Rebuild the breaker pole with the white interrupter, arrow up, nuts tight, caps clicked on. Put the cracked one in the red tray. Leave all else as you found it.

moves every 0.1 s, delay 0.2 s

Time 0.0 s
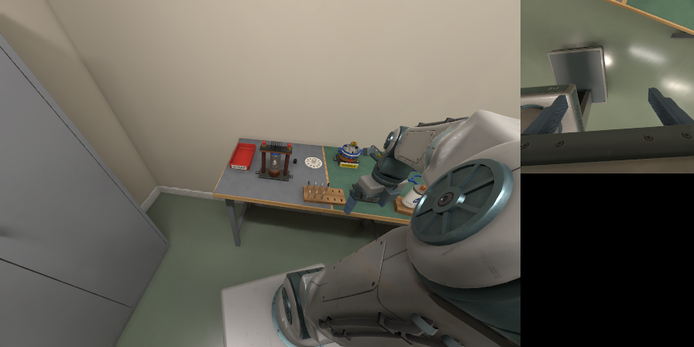C544 R579613325500600501597500522110e536523256

hold
B500500497
B500500491
B501500480
B502500469
B502500460
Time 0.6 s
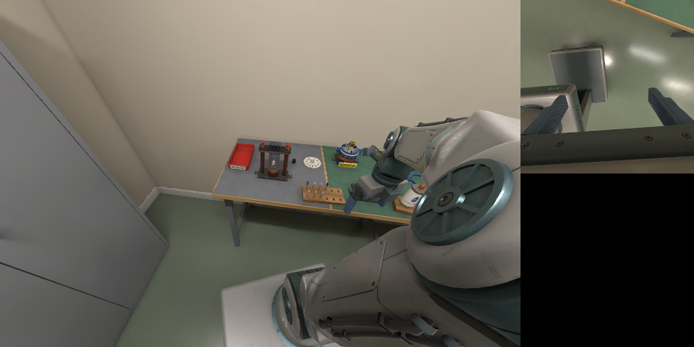C544 R579613325500600501597500522110e536523256

B502500453
R501500499 B503500446
B503500439
B503500432
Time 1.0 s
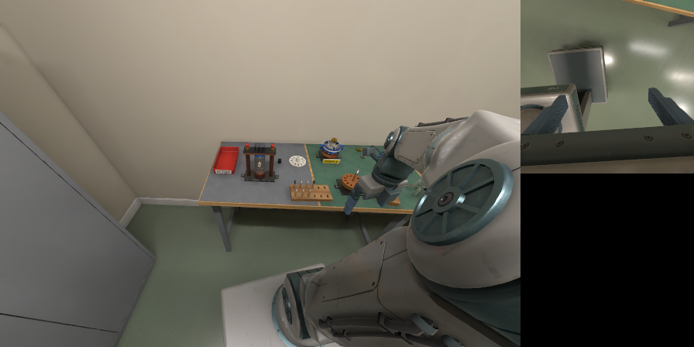C544 R579613325500600501597500522110e536523256

B504500427
B504500423
B504500421
B504500419
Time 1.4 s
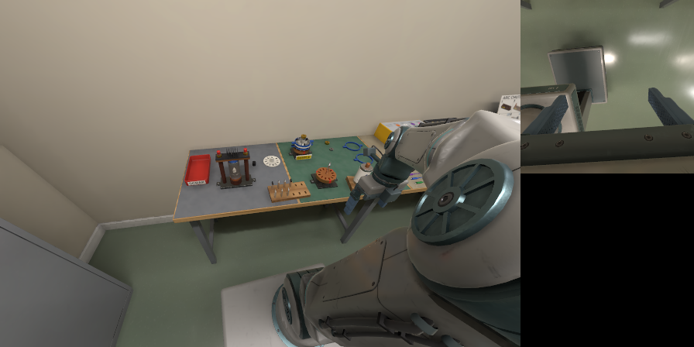C544 R579613325500600501597500522110e536523256

B504500418
B504500418
B504500420
B504500424
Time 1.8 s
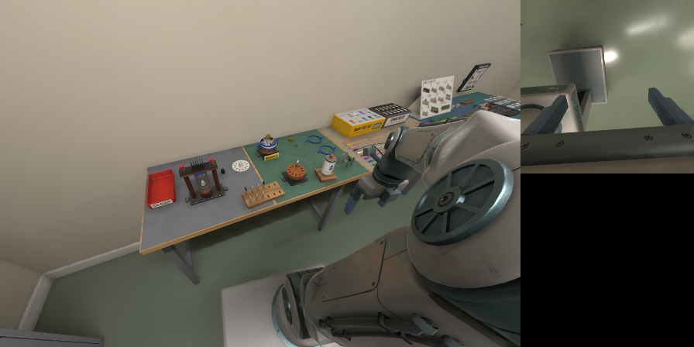C544 R579613325500600501597500522110e536523256

B504500428
B503500434
B503500440
B503500448
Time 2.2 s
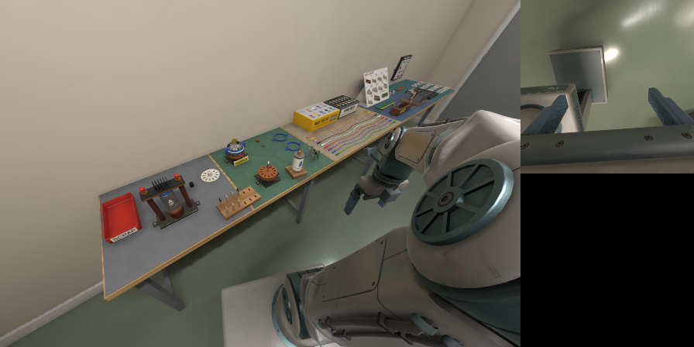C544 R579613325500600501597500522110e536523256

B503500455
B502500464
B501500473
B501500483
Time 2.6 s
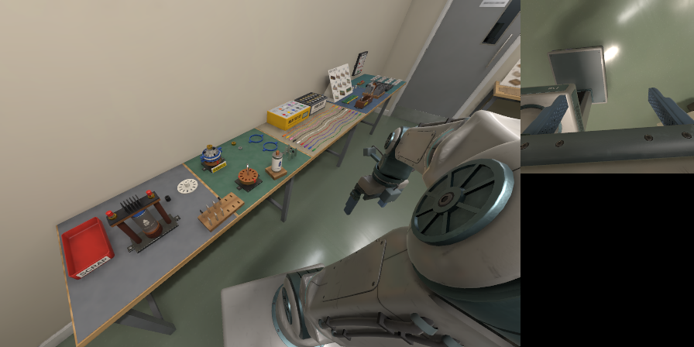C544 R579613325500600501597500522110e536523256

R499500501 B501500492
R499500501 B505500492
B514500480
B525499461
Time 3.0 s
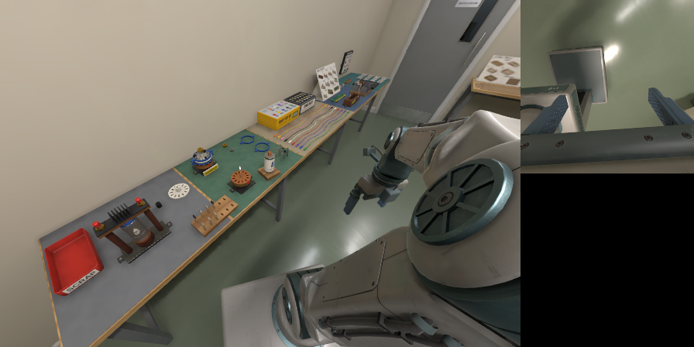C544 R579613325500600501597500522110e536523256

B535498444
R501500500 B542497435
R501500500 B544497433
B542497436
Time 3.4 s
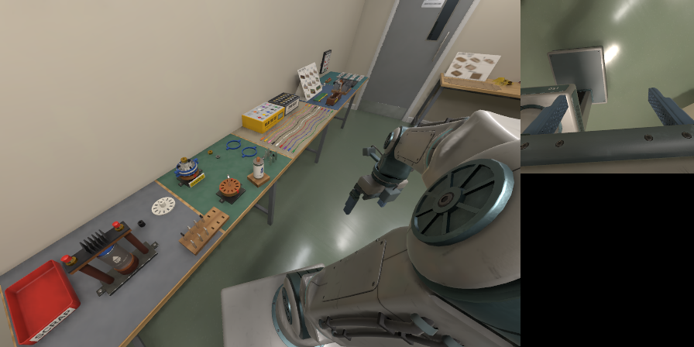C544 R579613325500600501597500522110e536523256

B537498444
B529498457
B518499474
hold
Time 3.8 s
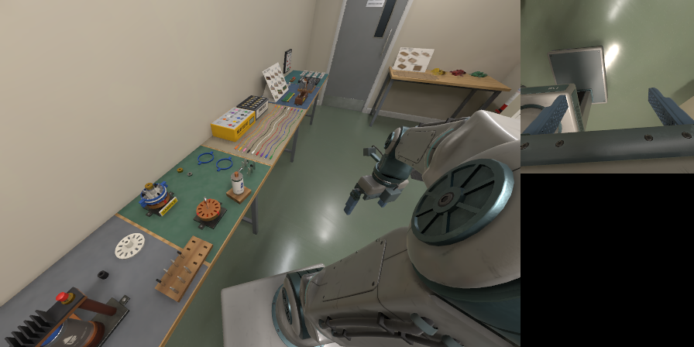C544 R579613325500600501597500522110e536523255

R499500499 B501499506
B501499514
R500500501 B504499522
R500500501 B506500530
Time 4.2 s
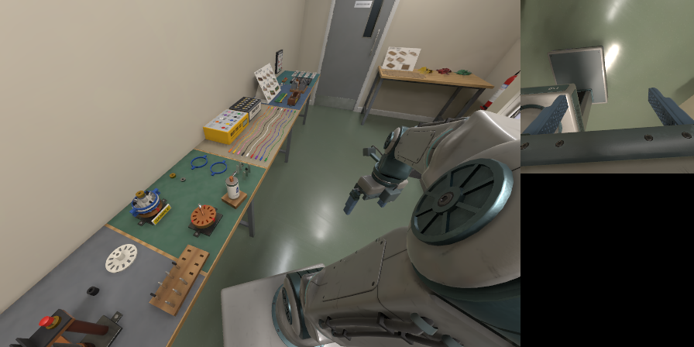C544 R579613325500600501597500522110e536523256

B507500538
B508500545
B510500551
B511500558
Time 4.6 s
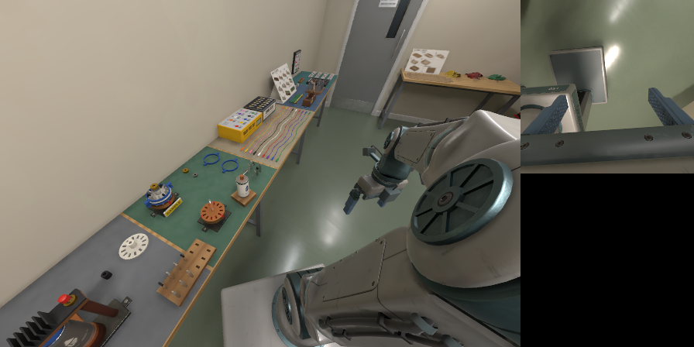C544 R579613325500600501597500522110e536523256

R499500501 B512500565
B513500571
B513500575
B514501579
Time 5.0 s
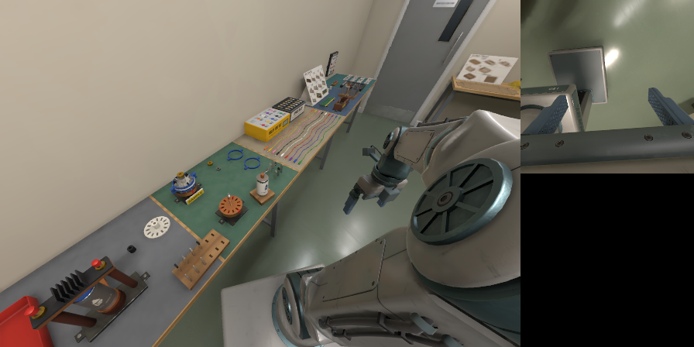C544 R579613325500600501597500522110e536523256

B515501583
B516501585
B516501586
B516501586
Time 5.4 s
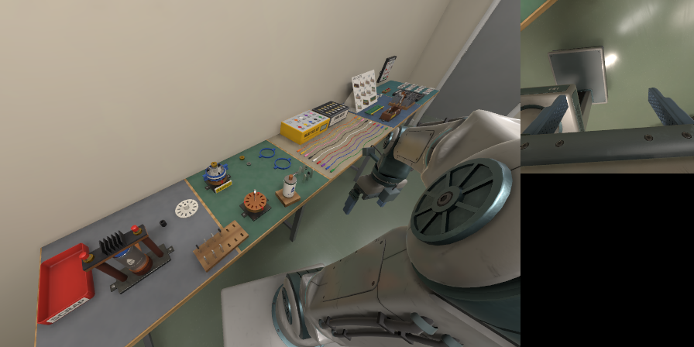C544 R578613325500600501597500522110e536523256

B515501586
B515501585
B515501583
B515501579
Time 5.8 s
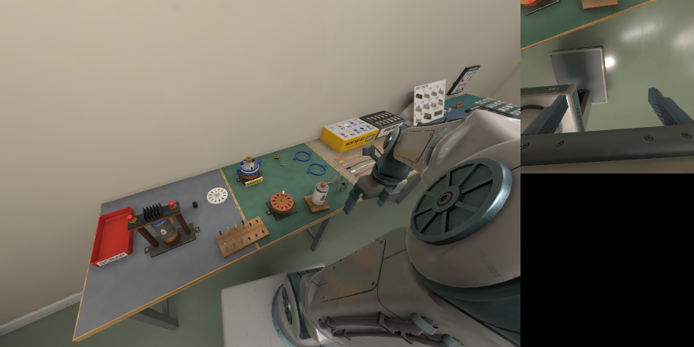C544 R578613325500600501597500522110e536523256

B514501575
B513501571
B512501566
B511501559
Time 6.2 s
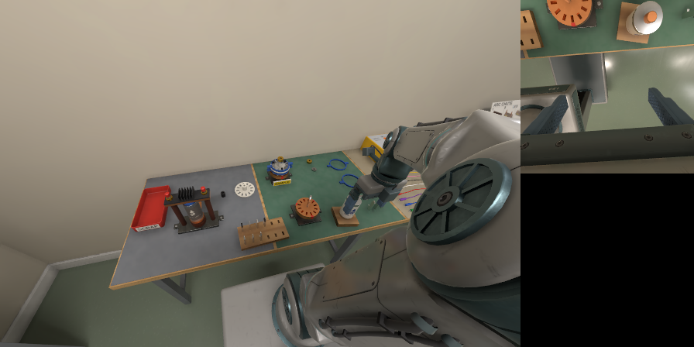C544 R579613325500600501597500522110e536523256

B510501552
B508501544
B507500536
B506500528
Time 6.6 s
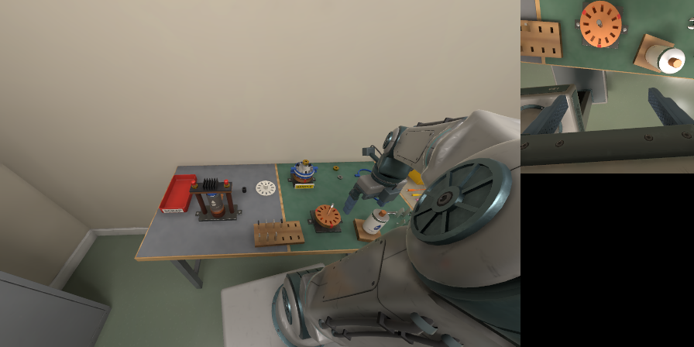C544 R579613325500600501597500522110e536523256

R501500499 B504500521
B502500513
hold
hold
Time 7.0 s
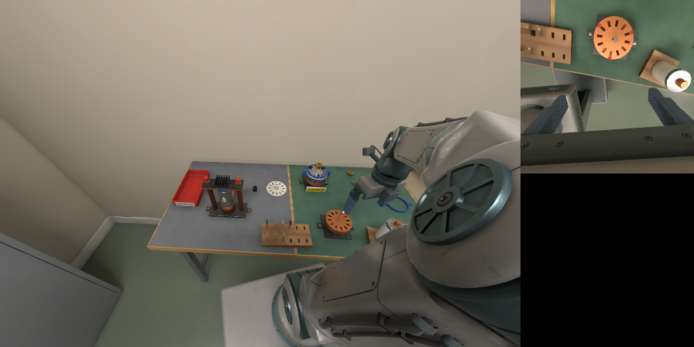C544 R579613325500600501597500522110e536523256

R498500501 B500500500
R488499504500501500500
R475498509500502500500
R460496514500503500500
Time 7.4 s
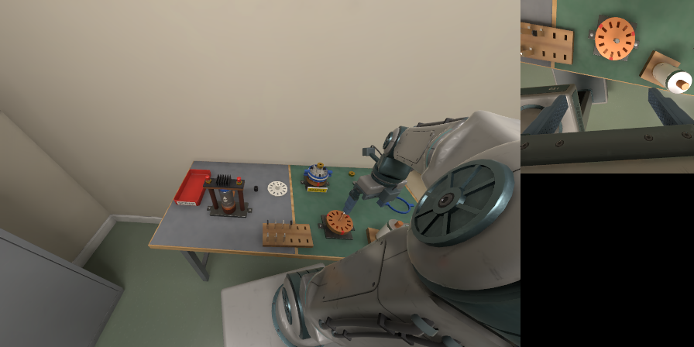C544 R577613326500600501598500522110e536523255

R449495518500504500500
R443495520500504500500
R442495520500504501460
R442495520500505501460
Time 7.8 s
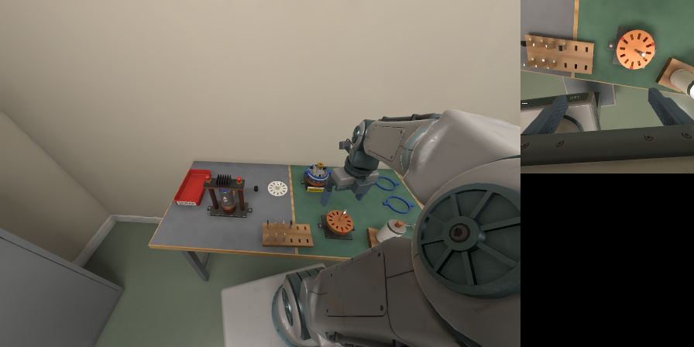C544 R556611333501600501599499517110e535523254

R442495521500505501460
R442496521500504500464
R442496521500504500500
R442495520500505501500
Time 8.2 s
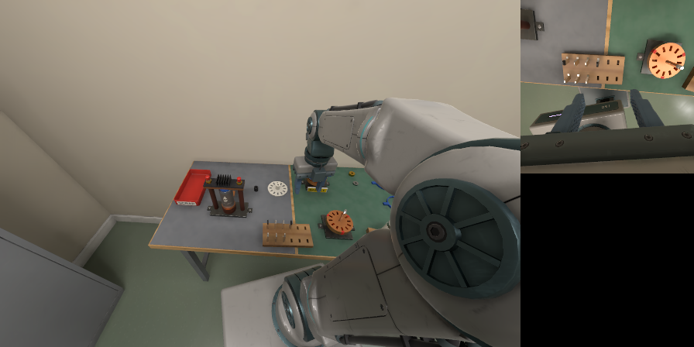C544 R531609342501600500600499510034e533522260

R441495520500505501500
R442495521500504501500
R442495521500504501500
R443495521500504501500
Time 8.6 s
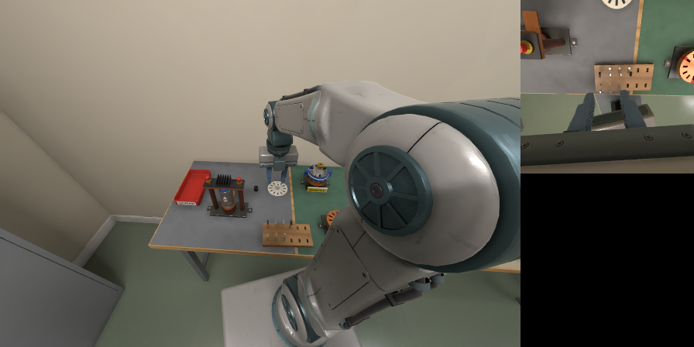C544 R506606351501600500600499503034e527521271

R443496520500504500500
R446496519500504500500
R451496517500504501500
R461498513500503501500
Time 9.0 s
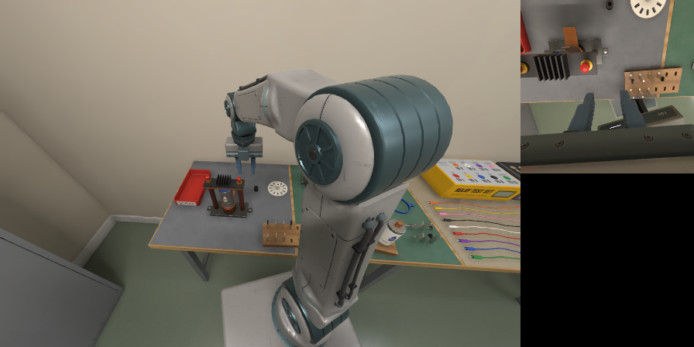C544 R482604360501600500600499497034e518523285

R471501510500502501500
R483506506
R493511503
R498509501
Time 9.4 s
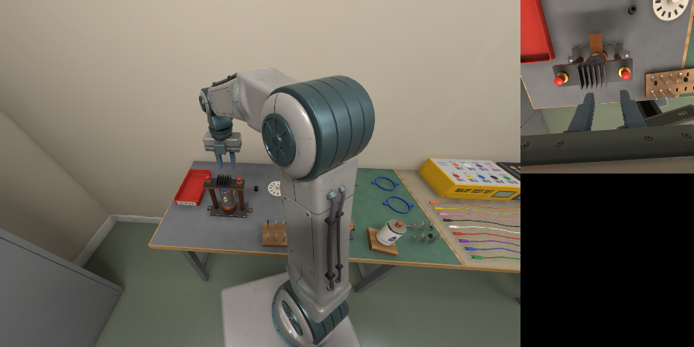C544 R469604365500600499600500493034e512526293

hold
hold
hold
hold
R513500501
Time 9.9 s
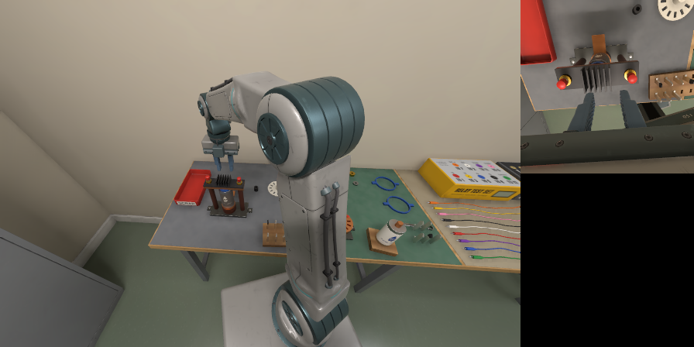C544 R468607365500600499600500493034e512526294

R525500502
R527499502
R522499502501501499500
R512500501
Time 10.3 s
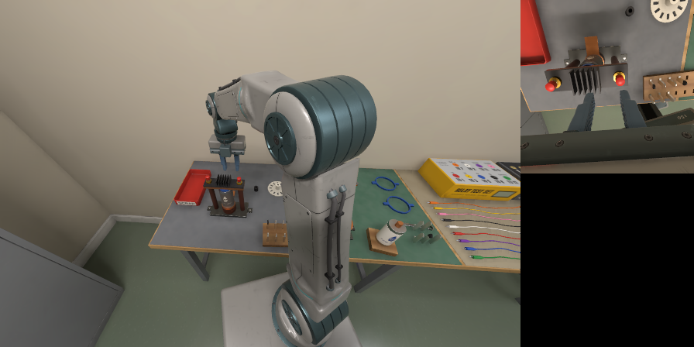C544 R476607366500600500600500493034e514525292

R504500500500500500500
hold
hold
R500510500
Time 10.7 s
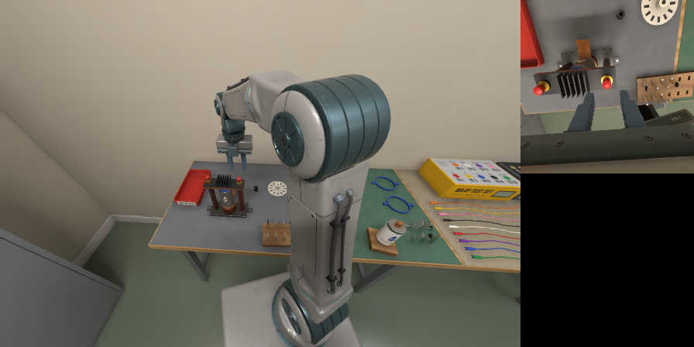C544 R479607366500600500600500493034e516525290

R500520500
R500526500
R500526499
R500522499
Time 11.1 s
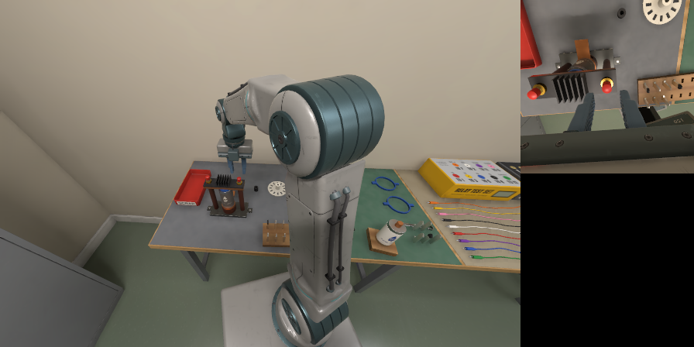C544 R479614366500600500600500493034e515525292

R500517500
R500509500
hold
hold
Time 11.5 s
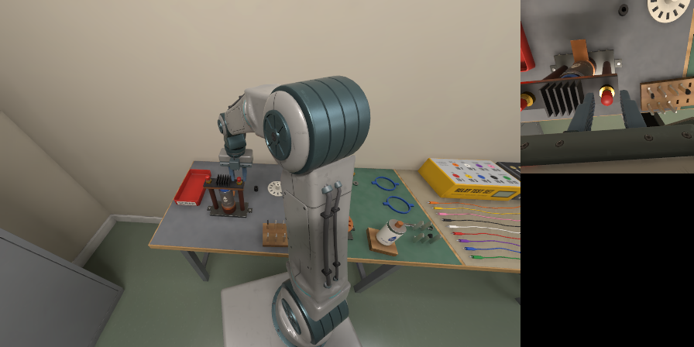C544 R479621366500600500600500493034e513526295

R500499500500499500466
hold
hold
hold
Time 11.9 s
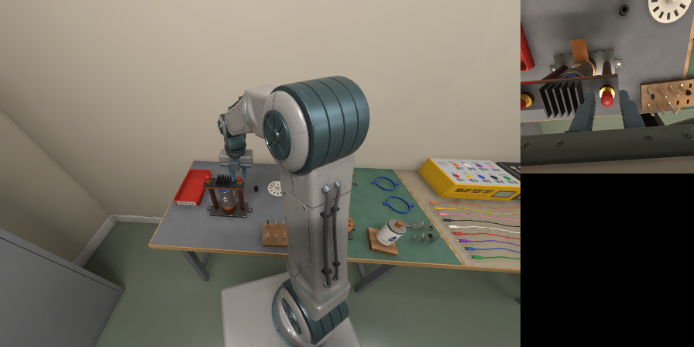C544 R479621366500600500600500494015e513526295

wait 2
R500491500
R501482500
R503474500
R506480501
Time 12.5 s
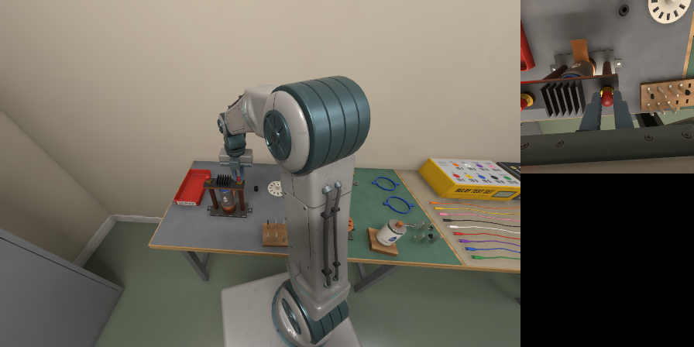C544 R479618366500600500600500493015e514526293

R515496503
R525511503
R536526504
R542536505
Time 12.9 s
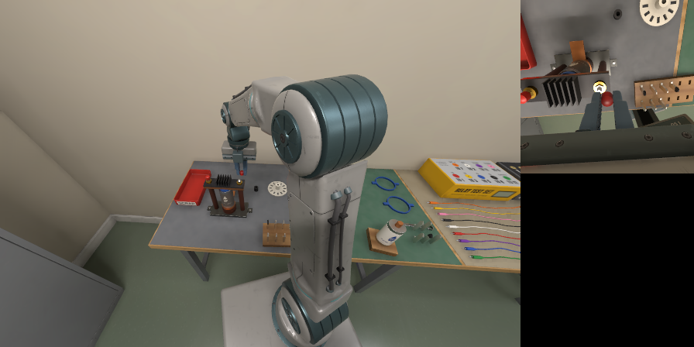C544 R485615366500600500600500493015e516525292

R536547505
R527554504500501500500
R518559502
R513560501
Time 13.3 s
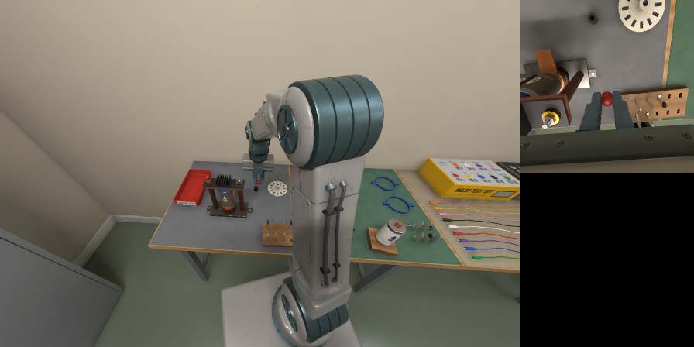C544 R500635368500600499600500493015e517527299

R511558500
R509555500
R505546500
R502535500
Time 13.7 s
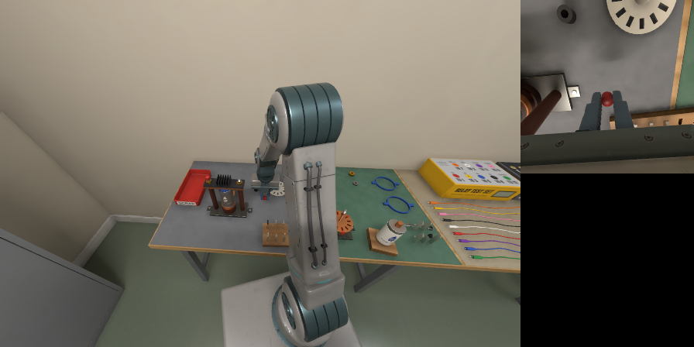C544 R505660369500600499600500493015e514534315

R501524499
R500515499
R500507500
hold
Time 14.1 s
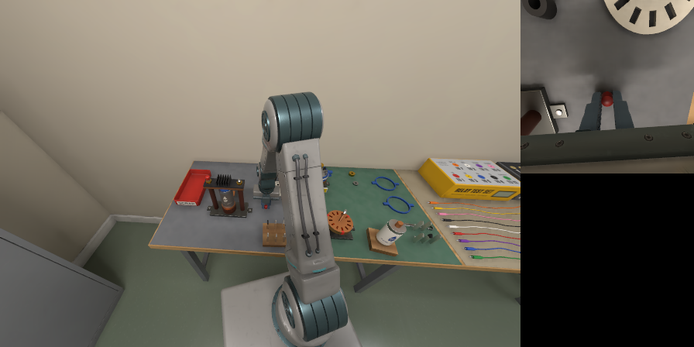C544 R506672369500600500600500493015e512540323

hold
R500500500
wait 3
R500500500500500500517
hold
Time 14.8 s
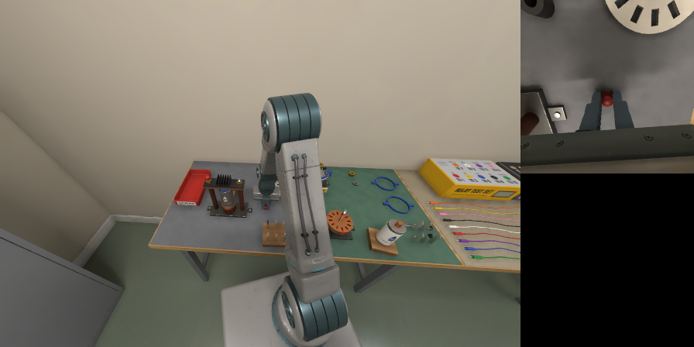C544 R506672369500600500600500493015e512540323

R500501500
hold
hold
hold
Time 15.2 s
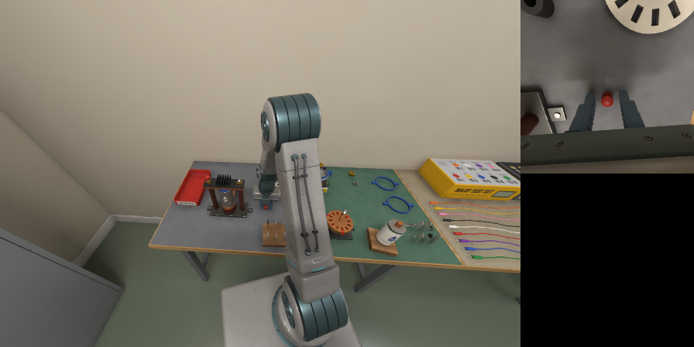C544 R506673369500600500600500493032e512540323

R500495500
R500483501
R500469501
R499454500
R496445500
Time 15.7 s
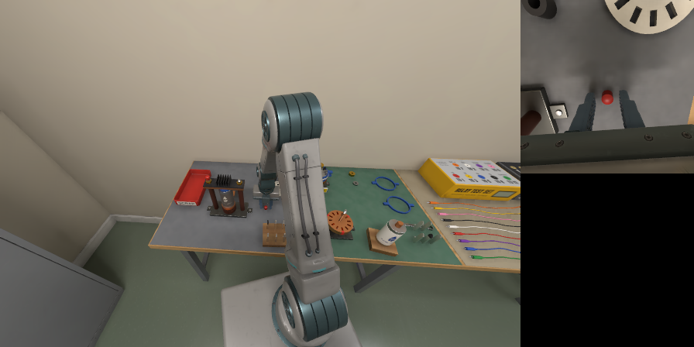C544 R506668369500600500600500493032e513537318

R490441500
R485442500
R482443500
R478444500
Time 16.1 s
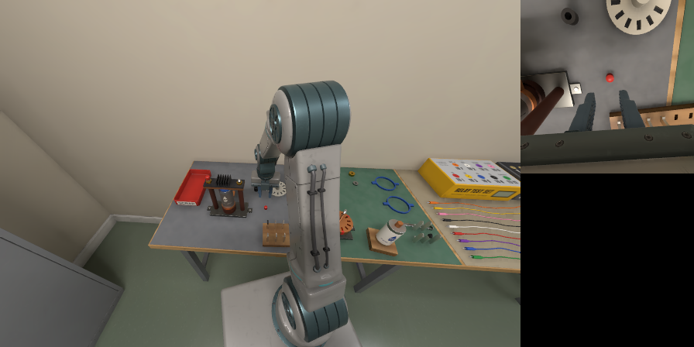C544 R503644369500600500600500493032e516528302

R473447500
R466452499499500500503
R457461499
R449472499
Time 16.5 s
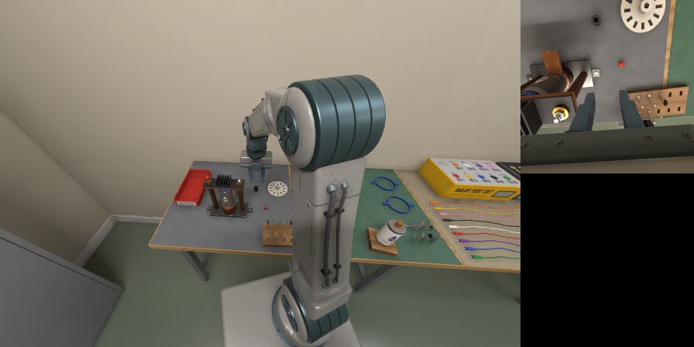C544 R492620369500600500600500493032e517525293

R443484499
R442492499
R444496499
R451497499
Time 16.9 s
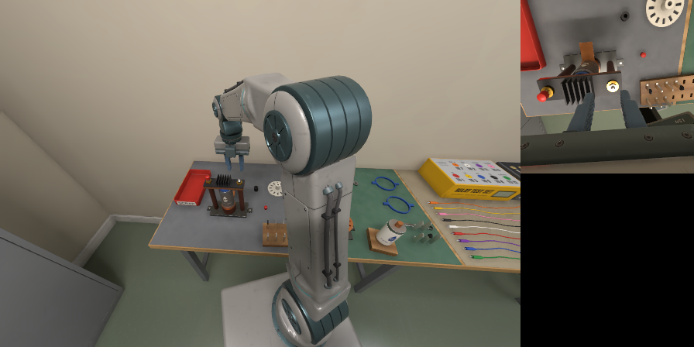C544 R470609368500600499600500493035e510527297

R462499499
R474502500
R486509500
R493512500
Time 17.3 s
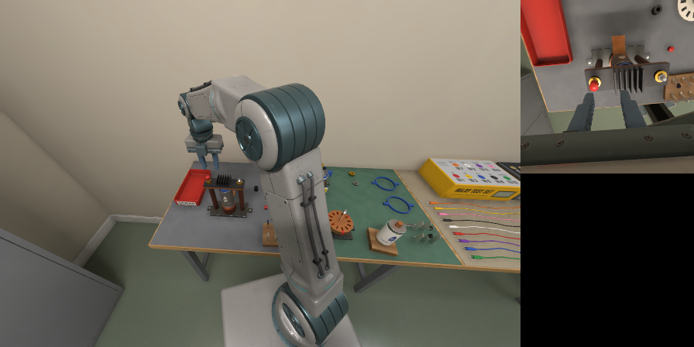C544 R451608368500600499600500493035e502531302

hold
hold
hold
R501500500
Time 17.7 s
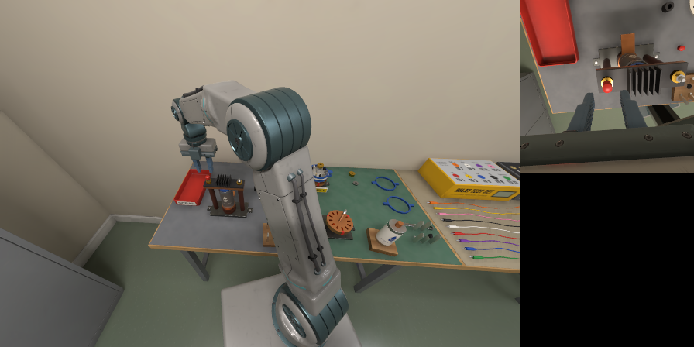C544 R448611368500600499600500493035e501532303

R500501500
R501509500
R501520500501499500500
R501524500
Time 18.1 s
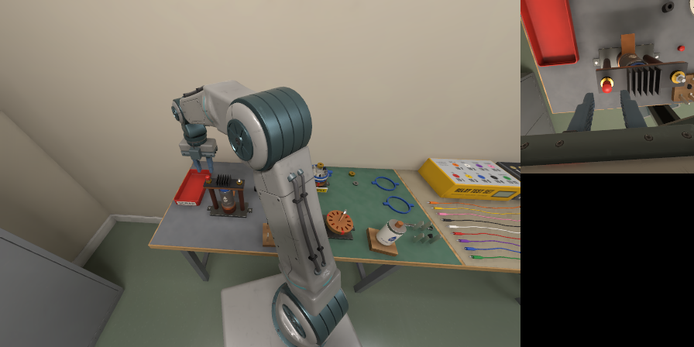C544 R448611368500600499600500493035e501532303

R500521500
R500513500
R500505500
hold
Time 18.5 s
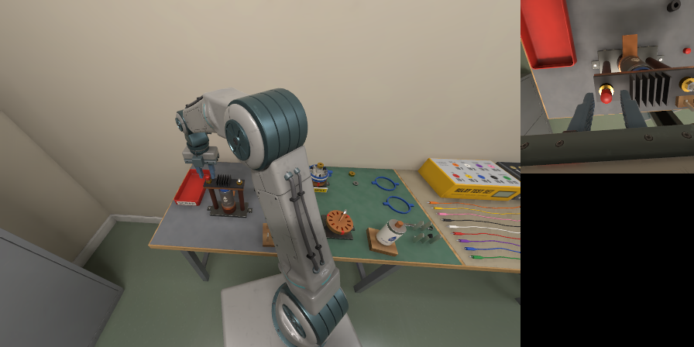C544 R448621368500600500600500494035e499533305

R500500500500500500465
hold
hold
hold
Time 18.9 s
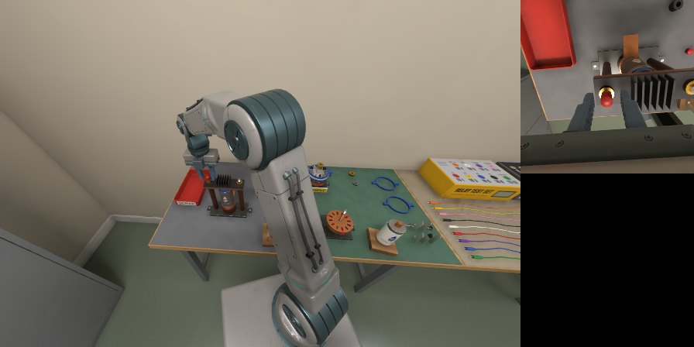C544 R448621368500600500600500494020e499533305

hold
hold
R501490500
R501480499
R499471497
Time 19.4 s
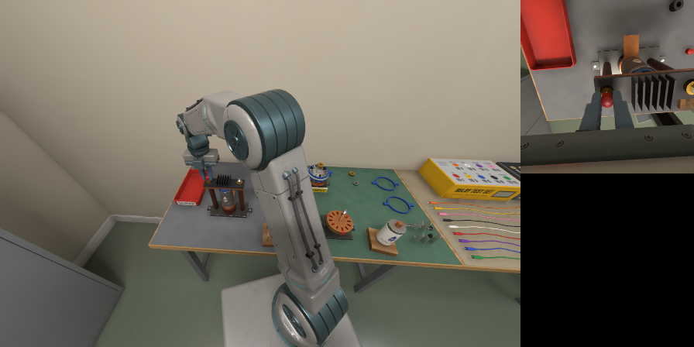C544 R448621368500600500600500494015e500533304

R495479493
R488496485
R482510474
R474522464
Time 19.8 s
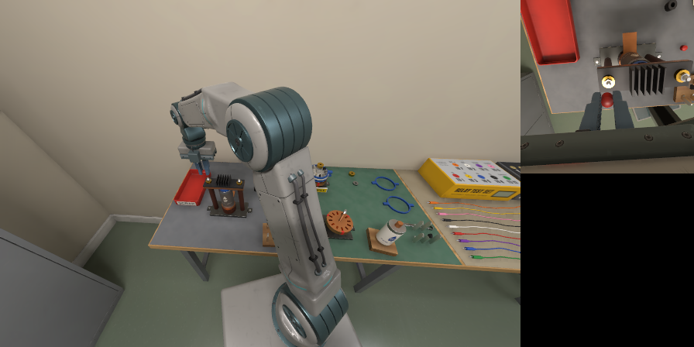C544 R446613365500600500600500493015e501531301

R469531460
R471542466
R476552478
R482559493499501500500
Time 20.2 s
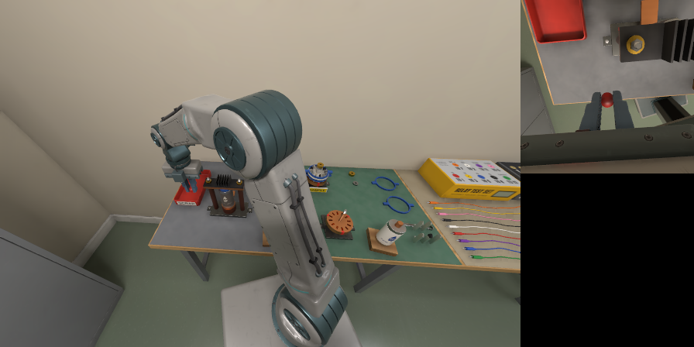C544 R433626350500600500600500494015e495532299

R487562503
R490562507
R493559507
R496549505
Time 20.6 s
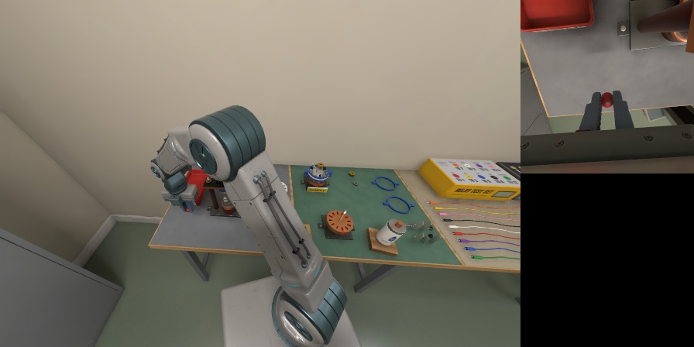C544 R427653349501600499600499493015e482542308

R498538502
R500526500
R500517500
R500508500
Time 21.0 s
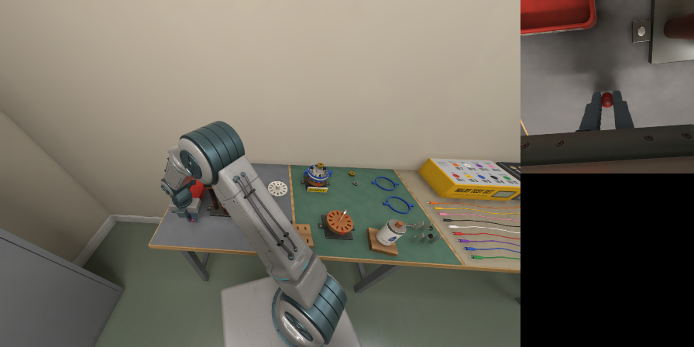C544 R426670350500600499600500493015e475551314

hold
hold
R500500500500500500517
hold
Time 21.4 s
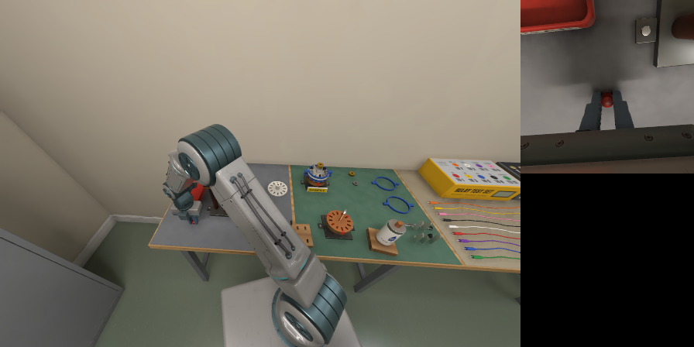C544 R425672350500600499600500493015e474552314

hold
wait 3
R500492500
R500479500
R501465499501504500500
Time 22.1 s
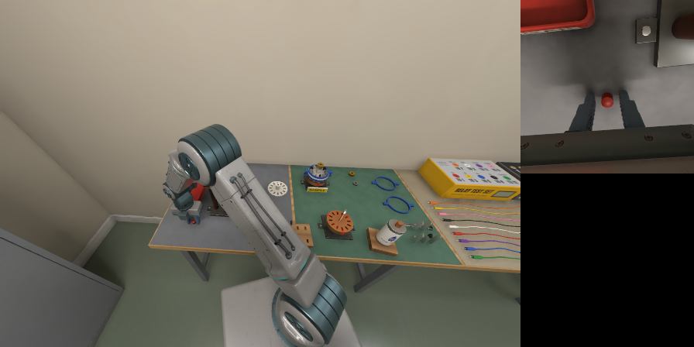C544 R425672350500600499600500493032e475551314

R503457498501511500500
R505452495500522500500
R507450494500533499500
R509449494500540499500
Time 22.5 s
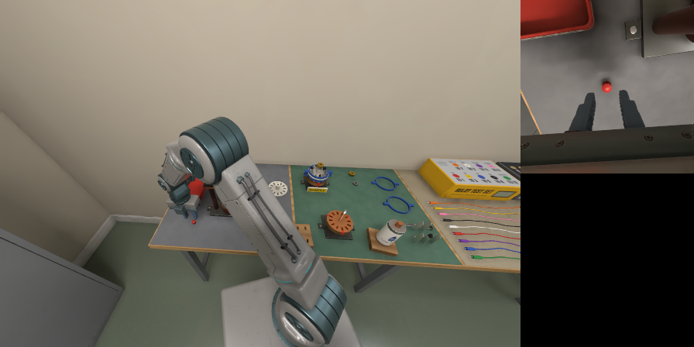C544 R426656350500600500598500481032e481542306

R509449495500542500500
R512452500500542500500
R515456507500542499500
R518460517500542499500
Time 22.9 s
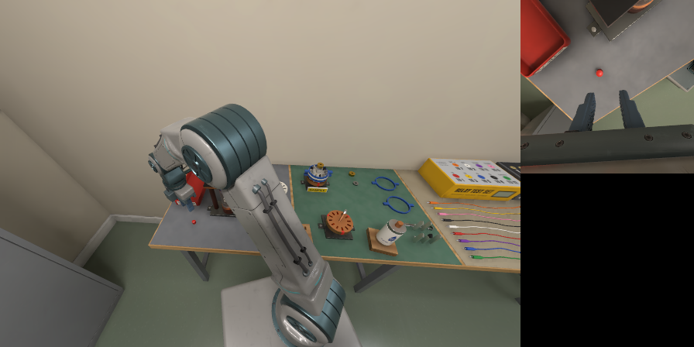C544 R430634347500600500570500429032e489534295

R523464527500542499500
R525469533500540500500
R524475534500537500500
R520482529500531499490
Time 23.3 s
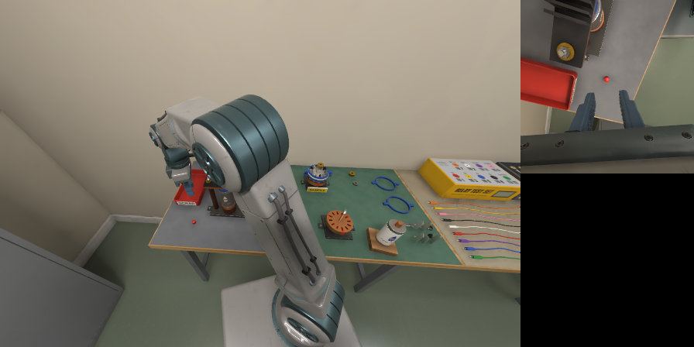C544 R439617356500600500514500401032e493531294

R514489520500524499500
R509497512501515500500
R506506508501506500500
R503509505
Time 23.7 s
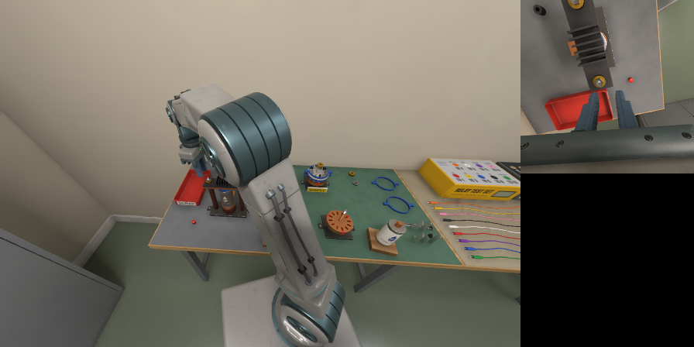C544 R447610366500600499472500404022e493532296

R501506502
hold
hold
hold
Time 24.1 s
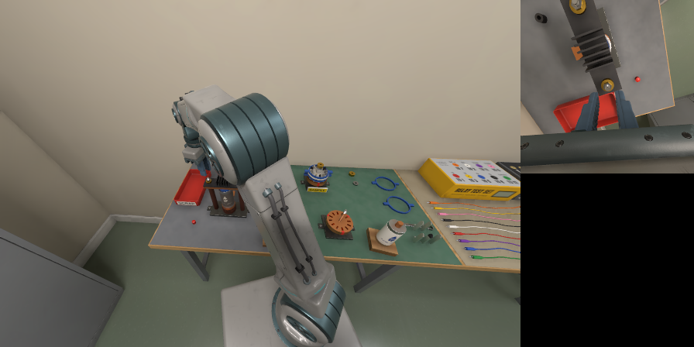C544 R448613368500600500469500405022e493532297

R500505500500508500500
R500510499500516500500
R500515500500518500500
R500517500500517500500
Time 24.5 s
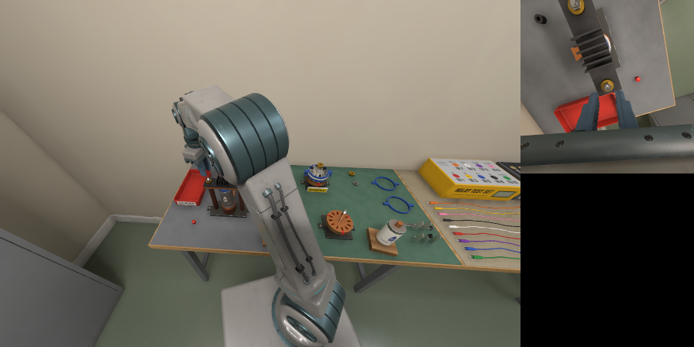C544 R448614368500600500462500408022e492533297

R500518500500511500500
R500517500
R500510500
hold
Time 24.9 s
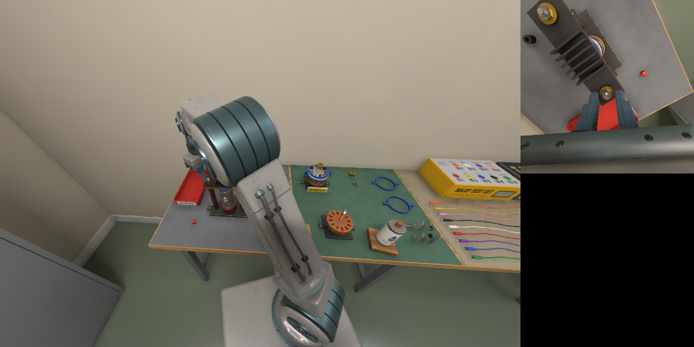C544 R448622368500600500444500417022e489534298

hold
R500500500500500500478
hold
hold
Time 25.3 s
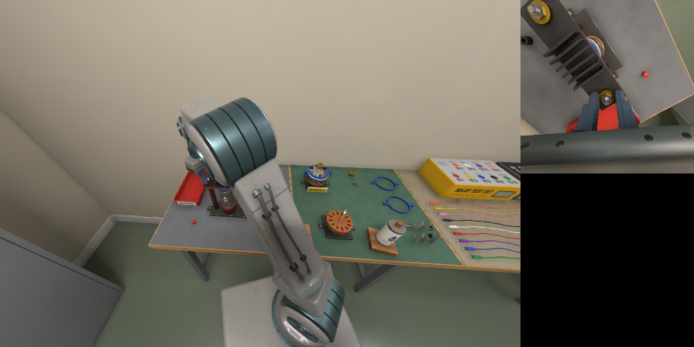C544 R448623368500600500444500417022e489534298

hold
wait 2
R500500500500476500500
R500500500500453501500
R500500500500445501500
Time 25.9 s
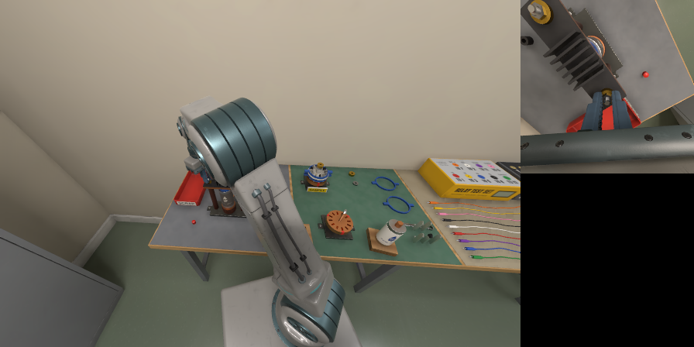C544 R448624368500600500448500415012e490534298

R500500499499445500500
R500500499499444500500
R500500499499444501500
R500500499499444501500
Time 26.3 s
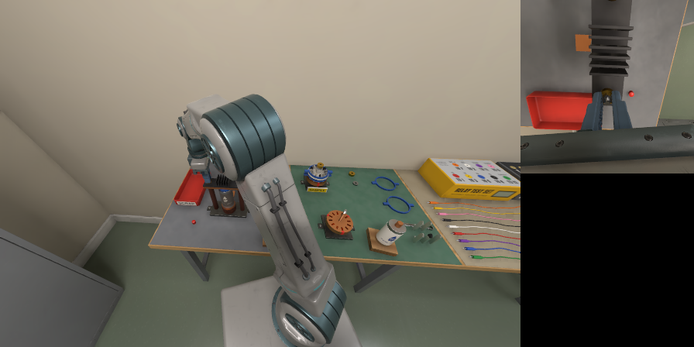C544 R448624368500600500527500404012e493534301

R500500499499444500500
R500500499499444500500
R500500499499445501500
R500500499499445501500
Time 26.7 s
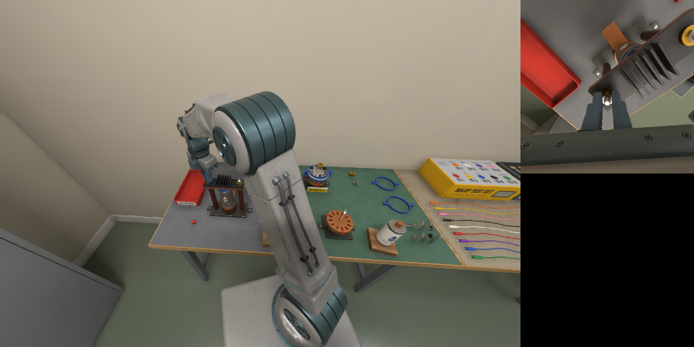C544 R448623368500600501590500456012e497533303

R500500499499444501500
R500500499500444500500
R500500499500444501500
R501500499499444501500
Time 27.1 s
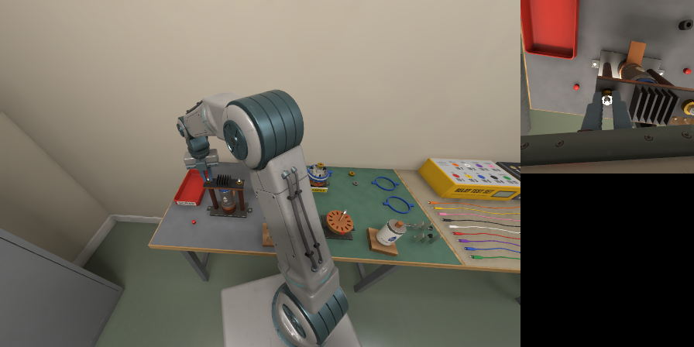C544 R448623368500600500593500537012e500533306

R501500499499445500500
R501500499500445500500
R501499499500445501500
R501499499499444501500
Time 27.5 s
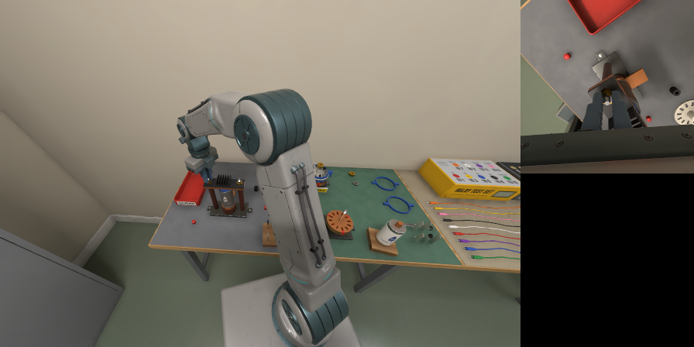C544 R448623368500600500534500594012e504534309

R501499499499444500500
R501499499500445500500
R501499499500445501500
R501499499500444501500
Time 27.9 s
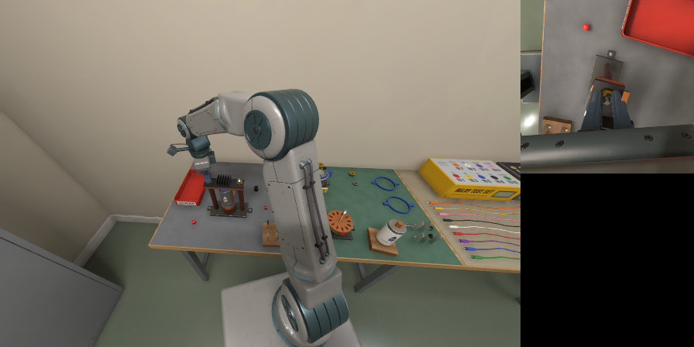C544 R448623368500600500453500588012e507534312

R501499499500444501500
R501499499500445500500
R501499499500449500500
R501499500499468500500
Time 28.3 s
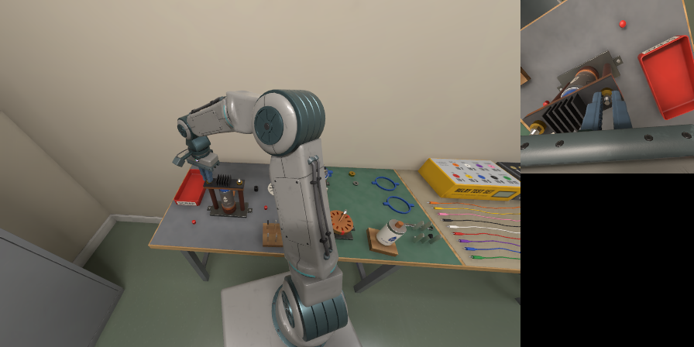C544 R448623368500600500403500524012e511535315

R501499500499488500510
R501499500500498500509
hold
R500500500
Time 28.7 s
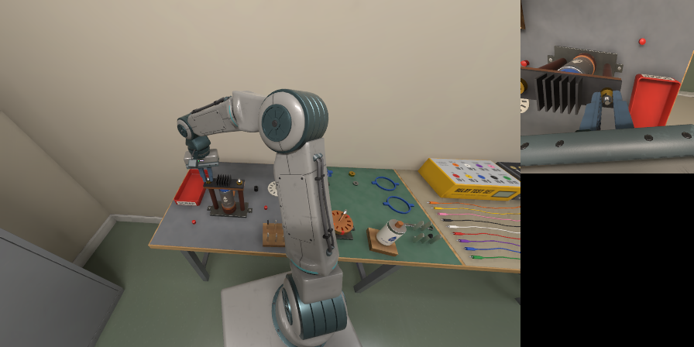C544 R448623368500600500401500485022e512536317

hold
hold
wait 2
R500500500500524500500
R500501500500548500500
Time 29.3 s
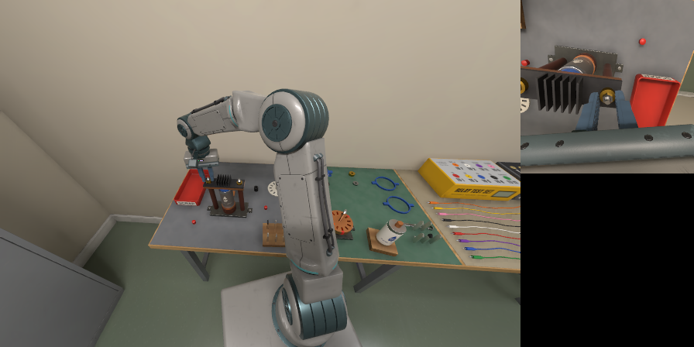C544 R448623368500600500401500485021e512536317

R499500499500557499500
R500500500500558499500
R500500500500558499500
R500500500500558499500
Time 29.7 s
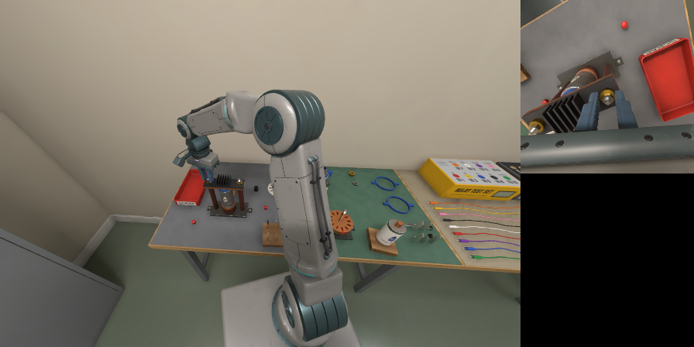C544 R448623368500600500420500560021e509535313

R500499500500558500500
R500500500500558500500
R500500500500558499500
R500500500500557499500
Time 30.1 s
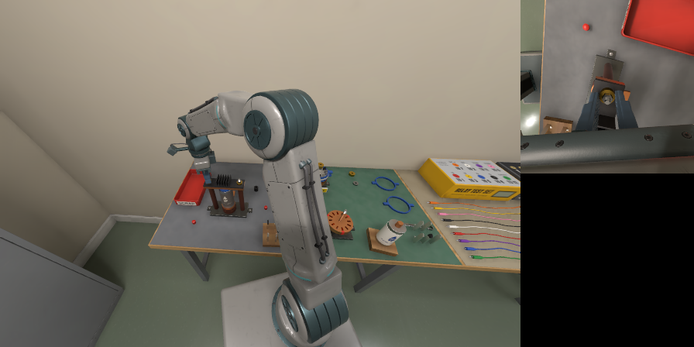C544 R448623368500600500495500600021e505534310

R500500500500557499500
R501500500500558499500
R500500500500558499500
R500500499500558499500
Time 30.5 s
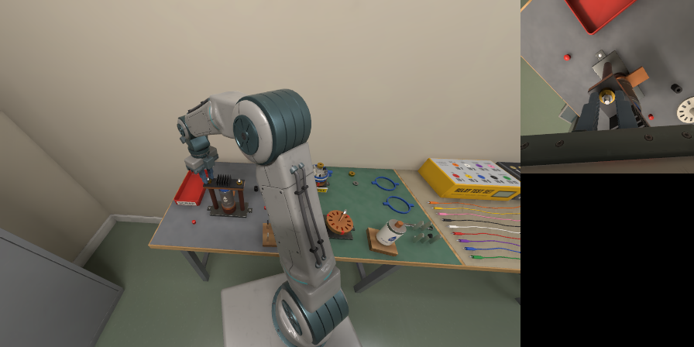C544 R448623368500600500573500569021e501534307

R500500500500558500500
R500500500501558500500
R500500500501558499500
R500500499500557499500
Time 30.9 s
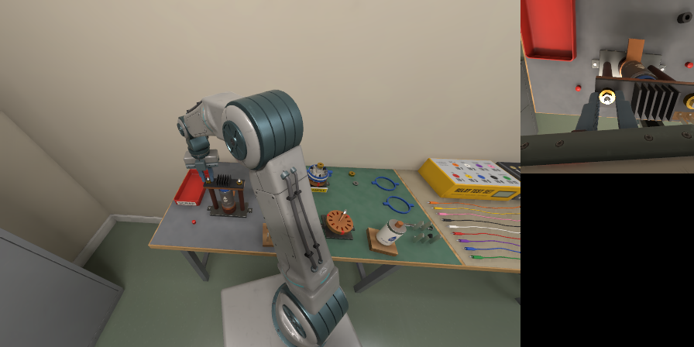C544 R448623368500600500599500488021e498533304

R500500500500557500500
R500500500500558500500
R500499500500558499500
R500500500500558499500
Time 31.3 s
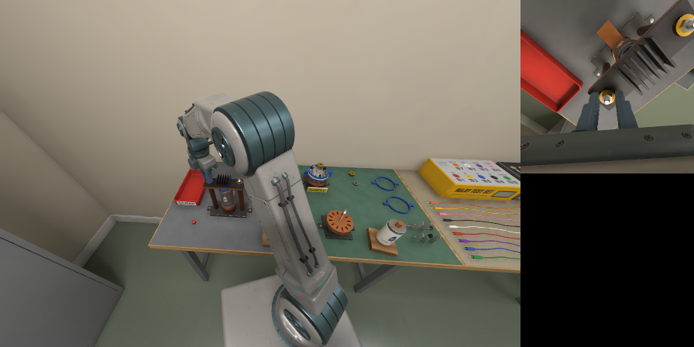C544 R448623368500600500555500416021e495533302

R500500500501558500500
R501500500501554500500
R500500500500533500500
R500500500500512499479
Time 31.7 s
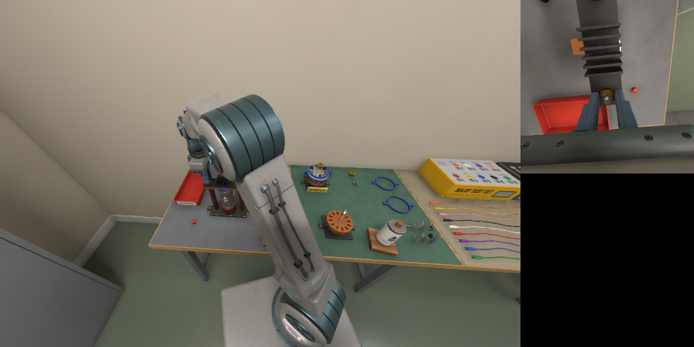C544 R448623368500600500473500404021e491534299

hold
hold
hold
hold
hold
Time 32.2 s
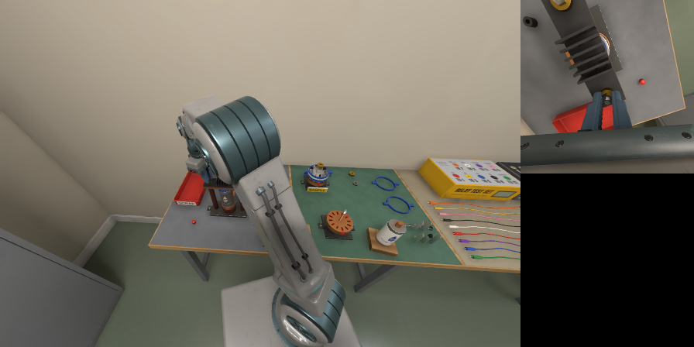C544 R448623368500600500463500407012e490534298

R500500500500475501500
R500500500499451501500
R500500499499443501500
R500500499499443500500
R500500499500442500500
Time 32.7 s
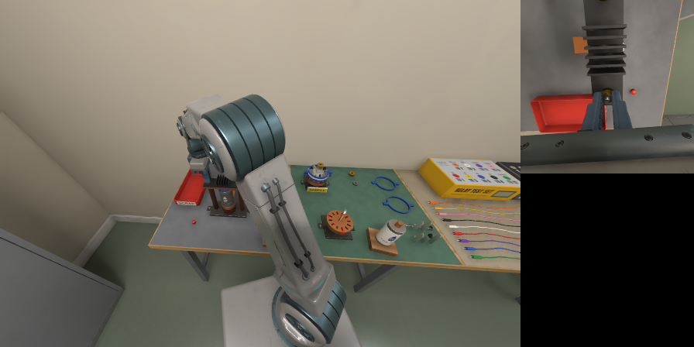C544 R448623368500600500520500402012e493534300

R500500499499442501500
R500500499499442501500
R500500499499442501500
R500500499499442500500
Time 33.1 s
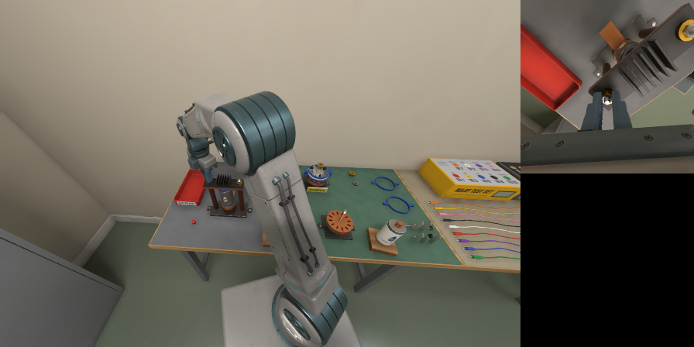C544 R448623368500600500588500452012e497533303

R500500499499443500500
R500500499499443501500
R500500499499442501500
R500500499500442501500
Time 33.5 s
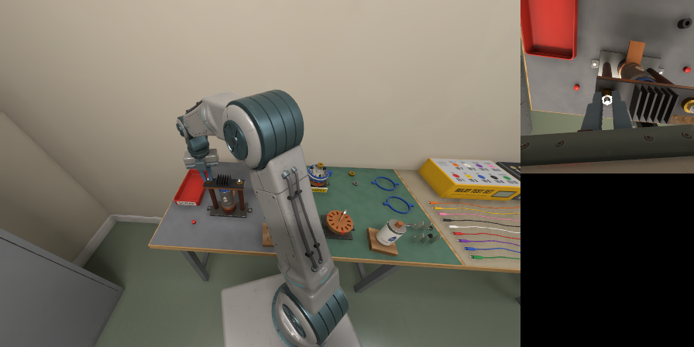C544 R448623368500600500593500536012e500533306

R501500499500442501500
R501500499499442501500
R501500499499442500500
R501500499499442500500
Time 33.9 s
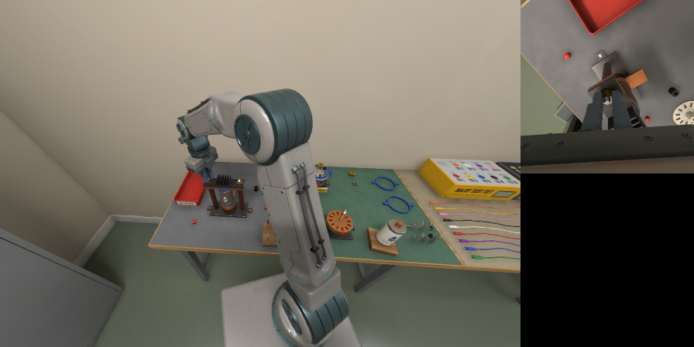C544 R448623368500600501532499595012e504534309

R501499499499443501500
R501499499499443501500
R501499499500442501500
R501499499500442501500
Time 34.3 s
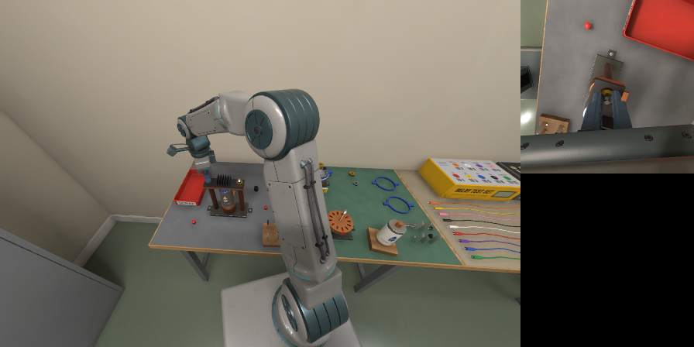C544 R448623368500600500448500586012e507534312

R501499499500442501500
R501499499500442501500
R501499499500446501500
R501499499500467500500
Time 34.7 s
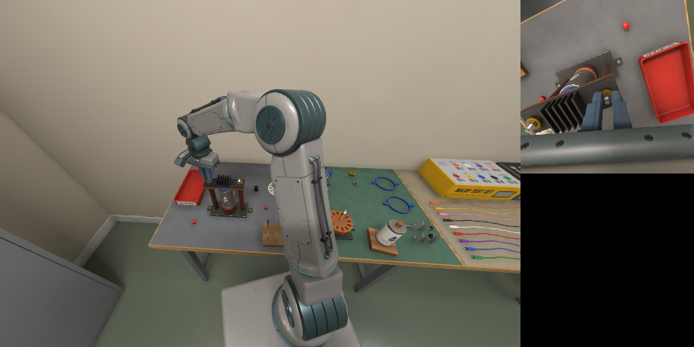C544 R448623368500600500401500515012e511535315

R501499499500488500510
R501499499500498500509
hold
hold
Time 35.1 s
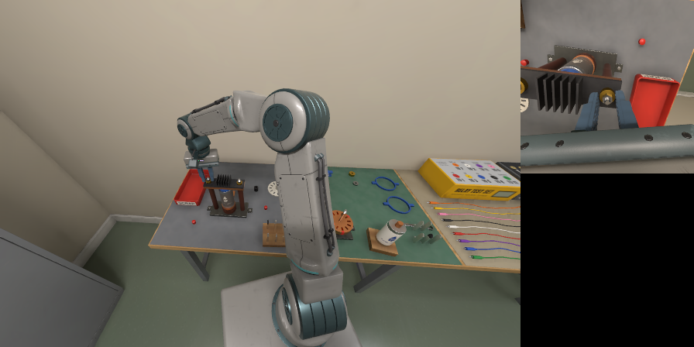C544 R448623368500600501401500484021e513536317

hold
hold
R500500501499525500500
R500500501499549499500
R499500500500557499500
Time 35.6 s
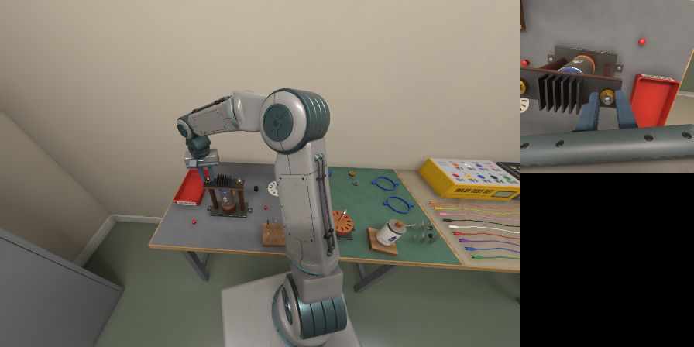C544 R448623368500600500400500499021e512536316

R500500499501557499500
R501500499500558499500
R500500500500558499500
R499500501500558499500
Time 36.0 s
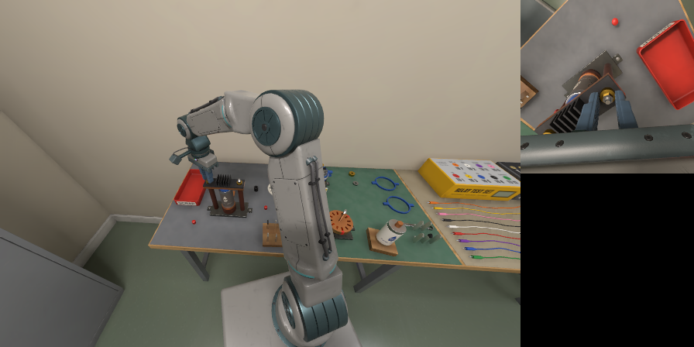C544 R448623368500600500435500576021e508534313

R500500500500558499500
R500500500500558499500
R500500500500557500500
R500500500501557500500
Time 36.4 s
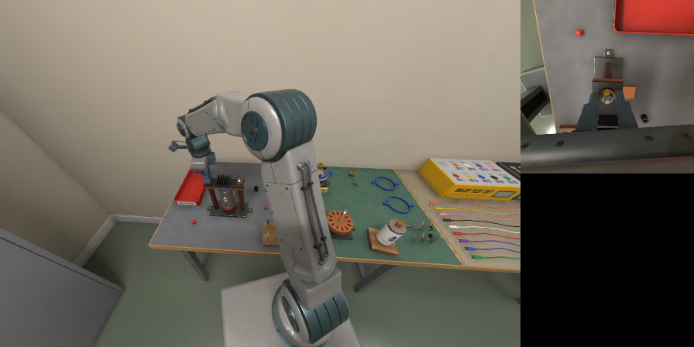C544 R448623368500600500516500599021e504534309

R501500500500558499500
R500500500500558499500
R500500500500558499500
R500500499500558499500
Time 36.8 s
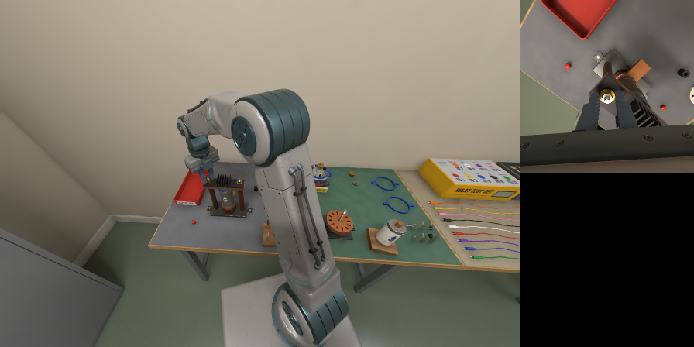C544 R448623368500600500586500551021e501533306

R500500500500558500500
R500500500501558500500
R500500500500557499500
R500499500500557499500
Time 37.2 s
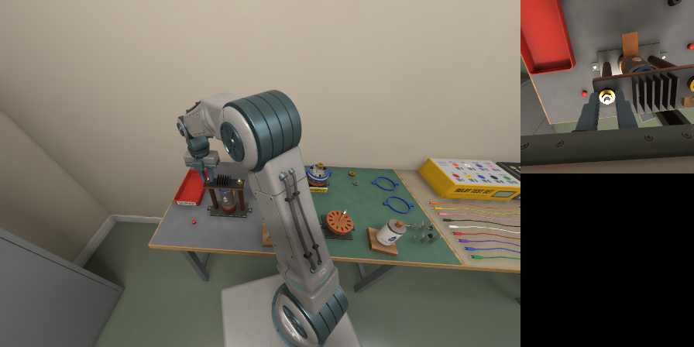C544 R448623368500600500594500467021e497533303

R500500500500558500500
R500500500501558500500
R500500500501558499500
R500500500500558499500
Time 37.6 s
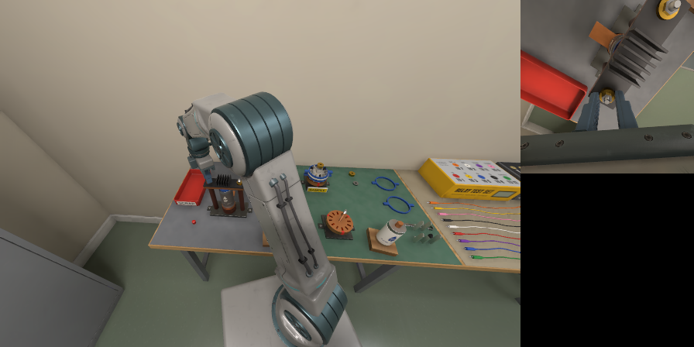C544 R448623368500600500535500407021e494533301

R500500500500554500500
R500500500501533500500
R500500500500512500479
R500500500500502500500
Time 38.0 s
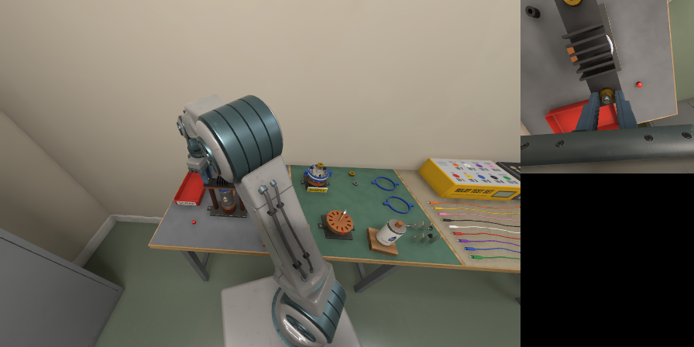C544 R448623368500600500465500406021e491534299

hold
hold
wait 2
R500500499500476500500
R500500499499451500500
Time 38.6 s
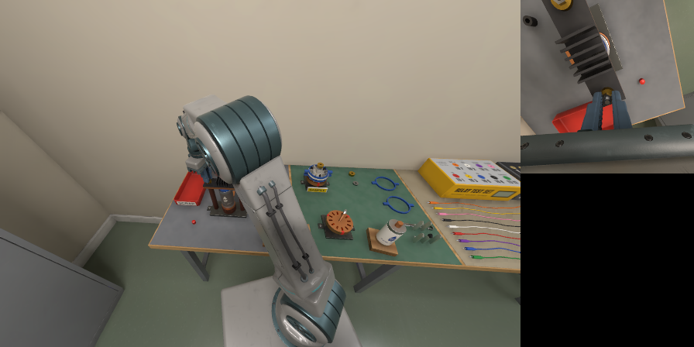C544 R448623368500600500463500407012e491534299

R501500499499442500500
R501500499499442501500
R501500499499442501500
R500500499499442500500
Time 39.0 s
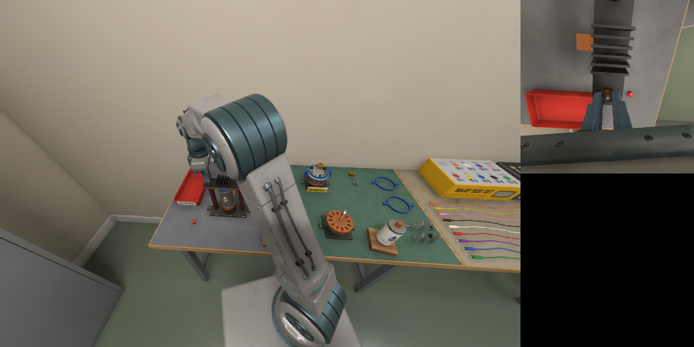C544 R448623368500600501530500405012e494533301

R500500499499443500500
R500500499499443500500
R500500499499442501500
R500500499499442501500
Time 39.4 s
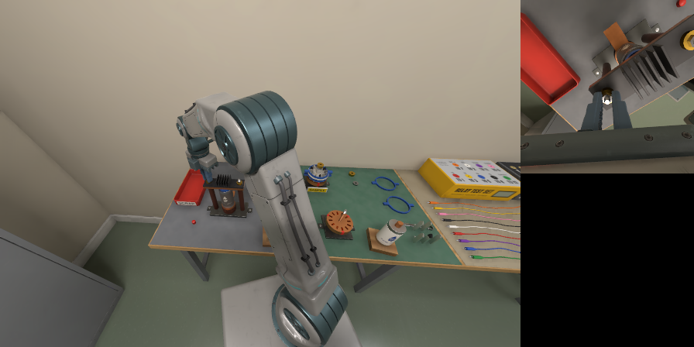C544 R448623368500600500592500461012e497533304

R500500499499442501500
R500500500500442501500
R500500499500442501500
R500500499500442500500
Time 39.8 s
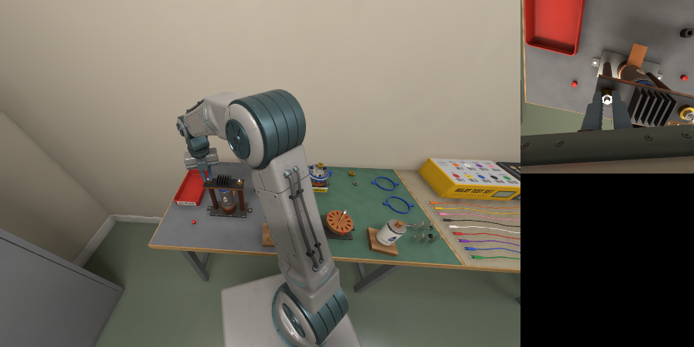C544 R448623368500600500589500546012e501533306

R500500499499442500500
R500500499499442501500
R500499499499442501500
R500499499500442501500
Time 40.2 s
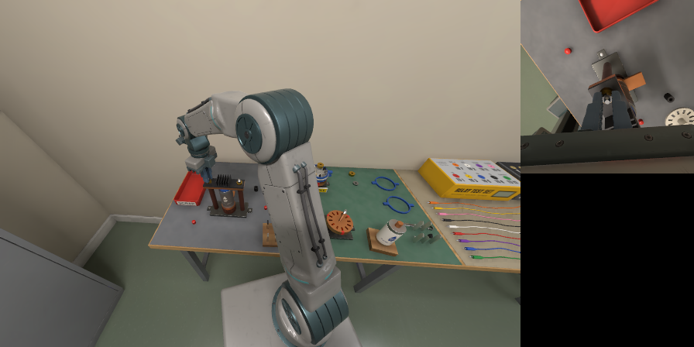C544 R448623368500600500521500598012e504534309

R500499499500443501500
R500499499500443501500
R500499499500442501500
R500499499500442501500
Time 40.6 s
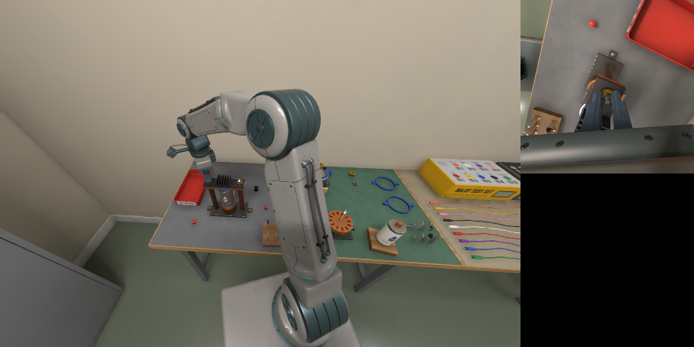C544 R448623368500600500439500580012e508534313

R500499499499442501500
R501499499499446501500
R501499499500466501500
R501499499500488500510
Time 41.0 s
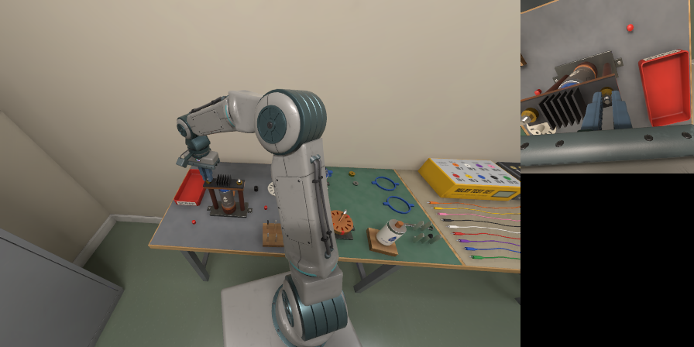C544 R448623368500600500400500505012e512536317

R501499499500498500509
R500499500
hold
hold
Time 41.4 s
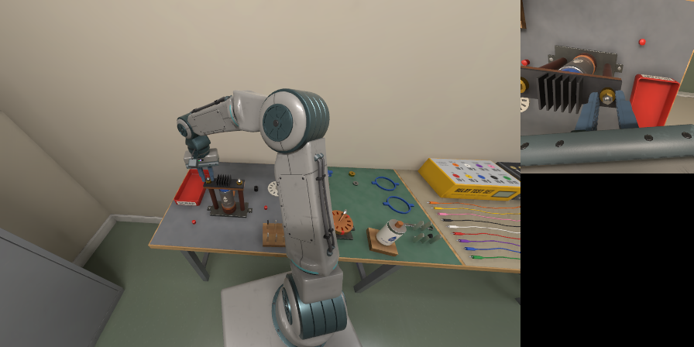C544 R448623368500600500401500484021e513536317

hold
R500500500500525500500
R500500500500549499500
R500500499500557499500
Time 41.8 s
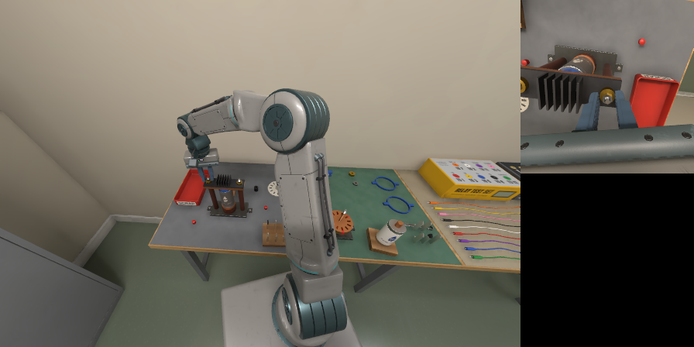C544 R448623368500600500400500499021e512536316

R500500500500558499500
R501500500500558499500
R500500500500558499500
R500500500500558500500
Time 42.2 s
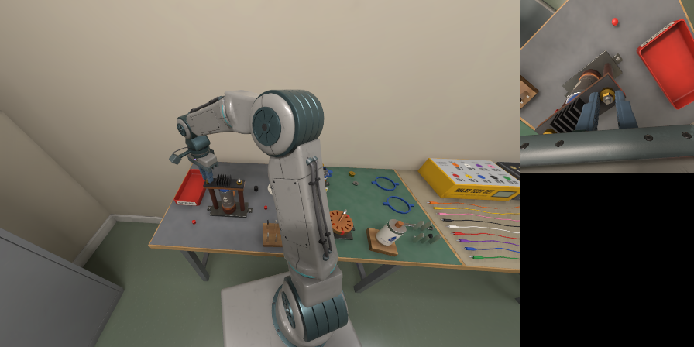C544 R448623368500600500435500576021e508534312

R500500500500558500500
R500500500500558499500
R500500500500557499500
R500500500500557499500
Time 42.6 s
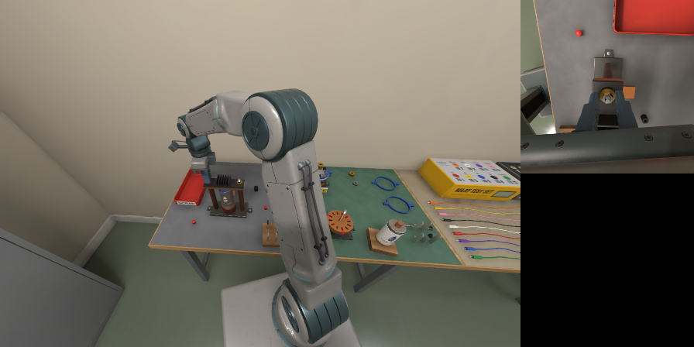C544 R448623368500600500516500599021e504534309

R501500500500558499500
R500500500500558499500
R500500500500558499500
R500500500501558500500
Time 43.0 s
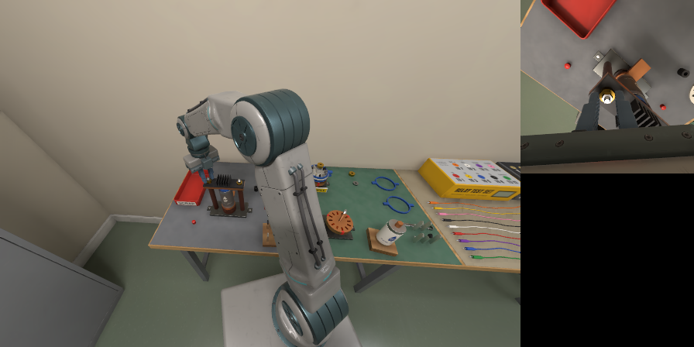C544 R448623368500600500586500551021e501533306

R500500500501558500500
R500500500500557499500
R500500500500557499500
R500500500500558500500
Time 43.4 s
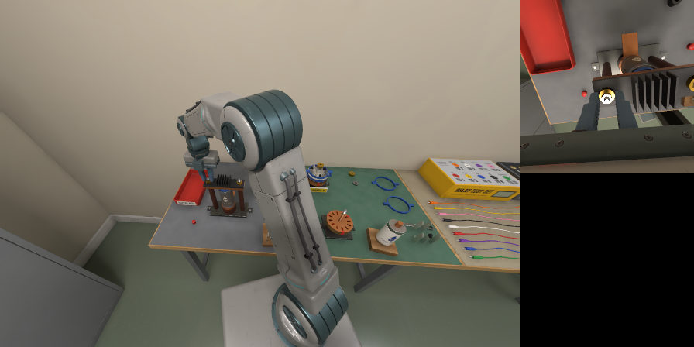C544 R448623368500600500594500467021e497533304

R500499499501558500500
R500500500501558499500
R500500500500558499500
R500500500500558500500
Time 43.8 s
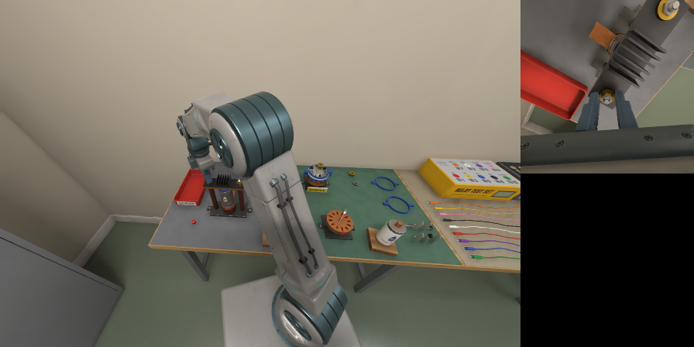C544 R448623368500600500535500406021e494533301

R500500500501554500500
R500500500500533500500
R500500500500512500479
hold
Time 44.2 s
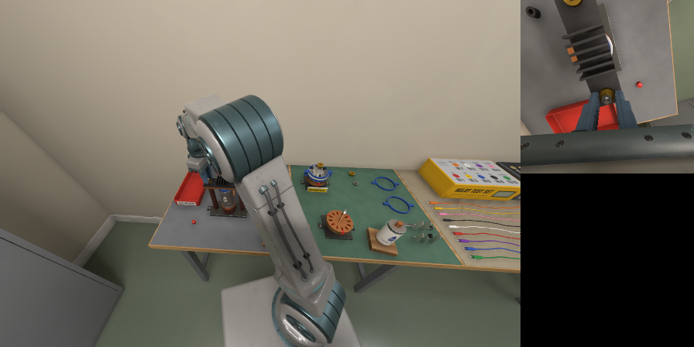C544 R448623368500600500465500406021e491534299

hold
hold
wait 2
R500500499500475500500
R500500499500451500500
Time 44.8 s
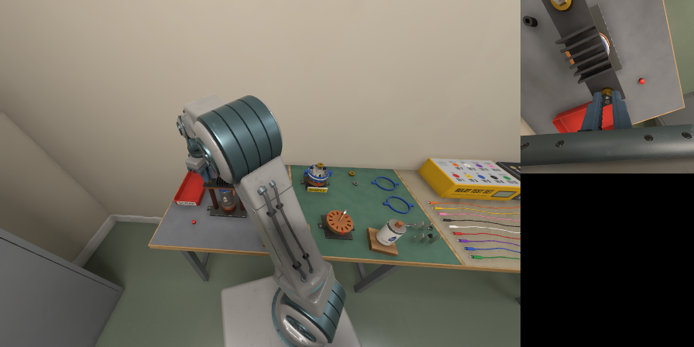C544 R448623368500600500463500407012e491534299

R500500499499442500500
R500500499499442500500
R500500499499442501500
R500500499499442501500
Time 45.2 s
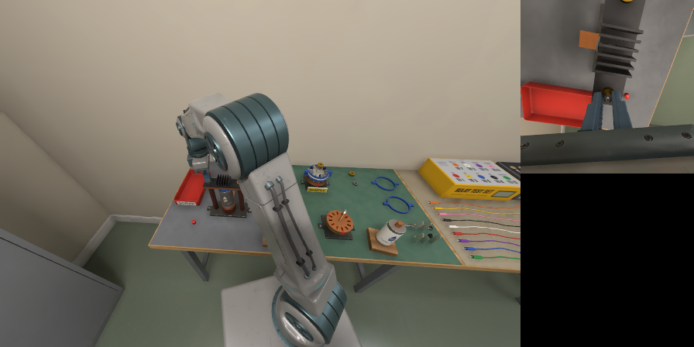C544 R448623368501600501540500408012e494533301

R500500499499442501500
R500500499499442500500
R500500499499442500500
R500500499499442501500
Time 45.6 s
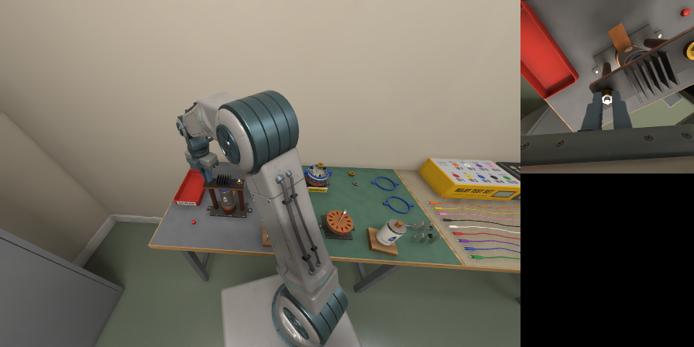C544 R448623368500600501596500472012e498533304

R500500499499442501500
R500500499499442501500
R500500499500442501500
R500500499500443501500
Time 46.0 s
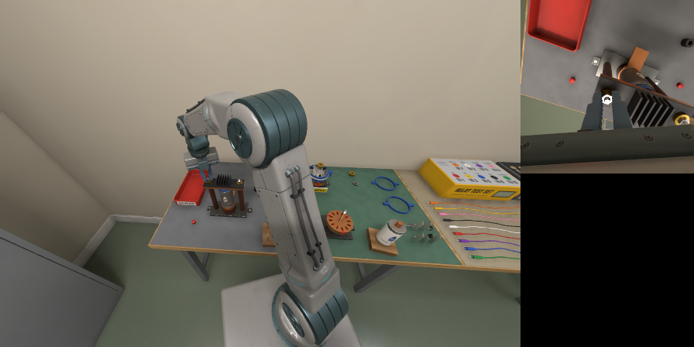C544 R448623368500600500583500556012e501533306

R500500499499443500500
R500500499499442500500
R500500499499442501500
R500499499499442501500
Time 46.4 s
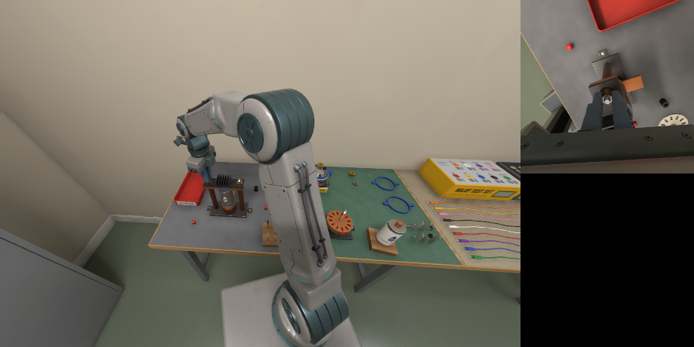C544 R448623368501600500511500599012e504534309

R500499499500442501500
R500499499500442501500
R500499499499442501500
R500499499499442501500
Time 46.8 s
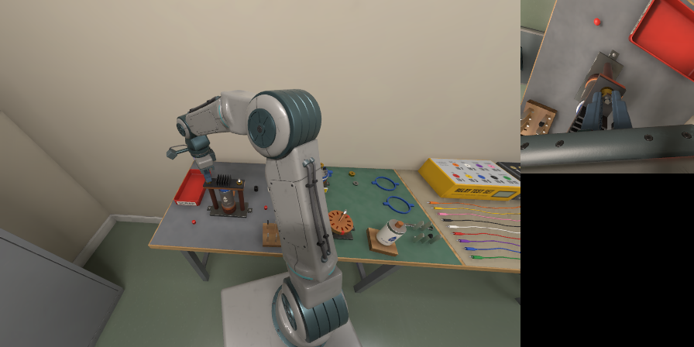C544 R448623368500600501431500572012e508534313

R501499499500442501500
R501499499500446501500
R501499499500467501500
R500499499499488501510
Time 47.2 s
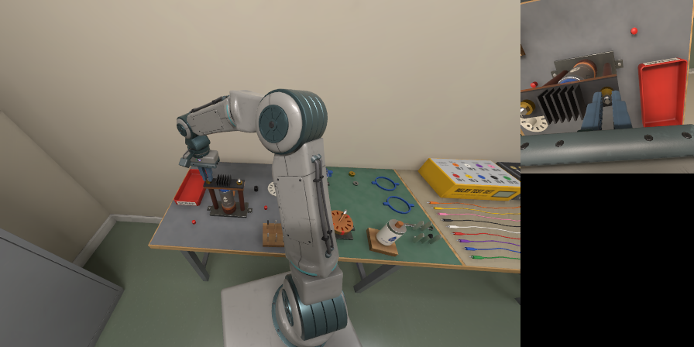C544 R448623368500600501400501495012e512536316

R500499499499498500509
hold
hold
hold
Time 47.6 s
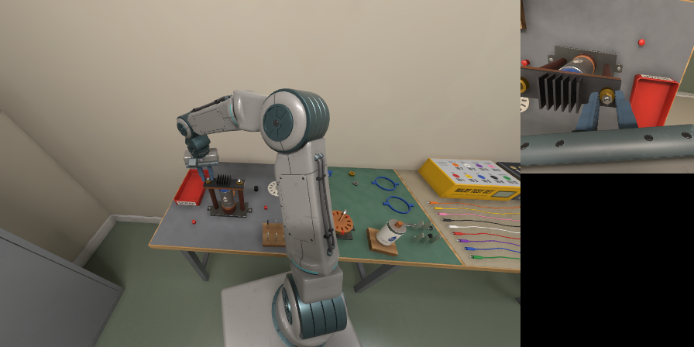C544 R448623368500600500401500485021e513536317

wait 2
R501500500500524500500
R501500500500549499500
R500500500500558499500
R499500500501558499500
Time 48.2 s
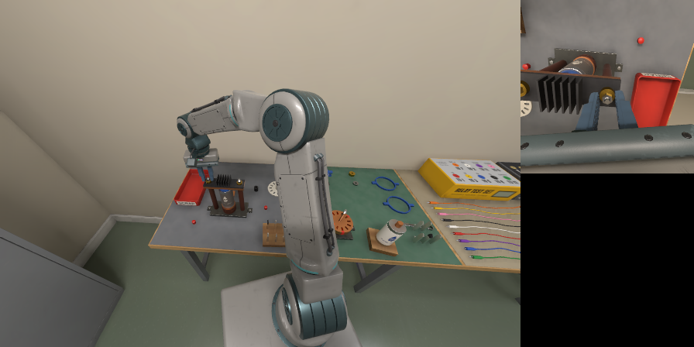C544 R448623368500600500400500510021e511535315

R500500500500557499500
R500500500500557499500
R501500501500558499500
R500500500500558499500
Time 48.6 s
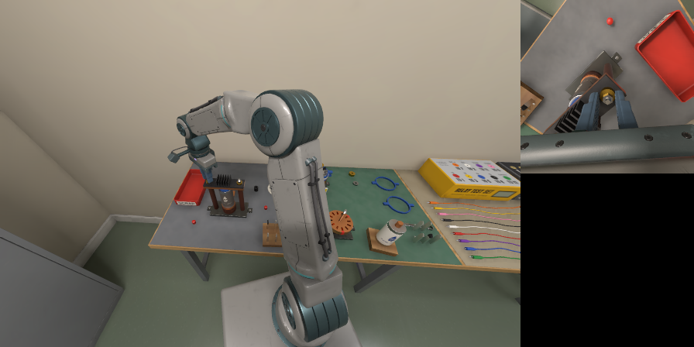C544 R448623368500600500443500582021e507534312

R500500500500558499500
R500500500500558499500
R500500500501558499500
R500500500501558499500
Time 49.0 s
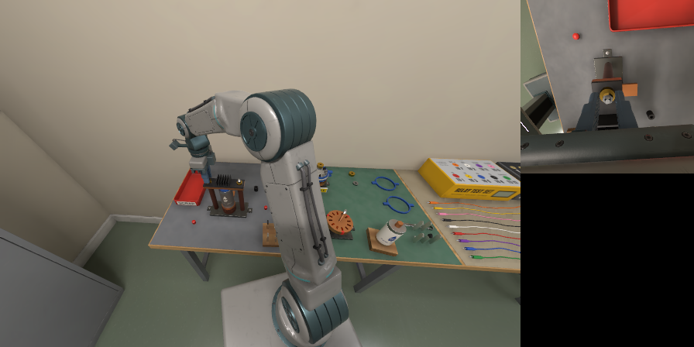C544 R448623368500600500527500596021e503534309

R500500499500558500500
R501500500500557500500
R500500500500557499500
R500500500500558499500
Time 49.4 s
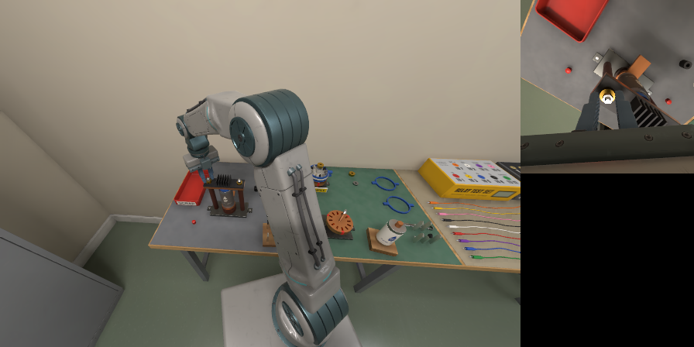C544 R448623368500600500591500541021e500533306

R500500500501558500500
R500499500501558500500
R500499500500558499500
R500500500500558499500
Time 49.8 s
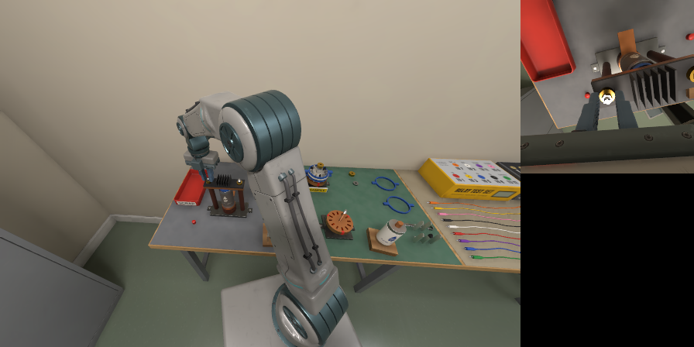C544 R448623368500600500590500457021e497533303

R500500500500557500500
R500500500501557500500
R500500500501558499500
R500500500500554499500
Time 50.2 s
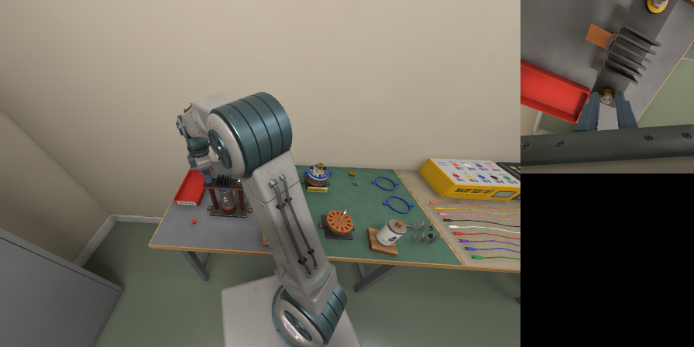C544 R448622368500600500525500403021e493534300

R500500500500534500500
R500500500500512500479
hold
hold
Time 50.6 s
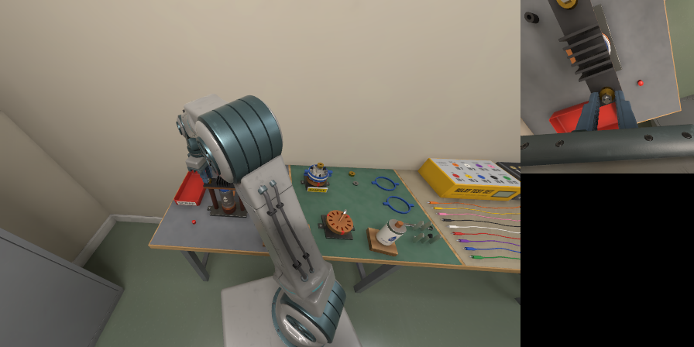C544 R448623368500600500463500407021e491534299

hold
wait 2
R500500499500476500500
R500500499500452501500
R500500500499442501500
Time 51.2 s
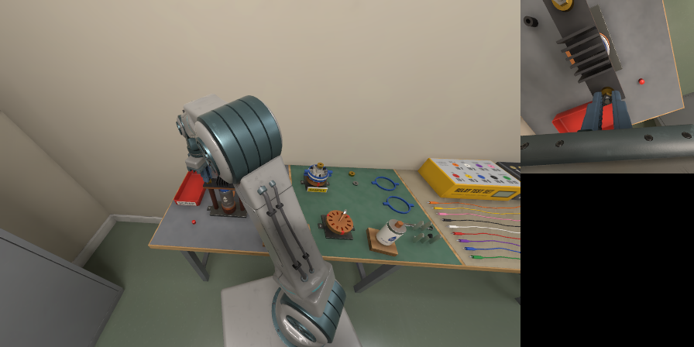C544 R448622368500600500467500405012e492534299

R500500499499441500500
R500500499499442501500
R500500499499443501500
R500500499499442501500
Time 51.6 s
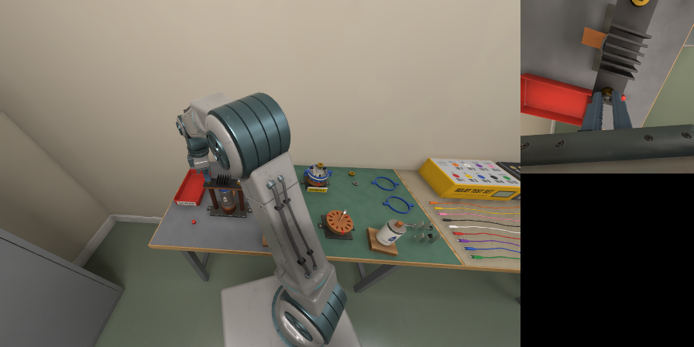C544 R448622368500600500550500414012e495533302

R500500499499442500500
R500500499499442500500
R500500499499442501500
R500500499499442501500
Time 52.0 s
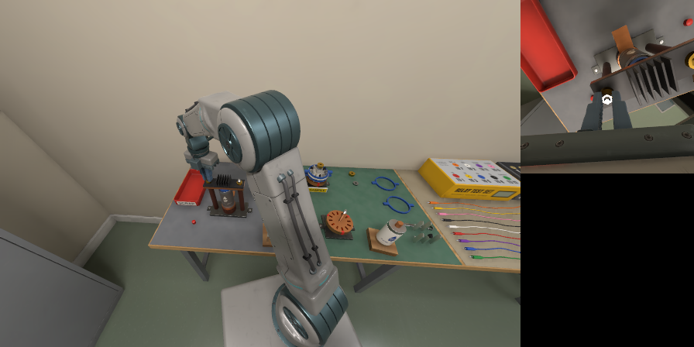C544 R448622368500600500598500483012e499533304

R500500499500442501500
R500500499500442501500
R500500499499442501500
R500500499499442500500
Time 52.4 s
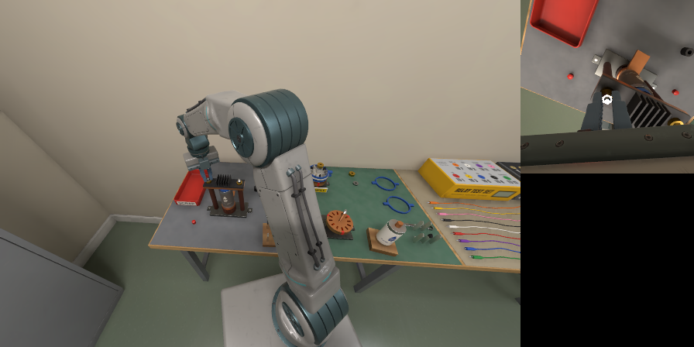C544 R448622368500600501576500565012e502533307

R500500499500443501500
R500500499500443501500
R500500499500442501500
R500500499500442500500
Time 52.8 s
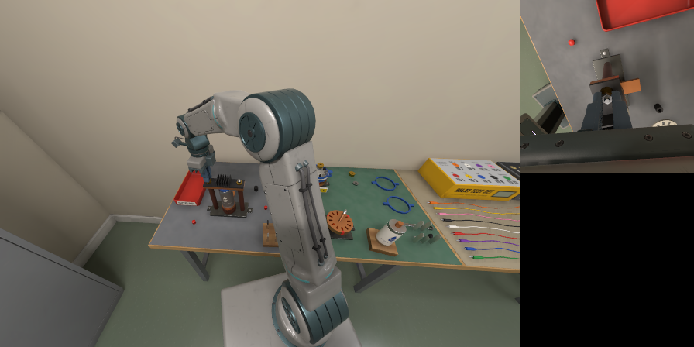C544 R448622368500600500500500600012e505534310

R501500499500442500500
R501500499499442501500
R501499499499442501500
R501499499500442501500
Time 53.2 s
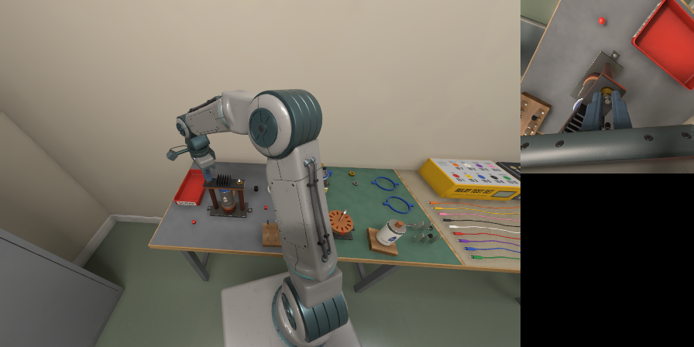C544 R448622368500600501423500564012e509535314

R500499499500446501500
R500499499500467501500
R500499499500488500510
R501499499500498500509
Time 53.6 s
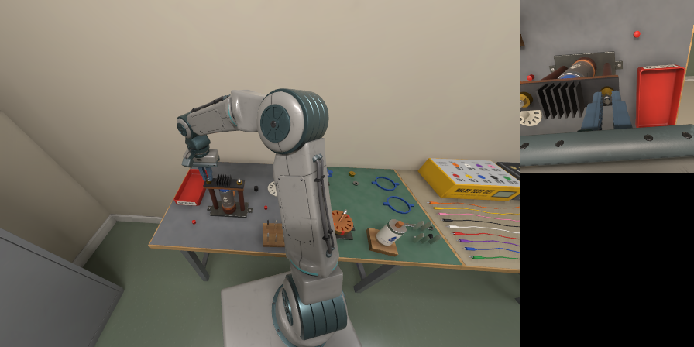C544 R448622368500600500401500489012e513536317

hold
hold
hold
hold
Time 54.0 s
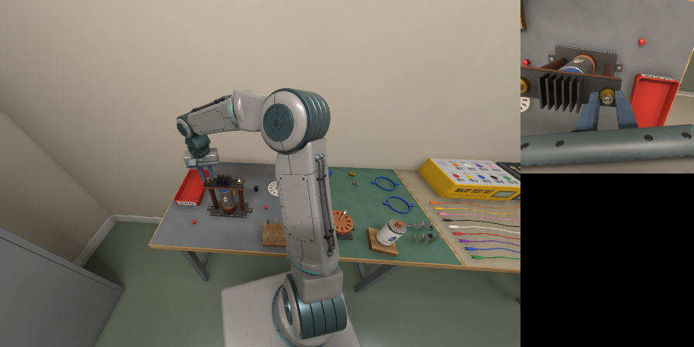C544 R448622368500600500401500485021e513536317

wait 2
R500500500499524500500
R500501500499548499500
R499500500500557499500
R499500500501558499500
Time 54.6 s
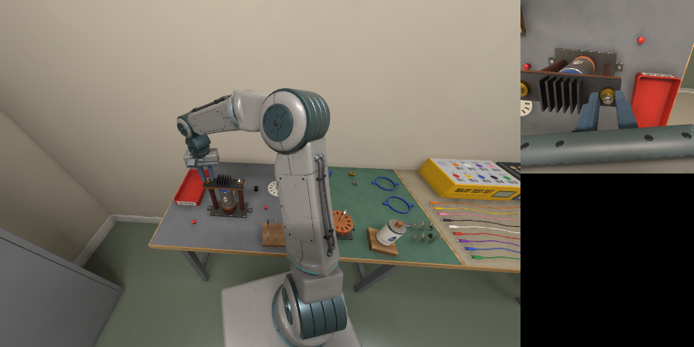C544 R448622368500600500400500510021e511535315

R501500500500558499500
R501500500500558499500
R500500500500558499500
R500500500500558499500
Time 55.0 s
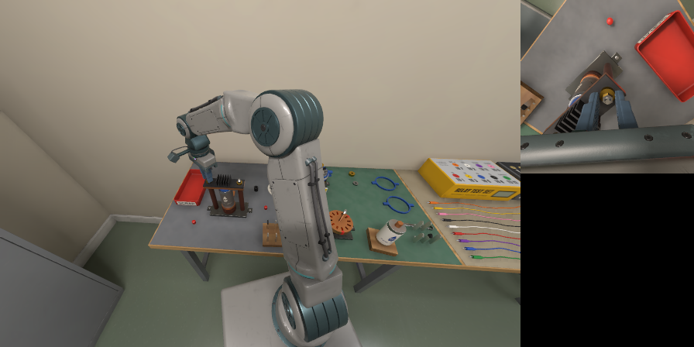C544 R448622368500600500443500582021e507534312

R500500500500558499500
R500500500500558500500
R500500500500558500500
R500500500500557499500
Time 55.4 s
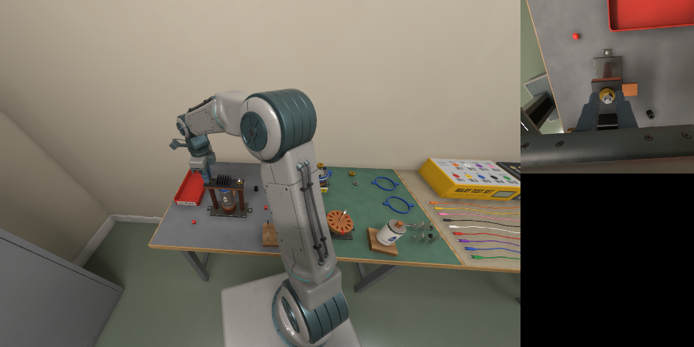C544 R448622368500600500527500596021e503533308

R500500500500557499500
R500500500500558499500
R501500500500558499500
R500500500501558499500
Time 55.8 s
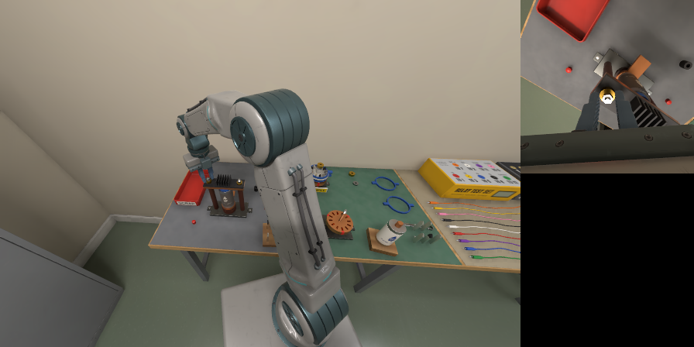C544 R448622368500600500591500542021e500533306

R500500500501558499500
R500500500500558500500
R500500500500557500500
R500500500500557499500
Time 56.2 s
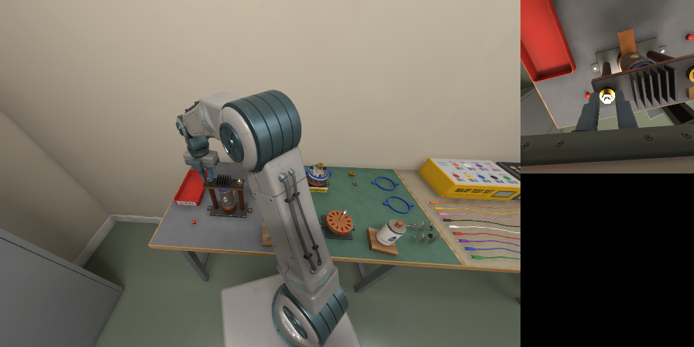C544 R448622368500600500590500457021e497533303

R500500500501558499500
R500500500501558500500
R500499500501558500500
R500499500500554500500
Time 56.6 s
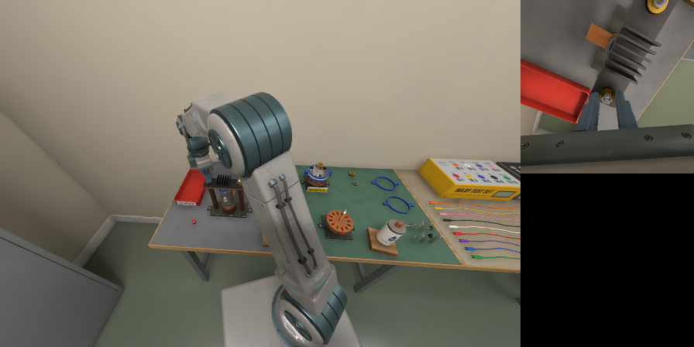C544 R448622368500600500525500403021e493533300

R500500500500534500500
R501500500500512500479
hold
R500500500
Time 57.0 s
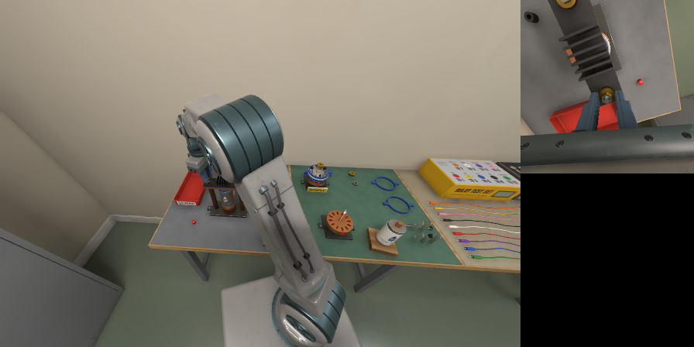C544 R448622368500600500463500407021e491534299

hold
hold
hold
R500500500500476500500
R500500500500451500500
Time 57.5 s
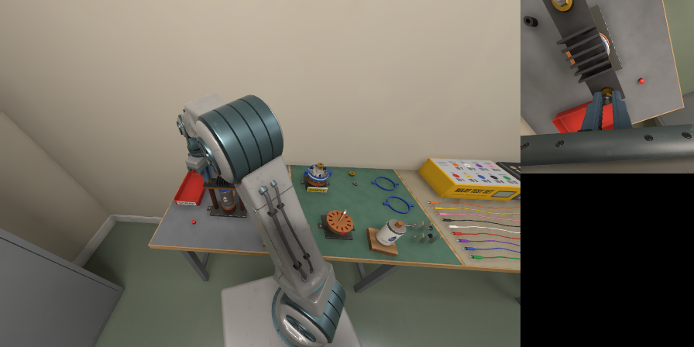C544 R448622368500600500463500407012e491534299

R500500500500443500500
R500500499499443500500
R500500499499442500500
R500500499499442501500
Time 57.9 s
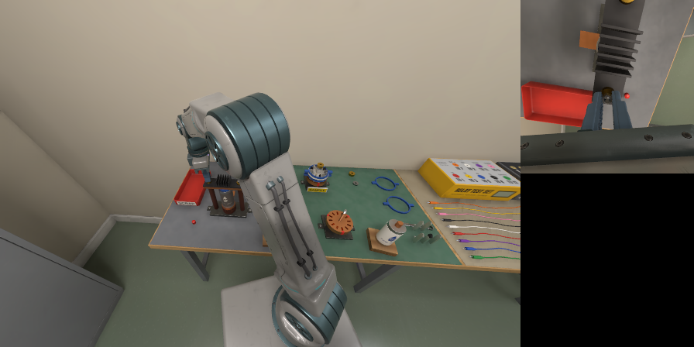C544 R448622368500600500540500408012e494533301

R500500499499442501500
R500500499499442500500
R500500499499442500500
R500500499499442501500
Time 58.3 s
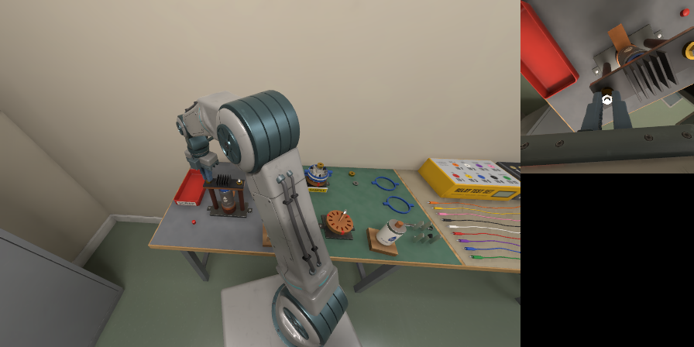C544 R448622368500600501598500483012e498533304

R500500499499442501500
R500500499499443500500
R501500499500443500500
R501500499499442501500
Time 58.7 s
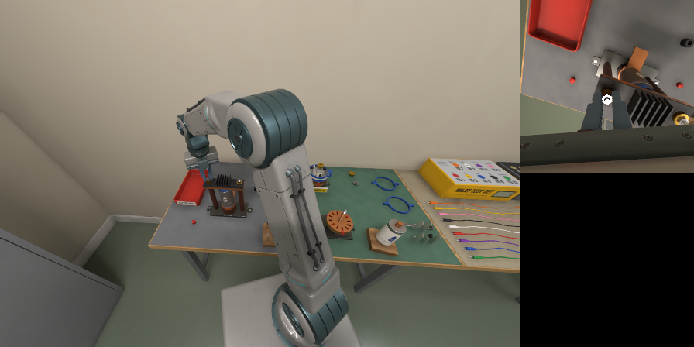C544 R448622368500600500583499555012e501533306

R501500499499442501500
R501500499499442501500
R501500499500442500500
R501500499500442500500
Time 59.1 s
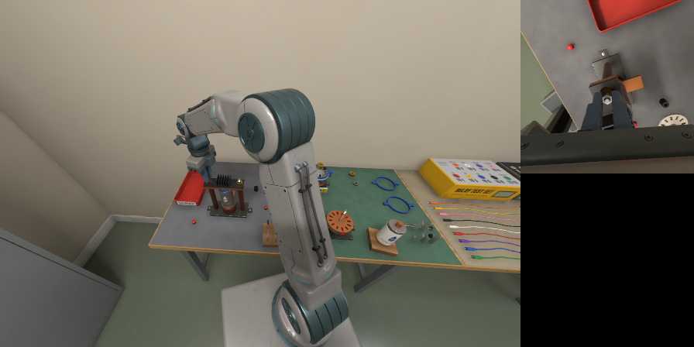C544 R448622368500600500511500599012e505534309

R501500499500443501500
R501500499499443501500
R501500499499442501500
R501500500500442501500
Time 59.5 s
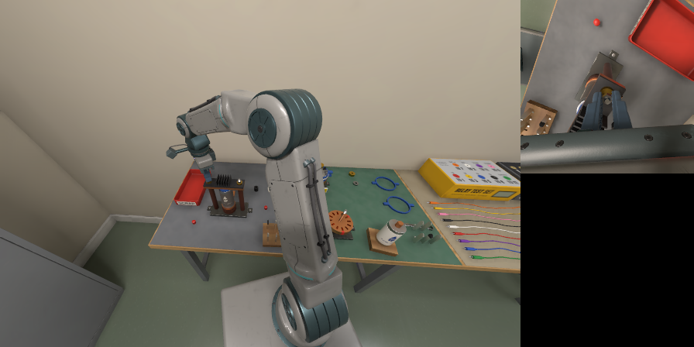C544 R448622368500600500431500573012e508534313

R501499500500442501500
R501499500500446501500e506502506
R501498500500467500500
R500497500500488500500
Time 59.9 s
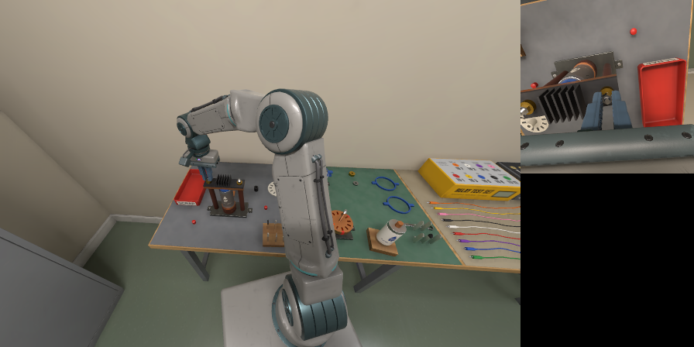C544 R448622368500600500400500496012e512536316

R500498500
hold
hold
R500493500500501500500
R500485500500503500500
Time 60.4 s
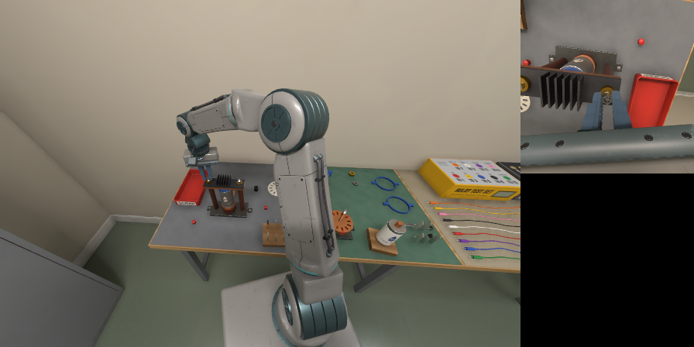C544 R448621368500600500401500485012e512536316

R500481500500510500500
R499482499500517500500
R498488495500523499500
R495495490500528499500
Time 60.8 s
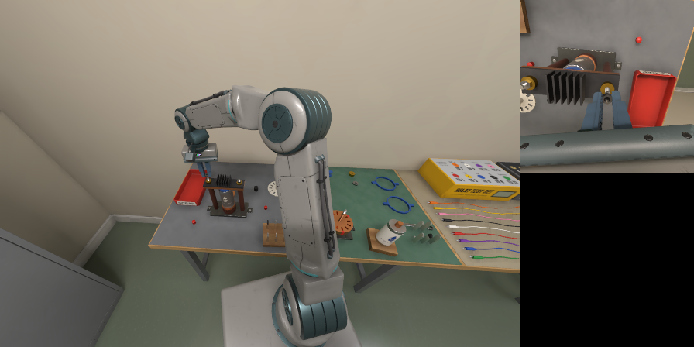C544 R448615368500600500400500496012e512534313

R491504482500533500500
R488511476500537500500
R487515472500539499500
R486517472500540499500
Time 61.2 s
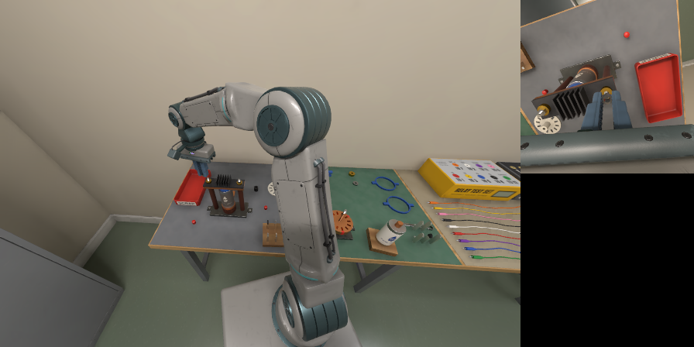C544 R445615362500600500408500540012e509532308

R487519474500541499500
R488521476500541500500
R490523481500540500500
R492524485500540499500
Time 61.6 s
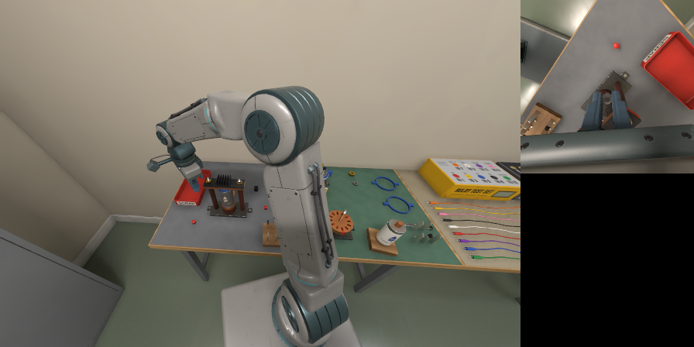C544 R439622351500600500448500585012e504531304

R493525490500540499500
R494526493500540500500
R496528495500540500500
R497530497500540500500
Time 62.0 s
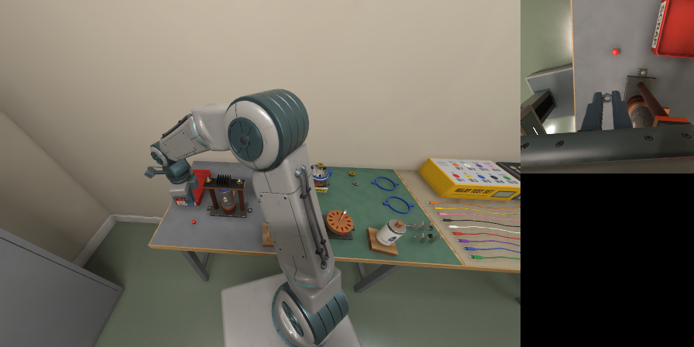C544 R435633345501600500505500600012e498533304

R496532498501540500500
R496533498501540499500
R497534497500540499500
R497533498500539500500
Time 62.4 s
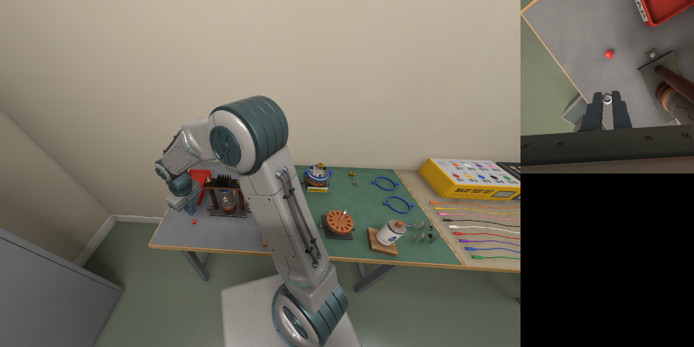C544 R434647343500600500561500579012e490537305

R498530499501534500500
R498527499501527500500
R499528499500516500500
R500529500
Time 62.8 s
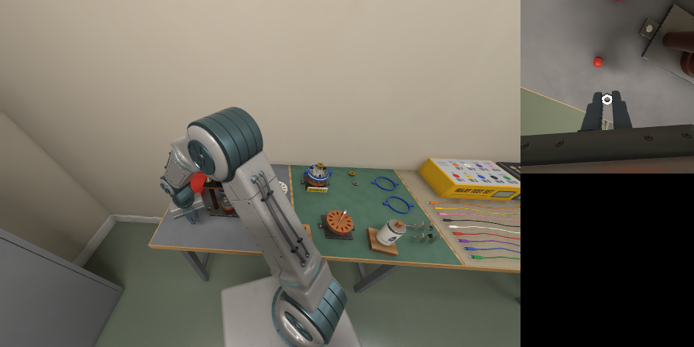C544 R432661343501600500593499536012e481542306

R500523500
R500515499
R500507499
hold
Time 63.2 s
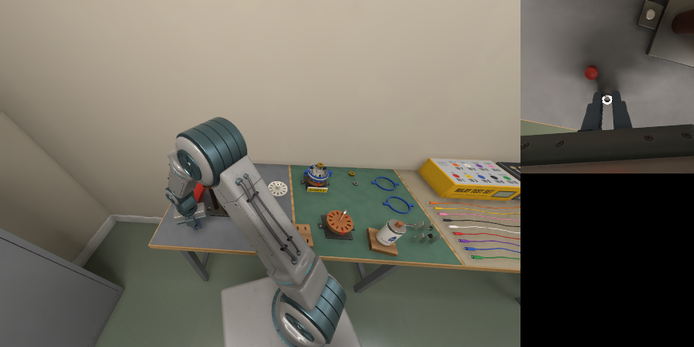C544 R432671343500600500596500527012e477547309

hold
R500501500500500500516
hold
hold
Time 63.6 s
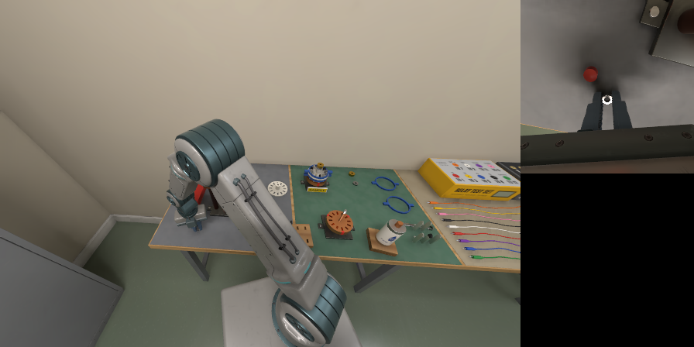C544 R432672343500600500596500528014e476547309

hold
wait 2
R500492500
R500479500
R502466501500504501500
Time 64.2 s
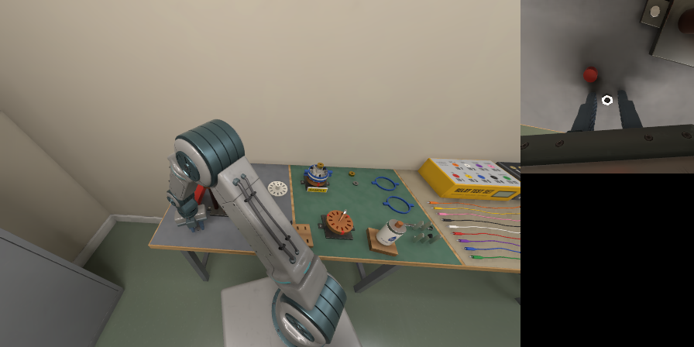C544 R432672342500600500596500528028e477547309

R506458501500510500500
R510456501500520500500
R512458502500532500500
R515458503500539499500
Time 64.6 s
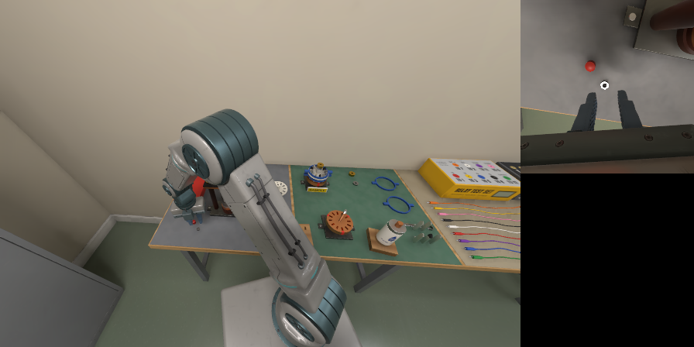C544 R434655343500600500599500512028e485538302

R517456503500541499500
R520456504500541500500
R523458507500541500500
R525463511500541499500
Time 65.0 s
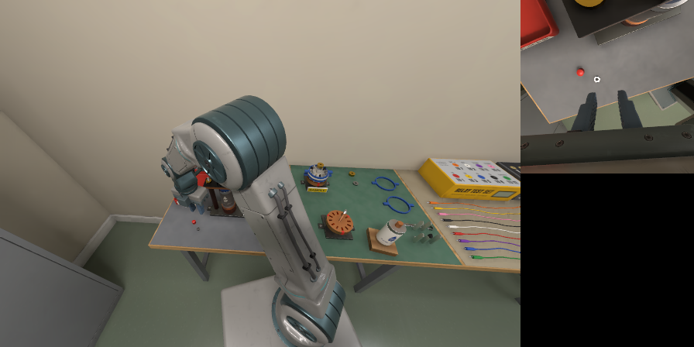C544 R442636344499600500588501453028e494531293

R527468514500541499500
R530473517500541499500
R533477520500541499500
R535480522500541499500
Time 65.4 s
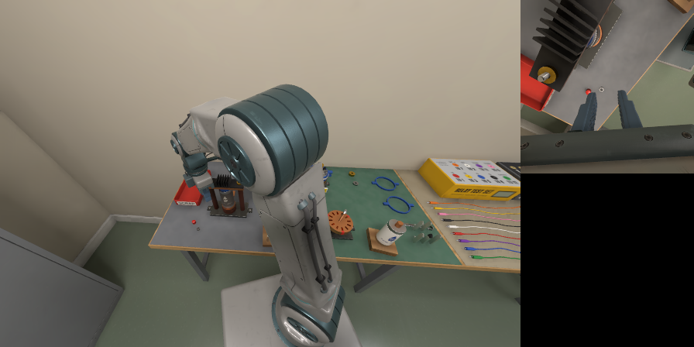C544 R454621350500600500544500410028e503527288

R536482524500541500500
R536483524501539500494
R534485523501536499500
R527488518500530499500
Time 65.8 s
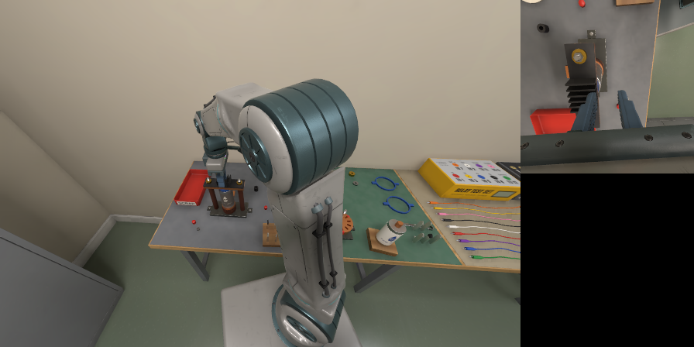C544 R469613359499600500484500401024e508525287

R517493512500522500500
R510500507500513500500
R507508504500506500500
R504511503
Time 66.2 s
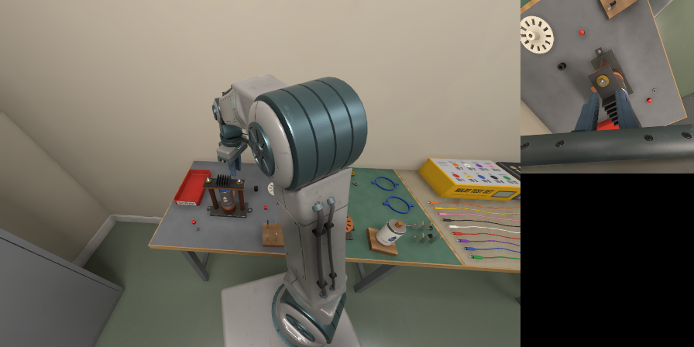C544 R478610365500600500451500413022e509525288

hold
hold
hold
R499512500500503499500
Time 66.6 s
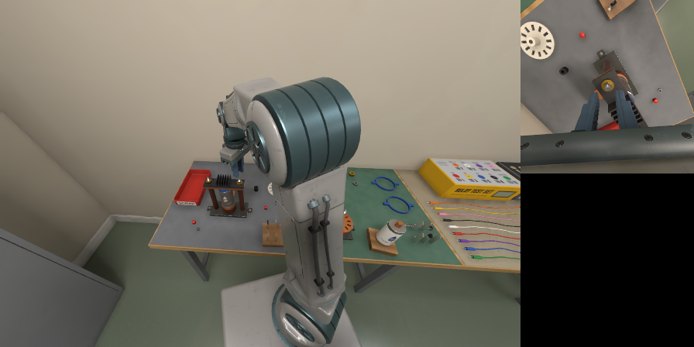C544 R479613366499600500450500414022e509526289

R499523501500506499500
R499526501
R500520500500502500500
R500511499
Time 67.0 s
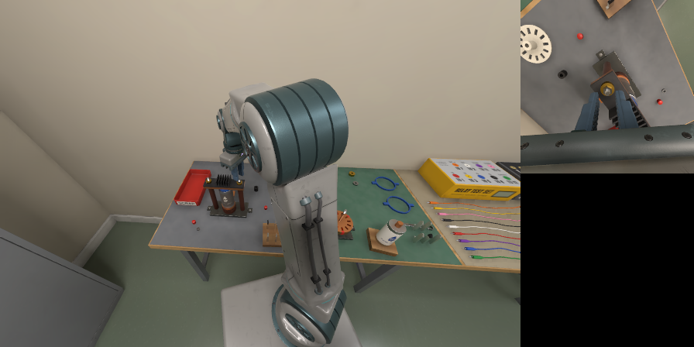C544 R479621366501600500445500416022e506527291

hold
hold
R500500500501500500478
hold
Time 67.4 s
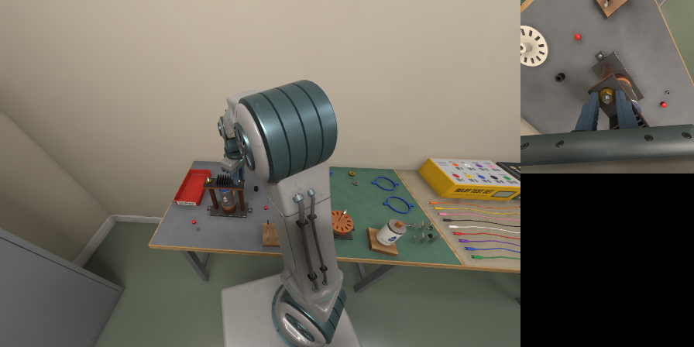C544 R479624366500600500445500417022e505527292

hold
hold
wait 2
R500500500499476500500
R500500500499451500500
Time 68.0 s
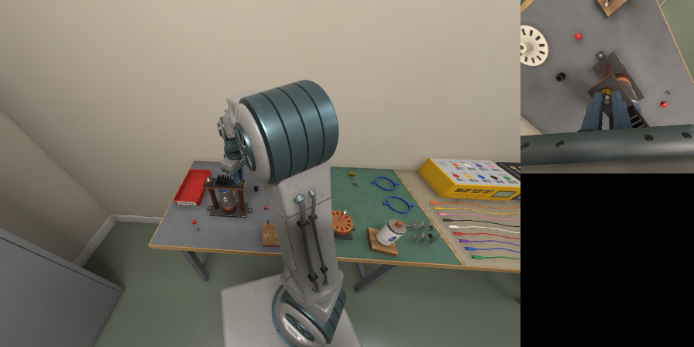C544 R479624366501600500445501417012e505527292

R500500500499442501500
R501500501499442501500
R501500501499443501500
R500500501500443500500
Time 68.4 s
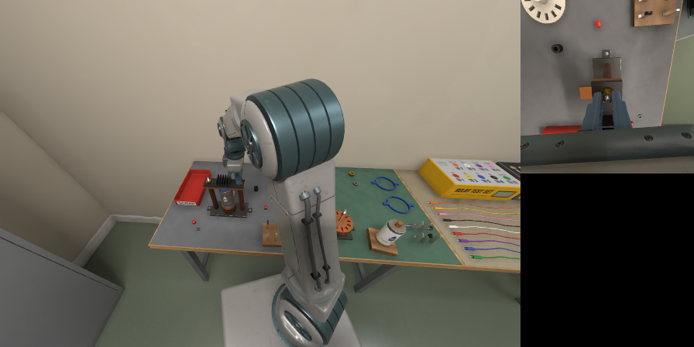C544 R479624366500600500521500402012e507527293

R500500501500442500500
R500500501500442500500
R500500501499442501500
R500500502499442501500
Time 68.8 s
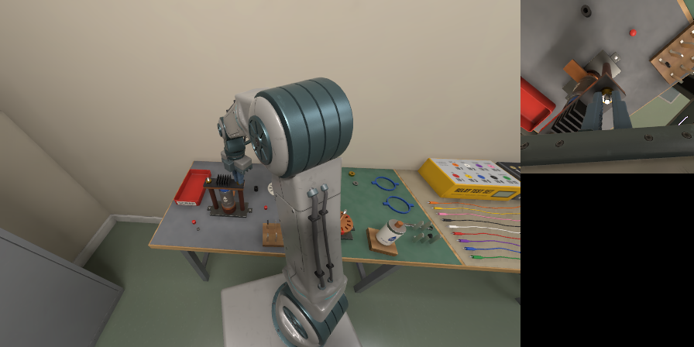C544 R479623366501600500588500453012e509527294

R500500502500442500500
R500500502500442500500
R499500502500442501500
R499500502500442501500
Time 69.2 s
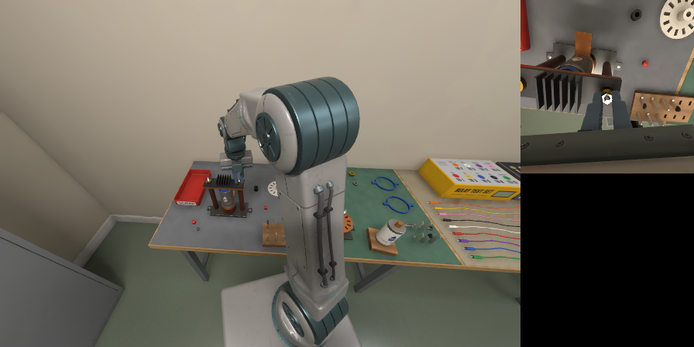C544 R479623366501600500593499537012e511527295

R499500502500442501500
R499500501500442501500
R499500501500442501500
R499500501500442501500
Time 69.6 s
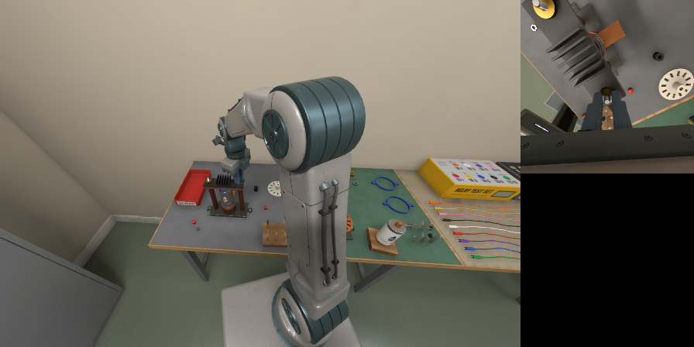C544 R479623366501600500531500595012e513527296

R499500501499442501500
R499500501499442501500e501500501
R499500501500442501500
R499500500500442501500
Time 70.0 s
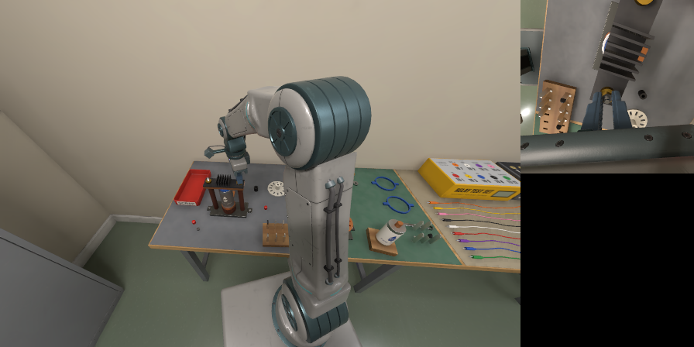C544 R479623366501600500447501585012e515527297

R499500500500442501500
R499500500500446501500
R499500500499467501500
R499500500499488501510
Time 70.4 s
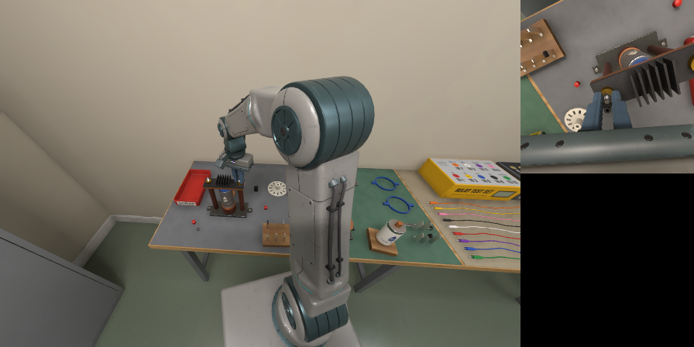C544 R479623366501600501401501516012e516527298

R500500500500498500509
R500500500
hold
hold
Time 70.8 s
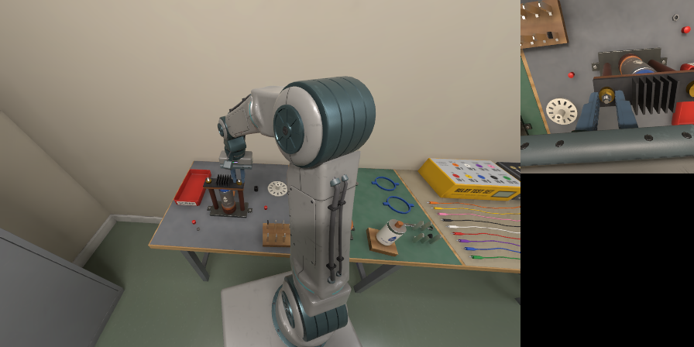C544 R479623366501600500400501506021e517527298

hold
R500500500500524500500
R500500500500549500500
R500500500500557500500
R500500500500558499500
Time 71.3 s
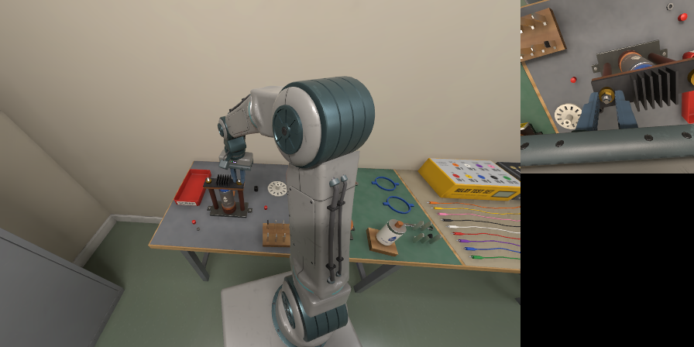C544 R479623366500600500408500540021e516527297

R500500500500558499500
R500500500500558499500
R500500500501558499500
R500500500501558499500
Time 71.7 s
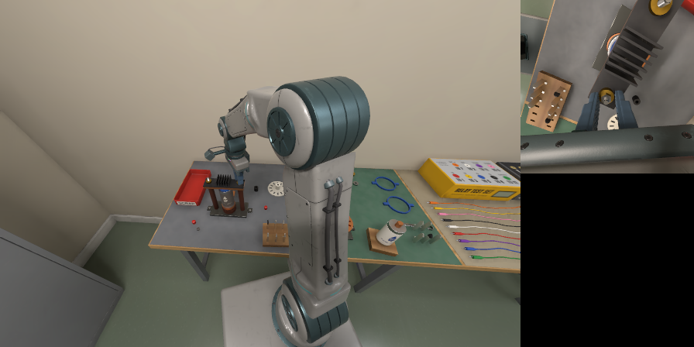C544 R479623366500600500472500596021e514527297

R500500500500558500500
R501500500500558500500
R501500500500558499500
R500500500500557499500
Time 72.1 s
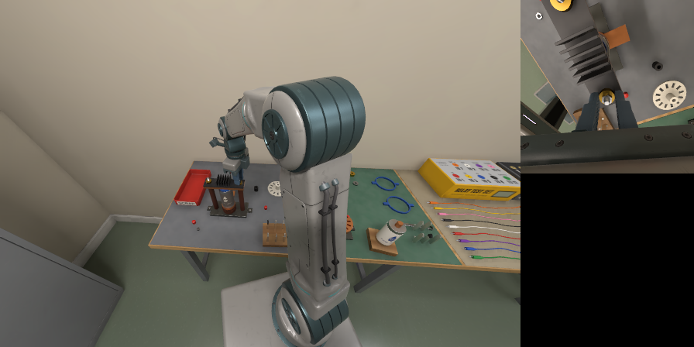C544 R479623366500600500556500583021e512527296

R499500500501557500500
R500500500501558500500
R500499500500558500500
R500500500500558500500
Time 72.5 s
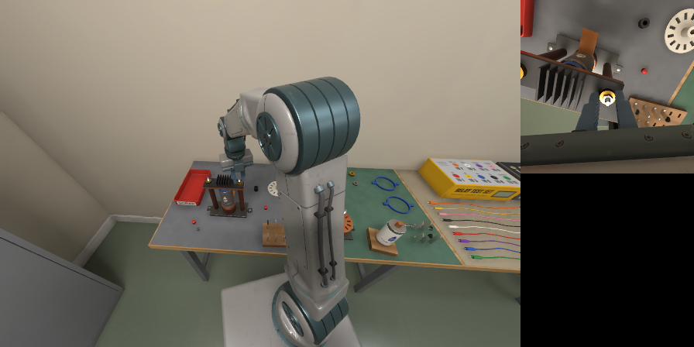C544 R479623366500600501599500511021e511527295

R500500500500558499500
R500500499500558499500
R500500500501558500500
R501500500501558500500
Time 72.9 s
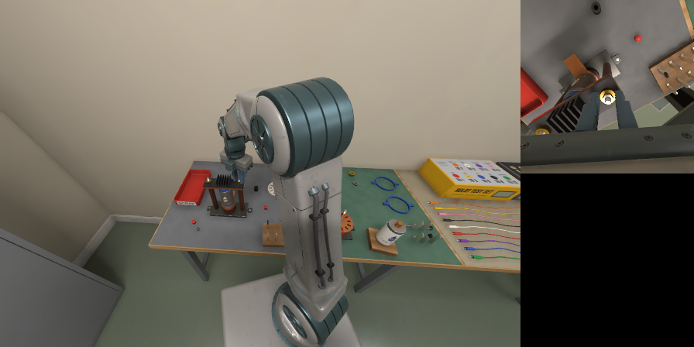C544 R479623366501600500572499431021e509527294

R501499500501558500500
R500500500500558499500
R499500500500558499500
R499500500501554500500
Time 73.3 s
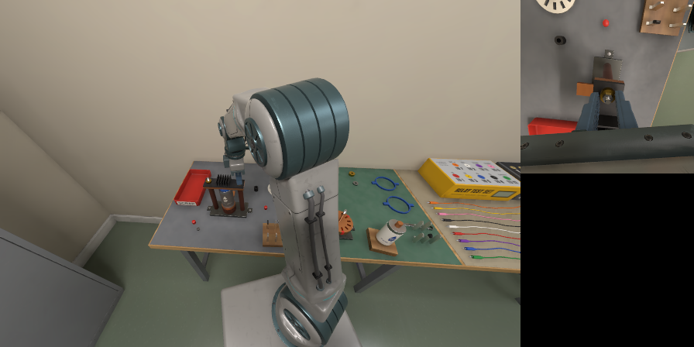C544 R479623366501600500493500400021e507527293

R500499500501533500500
R501499500500512500479
hold
hold
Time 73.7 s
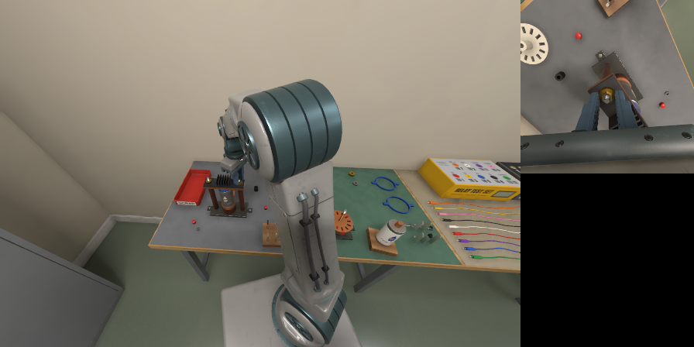C544 R479623366500600500445500417012e506527292

hold
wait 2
R500500500500475500500
R500500500500451500500
R500500500500443500500
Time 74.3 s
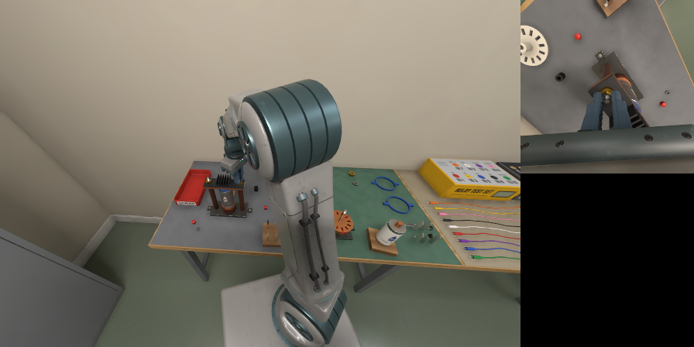C544 R479623366501600500457500410012e506527293

R501500501499443501500
R501500501499442501500
R501500501499442500500
R500501501500442500500
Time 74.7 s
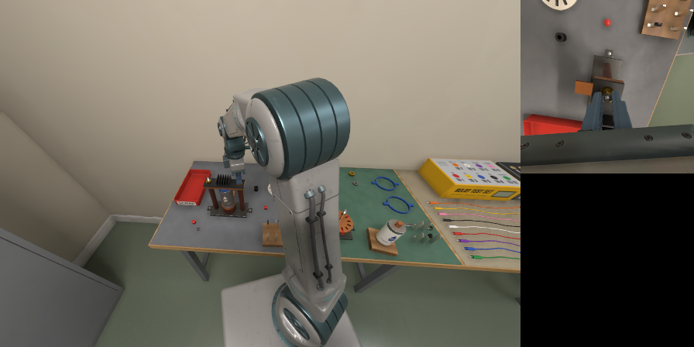C544 R479623366500600500541500409012e509527294

R500501501500442500500
R500501502500442501500
R500501502499442501500e501500501
R500501502500442500500
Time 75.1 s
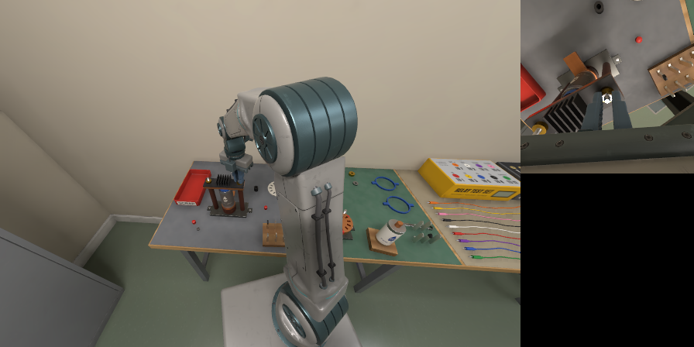C544 R479623366500600500596500473012e511526295

R500501502500442500500
R499501502500443501500
R499501502500443501500
R499501502500442501500
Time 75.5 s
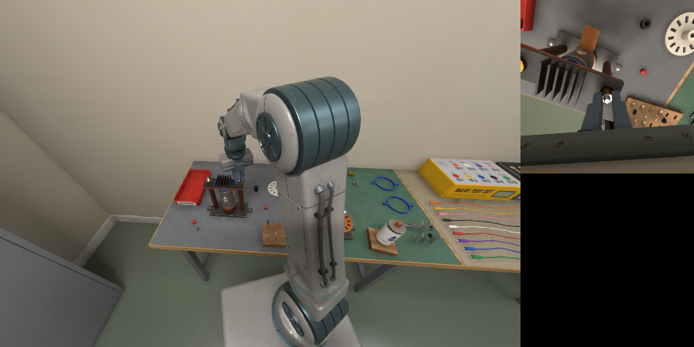C544 R479623366501600500583500556012e512527295

R499501502500442501500
R499501501500442501500
R499501501500442501500
R499501501500442501500
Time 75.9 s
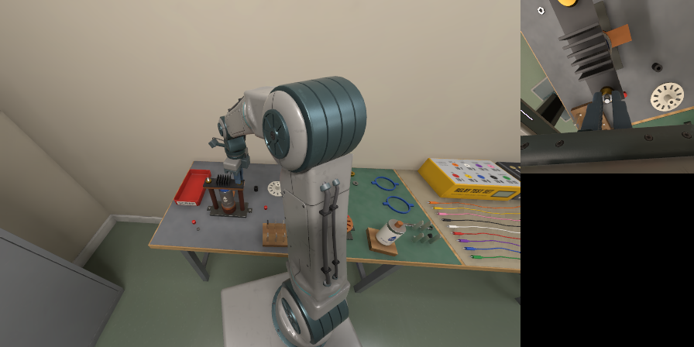C544 R479623366501600500510500599012e514526296

R499501501499442501500
R499500501499442501500
R499500500500442501500
R499500500500442501500
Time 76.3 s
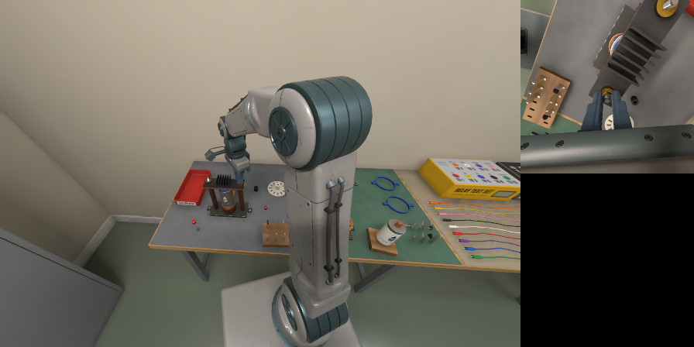C544 R479623366501600500430501571012e515527297

R499500500500446501500
R499500500500466501500
R499500500500488500510
R500501500500498500509
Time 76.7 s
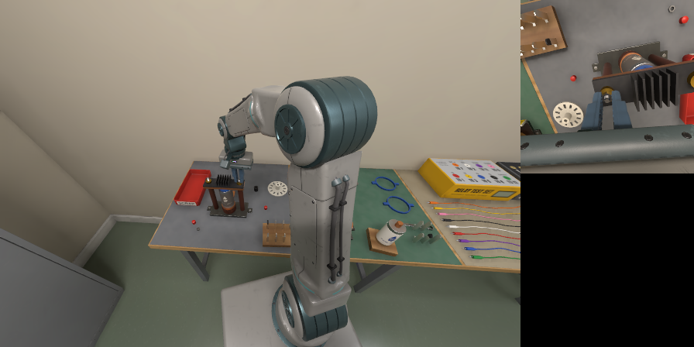C544 R479623366501600500400501507012e517527298

hold
R500500500
hold
hold
hold
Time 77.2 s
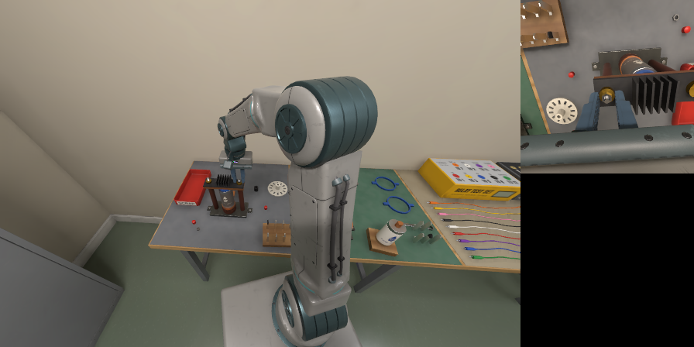C544 R479623366501600500400501505021e517527298

R501500500500525500500
R500500500500549500500
R500500500500557500500
R500500500500558499500
R500500500500558499500
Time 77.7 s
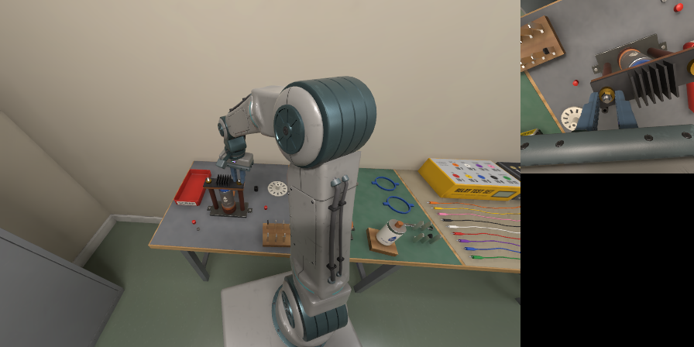C544 R479623366500600500413500550021e516527297

R500500500500558499500
R500500500500558500500
R500500500501558500500
R500500500501558499500
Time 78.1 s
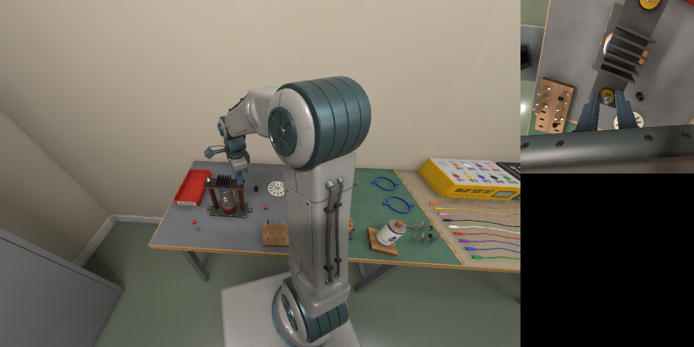C544 R479623366501600500483500598021e514527297

R500500500500558499500
R500500500500558500500
R500500500500557500500
R500499500500557499500
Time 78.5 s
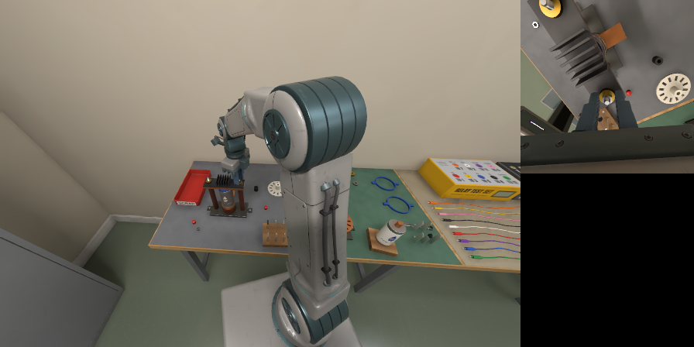C544 R479623366501600500564499577021e513527296

R500500500500558499500
R500500500501558500500
R501500500501558500500
R501500500500558500500e493500496
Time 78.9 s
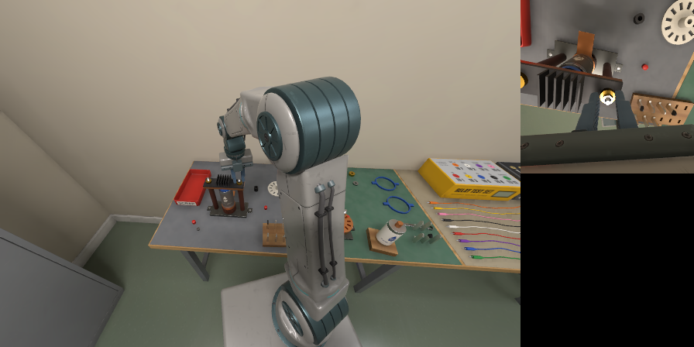C544 R479623366501600500600499500021e511527295

R500500500500558500500
R499500500500558499500
R500500500501558499500
R500500500501558500500
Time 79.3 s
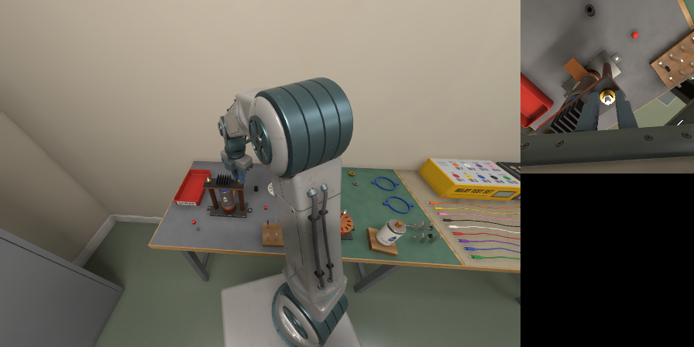C544 R479623366500600500564500424021e508527294

R500499499501558500500
R501499500500558500500
R500500500500554500500
R500500500500533499500
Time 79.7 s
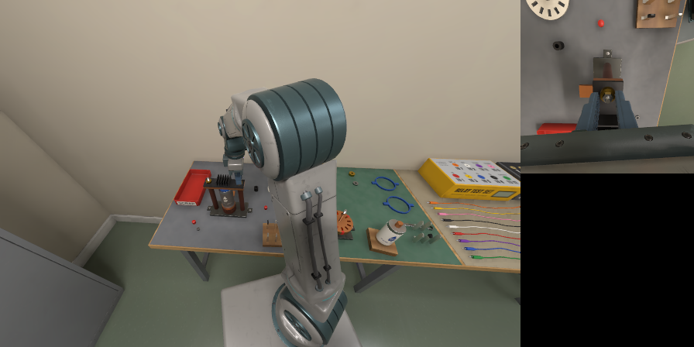C544 R479623366500600500483500402021e506527292

R500500500500512499479
hold
hold
hold
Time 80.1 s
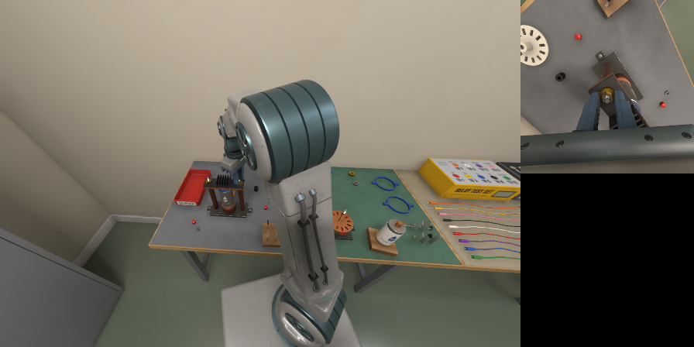C544 R479623366501600500444500417012e505527292

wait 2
R500500500500475501500
R500500500500451501500
R501500500500443501500
R501500501499443500500
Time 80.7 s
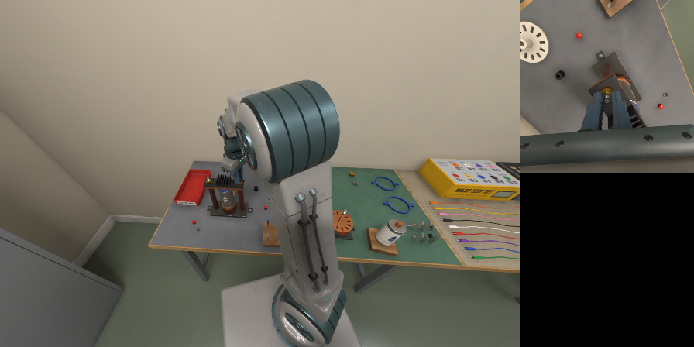C544 R479623366500600500467500405012e506527293

R501500501499442500500
R501500501499442500500
R500500501500442501500
R500500501500442501500
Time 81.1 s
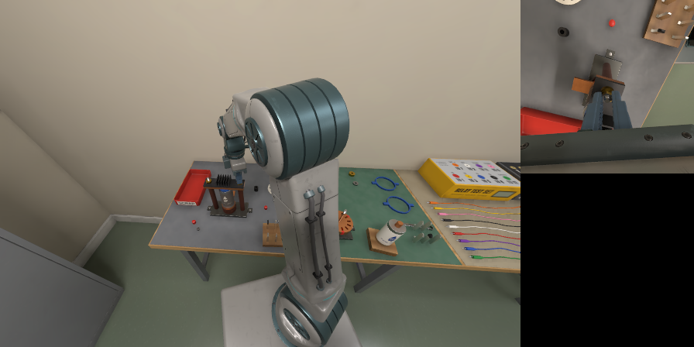C544 R479623366501600500551500414012e509527294

R500500502500442500500
R500500502500442500500
R500500502499442500500
R500500502499442501500
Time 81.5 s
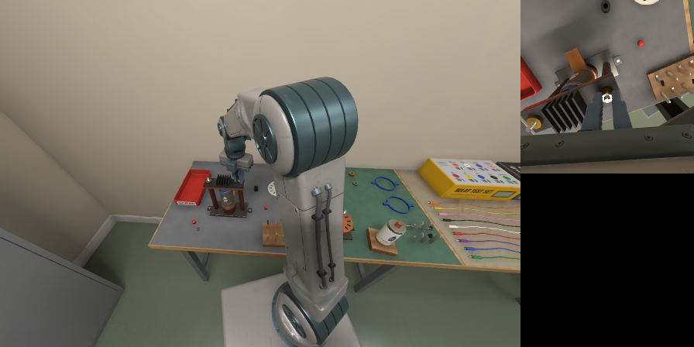C544 R479623366501600500599499484012e511526295

R499500502500442501500
R499500502500443501500
R499500502500443501500
R499500502500442501500
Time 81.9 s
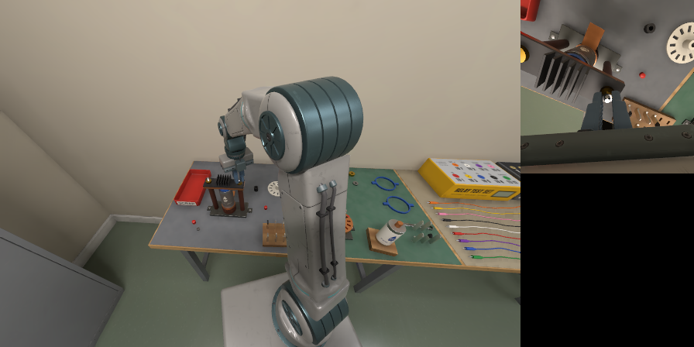C544 R479623366501600500576500565012e512527296

R499500501500442501500
R499500501500442501500e501500500
R499500501500442501500
R499500501500442501500
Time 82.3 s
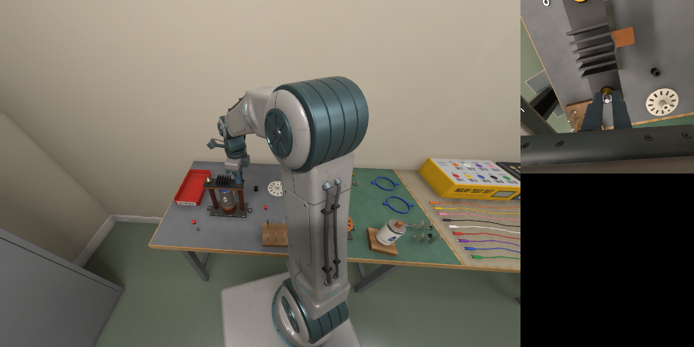C544 R479623366501600500499500600012e514526296

R499500501499442501500
R499500500499442501500
R499500500500442501500
R499500500500446501500
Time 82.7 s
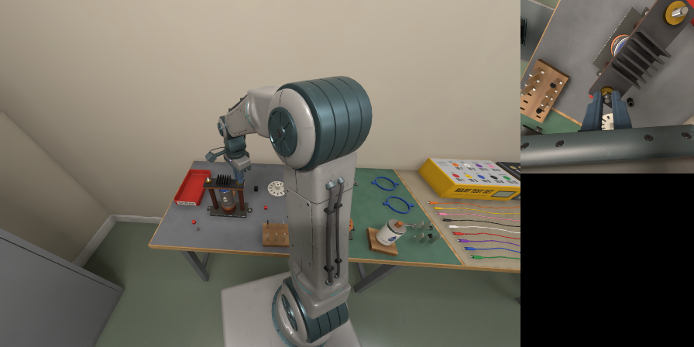C544 R479623366501600500423501564012e516527297

R499500500499466501500
R499500500499488501510
R500500500500498501509
hold
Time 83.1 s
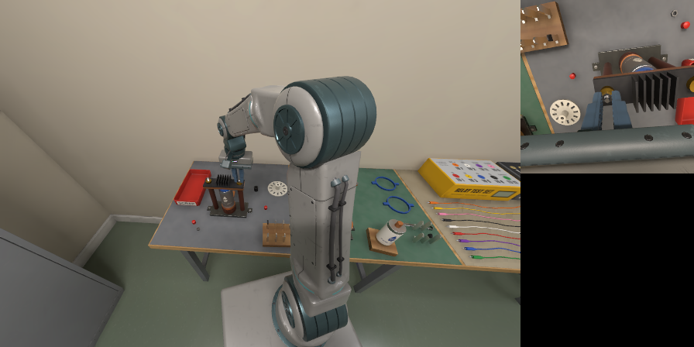C544 R479623366501600500400501506012e517527298

hold
R500500500
hold
hold
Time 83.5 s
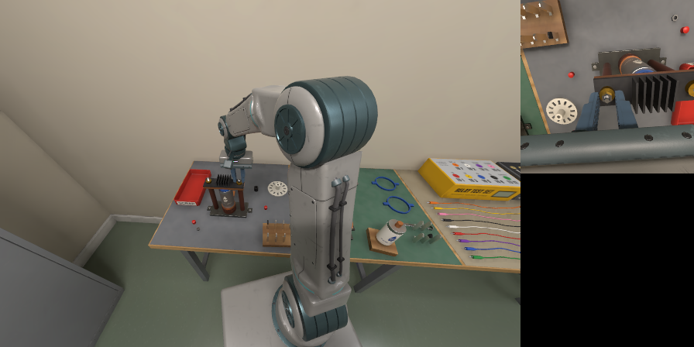C544 R479623366500600500400500505021e517527298

R500500500500525499500
R500500500500549499500
R500500500500557499500
R500500500500557500500
R500500500501558500500
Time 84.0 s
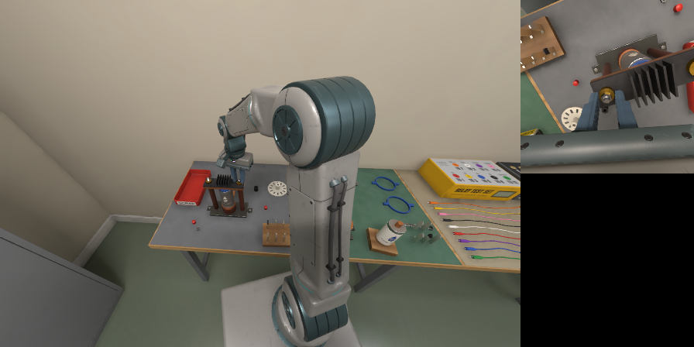C544 R479623366500600500413500550021e516527297

R500500500500558499500
R500500500500558499500
R500500500500558499500
R500500500500558499500
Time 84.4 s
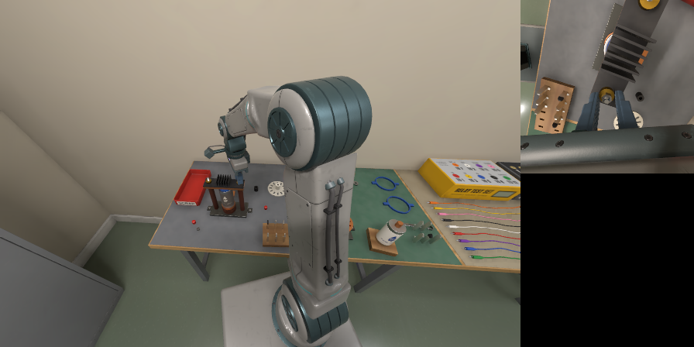C544 R478623366500600500482500598021e514527296

R500500500501558500500
R500500500501558500500
R500499500500558500500
R500500500500558499500
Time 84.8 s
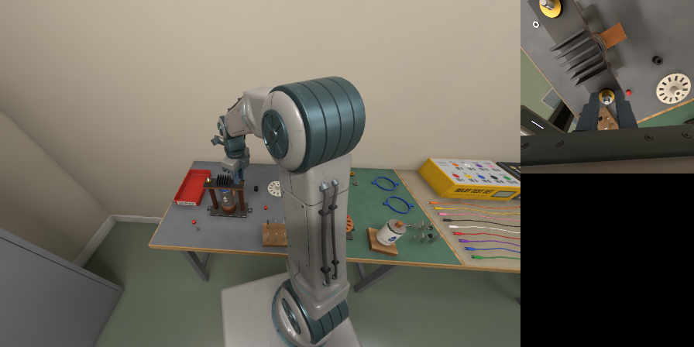C544 R479623366500600501564499577021e512526295

R501500500500558499500
R501500500500558500500
R500500500501558500500
R499500500501557499500
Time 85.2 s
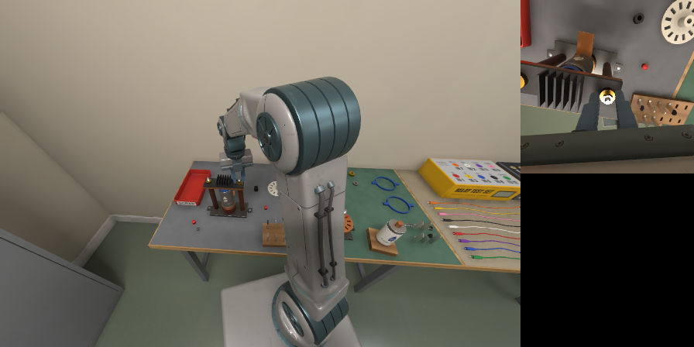C544 R479623366501600500600499500021e511527295

R500500500500557499500
R501500500500558500500
R500500500501558500500
R500500500501558500500
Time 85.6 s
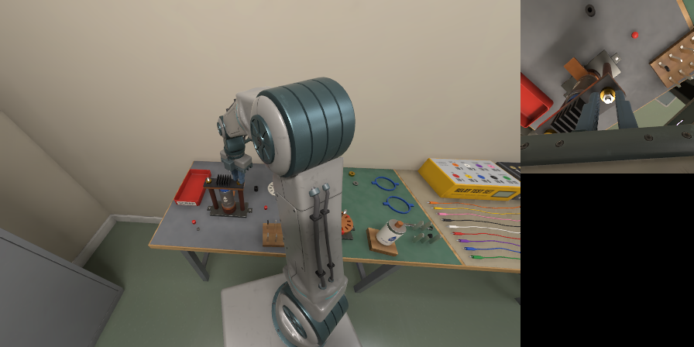C544 R479623366501600500565499424021e509527294

R500500500501558500500
R500500500500558500500
R500499500500554500500
R500500500500534499500
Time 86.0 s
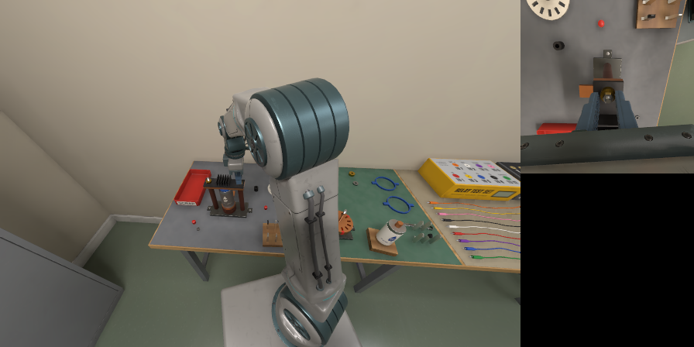C544 R479623366500600500483500401021e507527293

R500500500500512499479
hold
hold
hold
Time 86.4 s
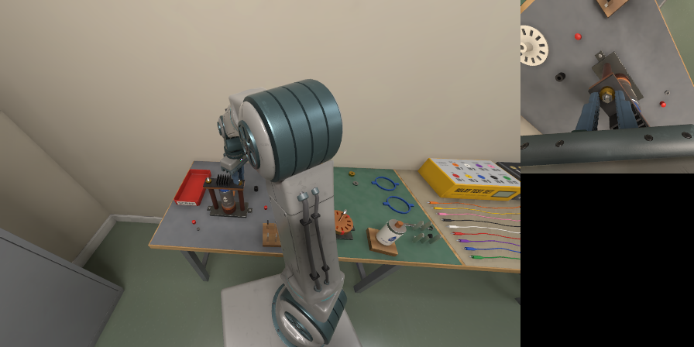C544 R478623366501600500445500417012e506527293

hold
hold
R501500500500476501500
R501500500500451501500
R501500500500443500500
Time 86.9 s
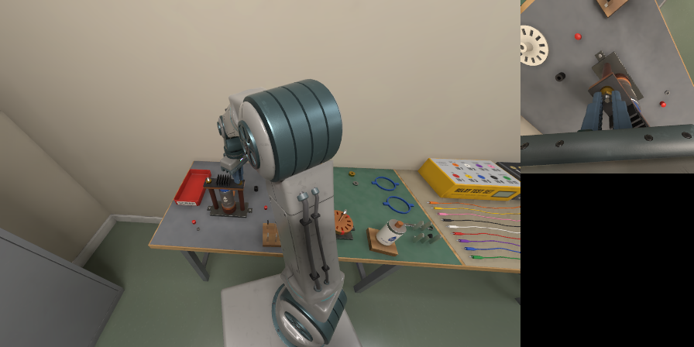C544 R479623366500600500457500410012e507527293

R501500501500443500500
R501500501499442500500
R501500501499442500500e501500501
R501500501499442500500
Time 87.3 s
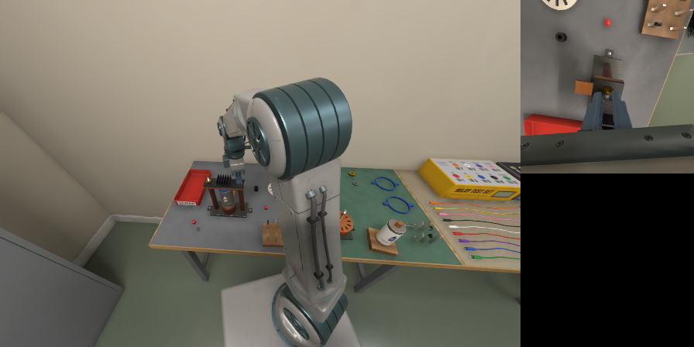C544 R479623366501600500551500414012e509527294

R501500502500442500500
R500500502500442501500
R500500502499442501500
R500500502500442500500
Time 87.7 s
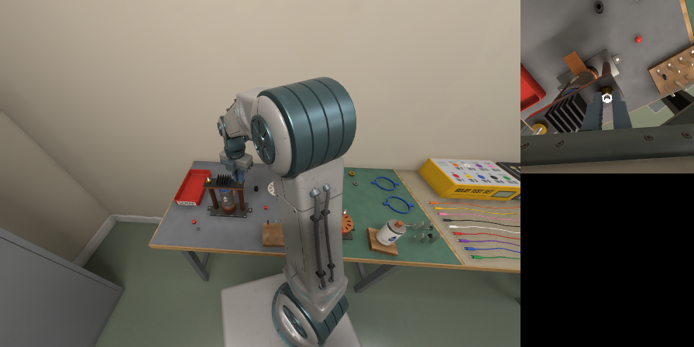C544 R479623366500600500596500473012e510526294

R500500502500442500500
R499500502500442501500
R499500502500442501500
R499500502500442501500
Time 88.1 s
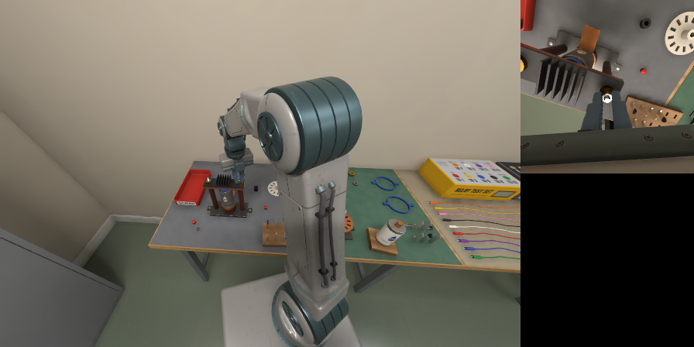C544 R479623366501600500582500557012e512526295

R499500502500442501500
R499500502500442501500
R498500501500442501500
R498500501500442501500
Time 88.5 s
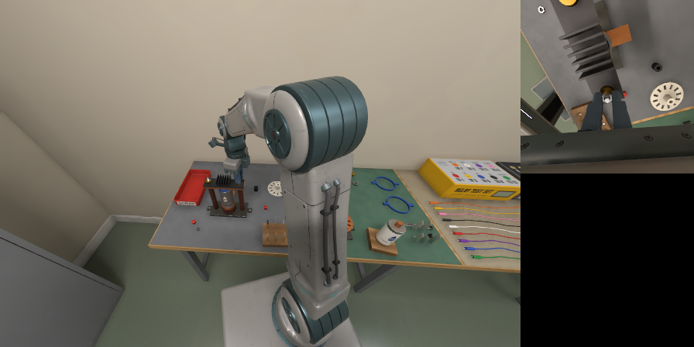C544 R479623366501600500510500600012e514526296

R498500501499442501500
R498500500499442501500
R499500500499442501500e501500500
R499500500499442501500
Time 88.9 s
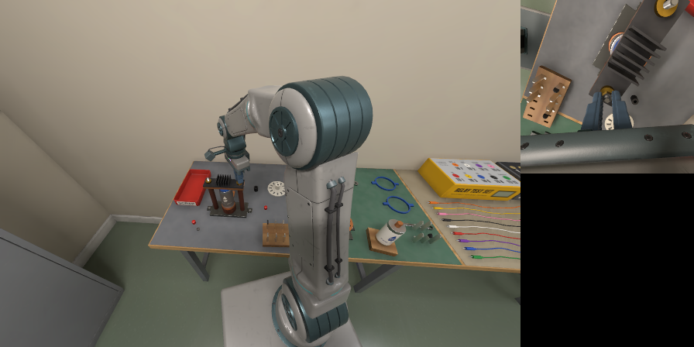C544 R479623366501600500430501571012e516527297

R499500500500446501500
R499500500500467501500
R499500499500488501510
R499500499499498501509
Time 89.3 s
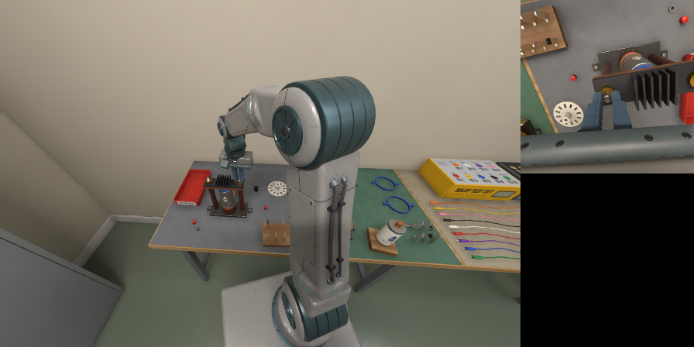C544 R479622366501600501400501508012e516527297

R500500500
hold
hold
hold
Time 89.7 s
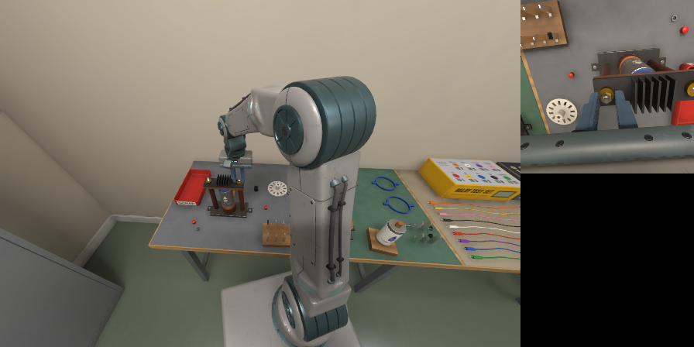C544 R479623366500600500400500506021e517527298

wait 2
R500500500501524499500
R500500500501548499500
R500500500500557500500
R500500500500558500500
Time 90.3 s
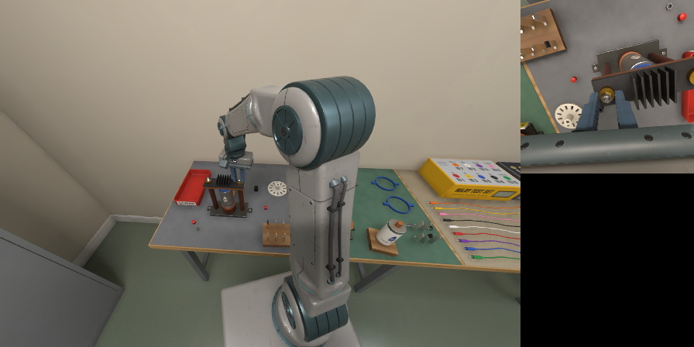C544 R479623366501600500408500540021e516526297

R500500500500558499500
R500499500500558499500
R500499500500558499500
R500500500500558500500
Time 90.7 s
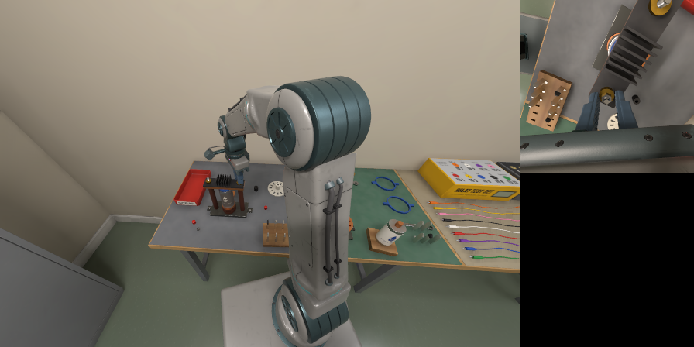C544 R479622366500600500472500596021e514526296

R500500500501558500500
R500500500500558499500
R500500500500558499500
R500500500500558499500
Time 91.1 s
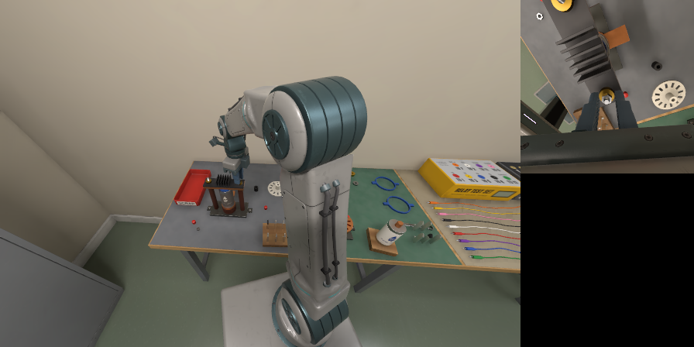C544 R478622366500600500555500583021e512526295

R501500500501558500500
R500500500501558500500
R500500500500557500500
R500500500500557500500
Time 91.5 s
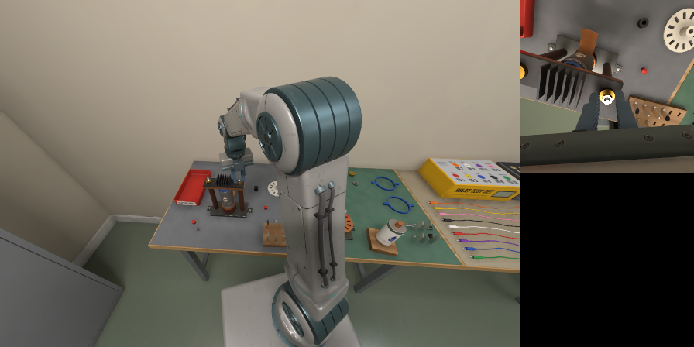C544 R479622366500600500599500511021e511526294

R500500500500558499500
R500500500500558499500
R500500500501558500500
R500500500501558500500
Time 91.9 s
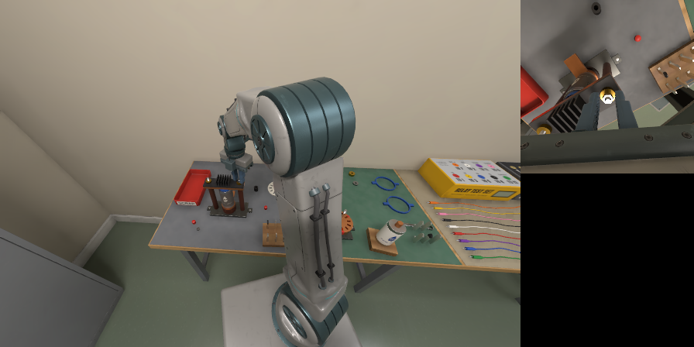C544 R479622366501600500573499431021e509527294

R500499500500558500500
R500500500500558499500
R500500500501558499500
R500500499501554500500
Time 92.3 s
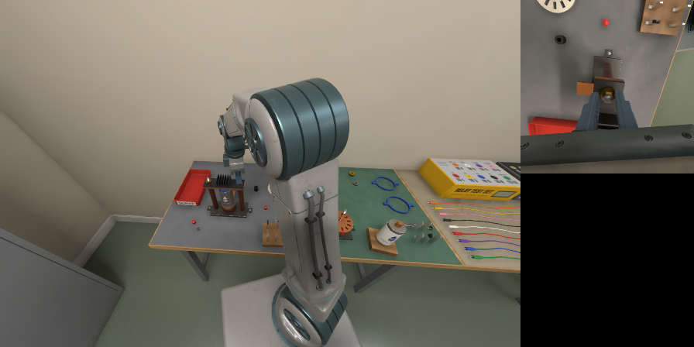C544 R479622366500600500494500400021e507527293

R500500500500534500500
R501500500500512500479
hold
hold
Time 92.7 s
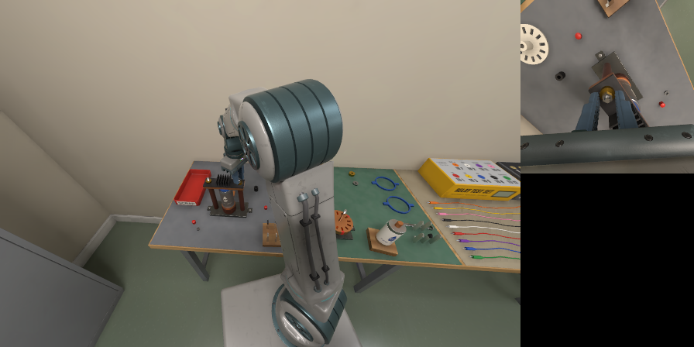C544 R479623366500600500445500417012e506527292

hold
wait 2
R501499500500476500500
R501499500500451500500
R501499500499442500500
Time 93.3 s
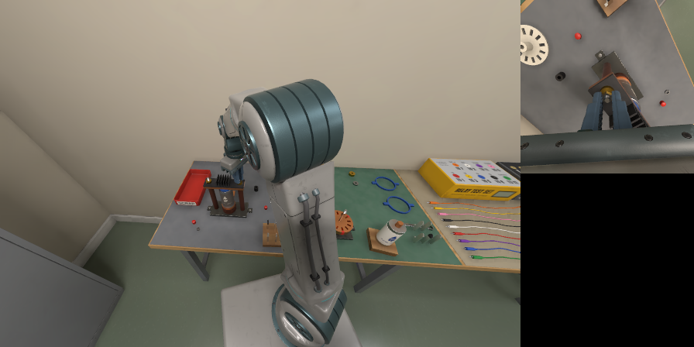C544 R479623366500600500457500410012e507527292

R501500501499442500500
R501500501499443500500
R501500501499443500500
R501500501499442501500
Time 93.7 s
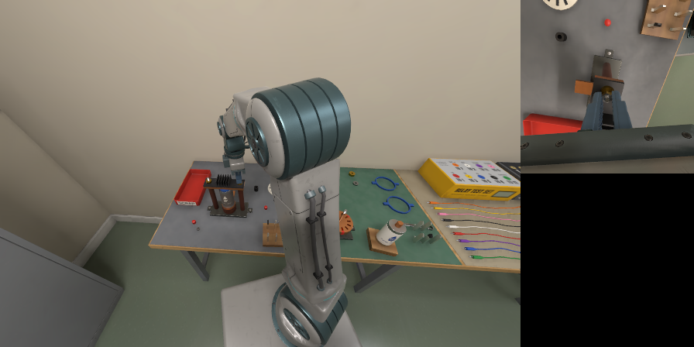C544 R479622366501600500541500409012e509527293

R501500502500442501500
R500500502500442500500
R500500502500442500500
R500500502500442501500
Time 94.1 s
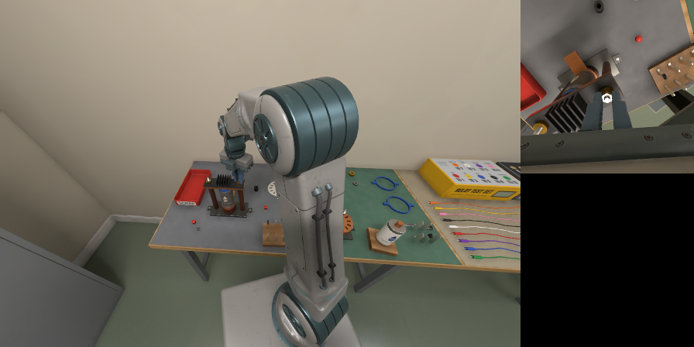C544 R479622366501600500596499473012e511526294

R500500502500442501500
R499500502500442501500
R499500502500442501500e500500501
R499500502500442501500
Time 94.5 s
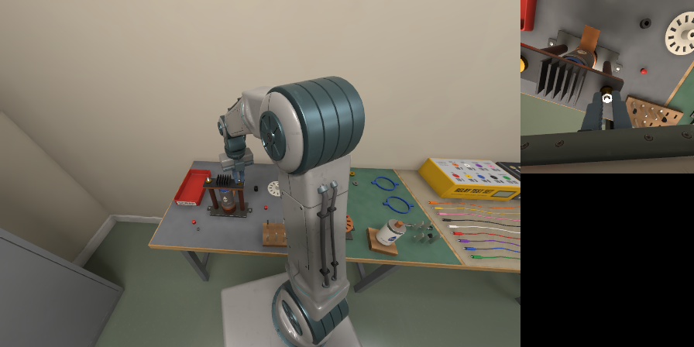C544 R479622366501600500583500556012e513526295

R499500502500442501500
R499500502500442501500
R498500501500442501500
R498500501500442501500
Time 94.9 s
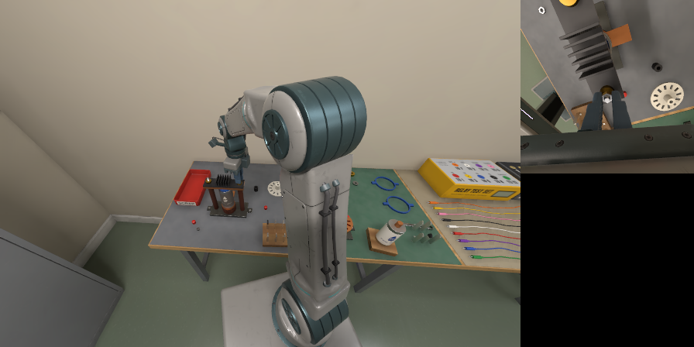C544 R479622366501600500510500600012e513526296

R498500501500442501500
R498500501500442501500
R499500500499442501500
R499500500499442501500
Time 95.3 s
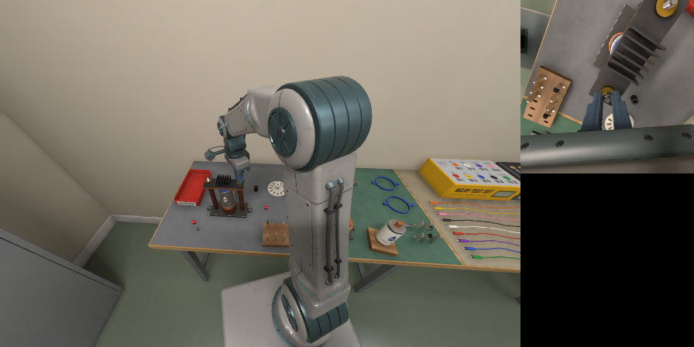C544 R479622366501600500430501571012e515526297

R499500500499446501500
R499500500500466501500
R499500500500488501510
R499500499500499501509
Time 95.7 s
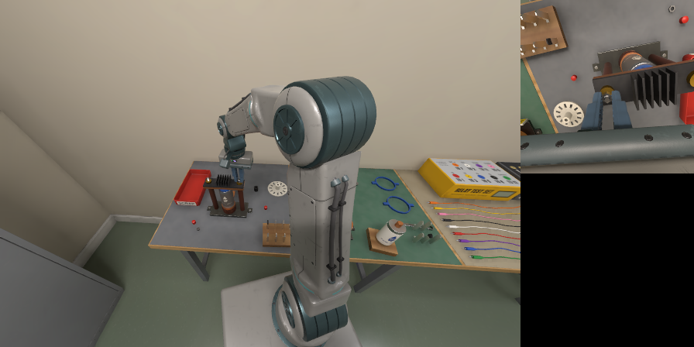C544 R479622366501600500400501507012e517527298

R500500500
hold
R500500500500500500500
R500500500
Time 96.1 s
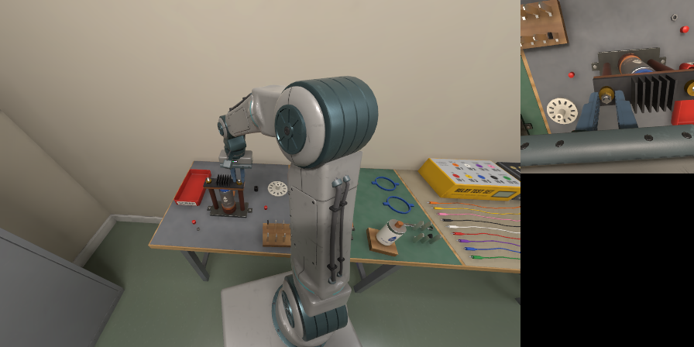C544 R479622366500600500400500506021e517526297

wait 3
R500500500500524500500
R500500500500548500500
R500500500500557499500
R500500500500558499500
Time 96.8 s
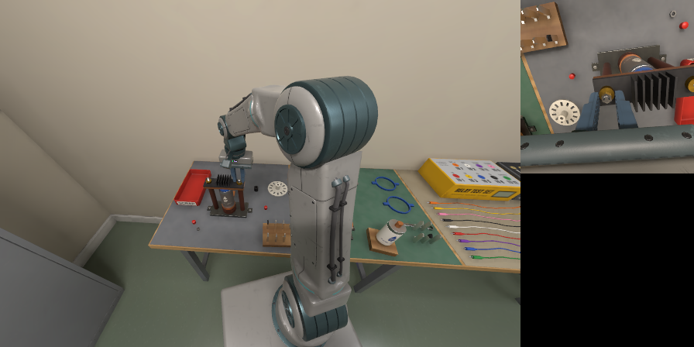C544 R479622366500600500405500530021e516526297

R500500500500558499500
R501499500500558499500
R500499500500558500500
R500500500501558500500
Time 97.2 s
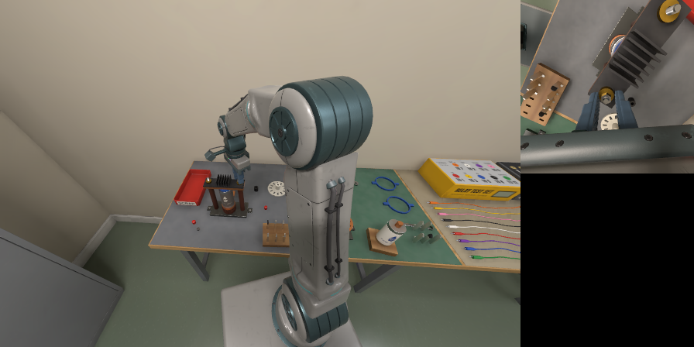C544 R479622366501600500461500592021e515526296

R500500500500558499500
R500500500500558499500
R500500500500558499500
R500500499500558500500
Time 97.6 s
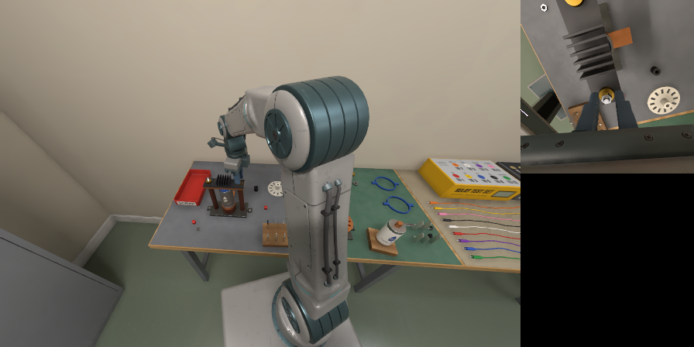C544 R479622366500600500546500589021e513526296

R500500500501558500500
R501500500501558499500
R500500500500557499500
R500500500500557500500
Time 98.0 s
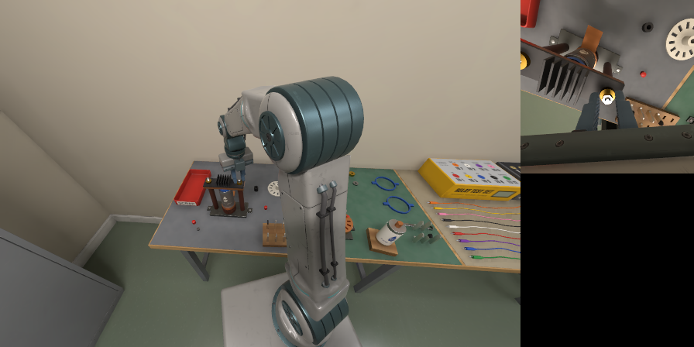C544 R479622366500600500598500522021e511526294

R500500500501558500500
R500500500501558500500
R500500500500558500500
R500500500500558500500
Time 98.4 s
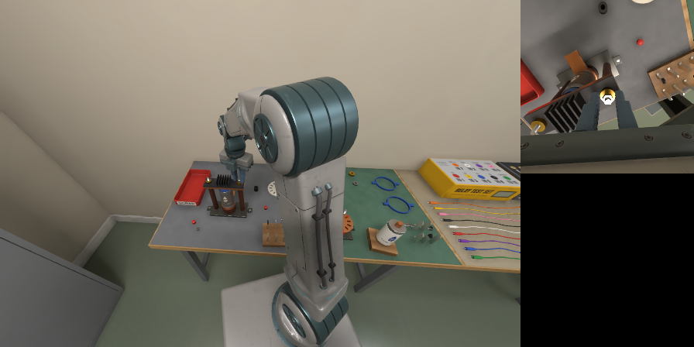C544 R479622366500600500580500439021e510526294

R500500500500558499500
R500500500501558499500
R500500500501558499500
R500499500501554500500
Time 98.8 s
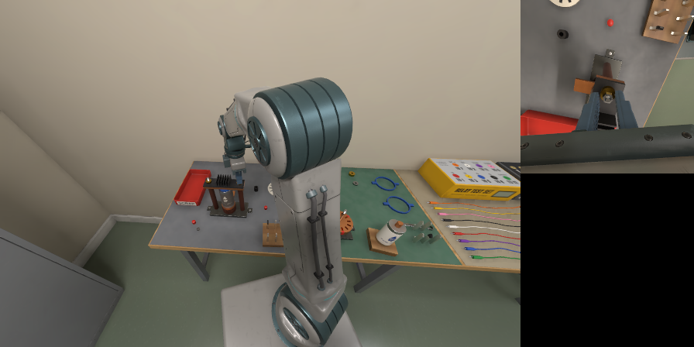C544 R479622366501600500505500400021e508527293

R500499500500534500500
R500500500500512500479e496501498
hold
hold
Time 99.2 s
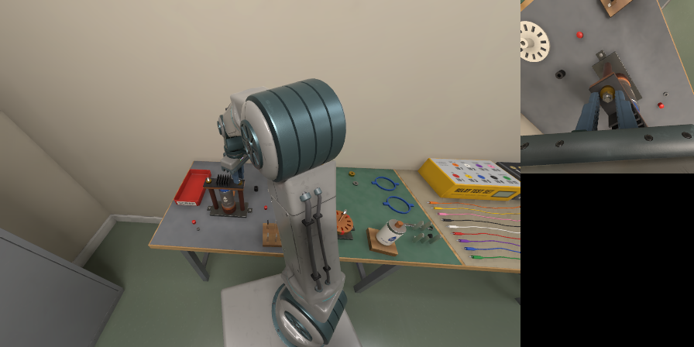C544 R479622366501600500445500417020e506527292

hold
hold
hold
R501500500500477500500
R501500500500453500500
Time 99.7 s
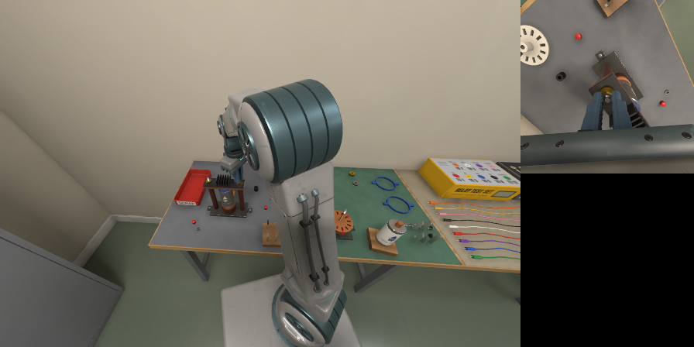C544 R479622366500600500445500417012e506527292

R501500500499445500500
R501500501499445500500
R501500501499445501500
R501500501499444501500
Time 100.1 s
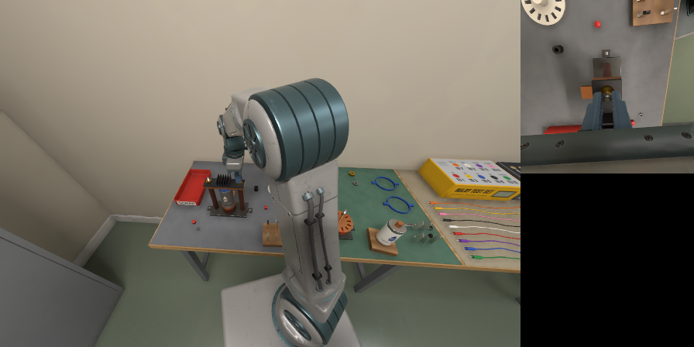C544 R479622366501600500517500402012e508527293

R501500501500444500500
R500500502500445500500
R500500502500445500500
R500500502500444501500
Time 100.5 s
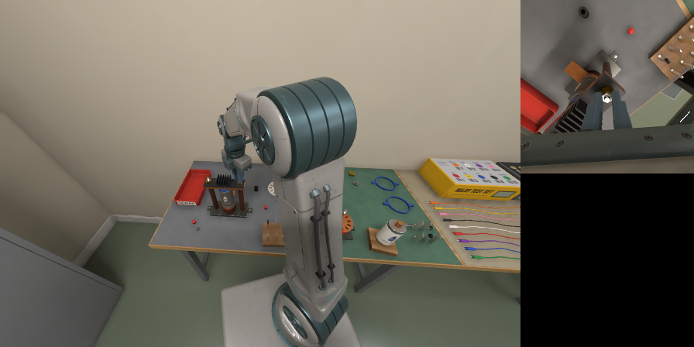C544 R479622366500600500585500447012e510526294

R500500502500444501500
R500500502500445500500
R499500502500445500500
R499500502500444501500
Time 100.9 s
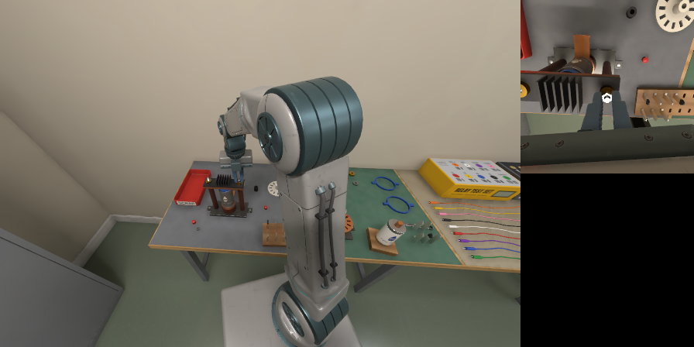C544 R479622366501600500596499527012e512526295

R499500502500444501500
R499500502500445501500
R499500502500445501500
R499500502500444501500
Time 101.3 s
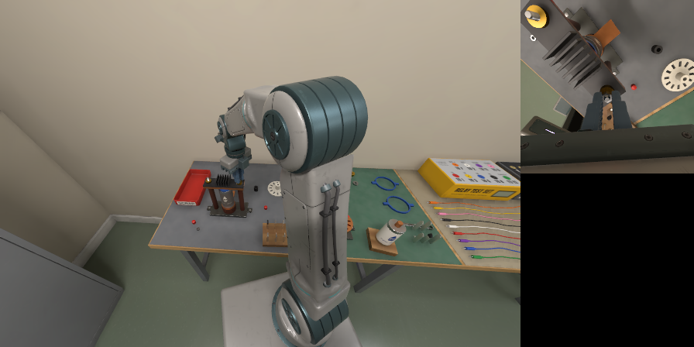C544 R479622366501600500544500590012e513526296

R499500501500444501500e500500501
R498500501500444501500
R498500501500444501500
R499500500499445501500
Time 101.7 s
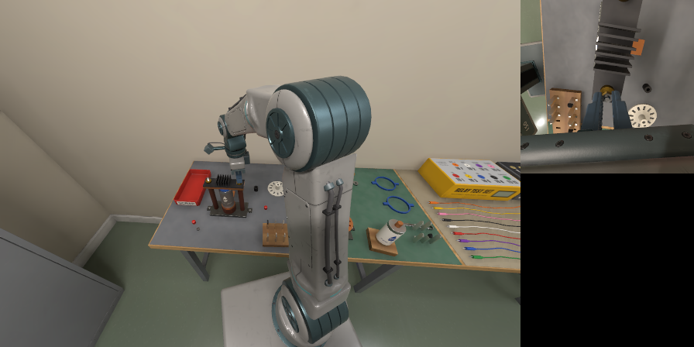C544 R479622366501600500463500593012e514526296

R499500500499445501500
R499500500500444501500
R499500500500444501500
R499500500499448501500
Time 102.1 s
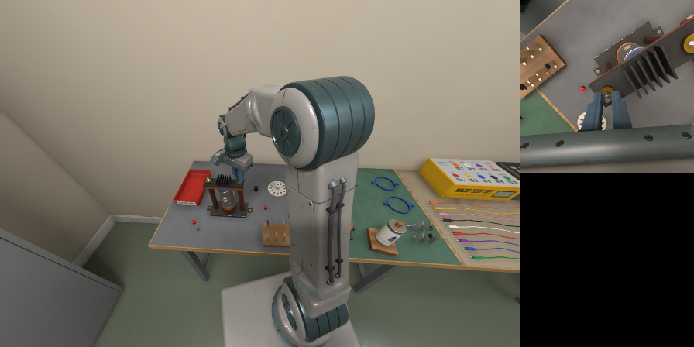C544 R479622366501600500406501534012e516526297

R499499500499468501500
R500498500500489501500
hold
R500499499500500500500
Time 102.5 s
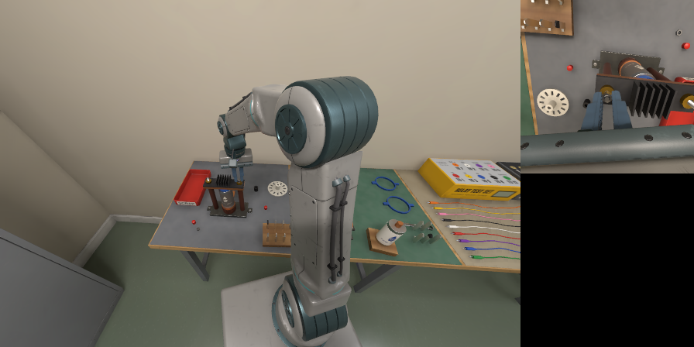C544 R479622366500600500401500485012e517526297

R500500500
hold
R500499500
R500492500
R500485500500502500500
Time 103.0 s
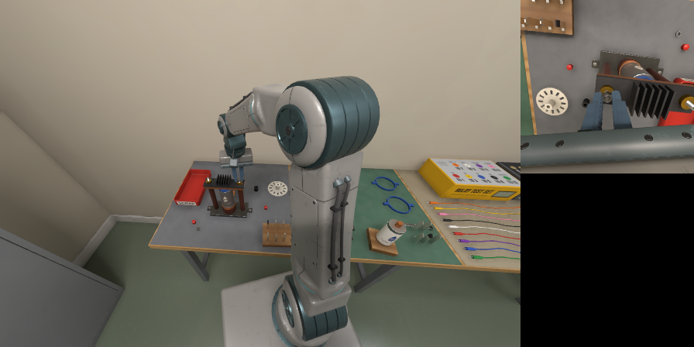C544 R479621366500600500401500485012e517526297

R500480499500508500500
R501480497500514500500
R504489491500519500500
R506500484500522500500
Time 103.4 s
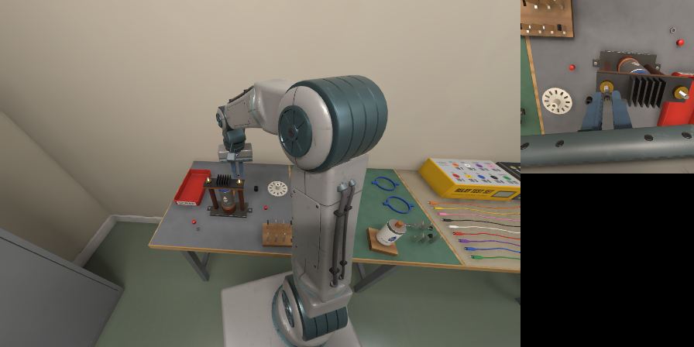C544 R479614365500600500400500497012e518525294

R510511472499529499500
R514519462500535499500
R516526459500538499500
R515531463500539500500
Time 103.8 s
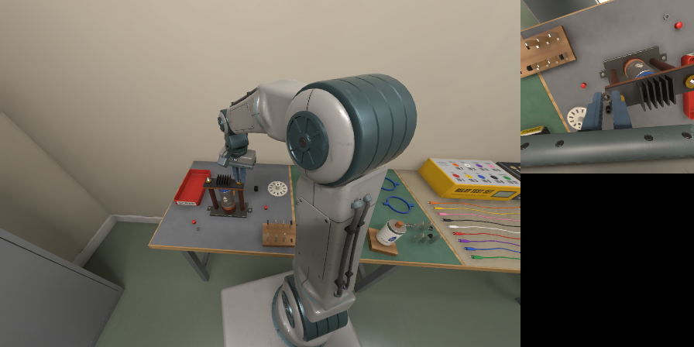C544 R483618354500600500408500539012e520523284

R512535473500539500500
R510537482500539499500
R508541489499539499500
R506545493500540500500
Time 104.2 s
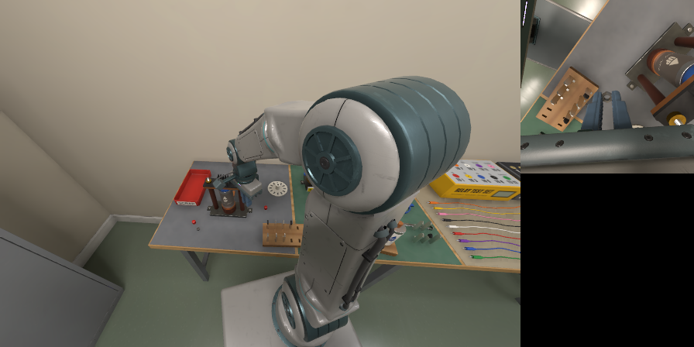C544 R488633342500600500445500583012e521522280

R506548495500540500500
R506548496500538499500
R505544497500532499500
R504538498501525500500
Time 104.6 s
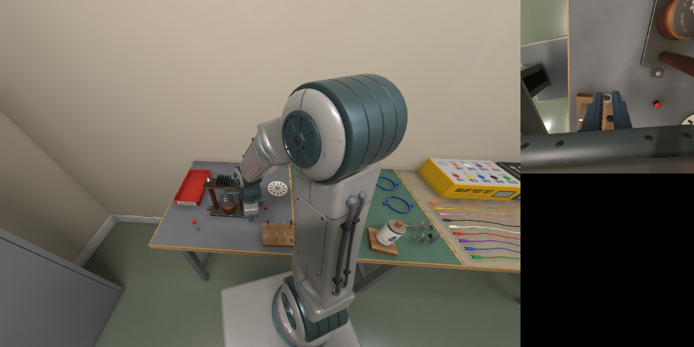C544 R491653339500600499501501600012e517525293

R503533498501514500500
R501529499500505500500
R500522500
R500514500
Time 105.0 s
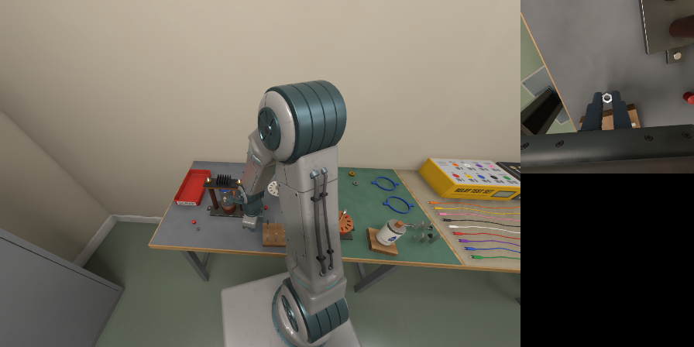C544 R492669338500600500524500597012e510531306

R500507500
hold
hold
R500500500500500500516
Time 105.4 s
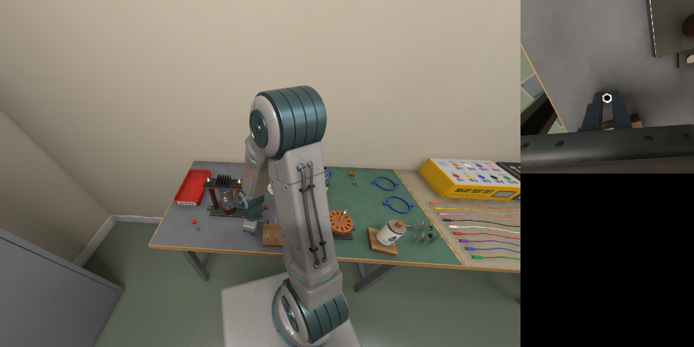C544 R492672338500600500524500597012e508533310

hold
hold
hold
hold
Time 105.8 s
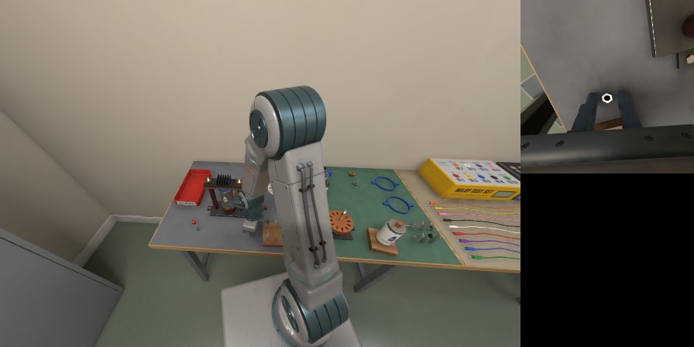C544 R492672338500600500524500597028e508533310

hold
R500497500
R500486500
R500472500
R497456501
R493445503
R489439504
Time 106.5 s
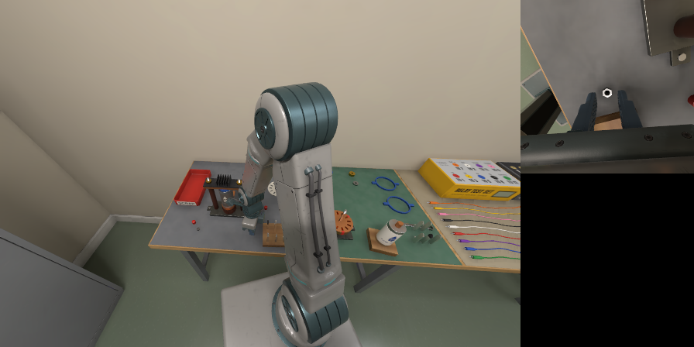C544 R492664338500600500524500597028e513528299

R487439506500500500538
R483441511
R480444517499499500500
R476450526499495500500
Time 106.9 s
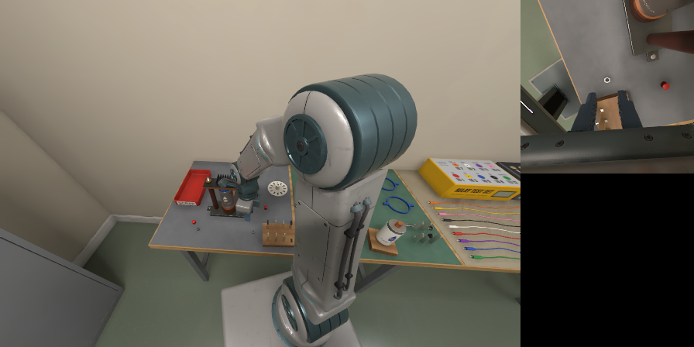C544 R487638341500600500524500597049e520523282

R473456534500492500500
R471465539500491500500
R472473540500492500500
R477481534500493500500
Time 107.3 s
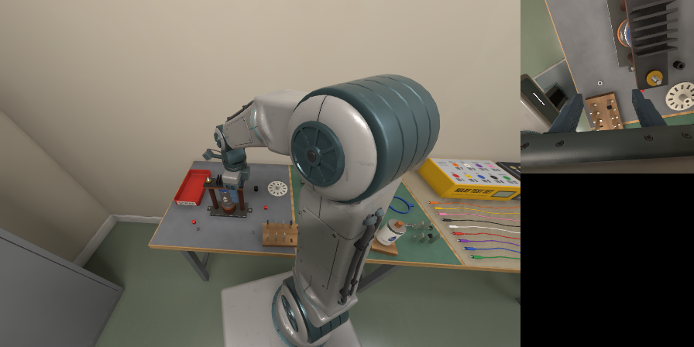C544 R476616352500600500517500599066e518524286

R483488525500494500500
R490499514
R495508508
R498508503
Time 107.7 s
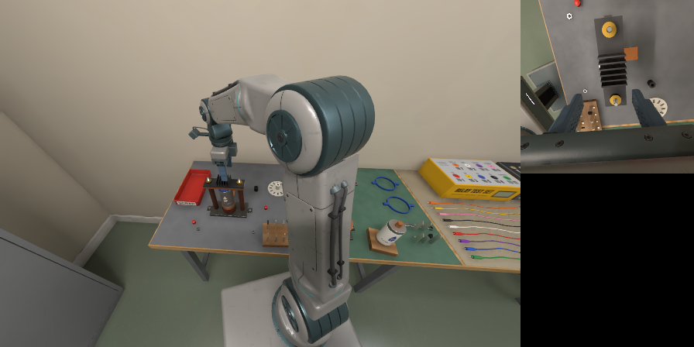C544 R468609365501600500507500600066e513527296

hold
hold
hold
R496509501
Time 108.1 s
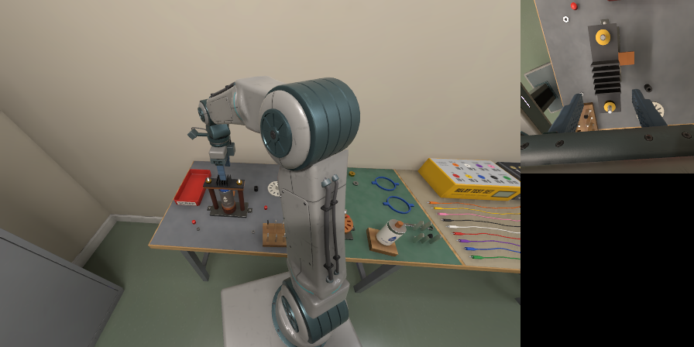C544 R467611366501600500507500600066e513527298

R493518501500500501500
R495522501
R499522500
R500523499
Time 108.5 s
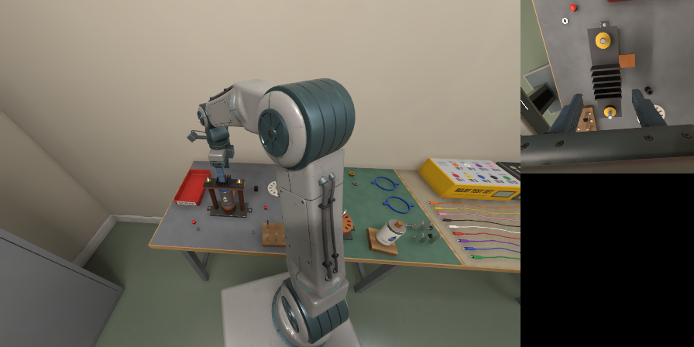C544 R465616367500600500507500600066e511528300

R500522500
R500520500
R501515500
R501509500
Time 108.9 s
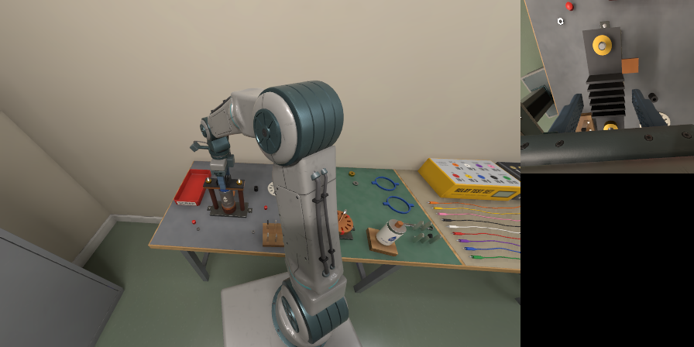C544 R465626367500600500507500600066e510530303

R500503500
hold
R500499500500500500460
R500499500500500500460
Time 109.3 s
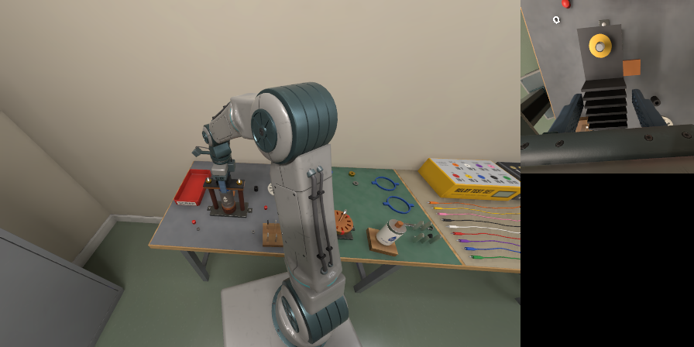C544 R465630367500600500507500600066e509530304

R500500500500500500460
R500500500500500500490
R500500500500500500490
R500500500500500500490
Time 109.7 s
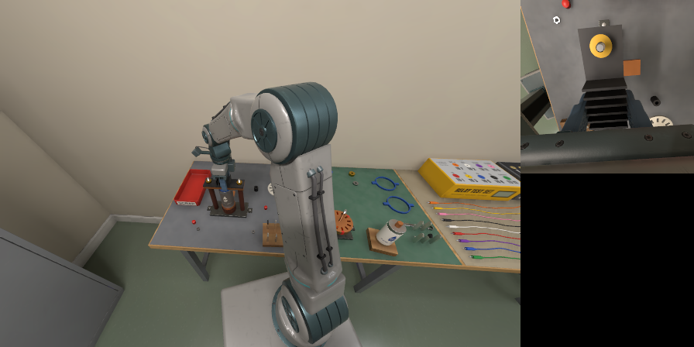C544 R465629367500600500507500600044e509530304

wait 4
R500492500
R500483500
R500473500500500500500
R501467499
R500469498
R499477494
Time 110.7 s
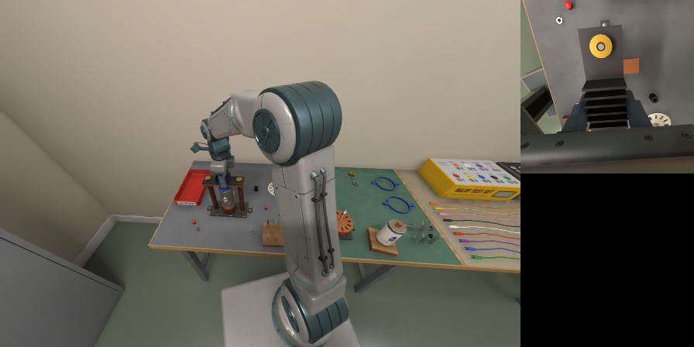C544 R465622367500600499507500600044e511529301

R499488484
R499496474
R498499467
R498500466
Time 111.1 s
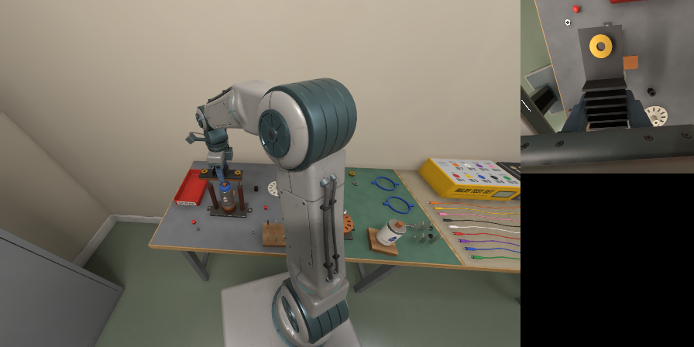C544 R465615362500600500507500600044e513526294

R498502466
R499505467
R499512471
R498519476
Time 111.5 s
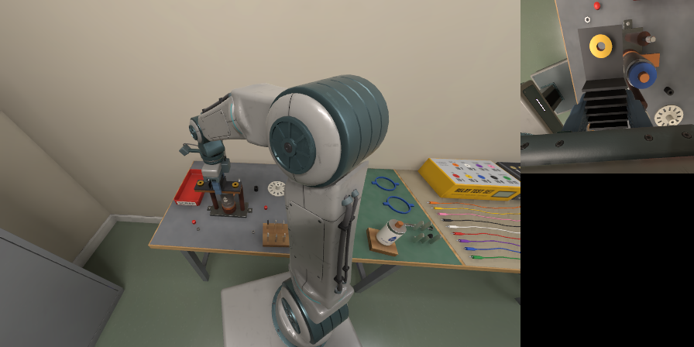C544 R464617347500600500507500600044e516524285

R499524484
R500526492
R501524497
R500520499
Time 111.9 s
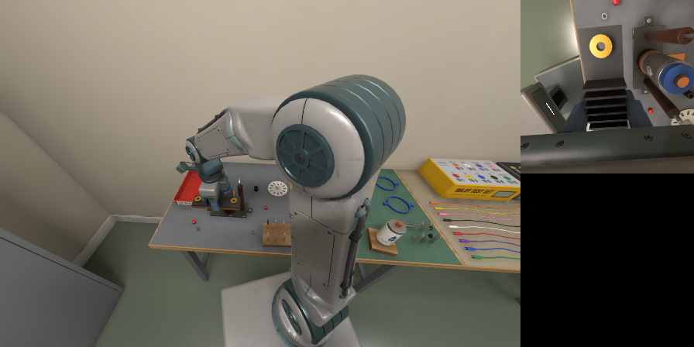C544 R463627338500600500507500600044e515524286

R500517499
R501517499
R501518500
R501518500
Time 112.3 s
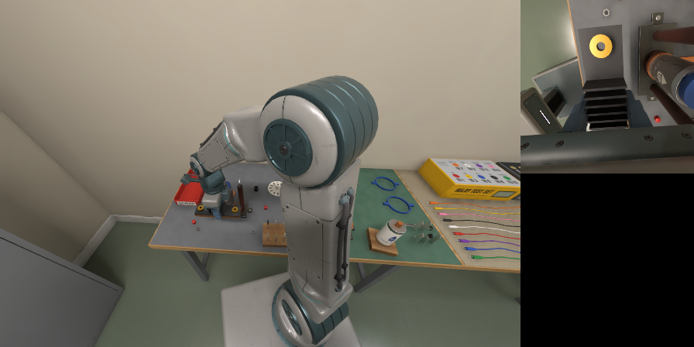C544 R463637338500600500507500600044e512525290

R500518499
R500517499
R501518500
R501518500
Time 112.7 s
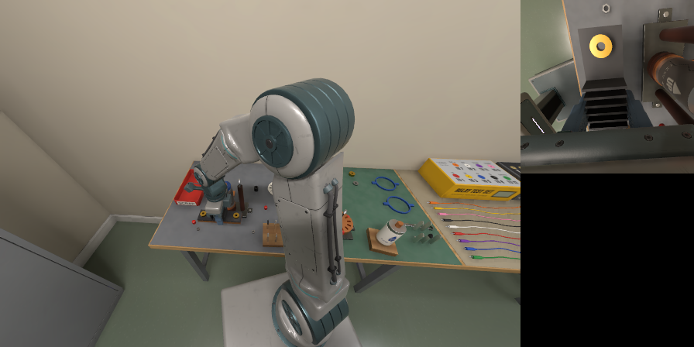C544 R463646338500600500507500600044e508527296

R500518499
R500517499
R501517499
R501518499e487508510
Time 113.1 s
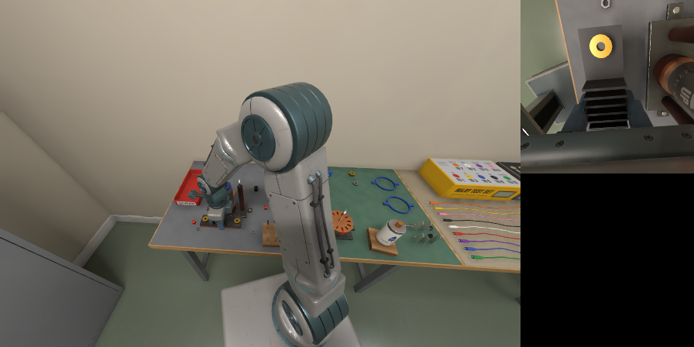C544 R463655338500600500507500600044e505530301

R500518500e487508510
R500518500
R501517500
R500517499
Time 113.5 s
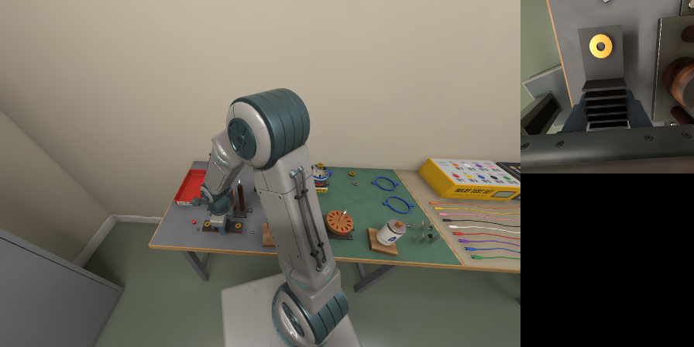C544 R463665338500600500507500600044e499534306

R500514499
R501510499
R501504500
hold
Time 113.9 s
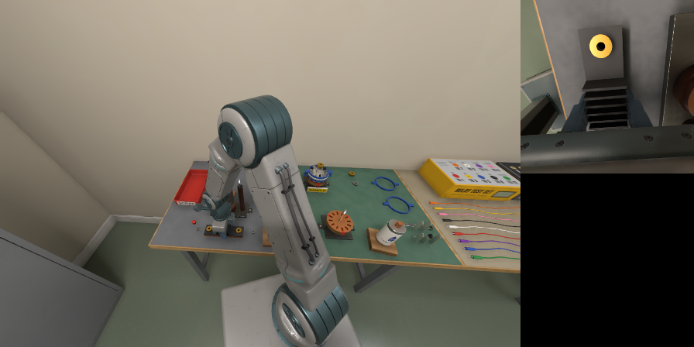C544 R463672338500600500506500600044e495538311

hold
R500498500
hold
hold
hold
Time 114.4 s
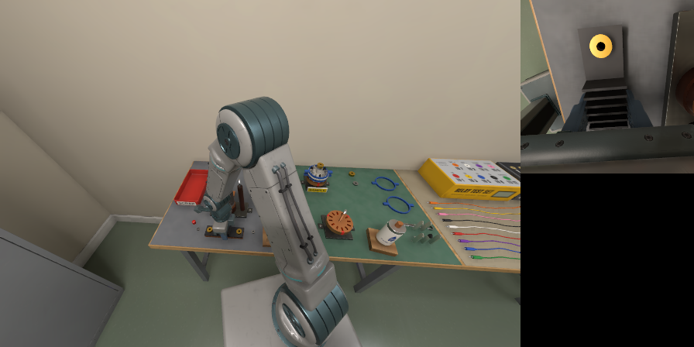C544 R463673338500600500507500600044e495538311

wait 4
R500500500500500500518
R500501500
hold
hold
hold
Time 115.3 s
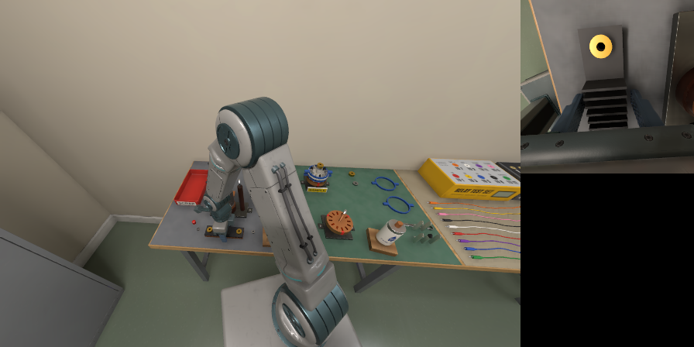C544 R463673338500600500507500600062e495538311

hold
R500498500
R500486500
R500470500
R500455501500502500500
R499445503499507499500
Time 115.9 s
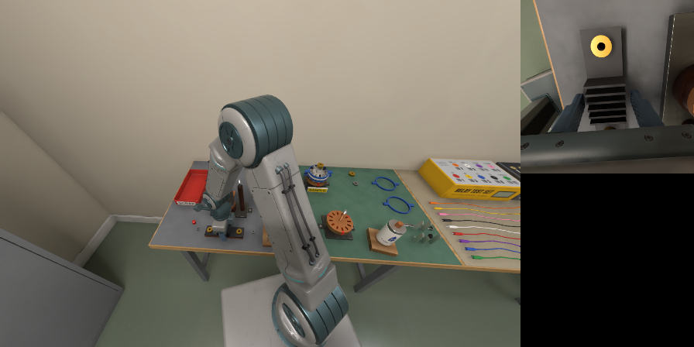C544 R463667338500600500507500600062e499535307

R498441505499519499500
R498441506500530500500
R498441509500535500500
R498443515500537499503
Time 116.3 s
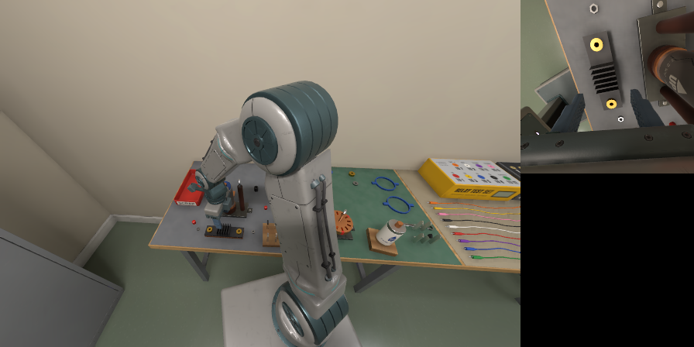C544 R462642340500600500533501595062e509526293

R499451527500536499500
R500461538500534499500
R502473545499530499500
R503483544499526499500
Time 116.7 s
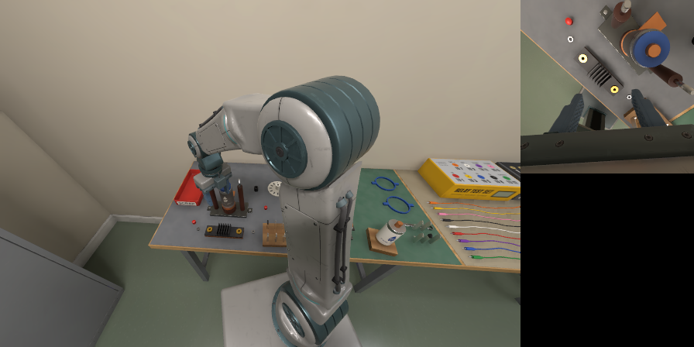C544 R462620350500600500576500565065e512525289

R502490534500521500500
R502496523501515500500
R501505513501507500500
R500511508
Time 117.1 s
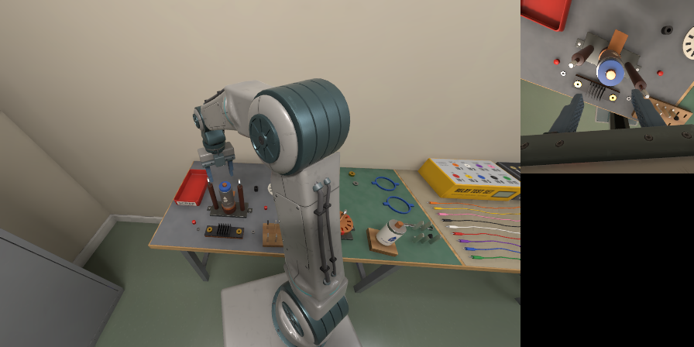C544 R463614365500600499593500537065e508528297

R500508503500500500500
hold
R500500500
hold
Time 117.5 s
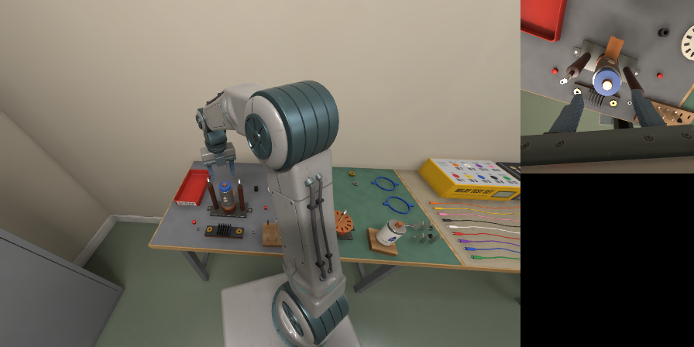C544 R463617367500600499593500536065e507529299

hold
R500502500
R500511500
R500521500
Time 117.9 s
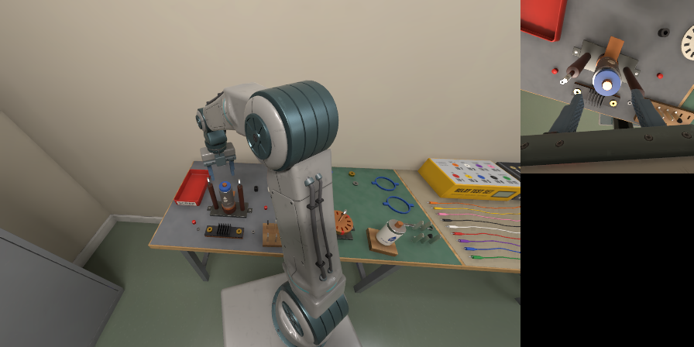C544 R463618367500600499593500536065e507529299

R500526499
R500525499501500500500
R500522500
R500517500
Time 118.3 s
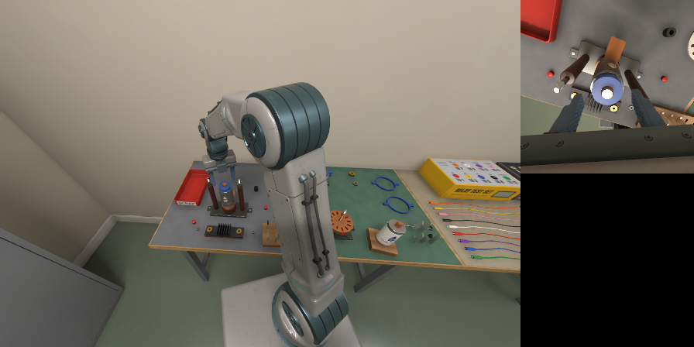C544 R463628367500600500593500536065e505530302

R501510500
hold
hold
R500499500500500500460
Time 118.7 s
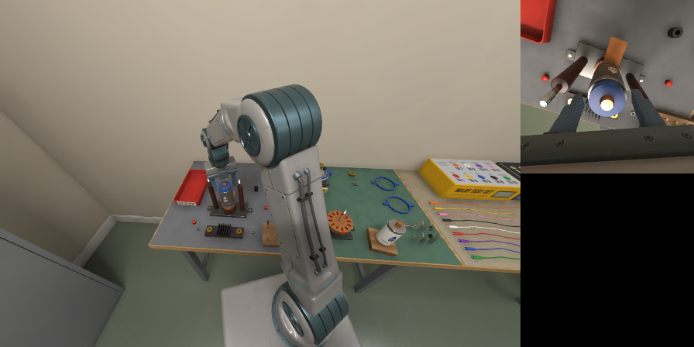C544 R463633367500600500593500536065e504531304

R500499500500500500460
R500500500500500500460
R500500500500500500490
R500500500500500500490
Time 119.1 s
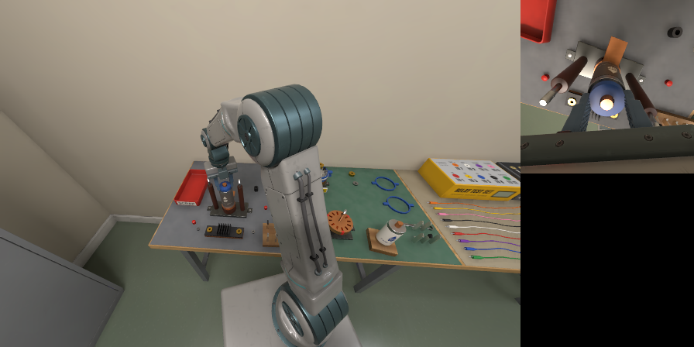C544 R463633367500600500593500536044e504531304

R500500500500500500490
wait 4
R500498500
R500493500e499493500
R500486500e499486500
R500479500e500481500
R500475500e501479499
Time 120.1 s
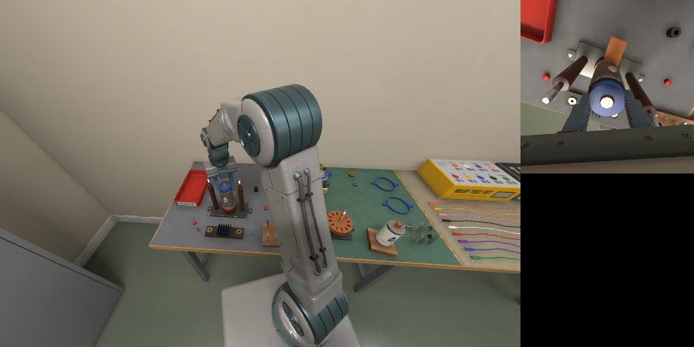C544 R463632367500600500593500536044e504531303

R500475500e501478499
R500478500e500479500
R500479500e500479500
R500479500e500479500
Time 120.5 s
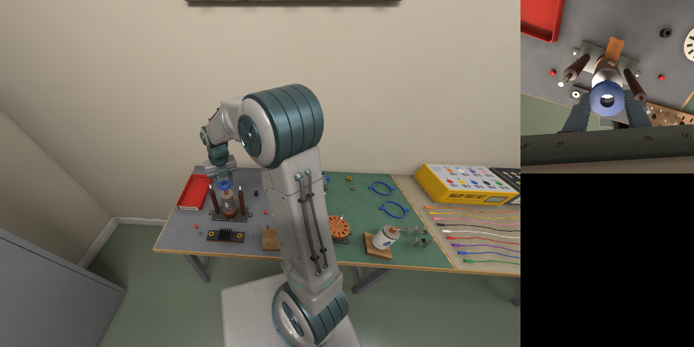C544 R463631367500600500593500536044e505531303

R500479500e500479500
R500480500e500479500
R500480500e500479500
R501480500e500479500
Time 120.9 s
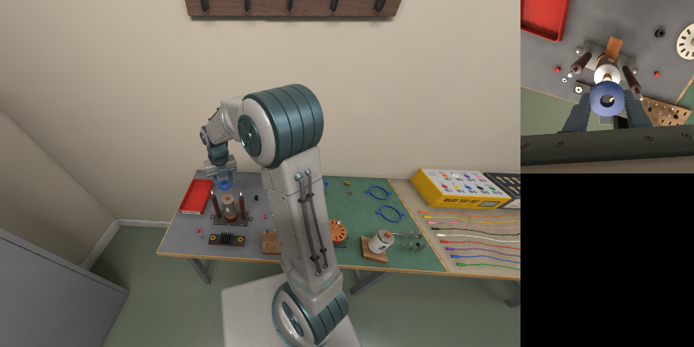C544 R463631367500600500593500536044e505531303

R501483500e499480501
R500489500e498484502
hold
R500499500
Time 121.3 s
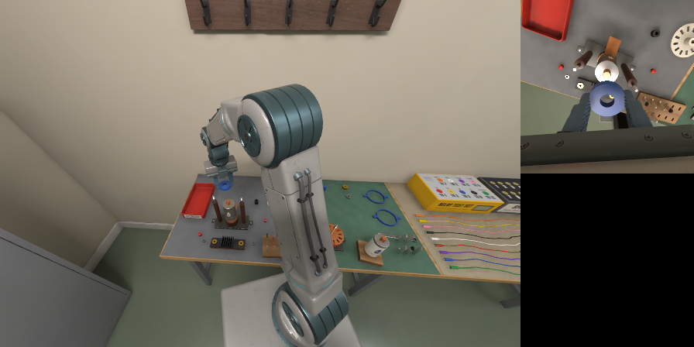C544 R463632367500600500593500536044e504531304

hold
hold
hold
R514501503
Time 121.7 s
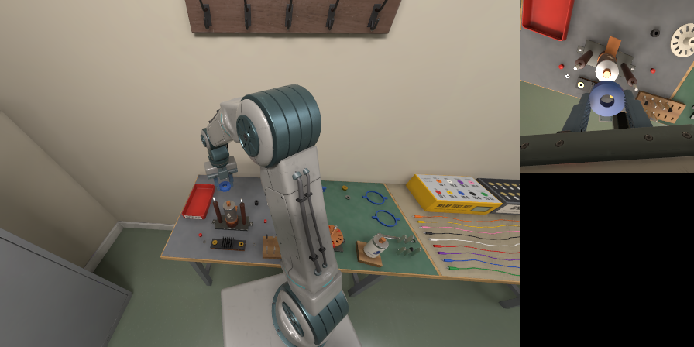C544 R463633367500600500593500536044e504531304

R530503506
R547504509
R558505511
R562506512
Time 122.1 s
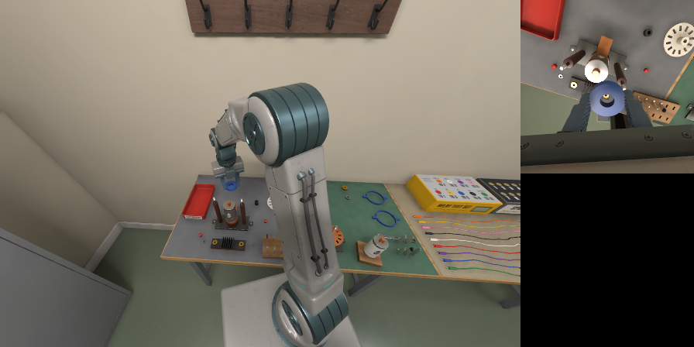C544 R475634369500600500593500536044e508530303

R563506513
R564506513
R564506512
R564506511500500500500
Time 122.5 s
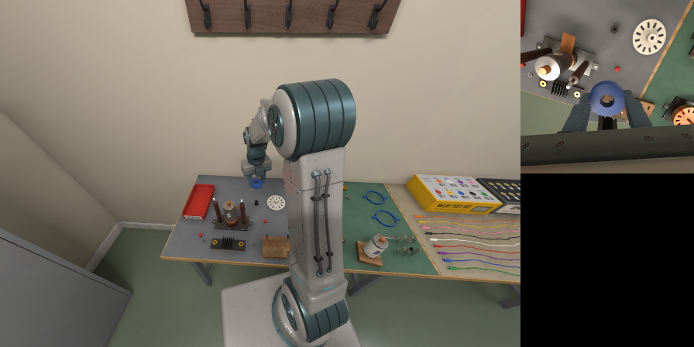C544 R502637374500600500593500536044e517529304

R564506509
R565506505
R564507501
R564507495
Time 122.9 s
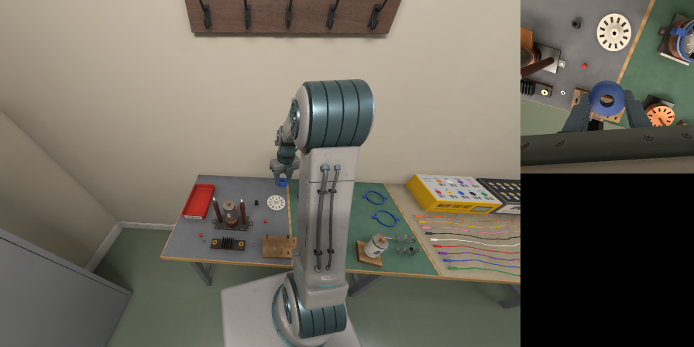C544 R531639378500600500593500536044e525530308

R563507490
R562506484
R561506479
R559506473500500500500
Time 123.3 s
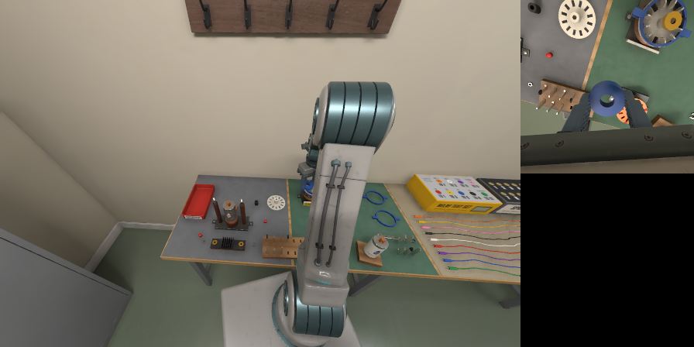C544 R558643374500600500593500536044e534531309

R556506469
R554506466
R553506463
R553506462
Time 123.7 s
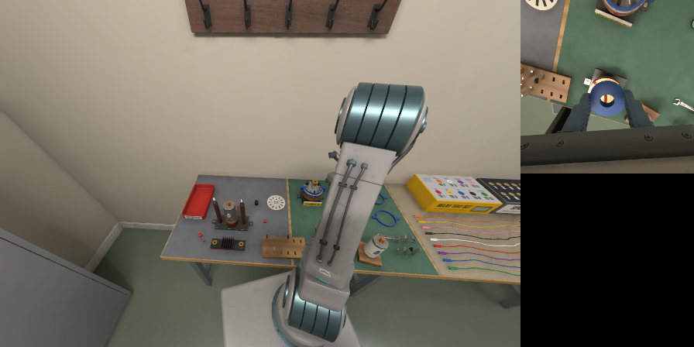C544 R583645360500600500593500536044e543531307

R552506463
R550506464
R547505466
R539505472
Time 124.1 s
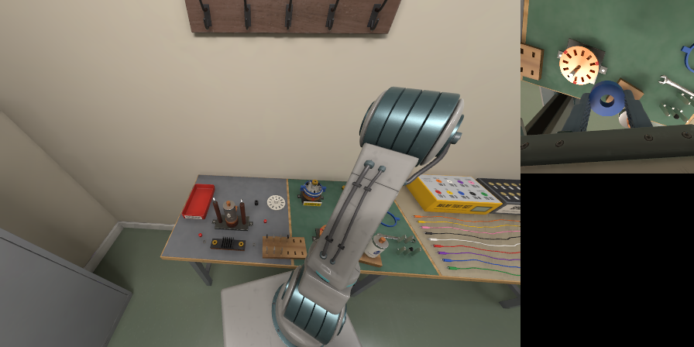C544 R605648344500600500593500536044e553532304

R529506479
R517510488
R507513495
R502509499
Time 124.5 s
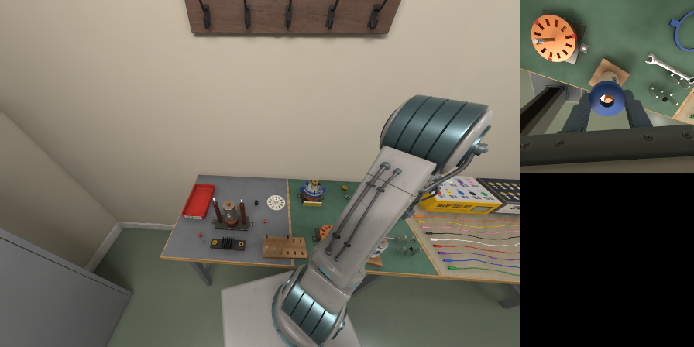C544 R619651334500600500593500536044e561535304

hold
R500500499
hold
R500501499
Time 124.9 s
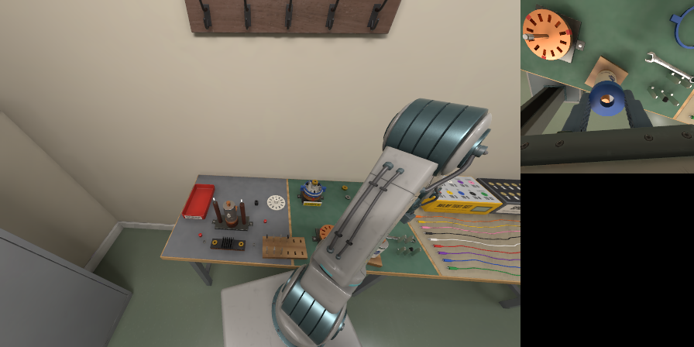C544 R619654334500600499593500536044e563536305

R501505493
R502509485
R503512482
R503514483
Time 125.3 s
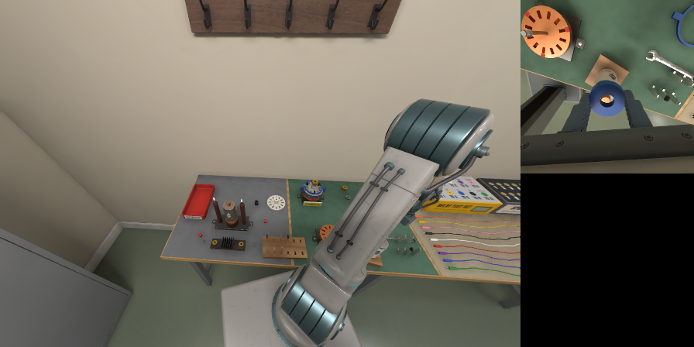C544 R620656331500600499593500536044e564536304

R502515489e508505503
R501513495e506505505
R500508498e504503503
Re501501501
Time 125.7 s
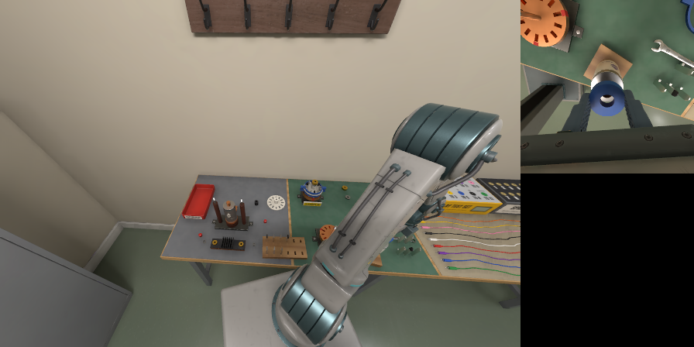C544 R621662326500600499593500536044e567538305

hold
hold
R500500501
R500502501501500501500
R500504501
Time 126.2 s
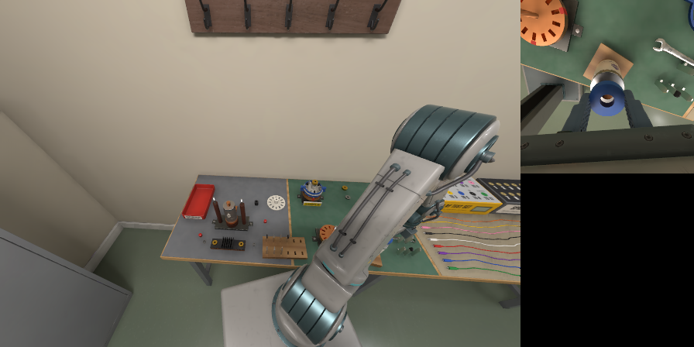C544 R621663325500600499593500536044e567538305

R500505500
R500506500
R500506500
R500505500
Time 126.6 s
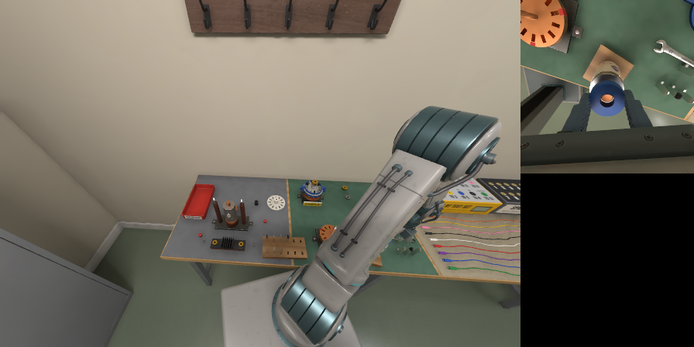C544 R621665326499600500593501536044e569540305

R499505500
R499505500
R500505500
R500505500
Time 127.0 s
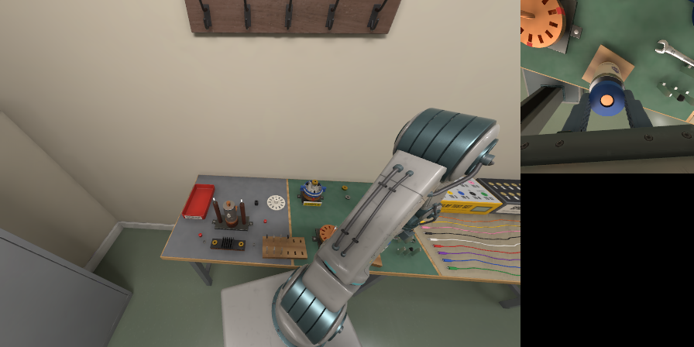C544 R620667326499600500593501536044e570541306

R500505500
R500505500
R500503500
hold
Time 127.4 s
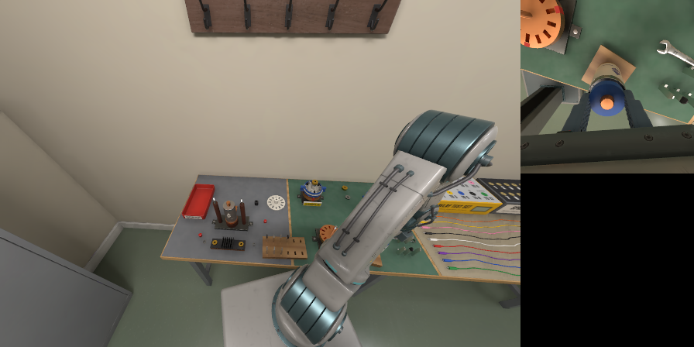C544 R621669326500600500593500536044e571542307

R500500500
hold
R500500500
hold
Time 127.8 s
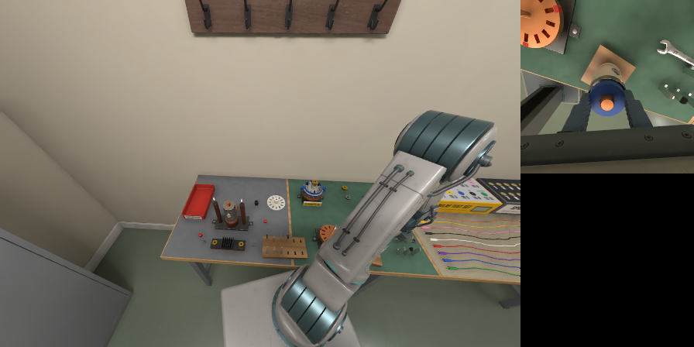C544 R621669326499600500593500536044e572542307

hold
hold
R500500500500500500518
hold
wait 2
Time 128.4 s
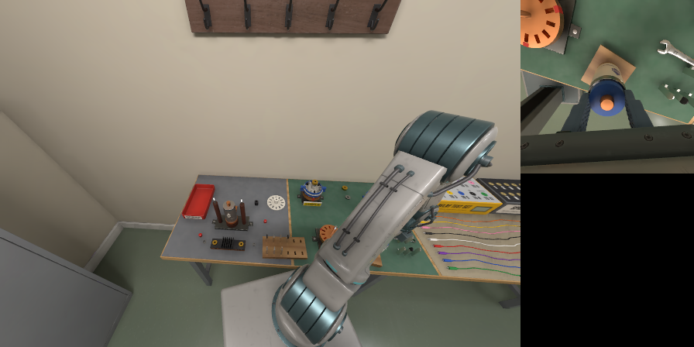C544 R621669326499600500593500536062e572542307

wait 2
R500493500
R500481500
R496473503
R488471509
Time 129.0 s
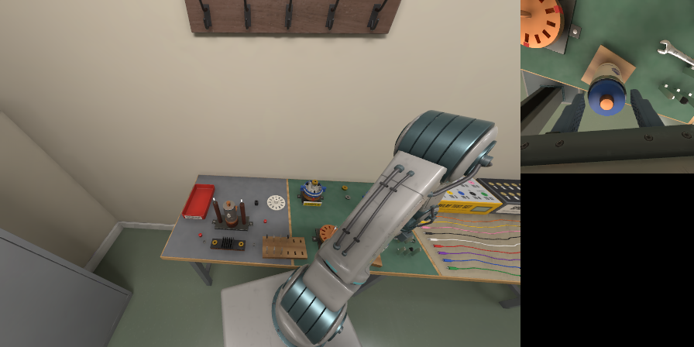C544 R621667326499600500593501536062e569540305

R478478517497502499500
R468488524493504497500
R459495531491504497500
R454497535491504497500
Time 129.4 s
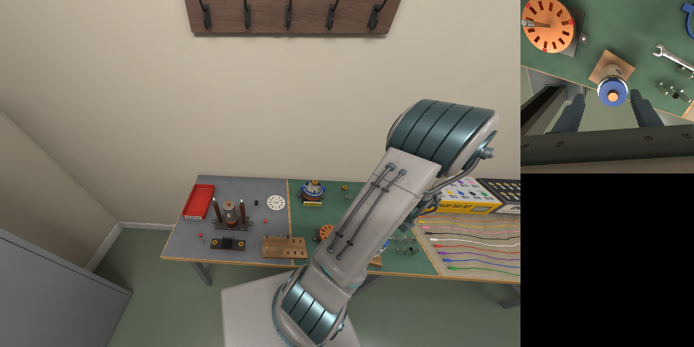C544 R614657331501600497594500534062e558535306

R452498535491504497500
R450498535491504497500
R448497534492505498500
R447497532492505498500
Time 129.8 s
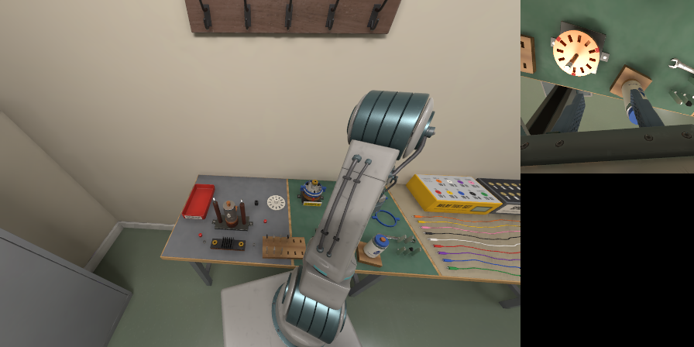C544 R594655346505599484596500528062e544536316

R446497528491504498500
R444498526491504498500
R442497523491505498500
R441497520490505499500
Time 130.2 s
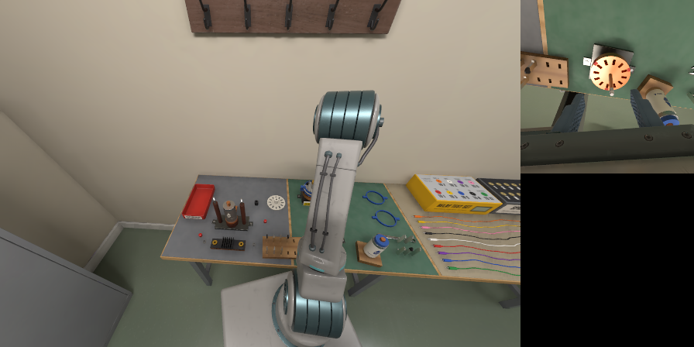C544 R571654359507595471598500522062e532539323

R441497517490505499500
R440497515491505499500
R439497513491505499500
R439497513491505499500
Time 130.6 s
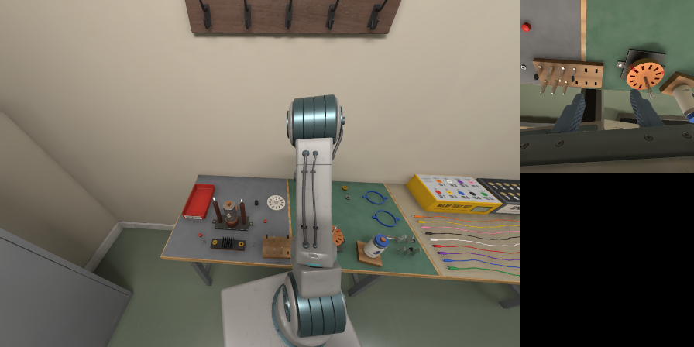C544 R545653368506590457599500514062e521545330

R439498513490505499500
R438499511489506500500
R438501510489506500503
R439505509490504500500
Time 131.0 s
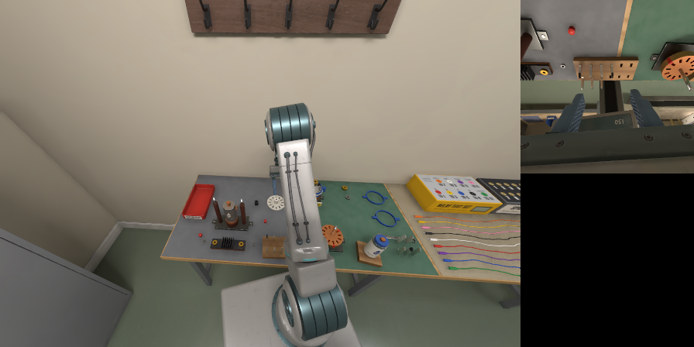C544 R518651374504583444600500507062e510553338

R439510507492504500500
R439514505493504500500
R442516504493504501500e475535514
R446517503493504501500
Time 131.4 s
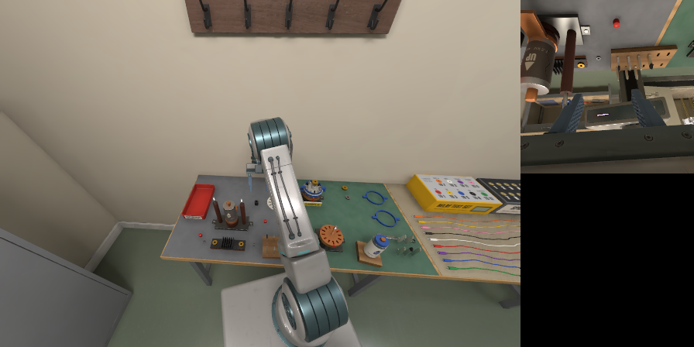C544 R491654378500574433600499500065e500567345

R454516501493504501500
R465514499494503501500
R477512495496502501500
R488512490
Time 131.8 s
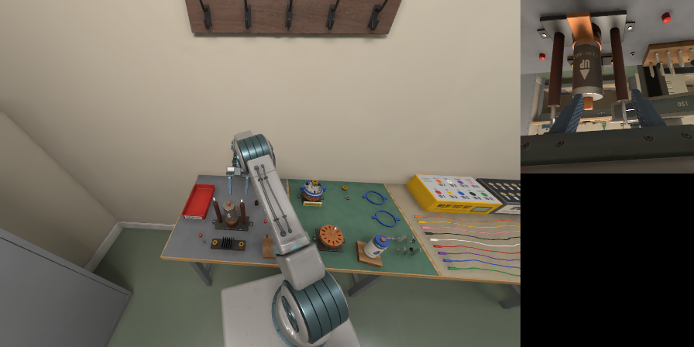C544 R469661379496566425600500495065e492582350

R495510490
hold
hold
hold
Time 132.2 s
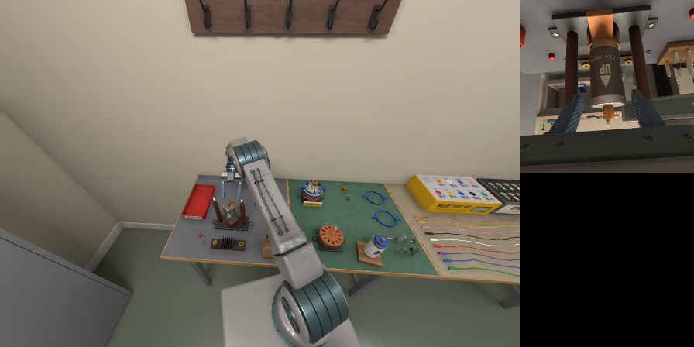C544 R464666376495564423600500493065e490583350

hold
R500508492
R499516485
R499518481
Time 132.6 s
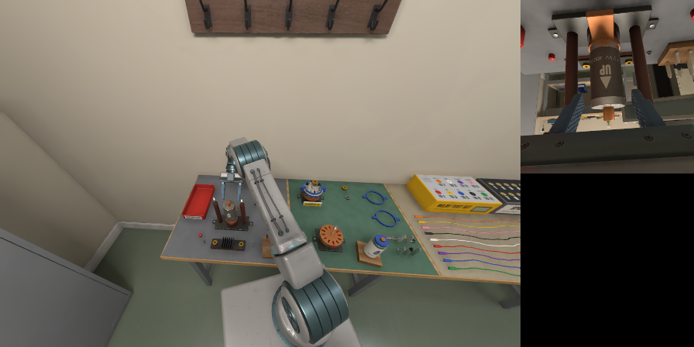C544 R464667375494564424600500493065e490583349

R499516481
R499514483
R499511486500500499500
R500507492
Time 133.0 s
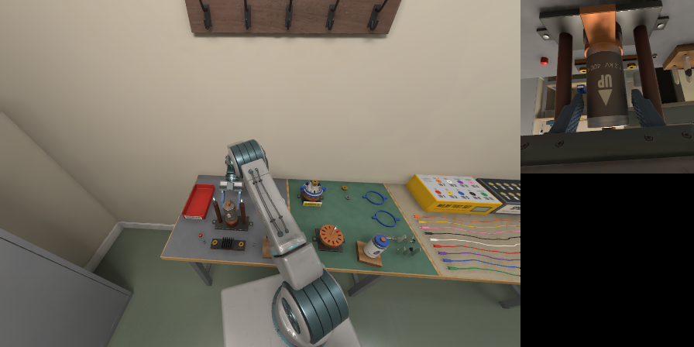C544 R463674367495564424600501493065e488581348

R500502497
hold
hold
R500500500500500500460
R500500500500500500460
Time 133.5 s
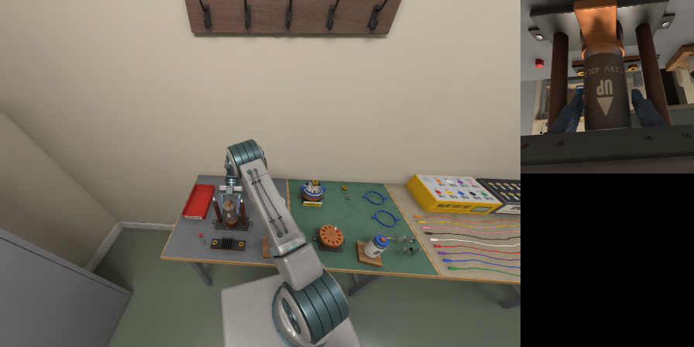C544 R463676365495564423600500493065e487581347

R500500500500500500460
R501500500500500500490
R501500500500500500490
R501500500500500500490
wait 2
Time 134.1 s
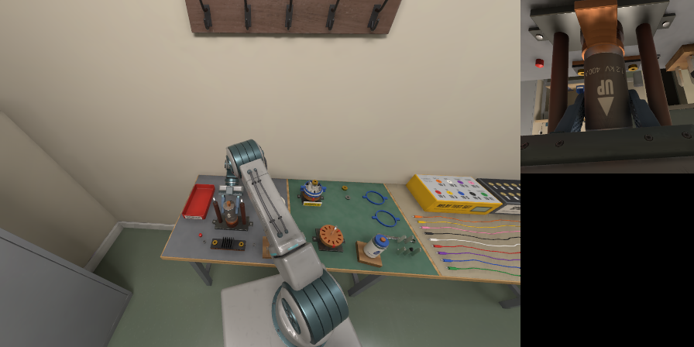C544 R463676365495564424600500493056e487581347

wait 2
R500491500
R500481500
R500473501
R500471505
R500478516502500500500
R499488528504500500500
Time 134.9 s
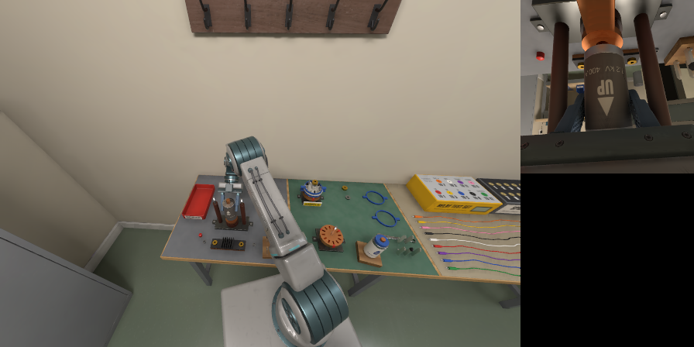C544 R463668365495564424600500493056e489575345

R497495537505500500500
R493497541507500500500
R488499533511500500500
R484501522515500499500
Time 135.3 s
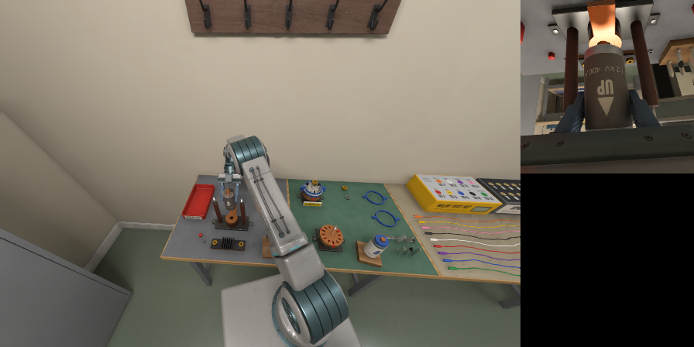C544 R462664378496569428600500493056e489582348

R481502513519500499500
R479503510521500499500
R476503509522500499500
R474502509522500499500e479480475
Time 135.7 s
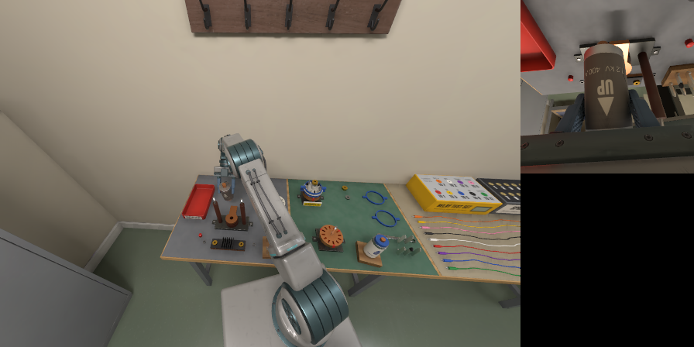C544 R455665387497585447600500493056e484577344

R474502508521500499500
R474503507521500499500
R475504508522500499500
R475504507522500498500
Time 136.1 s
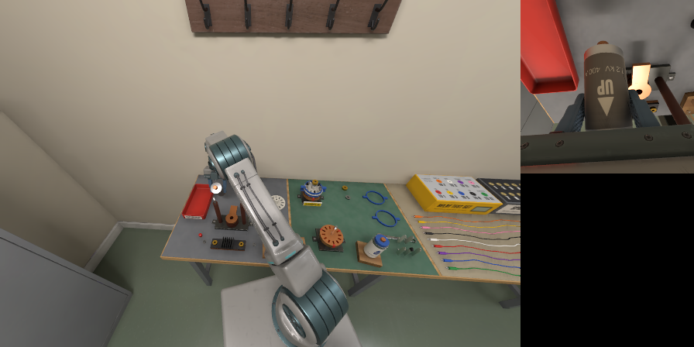C544 R444667391498597476600500493056e476569333

R475504506522500498500
R475505506522500499500
R476506506522500499500
R477506505522500499500
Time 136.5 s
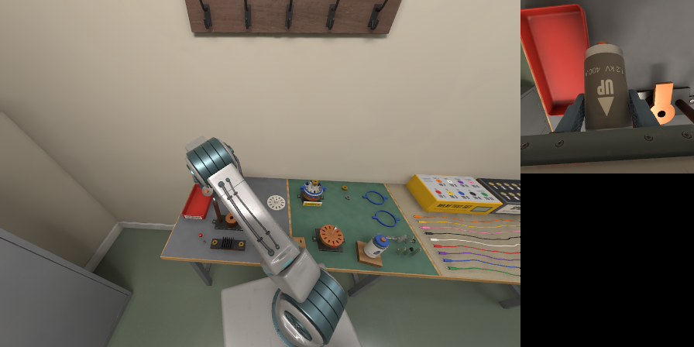C544 R433670394501600508600500493056e466567322

R477506504522500499500
R477505503522500498500
R481504503522500498500
R484503503521500499500
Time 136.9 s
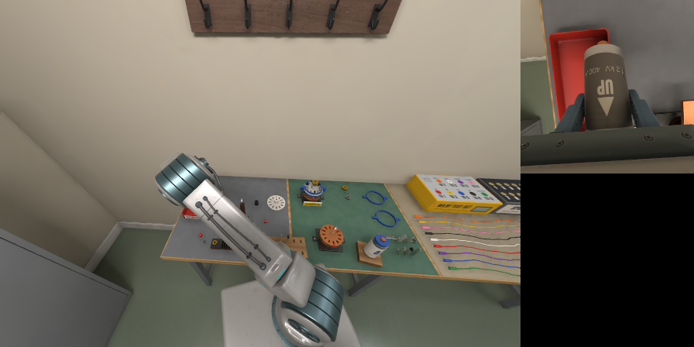C544 R423674397503592539600500493056e452572307

R486506502516500499500
R486510502511499499500
R491515501506499500500
R497516500
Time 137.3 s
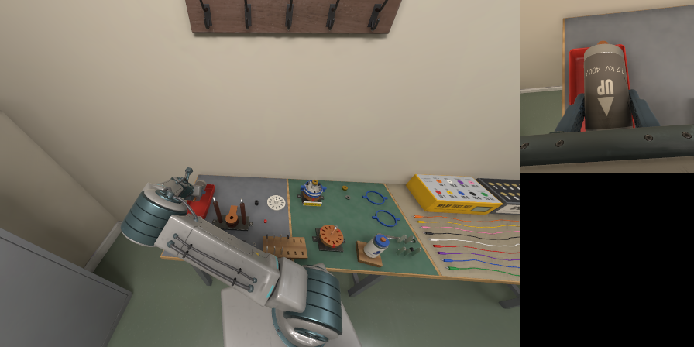C544 R415678398505579561600500492056e441585295

R500509499
R500501499
hold
R500497499501500500500
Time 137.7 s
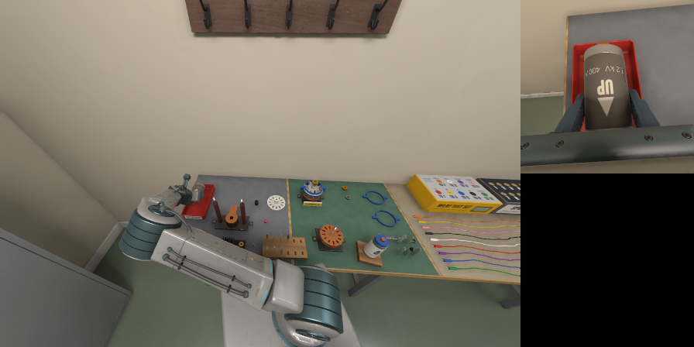C544 R414684398504577564600500493056e440589294

hold
R501499500
R500506500501500500500
R499515500
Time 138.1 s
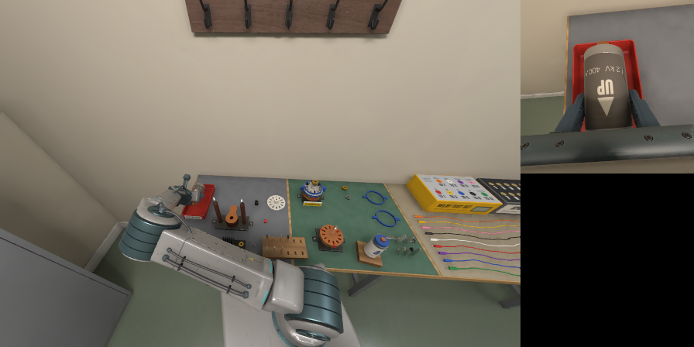C544 R414684398504577564600500493056e440589294

R498520499501500500500
R500520499
R501517499
R501514499
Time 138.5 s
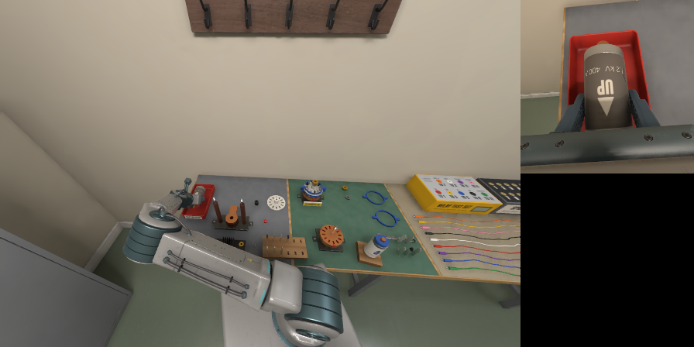C544 R413692398504576564600500493056e438596294

R500510499
R501507499
hold
hold
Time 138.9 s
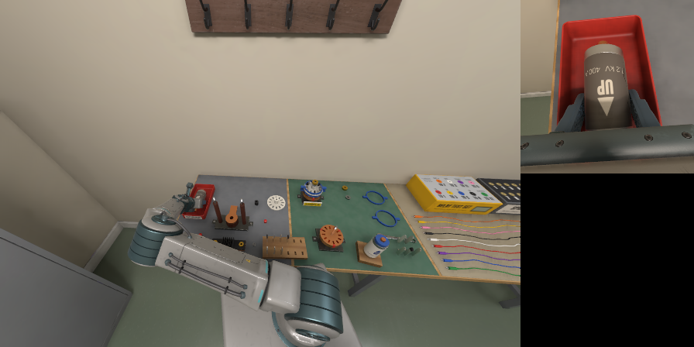C544 R413697398504576564600500493056e437601295

R500498500
hold
hold
hold
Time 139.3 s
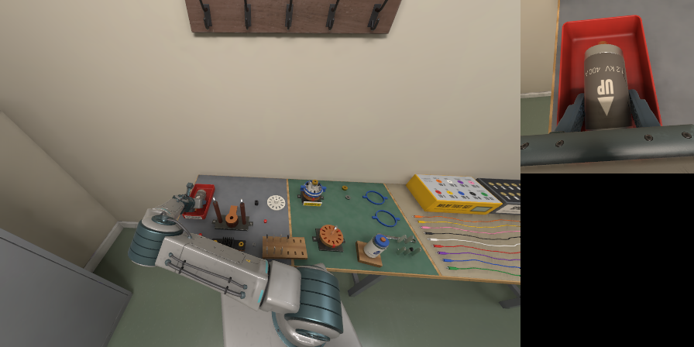C544 R413697398504576564600500493056e437601295

R500498499
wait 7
R501500500500500500518
R501501500
R501503500
R500504500
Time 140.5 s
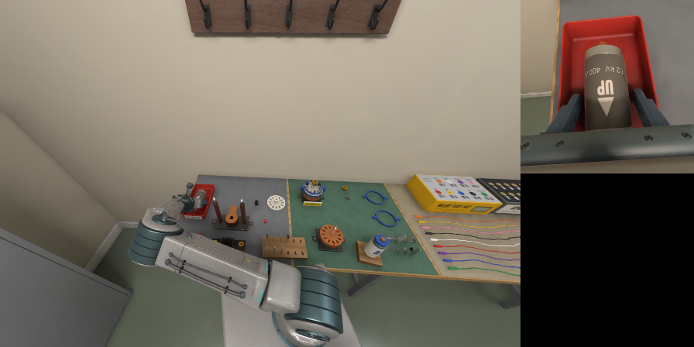C544 R413697398504576564600500493074e437601295

hold
R501500500
R501498499
R500488497
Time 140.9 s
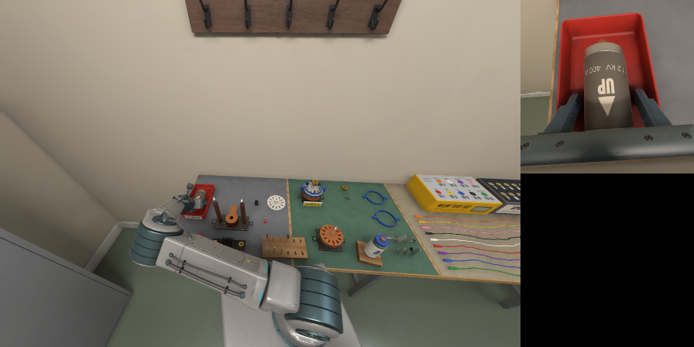C544 R413698398504576564600500493074e437601295

R500475494
R501461490
R504451487
R513448486498502500500
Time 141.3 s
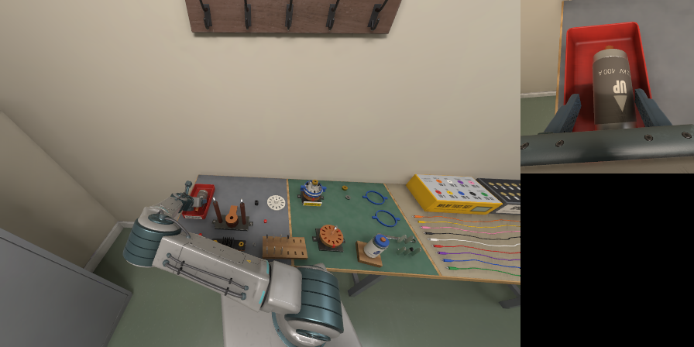C544 R413689396504576564600500493074e438593292

R524449485496503500500
R531450485495503500500
R535451485495503500500
R542457486496503500500
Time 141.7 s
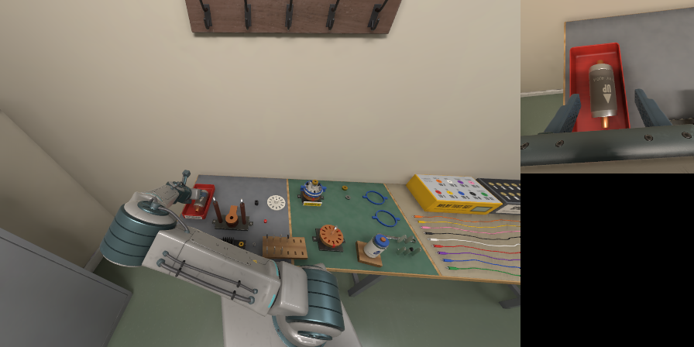C544 R422666389506579561600500490074e446570286

R550466488496503500500
R557478491494504500500
R561489494492506501500
R563496496492505501500
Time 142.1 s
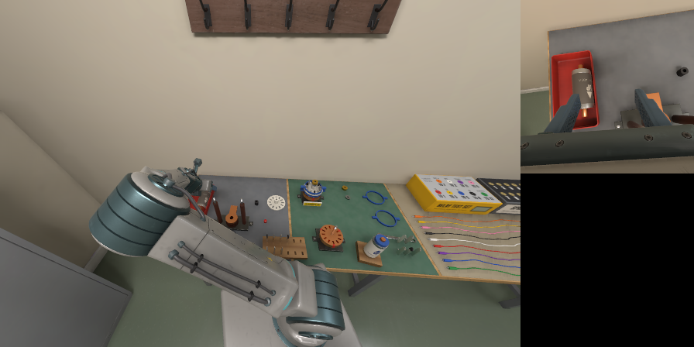C544 R443652383508584554599500486074e460551285

R564499496494504501500
R564499496495504501500
R563500496495504500500
R563500497494503500500
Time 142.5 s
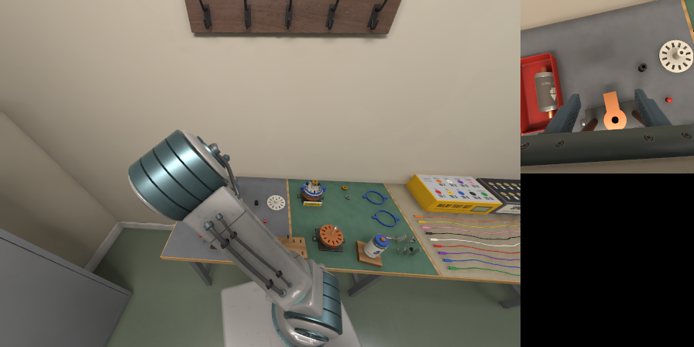C544 R470651381509589546598501479074e476539291

R563500497494503501500
R563500496495504501500
R563500496495504501500
R562500496495503502500
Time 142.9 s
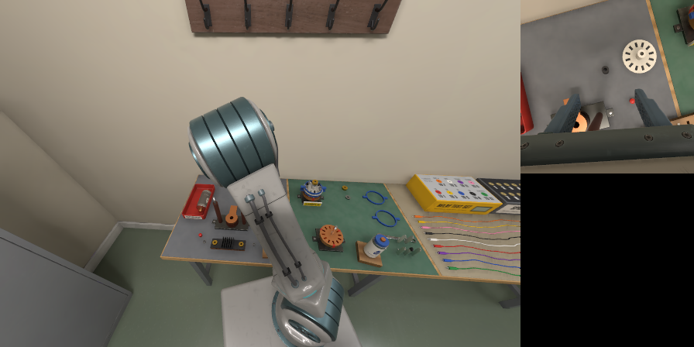C544 R498651379510592538597500475074e493533298

R563500496494503502500
R564500494494504502500
R563500492493505502503
R562500489493505502500
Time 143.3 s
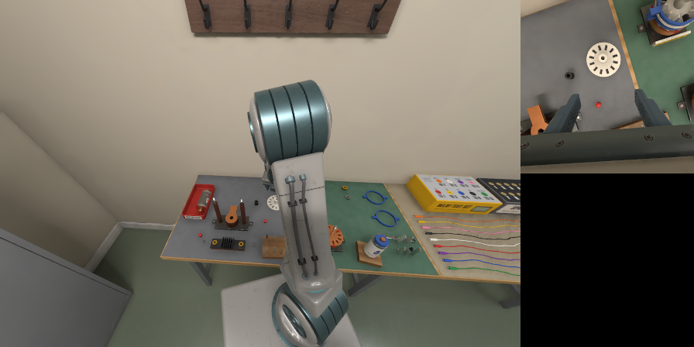C544 R525651377509595530595500470074e512529303

R562500486494504502500
R561500482495504502500
R560500479495503501500
R558500476496503501500
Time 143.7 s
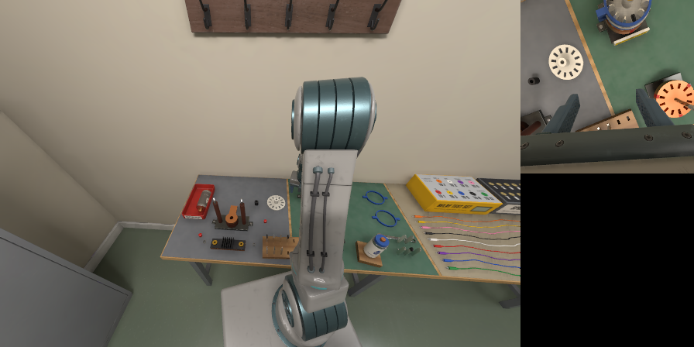C544 R552651371507598521593501464077e525529305

R557500473496503502500
R555500469496503502500
R553500466496503501500e518502501
R552500464495503501500e518503502
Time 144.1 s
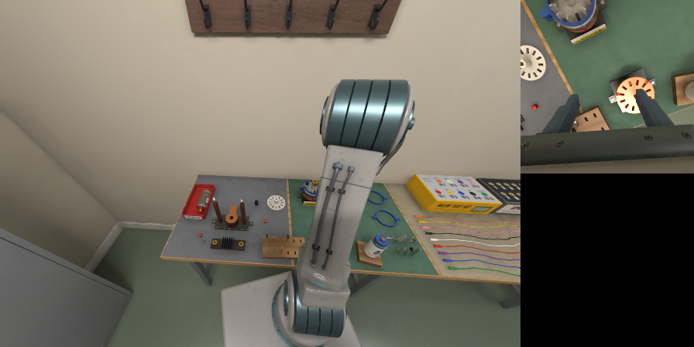C544 R577651359505599514592501460077e536529304

R551500463495503502500
R551500462495503502500
R549500462495503502500
R546500464496503501500
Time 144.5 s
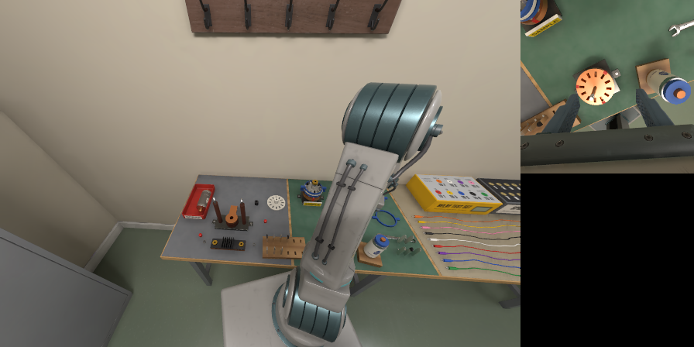C544 R599651342503600507590501456077e545531305

R542501467496503501500
R533502474496502501500
R524505482497502501500
R513511490
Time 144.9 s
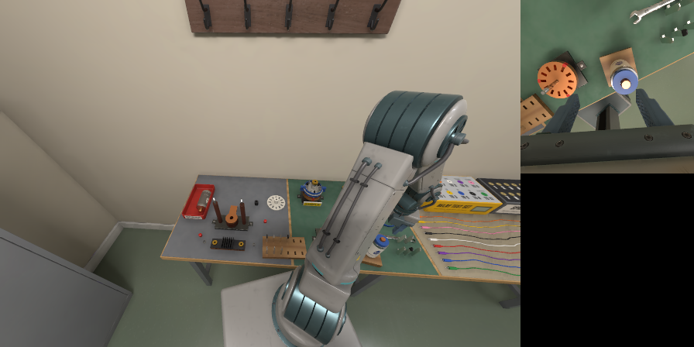C544 R617651328501600501588500452077e555534306

R506515495
R501511498
R500504500
hold
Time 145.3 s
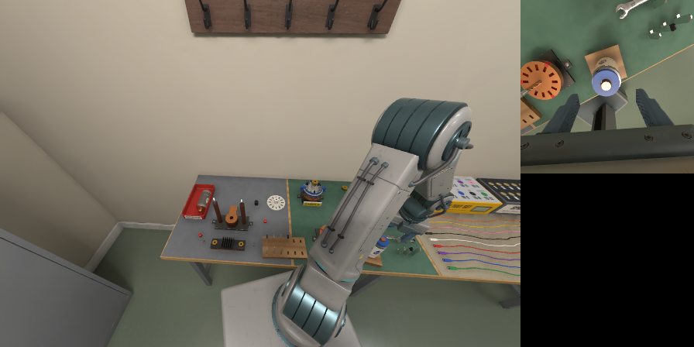C544 R620656325500600500587500451077e560537308

hold
R499511501
R499521501
R499526501
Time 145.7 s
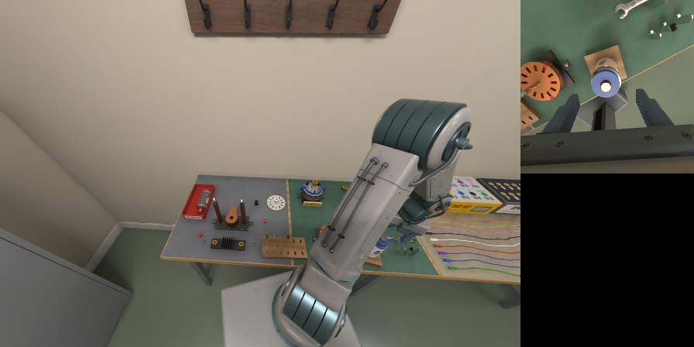C544 R621658326500600500587500451077e561538309

R499526501
R499525501
R500523500
R500520500
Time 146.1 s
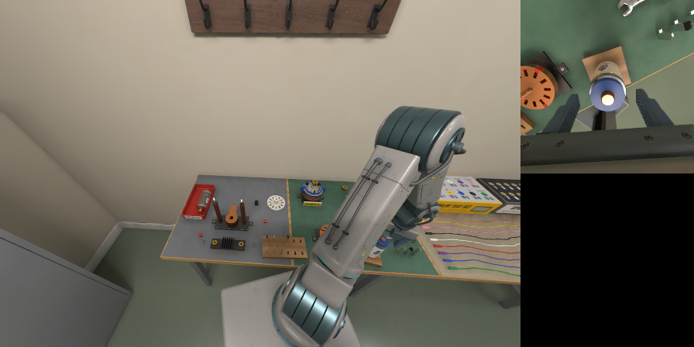C544 R620669326500600500587500451077e567543313

R500515500
R500508500
hold
hold
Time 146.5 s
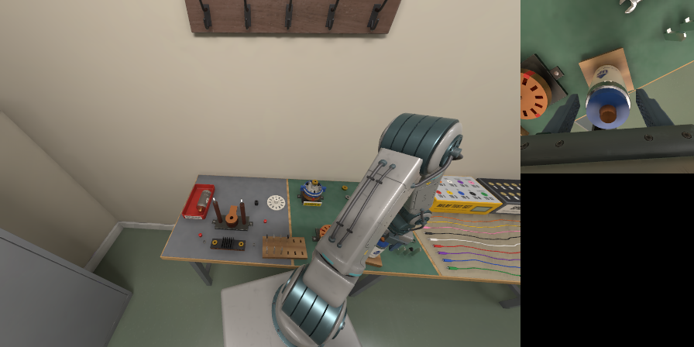C544 R620676326500600500587500451077e571546315

R500500500500500501460
R500500500500500501460
R500500500500500500460
R500500500500500500490
R500500500500500500490
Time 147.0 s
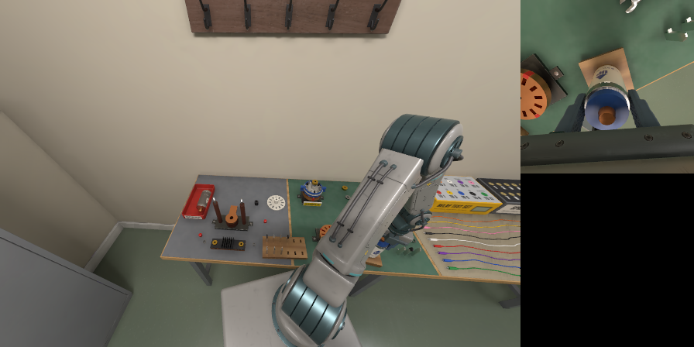C544 R620676326500600500587500451055e571546315

R500500500500500500490
hold
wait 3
R500490500
R500478500
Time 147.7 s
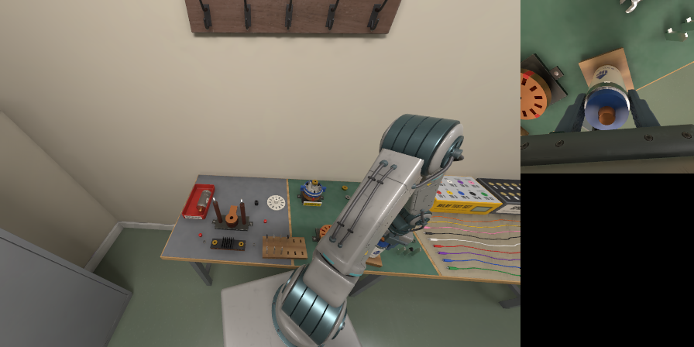C544 R620676326500600500587500451055e571546315

R500465500
R500454501500500499500
R501443501e469477484
R499437503e468477479
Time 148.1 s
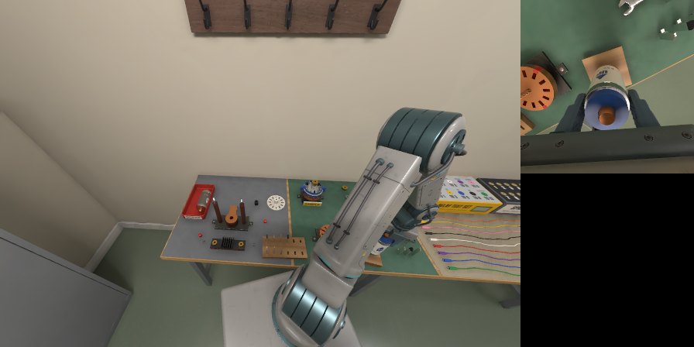C544 R620663326500600500587500451055e564540311

R491438510
R483443518
R471456530500501500500
R463469539500503500500
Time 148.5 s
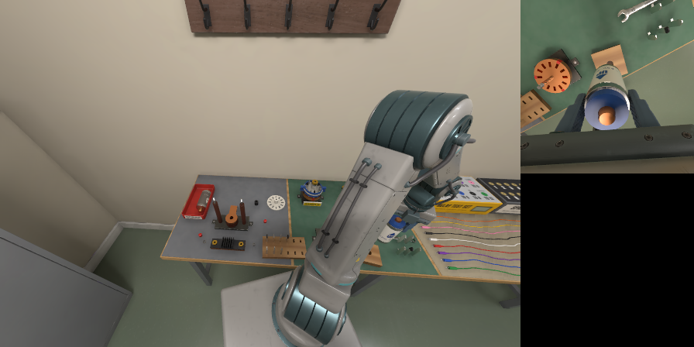C544 R616638330500600500587500451055e550530302

R458480545500503500500
R457485546501503500500
R456488546501502500500
R456488545500502500500
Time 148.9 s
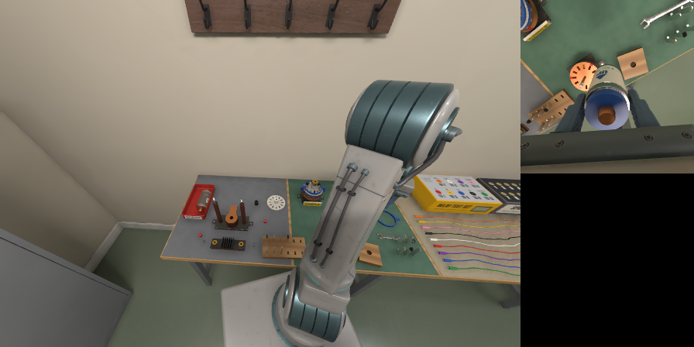C544 R600628348500600500585500447055e540528300

R455488545500503500500
R454489544500503500500
R452489541501502500500
R449489536501502500500
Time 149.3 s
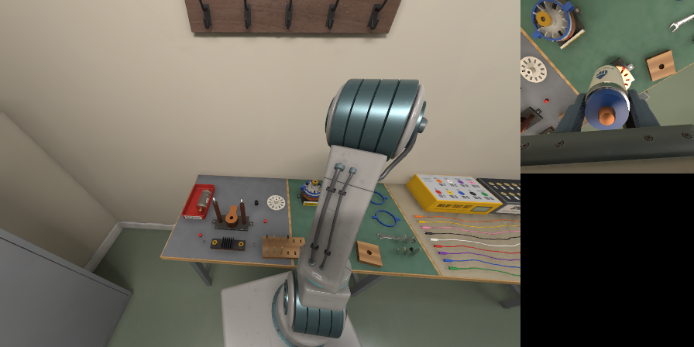C544 R580624368500600499583500444055e534529304

R445490529500503500500
R441491522500503500500
R439492515500503500500
R438493507501503500500
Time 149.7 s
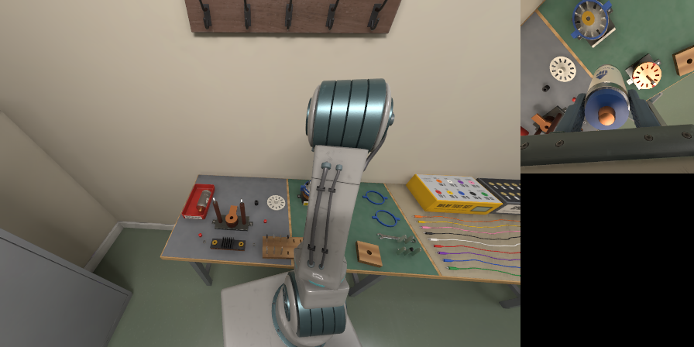C544 R556621381500600499581500441055e527529306

R437494499501503500500
R437495493500503500500
R438497488
R439498484500502500500
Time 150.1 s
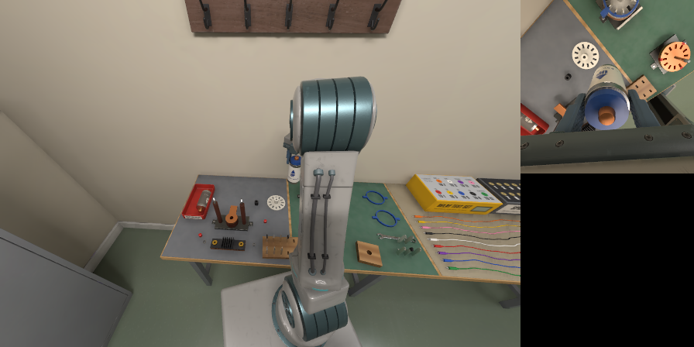C544 R529619382501600500578500437055e520528302

R439498482500503500500
R439497482500503501500
R439498482500502501500
R440498482500502500500
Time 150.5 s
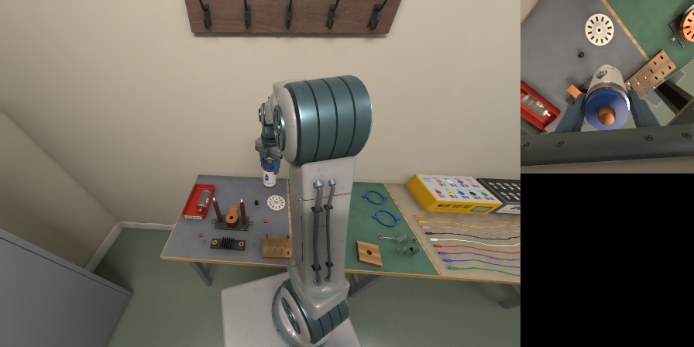C544 R502619375500600500575500434055e515526296

R442497482500503500500
R446499484500503500500
R455506488
R463514492500501500500
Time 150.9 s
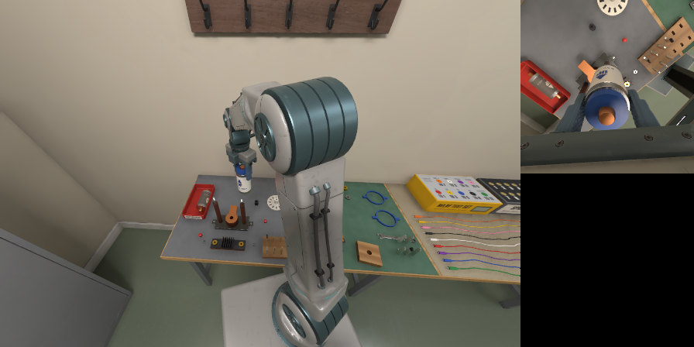C544 R477619368501600500573500431055e509527295

R475523497
R484528501
R492524502
R497517501
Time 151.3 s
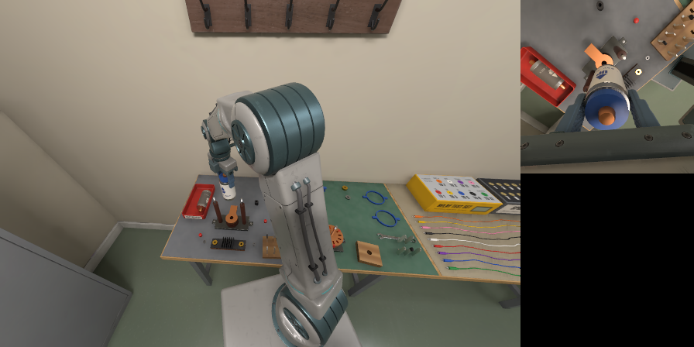C544 R464629367501600500572500431055e502530299

R500514500
R501514500
R501508500
R500501499
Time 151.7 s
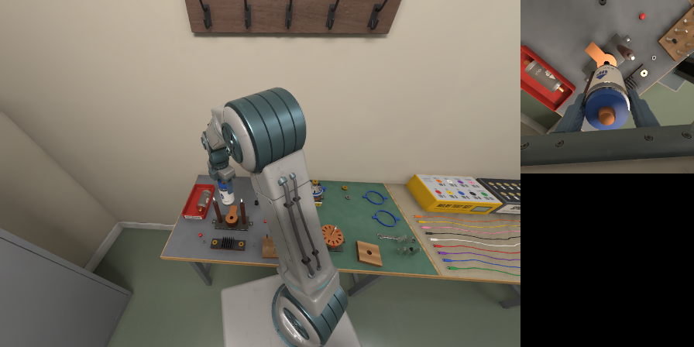C544 R463637367500600500572500431055e499532302

hold
hold
R501498500
R501502500e499504498
R501509500e499511498
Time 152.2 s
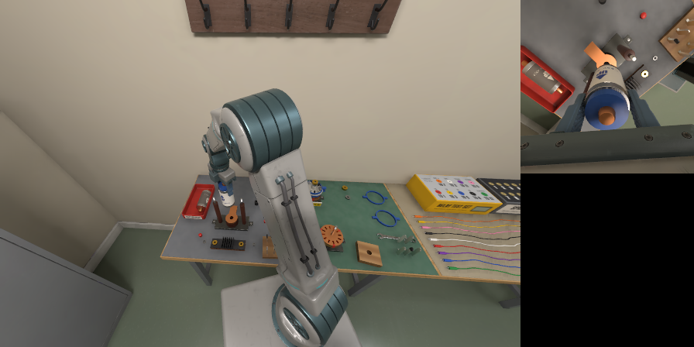C544 R463638367501600500572500431055e498533303

R500516500e500518499
R500522500e500521500
R500523500e499522501
R500521500e500521500
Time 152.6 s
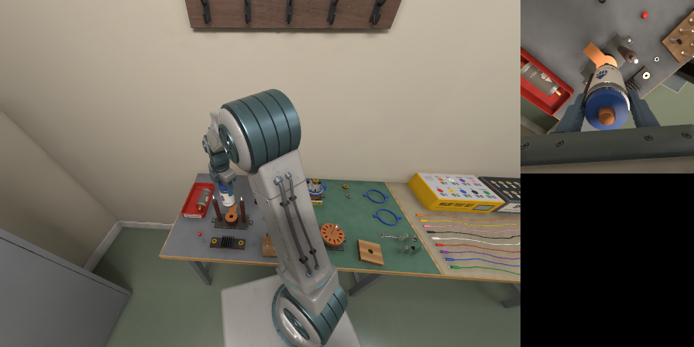C544 R463639367501600500572500431055e498534303

R500518499e501520499
R501517499e501520499
R501517500e501520499
R500517500e501520499
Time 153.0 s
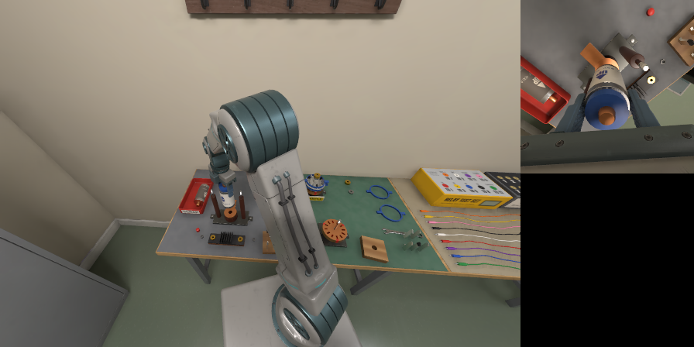C544 R463640367501600500572500431055e497534303

R500514500e502519498
R500508500e503515496
hold
hold
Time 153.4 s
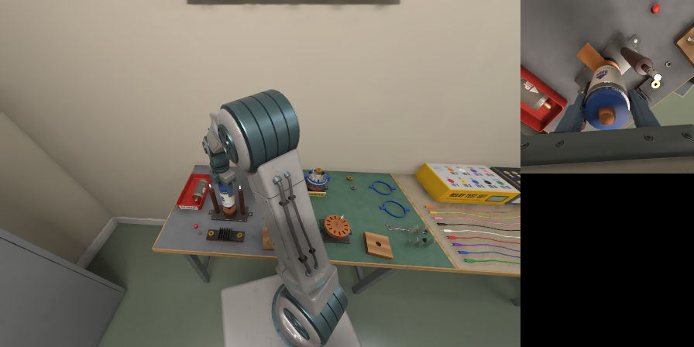C544 R463639367501600500572500431055e498534303

R501498499
hold
hold
R500499500
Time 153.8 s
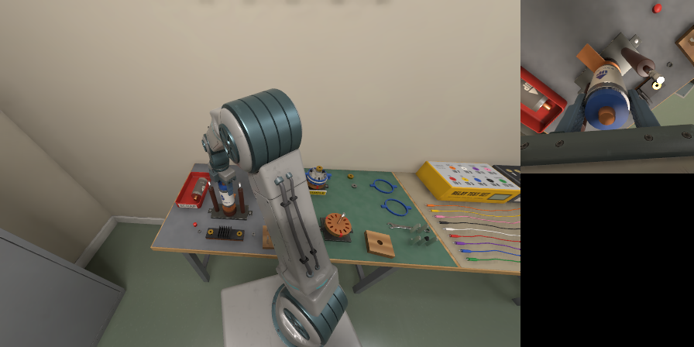C544 R463638367500600500572500431055e498533302

R499500499
R498502499
R499503499
R500503500
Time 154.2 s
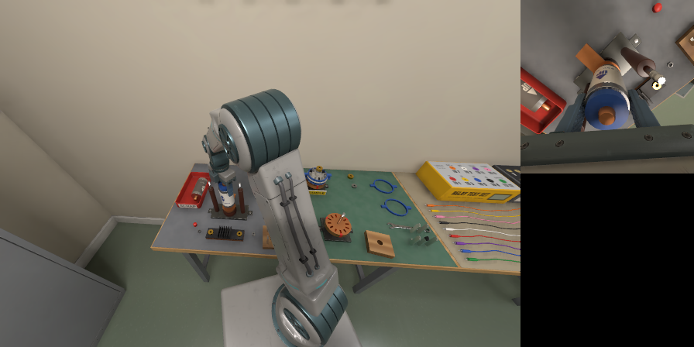C544 R463639367501600500572500431055e497533303

R501503500
R501503499
R500503499
R500503500
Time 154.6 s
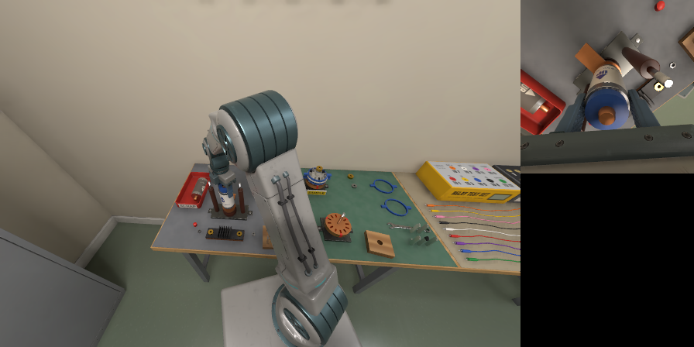C544 R463642367500600500572500431055e497534304

R500503500
R501503499
R501503499
R501502500
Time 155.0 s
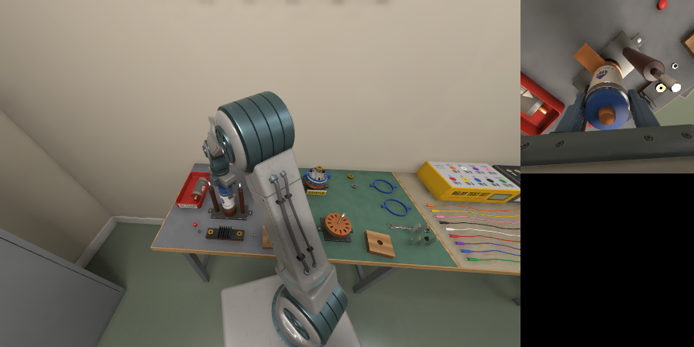C544 R463644367500600500572500431055e496534305

hold
hold
R500498500500500500500
hold
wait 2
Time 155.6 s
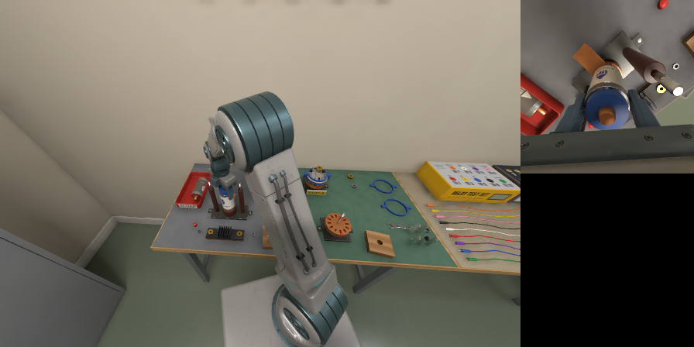C544 R463644367500600500572500431055e496534305

R500500500500500500513
R500501500
R500502500
R501502499
R501501499
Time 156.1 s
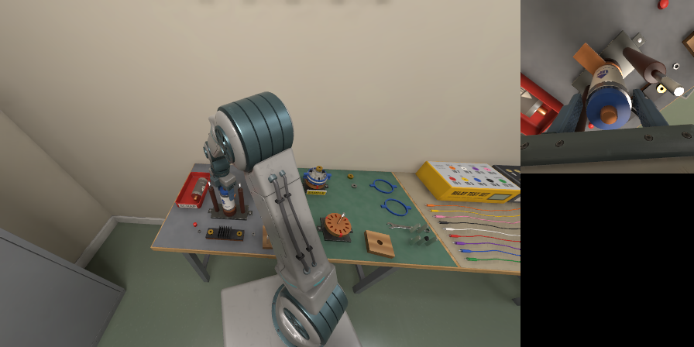C544 R463645367500600500572500431068e496535305

hold
R500497501
R500484501
R500470500
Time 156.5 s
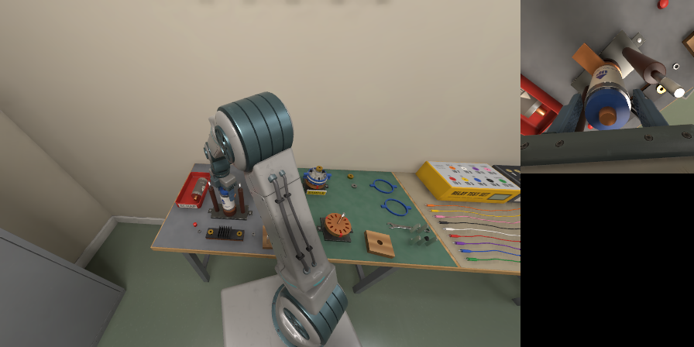C544 R463645367500600500572500431068e496534305

R500458499
R499455499500499500500
R500464494499494500500
R500477488499486500500
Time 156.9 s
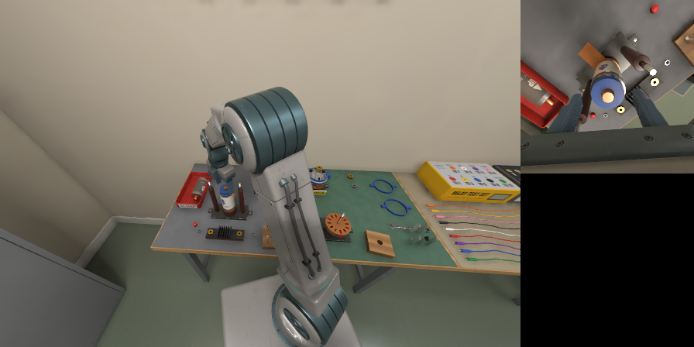C544 R463628367500600500572500431068e501530299

R499492482500474500500
R499503476500463500500
R499511471500458500500
R499515471500458501500
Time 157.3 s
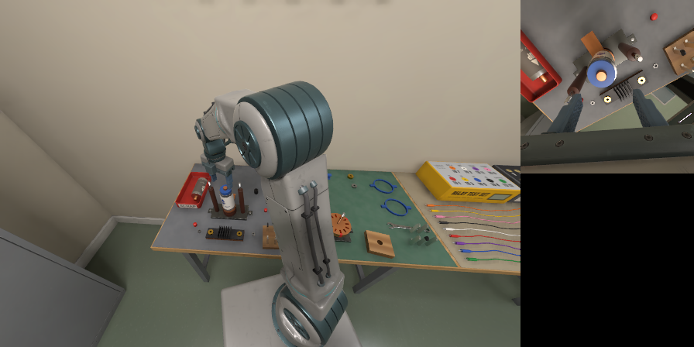C544 R462624358500600500595500470068e506527294

R500518473499458501500
R501520476499457500500
R502522480500457500500
R502524484500458500500
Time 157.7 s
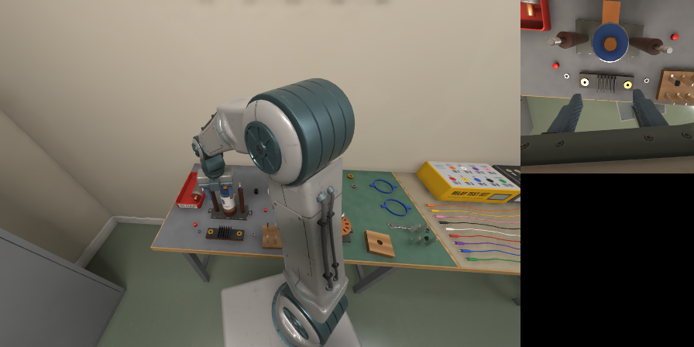C544 R462631347500600500597500525068e508526290

R503526488499458500500
R503528490499457501497
R504530491500457501500
R505530491500458501500
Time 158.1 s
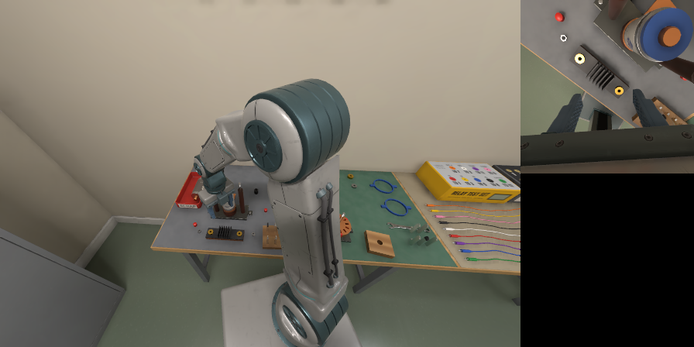C544 R463643342500600499562500578065e507527293

R503525493500463501500
R502521495500471500500
R502520496500484500500
R501519497500494500500
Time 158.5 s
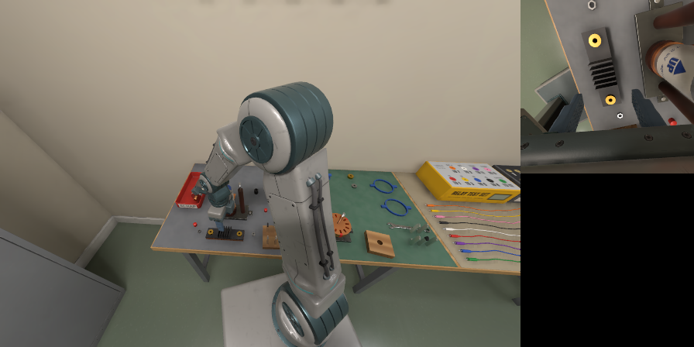C544 R465654339500600500512500599065e505529299

R501511499
hold
hold
hold
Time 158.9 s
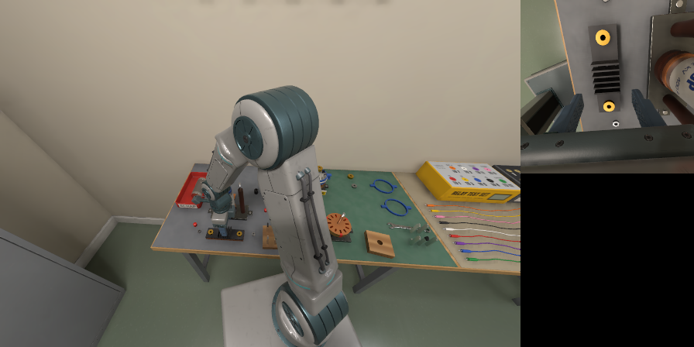C544 R465659338500600500506500600065e503531303

R496509500
R493518500
R495523500
R498523500
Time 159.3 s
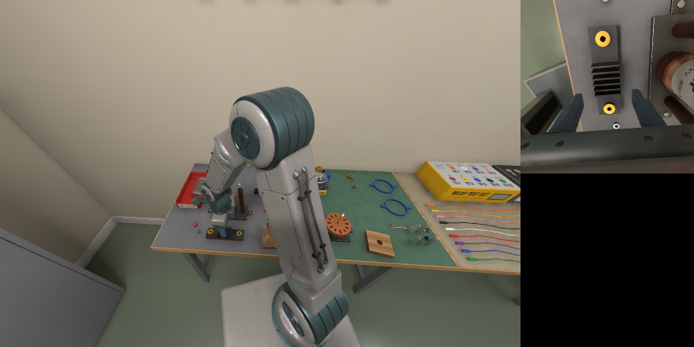C544 R463663338500600500506500600065e500533305

R500523500
R500523500
R500520500
R501516500
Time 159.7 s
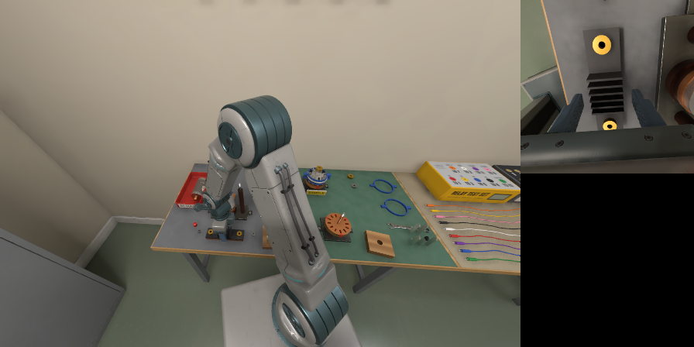C544 R463673338500600499506501600065e494538311

R500509500
hold
hold
R501499500500501500460
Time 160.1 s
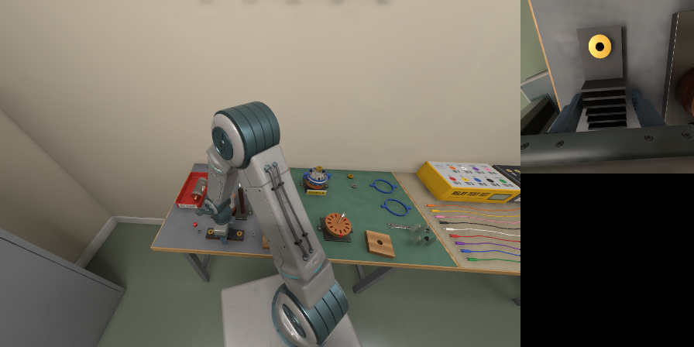C544 R463678338500600499507501600065e492541314

R501500500500501500460
R500500500500500500460
R500500500500500500490
R500500500500500500490
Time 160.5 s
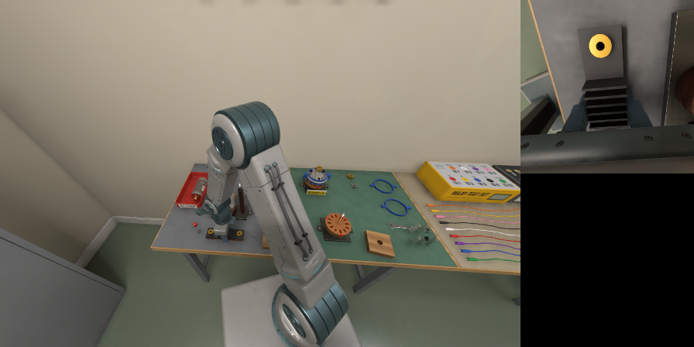C544 R463678338500600500507500600044e492541314

R500500500500500500490
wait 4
R500489500
R500477500
R500465500
R499458500
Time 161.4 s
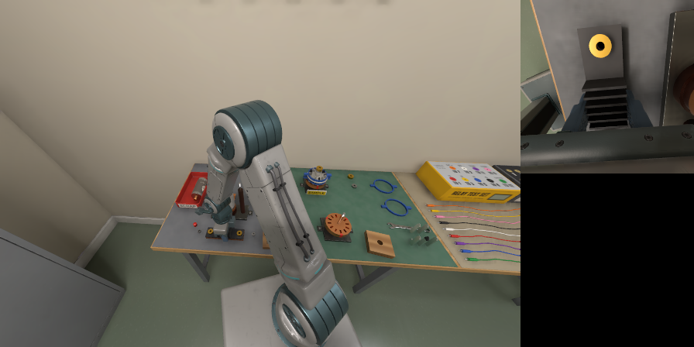C544 R463673338500600499507500600044e495538311

R499456501
R499457501
R500459501
R500459500
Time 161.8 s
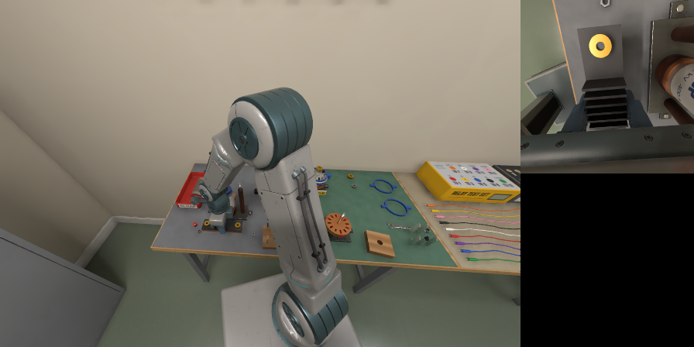C544 R463656338500600500507500600044e504530301

R500459500
R500459500
R500459501
R500459501
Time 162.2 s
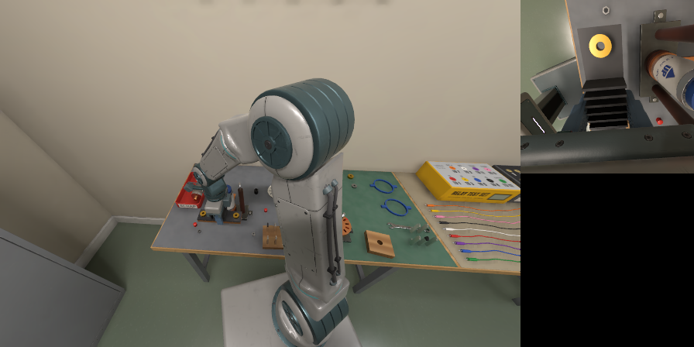C544 R463639338500600500507500600044e511525291

R500460505
R500462508
R500469511
R500477511
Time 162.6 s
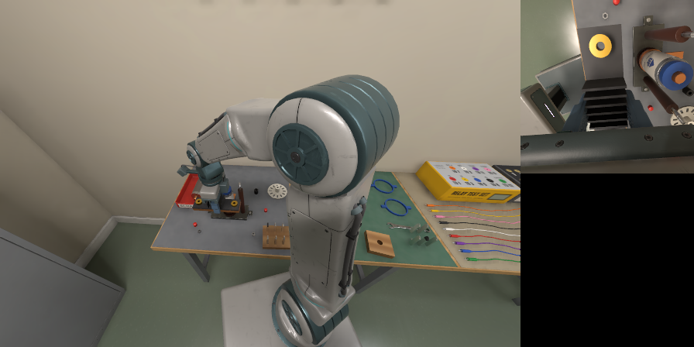C544 R463622340500600500507500600044e516523284

R500487507
hold
R501498500
hold
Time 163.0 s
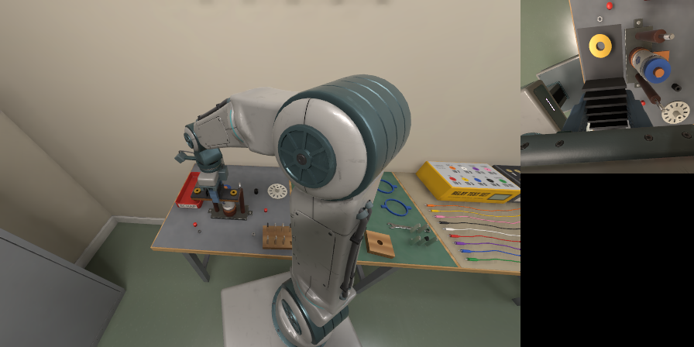C544 R463617343501600500507500600044e516523284

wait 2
R500499510
R501500521
R502501529500500501500
R502501530
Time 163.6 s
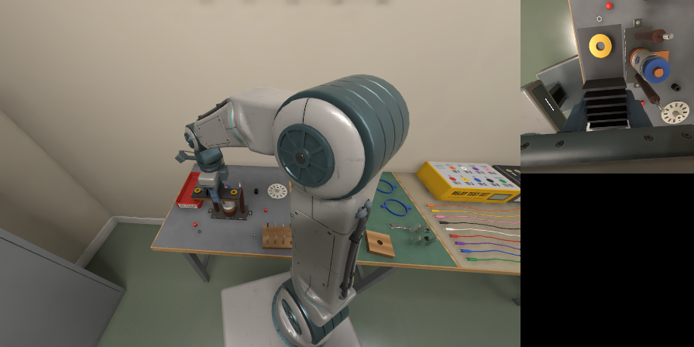C544 R463617346501600500507500600044e515524287

R502501530
R502502530
R502503527e491507518
R502505522e491506515
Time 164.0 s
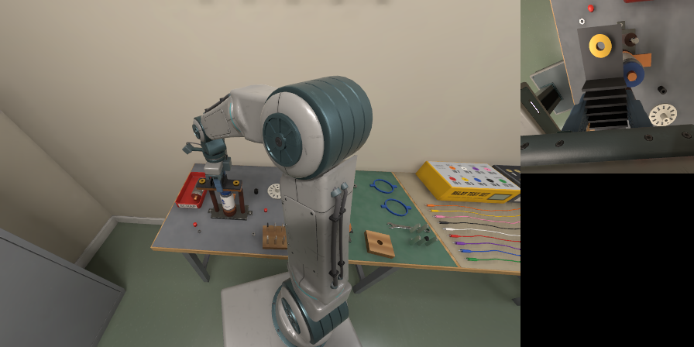C544 R464619359500600500507500600044e512527296

R501508513
R501510505
R501506500
hold
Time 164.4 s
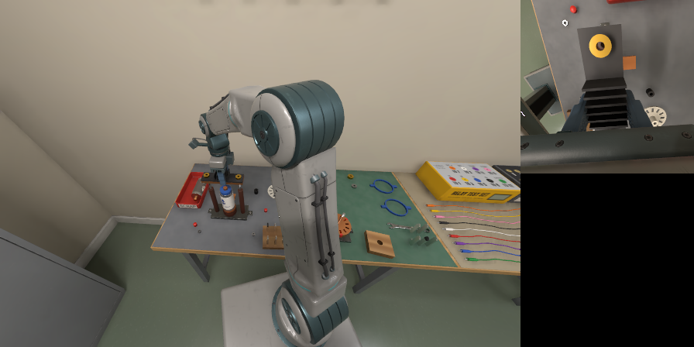C544 R465623367500600500507500600044e509529301

hold
hold
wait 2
R500500499500499500500
R500502499
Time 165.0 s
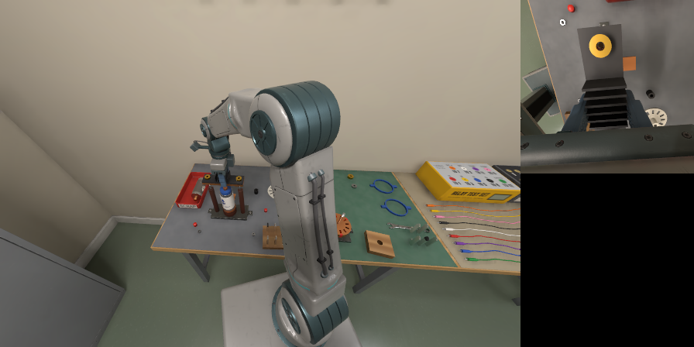C544 R465624367500600500507500600044e509529301

R500503499
R501502499
R501503500
R500503500
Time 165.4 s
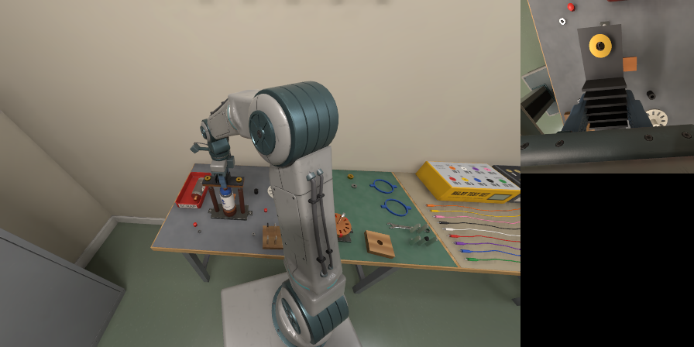C544 R465626367500600500506500600044e509529302

R500503500
R500502499
R500504499
R500503500
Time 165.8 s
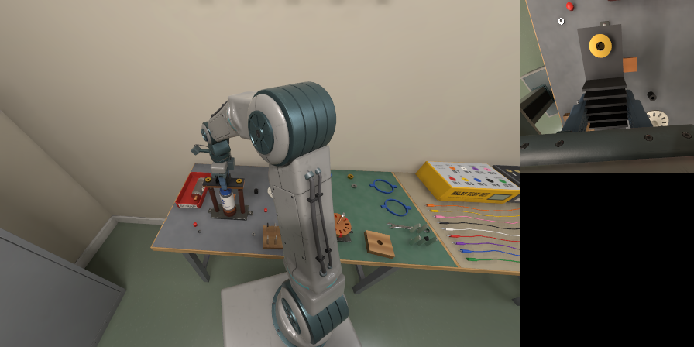C544 R465628367500600500506500600044e508530303

R500502500
R500503500
R500503500
R500502499
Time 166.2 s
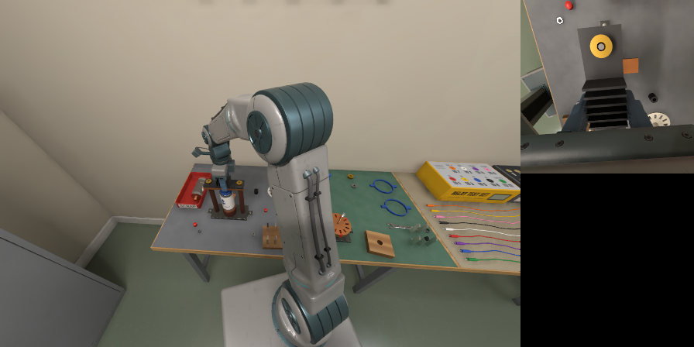C544 R465631367500600500506500600044e508530304

R500502499
R500503500
R501503500
R501503500
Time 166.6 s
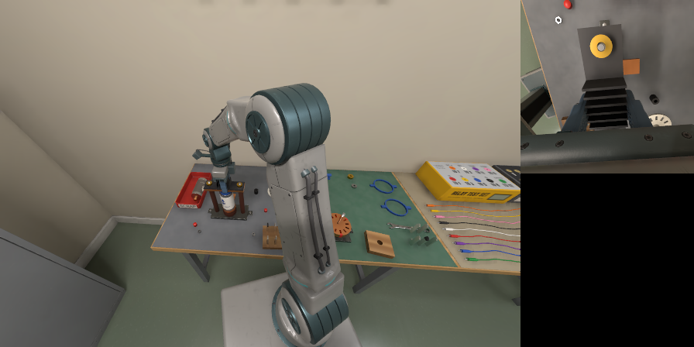C544 R465633367500600500506500600044e507531305

R500502499
R500502500
hold
hold
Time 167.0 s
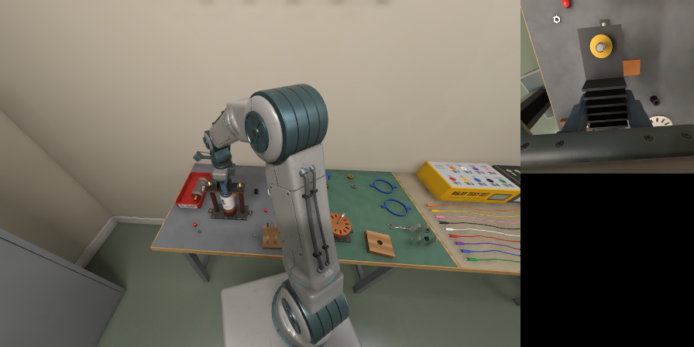C544 R465635367500600500506500600044e507531305

R500498500
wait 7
R500500500500500500520
R500502500
R500504499
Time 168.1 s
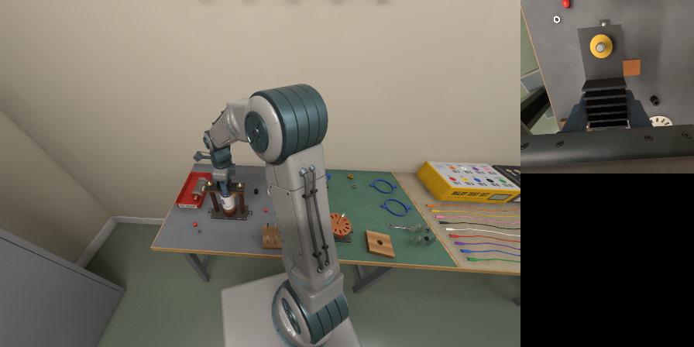C544 R465635367500600500506500600045e507531305

hold
hold
hold
R501497500
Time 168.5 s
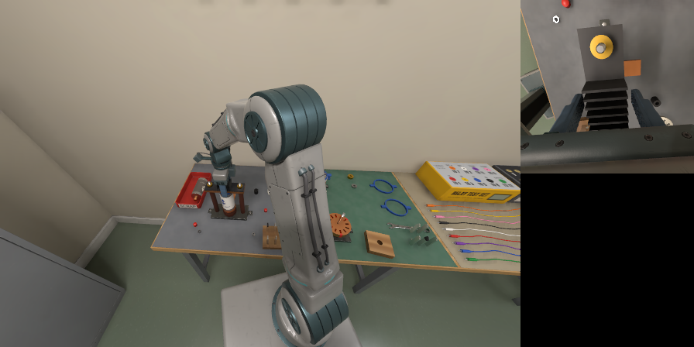C544 R465636367500600500506500600064e507531306

R501485500
R500473500
R499466499
R497467496
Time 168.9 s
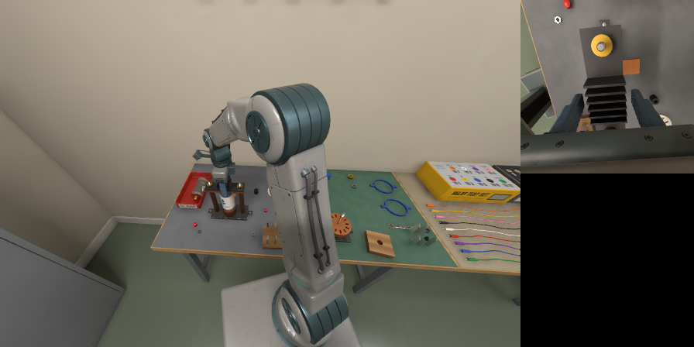C544 R465630367500600500506500600064e508530303

R490477488500501500500
R481488478500502500500
R471498467499503500500
R465507461500504500500
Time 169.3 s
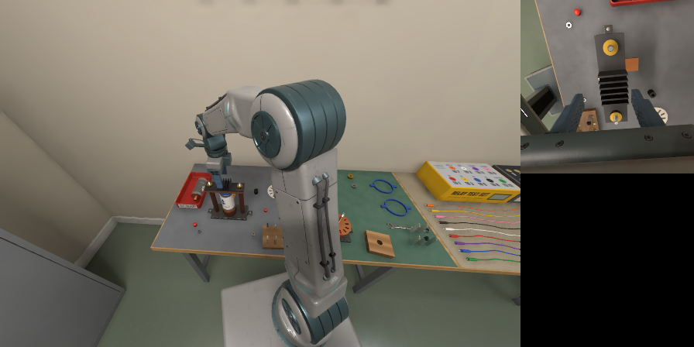C544 R460619362500600500508500600064e509528298

R463519461500504500500
R464531466500505500500
R470544478500505500500
R475552488500505500500
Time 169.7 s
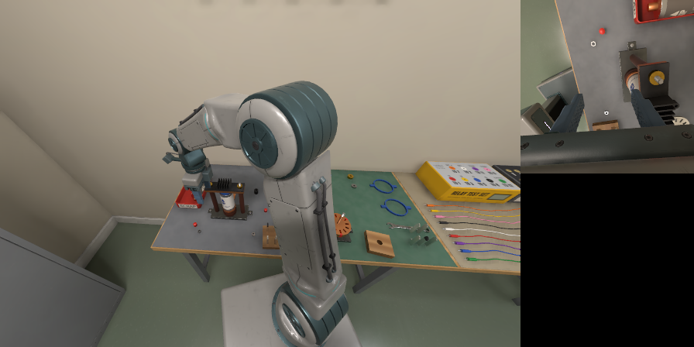C544 R445627346500600500515500599064e503528296

R479557494499505500500
R482557497500504500462
R485552499500503501500
R489544499500503501500
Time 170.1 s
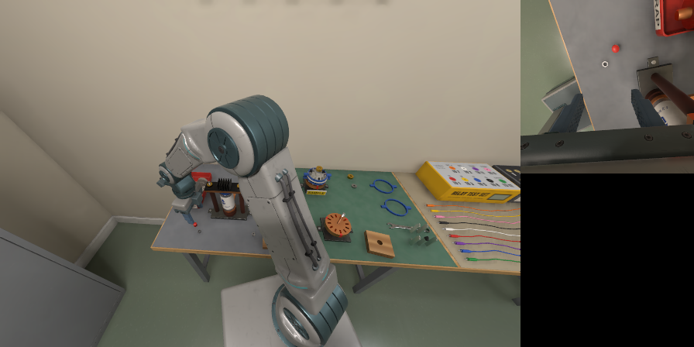C544 R435651342501600500521500598043e490537305

R494533500
R498521500
R500510500
hold
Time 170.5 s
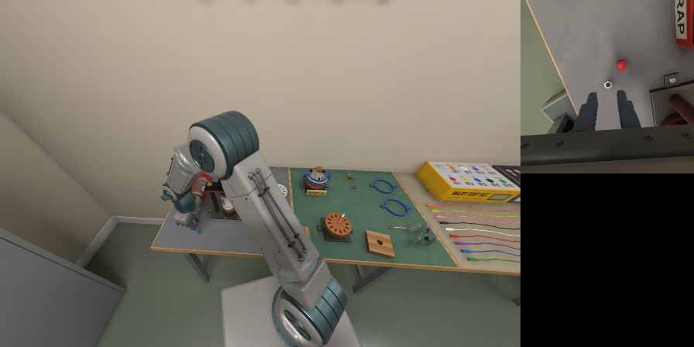C544 R432666342500600499524501597026e482544311

hold
R500501500
R501512500
R502523500
R502525501
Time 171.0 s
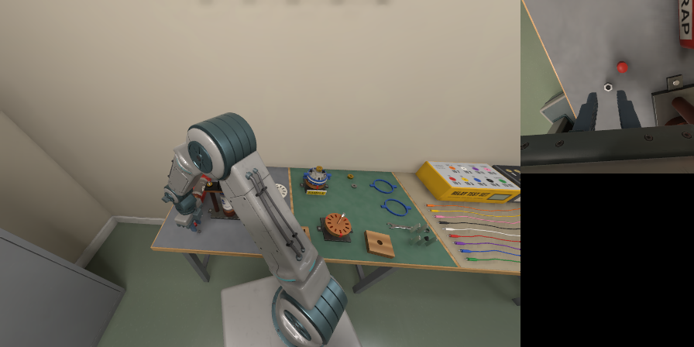C544 R431668342500600500524501597026e481546312

R501521500
R500512500
hold
hold
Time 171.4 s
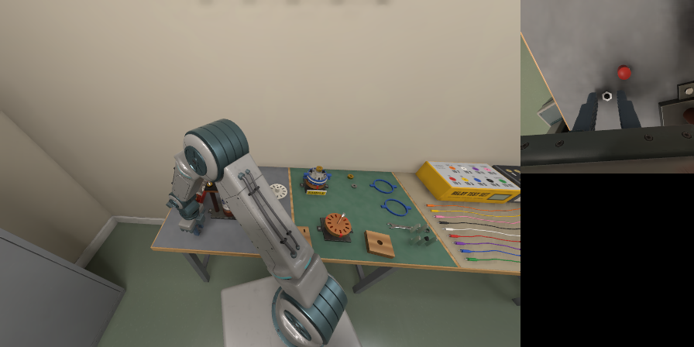C544 R432678342500600499524501597026e477550315

R501499500500500500474
hold
R500500500
hold
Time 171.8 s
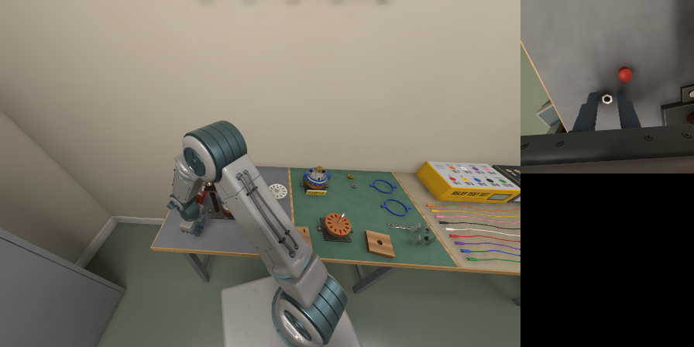C544 R432678342500600499524501597012e477550315

hold
hold
R500487500
R500473500501499500500
R502463501501494500500
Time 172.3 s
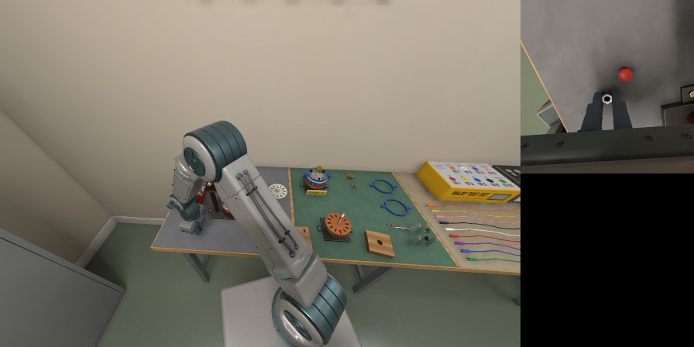C544 R432676342500600499524501597012e478549314

R503461501500486499500
R503463502499474500500
R503466502499465500500
R504464503500461500500
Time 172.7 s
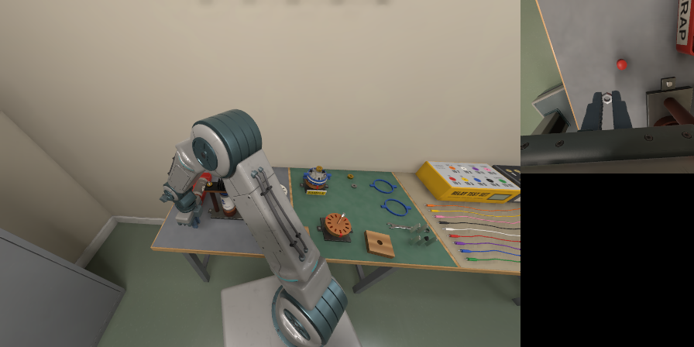C544 R433660343500600500502500600012e487541310

R504461503500460500500
R504462503499460501500
R505464504499460501500e519490494
R506467508500460500500
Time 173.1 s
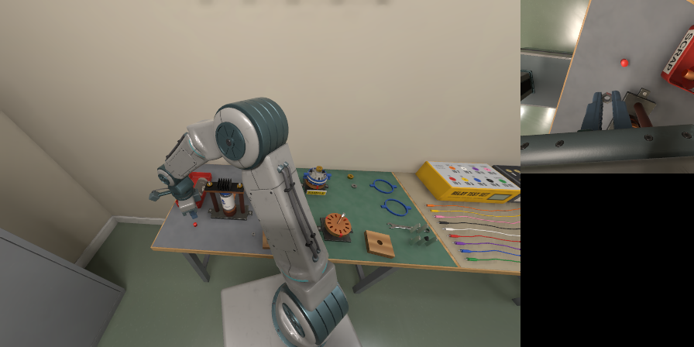C544 R435644344500600500445500584012e497536309

R507468510500460500500
R509469517500461501500
R513470523500460501500
R515473528500460500500
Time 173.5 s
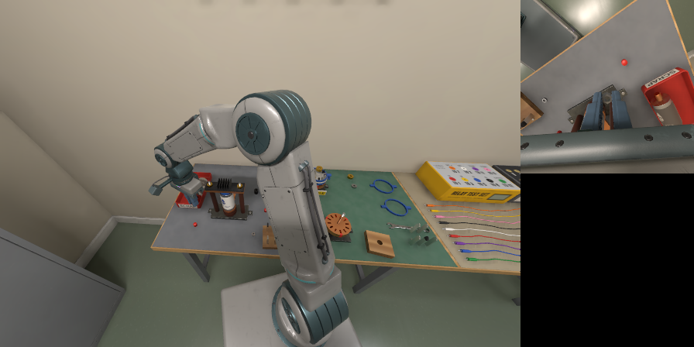C544 R438629349500600500408500538012e505533307

R515476532500461500500
R514480531499463501500
R513483527500467501500
R510489519500474500500
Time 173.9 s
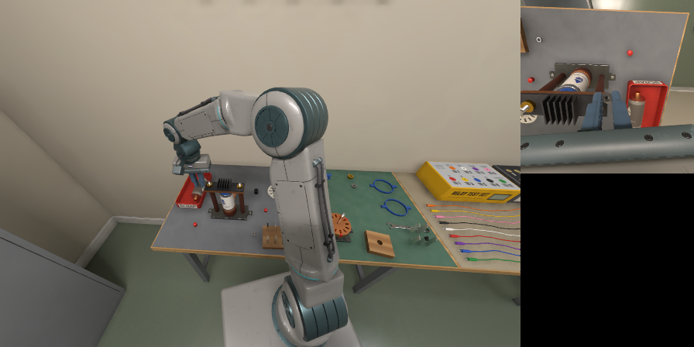C544 R444619361500600500402500481012e511533312

R506495512500481500500
R503504507500489500500
R502510505
R501508503
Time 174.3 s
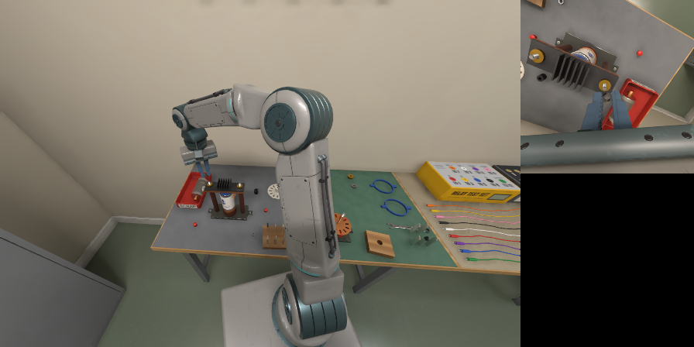C544 R448616367500600500412500453012e513535315

hold
hold
R500500499
hold
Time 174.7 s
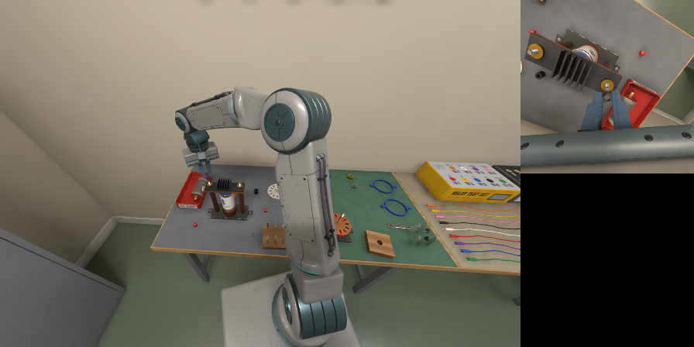C544 R448618368500600500412500453012e513536316

R500502499
R500504499
R500506500
R500506501
R500505500
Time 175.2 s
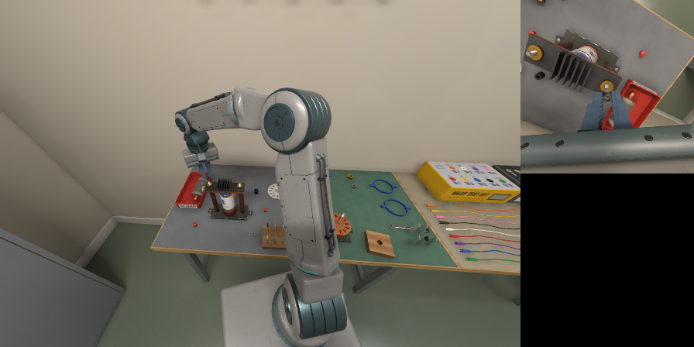C544 R448620368500600500412500453012e513536317

R500505500
R500505500
R500506500
R500506500
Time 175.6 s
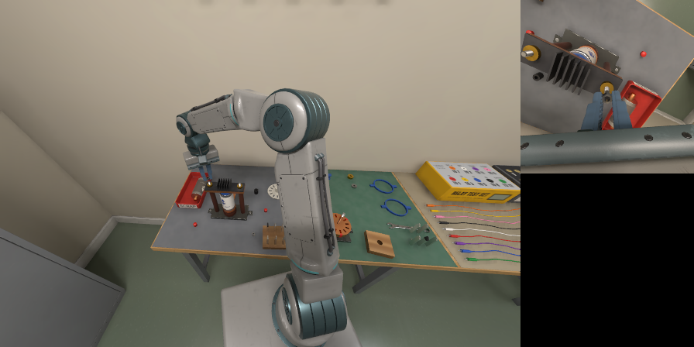C544 R448622368500600500412500453012e513536318

R500505500
R500505500
R501505500
R501505500
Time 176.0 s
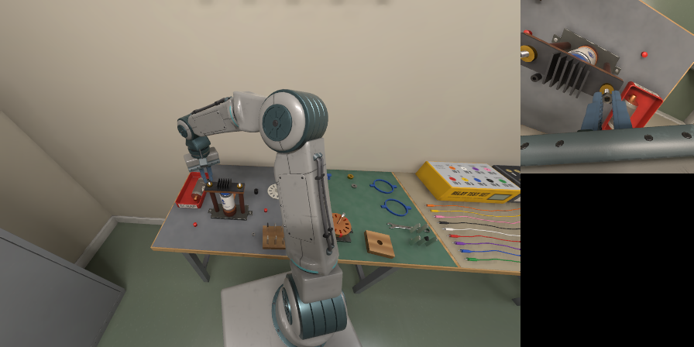C544 R448624368500600500412500453012e512537318

R500506500
R500507499
R500505499
hold
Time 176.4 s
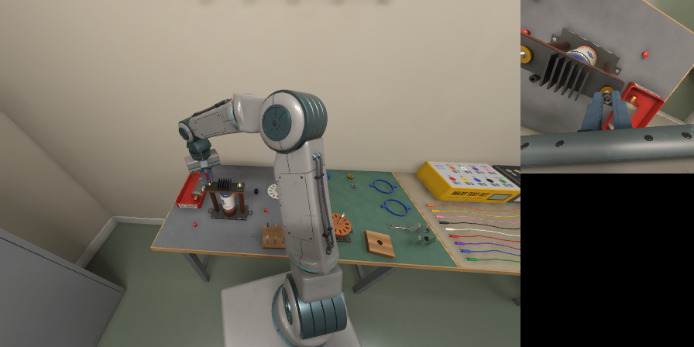C544 R448627368500600500412500453012e512537319

R501501499
hold
hold
R501501499500524500500
R500502499500548500500
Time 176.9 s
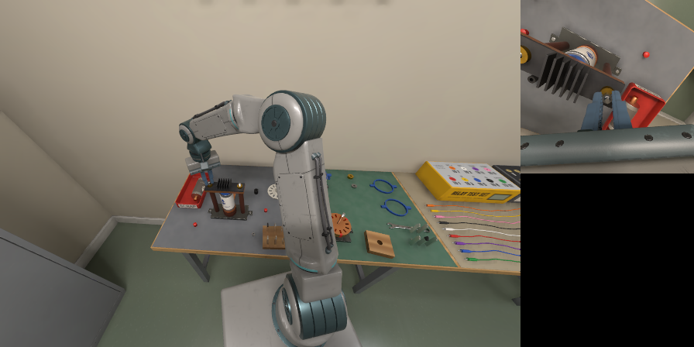C544 R448628368500600500412500453012e512537319

R500502499500557499500
R500502499499557499500
R500502499499557499500
R500502499499558499500
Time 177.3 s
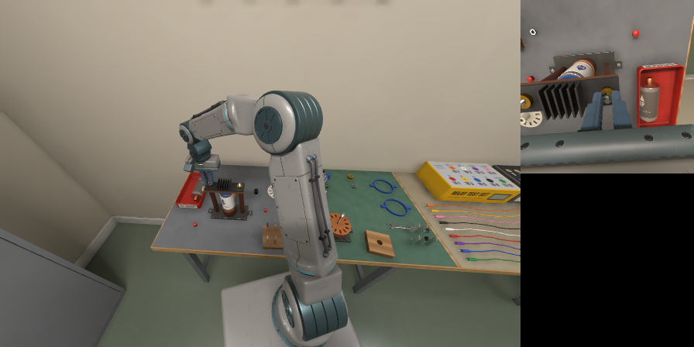C544 R448628368499600500404499527012e508536315

R500502499500558499500
R500502499500557498500
R500502499499557499500
R500502499499558499500
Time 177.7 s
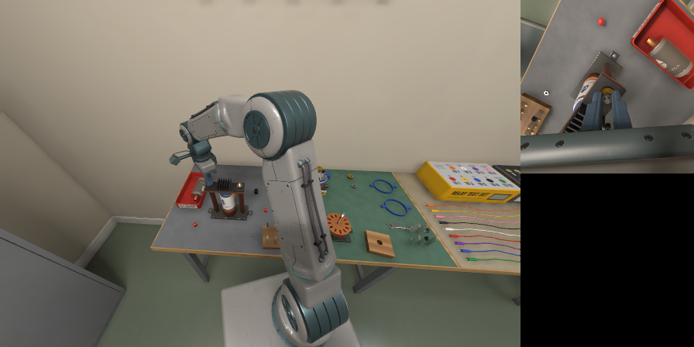C544 R448628368500600501458499591012e504535312

R500502499499558499500
R500502499500558499500
R500502499500558499500
R500502499500557499500
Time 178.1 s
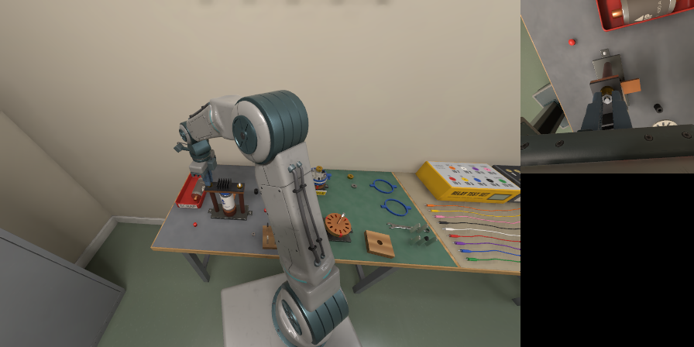C544 R448628368500600500542500591012e501534308

R500502500500557499500
R500502500500558500500
R500502500500558500500
R500502500500558499500
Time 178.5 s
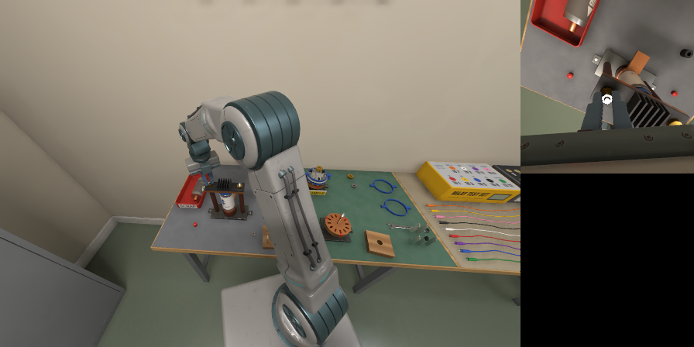C544 R448628368500600500596500528012e497534306

R500502500500558499500
R500502500500557499500
R500502500500557500500
R500502500500558499500
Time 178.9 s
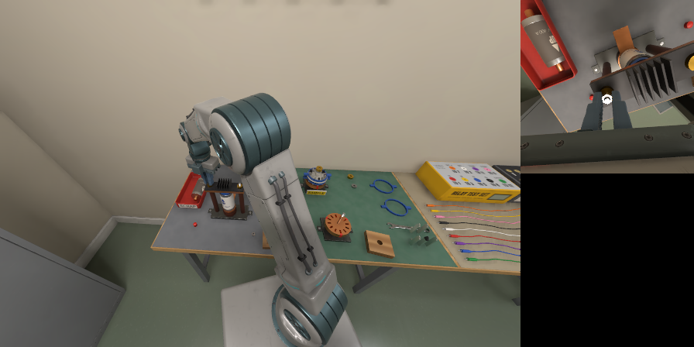C544 R448628368500600500584500446012e493534303

R500502500500558499500
R500502500500558499500
R500502499500558499500
R500502499501553499500
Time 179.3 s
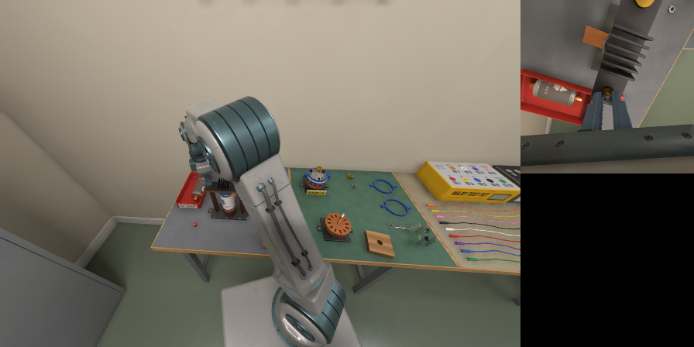C544 R448628368500600500514500401012e489535300

R500502499501533500500
R501502499500513500510
R501502499499503500509
R500501500
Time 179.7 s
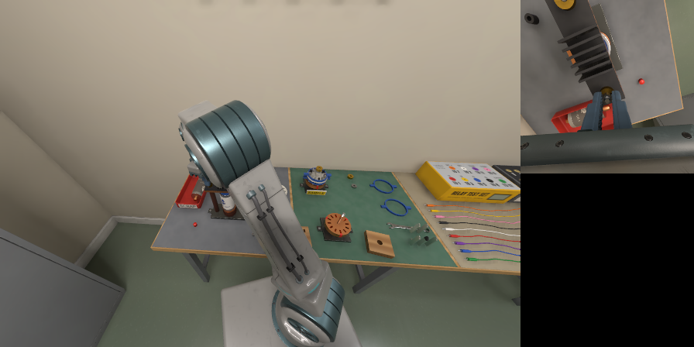C544 R448628368500600500463500407022e487535298

hold
hold
hold
R500500500500476500500
R500500500500451500500
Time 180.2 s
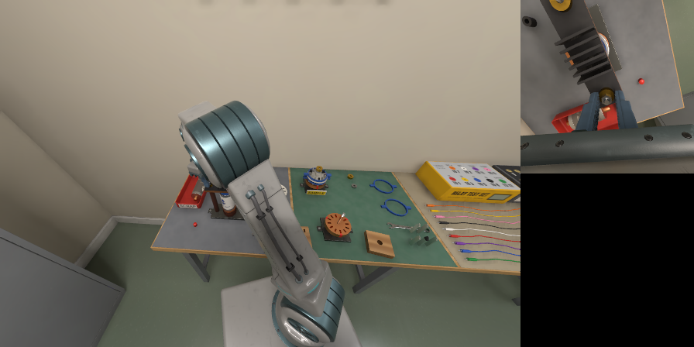C544 R448628368500600500463500407021e487536298

R501499500500443501500
R500499500500443501500
R500499500500442500500
R500500501500442500500
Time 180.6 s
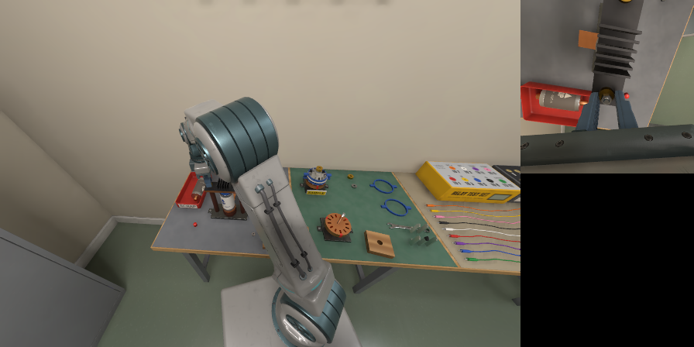C544 R448628368500600500540500408021e491535301

R500500500499442501500
R500500500499442501500
R501499500500442500500
R500499500500442500500
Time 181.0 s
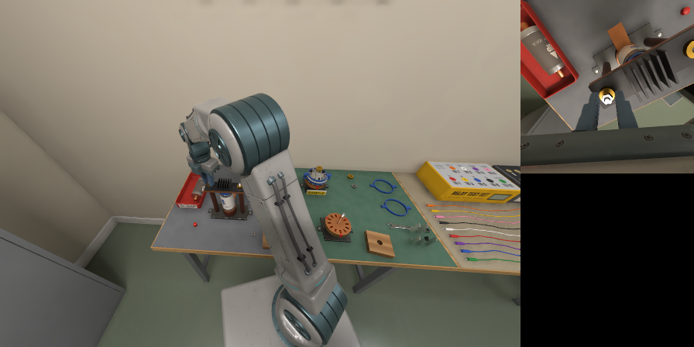C544 R448628368500600500596500472021e495534304

R500500500499442501500
R500500500499443501500
R501500500500443501500e505500504
R500500499500442501500
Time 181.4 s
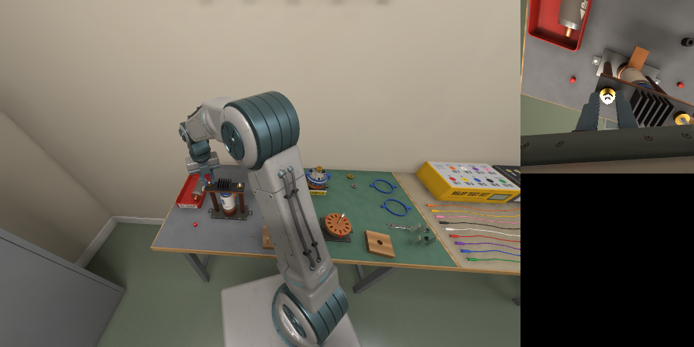C544 R448628368500600500583500555021e499534307

R500500499500442500500
R501500501500442500500
R500499501500442501500
R500499500500442501500
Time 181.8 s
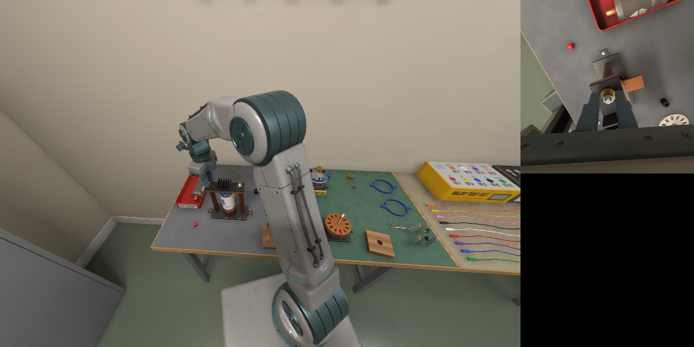C544 R448628368500600500511500599021e502535309

R500499500500442501500
R500500500500443501500
R500500500500443501500
R501500499500442501500
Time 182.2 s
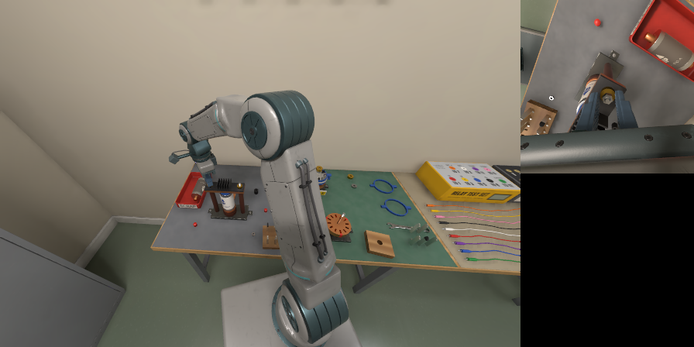C544 R448628368500600500431500573021e506535313

R501499500500442501500
R500499500500446500500
R499500500500466500500
R500500500500488501479
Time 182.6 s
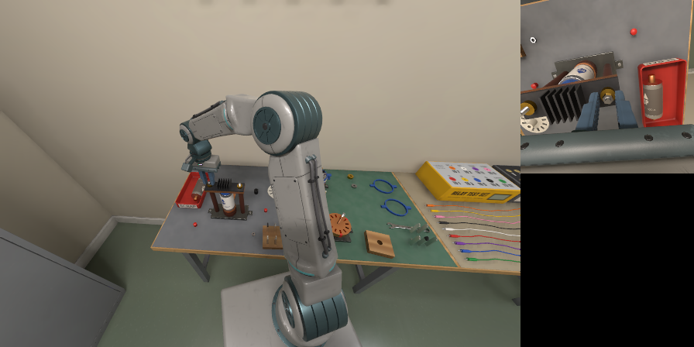C544 R448628368500600500400500496021e510536317

hold
hold
hold
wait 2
R500500500500524499500
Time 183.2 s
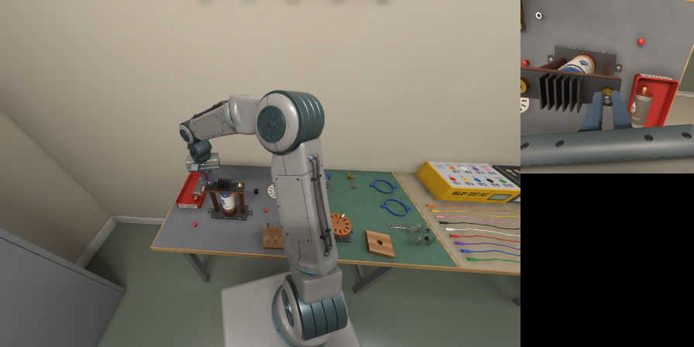C544 R448628368500600500401500485012e511536317

R500500500500549499500
R500500500500557499500
R500500500500557499500
R500500500500558499500
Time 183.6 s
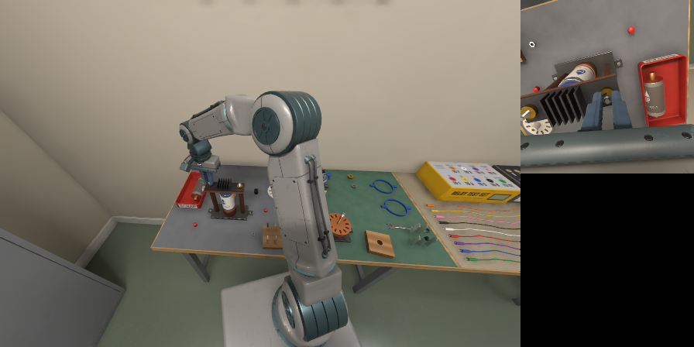C544 R448628368500600500409500541012e508536315

R500500500500558499500
R501500500499558499500
R501500500499558499500
R501500499500558498500
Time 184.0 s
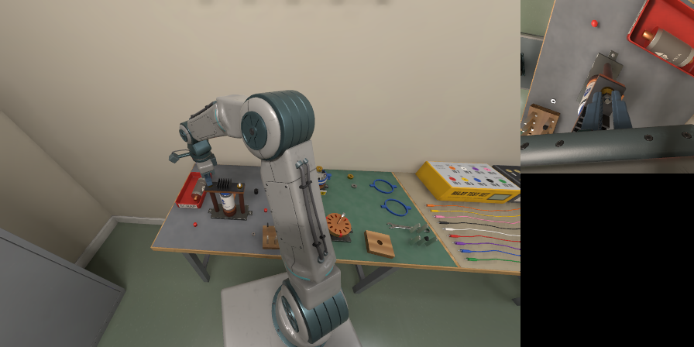C544 R448628368499600500473500596012e504535311

R501500499500558498500
R501500499500558499500
R501501499500557499500
R500501499499557499500
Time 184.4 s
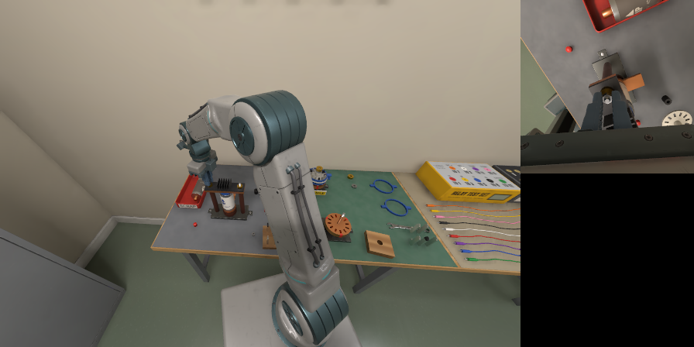C544 R448628368500600501557500582012e500534307

R500501499499558499500
R500501499500558499500
R500501499500558499500
R500501499500558499500
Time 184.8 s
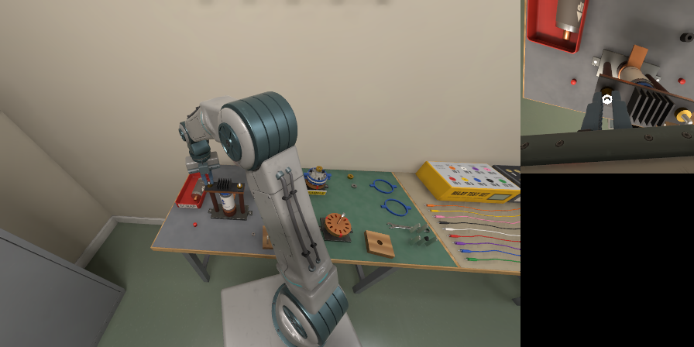C544 R448628368500600500600500510012e496534305

R500501499500558499500
R500501499500558499500
R500501499500557499500
R500501499500557499500
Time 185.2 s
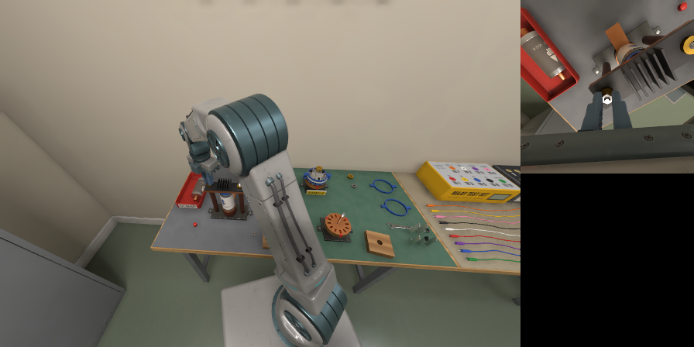C544 R448628368500600500571500430012e492535302

R500500499501558499500
R500500499501558499500
R500500499500554500500
R500500500500534500500
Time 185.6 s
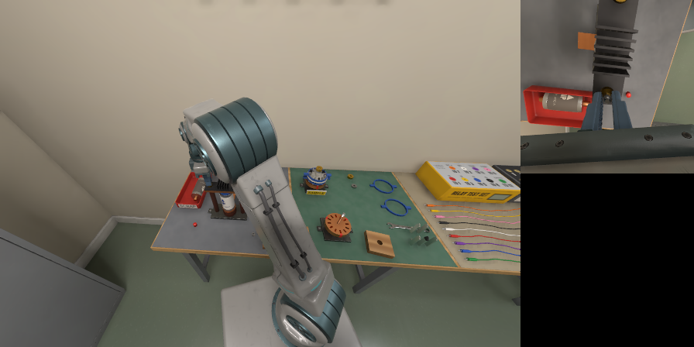C544 R448628368500600500492500400012e489535299

R500500500500512500510
R500500500500501500509
R500500500
R500500500500500500500
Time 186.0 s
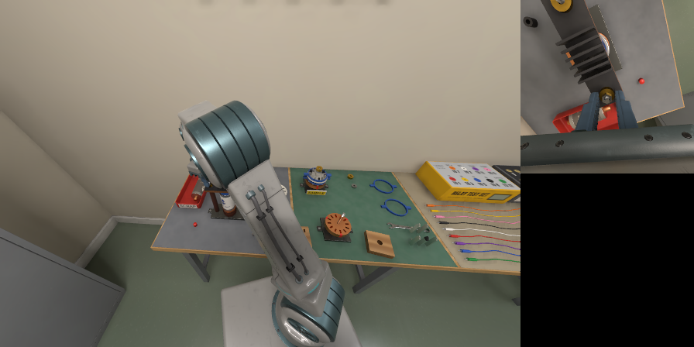C544 R448628368500600500463500407021e487535298

hold
hold
R500500500500476500500
R500500500500451500500
R501500500500442501500
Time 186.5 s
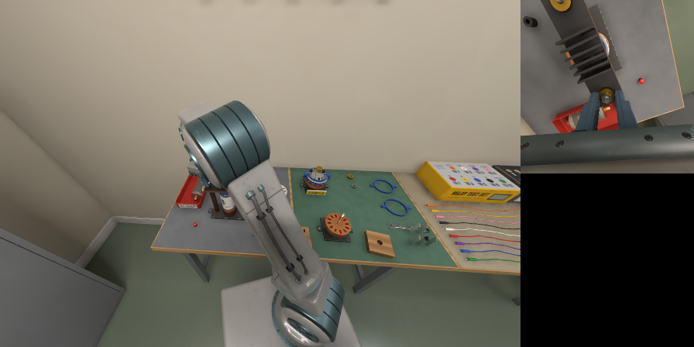C544 R448628368500600500476500403021e488535299

R501500500499442501500
R500499500499442500500
R500499500500442500500
R500500500500443501500
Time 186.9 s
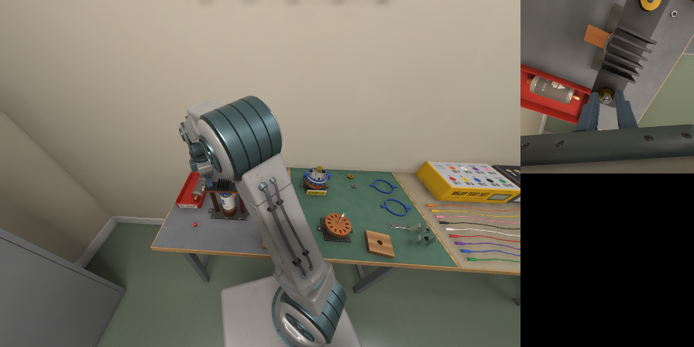C544 R448628368500600500559500419021e492535302

R500500500499443501500
R500500500499442500500
R500500500500442501500
R500500500500442501500
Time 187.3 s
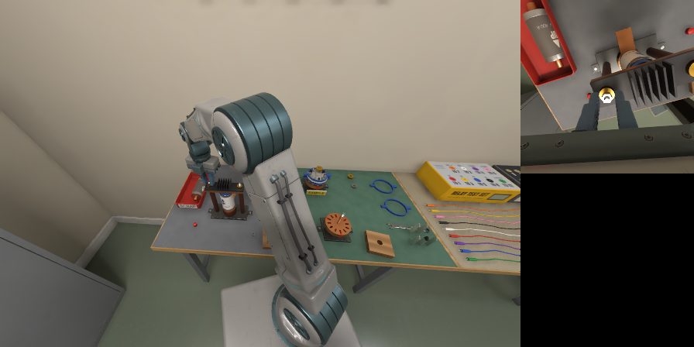C544 R448628368500600500600500493021e496534305

R501500500500442501500
R500500500500442500500
R500500500500443500500e505501505
R500500500499443501500
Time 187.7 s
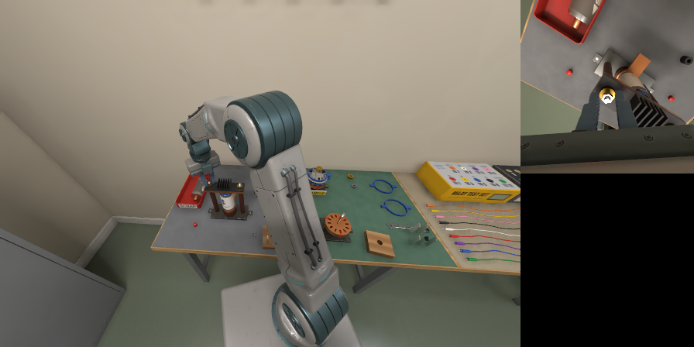C544 R448628368500600500569500572021e500534308

R500500500499442501500
R501500500500442501500
R500500500500442501500
R500500500500442501500
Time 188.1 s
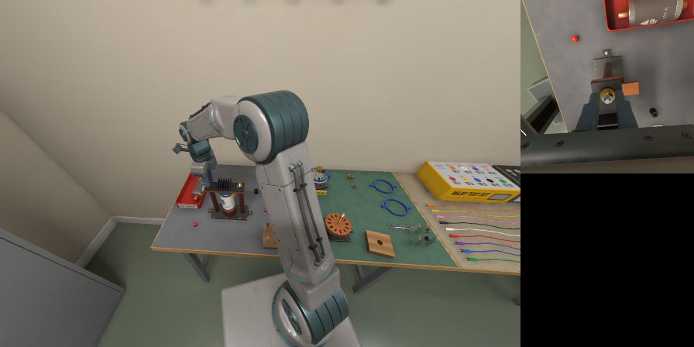C544 R448628368500600500490500599021e503535310

R500500500500442501500
R500500499500442501500
R500499500500443501500
R501500500500443501500
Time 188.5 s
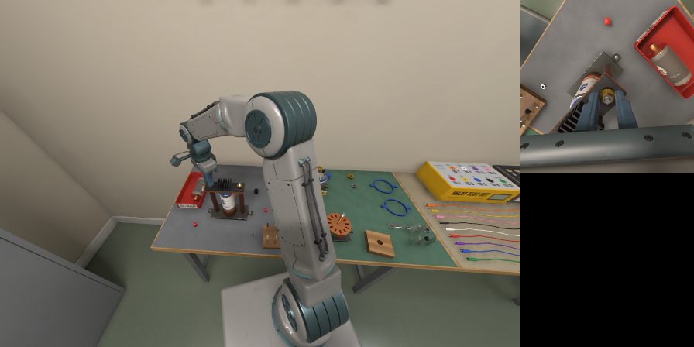C544 R448628368500600500417500556021e507536314

R501500500501446501500
R500500500500466501500
R499499500500488500479
hold
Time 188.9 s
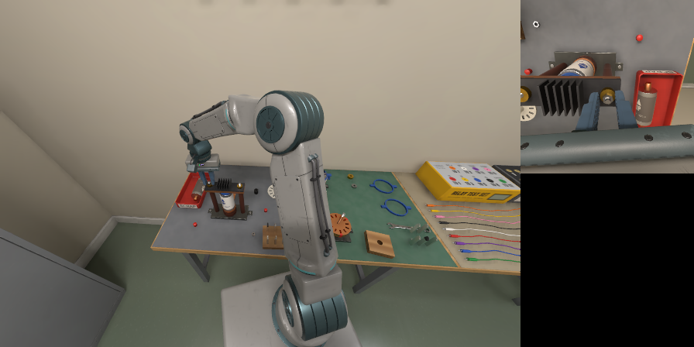C544 R448628368500600500401500487021e511537318

R500500500
hold
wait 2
R500500500500524500500
R500500500500548500500
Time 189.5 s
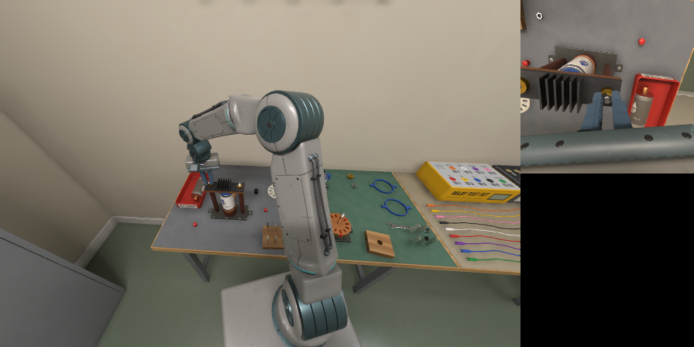C544 R448628368500600500401500486012e510537318

R500500500500557499500
R500500500500558499500
R500501500500558499500
R500501500500558499500
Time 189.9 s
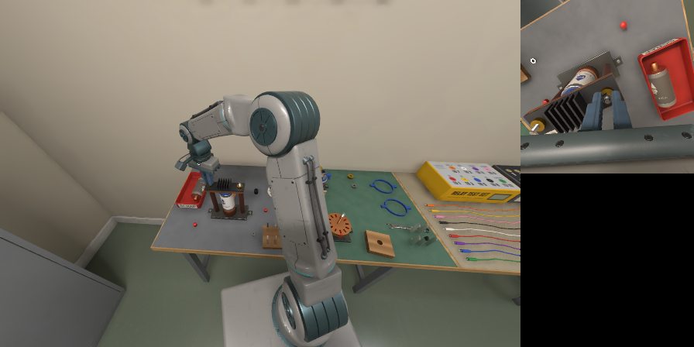C544 R448628368500600500420500560012e507535314

R501501500500558499500
R501501500500558499500
R501501499499558499500
R501501499499558499500
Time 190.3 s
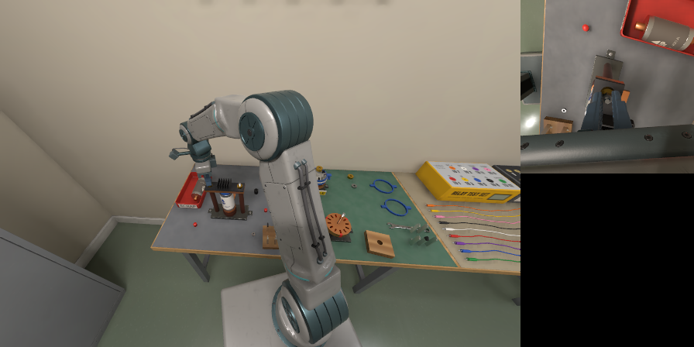C544 R448628368499600501495499600012e503534310

R501501499499557499500
R501501499499557499500
R500501499499558499500
R500501499499558499500
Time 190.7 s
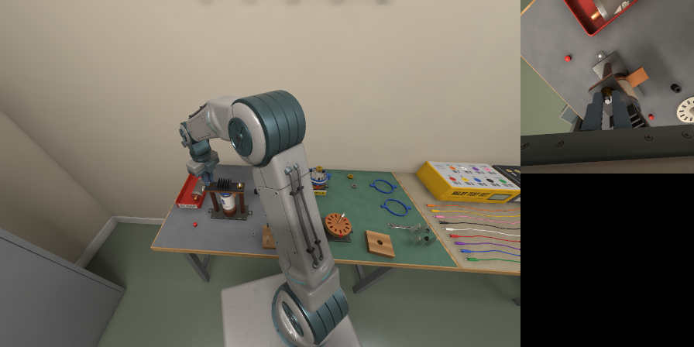C544 R448628368499600500573500568012e499534307

R500501499500558499500
R500501499500558499500
R500501499500557499500
R500501499500557499500
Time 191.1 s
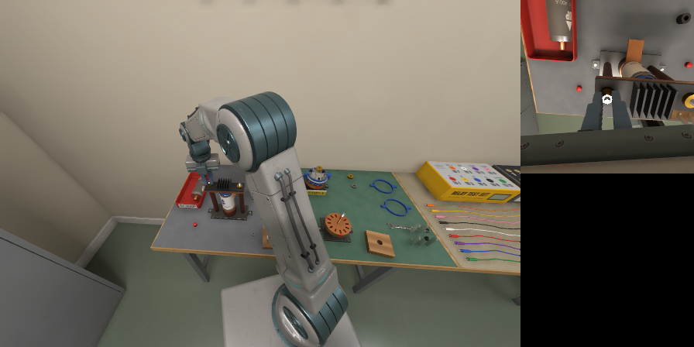C544 R448628368500600500599501488012e496534304

R500501499500558499500
R500501499500558499500
R500501499500558499500
R500501499500558500500
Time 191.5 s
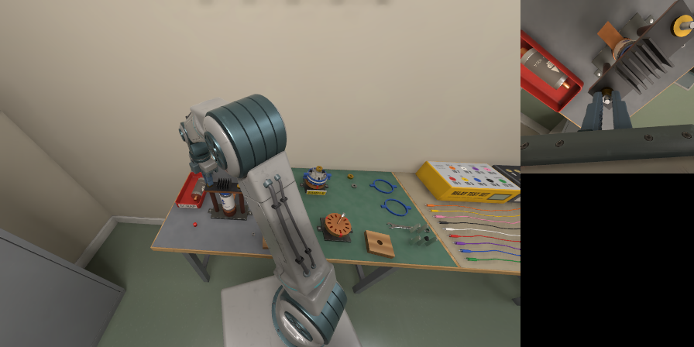C544 R448628368500600500554500416012e492535301

R500501499500558500500
R500500499500554499500
R500500500500533499500
R500500500500511500510
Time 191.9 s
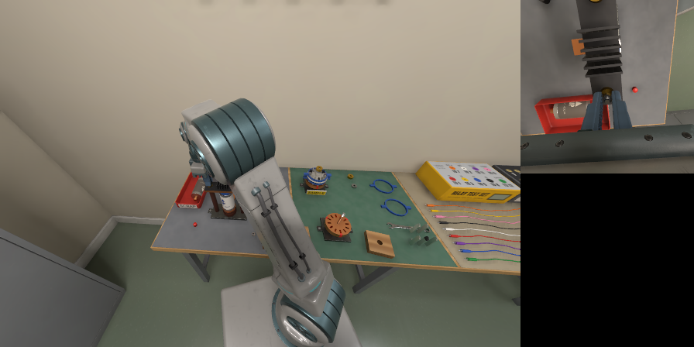C544 R448628368500600500467500406012e488535298

R500500500500502500509
hold
hold
R500500500
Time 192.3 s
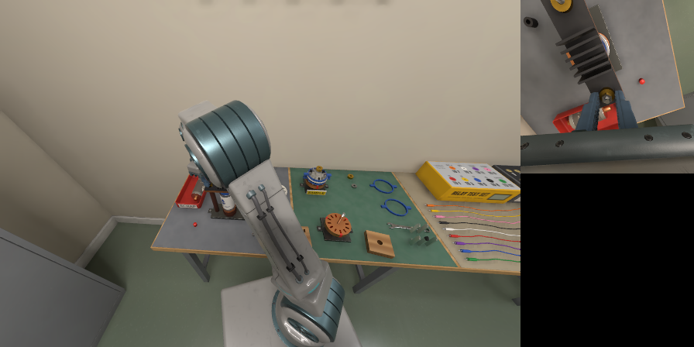C544 R448628368500600500463500407021e487535298

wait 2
R500500500500475501500
R500500500499451501500
R501500500499443500500
R500500500500443500500
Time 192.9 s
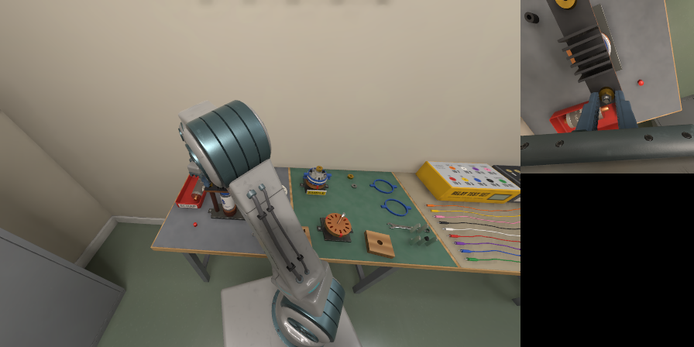C544 R448628368500600500487500401021e489535300

R500500500500442501500
R501500500499442501500
R501500500499442501500
R500500500500442501500
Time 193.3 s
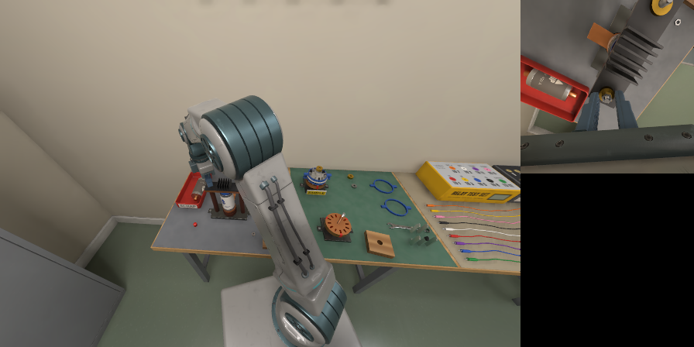C544 R448628368500600500567500426021e493535303

R500500500500442501500e505500504
R500500500500443500500
R500500500500443500500
R500499500500442501500
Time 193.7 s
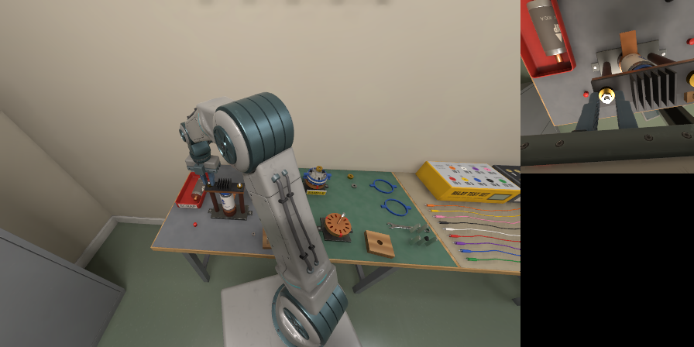C544 R448628368500600500600500504021e496534305

R500499500499442501500
R500500500500442500500
R500501500500442501500
R501500500500442501500
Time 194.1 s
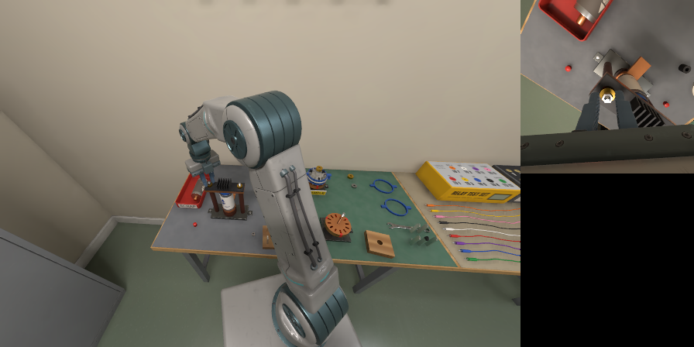C544 R448628368500600500561500579021e500534308

R501500500500442501500
R500500500500443500500
R500499500500443500500
R500499500500442501500
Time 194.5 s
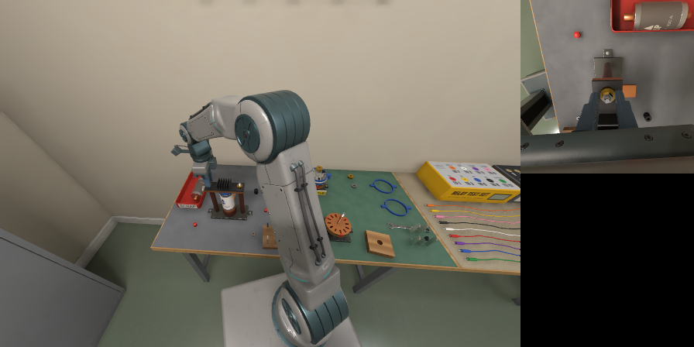C544 R448628368500600500478500598021e504535311

R500500500500442501500
R500500500500442501500
R500500500500442501500
R501500500500446501500
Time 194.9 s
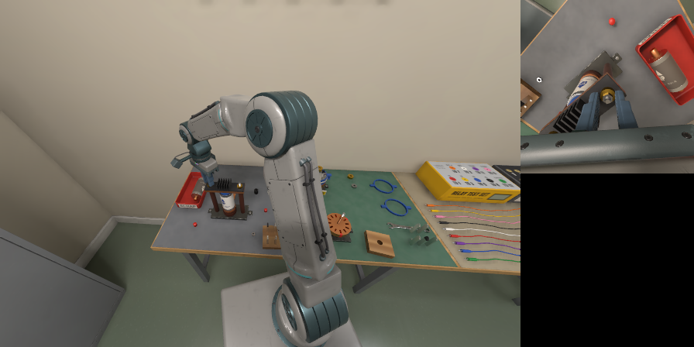C544 R448628368500600500411500546021e508536315

R500500500500467500500
R500500500500488500479
hold
hold
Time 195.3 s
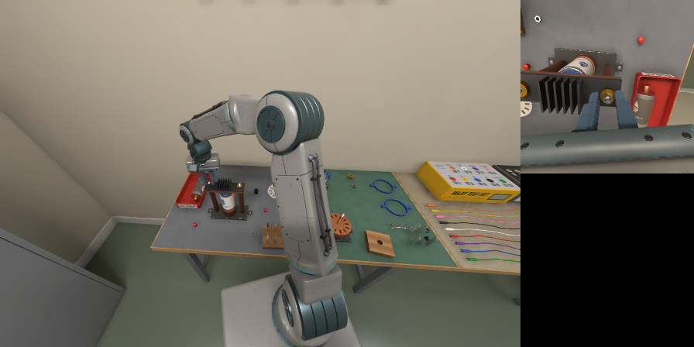C544 R448628368500600500401500486021e510537317

hold
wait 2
R500500500500525500500
R500500500500549499500
R500500500500557499500
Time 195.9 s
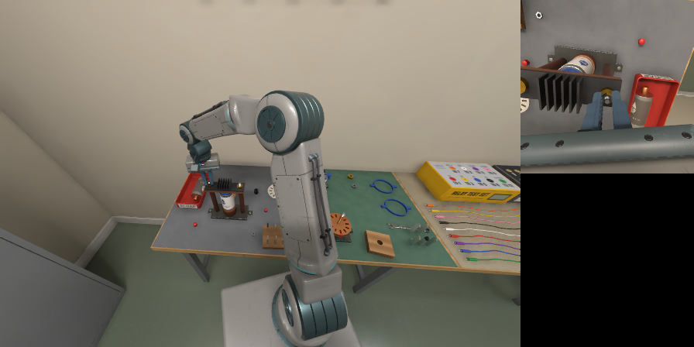C544 R448628368500600500401500490012e510536317

R500500500500557499500
R500500500500558499500
R500500500500558499500
R500500500500558499500
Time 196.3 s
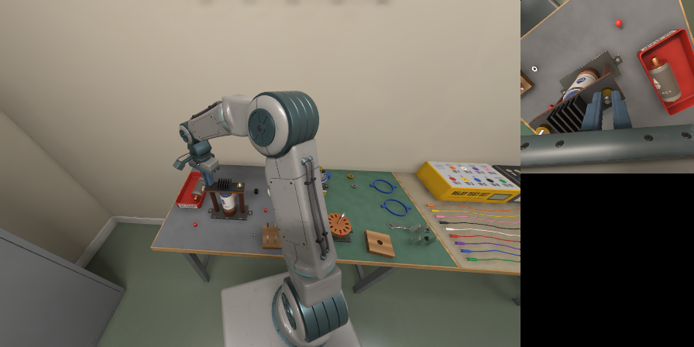C544 R448628368500600500427500568012e506535313

R501500499499558499500
R501500499499558499500
R501500499500558499500
R501501499500557499500
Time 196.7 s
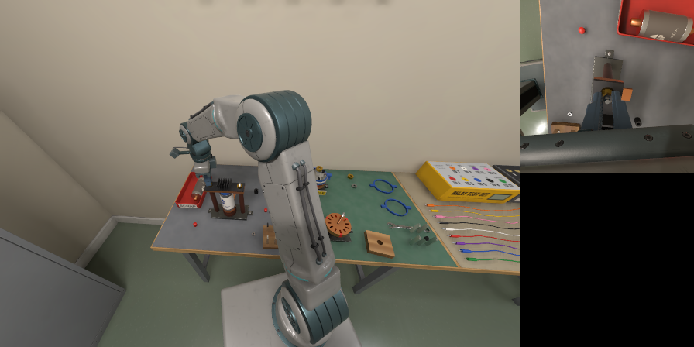C544 R448628368499600500506500600012e502534309

R501501499499557499500
R500501499499558499500
R500501499499558499500
R500501499500558499500
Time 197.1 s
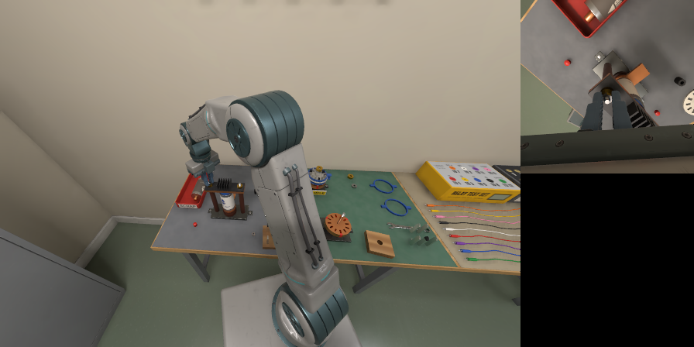C544 R448628368500600500580500560012e498534306

R500501499500558499500
R500501499500558499500
R500501499500557499500
R500501499500557499500
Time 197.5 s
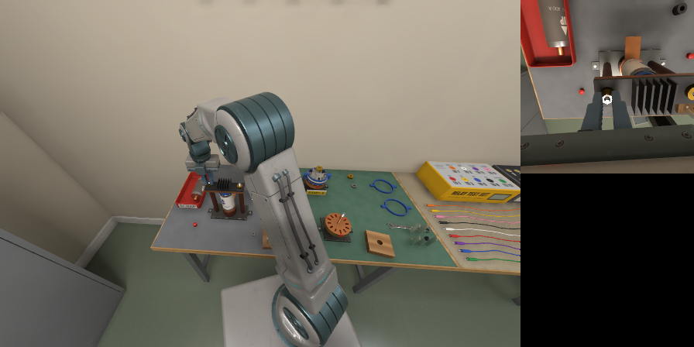C544 R448628368500600500597500477012e494534303

R500501499500558499500
R500501499500558499500
R500500499500558499500
R500500499500558500500
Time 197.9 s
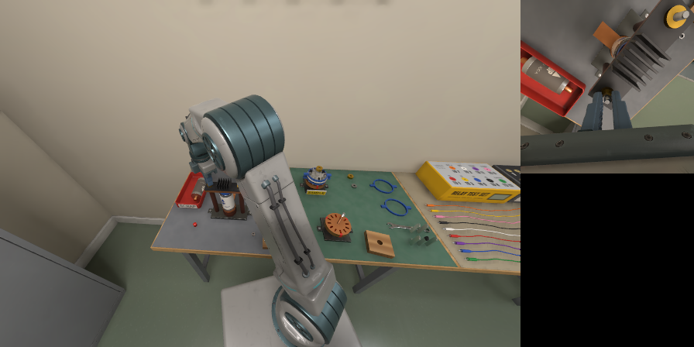C544 R448628368500600500545500411012e490535301

R500500499500554500500
R500500500500533500500
R500500500500512499510
R500500500500502499509
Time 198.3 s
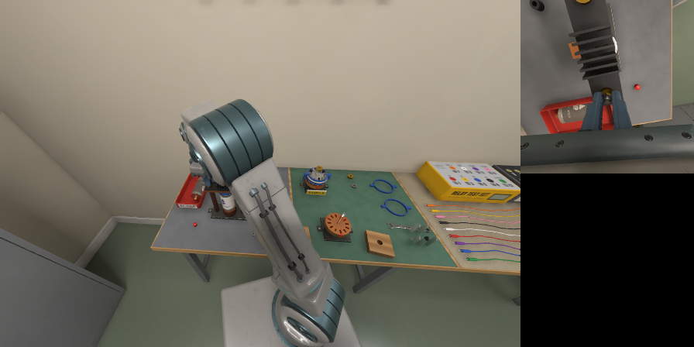C544 R448628368500600500467500406012e487535298

hold
R500500500
hold
hold
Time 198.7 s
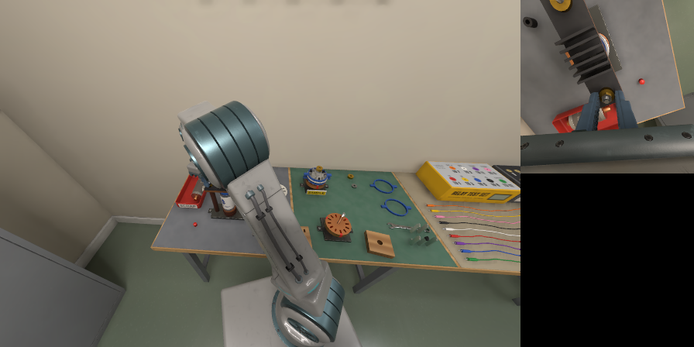C544 R448628368501600500463500407021e487536298

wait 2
R500500500500476501500
R500500500500451501500
R501500500500443501500
R501500500499442500500
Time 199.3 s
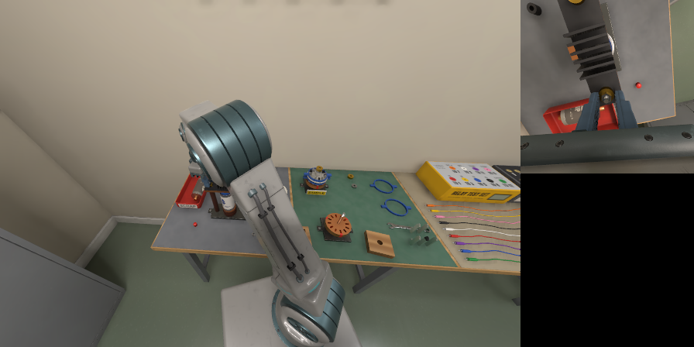C544 R448628368500600500498500400021e489535299

R500500500499442500500
R500499500500442501500
R500499500500442501500
R500500500500443501500
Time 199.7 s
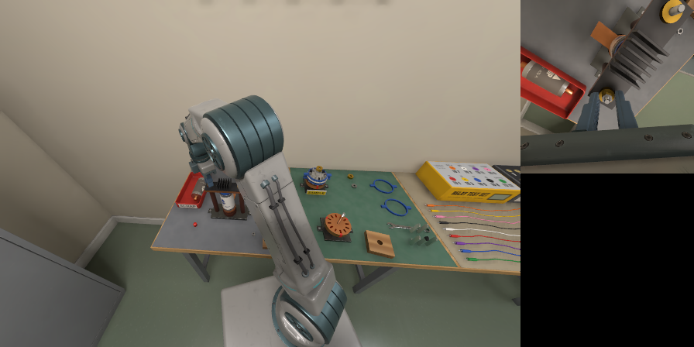C544 R448628368500600500575500434021e493534302

R500501500499443500500
R501500500499442500500
R500500500500442501500e505500505
R500500500500442501500
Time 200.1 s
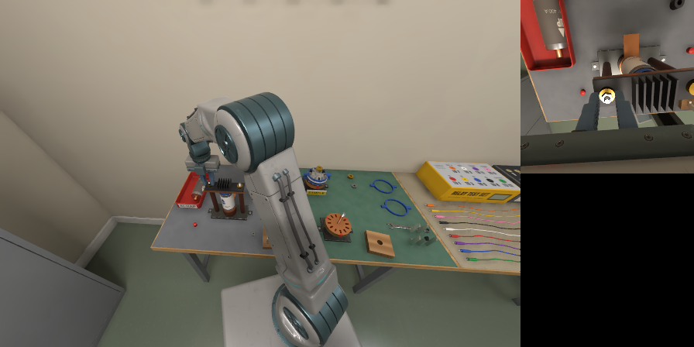C544 R448628368500600500599500515021e497534306

R500500499500442501500
R501500500500442501500
R500500500500442500500
R500500500500442500500
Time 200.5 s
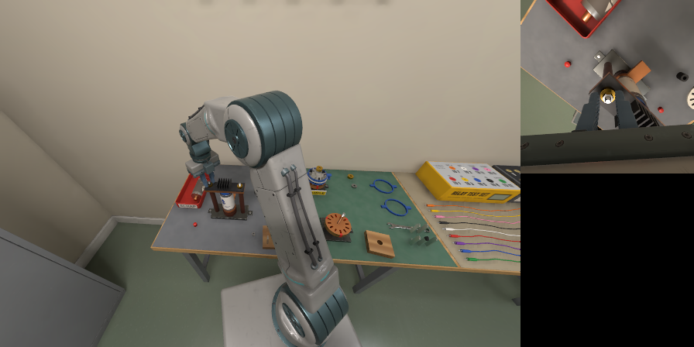C544 R448628368500600500552500585021e500534308

R500500501500443501500
R501499501500443501500
R500499500500442501500
R500500500500442501500
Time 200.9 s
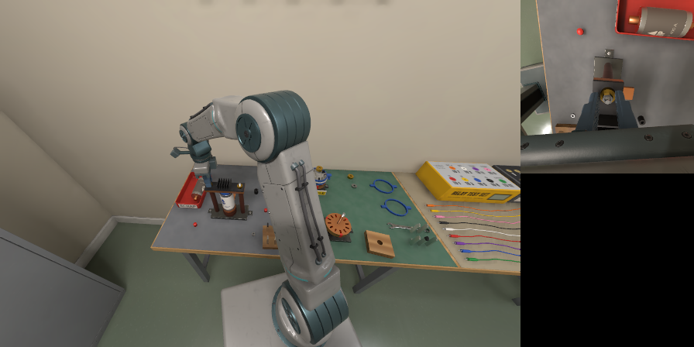C544 R448628368500600500468500595021e504535311

R500500500500442500500
R500500499500442500500
R500500499500442501500
R501500500500446501500
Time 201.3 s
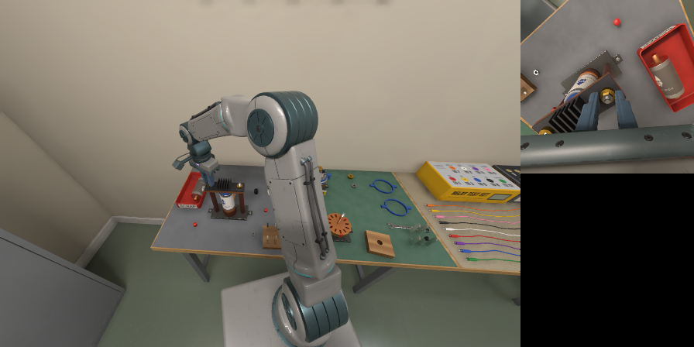C544 R448628368500600500407500536021e508536315

R501499501500467501500
R500500500500489500479
R499500499500498500500
hold
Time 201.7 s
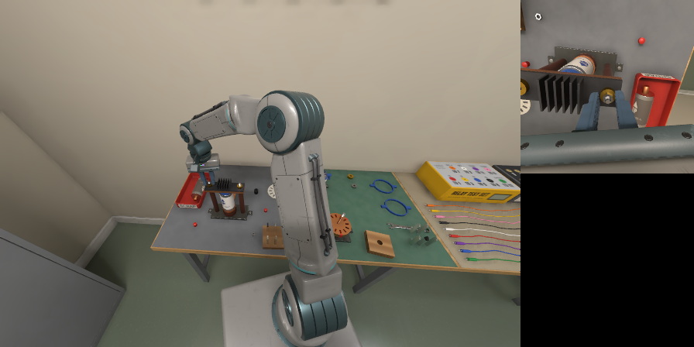C544 R448628368500600500401500486019e511537317

R500500500
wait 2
R500500500500525500500
R500500500500549499500
R500500500500557499500
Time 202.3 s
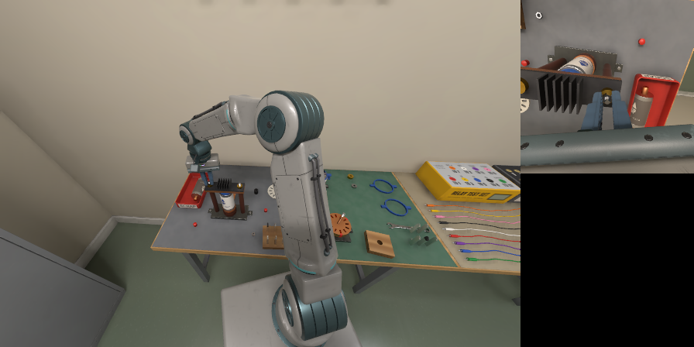C544 R448628368500600500401500490012e510536317

R500500500500557499500
R501501500500558499500
R501501500500558499500
R501501500499558499500
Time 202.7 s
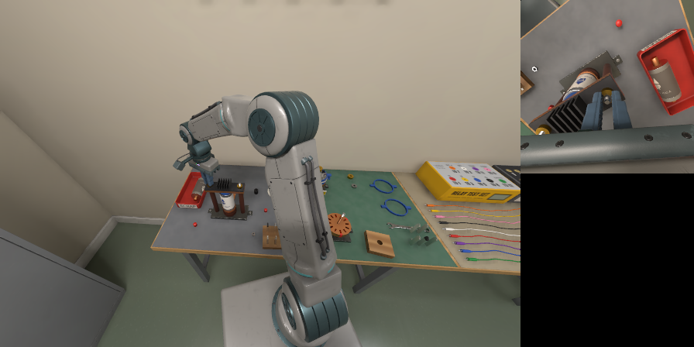C544 R448628368500600500427500568012e506535313

R501501500499558499500
R501501499500558498500
R501501499500558498500
R501501499499557499500
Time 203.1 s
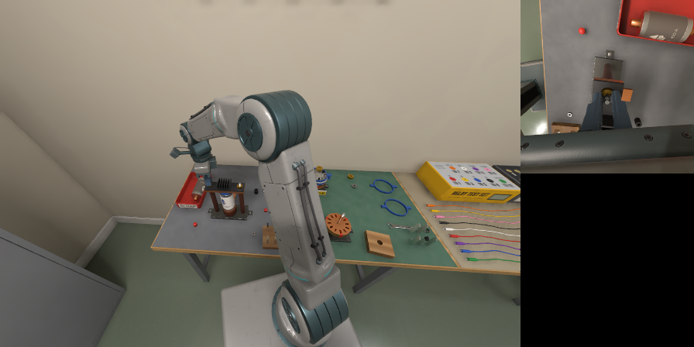C544 R448628368499600500506500600012e502535309

R501501499499557499500
R501501499500558499500
R501501499500558499500
R501501499500558499500
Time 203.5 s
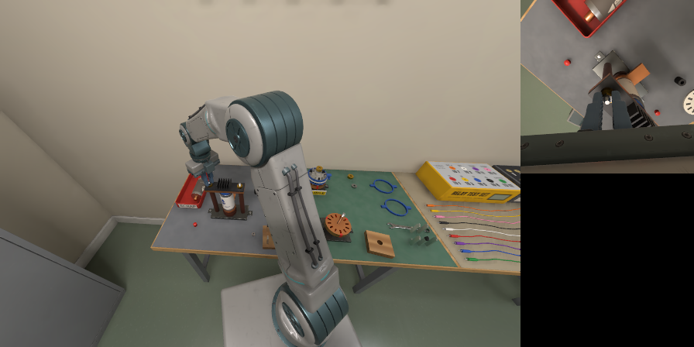C544 R448628368500600500580500560012e498534306

R500501499500558499500
R500501499500557499500
R500501499500557499500
R500501499500558499500
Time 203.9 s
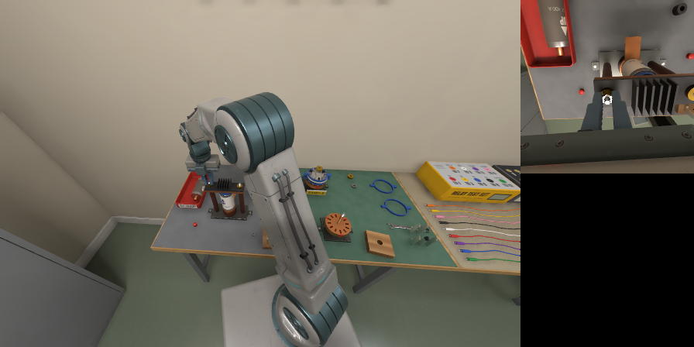C544 R448628368500600500597500477012e494534304

R500501499500558499500
R500501499500558500500
R500501499500558500500
R499501499500558499500
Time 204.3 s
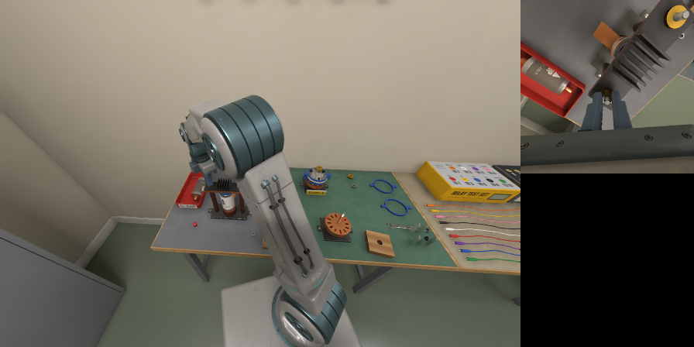C544 R448628368500600500545500411012e490535301

R499501499500553499500
R499500500500533500500
R499500500500512500510
R499500500500502500509
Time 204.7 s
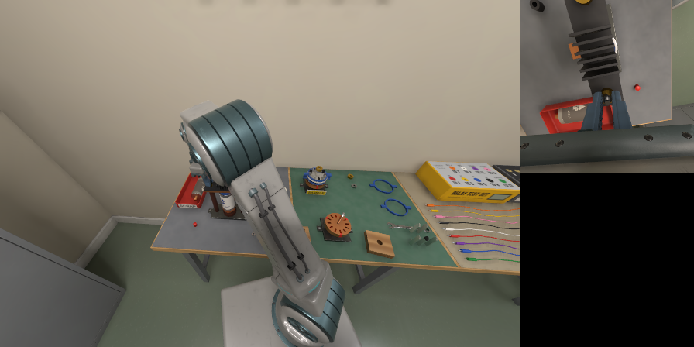C544 R448628368500600500467500406012e487536298

hold
hold
R501500500
hold
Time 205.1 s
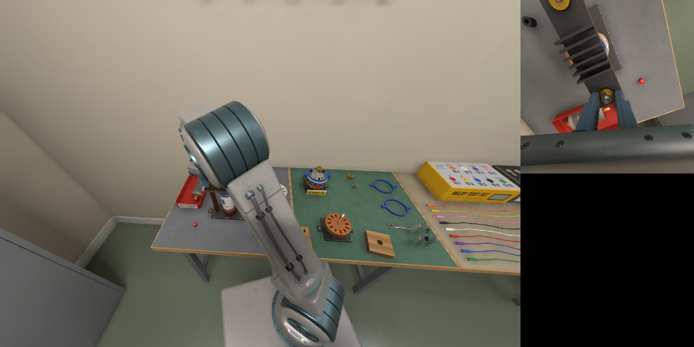C544 R448628368500600500463500407021e487536298

hold
R500500500500476500500
R500500500500451500500
R501500500500443501500
R500500500499443501500
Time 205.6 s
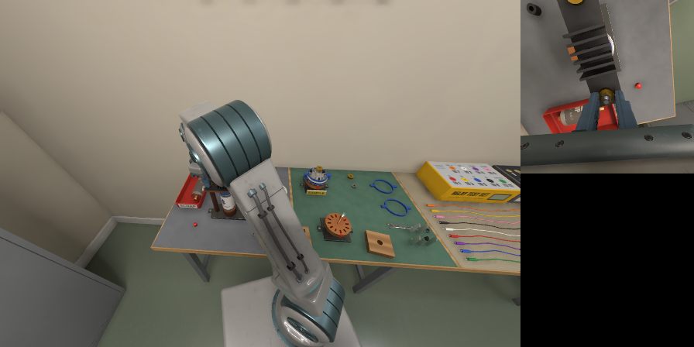C544 R448628368500600500498500400021e489535299

R500500500500442501500
R500500501500442501500
R500499500500442500500
R500500500500442500500
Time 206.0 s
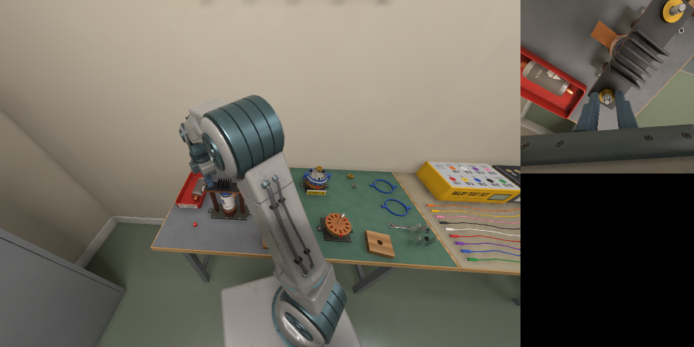C544 R448629368500600500575500434021e493534303

R500500500499442500500
R501500500499442501500e506500505
R500500500500442501500
R500500499500442501500
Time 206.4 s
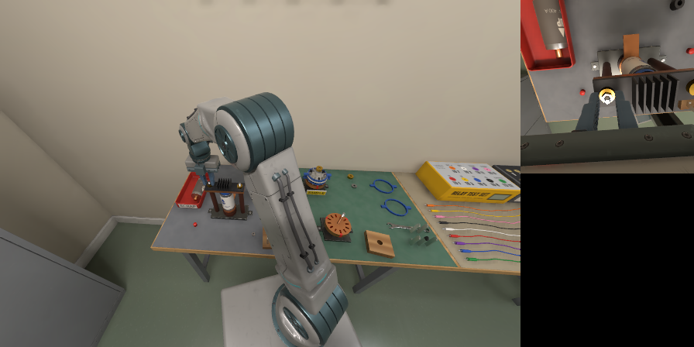C544 R448628368500600500599500515021e496534305

R500500500500443500500
R501500501500443500500
R500500500499442501500
R500500500499442501500
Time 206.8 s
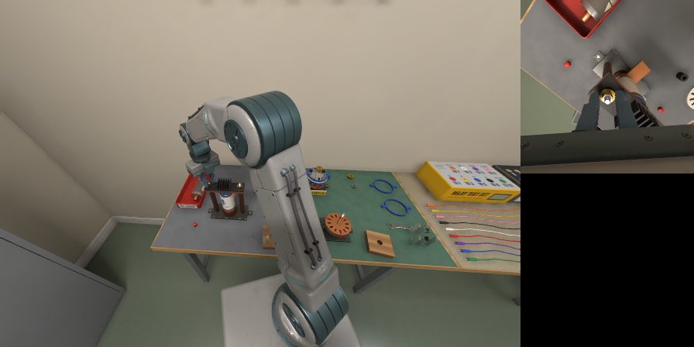C544 R448629368500600500552500585021e500534308

R500500500500442501500
R500499500500442501500
R501499500500442501500
R501500500500443501500
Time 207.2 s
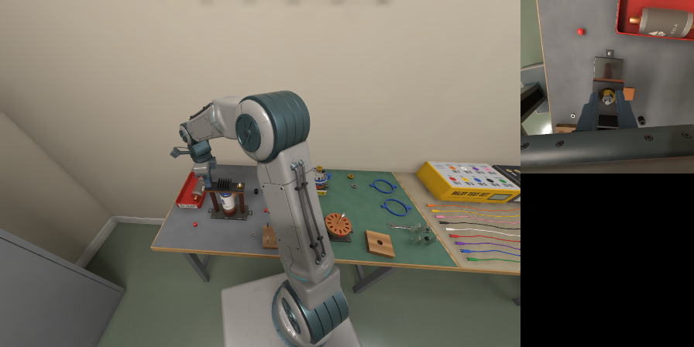C544 R448628368500600500468500595021e504535312

R500501499500443501500
R500500500500442501500
R500500500500442501500
R500499500500446501500
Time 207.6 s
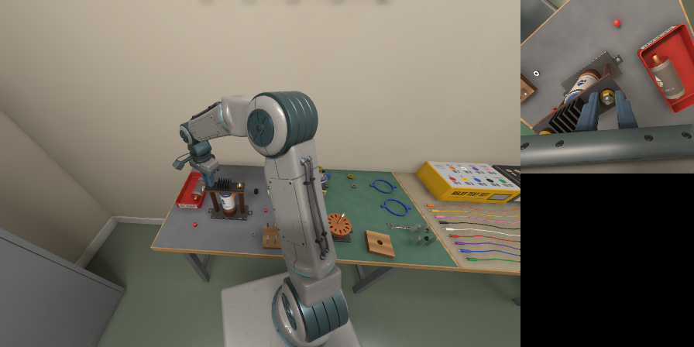C544 R448629368500600500407500537021e508536315

R500500500500466501500
R500500500500488500479
hold
hold
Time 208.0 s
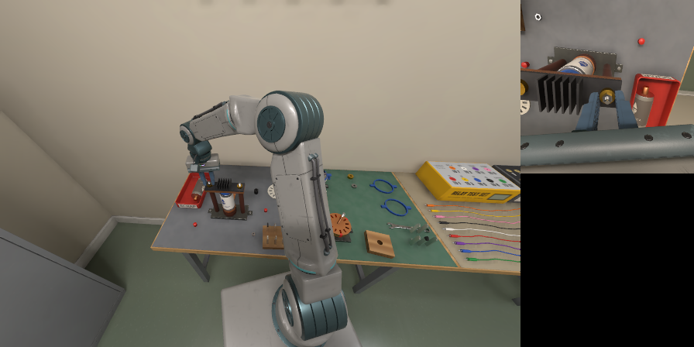C544 R448629368500600500401500485012e510537318

hold
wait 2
R500500500500524500500
R500500500500548500500
R500500500500556499500
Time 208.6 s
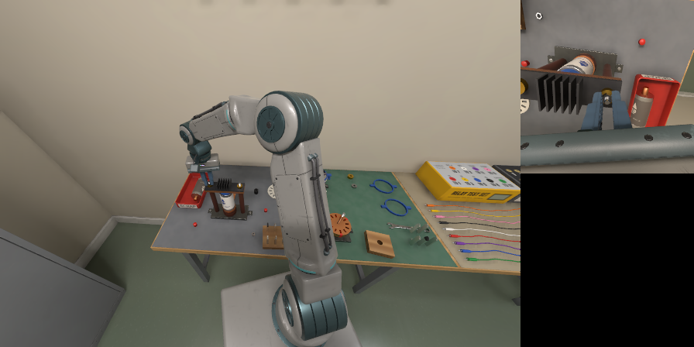C544 R448629368500600500400500499012e510537317

R500500500500556499500
R500500500500557498500
R501500500500557498500
R501500500500557499500
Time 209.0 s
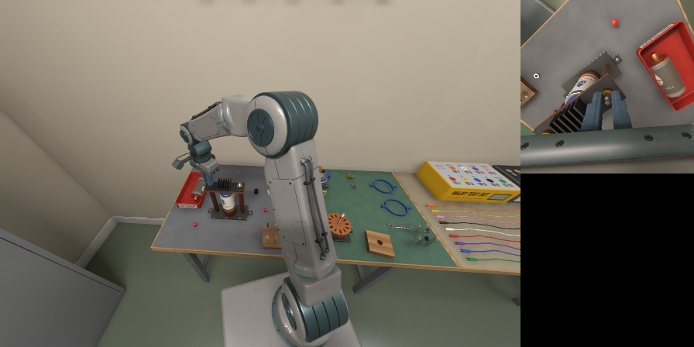C544 R448629368500600500434500575012e506535313

R501500500500557499500
R501500499500557499500
R501500499500557499500
R501500499500557499500
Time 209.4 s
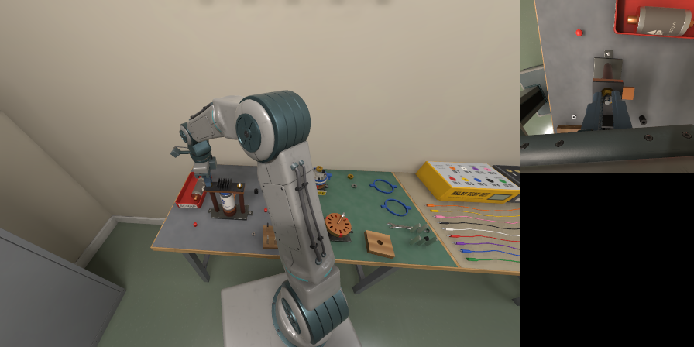C544 R448629368500600500514500599012e502535310

R501500499499557499500
R501500499499557499500
R501501499500556499500
R500501499500556499500
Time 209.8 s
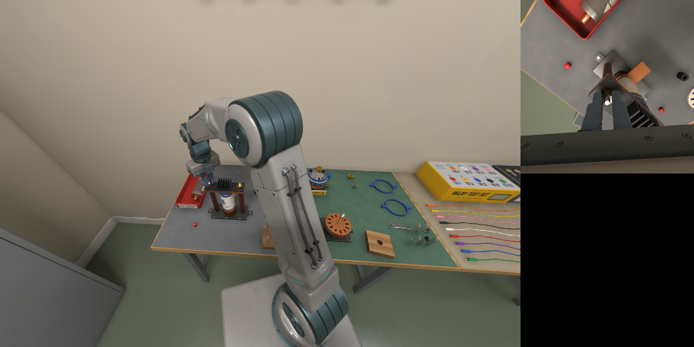C544 R448629368500600500584500554012e498534307

R500501499499557499500
R500501499499557499500
R500501499500557499500
R500501499500557499500
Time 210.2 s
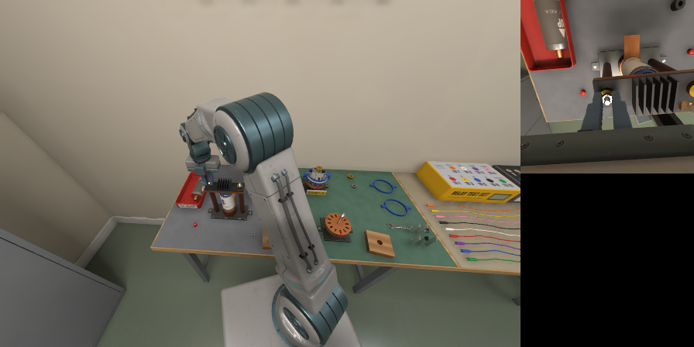C544 R448629368500600500596500472012e494535304

R500500499500557499500
R500500499500557499500
R500500499500556499500
R500500499501556499500
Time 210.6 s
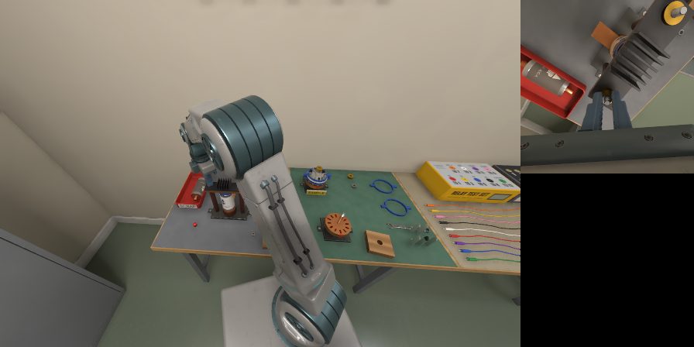C544 R448629368500600500541500409012e491535301

R500500499501553499500
R500500500500533500500
R500500500500512500500
hold
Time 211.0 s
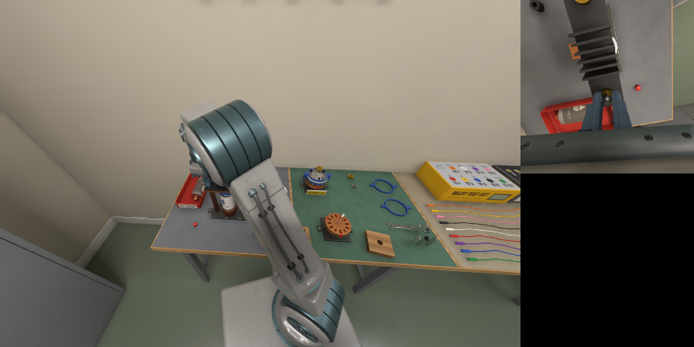C544 R448629368500600500473500404012e487536299

hold
R499500500500500500514
hold
hold
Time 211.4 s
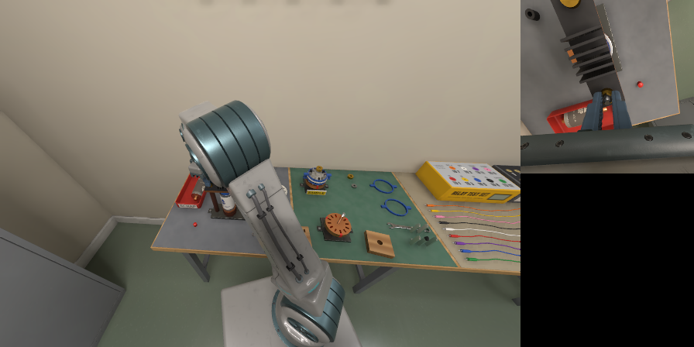C544 R448629368500600500471500404021e487536299

hold
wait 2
R501498500
R501487499
R501477498500499500500
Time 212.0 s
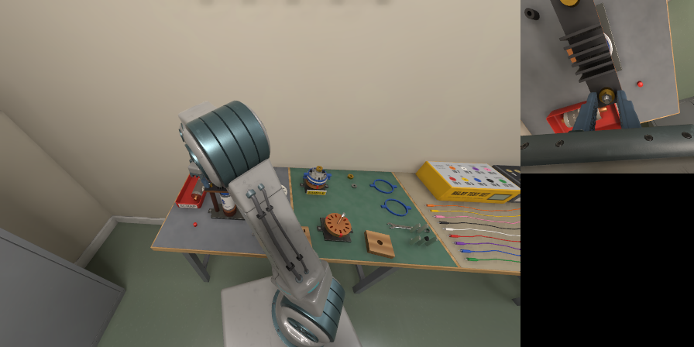C544 R448629368500600500471500404026e487536298

R506476494500496500500
R512481488500491500500
R521490479500479500500
R528499471500466500500
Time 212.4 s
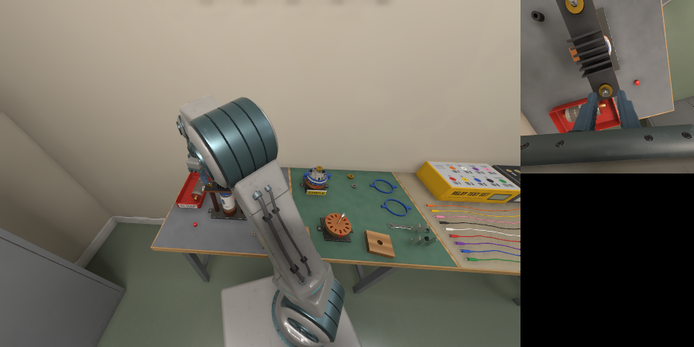C544 R450620366500600500475500403026e493532295

R534505466500460500500
R537509464499458500500
R538515467499458500500
R535521472499458500500
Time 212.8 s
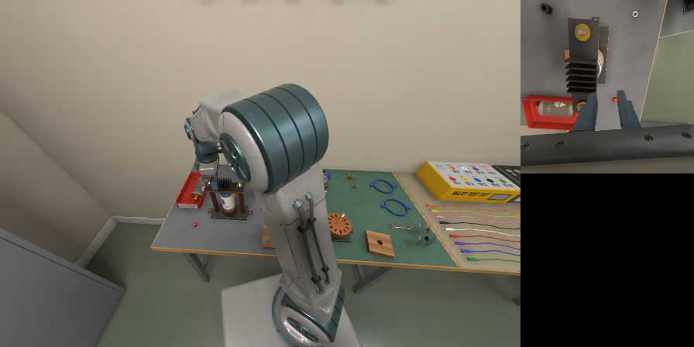C544 R462621353500600501525500403026e508525285

R531528479499458500500
R527533485499458500500
R524539491500458500500
R523545494500457500500
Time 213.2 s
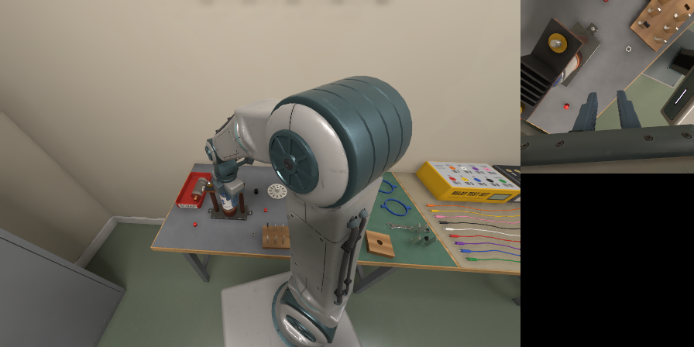C544 R477631342500600500578500437026e515523282

R523548496499457500500
R523548497499459500500e480509526
R519541497500466500500
R513533497500474500500
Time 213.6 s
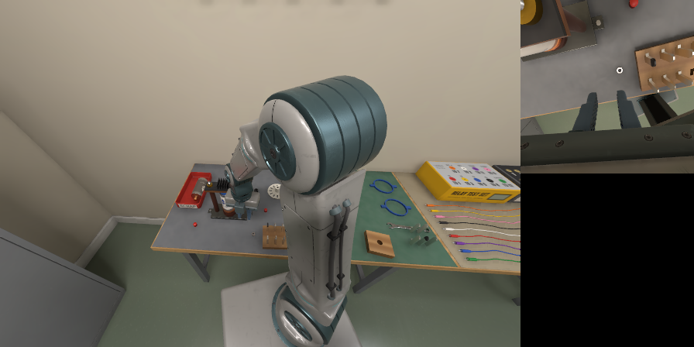C544 R487651339500600499600500496026e509526291

R507527499500486500500
R503522500
R501512500500499500500
hold
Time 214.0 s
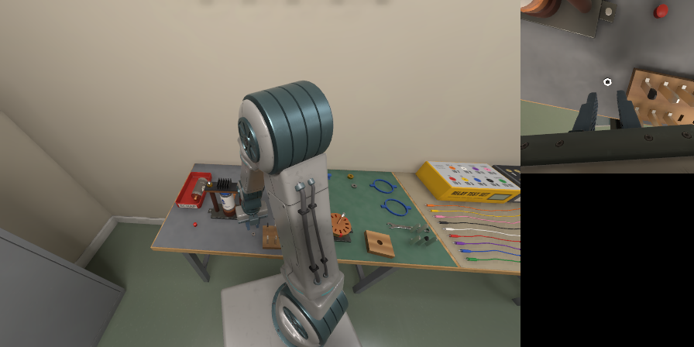C544 R491665338500600500596500527026e504530300

hold
hold
R499512499
R499525499500501501500
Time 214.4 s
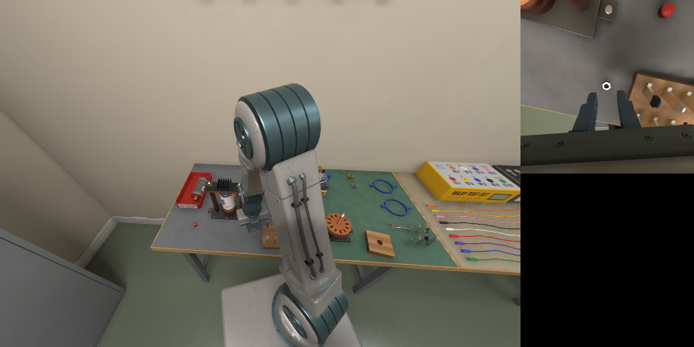C544 R492667338500600500596500528026e503530301

R499527500
R500521500
R501511499
hold
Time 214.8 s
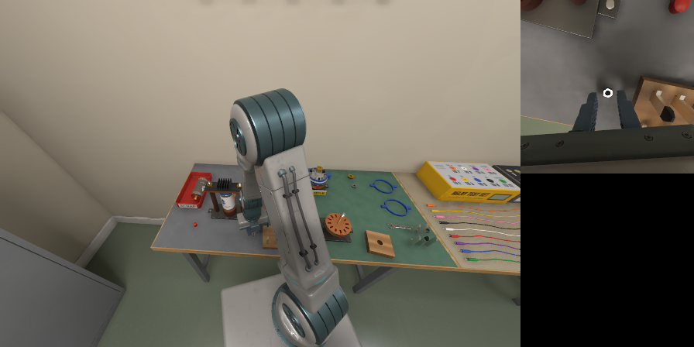C544 R491676338500600499596500527026e500536311

R500500500
R500500500501500500474
hold
hold
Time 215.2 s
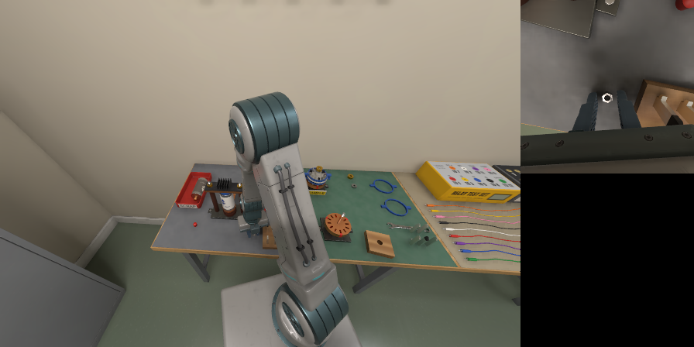C544 R491678338500600500596500527026e499537312

hold
hold
hold
R499486501
R499472501499499500500
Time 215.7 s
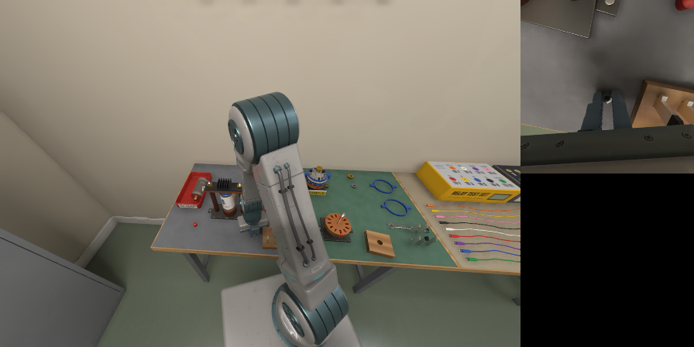C544 R491678338500600500596500527012e499536312

R499463501499492500500
R498461502500483500500
R497463502500472500500
R497466502500464500500
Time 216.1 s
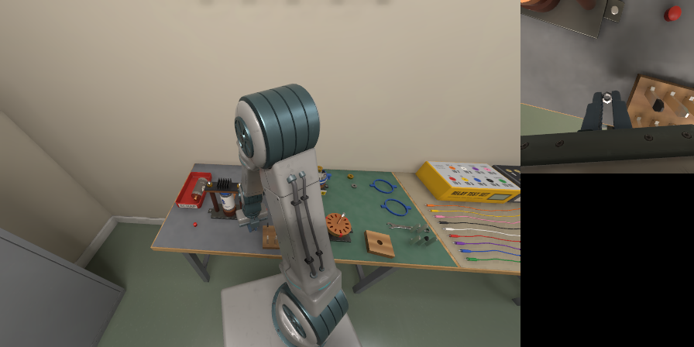C544 R491664339499600500592501539012e506529299

R496465504500460500500
R495463504499459500500
R495462504499459500500
R495464505500459501500
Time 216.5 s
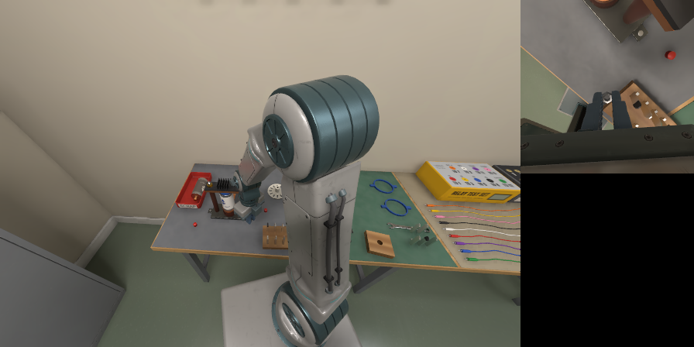C544 R489648340500600500555500583012e515524288

R495468508500459501500
R494470512500458500500
R492470518500458500500
R490470523500459501500
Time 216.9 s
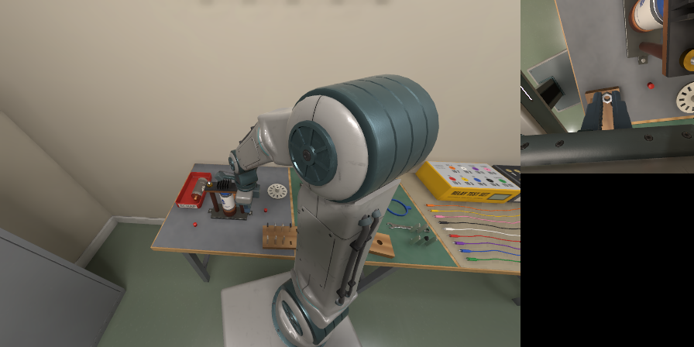C544 R487633343500600500496500600012e520523282

R489473529500459501500
R488477533500459500500
R488481532500461500500
R490484529500465501500
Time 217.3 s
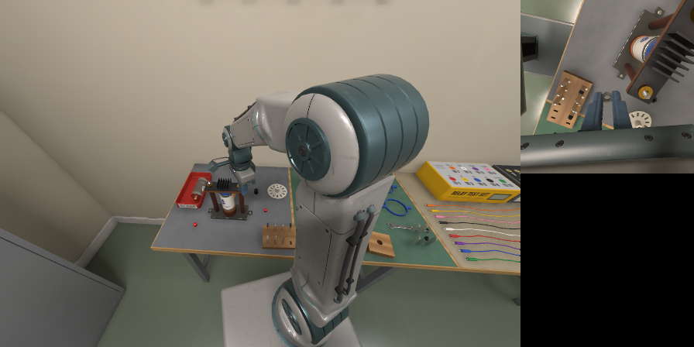C544 R482621355500600500438500579012e518524286

R493489521500471501500
R496495513500479500500e493503507
R498503508500489500500
R497509505
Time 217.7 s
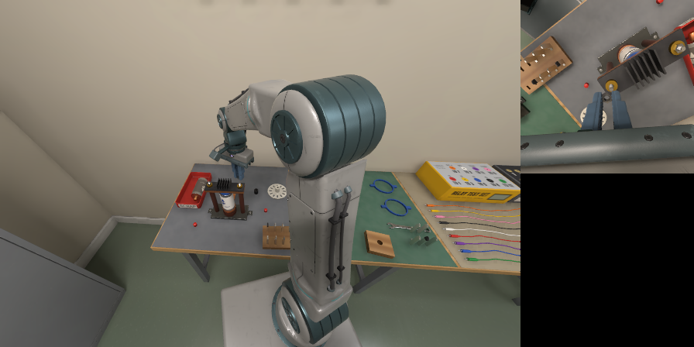C544 R479616365500600499411501545012e514525292

R499508503
R500503501501500500500
hold
hold
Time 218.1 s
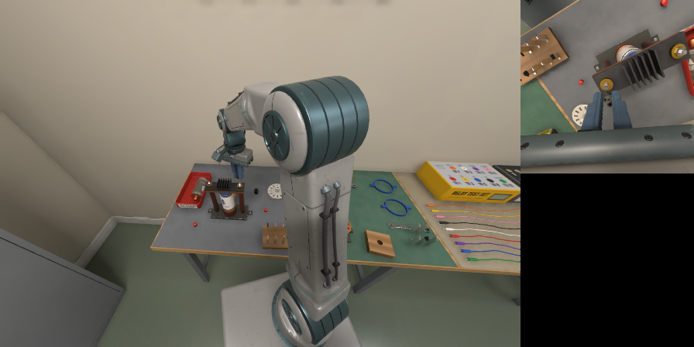C544 R479618366500600500409500542012e513526294

R500501500
R501502499
R501504498499500500500
R501505499
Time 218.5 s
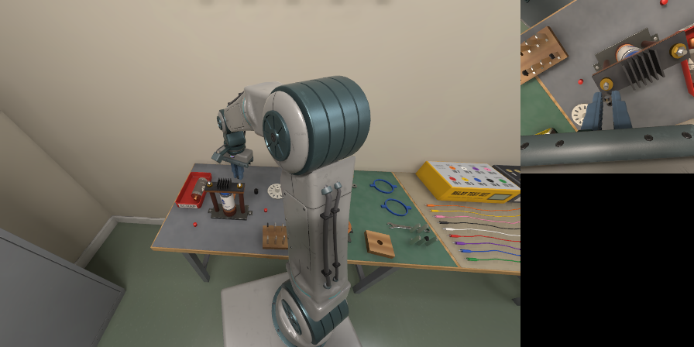C544 R479619366500600500409500542012e513526294

R500506500
R500505500
R500505500
R500506500
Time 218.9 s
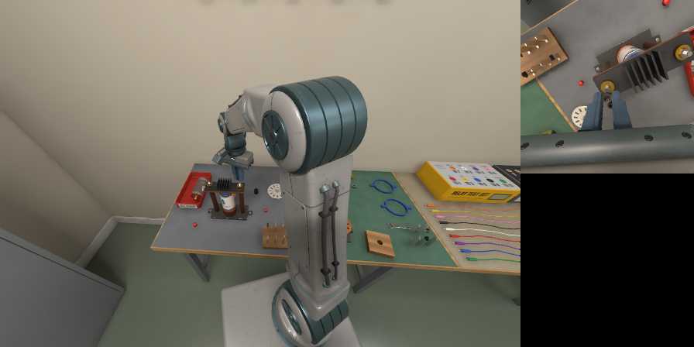C544 R479621366500600499409501542012e513526295

R500506500
R500505499
R501505499
R500506500
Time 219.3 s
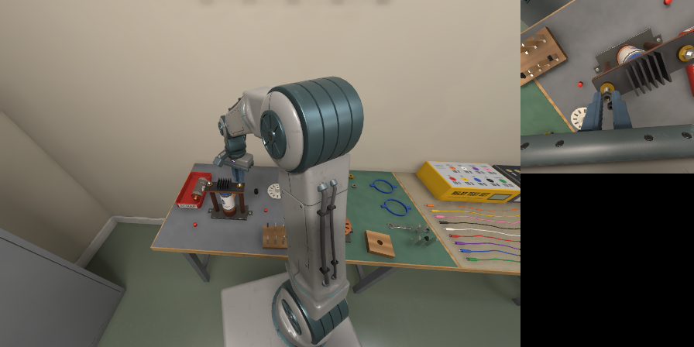C544 R479623366500600499409500542012e512527296

R500506501
R500505500
R501505500
R500505500
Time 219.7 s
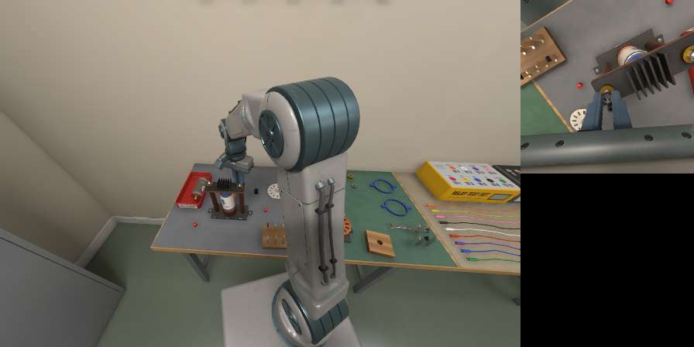C544 R479626366500600499409501542012e512527297

R500505500
R500503500
hold
hold
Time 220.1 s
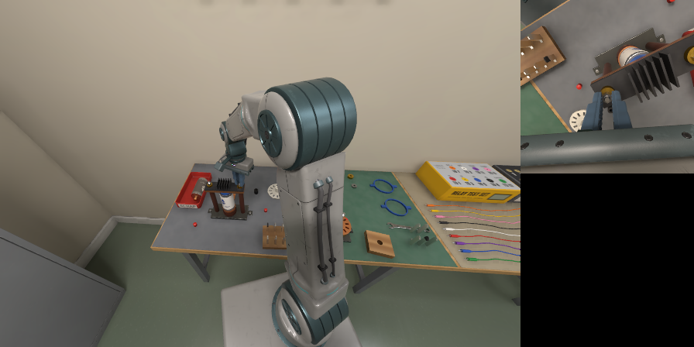C544 R479627366500600499409500542012e511527298

R500502500500524500500
R500502500500549499500
R500502500500558499500
R500502500500559499500
R500502500500560499500
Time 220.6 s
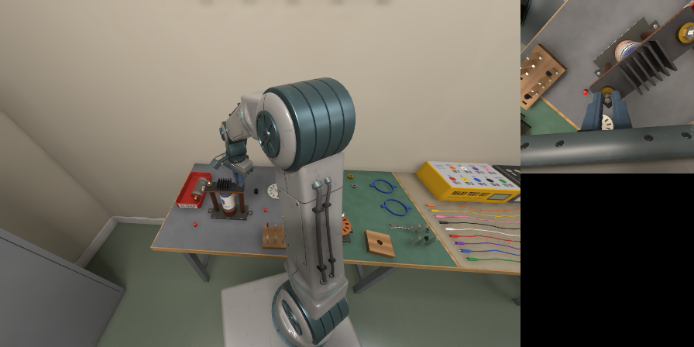C544 R479627366500600499438501578012e510527297

R499502500500560499500
R499502501500559499500
R499502501500559499500
R500502501500559499500
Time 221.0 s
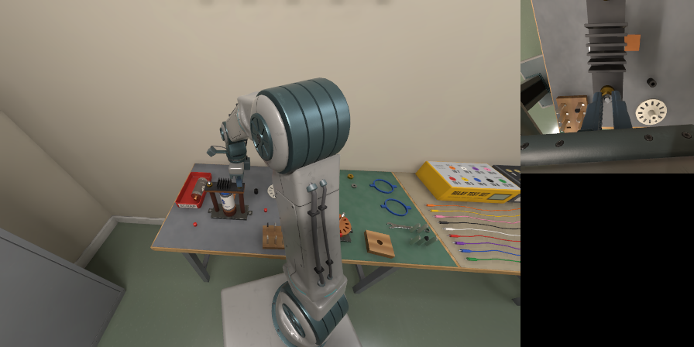C544 R479627366500600499521501598012e508527296

R500502501500560499500
R500502501501560499500
R500502502501559498500
R500502502500559499500e489501497
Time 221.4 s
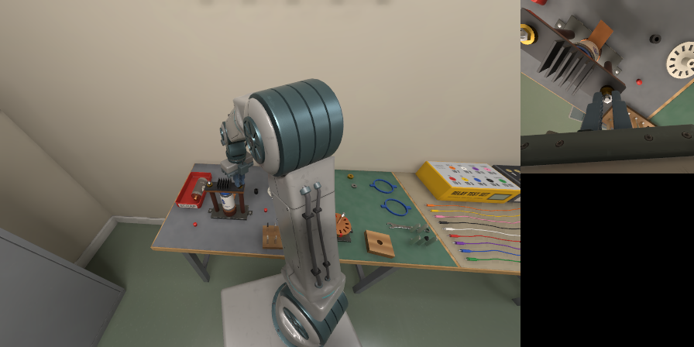C544 R479628366499600499589501546012e506527295

R500502502500560499500
R500502502501560499500
R501502502501560499500
R501501502501559499500
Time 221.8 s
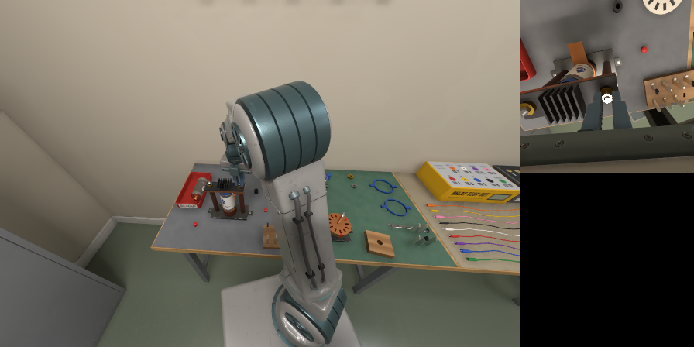C544 R479628366500600499592500460012e503528293

R501501502501559499500
R501501501501560499500
R501501501500560499500
R502501501500559499500
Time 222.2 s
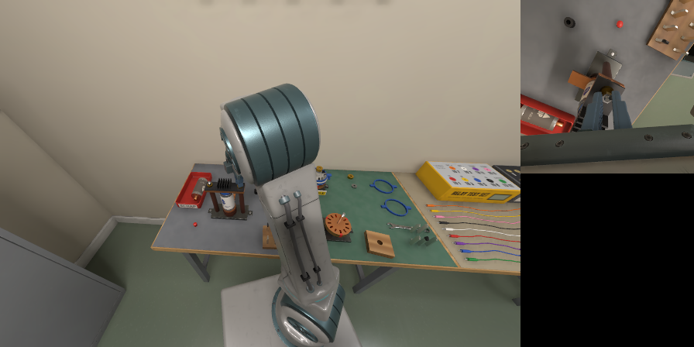C544 R479628366499600499528500404012e499529292

R502501501501555499500
R502501501500535499500e489503496
R501501500500513499510
R501501500500503499509
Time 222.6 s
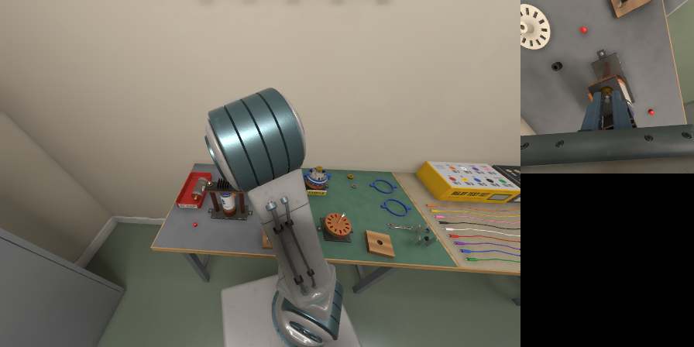C544 R479628366499600500449499414012e495530290

hold
hold
hold
hold
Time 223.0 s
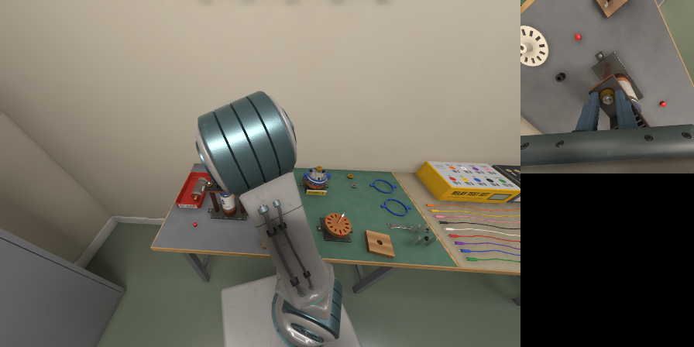C544 R479628366500600499445499417021e494530290

R500500500500476500500
R500500500500452500500
R501499501500443501500
R501499500499442501500
R500500500499442501500
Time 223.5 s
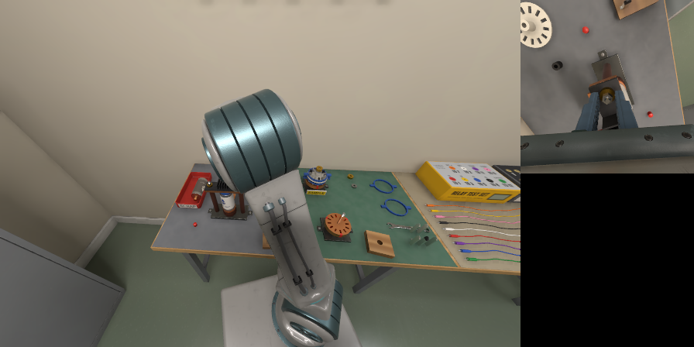C544 R479628366500600500487500401021e498529291

R500500500500442501500
R500500500500442500500
R500500500499442500500
R500500500499442501500
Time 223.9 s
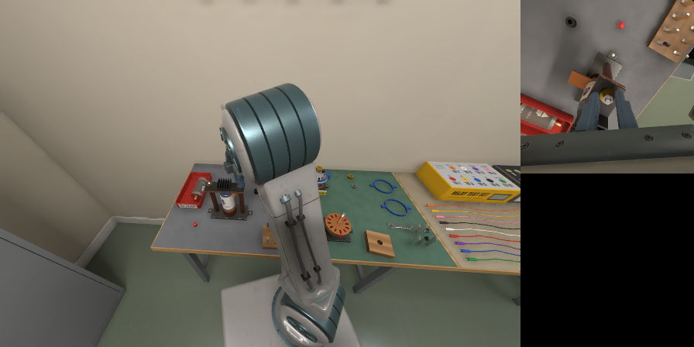C544 R479628366500600500568500427021e502528293

R501499500500443501500e505499501
R501499500500443501500
R500500500499442501500
R500500500499442500500
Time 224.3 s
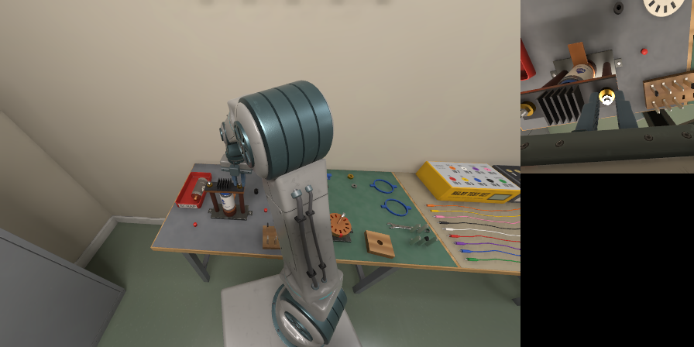C544 R479628366500600500600500505021e505528294

R500500500500442501500
R500500500500442501500
R500500500500442501500
R500499500500442501500
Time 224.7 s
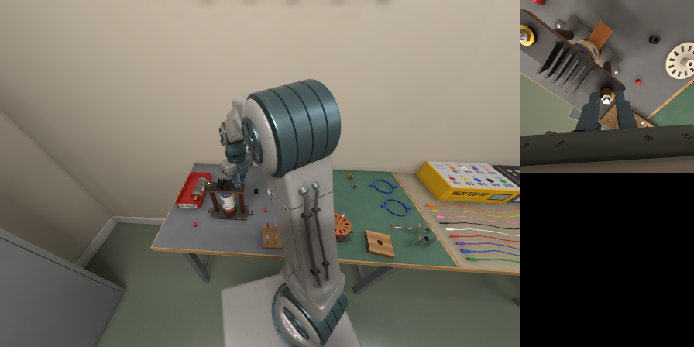C544 R479628366500600499560501580021e508527296

R500499500500442501500
R500500500500442501500
R500500500500442501500e502500501
R500499499500442501500
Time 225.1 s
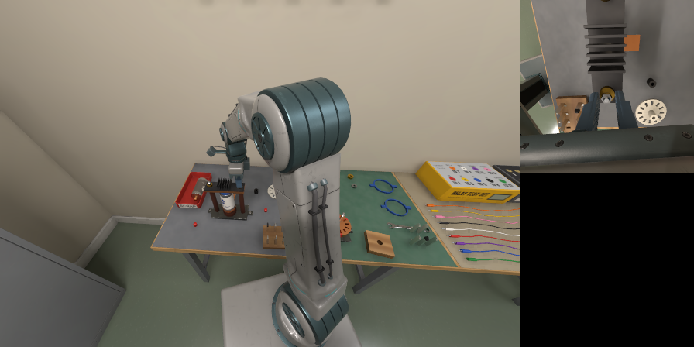C544 R479628366500600499477500597021e510527297

R500499499500442501500
R501500500500443501500
R500500501500447501500
R500500500500466500500
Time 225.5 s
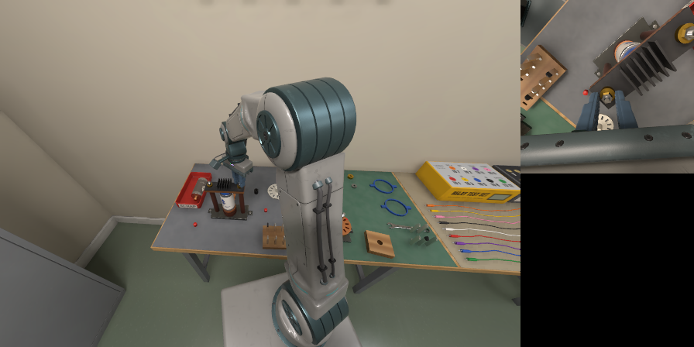C544 R479627366500600499411500545021e512527298

R500500500500488500479
hold
hold
hold
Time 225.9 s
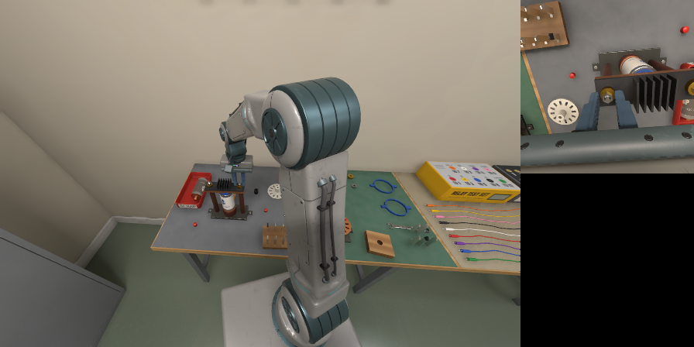C544 R479627366500600499400500506012e513527298

R500500500500500500500
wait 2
R500500500500524500500
R500500500500548499500
R500500500500557499500
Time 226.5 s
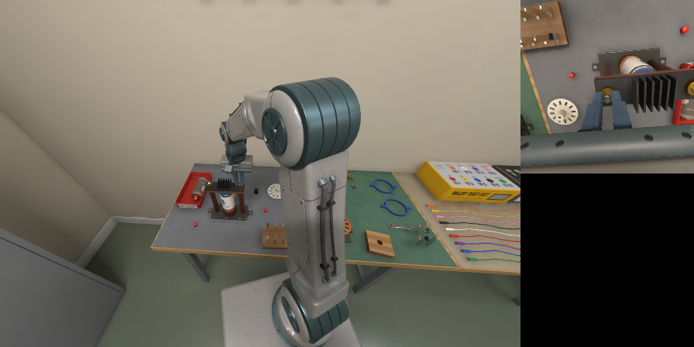C544 R479628366500600499402500520012e513527298

R500500500500558499500
R500500500500558499500
R500500500500558498500
R500500500500558498500
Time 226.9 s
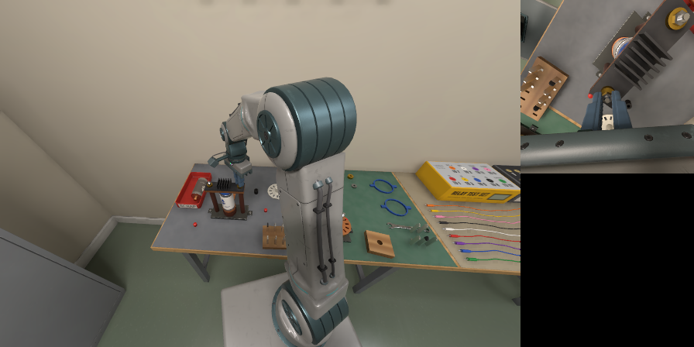C544 R479628366499600500452500588012e511527297

R500500501500558499500
R500500501500558499500e492501496
R500500501500558499500
R500500501501558499500
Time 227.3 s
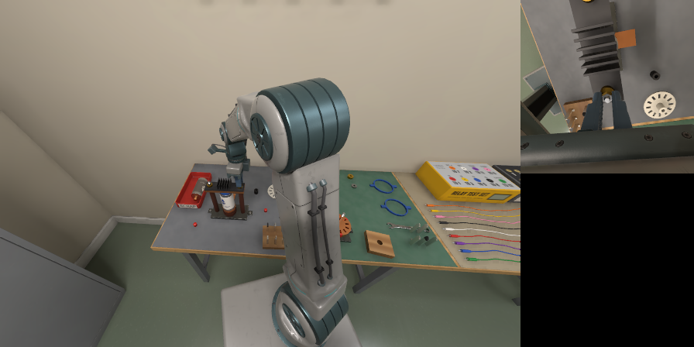C544 R479627366500600499537501593012e508527296

R500500501501558499500
R500500501501558499500
R500500501501558499500
R500500501501558499500
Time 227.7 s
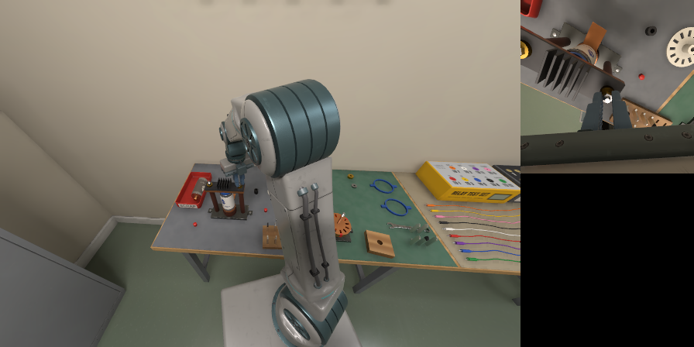C544 R479627366500600499595500532012e506528295

R500500501501557499500
R501499501501557499500
R501499501501558499500
R501499501500558499500e489501496
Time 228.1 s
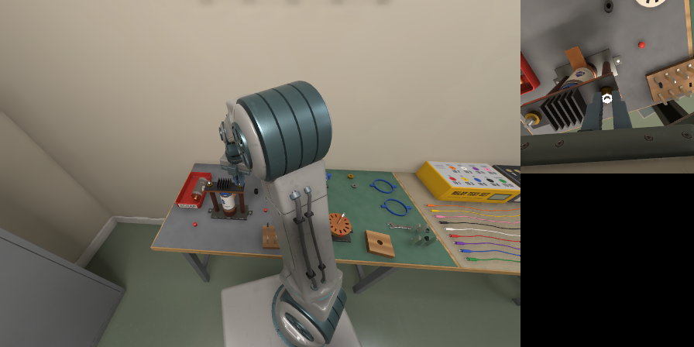C544 R479628366500600499586500448012e503528293

R501499501501558499500
R501499501501558499500
R501499501501558499500
R501499501501558499500
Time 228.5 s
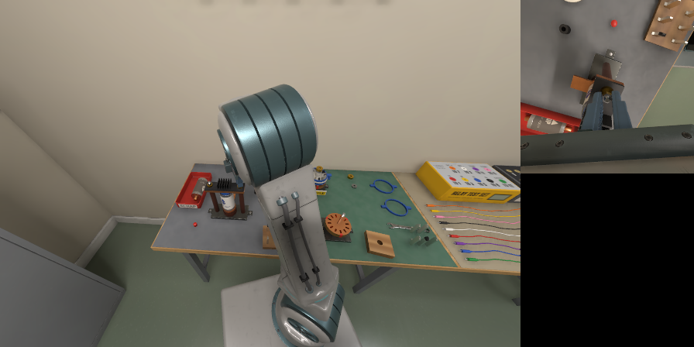C544 R479628366500600499515499401012e499529292

R501499501501554499500
R501499501501534500500
R501499501500512500510
R501499501500502500509
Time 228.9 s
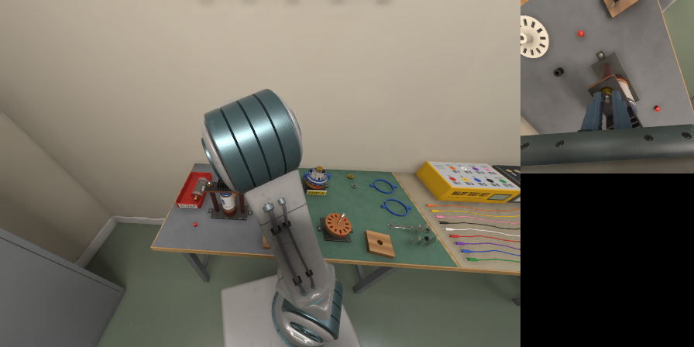C544 R479628366500600499446499416012e496529290

hold
R500500499
hold
hold
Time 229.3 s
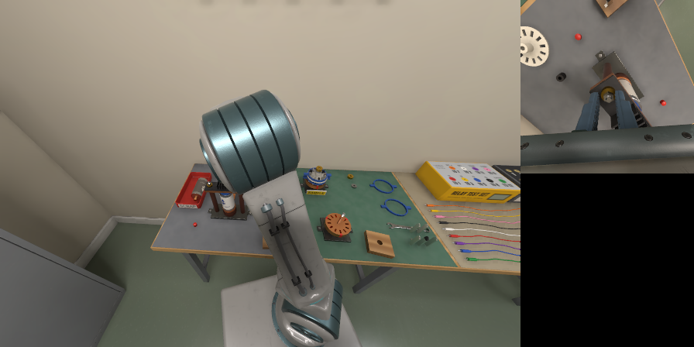C544 R479628366500600499444499417021e495529290

R500500500500475500500
R500500500500451500500
R500500500500443500500
R500500500499442501500
R500500500499442501500
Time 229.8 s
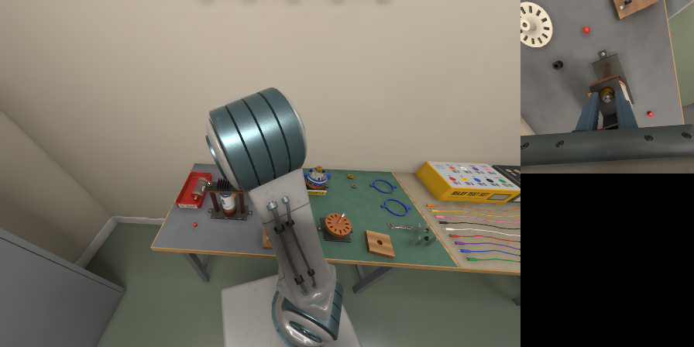C544 R479628366500600500488500401021e499529291

R501500500500442501500
R500500499500442501500e505499502
R500500500499442500500
R500500500499443500500
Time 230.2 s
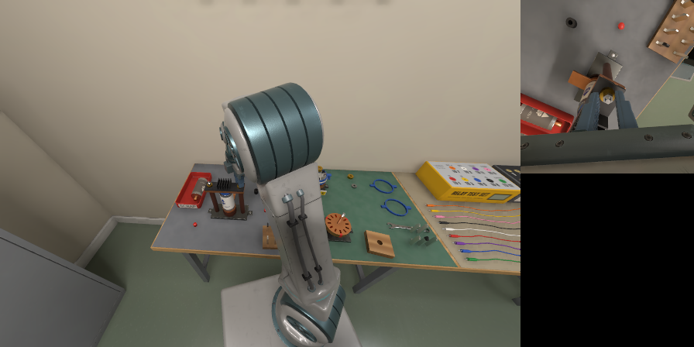C544 R479628366500600500568500427021e502528293

R500500500500443501500
R500500500500442501500
R500500500500442501500
R500500500499442501500
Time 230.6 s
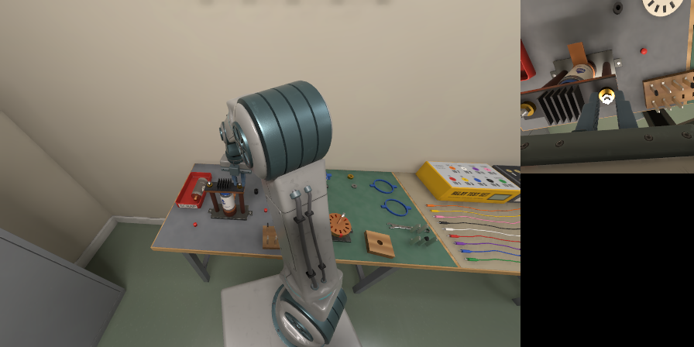C544 R479628366500600500600500505021e505528294

R501500500499442500500
R500500500500442500500
R500500500500442501500
R501500500500442501500e503500501
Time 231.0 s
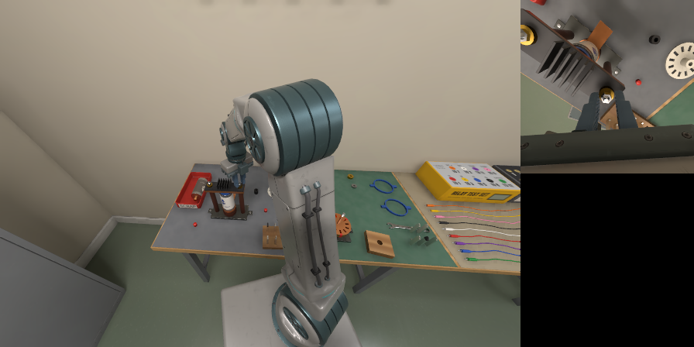C544 R479628366500600499560500580021e508527296

R500500500500442501500
R499500499500442501500
R500500500500443501500
R501500500500443501500
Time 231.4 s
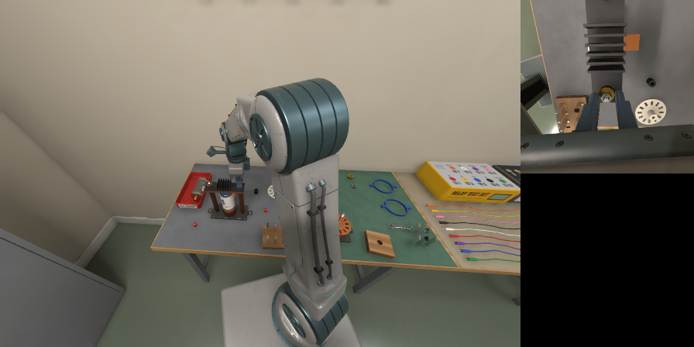C544 R479628366500600500477500597021e510527297

R500500500500442501500
R500499500500442501500
R500499500500446500500
R500500500500466500500
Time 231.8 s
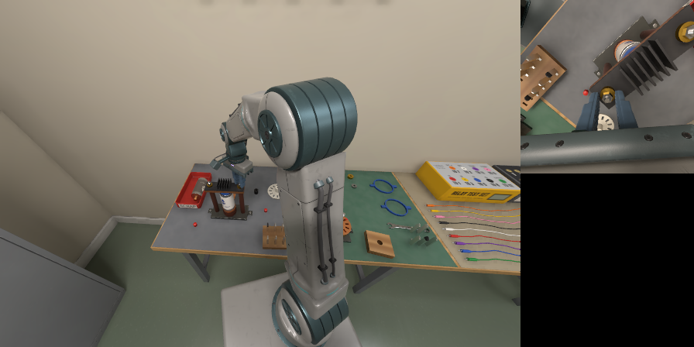C544 R479628366500600500411500546021e513527298

R500500500500488500479
hold
hold
hold
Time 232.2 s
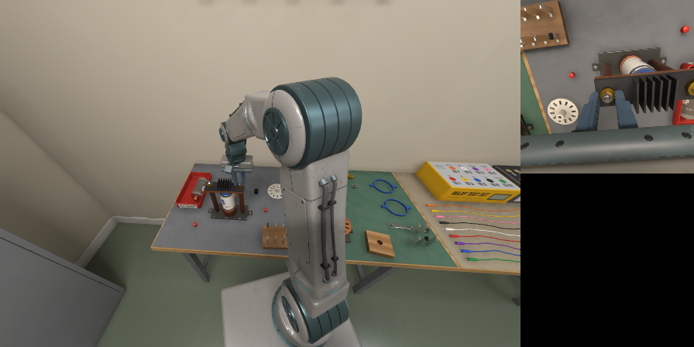C544 R479628366500600500400500506012e513527298

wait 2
R500500500500524500500
R500500500500548500500
R500500500500557499500
R500500500500558499500e492500496
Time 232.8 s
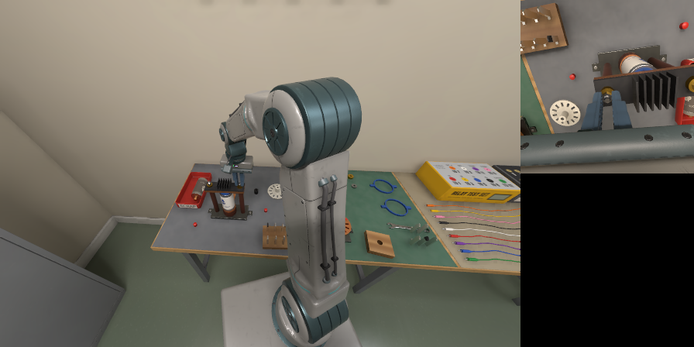C544 R479628366500600500405500530012e513527298

R500500500500558499500
R500500500500558499500
R500500500500558499500
R500500501500558499500
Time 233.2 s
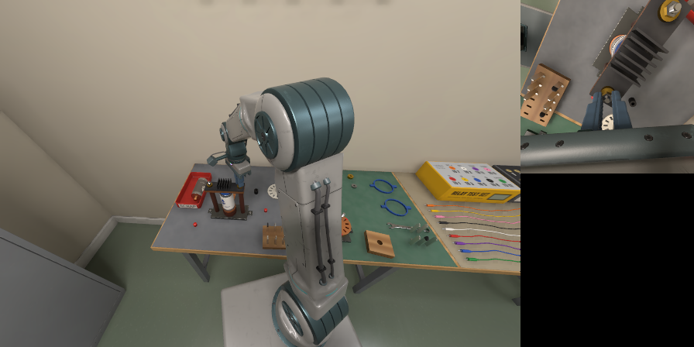C544 R479628366500600500462500592012e510527296

R500500501500558499500
R500500501500558499500
R500500501500558499500
R500500501500558499500
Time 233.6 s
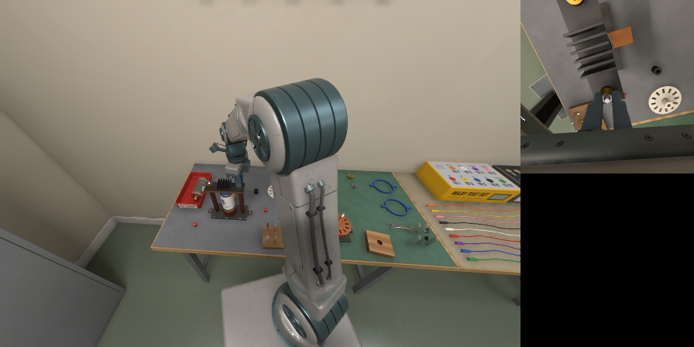C544 R479628366500600500547501589012e508527296

R500500501500558499500
R500500501501557499500
R500500501501557499500
R500500501501558499500
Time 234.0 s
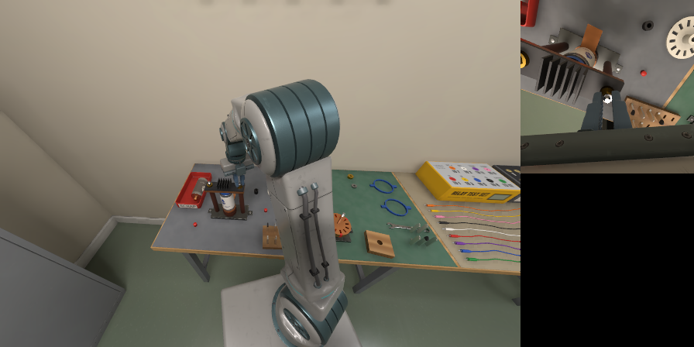C544 R479628366500600499598500521012e505528295

R501500501500558499500e490502496
R501500501500558499500
R501500501501558499500
R501500501501558499500
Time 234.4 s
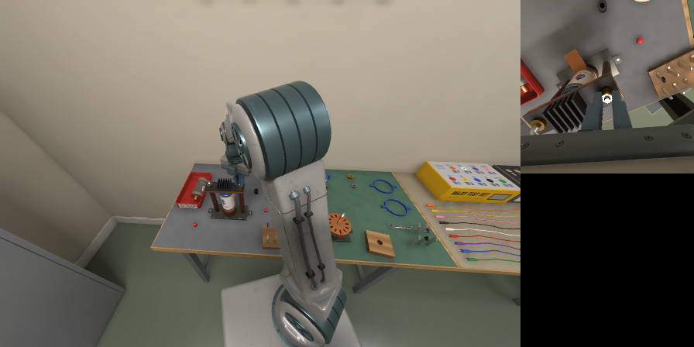C544 R479628366499600499579500439012e502528293

R501499501500558499500
R501499501500558499500
R501499501501558498500
R501499501501554499500
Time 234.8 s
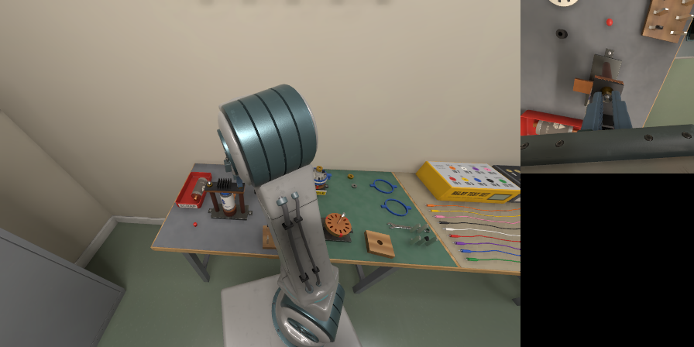C544 R479628366499600499504499400012e499529291

R501499501501534499500
R501499501500512499510
R501499501500502500509
hold
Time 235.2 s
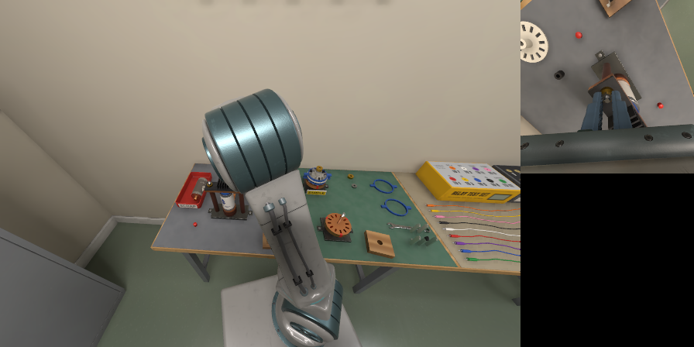C544 R479628366500600499445499417013e496529291

hold
hold
hold
R500500499500475500500
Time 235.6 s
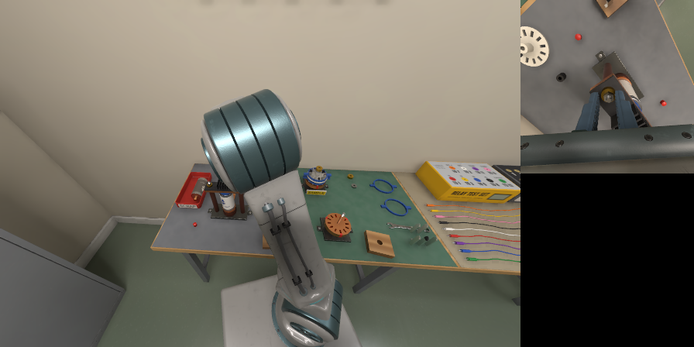C544 R479628366500600499444499417021e496529290

R500500499500451500500
R501500500500443500500
R500500501499442501500e506499504
R500500500499442501500
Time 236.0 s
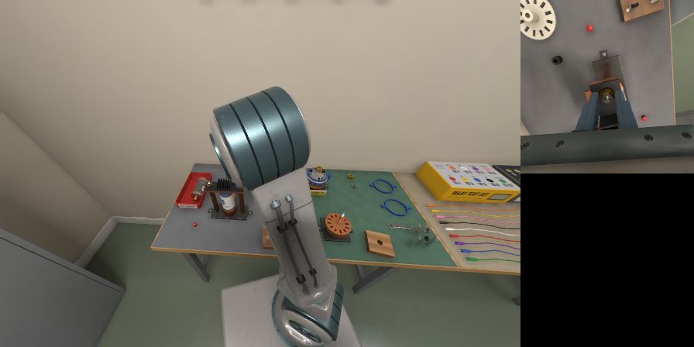C544 R479628366500600500498500400021e499529291

R500500500499442501500
R501500500500442501500
R500500500500443501500
R500500500500443500500
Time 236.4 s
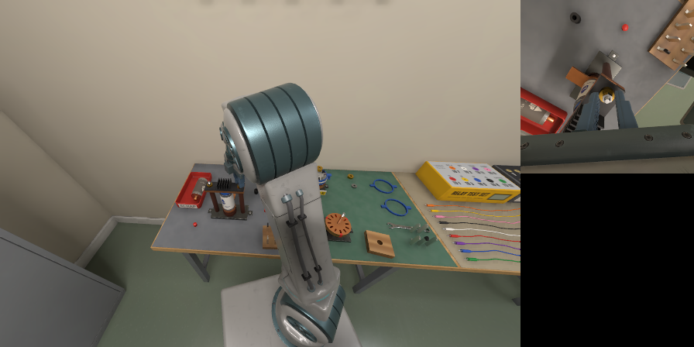C544 R479628366500600500576500435021e502528293

R500500500500442500500
R500500500499442501500
R500500500499442501500
R500500500500442501500
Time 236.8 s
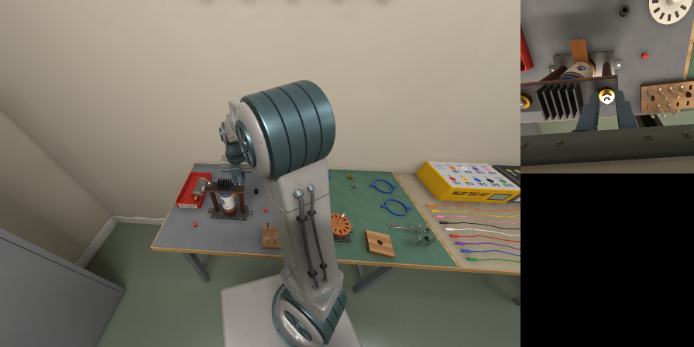C544 R479628366500600500599500516021e506528295

R500500500500442500500
R500500500500442500500e502500502
R500500500499442501500
R500500499499442501500
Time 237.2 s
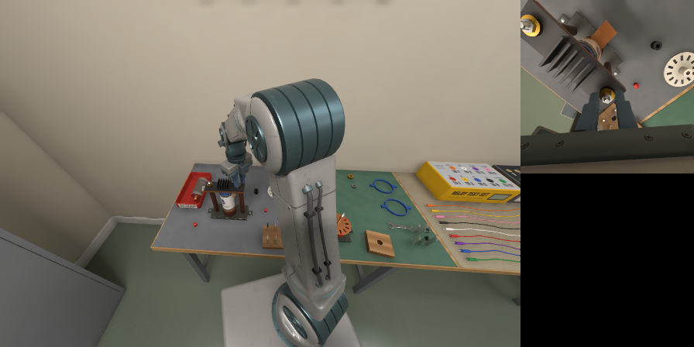C544 R479628366500600500551500586021e508527296

R501500500500442501500
R501500500500443501500
R500500500500443501500
R500500500500442501500
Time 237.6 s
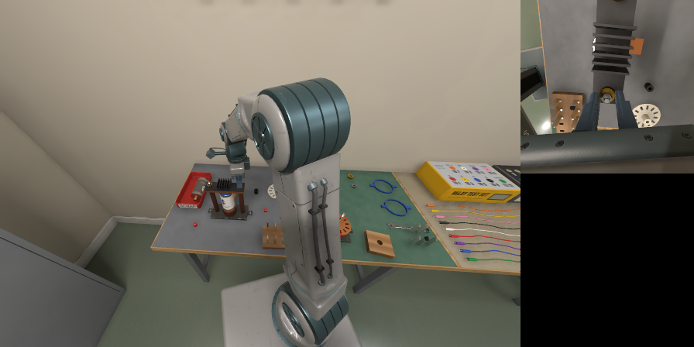C544 R479628366500600499467501595021e510527297

R500500500500442501500
R500500500500442501500e502500501
R500500500500446501500
R500500500500466501500
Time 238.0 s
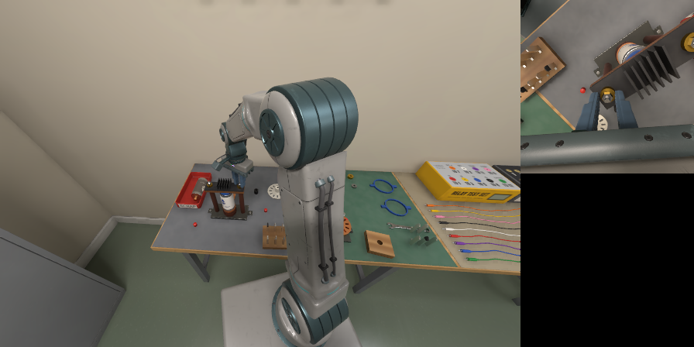C544 R479628366500600499407500536021e512527298

R501499500500488500479
R500499500
hold
hold
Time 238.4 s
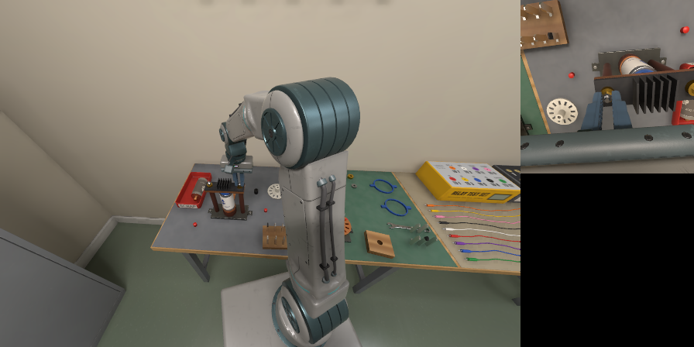C544 R479628366500600499400500506012e513527298

hold
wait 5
R501499500500524500500
R501499500500548499500
R501499500500557499500
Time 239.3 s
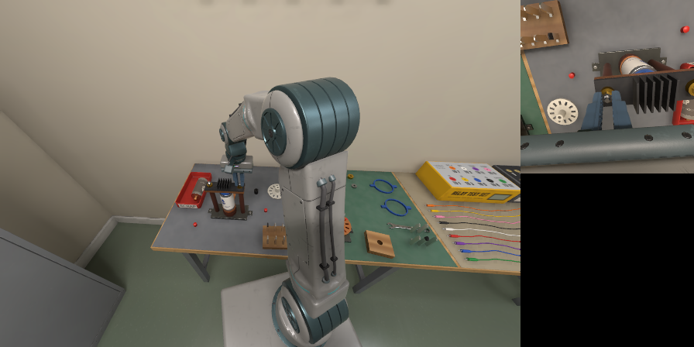C544 R479628366500600499401500511012e513527298

R501499500500558499500
R501499500500558499500
R500499500500558498500
R500499500500558498500
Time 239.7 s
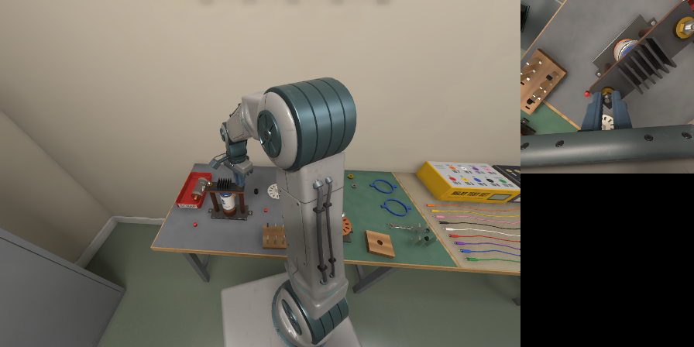C544 R479628366499600499443500582012e511527297

R500499500500558499500
R500499500500558499500
R500499501500558499500
R500499501500558499500
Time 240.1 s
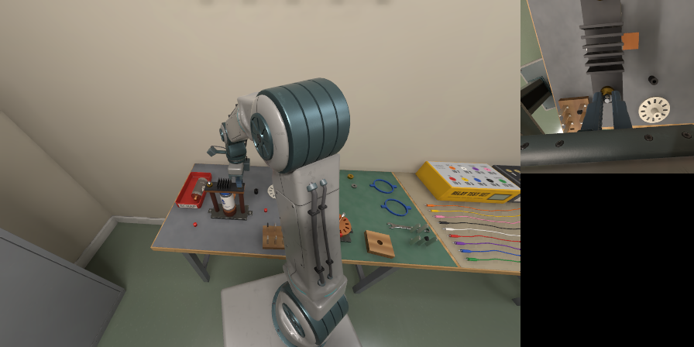C544 R479628366500600499526501596012e509527296

R500499501501558499500
R501499501501558499500e492500495
R501499501501558499500
R501499501501558499500
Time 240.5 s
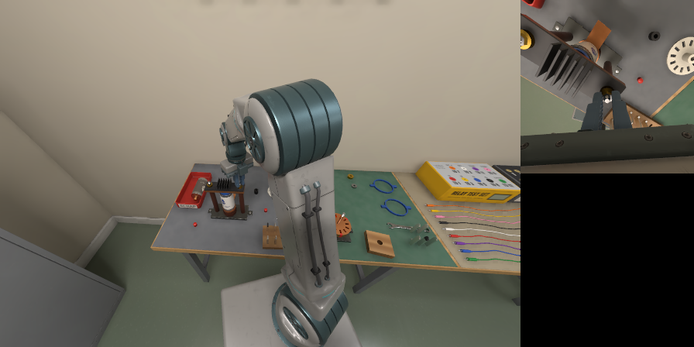C544 R479628366500600499591500542012e506528295

R501499501501558499500
R501499501501558499500
R501499501500558499500
R501499501500557499500
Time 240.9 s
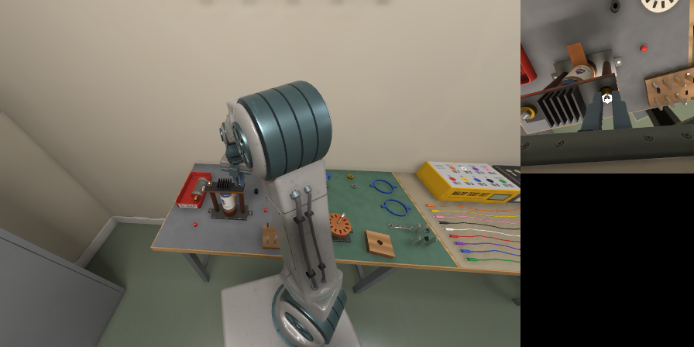C544 R479628366500600499585500448012e503528293

R502499501501557499500
R502499501501558499500
R502499501501558499500
R502498501501558499500e487503494
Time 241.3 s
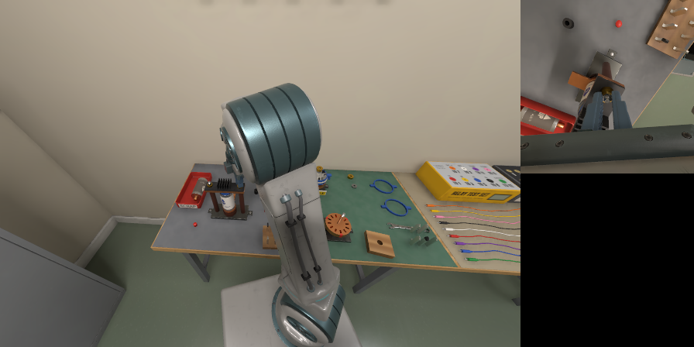C544 R479628366499600499526499403012e500528292

R502498501500554499500
R502498501500534499500
R502498500500512499510
R502498500500502499509
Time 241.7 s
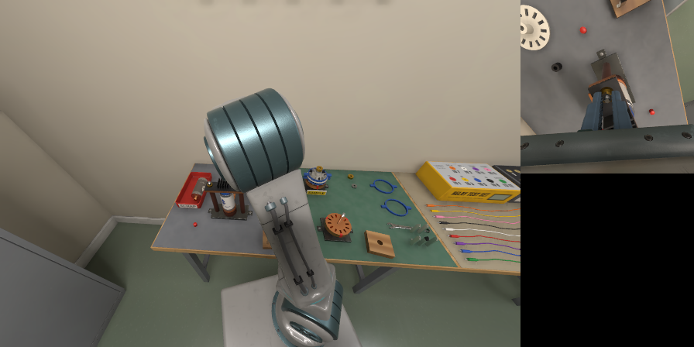C544 R479628366499600499448499414012e496530290

R501499500
hold
hold
hold
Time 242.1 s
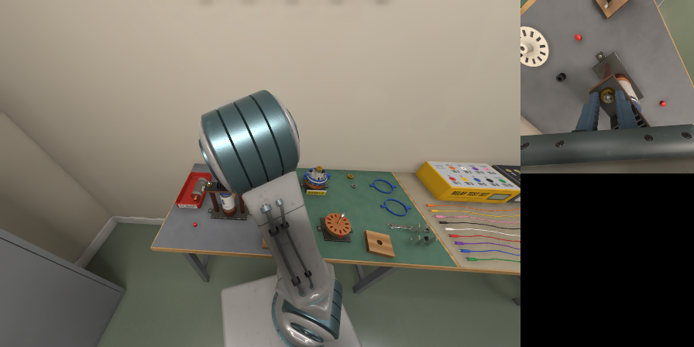C544 R479628366500600499444499417021e495530290

hold
hold
hold
R499500500
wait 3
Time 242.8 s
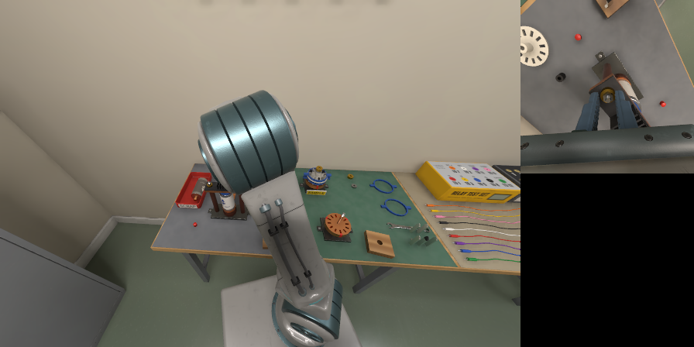C544 R479628366500600499445499417021e495530290

R501501500500476500500
R500501500500452501500
R500500500500443501500
R500500500500442501500
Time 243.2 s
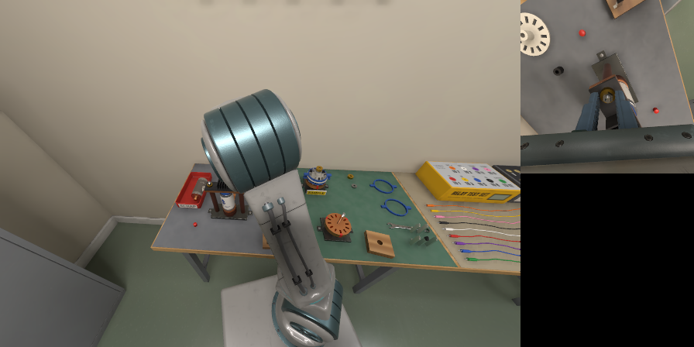C544 R479628366500600499477499403021e497529291

R500500500499442501500
R500500500499442500500
R500500500500442500500
R500500499500442501500
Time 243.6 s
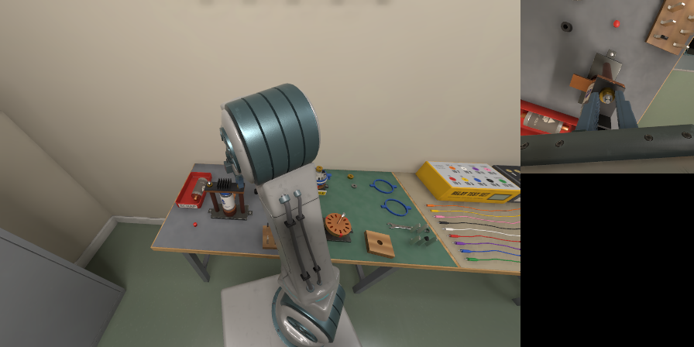C544 R479628366500600499560499420021e502528293

R501500499499442501500
R500499500499442501500
R500500501500442501500
R500500500500443501500e503500501
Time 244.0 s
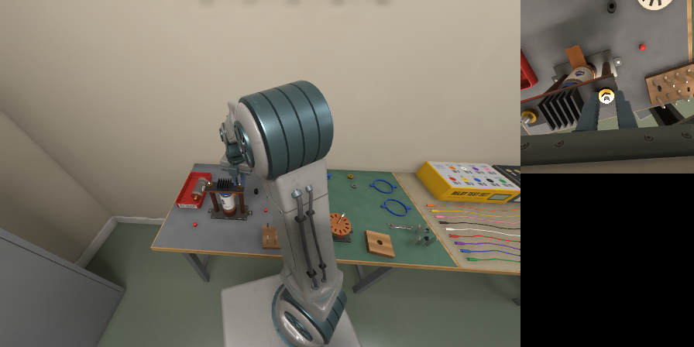C544 R479628366500600499600500494021e505528295

R500500500500443500500
R499500500500442500500
R500500500499442501500
R501500500499442501500
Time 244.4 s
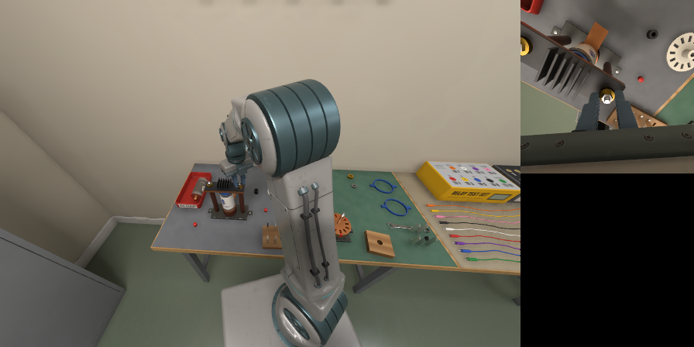C544 R479628366500600500569500573021e507527295

R500500500500442501500
R500500499500442501500
R500500500500442501500
R500500500500442501500
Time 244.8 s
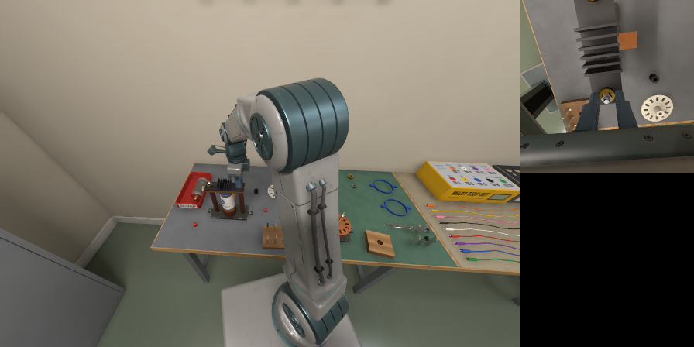C544 R479628366500600499488501599021e510527297

R500500500500442501500
R501500500500442501500e502500501
R501500500500443501500
R499500500500446501500
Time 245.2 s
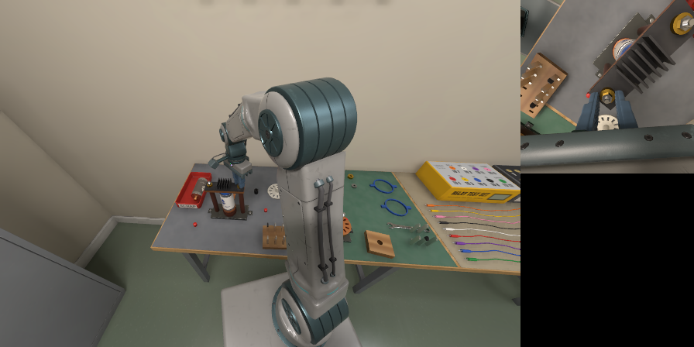C544 R479628366500600499416500555021e512527298

R500499500500466500500
R500499500500488500479
hold
R500500500
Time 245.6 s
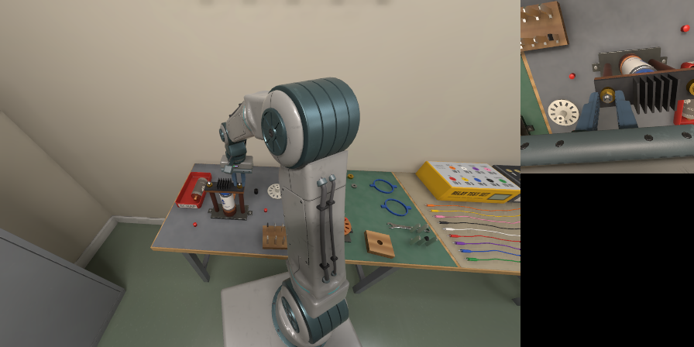C544 R479628366500600499400500506012e513527298

hold
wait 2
R500500500500524500500
R500500500500549500500
R500500500500557499500
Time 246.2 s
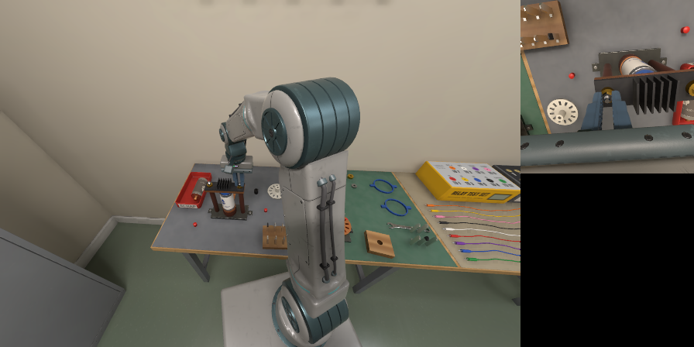C544 R479628366500600499402500520012e513527298

R500500500500557499500
R500500500500558499500
R500500500500558499500
R500500500500558498500
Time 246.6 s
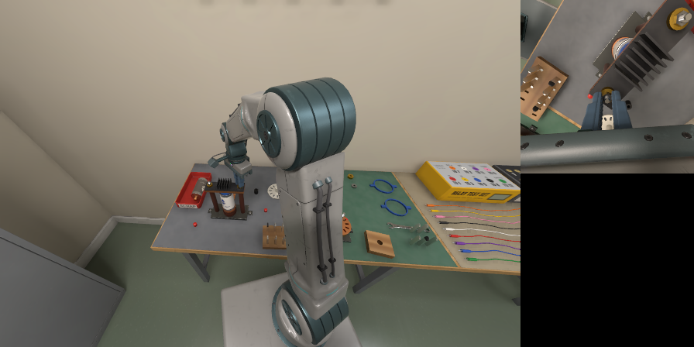C544 R479628366499600500452500588012e511527297

R500500500500558498500
R500500500500558499500
R500500500500558500500
R500500500500558499500
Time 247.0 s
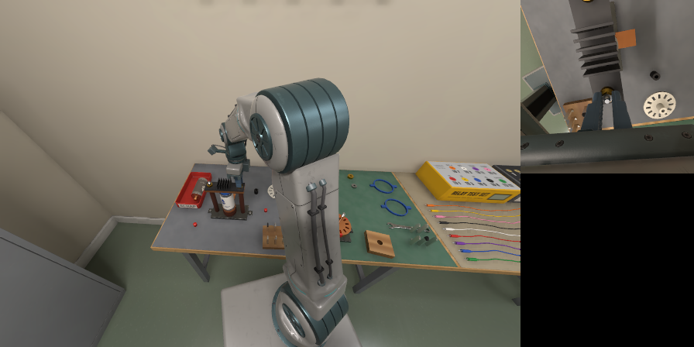C544 R479628366500600500536500593012e509527296

R500500500500558499500
R500500501500558499500e491501496
R500500501501558499500
R500500501501558499500
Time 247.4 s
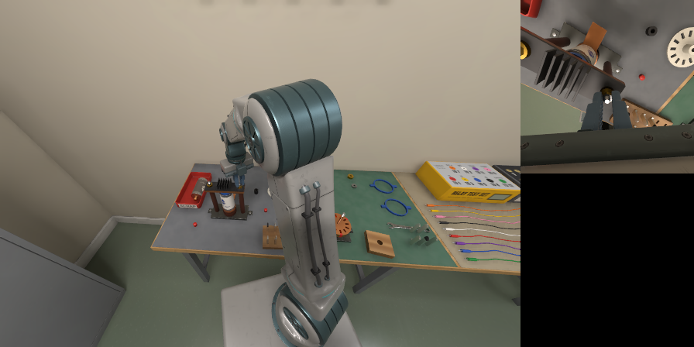C544 R479628366500600499595501532012e506528295

R500500501501558499500
R500500501501557499500
R500500501501557499500
R500500501501558499500
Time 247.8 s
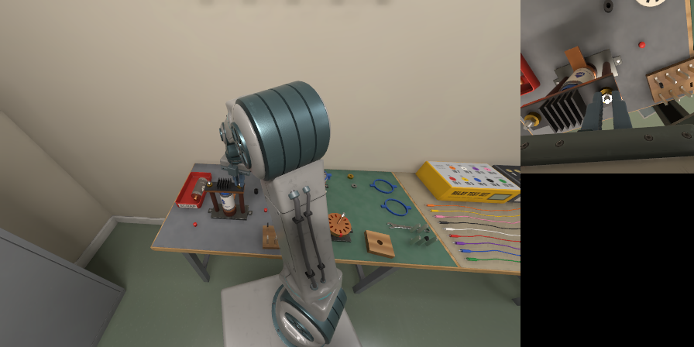C544 R479628366500600499585500448012e503528294

R500500501501558499500
R500500501501558500500
R500500501501558500500
R501500501501558499500e487502495
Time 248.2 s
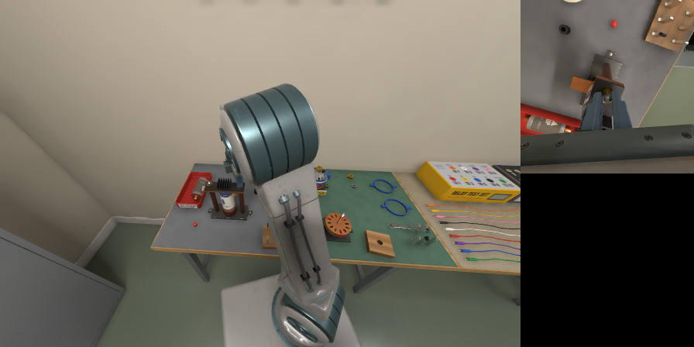C544 R479628366500600499515499401012e500529292

R501499501501554499500
R500499500501534499500
R500499500500512500510
R500499500500501500509
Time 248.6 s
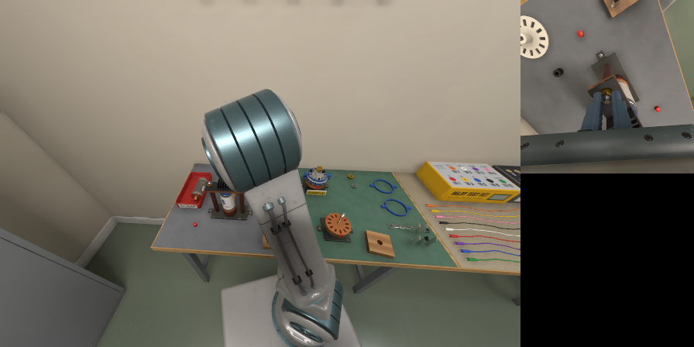C544 R479629366500600499446500416012e495530290

hold
R500500500
R500500500500500500500
hold
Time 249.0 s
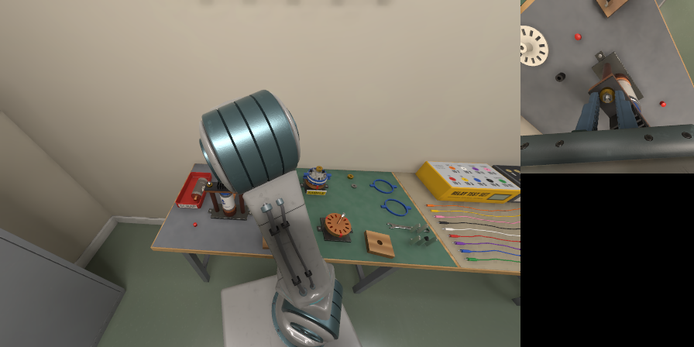C544 R479628366500600499445500417021e495530290

hold
R501500500500476500500
R501501500500452501500
R501500500499443501500
R500500500499442500500
R500500500500442500500
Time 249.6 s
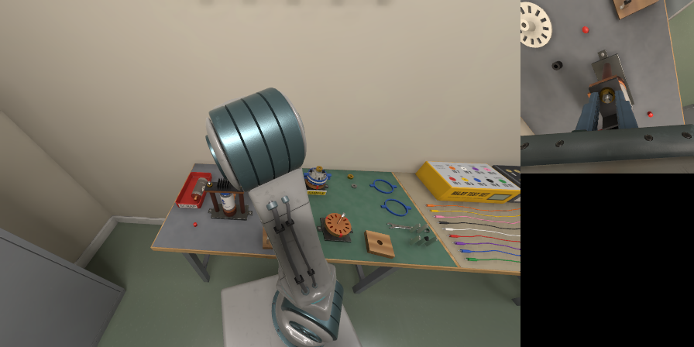C544 R479629366500600500487500401021e499529292

R500500500500442501500
R500500500499442501500
R500500500499442501500
R500500500499442501500e504500502
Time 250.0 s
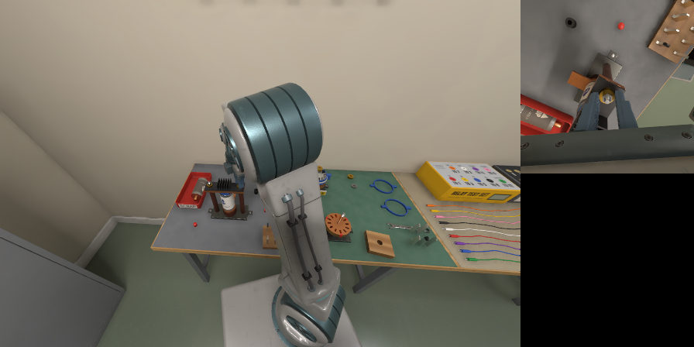C544 R479629366500600500568500427021e503528294

R501500500500442501500
R500500500500442501500
R500500500500443500500
R500500500500443500500
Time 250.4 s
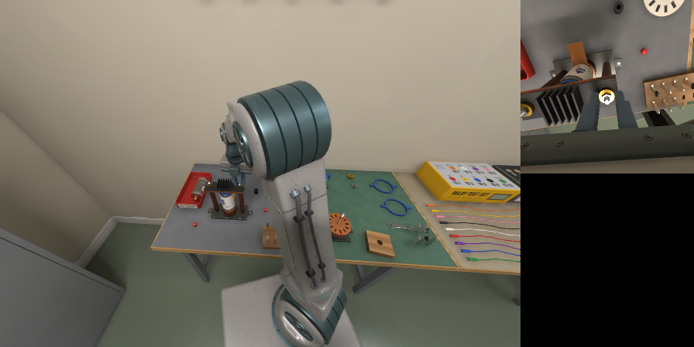C544 R479628366500600500600500505021e506528295

R500500500499442501500
R500500500499442501500
R500500500500442501500
R500500500500442501500
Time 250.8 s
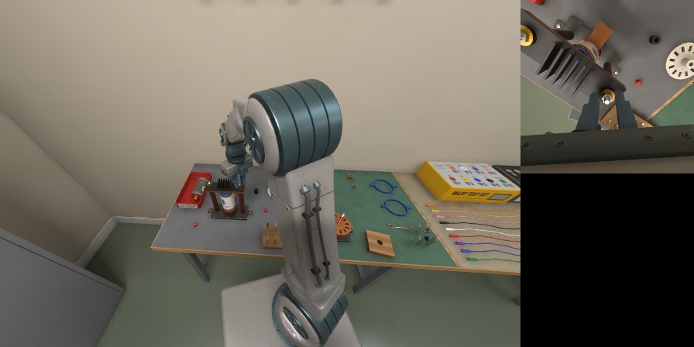C544 R479628366500600499560501580021e508528296

R501500500500442501500
R501500500500442501500
R500500500500442501500e502500501
R499500500500442501500
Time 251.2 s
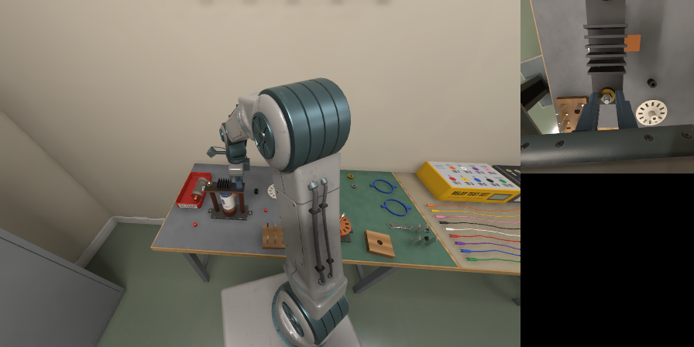C544 R479628366500600499477501597021e511527297

R499500500500443501500
R501500500500443501500
R501500500500446501500
R500500500500466500500
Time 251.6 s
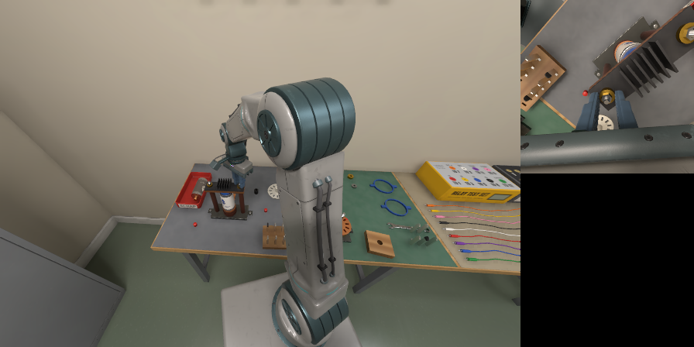C544 R479628366500600499411500546021e512527298

R500499500500488500479
hold
R500500500
hold
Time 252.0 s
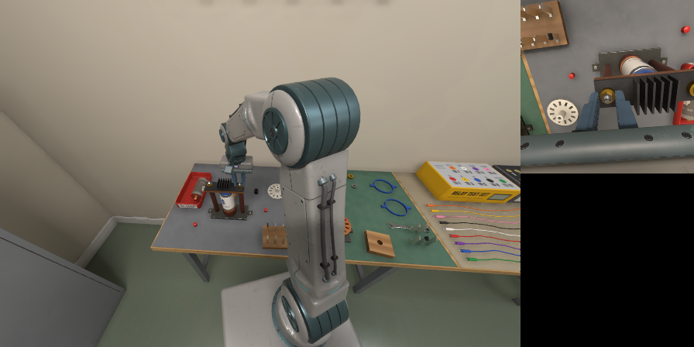C544 R479628366500600499400500506012e513527299

hold
hold
R500500500500523500500
R500500500500547499500
R500500500500556499500
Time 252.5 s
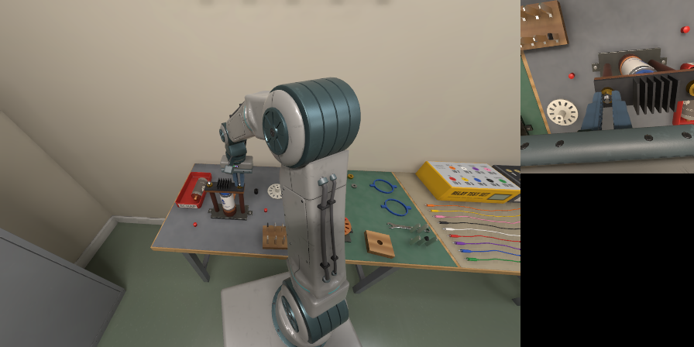C544 R479628366500600499402500520012e513527299

R500500500500556499500
R500500500500556499500
R500500500500556499500
R500500500500556499500
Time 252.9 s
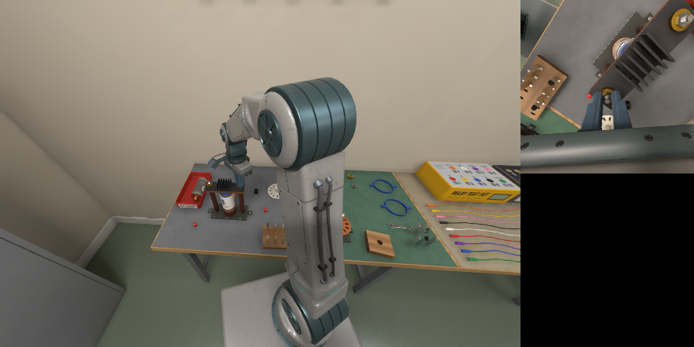C544 R479628366500600499449500586012e511527297

R500500500500556499500
R500500500500557499500e491501497
R500500500500557499500
R500500500500556499500
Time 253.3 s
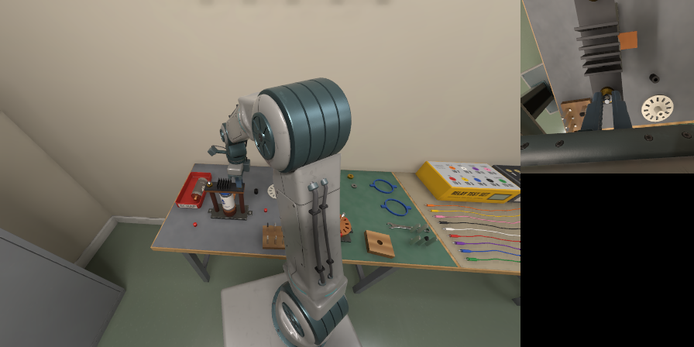C544 R479628366499600500532501595012e509527296

R500500501500556499500
R500500501500556499500
R500500501500556499500
R500500501500557499500
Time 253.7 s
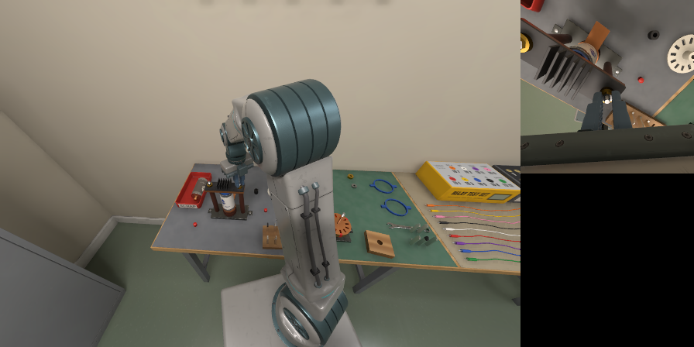C544 R479629366500600499592500540012e506528295

R500500501501557499500
R500500501501556499500
R500500501501556499500
R500500501500557499500
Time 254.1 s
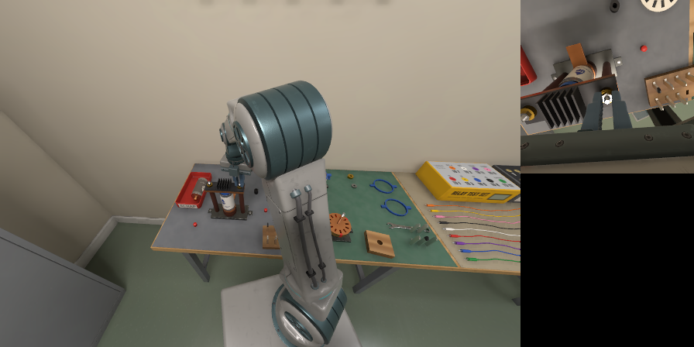C544 R479629366500600499586500448012e504528294

R501500501500557499500
R501500501501557499500e489502495
R501499501501553499500
R501499501501533499500
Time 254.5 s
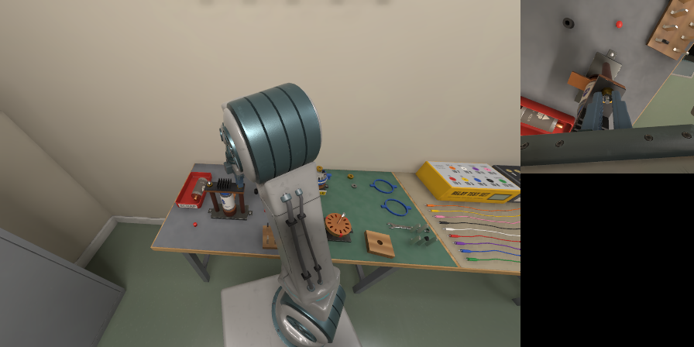C544 R479629366500600499528499404012e500529292

R501499500500513500500
R501499500500503500500
hold
R501499500500500500514
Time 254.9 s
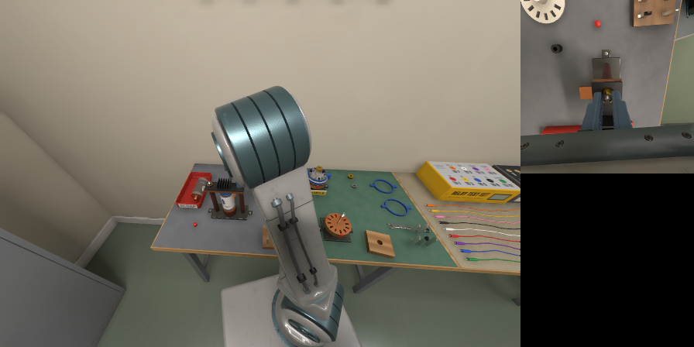C544 R479629366500600499499499400012e498529292

hold
R500500500
hold
hold
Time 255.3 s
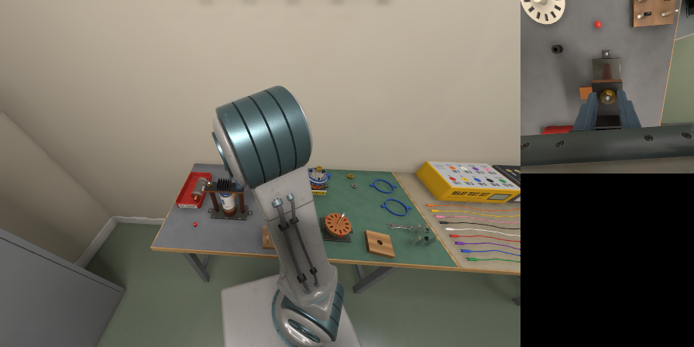C544 R479629366500600499499499400026e498529292

hold
R500498500
R500487500
R502475501
R510471505
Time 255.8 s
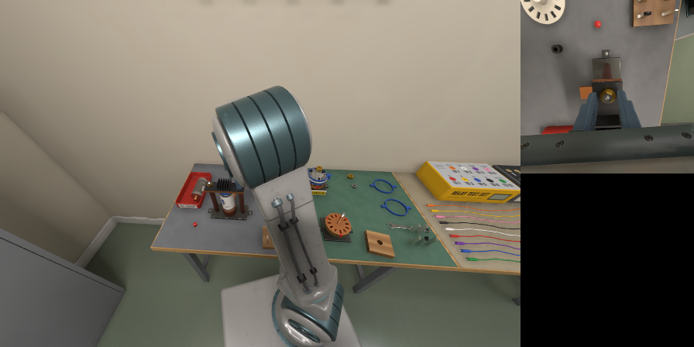C544 R479625366500600499499499400026e499528291

R520473510501501500500
R534478517
R545481522500501500500
R552483526
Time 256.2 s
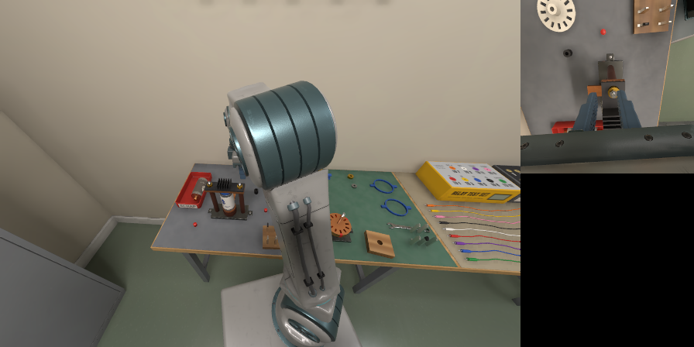C544 R487615370500600500498500400026e505526290

R555483527500501500500
R556483527500502500500
R557484526
R559487522500501499500
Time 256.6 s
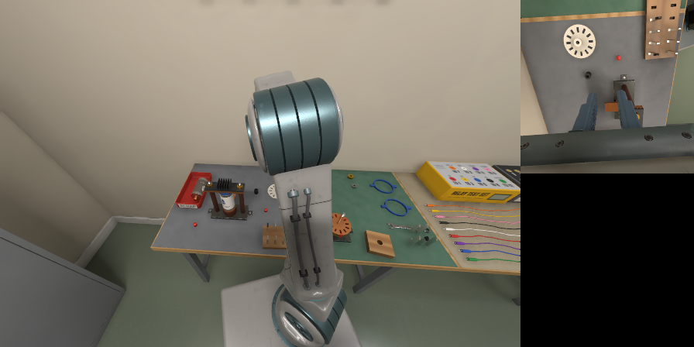C544 R511607381500600500496500400026e508528297

R562490516500501499500
R564493510500501500500
R564497505500502500514e512506519
R564502498e513505516
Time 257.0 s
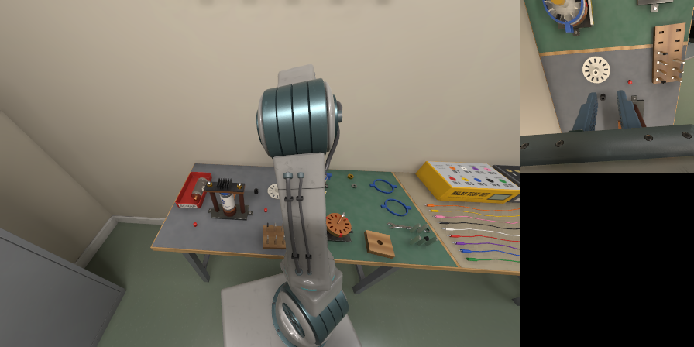C544 R538602388500600500494500400026e513530306

R563506492500502500500
R562510485500502500500
R560514481500502500500
R558516478
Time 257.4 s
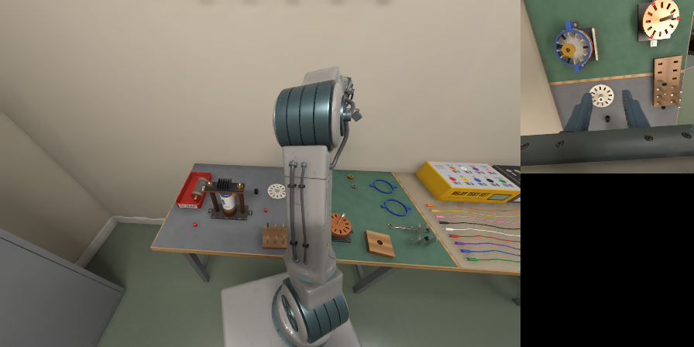C544 R565605385500600500491500400040e519532312

R558516477500502499500
R558517475
R557517475500501500500
R557517476500501500500
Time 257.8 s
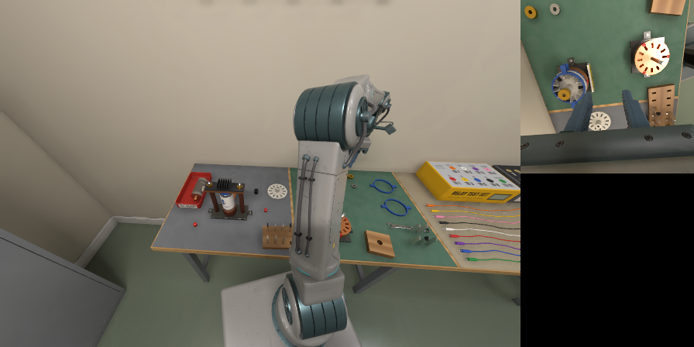C544 R591612375500600500489500401040e529534316

R558517476500502499500
R558517475
R557517475500501500500
R557517476501501500500e537519513
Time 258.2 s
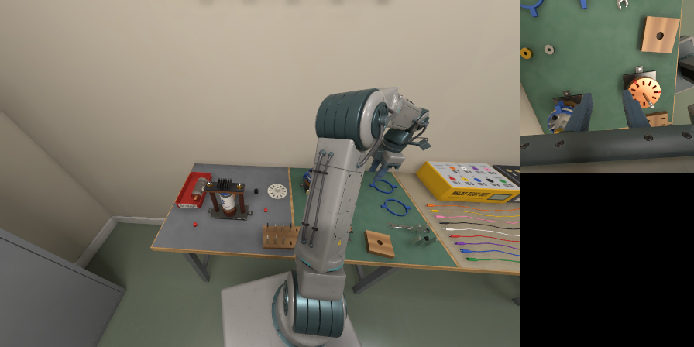C544 R616619364500600500487500401040e542539321

R557518476501502500500
R556520476500502500500
R553525477500502499500
R545537480
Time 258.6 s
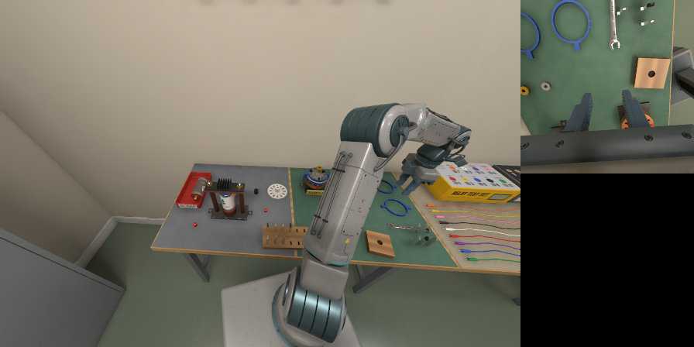C544 R640627353499600500484500401040e560548326

R534547485
R520552491500500500500
R508549496
R501538499
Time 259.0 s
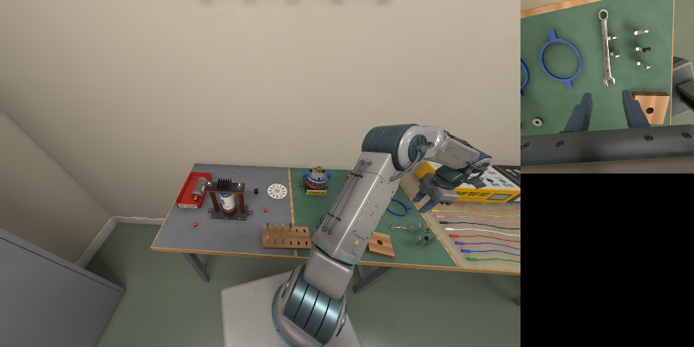C544 R656646346500600500483500401040e574560328

R500525500
R499512500
hold
R499499500
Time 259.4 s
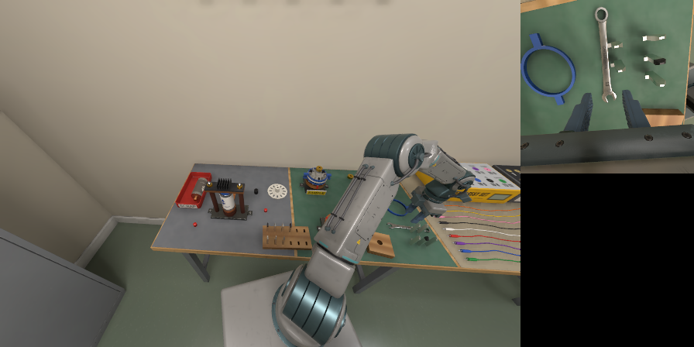C544 R656658346500600500483500401040e577565330

hold
R501502500
R503510500500501500500
R504520500
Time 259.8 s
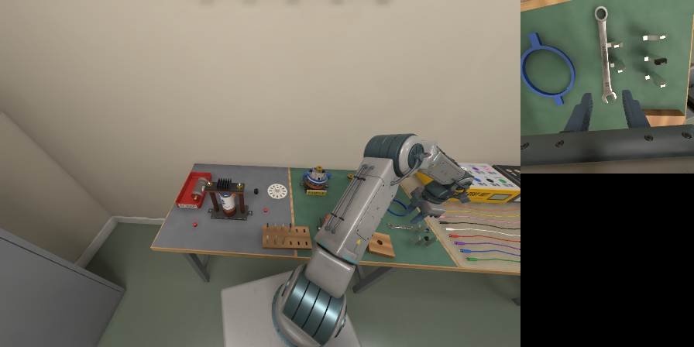C544 R656659346500600500483500401040e578565330

R503525500500501500500
R501525500
R500524499e505514506
R500523499500500500488
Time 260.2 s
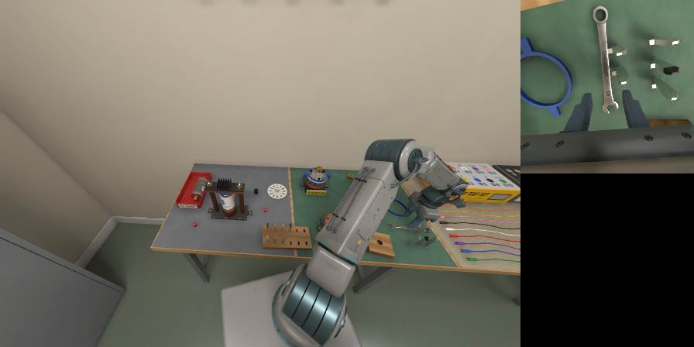C544 R657668346500600500482500402040e581570332

R500521500
R500516500
R500509500
hold
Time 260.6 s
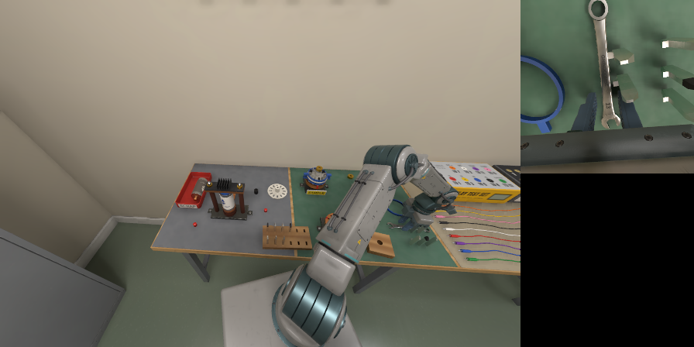C544 R658677346500600500482500402028e583575334

R500500500
R500500500500500500472
hold
hold
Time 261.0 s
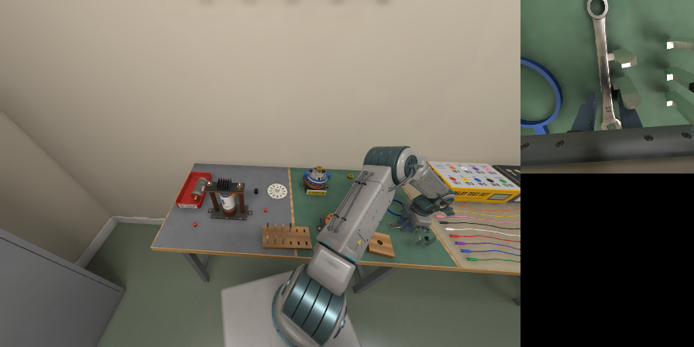C544 R658678346500600500482500402023e583575334

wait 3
R501500504
R501499508
R501499511
R501499510
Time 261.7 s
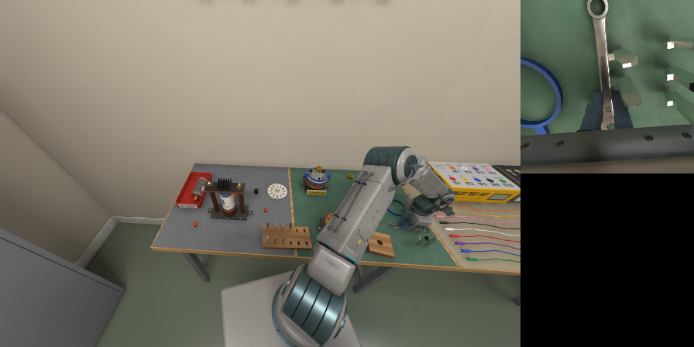C544 R658678347500600500482500402014e583576334

R501499505
R501499502
hold
hold
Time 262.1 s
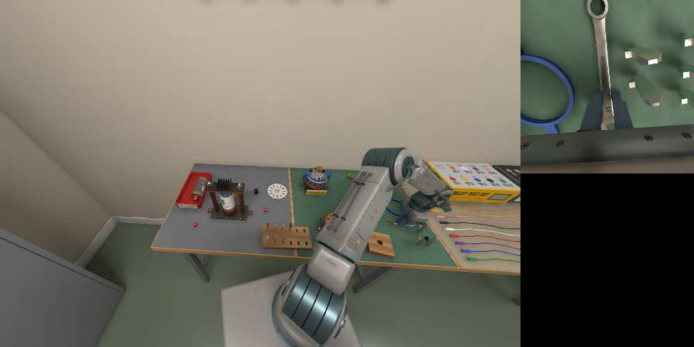C544 R658677350500600500482500402014e583577335

R500487500
R500473500
R500457500500500499500
R500446501
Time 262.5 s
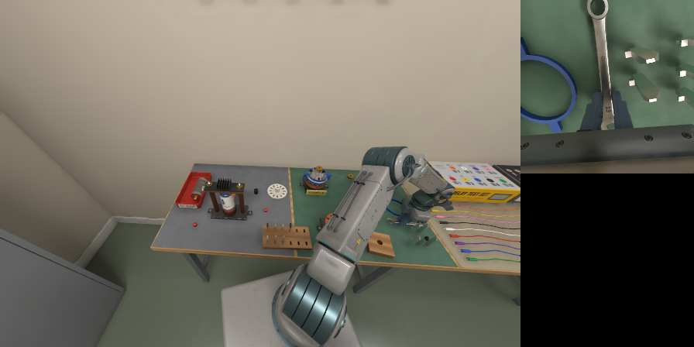C544 R658672350500600500482500402014e582574334

R498439501
R496438501
R486442505
R474449510500498500500e472473496
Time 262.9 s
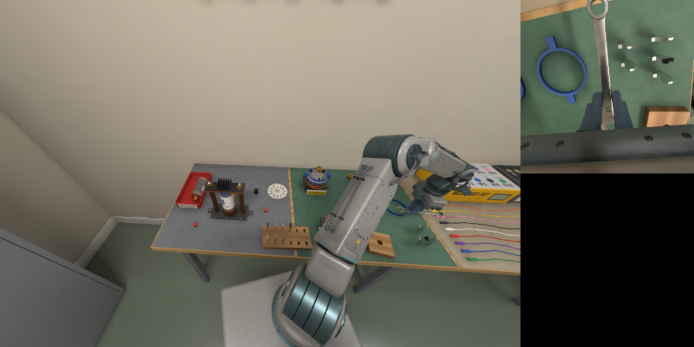C544 R658647351501600500482500402014e576563330

R468466511500486500500
R467482512499473501500
R463492514499465501500
R455494516500462500500
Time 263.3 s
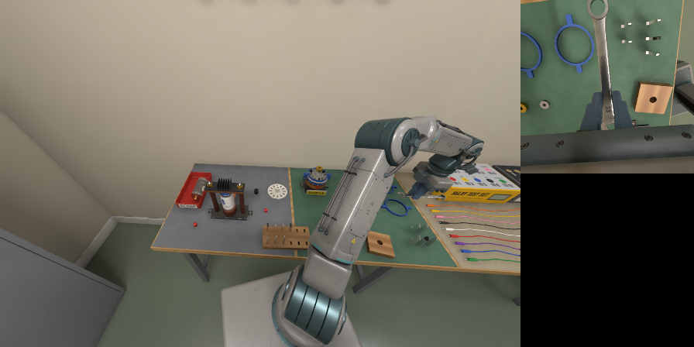C544 R645631355501600500503500400014e565552327

R446495519500461500500
R441495520500461500500
R440495521500461501500
R439495521500461501500
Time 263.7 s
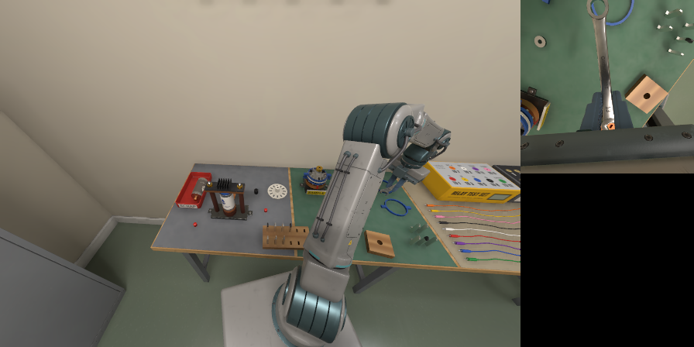C544 R623630363501600500558500418014e551541321

R440495521499462500500
R440495522500462500500
R439496522500461501500
R440496521500461501500
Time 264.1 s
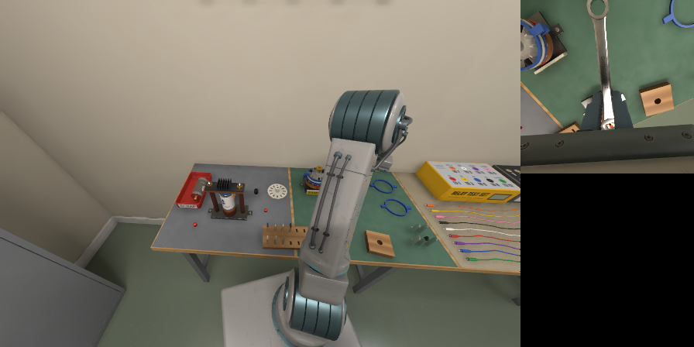C544 R596627373501600500593499465014e541535315

R440495521500462500500
R440495521500462500500
R442496519499461501500
R445496518499460501500
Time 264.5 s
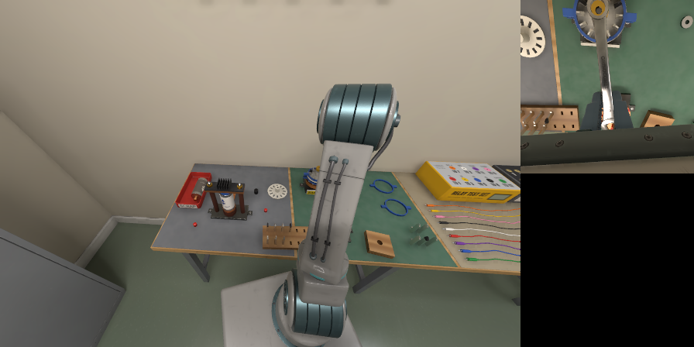C544 R570626382501600500597499523014e533532311

R447496515500459501500
R449496510500459501500
R449496506500459501500
R448496503500460501500
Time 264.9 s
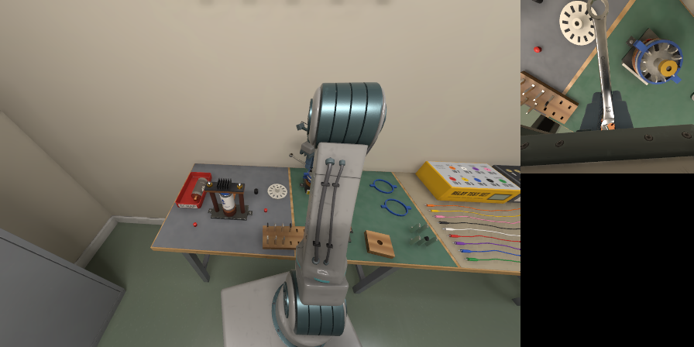C544 R547624389501600500566500575014e529531311

R443496498500462500500
R439496493500464500500
R438495488500465501500
R439495483500466501500e485495488
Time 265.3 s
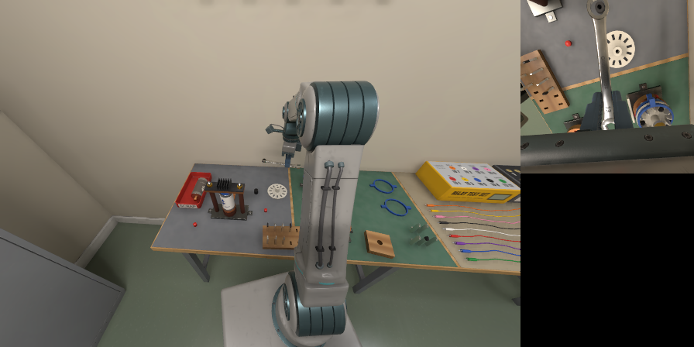C544 R522622388501600500513500599014e524530308

R441495477500466501500
R442495472500466501500
R444495470500465501500
R444496469499463501500
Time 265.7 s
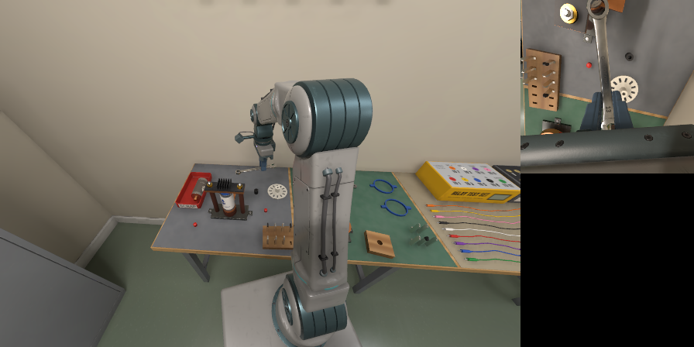C544 R496621379501600500461500592014e519528303

R444496468499461500500
R445496468500461500500
R446496469500463501500
R449496471499464501500
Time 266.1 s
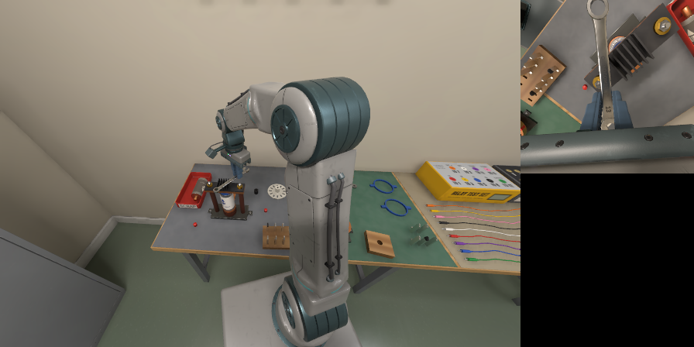C544 R471619366501600500417501556014e515527298

R461497478499468501500
R473499484500474501500
R480507488500484501500
R482515490500493500500
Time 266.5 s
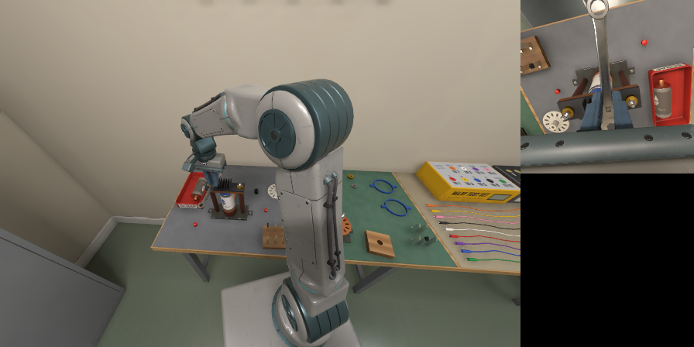C544 R454618356501600500401501511014e511528299

R488519494500498500500
R496519497
R501511500
hold
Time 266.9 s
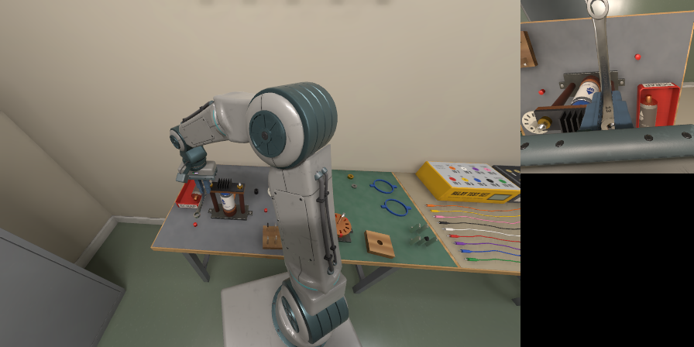C544 R448625353500600500400500504014e508529302

R500500500
R500500500
hold
R501502500
R501504499499499500500
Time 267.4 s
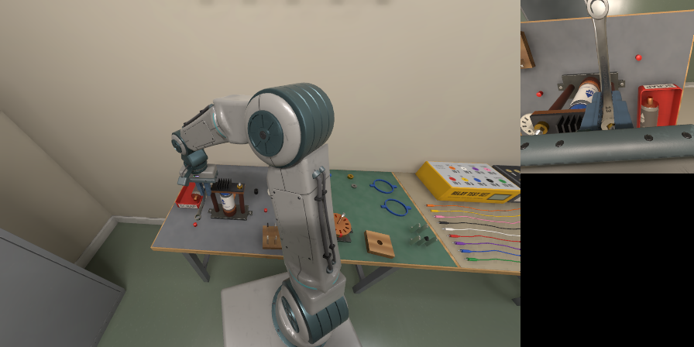C544 R449626353500600500400500504014e508530302

R501505499
R501504500
R501503501
R500503502
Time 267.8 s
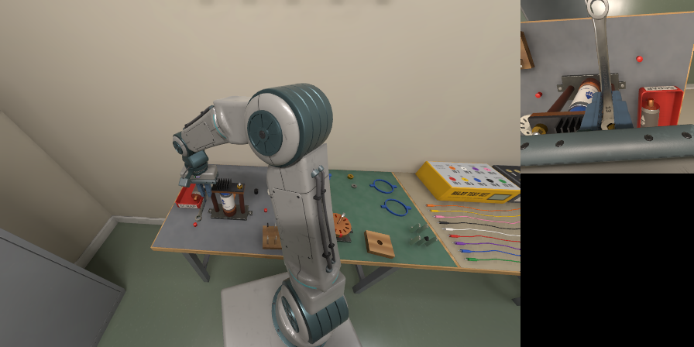C544 R449628353500600500400500503014e508530303

R499502504
R499500505
R499499505
R499500505
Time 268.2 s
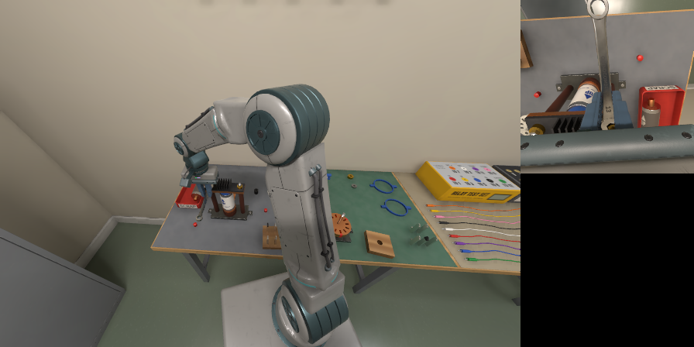C544 R449629354500600500400500503014e507531304

R499500505
R499500504
hold
R500499501
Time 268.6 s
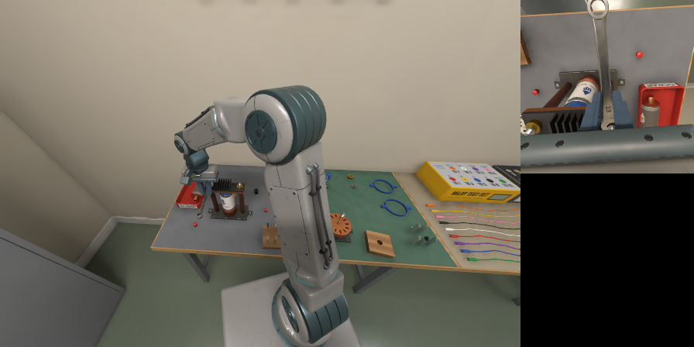C544 R448629356500600500400500503014e506531306

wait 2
R495500501500510500500
R491500502500520500500
R490500503501524500500
R489500503501525500500
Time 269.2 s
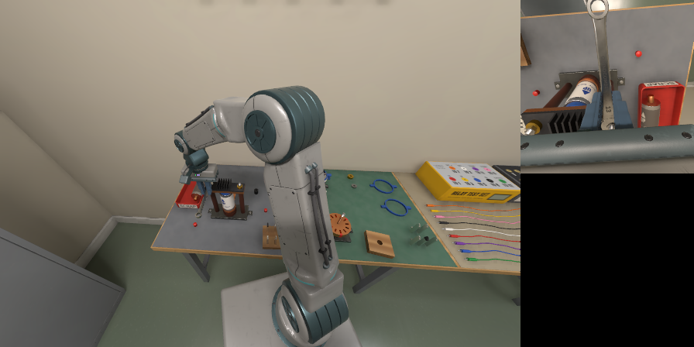C544 R447629356501600499401501513014e505532306

R489500505501526500500
R489500505500526500500
R490500507500526500500
R490500507501526500500
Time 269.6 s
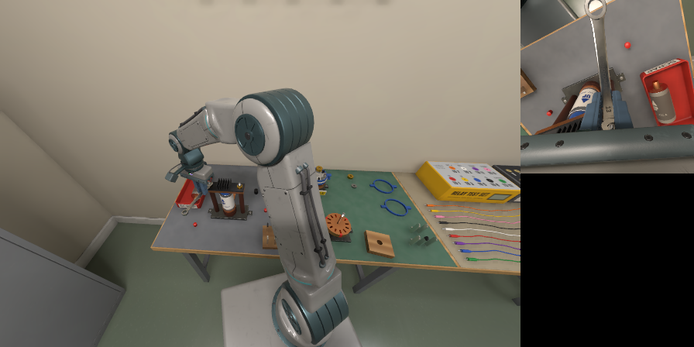C544 R443629358501600499412501547014e501533307

R491500508501526500500
R492501509501526500500
R492501510501526500500
R493501511501527500500
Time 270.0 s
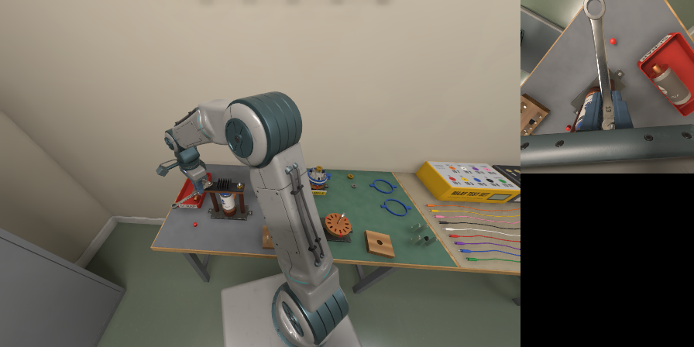C544 R439629360501600499434501575014e498535308

R494501512501527500500
R495501512501527500500
R496501513501527500500
R497501513501527500500
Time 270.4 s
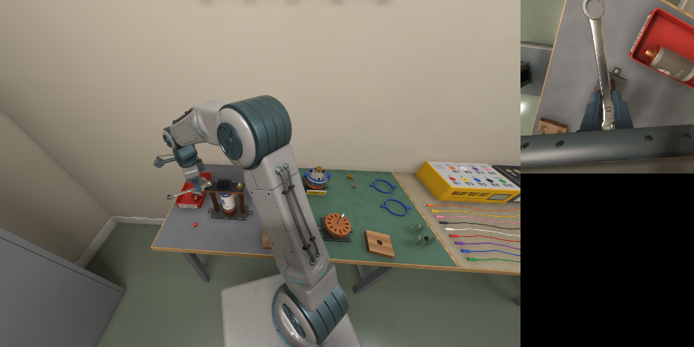C544 R437629363501600499465502594014e494537310

R498501514502527500500
R499501514502528500500
R500501514502528500500
R501501514501528500500
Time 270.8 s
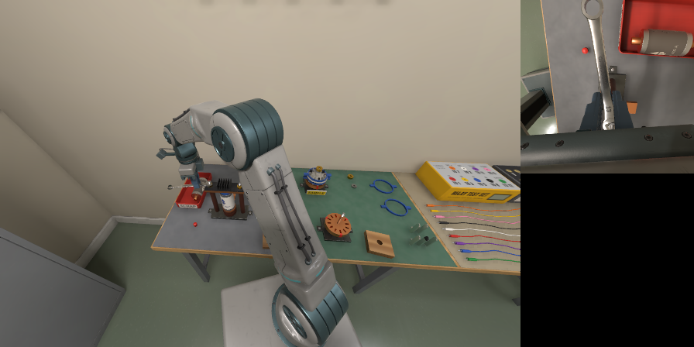C544 R436629368500600499501501600014e492539311

R503501515501528500500
R504501515502529499500
R506501515502529499500e492503498
R507501515502527499500
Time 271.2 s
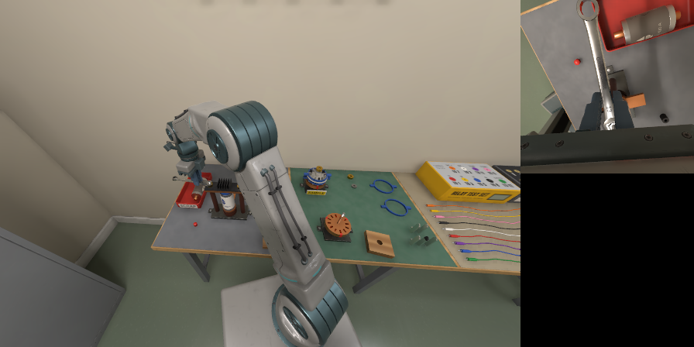C544 R436629371500600498536502593015e490540312

R507501512501519499500
R506501510
R505501508502505500500
hold
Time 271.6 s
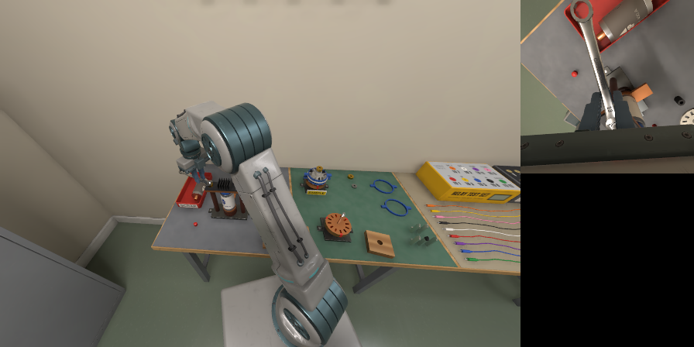C544 R437629374500600498560502580016e488541311

hold
R505501508501505499500
R507501510501510499500
R508501512502515499500
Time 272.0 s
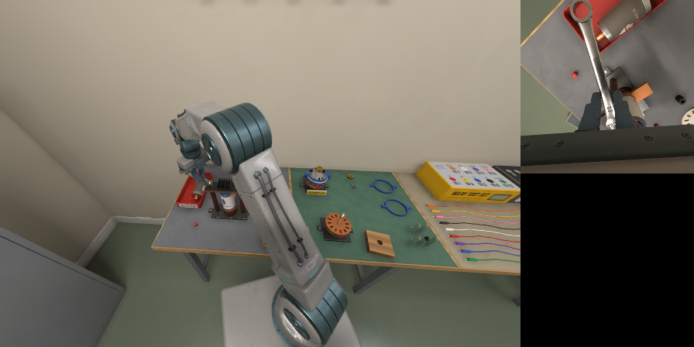C544 R437629374499600498560502580017e488541311

R509501512502517499500
R510501512502518499500
R510501511502519499500
R511501511502519499500
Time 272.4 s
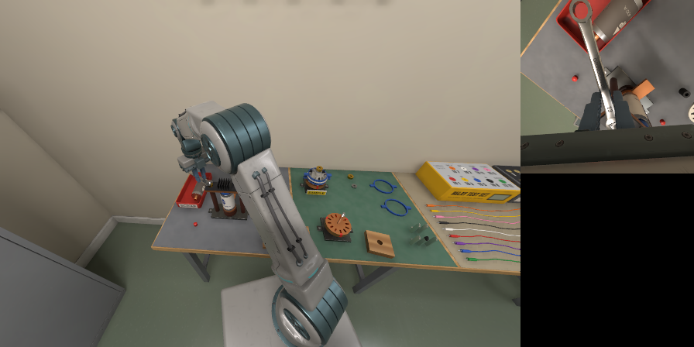C544 R438629375499600498572502570017e488541311

R512500511501518498500
R513500511501518498500
R513500511502519498500
R515500511502519498500
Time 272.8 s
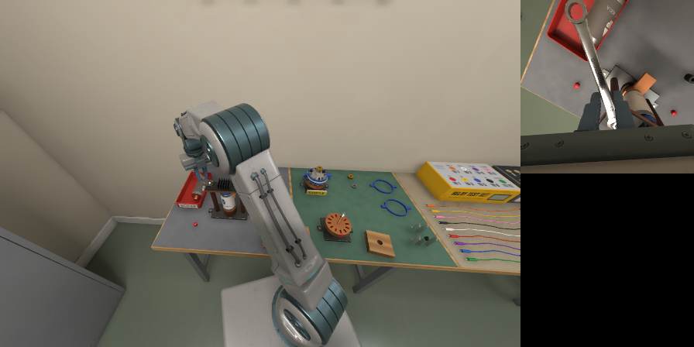C544 R440629377498600498584502554018e488541311

R515500510501519498500
R516500509501519498500
R517500509501519497500
R517500509501519497500
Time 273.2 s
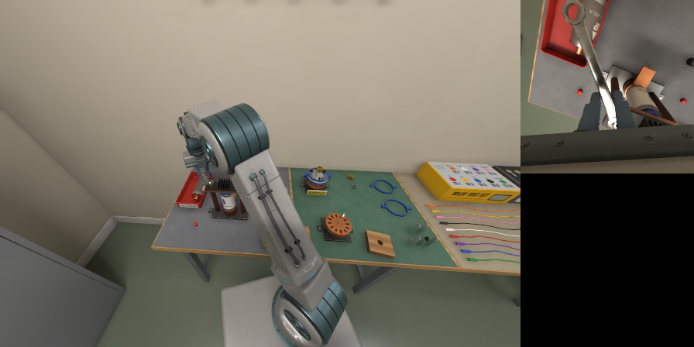C544 R442629378498600499594502535019e488541310

R518500508501519497500
R519500507501519497500
R501499500500498500500 B500500500
hold
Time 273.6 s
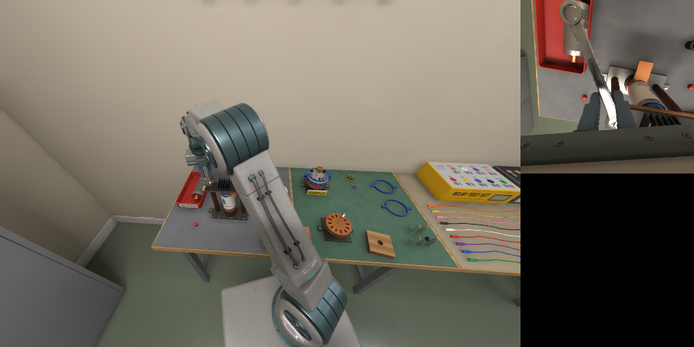C544 R444629379498600499599502514019e488540310

hold
hold
R500499499500502500500
hold
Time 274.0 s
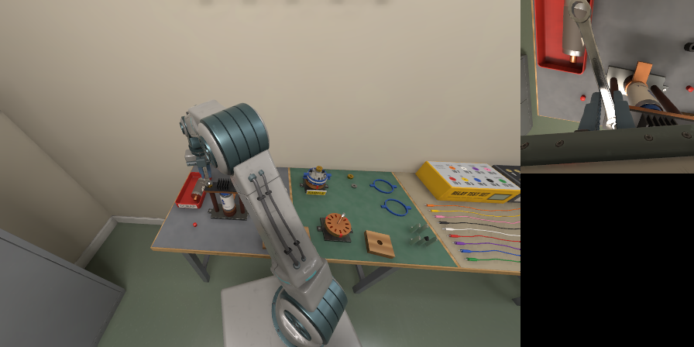C544 R443629379498600499598502521017e488541310

R499499499500502500500
R499500499500497500500
R499500499500491499500
R499500499500490499500
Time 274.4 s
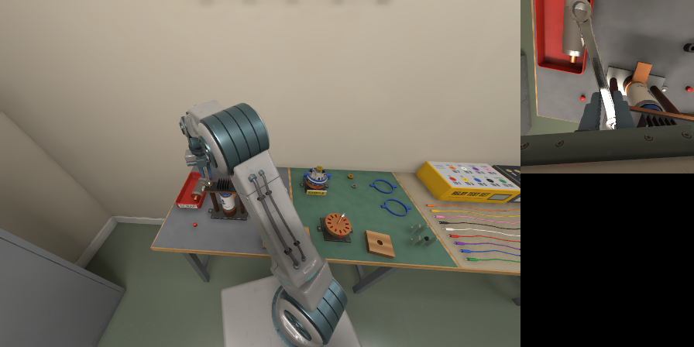C544 R443629379498600500597502522016e487541310

R499500499500492499500
R499500499500495500500
hold
R500500499
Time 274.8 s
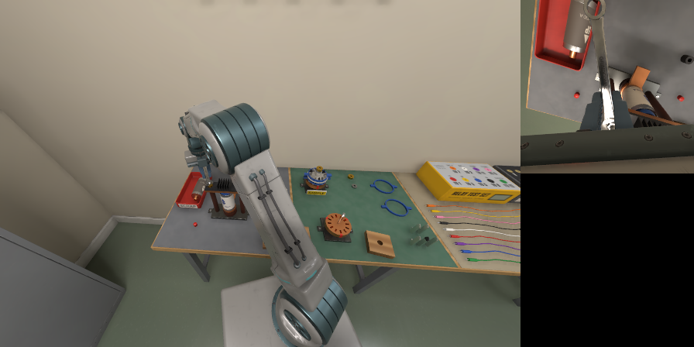C544 R443629379500600500593500537014e488541310

hold
R500500500
R497500503
R494500506
R493500508500501499500
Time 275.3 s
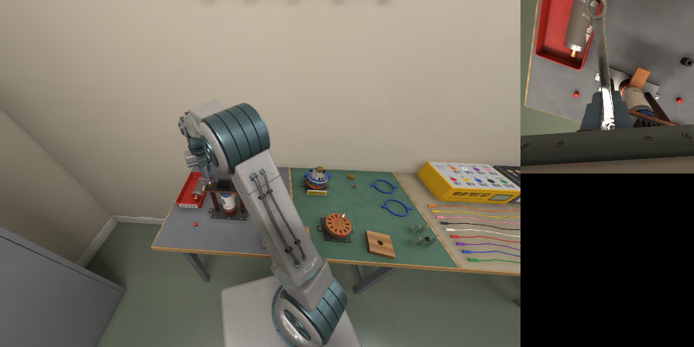C544 R443629379500600500593500537014e487541311

R493498508
R494489507500500500500
R498479507
R508478508500501500500
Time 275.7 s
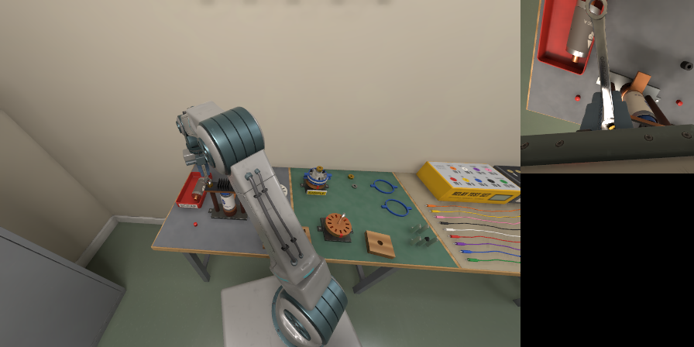C544 R440628383501600500593499537014e485544313

R520484509500503500500
R536490511500504500500
R549493510500505500500
R553496503500506500500
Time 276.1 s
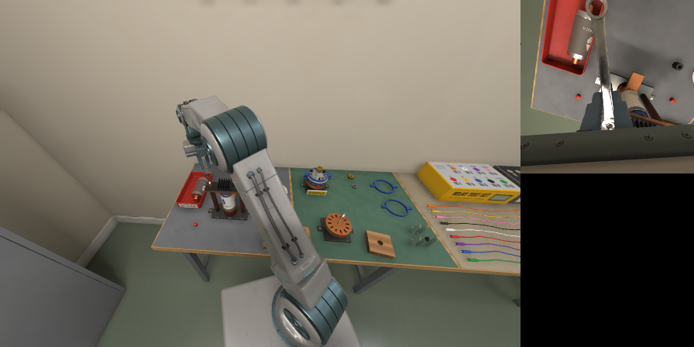C544 R445620386500600500594500534014e490541313

R549498494500506500500
R539502486500506500500
R529507482500504500500
R517513486500502499500
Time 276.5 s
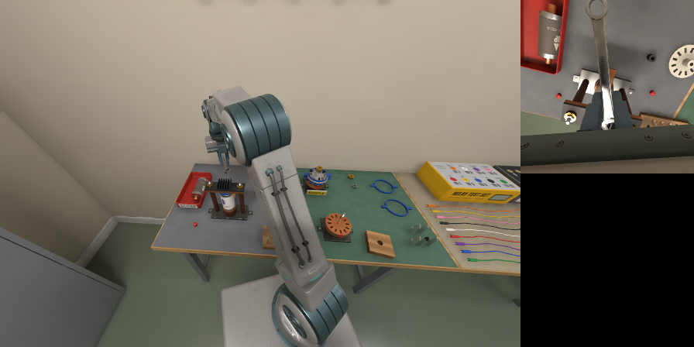C544 R467619386500600500597500526014e500535308

R508517492
R502512498
hold
hold
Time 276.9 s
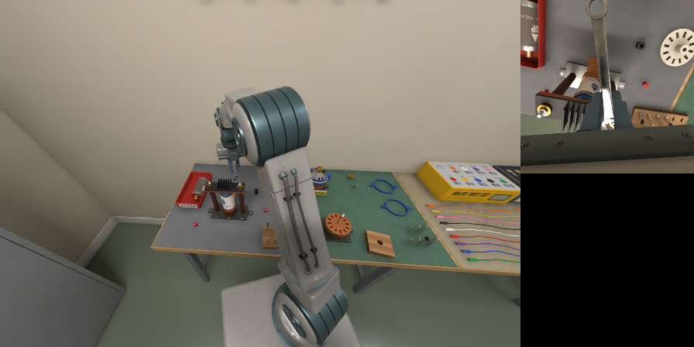C544 R473625381501600499597499523014e502533306

hold
R500500500
R500502499500499500500
R499505499500498501500
R499506499500498501500
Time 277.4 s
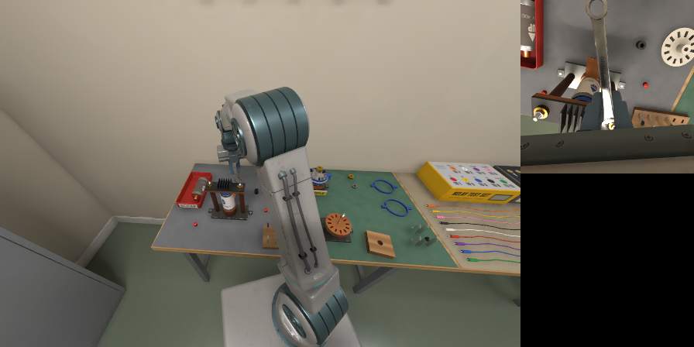C544 R473626381501600500597499524014e501533306

R500505499500498500500
R500504499501498500500
R500504498501498500500
R502502497
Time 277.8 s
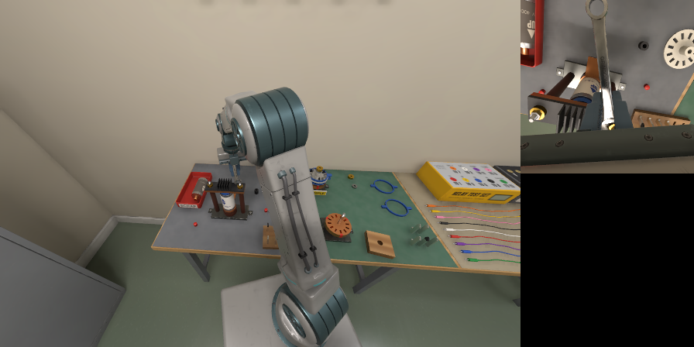C544 R473628380500600500596500527014e501533307

R503500496
R504500494
R503499495
R503499495
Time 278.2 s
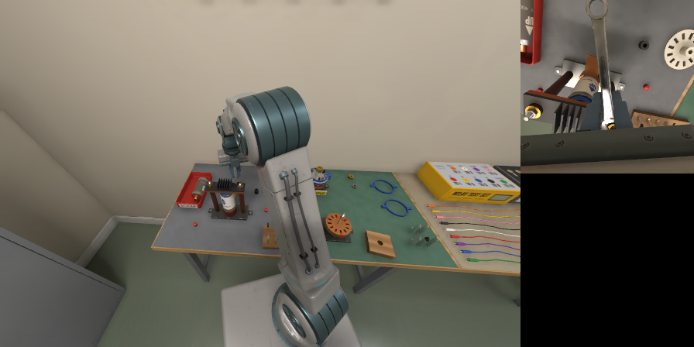C544 R474629379500600500596500528014e502532306

R503500495
hold
hold
R505499500499510500500
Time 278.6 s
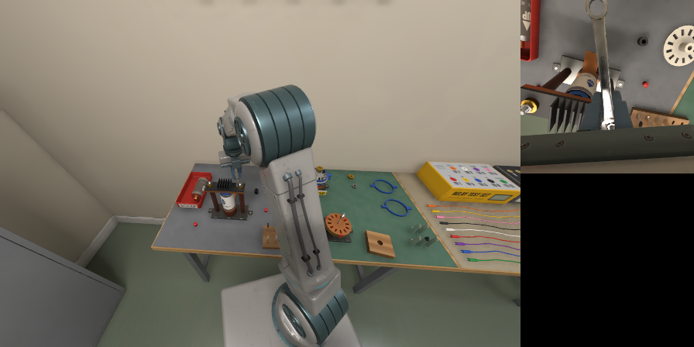C544 R475629377500600501596500528014e503532304

R509499501500521500500
R510500501500525500500
R512499501500528499500
R513499499500528499500
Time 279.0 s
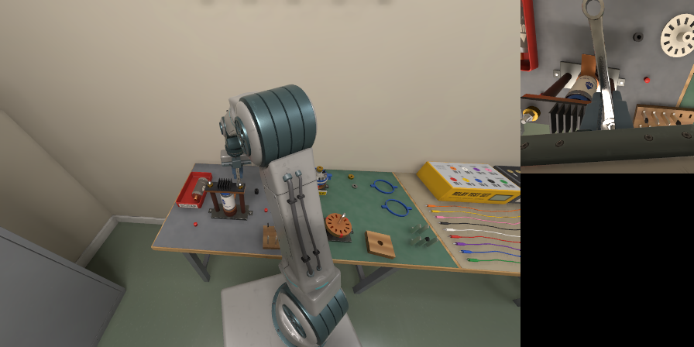C544 R477629378499600500600500506014e503531304

R513499498500528499500
R514499497499529499500
R514499496499529499500
R513499494499528499500
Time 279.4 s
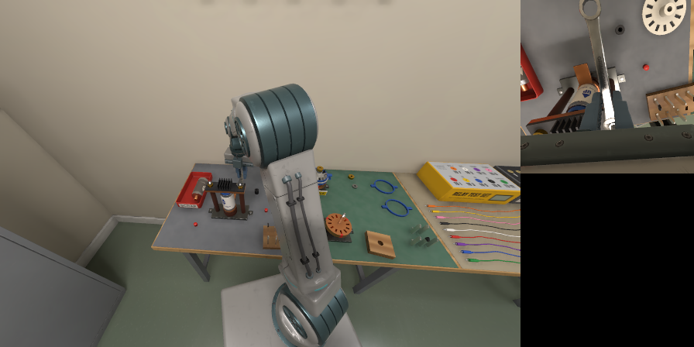C544 R482629377499600501595501469015e504531302

R513499493499528499500
R513499492499528499500
R512499491499528499500
R511499490499529499500
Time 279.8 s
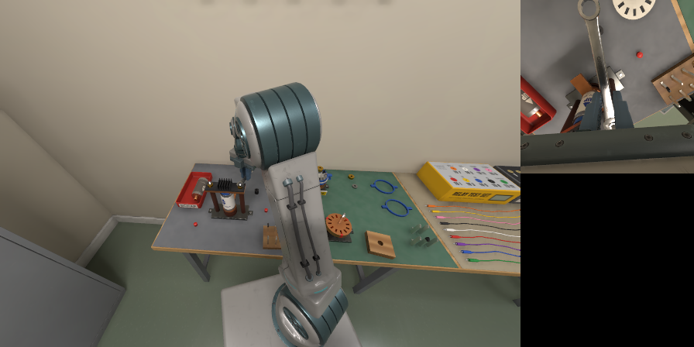C544 R486629376499600501577501437015e504530300

R511499489499529499500e497498492
R510499488499528499500
R509499488498526499500
R506499490498518499500
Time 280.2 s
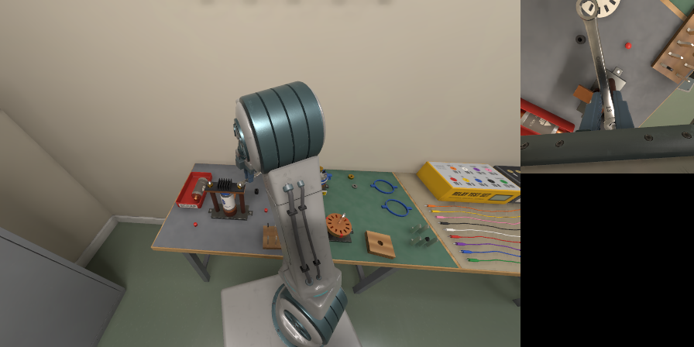C544 R489629373499600501549501413015e504529296

hold
R504499494498505499500
hold
R503499495
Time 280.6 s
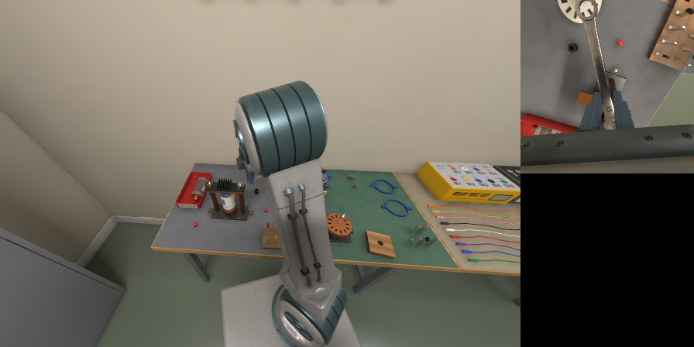C544 R489629371500600501537501407015e504528295

hold
R504499493499509499500
R505498490499515499500
R505498489499517499500
R505498488498517499500
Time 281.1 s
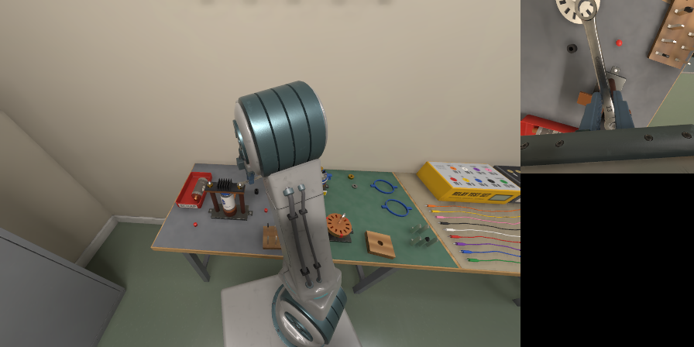C544 R490629371500600501531501405016e504528294

R505498486497518499500
R501498497500500500500
hold
hold
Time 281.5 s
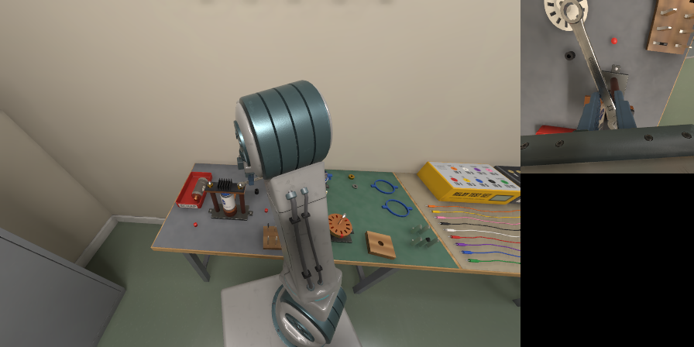C544 R490629370499600502515502401019e505528293

hold
hold
hold
R502498497499502500500
R502498498499496500500
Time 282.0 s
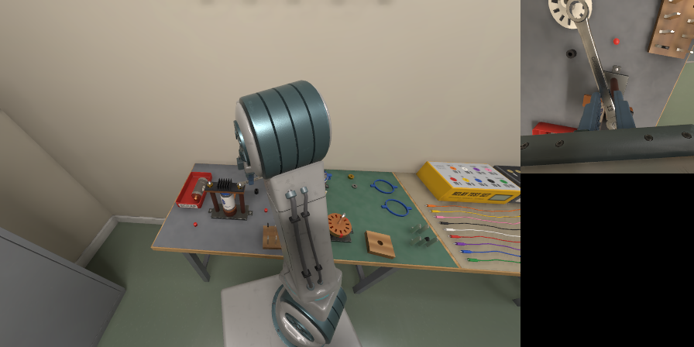C544 R489629371499600503522503403017e504528294

R502498499498490500500
R502498499498489499500
R501498500498490499500
hold
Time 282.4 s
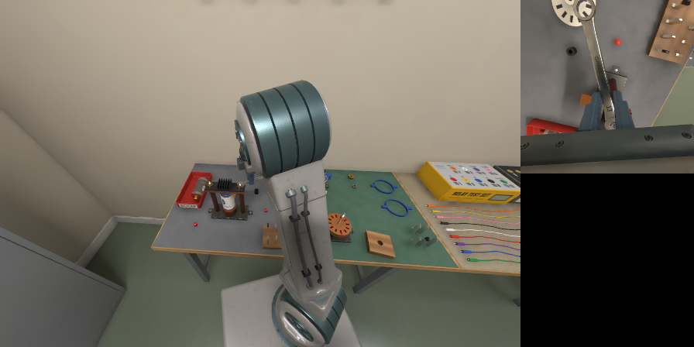C544 R490629371499600501534502406015e504528295

R501498499
R501499499500500500500
hold
hold
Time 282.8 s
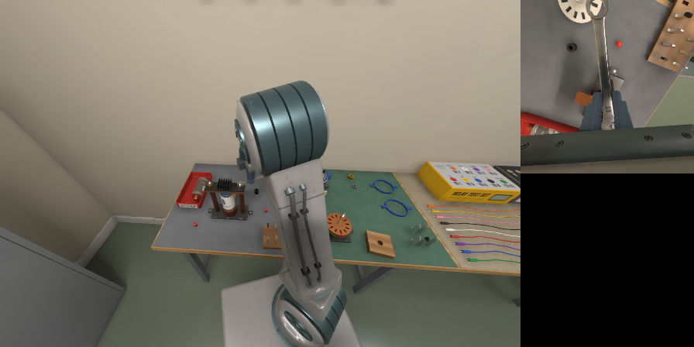C544 R490629371500600501540501408014e504528296

R501499499499501500500
R502499497499506500500
R503499495500511499500
R504499493500515499500
R504499491499517500500
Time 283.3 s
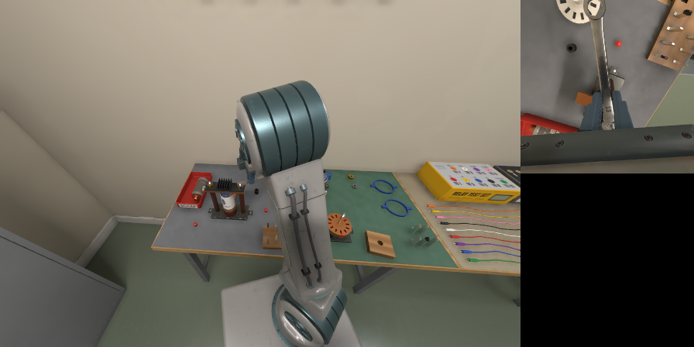C544 R490629371500600501535501406015e505528295

R505499488498518500500
R506498486498518499500
R507498484498518498500
R502498497500500500500
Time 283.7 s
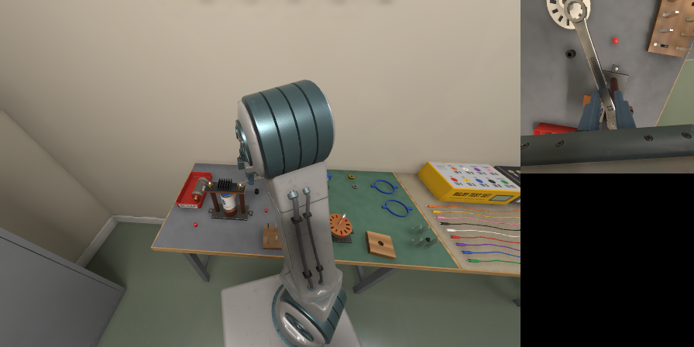C544 R490629369499600503516503401019e506527292

R502498497
hold
hold
hold
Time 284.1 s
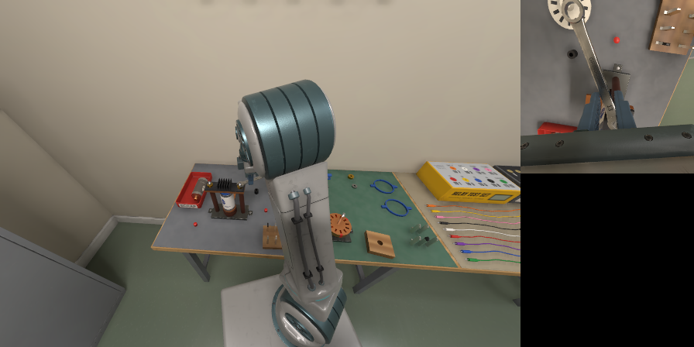C544 R489629370498600504518504402018e505527293

hold
R502498496499502500500
R503498496498497500500
R503499497497491499500
R503499497496489499500
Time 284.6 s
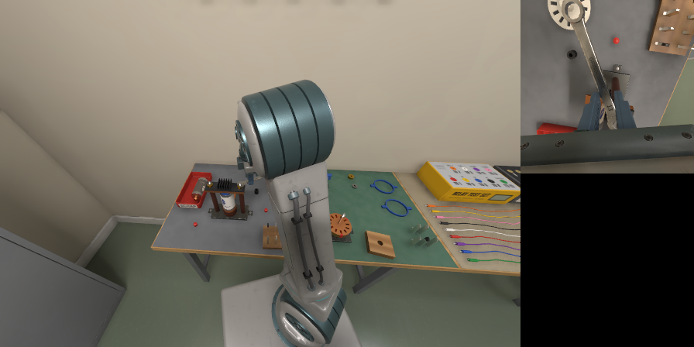C544 R489629371498600504520504402018e505528293

R503499497497491499500
R503499497498496499500
hold
hold
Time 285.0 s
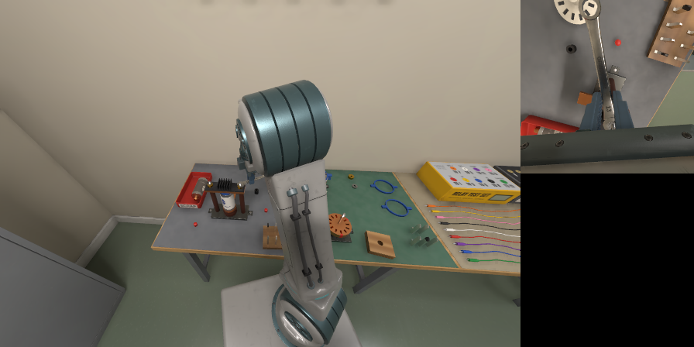C544 R490629371499600501536501407014e505528295

R502500498
R501500499
hold
hold
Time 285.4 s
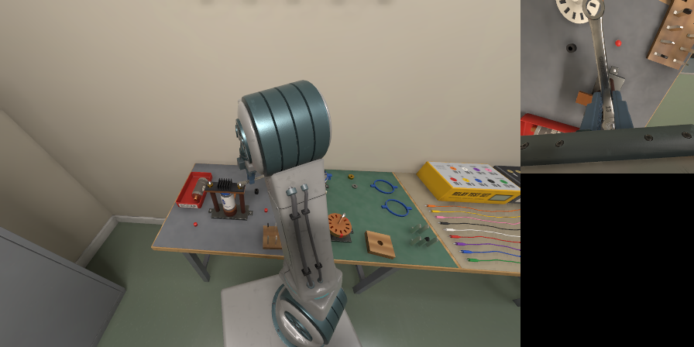C544 R490629371500600500537500407014e505528296

R505500502
R509500505
R512500508
R515497510
R517486512
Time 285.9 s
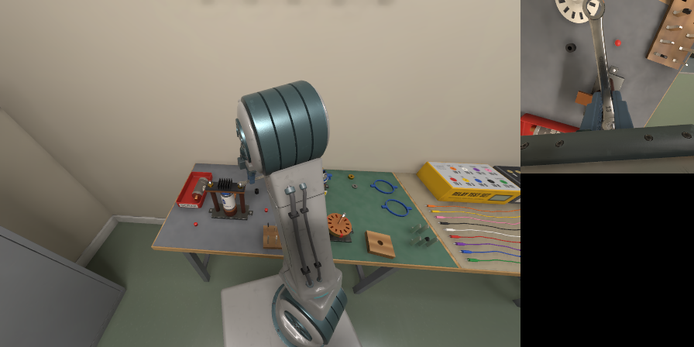C544 R491629372499600499537500407014e505529297

R517475512
R520469513
R519472511
R527483512501503500500
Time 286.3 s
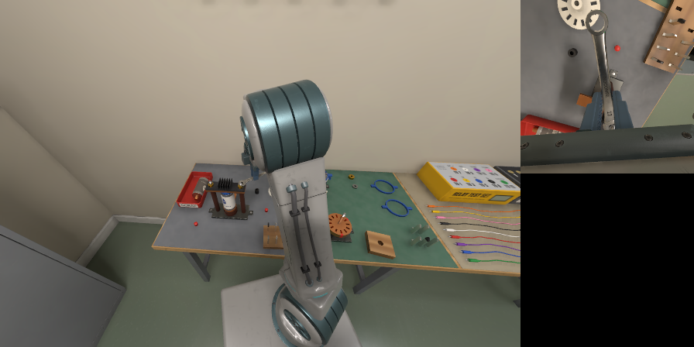C544 R495622375499600499536499407013e507528296

R538495515500504500500
R548503519500505500500
R555505521500505499500
R559505520500505499500
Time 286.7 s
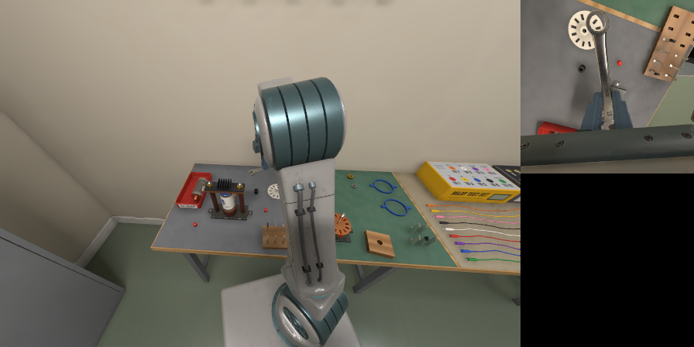C544 R509616380499600500532500405013e510528300

R560504518500505500500
R561505513500505500500
R563505508501505500500
R563505502501505500500e514507517
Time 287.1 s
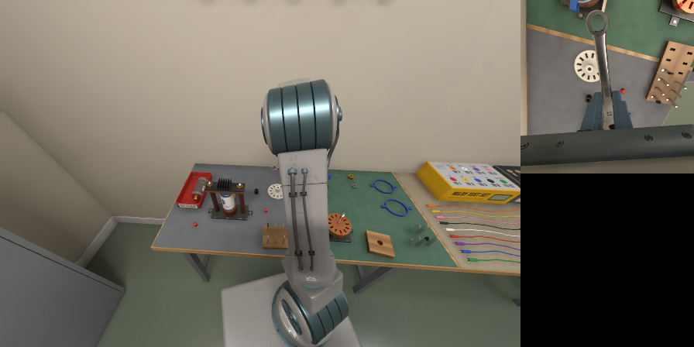C544 R535619388500600499524499403013e515532310

R563505496500505500500
R561505489500507499500
R560505484500508499500
R559505479500507500500
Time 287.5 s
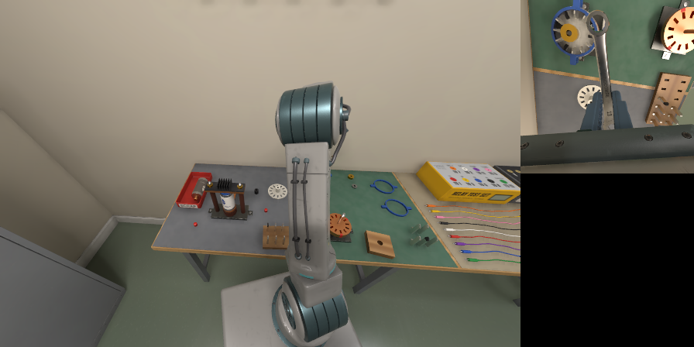C544 R562621388499600500516500401013e522535317

R558505478500506500500
R558505476500506500500
R557505476500506499500
R557505476500506499500
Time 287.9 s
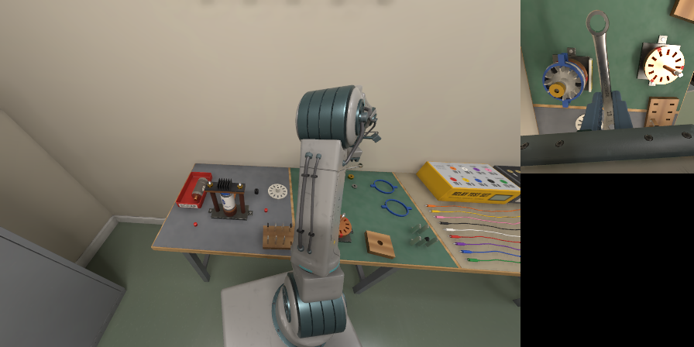C544 R588623379499600500506500400013e532537320

R557505476500506500500
R558505476500506500500
R558505476500505500500
R557505476500505500500
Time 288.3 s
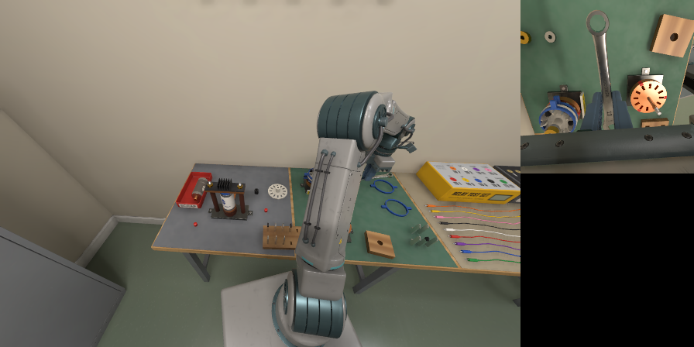C544 R613626368499600500497500400013e545541323

R557506476500506499500
R556507477500507499500
R554511477500507500500
R548524480501505500500
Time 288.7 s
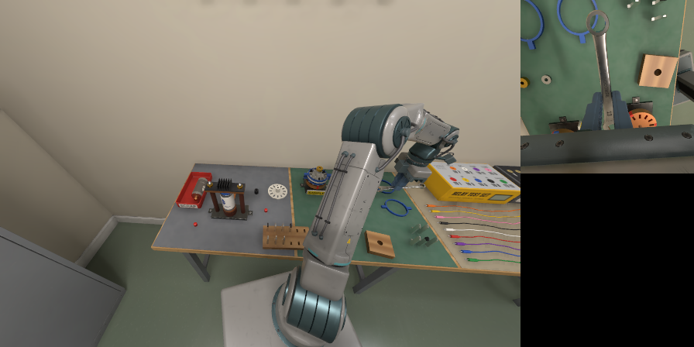C544 R638628358500600500488500401013e562549326

R540537483e533529505
R524546490500501499500
R510550496
R502550498
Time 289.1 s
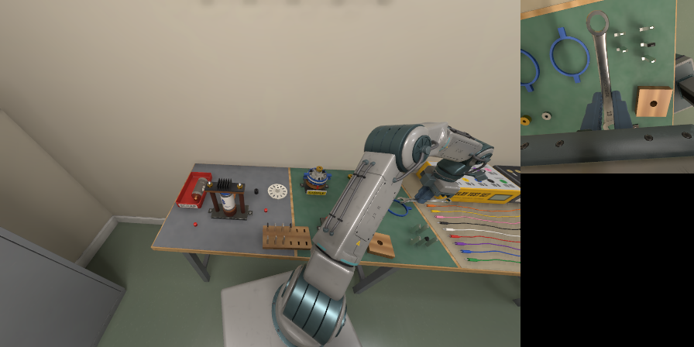C544 R657640349499600500482500402013e576561328

R500549499
R499547500
R499544500
R499534499
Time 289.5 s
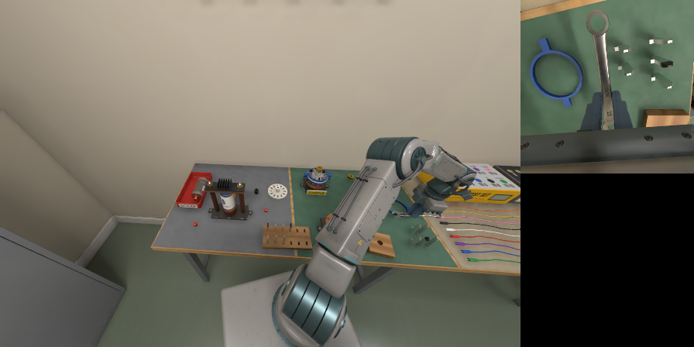C544 R659662349500600500482500402013e581570331

R499525500
R499516500
R500512500
R500506500
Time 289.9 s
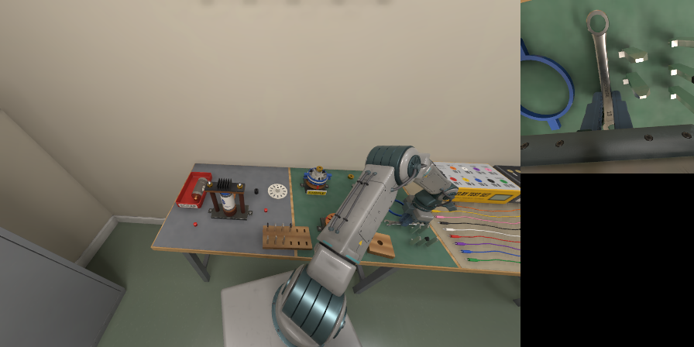C544 R659676349500600500482500402013e584575333

hold
hold
R501500500
hold
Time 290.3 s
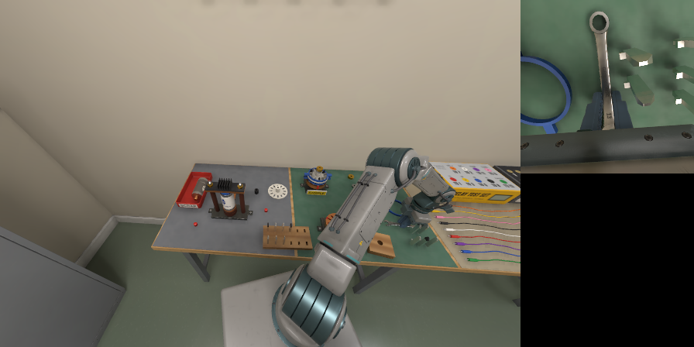C544 R659677349500600500482500402013e584576333

hold
hold
R499501500500500500521
R499502501
R499503501
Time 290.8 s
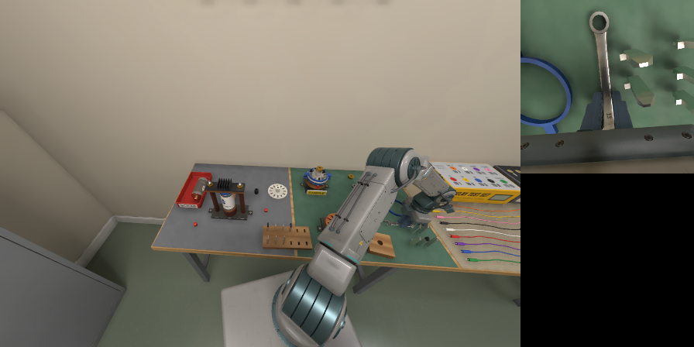C544 R659677349500600500482500402019e584576333

R499503501
R500501500
R500491500
R500476500
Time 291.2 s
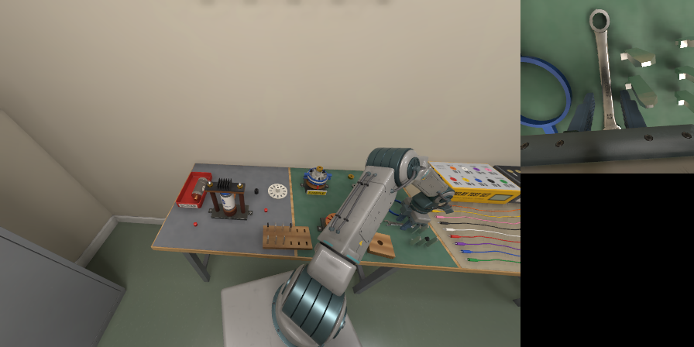C544 R659678349500600500482500402034e584576333

R500457500
R500443501
R499437501
R497436502
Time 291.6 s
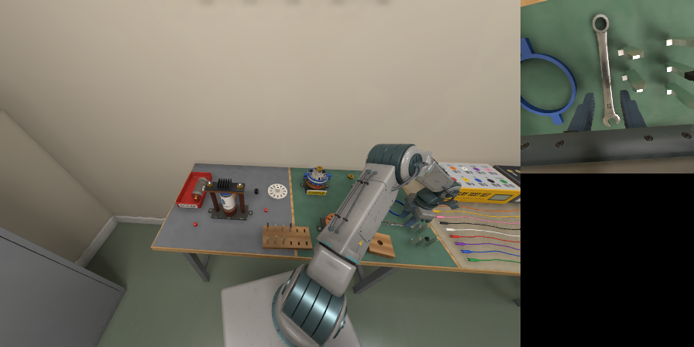C544 R659665349500600500482500402034e580568330

R486443505500498500500
R470452511500496500500
R455468517499489500500
R446485520499479500500
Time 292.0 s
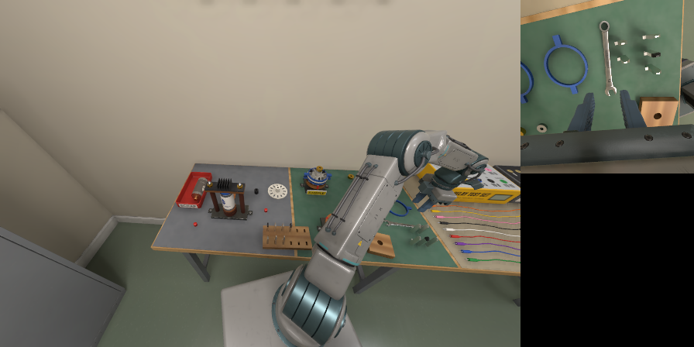C544 R654639351500600500483500401034e571555326

R441496522500476501500
R439500522500478501500e461479495
R438501522500480500500
R438501522500480500500
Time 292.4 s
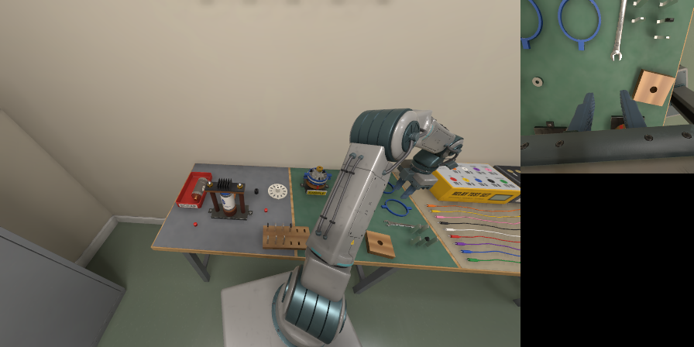C544 R630633360500600500512500401034e554544324

R438500522500480501500
R438500522500481501500
R438501523499481500500
R438501522500480500500
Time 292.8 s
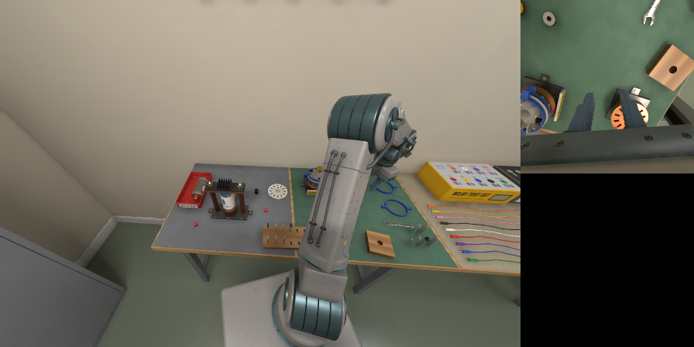C544 R603633369500600500542500409034e540537319

R438501520500476501500
R437501517500473501500
R436501512500475500500
R435501507500479500500
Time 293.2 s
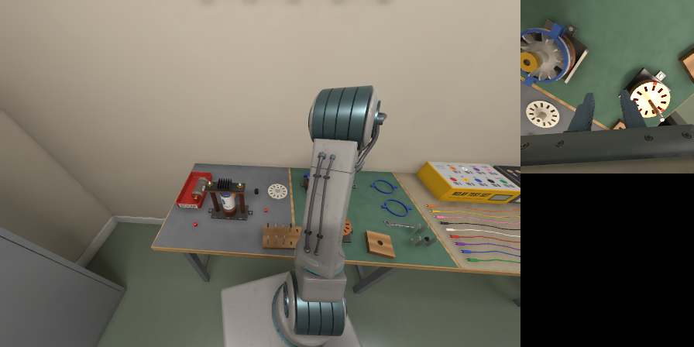C544 R576634379500600500570500428034e530534316

R435501499500482501500
R435501494500484501500
R436500487500485500500
R437500483500484500500
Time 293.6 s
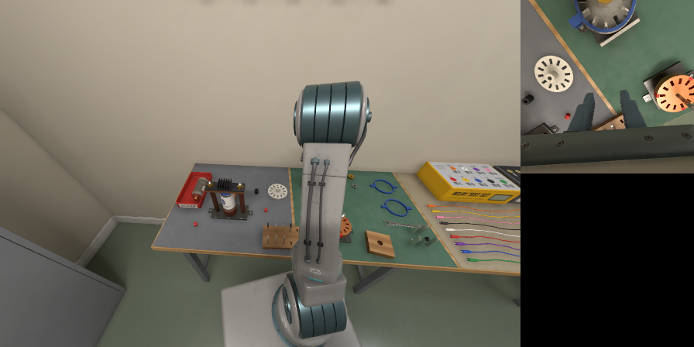C544 R548634381500600500588500453034e522531309

R439504480500480501500
R441511479500475501500
R450527482499481500500
R462544486499492500500
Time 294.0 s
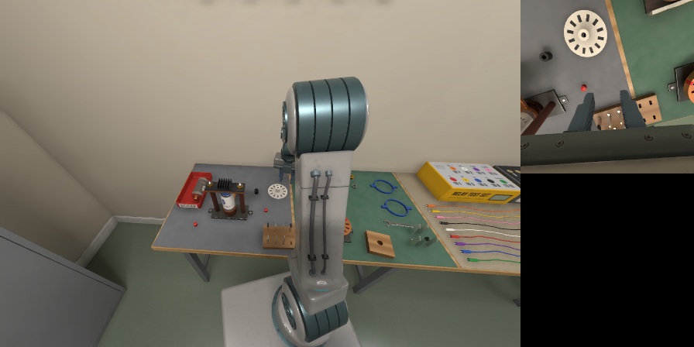C544 R520636373500600500598500480034e517528301

R477553492
R491552496
R499542499
R501530500
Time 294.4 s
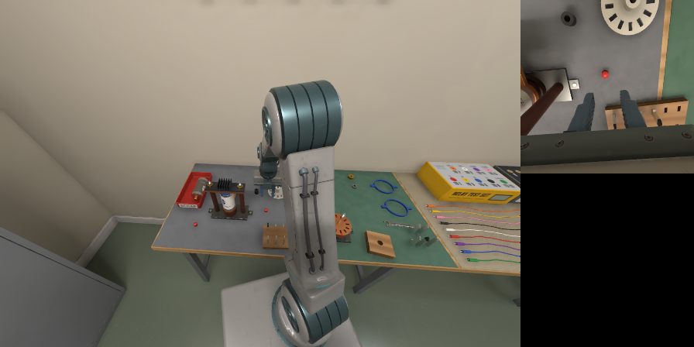C544 R506655368501600499600499493034e510533312

R500516500
R500506500
hold
hold
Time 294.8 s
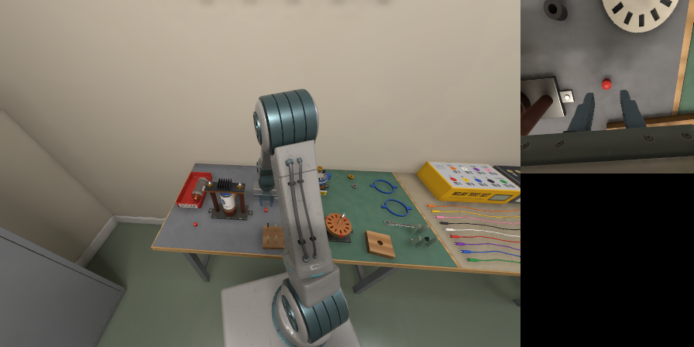C544 R506666368500600499600500492034e509537317

R500513500501499500500
R500526500501499500497
R501528501
R501522500
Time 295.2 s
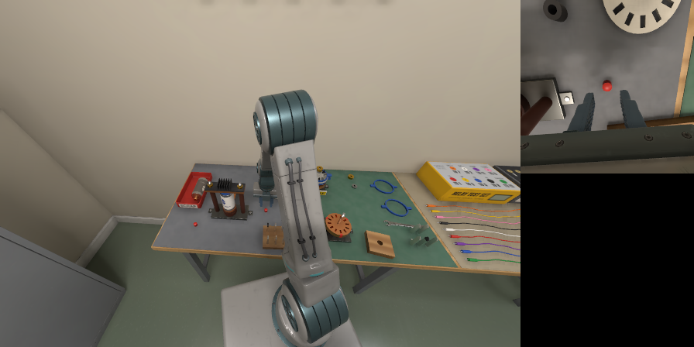C544 R506670368500600500600500493034e508540322

R500512499
hold
R500500500
R500500500500500500469
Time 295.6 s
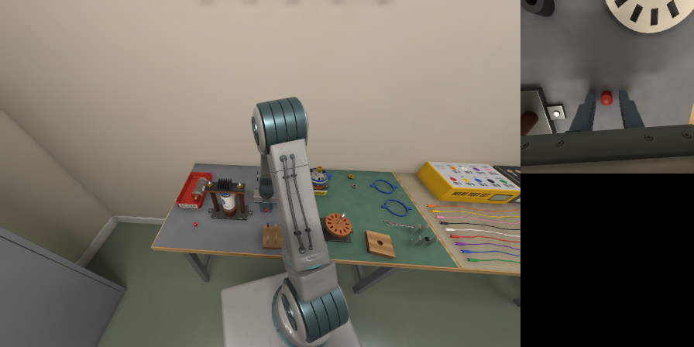C544 R506678368500600500600500493031e508543326

hold
hold
hold
hold
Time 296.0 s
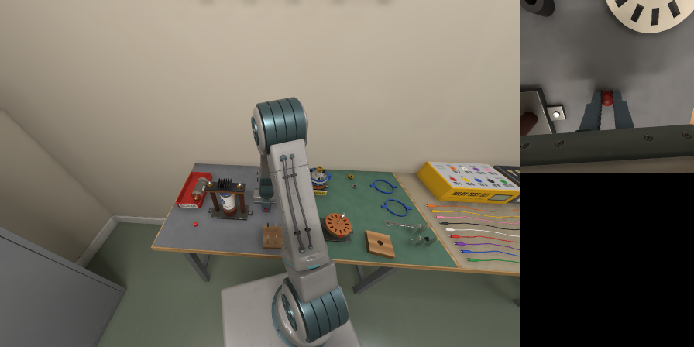C544 R506678368500600500600500493015e507543326

hold
R500485500
R499468500
R496451500
R493440500
R490435500499500500500
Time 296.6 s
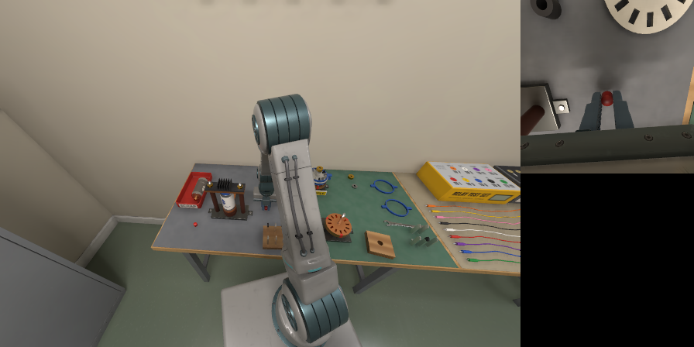C544 R506669368500600500600500493015e509537317

R488435499
R483436499
R476439498
R467447497
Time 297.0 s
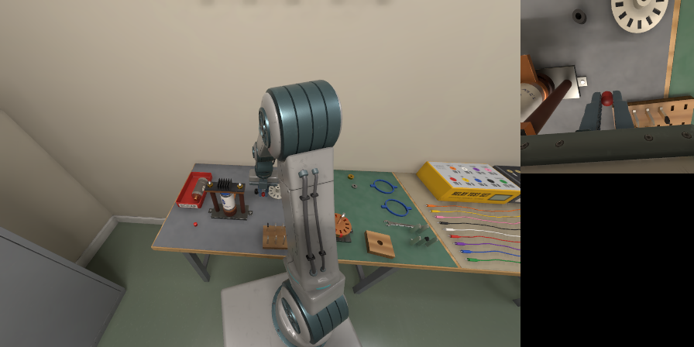C544 R501641368500600500600500493015e513527299

R460456497
R462467497
R471478497
R482493498
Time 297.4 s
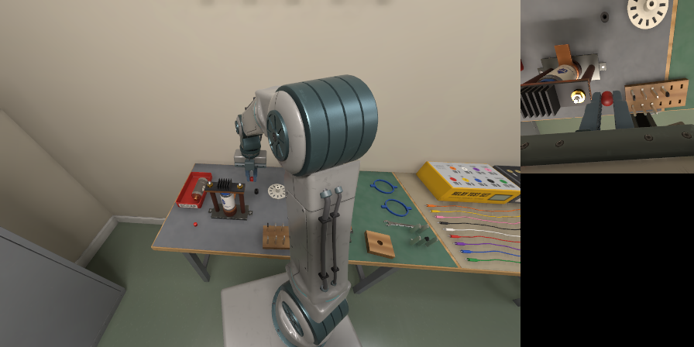C544 R487619367500600500600500493015e513525292

R490505499
R495507500
hold
hold
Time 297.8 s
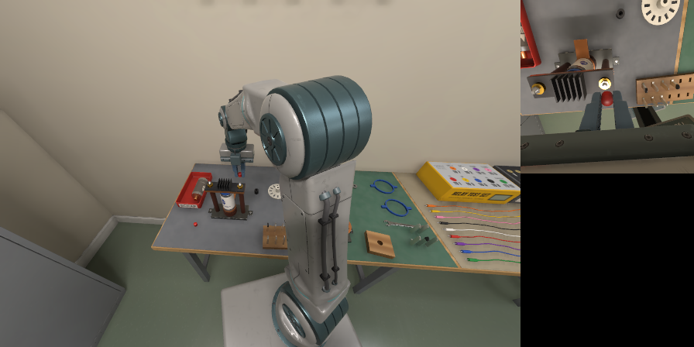C544 R480617366500600500600500493015e512526292

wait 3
R501501501
hold
R500500500
hold
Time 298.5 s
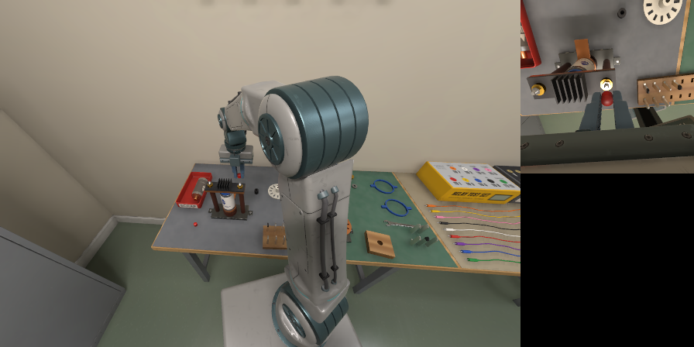C544 R480617366500600500600500493015e512526293

hold
R500510499
R499520498
R499519498
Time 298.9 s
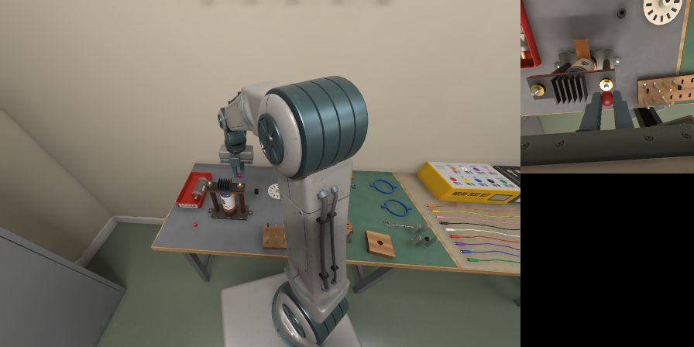C544 R479617366500600500600500493015e511526293

R499513499
R500509500
R500508500
R500507500
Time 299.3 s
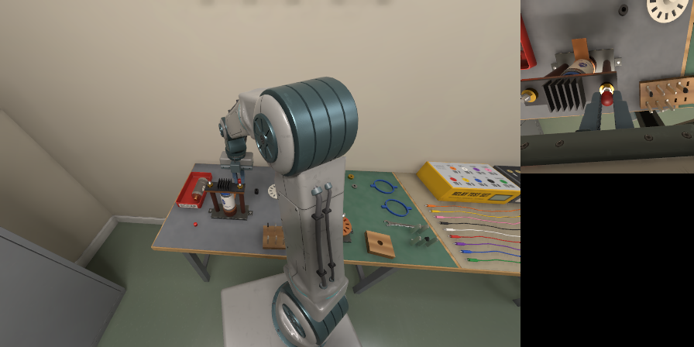C544 R479625366500600500600500493015e510527295

R500507500
R500508500
R500510500500500500500
R500510500
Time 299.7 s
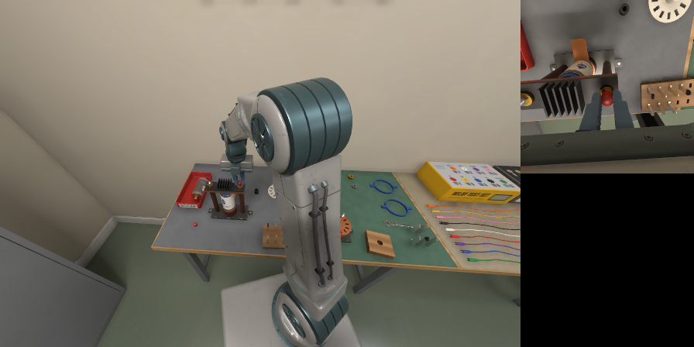C544 R479627366500600500600500493015e509527296

hold
hold
R500504500
R500499500
R500498499499500500500
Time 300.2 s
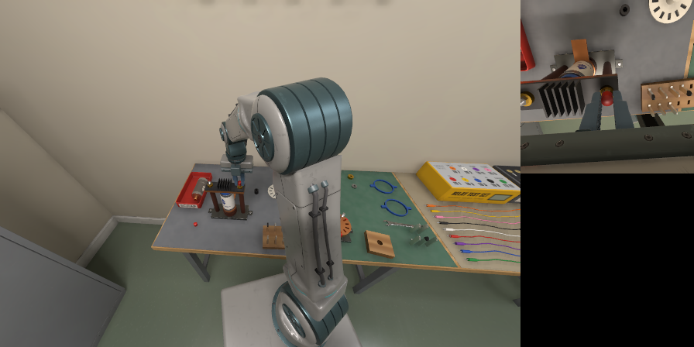C544 R479627366500600501600500493015e509527296

hold
hold
R500500500
hold
hold
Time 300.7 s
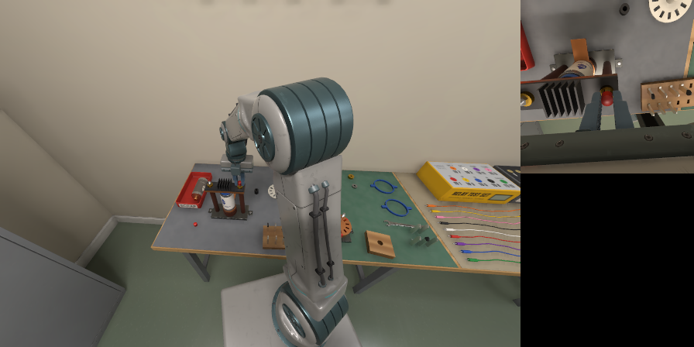C544 R479627365500600500600500493015e510527295

hold
R500500500500500500519
R500499500
hold
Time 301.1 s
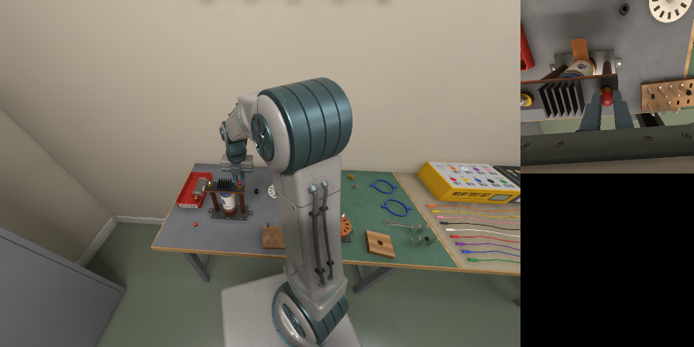C544 R479627366500600500600500493033e510527296

R500499500
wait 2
R500499500
R500490500
R500479499
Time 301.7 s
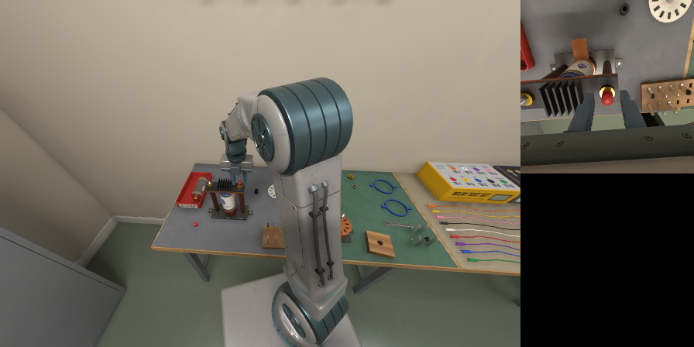C544 R479627366500600500600500493034e510527295

R494476495
R485480490
R473491483
R463503476
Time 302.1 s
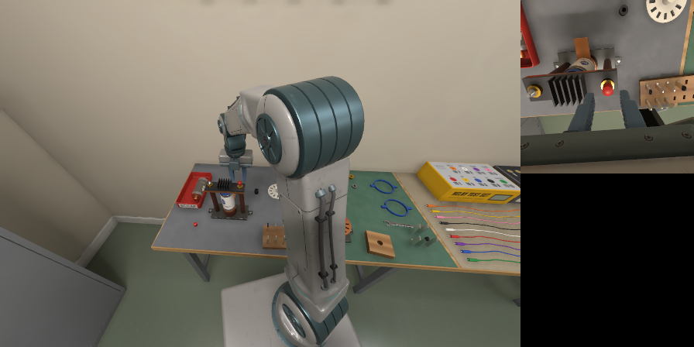C544 R477618364500600500600500493034e511526291

R455510471
R451513469
R450521472
R451530479500500500500
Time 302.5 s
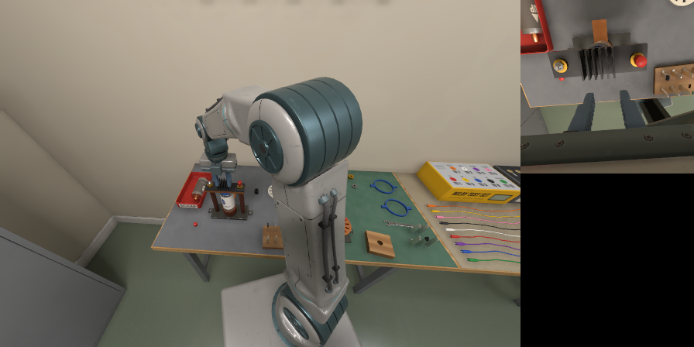C544 R460620354500600500600500493034e507526290

R456540489
R462547498
R468552504
R472554508
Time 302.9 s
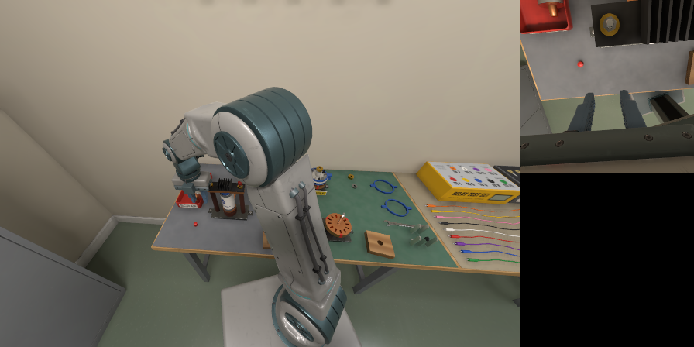C544 R440634346500600500600499493034e492533297

R476551510
R481546509
R489536505
R496525502
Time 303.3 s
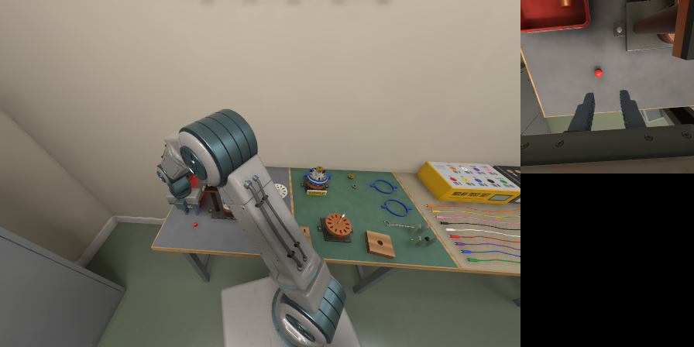C544 R428656349501600499600499493034e478545307

R499513501
hold
R500500500500501500500
hold
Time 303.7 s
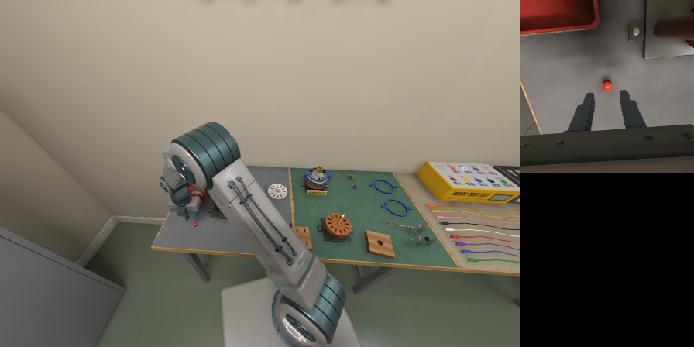C544 R425666351500600500600500493034e474549309

hold
R501514500
R502527500500499500497
R501529500
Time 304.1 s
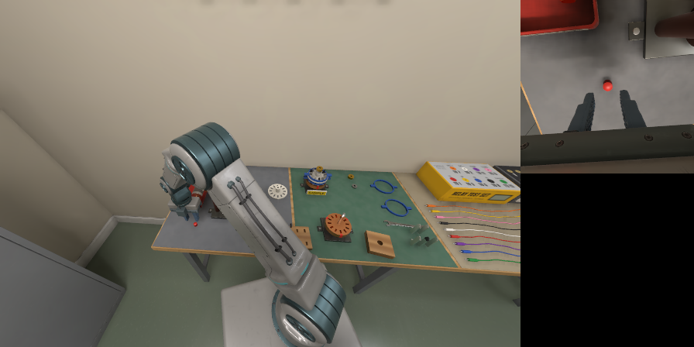C544 R425666351500600500600500492034e473550310

R501523500
R501513500
hold
hold
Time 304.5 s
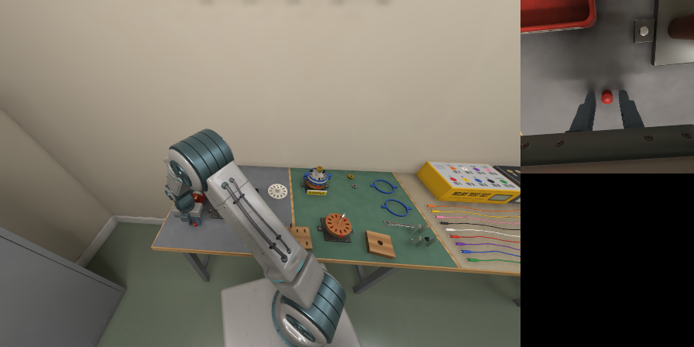C544 R426678351500600499600500493031e470555313

R500499500500500500469
R500500500
hold
hold
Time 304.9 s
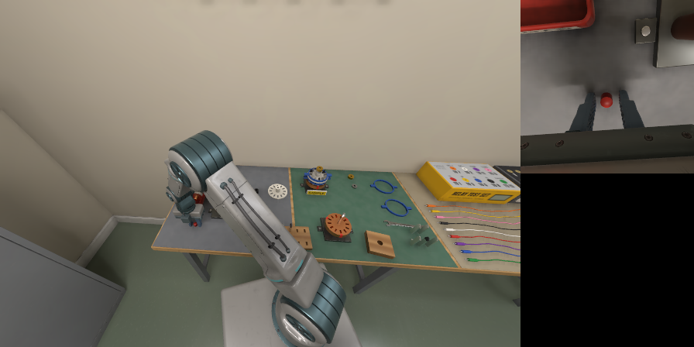C544 R426678351500600500600500493015e470555313

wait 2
R500487500
R500472499
R503456497
R505446496
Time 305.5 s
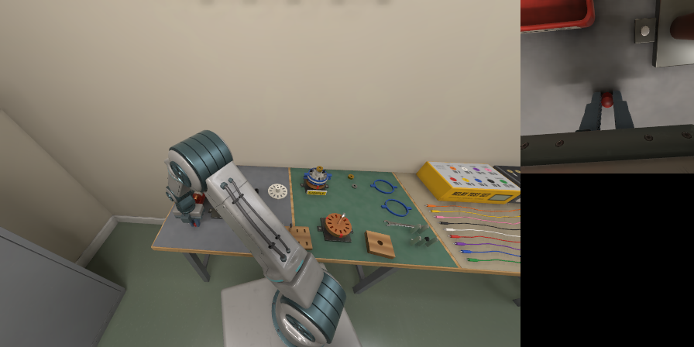C544 R426674351500600500600500493015e472551311

R507441494
R509440493
R512440497
R515442504
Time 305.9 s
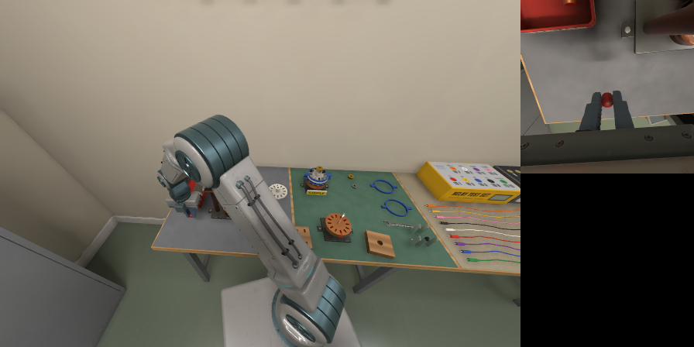C544 R428651348500600500600500493015e483539302

R520448517
R524455527500500500500
R526463534
R525471535
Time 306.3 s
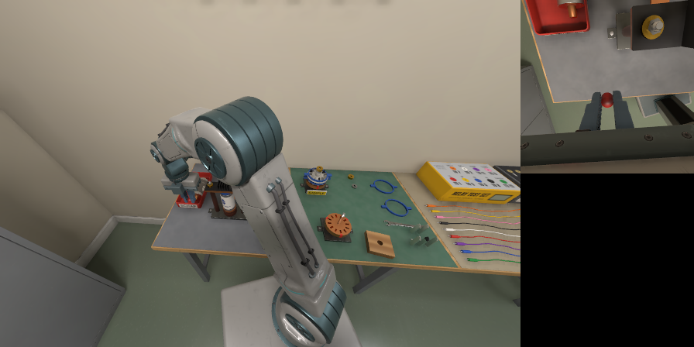C544 R436627352500600500600500493015e494532298

R520480530
R515488523
R509499514
R505508507
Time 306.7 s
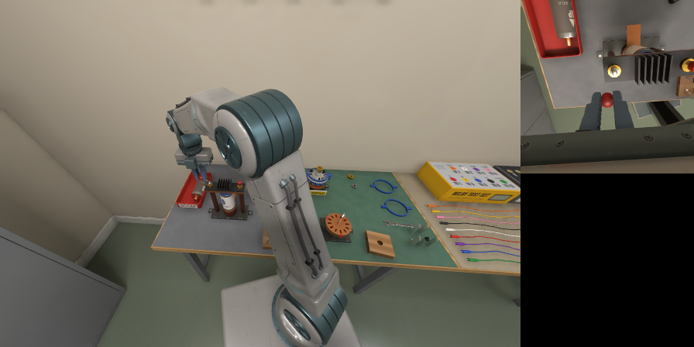C544 R446615365500600500600500493015e498532301

R502508503
hold
hold
hold
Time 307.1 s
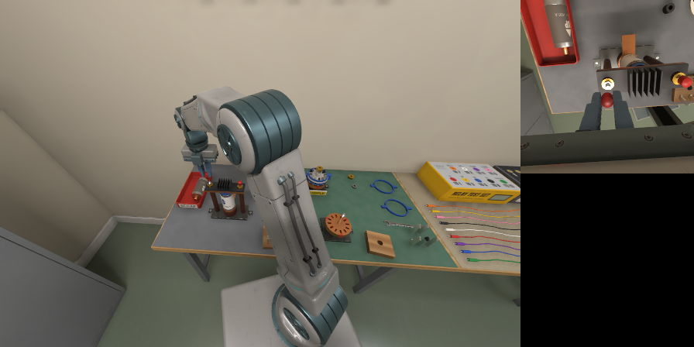C544 R448617368500600500600500493015e497533302

R501511500
R501520499
R501520500
R500513500
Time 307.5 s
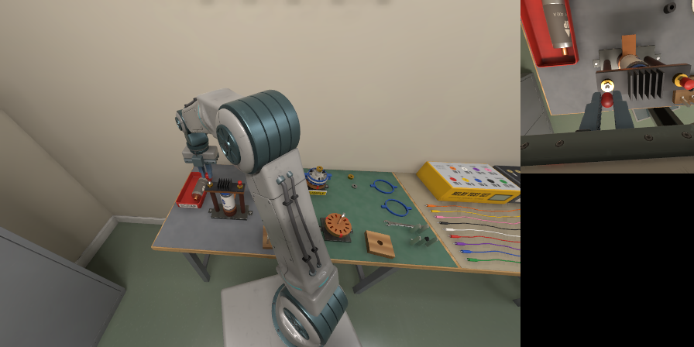C544 R448622368500600500600500493015e497533303

R500509500
R500508500
R500507500
R501507500
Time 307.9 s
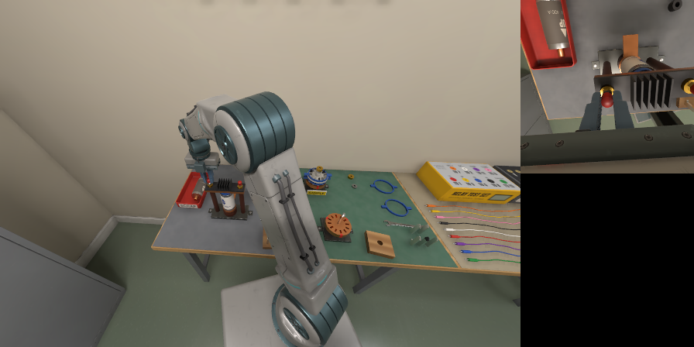C544 R448626368500600500600500493015e496534304

R501509499
R501511499
R500512499
R500511500
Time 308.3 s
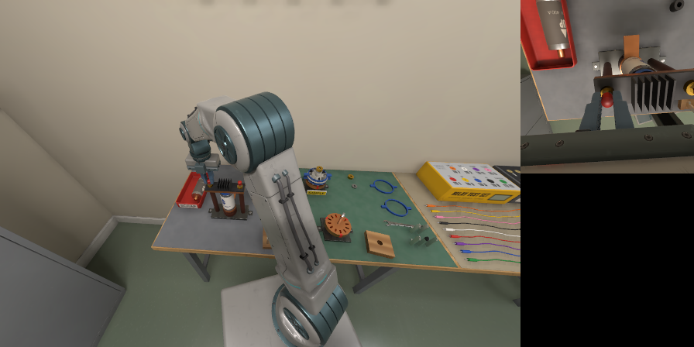C544 R448627369499600501600501493015e495534305

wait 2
R500505500
R500500500499500499500
R500499500
hold
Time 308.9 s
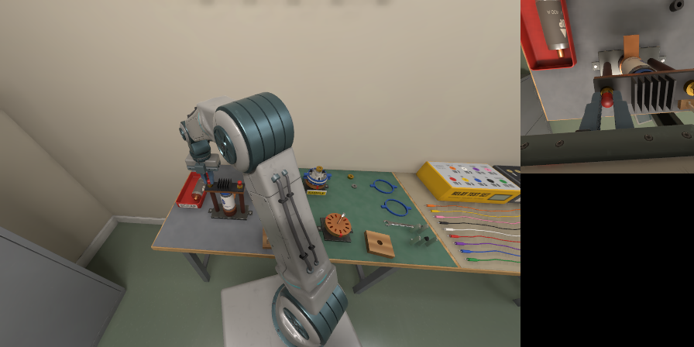C544 R448627368500600500600500493015e496534304

hold
R500499500500500500519
hold
hold
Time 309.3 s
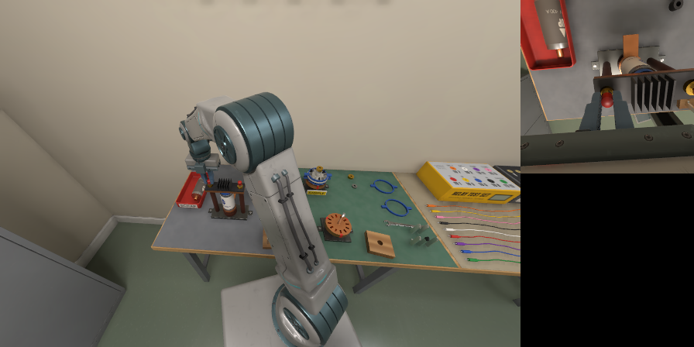C544 R448627368500600500600500493017e496534304

hold
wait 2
R500493500
R500480500
R498465499500500500540
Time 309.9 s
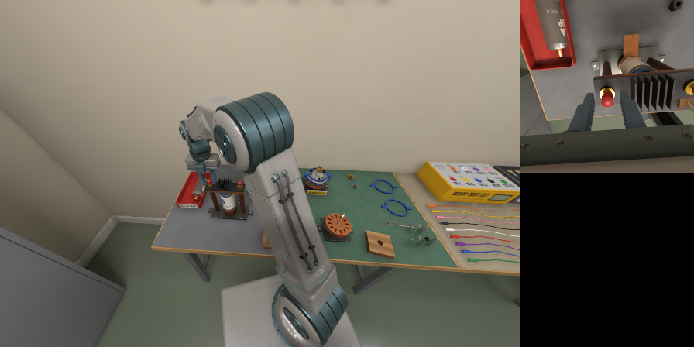C544 R448626368500600500600500493034e496534304

R494451497500500500540
R490447496500500500540
R488451496500500500536
R489461497
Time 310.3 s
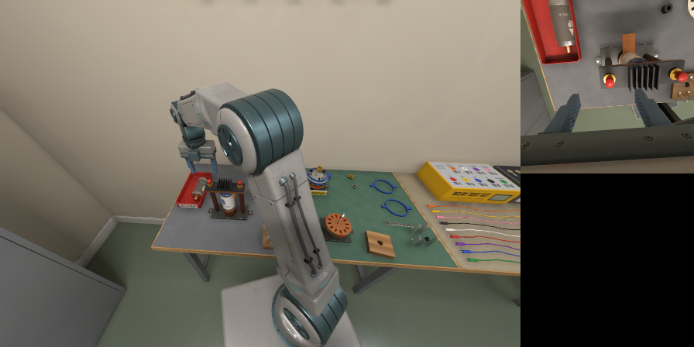C544 R446607367500600500600500493089e498532300

R492473497
R496484498
hold
hold
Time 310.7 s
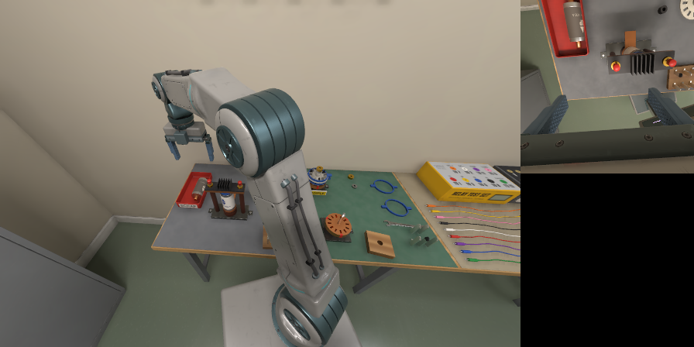C544 R442594366500600500600500493110e498531299

hold
hold
hold
hold
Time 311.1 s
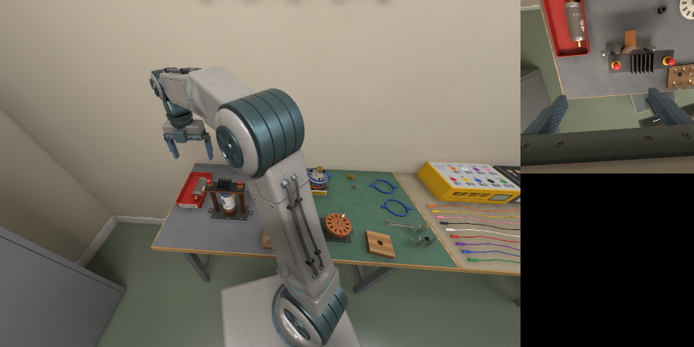C544 R442594366500600500600500493110e498531299

hold
hold
hold
hold
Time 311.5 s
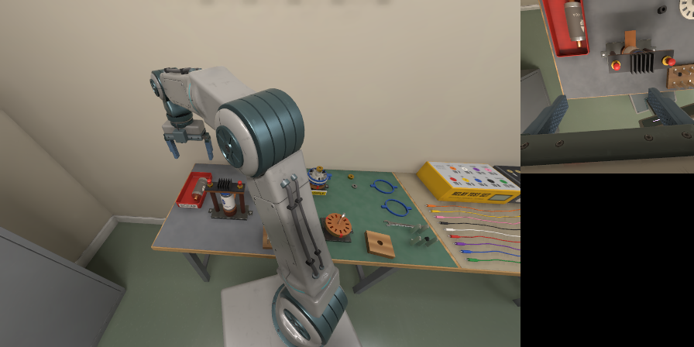C544 R442594366500600500600500493110e498531299

done
